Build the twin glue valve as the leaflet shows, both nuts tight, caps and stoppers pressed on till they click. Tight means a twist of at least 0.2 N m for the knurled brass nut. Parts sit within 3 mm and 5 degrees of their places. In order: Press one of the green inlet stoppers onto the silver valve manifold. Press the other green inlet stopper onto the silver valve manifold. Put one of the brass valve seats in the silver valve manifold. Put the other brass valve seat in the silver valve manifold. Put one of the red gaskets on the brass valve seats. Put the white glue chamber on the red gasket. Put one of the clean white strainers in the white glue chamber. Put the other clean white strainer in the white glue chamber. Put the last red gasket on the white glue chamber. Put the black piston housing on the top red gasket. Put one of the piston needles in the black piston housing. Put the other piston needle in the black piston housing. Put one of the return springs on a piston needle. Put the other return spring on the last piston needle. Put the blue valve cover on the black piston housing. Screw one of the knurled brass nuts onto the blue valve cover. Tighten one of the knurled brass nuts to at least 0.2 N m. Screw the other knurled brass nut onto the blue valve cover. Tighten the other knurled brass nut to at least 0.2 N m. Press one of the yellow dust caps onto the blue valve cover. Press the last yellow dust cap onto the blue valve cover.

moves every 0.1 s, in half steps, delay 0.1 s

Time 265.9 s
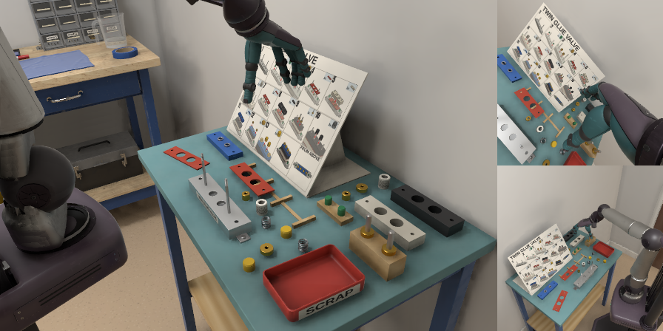C532 R506568428500600500568500573096t515488623i521606624m504606625r487607622l472604602e403503392

hold
R500496498
R500486500e500488500
R498472500e500472500
R498458500e500456500
R498446498e500450500
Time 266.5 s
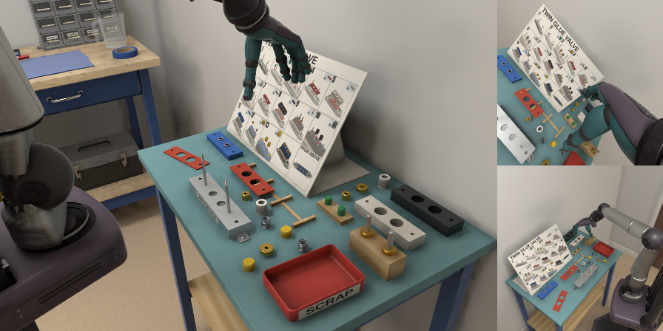C532 R506566428500600500568500573096t515488623i521606624m504606625r487607622l472604602e403502392

R500438498e498448500
R500440498e500448500
R500442498e500448500
R498446498e500448500
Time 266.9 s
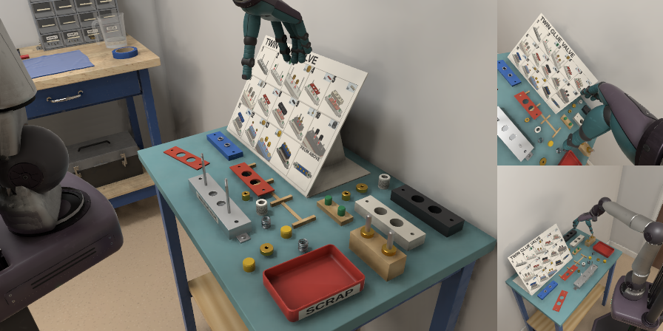C532 R506556428500600500568500573096t515488623i521606624m504606625r487607622l472604602e403493392

R498446500e500448500
R498448500e500448500
R500448500e500448500
R500450498e500448500
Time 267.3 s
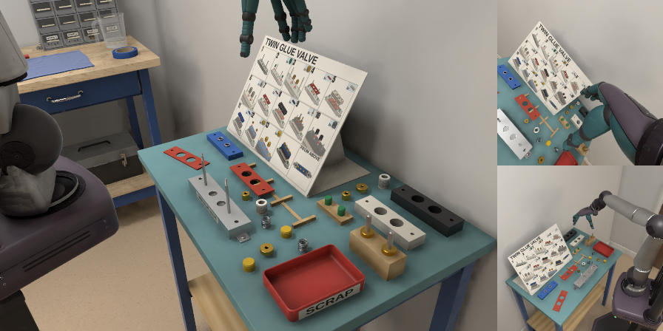C532 R506546428500600500568500573096t515488623i521606624m504606625r487607622l472604602e403484392

R500448498e500448500
R498450498e500448500
R498448500e500448500
R498448500e500448500
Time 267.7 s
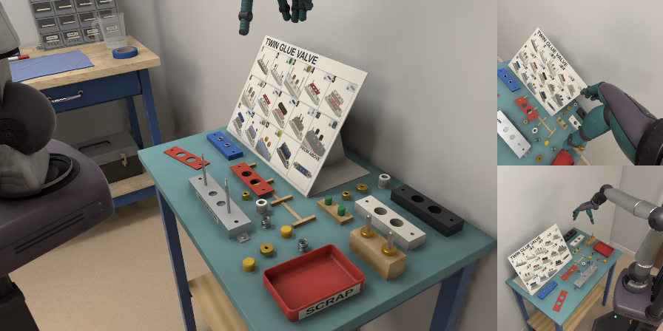C532 R506537428500600500568500573096t515488623i521606624m504606625r487607622l472604602e403474392

R500454498e500448500
R500466498e502454500
Re502472500
hold
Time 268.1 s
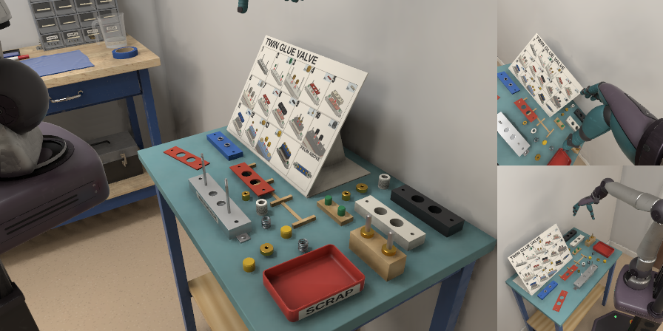C532 R506529428500600500568500573096t515488623i521606624m504606625r487607622l472604602e403465392

R498498498
hold
hold
B500501496
B500502485
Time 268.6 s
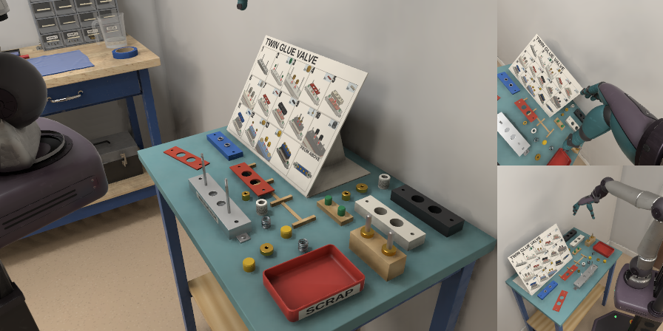C532 R506529428500600500568500573096t515488623i521606624m504606625r487607622l472604602e403464392

B499505468
B499508452
B499510441
B499510436
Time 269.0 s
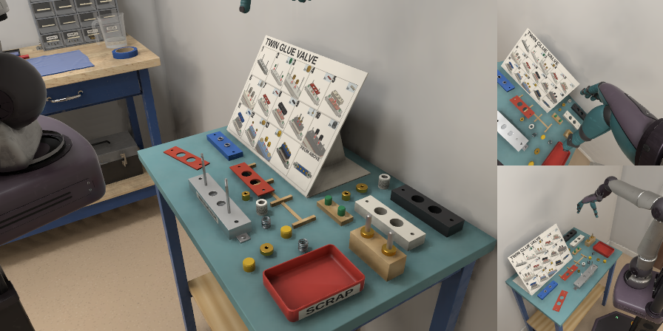C532 R508529419500600500574500567096t515488623i521606624m504606625r487607622l472604602e403464393

B499510437
B499509443
B499507455
B500505471
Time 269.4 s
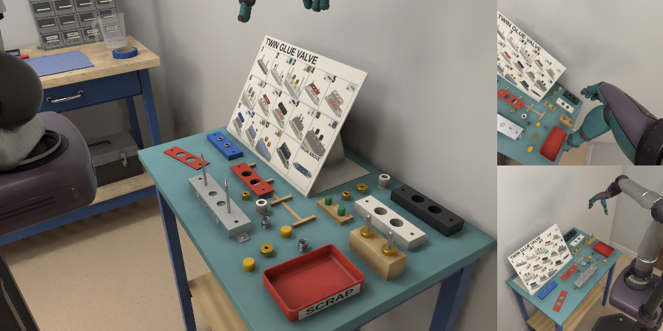C532 R509529400500600500585500552096t515488623i521606624m504606625r487607622l472604602e401464394

hold
hold
hold
hold
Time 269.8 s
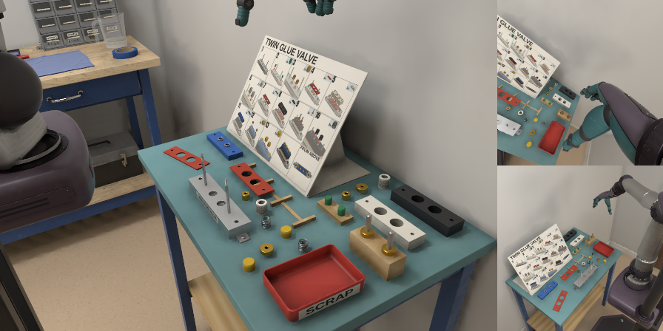C532 R509529396500600500588500548096t515488623i521606624m504606625r487607622l472604602e401464394

hold
E503501
E521507
E550516
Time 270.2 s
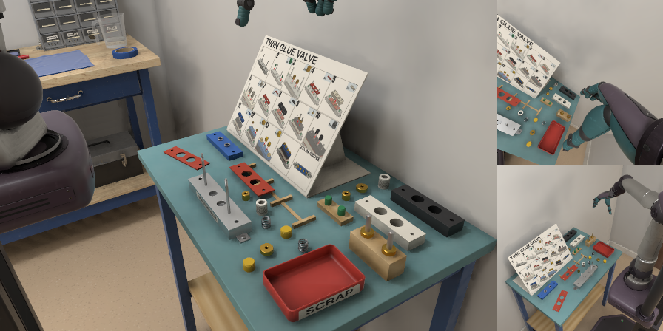C532 R509529396500600500588500548096t515488623i521606624m504606625r487607622l472604602e401464394

E578525
E591529
E581526
E554517
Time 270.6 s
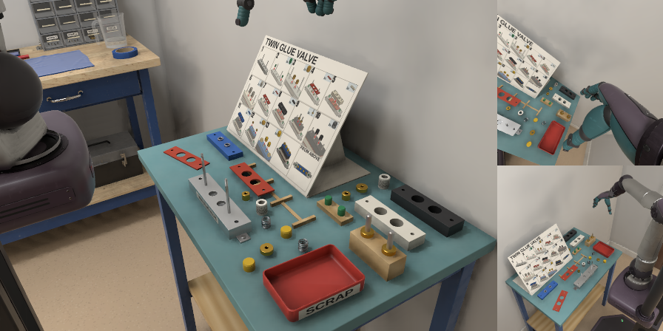C532 R509529396500600500588500548096t515488623i521606624m504606625r487607622l472604602e401464394

hold
hold
hold
hold
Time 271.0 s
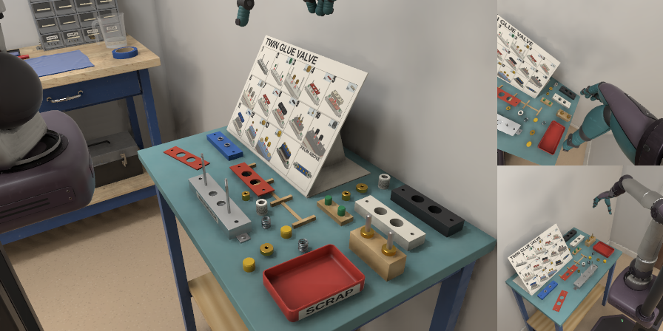C532 R509529396500600500588500548096t515488623i521606624m504606625r487607622l472604602e401464394

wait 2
R502502505
R509506512
R517522523
R525542532
R532566541
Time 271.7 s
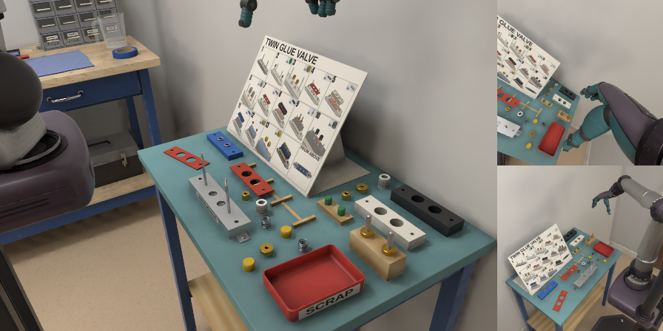C532 R511530397500600500588500548096t515488623i521606624m504606625r487607622l472604602e402464394

R536584547
R537598550
R537606550
R537610550
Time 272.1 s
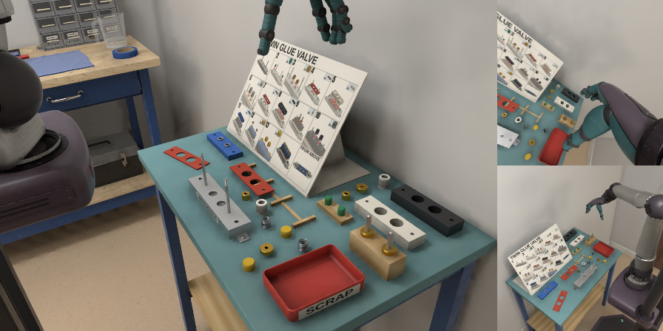C532 R517543405499600500588501548096t515488623i521606624m504606625r487607622l472604602e411464395

R536610547
R534612546
R532612541
R530614541
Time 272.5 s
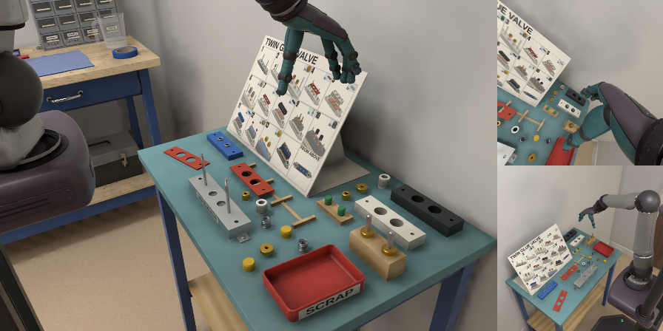C532 R524563414499600500588501548096t515488623i521606624m504606625r487607622l472604602e425467396

R529614538
R528616535
R526616533
R523618530
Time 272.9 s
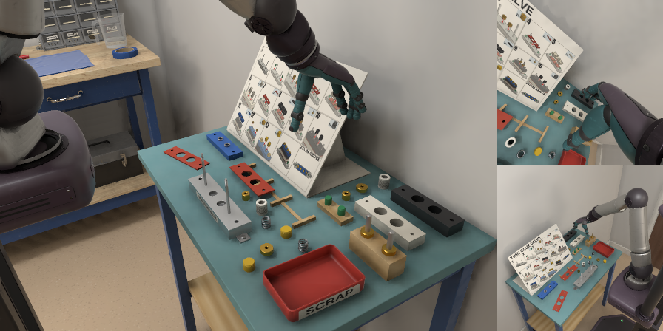C532 R529584421499600500588501548096t515488623i521606624m504606625r487607622l472604602e442473397

R520620528
R515618522
R512614519
R509600512
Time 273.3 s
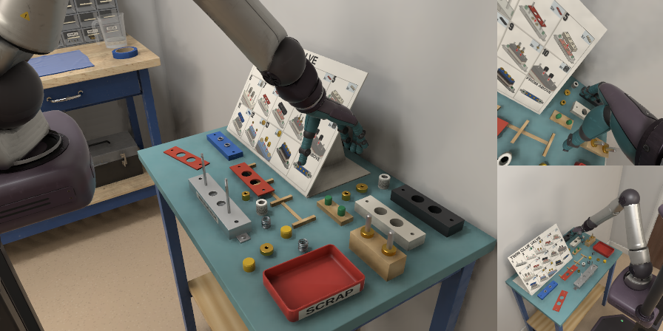C532 R533605427499600500588501548096t515488623i521606624m504606625r487607622l472604602e459485390

R505584508
R502560505
R499542502
R497522501
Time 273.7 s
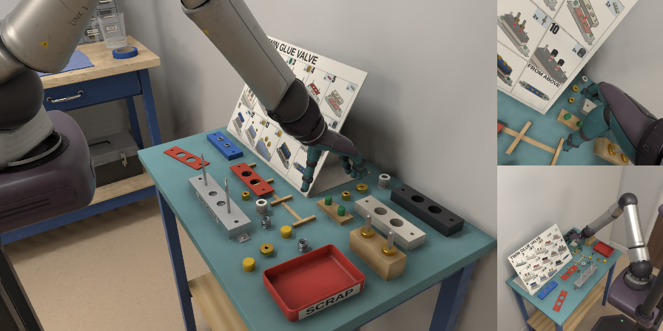C532 R535621428499600500588501548096t515488623i521606624m504606625r487607622l472604602e471498381

hold
hold
R498500499
hold
hold
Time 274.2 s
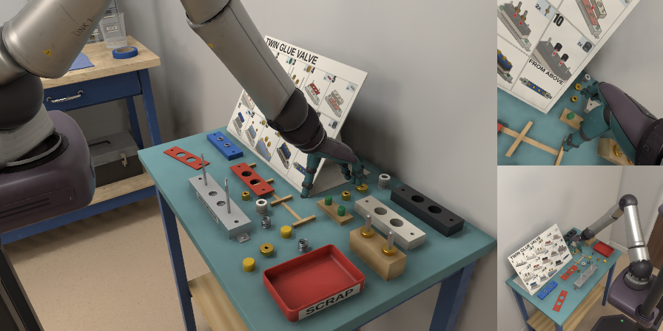C532 R535624429500600500588500548096t515488623i521606624m504606625r487607622l472604602e472501379

hold
R498498499
hold
hold
hold
hold
R496498499
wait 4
Rr500499500
Ri501500500m501500500r500480501l501492504
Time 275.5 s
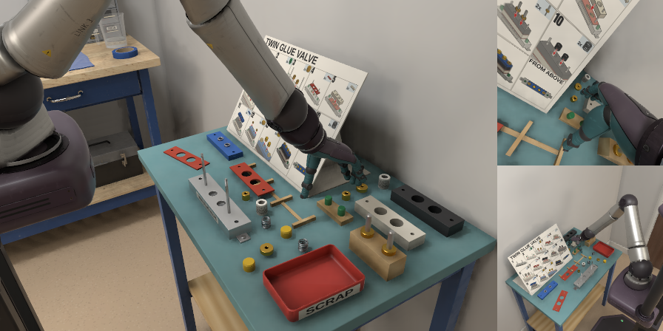C532 R535624428500600500588500548096t515488623i521606624m504606625r487607622l472604602e472501378

Ri502500500m502500500r501448487l503463506
Ri502500500r502439457l507439486
Rr502461448l506449460
Rr502488463l504476457
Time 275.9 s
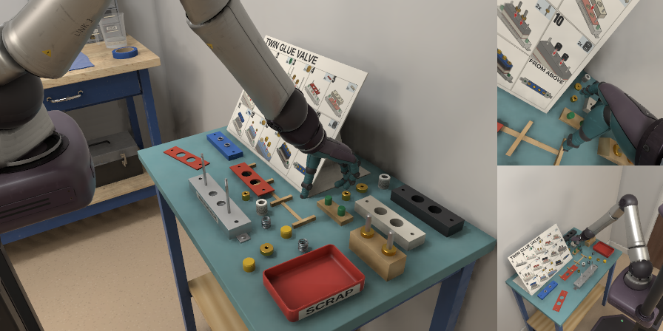C532 R535624428500600500588500548096t515488623i523605624m506606625r489544592l477550598e472501378

Rr501499489l500497473
Rr500500498l500501490
Rt500505501i500493501m500494500r500500497l500501496
R498502499t500512501i500485501m500488500
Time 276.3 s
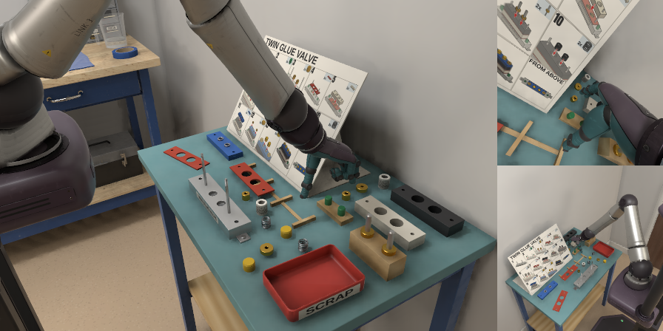C532 R535624428500600500588500548096t515488623i523605624m506606625r490540569l479539561e472501378

R498508499t500514501i501486501m500488500
R498518499t500513500i501489500m500488500
R498526499t500512500i500489500m500488500
R500530500t500513500i500490500m500488500
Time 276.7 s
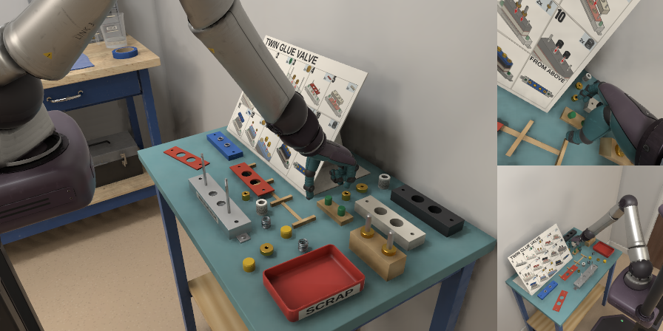C532 R535626428500600500588500548069t515505624i524587626m506590625r490540566l478539560e473502378

R500528500t500512500i500489500m500488500
R498520499t500511500i500488500m501488500e512526483
R496514499t500509500i500492500m501488500e507520486
Rt500508500i500494500m500495500e503512491
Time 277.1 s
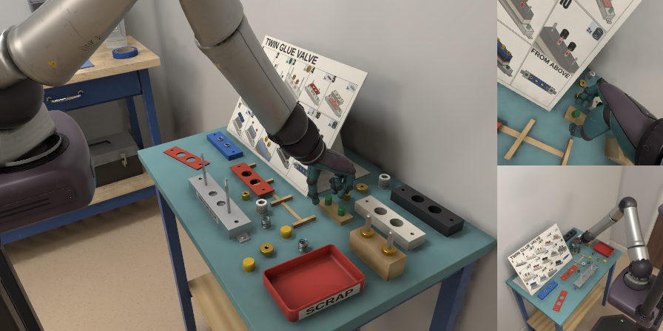C532 R535631428500600500588500548039t515519624i524572626m506574625r490540566l478539560e476507375

Rt500503500m500496500
Rt500499500m500499500
Rt500503499i500497499m500496499r500500499l500500498
Rt500505500i500494500m500495500r500501500l500500499
Rm500495500
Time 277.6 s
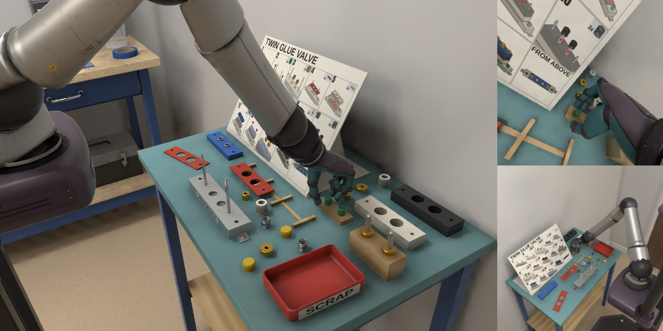C532 R535631428500600500588500548029t515524624i524568625m507568625r490540566l478539560e476509374

Rt500503500i500495500m500496500
Rt500504500i500494500m500495500
Rt500504500i500494500m500495500
Rt500504500i500494500m500495500r500499500
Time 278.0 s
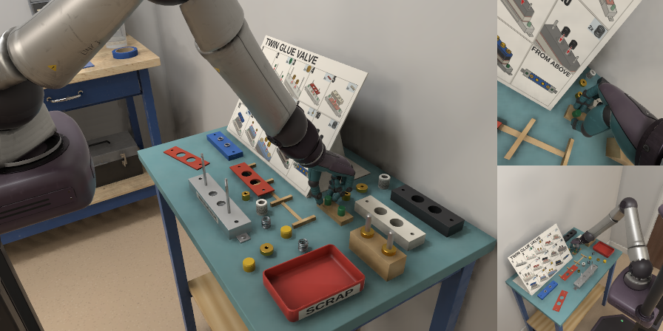C532 R535631428500600500588500548017t515529624i524561626m506562625r490541566l478539559e476509374

Rt500504500i500494500m500495500
Rt500501499i499498499m500499499
R498500499t500504499i499497499m500499499r500500498l501500499
Ri499498499r500500497l501500498
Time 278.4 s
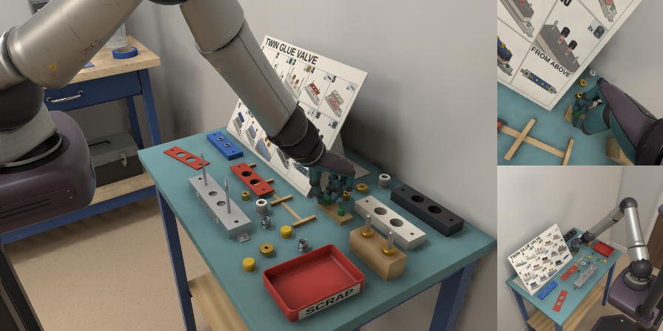C532 R535631428500600500588500548010t515532625i524556626m507558626r490540566l478539559e476509374

Rt500505499r500500497l500500497
Rr500500497
Rm500498499r500501498
Rl500501499
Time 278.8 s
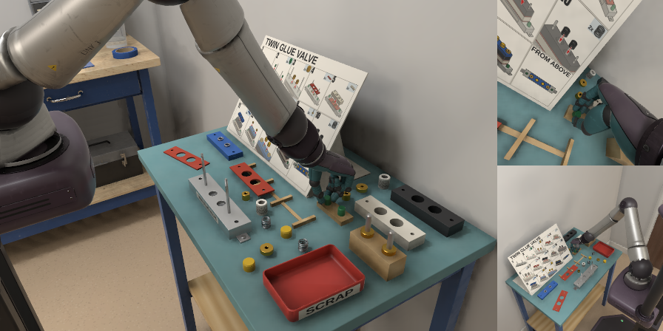C532 R535631428500600500588500548010t515532624i524556626m507559625r490540563l478539556e476509374

hold
hold
R498490499
R496478499r500501499
R487462495
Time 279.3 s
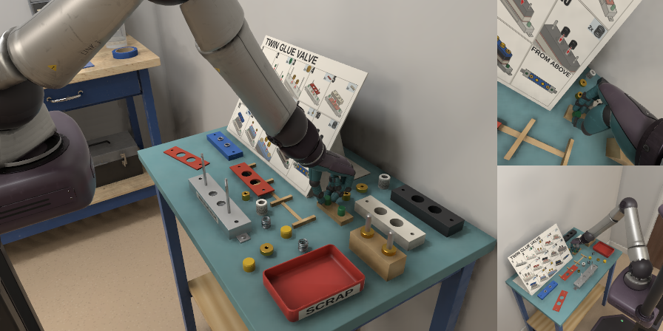C532 R535631428500600500588500548010t515532624i524556626m507559625r490541562l478540555e476508374

R471452492
R443452482
R416458474
R396468465
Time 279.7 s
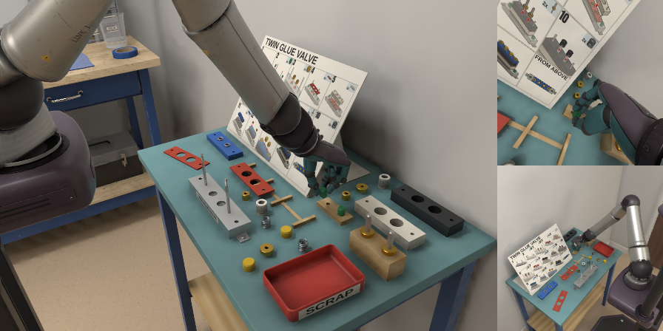C532 R530624427500600500588500548010t515532624i524556626m507559625r490542561l478540555e471501373

R388476464e447478422
R382484462
R382492462
R386498463
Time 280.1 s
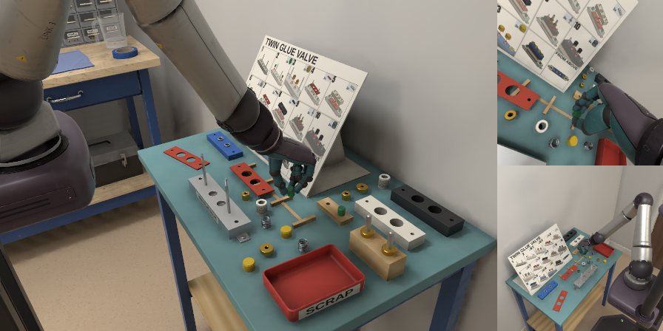C532 R512619421500600500588500547010t515532624i524556626m507559625r490542561l478540555e462497360

R393504468e458510434
R408510471t501504499e469518440
R425516477e478526448
R450518484
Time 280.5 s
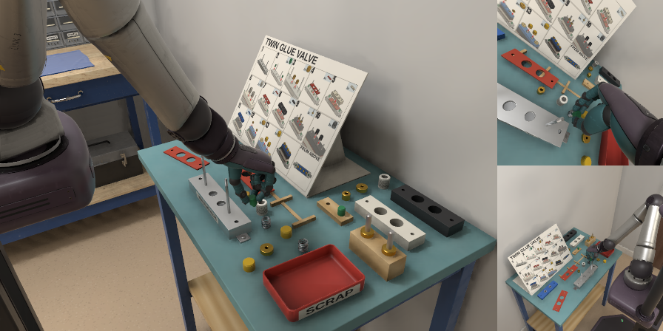C532 R493620415500600500588500548010t515532624i524556626m507559625r490542561l478540555e454498348

R471518492
hold
R494506500
hold
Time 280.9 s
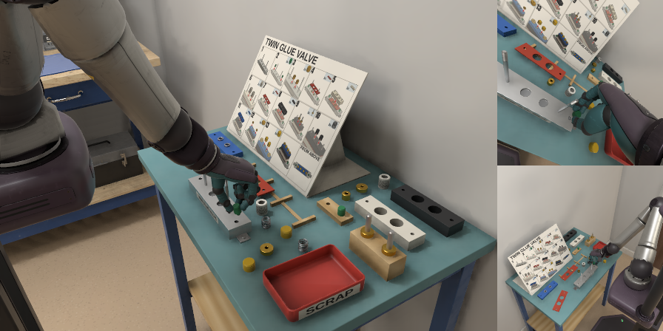C532 R487623413500600500588500548010t515533624i524556626m507559625r490542561l478540555e453502343

hold
hold
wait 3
R501500498499500504500t502508498i499495498m499496499
R501502498499500508500t502513496i498492497m499494498r499500499l501500499
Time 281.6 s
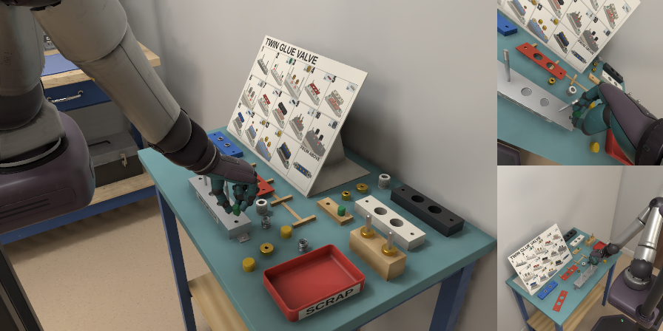C532 R486623413500600500588500548010t515533624i524556626m507559625r490542561l478540555e453502343

R501504498499500510500t502516494i498491496m499493496r499500497l500501498
R500504500498500510500t502517494i498491496m500492496
R501504498498500510500r500501497l500501498
R501504498498500510500i498491497m500491497l500500498
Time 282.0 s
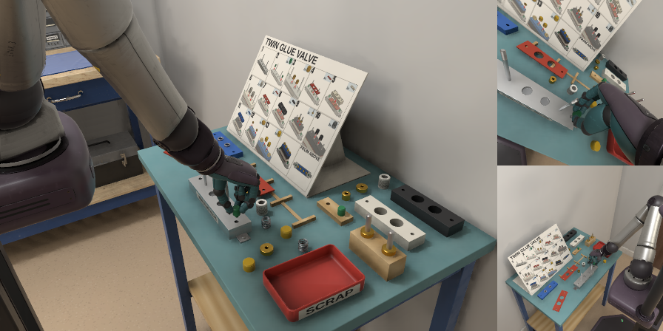C532 R486624412494600499588506548007t516535624i524555625m506558625r490542558l478541553e454500346

R499504497500500511500t501515495r500501498
R501504498499500508500
R501506498500500506500
R499508502
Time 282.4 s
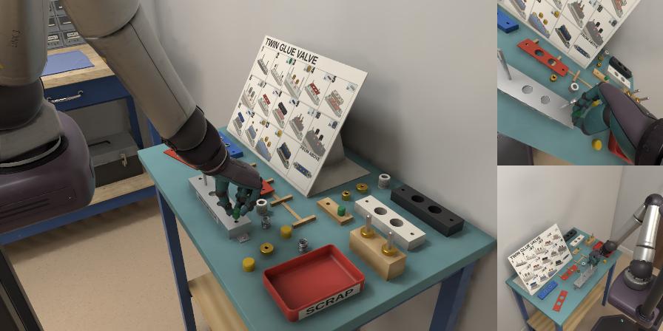C532 R487625412488599499587511548007t516534624i524555626m506558626r490543556l478541551e455497351

R498508499
R498508499
R498506499
R499504502
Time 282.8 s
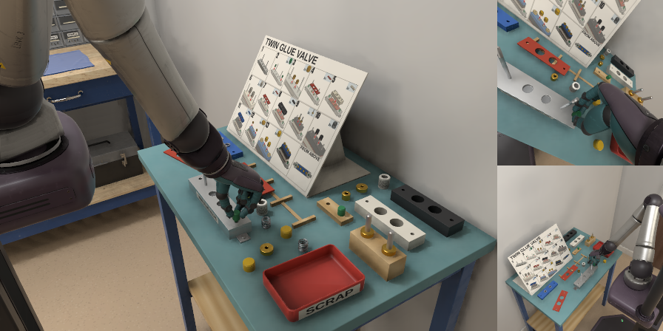C532 R487626412487599499587512548007t516534624i524555626m506558626r490543556l478541551e456498351

R499502502
R497502501
hold
R496500499
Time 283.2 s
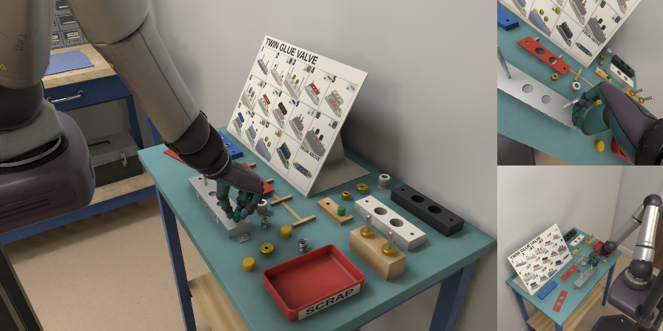C532 R487627412487599499587512548007t516534624i524555626m506558626r490543556l478541551e457499351

R496500499
R497500497
hold
R499500497
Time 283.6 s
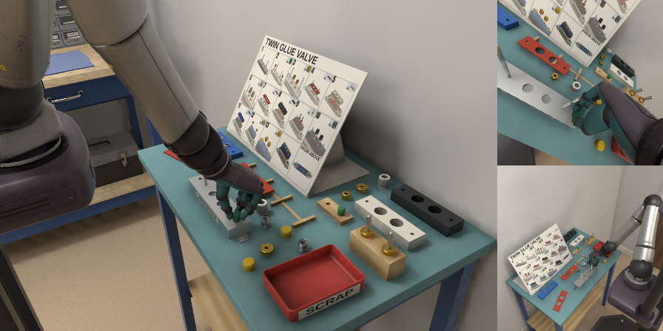C532 R487627412487599499587512548007t516534624i524555626m506558626r490543556l478541551e457499351

R500500500t500515495m499491495
hold
hold
R498502499
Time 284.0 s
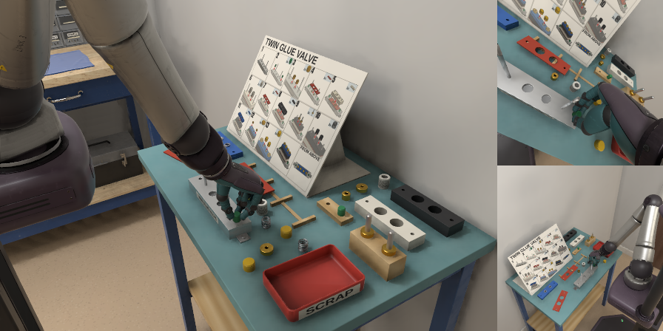C532 R487627412487599499587512548007t516534624i524555625m506557625r490543556l478541551e457499351

R498504499
R498504499
R498504499
hold
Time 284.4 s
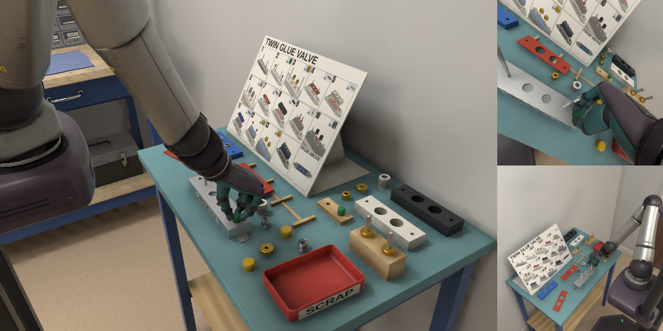C532 R487628412487599499587512548006t516534624i524555625m506557625r490543556l478541551e458500350

hold
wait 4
R498502499
R498506499t499515496
R498508499
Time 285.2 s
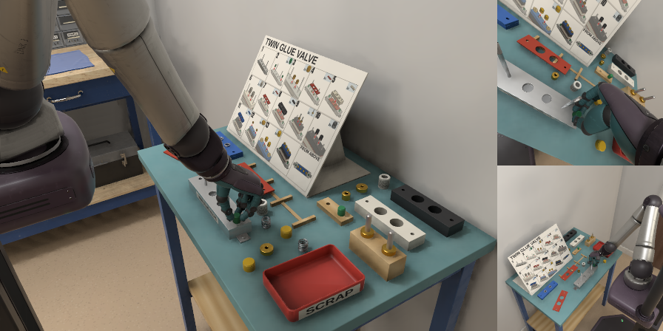C532 R487628412487599499587512548007t516534624i524555625m506557625r490543556l478541551e458500350

R498510499
R499510497
R499512497
hold
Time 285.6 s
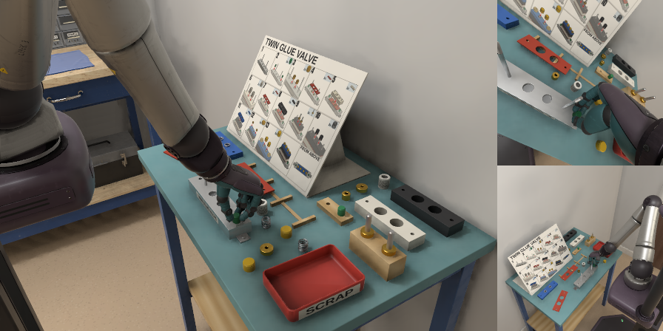C532 R486629412487599499587512548007t515533624i524554625m505557624r490543556l478541551e458501350

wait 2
R499508497t498513496i499495498m500495498
Rt498510497i499497499m501496499
R499506497t498508497i499498499m501497499
R499502497t497507498m500497500
R499500497t497506498i500498499m500498499
R499496497m500498500r500500501
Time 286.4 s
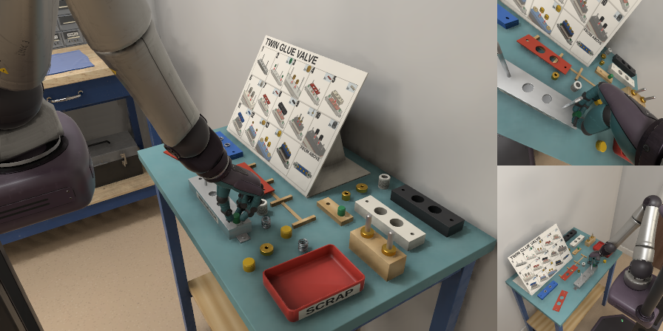C532 R487629412487599499587512548008t515533624i524554625m506557625r490543556l478541551e458501350

R499494497t498505499i500498500l501500501
R499490497r500499502
R499486497l501499502
R499484497r500499502
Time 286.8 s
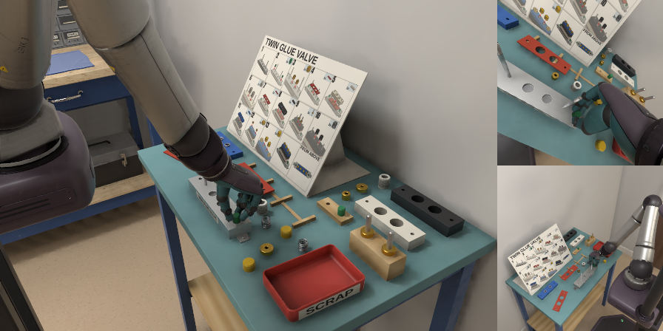C532 R486628412487599499587512548009t515533625i525556626m506558626r490542558l478541552e458500351

R500482500
R498482499t501503499l500500501
R497482501t502503499i499496499m500498499r500500501
R497484501t502502500
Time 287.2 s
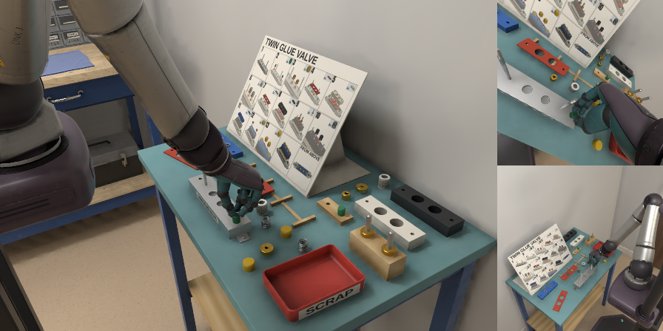C532 R487625412487599499587512548002t514537623i524553625m506555625r490541559l478540554e456496352

hold
Rt500501501m500497501r500499506l501499505
Rt500502501
Rt500503501m500497501
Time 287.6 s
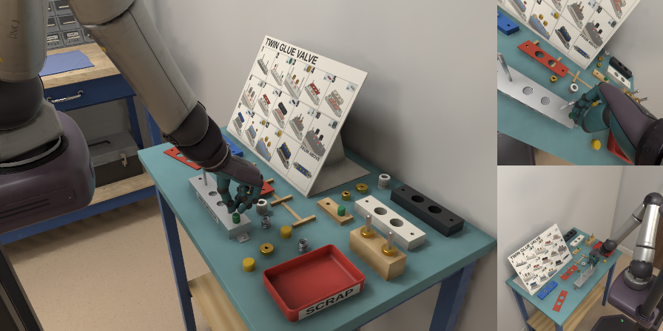C532 R487623412487599499587512548000t515539624i523551625m506553625r490540563l479539557e454494354

Rt500504500m500498500
Rt500504499i500498500m500498499
Rt500504498i500497499m500497498r500500498l500500498
Ri499497499r500500497
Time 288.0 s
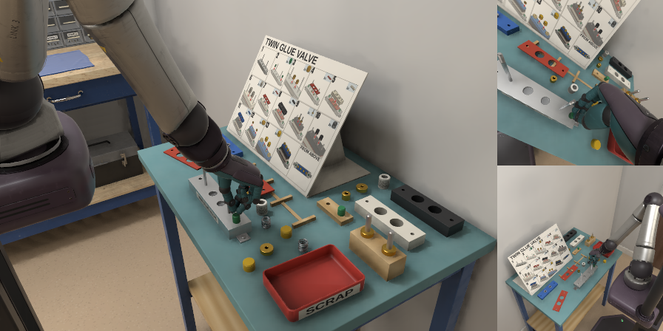C532 R487623412487599499587512548000t515541624i524551625m506551625r490540566l479539559e454494354

Rr500500497l500500497
Rr500500497
Rr500501498l500501498
hold
Rr500501499
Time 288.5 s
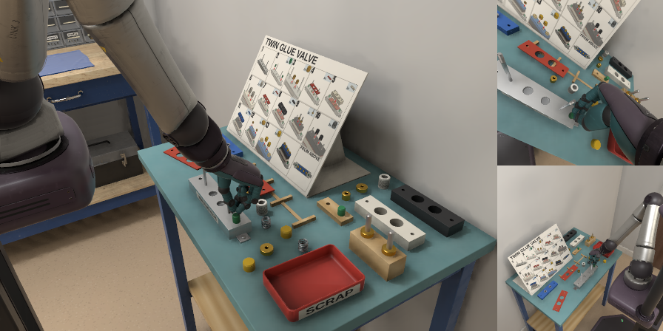C532 R487623412487599499587512548000t515541624i523550625m507550625r490541561l478540555e454494354

R498498499501500498500e498506487
R498492499501498485500e490524456
R503482499502498475500e480538431
R523476502502500475500e483524453
R547474504m500498500e494500494
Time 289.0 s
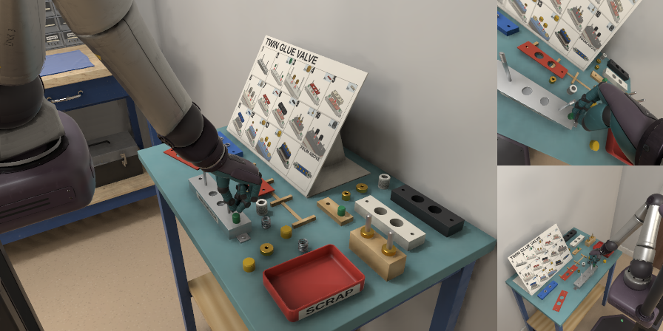C532 R487622412493600499587506548000t515541624i523550625m507550625r490541561l478540555e453497348

R575478510t500499500i500503501m500503501r500500501l501499501
R593482512t500491500i502512501m500511500r500499503l500500502
R608488513t500486500i501516501m501515500r500499505l500500503
R614492513t500487500i500514500m500514500r500499503
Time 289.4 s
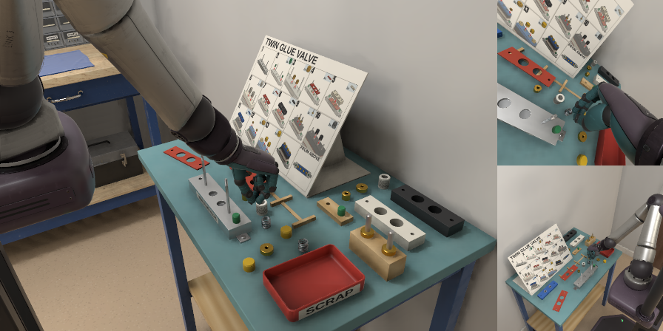C532 R498619413500600500588500548001t515539624i524554626m507554625r490541562l479540556e454496350

R616498514r500500502l500500502
R616504514m499503500
R612510515l500499501
R606514513
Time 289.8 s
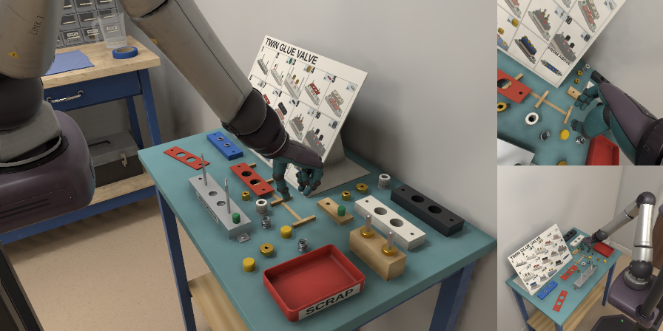C532 R519618416499600500588501548027t515526624i524568626m507568625r490540566l478540559e461495363

R591518512l501499501
R574520507
R549522505
R529522502
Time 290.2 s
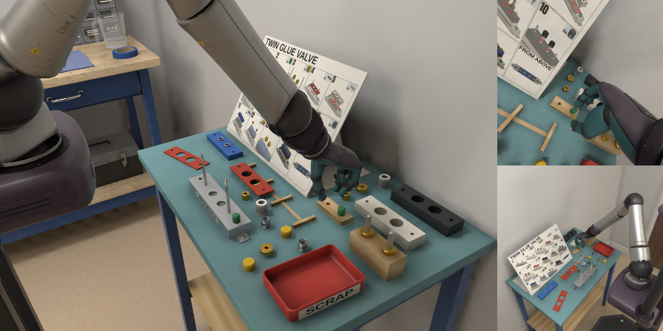C532 R536622418499600500588501548027t515525624i524568626m506568625r490540566l479539560e469499373

hold
R502506501
hold
hold
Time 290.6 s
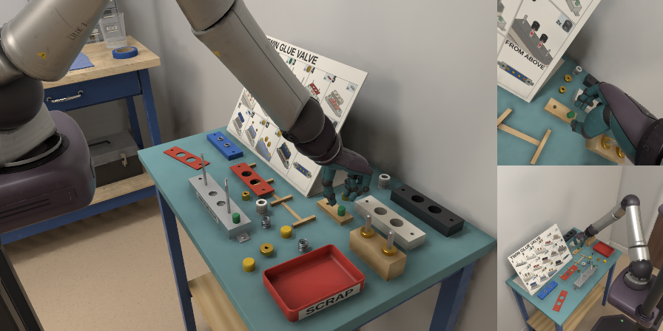C532 R540625418500600500588500548027t515525624i524568626m506568625r490540566l479539560e472502375

R498500499
hold
hold
hold
R500510500
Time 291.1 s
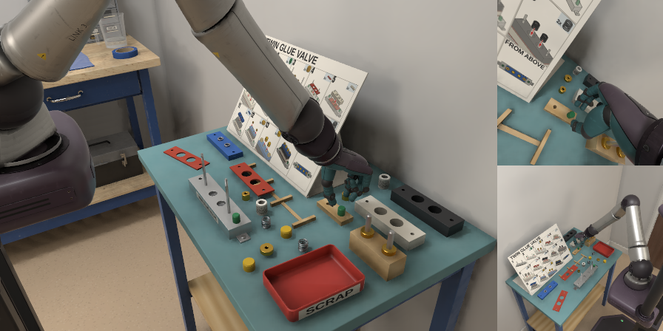C532 R540625418500600500588500548027t515525624i524568626m506568625r490540566l479539560e472502374

R501522503
R501532503
R499532502
R498526499
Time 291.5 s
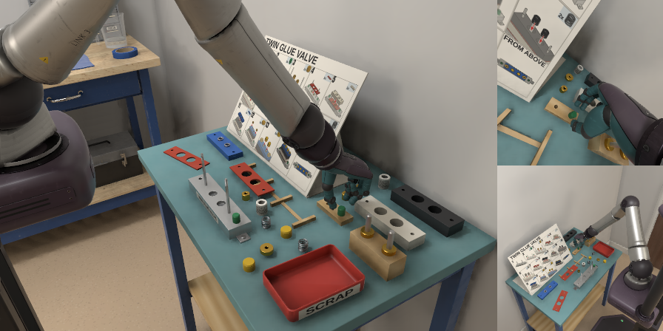C532 R540628419500600500588500548027t515525624i524568626m506568625r490540566l479539560e474505373

R498518499
hold
hold
hold
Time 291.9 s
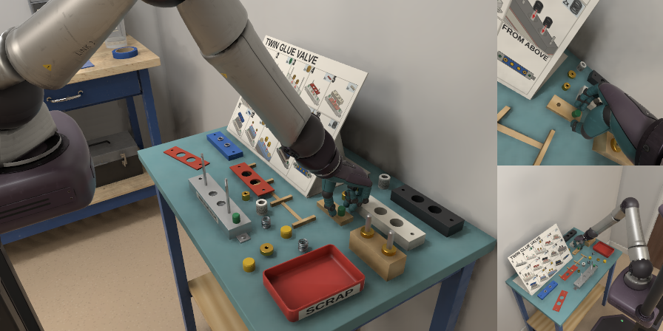C532 R541632419500600500588500548027t515525624i524568626m506568625r490540566l479539560e476509372

Rt500504500i500493499m500495500
hold
Ri500494500m500495500
Rt500503500i500496500m500495500
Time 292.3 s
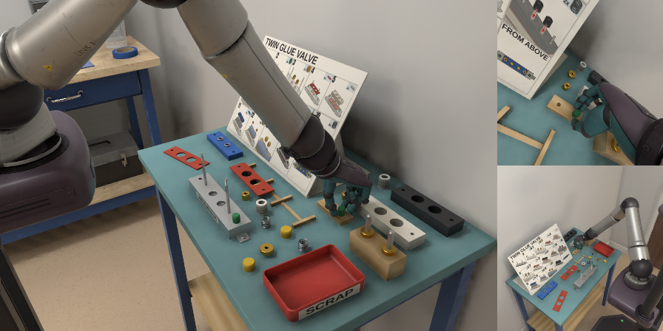C532 R541632419500600500588500548019t515529624i524562625m506564625r490540566l479539560e476509372

Rt500503500i500496500m500495500
Rt500503500i500495500m500495500
Rt500503500i500495500m500495500
Rt500504500i499500500m500495500
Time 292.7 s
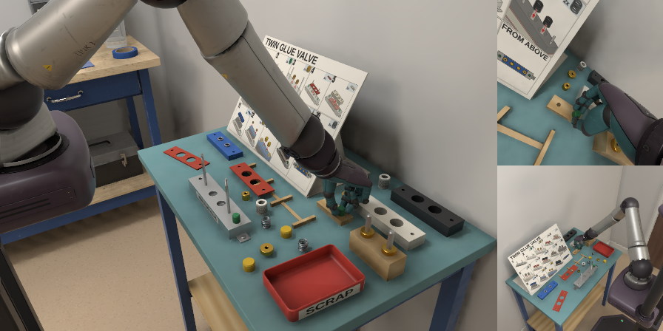C532 R541632419500600500588500548011t515531624i524558626m506558626r490540566l479539560e476509372

Rt500503499i499498499m500499499l500500499
Rt500504499m500499498r500500498l500500498
Rt500503499r500500497l500500497
Rr500500497
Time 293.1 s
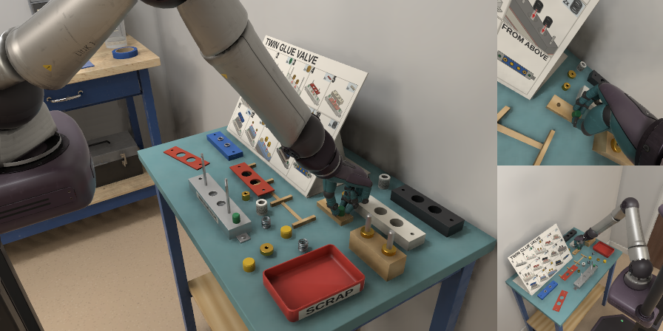C532 R541632419500600500588500548010t515532624i524557626m506557625r490540565l479539558e476509372

Rr500500497l500501498
hold
hold
R498490499
R495478502
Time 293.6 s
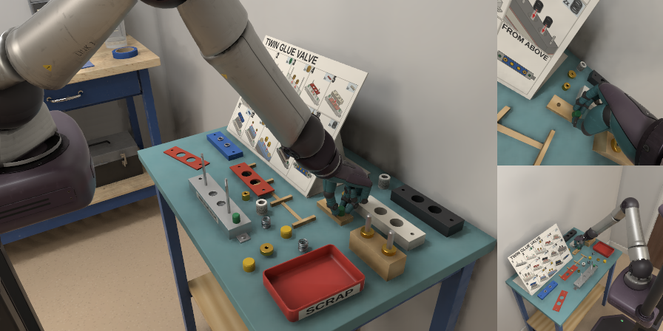C532 R541632419500600500588500548010t515532624i524557626m506557625r490540561l479540556e476509372

R483466511500496500500
R467458526500494500500
R444458548500490500500
R426460565500486500500e475462510
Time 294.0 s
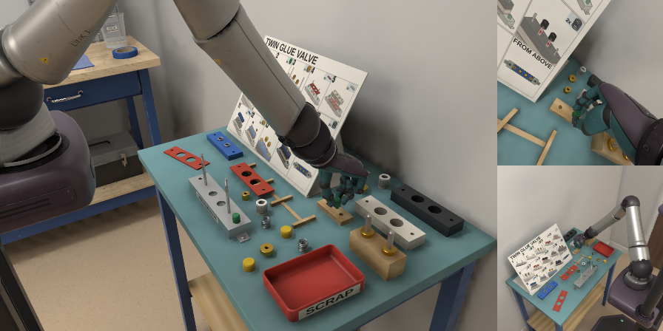C532 R537626421500600500587500550010t515532624i524557625m506557625r490540561l479540556e473504373

R409466576500482500500
R401468579500478500500
R397468580500476500500
R395470579500476500500
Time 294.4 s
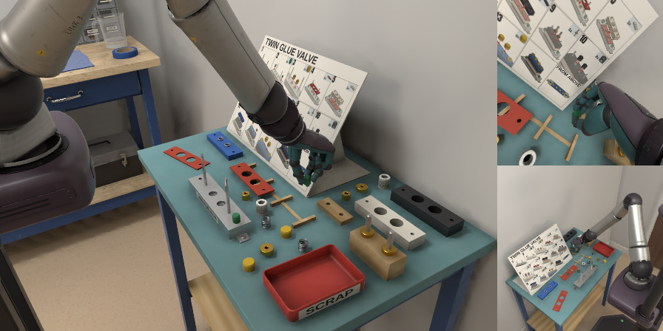C532 R522620434500600500581500559010t515532624i524557625m506557625r490540561l479540556e469498374

R392472576500474500500
R389474573500474500500
R386474568501470503500
R384474562501468503500e484478515
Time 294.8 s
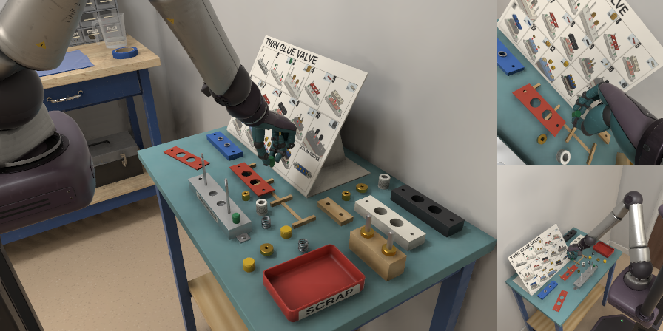C532 R503615448501600500570500571010t515532624i524557625m506557625r490540561l479540556e465493378

R379476552499464502500
R376478543500462500500
R378484526500458500500
R383492507502456501500
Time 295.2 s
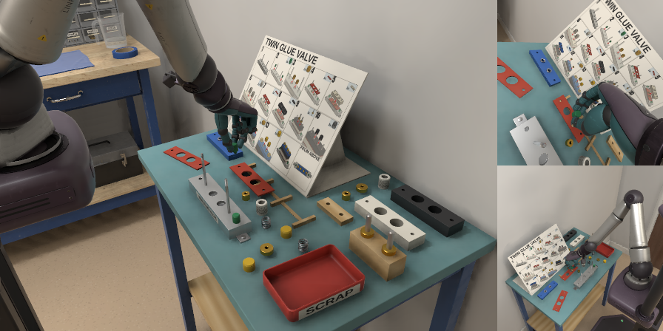C532 R482611457500600499553500585010t515532624i524557625m506557625r490540561l479540556e462489381

R399514485502458501500
R418536473502464501500
R447554477501476503500
R473560486499488502500e556576475
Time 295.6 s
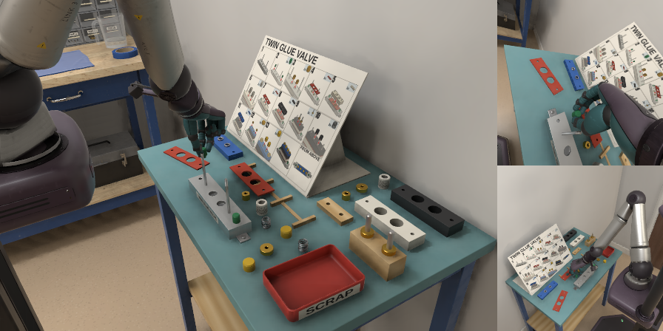C532 R465615455500600500531500595010t515532624i524557625m506557625r490540561l479540556e464491375

R489552494e547566487
R497538497500498500500e534548493
R499520497e518526498
Re507510498
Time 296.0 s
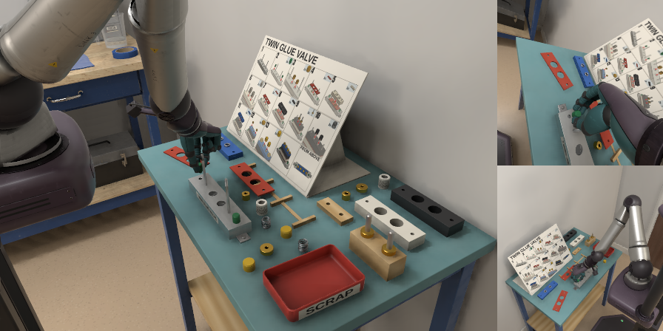C532 R463623454500600500528500596010t515532624i524557625m506557625r490540561l479540556e472503372

hold
hold
hold
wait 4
R496502501t500508498i500496499m500497500r500501499l500500499
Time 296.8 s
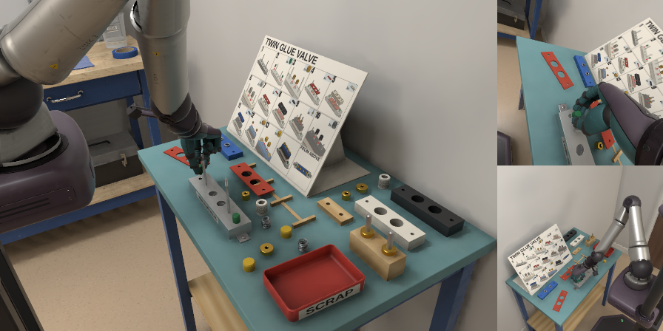C532 R463624454500600500528500596010t515532624i524557625m506557625r490540561l479540556e473504372

R494506500t501514495i499493497m500495498l500501498
R494510500t502516495i498492497m499493497r500501498
R496510499t502516495i498491497m499491496r499500497l501501498
R498510499r499501497l500501498
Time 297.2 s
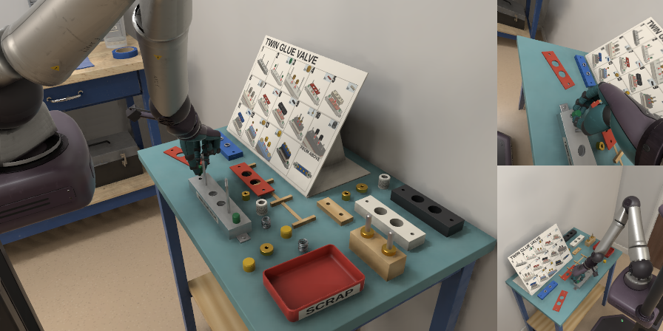C532 R463625454500600500528500596008t515534624i524557625m506557625r490541560l478541554e474506372

R498508499l500501498
R500506500r500501498
R500504500
R500504500
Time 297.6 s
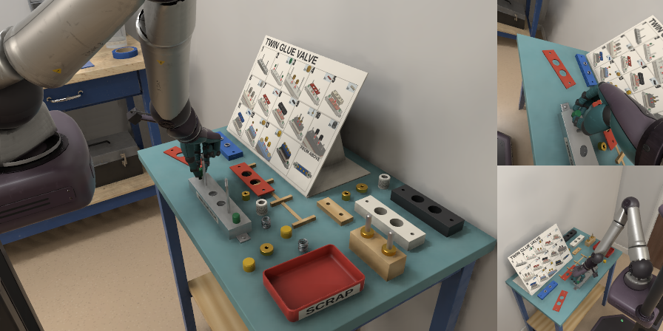C532 R463626454500600500528500596007t515534624i524556625m506556625r490542557l478542552e475508372

R497502501
R496500501
R494500498
hold
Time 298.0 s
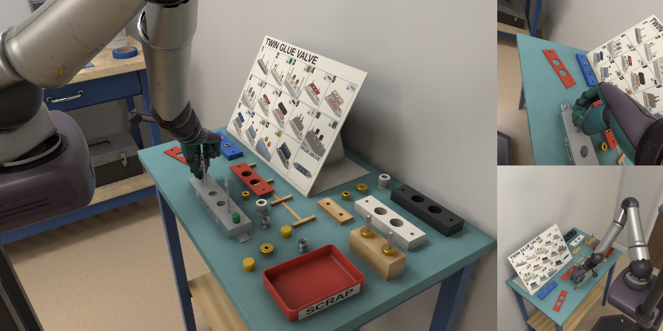C532 R463627454500600500528500596007t515534624i524556625m506556625r490542556l478542552e475508372

R497500497
R499500496
hold
R501500498
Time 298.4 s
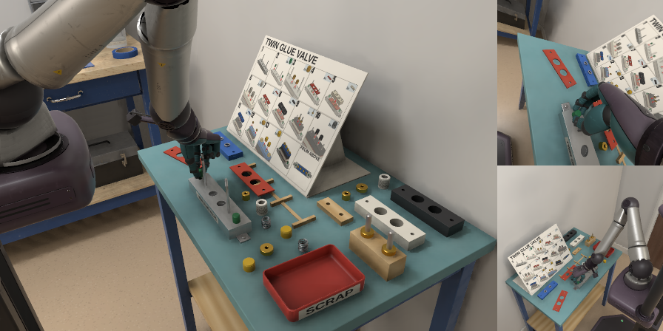C532 R463627454500600500528500596007t515534624i524556625m506556625r490542556l478542552e475508372

R502500501
R499502502
hold
R496504499
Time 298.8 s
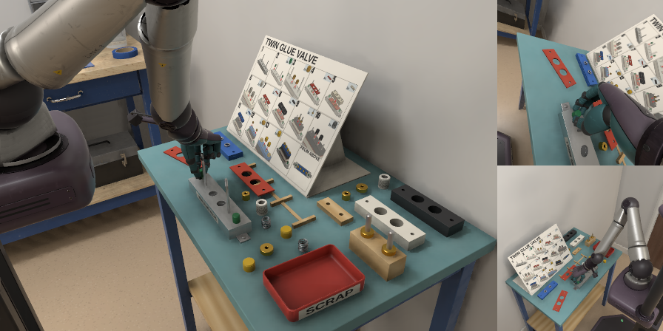C532 R463627454500600500528500596007t515534624i524556625m506556625r490542556l478542552e476509372

R498504499
hold
hold
hold
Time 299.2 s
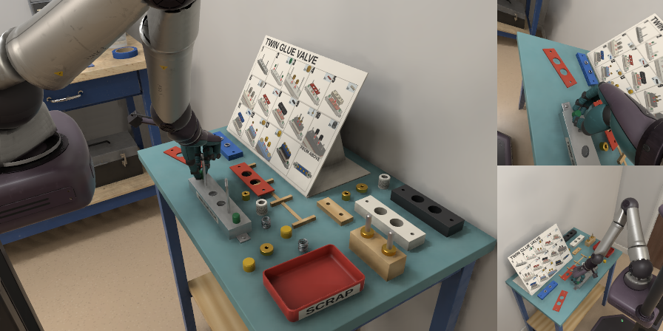C532 R463628454500600500528500596007t515534624i524556625m506556625r490542556l478542552e476510372

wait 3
R498502499
R498504499
R498506499
R498508499
R498508499
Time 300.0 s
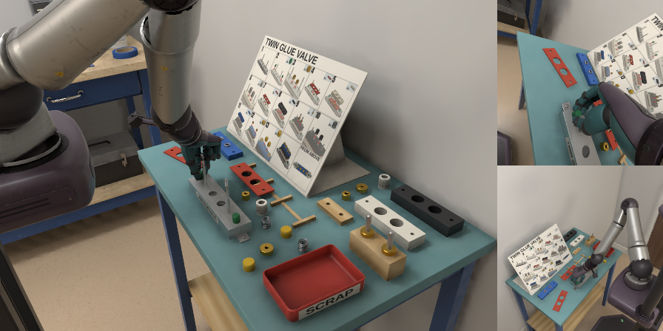C532 R463628454500600500528500596007t514534624i524556625m506556625r490542556l478542552e476510372

R498508499
Rt503516495m500493497r500501499l500500499
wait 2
Rt503512496i498493497m500495498
R496506499t503510497i498494498m500496499
R496504499t502508498i499495499m500497499
R496500499t502507498i499496499m500498499
R496498499t502506498r500500501l501500501
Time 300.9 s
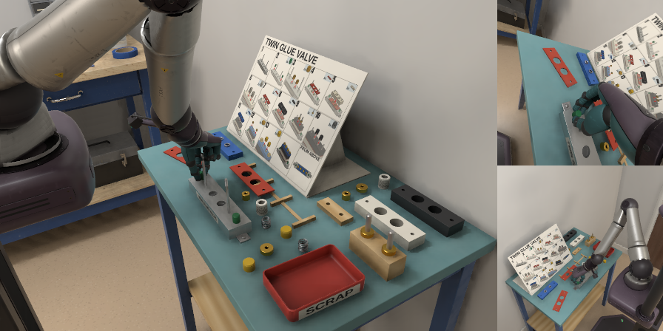C532 R463629454500600500528500596008t515533624i524556625m506556625r490543555l478542551e477511372

R496496499t502506499i499497499
R496492499t502505499r500499502l501499502
R498488499m500498500r500499502
R498486499
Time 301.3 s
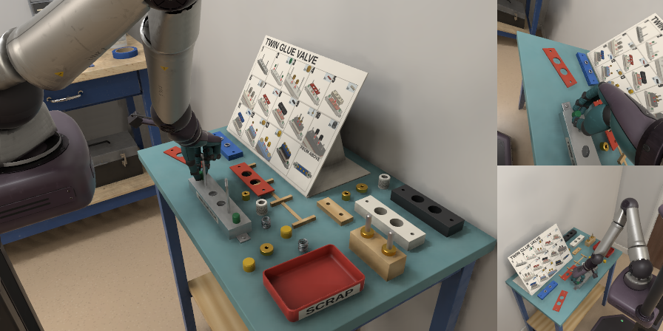C532 R463628454500600500528500596009t515533624i524556626m506557626r490543557l479542552e476510372

R498482499m500497499r500500501l500499501
R498482499t500504499r500500501
R498482499t500504499m500495498l500500501
R498484499t499501500m500497499r500500501
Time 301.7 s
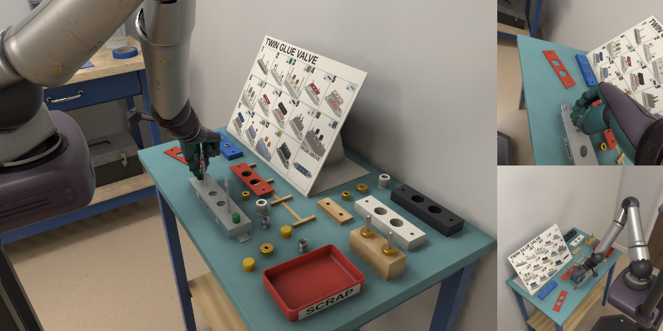C532 R463626454500600500528500596004t517536623i523554625m506556626r490542559l478540553e475507372

R499486497m500498499
R499490497t499501500i500499500
Rt499501501i501497500m500497500r500498507l501498506
Rt499502501i501497501m500497501
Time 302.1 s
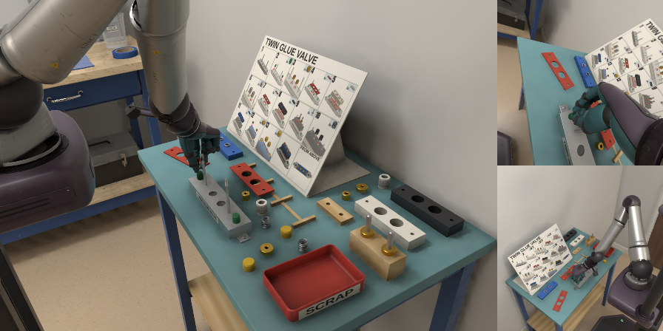C532 R463623454500600500528500596001t516537623i523553625m506553624r490542560l478541554e473504372

Rt500502501l500499504
Rt500504500
hold
Rt500504499i499498499m500498499r500500499l500501499
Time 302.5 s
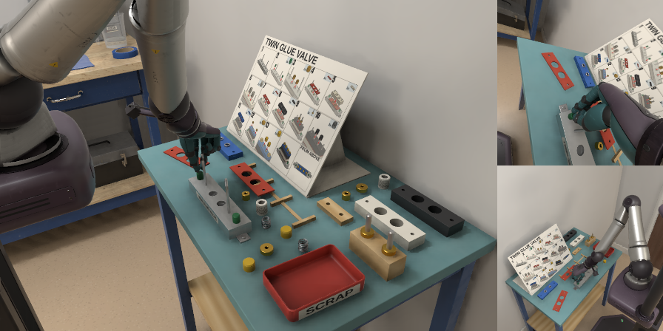C532 R463623454500600500528500596000t515540624i524550626m507551626r490540566l479539560e472503372

Rt500504499r500500497l501501498
Rl501500497
Rr500500497l500500497
hold
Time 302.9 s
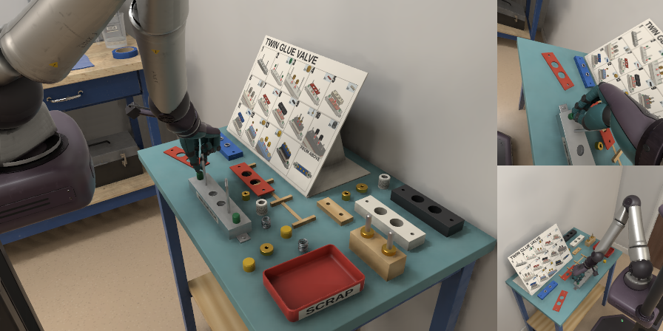C532 R463623454500600500528500596000t515541624i524550625m507550625r490540564l479539557e472503372

Rr500501498
Rl500501499
R498496499
R498488499
R498474499r500501499
R501452498
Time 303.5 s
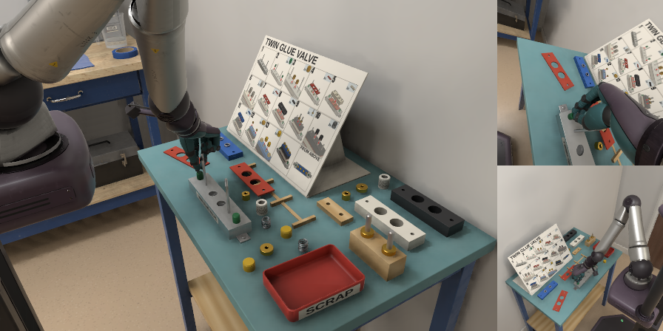C532 R463623454500600500528500596000t515541624i524550625m507550625r490541561l478540555e472503373

R503432497500496500500
R514412490500486500500t500498499i500503500m500503499r500499501l501499501
R527402484500472500500t500490500i502512501m500512500r500498503l500500502
R549426475500452500500t500485500i501515500m501515500r500499505l500500502
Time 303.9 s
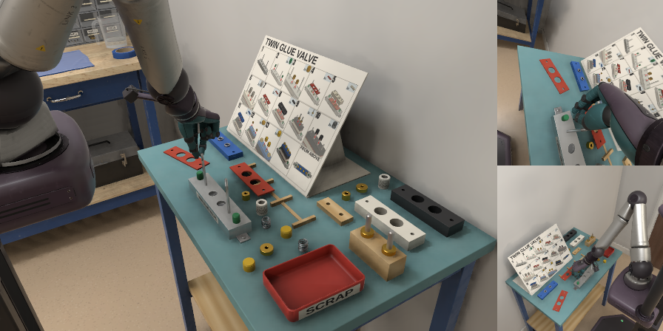C532 R464612454500600500525500597000t515540624i524551625m507551625r490541561l479540555e461490373

R565464466500436500500t500486500i500516500m500515500l500500502e484494479
R579514458500426500500t500492500i499509499l500500502e543542480
R582548455500422500500i499504500m499504500
R577576458499426502500l500499501
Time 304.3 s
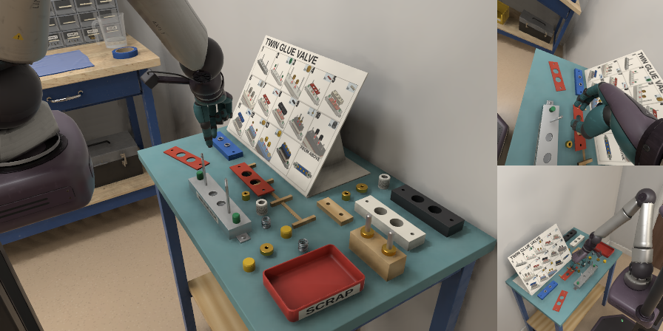C532 R474604449501600500491500600028t515525624i524568625m507568625r491540566l478540558e455486370

R570590459499432502500l501499501
R555590466499444502500
R539580476500458500500
R522560485498474499500
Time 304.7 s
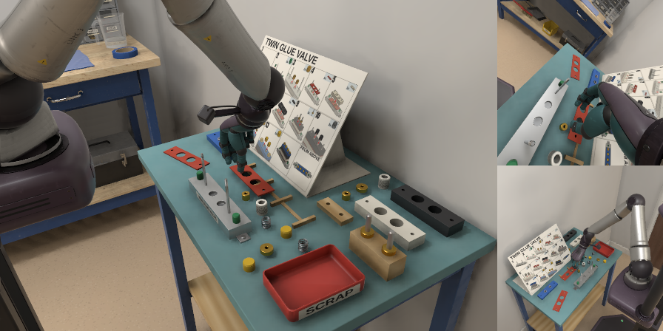C532 R487618442499600500451499587030t515524624i524569626m506569625r491540566l479539559e471503369

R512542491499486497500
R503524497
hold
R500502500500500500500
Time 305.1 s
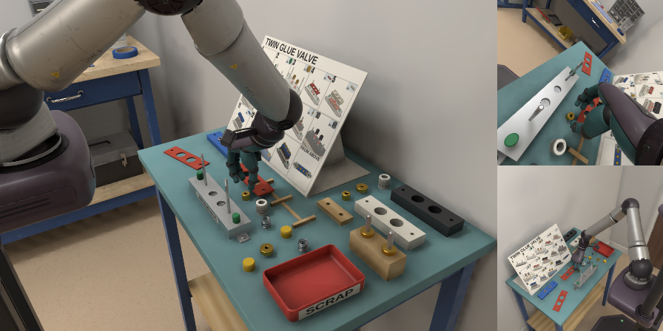C532 R490627440500600500441500580030t515524624i524569626m506569625r491540566l479539559e476511370

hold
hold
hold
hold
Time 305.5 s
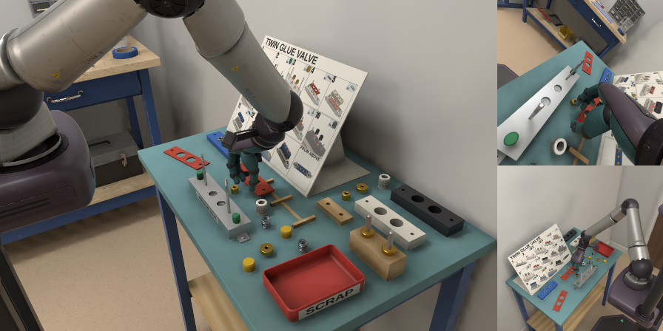C532 R491628440500600500441500580030t515524624i524569626m506569625r491540566l479539559e477511370

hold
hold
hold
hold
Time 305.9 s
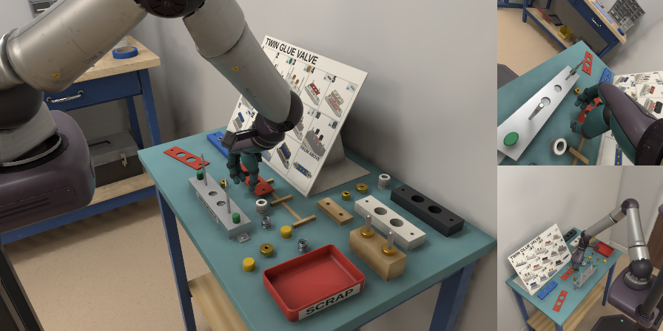C532 R491627440500600500441500580030t515524624i524569626m506569625r491540566l479539559e477511370

R495492502500504500500
R491486507500508500500
R482482515500516500500
R474484525500524500500
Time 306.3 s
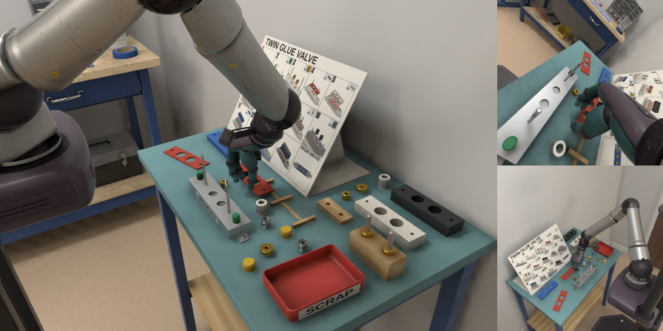C532 R490626441500600500443500582030t515524624i524569626m506569625r491540566l479539559e476510370

R464490536500534500500
R457494542500540500500
R455502541500540500500
R462508535501536498500
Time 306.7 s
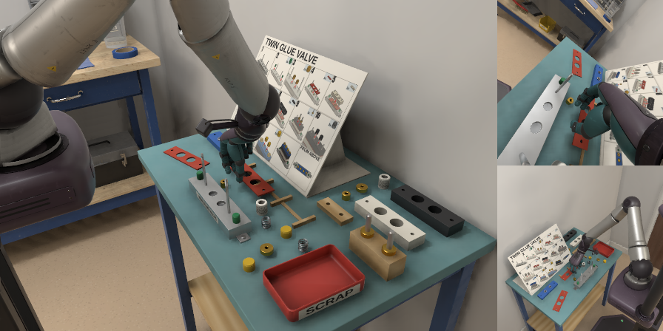C532 R484625447499600500461500592030t515524624i524569626m506569625r491540566l479539559e474507371

R474512525501526498500
R484514515501516498500
R492510505500508500500
hold
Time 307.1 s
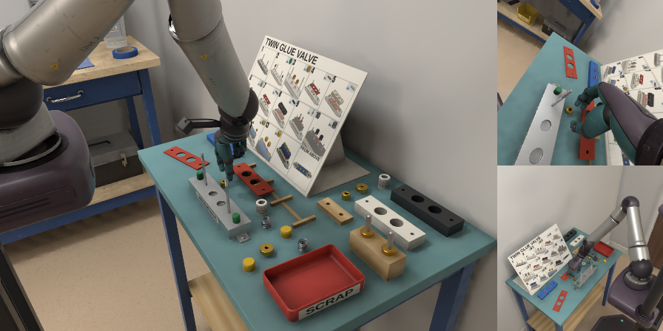C532 R480627451500600500475501597030t515524624i524569626m506569625r491540566l479539559e474506373

hold
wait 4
R492502505500492500500
R487508512500486500500
R485518514500480500500
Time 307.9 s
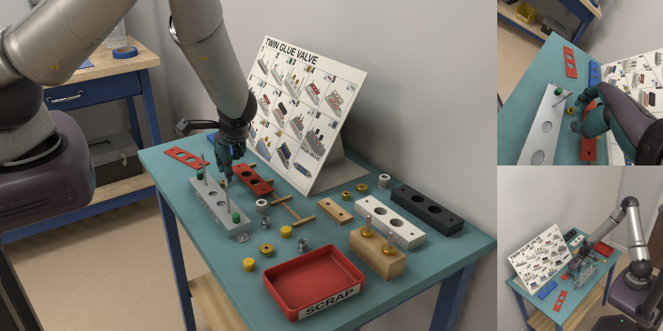C532 R479627452500600499475500597030t515524624i524569626m506569625r491540566l479539559e475506373

R488528510500480500500
R492532505
R495530502
R497522501
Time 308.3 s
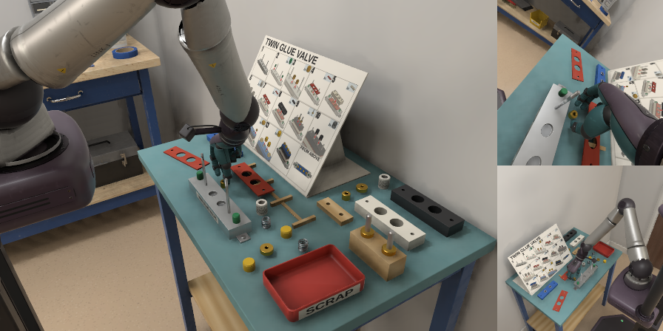C532 R477632454500600499465500594030t515524624i524569626m506569625r491540566l479539559e478511376

R498514499501498498500
hold
hold
hold
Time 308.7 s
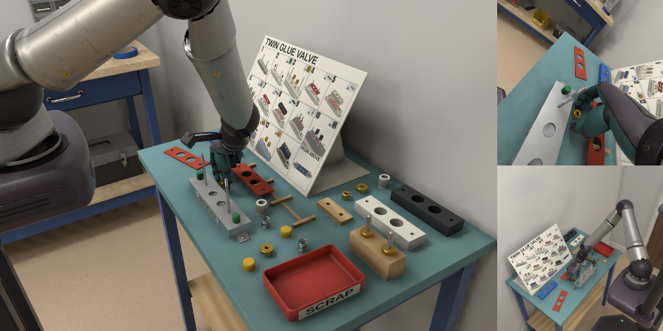C532 R477635454500600500463500593030t515524624i524569626m506569625r491540566l479539559e480513377

Rt500505500i500495500m500496500
hold
Ri500494500m500496500
Rt500504500i500494500m500496500
Rt500504500i500494500m500496500
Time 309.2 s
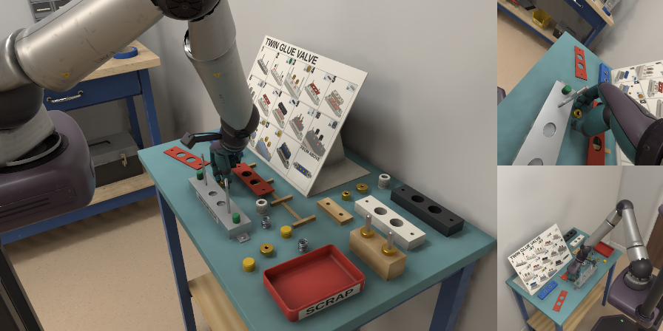C532 R477635454500600500463500593021t515529624i524564626m506565625r491540566l479539559e480514377

Ri500494500m500496500
Ri500498499m500496500
Rt500499500m500496500
Rm500495500
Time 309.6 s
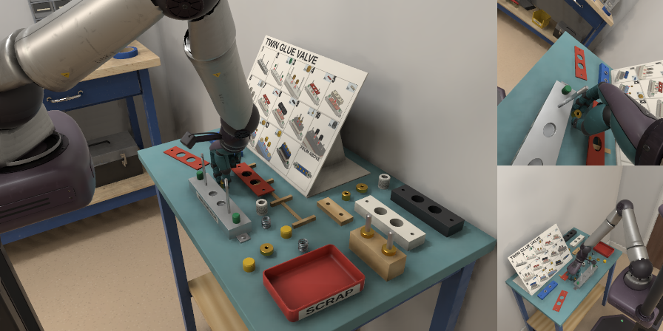C532 R477635454500600500463500593014t515531625i524559626m506560625r491540566l479539559e480513377

Rt500504499i500498500m500500499
Rt501509498i499497500m500500499r499500498l500500498
Rt501507499r500500497
Rt500505499r500500497l500500497
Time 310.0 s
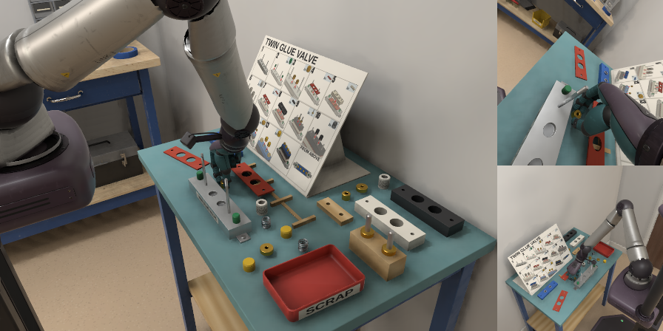C532 R477635454500600500463500593013t515531624i524558626m506560625r490540565l479539559e480513377

Rt500504499r500500497
Rr500501498l500501498
R499490497
R499478496500504500500
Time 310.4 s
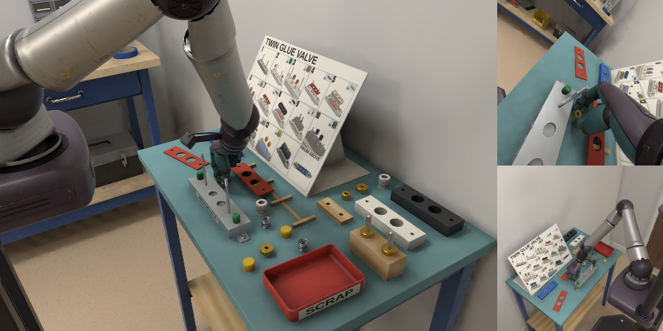C532 R477635454500600500463500593013t515532624i523559626m506560625r490540562l479540556e480513377

R500462483500514500500
R498452465500526500500
R498448440500542500500
R497450420502556501500
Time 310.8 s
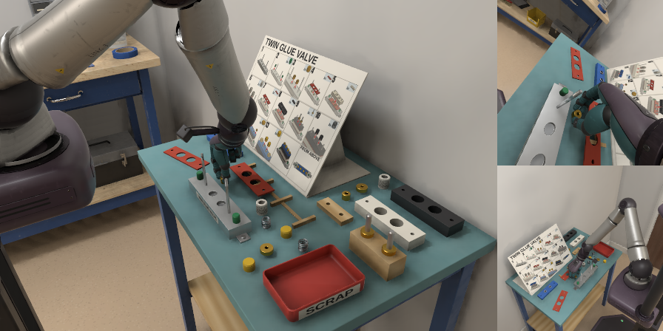C532 R477630451500600499470501595013t515532624i523559626m506560625r490541561l479540555e476508373

R498464410500564500500
R498478410500566500500
R498498423500558500500t501505499i500496499r499500499l500500499
R497514437500546500500i500496498m500498499
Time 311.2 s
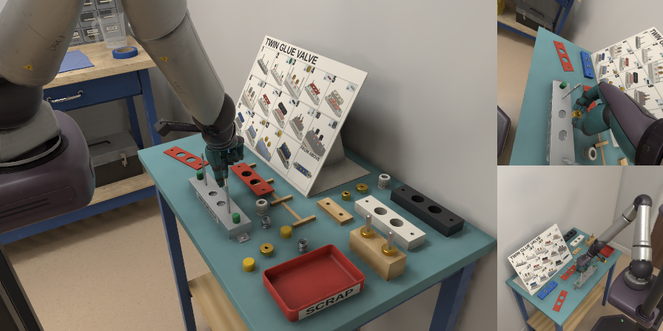C532 R477623437500600500506500600013t515532624i523559626m506560625r490541561l479540555e464501358

R497522461500528500500r500501498
R497524478500514500500t501506499
Ri499497499l501500499
hold
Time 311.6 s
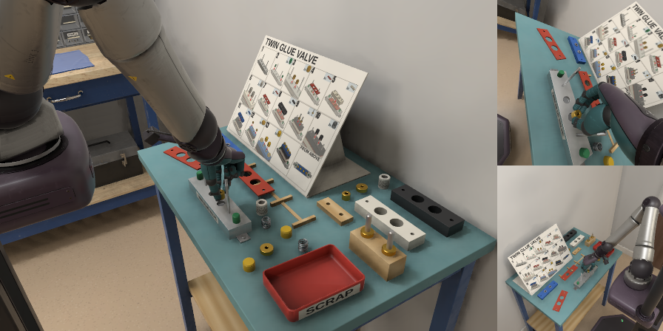C532 R477626429500600500527500596012t515531625i524558625m506560625r490542559l478540554e461504349

R498500499498500499500
R497500501
hold
hold
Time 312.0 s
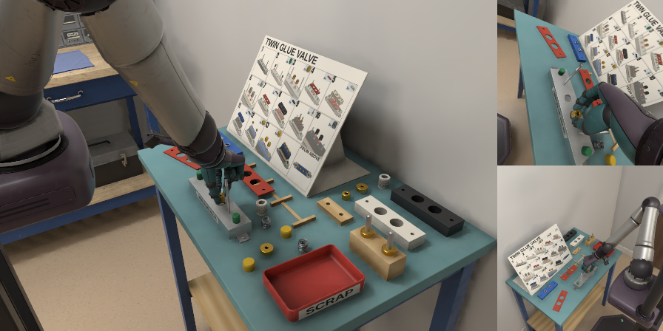C532 R477627428500600500528500596012t515532625i524558625m506560625r490542559l479540554e461505349

hold
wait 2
R499502497t502510497i499494498m500496499
R501504498t503516495i498491497m499494498r500500499l500501499
R501506498t503517494m499493497r499501498
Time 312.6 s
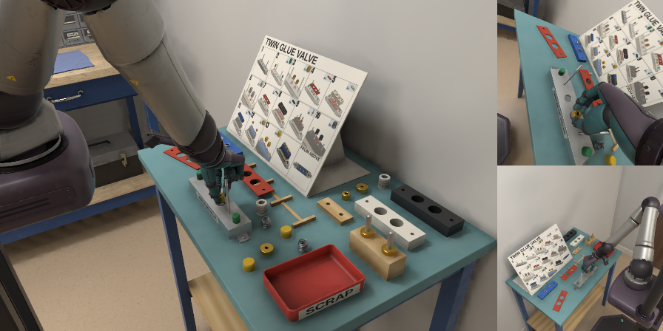C532 R477627428500600500527501596012t515532625i524558625m506560625r490542559l479540554e461505349

R498506499i498490497m499492497l500501498
R498506499i498489496r500501498
R498506499t501516495m500493497
R498506499
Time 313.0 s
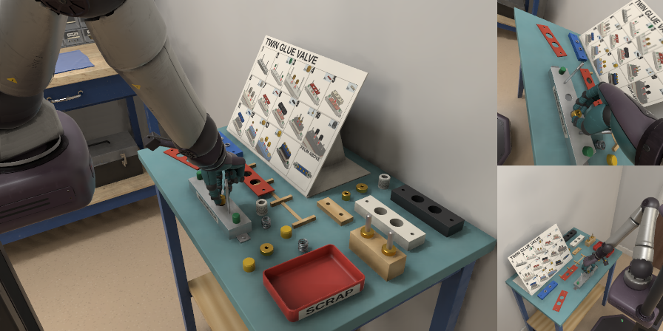C532 R477628428500600500527500596010t516533624i524558625m505559625r490543557l478542552e462506348

R498506499
Rt501511497i498492498m500496499
hold
Ri498492497
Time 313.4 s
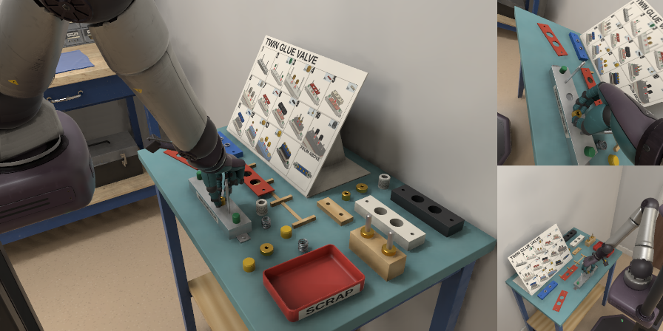C532 R477629428500600500527501596010t515533624i524558625m506559625r490543556l478542551e463508348

Rt500511497m500495498
hold
hold
hold
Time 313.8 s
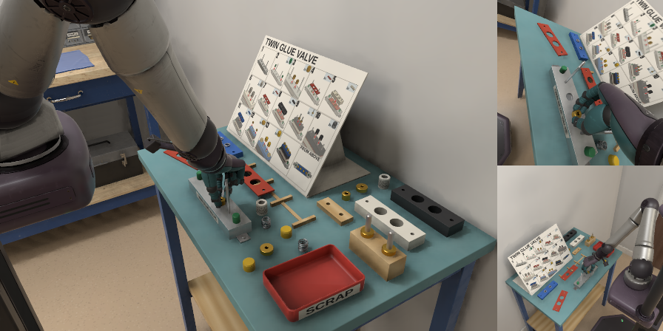C532 R477629428500600500527500596011t515533624i524558625m506559626r490543556l478542551e463508348

hold
hold
R498500499t501509497i499494498m501497498
Rt500506499i499496499m500498499
Rt500502500i500498500m500499500
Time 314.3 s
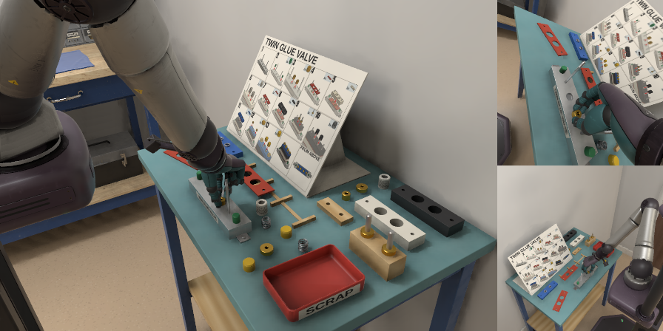C532 R477629428500600500528500596011t515532624i524558625m506559625r490543556l478542551e463508348

Rt500499500i500501500m499501500
Rt500498500i500502500m500502500
hold
hold
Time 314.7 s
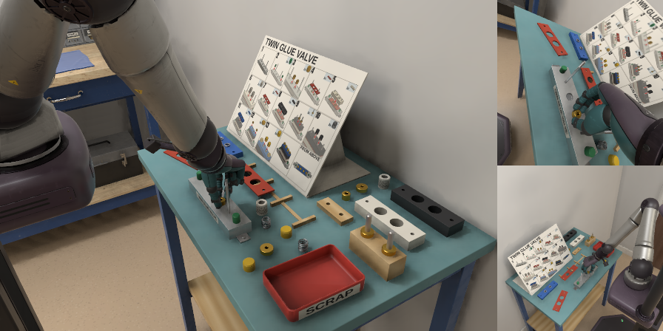C532 R477629428500600500528500596015t514530625i524560626m506561626r490543556l478542551e463508348

hold
hold
Rt500495500i500507500m500505500r500500501l500500501
Rt501491499i500511499m500508500r500499502l500499501
Rt501491499i500511499r500498506l501498505
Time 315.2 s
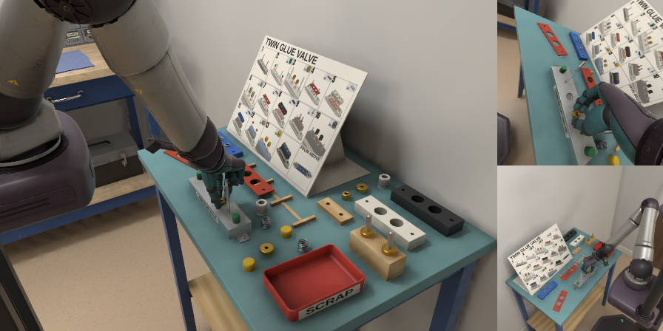C532 R477629428500600500528501596018t514529625i524562626m506563626r490543557l478542552e463508348

Rt500497500i500504500r500499504l500499504
Rt500501501l500499502
Rt500503500i500498500r500500502l500500502
Rt500502500m501501500
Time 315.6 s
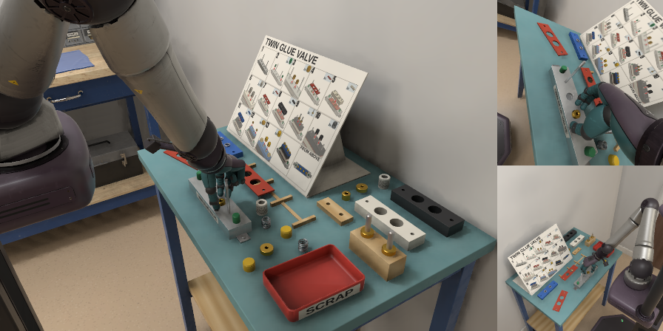C532 R477629428500600500528500596032t515522624i524571625m506569626r490541561l478540556e463508348

Ri500499500r500500502
Rr500500502l500500502
hold
R498498499r500500502
R498488499m500501499r500499501
R498476499m499500500r500499501l501499501
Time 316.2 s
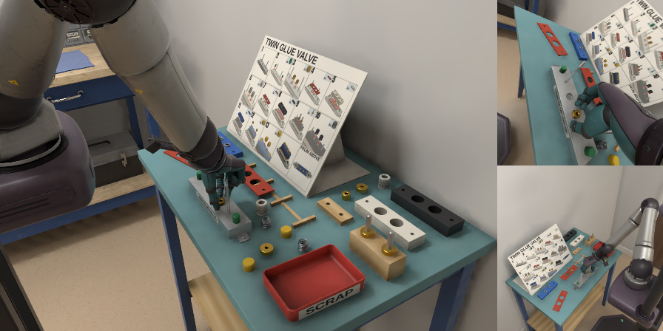C532 R477629428500600500527500596030t515524624i524569625m507570625r490541565l478540559e463508348

R498456499
R498438499m500499500
R500414500
R506400500
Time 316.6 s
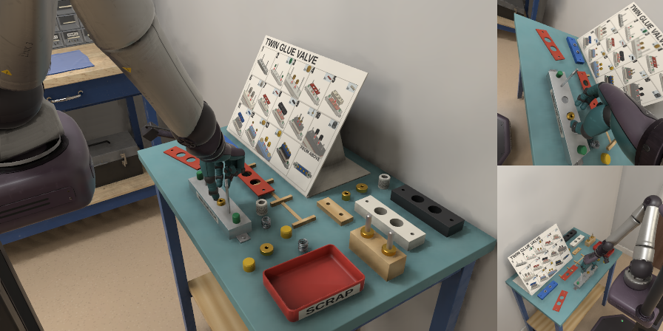C532 R477621428500600500528500596030t515524624i524569625m506569625r490540566l479539560e458501349

R535406498e430418536
R568424495502498501500e457444538
R601448492e494476534
R616470491502496501500e525502526
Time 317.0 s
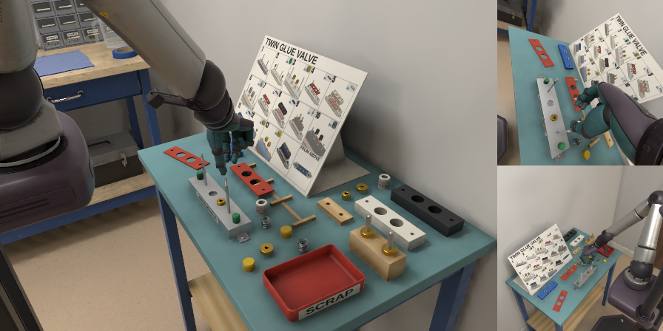C532 R485606427500600500527500596030t515524624i524569625m507569625r490540566l479539560e447487355

R622486491500496500500e545520523
R624498492
R624506493500496500500
R623512495500496500500
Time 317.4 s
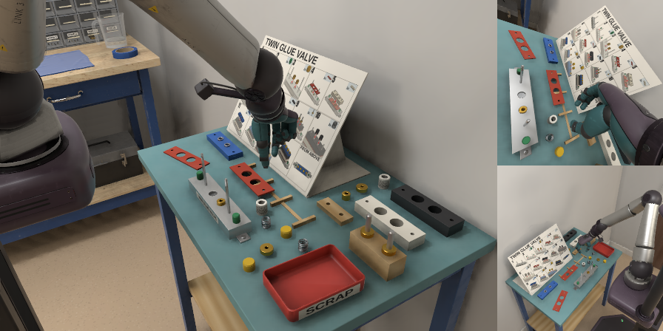C532 R507603426500600500525500597030t515524624i524569625m507569625r490540566l479539560e453489360

R621518499500496500500
R619524505499494497500
R615532512499494497500
R610542518499494497500
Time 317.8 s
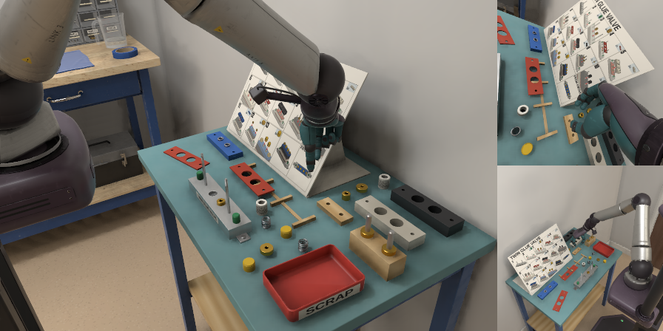C532 R528607426499600500522500598030t515524624i524569625m507569625r490540566l479539560e465499363

R596558528501494498500
R578568537501492498500
R548572538500492500500
R523566536
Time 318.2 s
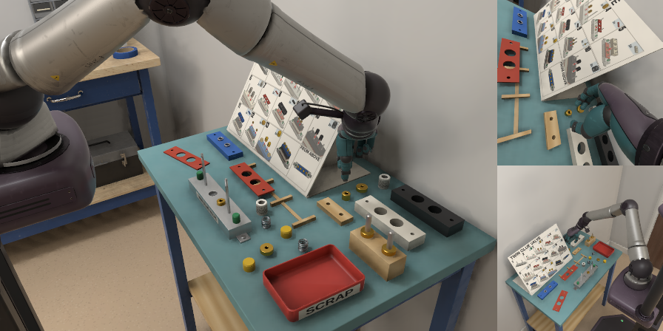C532 R545617432499600500517500598030t515524624i524569625m507569625r490540566l479539560e478514370

R506552525499496497500
R499538515
R498520506
R497510503
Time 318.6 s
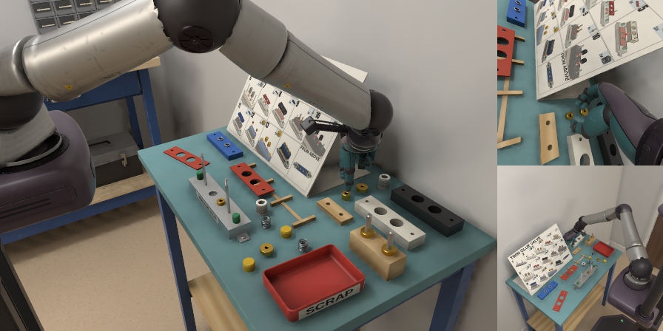C532 R547627436500600500515500599030t515524624i524569625m507569625r490540566l479539560e483523374

R497502501
hold
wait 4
R498510499
R498524499
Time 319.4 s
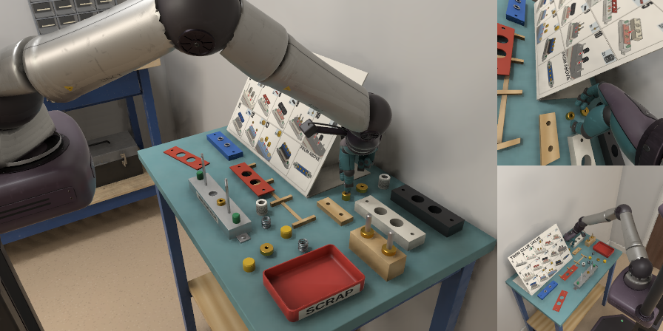C532 R547627436500600500515500599030t515524624i524569625m507569625r490540566l479539560e483524374

R498534499
R498532499
R497526501
R498516499
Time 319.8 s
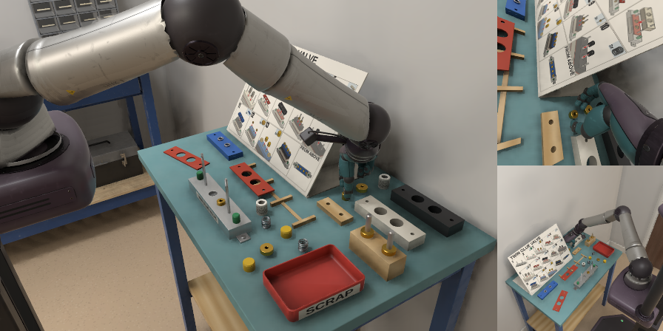C532 R547632436500600500515500599030t515524624i524569625m507569625r490540566l479539560e484527374

R498510499
hold
hold
R497498501
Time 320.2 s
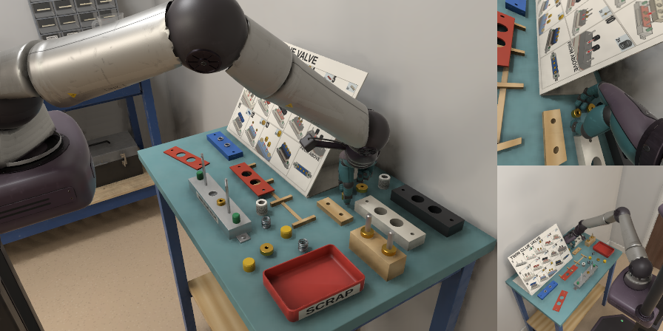C532 R547635436500600500515500599030t515524624i524569625m507569625r490540566l479539560e485529374

Rt500505500i500495500m500496500
hold
Rt500505500i500495500m500495500
Rt500505500i500495500m500495500
Ri500495500m500495500
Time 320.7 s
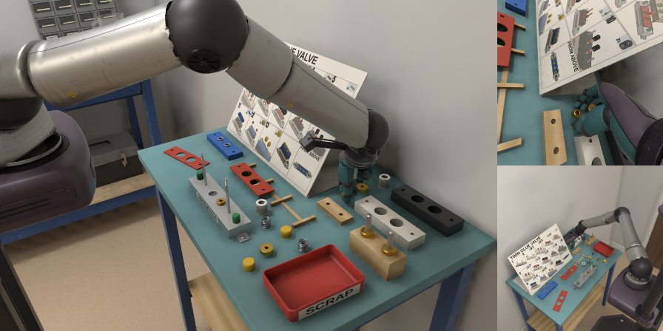C532 R547635436500600500515500599020t515529624i524564625m507565625r490540566l479539560e485529375

Rt500504500i500495500m500495500
R498498499t499500500i500499500m500495500
Rt500502500i500499500m500499500
Rt500507498i499497499m500499499r500500498l500501498
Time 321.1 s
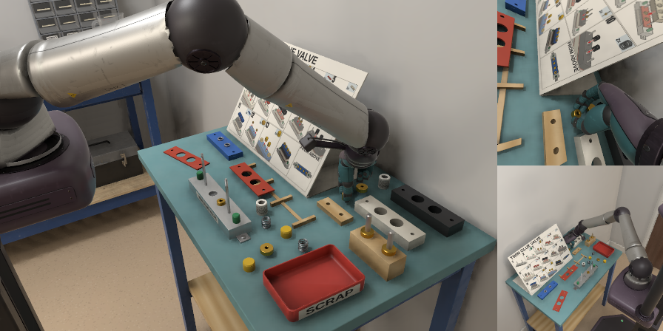C532 R547635436500600500515500599013t515531625i524560626m507560626r490540566l479539560e485529375

Rr500500497l500500497
Ri499496499m500497499
Rt501505499r500500497l500500498
Ri500496499l500501498
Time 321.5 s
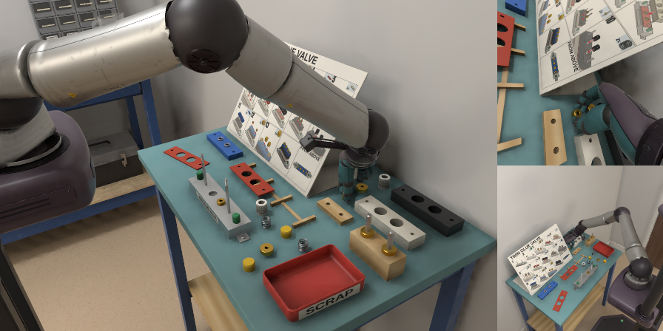C532 R547635436500600500515500599012t515533624i524560626m507560625r490540563l479539557e485529375

Rr500501498
hold
hold
R498488499t501507498l500500499
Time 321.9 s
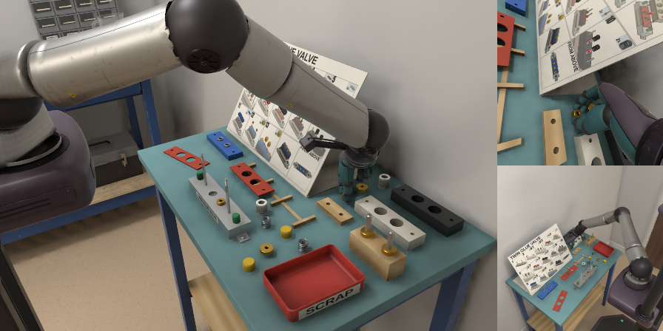C532 R547635436500600500515500599012t515532625i524559626m507560625r491541561l479540555e485529375

R497476497500504500500r499501499
R493462489500516500500
R483454481500530500500
R458454476500546500500
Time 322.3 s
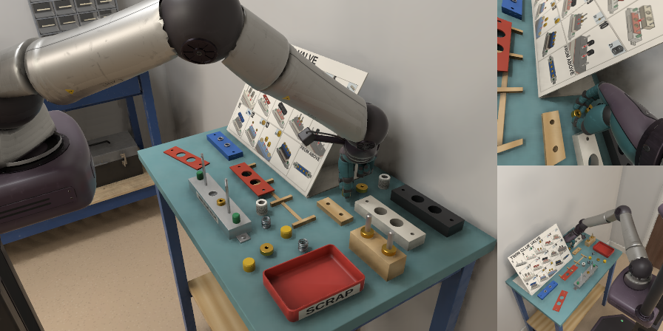C532 R546631435500600500520500598012t515533625i524559626m507560626r490542560l478540554e484526374

R427458478502556501500
R395470484500560500500t501507498m499497498r500500499l501501499
R377478492500556500500
R366488501500548500500
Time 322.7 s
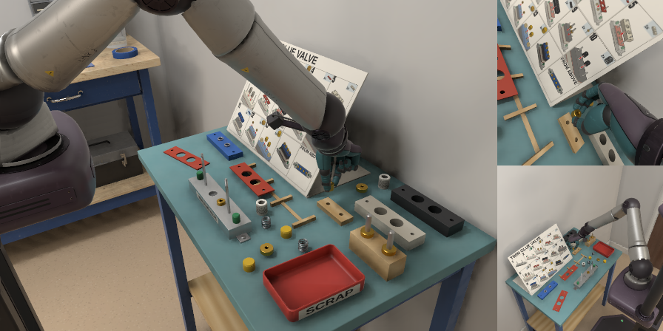C532 R534624432500600500551500586012t515533624i524559626m506560625r490542560l479541554e476511369

R364492506500542500500
R362496510500538500500
R364498513498534499500e478474496
R364502513497530501500
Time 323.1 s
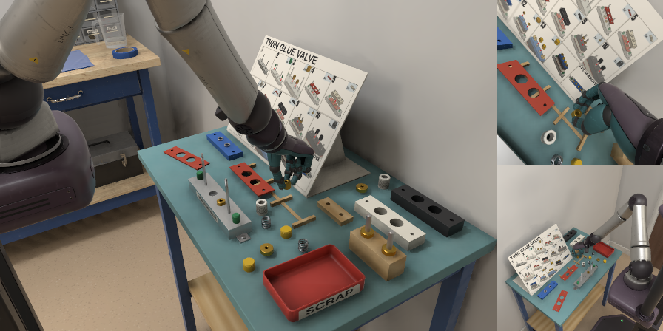C532 R510623433500600501572499570012t515533624i524559626m506560625r490542559l479541553e468500367

R366504513499528502500
R371506515499526502500
R379506516500524500500
R397510514500520500500
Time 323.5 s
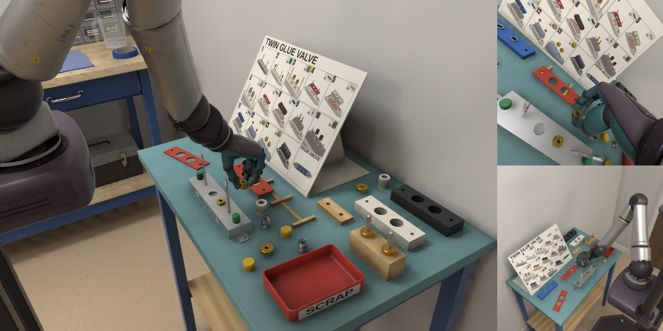C532 R487624435500600500583500556012t515533624i524559626m506560625r490542559l479541553e467499367

R417512513500514500500e536538524
R444512508500510500500e532536518
R464512504e525530513
R480508501e514518509
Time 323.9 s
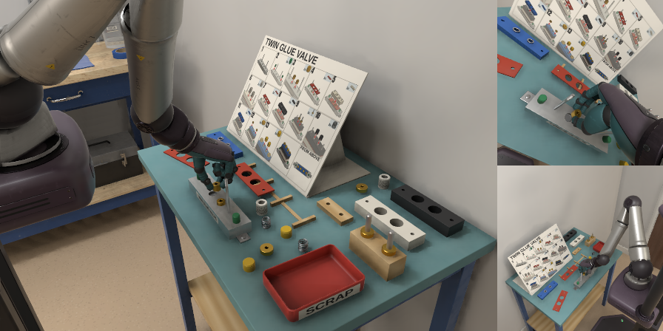C532 R474626437500600500587500549012t515533624i524559626m506560625r490542559l479541553e473505371

Re507510505
Ri499495499
hold
hold
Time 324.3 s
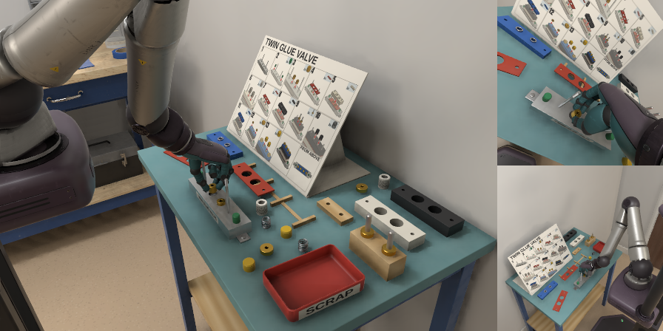C532 R472627438500600500587500548011t515533624i524559626m506560625r490542559l479541553e475507372

hold
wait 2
R498502499t502511497i498494497m500496499
R497504501t503517494i498491496m500493497r500500499l500500499
R497506501t503519494i498490496m500492497r500501498
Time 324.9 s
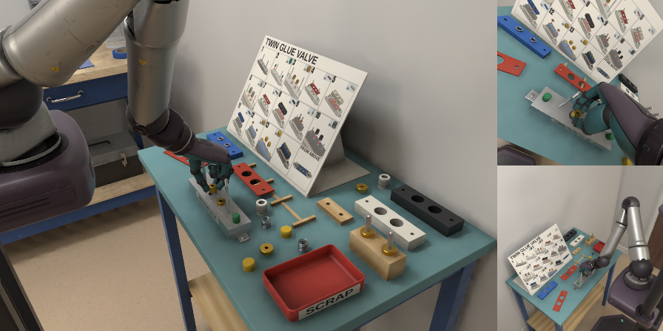C532 R472627438500600500587500549011t515533624i524559626m506559625r490542559l479541553e475507372

R497506501r500501498l500501498
R498506499r500501498
R498506499t502517494
R498506499
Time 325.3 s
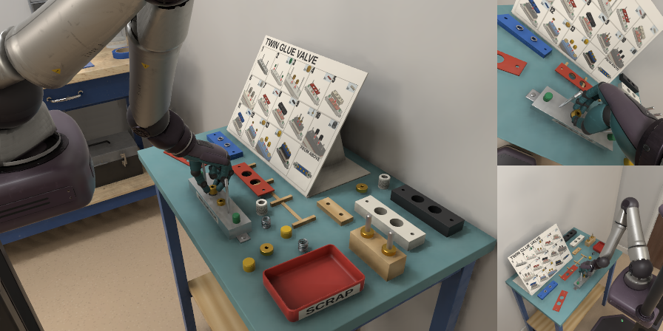C532 R472628438500600500587500549010t516534624i524559625m506559625r490543557l478542552e476509372

R498506499
hold
R498504499
hold
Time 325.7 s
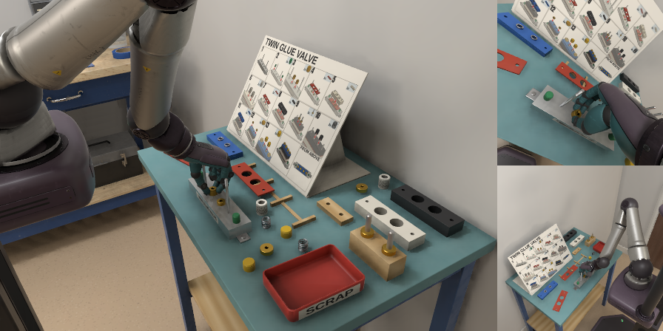C532 R472629438500600500587500549010t516533624i524558625m506559625r490543557l478542551e477510372

hold
hold
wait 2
Rt501514496i498492498m500495498r500500499
Rt501509498i499495499m500497499
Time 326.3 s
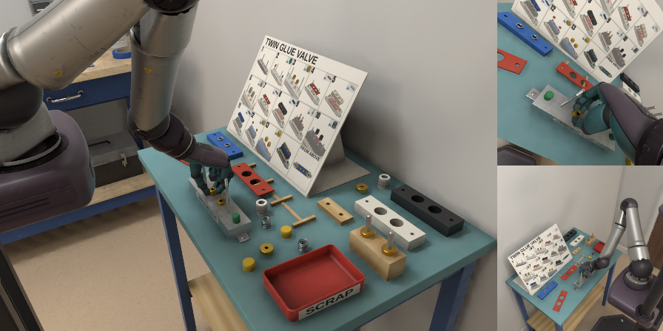C532 R472629438500600500587500549010t516533624i524559625m506559625r490543557l478542551e477510372

Rt500503499i500498499m500499499
Rt500499500i500501500m500501500r500500501
Ri500502500m500501500
hold
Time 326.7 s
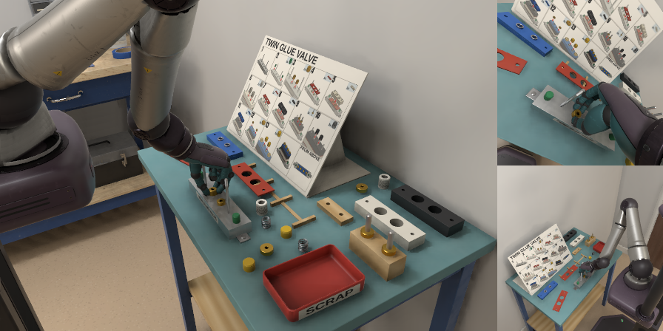C532 R472629438500600500587500549013t515532625i524560626m506560625r490543557l478542551e477510372

hold
Rt500495500i500506500m500505500
Rt500490499i500510499m500510499r500500503l500500503
Rt500490499i499510499m500508500r500500504l501498505
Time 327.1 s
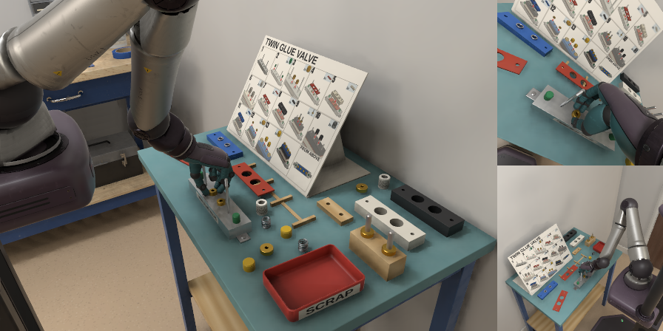C532 R472629438500600500587500549019t515529624i524564626m506563625r490543557l478542551e477510372

Rt500494500i500504500r500500504l500499503
Rt500500501r500498505l501498503
Ri500498500l500498503
Rt500503500r500498503
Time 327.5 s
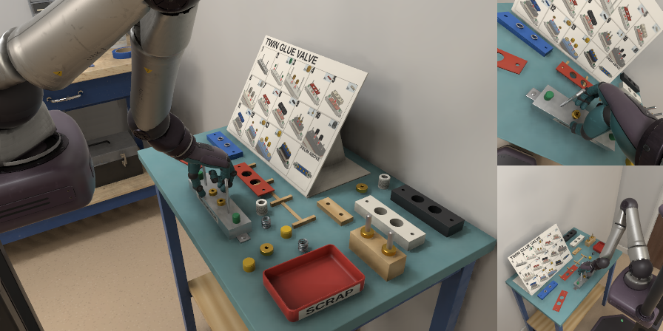C532 R472629438500600500587500549033t515522625i524570625m506570625r490541563l479539556e477510372

Ri500499500r500500502l500500502
Rr500500501
Rr500500501
R498498499
R498488499
R500476500
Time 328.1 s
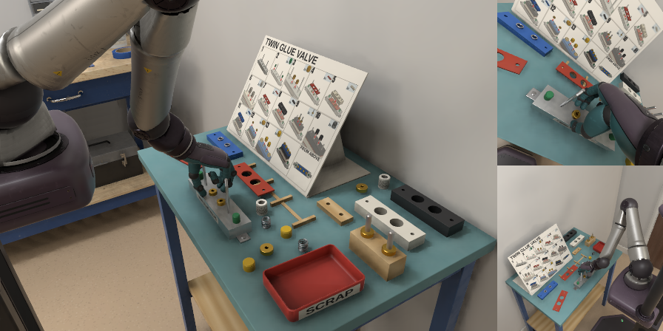C532 R472629438500600500587500549030t515524624i524569625m506570625r490540566l478539559e477510372

R506458506e467448503
R517448517t500494500i500506500m500506500e458434510
R541454538t500482500i500518500m500518500e466440530
R565470562t500481500i500519500m500518500e483462547
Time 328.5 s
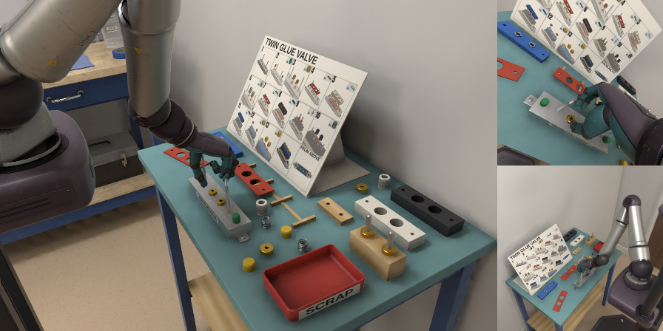C532 R474622440500600500587500549037t515521624i524573625m506574625r490540566l479539559e472503373

R582490578e507492558
R585508582e523514561
R575522569e532532554
R559532555e536540543
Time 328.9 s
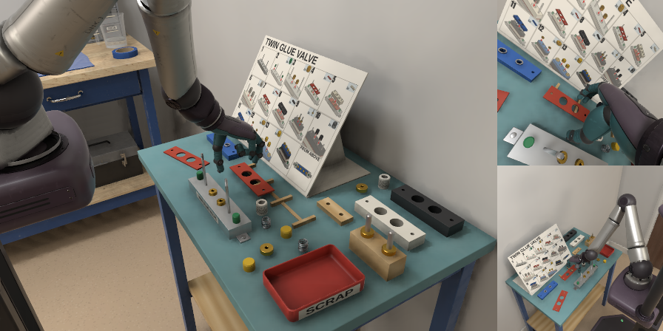C532 R488621453500600500587500549069t515504624i524589625m506589625r490540566l479539559e472499382

R537532534e530542528
R521530518e524536515
Re515524505
R502508501
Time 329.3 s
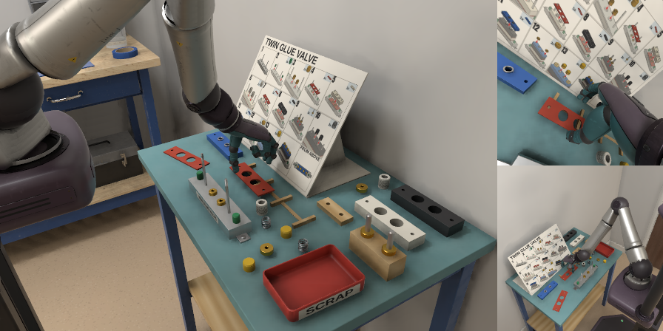C532 R495627459500600500587500549070t515504624i524589625m506589625r490540566l479539559e477506388

hold
hold
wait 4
R499512497
R499524497
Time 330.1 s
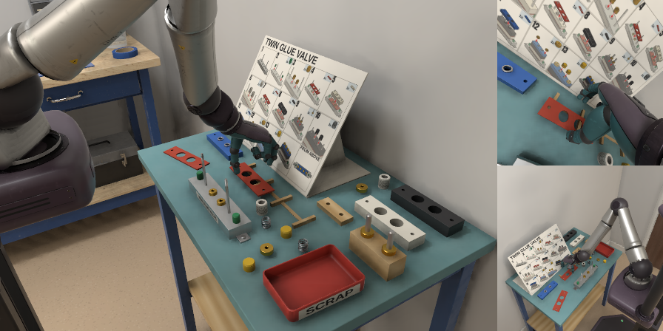C532 R495628459500600500587500549070t515504624i524589625m506589625r490540566l479539559e478507388

R499534497
R499534497
R499526497
R498518499
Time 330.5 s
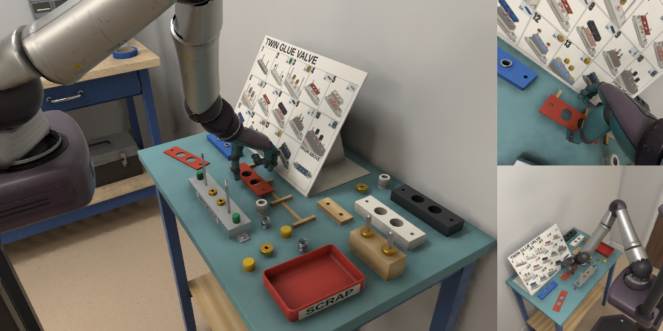C532 R495633459500600500587500549070t515504624i524589625m506589625r490540566l479539559e481512388

hold
hold
hold
Rt500506500i500495500m500495500
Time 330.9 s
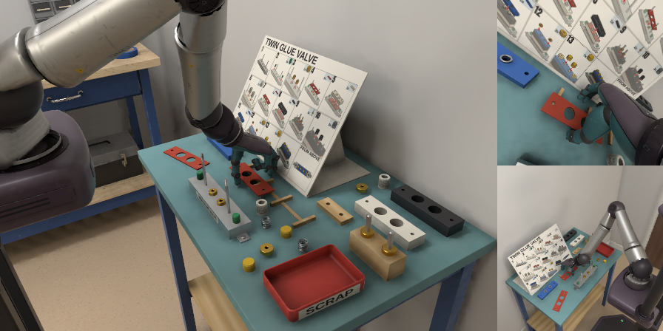C532 R495635459500600500587500549070t515504624i524589625m506589625r490540566l479539559e482514389

hold
Rt500505500i500495500m500495500
Rt500504500i500495500m500495500
Rt500504500i500495500m500495500
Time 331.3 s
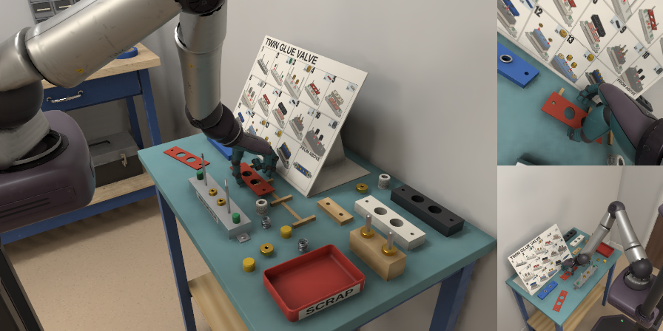C532 R495635459500600500587500549059t515510624i524584625m506584625r490540566l479539559e482514389

Rt500504500i500495500m500495500
Rt500504500i500495500m500495500
Rt500504500i500495500m500495500
Rt500504500i500495500m500495500
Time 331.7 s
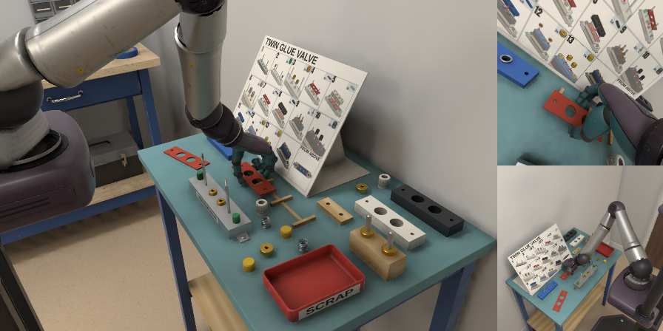C532 R495635459500600500587500549048t515514624i524577625m506577625r490540566l479539559e482514389

Rt500504500i500495500m500495500
Rt500504500i500495500m500495500
Rt500501500i500499500m500499500
Rt500506499i499499499m500498499r500500499
Rt501511498i499497499m500497498r500500497l501501498
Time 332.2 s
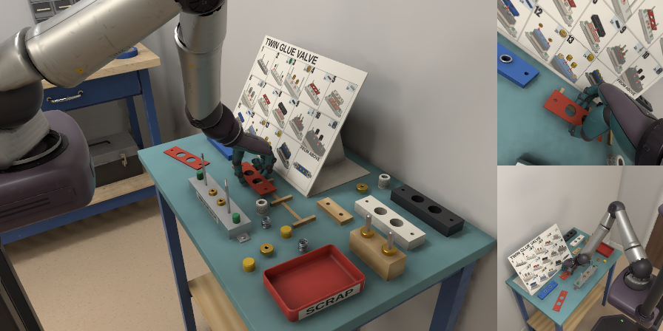C532 R495635459500600500587500549041t515516625i524573626m506572626r490540566l479539559e482514389

Rt501513498i499495499m500495498
Rt500511498r500500497l501500497
Ri500493499m500494498r500500497l500500498
Rr500500497l500500498
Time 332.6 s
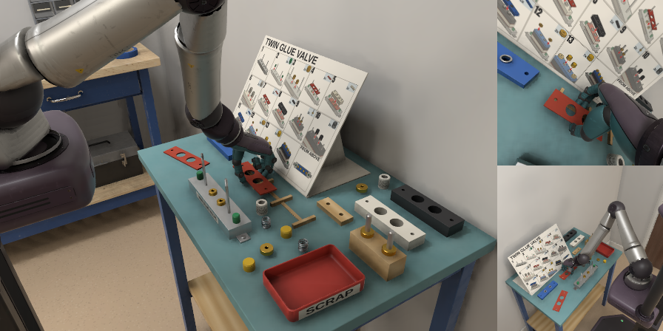C532 R495635459500600500587500549040t515518624i523573625m506573625r490540563l479540557e482514389

Rm499494499r500500497l500500498
hold
R499498497t501512498i499495499r500501497l500501498
R499492497
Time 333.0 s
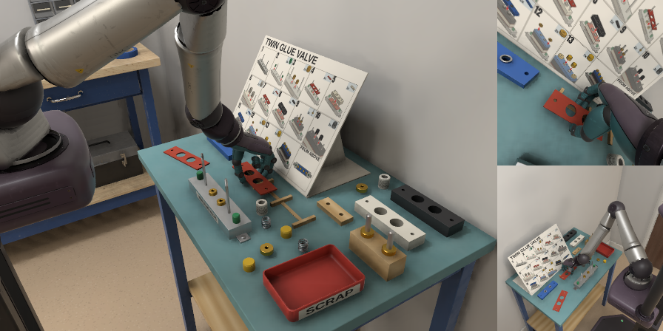C532 R495635459500600500587500549040t515518624i524572625m506572625r490540560l479540554e482514389

R499484497
R497470497r499501498l500501498e485472495
R494456494e477460492
R486442485e467444486
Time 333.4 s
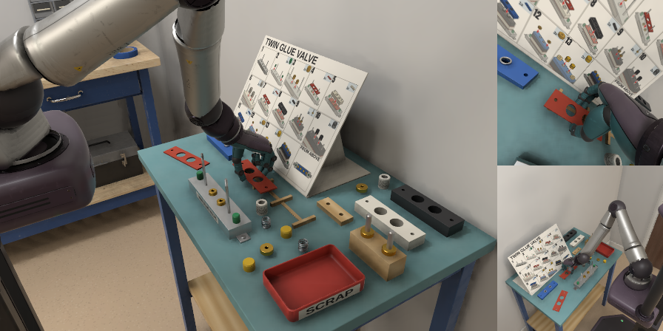C532 R495633459500600500587500549039t515518624i524573625m506572625r490541557l478541552e481512388

R478430473r500502499e452428479
R466422458e437416469
R456420446e422410462
R447422434e411410457
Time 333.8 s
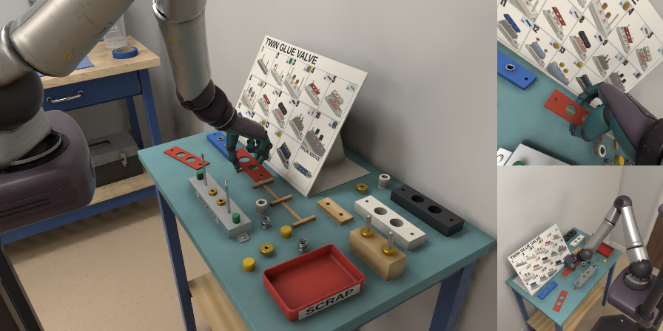C532 R492622455500600500587500548039t515518624i524573625m506572625r490543556l478542551e473500385

R443430428e403414457
R442442430e404426459
R445458434e413442464
R453476443e435462468
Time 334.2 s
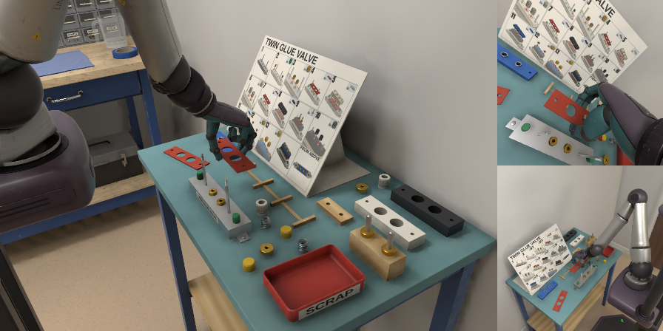C532 R482609443500600501587499548039t515518624i524573625m506572625r490543556l478542551e457485377

R462492452e460482471
R475506470e492502476
R487514483e512514483
R494512494e516514491
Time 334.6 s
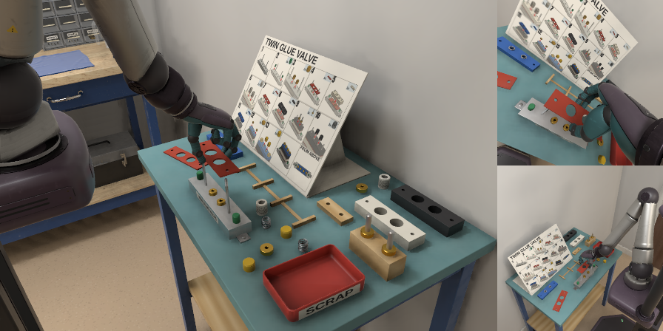C532 R475606435500600500587500549039t515518624i524573625m506572625r490543556l478542551e449481371

Re510508497
hold
hold
hold
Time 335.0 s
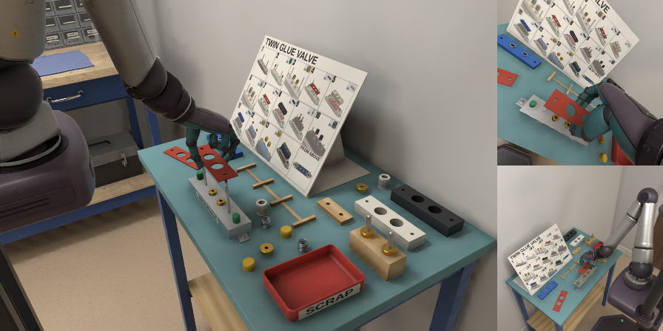C532 R475608434500600500587500549039t515518624i524573625m506572625r490543556l478542551e451482370

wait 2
R498502499500498500500
R498504499
R498506499500498500500
R498506499
R498506499
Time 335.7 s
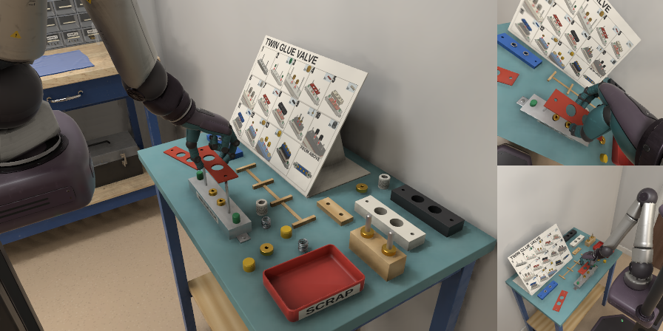C532 R475609434500600500587500549039t515518624i524573625m506572625r490543556l478542551e452483370

R500504500
R500502500
R497502501
hold
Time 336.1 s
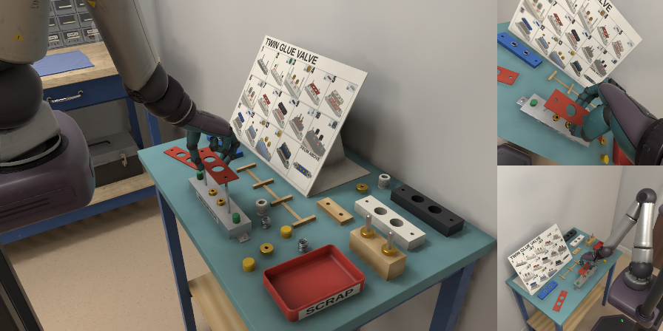C532 R475610434500600500587500550039t515518624i524573625m506572625r490543556l478542551e453484369

R496500499
R497500497
hold
R499500497
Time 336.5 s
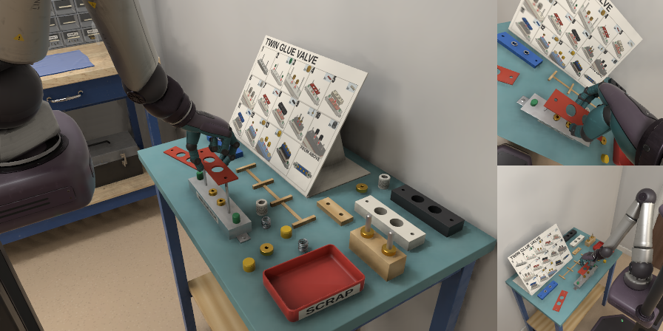C532 R474610434500600500587500550039t515518624i524573625m506572625r490543556l478542551e454485369

hold
R501500498
R500500500
hold
R498502499
R498504499
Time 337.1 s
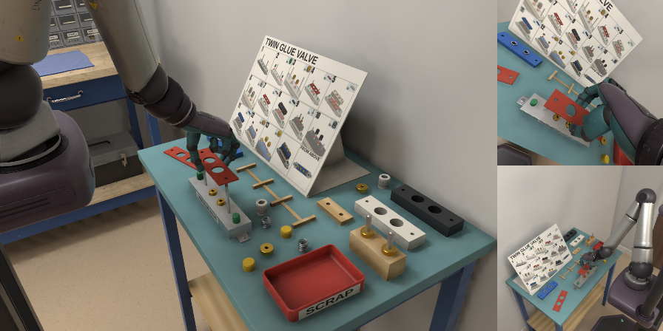C532 R475610434500600500587500550039t515518624i524573625m506572625r490543556l478542551e454485369

R498508499
R498508499
R498508499
hold
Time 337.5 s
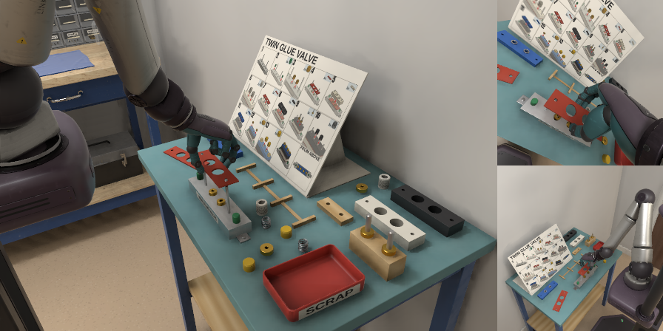C532 R475612434500600500587500550039t515518624i524573625m506572625r490543556l478542551e456487369

hold
hold
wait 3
R498508499500498500500e512514491
R498516499e523526489
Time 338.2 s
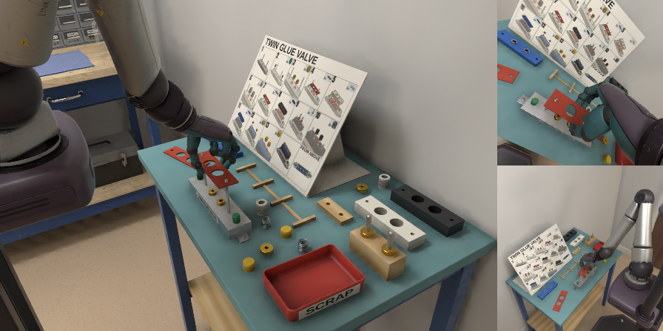C532 R475612434500600500587500550039t515518624i524573625m506572625r490543556l478542551e457487369

R498526499e536538488
R498532499e541544491
R498536499e543550492
R498538499e541552491
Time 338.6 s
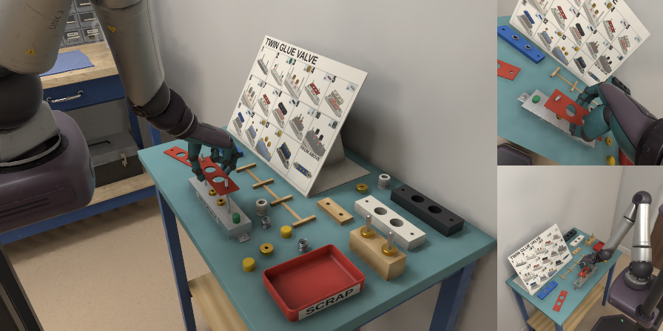C532 R474617434500600500586500550039t515518624i524573625m506572625r490543556l478542551e462493367

R499538497
R498538499
R498536499
R498534499
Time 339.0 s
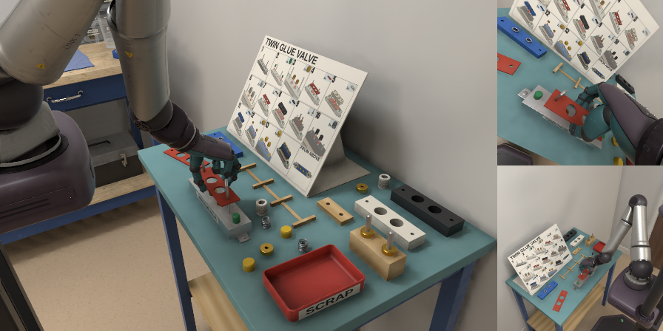C532 R475624434500600500586500550039t515518624i524573625m506572625r490543556l478542551e469502365

R498528499
R498520499
R498512499
hold
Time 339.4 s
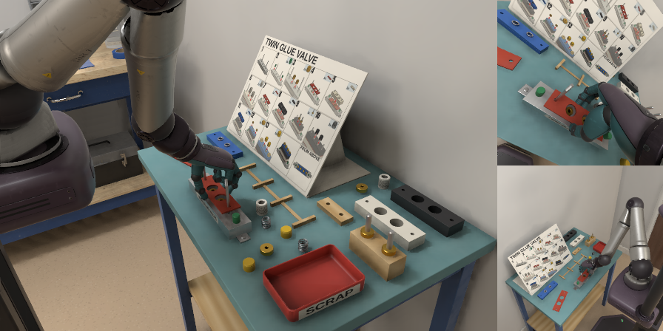C532 R475629434500600500586500550039t515518624i524573625m506572625r490543556l478542551e473509365

hold
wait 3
Rt500511499i499494499m501494498
hold
hold
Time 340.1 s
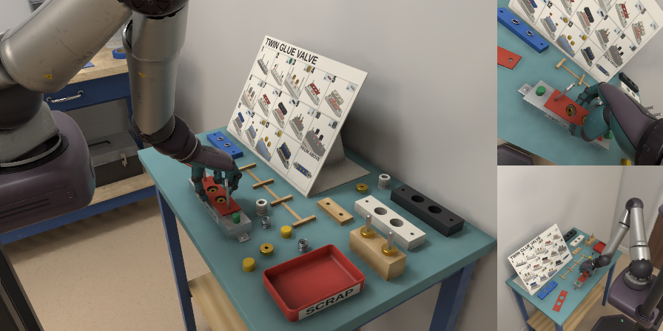C532 R475629434500600500586500550040t515518624i523572625m506572625r490543556l478542551e474510365

R498500499t500506499i500497500m500497499
Rt500500499i500501500m499500500
Rt500498500i500503500m499502500
Rt500496500i500504500m500504500
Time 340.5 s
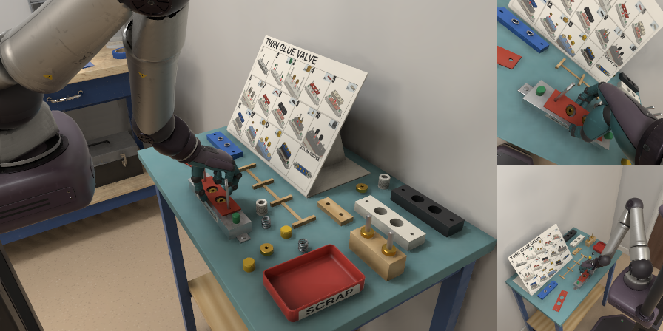C532 R475629434500600500586500550042t515516624i523573625m506573625r490543556l478542551e474510365

Rt500494500i500507500m500509500r500499502l500499501
Rt500497500m500507500r500496503l501497503
Rr500499505l501498505
Rr500499504
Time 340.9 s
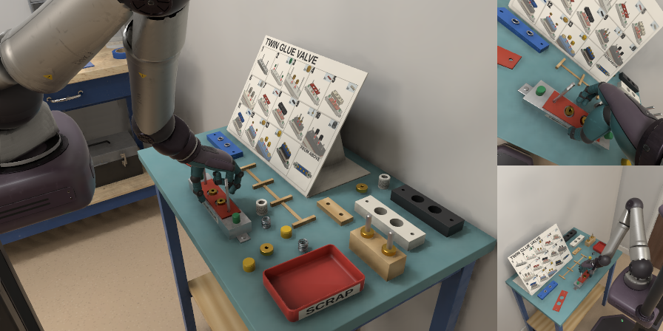C532 R475629434500600500586500550054t514511624i523580625m506581625r490540558l479539553e474510365

Rr500501505l500500502
Rl500500503
Rr500500503
hold
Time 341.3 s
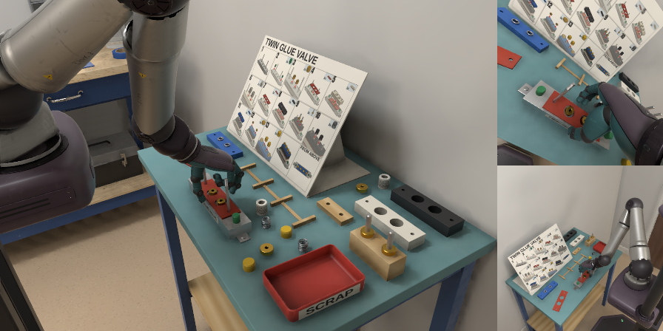C532 R475629434500600500586500550054t515512624i523581625m506581625r490541564l478539557e474510365

Rr500499501l500500502
Rr500499501
R498492499
R498482499i500501500r500500501
R509472499e477466498
R529466498e467454497
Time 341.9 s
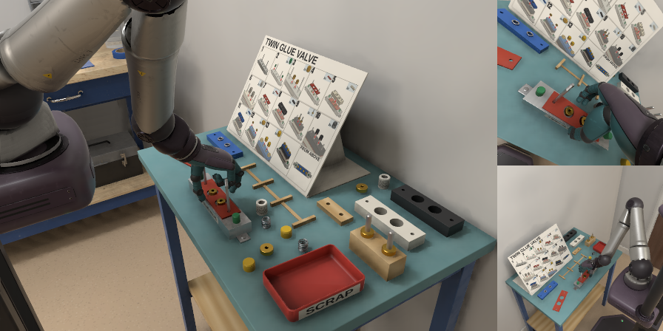C532 R475628434500600500586500550054t515512624i523581625m506581625r490540566l478539560e473509366

R557468495e463450497
R587472493e465452502
R608480490e473462505
R621484488e483474511
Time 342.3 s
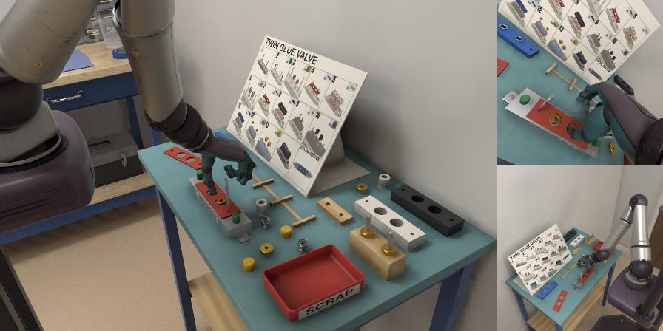C532 R483623434500600500586500550055t515512624i523581625m506581625r490540566l478539560e467500365

R626488486e492482516
R628490482e500488523
R626492480501502498500e507496528
R626494475e513500534
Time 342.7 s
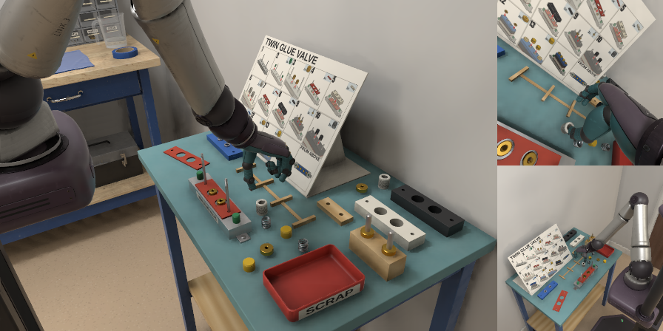C532 R505621432499600500586501550055t515512624i523581625m506581625r490540566l478539560e466496368

R625494473e517504540
R624496468e522510546
R623500466500502500500e527516548
R620502460
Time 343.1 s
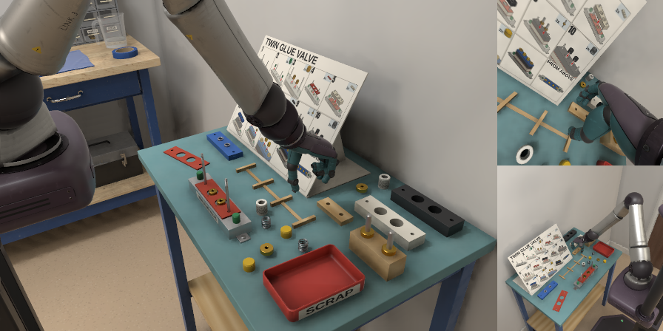C532 R528620427500600500587500550055t515512624i523581625m506581625r490540566l478539560e468497375

R617504457
R613508451499502497500
R600512451
R585516454
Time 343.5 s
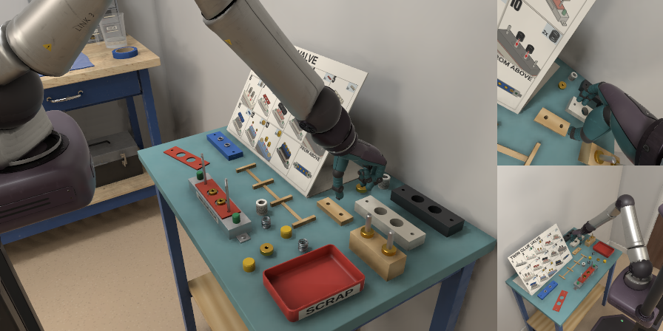C532 R549622420499600500587501549055t515512624i523581625m506581625r490540566l478539560e474502384

R562518465
R539520474
R520518486
hold
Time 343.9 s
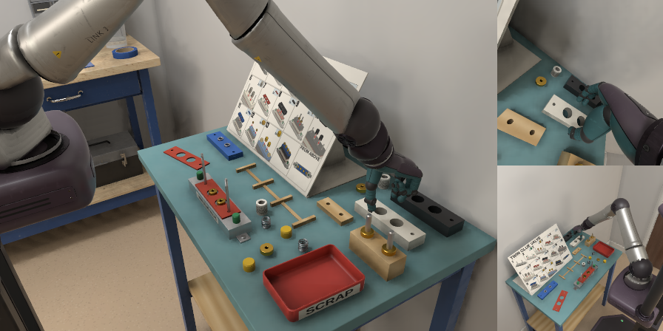C532 R562625413499600500587501549055t515512624i523581625m506581625r490540566l478539560e479509385

hold
hold
R498498499
hold
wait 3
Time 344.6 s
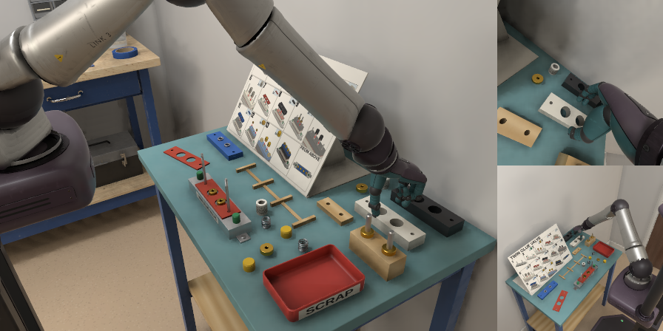C532 R563626412500600500588500548055t515512624i523581625m506581625r490540566l478539560e480511385

hold
R498510499
R498524499
R498534499
R498534499
R496526501
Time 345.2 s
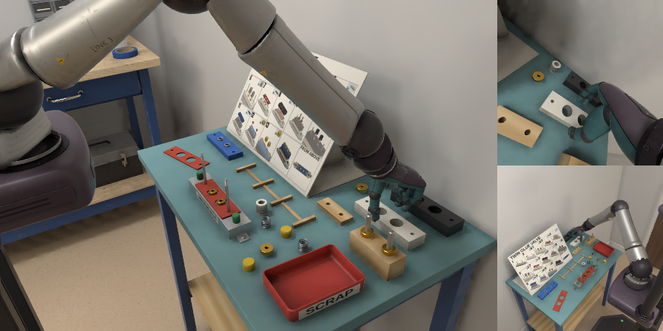C532 R563630412500600500588500548055t515512624i523581625m506581625r490540566l478539560e481514384

R496518501
hold
hold
hold
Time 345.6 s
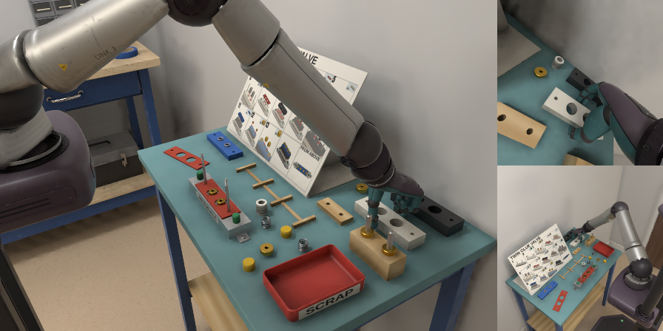C532 R563634412500600500587500548055t515512624i523581625m506581625r490540566l478539560e482517382

Rt500505500i500495500m500495500
hold
Rt500505500i500495500m500495500
Rt500504500i500495500m500495500
Rt500504500i500495500m500495500
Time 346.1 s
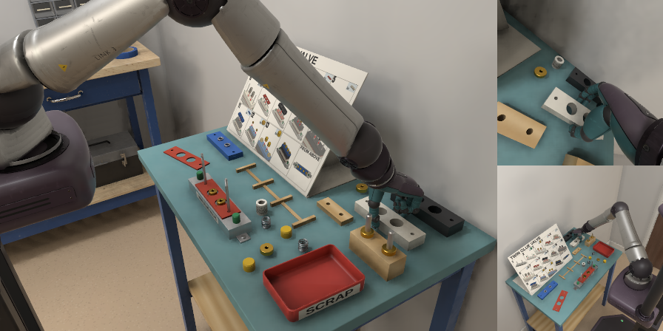C532 R563634412500600500588500548045t515516624i523577625m506576625r490540566l478539560e482517382

Rt500504500i500495500m501500500
Rt501506499i500498499m500498499r500500499l501500499
Rt501513498i500496499m500495498r500500497l501500497
Rt502519496i499492498m499491497
Rr500500497l501500497
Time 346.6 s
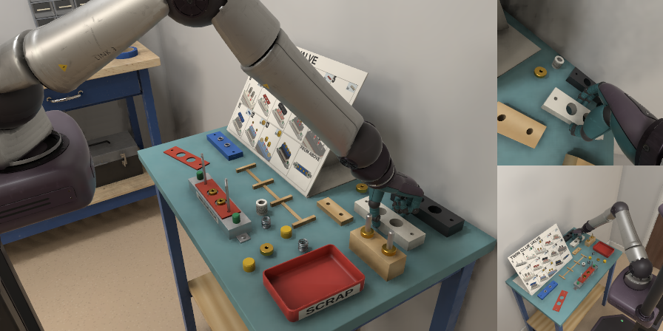C532 R563634412500600500588500548040t515519624i524574625m506574625r490540565l479539559e482517382

Ri499490499m500490498r500500497l501500497
Rr500500497
Rr500500497l500500498
Rt501518496r500500497l500500498
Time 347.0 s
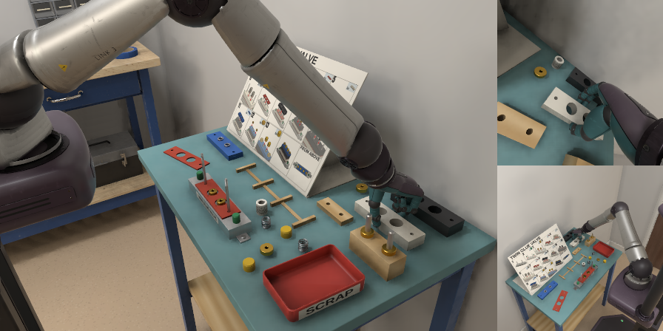C532 R563634412500600500588500548039t515519624i524573626m507573625r490540560l479539555e482517382

hold
R498492499r500501498l500501498
R496482501
R489466502
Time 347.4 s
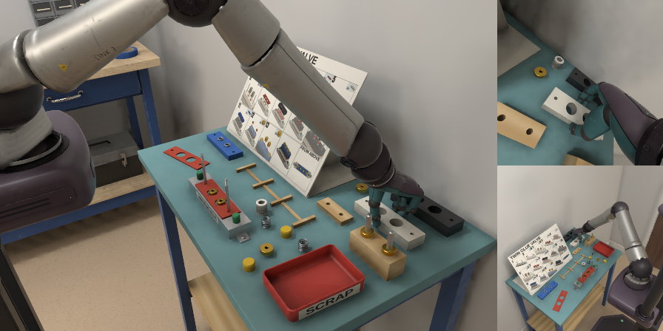C532 R563634412500600500588500548039t515519624i524573626m507573625r491540558l479540552e482517382

R479454505r499501499l500501499
R459444509
R440440514
R414438520r500502499l500501500
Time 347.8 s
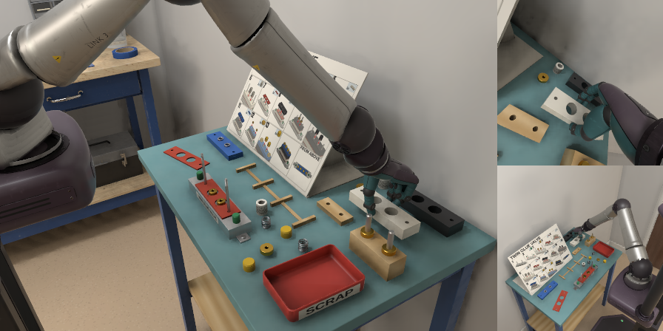C532 R558626413500600500588500548039t515519624i524573626m507573625r490541557l478541551e479510382

R396440524
R384444528
R379448529
R377454530
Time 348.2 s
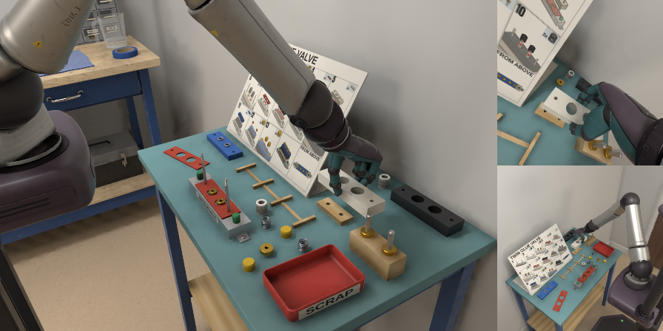C532 R541616418501600500588500548039t515519624i524573626m507573625r490543556l478542551e469497378

R375458529
R375462529
R375464529e439456480
R375468529e440460483
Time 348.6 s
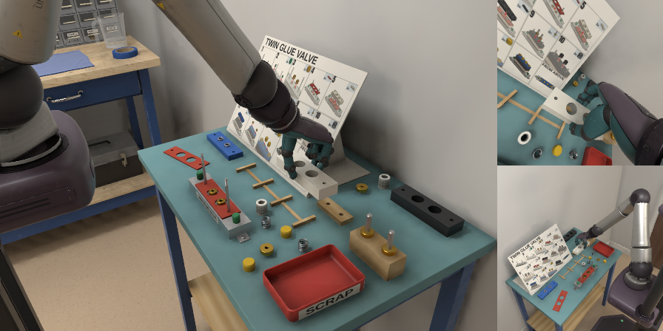C532 R519609423501600500588500548039t515519624i524573626m507573625r490543556l478542551e458486374

R373470529
R372474531
R373478529
R382482528
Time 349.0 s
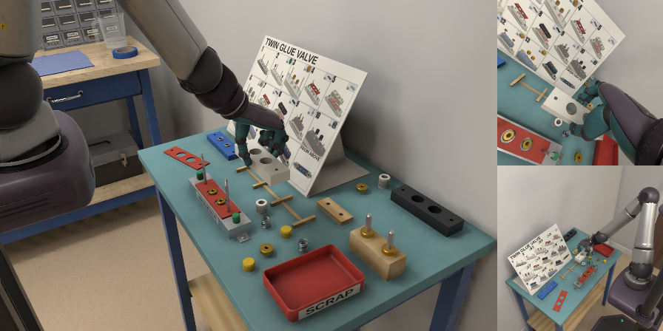C532 R497604428501600500588500548039t515519624i524573626m507573625r490543556l478542551e447480372

R394488523
R412496519e478488507
R429502515
R452510508
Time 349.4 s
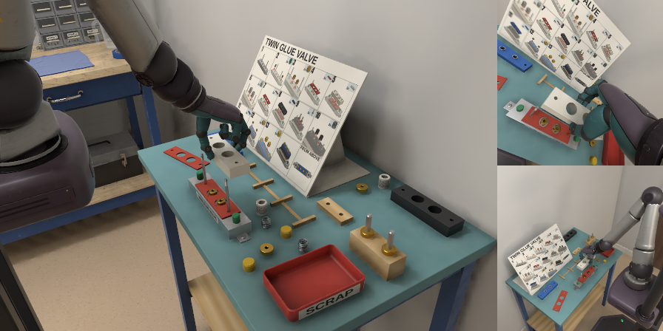C532 R479602432500600500588500548039t515519624i524573626m507573625r490543556l478542551e440475374

R473512505
R488510504
hold
hold
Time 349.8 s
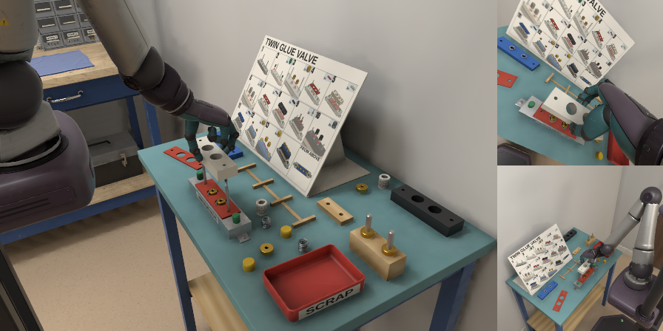C532 R475604434500600500588500548039t515519624i524573626m507573625r490543556l478542551e443477373

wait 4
R499502497
R499506497
R499508497
R499506497
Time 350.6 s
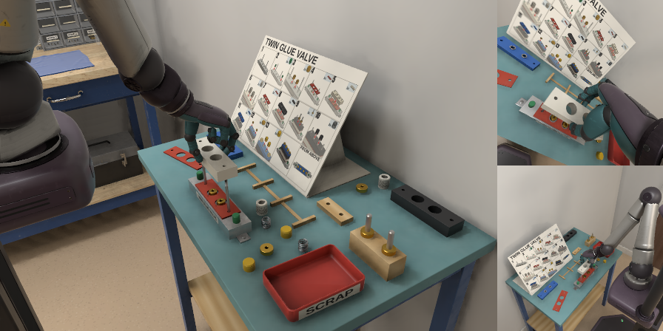C532 R475605434500600500587500548039t515519624i524573626m507573625r490543556l478542551e444477373

R499506497500498500500
R500504500
R500502500
hold
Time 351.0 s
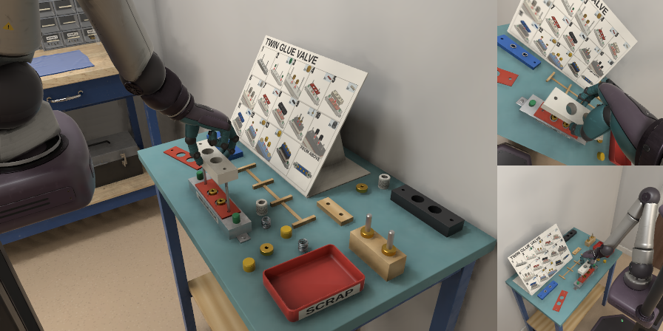C532 R475606433500600500587500549039t515519624i524573626m507573625r490543556l478542551e446479372

R496500499
hold
hold
R497498497
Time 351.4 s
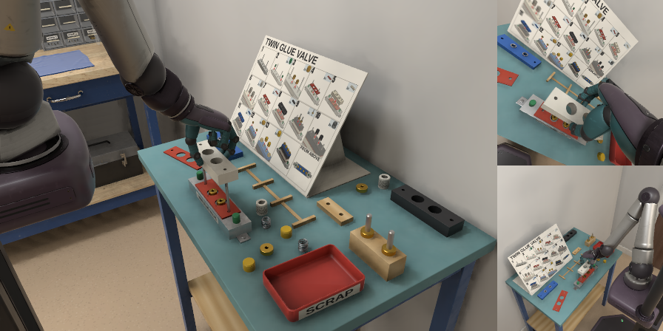C532 R474606433500600500587500549039t515519624i524573626m507573625r490543556l478542551e447479372

R499498496
hold
R501500498
R500500500
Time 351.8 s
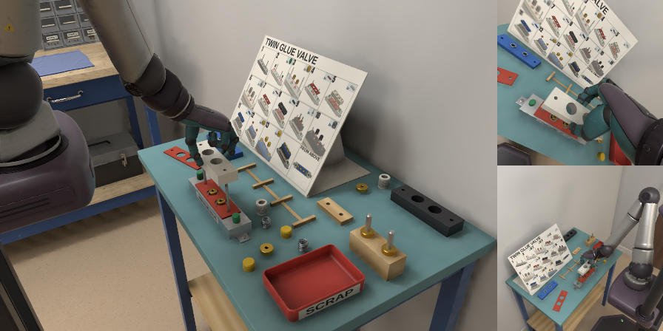C532 R475606433500600500587500549039t515519624i524573626m507573625r490543556l478542551e447479371

hold
R498500499
R498504499
R498506499
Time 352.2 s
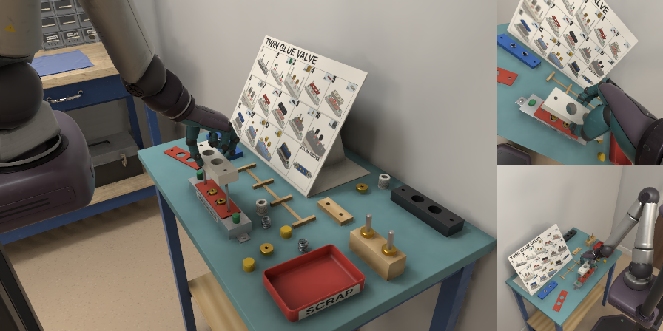C532 R475607433500600500587500549039t515519624i524573626m507573625r490543556l478542551e447480371

R498508499
R498506499
hold
hold
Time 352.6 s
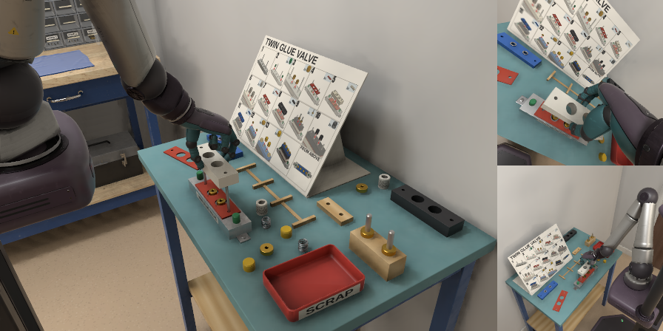C532 R475608433500600500587500549039t515519624i524573626m507573625r490543556l478542551e450482371

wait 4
R498508499
R498516499
R498528499
R498532499e550548484
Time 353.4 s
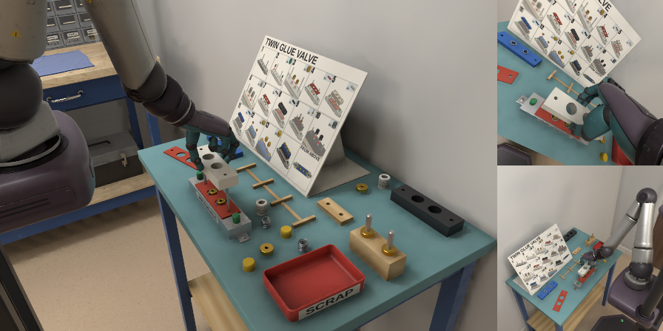C532 R474610433500600500587500549039t515519624i524573626m507573625r490543556l478542551e452483370

R498538499t500518496m499491497
R498538499
R498538499
R498538499
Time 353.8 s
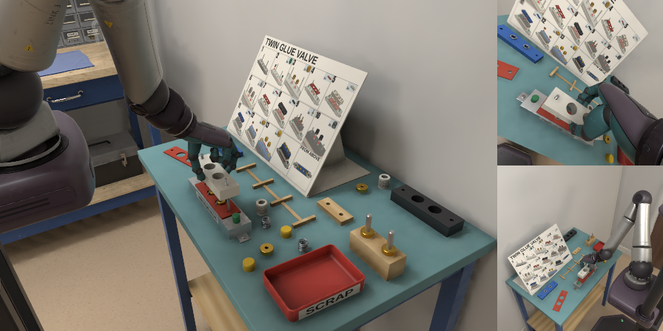C532 R475616433500600500587500549039t515519624i524573626m506573625r490543556l478542551e462492368

R498538499
R498536499
R498528499
R498520499
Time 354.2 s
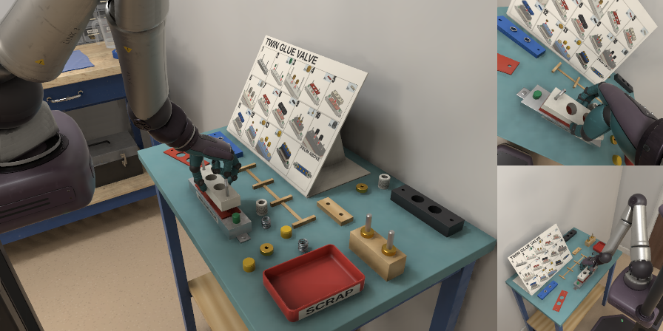C532 R475623433500600500587500549039t515519624i524573626m506573625r490543556l478542551e469501367

R498510499
R498506499
hold
hold
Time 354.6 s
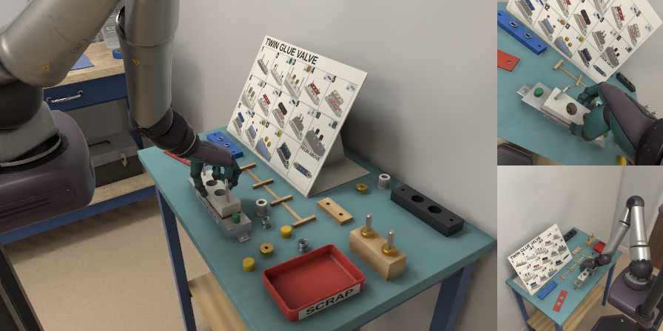C532 R475626433500600500587500549039t515519624i524573626m506573625r490543556l478542551e472505367

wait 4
Rt500509499i500495499m500496499
Rt500499500i500499500m500499500
Rt500498500i500502500m500502500
Rt500497500i500505500m500504500
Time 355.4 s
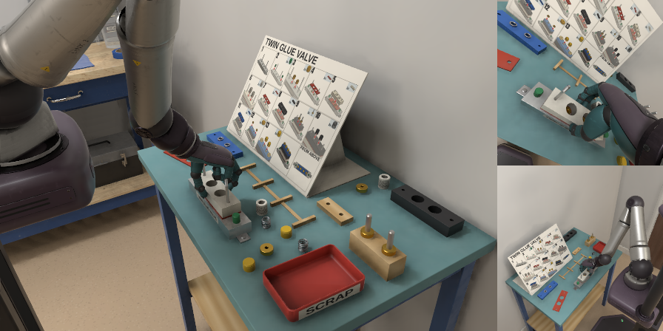C532 R475626434500600500587500549041t515517624i524574626m506574625r490543556l478542551e472505367

Rt500494500i500509500m500508500r500499502l500499501
Ri500507500m500506500r500497503l500500503
Rt500497500i500503500r500499505l500499503
Rr500499503l501498506
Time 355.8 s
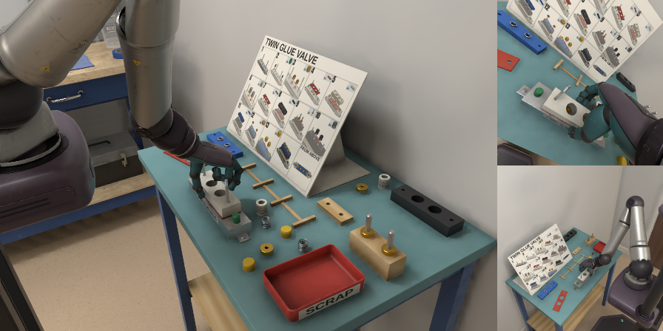C532 R475626434500600500587500549055t514512624i524582626m506581625r490541558l478541553e472505367

Rt501501500r500500502
Rr500500502
Rr500500502l500500502
Rr500500502
Rr500500502
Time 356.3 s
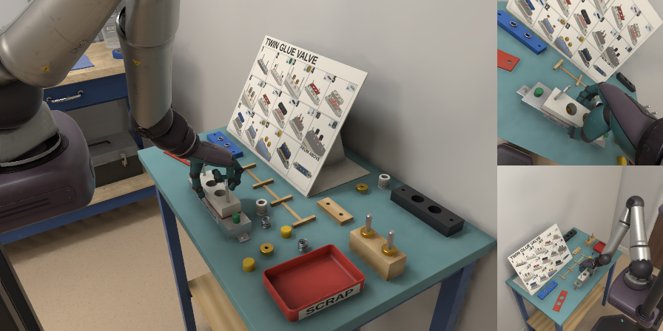C532 R475626434500600500587500549054t515512624i524582626m506581625r490541563l478539559e472505367

Rr500500502
R498494499r500500502
R498484499
R499466502e470462500
R502448507500498500500
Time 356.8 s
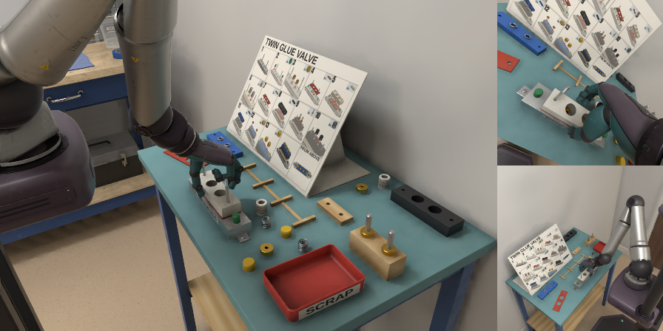C532 R475625434500600500587500549054t515512624i524582626m506581625r490541565l478539559e471504367

R522450514500490500500t500505500i500490500m500495500
R554466521500476500500
R582490508500470500500t500505500i500494500m500495500
R597508479502470501500t500504500i500498500m500495500
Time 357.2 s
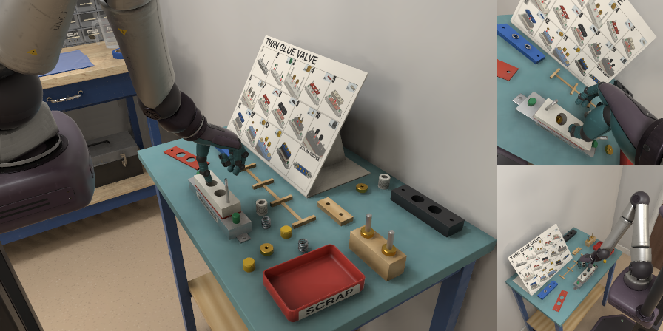C532 R480618436500600499583500556044t515516624i524573626m506577625r490541566l478539559e463494369

R593520455502476501500t500504500m500496500
R577524447500482500500t499500500m501500500
R555526454500488500500t500504499i500497499m500498499
R534524470501492498500t500502500i500500499m500499500
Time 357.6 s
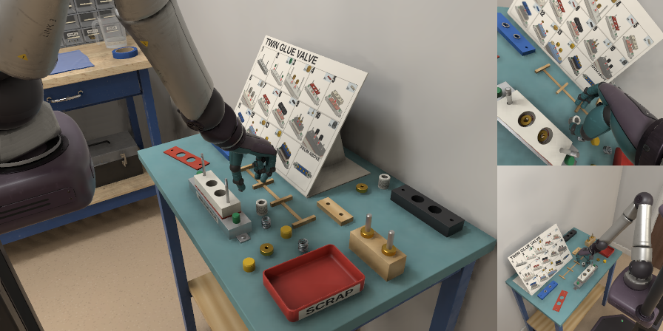C532 R496621430499600500574501568038t515519624i524572626m507574625r490541566l478539559e462496363

R518520481t500505499i500497499m500497499
R507510492t500510498i499495499m500495499r500500497l501500498
Rt500499500i500501500m500500501r500499501l501500500
Rt500496501i500503501m500502501
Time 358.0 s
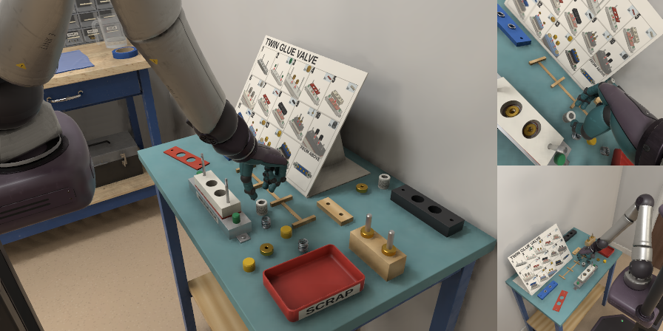C532 R499624427500600500572500569026t515527623i523568624m506569624r490541564l479539558e464500358

Rr500500502l500500501
hold
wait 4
R498512499
R498524499
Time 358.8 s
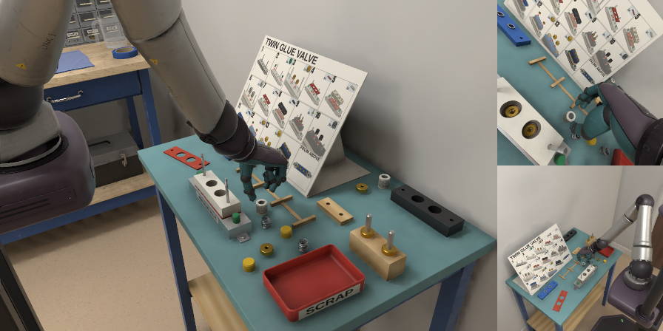C532 R499624427500600500572500569035t515522624i524572626m506572625r490540566l479539559e464500358

R498534499e522540485
R498532499e521540484
R498526499
R498518499
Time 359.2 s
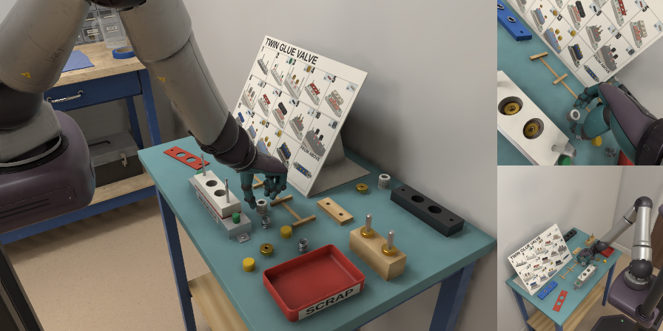C532 R500630427500600500572500569035t515522624i524572626m506572625r490540566l479539559e467506356

hold
hold
hold
hold
Rt500505500i500495500m500495500
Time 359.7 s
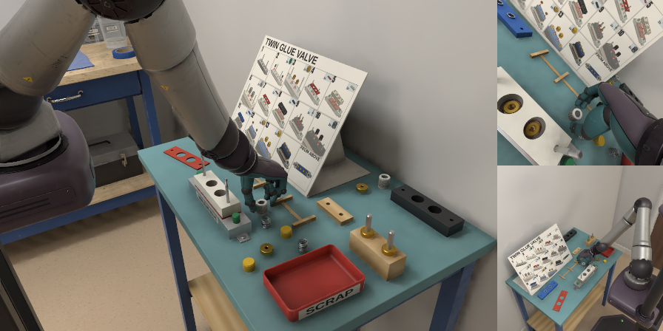C532 R500632427500600500572500569035t515522624i524572626m506572625r490540566l479539559e468509355

hold
Rt500505500i500494500m500495500
Rt500504500i500494500m500495500
Rt500504500i500494500m500495500
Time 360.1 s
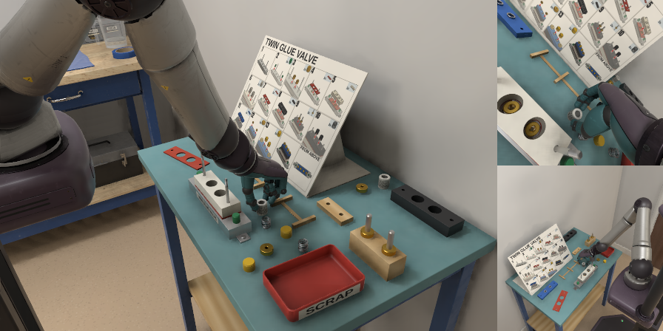C532 R500632427500600500572500569024t515527624i524565626m506566625r490540566l479539559e468509355

Rt500504500i500494500m500495500
Rt500499500i500499500m500495500
Rt500501499i500497499m500499499
Rt500506499i499496499m500499499r500500498l500500499
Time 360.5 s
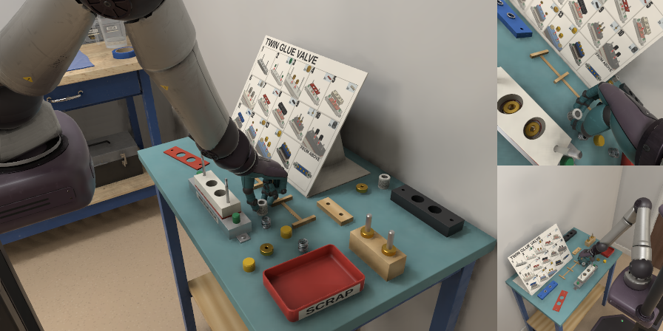C532 R500632427500600500572500569019t515527625i524562626m506561626r490540566l479539559e468509355

Rr500500497l500500497
Ri499498499r500500497
Rt501505499i500497499r500500497l500500498
Rr500501498l500501498
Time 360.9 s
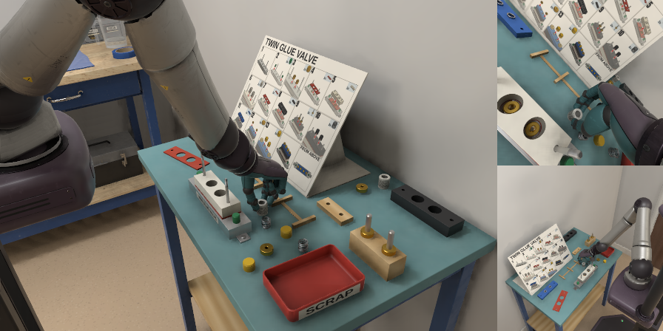C532 R499632427500600500572500569018t515529625i524561626m506562625r490540563l479539557e468509355

hold
hold
R497490501
R495478502500498500500
R490462516500492500500
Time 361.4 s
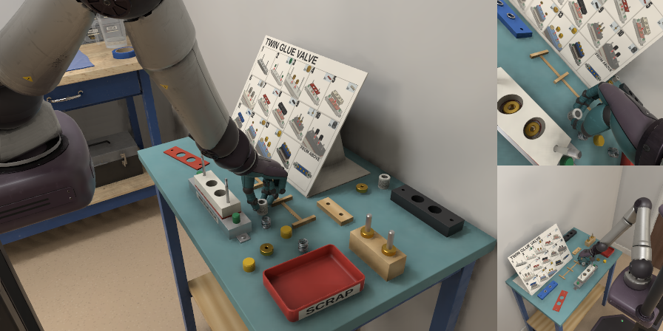C532 R500631427500600500572500569018t515529625i524561626m506562625r490541561l478540555e468508356

R482448527500484500500
R465438545500470500500
R444434548500456500500
R422442527500446500500
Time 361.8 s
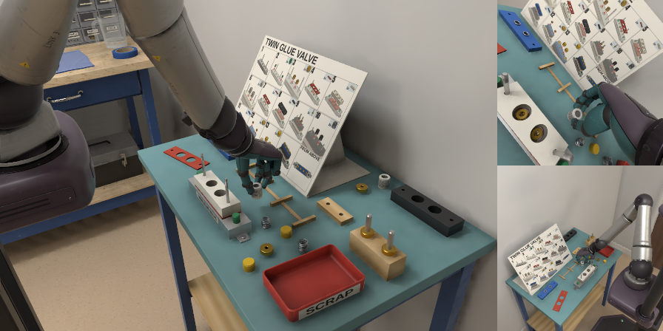C532 R496622432500600500563500578018t515529625i524561626m506562625r490541561l478540555e464500360

R411456498500442500500
R417474472500450500500
R433490461502462501500
R456502467501478503500
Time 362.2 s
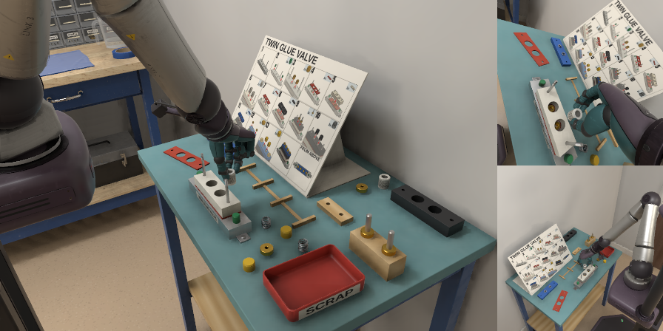C532 R482615432501600499535500594018t515529625i524561626m506562625r490541561l478540555e456493357

R474510478501488503500
R487508489
hold
hold
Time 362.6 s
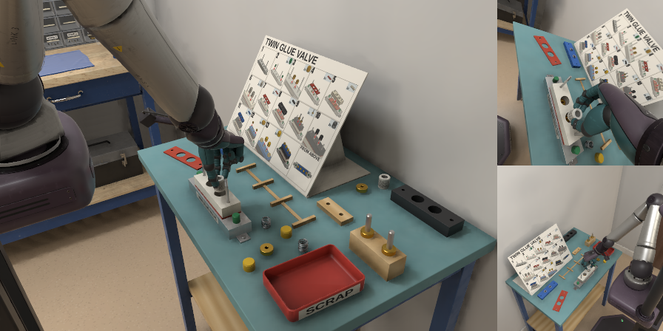C532 R477616428500600500528500596018t515529625i524561626m506562625r490541561l478540555e453495350

Rt502505499r500500499
R498500499
hold
hold
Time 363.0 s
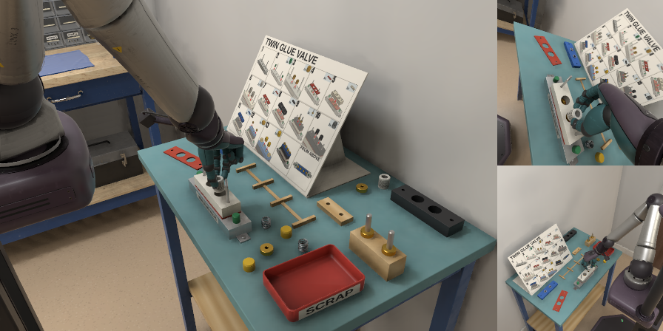C532 R477616428499600500528500596018t516529625i524561626m506562625r490541561l478540555e453495350

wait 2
R498502499t501509498i499495499m500497499
R500504500t501514496i498492498m499494498r499501498l500500499
R500508500t501515495i498491497l500501498
R500508500t501516496i498490497m500493498r500501497
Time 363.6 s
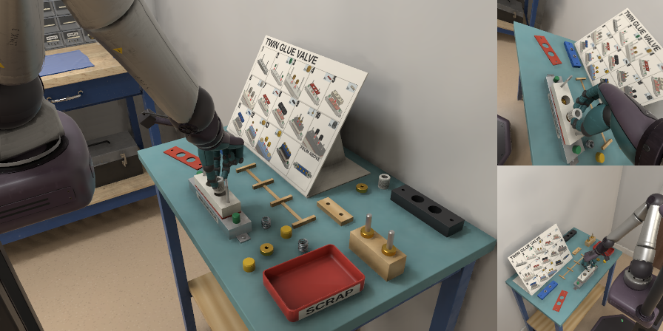C532 R477617428499600500528500596017t516530624i524561626m506561625r490541560l478540555e454496350

R500506500l501501498
R500504500t502515496m500493497r500501498l500501498
hold
R497502501
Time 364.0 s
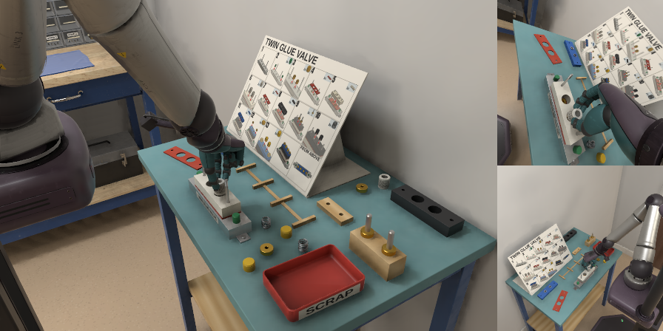C532 R477618428499600500528500596016t515530625i524561626m506561626r490542557l478542552e455497350

R496500501
hold
R496500499
R497500497
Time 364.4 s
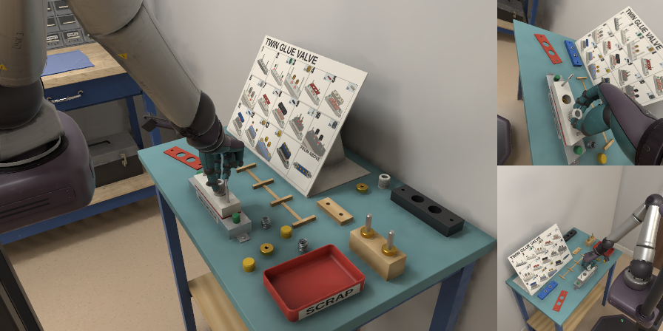C532 R477618428499600500528500596016t516530625i524561626m506561625r490543557l478542551e455497350

R499500497
R501500498
hold
R502500501
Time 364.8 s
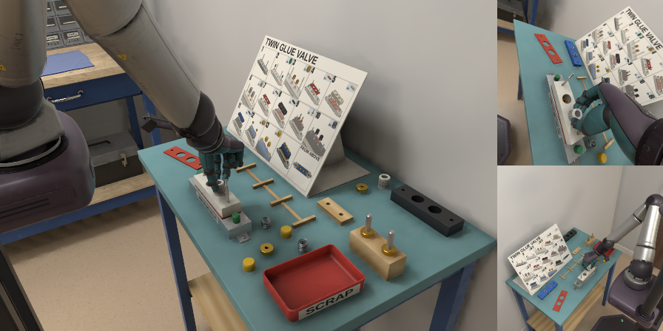C532 R477619428499600500528500596016t516530625i524561626m506561625r490543557l478542551e455497350

R499500502
R497502501
R496506501
R496510499
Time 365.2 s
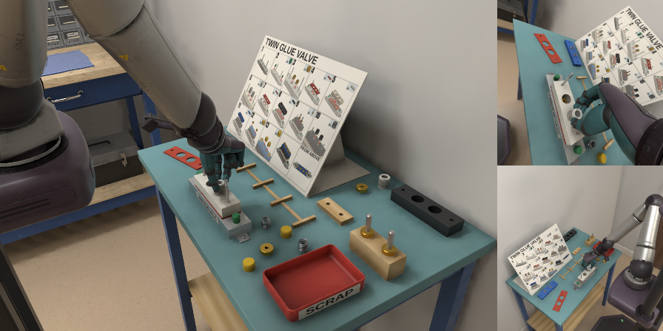C532 R477619428499600500528500596016t516530625i524561626m506561625r490543557l478542551e455498350

R498512499t500515495m500494498r500501499
R498512499
R498512499
R498510499
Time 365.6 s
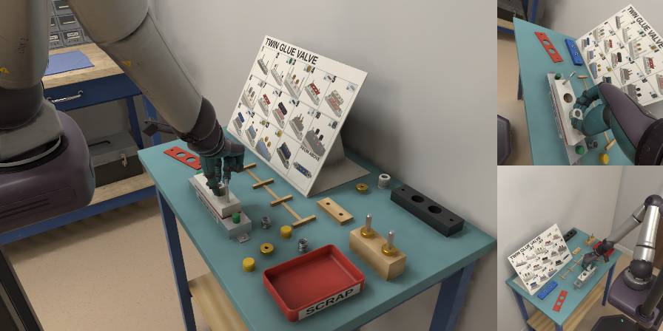C532 R477621428499600500528500596016t515530624i524561626m506561626r490543556l478542551e457499349

hold
hold
hold
hold
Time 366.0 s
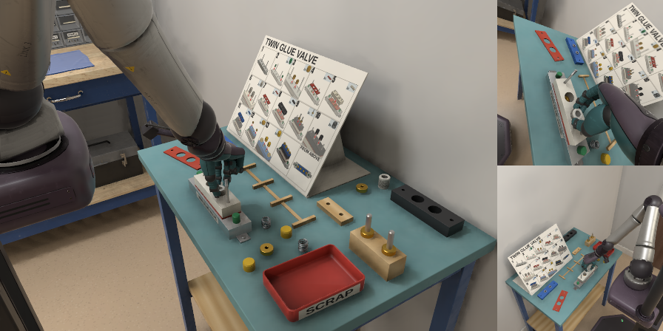C532 R477622428499600500528500596016t514530624i524561626m506561626r490544556l478542551e458501349

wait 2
Rt501508498i499495498m500497498
Rt501500500i500499500m500499500
Rt500498500i500502500m500502500
Rt500496500i500504500m500504500
Rt500491500i500513500m500511500r500499502l500499501
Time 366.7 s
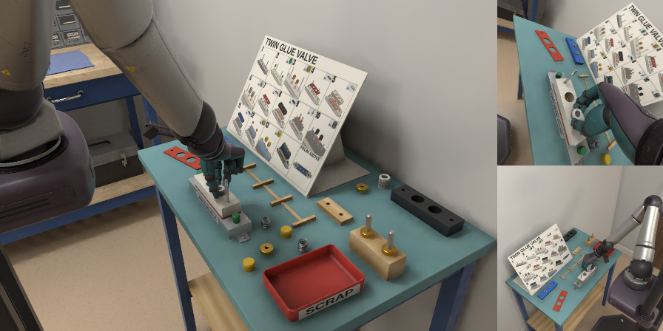C532 R477622428499600500528500596019t515528624i524562626m506562626r490544556l478542551e458501349

Ri500511500m500510500r500498506l501497503
Rt500497500i500506499m500506500r500499504l500499503
Rt500501500i500500499m500501500r500497504l501499505
Rr500498504l501499504
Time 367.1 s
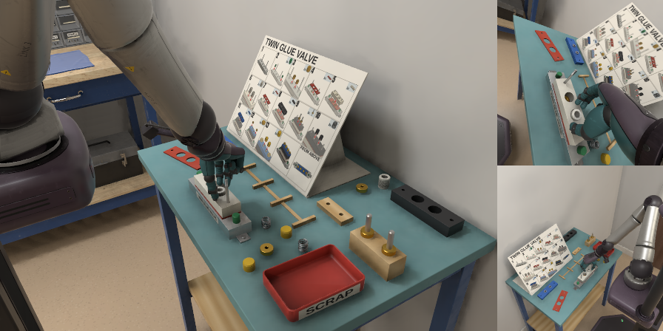C532 R477622428499600500528500596038t515520624i524573626m506573626r490542560l478540554e458501349

Rr500499505l501499504
Rl500500502
hold
Rl500500501
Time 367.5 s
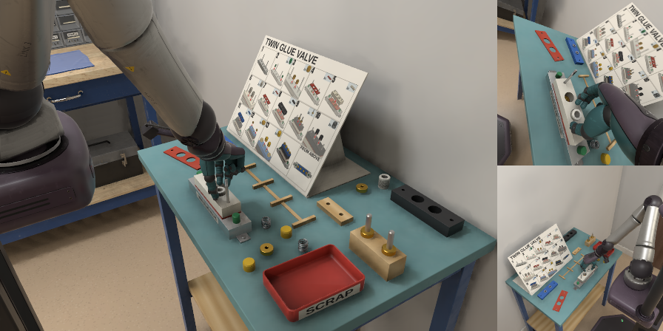C532 R477622428499600500528500596036t515522624i524572625m506572626r490540566l479539559e458501349

hold
R498494499
R498484499
R498466499
R498446499
R509430499
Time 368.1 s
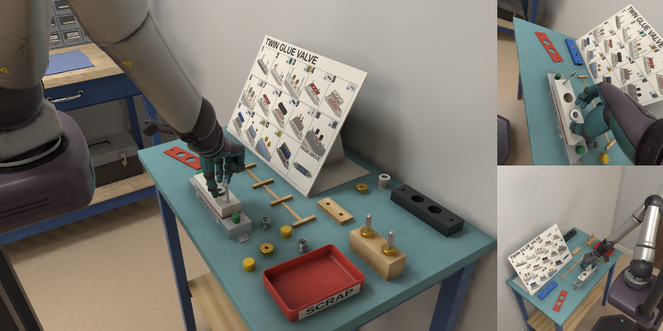C532 R477620428500600500528500596036t515522624i524572625m506572626r490540566l479539560e456498349

R529418498
R557422495500502500500e452446527
R587440493e481468529
R608462496500504500500e514492526
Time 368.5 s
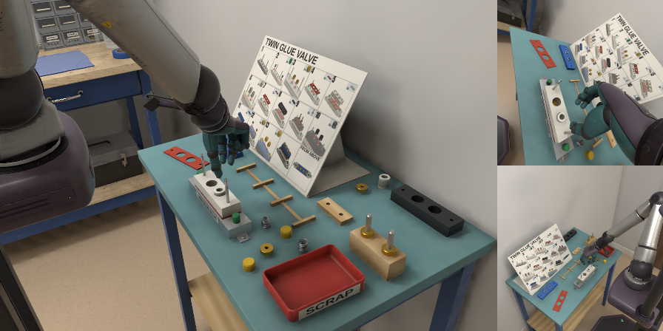C532 R482607428500600500528500596036t515522624i524572625m506572626r490540566l479539560e446488352

R622480497500504500500e539514522
R625492500500504500500e553524523
R626500503500504500500
R624506509501506498500
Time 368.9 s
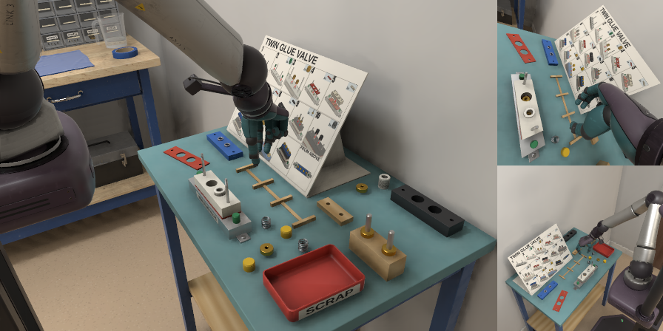C532 R502602427499600500531500595036t515522624i524572625m506572626r490540566l479539560e451489357

R623512512
R621516518501506498500
R620520522
R618524526498506499500
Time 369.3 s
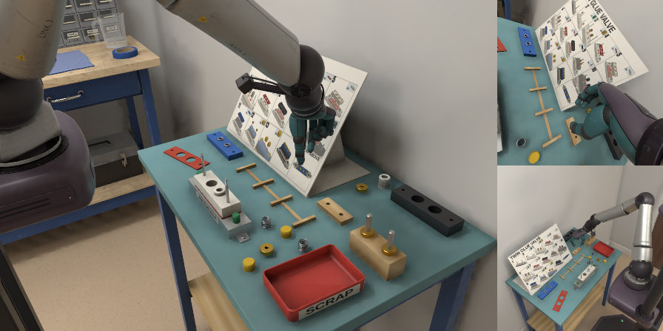C532 R525604429499600500533500594036t515522624i524572625m506572626r490540566l479539560e463497362

R616528531
R612532536499506497500
R610536542501506498500
R605540544501506498500
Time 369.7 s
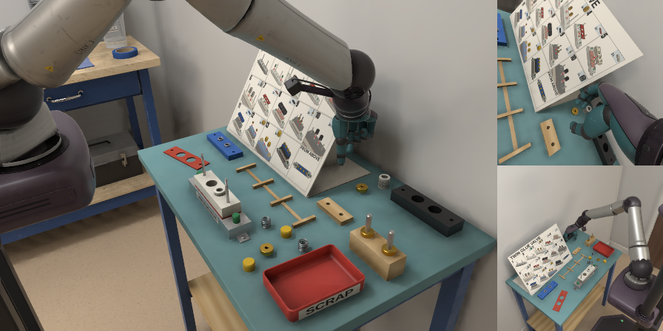C532 R546609435499600500536501593036t515522624i524572625m506572626r490540566l479539560e475508371

R600544547
R586548546499504497500
R569548540499504497500
R547544530
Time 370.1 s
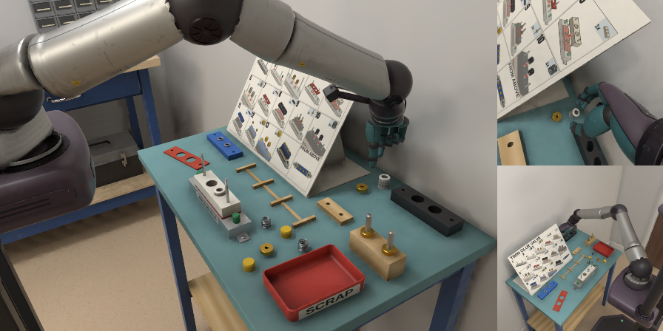C532 R564617443499600500539500592036t515522624i524572625m506572626r490540566l479539560e485524383

R528536516501502498500
R512524507
R504512501
hold
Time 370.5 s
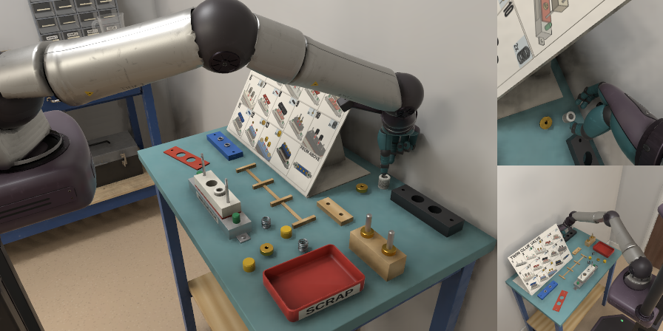C532 R571624447499600500540500592036t515522624i524572625m506572626r490540566l479539560e488535390

hold
hold
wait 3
R498512499
R498524499
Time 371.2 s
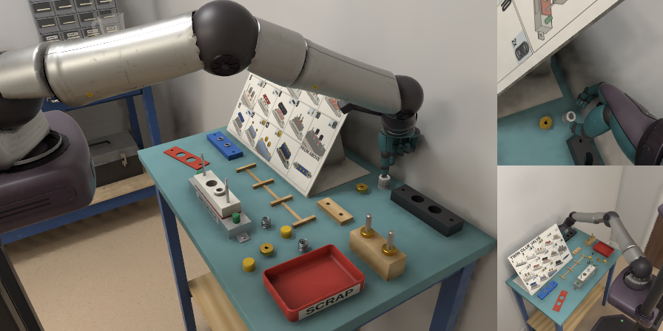C532 R571624447500600500540500592036t515522624i524572625m506572626r490540566l479539560e489535390

R498534499
R498532499
R498526499
R497518501
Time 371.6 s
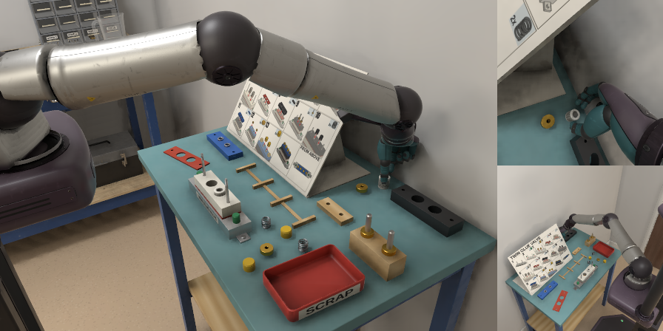C532 R571630447500600500540500592036t515522624i524572625m506572626r490540566l479539560e489539390

hold
R498502499
hold
Rt500505500i500495500m500494500
hold
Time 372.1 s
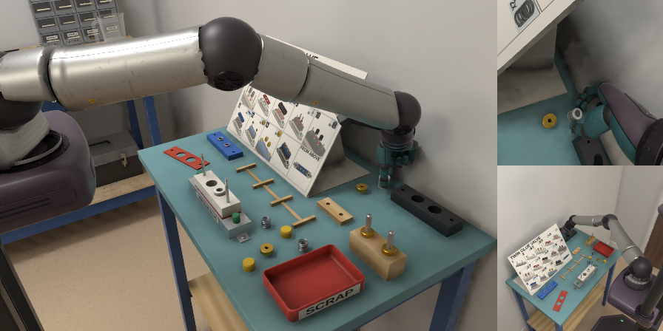C532 R571632447500600500540500592035t515522624i524572625m506572626r490540566l479539560e489541390

Rt500505500i500495500m500494500
Rt500505500i500495500m500494500
Rt500505500i500495500m500494500
Rt500505500i500495500m500494500
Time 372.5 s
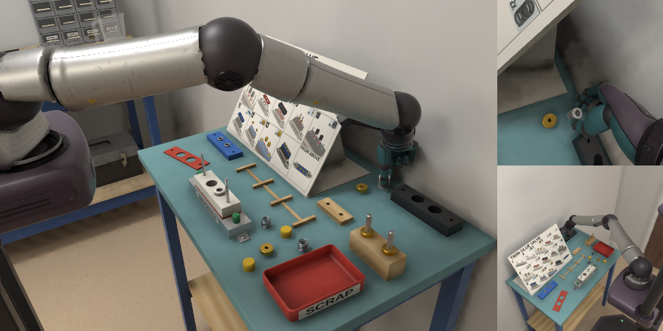C532 R571632447500600500540500592020t515529625i524565625m506563626r490540566l479539560e489541390

Rt500500499i500495500m500499499
Rt500504499i499499500m500497499
Rt501507498m500497498r500500498l500500498
Ri499500499r500500497
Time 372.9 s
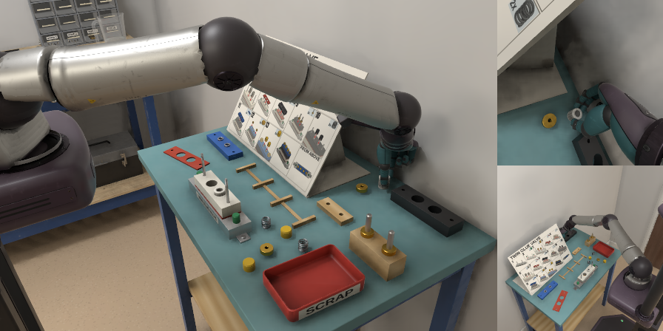C532 R571632447500600500540500592018t515528625i524563626m507561626r490540566l479539560e489541390

Ri500498499r500500497l501500497
Rt500505499r500500497
hold
Rr500501498l500501498
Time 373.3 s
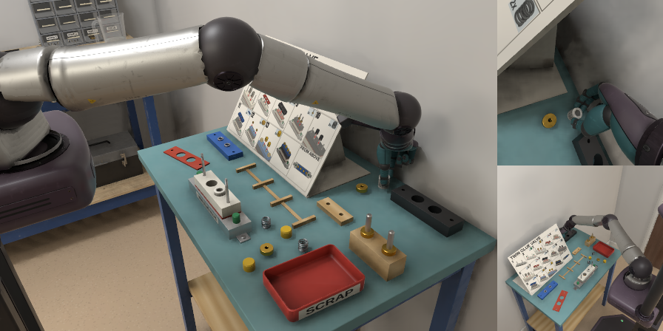C532 R571632447500600500540500592018t515530624i524563625m507562625r490540562l479539556e489541390

hold
hold
R497488501
R496476499500502500500
R489456490500510500500
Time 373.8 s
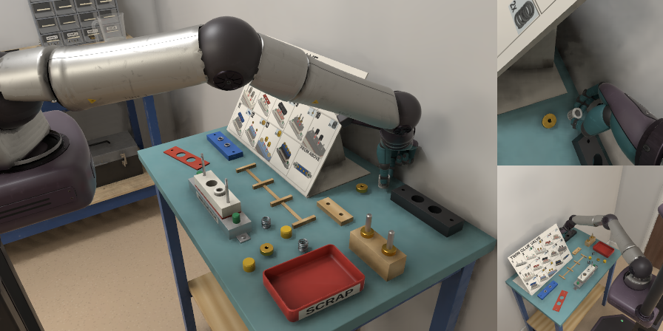C532 R571631447500600500540500592018t515529624i524563625m507562625r490541561l479540555e489541390

R480442480500522500500
R456434469500538500500
R431436462500552500500
R403444461500560500500
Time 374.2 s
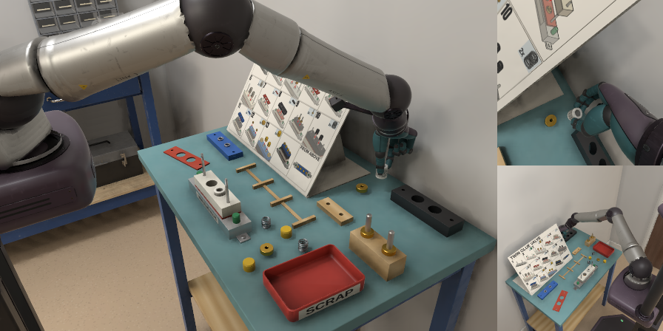C532 R566622443500600500554500584018t515529624i524563625m507562625r490541561l479540555e487528386

R383456464500560500500
R370468470500556500500
R366478477499552502500
R364484483497538501500
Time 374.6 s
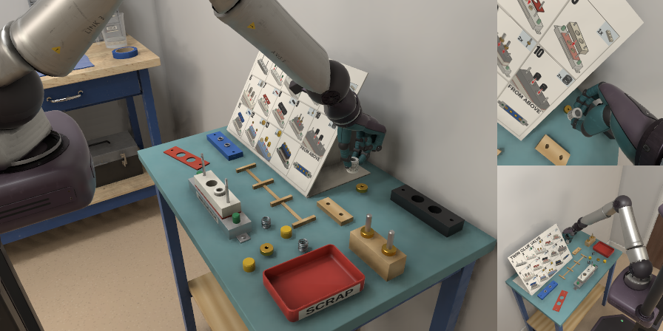C532 R547614437500600501580499560018t515529624i524563625m507562625r490541561l479540555e474502386

R362488489497522501500
R362490493499510502500
R361494497
R362496499
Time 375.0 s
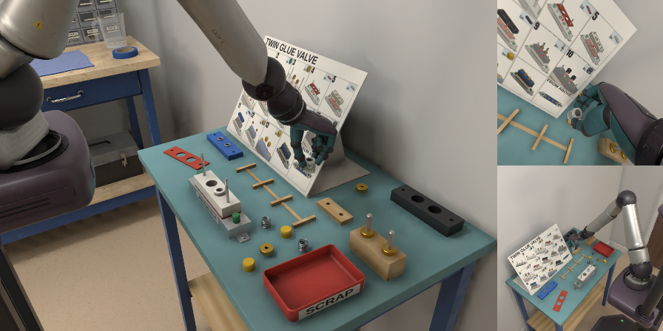C532 R523612435500600500588500548018t515529624i524563625m507562625r490541561l479540555e462487391

R363498502
R363502504e461472501
R365504504e469476504
R369508504e478484509
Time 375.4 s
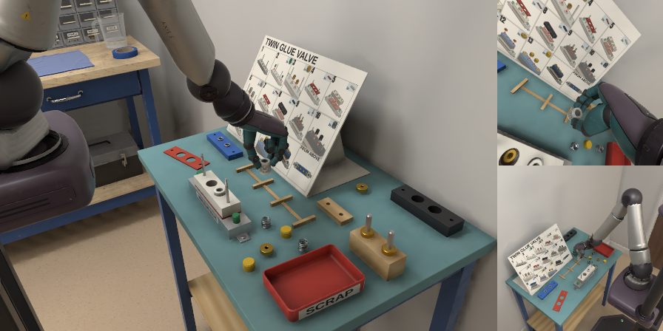C532 R499612436500600500588500548018t515529624i524563625m507562625r490541561l479540555e454481391

R377510505e486490516
R394514504e499500521
R413516505t499505499m500498500e510506520
R442518502e520514516
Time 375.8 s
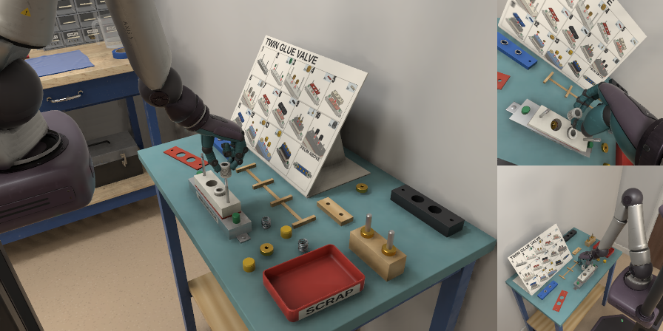C532 R479614437500600500588500548018t515529624i524563625m507562625r490541561l479540555e451478393

R463518502e522516510
hold
R492506499
hold
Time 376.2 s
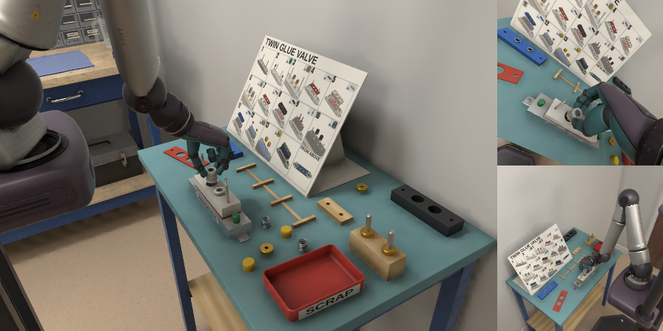C532 R473617437499600500588500548018t514530624i524563625m507562626r490541561l479540555e454481395

hold
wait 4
R499502497t501509498i499495499m499495498
R499504497t502514496i499493498m499492497r500501498l500500499
R499506497t502515496i499492498l500501498
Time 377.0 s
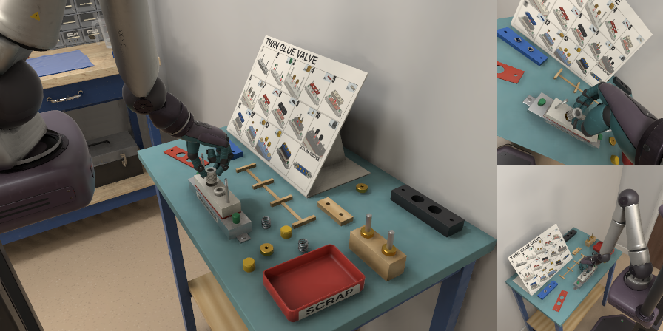C532 R472617437499600500588501548017t515530624i524563625m506562626r490541560l479540555e455481395

R498508499r500501497
R500506500l500501498
R500506500r499501498
hold
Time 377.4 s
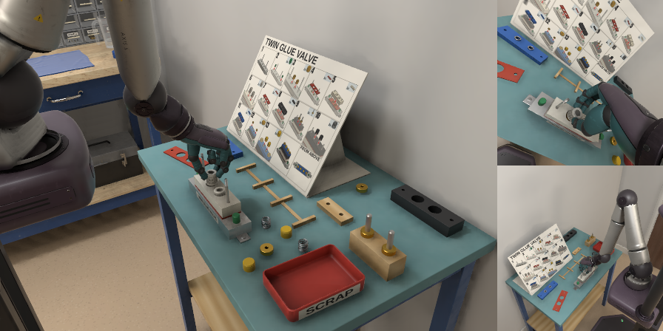C532 R473618437499600500588501548016t515531624i525562625m506561626r490542557l478542552e457483396

R496502501
hold
R494502498
hold
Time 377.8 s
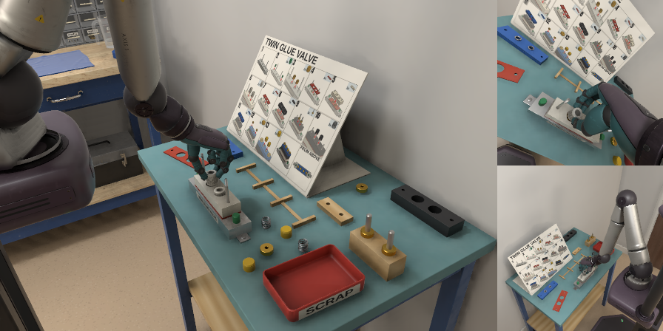C532 R472619438499600500588500548016t515531624i525562625m506561626r490543557l478542552e457483396

R498500495
R501500496
hold
R503500499
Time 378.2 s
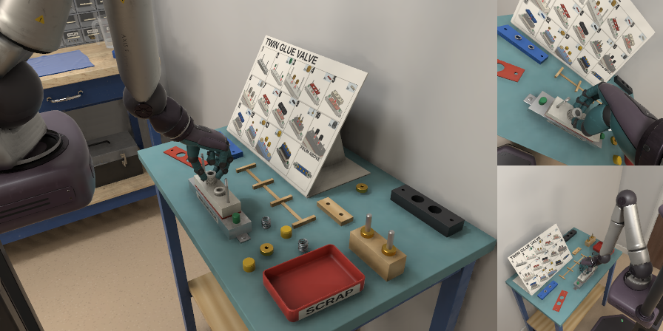C532 R472619437499600500588501548016t515531624i525562625m506561626r490543557l478542552e458483396

hold
hold
R498502499
R496506499
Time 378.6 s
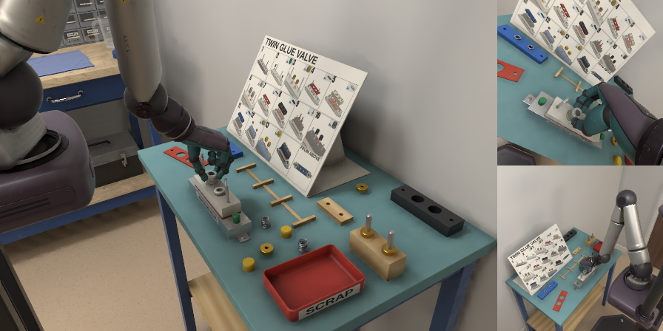C532 R473619437499600500588501548016t515531624i525562625m506561626r490543557l478542552e458484396

R498510499t501510497i498494498m500495498r500501499l500500499
R498512499
R498512499
R499510497i499495498
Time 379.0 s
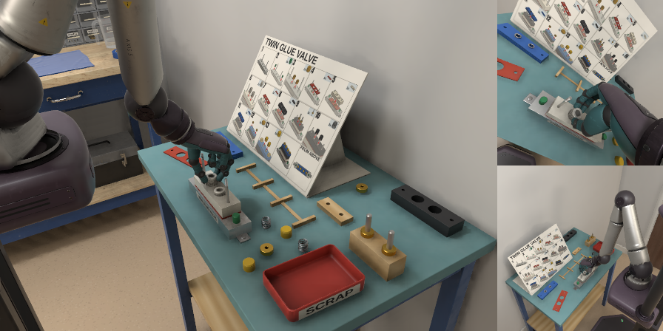C532 R472621437499600500588501548017t515530624i524562625m506561626r490543556l478542551e460485396

R499506497
hold
hold
hold
hold
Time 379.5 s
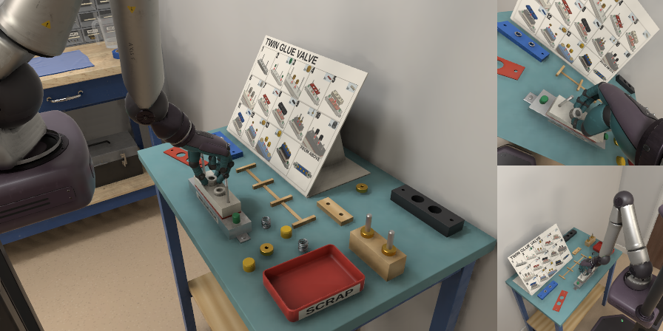C532 R472622437499600500588501548017t515530624i524562625m506561626r490543556l478542551e462487396

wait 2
Rt500505499i500497499m500498499
Rt500499500i500499500m500499500
Rt500498500i500502500m500502500
Rt500496500i500505500m500504500
Rt500492500i500510500m500512500r500499502l500499501
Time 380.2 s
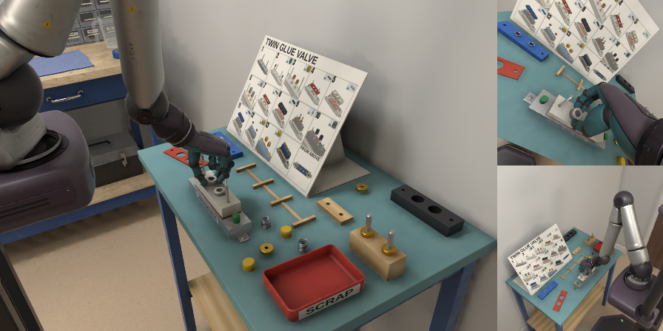C532 R472622437499600500588501548020t515528624i524564625m506562626r490543556l478542551e462487396

Rt500494500i500507500m500510499r500498505l501497503
Rt500497500m500506499r500499504l500499504
Rm500501500r500497504l501499503
Rr500498504l500501504
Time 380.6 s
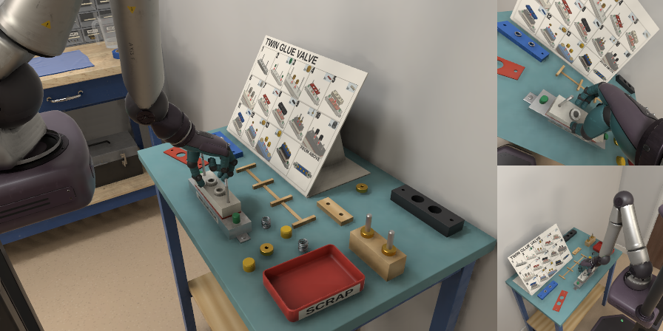C532 R472622437499600500588501548036t515521624i524572625m506573625r490542560l478540554e462487396

hold
Rr500500502l500500503
Rr500500502
hold
Rl501500501
R499494497r500501501
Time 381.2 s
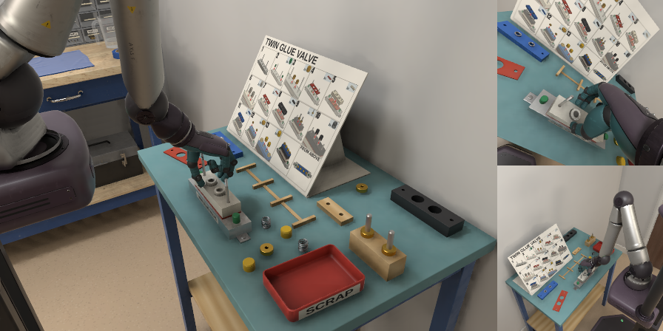C532 R472622437499600500588501548035t515521624i524572625m506572626r490540565l478540559e462487396

R499482497
R493470508501498498500l500499500
R486462527501496498500
R473468556500490500500
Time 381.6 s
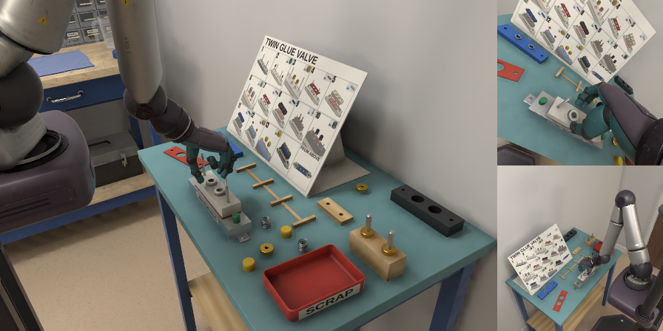C532 R472619438500600500587500549035t515521624i524572625m506572626r490540566l479539559e459484396

R463480585500486500500
R451494606500482500500e489502579
R447506619500480500500e500516587
R443514624500480500500e505528593
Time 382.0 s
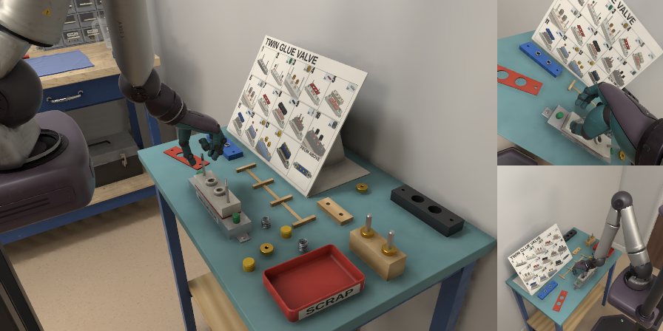C532 R466616453500600500583500556035t515521624i524572625m506572626r490540566l478539559e453481406

R443522624500480500500e506536596
R444528620500480500500e508544596
R446536615500480500500
R451540601500482500500
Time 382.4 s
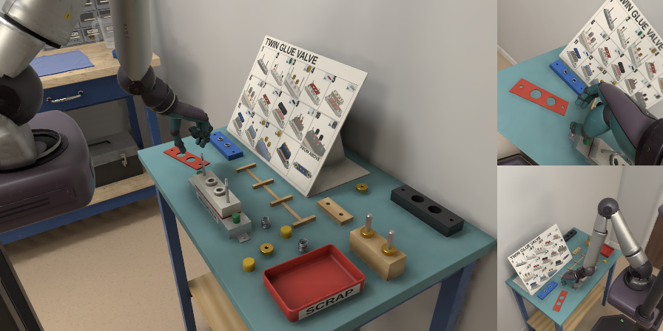C532 R456620475500600499575501566035t515522624i524572625m506572626r490540566l478539559e454486422

R459544583502486501500
R471542558502490501500
R483538534
R493526514501496498500
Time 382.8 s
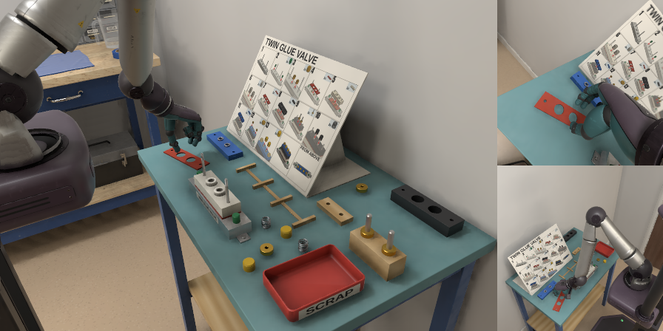C532 R449628489499600499570501572035t515522624i524572625m506572626r490540566l478539559e455496436

R497514503
R498504499
hold
hold
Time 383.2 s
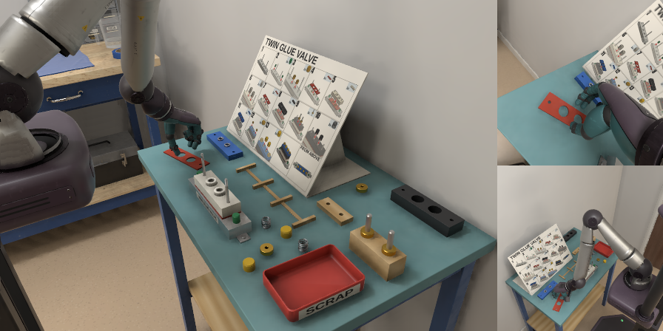C532 R449631491500600499569500573035t515522624i524572625m506572626r490540566l478539559e457500440

hold
hold
R501498496
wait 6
Rt500499500i499502501m500499499
Rt500492501i498510502m499490495
Rt500480501i496522501m499475477
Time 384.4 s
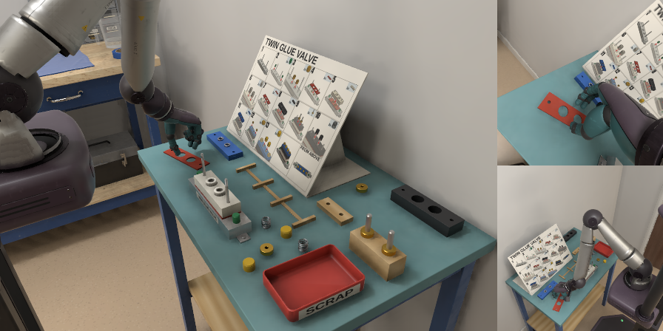C532 R449631491500600499569500573036t515521624i524572625m506572625r490540566l478539559e457500440

Rt501472499i494526499m500475462
Rt500475497i494522496m501486463
Ri495511497m501496478
Rt500494499m501498491
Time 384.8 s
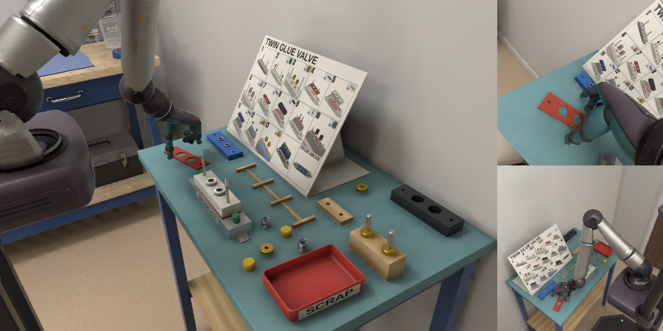C532 R449631491500600499569500573064t515494624i518602625m506544587r490540566l478539559e457500440

Ri499503499m500499494
Rm500500495
hold
R499500497t500511501i500489501
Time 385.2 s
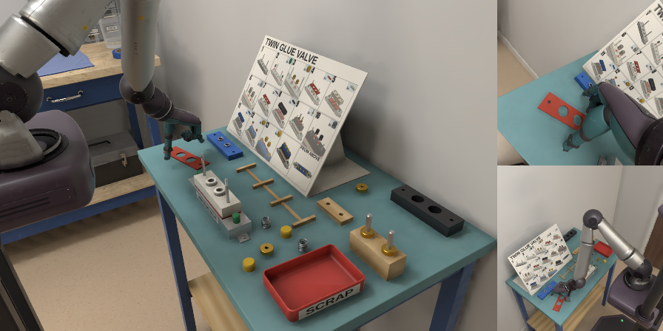C532 R449631491500600499569500573071t515488623i515605624m506543575r490540566l478539559e457500440

R499504497t500516501i500489502
R499512497t500514498i500487499
R499524496t500510492i500488490
R499532496t500511485i500487485
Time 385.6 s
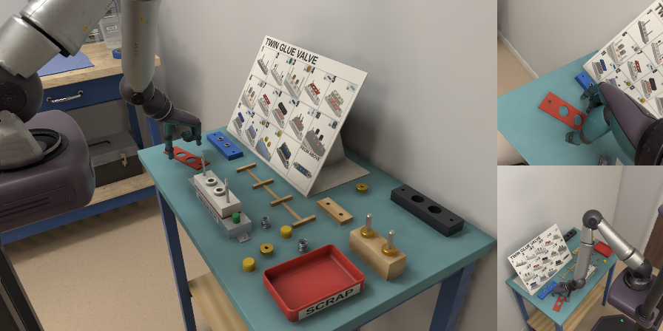C532 R449632491500600499569500573050t515503624i515593625m506543574r490540566l478539559e457500440

R499538496t501509494i500495498
R499534497t500506498i500496499m500500497r500500498l501501498
R499528497t500500497i500500497m500500501r500499500l501500500e518534509
R499518497t500502495i501498496m500500501r500500499
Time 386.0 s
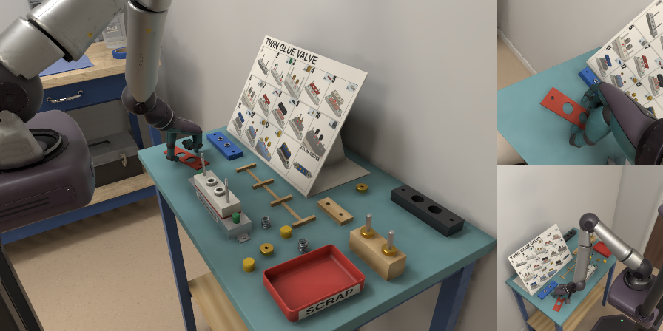C532 R449638490500600499569500573032t515515614i515581617m506543573r490540566l479539559e460507443

R497514497t500504496i501496499m500500498r500501498l500500498
Rt500505498i501494501r500500497
R495510496499500502500m500500497r500500497l501500497
Rt500500499i500498501m500500497r500500497l501501498
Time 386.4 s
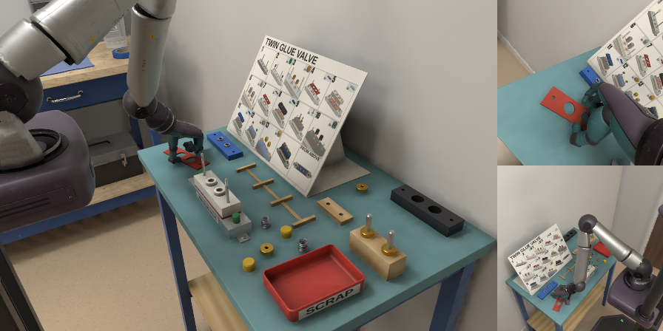C532 R449639491501600501569499572028t515518609i515579612m506543571r490540563l479539557e461509443

Rt501500499i501497499m500500497r500500497l501501498
Rt501501499i501496499m500500497r500500497l500500498
Rt501502499m500500497r500501497l500500498
Rt500504498i501495497m500500497l500500498
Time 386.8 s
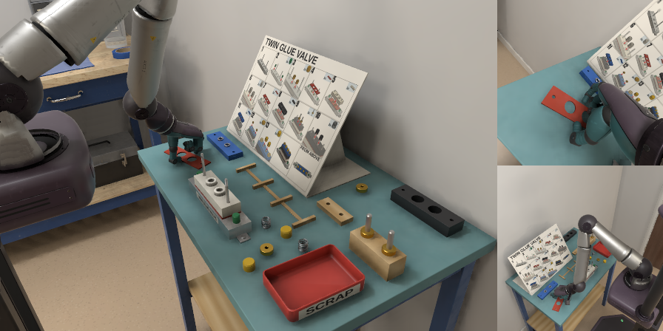C532 R449640491501600501569498572026t516519608i516577610m506544568r490540560l479540554e462510443

Rt500502498i501497497m500500497l500501499
Ri501496498m500501498r500501499
Rt501503499m500501500
Rm500500501r500501501
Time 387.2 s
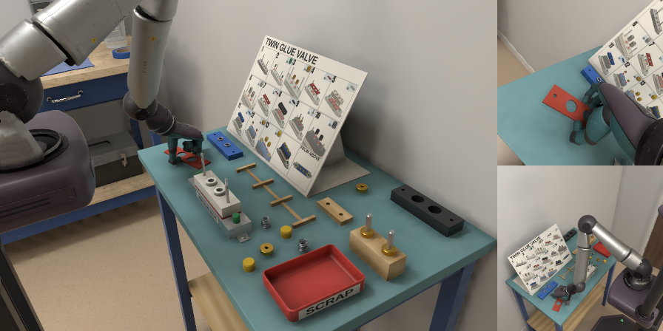C532 R449641491501600500569499572024t516521606i516575607m506544564r490541558l479541552e462510444

Rm500500502l500500501
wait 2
R498498495
hold
R497496497
R499492497
R499486497
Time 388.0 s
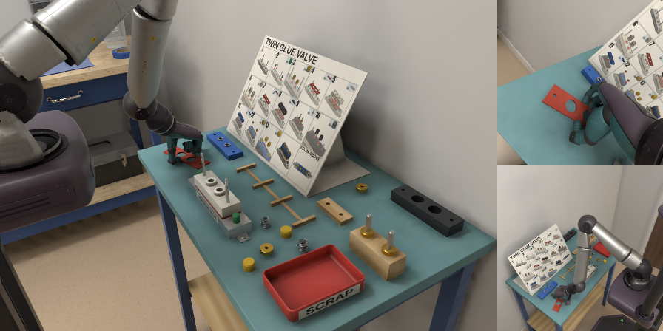C532 R449640490500600500569500572024t517521606i517575608m506544566r490542559l478541553e462510443

R501480496
R512472491500502500500t500505499i500495498m500500499r499500499
R525466484500506500500t500506499i500494498m500500498l500501499
R546464472500510500500r500501498l500501498
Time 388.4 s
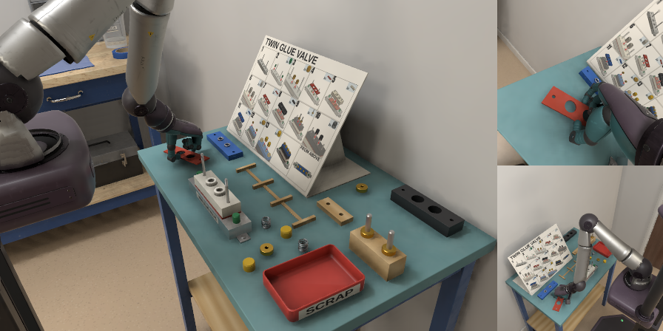C532 R449638490500600500569500572024t517521606i516575608m506544566r490542559l478541553e461507442

R564468459500512500500
R583474447500516500500m500501499
R599480438500520500500
R610486431500522500500e526482428
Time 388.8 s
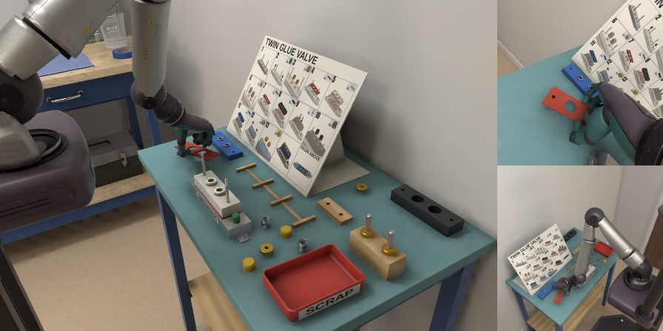C532 R459632484500600500574500567024t517521607i516575608m506545564r490543557l478542551e461500434

R614490431500522500500
R612496430500522500500
R607502434500520500500
R593510442500518500500
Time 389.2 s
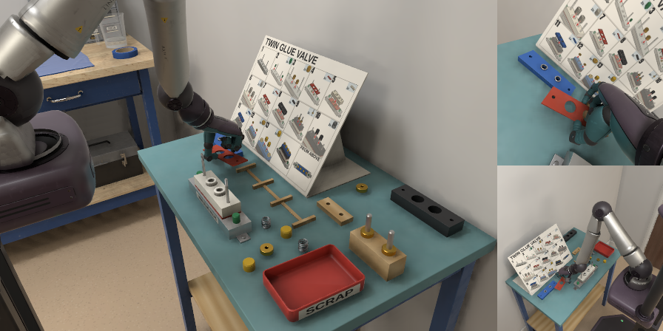C532 R479630473500600500582500557024t517521607i516575608m506545564r490543557l478542551e465497422

R578516449501516498500
R555524465501512498500
R534530476
R517528489
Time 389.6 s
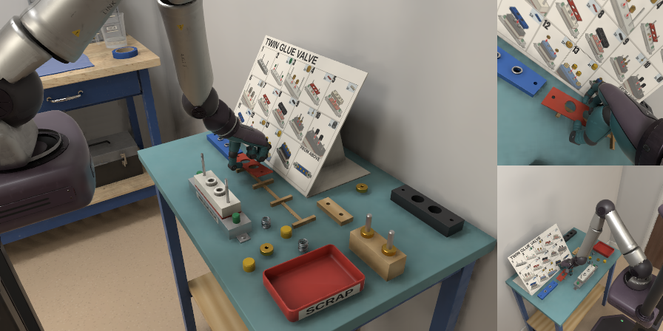C532 R494633464500600500588500548024t517521607i516575608m506545564r490543557l478542551e470499415

R506520494
hold
hold
hold
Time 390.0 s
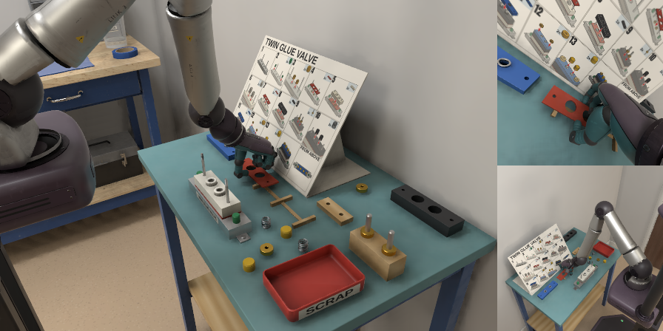C532 R496637462500600500588500547024t517521607i516575608m506545564r490543557l478542551e473503415

R498500499
hold
hold
R496500499
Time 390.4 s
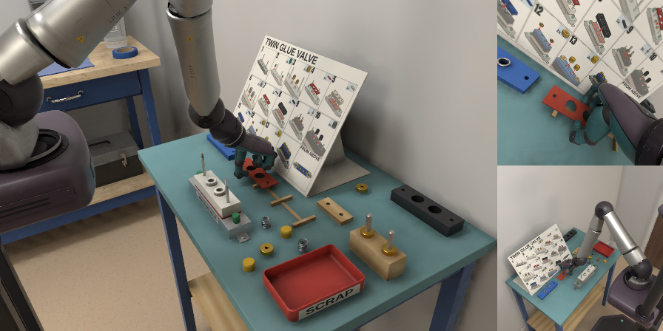C532 R496637462500600500588500547024t517521607i516575608m506545564r490543557l478542551e473504415

hold
hold
R498500499
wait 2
Rt500503499i500497499
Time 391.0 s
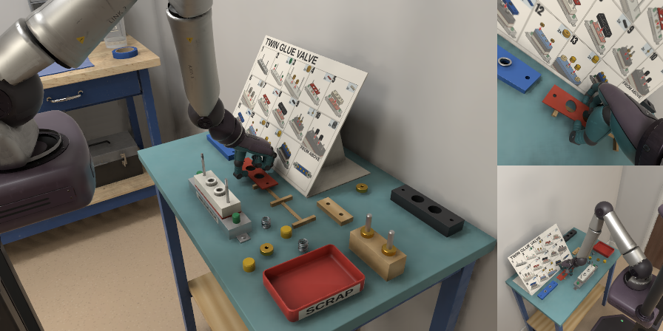C532 R496638463500600500588500547024t517521607i516575608m506545564r490543557l478542551e473504415

Rt501500500i500499500
Rt500498500i500502500
Rt498496500i499505501
Rt498492504i499507505m500499503r500499502l500499501
Ri499504503m500499506r500498503l500500503
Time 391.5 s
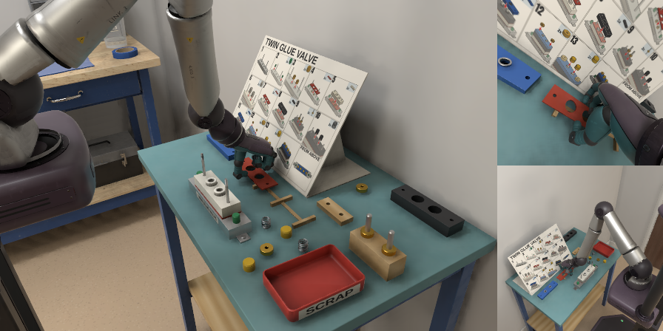C532 R496638463500600500588500547027t516519607i516577608m506545564r490543557l478542551e473504415

Rm500499507r500497504l500499504
Rm500500506r500497504
Rm500500504r500498503l501498504
Rm500500503r500500502
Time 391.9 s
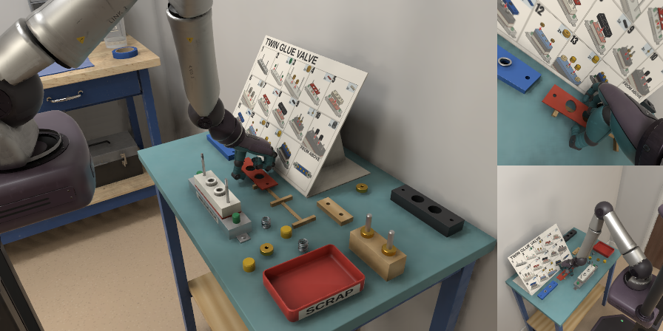C532 R496638463500600500588500547035t515513611i515581611m506544571r490540561l478541555e473504415

Rr500500502l501499503
Rr500500502
Rr500500502
Rr500501501l500500501
Rr500501501
hold
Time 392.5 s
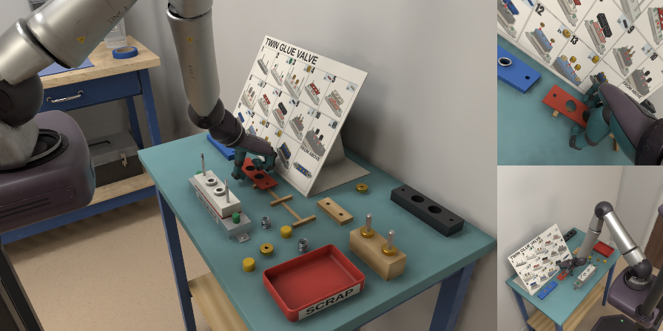C532 R496638463500600500588500547035t515513611i515581611m506544574r490540566l479539560e473504415

R499498497
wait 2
R499490497
R499478497
R497462501e479468494
R499450504
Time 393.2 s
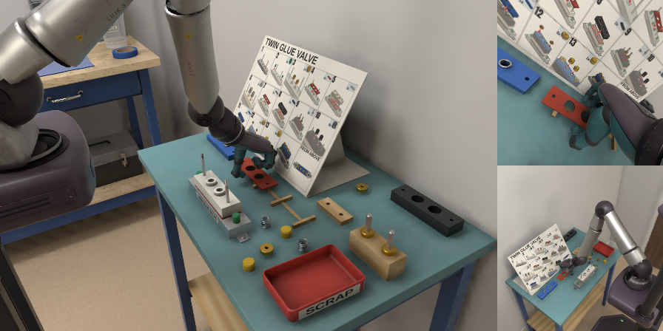C532 R496636462500600500588500547035t515513611i515581611m506544574r490540566l479539560e472502415

R498454506
R496464505
R497480503
hold
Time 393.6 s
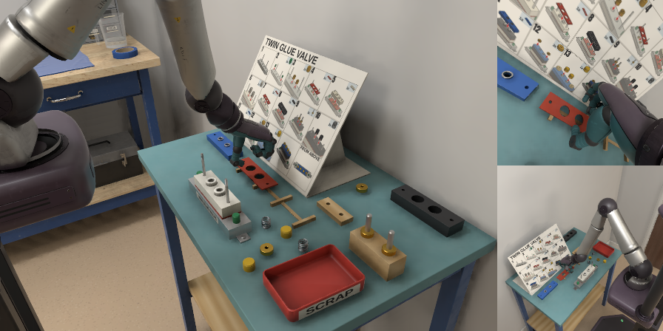C532 R495628464500600500588500547035t515513611i515581611m506544574r490540566l479539560e467496414

hold
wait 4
Ri500501502m500500501
Rt501496506i501506508m499500512
Rt502488512i503515513m499509532
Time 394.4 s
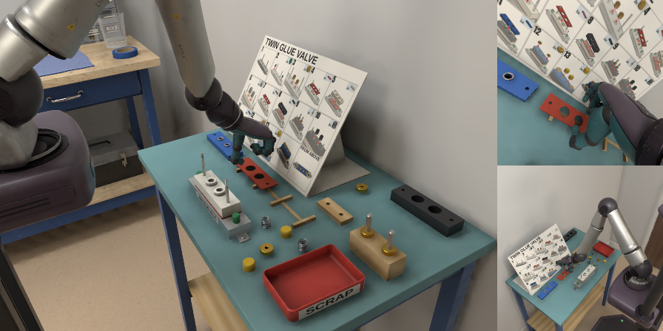C532 R495628464500600500588500547035t515512611i515582613m506544575r490540566l479539560e466495415

Rt500481512i506520510m499537546
Rt499481505i506512504m501559535
Rt500488500m501543516
Rt499495499i503503499m501527501
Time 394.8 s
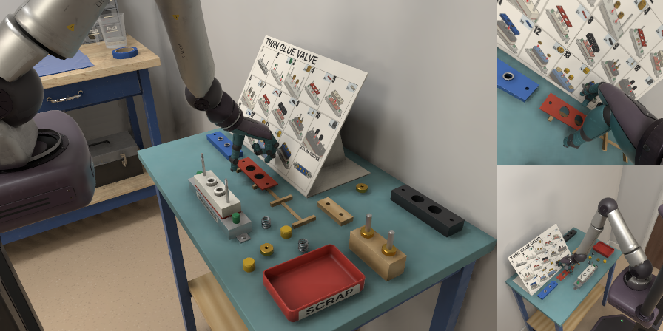C532 R495628464500600500588500547090t516491624i521602625m505590626r490540566l479539560e466495415

hold
Rt499499500m500506500
hold
R500500500t500516501i500485501m500488500
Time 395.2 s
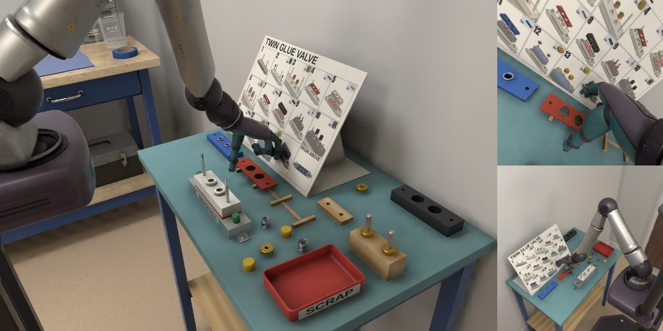C532 R495628464500600500588500547096t515488623i523605624m506606625r490540566l479539560e466495415

R500504500t500512502i500484502m500488500
R499510502t501513501i500486501m500489500
R499520502i500489500m500488500
R499528502t500502498m500488500
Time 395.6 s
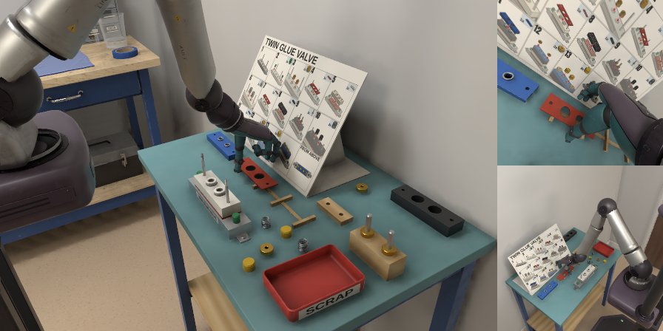C532 R496629464500600500588500547072t515503627i523588626m506593626r490540566l479539560e467496415

R498530499t499503499i500497500m500495500
R499526497t500508500i500498500m500496500
R499518497t500503500i500497500l500500499
R499510497i500499500l501500500
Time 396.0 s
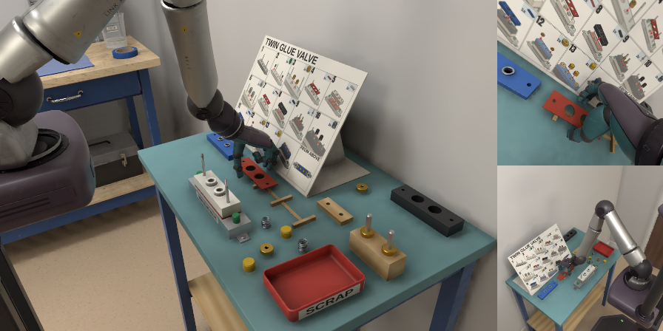C532 R496634464500600500588500547059t515509625i523582626m506583626r490540566l479539560e470500416

Rt500502500
hold
Rt500503500
Rt500503500i500495500m500495500
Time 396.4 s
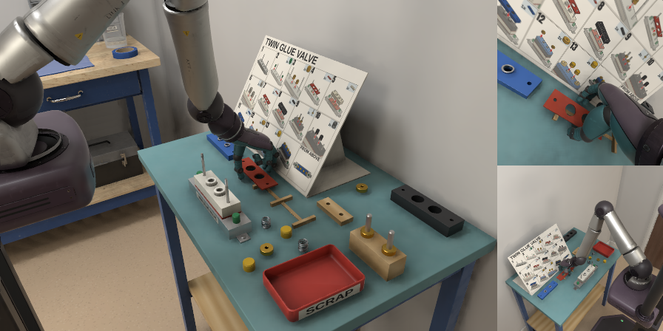C532 R496635464500600500588500547056t515510625i523581626m506582625r490540566l479539560e471501416

Rt500504500
Ri500495500m500495500
Rt500504500i500494500m500495500
Rt500504500i500494500m500495500
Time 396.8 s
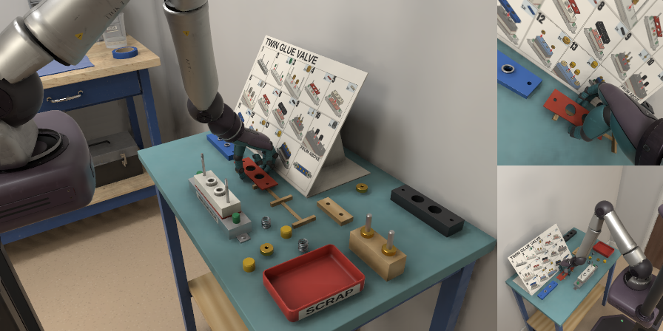C532 R496635464500600500588500547046t515514625i523576626m506576625r490540566l479539560e471501416

Rt500505500i500494500m500495500
Rt500501500i500499500m500495500
Rt500504499i500498499m500499499
Rt500509499i500496499m500497499r500500498l500500498
Rt501514498i500494499m500496498r500500497l500500497
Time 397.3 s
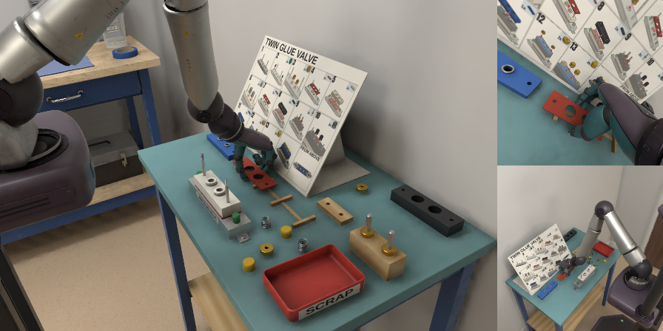C532 R496635464500600500588500547041t515515625i523572626m506572626r490540566l479539560e471501416

Rm500495498
Rt501513498i499492499m500493498r500500497l501500497
Rr500500497
Rr500500497l500500498
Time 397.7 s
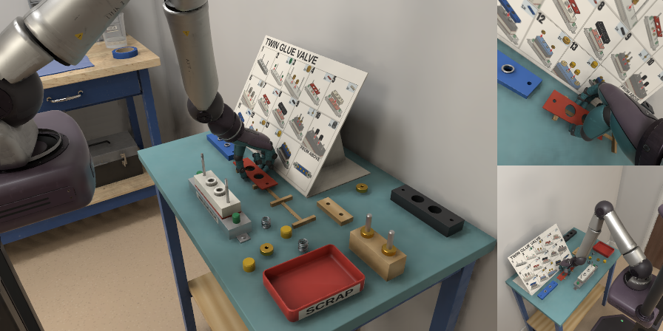C532 R496635464500600500588500547039t515517625i524571626m506572625r491540562l479539556e471501416

Rr500500497l500500498
hold
R501496498m500494499r499501498l500501498
R501490498
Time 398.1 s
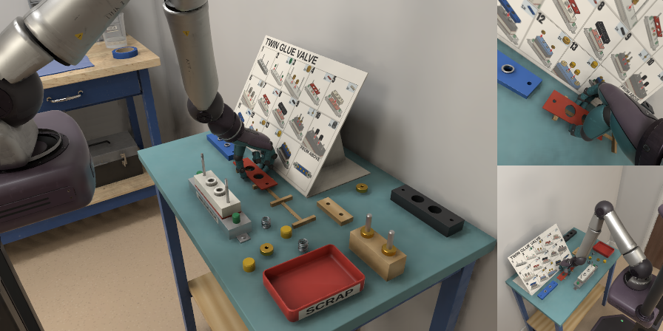C532 R496635464500600500588500547039t515517625i524571626m506571625r491540559l479539553e471501416

R499478497
R494462494m500494498r500501499l500501499
R488448485
R482434474
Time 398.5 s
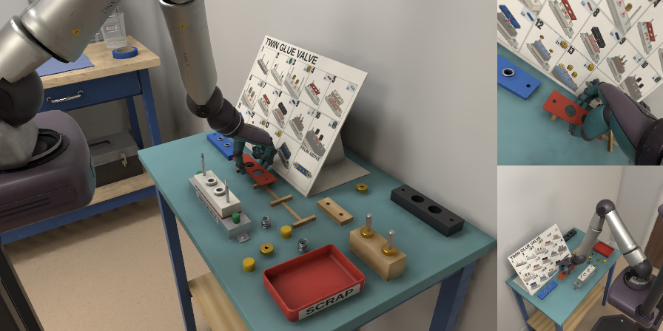C532 R495631464500600500588500548039t515517625i524571626m506571626r490541557l478541552e469498416

R473426458i499493498r500501499l500501499
R460420441e433424444
R450420427
R443426416499498502500t502514498r500501499
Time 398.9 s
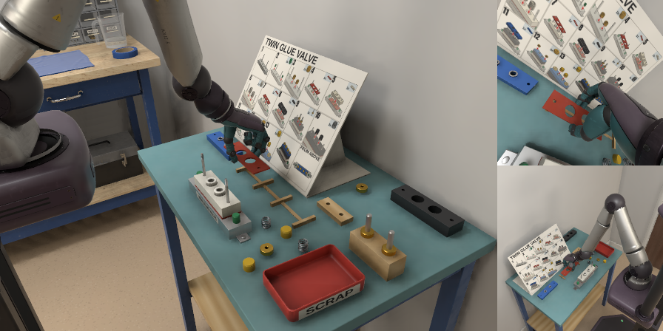C532 R490618457501600500588500547039t515517625i524571625m506571625r490542556l478542551e459487410

R442436413
R443450416
R448466426
R457484438
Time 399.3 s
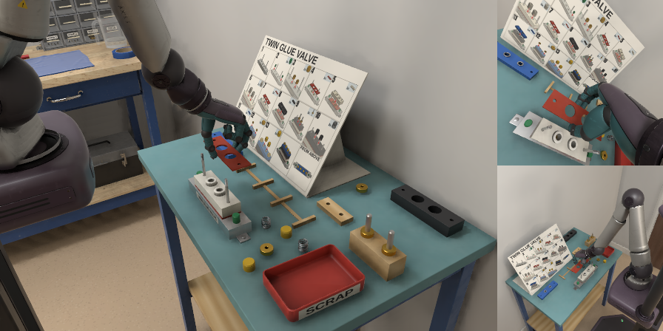C532 R480607442500600500588500548039t516517625i523571625m506571625r490543556l478542551e444475398

R466498452
R479510469
R490514486
hold
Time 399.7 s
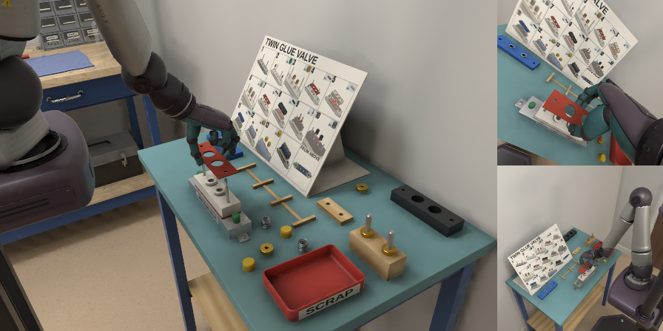C532 R475607434500600500588500548039t516517625i523571625m506571625r490543556l478542551e439472391

hold
hold
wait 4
R499502497
R499504497
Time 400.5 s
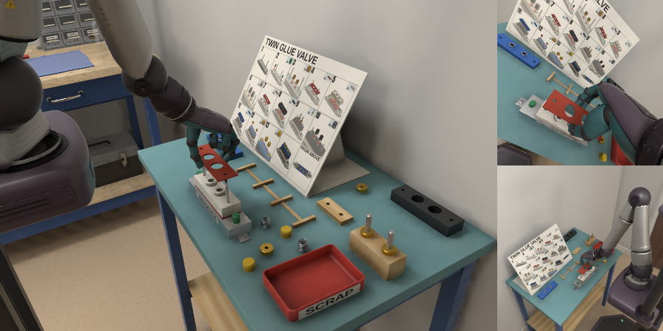C532 R475608434500600500588501548039t516517625i523571625m506571625r490543556l478542551e441473391

R499508497500498500500t500513498
R499508497
R499506497
R501504498
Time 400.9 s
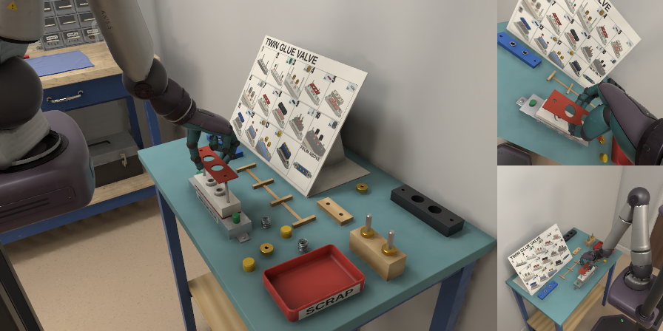C532 R475609434500600500587501549039t516517625i523571625m506571625r490543556l478542551e443474391

R500502500
hold
R496500499
hold
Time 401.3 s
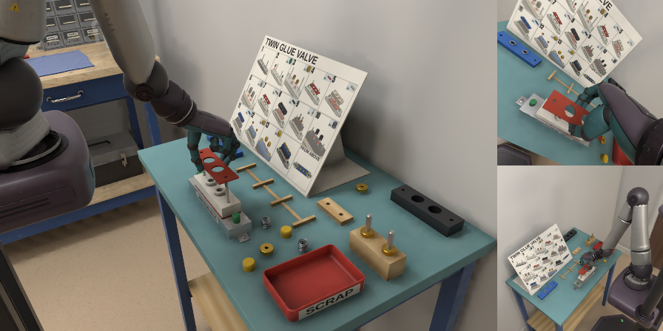C532 R475610434500600500587501549039t515517625i523571625m506571625r490543556l478542551e445475391

R497500497
hold
R499500497
hold
R501500498
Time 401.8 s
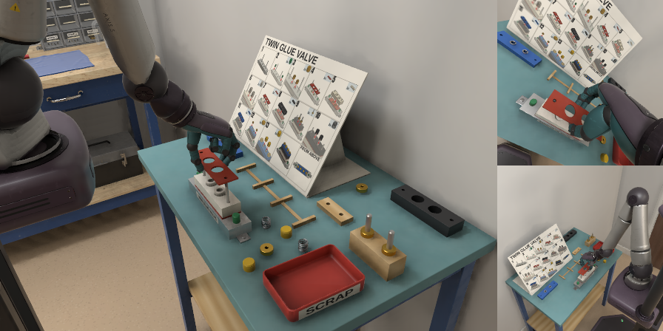C532 R475610434500600500587501549039t516517625i523571625m506571625r490543556l478542551e445475391

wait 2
R498502499
R498506499
R498508499
R499508497
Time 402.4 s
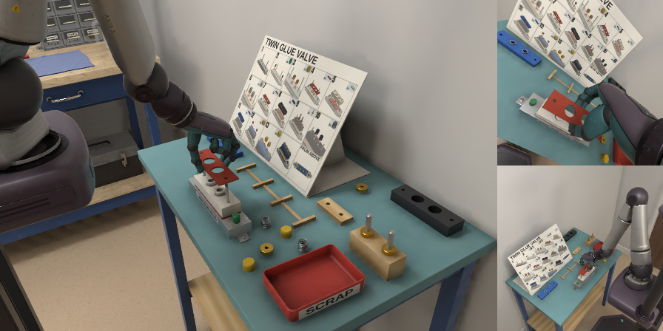C532 R475611434500600500587501549039t516517625i523571625m506571625r490543556l478542551e446475391

R499506497
R499504497
hold
hold
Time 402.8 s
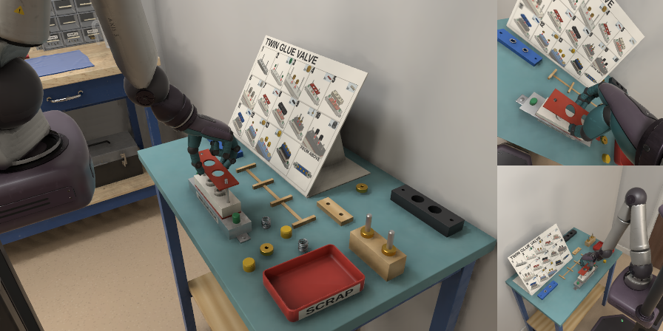C532 R475612434500600500587501549039t516517625i523571625m506571625r490543556l478542551e448477391

hold
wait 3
R498508499500498500500
R497518501501496498500
R498528499
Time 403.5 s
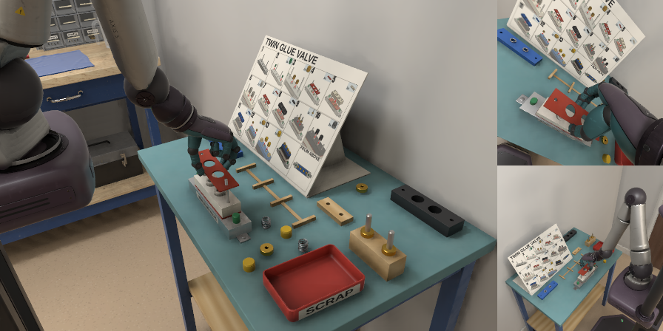C532 R475613434500600500587501549039t516517625i523571625m506571625r490543556l478542551e448477391

R498534499
R498538499e555544494
R498538499e555544494
R498530499
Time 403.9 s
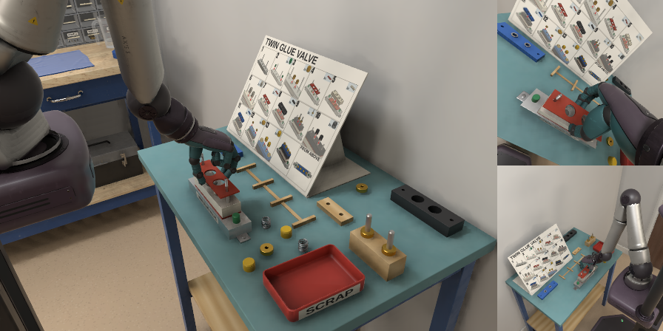C532 R475619434500600500586500550039t516517625i523571625m506571625r490543556l478542551e457483390

R498520499
R498512499
R498506499
hold
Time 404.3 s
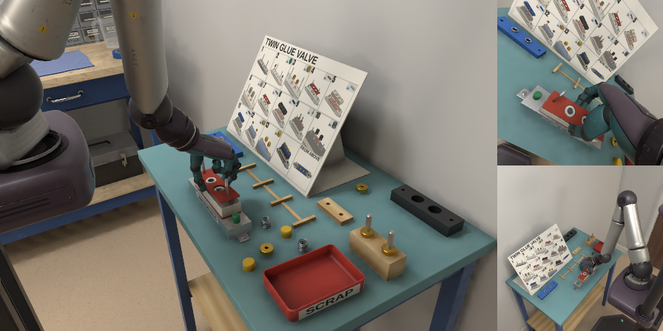C532 R475623434500600500586500550039t516516625i523571625m506571625r490543556l478542551e463488390

hold
R499500497
hold
hold
hold
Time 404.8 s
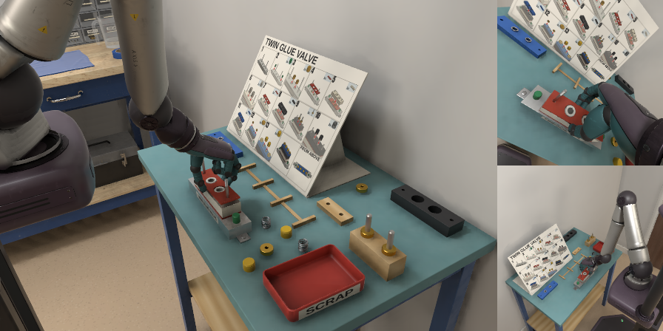C532 R475623434500600500586500550039t516517625i523571625m506571625r490543556l478542551e464489390

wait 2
Rt500507499i500497499m500497499
Rt500501500i500499500m500499500
Rt500498500i500502500m500502500
Rt500496500i500504500m500504500
Rt500493500i500510500m500510500r500499502l500499501
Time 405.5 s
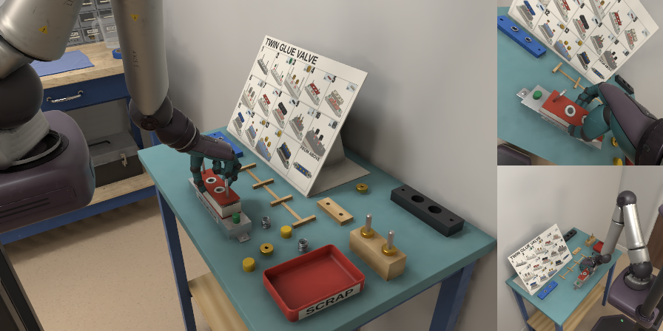C532 R475623434500600500586500550043t516514625i524573625m506573625r490543556l478542551e464489390

Rt499496500i500508500r500498506l501497503
Rt499500500m500505500r500499505l500499504
Rr500499503l500499503
Rr500500502l500501504
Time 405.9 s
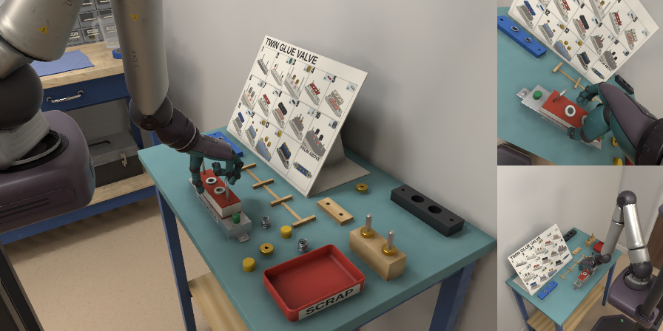C532 R475623434500600500586500550055t515511625i524581625m507581625r490541561l478540554e464489390

Rr500500502
Rr500500502
Rr500500502l500500501
Rr500500502
Rr500500502l500499501
Rt500501500r500500502l501499502
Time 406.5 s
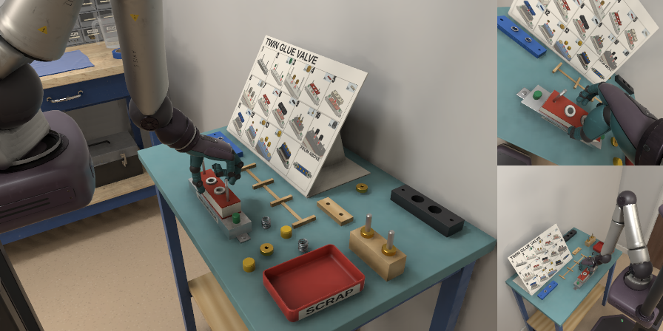C532 R475623434500600500586500550055t515512625i524581625m507581625r490541564l478540558e464489390

hold
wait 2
R498488499
R503476499
R518466496
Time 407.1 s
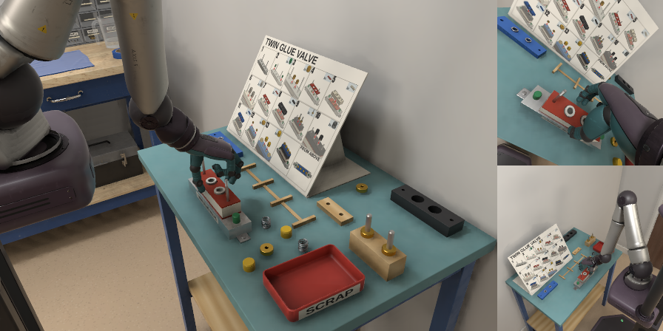C532 R475622434500600500586500551054t515512625i524581625m507581625r490541566l479539560e463488390

R543464494t500494500i500506500m500506500
R575472491t500482500i500518500m500518500
R603480486t500482500i500515500m500518500
R621490482499502502500i500511499
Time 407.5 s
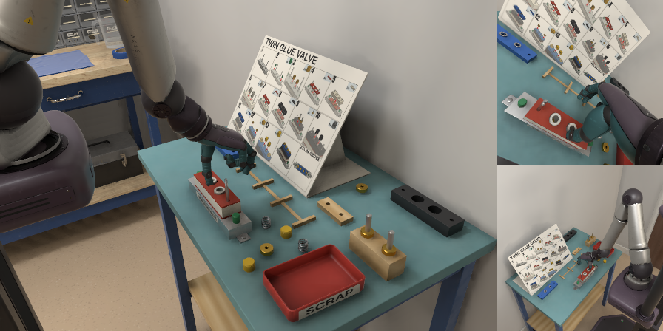C532 R484617433500600500586500550079t515500625i524594626m507594626r490541566l479539560e456483388

R628494480
R630498481i500502500
R631502479
R631504477501502498500
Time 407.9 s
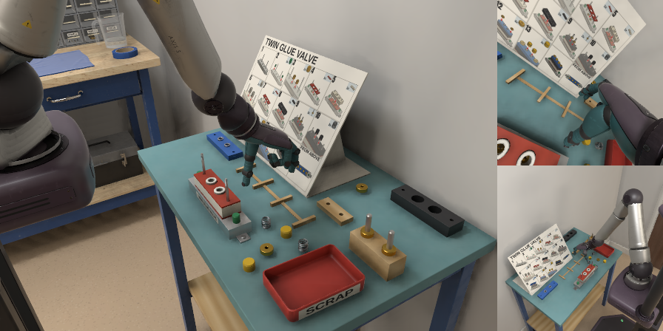C532 R506616430499600499587501550092t515493625i524601625m507601625r490541566l479539560e458484385

R630506476
R630506476
R630508476
R630510476
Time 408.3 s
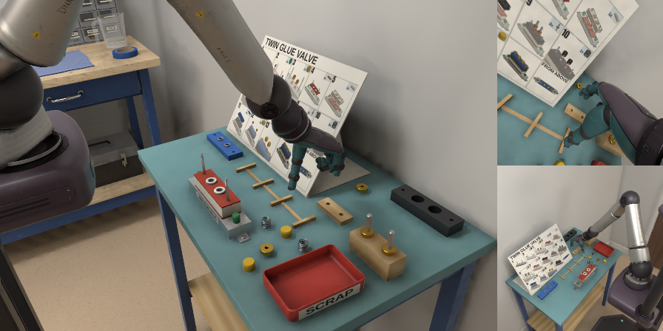C532 R530618427499600500587501549092t515493625i524600625m507601625r490541566l479539560e465492383

R630510476
R628512476
R628514476501502498500
R625516477
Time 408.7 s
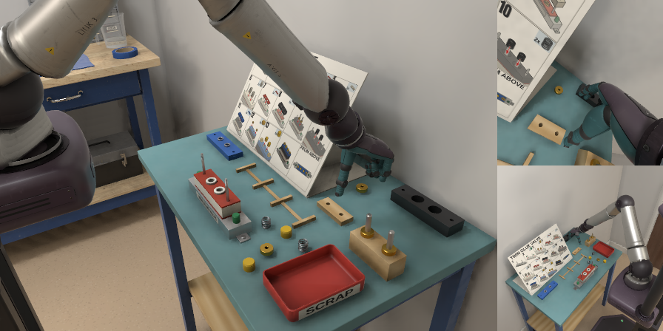C532 R553620422499600500587501549092t515493625i524600625m507601625r490541566l479539560e474502382

R619518477
R603520480
R583522483
R557522489
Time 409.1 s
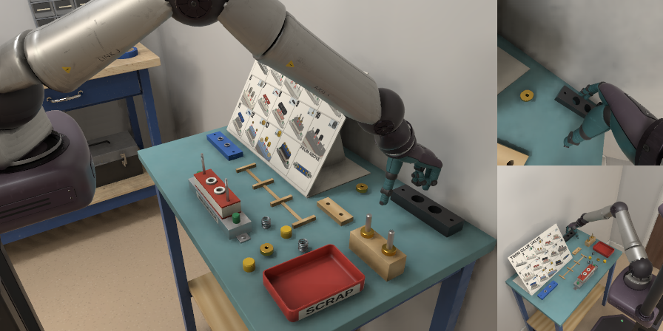C532 R574624419499600500587501549092t515493625i524600625m507601625r490541566l479539560e482517383

R534520493
R517512495
hold
R500500500
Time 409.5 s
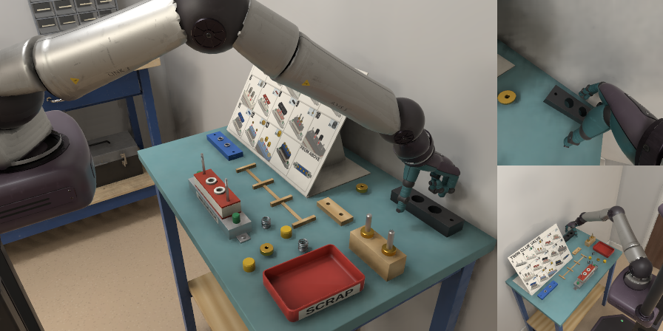C532 R580627417500600500587500549092t515493625i524600625m507601625r490541566l479539560e486526384

hold
hold
hold
hold
R497498501
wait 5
R498510499
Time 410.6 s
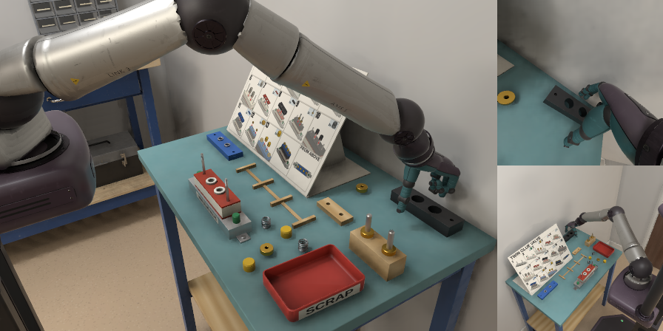C532 R580627418500600500587500548092t515493625i524600625m507601625r490541566l479539560e486526384

R498524499
R496532499
R498532499
R496526499
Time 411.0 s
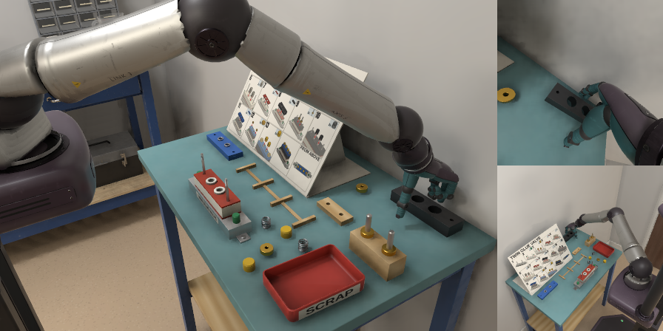C532 R580631418500600500587500548092t515493625i524600625m507601625r490541566l479539560e487529384

R498518499t500503500i500497500m500497500
R494508498t500504501i500497501r500500499l500500499
R492502497t500503500i500496500m500496500r500499500l500499500
R491498497t500502500i500496500m500496500
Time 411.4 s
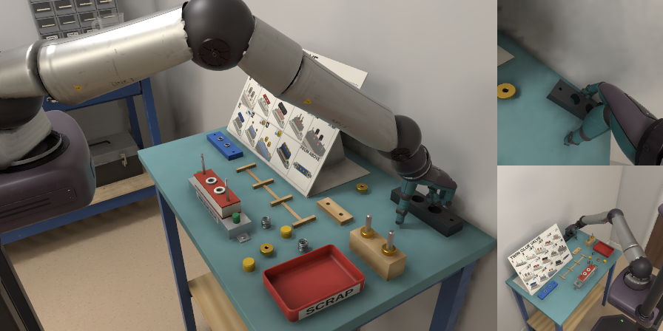C532 R580635417500600500587500548087t515496625i524598626m507598625r490541566l479539559e487532384

R489498496t500501499i500502500m500495500
R489498496t500502499m500501500
R491498497t500503500m500501500l500501500
R492498497t499500500m500499500r500501500
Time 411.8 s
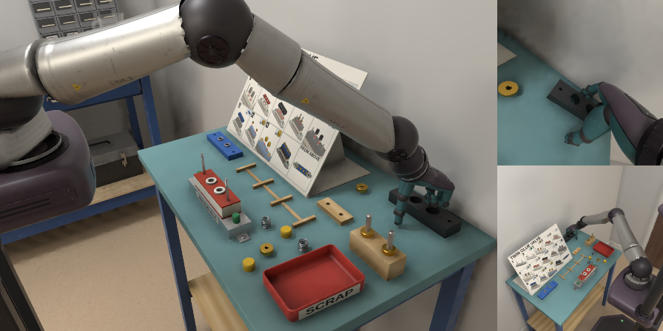C532 R579635417500600500588500548084t515499624i524600626m507597625r490540566l479538560e487530383

Rt500504501i500497501m500495500r500501499l500501499
Rt500512501i500493501m500491500r500500497l500500497
Rt501519501i499490502m500488500l501500497
Rt501516500i499492501r500500497
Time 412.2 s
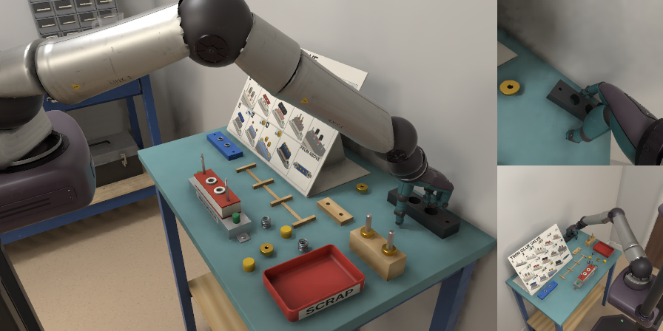C532 R578635416500600500587500548072t515507626i524595627m506593625r491540564l479539558e487530382

Rt501513498i500492500m500490499r500500497l501501498
Rt499486499i501503498m500503500r500500502l500500502
Rt499482499i501503498m500506500r500500502l500500502
Rm500507500
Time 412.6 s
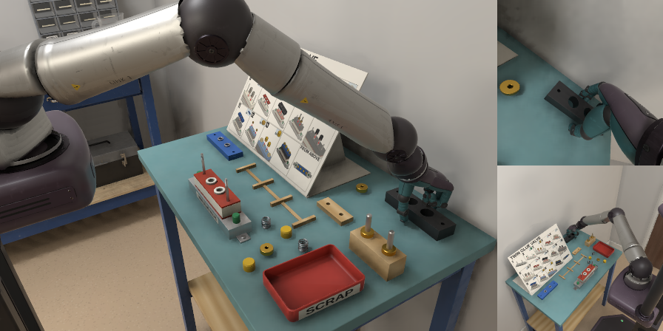C532 R578635416500600500587500548062t515512625i524590626m506588625r491540563l479540557e487530382

Rm500502500r499500502l500500502
R497494501
R497482501m500499500
R498470499t500506500i500491500m500491500
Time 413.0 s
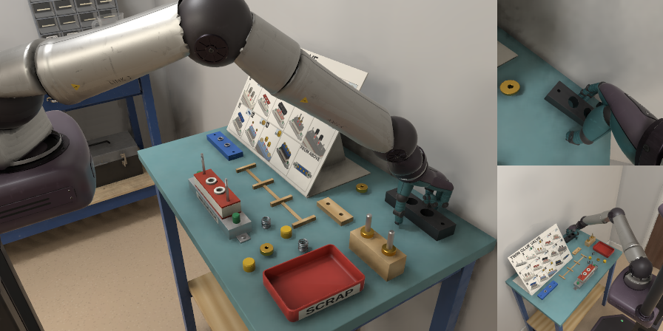C532 R578634416500600500587500548074t515502624i524591625m506592625r490540566l479539560e487530382

R498464499i500490500m500489500
R498468499t500506500i500495500m500495500
R497478501t500505500i500502500m500497500
R499484502t500503500i500499500
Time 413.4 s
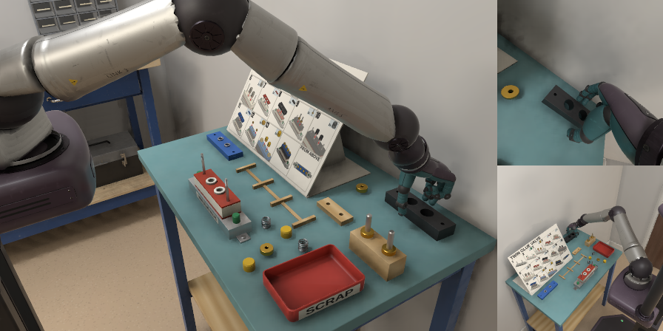C532 R578629416500600500588500548060t515509624i524584625m506583625r490540566l479539560e486526382

R505488504t500508500i499494500m500495499r500500499l500500499
R512488509t500501500i500499500m500499500r501500500l500499500
R516492510i500499500
R515496512t500498500r500500501
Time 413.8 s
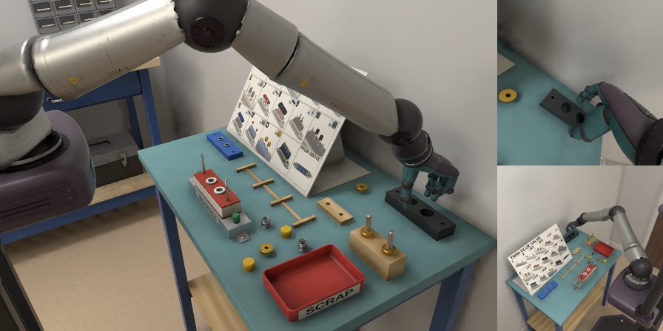C532 R580627417500600500587500548053t515514624i524582626m506580625r490540566l478539559e486525383

hold
R503498503
hold
hold
hold
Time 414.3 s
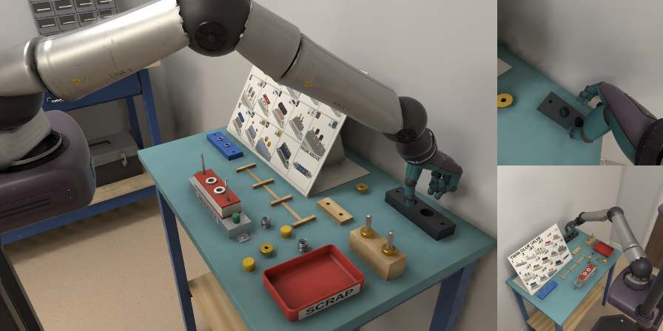C532 R582627419500600500587500548054t515512624i524581626m506581625r490540566l478539560e486527385

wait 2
R494512498500504500500
R492524497500508500500
R491534497500510500500
R492532497500510500500
R494526498500508500500
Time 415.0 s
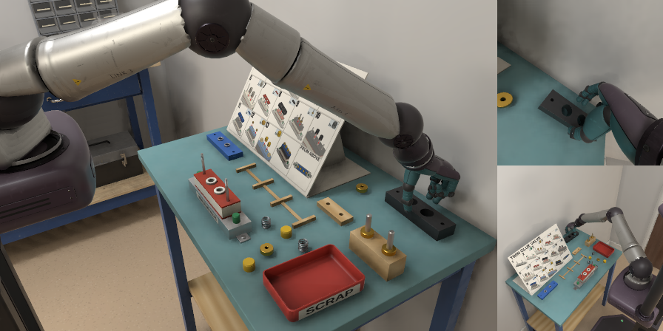C532 R581630418500600500589500545054t515512624i524581626m506581625r490540566l478539560e487528386

R498518499
hold
hold
hold
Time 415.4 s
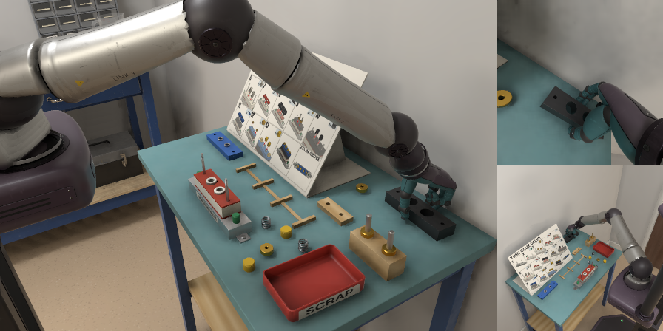C532 R580634418500600500591500542054t515512624i524581626m506581625r490540566l478539560e487530387

Rt500505500i500495500m500495500
hold
Rt500505500i500495500m500495500
Rt500504500i500495500m500495500
Rt500504500i500494500m500495500
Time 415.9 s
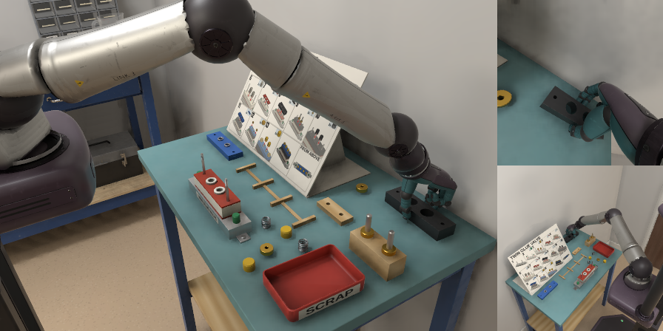C532 R581634418500600500591500542045t515517624i524576626m506576625r490540566l478539560e487530387

Rt500499500i500494500m500498500
Rt500506499i500497499m500497499r500500499l500501499
Rt501515498i499494499m500494498r500500497l501501498
Rt502522496i499492498m499491497l501501497
Ri499491498r500500497
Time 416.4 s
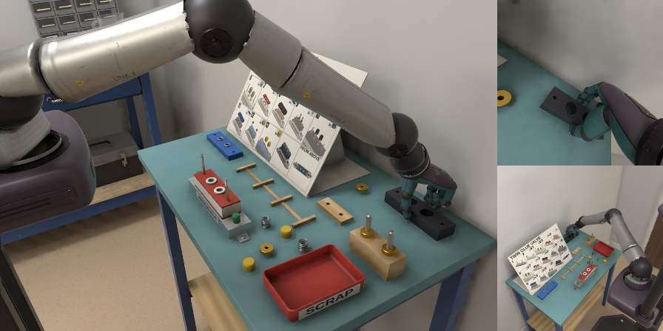C532 R581634418500600500591500542040t515518624i524573626m507573625r490540565l479539559e487530387

R498498499t502521495i499489498m500489497r500500497l500500498
Rm500489497r500500497l500500498
Rr500500497l500500498
hold
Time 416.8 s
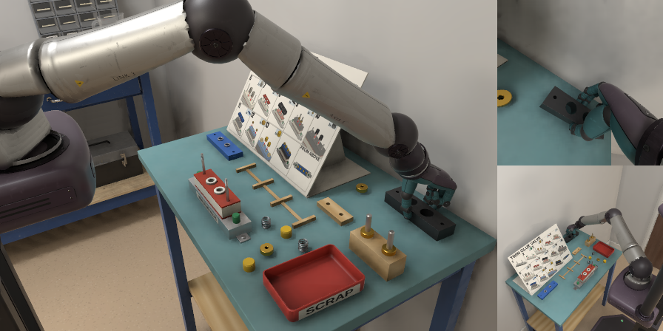C532 R580634418500600500591500542039t515519624i524573626m507573625r490540561l479540556e487530387

Rr500501497l500501498
R498490499
R496482501
R489464500t501521495r500501498l500501498
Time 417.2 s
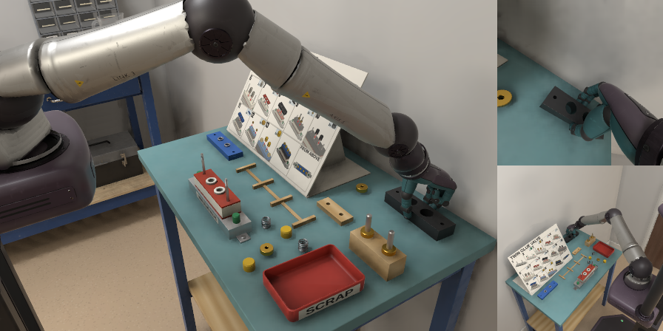C532 R580634418499600500591501542039t515519624i524573626m506573625r490541558l478541553e487530387

R480448503
R457436506
R435434509r499502499
R409434512500498500500
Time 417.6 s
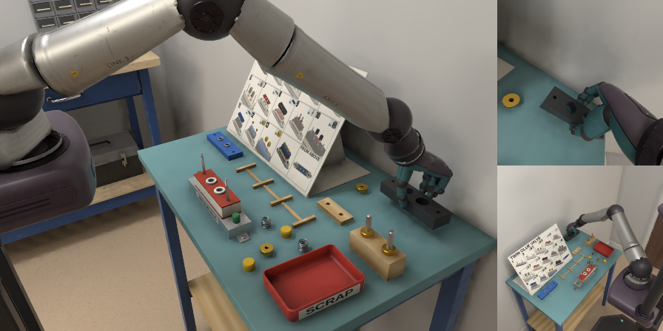C532 R576626419500600500591500542039t515519624i524573626m506573625r490541556l478542551e485522387

R390436516
R376442519500496500500
R372448520
R368454518
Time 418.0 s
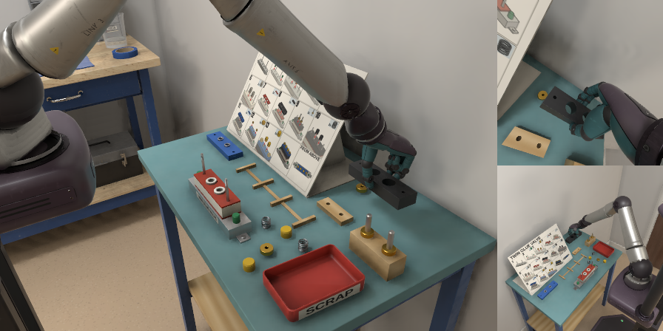C532 R557616421501600500590499543039t515519624i524573626m506573625r490543556l478542551e476504385

R368458518499498502500
R365464520499496502500
R365466520
R365470520
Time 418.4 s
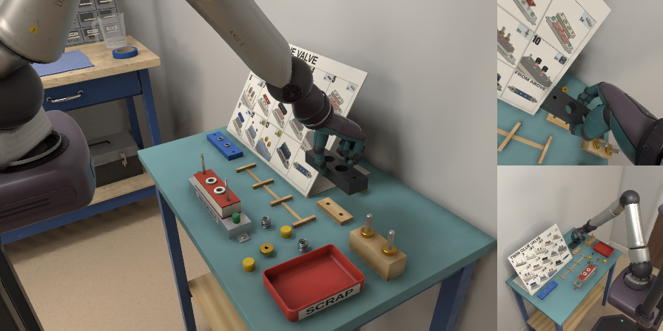C532 R534609425501600500589500545039t515519624i524573626m506573625r490543556l478542551e463489385

R366472518501498503500
R364474519501496503500
R364476519
R364480519e428458510
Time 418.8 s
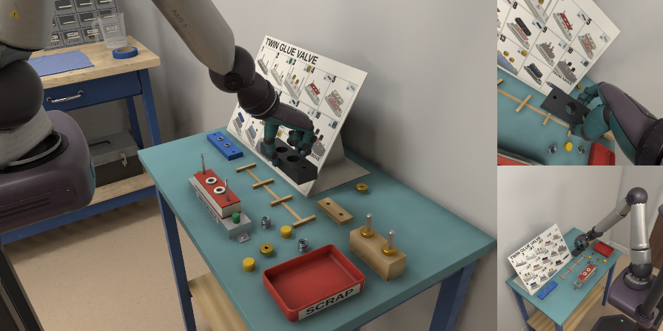C532 R511604428500600500589500546039t515519624i524573626m506573625r490543556l478542551e451479386

R365484520499498502500e431464514
R375490517499496502500e437470516
R387494513e445478518
R407498511
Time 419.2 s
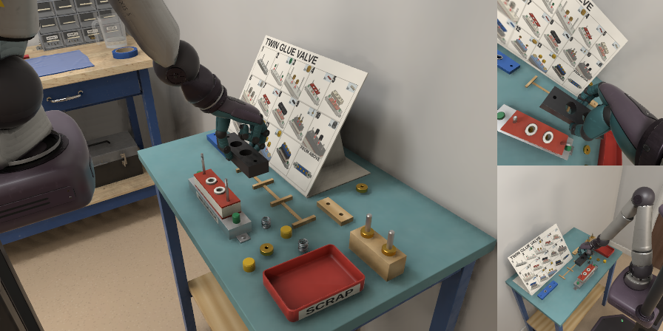C532 R488602431500600500588500548039t515519624i524573626m506573625r490543556l478542551e438472388

R425504509
R451510506
R471514502
hold
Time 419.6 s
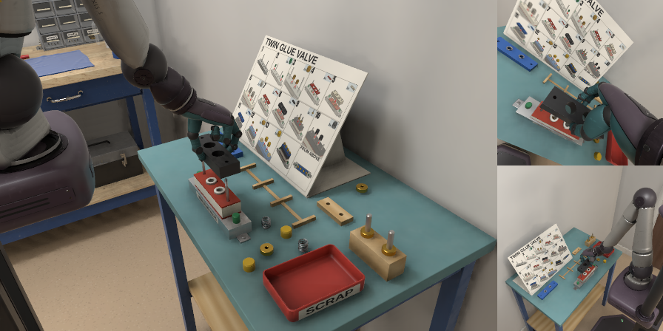C532 R476603433500600500588500548039t515519624i524573626m506573625r490543556l478542551e433470391

hold
hold
hold
R499498497
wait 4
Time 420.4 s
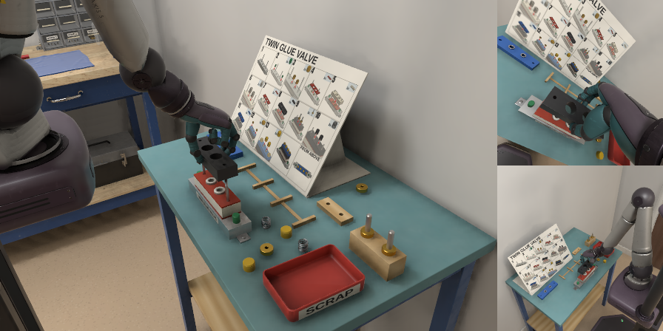C532 R475605433499600500588501548039t515519624i524573626m506573625r490543556l478542551e435470392

hold
hold
R499498497
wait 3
R499500497
R501502498
R501504498
R500504500
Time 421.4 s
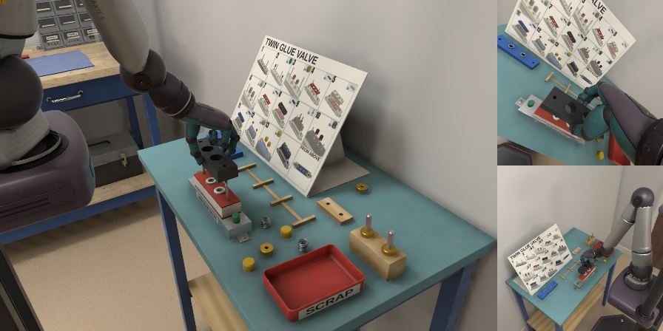C532 R475605433499600500588501548039t515519624i524573626m506573625r490543556l478542551e436471391

R498502499
R498502499
hold
R498500499
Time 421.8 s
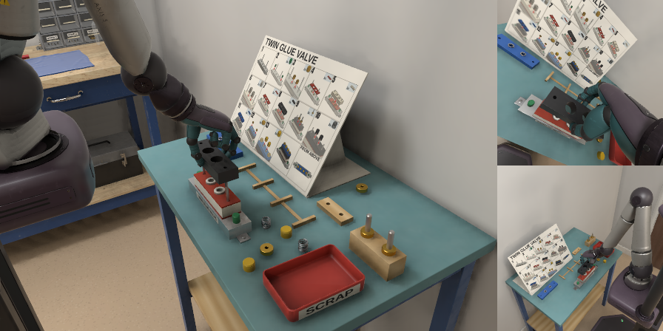C532 R475606433499600500588501548039t515519624i524573626m506573625r490543556l478542551e438472392

hold
R496498499t502521495i499488497
R497498497
hold
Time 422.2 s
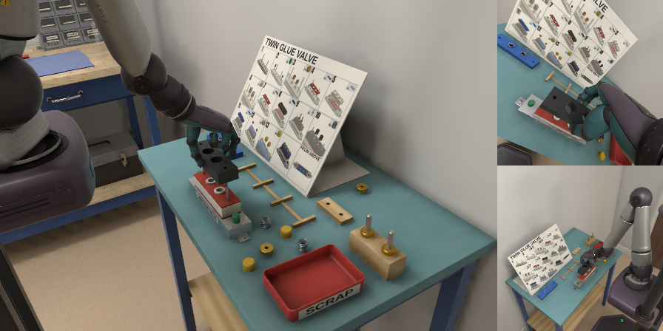C532 R475607433499600500588501548038t515519624i524573626m506573625r490543556l478542551e439472392

R499498496
hold
R501498498
hold
R500498500
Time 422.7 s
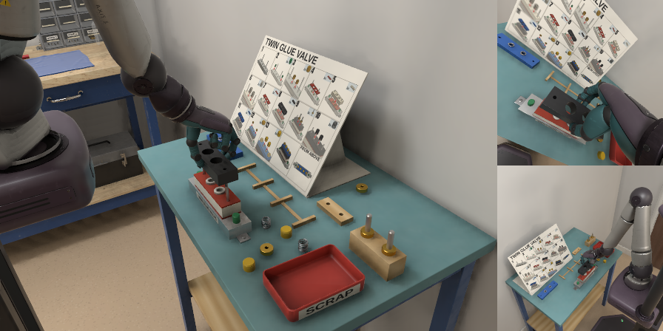C532 R475607433499600500588501548038t515519624i524572625m506573625r490543556l478542551e439472391

R498500499
R498502499
R498504499
R498506499
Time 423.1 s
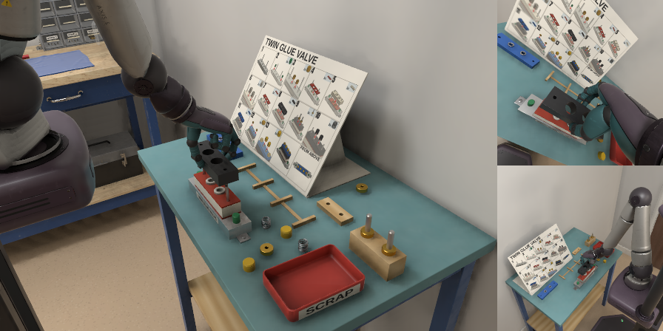C532 R475607433499600500588501548038t515519624i524572625m506573625r490543556l478542551e440472392

R498506499
hold
hold
hold
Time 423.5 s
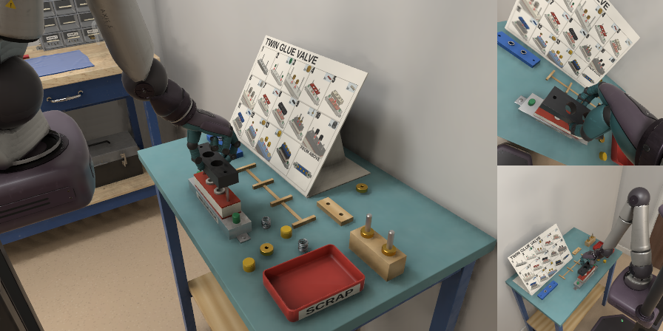C532 R475609433499600500588501548038t515519624i524572625m506573625r490543556l478542551e442473392

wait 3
R499506497
R497514497
R497526497
R499532497
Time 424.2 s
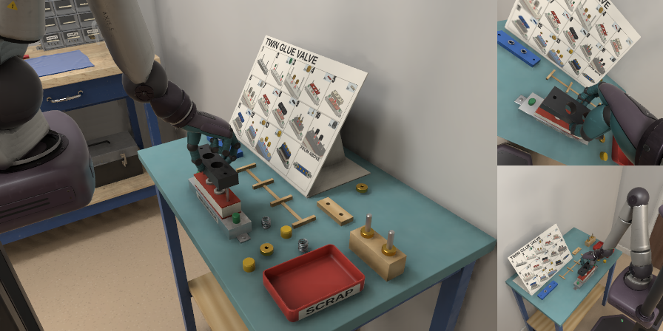C532 R475610433499600500588501548038t515519624i524572625m506573625r490543556l478542551e444474392

R499536497
R498536499
R498528499
R498518499
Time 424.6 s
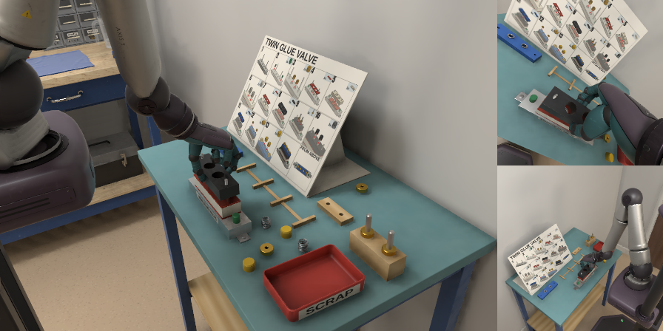C532 R475617433499600500588501548038t515519624i524572625m506573625r490543556l478542551e454480392

R499508497501500498500
R498504499
hold
hold
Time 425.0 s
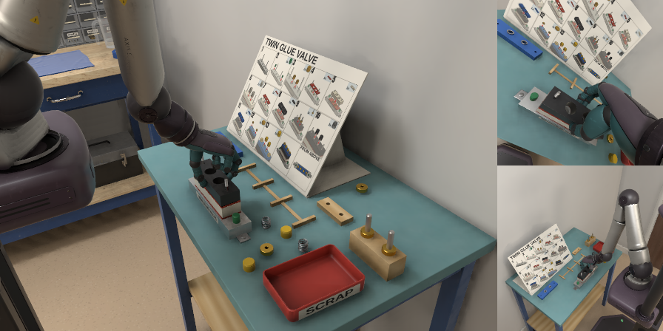C532 R475619433500600500588500548038t515519624i524572625m506573625r490543556l478542551e458484392

hold
R499496497
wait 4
R498500499t501511498i499494499m500495499
Rt499500500i500499500m500499500
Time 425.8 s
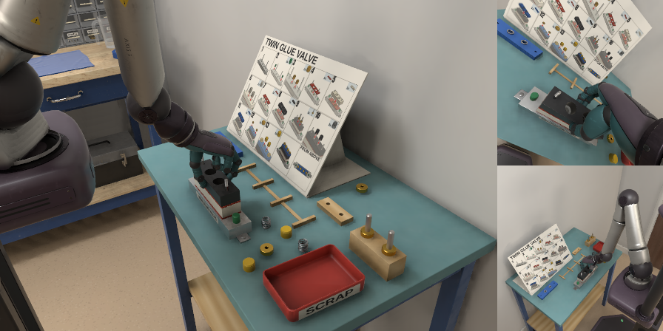C532 R475620433500600500588500548039t515519624i524572625m506573625r490543556l478542551e458484392

Rt500498500i500502500m500502500
Rt500496500i500504500m500504500
Rt500494500i500509500m500508500r500499502l500499501
Ri500507500r501497503l500500503
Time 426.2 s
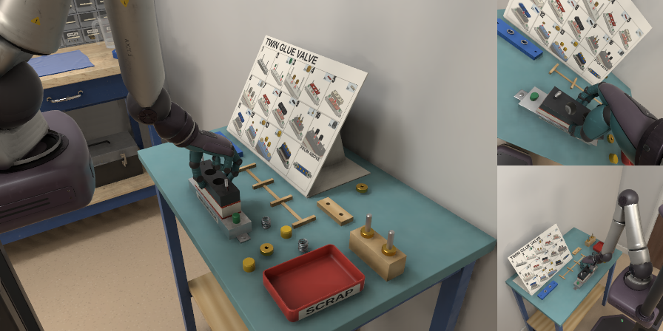C532 R475620433500600500588500548046t515515624i524576626m507576626r490543556l478542551e458484392

Rt500498500r500498506l500499504
Rr500499504
Rl501498505
Rr500500502l501498503
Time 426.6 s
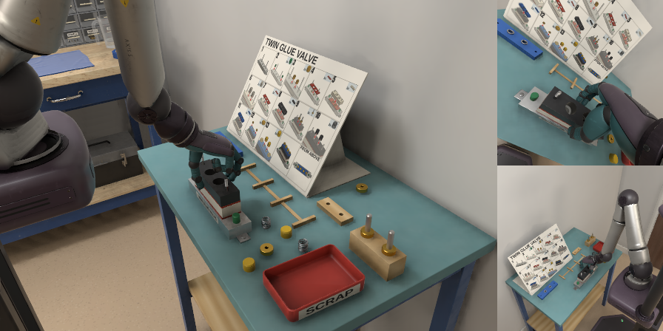C532 R475620433500600500588500548055t515512624i524582626m507582626r490540561l478540555e458484392

Rr500500502l501499503
Rr500500502
Rr500500502
Rr500500502
R499492497r500500502
R499480497
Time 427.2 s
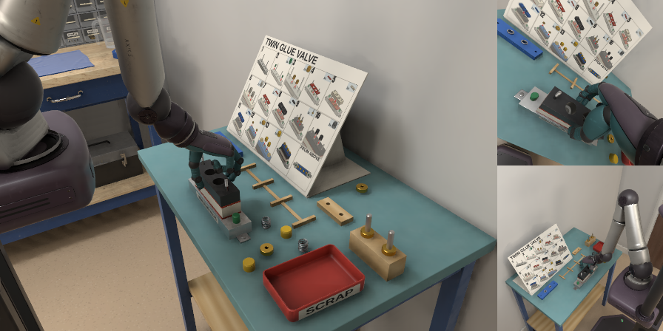C532 R475620433500600500588500548055t515512624i524582626m507582626r490540565l479539559e458484392

R501464496
R506446494
R529438483t500512500i500488500m500488500
R561440467
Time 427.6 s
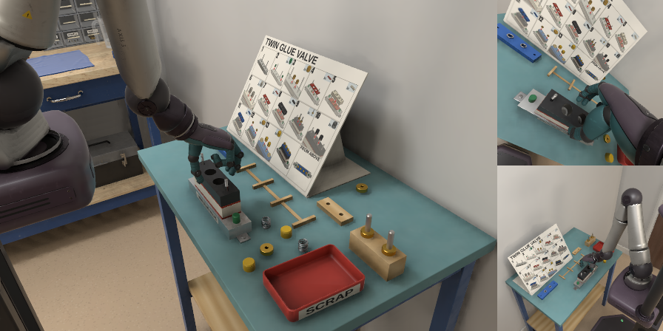C532 R476615432500600500588500548055t515512624i524582626m507582626r490540566l479539559e451479392

R590450450t500511500i500487500m500487500
R610464437t500503500i500494500m500494500
R618476432t500503500i500496500m500496500
R621484431t500504500
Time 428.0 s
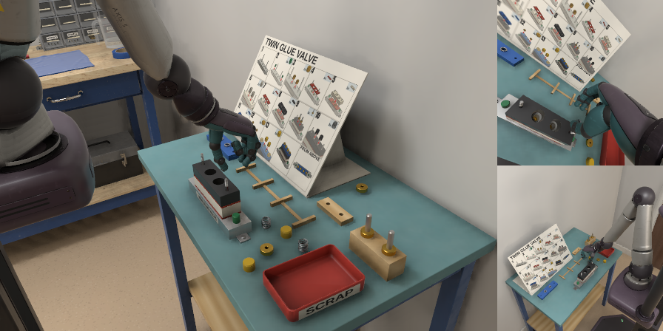C532 R489606426500600500588500548028t515524625i524567626m507567626r490540566l479539559e441474384

R621490431t500502499i499498499m500498499
R621494431t500508498i499496499m500496498r500500498l500500499
R621498431t500501500i500501500m499500500r500500501l500500501
R620502433i500501501m500502501r500500501l500500501
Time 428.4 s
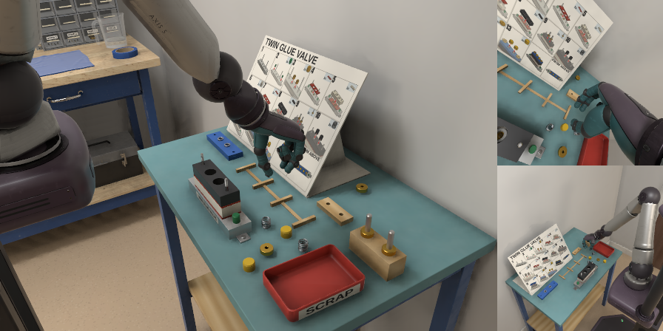C532 R511604414500600500588500548020t515528624i523564625m507564625r490540565l479539559e446479371

R617508434t500498501m500502501r500500501
R615514435
R602520441
R585526452
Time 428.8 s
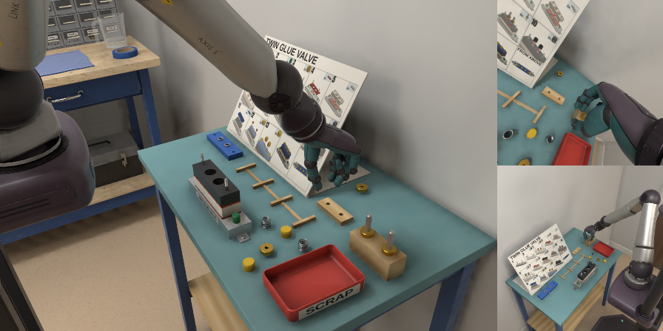C532 R532605402499600500588500548022t515528624i523565626m506565625r490540566l478539560e454489361

R562528465
R538528477
R519522488
hold
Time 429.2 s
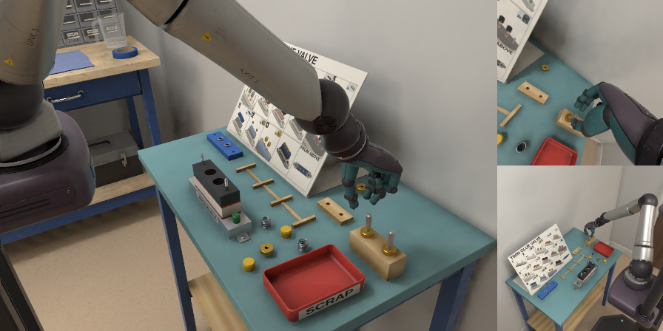C532 R545610395499600500588500548022t515528624i523565626m506565625r490540566l478539560e461499356

hold
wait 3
R497498501
R497496503
hold
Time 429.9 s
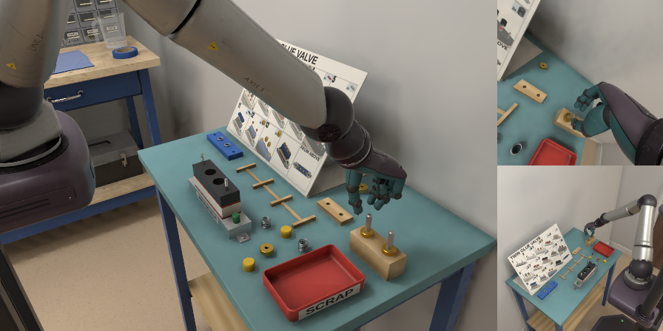C532 R546612394500600500588500548022t515528624i523565626m506565625r490540566l478539560e462501355

hold
hold
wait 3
R501512496
R503526492
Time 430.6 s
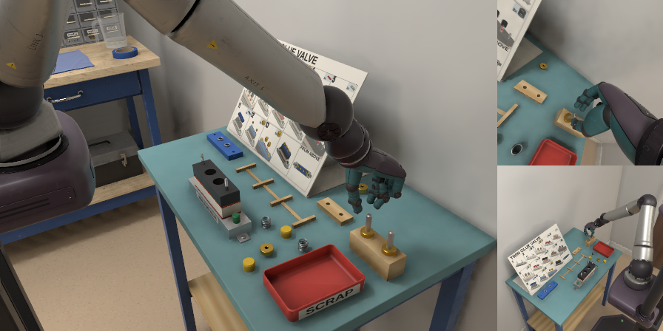C532 R546611395500600500588500548022t515528624i523565626m506565625r490540566l478539560e462500355

R503534492
R502534494
R501526498
R498518499
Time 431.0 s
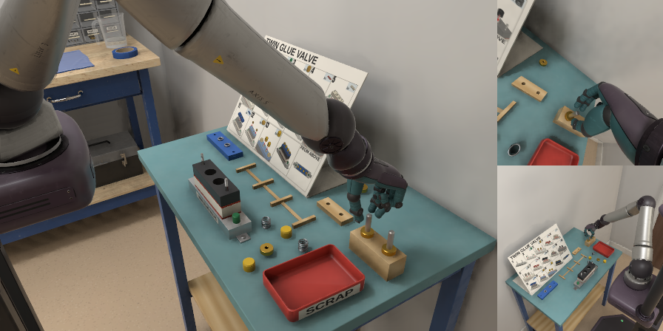C532 R547616394500600500588500548022t515528624i523565626m506565625r490540566l478539560e464504354

R498508499
hold
hold
Rt500506500i500493500m500495500
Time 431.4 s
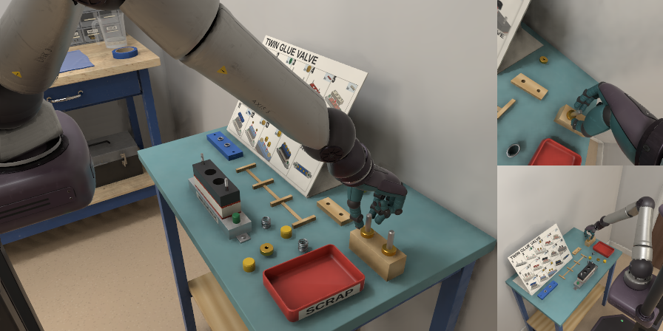C532 R547619393500600500588500548022t515528624i523565626m506565625r490540566l478539560e465506354

hold
Rt500505500i500493499m500494500
Rt500505500i500493499m500494500
Rt500504500i500494500m500494500
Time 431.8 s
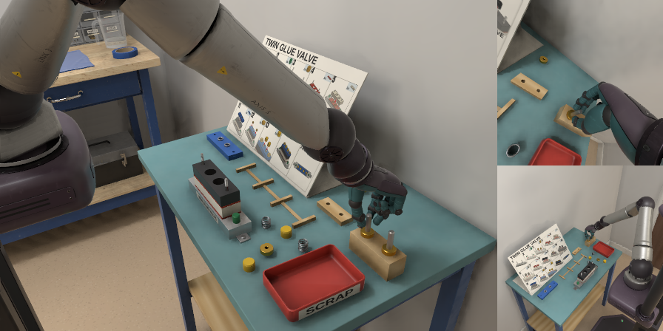C532 R547619393500600500588500548010t515534624i523558626m506560626r490540566l478539560e465506354

Rt500505500i500496500m500494500
Rt500503500i500501500m500499500
Rt500504498i499497498m500498498r500500499l500500499
Rt500507497i499495498m500497497r500500497l501500497
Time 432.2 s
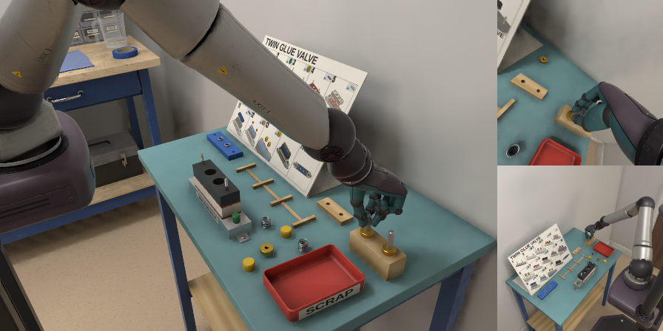C532 R547619393500600500588500548003t515537625i524555626m506555626r490540566l478539560e465506354

Rt500505498
R497498501i499496499m500497499r500500497l501500497
Rr500500497
Rl500501498
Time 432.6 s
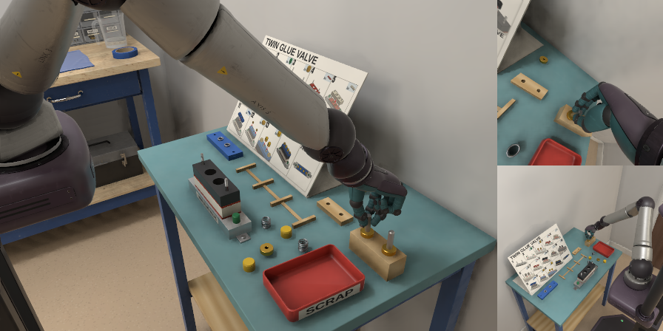C532 R547619393500600500588500548002t515538624i524554625m507555625r490540563l479539557e465506354

hold
Rr500501498l500501499
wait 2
R498490499
R498482499
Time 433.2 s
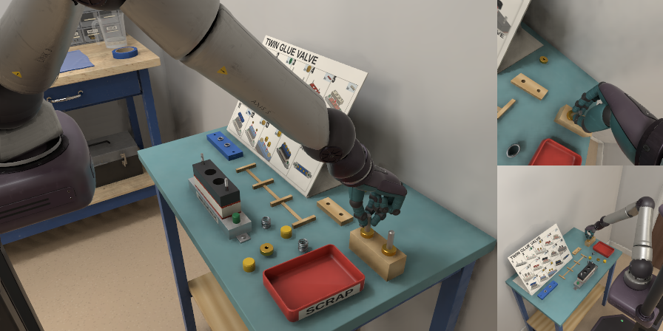C532 R547619393500600500588500548002t515538624i524554626m507555625r490541560l479540554e465506354

R497470501
R497460501
R497448501e481466512
R496440501t501506499r500501499l500500499e476462515
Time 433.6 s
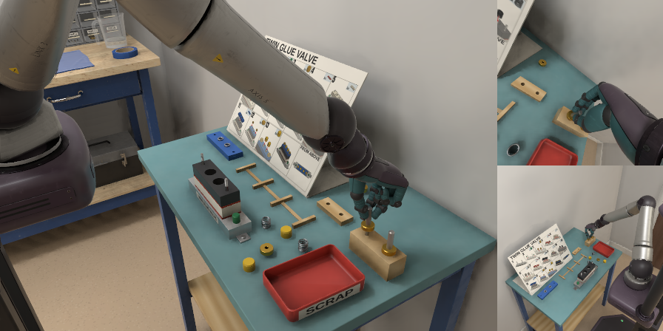C532 R547614393500600500588500548002t515537624i524553626m507555625r490541560l479540554e464503354

R485434507t501507498i499496499m499496498
R469434514t502508497r500501498l500501498
R446442527i499495498m499495498
R423454536r499501498
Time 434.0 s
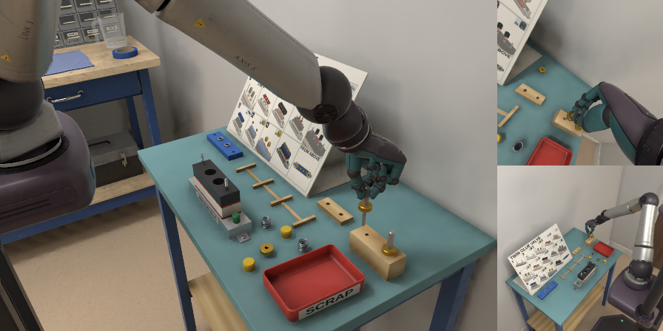C532 R544603395500600500588500548001t515538624i524554626m506555625r490542558l478541553e458495357

R405464546
R392470553
R384476558
R379480559t500508498m500498499l500500499
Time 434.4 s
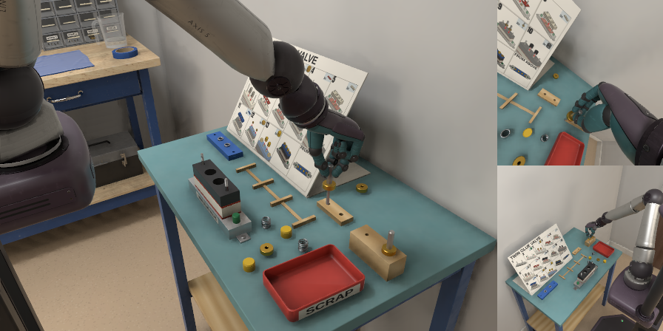C532 R528597403500600500588500548000t516538624i524553625m506553625r490543557l478541552e448484362

R378484560
R378486560m500497499
R378490560
R380494557
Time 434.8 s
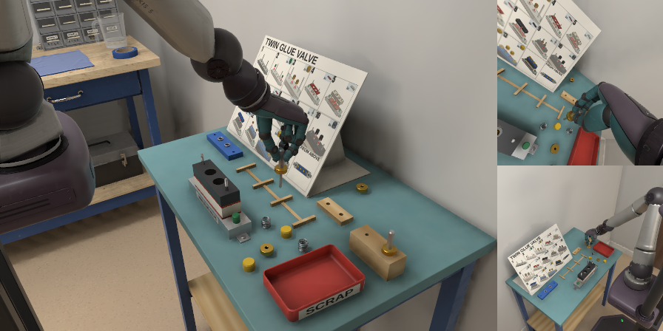C532 R507594414501600500588500548000t515539624i524553625m506554625r490543557l478541551e437475370

R387498555
R395502549
R405508545
R418516539
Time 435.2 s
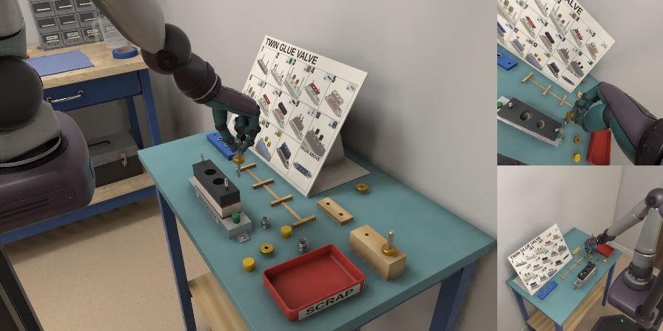C532 R487594423501600500588500548000t515539624i524553625m506554625r490543557l478541551e426468380

R441530528
R464544517
R485550505
R496550501
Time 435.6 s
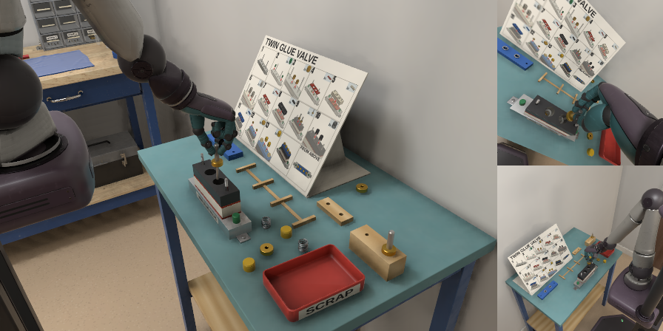C532 R477600428500600500588500548000t515539624i524553625m506554625r490543557l478541551e426468386

R498540499
R496530499
R496518499
hold
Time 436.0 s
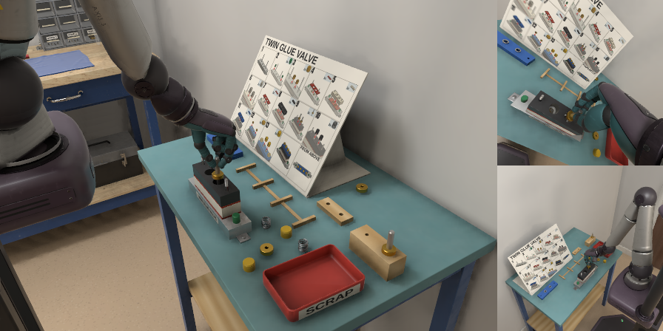C532 R477607428500600500588500548000t515539624i524553625m506554625r490543557l478541551e438472386

hold
R499498497
hold
hold
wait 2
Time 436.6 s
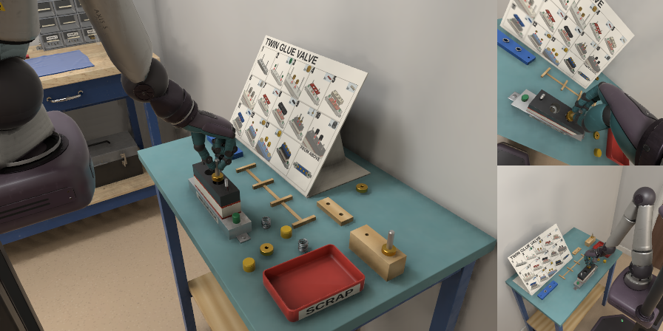C532 R477607428500600500588500548000t515539624i524553625m506554625r490543557l478541551e440473386

hold
hold
hold
R501500498
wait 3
R501502498
R501504496
R501508496
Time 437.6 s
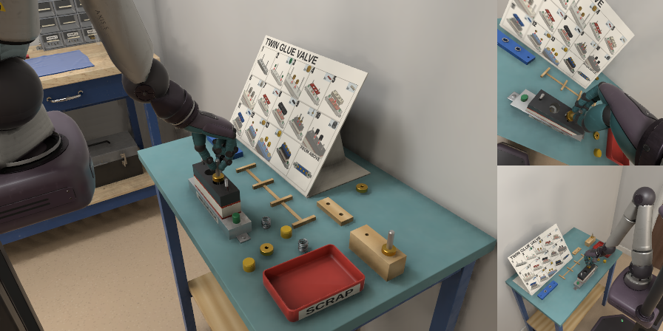C532 R477608428500600500588500548000t515539624i524553625m506554625r490543557l478541551e440473386

R501508498
R500510500
R500510500
R498512499
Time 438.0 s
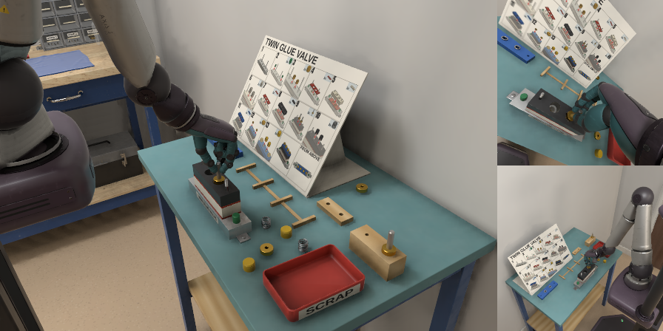C532 R478609428500600500588500548000t515539624i524553625m506554625r490543557l478541551e443474386

R498514499
R498516499
R499516497
R499512497
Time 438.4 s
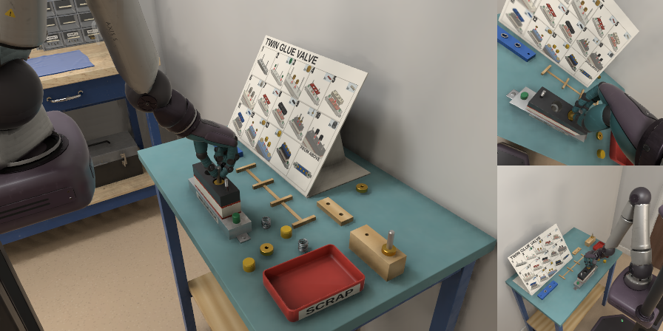C532 R478612428500600500588500548000t515539624i524553625m506554625r490543557l478541551e447477385

R499508497
hold
hold
R498500499
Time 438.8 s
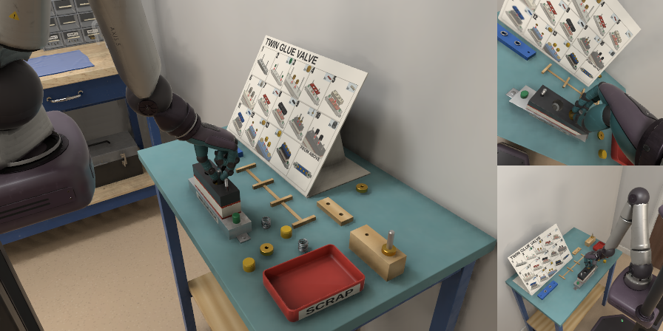C532 R477614428500600500588500548000t515539624i524553625m506554625r490543557l478541551e449478385

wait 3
Rt501507498
Rt501503499i499499500m501500499r500500502l501500501
Rt501495500i500507500m501507500r501497504l501499503
Rt500490500i501510500m500511500r500499505l501498507
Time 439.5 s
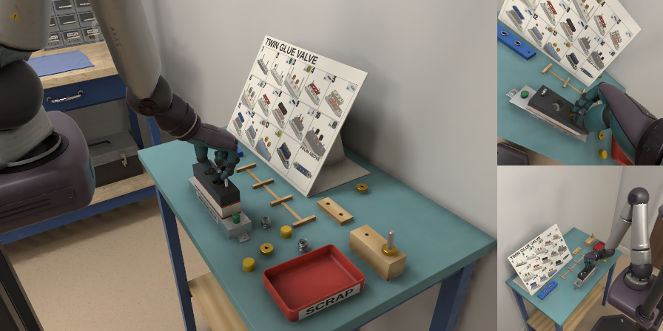C532 R477614428500600500588500548001t515538624i524554626m506555625r490542558l478541552e450478385

Rt500490500i501511499m500510500r500499503
Rt500494500i500507500r500500502
Ri499503500m500502500r500500502l500500502
Rr500500502
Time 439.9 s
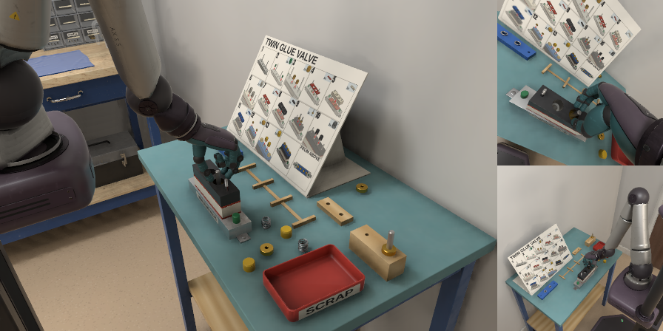C532 R477614428500600500588500548022t515528624i524565625m506566625r490541563l479539559e450478385

Rr500500502
Rr500500502
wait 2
R500488500
R500476500
R498468499
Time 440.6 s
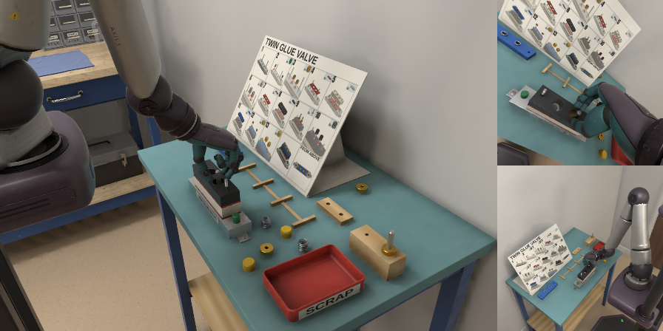C532 R478613428500600500588500548023t515528624i524565625m506566625r490541565l478539559e449478385

R499468497
R499476497
hold
hold
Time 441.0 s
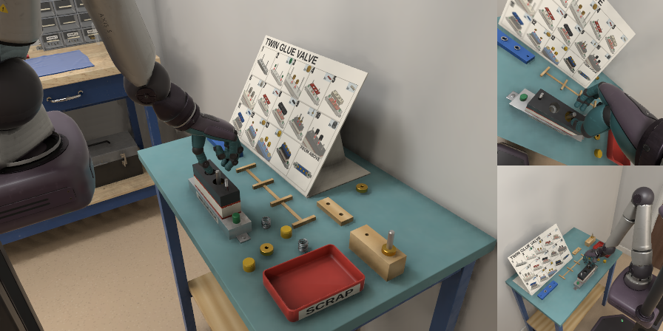C532 R478608428500600500588500548023t515528624i524565625m506566625r490541565l478539559e441474386

hold
hold
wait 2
R506492496
R515486488
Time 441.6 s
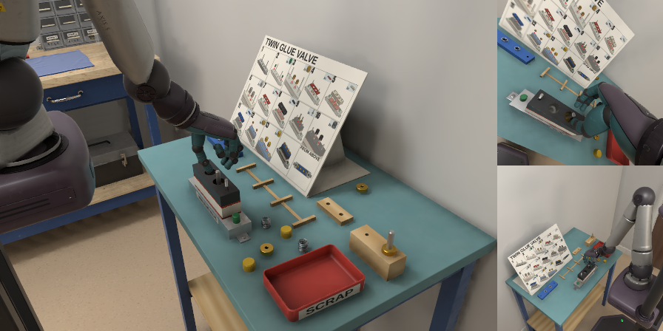C532 R478608428500600500588500548023t515528624i524565625m506566625r490541565l478539559e441473386

R534480476
R553482464
R577484451
R596488441
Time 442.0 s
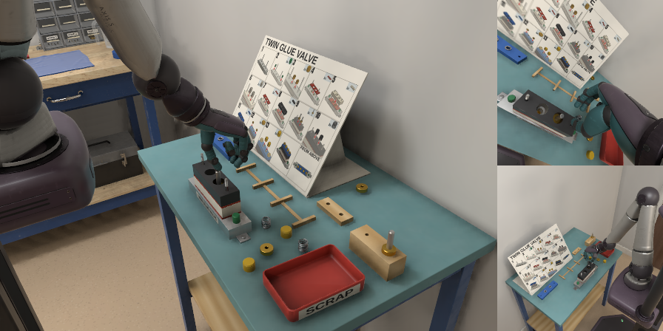C532 R484605424500600500588500548023t515528624i524565625m506566625r490541565l478539559e438472383

R607490432
R613494428
R616498427
R616500427
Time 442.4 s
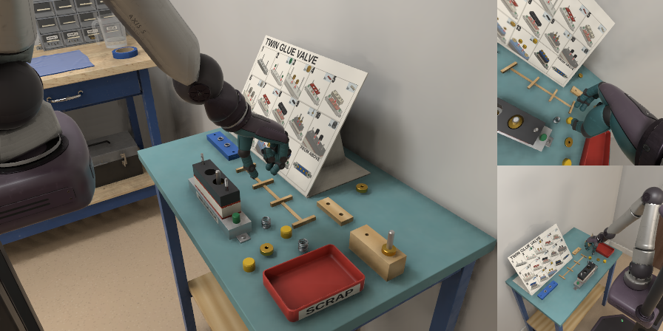C532 R503604412500600500588500548023t515528624i524565625m506566625r490541565l478539559e441476371

R616502427
R616504427
R616508427
R614510426
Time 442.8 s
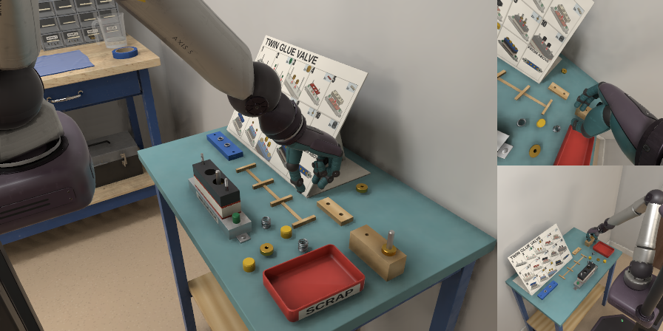C532 R524604400499600500588500548023t515528624i524565625m506566625r490541565l478539559e448485359

R610514429e548566460
R605516433
R592520444
R574522452
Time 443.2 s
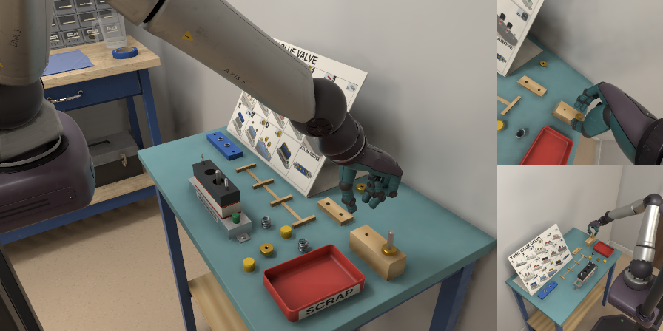C532 R544607387499600500588500548023t515528624i524565625m506566625r490541565l478539559e456497351

R550524467
R528522480
R513514492
hold
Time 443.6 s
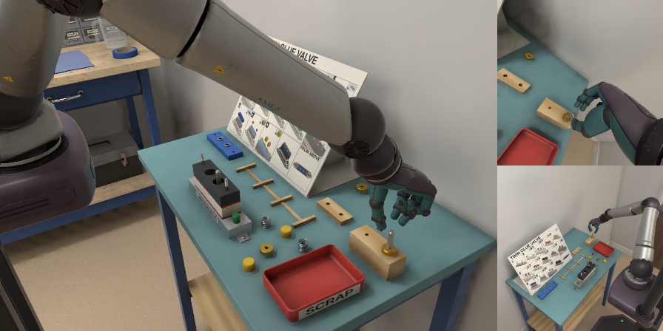C532 R553611382500600500588500548023t515528624i524565625m506566625r490541565l478539559e462506348

hold
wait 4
R495496502
hold
hold
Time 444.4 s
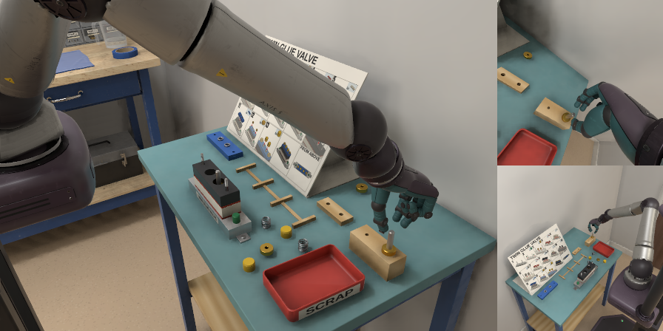C532 R554612382500600500588500548023t515528624i524565625m506566625r490541565l478539559e462507348

hold
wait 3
R498512499
R498524499
R498534499
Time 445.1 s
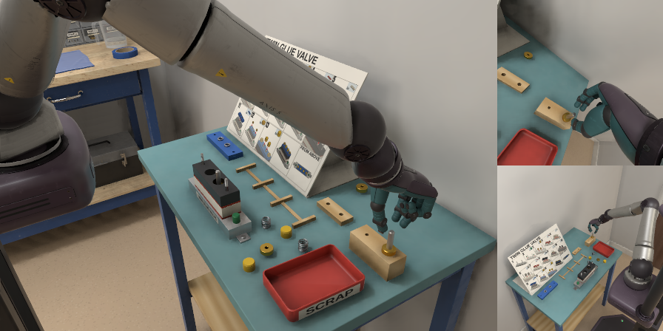C532 R553613382500600500588500548023t515528624i524565625m506566625r490541565l478539559e462507348

R498532499
R497526501
R497516501
R497508501
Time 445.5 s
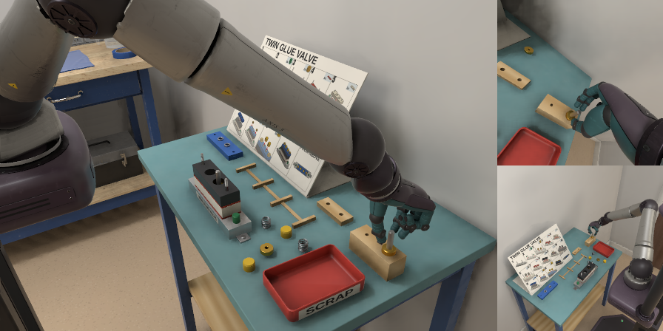C532 R553618382500600500588500548023t515528624i524565625m506566625r490541565l478539559e464511347

hold
hold
Rt500504500i500496500m500495500
hold
Rt500504500i500495500m500495500
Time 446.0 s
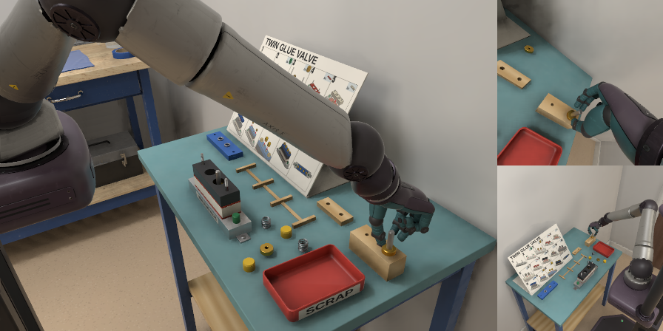C532 R554619382500600500588500548021t515529624i524565625m506565625r490541565l478539559e465512347

Rt500503500i500495500m500495500
Rt500503500i500495500m500495500
Rt500503500i500495500m500495500
Rt500503500i500495500m500495500
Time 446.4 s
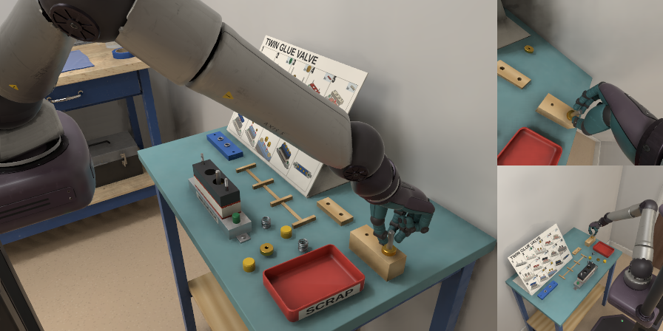C532 R554619382500600500588500548009t515533624i524558625m506558625r490541565l478539559e465512347

Rt500503500i500495500m500495500
Rt500504501m500499500
Rt500501500i499498499m500498499
Rt500506498i499497499m500496498r500500499l500500499
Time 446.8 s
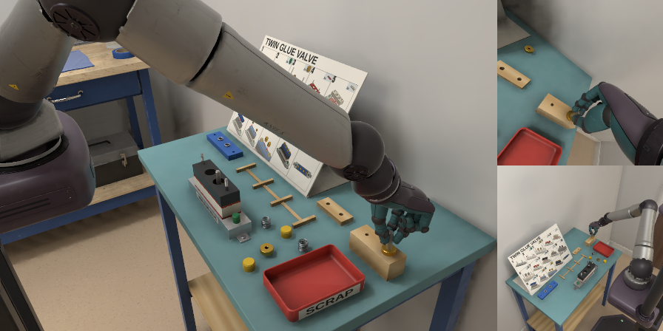C532 R554619382500600500588500548003t515536625i524554626m506554626r490541565l478539559e465512347

Ri499497498r500500497l501500497
Rt500504498i499497499m500497498
Rr500500497l501500497
Rr500500497
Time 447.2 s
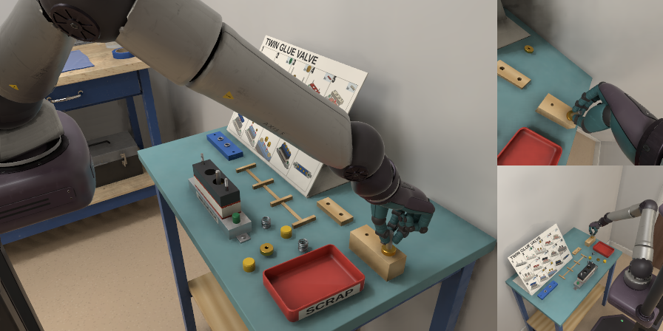C532 R554619382500600500588500548002t515537624i524554626m507553625r490541563l479539557e465512347

Rl500501498
hold
Rr500501498l500501499
hold
R497490501
R497482501
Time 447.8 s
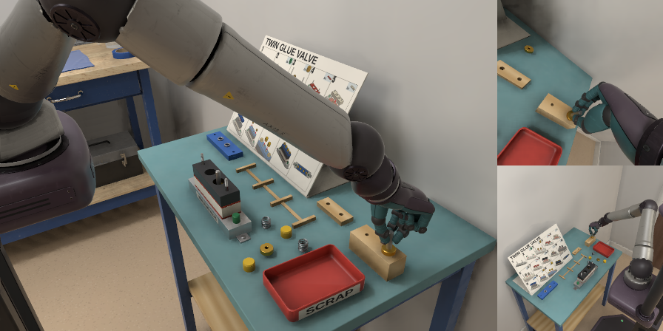C532 R554619382500600500588500548002t515536624i524554626m507554625r490541559l479541554e465512347

R497470501
R496460501
R497450501
R496442501t500505499l500500499
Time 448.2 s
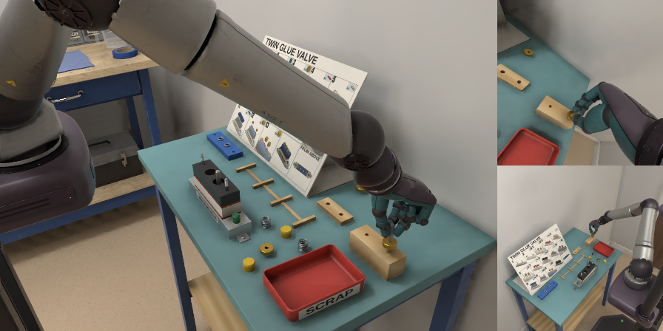C532 R553614382500600500588500548002t515536624i524553626m507553625r490541559l479541554e463509348

R487436508t501506498r500501499
R472436518t501507498
R450444533r500501499l500501499
R432456548i499496498
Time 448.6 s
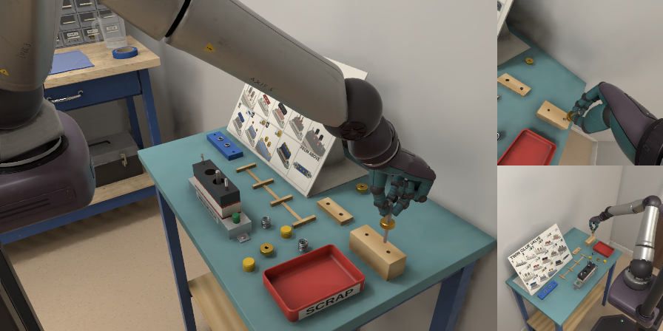C532 R551604383500600500588500548002t516537624i524554626m507553625r490542558l478541553e459502349

R415466559
R404472565
R396478571
R391480573
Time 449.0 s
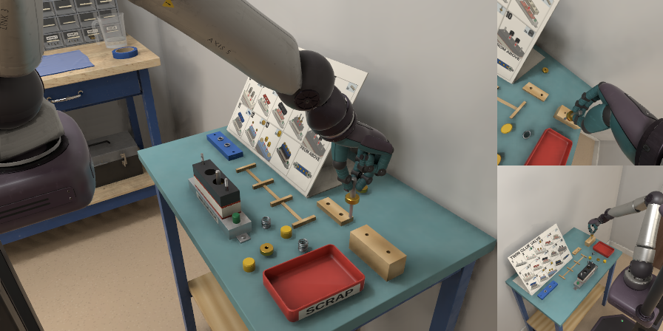C532 R536598393500600500588500548001t516537624i524553625m507553625r490543558l478542552e451490355

R390484575
R391486573
R390488575
R389490573
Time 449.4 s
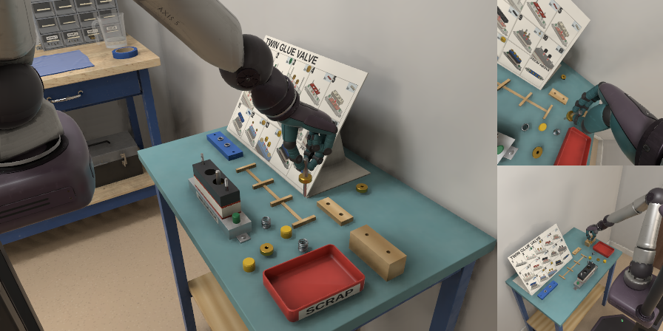C532 R517595407500600500588500548001t516537624i524553625m507553625r490543558l478542552e442479364

R388492575
R389494573
R391496573
R394498570
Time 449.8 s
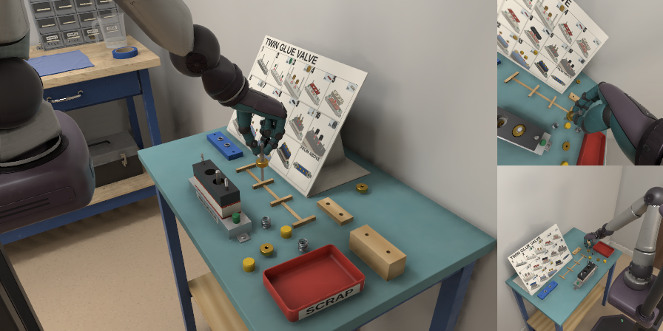C532 R498594420500600500588500548001t516537624i524553625m507553625r490543558l478542552e433471376

R399500568
R407504562
R416508557
R427516548
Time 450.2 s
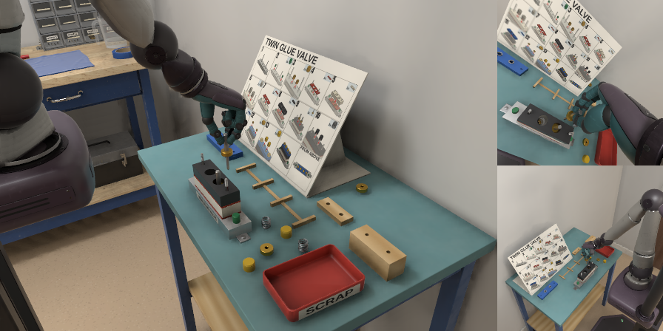C532 R481594432500600500588500548001t516537624i524554625m507553625r490543558l478542552e423467389

R448530532
R468544518499498502500
R487550506
R496548501
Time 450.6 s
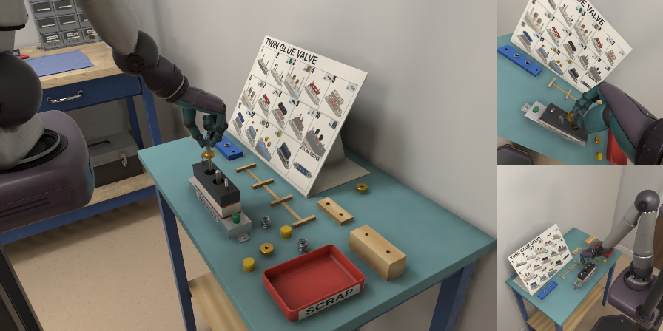C532 R472600437500600500588500548001t516537624i524554625m507553625r490543558l478542552e425467396

R498538499
R498528499
R498516499
hold
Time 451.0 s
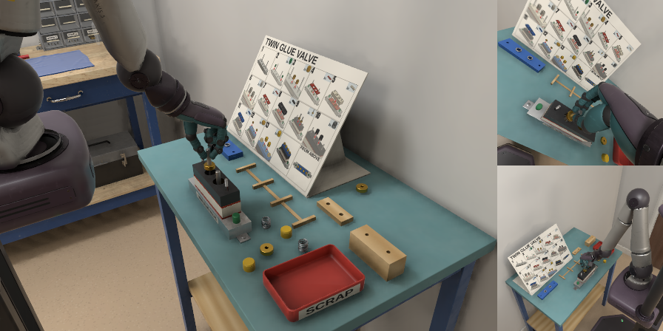C532 R472607438499600500587501549001t516537624i524554625m507553625r490543558l478542552e437471398

hold
hold
Rt500506498i500497499r499500499l500500499
hold
R501500496
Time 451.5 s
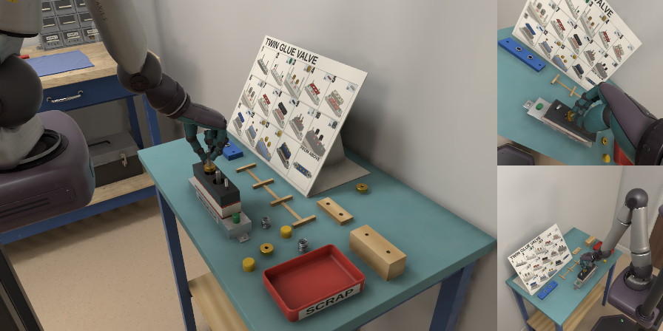C532 R472607438500600500587501549001t515537624i524554625m507553625r490543557l478542552e438472398

hold
hold
R499500497
hold
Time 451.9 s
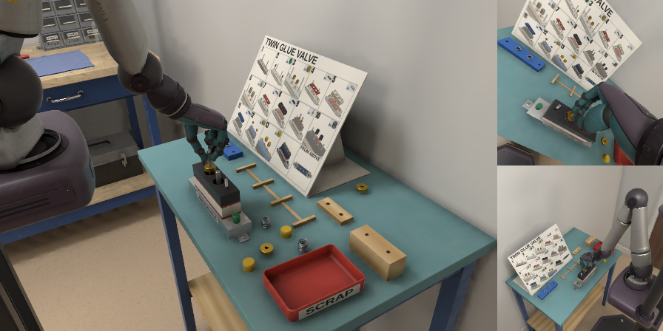C532 R472608438500600500587501549001t515537624i524554625m507553625r490542557l478542551e439472398

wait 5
R499500497
R499504497
R499506497
R499508497
R499510497
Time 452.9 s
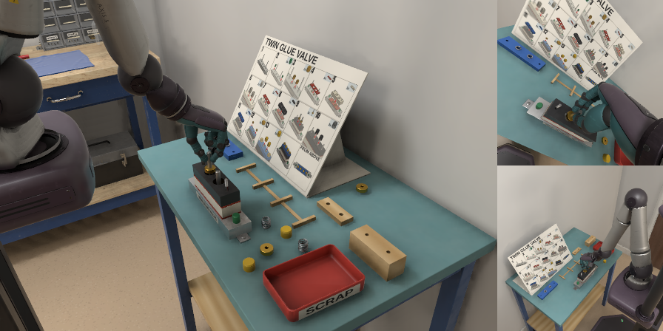C532 R472608437499600500587501549001t515537624i524554625m507553625r490542557l478542551e440472398

R498510499
R498514499
R498516499
R499516497
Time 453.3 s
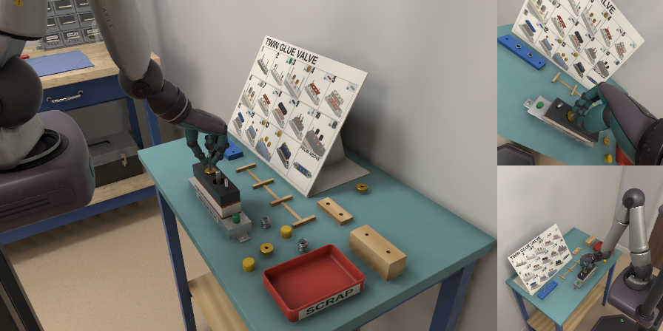C532 R472610437499600500587501549001t515537624i524554625m507553625r490542557l478542551e443474398

R501514498
R499512497
R498508499
R498504499
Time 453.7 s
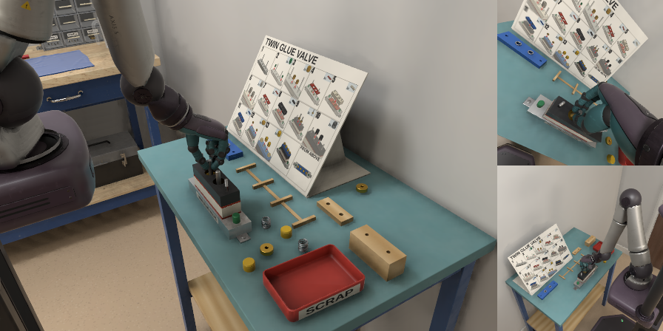C532 R472613437499600500587501549001t515537624i524553625m507553625r490542557l478542551e448476399

hold
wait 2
Rt501503499i499498499m500499499
Rt500501500i500499500m500499500
Rt500498500i500502500m500502500
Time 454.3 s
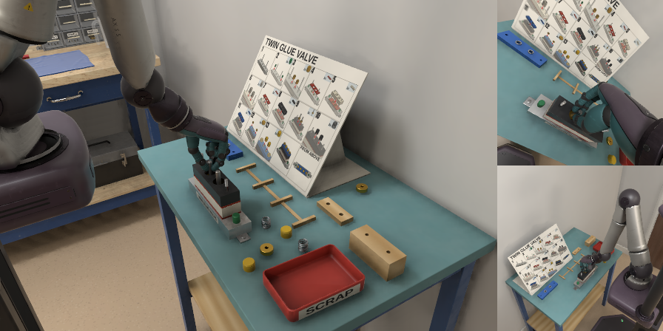C532 R472614437499600500587501549001t515537624i524554625m507554625r490542557l478542551e449477399

Rt500496500i500504500m500504500
Rt500491500i502513500m500512500r500500502l500500501
Rt500492500i500511500r500499504
R499500497t500496500i499506500m500506500l501497504
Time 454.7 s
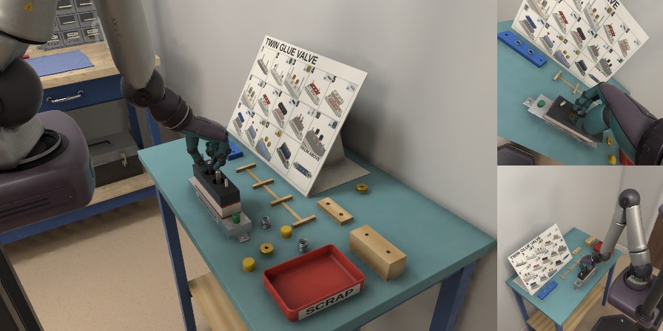C532 R472614438500600500587501549012t515532624i525559625m507559625r490542557l478542552e449477399

Rr501497504l501499503
Rr501498504l501499505
hold
Rr500500502l501499503
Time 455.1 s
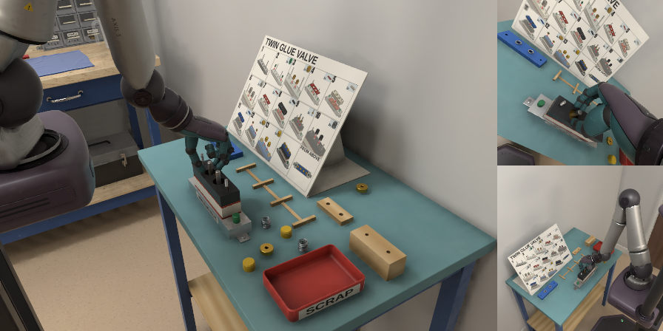C532 R472614437499600500587501549022t515528624i524566625m507565625r490539563l478540556e449477399

Rr500500502l500500502
Rl500500501
Rr499501501
R498492499
R498482499
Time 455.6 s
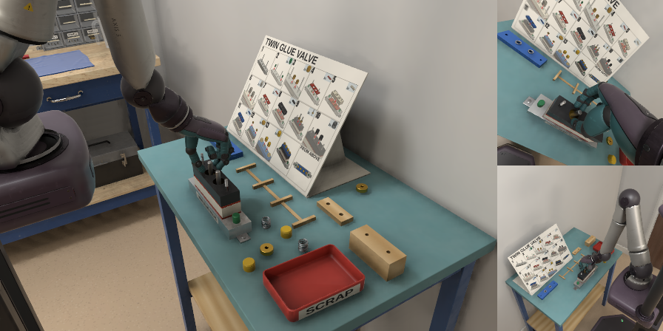C532 R472614437499600500587501549022t515528624i524565625m507565625r490540566l479539559e449477399

R498472499
R497466497
R497470497
hold
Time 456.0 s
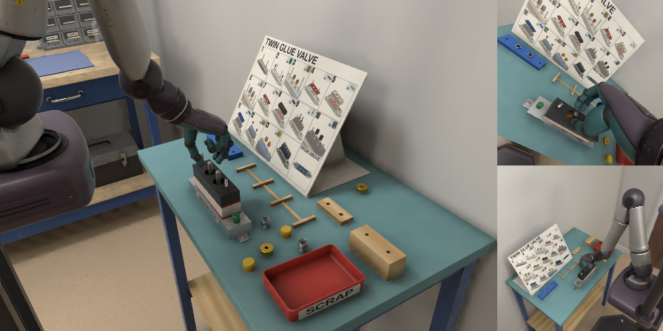C532 R472609437500600500587500549022t515528624i524565625m507565625r490540566l479539559e443474398

hold
hold
hold
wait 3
R504490495t500496501i500504500m500504500
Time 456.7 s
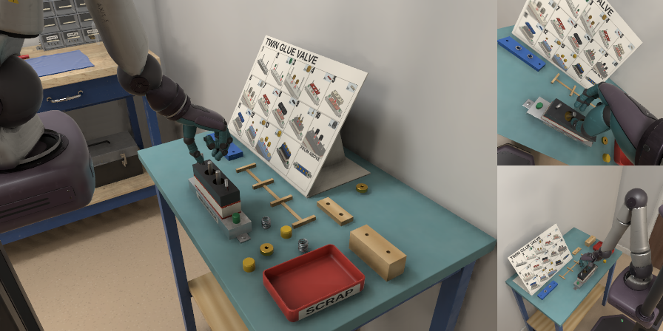C532 R472608437500600500587501549022t515528624i524565625m507565625r490540566l479539559e439472398

R510482491
R525476479
R539478463
R560484445
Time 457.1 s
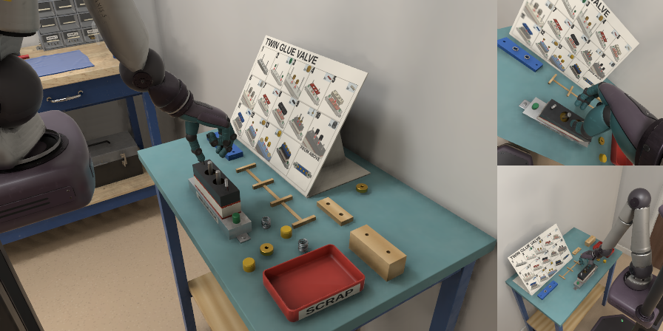C532 R475605435500600500587500549029t515525625i524569625m507569625r490540566l479539559e436471396

R576494432
R585506422
R589514419
R591522418
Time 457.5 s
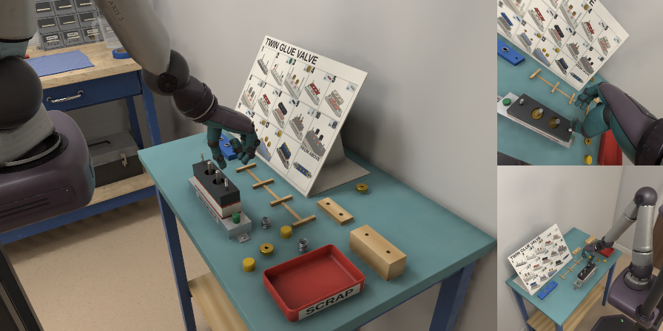C532 R488605424499600500587501549030t515525625i524569625m507569625r490540566l479539559e438472386

R590528420
R589536419
R585542422
R580552427
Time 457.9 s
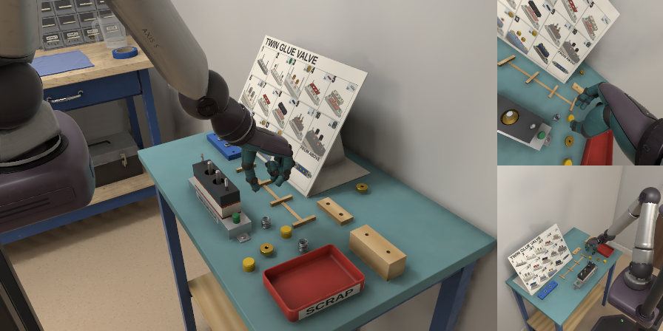C532 R504610410499600500587501549030t515525625i524569625m507569625r490540566l479539559e447480370

R572558435
R557560448
R541558462
R523548477
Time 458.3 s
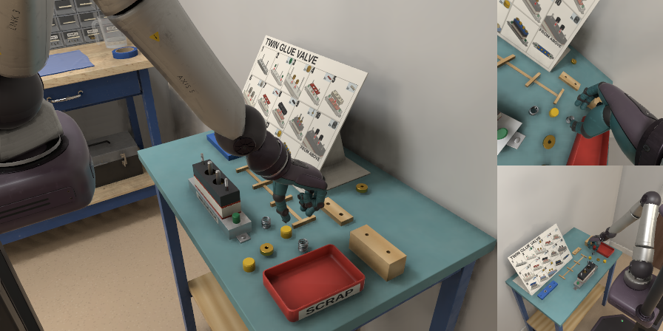C532 R517620399499600500587501549030t515525625i524569625m507569625r490540566l479539559e455492358

R508538488
R501520496
R498508499
hold
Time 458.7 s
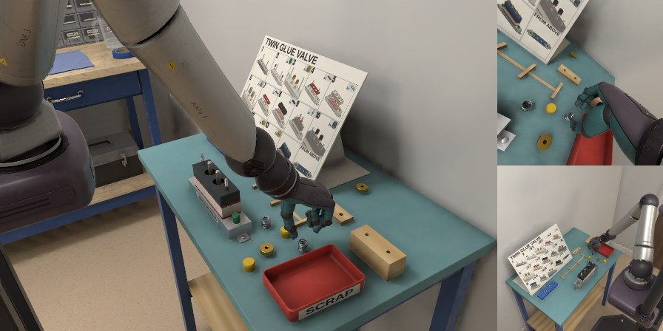C532 R519627397499600500587501549030t515525625i524569625m507569625r490540566l479539559e460499354

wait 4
R497498501
hold
hold
R497498501
hold
hold
R496512499
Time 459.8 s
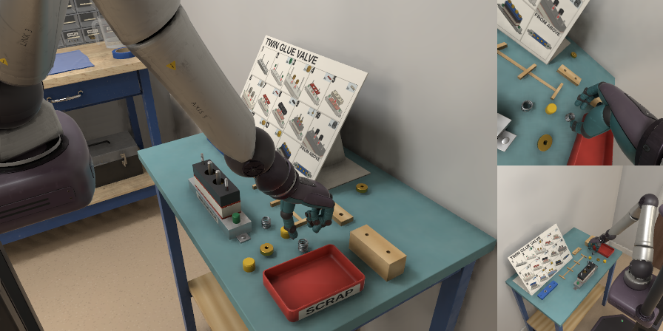C532 R519627397499600500587501549030t515525625i524569625m507569625r490540566l479539559e460499355

R494524498
R492532499e516526491
R494532500
R494526500
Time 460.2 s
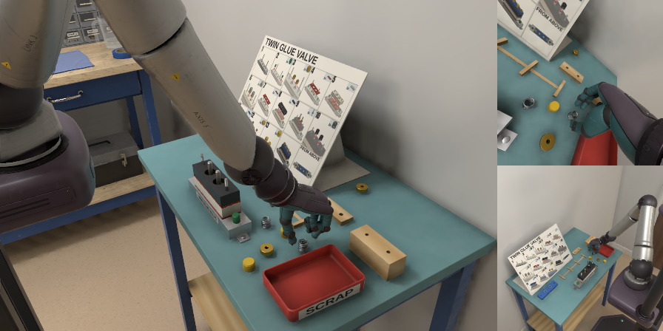C532 R518631397499600500587501549030t515525625i524569625m507569625r490540566l479539559e462501354

R496518499
hold
hold
hold
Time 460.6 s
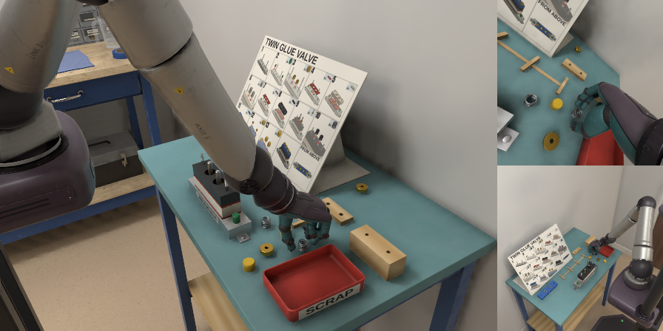C532 R518634397499600500587501549030t515525625i524569625m507569625r490540566l479539559e464505353

Rt500507500i500495500m500495500
hold
Rt500507500i500495500m500495500
Rt500506500i500495500m500495500
Rt499505500i500495500m500495500
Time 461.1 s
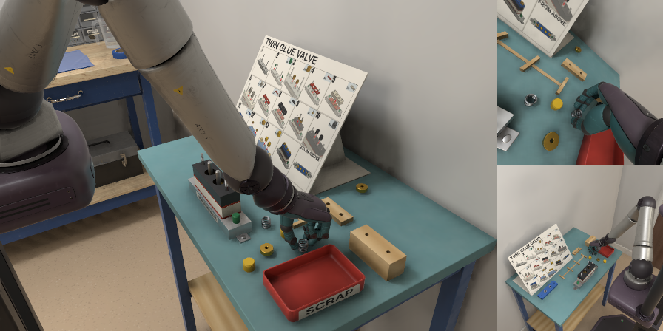C532 R518634397499600500587501549017t516532625i524564625m507564625r490540566l479539559e464505353

Rt499501500i500495500m500499500
Ri500494500
Rt500506498i499499499m499497499
Rt501509498i499500499m499496499r500500498l500500498
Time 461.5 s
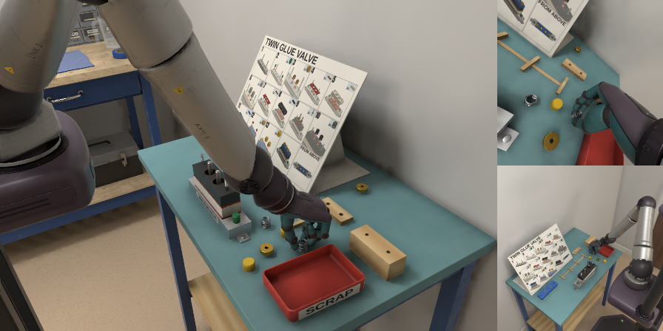C532 R518634397499600500587501549014t515532625i524559626m507563626r490540566l479539559e464504353

Rr500500497
Rt501507498i500498499l501500497
Rr500501498
hold
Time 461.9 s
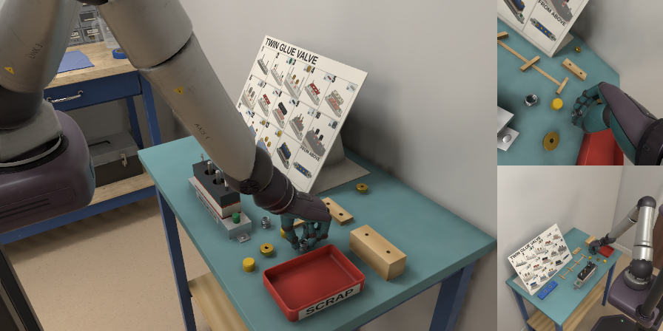C532 R518634397499600500587501549012t516534625i524561625m506563626r490540563l479540557e464504353

R497490501
R497480501r500501498l500501499
R492462505
R483448513
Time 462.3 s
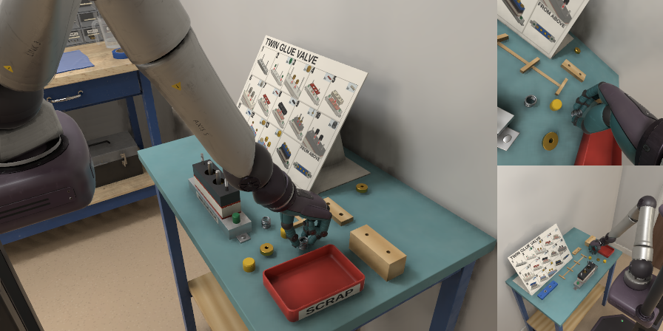C532 R518632397499600500587501549012t516534625i524560625m506563626r490541561l479540555e463503353

R466434524
R451428536t499506499m500495498
R436428547
R427430555
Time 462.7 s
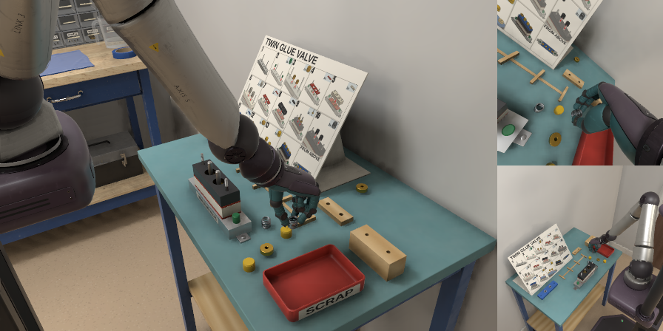C532 R512621401500600500587500549012t515534625i524560625m506563626r490541561l479541555e457494358

R419438560
R416444561
R413450564
R413454564
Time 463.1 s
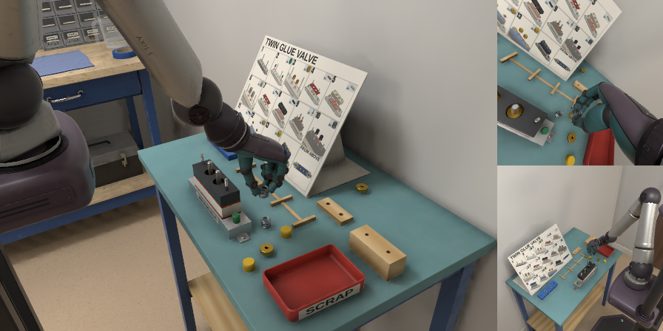C532 R498610412500600500587500548012t515534625i524560625m506562626r490541561l479541555e447481369

R414464563
R419472560
R429484551
R443492541
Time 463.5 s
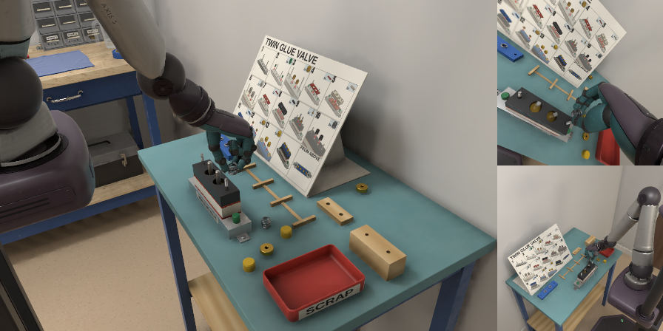C532 R483604423500600500587500549012t515534625i524560625m506562626r490541561l479541555e437472382

R461502526
R477508517
R489508507
hold
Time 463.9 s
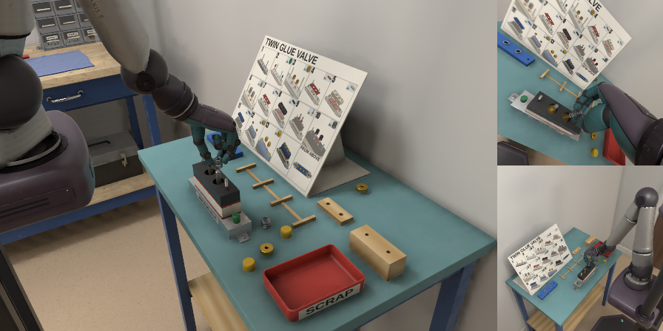C532 R477604428500600500587500549012t515534625i524560625m506562626r490541561l479541555e434470388

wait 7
R501500498
hold
hold
hold
R498504499
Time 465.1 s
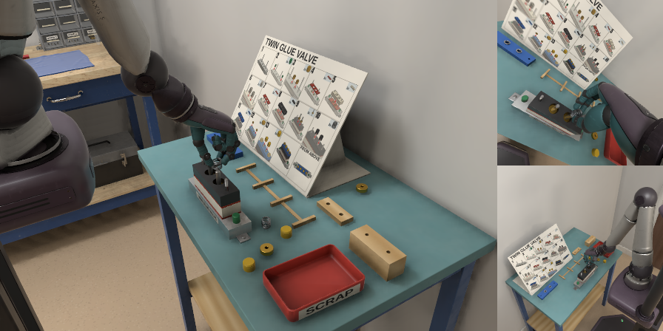C532 R477605428500600500587501549012t515534625i524560625m506562626r490541561l479541555e435470389

R498508499
R498510499
R499512497
R499518497
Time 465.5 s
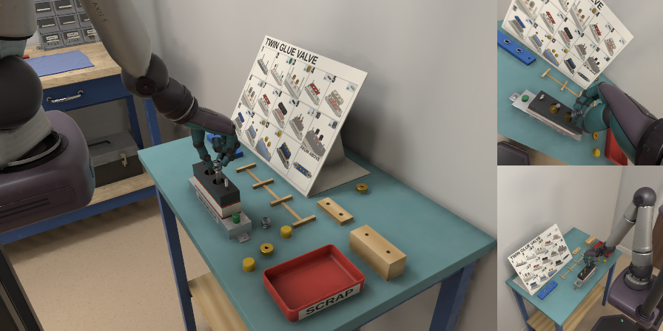C532 R477606428499600500587501549012t515534625i524560625m506562626r490541561l479541555e437471389

R499524497
R499528497
R498528499
R498526499
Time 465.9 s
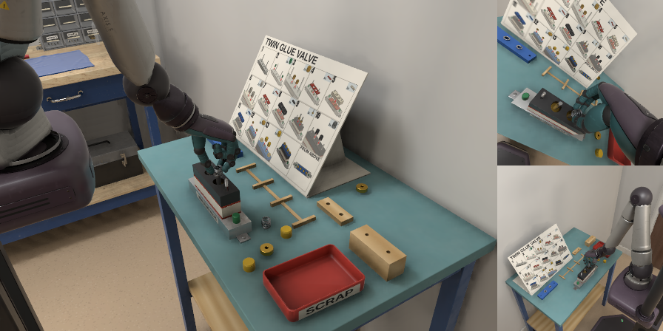C532 R477610428499600500587501549012t515534625i524560625m506562626r490541561l479541555e443474389

R498524499
R501518498
R501512498e521514495
Re511508493
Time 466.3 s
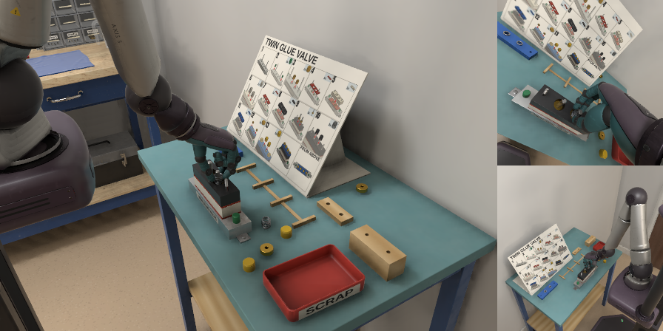C532 R477614428499600500587501549012t515534625i524560625m506562626r490541561l479541555e449478389

hold
R498500499
hold
hold
Rt500503499i500499500m500498499
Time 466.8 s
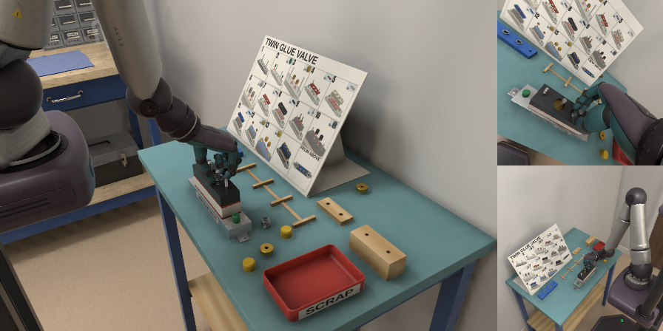C532 R477615428499600500587501549012t515534625i524560625m506562626r490541561l479541555e451478388

Rt501500500i500500501m500499500
Rt500498500i500502500m500502500
Rt500496500i500504500m500504500
Rt500488499i500510499m500510499r500500501l500500501
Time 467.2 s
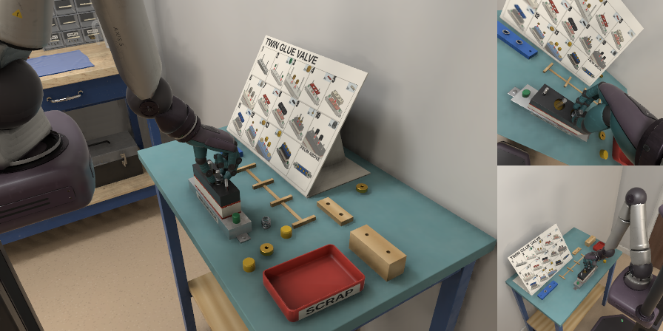C532 R477615428499600500587501549014t515533625i524561626m506563626r490541561l479541555e451478388

Rt500488499i500507500r500500502l500499502
Rm500503500l500498503
Rt500499500m500498500r500500502l501499503
Rt500502500r500500502
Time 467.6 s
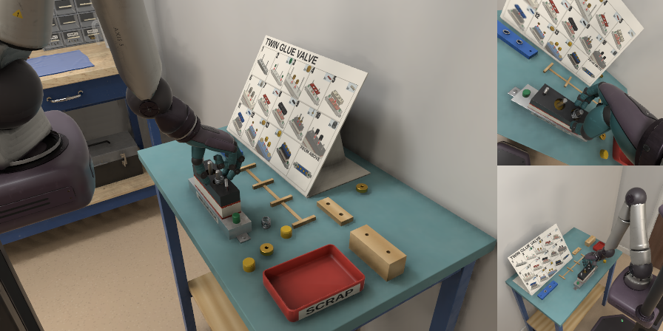C532 R477615428499600500587501549034t515521624i524569625m506572625r490541562l478539557e451479388

Rt500503500i499500500m500498500r500500502
Rl500500501
Rr500499501
Rr500499501
Rr500499501
R498494499
R498484499
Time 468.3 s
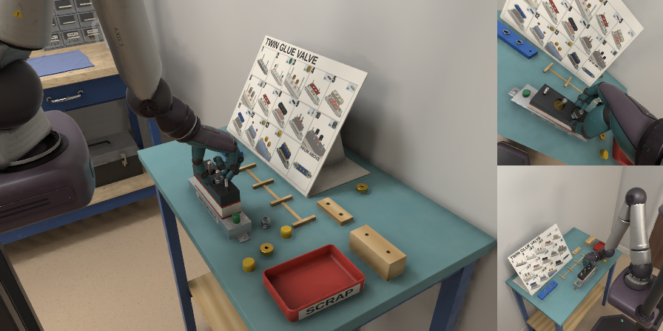C532 R477615428499600500587501549030t515524624i523570625m506569625r490540566l479539560e451479388

R499468497
R501448496
R517446489501490498500
R540460478500472500500
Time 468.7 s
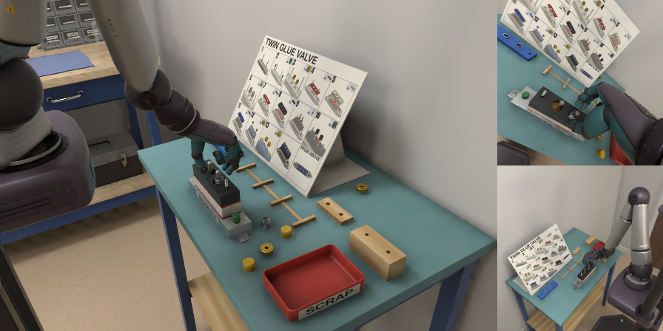C532 R477610428500600500587501549030t515524624i523570625m506569625r490540566l479539560e444474388

R565484462500458500500e503522386
R584512449499448502500e541566338
R590536445500446500500
R585560448503450499500
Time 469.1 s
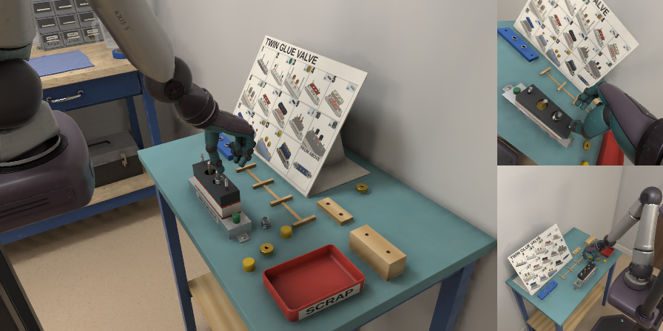C532 R486606423499600499575501566030t515524624i523570625m506569625r490540566l479539560e441476372

R571574457503460499500
R546580472501472498500
R526572486501482498500
R511558493
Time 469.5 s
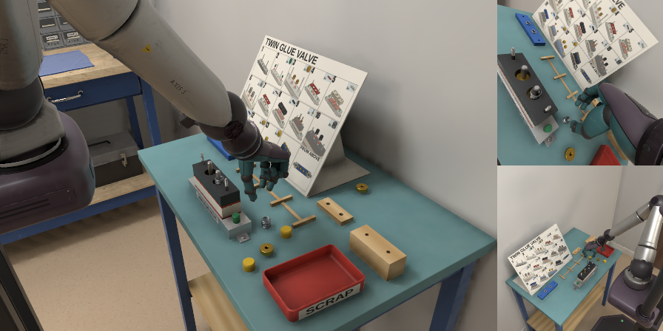C532 R500618415499600500555500583030t515524624i523570625m506569625r490540566l479539560e453500344

R503540497
hold
hold
R497500501
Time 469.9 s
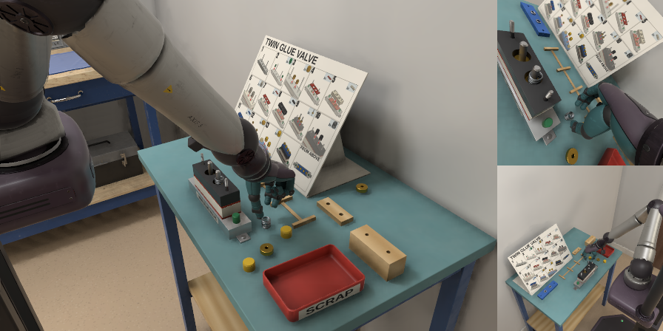C532 R501626415500600500552500586030t515524624i523570625m506569625r490540566l479539560e457508341

hold
hold
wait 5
R498512499
R496526499
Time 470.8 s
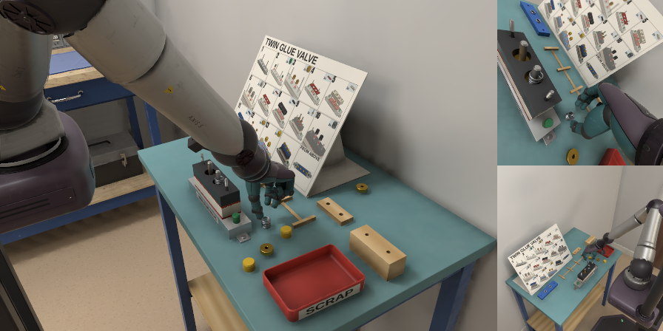C532 R501627415500600500552500585030t515524624i523570625m506569625r490540566l479539560e458508342

R496534501
R496534501
R497526501
R497518501
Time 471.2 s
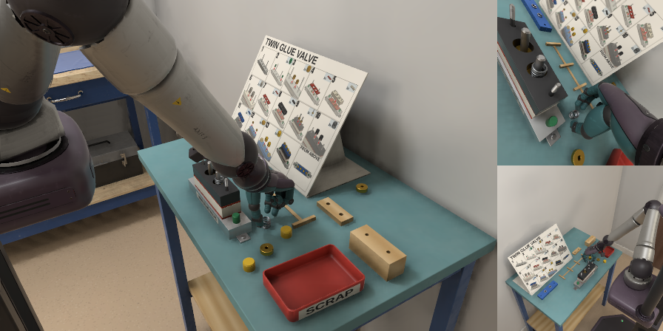C532 R501632415500600500552500585030t515524624i523570625m506569625r490540566l479539560e461511343

R498508499
hold
R498500499
Rt500505500i500495500m500495500
hold
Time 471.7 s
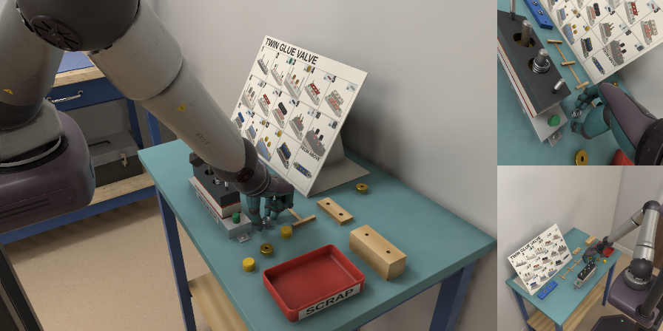C532 R501634415500600500552500585030t515524624i523570625m506569625r490540566l479539560e462512343

Rt500504500i500495500m500495500
Rt500504500i500495500m500495500
Rt500504500i500495500m500495500
Rt500504500i500495500m500495500
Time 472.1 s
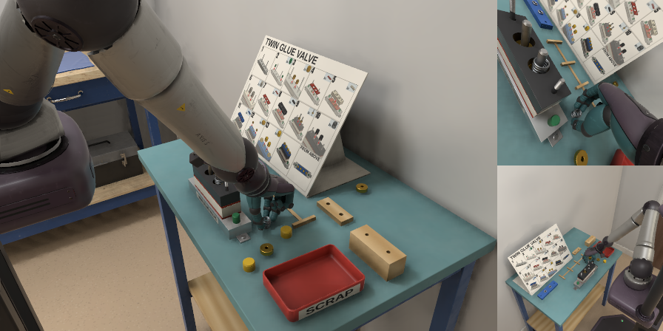C532 R501634415500600500552500585018t515529624i523563625m506563626r490540566l479539560e462512343

Rt500502500i500495500m500494500
Ri500499499m500499499
Rt500505498i500499499m500499498r500500498l500500498
Rr500500497
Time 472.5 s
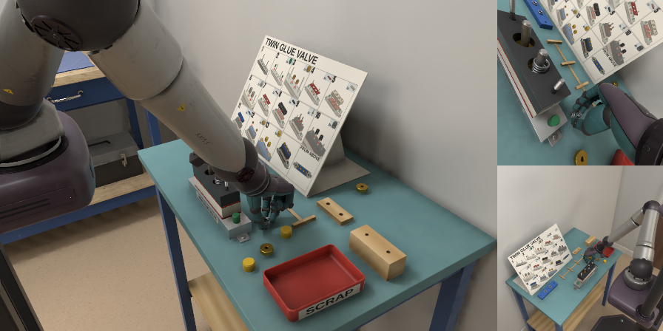C532 R501634415500600500552500585014t515530625i524559626m506559626r490540566l479539560e462512343

Rt500506498i500497499m500497499r500500497l501500497
Rt500505499r500501498l501501498
hold
Rr500501498l500501499
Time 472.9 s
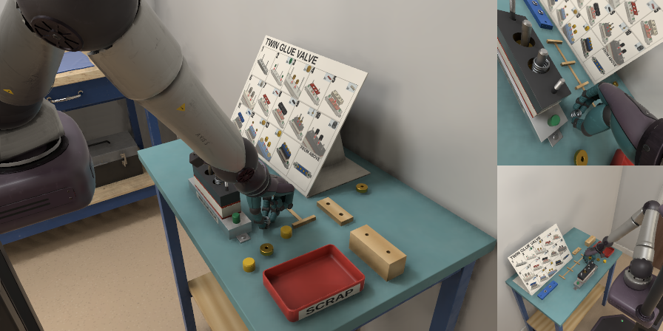C532 R501634415500600500552500585013t515532624i524560625m506560625r490540562l479539557e462512343

hold
R498490499
R497476501
R495456502
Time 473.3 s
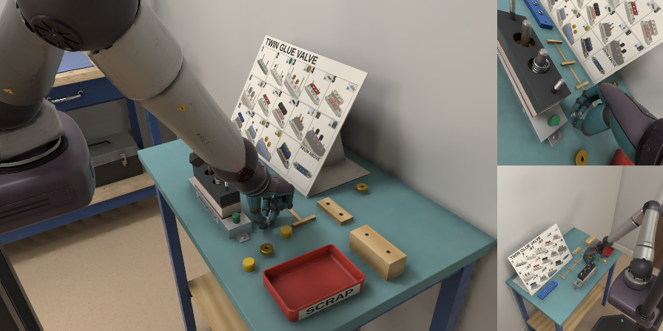C532 R501634415500600500552500585013t515532624i524560625m506559625r490541561l479540556e462512343

R489438507500504500500
R478420515500510500500
R465408526500516500500
R450404539500524500500
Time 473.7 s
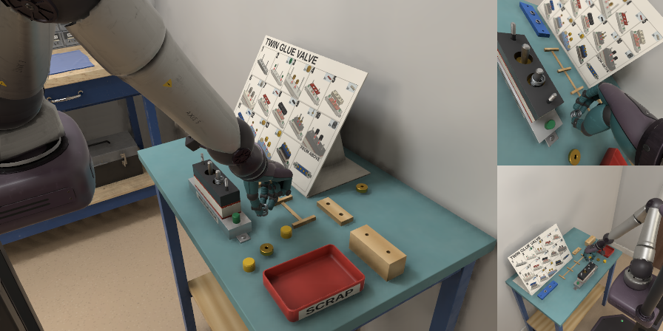C532 R500624416500600500554500584013t515532624i524559625m506559625r490541561l479540555e457504345

R437408552500532500500
R425420560500538500500
R419432565500542500500
R420450563500542500500
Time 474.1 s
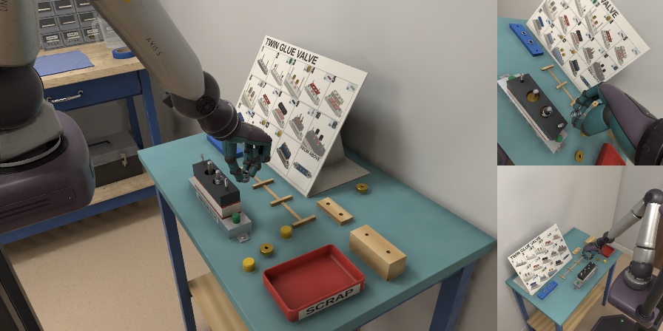C532 R490608424500600500568500573013t515532624i524559625m506559625r490541561l479540555e446481365

R424466558500540500500e418442640
R436488549500534500500e447470606
R449506537500526500500
R467518522500518500500t501506499i499497500m500497499l500500499
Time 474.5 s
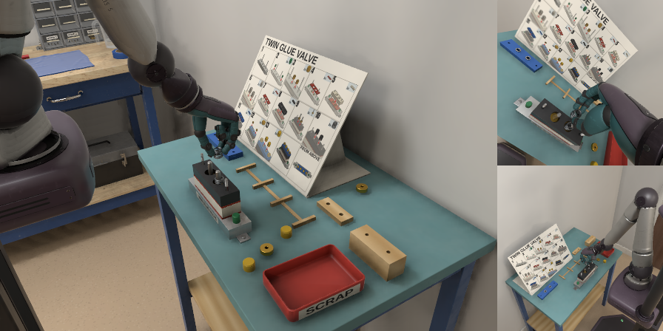C532 R476602435500600500583500555013t515532624i524559625m506559625r490541561l479540555e432469391

R483520511
R493516502
hold
hold
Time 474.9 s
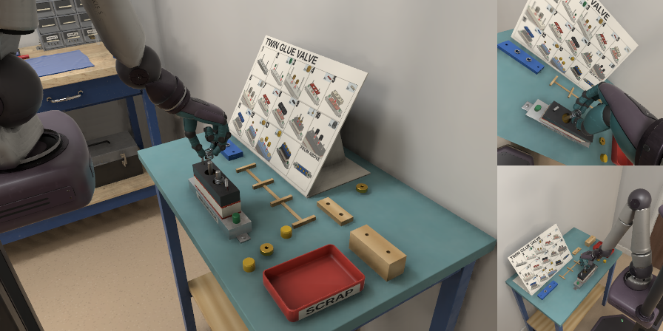C532 R472605438500600500588500548013t516532624i524560626m506559625r490541561l478540555e434470398

R499498497498500499500
hold
hold
R498500499
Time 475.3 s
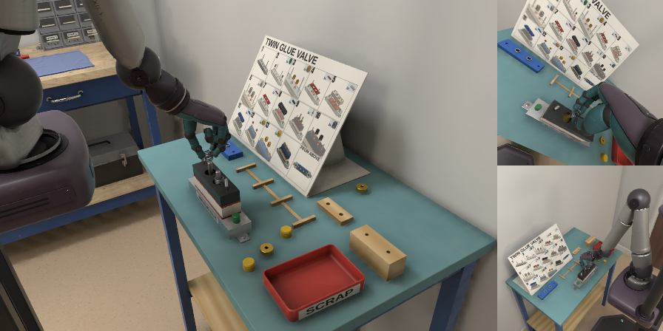C532 R472605437500600499588500548013t516532624i524560626m506559625r490541561l478540555e434470399

hold
hold
hold
hold
hold
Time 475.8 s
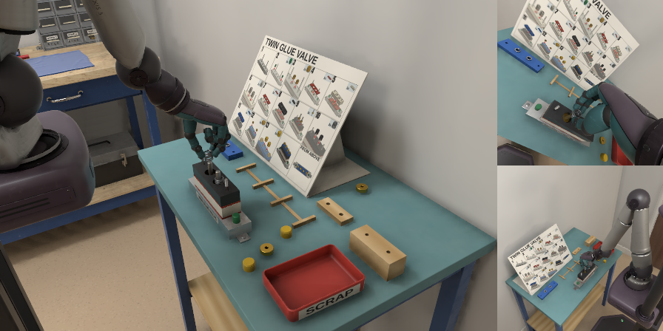C532 R472605438500600499588500548013t516532624i524560626m506559625r490541561l478540555e434470399

R498502499
R498504499
R498508499
R499512497
R499518497
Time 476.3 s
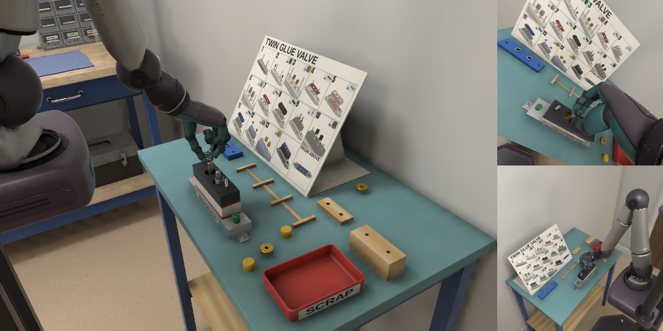C532 R472606438500600499588500548013t516532624i524560626m506559625r490541561l478540555e435470399

R499522497
R499526497
R498528499
R498528499
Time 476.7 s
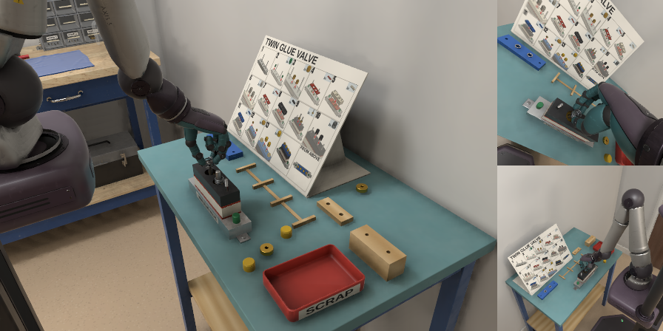C532 R472610438500600499588500548013t516532624i524560626m506559625r490541561l478540555e441473400

R499524497
R499516497
R499508497
hold
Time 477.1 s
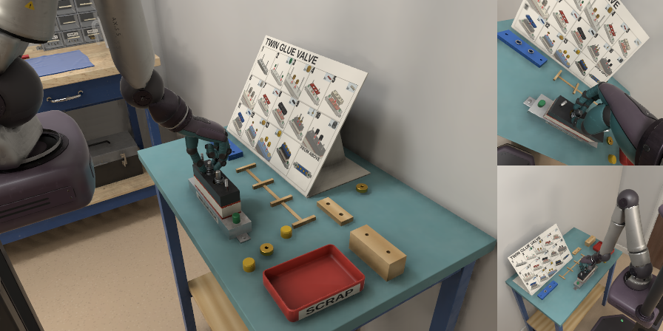C532 R472614438500600499588500548013t516532624i524560626m506559625r490541561l478540555e448477401

hold
R499500497
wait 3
Rt500504499m500498500
Rt500501500i500499500m500499500
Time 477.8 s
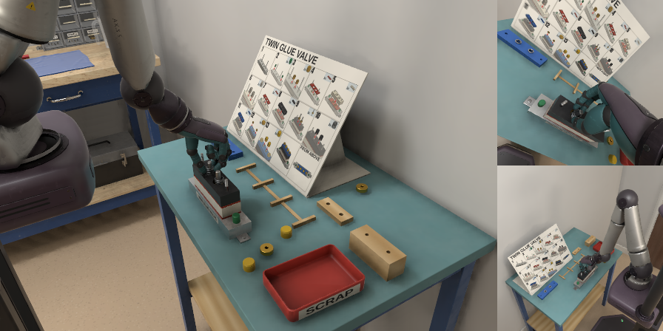C532 R472615438500600499588500548013t516532624i524560626m506559625r490541561l478540555e449478402

Rt500499500i500501500m500501500
Rt500497500i500504500m500503500
Rt500495500i500506500m500505500
Rt500492500i500510500m500509500r500500502l500500502
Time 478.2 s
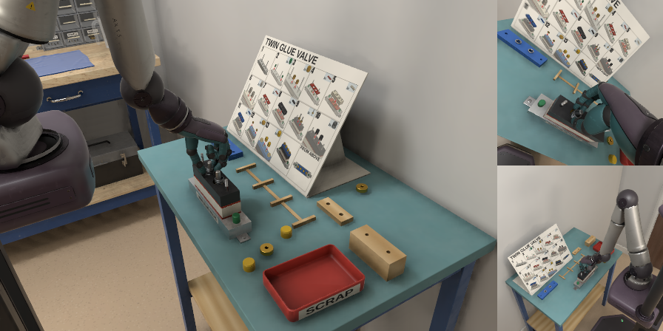C532 R472615438500600499588500548016t515530625i524561626m506561626r490541561l478540555e449478402

Rt500496500i500507500r500499503
Ri500503500
Rr500499503l500500502
hold
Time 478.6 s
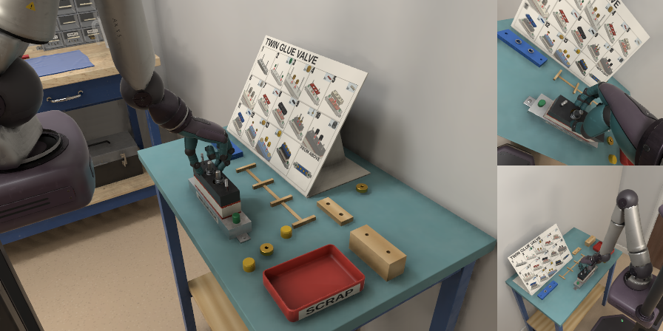C532 R472615438500600499588500548030t515524625i524570626m506570626r490540564l478540557e449478402

Rr500500502
Rl501499502
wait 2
R498488499
R498476499
R499458502
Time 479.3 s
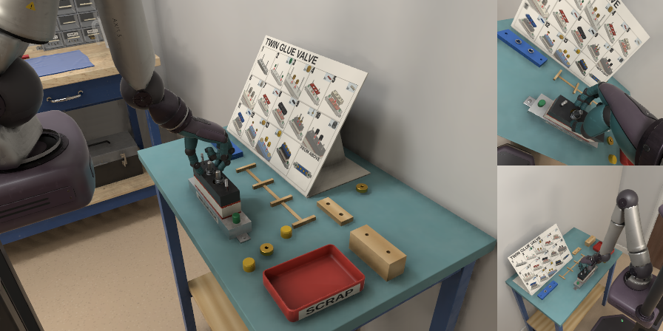C532 R472614438500600499588500548030t515524625i524569626m506570626r490540566l479539560e448477402

R498448510t500495500i500505500m500504500
R502454541t500488500i500512500m500512500
R502472577502500501500i500511499m500511499
R503492605
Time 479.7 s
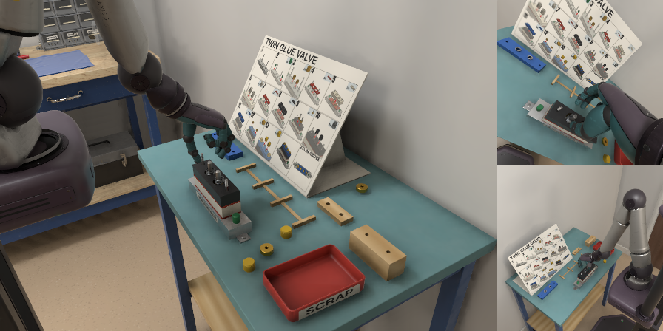C532 R472607440500600499588500548041t515519625i524575626m506575626r490540566l479539560e437471401

R503506616
R504516618
R504522618e518532585
R503526616e520538586
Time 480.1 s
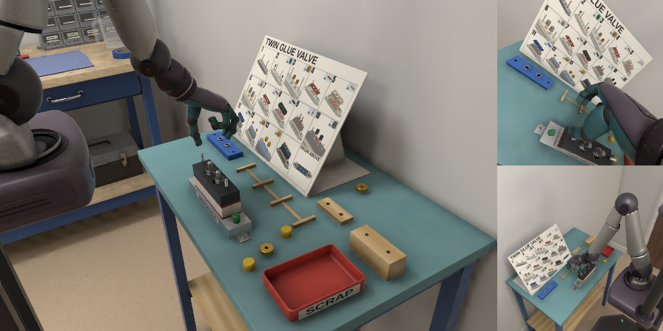C532 R473607460500600500588500548054t515513625i524581625m506582625r490540566l479539560e436473414

R502530613e518542585
R502534611e516548585
R502540611e514552584
R502544607e516558580
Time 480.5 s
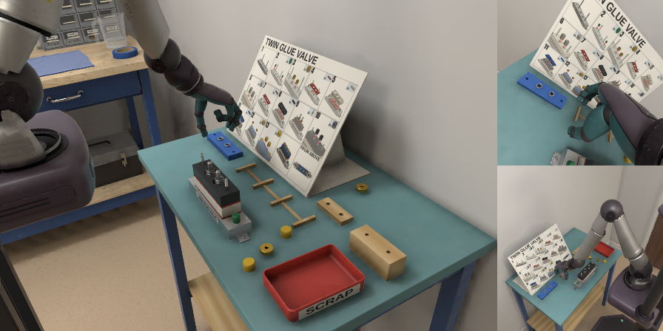C532 R474612480499600500588501548054t515512625i524581625m506582625r490540566l479539560e439480430

R503550599e517562576
R501552579e519560566
R502550560e516556555
R500542534e516544538
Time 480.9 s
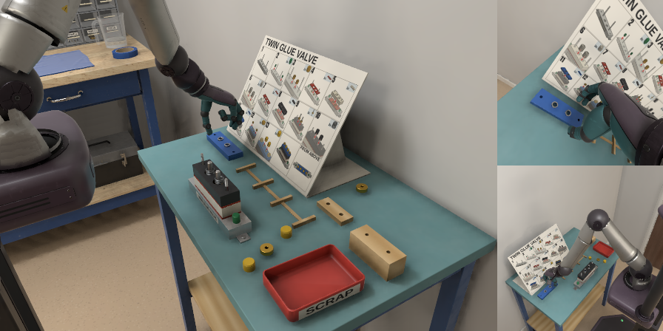C532 R474621498499600500588501548054t515512625i524582625m506582625r490540566l479539560e442491443

R500532517e512534526
R498518506e508520513
Re504510506
hold
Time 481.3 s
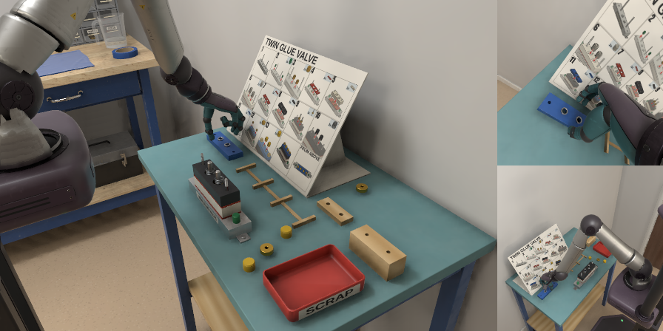C532 R474628503500600500588500548054t515512625i524582625m506582625r490540566l479539560e444497448

hold
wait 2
R501498496
R502498494
hold
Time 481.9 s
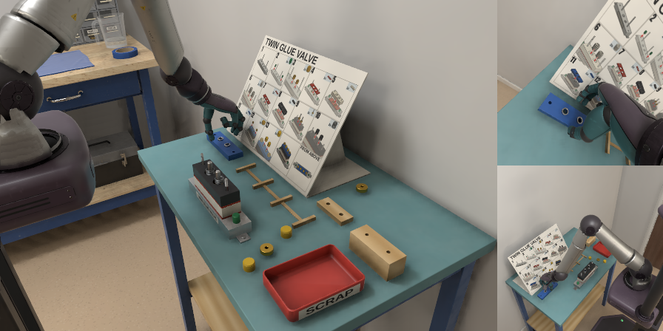C532 R474628503500600500588500548054t515512625i524582625m506582625r490540566l479539560e445497448

R499498496
hold
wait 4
R499512497
R499524497
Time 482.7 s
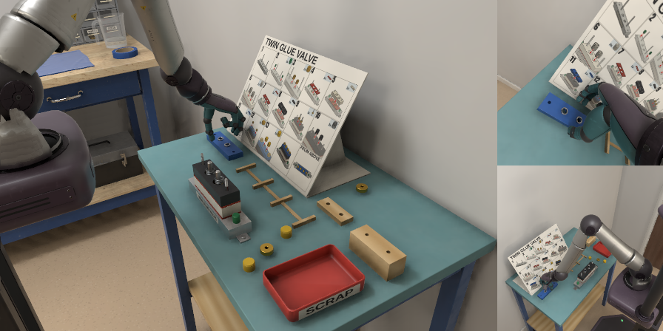C532 R474628503500600500588500548054t515512625i524582625m506582625r490540566l479539560e445497448

R496534499
R498532499
R497526497
R499518497
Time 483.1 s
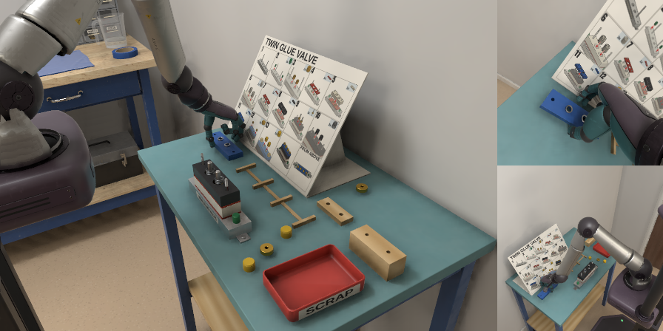C532 R474634503500600500588500548054t515512625i524582625m506582625r490540566l479539560e447501451

hold
hold
hold
Rt500507499i500495500m500495500
hold
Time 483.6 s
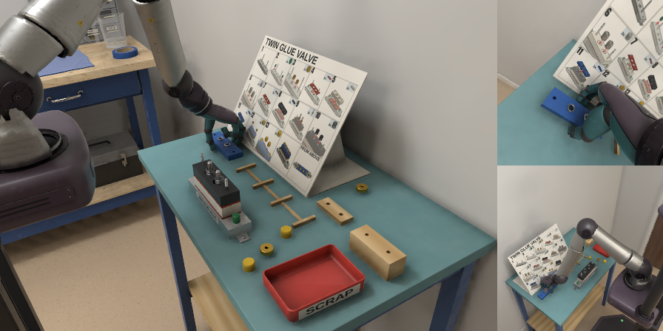C532 R474635503500600500588500548054t515513625i524581625m506582625r490540566l479539560e448503451

Rt500506500i500495500m500495500
Rt500503500i500496500m500495500
Rt500498500i500496500m500496500
Rt500499500i499500500m500501500
Rt500507499i499498500m500498499r500500499l500500499
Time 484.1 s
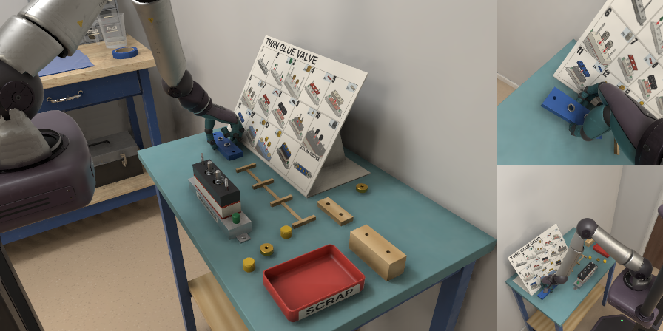C532 R474635503500600500588500548042t515517624i524575625m506575625r490540566l479539560e448503451

Rt501514498i499495499m500495498r500500497l500500497
Rt501518497i499492499m500492498
Rt501516497r500500497l501500497
Rt501516497i499491499m500492499r500500497
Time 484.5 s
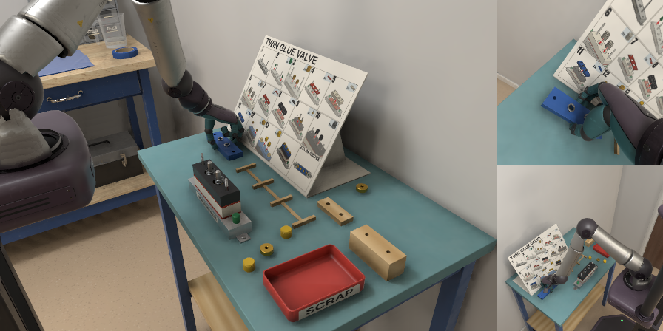C532 R474635503500600500588500548039t515520624i523574625m506574625r490540563l479539557e448503452

Rr500500497l501501498
Rr500500497l500500498
Rt501517497r500500497l500500498
hold
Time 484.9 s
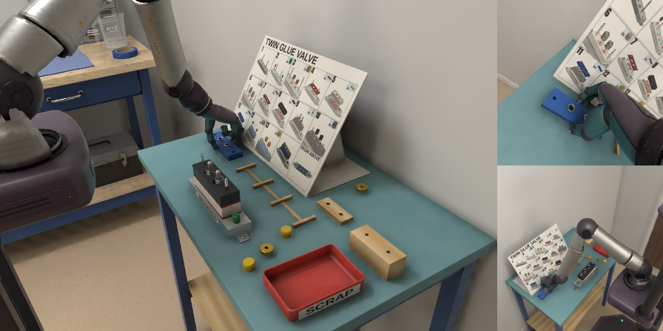C532 R474635503500600500588500548039t515520624i523574625m506574625r491540560l479540554e448503451

R499492497r499501498l500501498
R499484496
R499470491
R500456483m499492497r500501499l500501499
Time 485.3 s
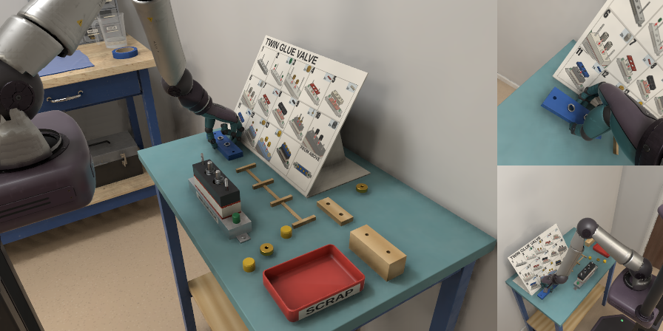C532 R474634503500600500588500548039t515520624i523574626m507574625r490540557l479541552e447502451

R500444466
R500436447
R502432424m500492498r500502499
R502432407
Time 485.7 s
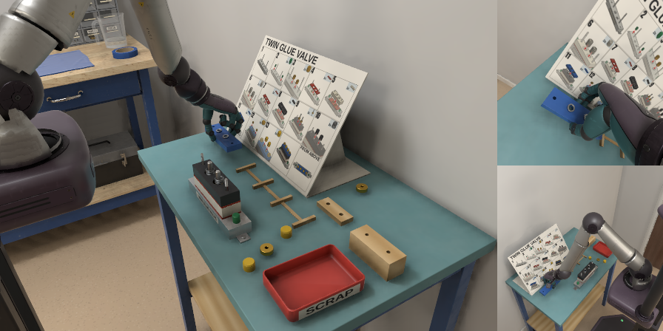C532 R474625497500600500588500548039t515520624i523574626m506574625r490541556l478542551e445494446

R499438396
R499444389
R501450386
R499454385
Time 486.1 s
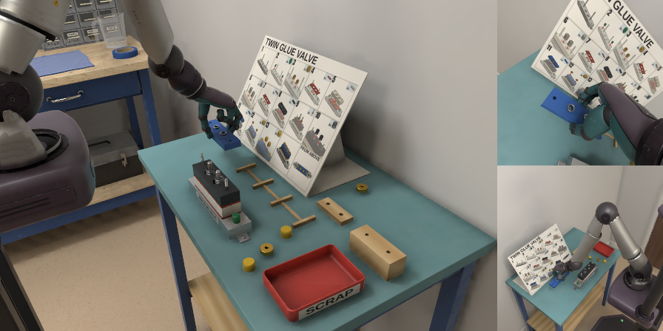C532 R475614479500600500588500548039t515520624i523574626m506574625r490543556l478542551e442483432

R500458383
R500462381
R501466379
R500470381
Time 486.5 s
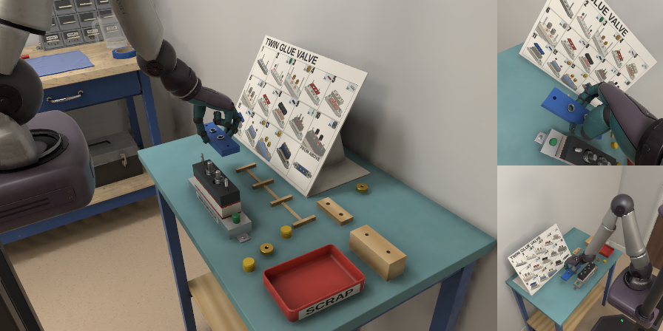C532 R475607459500600500588500548039t515520624i523574626m506574625r490543556l478542551e438474416

R498476389
R498482399
R498492416
R499500432
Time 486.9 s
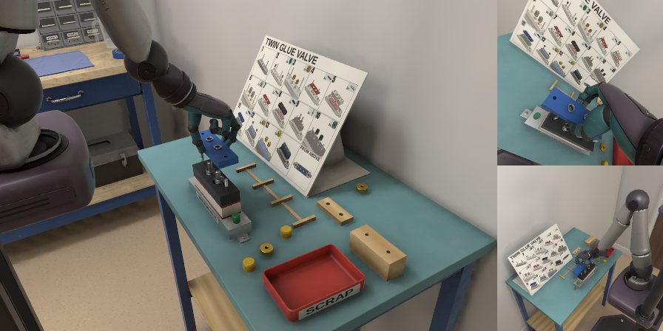C532 R475603440500600500588500548039t515520624i523574626m506574625r490543556l478542551e433470401

R499508455
R501512475
R500510489
hold
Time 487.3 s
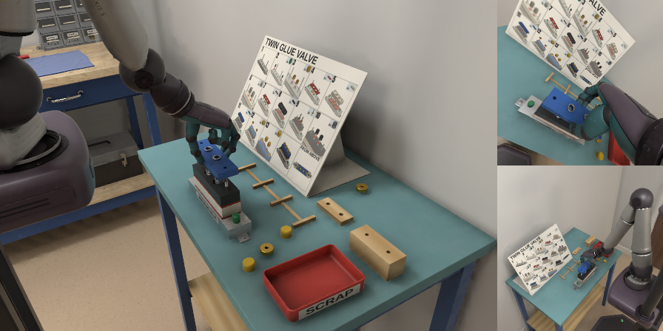C532 R475605433500600500588500548039t515520624i523574626m506574625r490543556l478542551e434470395

hold
R498498499
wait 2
Rt500516496i500492498
hold
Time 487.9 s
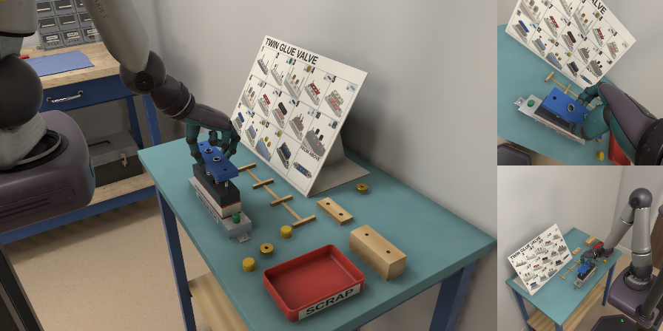C532 R475606433500600500588500548039t515520624i523574626m506574625r490543556l478542551e435470395

hold
hold
hold
R498498499
hold
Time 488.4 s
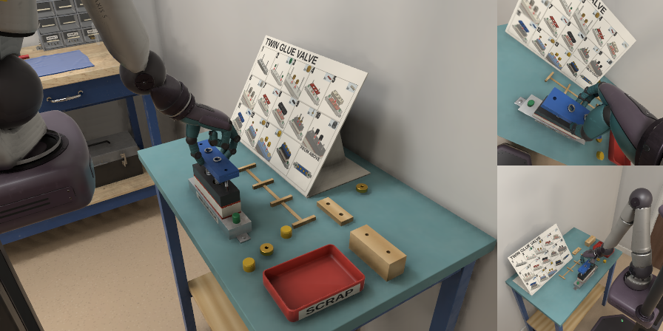C532 R475606433500600500588500548039t515520624i524574625m506574625r490543556l478542551e435470395

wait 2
R498502499
R496504501
R496506501
R496506499e516506497
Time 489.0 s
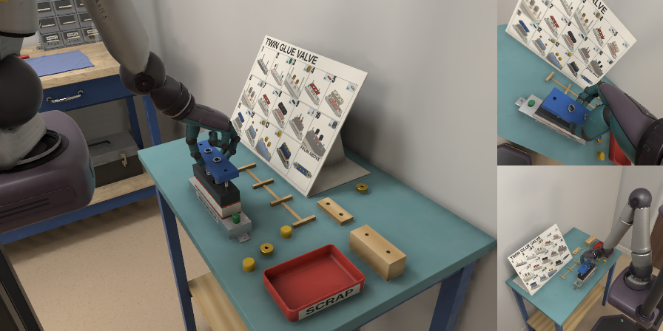C532 R475606433500600500588500548039t515520624i524574625m506574625r490543556l478542551e436471395

R499506497e516506497
R501504498e513506498
R500502500e506504500
Rt502517497e502502501
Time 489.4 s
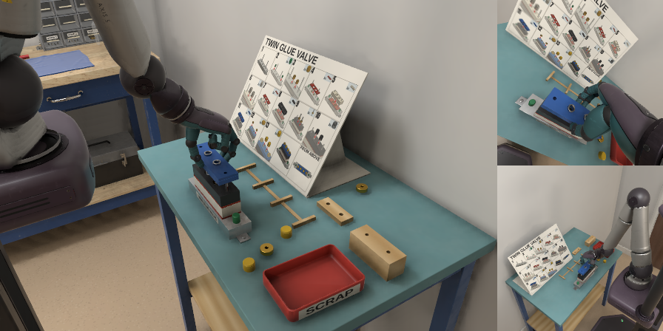C532 R475608433500600500588500548039t515520624i524574625m506574625r490543556l478542551e439472395

R498498499
R496498499
hold
R497498497
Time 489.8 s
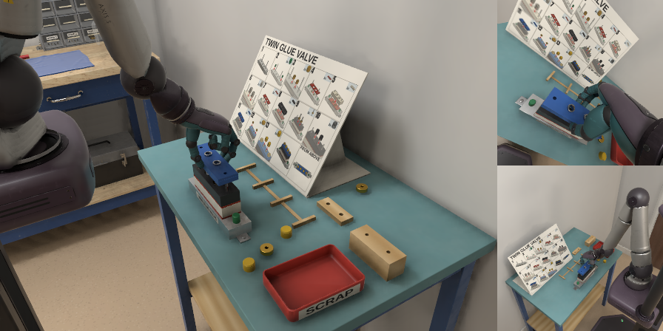C532 R475608433500600500588500548039t515520624i524574625m506574625r490543556l478542551e439472395

hold
R499498496
R501498498
R502500501
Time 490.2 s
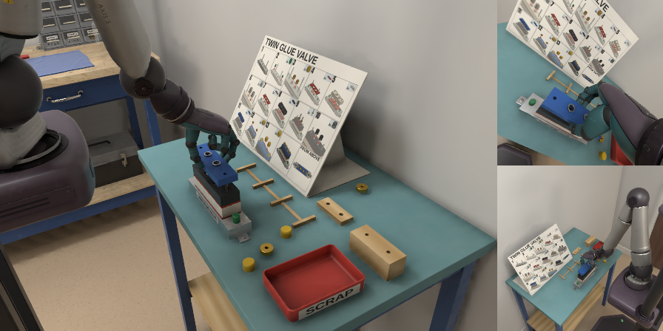C532 R475608433500600500588500548039t515520624i524574625m506574625r490543556l478542551e439472395

R500500500
R498502499
R496502499
R498506499
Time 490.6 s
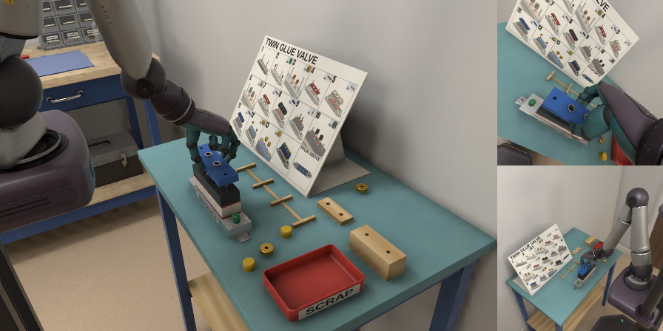C532 R475608433500600500588500548039t515520624i524574625m506574625r490543556l478542551e440472395

R499506497
R499506497
hold
hold
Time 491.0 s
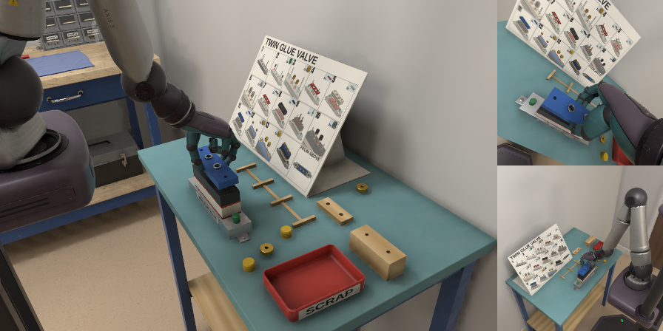C532 R475610433500600500588500548039t515520624i524574625m506574625r490543556l478542551e442473396

hold
hold
hold
hold
R499504497
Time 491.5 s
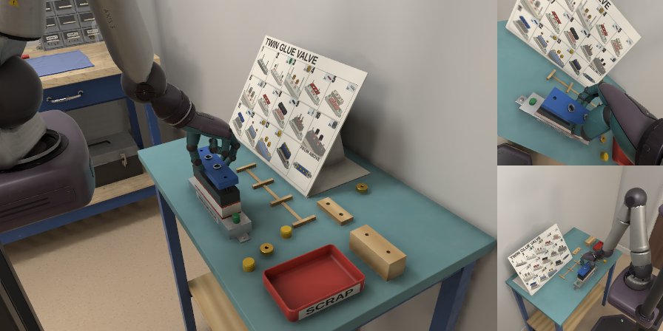C532 R475610433500600500588500548039t515520624i524574625m506574625r490543556l478542551e443473396

R499510497
R499514497
R498514499
R500512500
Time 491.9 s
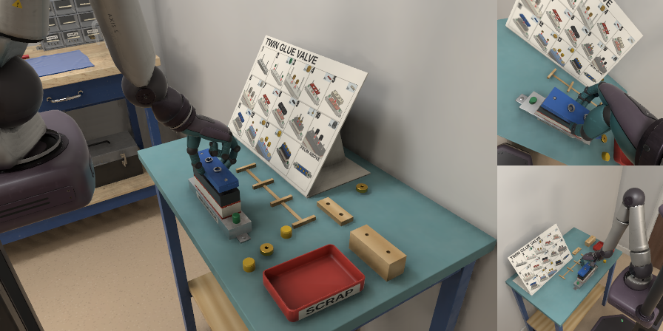C532 R475612433500600500588500548039t515520624i524574625m506574625r490543556l478542551e445475396

R498510499
R499508497
R499504497
hold
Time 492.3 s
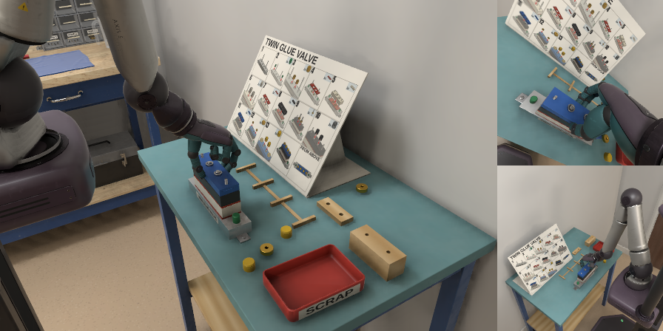C532 R475614433500600500588500548039t515520624i524574625m506574625r490543556l478542551e449477396

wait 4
R498500499t501509499i500496500m500496499
Rt500499500i500499500m500499500
Rt500498500i500502500m500502500
Rt500496500i500504500m500504500
Rt500494500i500507500m500507500r500499502l500499501
Ri500505500r500497503l500499504
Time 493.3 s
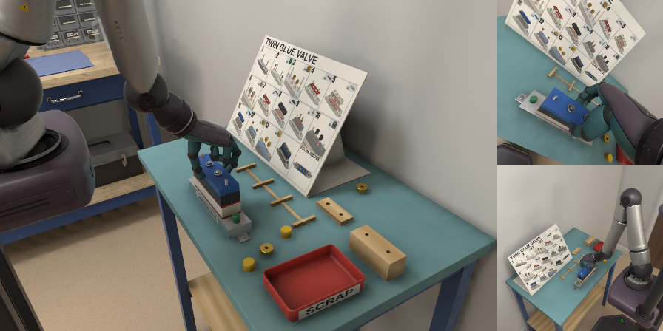C532 R475614433500600500588500548044t515517624i524576625m506576625r490543556l478542551e449477396

Rt500497500m500503500r500498506l500499503
Rr500499504l501499505
hold
Rr500500502l501499504
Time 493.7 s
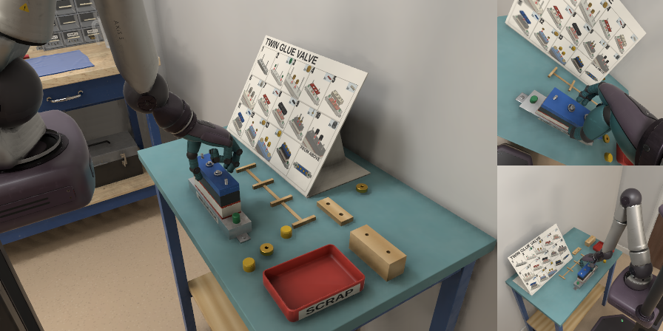C532 R475614433500600500588500548054t515512624i524581625m506581625r490540561l478540555e449477396

Rr500500502l500500502
Rr500500502l500500502
Rr500500502
Rr500500502
R499494497
R499484497
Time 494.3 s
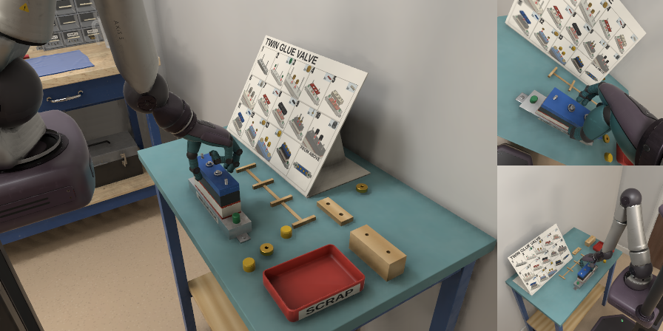C532 R475614433500600500588500548054t515512624i524581625m506581625r490540565l479539560e449477396

R503470492
R511458483
R525458460t500505500i500495500m500495500
R543472435
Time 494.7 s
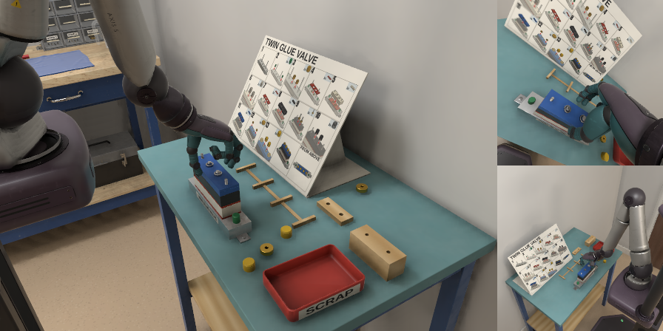C532 R476610432500600500588500548054t515512624i524581625m506581625r490540566l479539560e443474395

R557492412t500505500i500495500m500495500
R565510402t500504500i500495500m500495500
R566526398t500504500
R566538400t500500499i500499500m500499500e537550390
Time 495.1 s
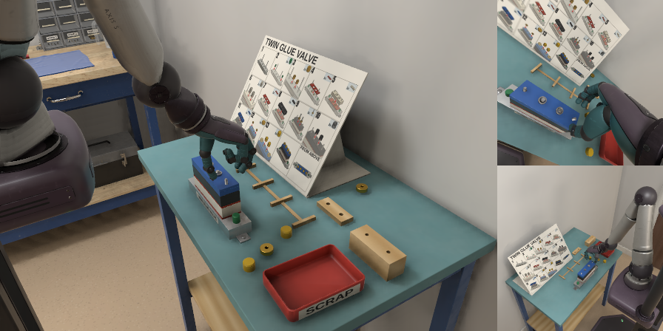C532 R484608419500600500588500548042t515518625i524575625m506575625r490540566l479539560e440473382

R561548407t500505499i500497499m500497499l500500499e540560393
R556558414t500502500i500499500m500499500l500499500
R547564430t500505500i500497500m500497500l500500499
R534566446t501511498i499495499m500495499r500500497l500500497
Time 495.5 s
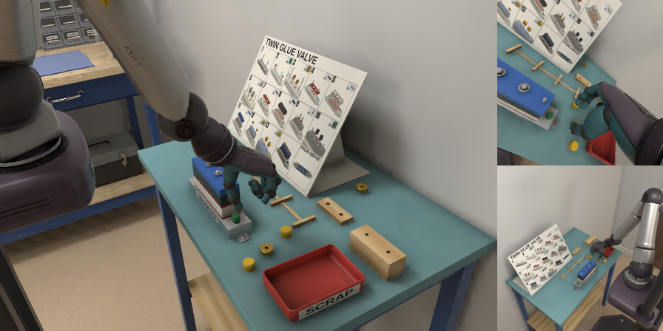C532 R496616403499600500588500548035t515522624i524571625m506572625r490540566l479539559e447483363

R520558467t500499500i500501500m500501500r500500501l501500500
R509546482r500500501l500500501
R503530492l500500502
hold
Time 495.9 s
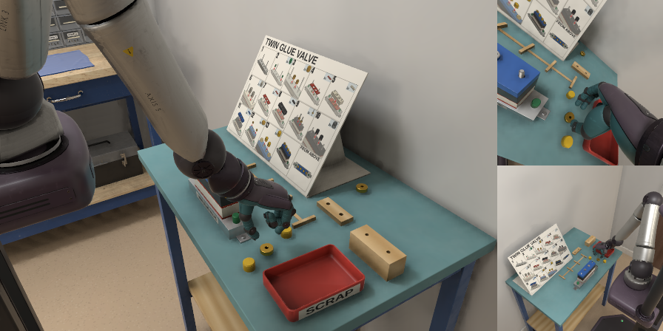C532 R501626395499600500588500548032t515524624i524571625m506571625r490540566l479539559e455493355

hold
hold
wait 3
R497498501
hold
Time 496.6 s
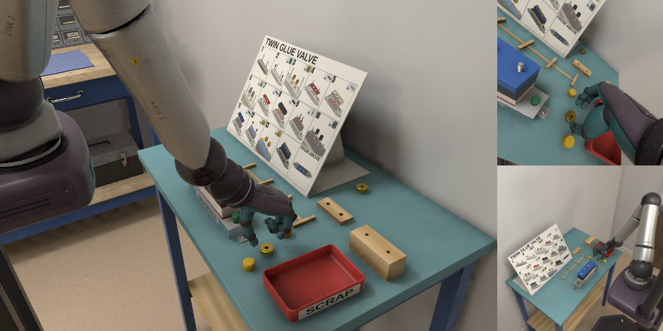C532 R501628395500600500588500548035t515521624i524572625m506572625r490540566l479539560e456495355

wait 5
R497512501500508500500
R497526501500514500500
R497534501500520500500
R498532499498520499500
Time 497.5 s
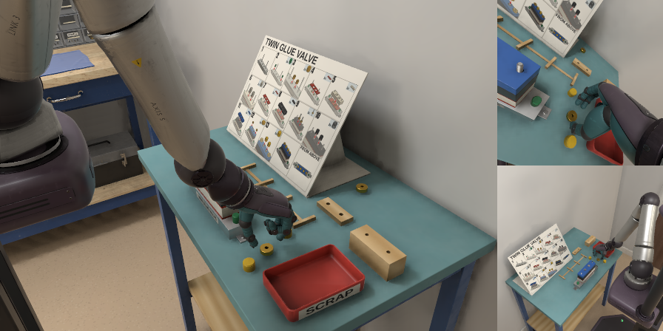C532 R501630395500600500589500545035t515521624i524572625m506572625r490540566l479539560e459495357

R498526499498514499500
R498518499
hold
R498502499
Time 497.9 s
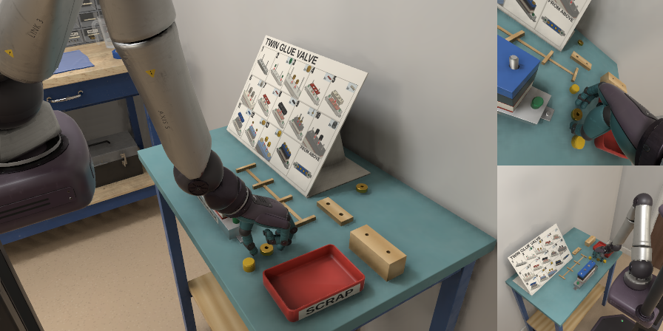C532 R501635395500600500593500537035t515521624i524572625m506572625r490540566l479539560e464499362

hold
Rt500505500i500496500m500496500
hold
Ri500496500m500496500
Rt500503500i500496500m500496500
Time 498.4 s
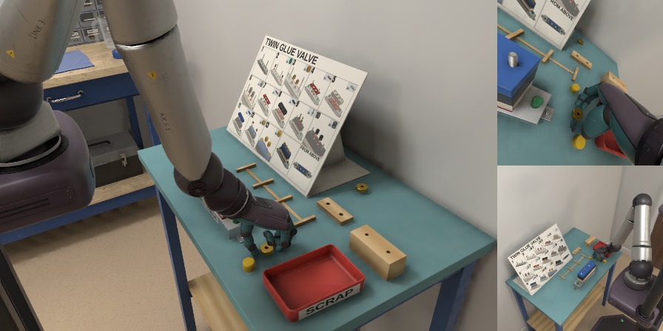C532 R501636395500600500593500537029t515525624i524569625m506569625r490540566l479539560e465499362

Rt500503500i500496500m500496500
Rt500503500i500496500m500496500
Rt500503500i500496500m500496500
Rt500499500i500495500m501500500
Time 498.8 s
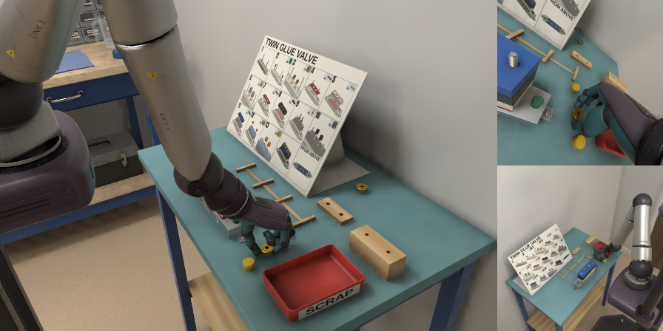C532 R501636395500600500593500537022t515528624i524564625m506565625r490540566l479539560e465499362

R498500499t500502500i500499500m500499500
Rt500507498i499499499m500497499r500501498l500500498
Rr500500497l501500497
Rt500506499i499498499
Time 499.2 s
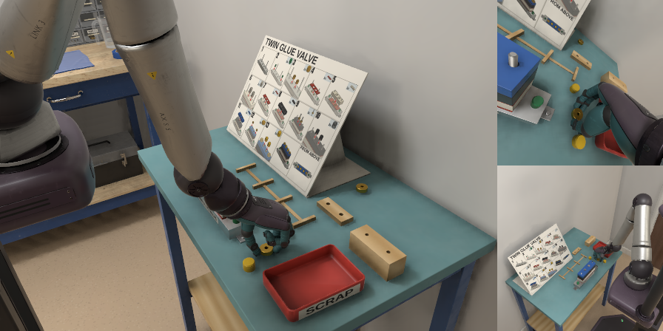C532 R501636395500600500593500537020t515528624i524563625m506564625r490540565l478539559e465499362

Rr500500497l501500497
hold
Rr500501498l500501498
Ri500497500r499501498
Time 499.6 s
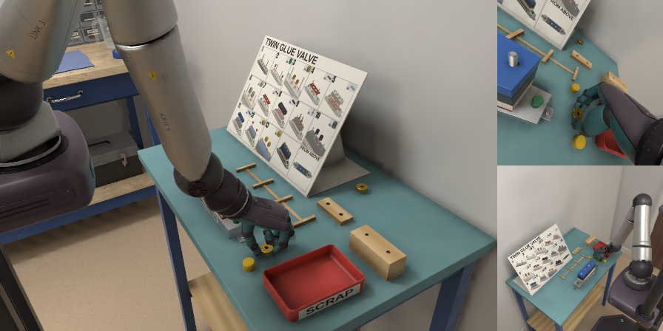C532 R501636395500600500593500537020t515529624i523563625m506564625r491540561l479539555e465499362

R498498499t500506499m500497499l500501499
R497488501
R497476501500494500500r500501499
R495458507502476501500l500500499
R490446511502454501500r500501499
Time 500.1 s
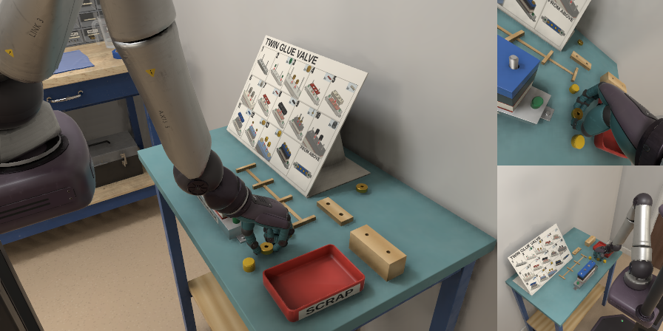C532 R501634395500600500593501537019t515529625i524563626m506564625r490541560l479540554e464498362

R484444515502434501500t501507498i499497499m500496499
R482450515500422500500r500500499l500501499
R485454514499414497500r500500499e391614308
R487452512499402497500i500496499e407652328
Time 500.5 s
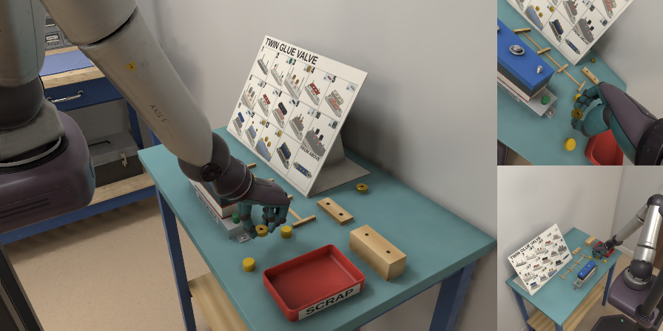C532 R498626399498600500575501567019t515529624i524563626m507563626r490542559l478541553e450498344

R484450520503388499500e442662373
R480452527504376499500e490648426
R478454530504368499500e537618475
R476460532504364501500e572584513
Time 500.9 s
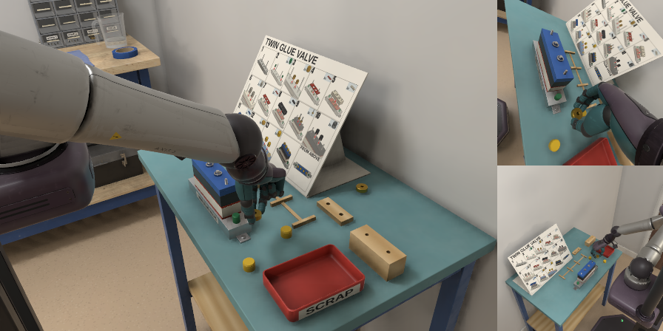C532 R496618401500600498520502598019t516529624i524563626m507563626r490542558l478541552e439523320

R475464534502364501500e595556543
R475468534501364503500e605532563
R475470534499362502500e606518576
R473472533499362502500e605508591
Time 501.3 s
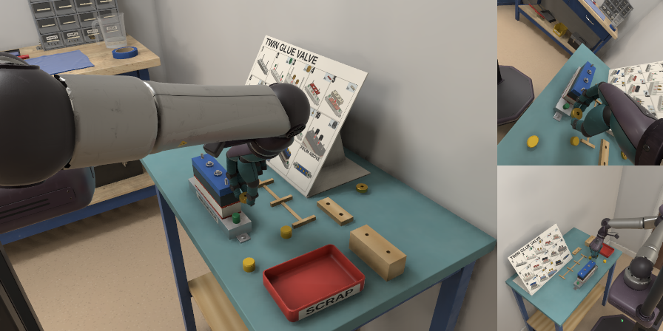C532 R492611407501600500443501582019t516529624i524563626m507563626r490542558l478541552e453534325

R473472535499362502500e597502597
R473476535499364502500e587494601
R473480533499364502500e573464609
R474484531497368501500e559440613
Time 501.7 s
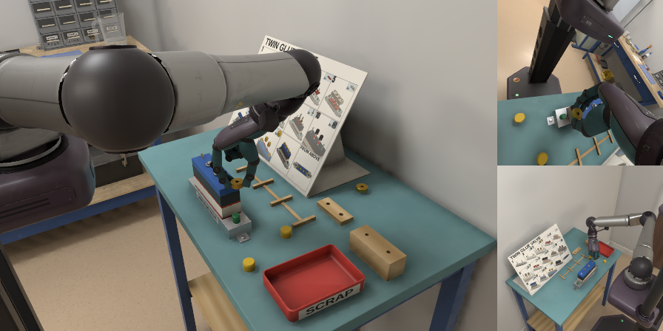C532 R488607412501600500401501513019t516529624i524563626m507563626r490542558l478541552e469535340

R475486529497374501500e544432609
R478492526497392501500e531452585
R482498521499412502500
R486506514500438500500
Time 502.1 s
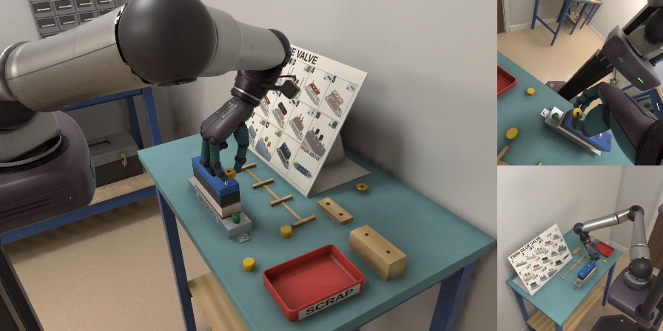C532 R484605417500600500419500441019t516529624i524563626m507563626r490542558l478541552e478525358

R490510509500460500500
R494508504500480500500
hold
hold
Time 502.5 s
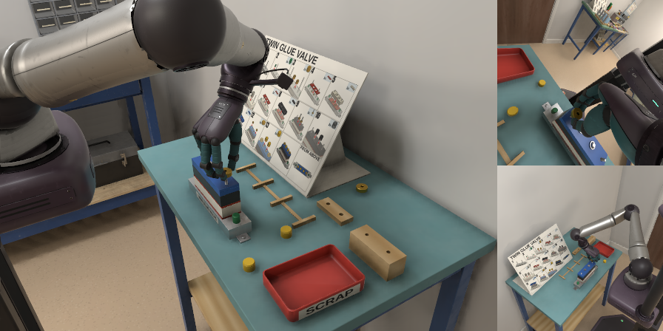C532 R482606419500600500440500420019t516529624i524563626m507563626r490542558l478541552e480525363

hold
hold
hold
R499500497
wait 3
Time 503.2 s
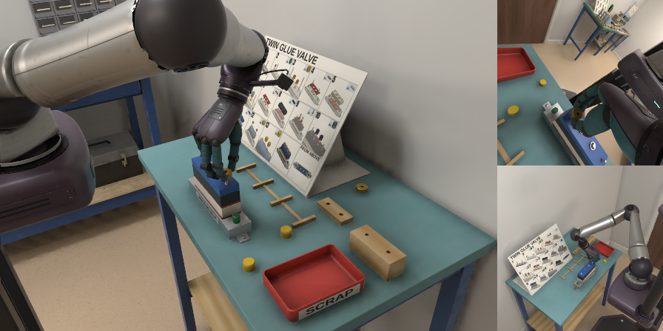C532 R482606419500600500441500419019t516529624i524563626m507563626r490542558l478541552e480525363

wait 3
R496500501501500498500
R496502501
R496504501
R496506501501500498500
R498506499
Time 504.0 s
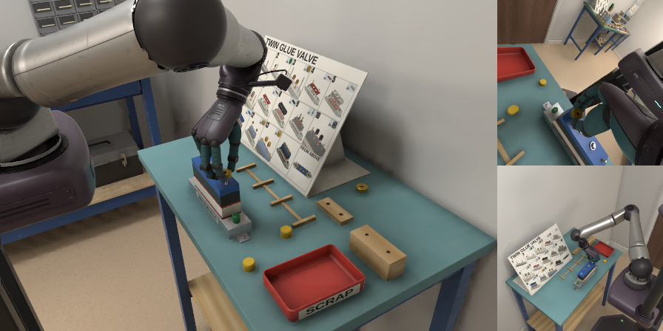C532 R482607419500600500441501419019t516529624i524563626m507563626r490542558l478541552e480525363

R498506499
R498506499
R498508499
R498508499
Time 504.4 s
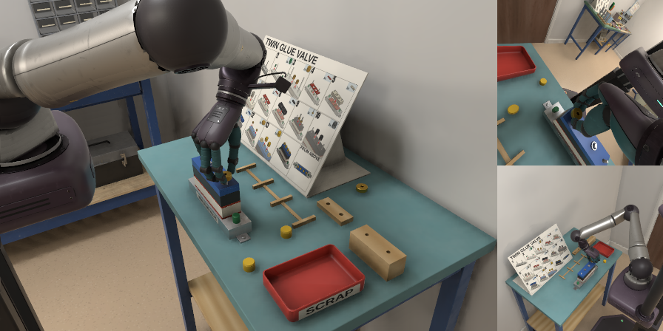C532 R482608419501600501441501419019t516529624i524563626m507563626r490542558l478541552e480525363

R498508499
hold
hold
hold
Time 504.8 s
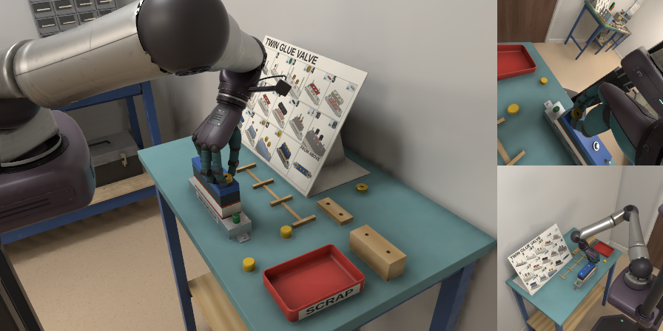C532 R482610419501600500441501419019t516529624i524563626m507563625r490542558l478541552e481526364

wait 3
R498500499499524502500t500511497i499494498m500496498r500500499e500510489
R498500499499554502500t500513497m499495498r500501499l501500499
R498502499499590502500t500514497i498493498m499494498r500501498
R498500499500618500500l500500499e475512440
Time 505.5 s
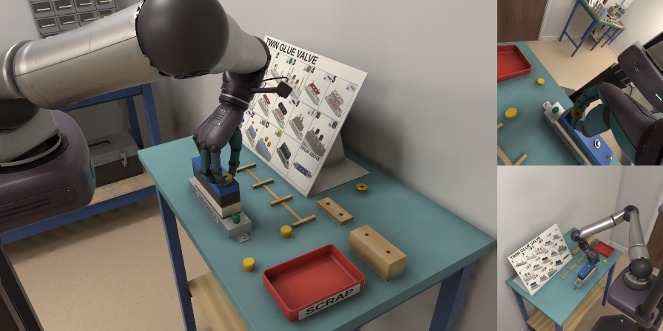C532 R482610419500600500431500428018t515529624i524562625m506563625r490542557l478541552e480527362

R498500499500636500500t502513496
R497500501502642501500
R497500501502644501500e433496402
R498500499502644501500
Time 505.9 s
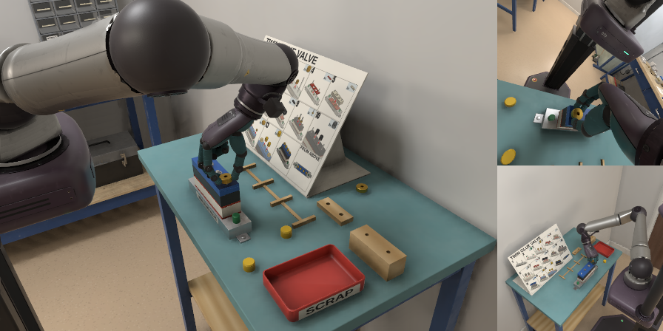C532 R482610419500600499400500495018t515529624i523562625m506562625r490543556l478541551e475527350

R498500499502644501500
R498500499500644500500
R498500499500644500500e396442435
R498500499501644498500
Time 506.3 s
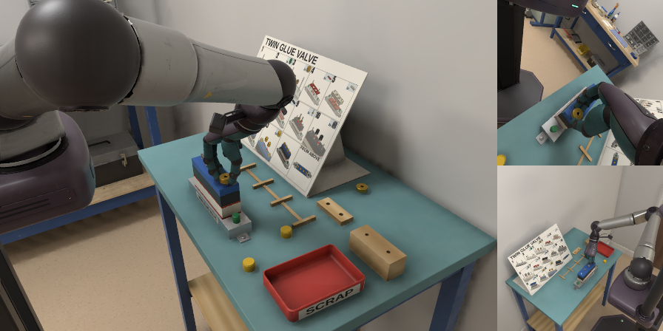C532 R482610419500600499432501573018t515529624i523562625m506562625r490543556l478541551e460523335

R498500499503644499500
R496502501501642498500
R496502501501636498500
R496502501501628498500
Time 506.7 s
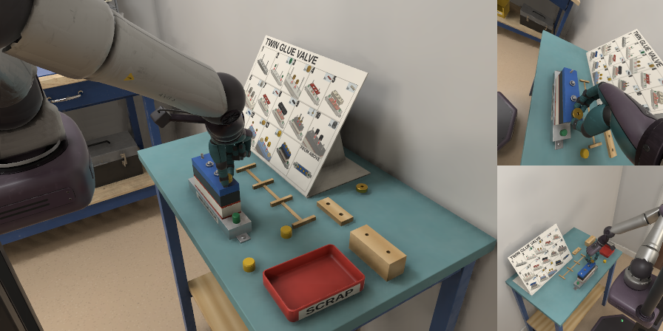C532 R482610419499600499512501599018t515529624i523562625m506562625r490543556l478541551e445505333

R496500501501620498500
R498500499499612497500e505398704
R499500497499606497500
R498500495497602497500
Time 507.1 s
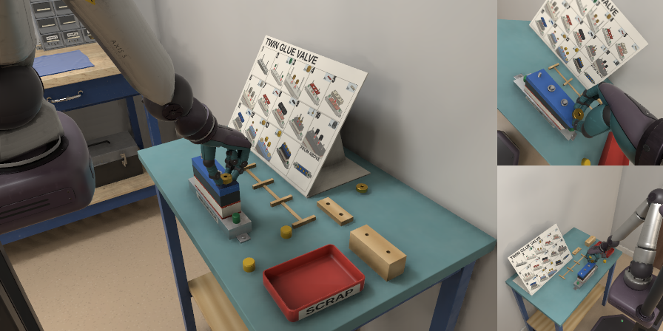C532 R482610420498600501576501565018t513528624i523561625m506562625r490543556l478541551e443480365

R497500497497600497500
R497500497496600499500
R497500497496600499500e503498603
R497500497497602501500
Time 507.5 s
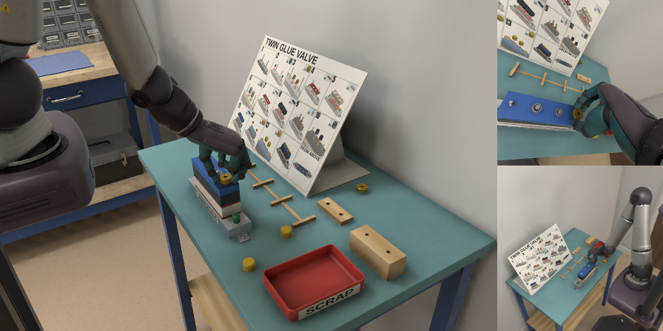C532 R482610420500600501600500509018t514529624i523561625m506562625r490543556l478541551e444474390

R496500499497604501500
R496500499497612501500e530520553
R496500499497622501500
R496502499499632502500
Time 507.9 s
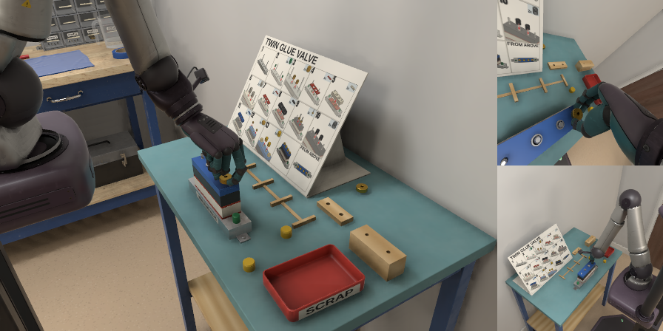C532 R482610419501600501586500448018t514528624i523561625m506562625r490543556l478541551e445476402

R496502501499638502500
R496500501499642502500
R496500501501642503500
R496500501501644503500t503515497m500496499
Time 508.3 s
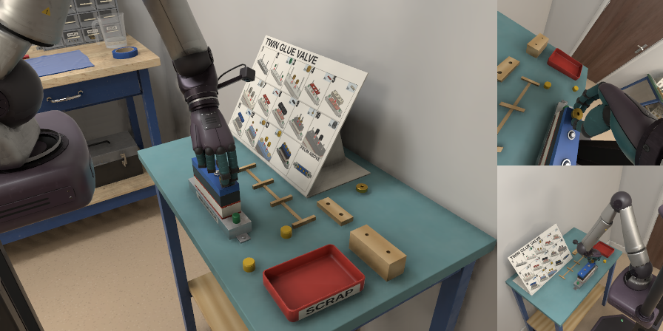C532 R482610419501600500520500402018t515528624i523562625m506562625r490543556l478541551e454482407

R496500501501644503500
R497502501501642503500e553542441
R498502499501642503500e559552389
R498502499502642501500e554562343
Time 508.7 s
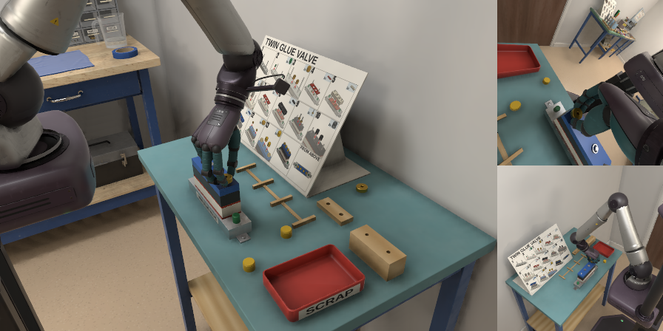C532 R482610420501600500438500421018t516529625i524563625m506562625r490543556l478541551e463488403

R499502497502644501500e536568317
R499502497502644501500e511572304
R498502499502644501500t501513496e485576299
R496502499502644501500e457580300
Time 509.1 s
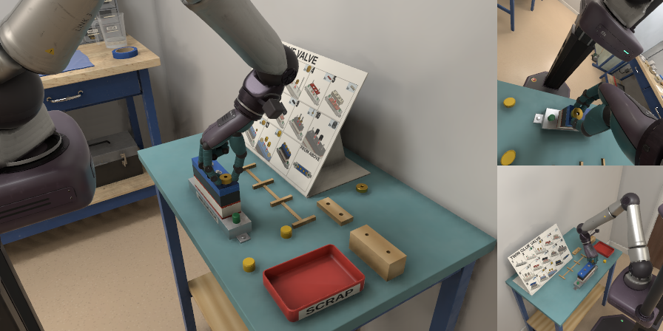C532 R482610419500600499400500496018t515529625i523562625m506562625r490543556l478541551e469499374

R496502499502644501500e432582310
R498502499503644499500e412580326
R498502499501644498500e398568351
R498500499501644498500e394528392
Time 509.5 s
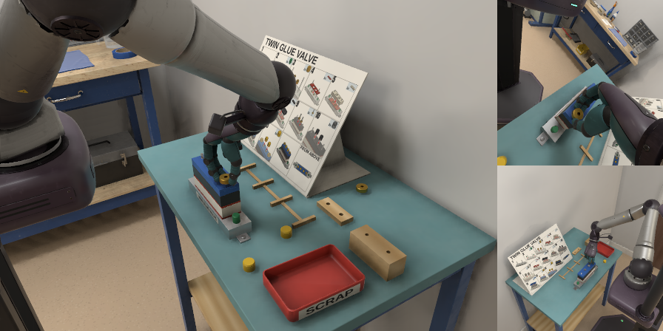C532 R482610419499600499433501574018t513529624i523562625m506562626r490543556l478541551e460512341

R498500499503642499500
R497500501503622497500
R498500499501598496500
R498500499501560496500t504513497m500494498
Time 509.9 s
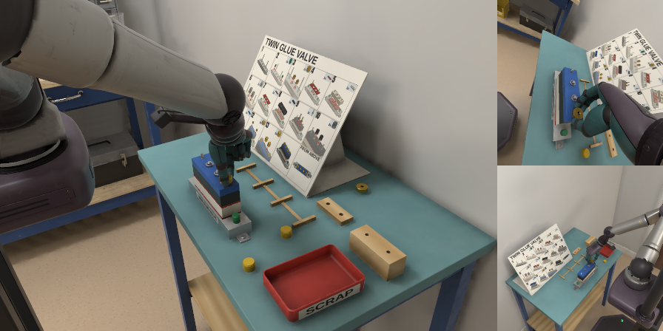C532 R482610419499600499510501599018t514530624i523562625m506563626r490543556l478541551e444508331

R498500499501530498500
hold
hold
hold
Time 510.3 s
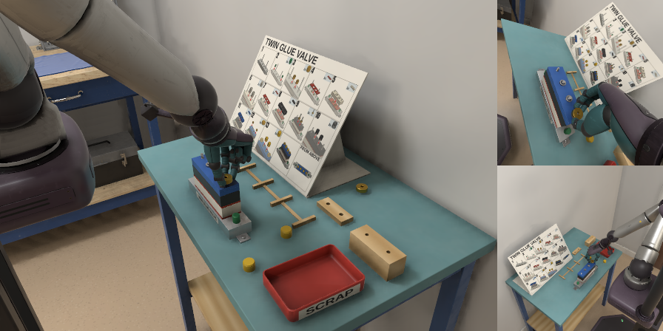C532 R482610419500600500536500593018t515530624i524563626m506563626r490543556l478541551e442497338

Rt503510497i499493498m500495498
Rt501504499i500497499m500498499
Rt500499500i500501500m500501500
Rt500497500i500503500m500503500
Rt500495500i499505500m500505500
Rt500493500i500508500m500508500r500500503l501498502
Rt500496500i500505500m500506500r500499504l501498506
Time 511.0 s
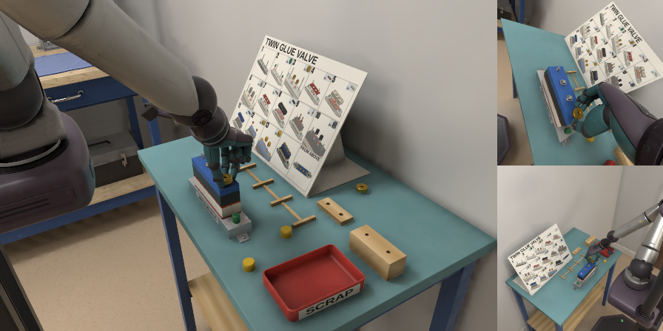C532 R482610419500600500536500593025t515526624i524566626m506566626r490543556l478541551e442497338

Rm501502500r500498507
R500498500500496500500l500500503
R497494501500478500500r500500503l500500502
R497490501500452500500r500500502l500500502
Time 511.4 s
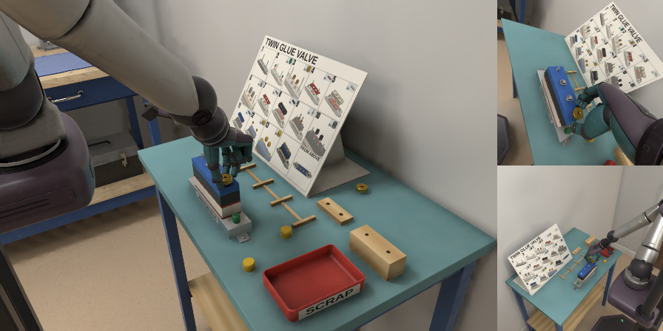C532 R482610419500600500536500593034t514522624i524571626m506571626r490541563l479539557e442497338

R498486499500418500500r500500502
R501486498500388500500l500500502
R501490498500370500500r500499501
R500494500500362500500r500499501l501500501
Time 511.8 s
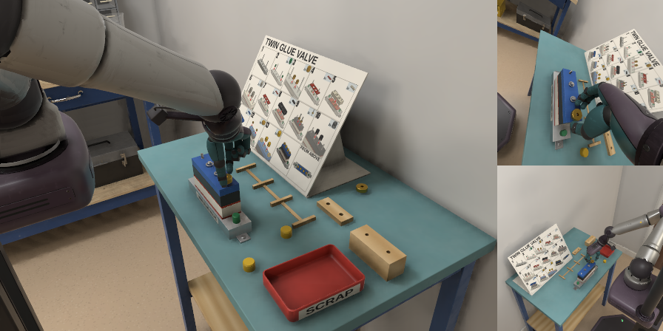C532 R482608419500600499494501600034t514522624i524571626m507571626r490541565l478539559e445514328

R499498502502360501500
R499500504499360502500
R497500503499360502500
R497498503497360501500
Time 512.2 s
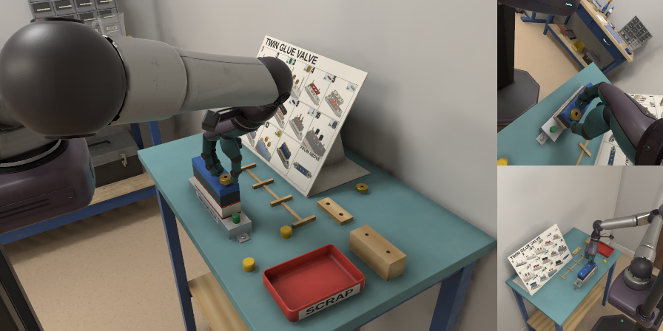C532 R482608419501600501422500562034t514522624i524571626m507571626r490540566l479539560e462529333

R497498501497360501500e579512601
R497498501497360501500
R497498501498360499500e550472603
R497498503498360499500e530422611
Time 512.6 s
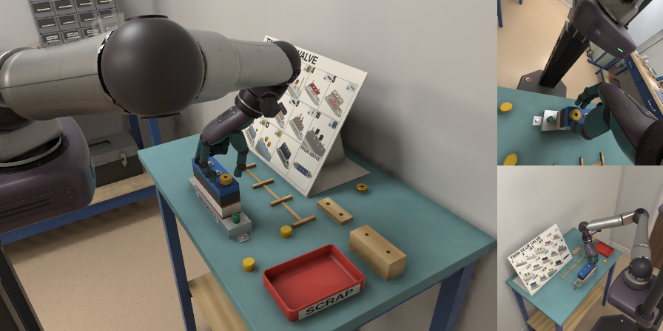C532 R482608419500600501401500483034t514522624i524571626m507571626r490540566l479539560e476532350

R497498501498360499500e512400608
R497498501498360499500
R498498499498360499500e490422569
R496498499498360499500
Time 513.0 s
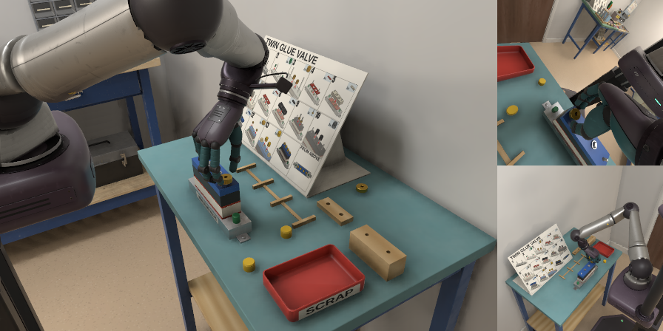C532 R482608420500600501448501415034t514522624i524571626m507571626r490540566l479539560e479519367

R498496499498360499500
R496498499500360500500
R498498499500362500500
R496498499500362500500e452462444
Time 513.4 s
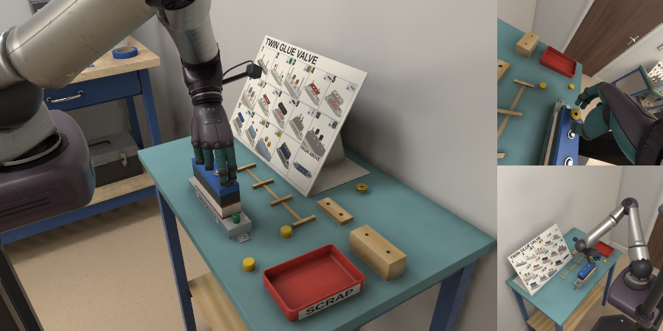C532 R482608420500600500530500405034t514522624i524571626m507571626r490540566l479539560e476508372

R496498499500362500500
R496498499500362500500
R496498499501360498500e401468384
R496498499503360499500
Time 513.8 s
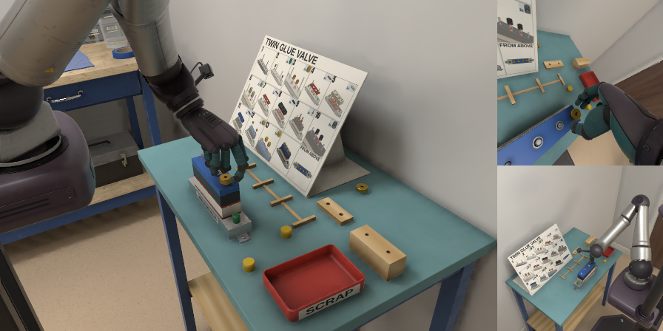C532 R482608419499600500591501459034t514522624i524571626m507571626r490540566l479539560e466501360

R496498499503364499500e378472395
R497498497503370499500
R499498497503374499500
R501498498503376499500
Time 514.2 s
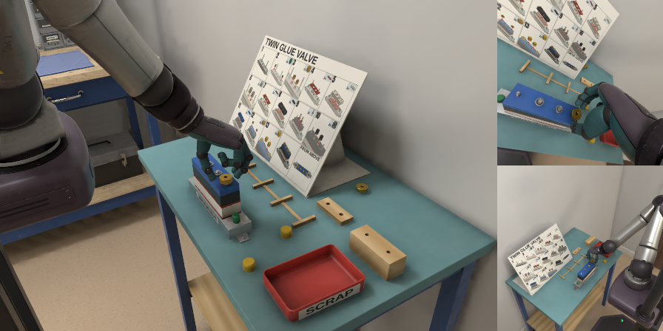C532 R482608420499600499592501540034t515522624i524571626m507571626r490540566l479539560e447495343

R503498499504376499500
R503496499504372501500
R501496496501366503500
R501496496501362503500e563506561
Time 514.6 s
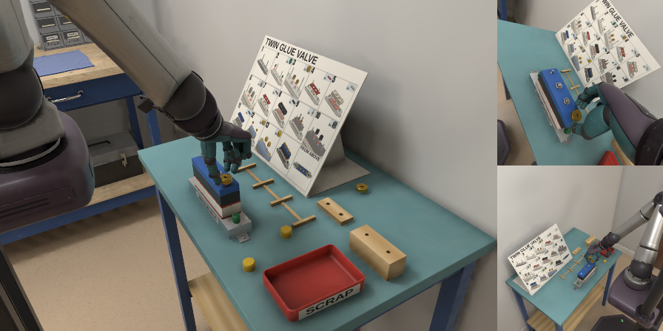C532 R482608420501600500538500592034t515522624i524571626m507571626r490540566l479539560e442485353

R500498494499362502500
R501500496499362502500
R501500496499362502500
R501500498499362502500
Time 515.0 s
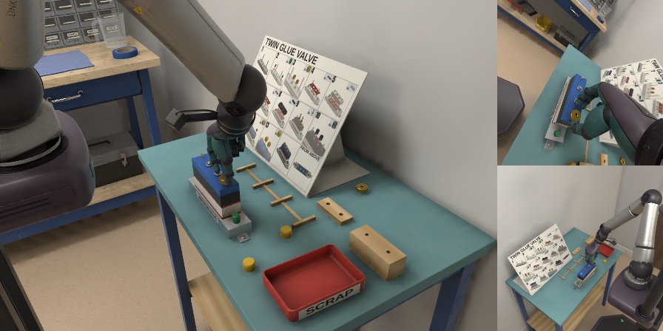C532 R481608420501600500456500590034t515522624i524571626m507571626r490540566l479539560e453487362

R503498499497362501500
R502498501497362501500
R501498503497362501500
R499498502497362501500
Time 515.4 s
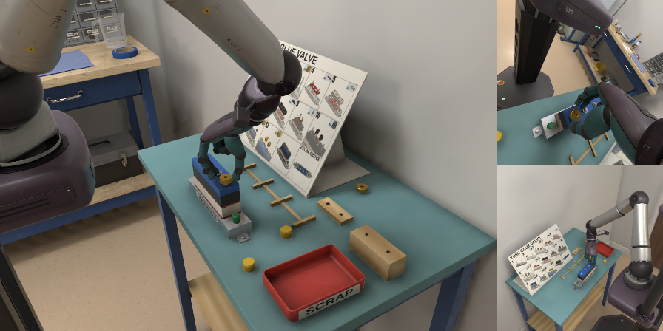C532 R482608419501600501404500527034t515522624i524571626m507571626r490540566l479539560e465494371

R499500502498362499500
R499504502498362499500
R499508502498372499500e512506549
R499510502497392501500e515516522
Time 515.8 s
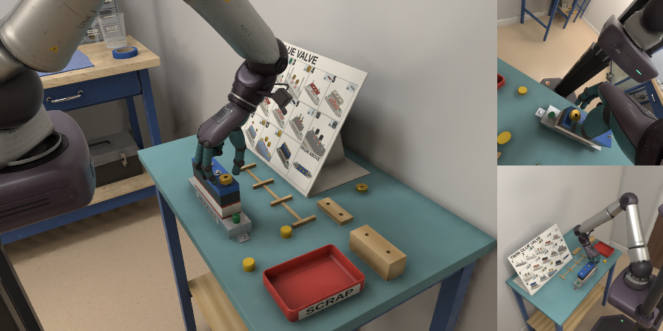C532 R482608419500600501416501446034t515522624i524571626m507571626r490540566l479539560e470496382

R499510502498424499500e520526497
R499506502500458500500e517524489
hold
hold
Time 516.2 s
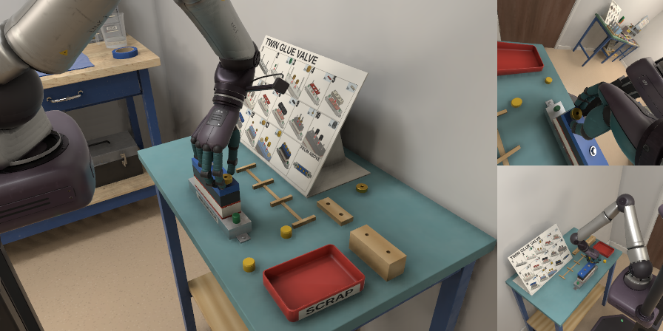C532 R482610419500600500455500411034t515522624i524571626m507571626r490540566l479539560e472499384

hold
Rt500504500i500495500m500494500
Rt500505500i500494500
Ri500494500m500494499
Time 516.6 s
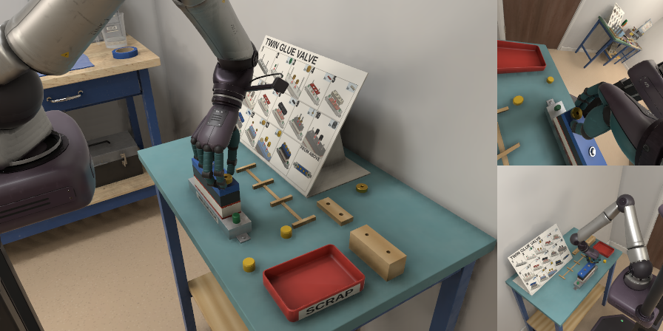C532 R482610420500600500456500410028t515524624i524568626m507568626r490540566l479539560e473500384

Rt500504500i500494499m500494499
Rt500504500i500494500m500494500
Rt500501500i500499500m499500500
Rt501504499i499498499m499499499r500500499l500500499
Rt501509498i499495498m500496498r500500497l500500497
R498500499500504500500t501512497i499493498m500494498
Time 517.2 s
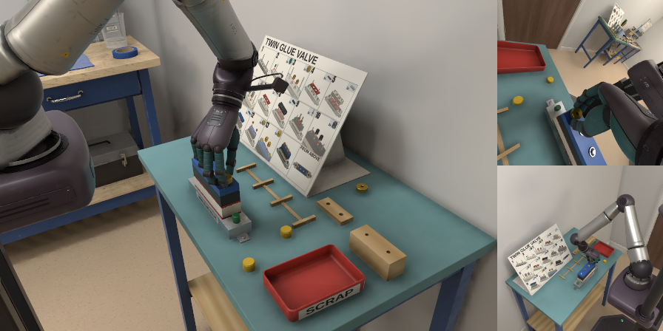C532 R482610419500600500456500410021t515528624i524564626m506563625r490540566l479539560e473500384

R498498499500522500500r500500497l501500497
R498498499500548500500t501512497i499492498m500493498r500500497
R499500497500584500500t502512497r500500497l501500498
R499500497500612500500t502508498i499494498m500496498r500500497l500500498
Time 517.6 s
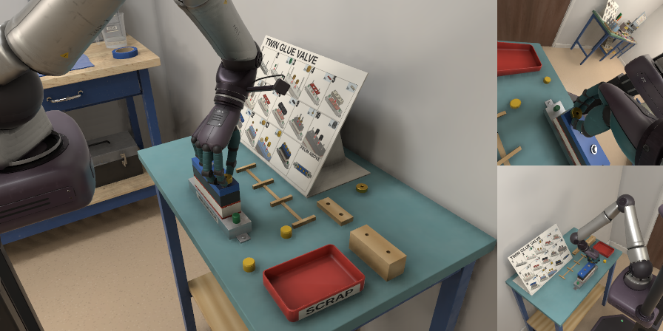C532 R482610420500600500446500416018t514529624i524563625m506562625r490540562l479539556e473500383

R501500498500630500500t503509497r500500497l500500498
R501500498500636500500t503511497l500500498
R499498497500640500500t504513497i498494499m500495499r500501498l500501498
R499498497500640500500i498493498m500495498
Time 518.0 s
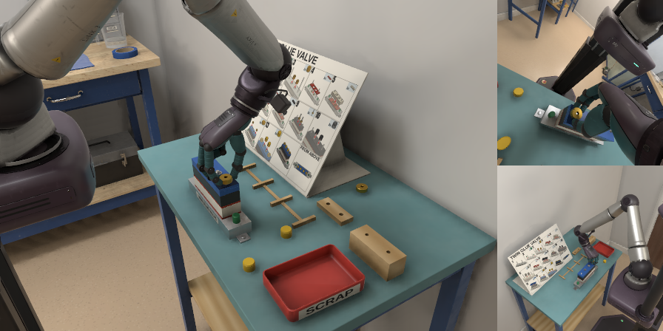C532 R482610420500600500404500473018t513529624i524563625m506561625r491540559l479539553e472501375

R497498497500640500500l500501499
R497500497502640501500r499501499l500501499
R497500497502640501500
R497498497502640501500
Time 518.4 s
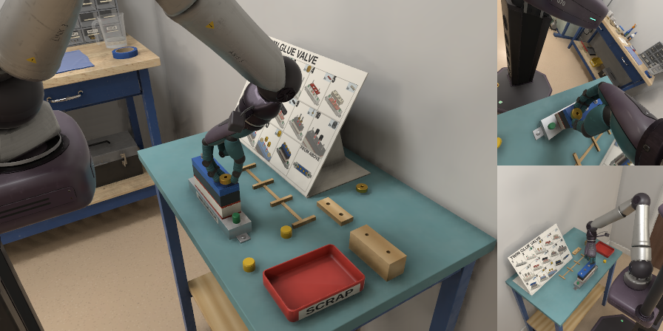C532 R482610420500600499416500554018t513528624i524562625m506561625r490541557l479541552e464497363

R497498497500640500500r500502499l500501499
R494498498500640500500
R494500498501640498500
R494500498501640498500
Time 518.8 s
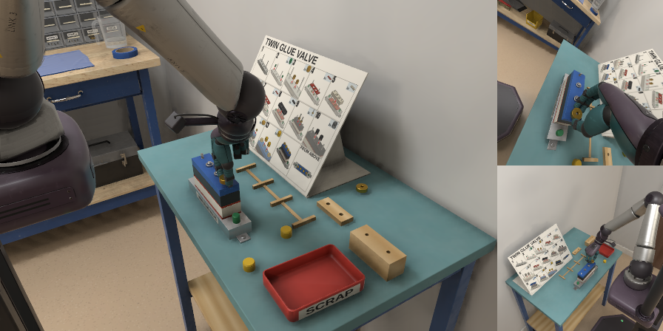C532 R482610420500600500485500599018t513528624i524562625m506561625r490543556l478542551e451490354

R494500498500640500500
R492500499500640500500
R492500499500640500500
R493500502498640499500
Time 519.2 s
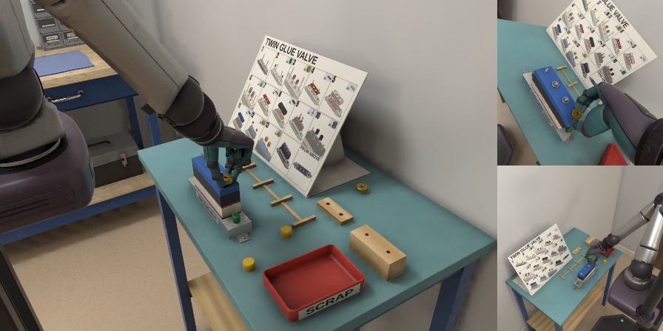C532 R483610419499600500565500576018t513528624i523562625m506561624r490543556l478542551e443489347

R493500502498640499500t505514496e600542553
R493500502498638499500
R493500502498638499500e613542604
R495498502496638499500
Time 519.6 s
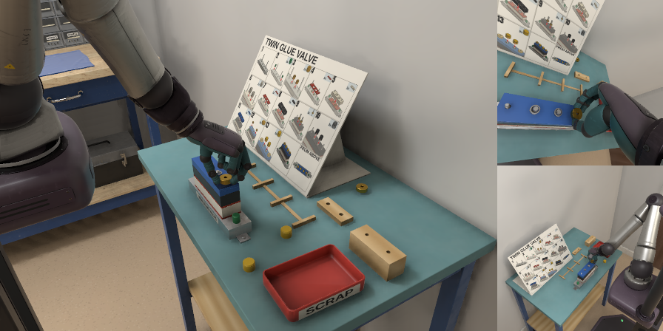C532 R482610419499600501600501501018t513529624i524562625m506561625r490543556l478542551e456496353

R496498505496640501500e587546601
R496498505496640501500
R497500503497640501500e554548562
R499500504498638499500
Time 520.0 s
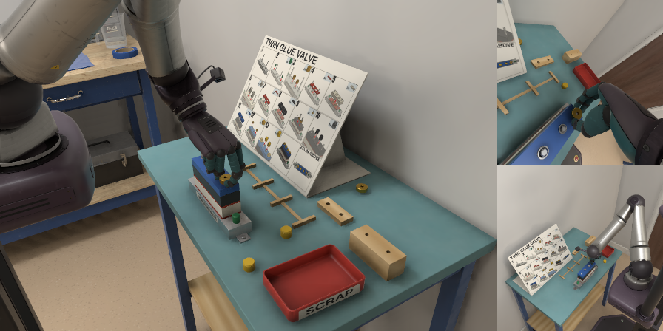C532 R482610419500600501567501426018t514529624i524563625m506561625r490543556l478542551e471503370

R499500504498638499500
R499500502498638499500e523538502
R499500502499640502500
R500500500500640500500
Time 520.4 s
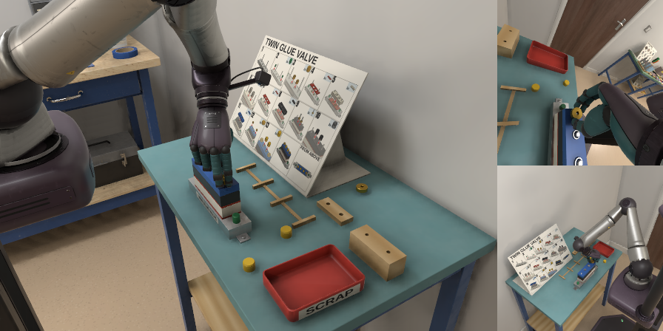C532 R482610419501600500490500401018t514529624i524563625m506561625r490543556l478542551e477510375

R500500500500640500500
R501500498500640500500e486516438
R501500498502640501500
R499500496502640501500
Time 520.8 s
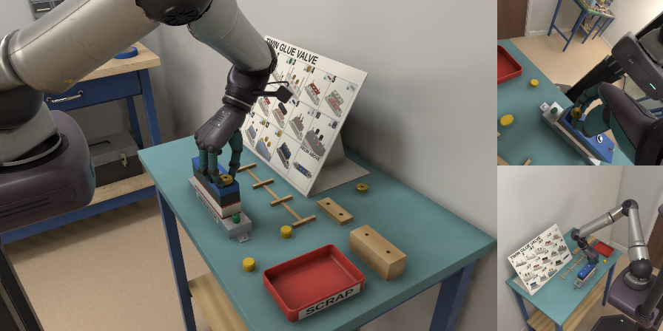C532 R482610420501600499419500442018t514529624i524563625m506561624r490543556l478542551e477514368

R499500496502640501500e453500407
R498500495500640500500e443528380
R498500495500640500500e429550360
R498500495502640501500e415554359
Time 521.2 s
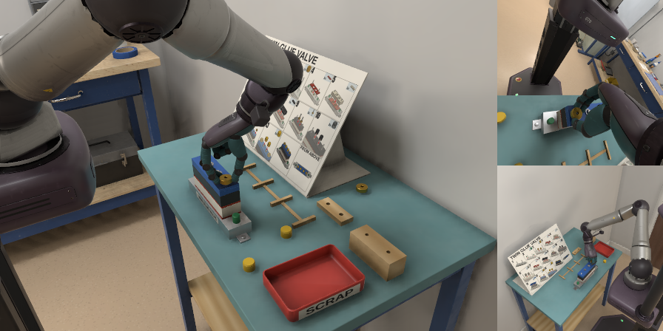C532 R482610420500600499402501522018t514529624i524563625m506561624r490543556l478542551e470515353

R497500497502640501500e402522382
R495500496501640498500e395496407
R494500498501640498500t506513497
R494500498503638499500
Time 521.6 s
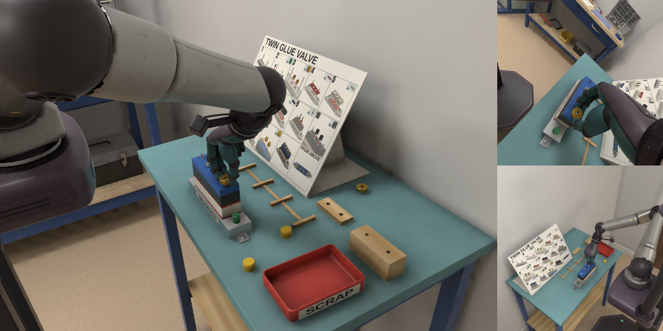C532 R482610420500600499452501588018t513529624i524563625m506561625r490543556l478542551e455520332

R494500498503620499500e437388528
R492500497503594499500
R492498499503558499500
hold
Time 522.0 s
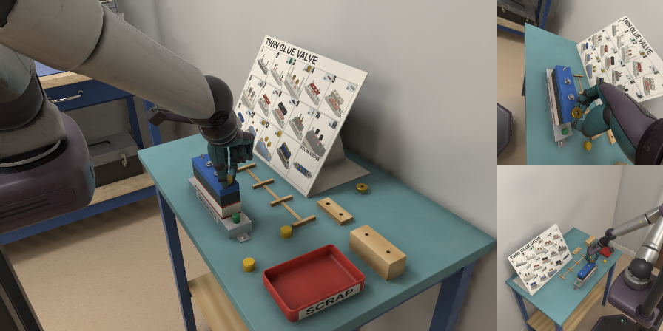C532 R483610419500600500524500597018t514530624i524563625m506561625r490543556l478542551e443503334

R493500502500510500500
hold
hold
Rt504510497i499493498m500496499
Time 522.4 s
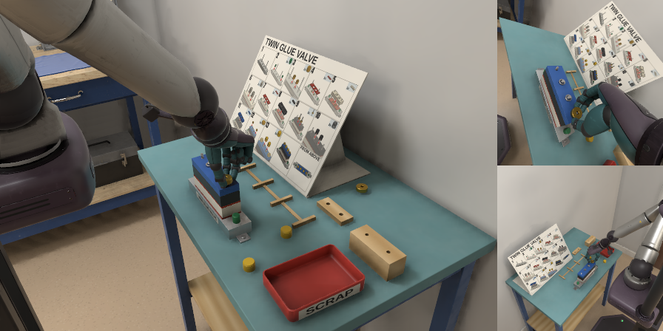C532 R483610419500600500537500593018t515530624i524564625m506561625r490543556l478542551e442498338

Rt502504499i500497499m500499499
Rt500499500i500501500m500501500
Rt500497500i500503500m500503500
Rt500495500i500505500m500505500
Rt501494500i500506500m500508500r500499502l500499501
Rt501497500m500508500r500498506l501498505
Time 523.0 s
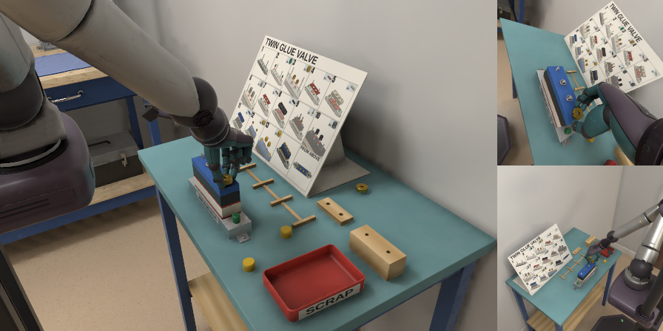C532 R482610419500600500537500593027t514525624i524568625m506566625r490543556l478542551e442498338

R498498499i500502500m500504500r500499504l500498504
R498498499500496500500l501498505
R497496501500476500500m500499500r500498504l500499504
R497492501500450500500l501500504
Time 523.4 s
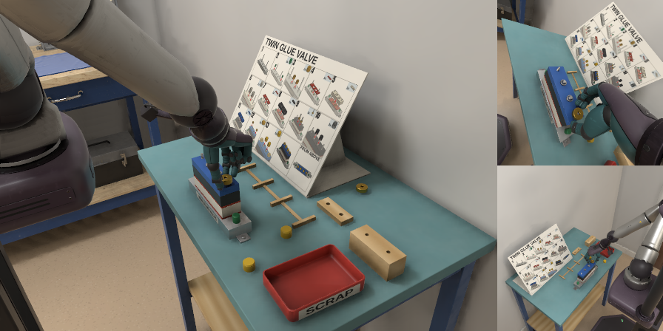C532 R482610419500600500535500594033t515523624i524571625m506572625r490541561l478539556e442498338

R500488500500414500500l500500502
R501486498500384500500r500500502
R501490498500364500500
R500494500500356500500r500501501
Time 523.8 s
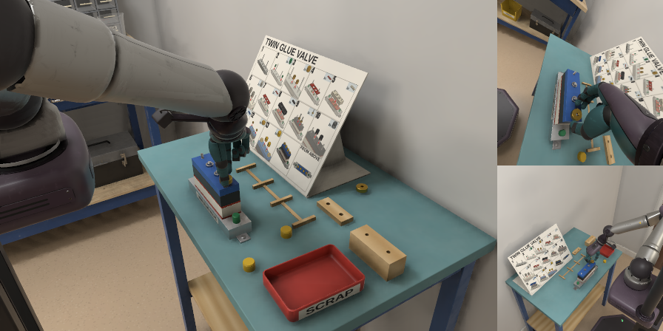C532 R482609419500600499482501598033t515523624i524571625m506571625r490539565l478539559e446516327

R499498502502354501500r500501501
R499498504499354502500
R497500503499354502500
R497498503497354501500e592518605
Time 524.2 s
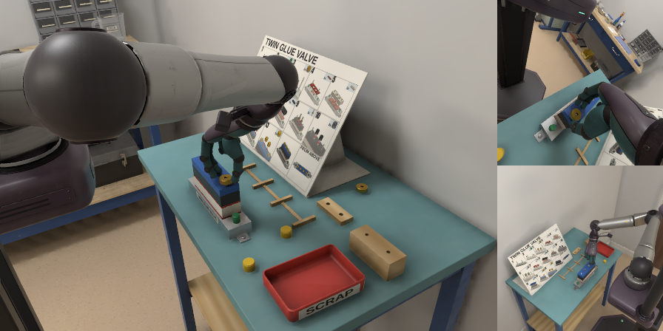C532 R482608419501600501413500549033t515523624i524571625m506571625r490540566l478539559e463531334

R497498501497354501500
R497498501498356499500e562486605
R497498501498356499500e544442614
R497498503498354499500e524404617
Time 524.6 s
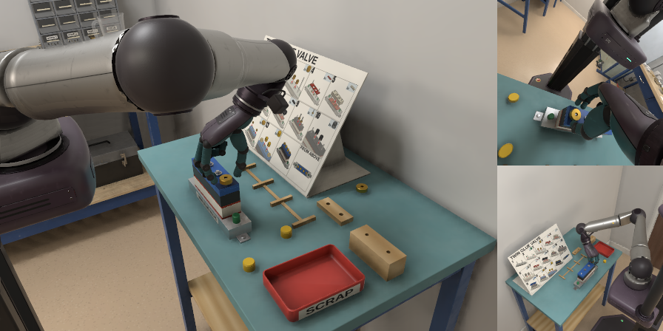C532 R482608419500600501407501465033t515523624i524571625m506571625r490540566l478539559e476532351

R497498501498354499500e509404605
R497498501498354499500e493408589
R496498499498356499500
R496496499498356499500
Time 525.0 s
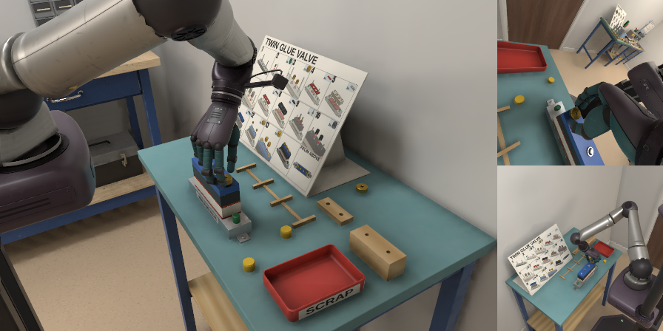C532 R482609420500600501468501405033t515523624i524571625m506571625r490540566l478539559e479517369

R496498499498356499500
R498498499500354500500e468460471
R498498499500356500500
R498498499500356500500e443462422
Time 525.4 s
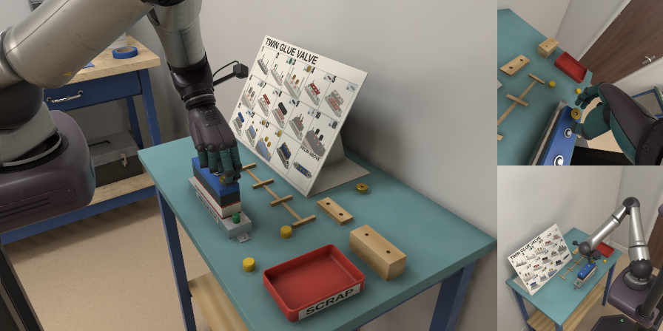C532 R482608420499600500553501415033t515523624i524571625m506571625r490540566l478539559e475508371

R496498499501356498500
R496498499501356498500e402462382
R496498499503358499500
R496498499503360499500e373468391
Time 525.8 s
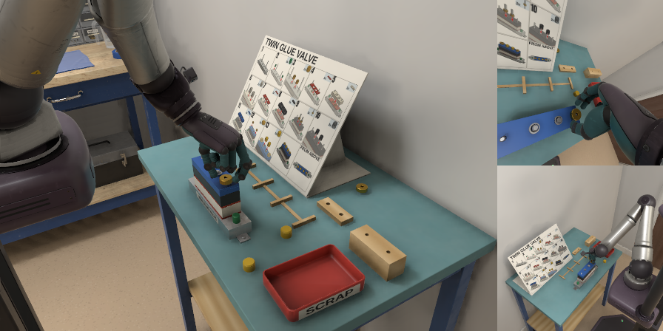C532 R482608420499600499599501486033t515523624i524571625m506571625r490540566l478539559e463501356

R497498497503364499500
R497498497503368499500
R499498497503372499500
R501496498502374501500
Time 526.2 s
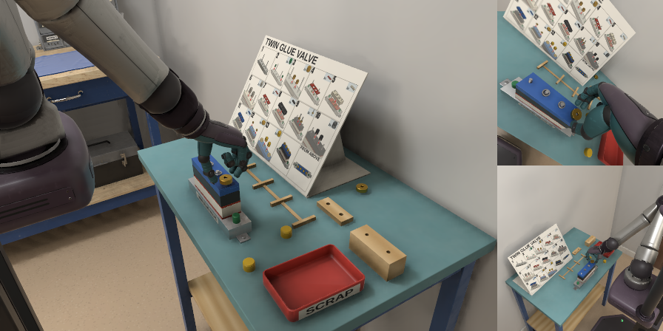C532 R482609420500600499577501564033t515523624i524571625m506571625r490540566l478539559e444493343

R503496499504374501500
R501496498504368501500
R499498496501362503500e563510557
R500498494499358502500
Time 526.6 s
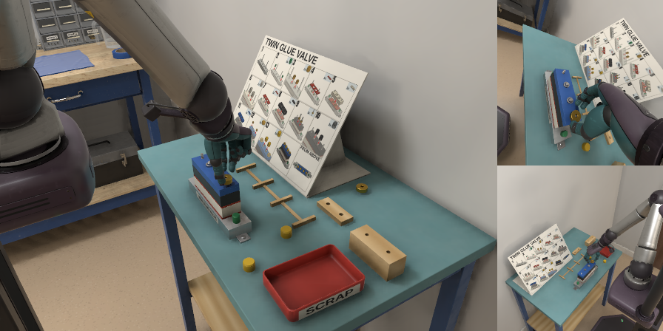C532 R482608420501600500509500600033t515523624i524571625m506571625r490540566l478539559e444485356

R499498496499356502500
R501498496499356504500
R501500498497356503500
R501500498497356501500
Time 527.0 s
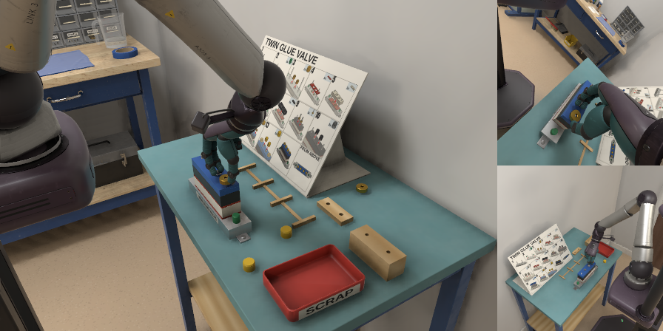C532 R481608419501600501429500570033t515523624i524571625m506571625r490540566l478539559e457490363

R500500500497356501500e558532574
R500502500497356501500
R501506503497364501500
R501510503497386501500
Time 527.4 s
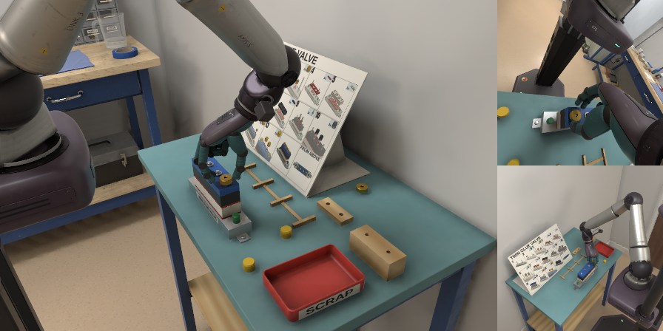C532 R481609419500600501400500490033t515523624i524571625m506571625r490540566l478539559e467496375

R499510502498414499500
R500506500498450499500
R500502500
hold
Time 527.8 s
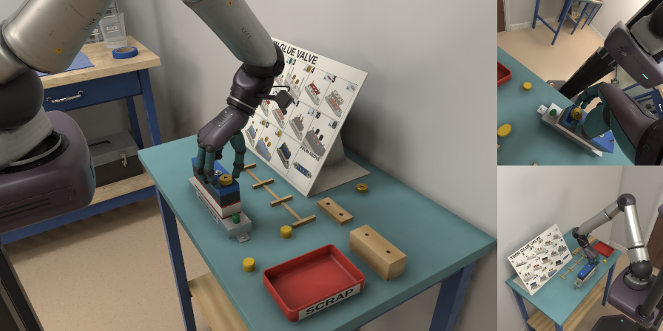C532 R482610420500600500417500445033t515523624i524571625m506571625r490540566l478539559e471498383

hold
Rt500501500i500497500m500498500
Rt500504500i500495500m500496500
Ri500495500m500496500
Rt500504500i500495500m500496500
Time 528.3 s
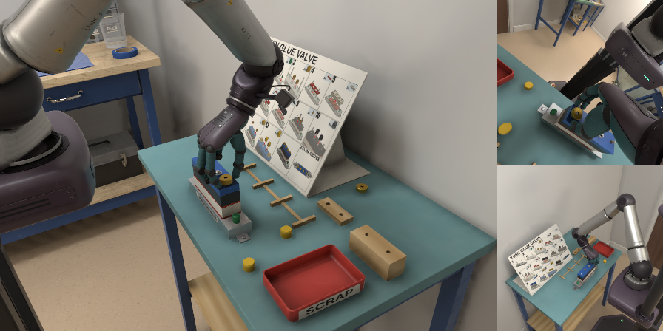C532 R482610420500600500417500444029t515524624i524568625m506569625r490540566l478539559e471498384

Rt500503500i500495500m500496500
Rt500503500i500495500m500496500
Rt500498500i500499499m500496500
R498500499500518500500i499500499m500496500
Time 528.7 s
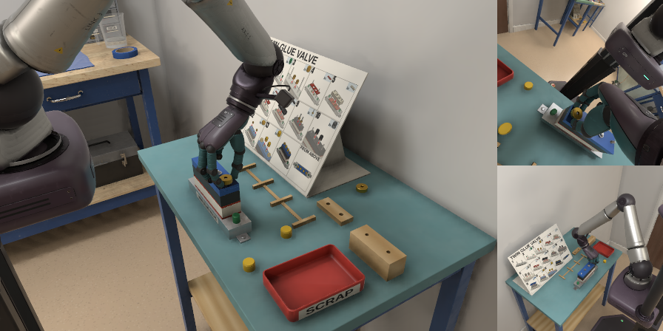C532 R482610420500600500417500444021t515527624i524564626m506564625r490540566l478539559e471498384

R498500499500542500500t500502500i499497500m500501500
R499500497502580501500t500508499i499494499m500498499r500500499
R499500497502612501500t501510498r500500497l501500497
R499498497500632500500t501506499m500498499
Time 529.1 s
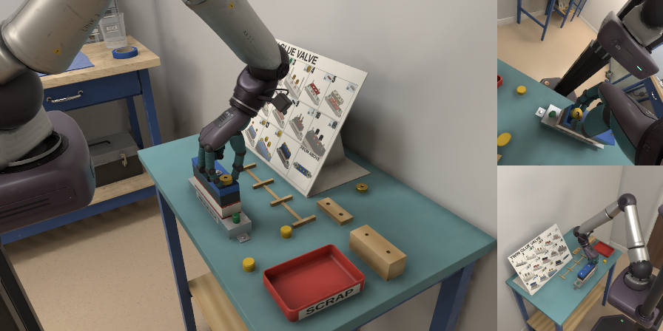C532 R482611420500600500407500464020t515527624i524563626m506563625r490540566l478539559e471498381

R498498499500642500500t502507498m500498499r500500497
R498498499500644500500t503509498i499495499m500497499r500500497l501501498
R498498499503646499500t503510498i499494499r500500497l501501498
R498498499503646499500t503511497i499494498m500496498r500500497l500500498
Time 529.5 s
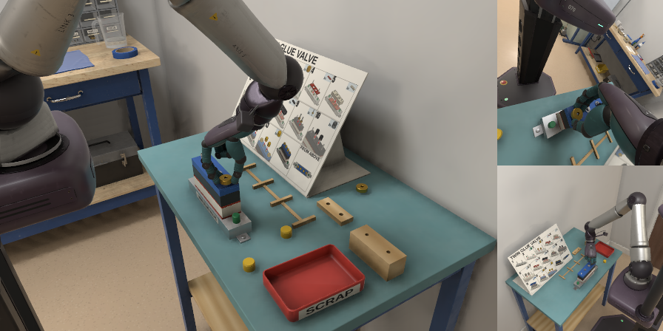C532 R482611420500600499410500544019t514528624i524562625m506562625r490540562l479539556e465495369

R496498499502646501500t503513497i499493498r500500497l500500498
R496500499500644500500l500500498
R496500499500644500500r500501498l500501498
R496500499501642498500
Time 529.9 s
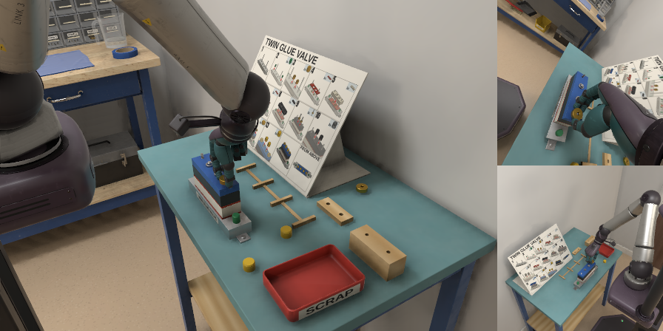C532 R482611420500600500477500597018t514528624i524561626m507562624r491540559l479540553e452489359

R494500498501638498500t504513497r499501498l500501499
R492500497498634499500e474544414
R494500498497632501500e510554438
R496498501500632500500r500502499l500501499
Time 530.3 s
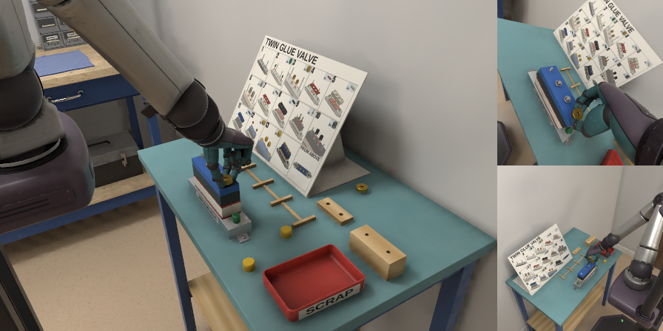C532 R482611419500600500558500582018t514529624i524561626m507562624r490541557l478541551e443490347

R496498501501634498500
R496500501499636497500
R495500502499640497500e627544603
R495500502496642499500i498492497
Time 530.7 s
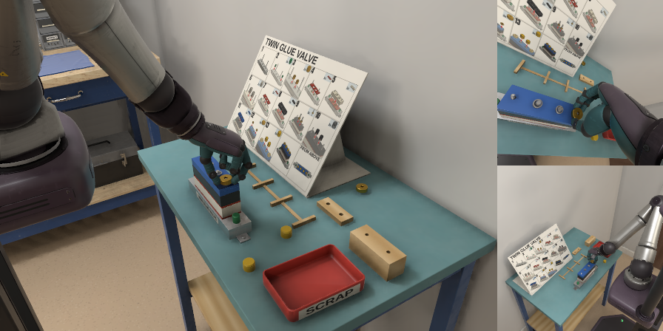C532 R482611419499600501599501514018t515529624i524562626m507562624r490543556l478542550e454499347

R495498502496644499500e601548615
R495498502496644501500
R495500502497644501500e561550577
R497500503497644501500
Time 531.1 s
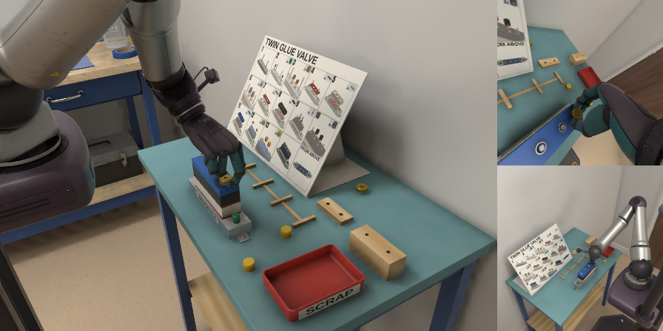C532 R482611419500600501574501433018t515529624i524562625m507562624r490543556l478542550e472507366

R497500503497644501500e535546532
R497498501497644501500
R497500501499646502500
R497500501500646500500e504528470
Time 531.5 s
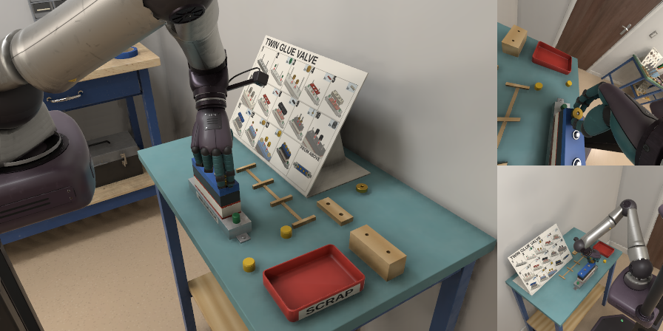C532 R482611419500600500496500400018t515529624i524562625m507562624r490543556l478542550e479514372

R497500501500644500500
R498500499500644500500e488530432
R498500499500644500500e479530418
R498500499502646501500
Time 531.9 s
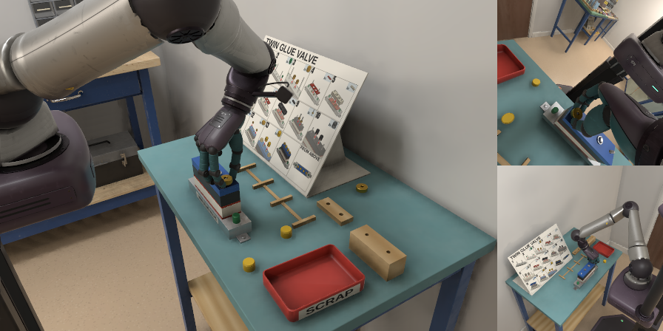C532 R482611419501600500420500439018t516529624i524562625m507562624r490543556l478542550e478518366

R498500499502644501500t503513496m499497500
R498500499502644501500
R498500499502644501500e422502391
R499500497502646501500e408522378
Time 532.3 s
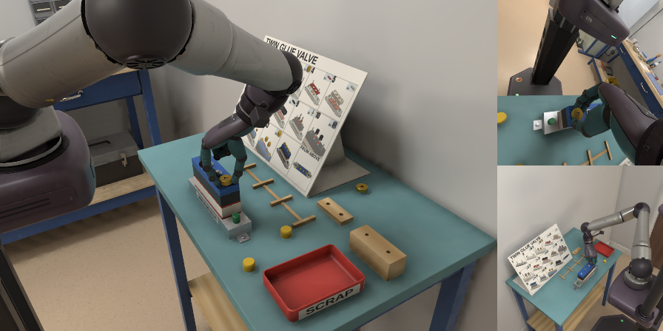C532 R482611420500600499403500523018t515528624i524561625m506561625r490543556l478542550e471519350

R496500499503646499500e395516384
R496500499501646498500e393486413
R496500499501644498500e399444451
R496498501501638498500
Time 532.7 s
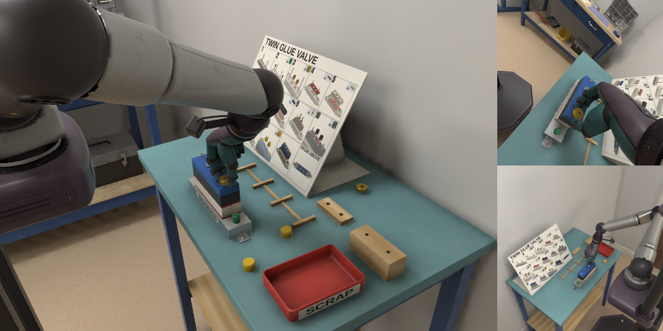C532 R482611419500600499456501590018t514529624i524562625m506563625r490543556l478542550e454520331

R496498501503616497500
R498498499503586497500t507512497m500495498
R498498499501550498500
R498498499501522498500
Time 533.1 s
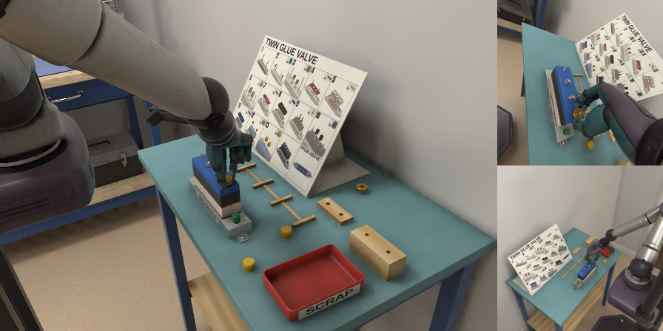C532 R482611419499600500527500596018t512529624i524562625m506563626r490543556l478542550e443502335

hold
hold
hold
Rt506508498i499495498m500496498
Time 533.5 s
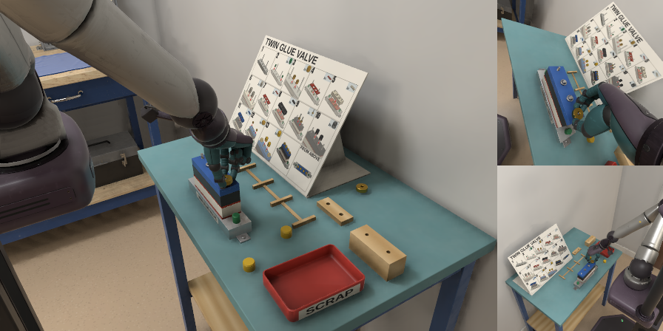C532 R482611419500600500536500593018t513529624i524562625m506564625r490543556l478542550e443498338

Rt501502500i500499500m500499500
Rt500498500i500502500m500502500
Rt500497500i500504500m500503500
R498500499t500494500i500508500m500506500r500500501l500500501
Rt501495500i499508500r500498504l500498504
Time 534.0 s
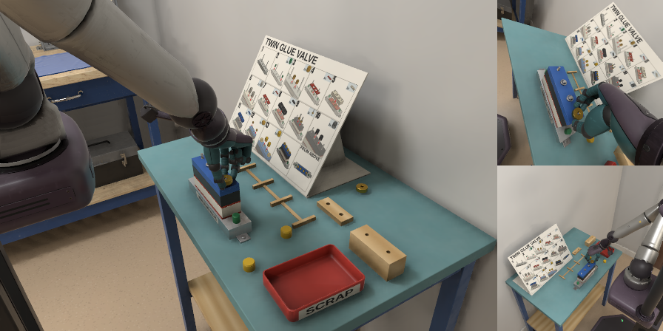C532 R482611419500600500536500593024t513526624i525565625m506567625r490543556l478542550e443498338

Rt502497500i499504500r500499503l501497504
Rr500498506l500499503
R497498501500494500500l500500502
R499494502500472500500r500500504l500500502
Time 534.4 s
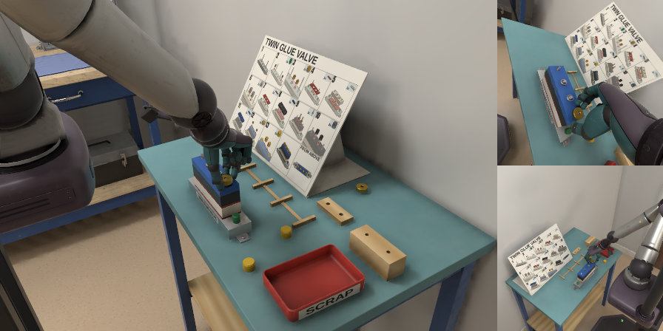C532 R482611419500600500536500593033t514523624i524571625m506571626r490540562l478540555e443497338

R500490500500444500500r500500502
R501488498500410500500r500500502l501500502
R501488498500384500500r500500502
R500492500500368500500l500500502
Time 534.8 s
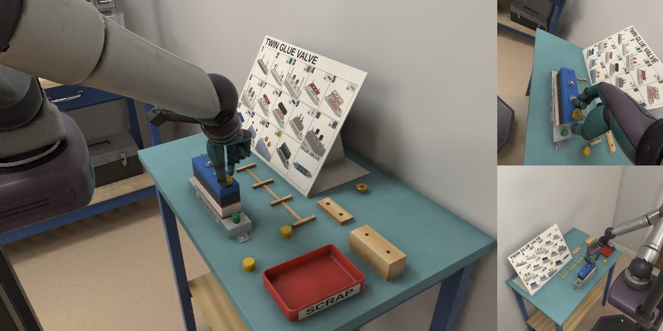C532 R482609419500600500499500600033t515522624i524571625m506571626r490540565l479540557e444510329

R499494502499364502500r500500501
R499498504499362502500
R499500504499362502500l501500501
R497504503499362502500
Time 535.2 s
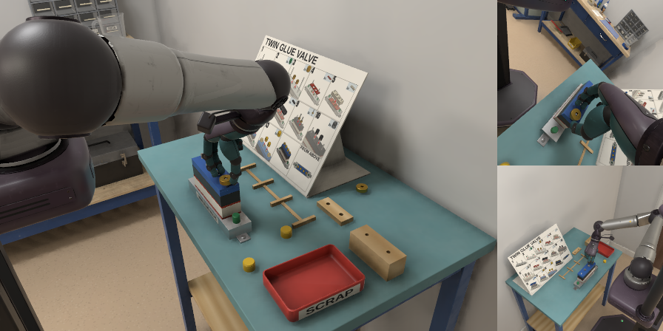C532 R482609419501600500426500567033t515522624i524571625m506571626r490540566l478540559e458528331

R497508501499368502500
R497510501497388501500
R497510501498416499500e545512563
R497506501498452499500
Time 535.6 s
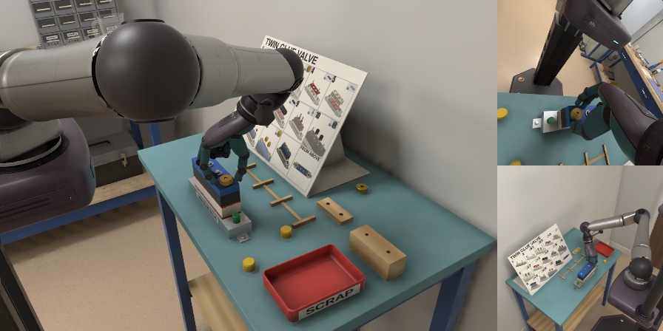C532 R482610420500600501400500499033t515522624i524571625m506571626r490540566l479540559e473532346

hold
hold
hold
hold
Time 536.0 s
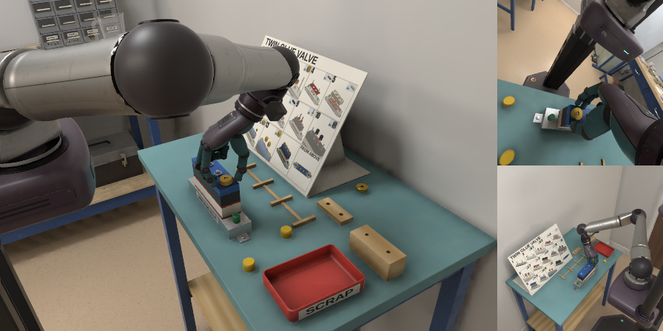C532 R482611420500600500401500484033t515522624i524571625m506571626r490540566l479540559e476533351

Rt500504500i500495500m500494499
R498498499
Ri500495500m501495500
Rt500503500i500495500m501496500
Rt500503500i500495500m500495500
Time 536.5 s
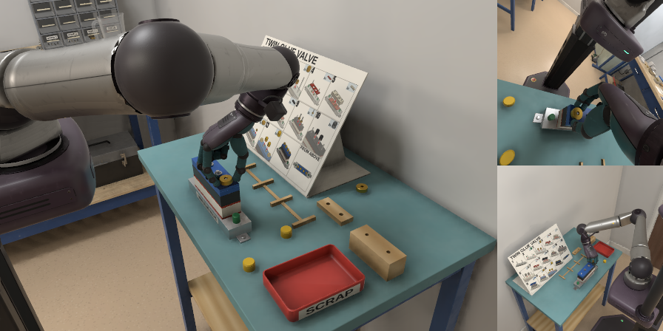C532 R482611420500600500401500485024t515526624i524566625m506565625r490540566l479540559e476533351

Rt500503500i500497500m500495500
Rm500499499
Rt501509498i499495498m500496498r500500498l500500498
Rt502515496i498492497m499493497r500500497
Rt502516495i498491497m499492497r500500497l500500497
R498500499500504500500t502516495i499490497m500491496r500500497
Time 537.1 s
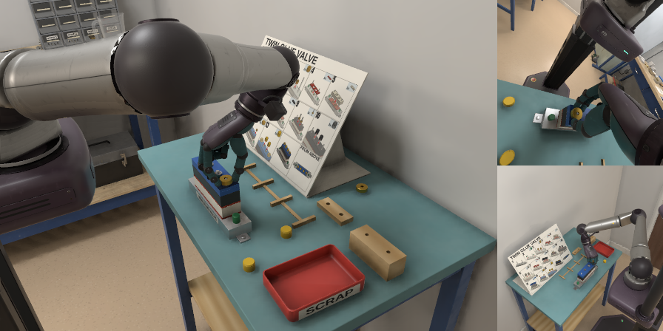C532 R482611420500600500401500485019t515528624i524563625m506562625r490540564l479540558e476533351

R498498499500524500500m500492497r500500497l501501498
R498498499500548500500r500500497l501501498
R499498497500576500500r500500497l500501498
R498500499500594500500e450498431
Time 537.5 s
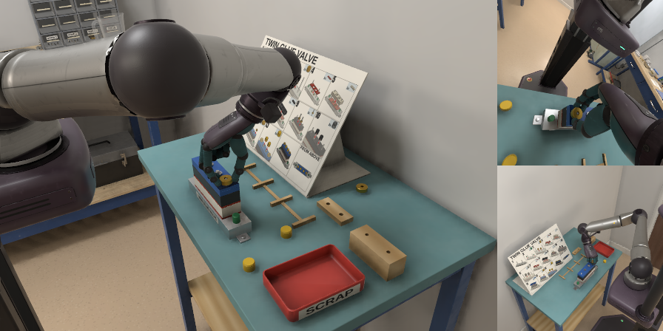C532 R482611420500600500400500497018t514529624i525562625m506562625r490540561l479540555e475533348

R498498499501606498500r500501497l500500498
R500498500501608498500
R500498500501610498500t508515496m499491496l500501498
R500498500502610501500t510515496m499490496r499501499
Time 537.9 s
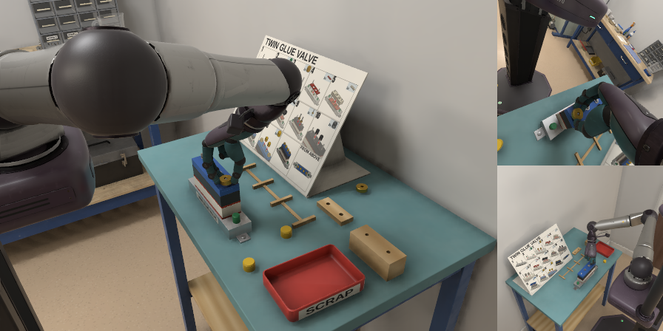C532 R482611419500600499416500554017t510530623i525560625m507563626r490541558l479541553e465531336

R500498500502610501500
R497500497500610500500
R495498496501610498500t512515496i497490497m500493497r500501499
R494500498501608498500
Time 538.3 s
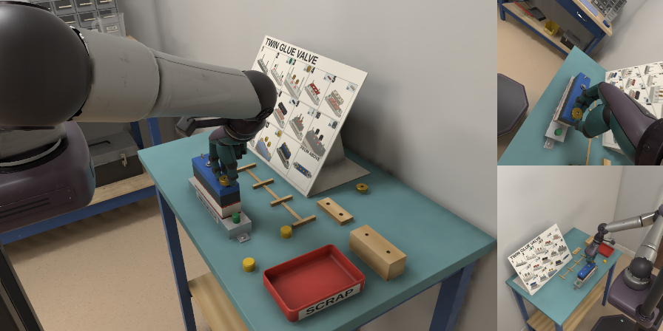C532 R483611420499600499467500594016t511530623i525562625m506560625r490542557l478542551e452523328

R494500498501596498500
R492498497501580498500t513515496
R494498498501552498500
hold
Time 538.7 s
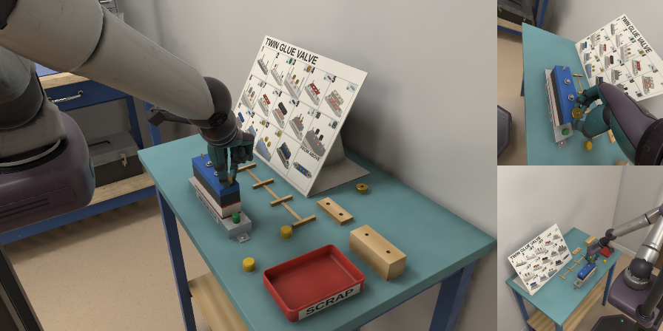C532 R483611419500600500526500597016t512530623i525562625m506561625r490542556l478542551e443503334

hold
hold
Rt512516495i497489496
Rt510512497i498491497m500495498
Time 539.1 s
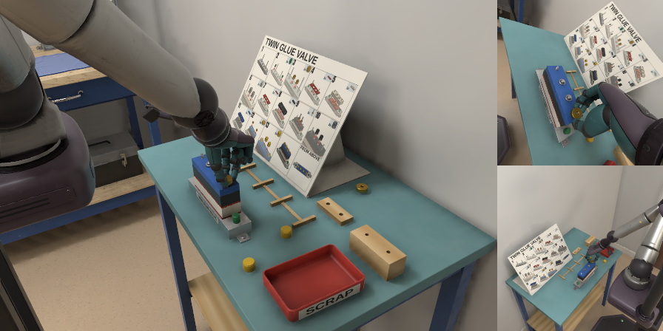C532 R483611419500600500536499593017t512530623i525562626m506561625r490542556l478542551e443498337

Rt503504499i499497499m500498499
Rt500499500i500501500m500501500
Rt500497500i500503500m500503500
Rt501495500i500505500m500504500
Rt503493501i499508500m500508500r500500503l501498502
Rt503496501i499506500m500508500r500499504l500499503
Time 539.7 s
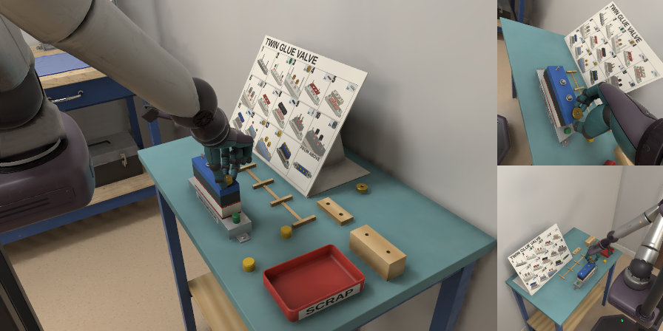C532 R482611419500600500536500593024t511526623i525566626m506565625r490542556l478542551e443498338

Ri499503500m500504500r500498507l500498506
R498498499500496500500r500500504
R497494501500480500500t501501500i500499500r500500503l500500503
R500490500500458500500r500500502l501500502
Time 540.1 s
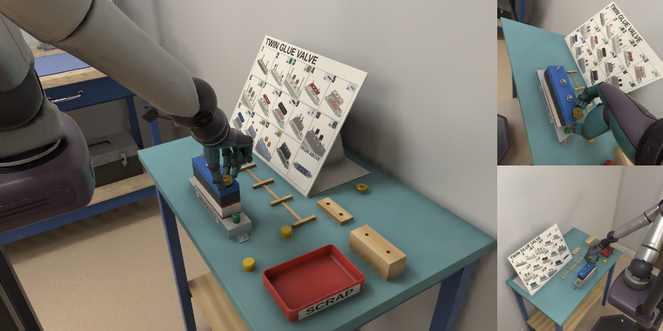C532 R482611419500600500536500593034t514522624i524571626m506571625r490541563l478539557e443498338

R500492500500430500500t501500500r500500502
R501496498500410500500r500500502
R500502500500412500500r500499501l500500501
R499506502500428500500r500499501
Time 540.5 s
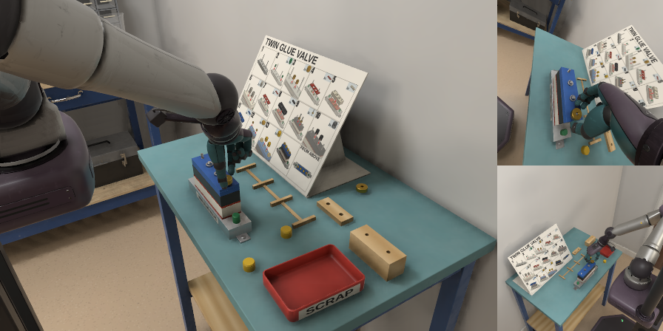C532 R482609419500600500501500600033t515523624i524570626m506571625r490541565l479539559e445514327

R499506502499456502500
R497504501
hold
R497500501500498500500
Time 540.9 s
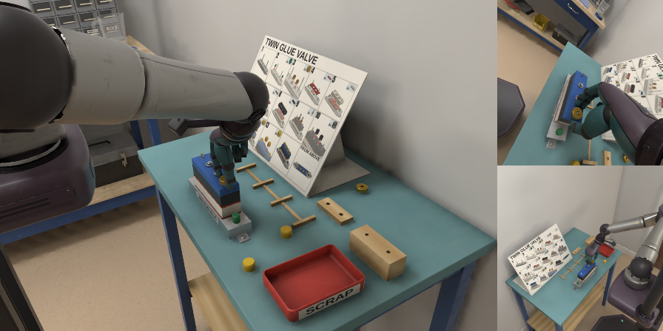C532 R482610419500600500468500595033t515523624i524570626m506571625r490540566l479539560e451524326

hold
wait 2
Rt500505500i500494500m500495500
hold
Rt500505500i500494500m500495500
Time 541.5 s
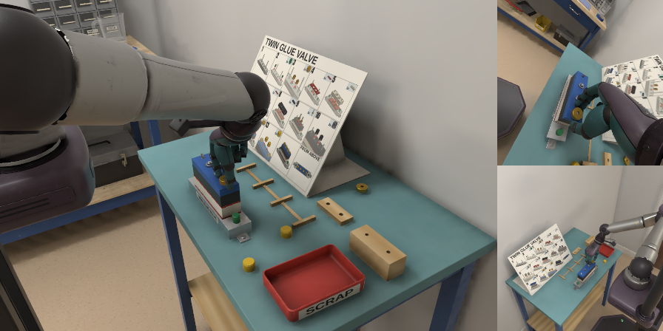C532 R482611419500600500467500594031t515524624i524569626m506570625r490540566l479539560e451524327

Rt500505500i500494500m500495500
Ri500494500m500495500
Rt500499500i500499499m500495500
Rt500507498i499494498m500498499
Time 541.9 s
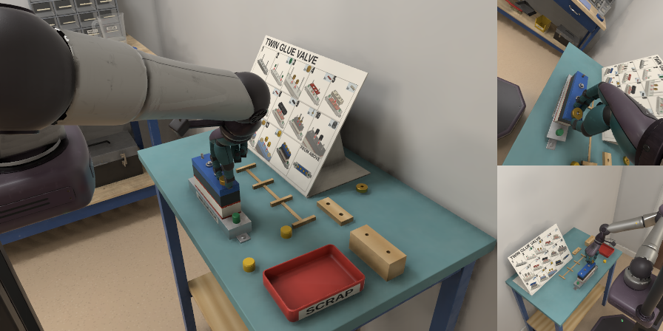C532 R482611419500600500467500594020t515528625i524563626m506564626r490540566l479539560e451524327

Rt502520493i498489496m500493496r500500498l500500498
Rt502524492i498487496m500491495r500500497l501500497
Rr500500497
R498498499500504500500t502524491i497486495m499490496r500500497l501501497
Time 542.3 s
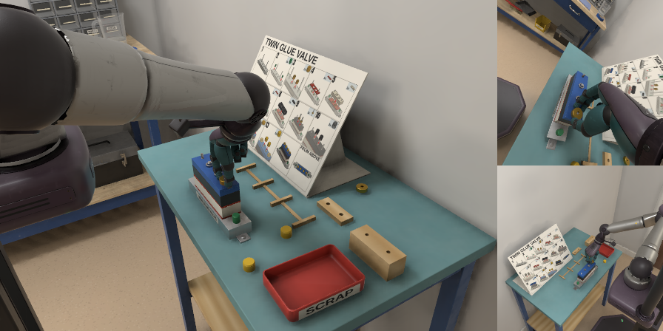C532 R482611419500600500467500595018t516530624i524562626m506562625r490540564l479539558e451524327

R498498499500516500500t502527489i497484494m499489495r500500497
R498498499500530500500t503530488i497483494m499487494r500500497l500500498
R497498501500540500500r500500497l500500498
R497498501501544498500l500500498
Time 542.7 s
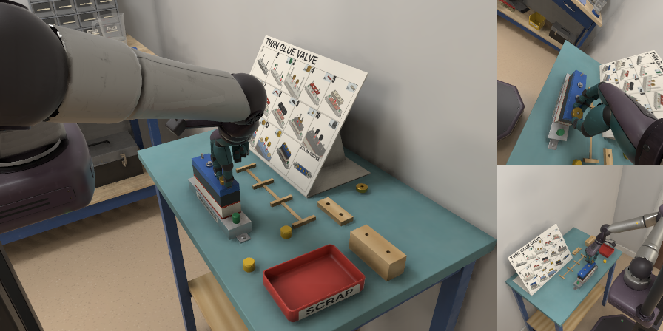C532 R482611419499600500475500597016t515531624i525562626m506562625r490540560l479540555e449522326

R497498501501546498500r500501498l500501498
R497498501501546498500
R496498501500546500500t509529488r500501498l500501498
R496498501500546500500
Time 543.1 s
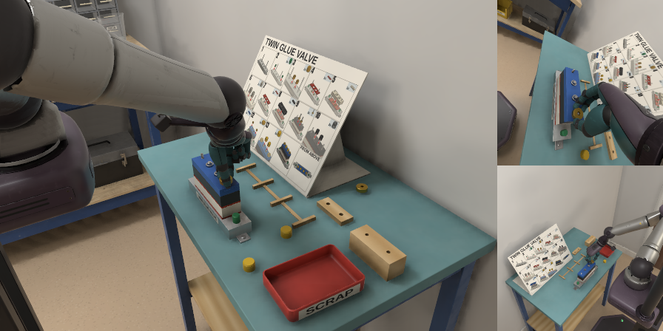C532 R482611419500600500502500600015t510531624i525560625m505563625r490541558l479541552e445514327

R495498502500546500500
R495498502498544499500t514529488m500485493r499502499
R497498503498532499500
R497498501t518529488
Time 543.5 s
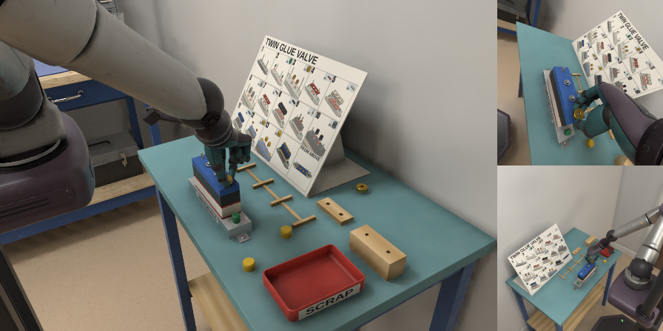C532 R481611419500600500529500596014t506531623i525558625m506564625r490542556l478541551e443502334

hold
Rt519530488m499484493
hold
Rt521530487
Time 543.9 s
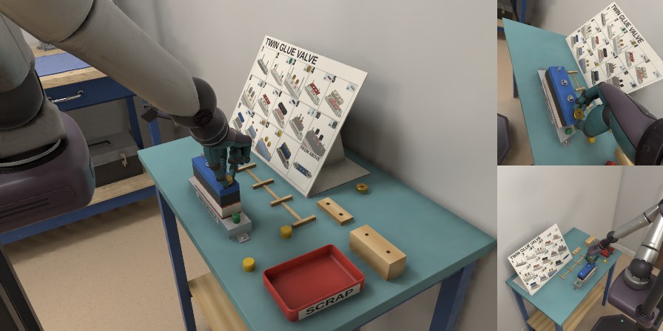C532 R481611420500600500535500594015t506531623i525558625m507564625r490543556l478541551e443498338

hold
Rt511516496i497493498m499492497
Rt498501500i500499500m500499500
Rt498498500i500502500m500502500
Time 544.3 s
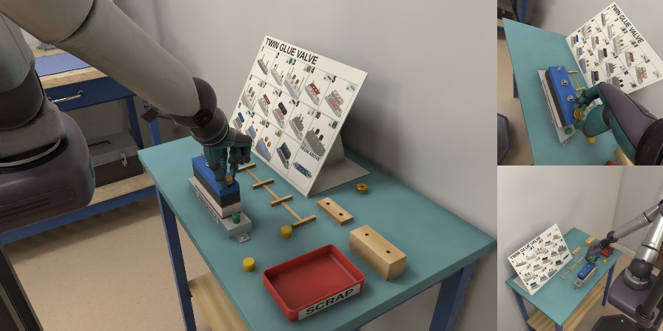C532 R481611420500600500535500594016t508530624i525559625m507564625r490543556l478541551e443498338

Rt499497500i500504500m500504500
Rt503492500i501511500m500509500r500499502l500499501
Rt507492500i499512500r501497503l501497503
Rt507496500i499507500m500502500r500498506l501498505
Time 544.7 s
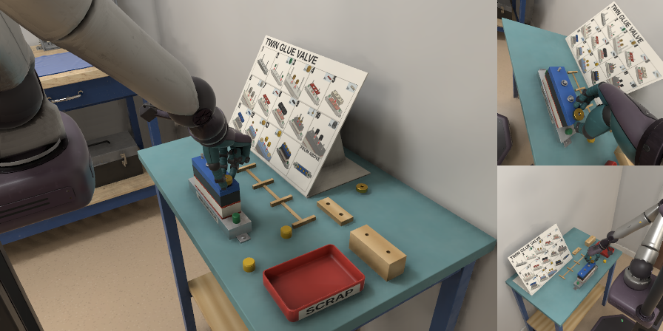C532 R481611420500600500536501593030t508524624i526567625m507571625r490542557l478541551e443497338

Rr500499504
R500496500500490500500t502501501i499499500l500500502
R503492499500470500500t502501501r500500502l500500502
R505490498502444501500
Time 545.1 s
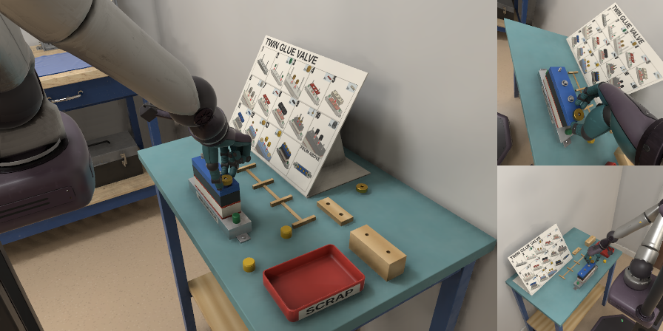C532 R481610420500600499533501595034t514522624i524571625m507572625r490540562l479539556e443498338

R506492496502418501500r500500502
R503498497502410501500r500500502l500500502
R502506501500418500500r500500502
R499508502500440500500r500500502
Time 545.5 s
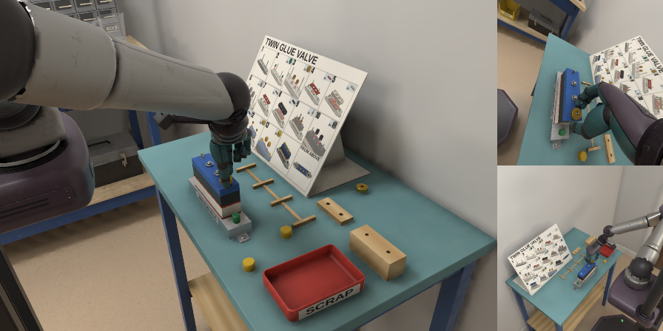C532 R482609419500600500487500599033t515523625i524570625m507571625r490540564l478539558e445518326

Rl501500501
R497500501500488500500
hold
hold
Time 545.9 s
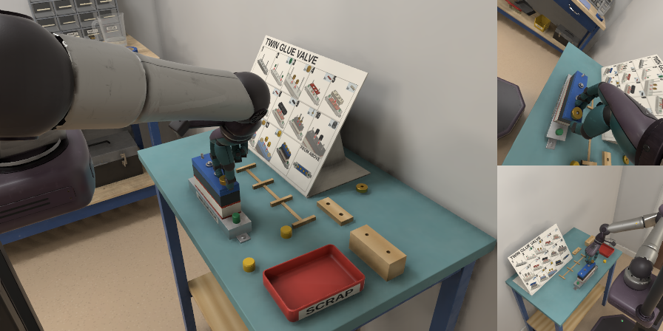C532 R482610419500600500468500595033t515523625i524570625m507571625r490540566l479539560e451525326

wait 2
R498502499
Rt500506500i500495500m500495500
hold
R497500501t500506500i500495500m500495500
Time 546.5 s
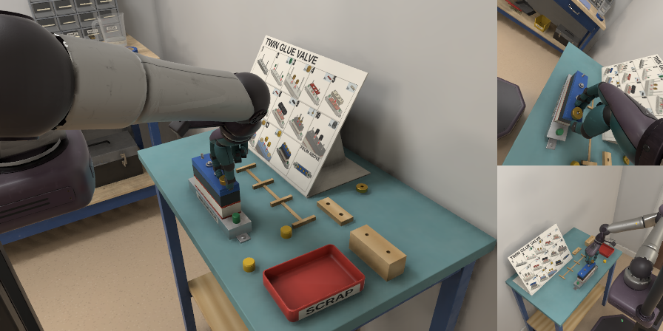C532 R482611419500600500468500595028t515526625i524568625m507569625r490540566l479539560e451525326

Rt500505500i500495500m500495500
Rt500500499i500497500m500495500
Ri500501500m500495500
Rt501513496i499494498m499496498r500500499l500500499
Rt502525493i498489497m499492496r500500497l500500498
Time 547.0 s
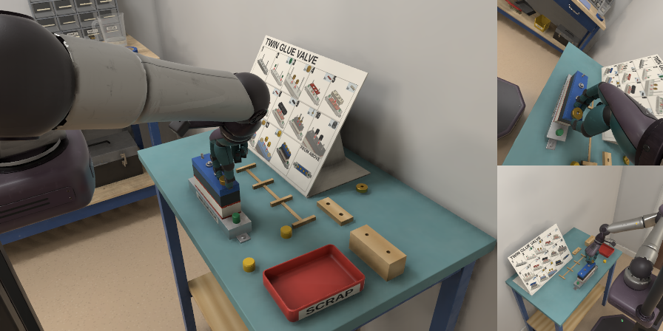C532 R482611419500600500468500595022t515527624i524565626m507563626r490540566l479539560e451525326

R498500499500502500500t502521494i499490497m499493496l501500497
R498498499500516500500t503521494i498490497m500492497r500500497
R497498501500530500500t503522493i498488496m500491496r500500497l501501497
R496498501500540500500r500500497
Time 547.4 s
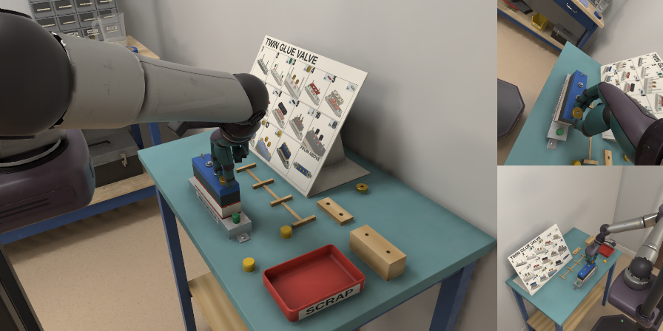C532 R482611419500600500473500596018t514531624i524564625m506563625r490540562l479539556e450525326

R496500501500544500500r500500497l500500498
R496500501500546500500t506525491i498487496m499490495r500500497l500500498
R496498501501546498500t508528489i498487495m499488494l500500498
R495498502501546498500t509531488i497486495m499486494r500501498l500501498
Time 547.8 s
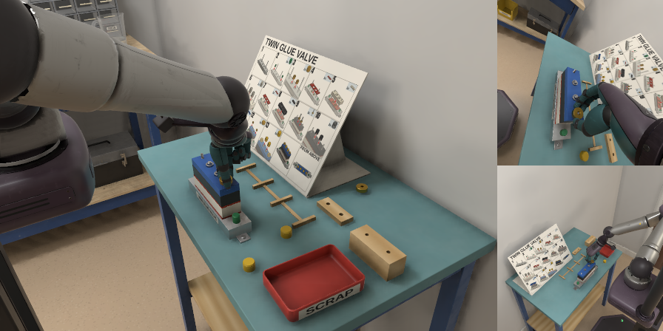C532 R482611419499600500499500600017t511531624i524562625m506563625r490540559l479540553e446518326

R495498502501546498500
R494500504500546500500t511530488l500501499
R495500502500544500500t513530487r499501499l500501499
R497498503500532500500
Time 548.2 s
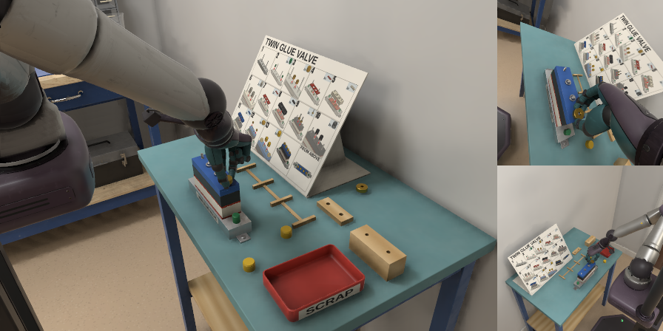C532 R481611419500600500526500597015t507532623i524560624m506564625r490541557l479541552e443506331

Rt517530487m500484493r500501499l500501499
R497498501
Rt519531487r500502499
hold
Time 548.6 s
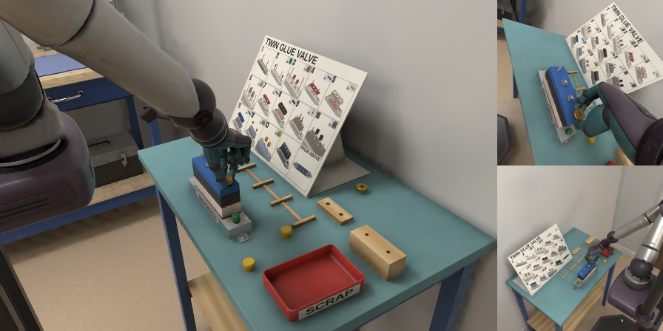C532 R481611419500600500536500593015t507532623i524560624m507564625r490542556l478542551e443499337

Rt515524492i498492497m499488495r500501500
Rt505508498i499497499m500496498r500499500
Rt499499500i500501500m500501500
Rt499497500i500503500m500503500r500499500
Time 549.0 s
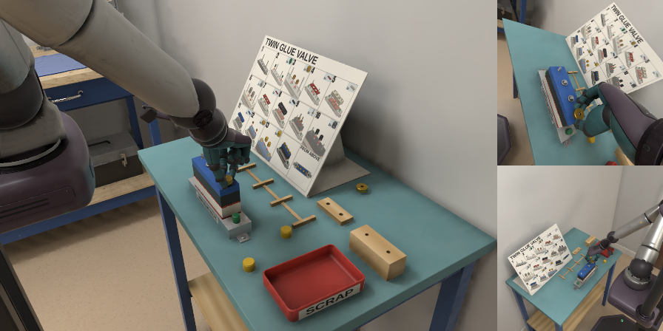C532 R481611419500600500536500593017t507530623i524560625m507565625r490543556l478542551e443499337

Rt500496500i500505500m500504500
Rt505492500i500510500m500508500r500499504l501498502
Rt507494501i500507501m500504500l501498505
Rt506497501m500501500r500499507l500499504
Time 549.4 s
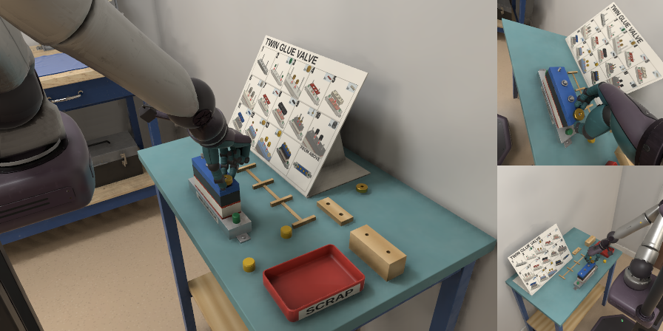C532 R481611420500600500536500593031t509524624i524568625m507572625r490541558l479541552e443498337

Rt504500500l499501504
Rr500499505l500499504
Rr500500502
Rt501500500r500500502l501499503
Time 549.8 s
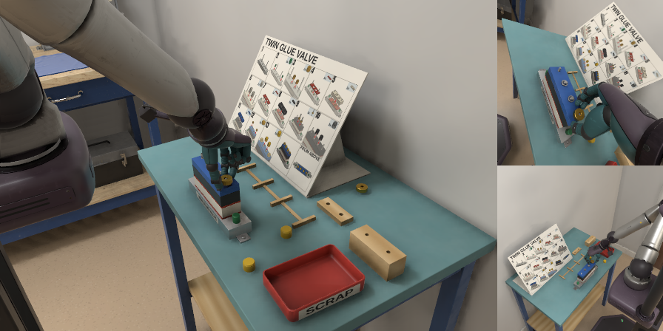C532 R481611420500600500536500593033t514523624i524570625m507571625r490540565l478540558e443498337

hold
Ri500501500
hold
R498488499
R500476500500496500500
R506462500500480500500
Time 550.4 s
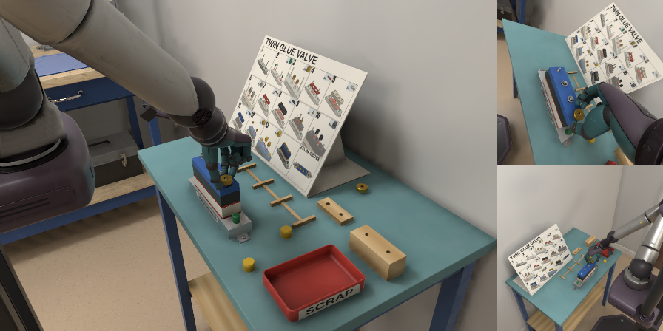C532 R481610420500600500536500593033t515523624i524571626m507571625r490540566l479539560e442498337

R518456498500456500500
R534460495500424500500
R547468494500398500500
R554480496500378500500
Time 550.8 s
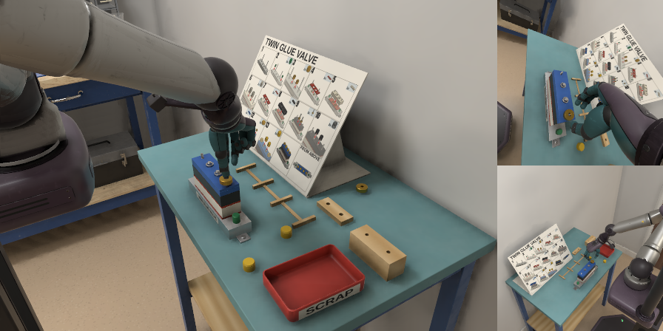C532 R485603419500600500506500600033t515523624i524571626m507571625r490540566l479539560e441509328

R559490500500368500500
R560498505499366502500
R559502506499364502500e630568604
R559504508499364502500
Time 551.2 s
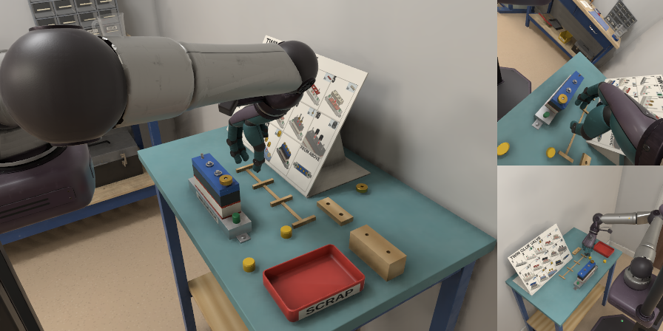C532 R496601419501600500434500575033t515523624i524571626m507571625r490540566l479539560e459529331

R560506511497364501500
R561508513497364501500e588502644
R560512515498364499500e568460654
R562512518498364499500e546424663
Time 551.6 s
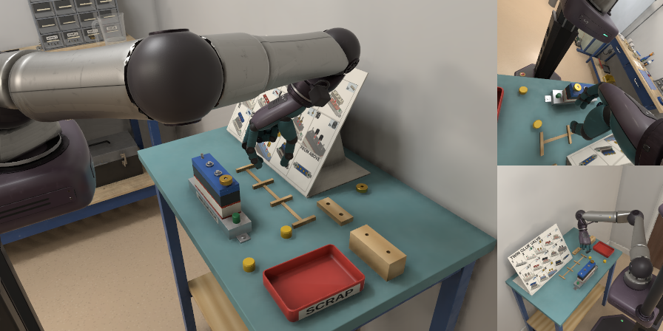C532 R507603420500600501400500503033t515523624i524571626m507571625r490540566l479539560e478536353

R563512519498364499500e522404663
R565510521497364497500e508416649
R567512522499364497500e500444613
R568514522499364497500
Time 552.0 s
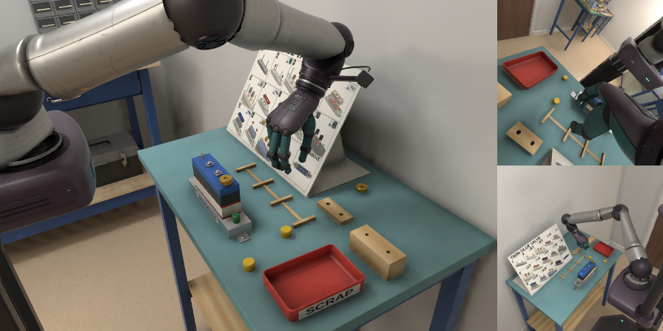C532 R518606424499600501430500429033t515523624i524571626m507571625r490540566l479539560e484523379

R568518524499364497500
R569520527499364497500
R569522531499364497500
R571524534499362497500
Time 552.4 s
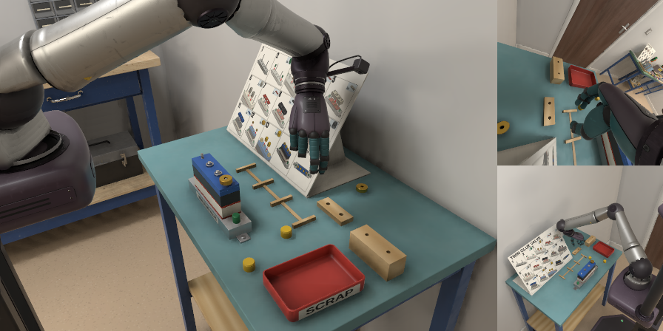C532 R530609428499600501503501400033t515523624i524571626m507571625r490540566l479539560e484518389

R570528536501362496500
R569530538501362496500e495498456
R571532540501364496500e498510446
R570538542501366498500e501526443
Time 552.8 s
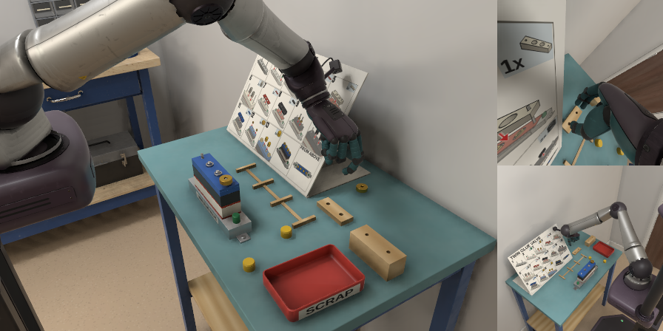C532 R542614434499600500575501434033t515523624i524571626m507571625r490540566l479539560e482517385

R565544543501372498500
R557548537503388497500
R546548531503408497500
R533542520503436497500
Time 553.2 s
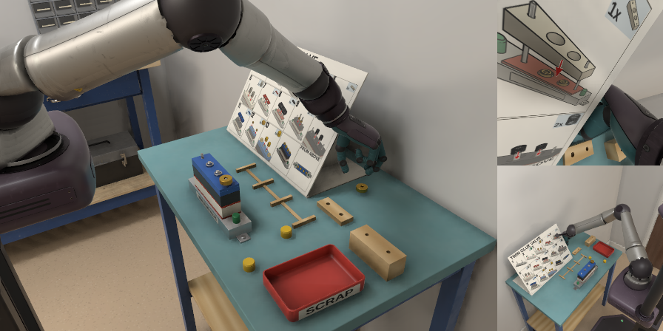C532 R554623441498600499600502501033t515523624i524571626m507571625r490540566l479539560e483523377

R519534513501462496500
R506522506
hold
hold
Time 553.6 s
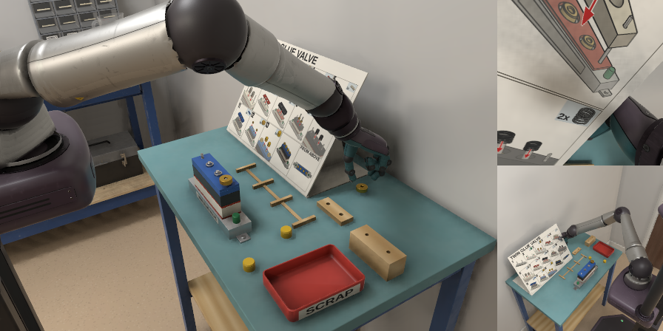C532 R557628443500600499597500524033t515523624i524571626m507571625r490540566l479539560e485529375

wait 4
R499496502
hold
hold
hold
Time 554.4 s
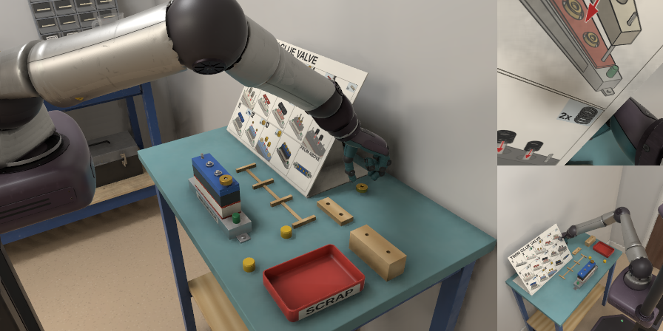C532 R557628443500600500597500524033t515523624i524571626m507571625r490540566l479539560e485529375

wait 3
R497512497502492501500
R497524497502484501500
R498532495500480500500
R499530497500480500500e504530489
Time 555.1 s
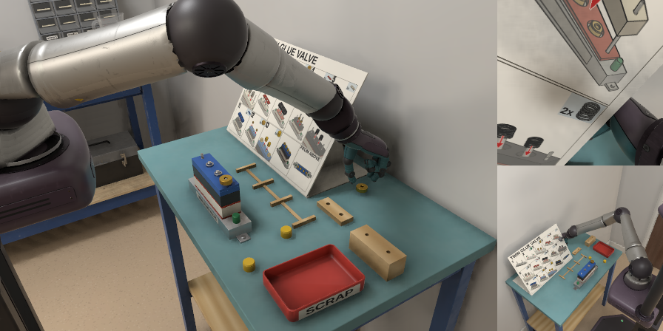C532 R557630443500600500596500528033t515523624i524571626m507571625r490540566l479539560e485531374

R497526497500486500500
R497518497
hold
hold
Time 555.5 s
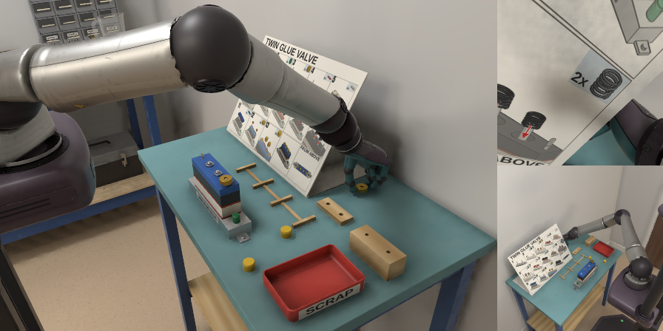C532 R557635443500600500593500536033t515523624i524571626m507571625r490540566l479539560e486535372

hold
Rt500504500i500494500m500495500
hold
Rt500504500i500494500m500495500
Rt500503500i500494500m500495500
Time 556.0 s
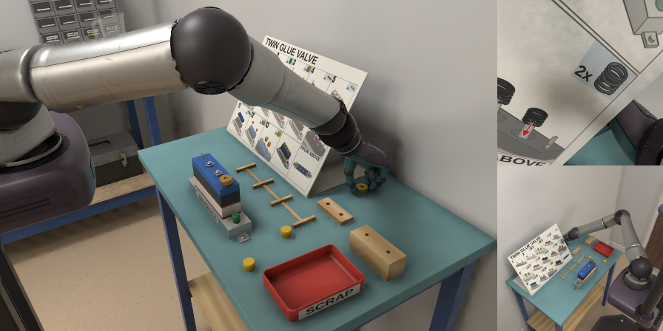C532 R557636443500600500593500537026t515526624i524567626m507567625r490540566l479539560e486535372

Rt500503500i500494500m500495500
Rt500500501i500498499m500495500
Ri499498499m500499500
Rt501506499i499496499m499499499r500500499l500500499
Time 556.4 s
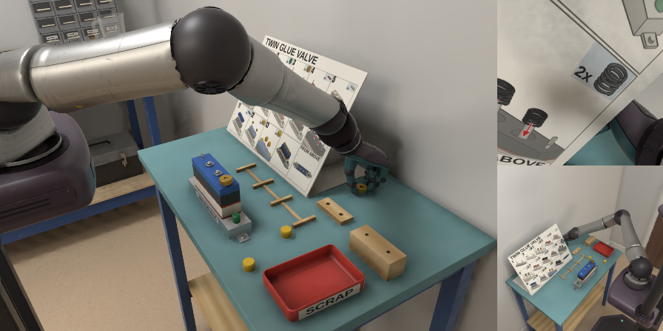C532 R557636443500600500593500537021t515526625i524562626m507562626r490540566l479539560e486535372

Rt501508498r500500497l500500497
Rt501506498
Rt500506498i499495499m500497499r500500497l501500497
Rt500506499r500500497
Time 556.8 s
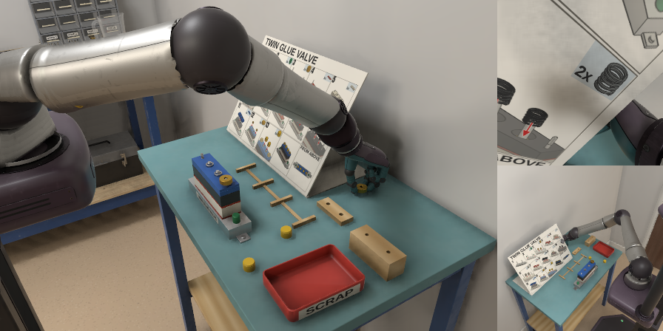C532 R557636443500600500593500537019t515528624i524562626m506563625r490540564l479539557e486535372

Rl500501498
R498488499r499501498
R494478498500496500500t501507499l500501499
R482462491500488500500r500501498l500501499
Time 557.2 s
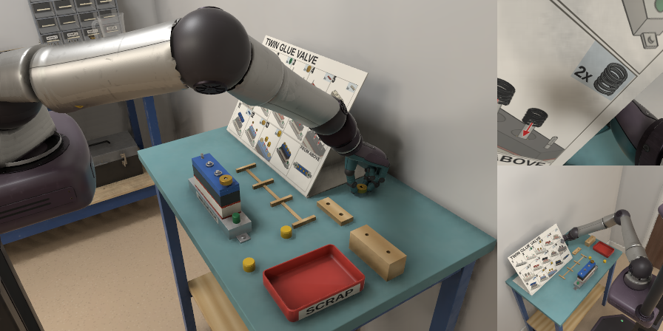C532 R557635443500600500593500537019t515527625i524561626m506562625r490541561l479540555e486535372

R463454480500476500500t501508498
R438446465500460500500l500500499
R421446454500448500500i499495499e454470405
R420454456500444500500m500497499r500501499e451496395
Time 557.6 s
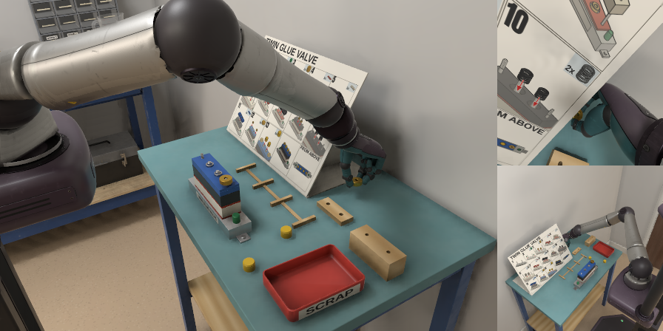C532 R552628440500600500588500548019t515528624i524561626m506562625r490541559l478541554e482528366

R425466467502448501500t501508498i499494498l500500499e455552388
R442476477502460501500e460602392
R467484486502476501500r499500499e472590424
Re486556463
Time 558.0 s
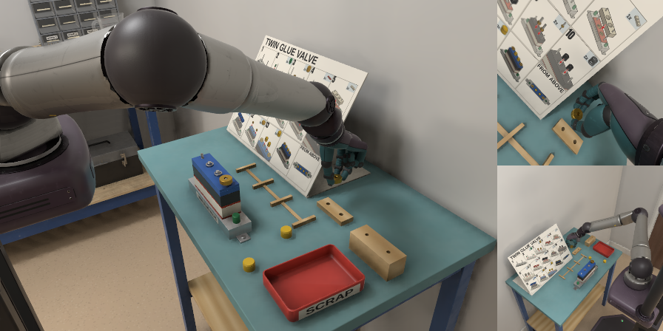C532 R539622434500600500569500572019t515528624i524561626m506562625r490542558l478541553e474533347

hold
hold
hold
hold
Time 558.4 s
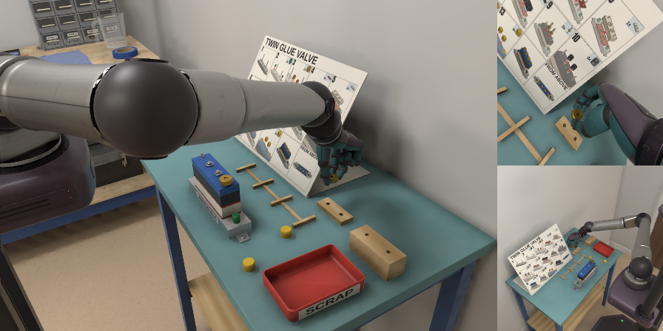C532 R538621433500600500566500575019t515528624i524561626m506562625r490542558l478541553e472540342

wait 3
R498498499
hold
hold
R494498500
R489498502
R487496502
R487496502
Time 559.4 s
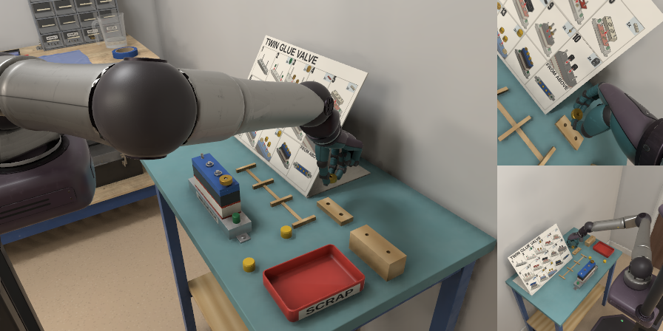C532 R537621433500600500566500575019t515528624i524561626m506562625r490542558l478541553e472540342

R487496502
R486496503
R486496503
R487496502
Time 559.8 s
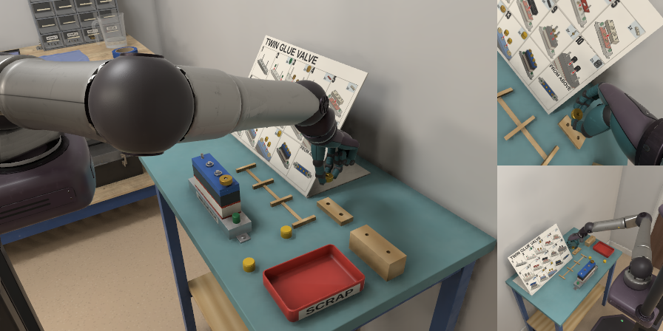C532 R535620433500600500566500575019t515528624i524561626m506562625r490542558l478541553e471539342

R487496502
R487496502
R486496503
R486496503
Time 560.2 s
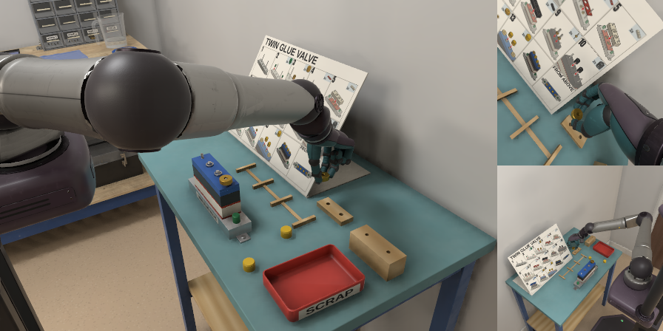C532 R533620433500600500566500575019t515528624i524561626m506562625r490542558l478541552e471537341

R486496503
R487496502
R487496502
R489496502t500508498i499495499
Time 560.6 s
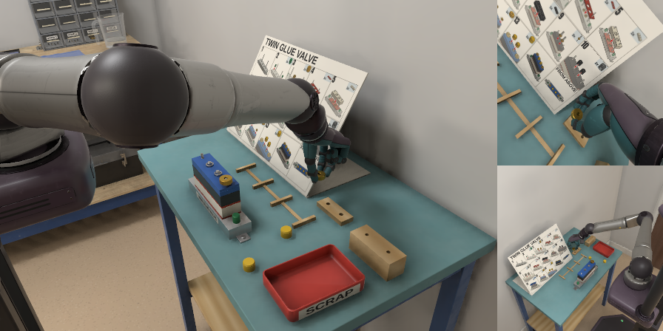C532 R531619434500600500566500575019t515528624i524561626m506562625r490542558l478541552e471536341

R486496503
R486496503
R486496503
R487496502499500502500
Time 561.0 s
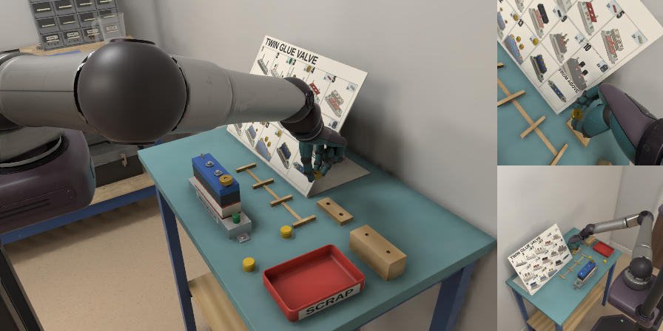C532 R529619434500600500566500575019t514528624i524561626m506562625r490542558l478541552e470535341

R487496502
R487496502
R486496503
R486498503
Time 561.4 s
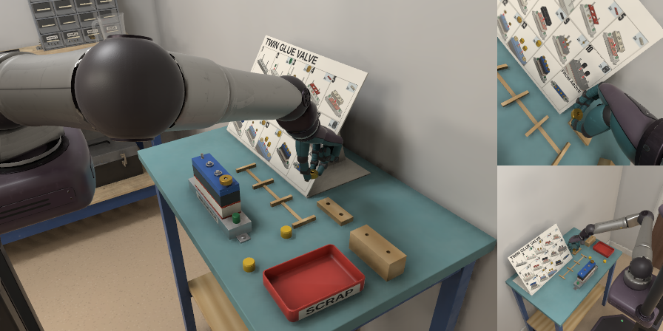C532 R527619434499600500566501575019t514528624i524561626m506562625r490542558l478541552e470534341

R487498502
R487496502
R487496502
R486496503
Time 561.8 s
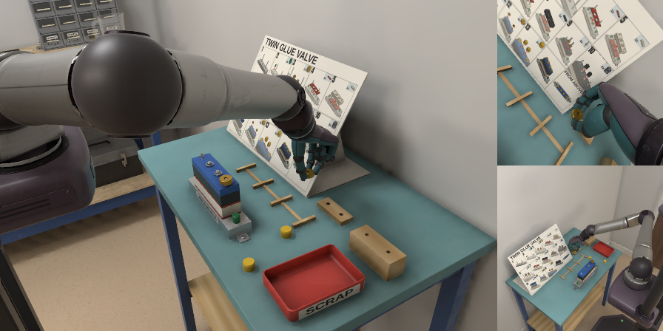C532 R525618435499600500566501575019t514528624i524561626m506562625r490542558l478541552e469533341

R489496502
R489496502
R487496502
R486496503
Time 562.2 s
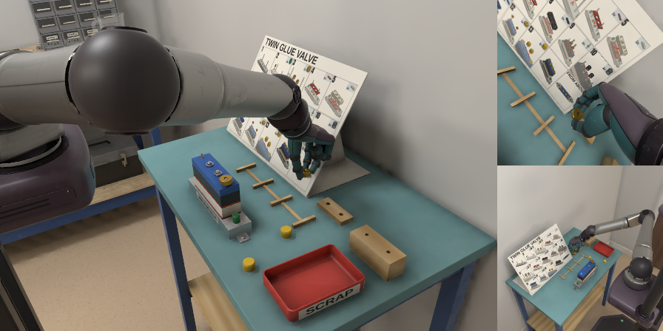C532 R523618435499600500566501575019t514528624i524561626m506562625r490542558l478541552e469532340

R487496502
R487496502
R487496502
R486496503502500501500
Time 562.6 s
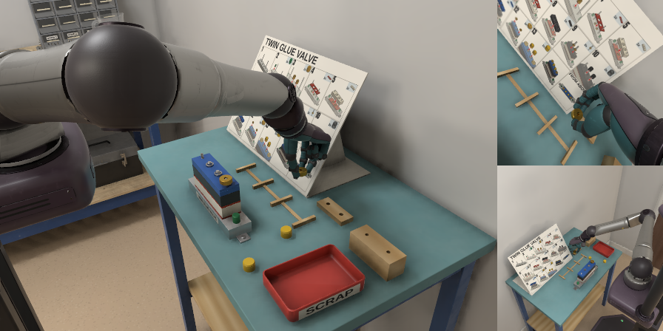C532 R521618436499600500566501575019t514528624i524561626m506562625r490542558l478541552e469531340

R486496503
R487496502
R491498501
hold
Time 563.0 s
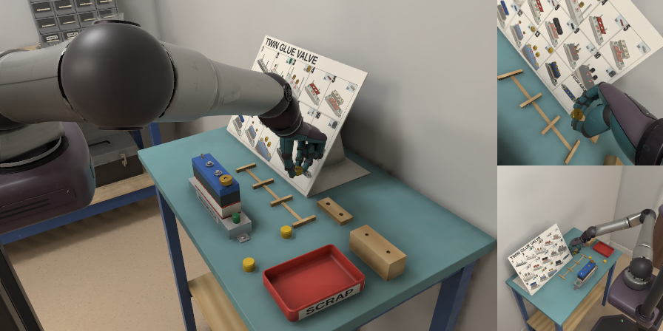C532 R519617436499600501566500575019t514528624i524561626m506562625r490542558l478541552e468531340

hold
R493498502t502509498m500498500
R489496502
R487496502e499502497
R487496502e499502497
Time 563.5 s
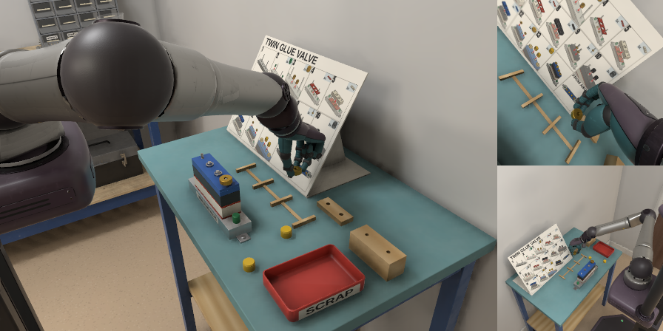C532 R518617436499600501566500575019t514528624i524561626m506562626r490542558l478541552e468531340

R487496502e499504497
R487496502e498500499
R486496503
R486496503
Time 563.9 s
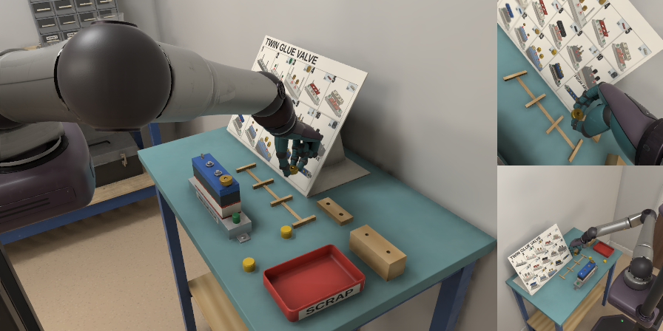C532 R516617437499600501566500575019t514528624i524561626m506562626r490542558l478541552e467531339

R486496503
R487496502
R489496502
R489496502
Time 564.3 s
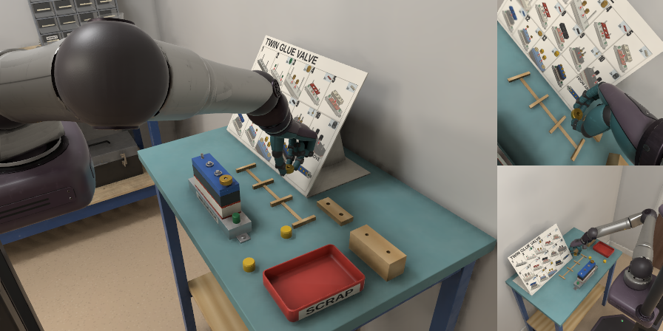C532 R514616437498600501566500575019t514528624i524561626m506562626r490542558l478541552e467530339

R487496502
R487496502
R487496502
R487496502
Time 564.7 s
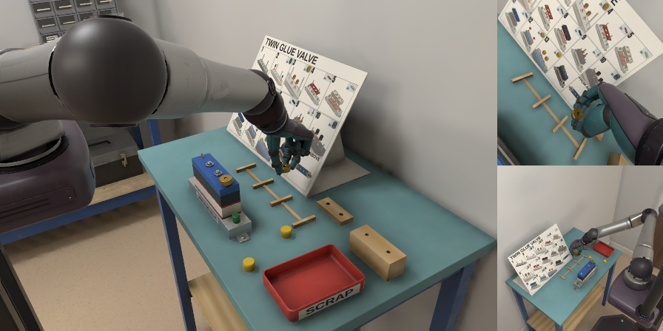C532 R512616437498600501566500575019t514528624i524561626m506562626r490542558l478541552e467530339

R487496502
R486496503
R486496503
R486496503
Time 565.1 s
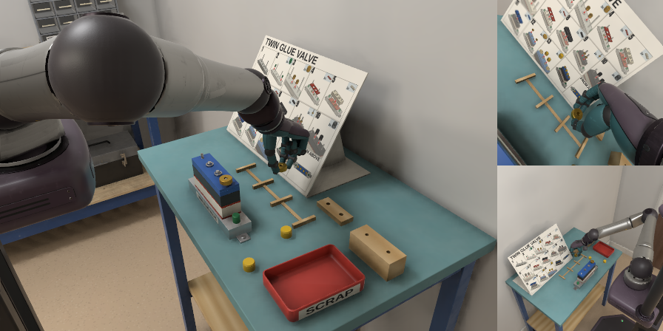C532 R511616438499600501566500575019t514528624i524561626m506562626r490542558l478541552e466529339

R487496502
R487498502
R487498502
R487496502
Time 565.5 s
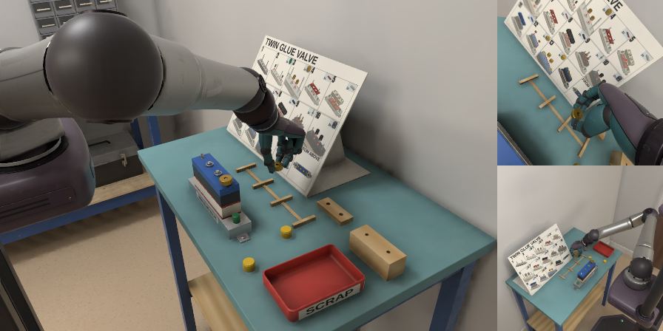C532 R509615438499600501566500575019t514528624i524561626m506562626r490542558l478541552e466528338

R487496502
R489496502499500502500
R488496504
R486496503
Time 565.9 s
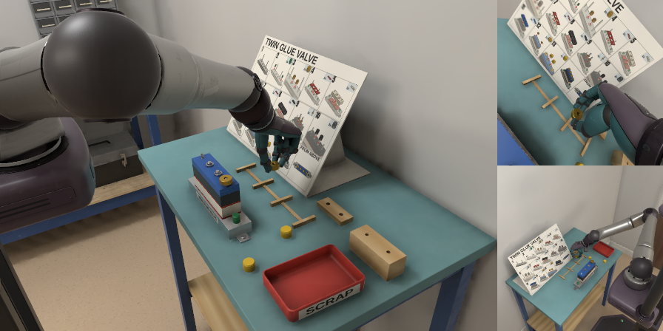C532 R507615438498600501566501575019t514528624i524561626m506562626r490542558l478541552e466528338

R484496503e498506495
R485496501e496508492
R487496502e498506495
R489496502e499500497
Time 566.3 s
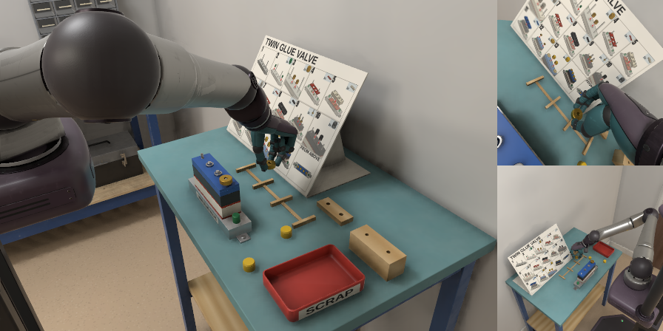C532 R504614439498600501566501575019t514528624i524561626m506562626r490542558l478541552e465528338

R489496502e499498497
R487496502e498496499
R486496503502500501500
R486496503
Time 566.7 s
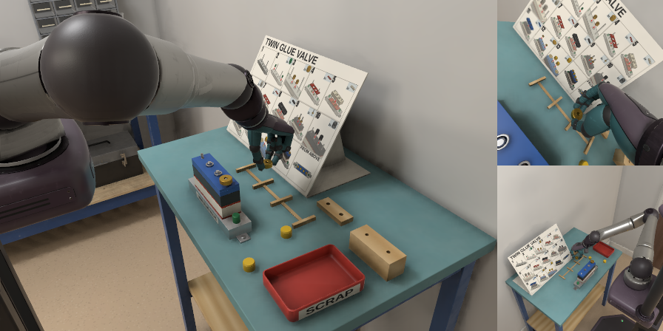C532 R503614439498600501566501575019t514528624i524561626m506562626r490542558l478541552e465528338

R487496502
R487496502
hold
Rt501508498i499494498m500497498
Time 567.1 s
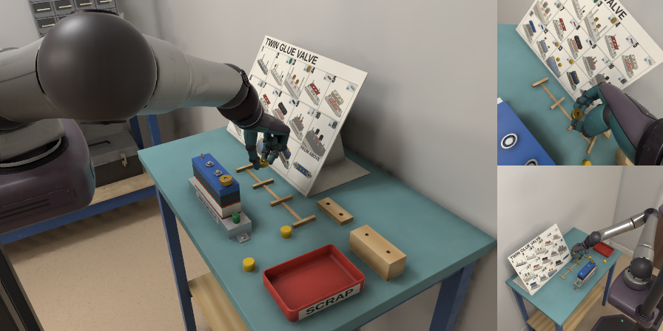C532 R501614440497600501566501575019t514528624i524561626m506562626r490542558l478541552e465528337

hold
hold
R494498500
R489498500
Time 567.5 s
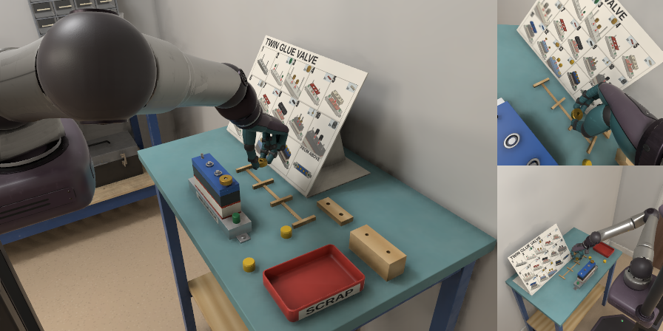C532 R500613440497600501566501575019t514528624i524561626m506562625r490542558l478541552e465528337

R487496502
R487496502
R487496502
R487496502
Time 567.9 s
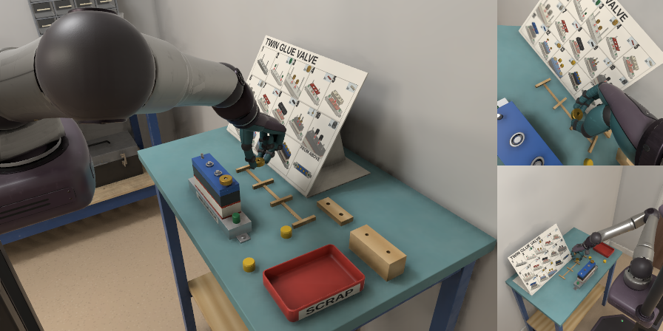C532 R499613440497600501566501575019t514528624i524561626m506562625r490542558l478541552e465528337

R487496502
R487496502
R487496502
R487496502
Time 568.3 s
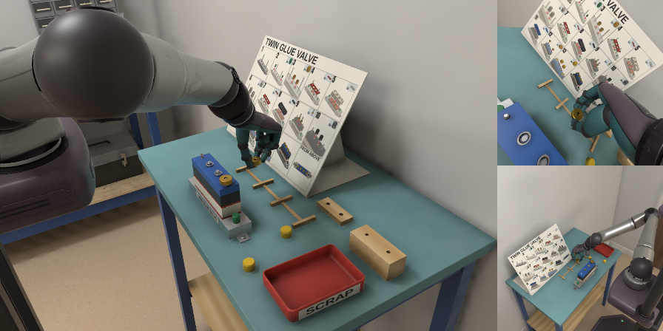C532 R497613441497600501566501575019t514528624i524561626m506562625r490542558l478541552e464527337

R487498502
R487498502
R487496502
R486496503
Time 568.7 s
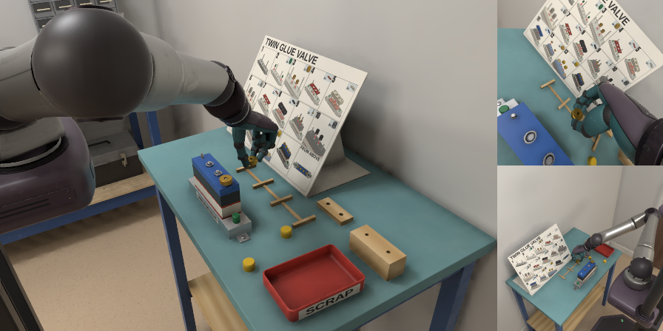C532 R495612441497600501566501575019t514528624i524561626m506562625r490542558l478541552e464527337

R487496502
R486496503
R487496502e500504500
R487496502e499506496
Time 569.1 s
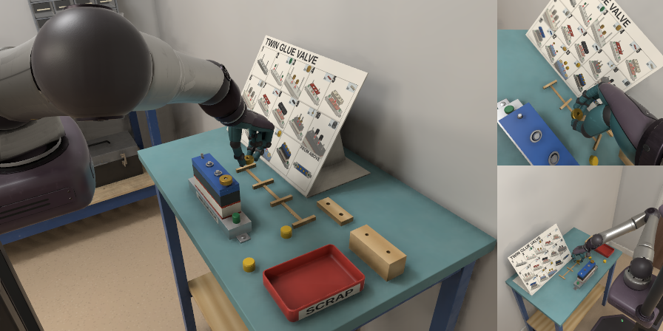C532 R493612441497600501566501575019t514528624i524561626m506562625r490542558l478541552e464527337

R487496502
R489496502
R489498502
R486498503
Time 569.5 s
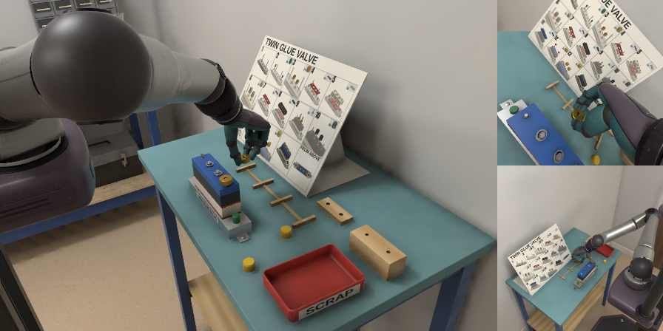C532 R491612442497600501566501575019t514528624i524561626m506562625r490542558l478541552e464528337

R486496503
R486496503
R487496502
R487498502
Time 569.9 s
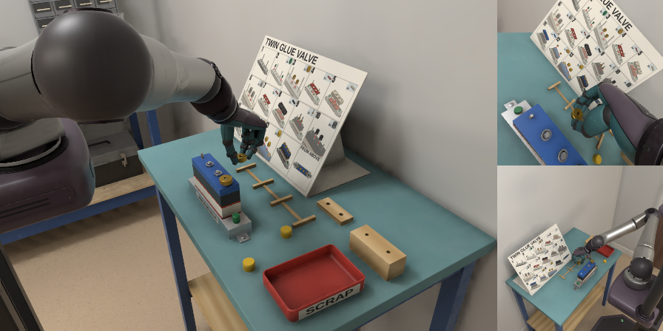C532 R489611442497600501566501575019t514528624i524561626m506562625r490542558l478541552e464528337

R487496502
R487496502501500503500
R487496502
R487498502m500498500
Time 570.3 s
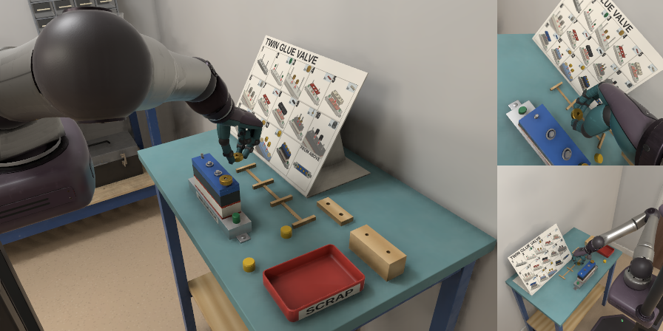C532 R487611443497600502566501575019t514528624i524561626m506562625r490542558l478541552e464527337

R487498502
R487496502
R487496502
R487496502
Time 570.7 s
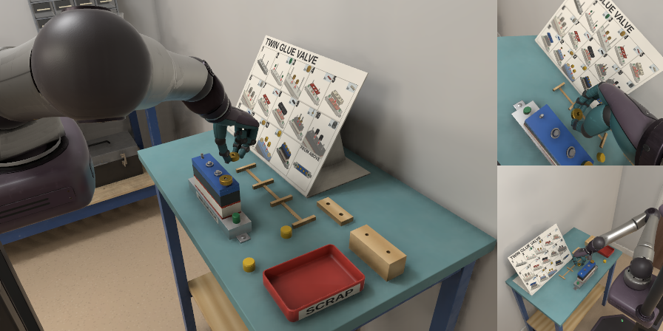C532 R485611443496600502566501575019t514528624i524561626m506562626r490542558l478541552e464527337

R487496502
R487496502
R487496502e501508498
R489496502e501506498
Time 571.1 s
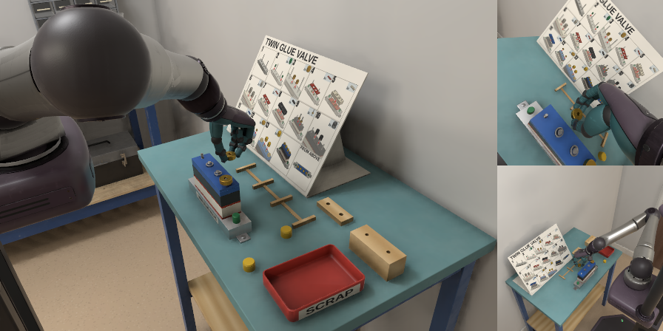C532 R483610443496600502566501575019t514528624i524561626m506562626r490542558l478541552e464527337

R491498501
hold
hold
hold
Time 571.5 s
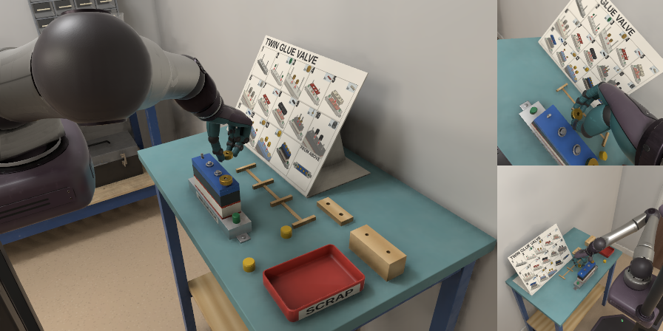C532 R482610444496600502566501575019t514528624i524561626m506562626r490542558l478541552e464528337

hold
R493498502
R490498503
R489496502
R487496502
R487496502
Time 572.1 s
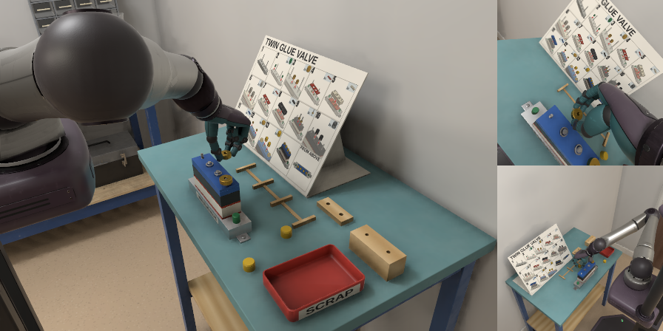C532 R481610444496600502566501575019t514528624i524561626m506562626r490542558l478541552e464528337

R487496502
R487496502
R487496502
R487498502
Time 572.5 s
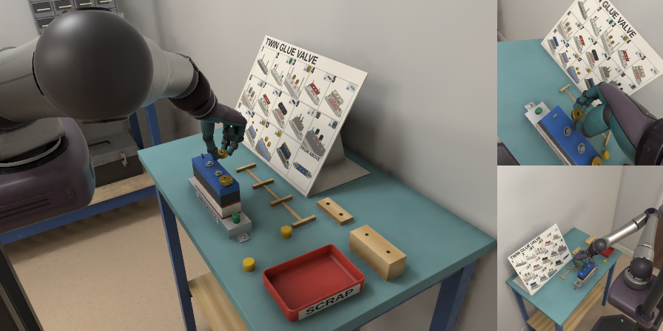C532 R479609444496600502566501575019t514528624i524561626m506562626r490542558l478541552e464527337

R487498502
R487496502
R489496502
R489496502
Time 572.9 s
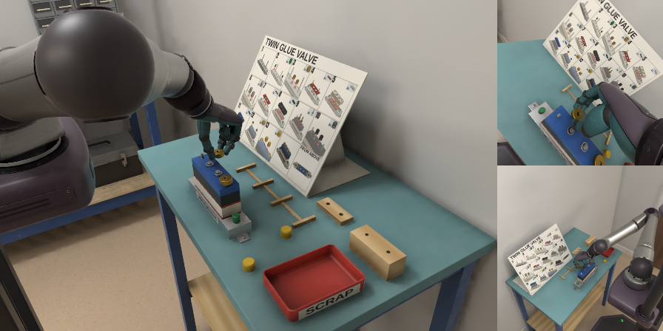C532 R477609445496600502566501575019t514528624i524561626m506562626r490542558l478541552e465527337

R486496503
R486496503
R487496502
R487498502e503508499
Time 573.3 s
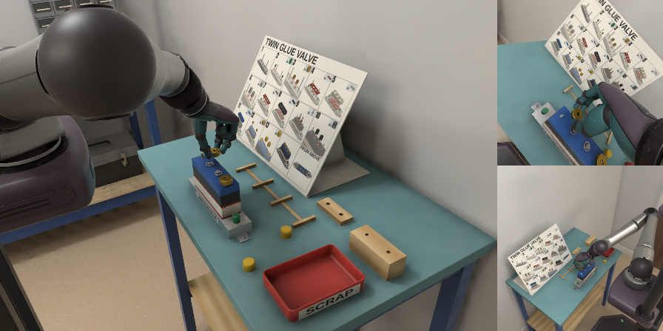C532 R475608445496600502566501575019t514528624i524561626m506562626r490542558l478541552e465527338

R487498502
R487498502
R487496502
R487496502
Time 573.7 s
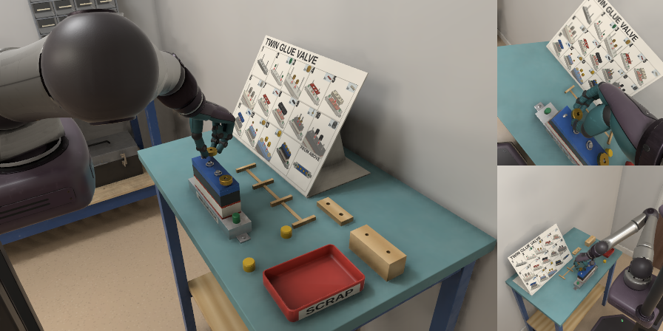C532 R473608445496600502566501575019t514528624i524561626m506562626r490542558l478541552e466528338

R487496502
R487496502
R489496502
R489496502
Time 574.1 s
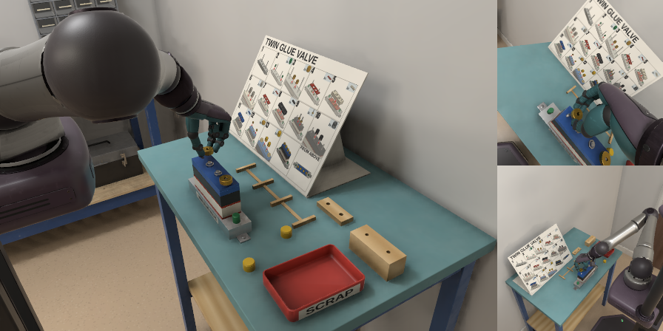C532 R471608446496600502566501575019t514528624i524561626m506562626r490542558l478541552e466528339

R489496502501500503500
R487498502
R487498502
R487498502
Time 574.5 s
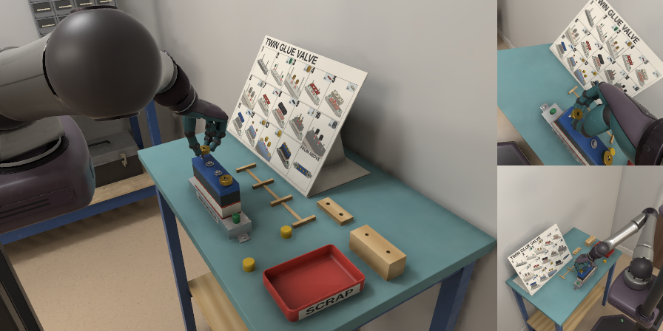C532 R469607446495600502566501575019t514528624i524561626m506562626r490542558l478541552e466528339

R487496502
R491500501
R494502500
R497506501
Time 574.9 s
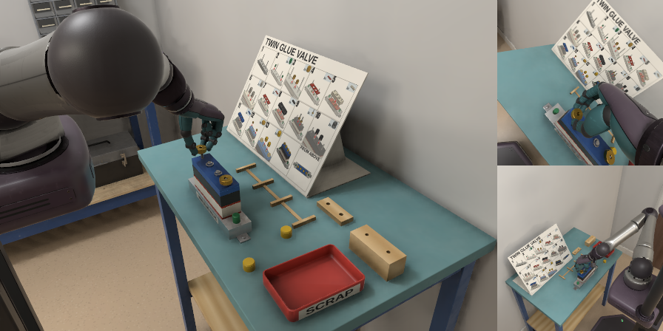C532 R467607447495600502566502575019t514528624i524561626m506562626r490542558l478541552e466528339

R498506499
R498508499
R498510499
R498512499e506518500
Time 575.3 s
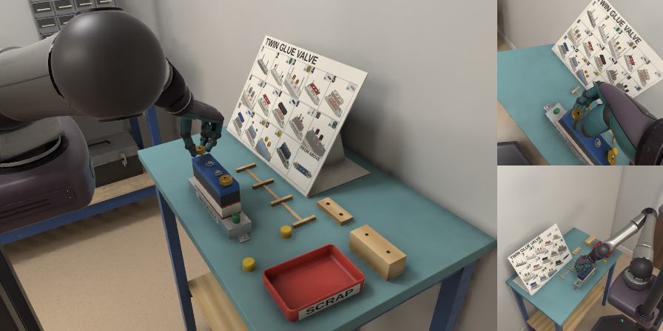C532 R467608447495600502566501575019t514528624i524561626m506562626r490542558l478541552e467528340

R500512500
hold
hold
hold
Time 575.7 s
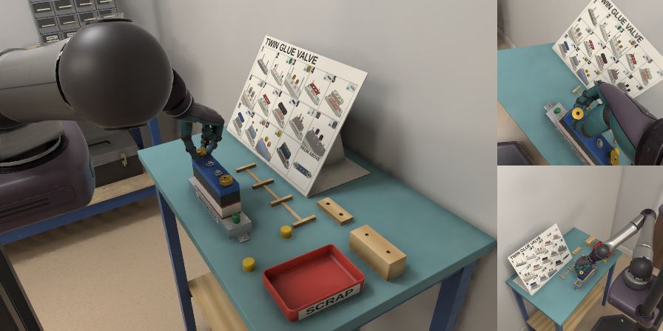C532 R467610447495600502566502575019t514528624i524561626m506562626r490542558l478541552e468531340

Rt502508498m500497498
hold
hold
R496494499
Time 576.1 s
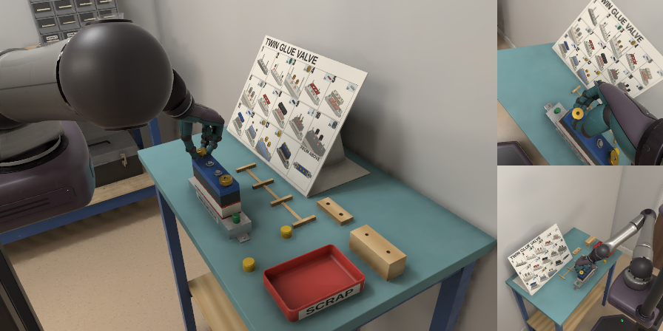C532 R467610447495600502566502575019t515528624i524561626m506562625r490542558l478541552e468531340

R496486499
R498480499
R498480499
R498486499
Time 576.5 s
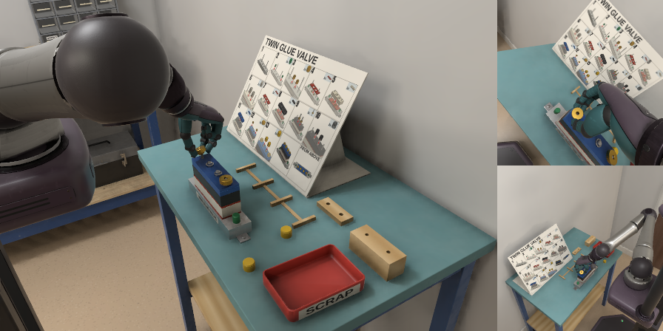C532 R467608447495600502566502575019t515528624i524561626m506562625r490542558l478541552e467529340

hold
hold
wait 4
R501500498
hold
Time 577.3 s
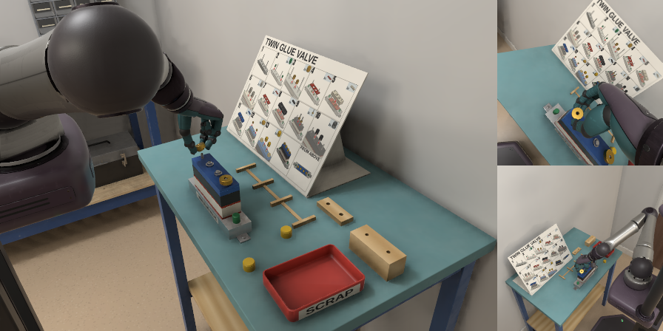C532 R467606447495600502566502575019t515528624i524561626m506562625r490542558l478541552e467527340

hold
hold
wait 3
R498500499497500497500
R499502502
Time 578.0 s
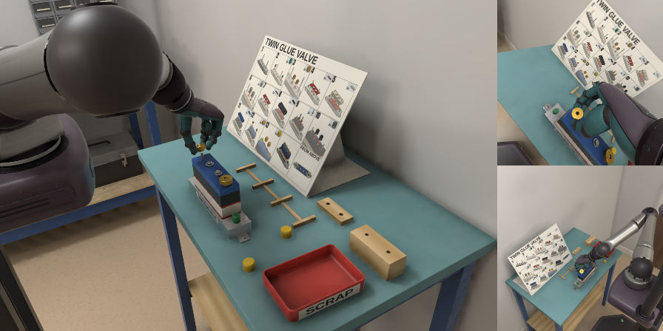C532 R467607446495600502566502575019t515528624i524561626m506562625r490542558l478541552e466527339

R499504502497500497500
R499506502
R498506499498500499500
R498506499
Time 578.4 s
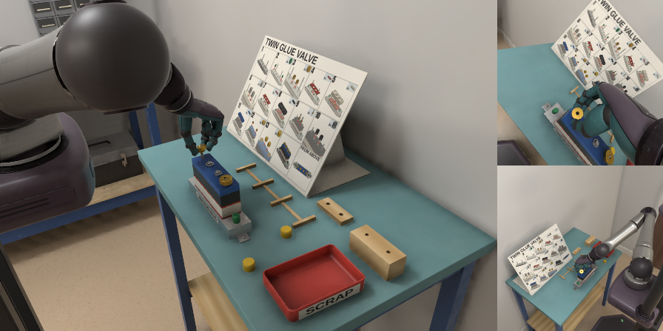C532 R467608447497600501566502575019t515528624i524561626m506562625r490542558l478541552e468527341

R498508499
R498508499e503516497
R498510499t500508499m500498500e504516499
R498510499
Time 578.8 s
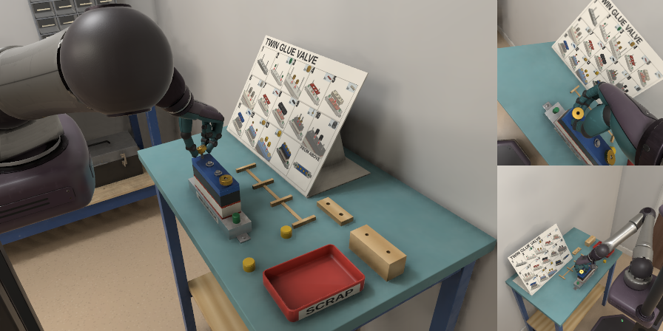C532 R467609447496600500566502575018t515528624i524561626m506561625r490542558l478541552e468528341

hold
Rt502508498i499494498m500497499
Ri499495499
Rt501504499
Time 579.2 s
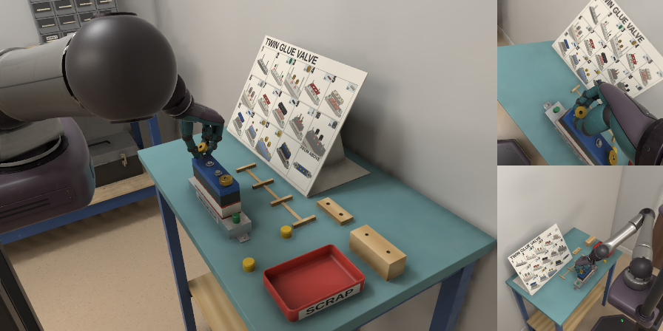C532 R467610447496600500566502575010t515533623i523558625m506559624r490542558l478541552e469530341

Rm500499500
Rm500499500
Rt501505499i500495499
Rm500499500
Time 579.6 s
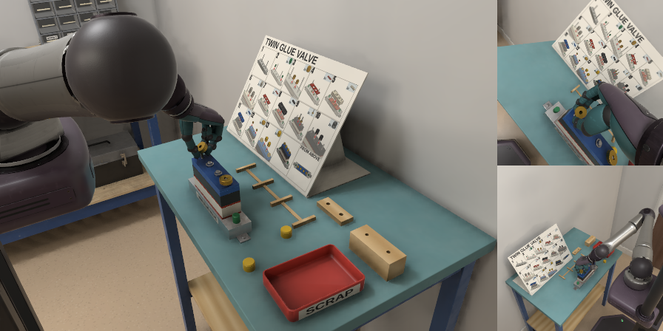C532 R467610447496600500566502575010t514533623i523558625m506557624r490542558l478541552e469530341

hold
hold
R498492499
R498486499t501506499m500498500
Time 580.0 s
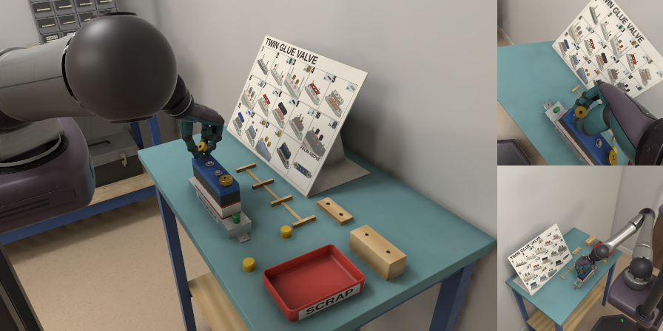C532 R467610447496600500566502575009t514533624i524557626m506557624r490542558l478541552e469530341

R498480499
R498480499
hold
hold
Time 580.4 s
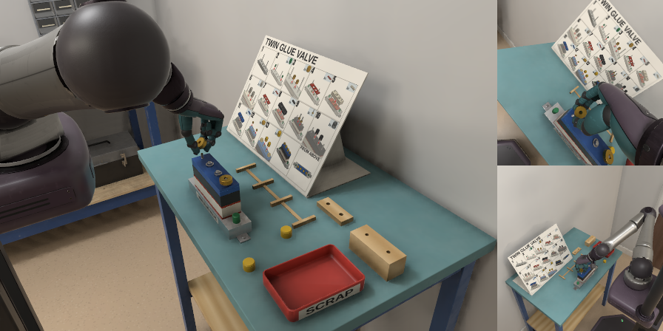C532 R467607447497600500566502575008t514533624i524557626m506556625r490542558l478541552e468527341

hold
R498498499
hold
R498496499
R499490502501500496500
R499484508500500494500
R505490527e525504530
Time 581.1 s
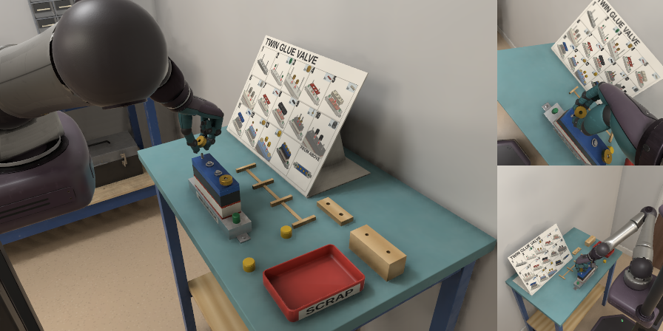C532 R467606447497600500566502575008t514533624i524557626m506556625r490542558l478541552e467525341

R510508548e547520557
R517534570e567542579
R521556582e573558592
R521576584e569574597
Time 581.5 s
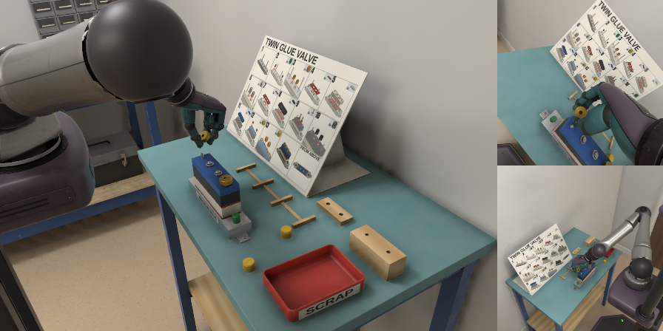C532 R469607454499600500566501575008t514533624i524557626m506556625r490542558l478541552e474528349

R519588577501500498500e557580595
R514594562e543582581
R510592548e530584560
R506582530e517574542
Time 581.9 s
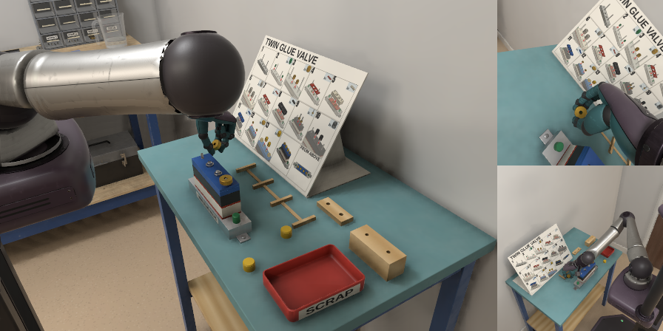C532 R473621468499600500566501575008t514533624i524557626m506556625r490542558l478541552e485541366

R503566516
R501542504
R498526499t502506499i499495499m500499499
hold
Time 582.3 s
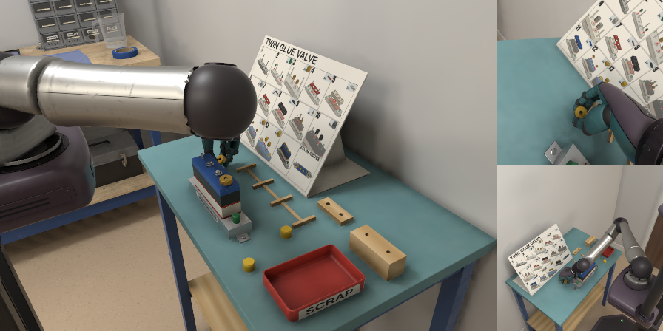C532 R474634472499600500566501575008t514533624i524557626m506556625r490542558l478541552e487552371

hold
hold
hold
Rt501503499i499498499
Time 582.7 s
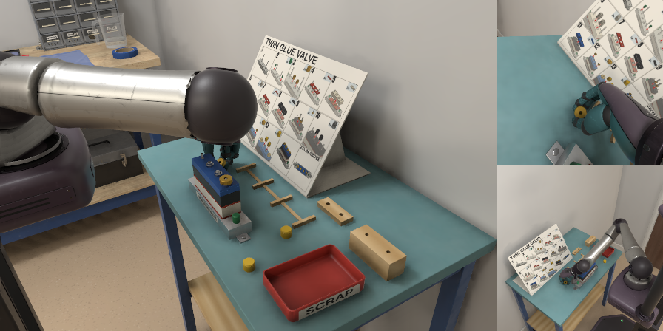C532 R474636472500600500566500575008t515533624i524557626m506555624r490542558l478541552e487553371

Rt500500499i500501500
Rt500498500i500502500m500502500
Rt500496500i500504500m500505500
Rt500490500i500514499m500512500r500500502l500500502
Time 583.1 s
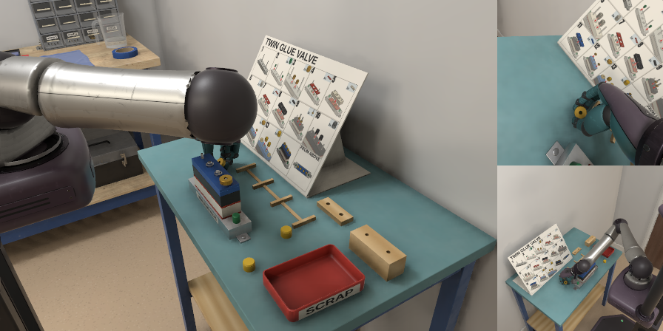C532 R474636472500600500566500575011t514531624i524558626m506556624r490542558l478541552e487553371

Rt500486500i500516499m500516501r500500503l500500503
Rt501491500r500500504l500500503
Rt501497500i500505500m500507501r500500503l500500503
hold
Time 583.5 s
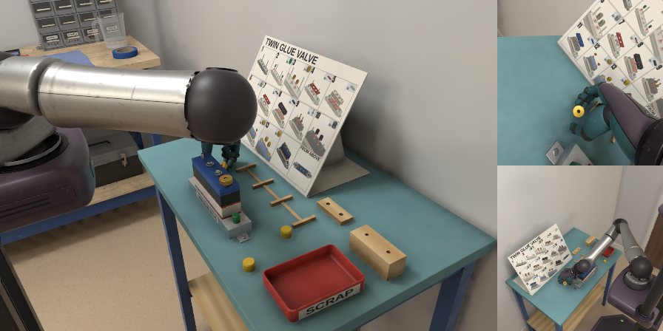C532 R474635472500600500566500575039t515519624i524574625m506572625r490542561l478541555e487553371

Rr500500502
Ri500499500r500500502l501500501
hold
Rr500499501
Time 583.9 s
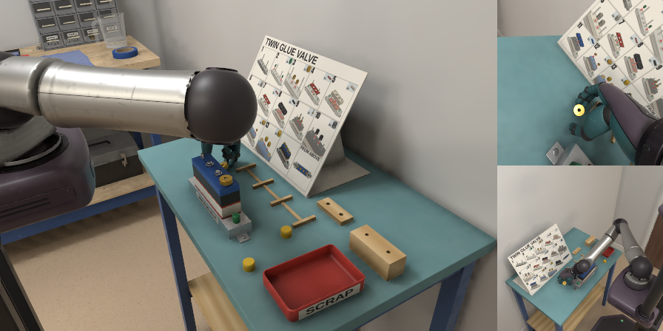C532 R474635472500600500566500575040t515519624i524575625m506574625r490542564l478540558e487553371

Rr500499501l500499501
hold
Rr500499501
R498494499l501500501
R498486499
R500474500500504500500r500500501l501500501e501488498
R501464498500510500500
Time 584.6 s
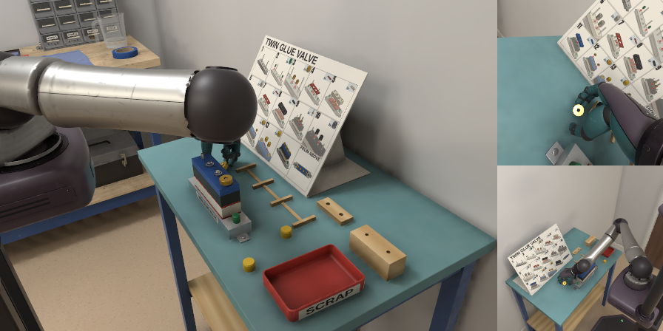C532 R474635472500600500566500575040t515519624i524574625m506574625r490540566l479540559e487552371

R503462499500514500500t500503500i499499500m500498500
R501472498500512500500t500507499i499497500m500496499r500500497l500500498
R500482500500508500500t500502500i500499500m500499500r500500499l500499500
Rt500505499i500497499m500497499r500500498l500500498
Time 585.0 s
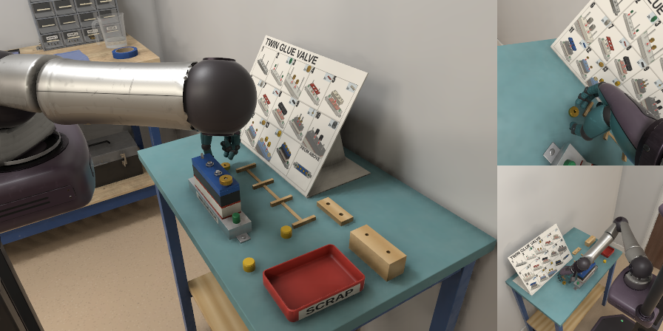C532 R474629472499600500571500571035t515522624i523573625m506572625r490540566l479539559e487549372

Rt500498500i501500500m500501500r500500501l500500501
Rt500497501i500501501
Ri500501501
Rr500500501
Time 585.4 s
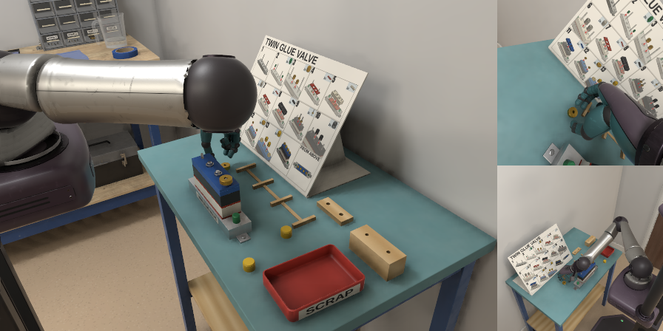C532 R474628472499600500572500570034t515523624i524572625m506572625r490540565l478539559e487549372

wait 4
R503502503
R508508507
R509518510e505520510
R507528509
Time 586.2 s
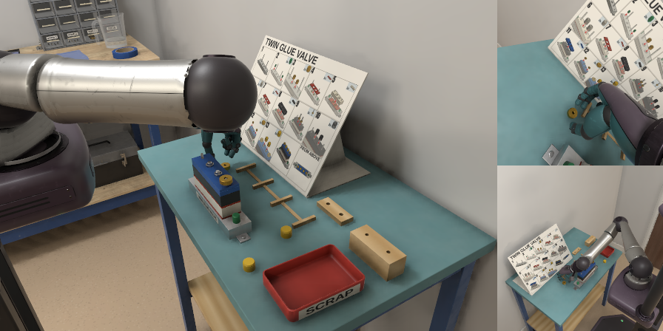C532 R475629473499600500572500570036t515521625i524572626m506572625r490540566l478539560e487549373

R503532503
R500530500
R500520500
R498514499
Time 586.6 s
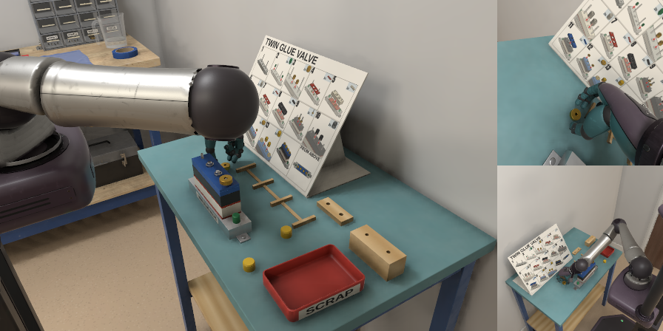C532 R476634474499600500572500570036t515521625i524572626m506572625r490540566l478539560e488553374

hold
hold
hold
Rt500506500i500494500m500496501
hold
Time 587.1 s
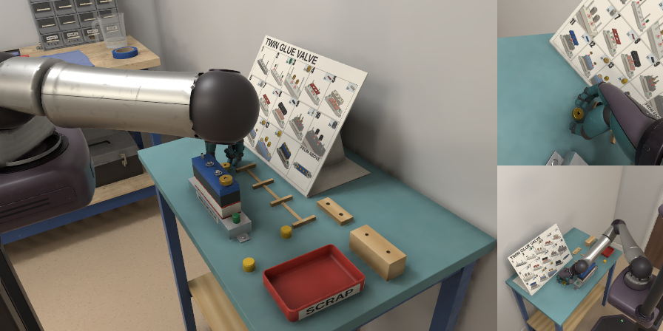C532 R476636474499600500572500570036t515521625i524572626m506572625r490540566l478539560e488554374

Rt500506500i500494500m500495500
Rt500506500i500493500m500494500
Rt500505500i500494500m500494500
Rt500502500m500495500
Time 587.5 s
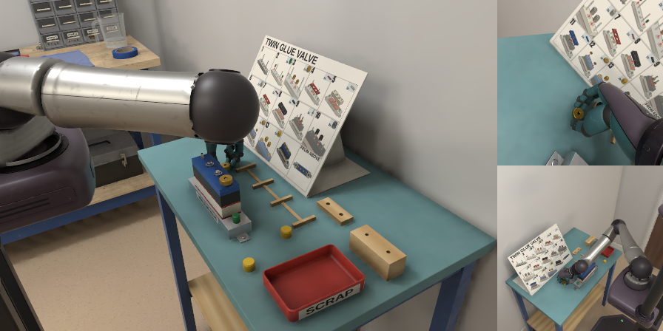C532 R476636474499600500572500570022t515528625i524565626m506566625r490540566l478539560e488554374

Rt500504499i499497499m500499499
Rt501509497i499496498m500498498r500500497l501500498
hold
Rt501510498i499495499m500496499r500500497l501500497
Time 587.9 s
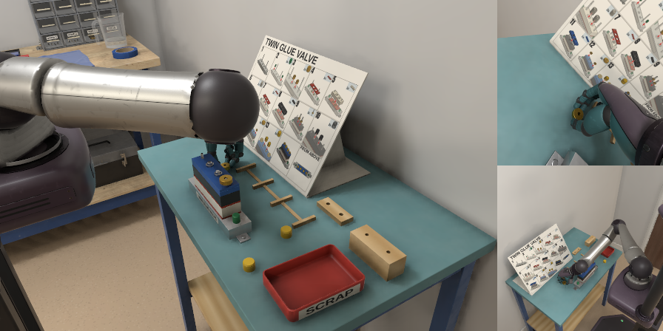C532 R476636474499600500572500570020t515529625i524563626m506565625r490540565l478539559e488554374

Rt500508498i499494499m500495499r500500497
Rl501500498
Rr500500497l500500498
hold
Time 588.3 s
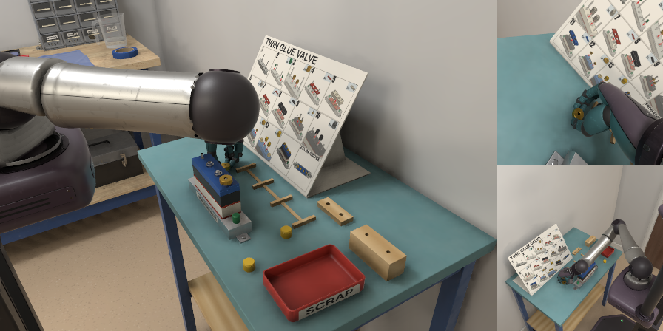C532 R476636474499600500572500570019t515529625i524562626m507564626r490540562l479539556e488554374

Rt501509498r500501498l500501498
hold
Re505428538
Rr500501498l500501499e505396557
Re501380568
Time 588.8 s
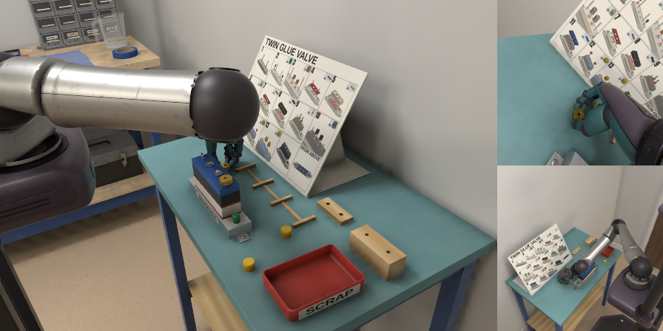C532 R476636474499600500572500570019t515529625i524562626m507564626r490541559l479540553e488551375

Re493398568
Re486404567
Re482412568
Re477418570
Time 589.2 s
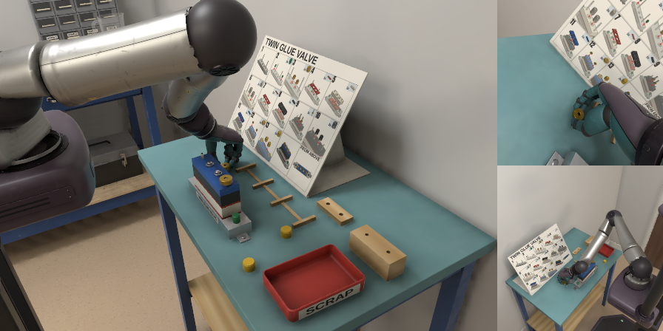C532 R476636474500600500572500570019t515529625i524562626m507564626r490541557l478541553e488532387

Re472422571
Re470430572
Re466436571
Re464442570
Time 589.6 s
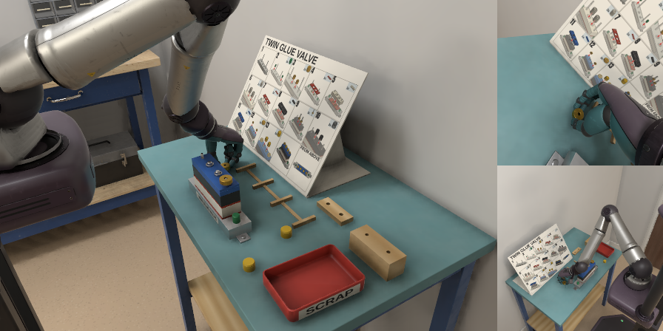C532 R476636474499600500572500570019t515529625i524562626m507564626r490541557l478541553e483518399

R501496498e463448561
R501486498
R499472496500492500500
R497452490500474500500
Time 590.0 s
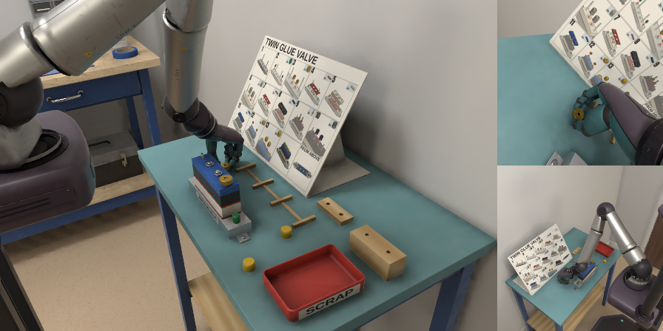C532 R476635474499600500572500570019t515529625i524562626m507564626r490541557l478541553e477509409

R495436483500448500500
R490428475500416500500
R487430466500392500500
R487436459500374500500
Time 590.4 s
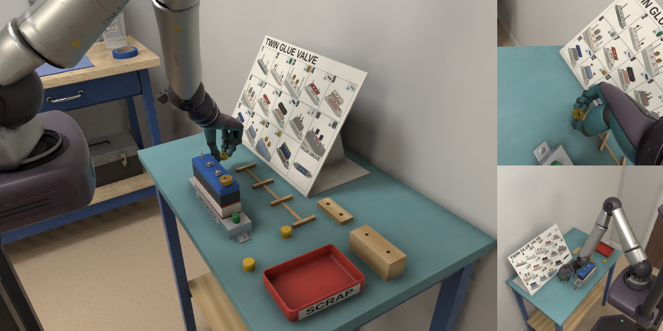C532 R475626472499600500550500586019t515529625i524562626m507564626r490541557l478541553e472499401

R489442454500366500500e507524373
R490448452502362501500e517542400
R489454454502362501500
R488458457502362501500
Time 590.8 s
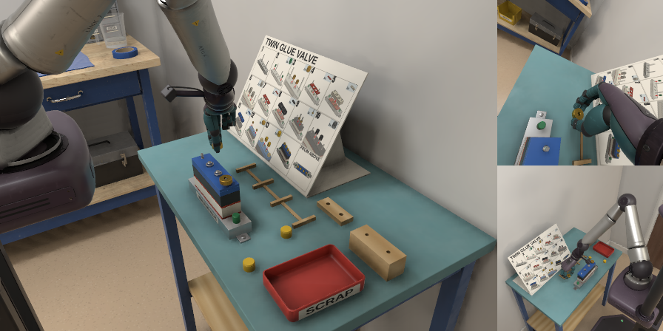C532 R473615465500600499475501597019t515529625i524562626m507564626r490541557l478541553e472499380

R487460459501362503500
R487464459499362502500
R487468459499362502500
R485472459499362502500
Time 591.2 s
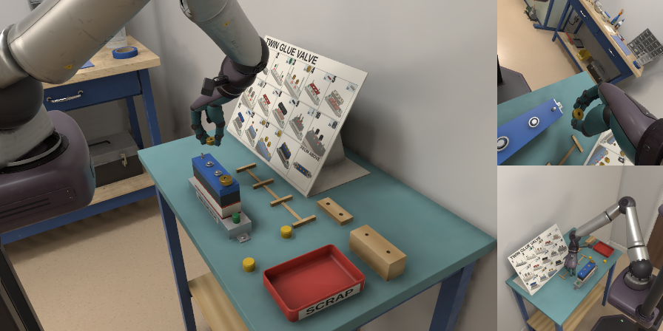C532 R471608458500600500411500546019t515529625i524562626m507564626r490541557l478541553e476507379

R484476460499364502500t502509498m499496498r500501500
R486484463499368502500
R486490467499378502500
R489500473498396499500
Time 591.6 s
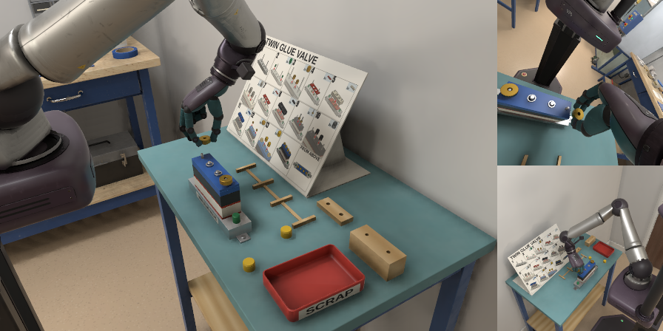C532 R469604451500600501406500467019t516529625i524562626m506564625r490542558l478541553e479509388

R491506478498418499500
R493514485500444500500
R495516490499468502500
R496512494500486500500
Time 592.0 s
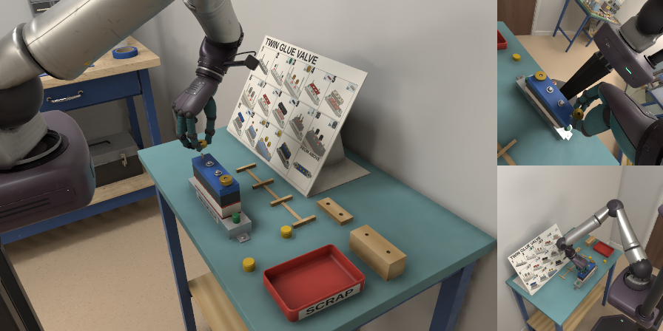C532 R467605447500600500436500423019t516529625i524562626m506564625r490542558l478541553e479509395

R497504497500494500500
hold
hold
Rt500509498m500497499
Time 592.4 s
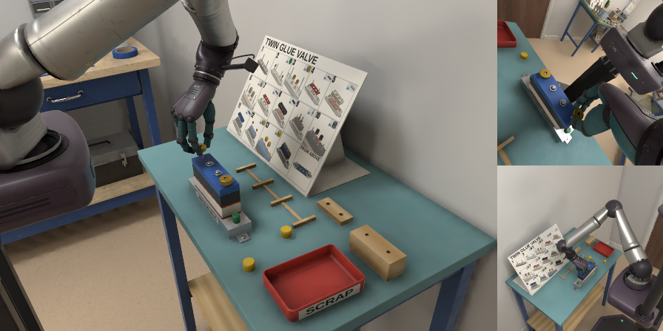C532 R467606446500600500441500419019t516529625i524562626m506564625r490542558l478541553e479509396

hold
hold
R500502500499500496500
R500504500498500493500
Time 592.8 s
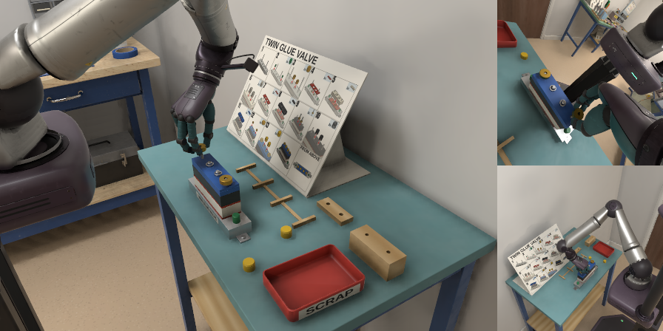C532 R467606446500600500441500419019t516529625i524562626m506564625r490542558l478541553e479509396

R500506500498500493500
R500506500
R499506497
R499506497
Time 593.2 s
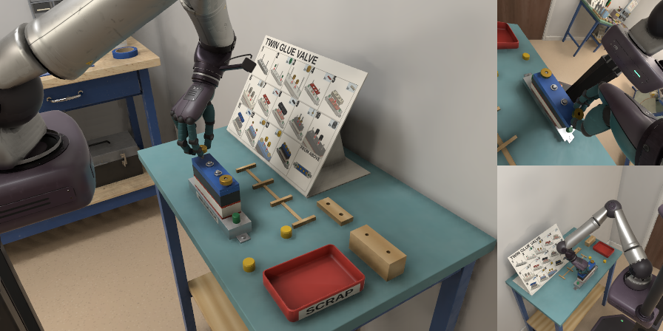C532 R467608446503600499441501419019t516529625i524562626m506564625r490542558l478541553e479509397

R499508497
R498508499t499509498
R498508499
R498506499
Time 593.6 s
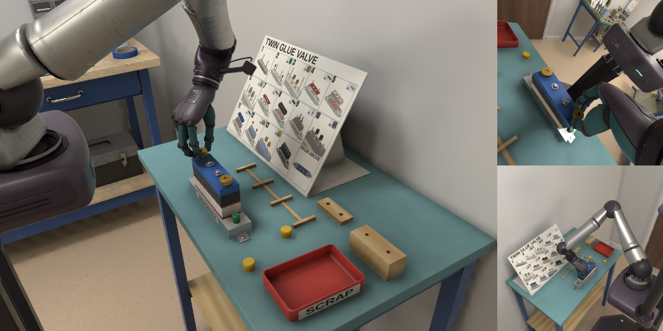C532 R467609446503600499441501419019t515529625i524562626m506564625r490542558l478541553e480510398

hold
hold
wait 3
R498500499501524503500t501513497i499493498m500494498l500500499
R499500497502554507500t501514496r499501499e507514462
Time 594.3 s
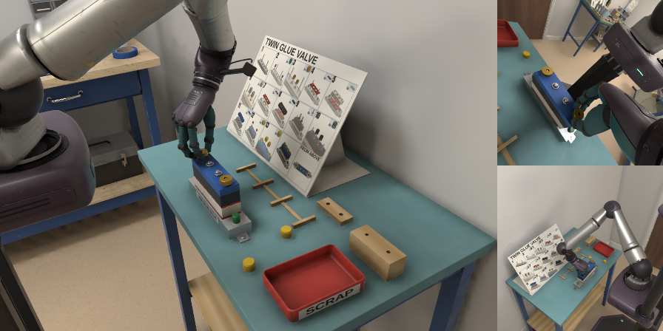C532 R468610446503600499441501419019t515529625i524562626m506564625r490542558l478541553e480510398

R497500497504592506500t501514496
R497500497503618503500
R494500498502636501500i499493498r500500499l500501499
R494500498499642502500
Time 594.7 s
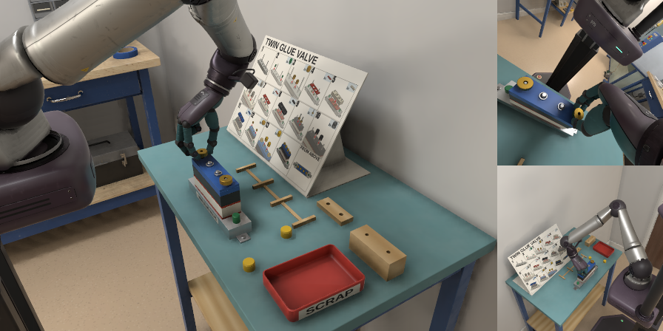C532 R467610446500600500407500463018t515530625i524561626m506564625r489543557l478541552e480511389

R496500501499644502500
R496500501500644500500
R496500501502644501500
R496500501502644501500
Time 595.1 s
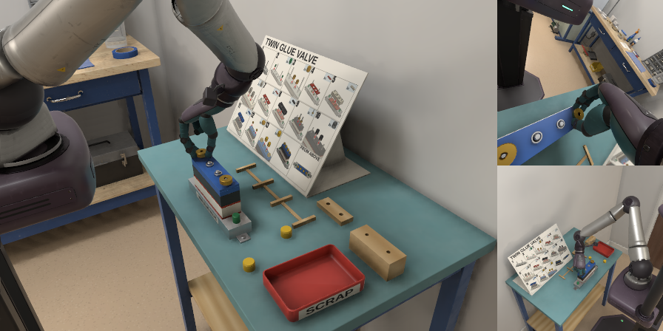C532 R467610446500600499412500548018t514529625i525560626m506564625r490543556l478542551e474506372

R497500503502642501500
R497500503500642500500
R497500503501642498500
R499500504499644497500
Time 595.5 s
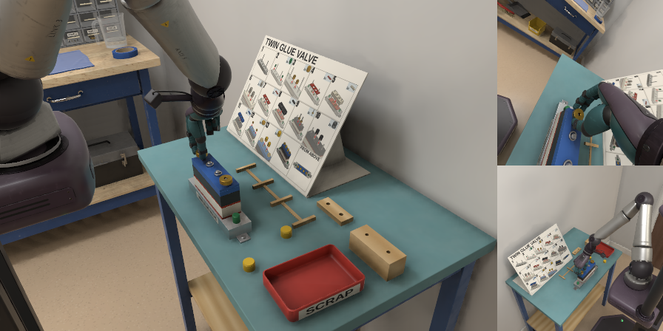C532 R466610447499600500480500598018t514529625i524560625m506563625r490543556l478542551e462495363

R499500504499644497500t503515496
R499500502499642497500e486452610
R501500503499642497500
R502500501498642499500e516490633
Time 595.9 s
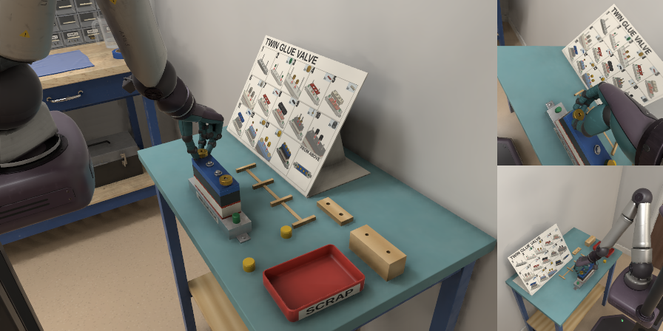C532 R467610447499600501562500578017t513528625i524559625m506563625r490543556l478542551e455484375

R502500501496642499500
R501500498496642499500e529522625
R501500498496642499500
R500500500496642499500
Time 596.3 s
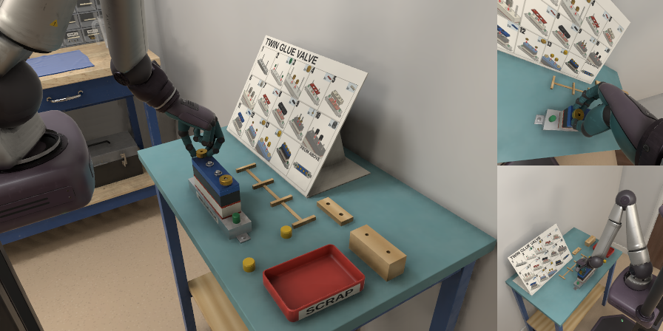C532 R467610447499600501600501503018t514528625i524559625m506563625r490543556l478542551e458484397

R498500499496642501500e536548577
R498500499497642501500t504516496
R499500497499642502500
R499500497499644502500
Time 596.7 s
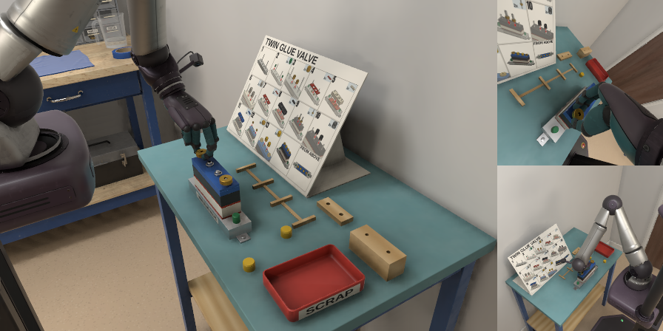C532 R468610447500600500567500426017t515529625i524559625m506563625r490543556l478542551e464491410

R499500497499644502500
R499502497499644502500
R499502497500642500500
R499502497500642500500t501515496i498494498
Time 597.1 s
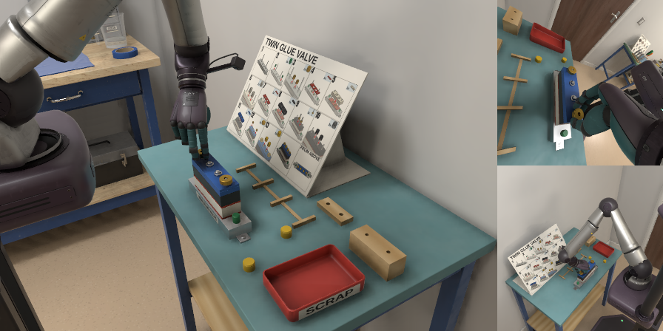C532 R468610446500600500486500401017t517529625i525560626m506563625r490543556l478542551e469497412

R496500499500642500500e530526434
R496502499502644501500e544548388
R496502499502644501500e552574344
R496502499502644501500e544594314
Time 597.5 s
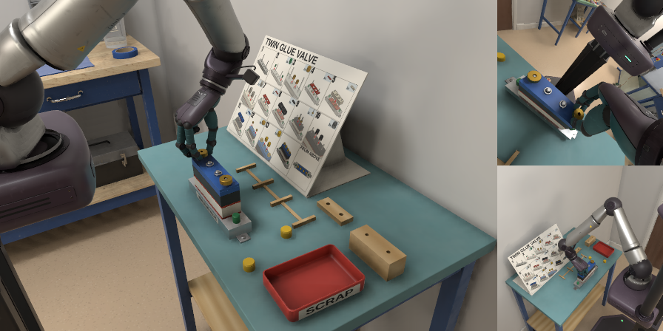C532 R467610446501600499415500447017t516529625i524560625m506563625r490543556l478542551e474501401

R496502499502644501500e522604302
R497500501502644501500e496600305
R497500501503644499500e467568327
R497500503503644499500e444522361
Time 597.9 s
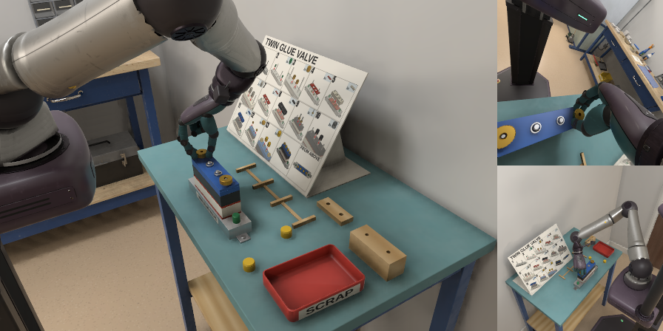C532 R467610446500600498405500530017t515529625i524559625m506563625r490543556l478542551e479517369

R497500503503646499500
R498500506503644499500
R499502504503638499500
R499502504503632499500
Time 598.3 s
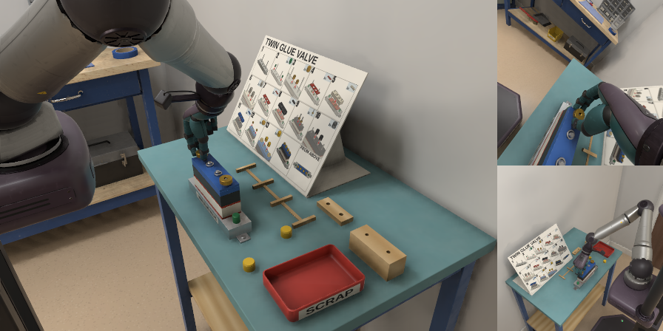C532 R466610446499600498462501592017t514529625i524559625m506564625r490543556l478542551e468513350

R499502504503616497500
R499500502501596496500
R502498501501564496500
R502498501501534496500
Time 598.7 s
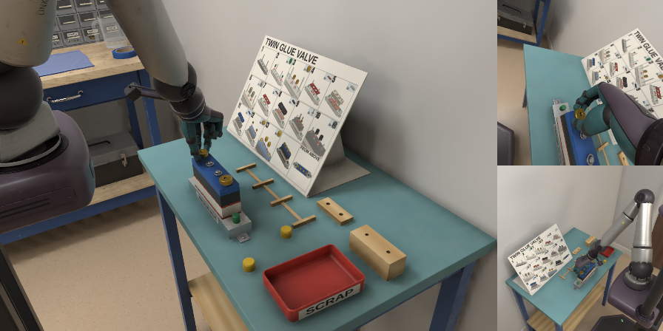C532 R466611447498600499527501596017t514530625i524559625m506565625r490543556l478542551e456487369

hold
hold
hold
Rt502513496i499496498
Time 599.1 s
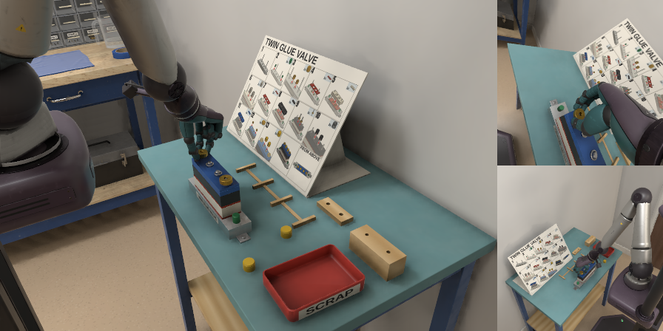C532 R466611447499600500536500593017t515530625i524559625m506564625r490543556l478542551e453482377

Rt501506498i499498499m500497499
Rt500499500i500501500m500501500
Rt500498500i500502500m500503500
Rt500496500i500504500m500505500
Rt500493500i500511500m500508500r500499502l500499501
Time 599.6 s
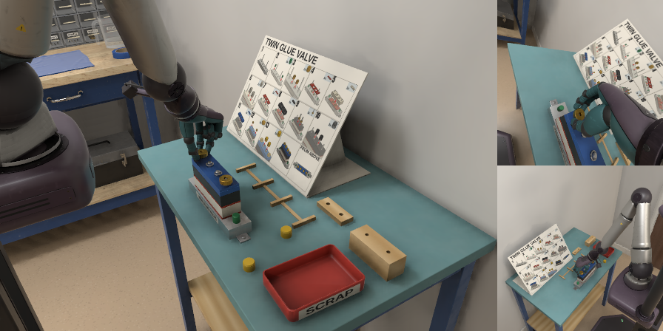C532 R466611447499600500536500593020t515528625i524561625m506566625r490543556l478542551e453482378

Rm500503500r500499504l501498505
Rt500498500i500506500l501497504
Ri500501500r500499506l501499505
R499494497500482500500m501500500
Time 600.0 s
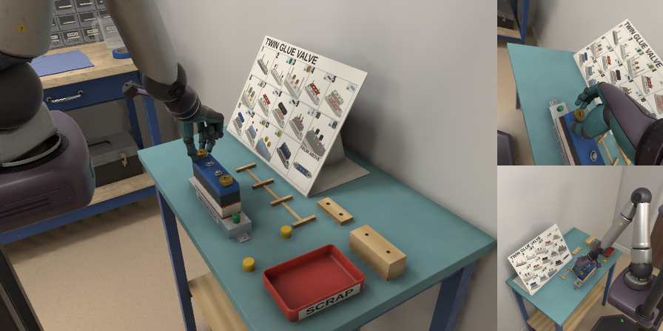C532 R466611447499600500536500593034t515522625i524571625m506571625r490542560l478540555e453482378

R501488496500458500500r500499504l500501503
R504486495500430500500r500500502l500500502
R504486495500410500500r500500502
R504488495503394499500e562668363
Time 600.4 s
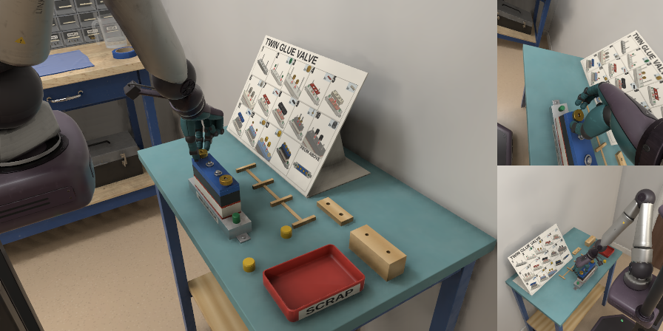C532 R466609447499600499515501599033t515523625i524571625m507571625r490541565l478540559e456489365

R503490497503380499500
R503494499502368501500
R499498502502362501500
R497500503499360502500
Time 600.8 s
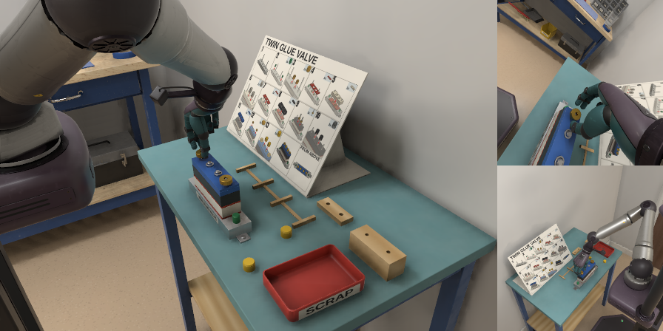C532 R467608446501600500449500586033t515523625i524571625m507571625r490541566l478540559e468517347

R495500502499360502500
R495498502499360502500
R496500501499358502500
R496500501498358499500
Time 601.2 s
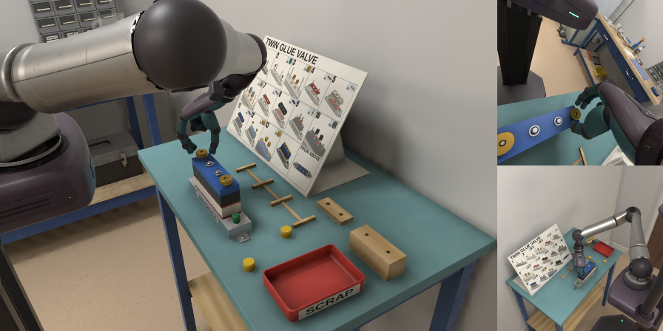C532 R467608446500600501402500519033t515523625i524571625m507571625r490541566l478540559e481530362

R495500502498358499500
R495498502498360499500e516482621
R495498502498360499500e498444618
R496498501498360499500e480414610
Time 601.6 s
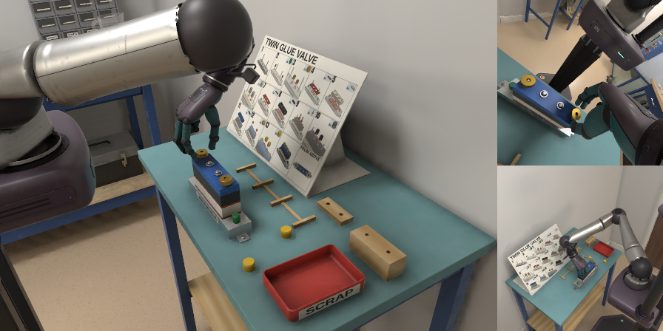C532 R467608447500600501421500438033t515523625i524571625m507571625r490541566l478540559e487531382

R496498501498360499500e467402599
R496498499498360499500
R497498497498360499500
R497498497500360500500
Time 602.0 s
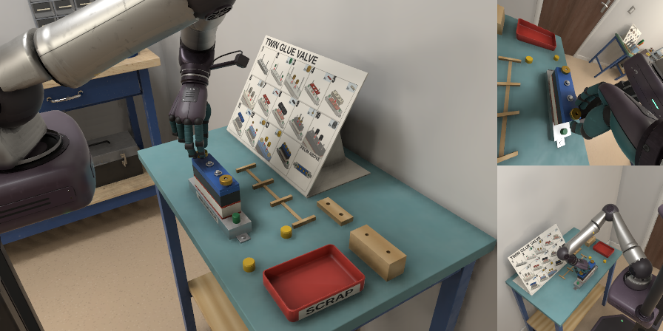C532 R467608447499600501494501400033t515523625i524571625m507571625r490541566l478540559e483516399

R499498497500362500500
R498498499501362498500e485466465
R499498497501362498500
R496498499503362499500
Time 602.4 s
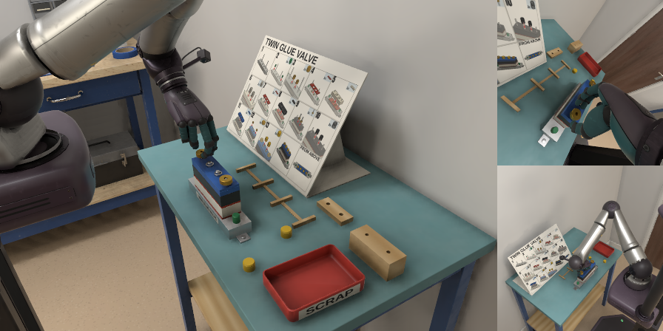C532 R467608447499600500571500430033t515523625i524571625m507571625r490541566l478540559e479510398

R497498497502362501500e469464385
R497498497502360501500
R497498497502360501500e442472343
R497498497503362499500
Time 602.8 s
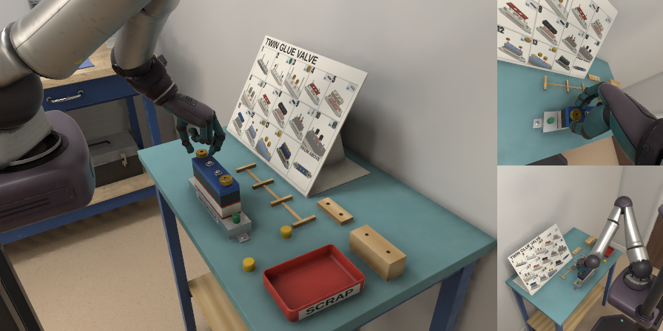C532 R467608447499600500600501507033t515523625i524571625m507571625r490541566l478540559e475503381

R497498497503368499500e418466375
R497498497503374499500
R499498497504380499500
R501498498504382501500
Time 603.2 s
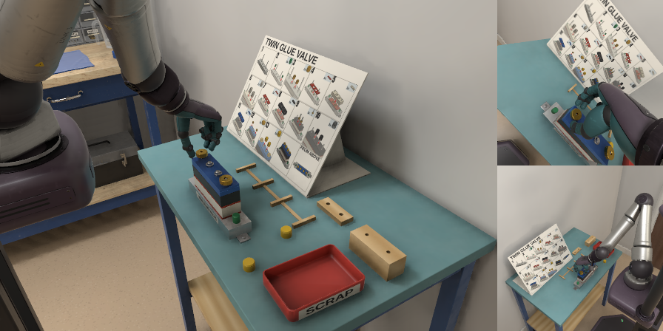C532 R467608447500600498564501577033t515523625i524571625m507571625r490541566l478540559e462497360

R503496499504380501500
R504494501504372501500
R503494499501366503500
R501496496499364504500
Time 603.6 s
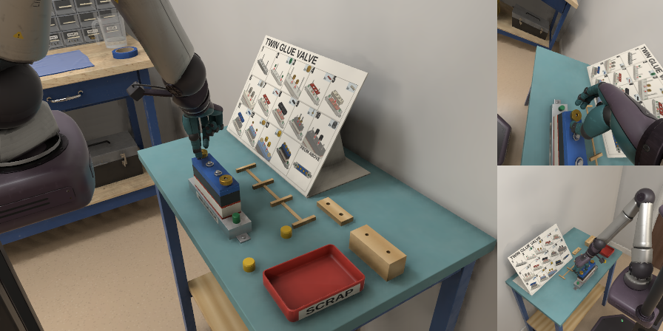C532 R467608447501600500494500600033t515523625i524571625m507571625r490541566l478540559e454484374

R502498494499362504500
R502500494499362502500
R501500496499362502500
R501500498497362501500e544540579
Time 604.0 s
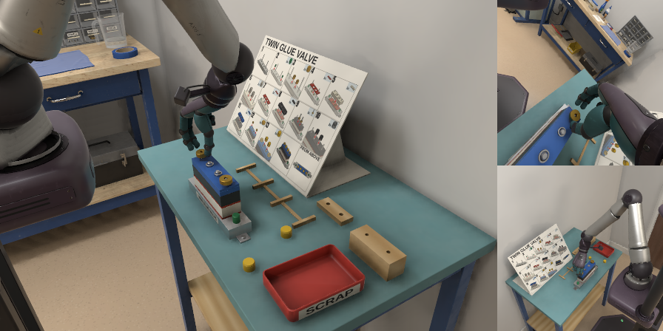C532 R467608447500600501422500562033t515523625i524571625m507571625r490541566l478540559e462487385

R500498500498362499500
R501498503498362499500
R501500503498362499500
R499504502498362499500
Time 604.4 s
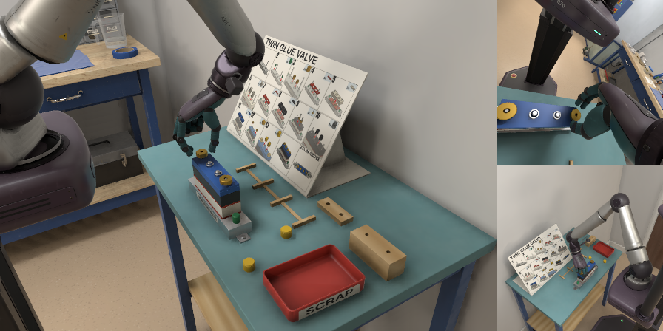C532 R467608446500600501402500483033t515523625i524571625m507571625r490541566l478540559e468494398

R499508502498374499500
R499510502498396499500
R499508502498428499500
R499504502500462500500
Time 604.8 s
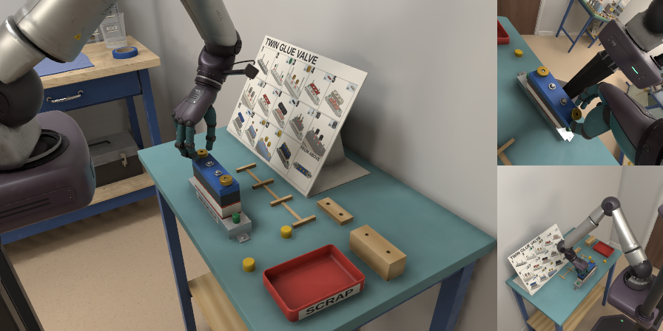C532 R467609447500600500441500419033t515523625i524571625m507571625r490541566l478540559e468496410

R498502499
hold
hold
hold
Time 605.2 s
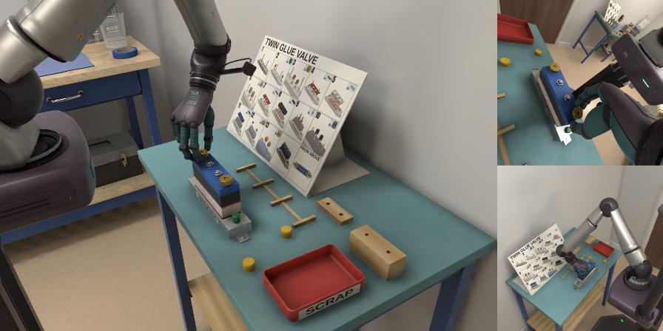C532 R467610447500600500456500410033t515523625i524571625m507571625r490541566l478540559e468496412

Rt500506500i500496500m500495500
hold
Rt500505500i500496500m500495500
Rt500505500i500496500m500495500
Rt500505500i500496500m500495500
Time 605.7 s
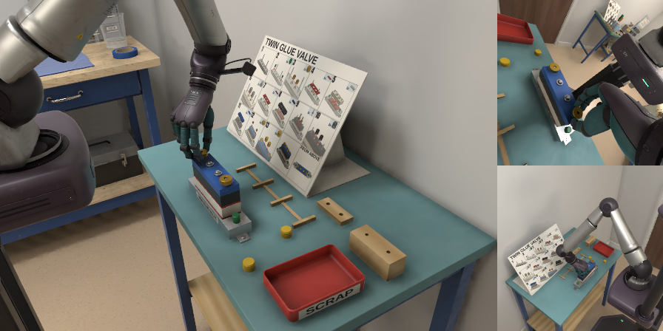C532 R467610447500600500456500410023t515528625i524566625m507565625r490541566l478540559e468496412

Rt500500499i500495500m500499500
R499498497500512500500t500505499i500498500m500498499
R499498497500536500500t501510497i499497499m499496498r500500497l501500498
R501500498500568500500t501515496i499495498m499494497
R499500497500602500500r500500497l501501497
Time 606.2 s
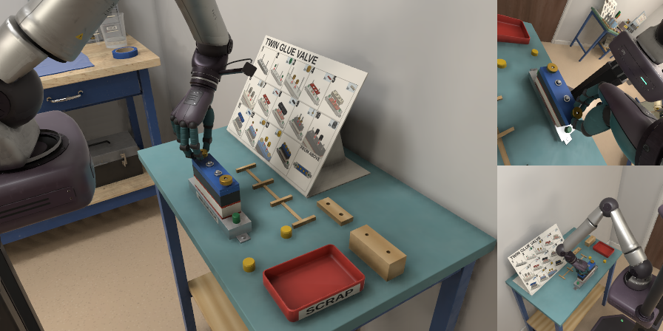C532 R467610447500600500449500414019t515530625i524565626m506564625r490541565l478540559e468497411

R499498497500624500500i499494498m500494498r500500497
R497498497500636500500l500500498
R497498497499638502500r500500497l500500498
R497498497499640502500l500500498
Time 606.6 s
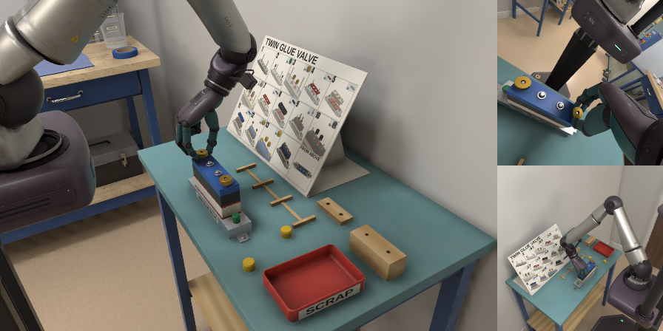C532 R467610447500600500406500465018t515530624i524564625m506563625r490541561l479540555e470496402

R497498497502640501500t502514496r500501497l500501498e470466423
R496498499502640501500
R496498499500640500500t503514496r500501498l500501498
R496498499500640500500
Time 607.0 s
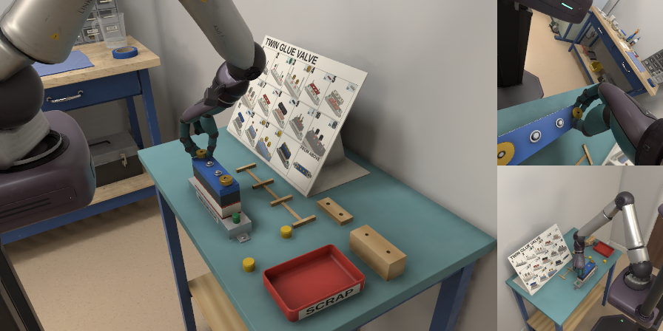C532 R467610447500600500412500547018t514530624i524563625m506562625r490541558l478541553e465491389

R496498499500640500500r500501498
R496498501501638498500
R496500501500636500500
R494500498498630499500
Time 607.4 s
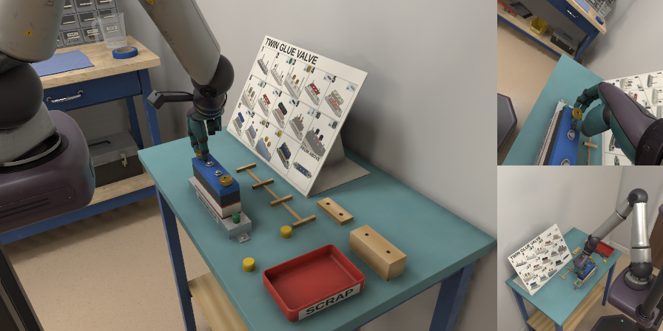C532 R467610447499600500477500597018t515529625i524563625m506561625r490542556l478542551e457485376

R495500496498626499500i499497499m500498499r500501500e527570406
R494498498498624499500
R496498501501626498500
R497498503501630496500i499495499m500495498
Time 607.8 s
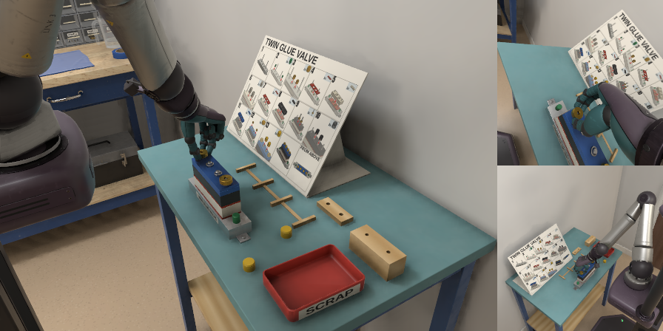C532 R467610446498600499553502585018t514530624i524564625m506563625r490543556l478542551e460495361

R497498503499634497500e587554618
R497498503499636497500
R497498501497638497500e562546652
R497498501497638497500
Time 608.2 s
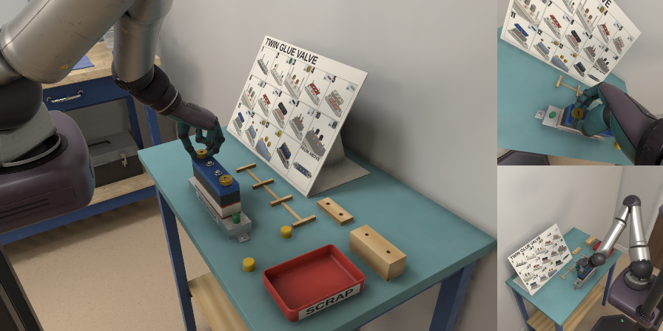C532 R467610446498600501598502521018t514530624i523563625m506562625r490543556l478542551e474504376

R497498501496640499500
R497498501496640499500e526546588
R497498501496640499500
R499500502496638501500t504515496m500495499
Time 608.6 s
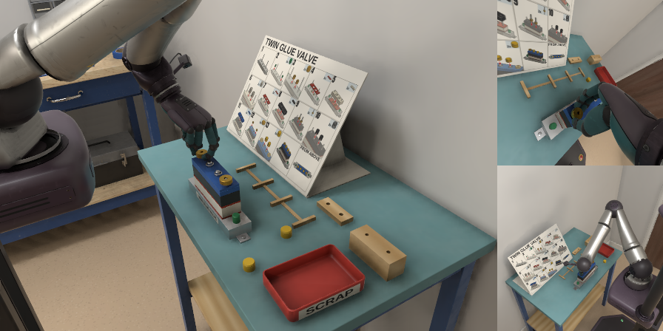C532 R467610446499600501580501440018t514530624i523563625m506563625r490543556l478542551e481511396

R499500502497638501500e515536512
R500498500498640499500
R500500500500640500500e513528471
R501500498500640500500
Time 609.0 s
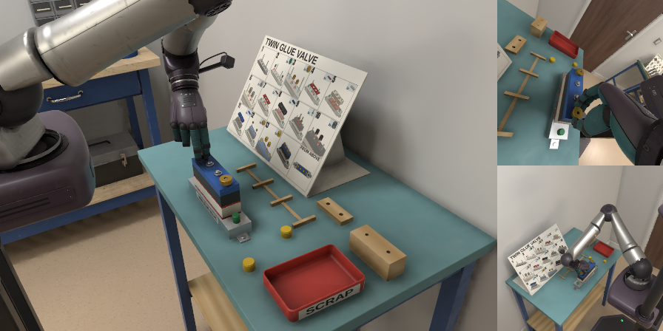C532 R467610447500600500509500400018t515531624i524564625m506563625r490543556l478542551e483518400

R499500497500640500500e510524438
R499500497500640500500e507528415
R499500497499640502500
R499500497501640503500
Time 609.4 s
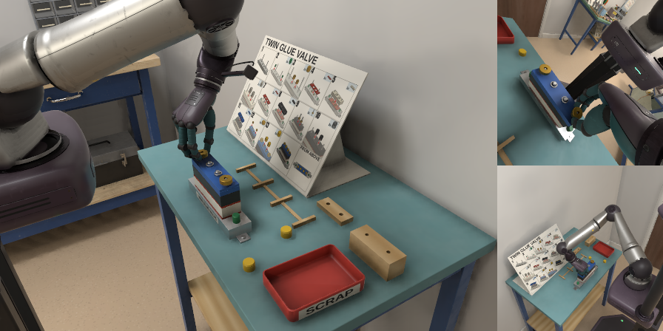C532 R467610447500600500431500428018t516530624i524564625m506562625r490543556l478542551e485521390

R499500497500640500500
R497500497500640500500e464486381
R497500497500640500500e457498370
R497500497502640501500e447500368
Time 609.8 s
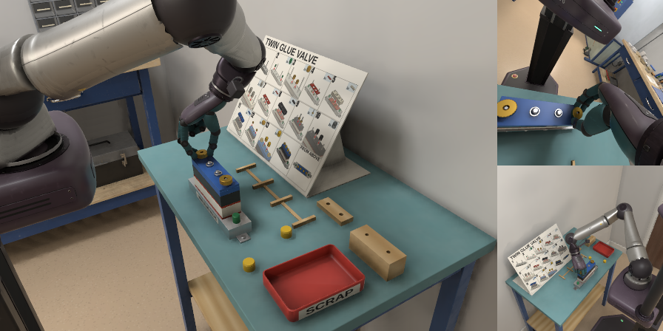C532 R467611447500600499400500504018t515530624i524564625m506562625r490543556l478542551e481520372

R497500497502640501500e438496376
R496500499503640499500
R496500499503638499500
R494500500501632498500
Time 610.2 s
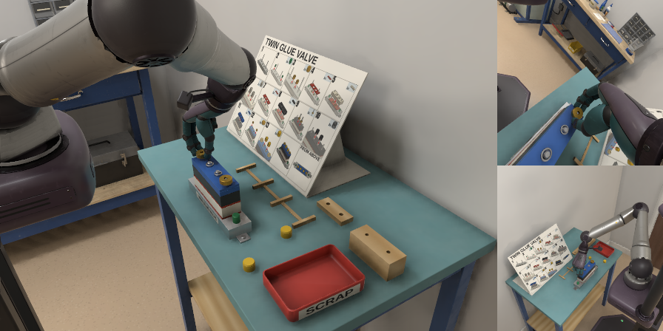C532 R467611447500600499437501578018t515530624i524564625m506563625r490543556l478542551e472518352

R494502500500626500500
R494500500500612500500
R494500500503594499500
R496498501501562496500e450414627
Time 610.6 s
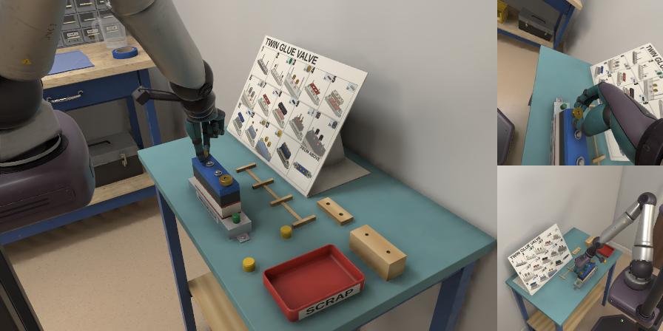C532 R467611446498600499509501600018t514530624i523563625m506563625r490543556l478542551e459493362

R497498501501532496500
hold
hold
hold
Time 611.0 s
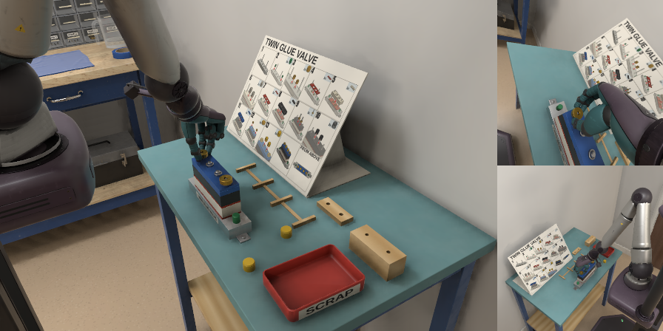C532 R467611446499600500536500593018t514530624i523564625m506563625r490543556l478542551e453482377

Rt503513497
Rt501506499i500498499m500498499
Rt500499500i500501500m500501500
R496500501t500498500i500503500m500503500
Rt500496499i500505500m500505500
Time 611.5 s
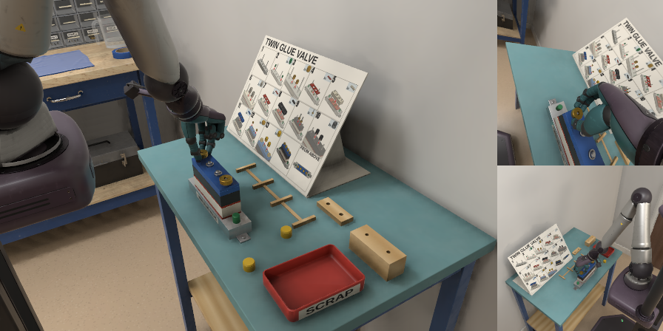C532 R467611447499600500536500593021t514528625i524564625m506564625r490543556l478542551e453482378

Rt501494499i500506500m500508500r500499502l500499501
Rt501495500i500504500m500505500r500500504l501498505
Rt500498500r500499504l500499503
Rr500497504
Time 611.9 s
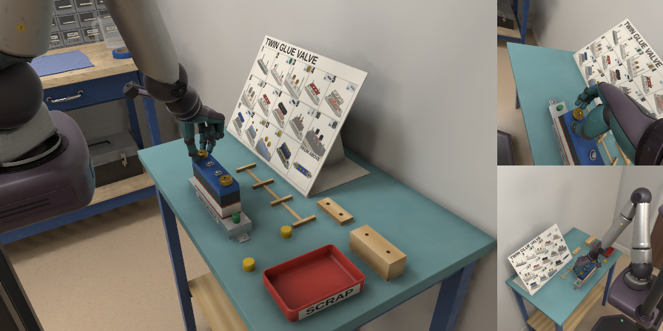C532 R467611447500600500536500593033t515522624i524570625m506571625r490543559l478540554e453482378

R498496499500482500500r500497504l501498503
R496492499500458500500r500499505l501498503
R499490497500428500500l501499503
R501488496500408500500e556652331
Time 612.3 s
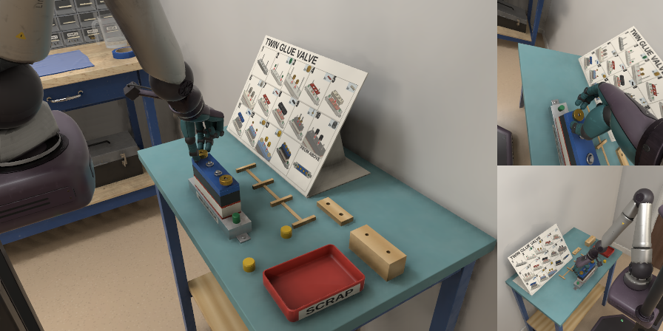C532 R466610447499600500521501598033t515523624i524571625m506571625r490540565l479538558e455485372

R505486498503394499500e563676359
R504488499503378499500l500501501
R502494501502366501500
R500498500501358503500
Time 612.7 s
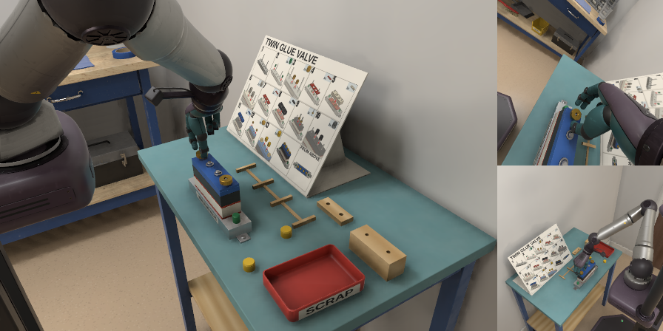C532 R467608447501600500457501590033t515523624i524571625m506571625r490540566l479539559e465512348

R497500501499354502500
R495500502499354502500
R495498502499354502500
R495498502499354502500
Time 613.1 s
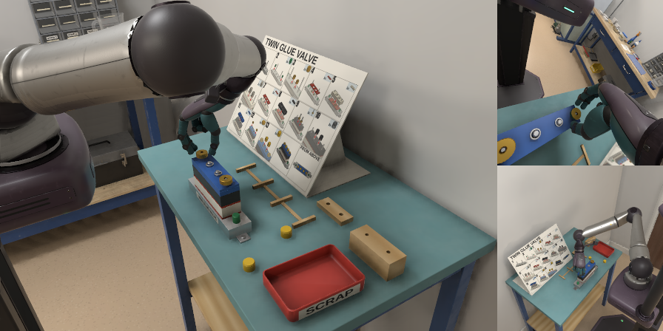C532 R467608446500600501403500525033t515523624i524571625m506571625r490540566l479539559e479530357

R496498501498354499500
R496498501498354499500
R496498501498354499500e510466625
R495498502498354499500e490426622
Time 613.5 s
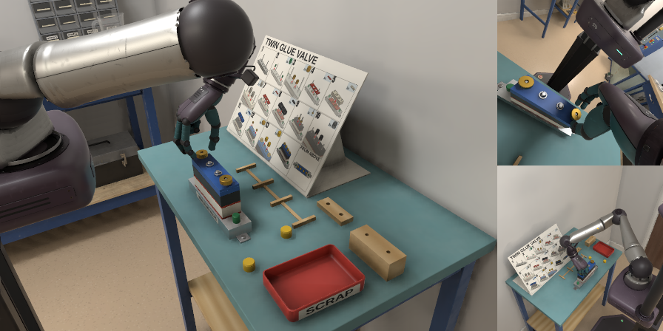C532 R467608447500600501419500441033t515523624i524571625m506571625r490540566l479539559e487532379

R496498501498354499500e472400613
R496498501498354499500e468408588
R498498499498354499500
R499498497500354500500
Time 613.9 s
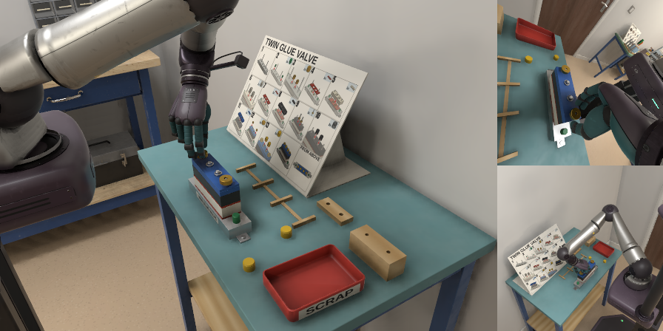C532 R467608447499600501494500400033t515523624i524571625m506571625r490540566l479539559e484519397

R499498497501356498500
R497498497501356498500e484466473
R496498499501356498500
R497498497500356500500
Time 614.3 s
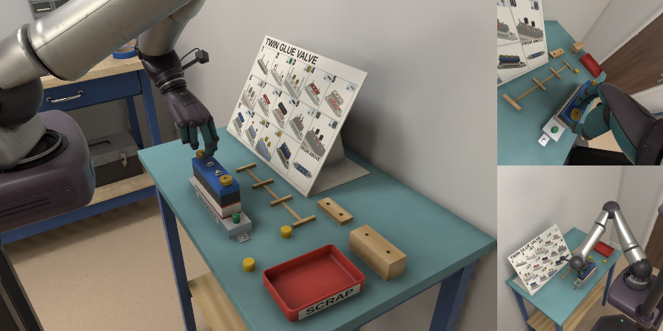C532 R467608447499600500573501432033t515523624i524571625m506571625r490540566l479539559e480511399

R497498497500356500500e469462391
R497498497502356501500
R497498497503356499500
R497498497503360499500e427468342
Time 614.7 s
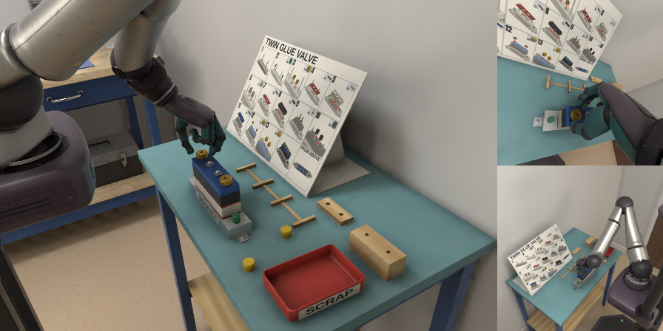C532 R467609447499600499599501513033t515523624i524571625m506571625r490540566l479539559e476505382

R495498496503364499500
R497498497502372501500
R499498497504378501500
R500498500504382501500
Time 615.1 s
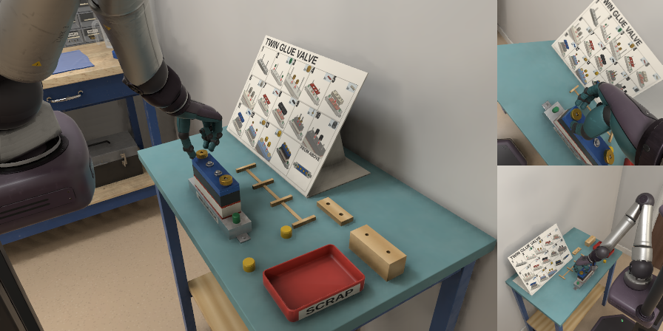C532 R467609447500600498558502581033t515523624i524571625m506571625r490540566l479539559e462497360

R502496501506382502500
R503494499504380501500
R503496497501372503500
R501498496499364502500
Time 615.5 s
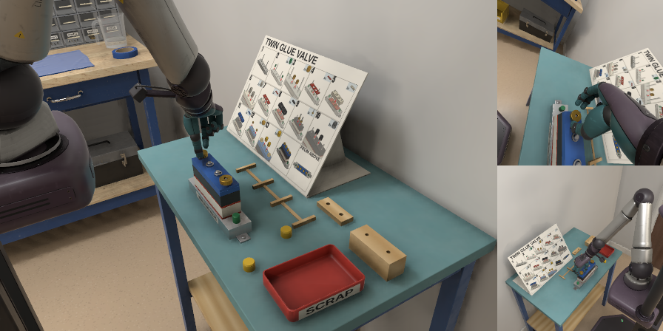C532 R467608447501600500489500599033t515523624i524571625m506571625r490540566l479539559e454484372

R502498494499360502500
R500498494499358502500
R499498496497356501500e555542577
R501500498497356501500
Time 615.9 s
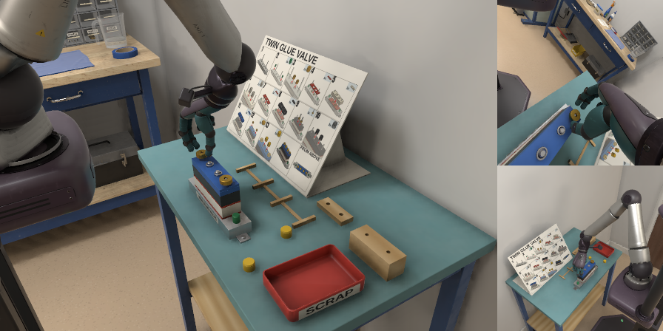C532 R467608447501600501418500557033t515523624i524571625m506571625r490540566l479539559e461488384

R500502500497356501500
R500506500497360501500
R500510500497380501500
R501510503498408499500
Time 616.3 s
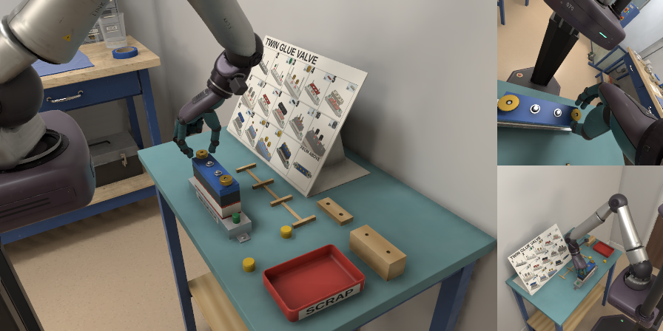C532 R467609447500600501403500474033t515523624i524571625m506571625r490540566l479539559e469494398

R501508503498444499500
hold
hold
R499498497
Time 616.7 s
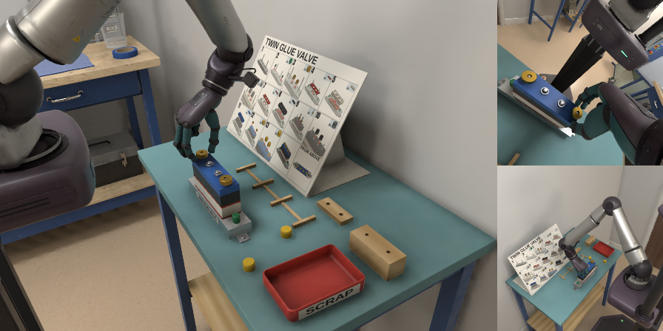C532 R467611447500600500417500444033t515523624i524571625m506571625r490540566l479539559e470497406

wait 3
Rt500504500i500496500m500495500
hold
Rt500504500i500496500m500495500
Rt500503500i500496500m500495500
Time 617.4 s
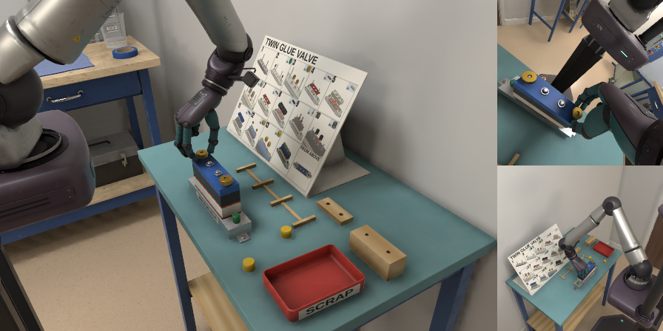C532 R467611447500600500417500444027t515526624i524568625m506567625r490540566l479539559e470497406

Rt500503500i500496500m500495500
Rt500503500i500496500m500495500
Rt500501500i500499500m500499499
Rt501506499i499498499m500497498r500500499l500500499
Rt501511497i499496498m500495497r500500497l500500497
Rt501512496i499494498m500494497
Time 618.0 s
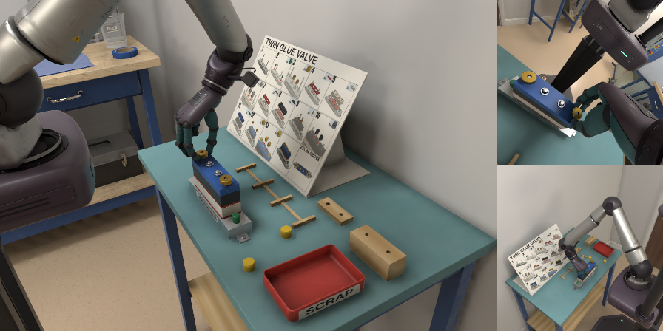C532 R467610447500600500417500444020t515528624i524565625m506563625r490540566l479539559e470497406

R499500497500512500500t501512497i499493499m500493498r500500497l501501497
R499500497500536500500t501511497r500500497
R499498497500572500500l501501498
R499500497500606500500t502510498i499495499m499494498r500500497l500500498e491482443
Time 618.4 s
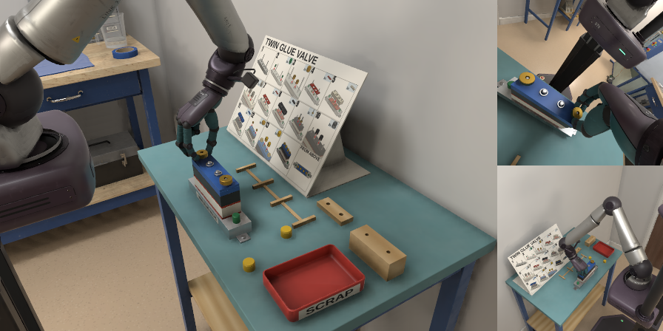C532 R467611447500600500413499451019t515529624i524564625m507562625r491540562l479540555e471497405

R499500497500630500500t502511497i499495498l500500498
R499500497500640500500t502512497r500501497l500500498
R499500497500644500500l500501498
R499498497502646501500
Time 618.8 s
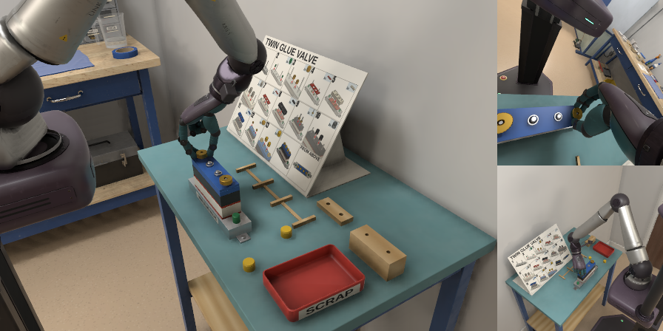C532 R467611447500600499402500519018t514529624i523563625m506561625r491540559l479540553e468493394

R497498497502646501500r499501499
R496500499500646500500
R496500499500642500500
R496500499500636500500r500501499
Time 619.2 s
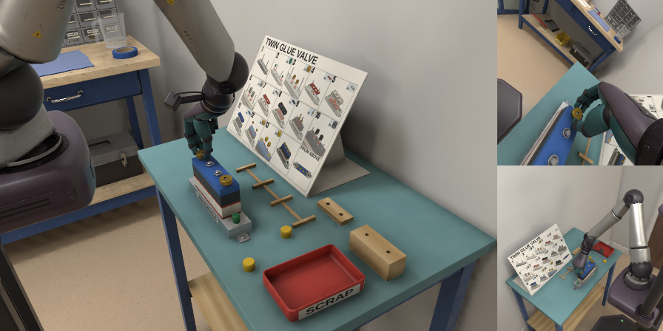C532 R467611447499600500452500588018t514528624i523563625m506561625r490542557l479541552e460487380

R495500496498630499500
R493500495498630499500e522560410
R494500498498630499500e542562454
R496498501501634498500
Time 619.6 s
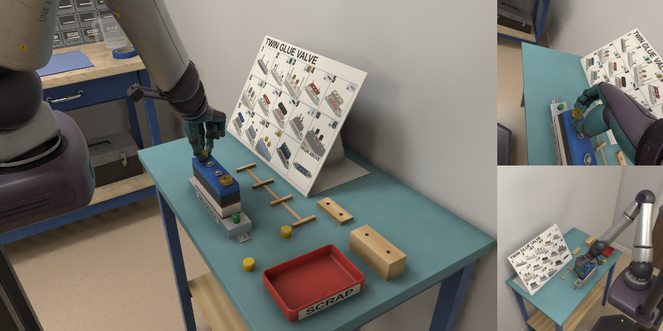C532 R467611447499600499531501595018t513529624i523563625m506561625r490542556l479541551e458491364

R495498502501636498500
R495500502501640498500e584550620
R495500502499642497500t505512497r500501499
R495500502497644497500e565550651
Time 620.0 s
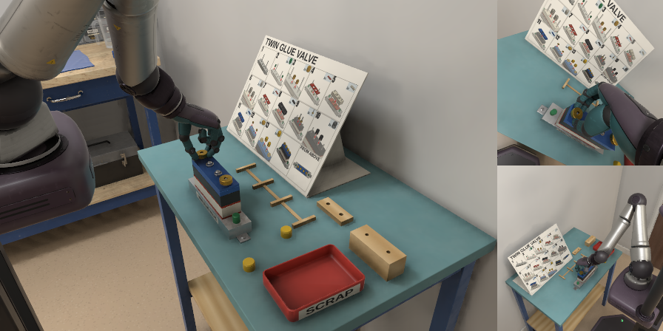C532 R467611446498600500591502541018t513529624i523563625m506561625r490542556l479541551e469500372

R497500503496644499500
R497500503496644499500
R497498503496644499500e526548586
R497498503496644499500
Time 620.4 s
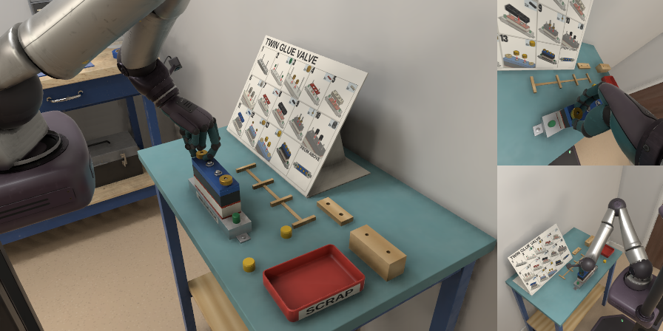C532 R467611446499600501590501457018t514529624i523563625m506561625r490543556l479541551e478507394

R499500504498644499500
R499500504498646499500e520540509
R499500502500646500500
R502500501499646502500
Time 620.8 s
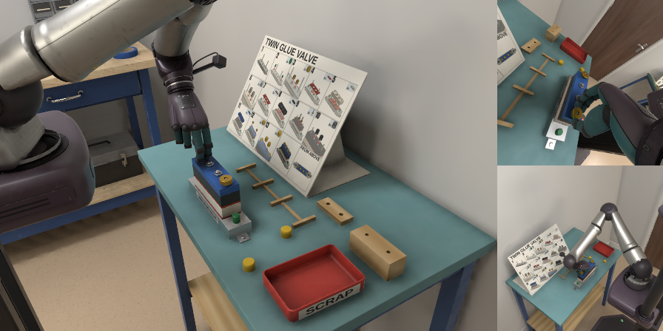C532 R467611447500600500525500403018t514530624i523564625m506561625r490543556l479541551e482515402

R502500501499644502500
R502500501500646500500e513530424
R501500498500646500500
R501500498500646500500
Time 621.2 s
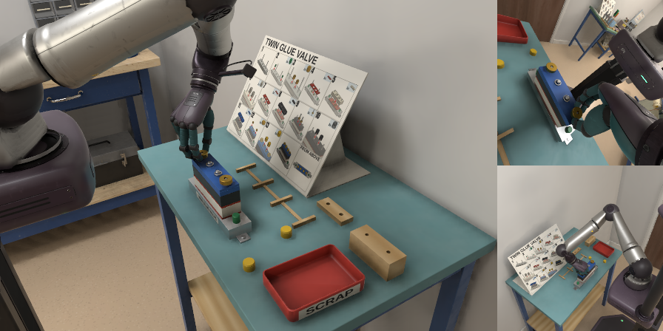C532 R467611447500600500441500419018t514530624i523564625m506561625r490543556l479541551e484519394

R501500496500646500500
R499500496500646500500e472496377
R499500496502646501500e465516356
R498500495502646501500e453520352
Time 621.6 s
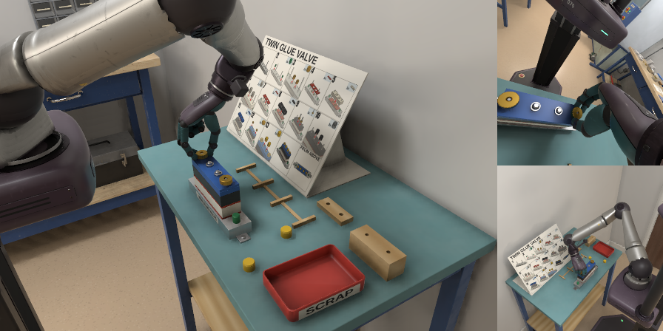C532 R467611447500600499400500494018t514529624i523564625m506561625r490543556l479541551e482519376

R497500497502646501500e440500366
R497500497502646501500e429476390
R496500499502644501500
R494500498502636501500
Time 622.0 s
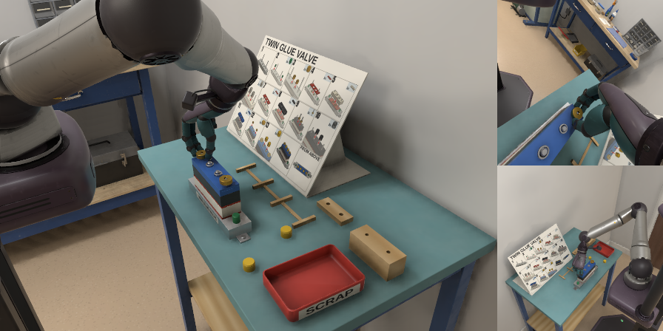C532 R467611447500600499432501573018t514530624i523564625m506561625r490543556l479541551e473519353

R492500499501628498500
R494500500501614498500t505512497i500494499
R496500501501598498500t501509497m500495498
R500498500503574497500e447398642
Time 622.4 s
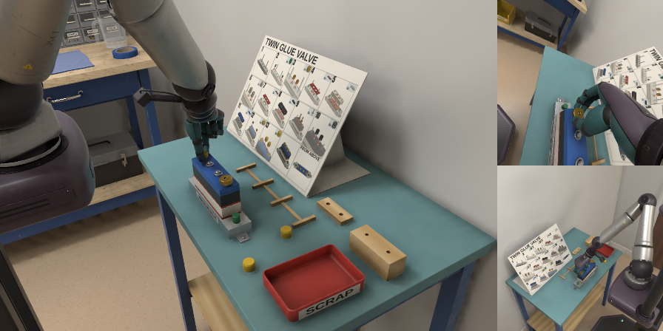C532 R467611446499600499504502600012t516533623i523560624m505560625r490543555l479541551e460495360

R503498499501544496500t499509497l500500499
Rm501493498
Rt499509498
Rt498505499i500501500m500495498
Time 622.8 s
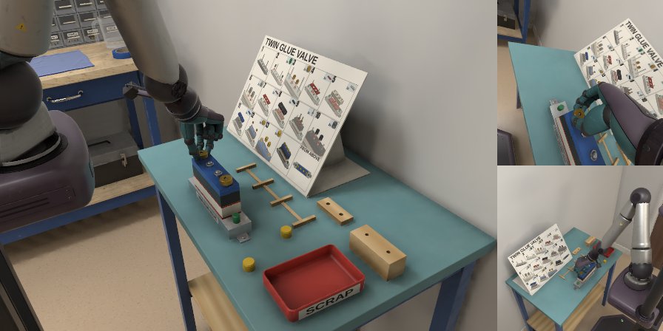C532 R467611447499600500536501593011t517533623i524558624m506561625r490543555l478541551e453482379

Rt498507498i499500500
Rt499504499i500499500m500497499
Rt500501500i500499500m500499500
Rt500499500i500501500m500501500
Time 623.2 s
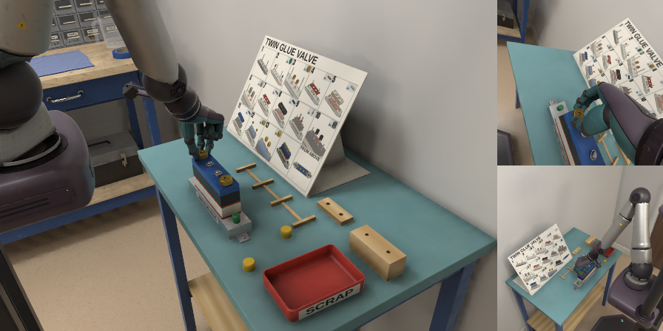C532 R467611447500600500536500593013t517532624i523559624m506561625r490543555l478541550e453481380

Rt500497500i500504500m500504500
Rt499493500i500509500m500510500r500499502l500499502
Rt498491500i500509501r500498506l500499504
Rt497495500r500497506l501498505
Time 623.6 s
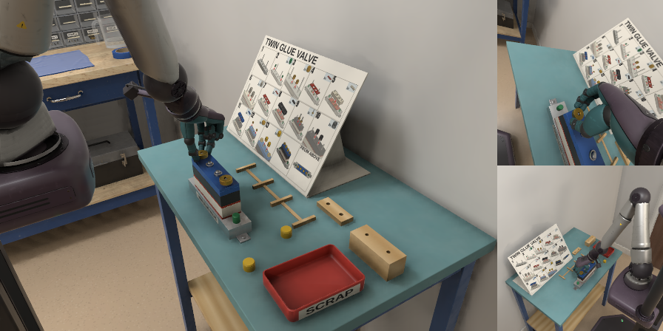C532 R467611447500600500536500593025t518526624i524566624m506568625r490542557l478541552e453481380

Rr500498506l501498505
R498498499502488501500i500502500r500499505l501499505
R496494499501466503500r500500503
R499490497499440502500r500500502
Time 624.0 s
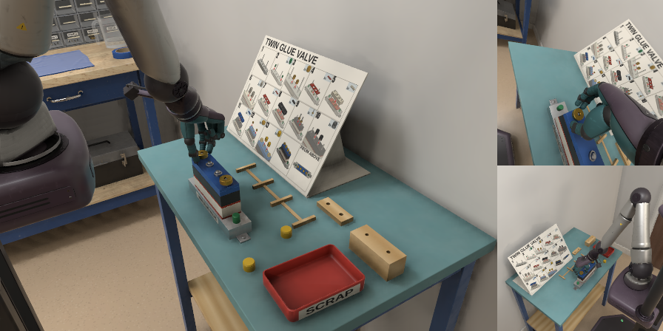C532 R467611447499600500532500595033t515523624i523570625m506571625r490540565l479539558e453482378

R501488496500416500500e551640327
R505486498503400499500e559674341
R505488498503386499500e566688388
R503492499503374499500e573670456
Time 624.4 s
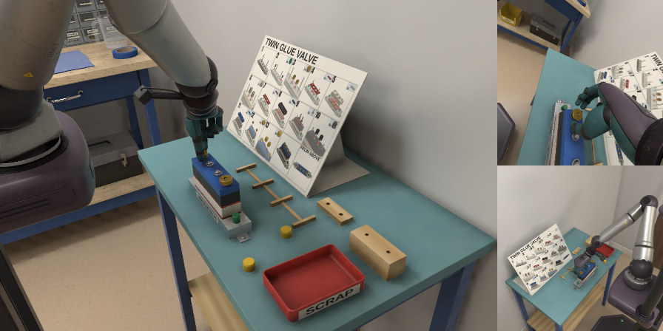C532 R467609447500600499482501598033t515523624i524571625m506571625r490540566l479539559e462502353

R499496502502366501500
R497498503501362503500
R495502502499362502500
R495508502499364502500
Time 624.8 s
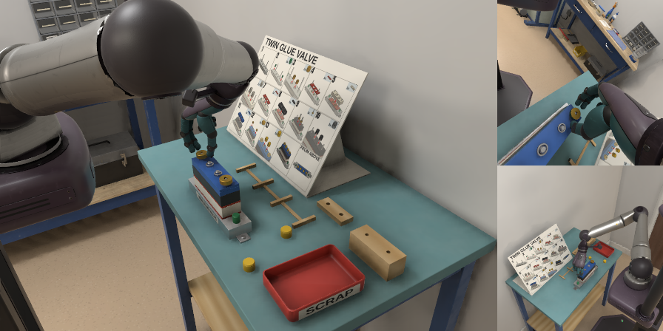C532 R468609447500600500417500556033t515523624i524571625m506571625r490540566l479539559e474528350

R495510502499382502500
R495512502499406502500
R496508501497442501500
R496504501498470499500
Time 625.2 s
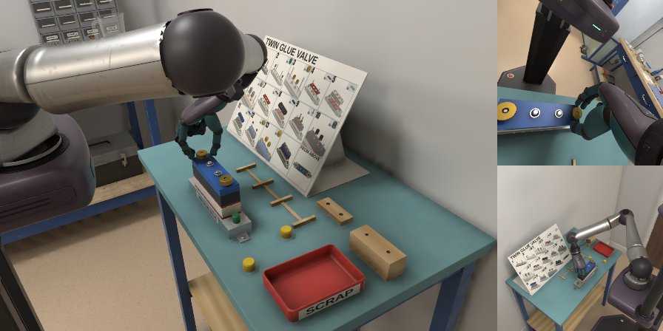C532 R467611447499600501400499492033t515523624i524571625m506571625r490540566l479539559e484534367

hold
hold
hold
hold
R499498497t500504500i500496500m500495500
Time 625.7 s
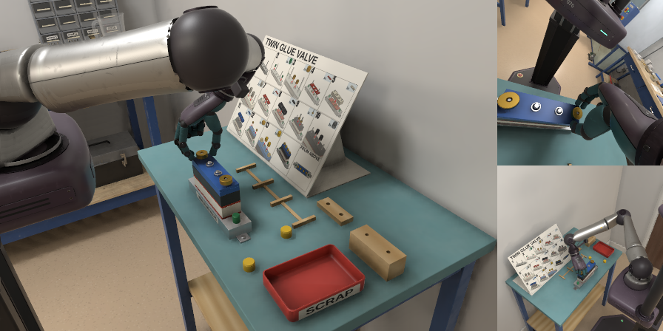C532 R467611447500600500401500484033t515523624i524571625m506571625r490540566l479539559e485534371

hold
Rt500504500i500496500m500495500
Rt500503500i500495500m500495500
Rt500503500m500495500
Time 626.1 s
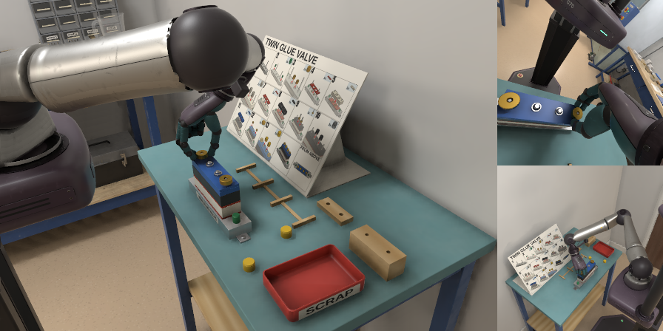C532 R467611447500600500401500484024t515527624i524566625m506565625r490540566l479539559e485534371

Rt500503500i500495500m500495500
Ri500499500m500498499
Rt501509498i499496499m500496498r500501498l500501498
Rt501515495i499493497m500493496r500500497l501500497
Rt501516495i499492497m499492496r500500497l501500497
R498500499500504500500t501516495i499491497m499490496r500500497l501500498e500508494
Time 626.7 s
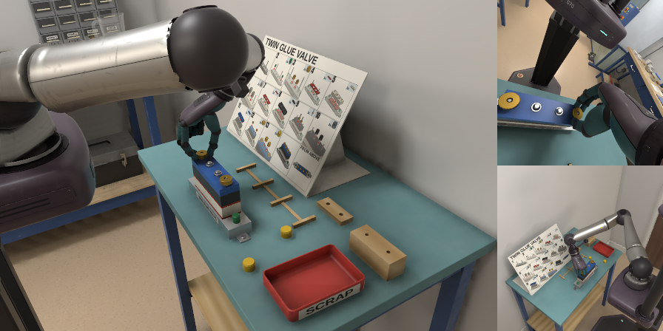C532 R467611447500600500401500484019t515529624i524564625m507563625r490540564l479539557e485534371

R498498499500524500500r500500497l500500498
R499498497500550500500t502516496m500491497r500500497l500500498
R499498497500578500500r500500497l500500498
R499498497500596500500t503514496i498492498m500493497r500500497l500501498
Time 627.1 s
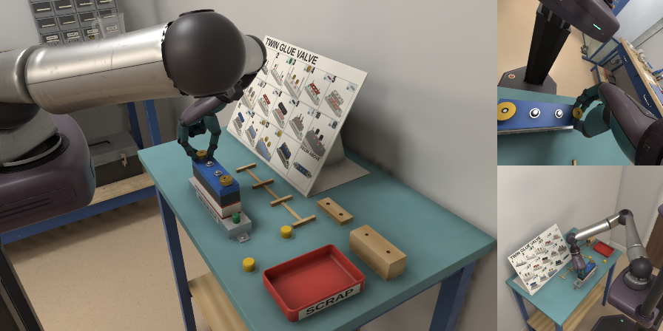C532 R467611447500600500400500502018t513530624i524563625m506562625r491540560l479539554e484535368

R499498497500604500500t505516495i498492498m500491497l500501498e454478409
R498498499500608500500t506516495r499501498
R498500499500610500500t507516495l500501499
R498500499501610498500m499490496r500501499l500501499
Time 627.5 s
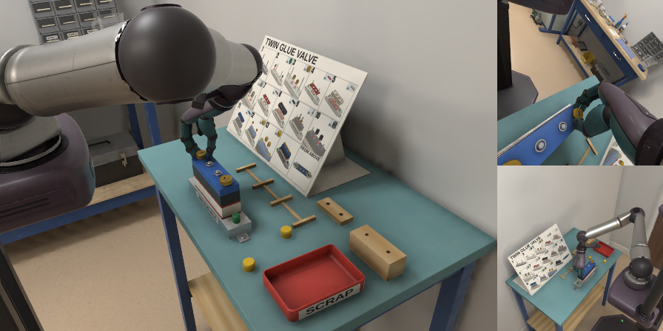C532 R467611446500600499420500561017t512530624i524562625m507563626r490541557l479540552e477530353

R498500499503610499500
R500498500503608499500t508516496r500502499l500501499
R500500500500604500500
R498500499500600500500t510517495m499489495
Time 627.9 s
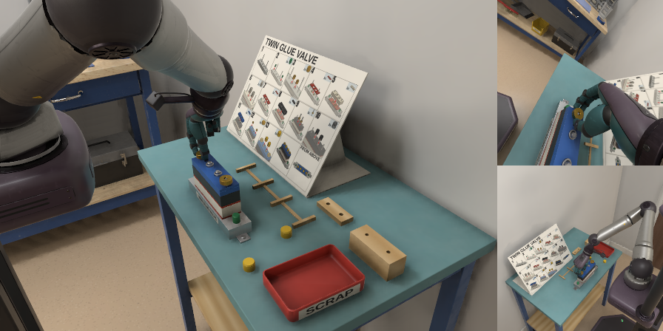C532 R467611446499600499474500597018t511530624i524561625m506564626r490542556l478542551e467515347

R496500499500592500500
R496498499501582498500t505515496m500491497
R499496497501560498500
Rt499513496i499494498
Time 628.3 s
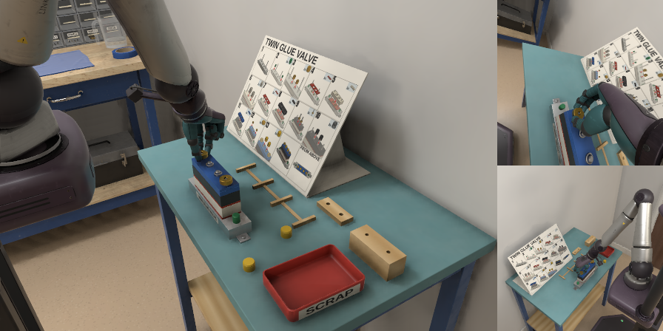C532 R467611447498600500527501596012t517533623i523560625m505560625r490543556l477542551e457487370

Rt500510497i499495498m500493497
Rt501509497i499496499m500494497
Rt502510497i499494499m500492497
Ri499493498m500492497
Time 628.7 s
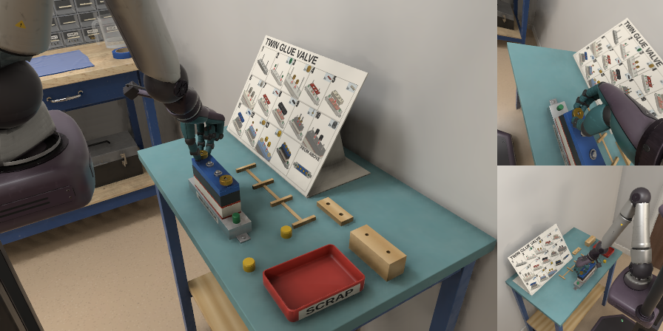C532 R467611446499600500536500593015t516531624i524562626m506562626r490543556l478542551e453481380

Rt500505499i499497499m500496499
Rt499500500i499500500m500500499
Rt499499500i499502500m500502500
Rt499497499i500504499m500504499
Rt499494499i500507499m500508499r500498502l500499501
Rt499493500i500508500r500498506l501498505
Rt500496500i500504500m500504500r500500505l500499504
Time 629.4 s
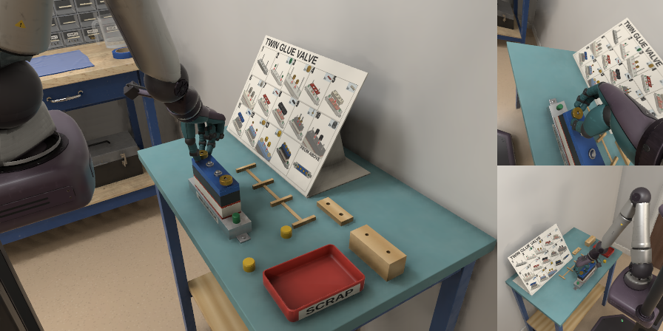C532 R467611446499600500536500593026t515526624i524567625m506568625r490542556l478542551e453481379

Rr500499503l501498504
R497496501500486500500m500499500r500500502l501498503
R497492501500466500500r500500502l501499503
R499492497500444500500r500500503
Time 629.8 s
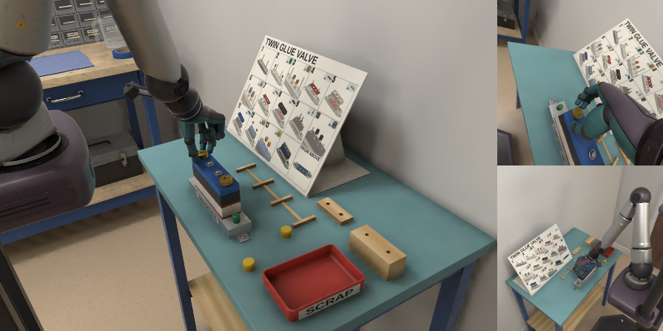C532 R467611447499600500534501594033t515523624i524571625m506571625r490541562l479539556e453481378

R501492496501426498500e554648320
R506494496503420499500r500500502l500500501e554674337
R505500498503424499500r500500502l500500501
R500506500502438501500l500500501
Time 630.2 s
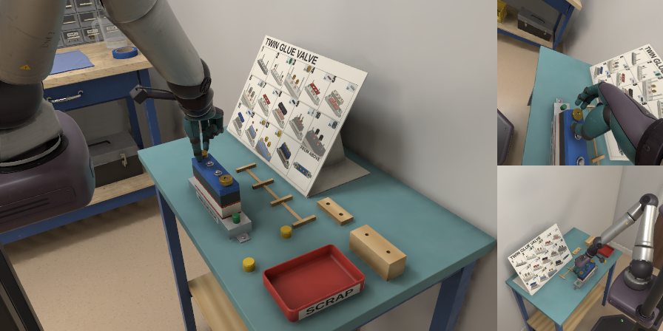C532 R467610446500600499495501600033t515523624i524571625m506571625r490541565l479539558e461502352

R497506501502462501500
hold
hold
hold
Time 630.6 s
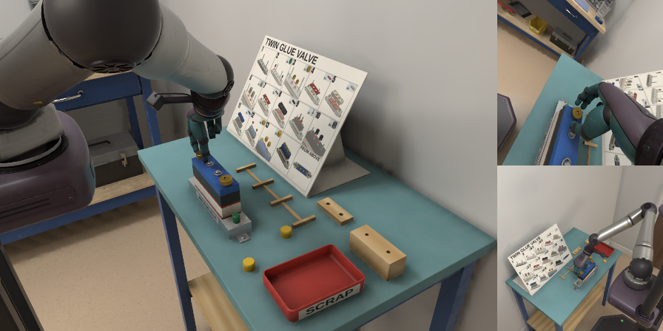C532 R468611446500600500467500595033t515523624i524571625m506571625r490541566l479539559e466518344

hold
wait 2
Rt500503500i500496500m500495500
hold
Rm500495500
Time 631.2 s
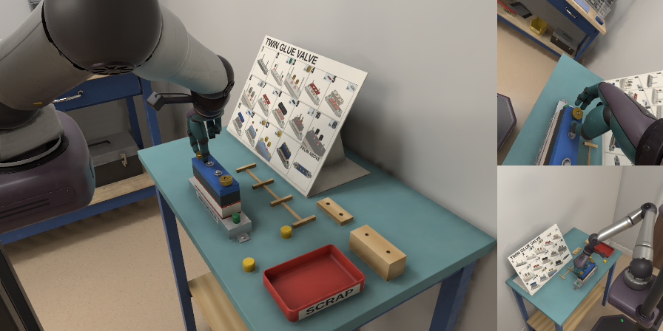C532 R467611446500600500467499595029t515524624i524569625m506568625r490541566l479539559e466518344

Rt500503500i500496500m500495500
Rm500495500
Rt499503501i500496501m500498500
R498500499t499503501i499496501m500501500
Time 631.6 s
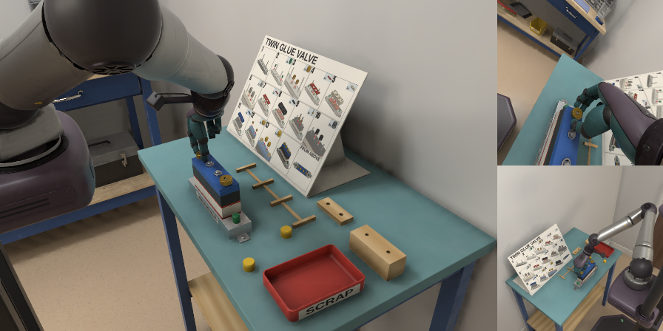C532 R467611447500600500467499595022t516527624i524565625m506563626r490541566l479539559e466518344

Rt500499500i499500500m500499499
Rt501510497i499495498m500493497r500500498l500500499
Rt502520493i499490496m500488495r500500497l501500497
R498500499500502500500t502517495i499491497m500490497
R498498499500516500500t502519494i498490497m500490497r500500497l501501497
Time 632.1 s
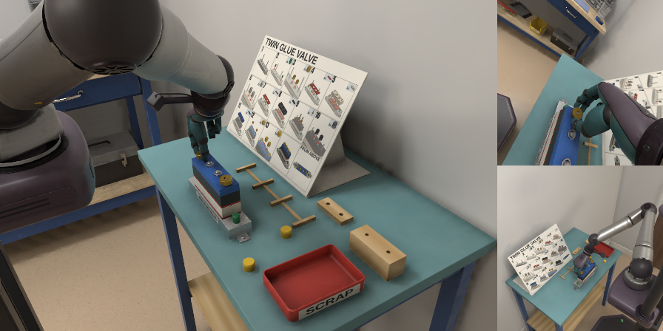C532 R467611447500600500467499595018t515529624i524563625m506562625r490541565l479539558e466518344

R496498499500530500500r500500497
R496498499498540499500m499491496l500500498
R496500499498544499500r500500497l500500498
R496500499498546499500
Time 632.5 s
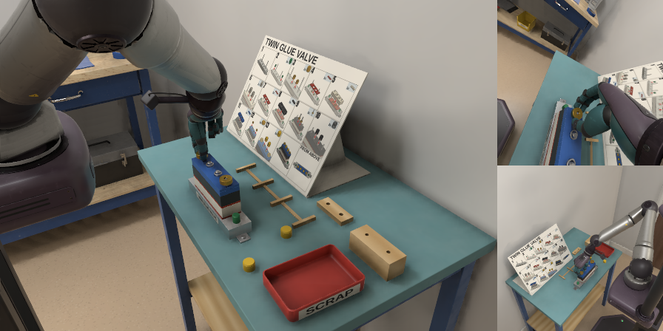C532 R467611447499600500481500598018t514529624i524562625m506562625r490541561l479540555e464511347

R494500498500546500500t506522492i498490496m500488494r500500497l500501498
R494500500500546500500t508525491i498489496m500486494l500501498
R494500500500546500500t509527489i498488496m499484493r499501498
R494498500500548500500t510528489i498489496m499484493l500501499
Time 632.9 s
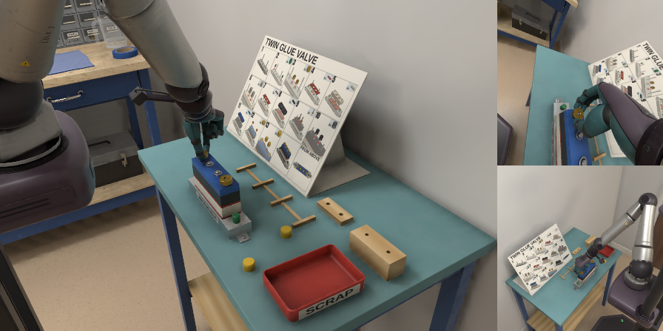C532 R467611447499600500509500600017t510530623i524561624m506563625r491541558l479540552e459494360

R496498501500546500500t512528489i498490496
R496498499501532498500t515528489r500501499l500501499
R498498499
Rt517528489i498492497m499483492r500501499
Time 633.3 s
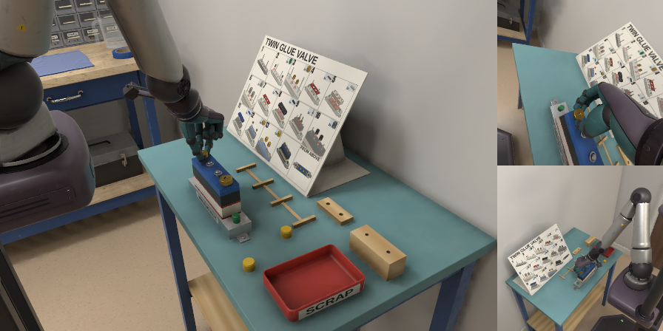C532 R466611447499600500533500594016t507530623i524559624m507563625r490542557l478541551e453481379

Rt518528489r500501499
hold
Rt514522493i498494498m498486494
R496498499t505508498i499498499m499495498
Rt500499500i500501500m500501500
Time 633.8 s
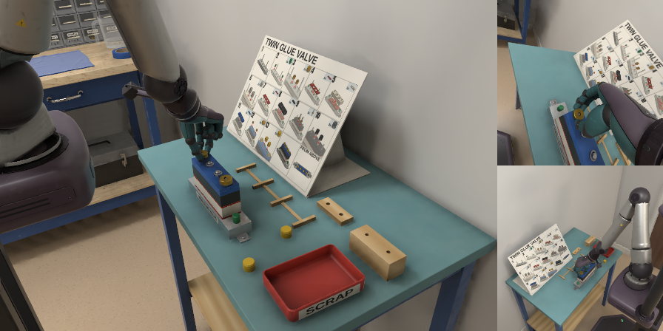C532 R466611447500600500535500594016t507530623i524559624m506563626r490543556l478542551e452480381

Rt500497500i500503500m501503500
Rt501495500i500505500m501504500
Rt505493501i500510501m500507500r500500503l501498502
Rt506495501i500508501m499505500r500499504l501498505
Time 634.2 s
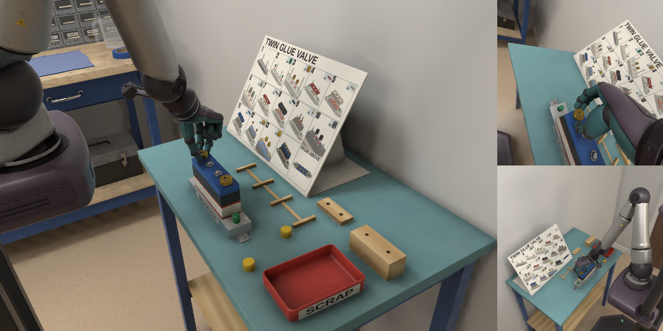C532 R466611447500600500536500593025t507526623i524564624m507568626r490543556l478542551e452480381

Rt506498501m499502500r500498507l500499504
R498498499500498500500r500499504l499501504
R501496498499480502500t502501500r500501503l500499504
R504492495499460502500r500500502l501499504
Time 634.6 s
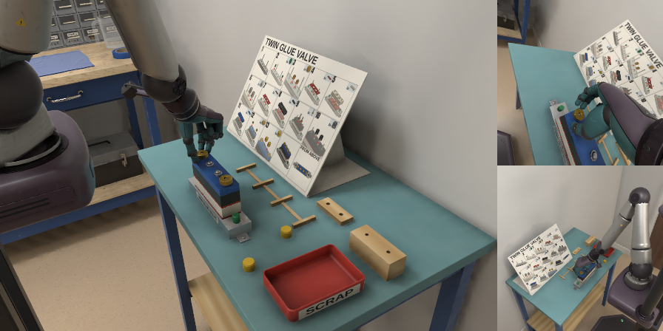C532 R466611447500600500535500594034t514522624i524570625m506571626r490541562l478540556e452480381

R508492495500438500500r500500502e553618323
R508492495501422498500t501500500e559660317
R505496498503420499500r500499501
R503500499503428499500r500499501
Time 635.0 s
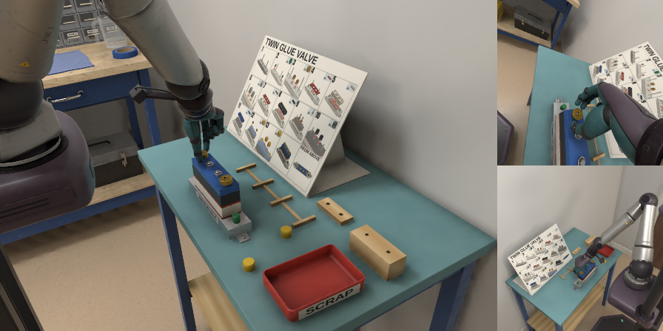C532 R467610446499600499497501600033t515523624i524570625m506571626r490541565l479539559e460497357

R500506500502446501500r500499501
hold
R497502501500488500500
hold
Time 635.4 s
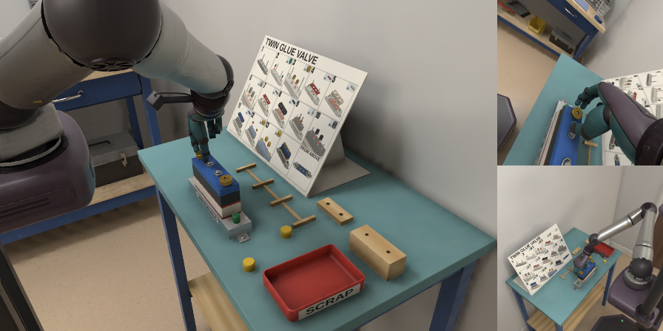C532 R468611446499600500468500595033t515522624i524570625m506571626r490540566l479539559e466517345

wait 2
R496500499
Rt500504500i500496500m500494499
hold
Rt500504500i500496500m500494500
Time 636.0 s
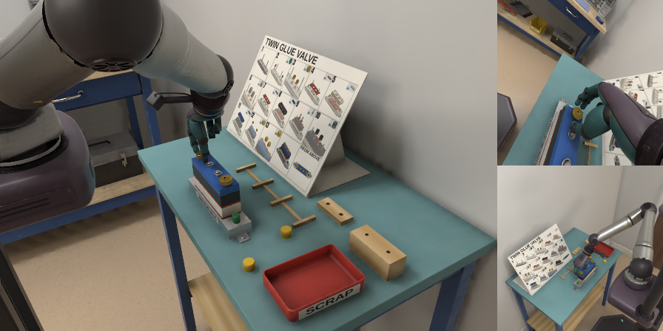C532 R467611446500600500468500595031t515523624i524570625m506570626r490540566l479539559e467518345

Rt500504500i500496500m500495500
Ri500496500m500495500
Rt500504500i500496500m500500499
R498500499500502500500t500505499i499498500m500497499
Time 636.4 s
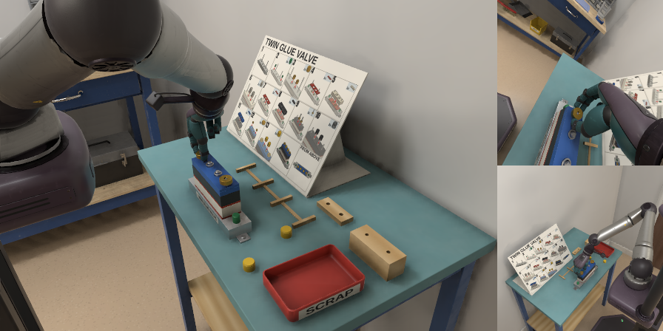C532 R467611447500600500468500595021t515528624i524564625m506564626r490540566l479539559e466518345

R498500499500516500500t501516495i499493497m499491496r500500498l500500498
R498500499500530500500t502522493i498490497m499488496r500500497
R496498499500540500500r500500497l501500497
R496498499500544500500i498490497r500500497
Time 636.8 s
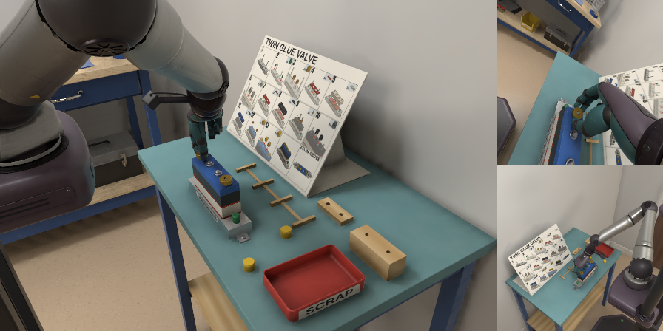C532 R467611446500600500478500598018t514530624i524563625m506562625r490540563l479539558e465514346

R496500501500546500500t504521493r500500497l501501498
R496500501500546500500t505522493i499490497m500488495r500500497l500500498
R494500500500546500500t507525491i498489496m500486494r500500497l500500498
R494500500500546500500t509528489i498489496m499485493l500500498
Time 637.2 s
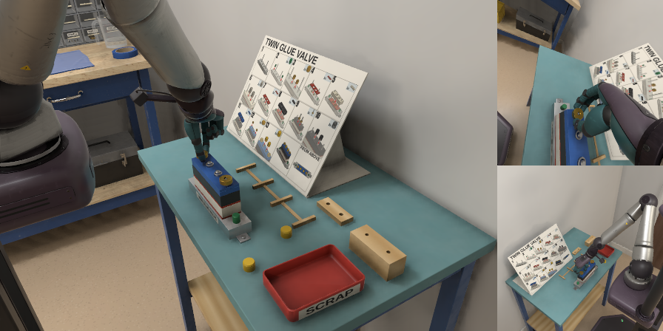C532 R467611447499600500505500600017t511530624i524561625m506563625r490540560l479540555e461499355

R494498500500546500500t511530488i498489496m499484493r500501498l500501498
R496498501498544499500l500501498
R496498501499532497500t514529488m499483492r499501498
hold
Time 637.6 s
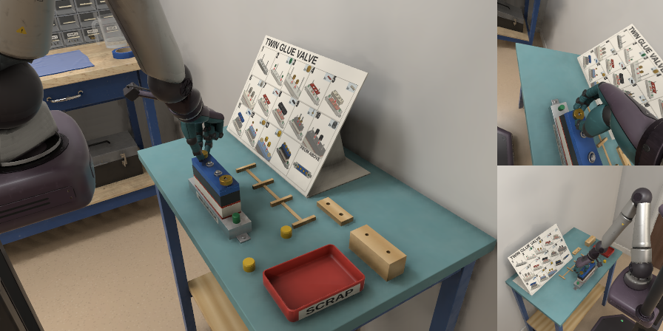C532 R466611447499600500531500595015t507531623i524559624m507563626r491541558l479540552e454483376

Rt518530488r500501499l500501499
hold
hold
R496498501t514522492i498492497m501487494r500501500
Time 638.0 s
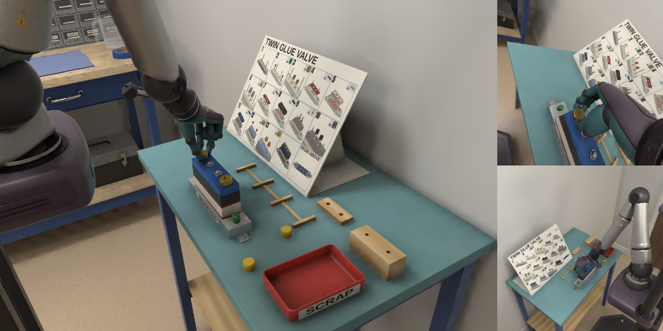C532 R467611447500600500536500593015t507531623i525559624m504563625r490542556l478541551e452480382

Rt505508498i499497499m501496498
Rt500499500i500501500m500501500r500499500
Rt500497500i500503500m499503500r500499500
Rt501496500i500505500m499504500
Rt505492501i500510501m501508500r500500503l500498504
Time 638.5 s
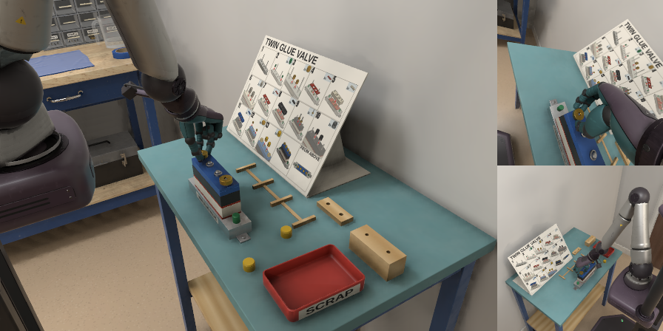C532 R466611447500600500536500593021t506528623i525562624m504566626r491541556l478541551e451480383

Rt507493501i499508501m502505500r500499504l500499503
Rt506497501m502502500r499501505l500500504
Rt504500500r500499505l501499504
Rr500499504l501499504
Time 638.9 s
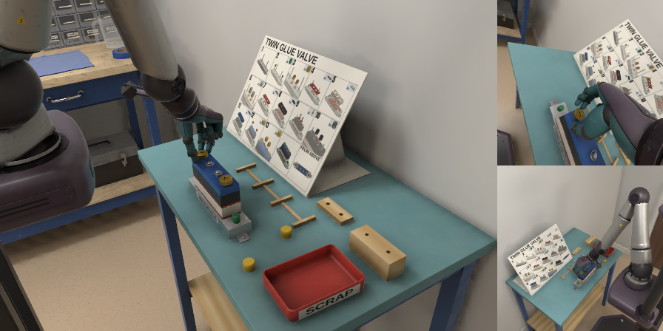C532 R466611447500600500536500593034t513522624i524570625m506571626r490541561l478540555e451480383

Rt501501500r500499503l501499503
Rr500500502l500500502
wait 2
R498488499
R499476497502498501500
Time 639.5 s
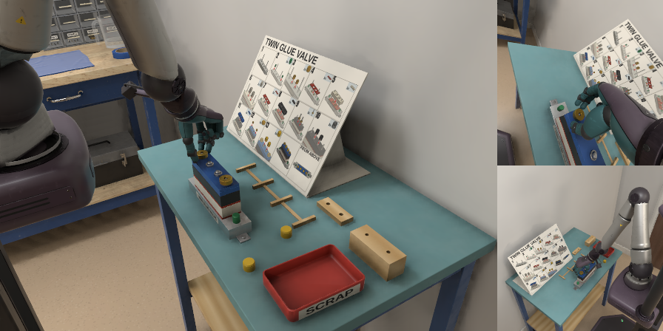C532 R466611447500600500536500593033t514523624i524570625m506571626r490540566l479539559e451480383

R498468493501486503500
R503464486499472502500
R507464479500456500500e514584326
R513468475501440498500e527632308
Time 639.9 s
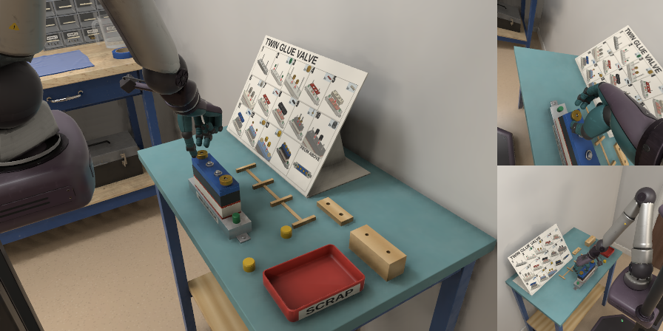C532 R466606446499600500529501596033t514523624i524570625m506571626r490540566l479539560e450481371

R515472471503428499500e533666320
R517478466503416499500e537680360
R517484459502398501500e546674408
R516490455499380502500e559654460
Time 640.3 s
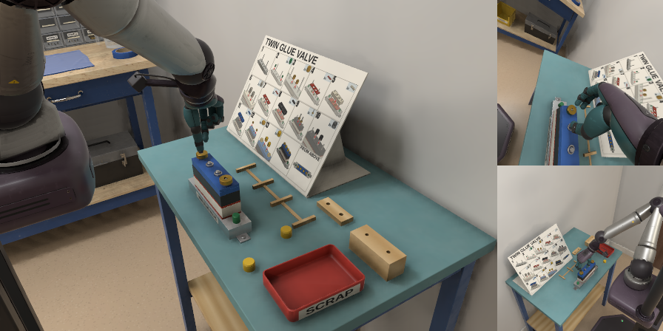C532 R469601441500600500489500599033t514523624i524570625m506571626r490540566l479539560e455506340

R517494453499370502500e568620505
R518498451499368502500
R517500453499366502500
R515504452497366501500
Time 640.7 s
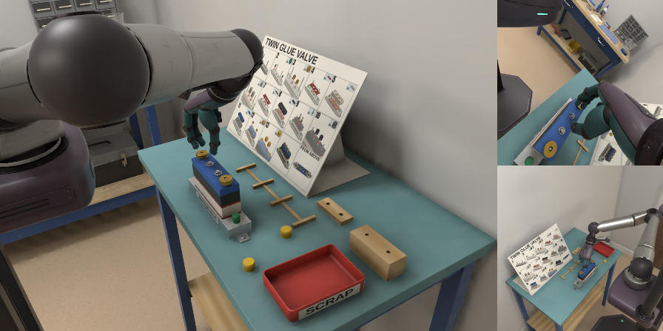C532 R472600433501600501425500566033t514523624i524570625m506571626r490540566l479539560e465529337

R517506453497366501500
R517506453497368501500
R517508453497368501500e535456579
R517510453496368499500e516402586
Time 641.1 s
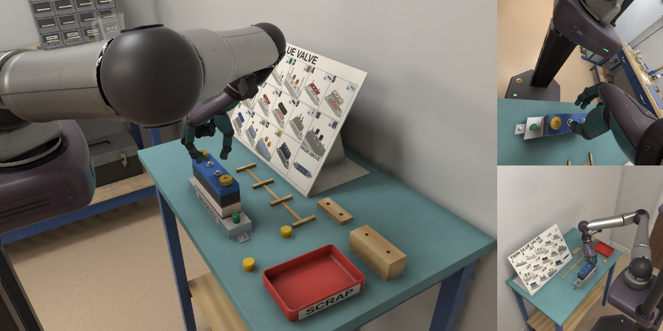C532 R476601424500600502400500491033t514523624i524570625m506571626r490540566l479539560e475533348

R516510450496366499500e496368588
R516512450496366499500e483376577
R518512449498368499500e475404551
R518514449498368499500
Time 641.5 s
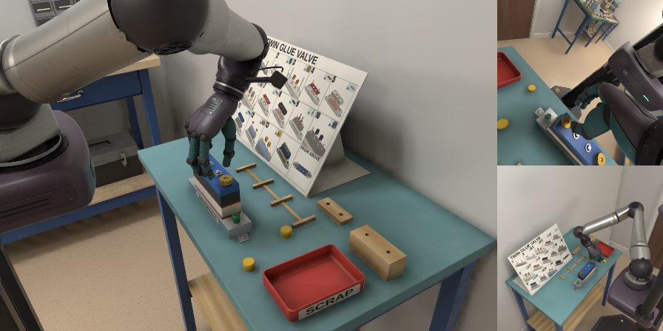C532 R479603416499600501437501422033t514523624i524570625m506571626r490540566l479539560e476516361

R518516449498368499500
R518518449499366497500
R518520449499366497500e447470441
R518522449501366498500e428472421
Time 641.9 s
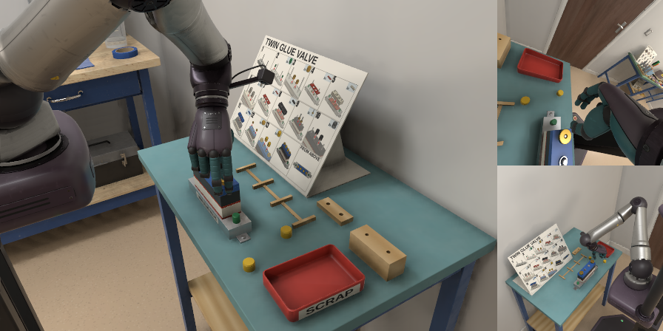C532 R483606407499600501512501401033t514523624i524570625m506571626r490540566l479539560e470507361

R516526450501368498500e412474407
R516528450501368498500e390476397
R513534452501366498500e374482395
R512538453501366498500e364490400
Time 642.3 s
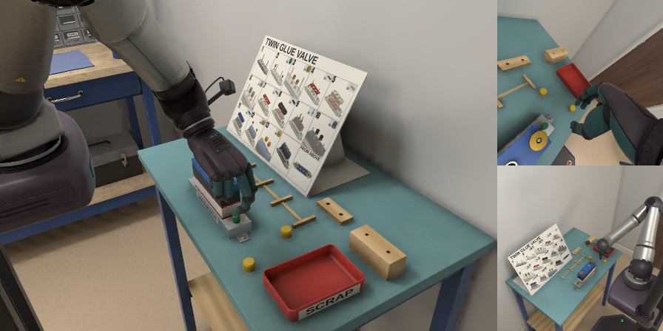C532 R487610398499600500579501439033t514523624i524570625m506571626r490540566l479539560e456503345

R512544453501370498500e374498419
R510550455501378498500e403510438
R506556460501396498500e444522454
R503558469502420501500e478532467
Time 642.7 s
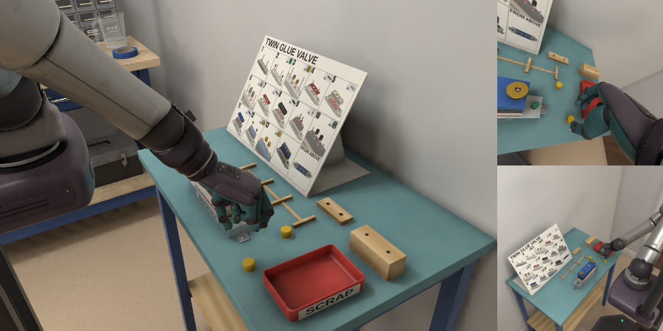C532 R491618390499600499599501512033t514523624i524570625m506571626r490540566l479539560e436502330

R500550481502450501500e499536474
R499536491502474501500
R496520499
hold
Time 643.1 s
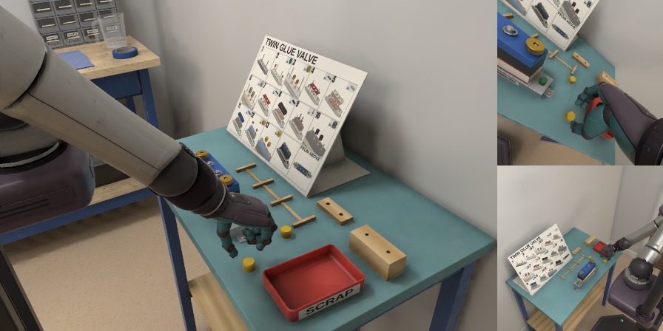C532 R492627386500600500588500548033t514523624i524570625m506571626r490540566l479539560e434507325

hold
hold
hold
hold
R499498502
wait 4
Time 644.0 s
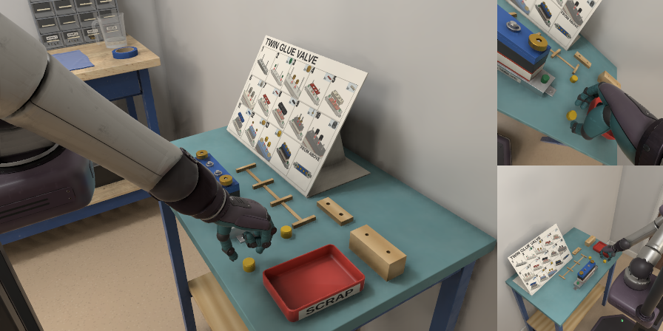C532 R491628386500600500587500548033t514523624i524570625m506571626r490540566l479539560e434508325

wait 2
R501512503
R506524502
R508532503
R506532500
R502526501
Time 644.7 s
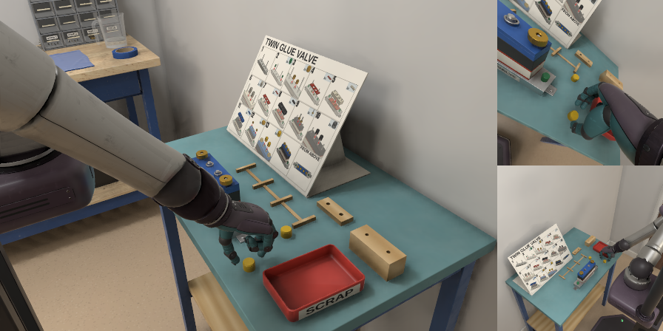C532 R492631386499600500587500548033t514523624i524570625m506571626r490540566l479539560e436512323

R500518500
hold
hold
hold
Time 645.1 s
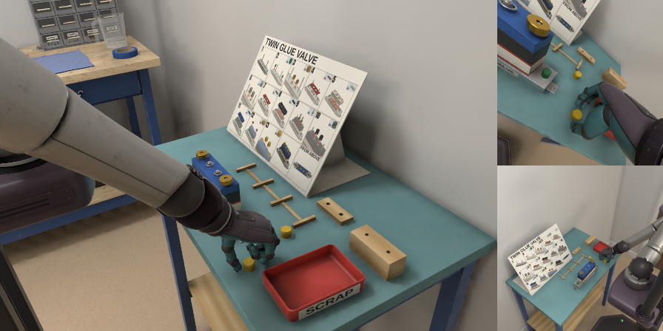C532 R493635386499600500587500548033t514523624i524570625m506571626r490540566l479539560e437517322

Rt501504500i500495500m500494500
hold
Rt500504500i500495500m500494499
Rt500504500i500495500m500494499
Ri500495500m500495500
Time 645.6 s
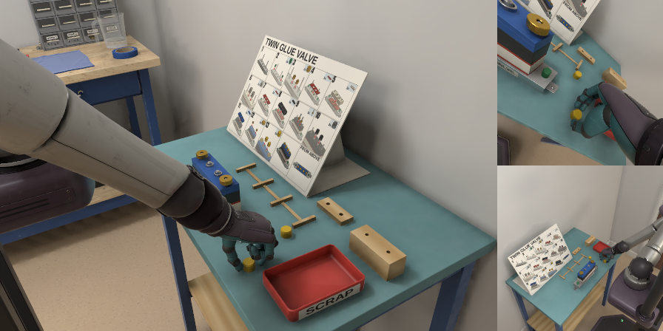C532 R493635386500600500587500548023t515527624i524565625m506565625r490540566l479539560e437517322

Rt500504500i500495500m500496500
Rt500499500i500495500m500501500
Rt500502499i499499499m500499499
Rt501507499i499498499m500497499r500500498l500500498
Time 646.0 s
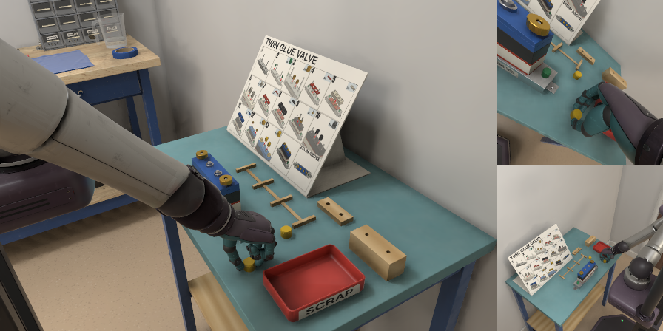C532 R493635386500600500587500548018t515528625i524560626m506562625r490540566l479539560e437517322

Ri499499499r500500497
Rt500504499l501500497
Rt500504499r500500497
Rl500501498
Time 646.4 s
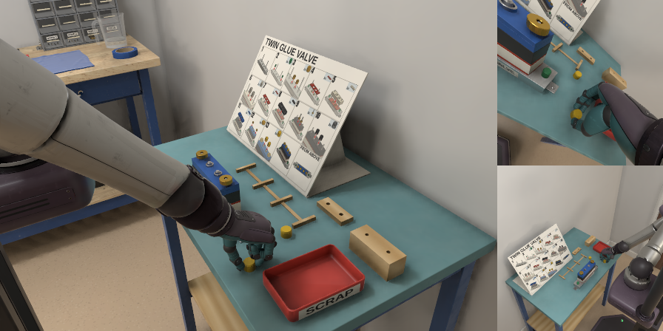C532 R493635386500600500587500548017t515529625i524561625m506561625r490540563l479539557e437517322

R499490502t500505499r500501498l500501498
R499476504
R496456511r499501498
R490440522l500500499
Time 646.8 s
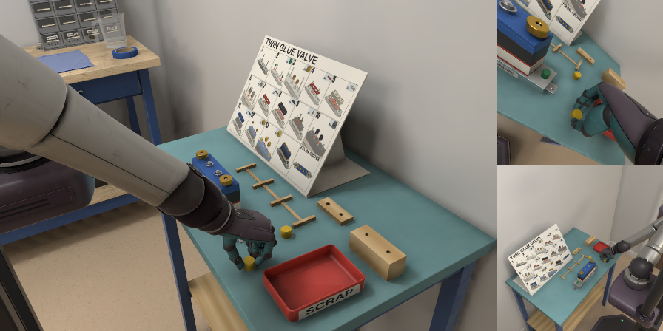C532 R493633386500600500587500548017t515529624i523561625m506561625r491541561l479540555e437515323

R483422541
R476412560t500506499m500497499e487408561
R471410581e489406572
R467414592r500501499e492408582
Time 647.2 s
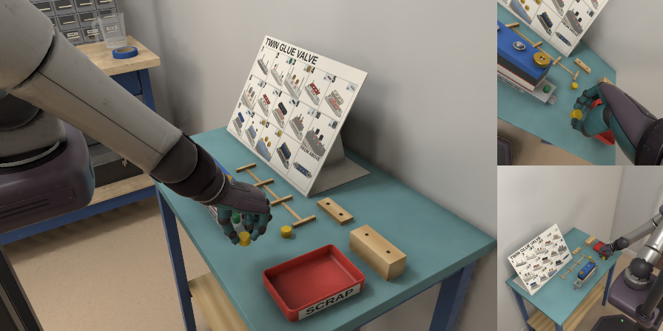C532 R491621392500600500588500548017t515529624i523561625m506561625r490541559l478540554e435501330

R462420601t500506498i500497499m500496498l500501499e495414592
R460428607r500501499e497422597
R458444610e507438592
R460462607r500500499l501500499e520458581
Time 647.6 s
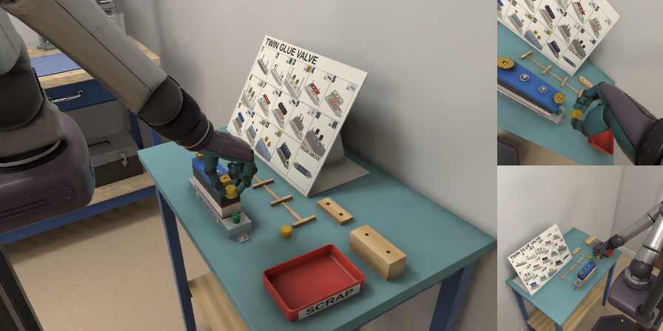C532 R485606409500600500588500548016t515529624i524560625m506561625r490542558l478541553e434486346

R466488590e545492552
R473512569e566522524
R483524543e568538501
R491524520e556538492
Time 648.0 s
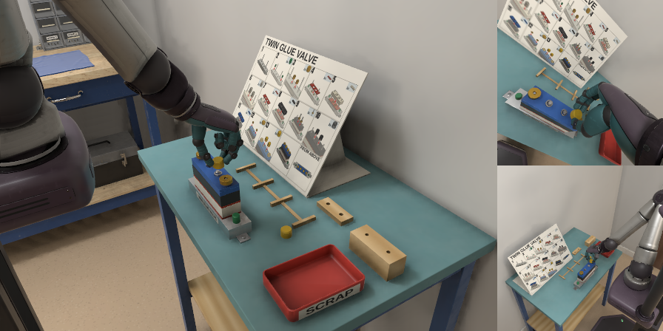C532 R478603425500600500587500548016t515529624i524560625m506561625r490542558l479541552e440482357

R495516507e533524491
hold
hold
hold
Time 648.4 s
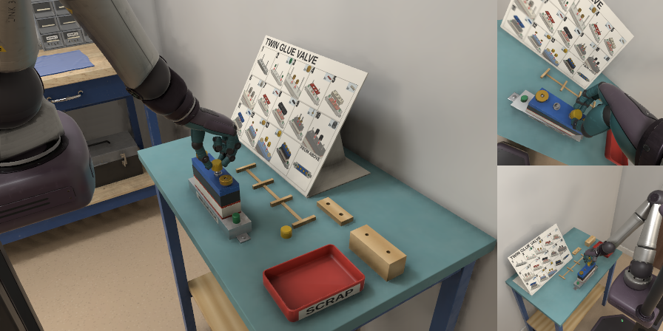C532 R477606428499600500588500548016t515529624i524560625m506561625r490542557l479541552e448487356

hold
hold
R501498498
hold
hold
R499500497
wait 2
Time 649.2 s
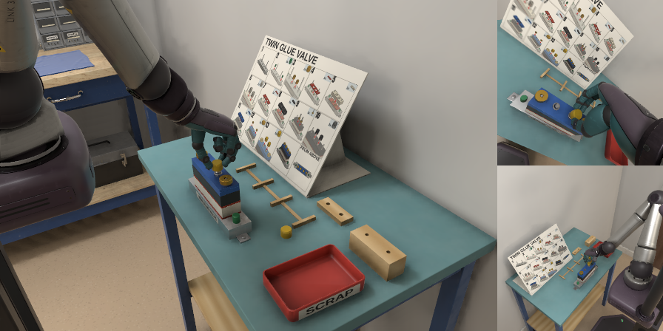C532 R478606428500600500587500548016t515529624i524560625m506561625r490542557l479541552e447487356

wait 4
R499500502
R499502504
R499506504
R497508501
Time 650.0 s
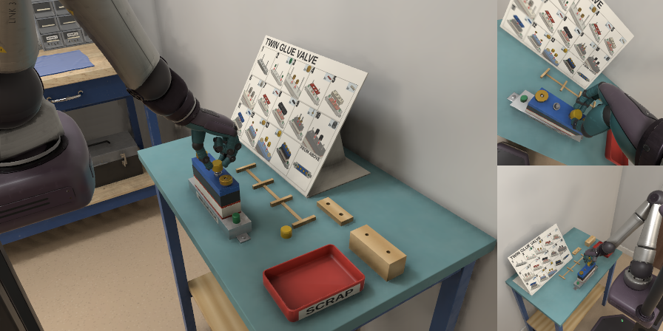C532 R478607428499600500587500548016t515529624i524560625m506561625r490542557l479541552e448487356

R498510499
R498510499
R498510499
R498508499
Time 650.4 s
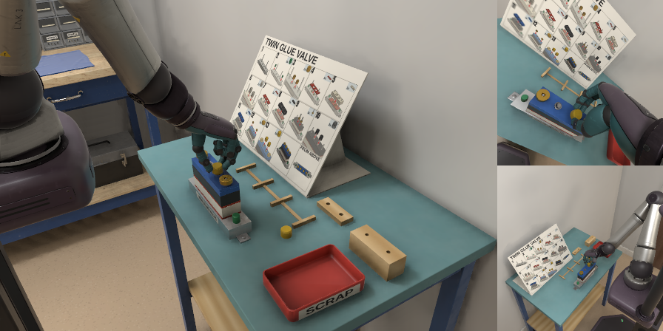C532 R477608428499600500587500548016t515529624i524560625m506561625r490542557l479541552e450489355

hold
R498502499
hold
hold
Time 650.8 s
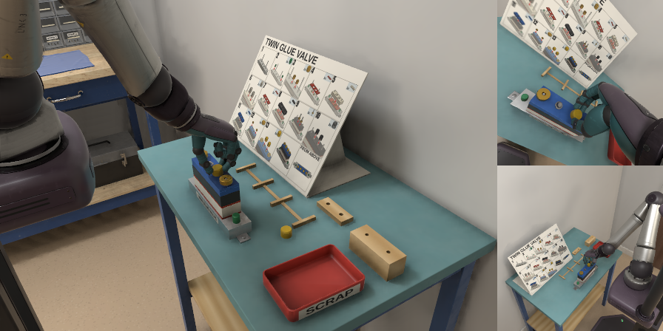C532 R477609428499600500587500548016t515529624i524560625m506561625r490542557l479541552e452491354

R500504500t501513497i499496499m499494498
R500506500t501521494i499492498m499490496
R498508499t502523492i498490497m499488495r500501499
R498508499t502523492i498489497m500488495l500500499
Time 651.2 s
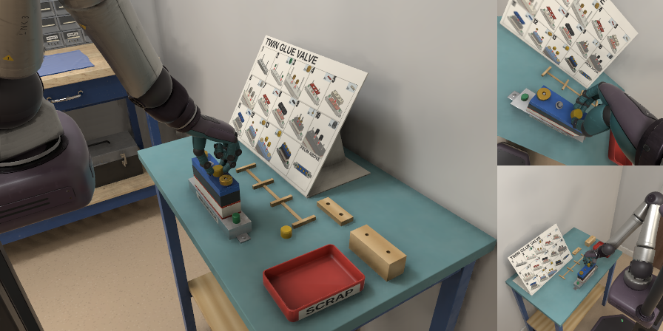C532 R477610428499600500587500548014t515531624i524560625m506560625r490542557l479541552e453492354

R498510499r500501499
R498510499t501523492
R498510499l500501499
hold
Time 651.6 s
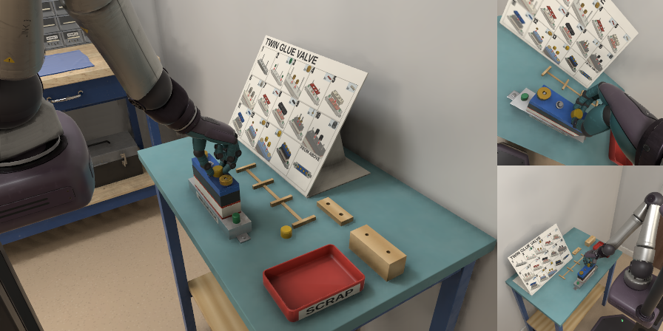C532 R478611428500600500587500548014t515531624i524559625m506560625r490543556l478541551e454493354

hold
Rt501520493i498492497m499490496r500500499
R498506499t500516495i499494498m500492497
R498502499t500512497i499496499m500494498
R498498499t500510497i499497499m500495498
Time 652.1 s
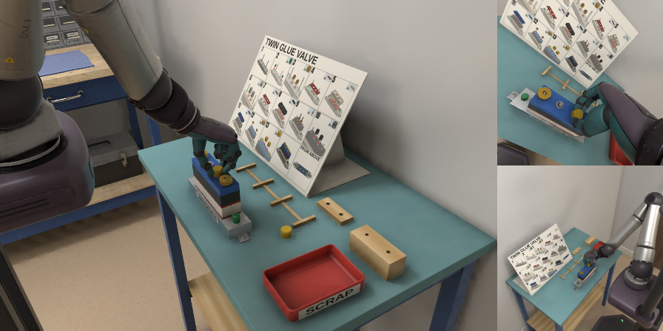C532 R478611428500600500587500548014t515530624i524559625m506560625r490543556l478542551e454493354

R498496499t500509498i499498499
R498494499t500507498m500496499
R498490499r500500501l501499501
R498488499t500506499i500498500m500496499
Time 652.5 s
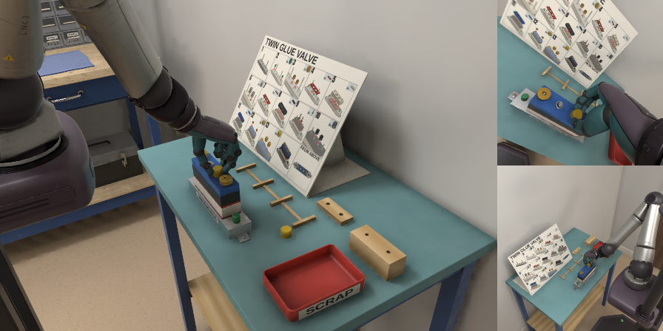C532 R477610428499600500588500548016t515529624i524560625m506561625r490543556l478542551e453492354

R498484499r500499502l501499502e482484502
R498482499t499505499e480482503
R498480499m500496498r500499502l500500502e476480506
R498484499t501504499i499497499m500497499
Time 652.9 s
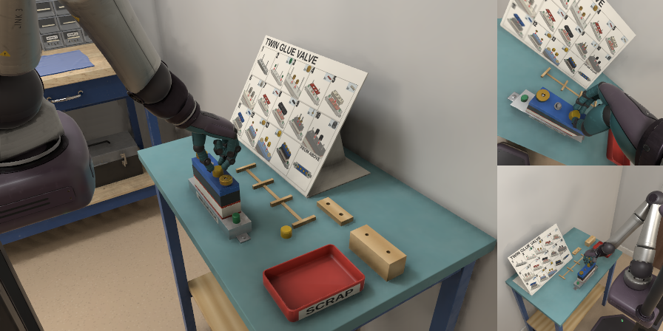C532 R477608428500600500587500548012t515532624i524559625m506560626r490542558l479541552e450489355

R498484499r500500501
R498486499t501501500r500500501l500499501
R498490499t500501501i501497501m500497501r500499507l501498506
hold
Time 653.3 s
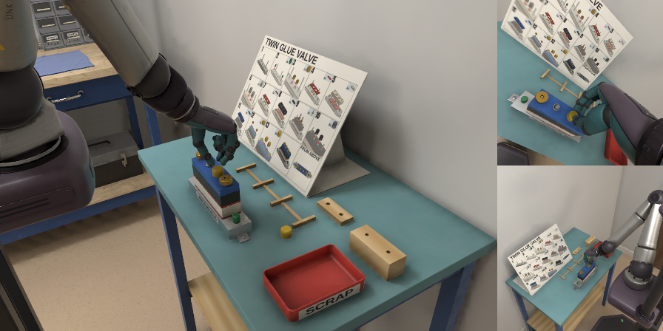C532 R477605428500600500587500549006t515535623i523556625m506556624r490541560l478540554e446486356

Rt500503501i500496500m500496501
Rt500504500i500495499m500496500l500500501
Rt500505500
Rt500505500i500498500
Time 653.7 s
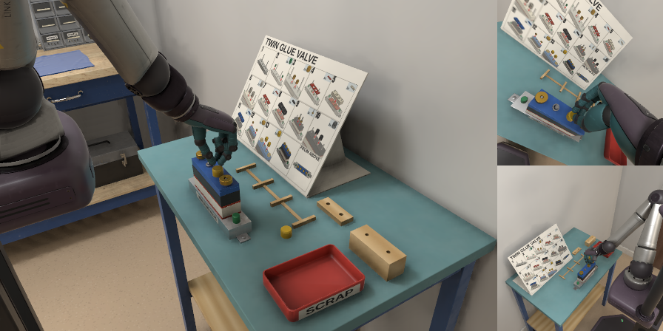C532 R477605428500600500587500548000t515538624i524551625m506551625r490541566l479539559e445485357

Rt500504500
Rt500504499i499498500m500498499r500500499l500500499
Rt500504498i499497499m500497499r500500497l500500498
Rl500500497
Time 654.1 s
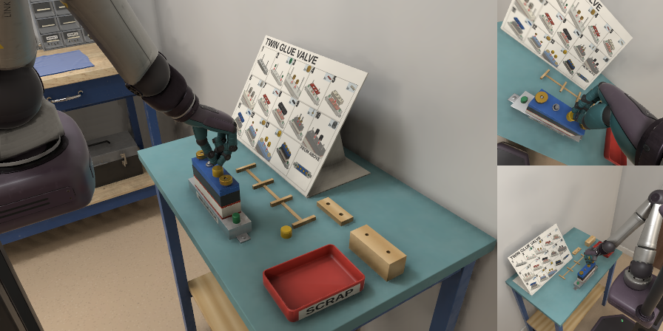C532 R477605428500600500587500548000t515541625i524551626m506551625r490541565l479539559e445485357

Rm500498499r500500497
Rt500504499l500501498
Rr500501498
R501498498
R503490497500502500500
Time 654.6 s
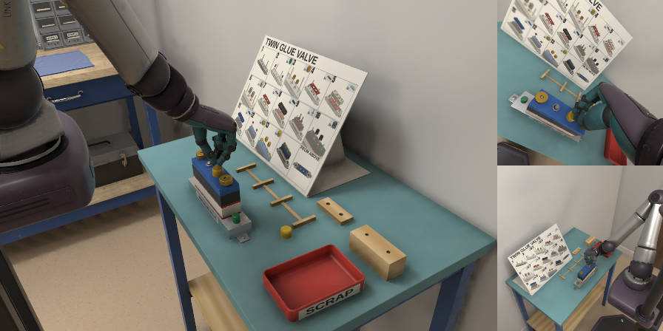C532 R477605428499600500587500548000t515541624i524550625m506550625r490541561l478540556e445485357

R509482493500508500500
R526482482500520500500
R547490470500532500500
R569506455500548500500t500499499i500504500m500504500r500499501e519512500
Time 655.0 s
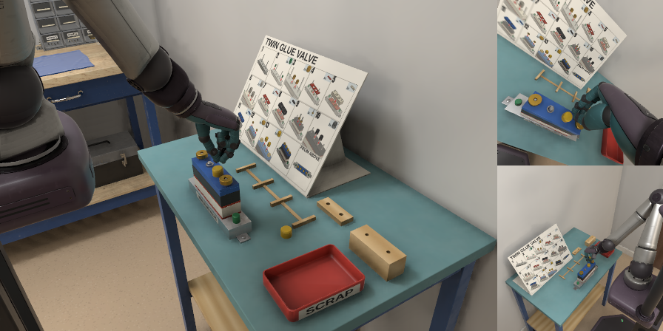C532 R480602426499600500591500542000t515541624i524550625m506550625r490542561l478540555e442482359

R585522446500558500500t500489500i501512501m500514500r500500502l500500502e546534491
R593540438500566500500t500483501i501518501m501518501l500500503e569554486
R593554438498566499500t500484501i500516500m500516501r500500502l500500502e582566489
R587570442498562499500t500491500m500508500r499500502l500500502e588580491
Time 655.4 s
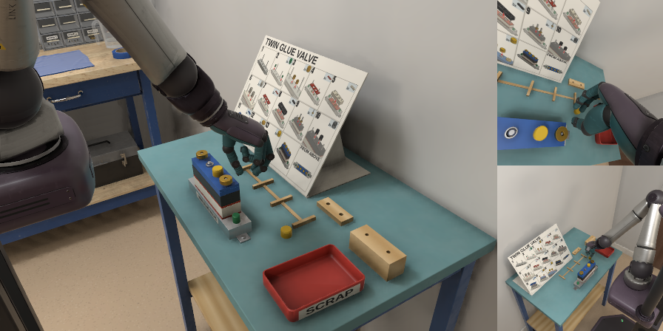C532 R495607417499600501600501508021t515528625i524564626m507565626r490541563l478540558e448486358

R576578449498554499500e587588495
R557580461498542499500r500500502e576586495
R537574473498528499500l501499501
R520560486498516499500r500499501
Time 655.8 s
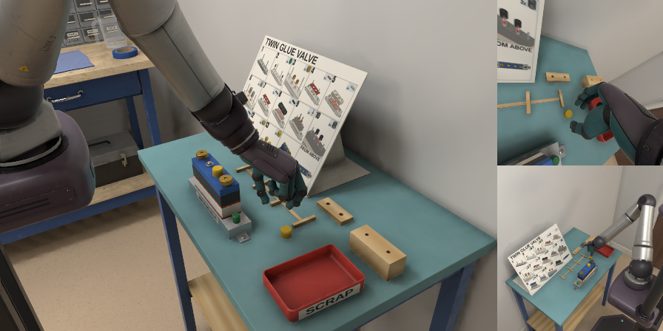C532 R508620409499600501597501477032t515523624i524570625m507570625r490541565l478540559e463500356

R507544492499508497500
R501524498
hold
hold
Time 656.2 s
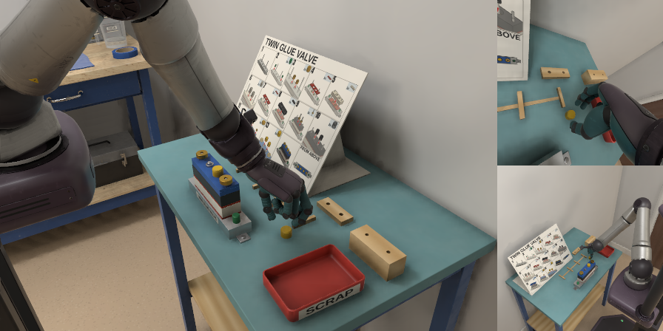C532 R510627407500600500596500472033t515523624i524571625m507570625r490540566l479539560e469509356

hold
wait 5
R502512501
R506524500
R506532500
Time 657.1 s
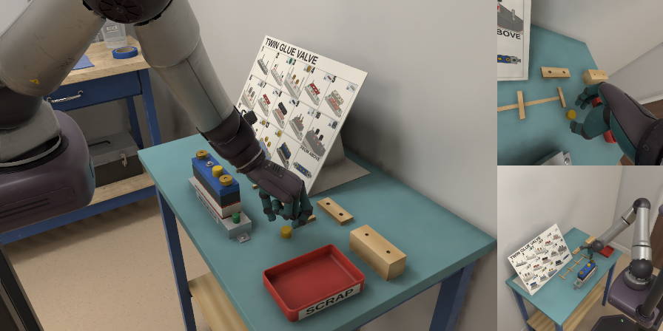C532 R510629408500600500596500473033t515523624i524571625m507570625r490540566l479539560e469509356

R504532499
R500524500e512528496
R498518499500500500500
hold
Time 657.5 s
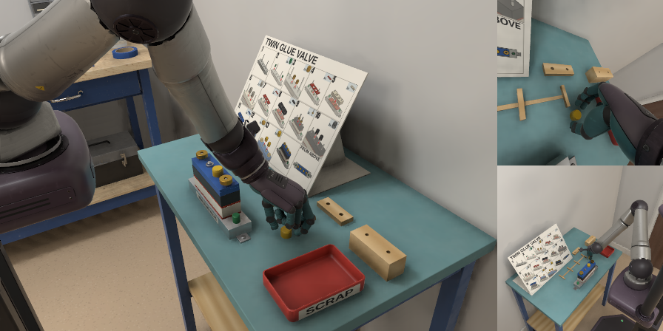C532 R511634408500600500596500473033t515523624i524571625m507570625r490540566l479539560e473515357

hold
hold
Rt500505500i500495500m500495500
hold
Rt500505500i500495500m500495500
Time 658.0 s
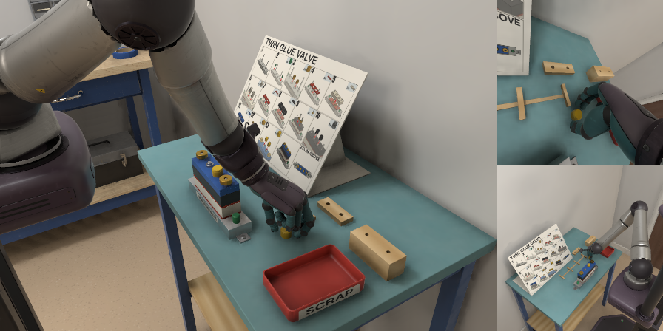C532 R511635408500600500596500472030t515524624i524569626m507569625r490540566l479539560e473516356

Rt500505500i500494500m500495500
Rt500504500i500495500m500495500
Rt500504500i500494500m500495500
Rt500499500i500494500m500500499
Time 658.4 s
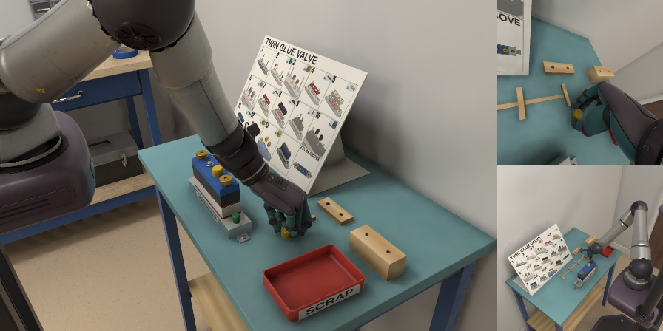C532 R511635408500600500596500472018t515529625i524562626m507563626r490540566l479539560e473516356

Rt500505499i499498499m500498499l500500499
Rt501510497i499498498m499496498r500500497l500500497
Rt501508498i499500499m499497499l501500497
Rr500500497
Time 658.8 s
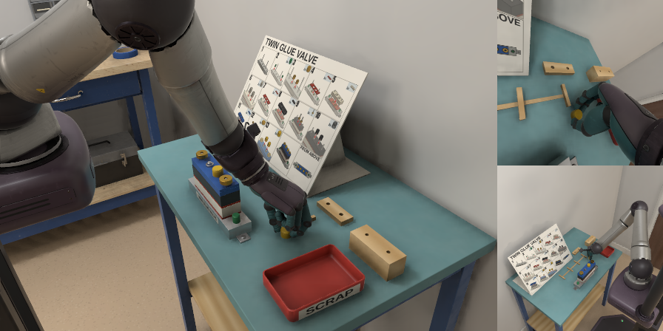C532 R511635408500600500596500472017t515529625i524560625m506562625r490540565l479539559e473516356

Rt500505499i500498499m500497499r500500497l501501498
R498498499i500497499
R498488499
R497476501r500501498l500501498
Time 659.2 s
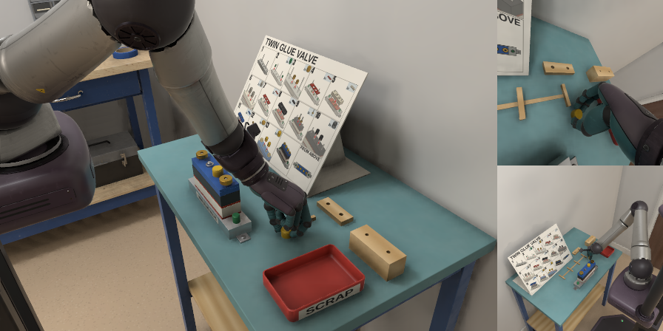C532 R511635408500600500596500472016t516530624i524561625m506562625r490540561l479540556e473516356

R492454504500498500500t499506498
R486436510500492500500e467442503
R468418523500484500500r500501499e452424504
R454408534500474500500e440412508
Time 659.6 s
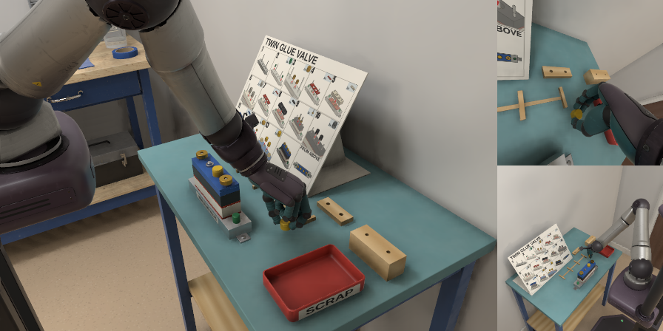C532 R511628408500600500597500474016t515530624i524561625m506562625r490541559l479541554e470510357

R436408547500464500500e431410514
R425414556500458500500t500507499m500496499e428414517
R416430561500454500500i499497499r500500499l500500499e434426519
R414442563500452500500e440436519
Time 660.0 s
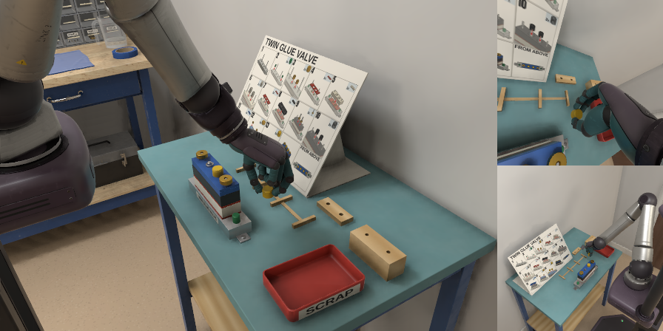C532 R501612416500600500600500493016t515530624i524561625m506562625r490542559l479541554e458494358

R414456563502452501500r500501499e449448518
R414466561501452503500t501508498e457460519
R417478559501454503500e471472515
R423488555500456500500e487486512
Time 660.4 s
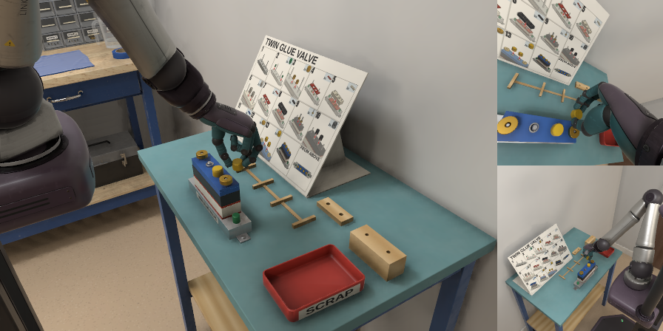C532 R486604427500600500598500522016t515530625i524560625m506562626r490542558l478541553e449484362

R434500548500462500500e510504508
R448512539502470501500e526518503
R465518526502480501500e537526498
R480522514e537530496
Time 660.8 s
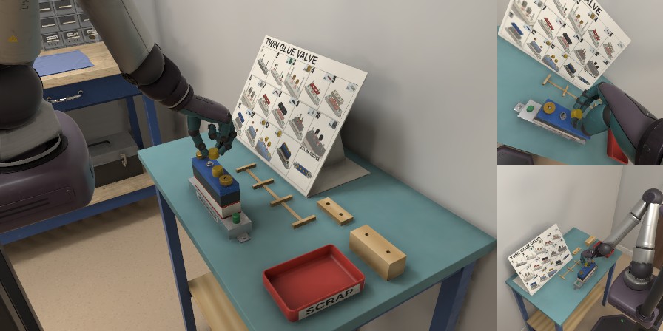C532 R474603436500600499590500544016t515530625i524560625m506562626r490543558l478541553e449484364

Re527522497
R496508501
hold
hold
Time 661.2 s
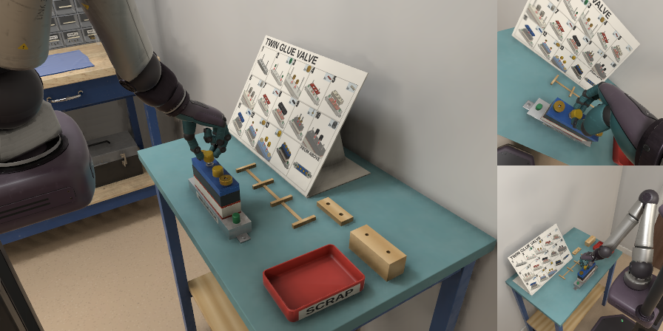C532 R472606438500600500588500548016t515530625i524560625m506562626r490543558l478541553e454488364

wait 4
R500500500
R501504503
R501506503t499507498m500496498l500501499
R499508502
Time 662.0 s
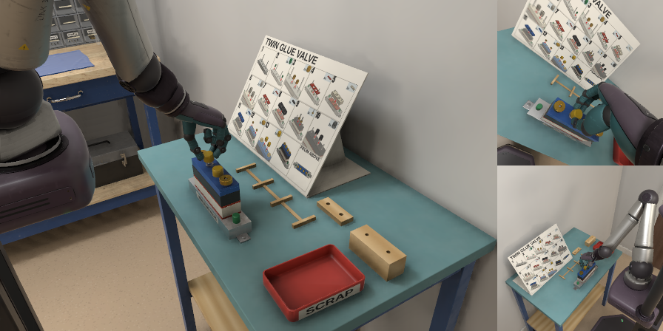C532 R472606438500600500588500548016t515530625i524560625m506562626r490543558l478541553e455488364

R498510499
R498510499
R498510499
R498508499
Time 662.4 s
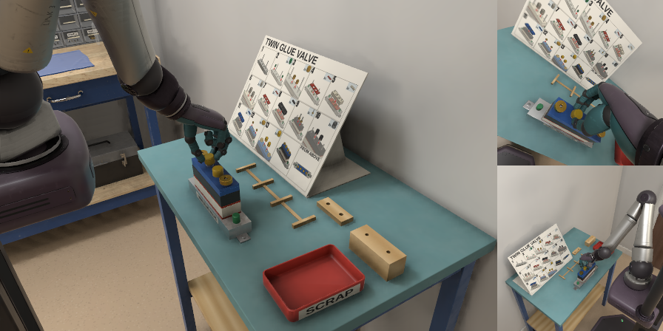C532 R472608438500600500588500548016t514530624i524560625m506562625r490543558l478542552e458491364

hold
R499502497
R498502499
hold
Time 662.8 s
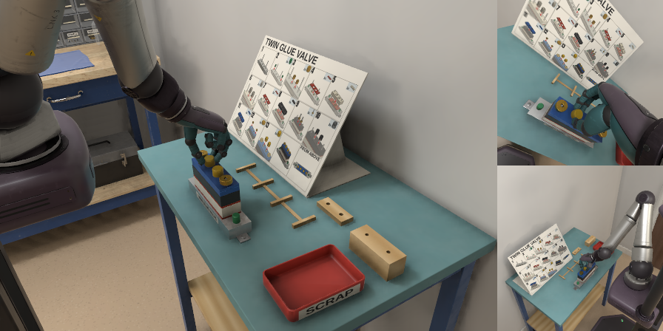C532 R472609438500600500588500548016t514530624i524560625m506562625r490543558l478542552e459492364

hold
hold
R499502497t501510497m500495498
R499506497t502518494i499493498m500491496l501499501
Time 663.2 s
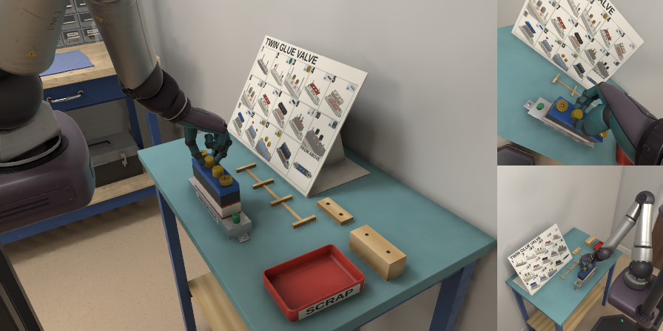C532 R472609438500600500588500548016t514530624i524560625m506562625r490543558l478542552e459492364

R498508499t503524491i498490497m499488495l501500500
R498508499r499500499
R498510499i498490497l500501499
R499510497m500488495r500500498
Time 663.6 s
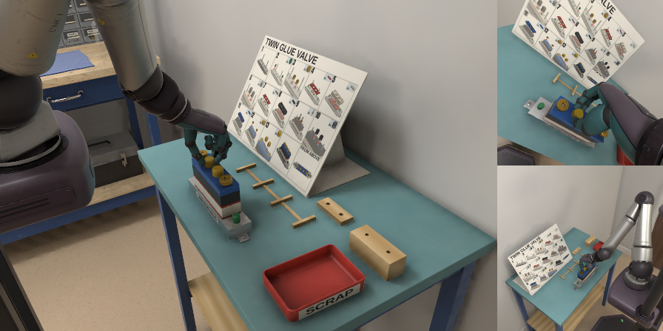C532 R472610438500600500588500548014t516532624i523560625m505562625r490543558l479541552e461493364

Rt501522492
R501508498
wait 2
Rt500517495i499493498m500491497r500501500
R501504498t499513496i499495498m500493498
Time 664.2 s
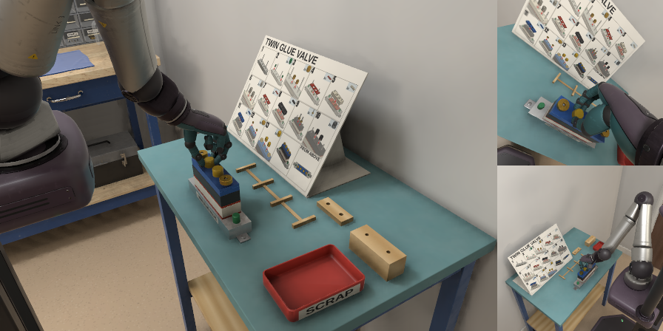C532 R472611438500600500588500548014t516532624i523559625m506561625r490543556l478542551e461494364

R501502498t499511497i500496499m500495499
R499498497t499509498i500498500
R499494497t498508498m500496499
R499492497t498507498i499498499
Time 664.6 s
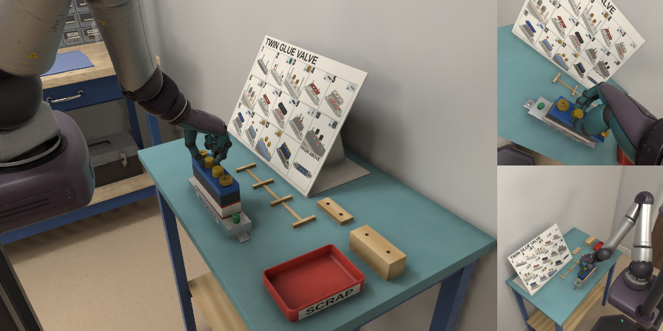C532 R472610438500600500588500548015t515531624i524560626m506562625r490543556l478542551e461493364

R501490498t498506499m500496499r500499501
R501488498t499505499l500499501
R501484498i500498499r500499502e484486498
R499482497m500497498l501499502
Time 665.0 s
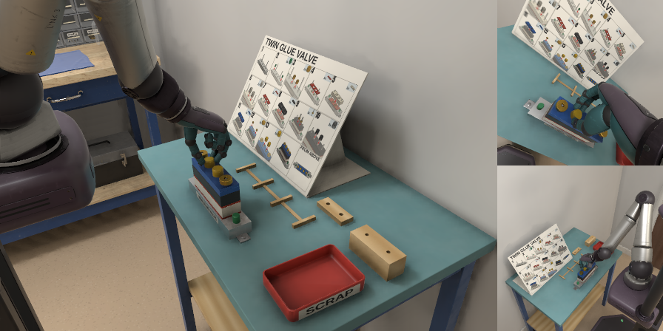C532 R472609438500600500588500548016t515530625i524561625m506562626r490542557l478541552e459492364

R498482499r500500502
R498484499t501504499i500498500m500499500
R498484499t501501500r500499501l500500501
R498486499
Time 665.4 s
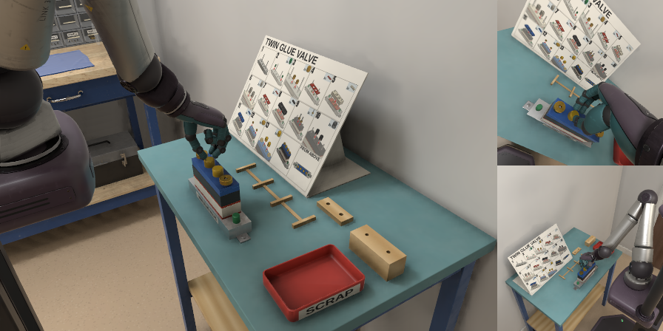C532 R472606438500600500588500548008t515535623i524558625m506559625r490542559l479541554e455488364

R498490499t500501501i500497501m500496501r500498507l500498506
Rt500502501
Rt500503501i500496500m500495500
Rt500504500i500494499m500494499
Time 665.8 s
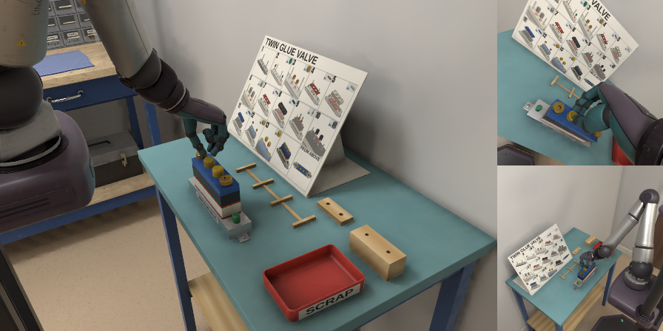C532 R472605438500600500588500548004t515537624i524555626m506556626r491540566l479539559e453486365

Rt500505500i500495500m500495500
Rt500502500i499500500m501500500
Rt500505498i499498499m500498499r500501498l500501499
Rt500506498i499497499m500497499r500500497l501500498
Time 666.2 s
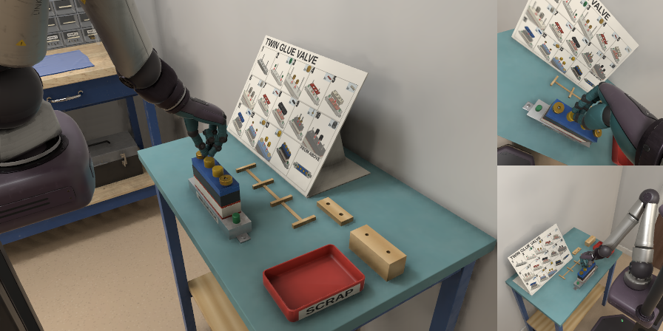C532 R472605438500600500588500548000t515540625i523551625m506552625r490540566l479539560e453486365

Rr500500497l501500497
Rr500500497l500500497
hold
Rr499501498l500501499
Rl500501499
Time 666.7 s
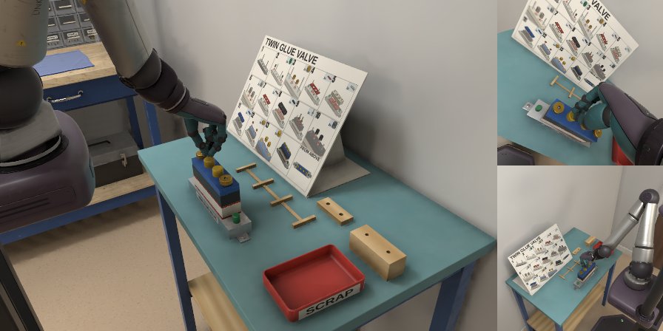C532 R472605438500600500588500548000t515541624i523550626m506550625r490540561l479539556e453486365

R498498499
R498490499
R499478497
R503460492
R509448486t501504499i500499499m500499499e397436514
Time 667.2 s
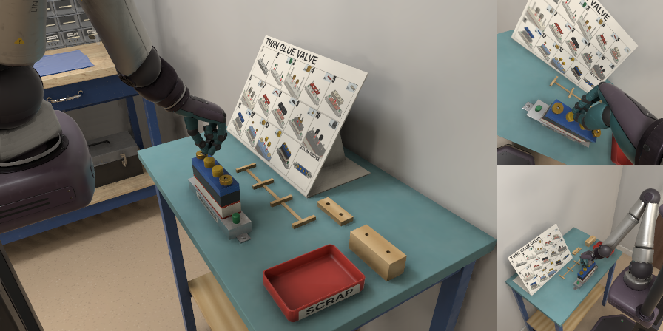C532 R472603438500600500588500548000t515541624i523550626m506550625r490541561l478540555e450484365

R524438468t500493501i501509501m500509501r500500501l501500501e367428522
R537436452t500473502i504527502m501526502r500500502l501499503e348428545
R546444438t500460501i502539501m500536501l500499504e359436568
R552456434t500467499i499528500m500533499r500500502l500499503e387452595
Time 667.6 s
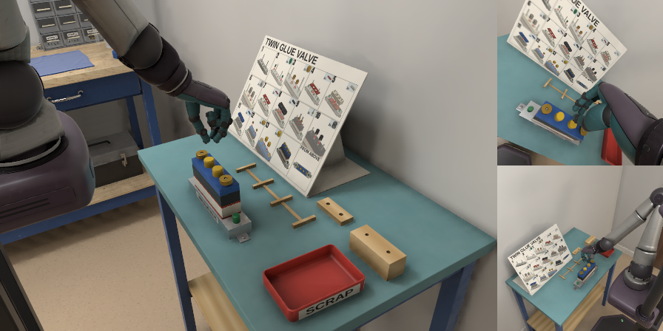C532 R476593433500600500588500548014t515532626i525562627m507562627r490541562l479540556e429472369

R551470435i497518498m499519498r500500502e433472580
R546484442r500500502
R535498457r500500502
R522510470
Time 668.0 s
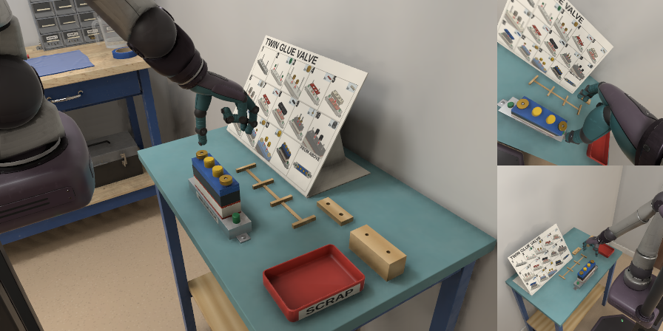C532 R485587423500600500588500548078t515500625i524593626m506594626r490541565l478539559e414466382

R511512483
hold
hold
hold
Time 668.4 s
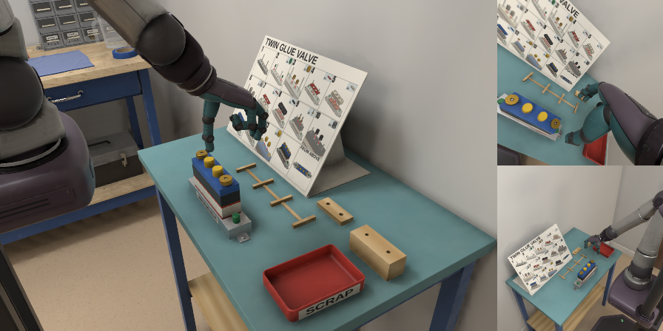C532 R488589419500600500588500548080t515499625i524594626m506594625r490541566l478539559e418467377

hold
hold
hold
hold
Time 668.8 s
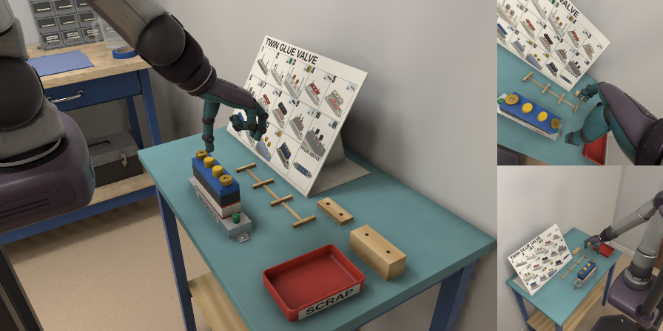C532 R487589419500600500588500548080t515499625i524594626m506594625r490541566l478539559e418467376

hold
hold
hold
hold
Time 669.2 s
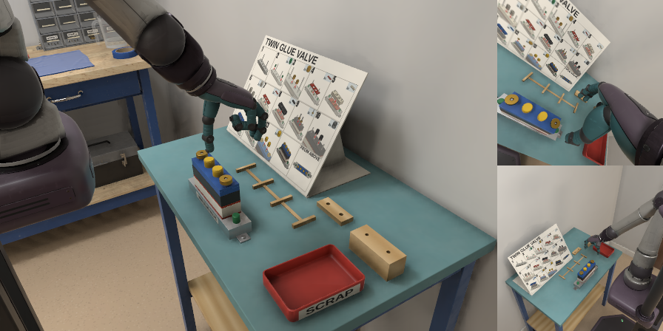C532 R487589419500600500588500548080t515499625i524594626m506594625r490541566l478539559e418467376

done
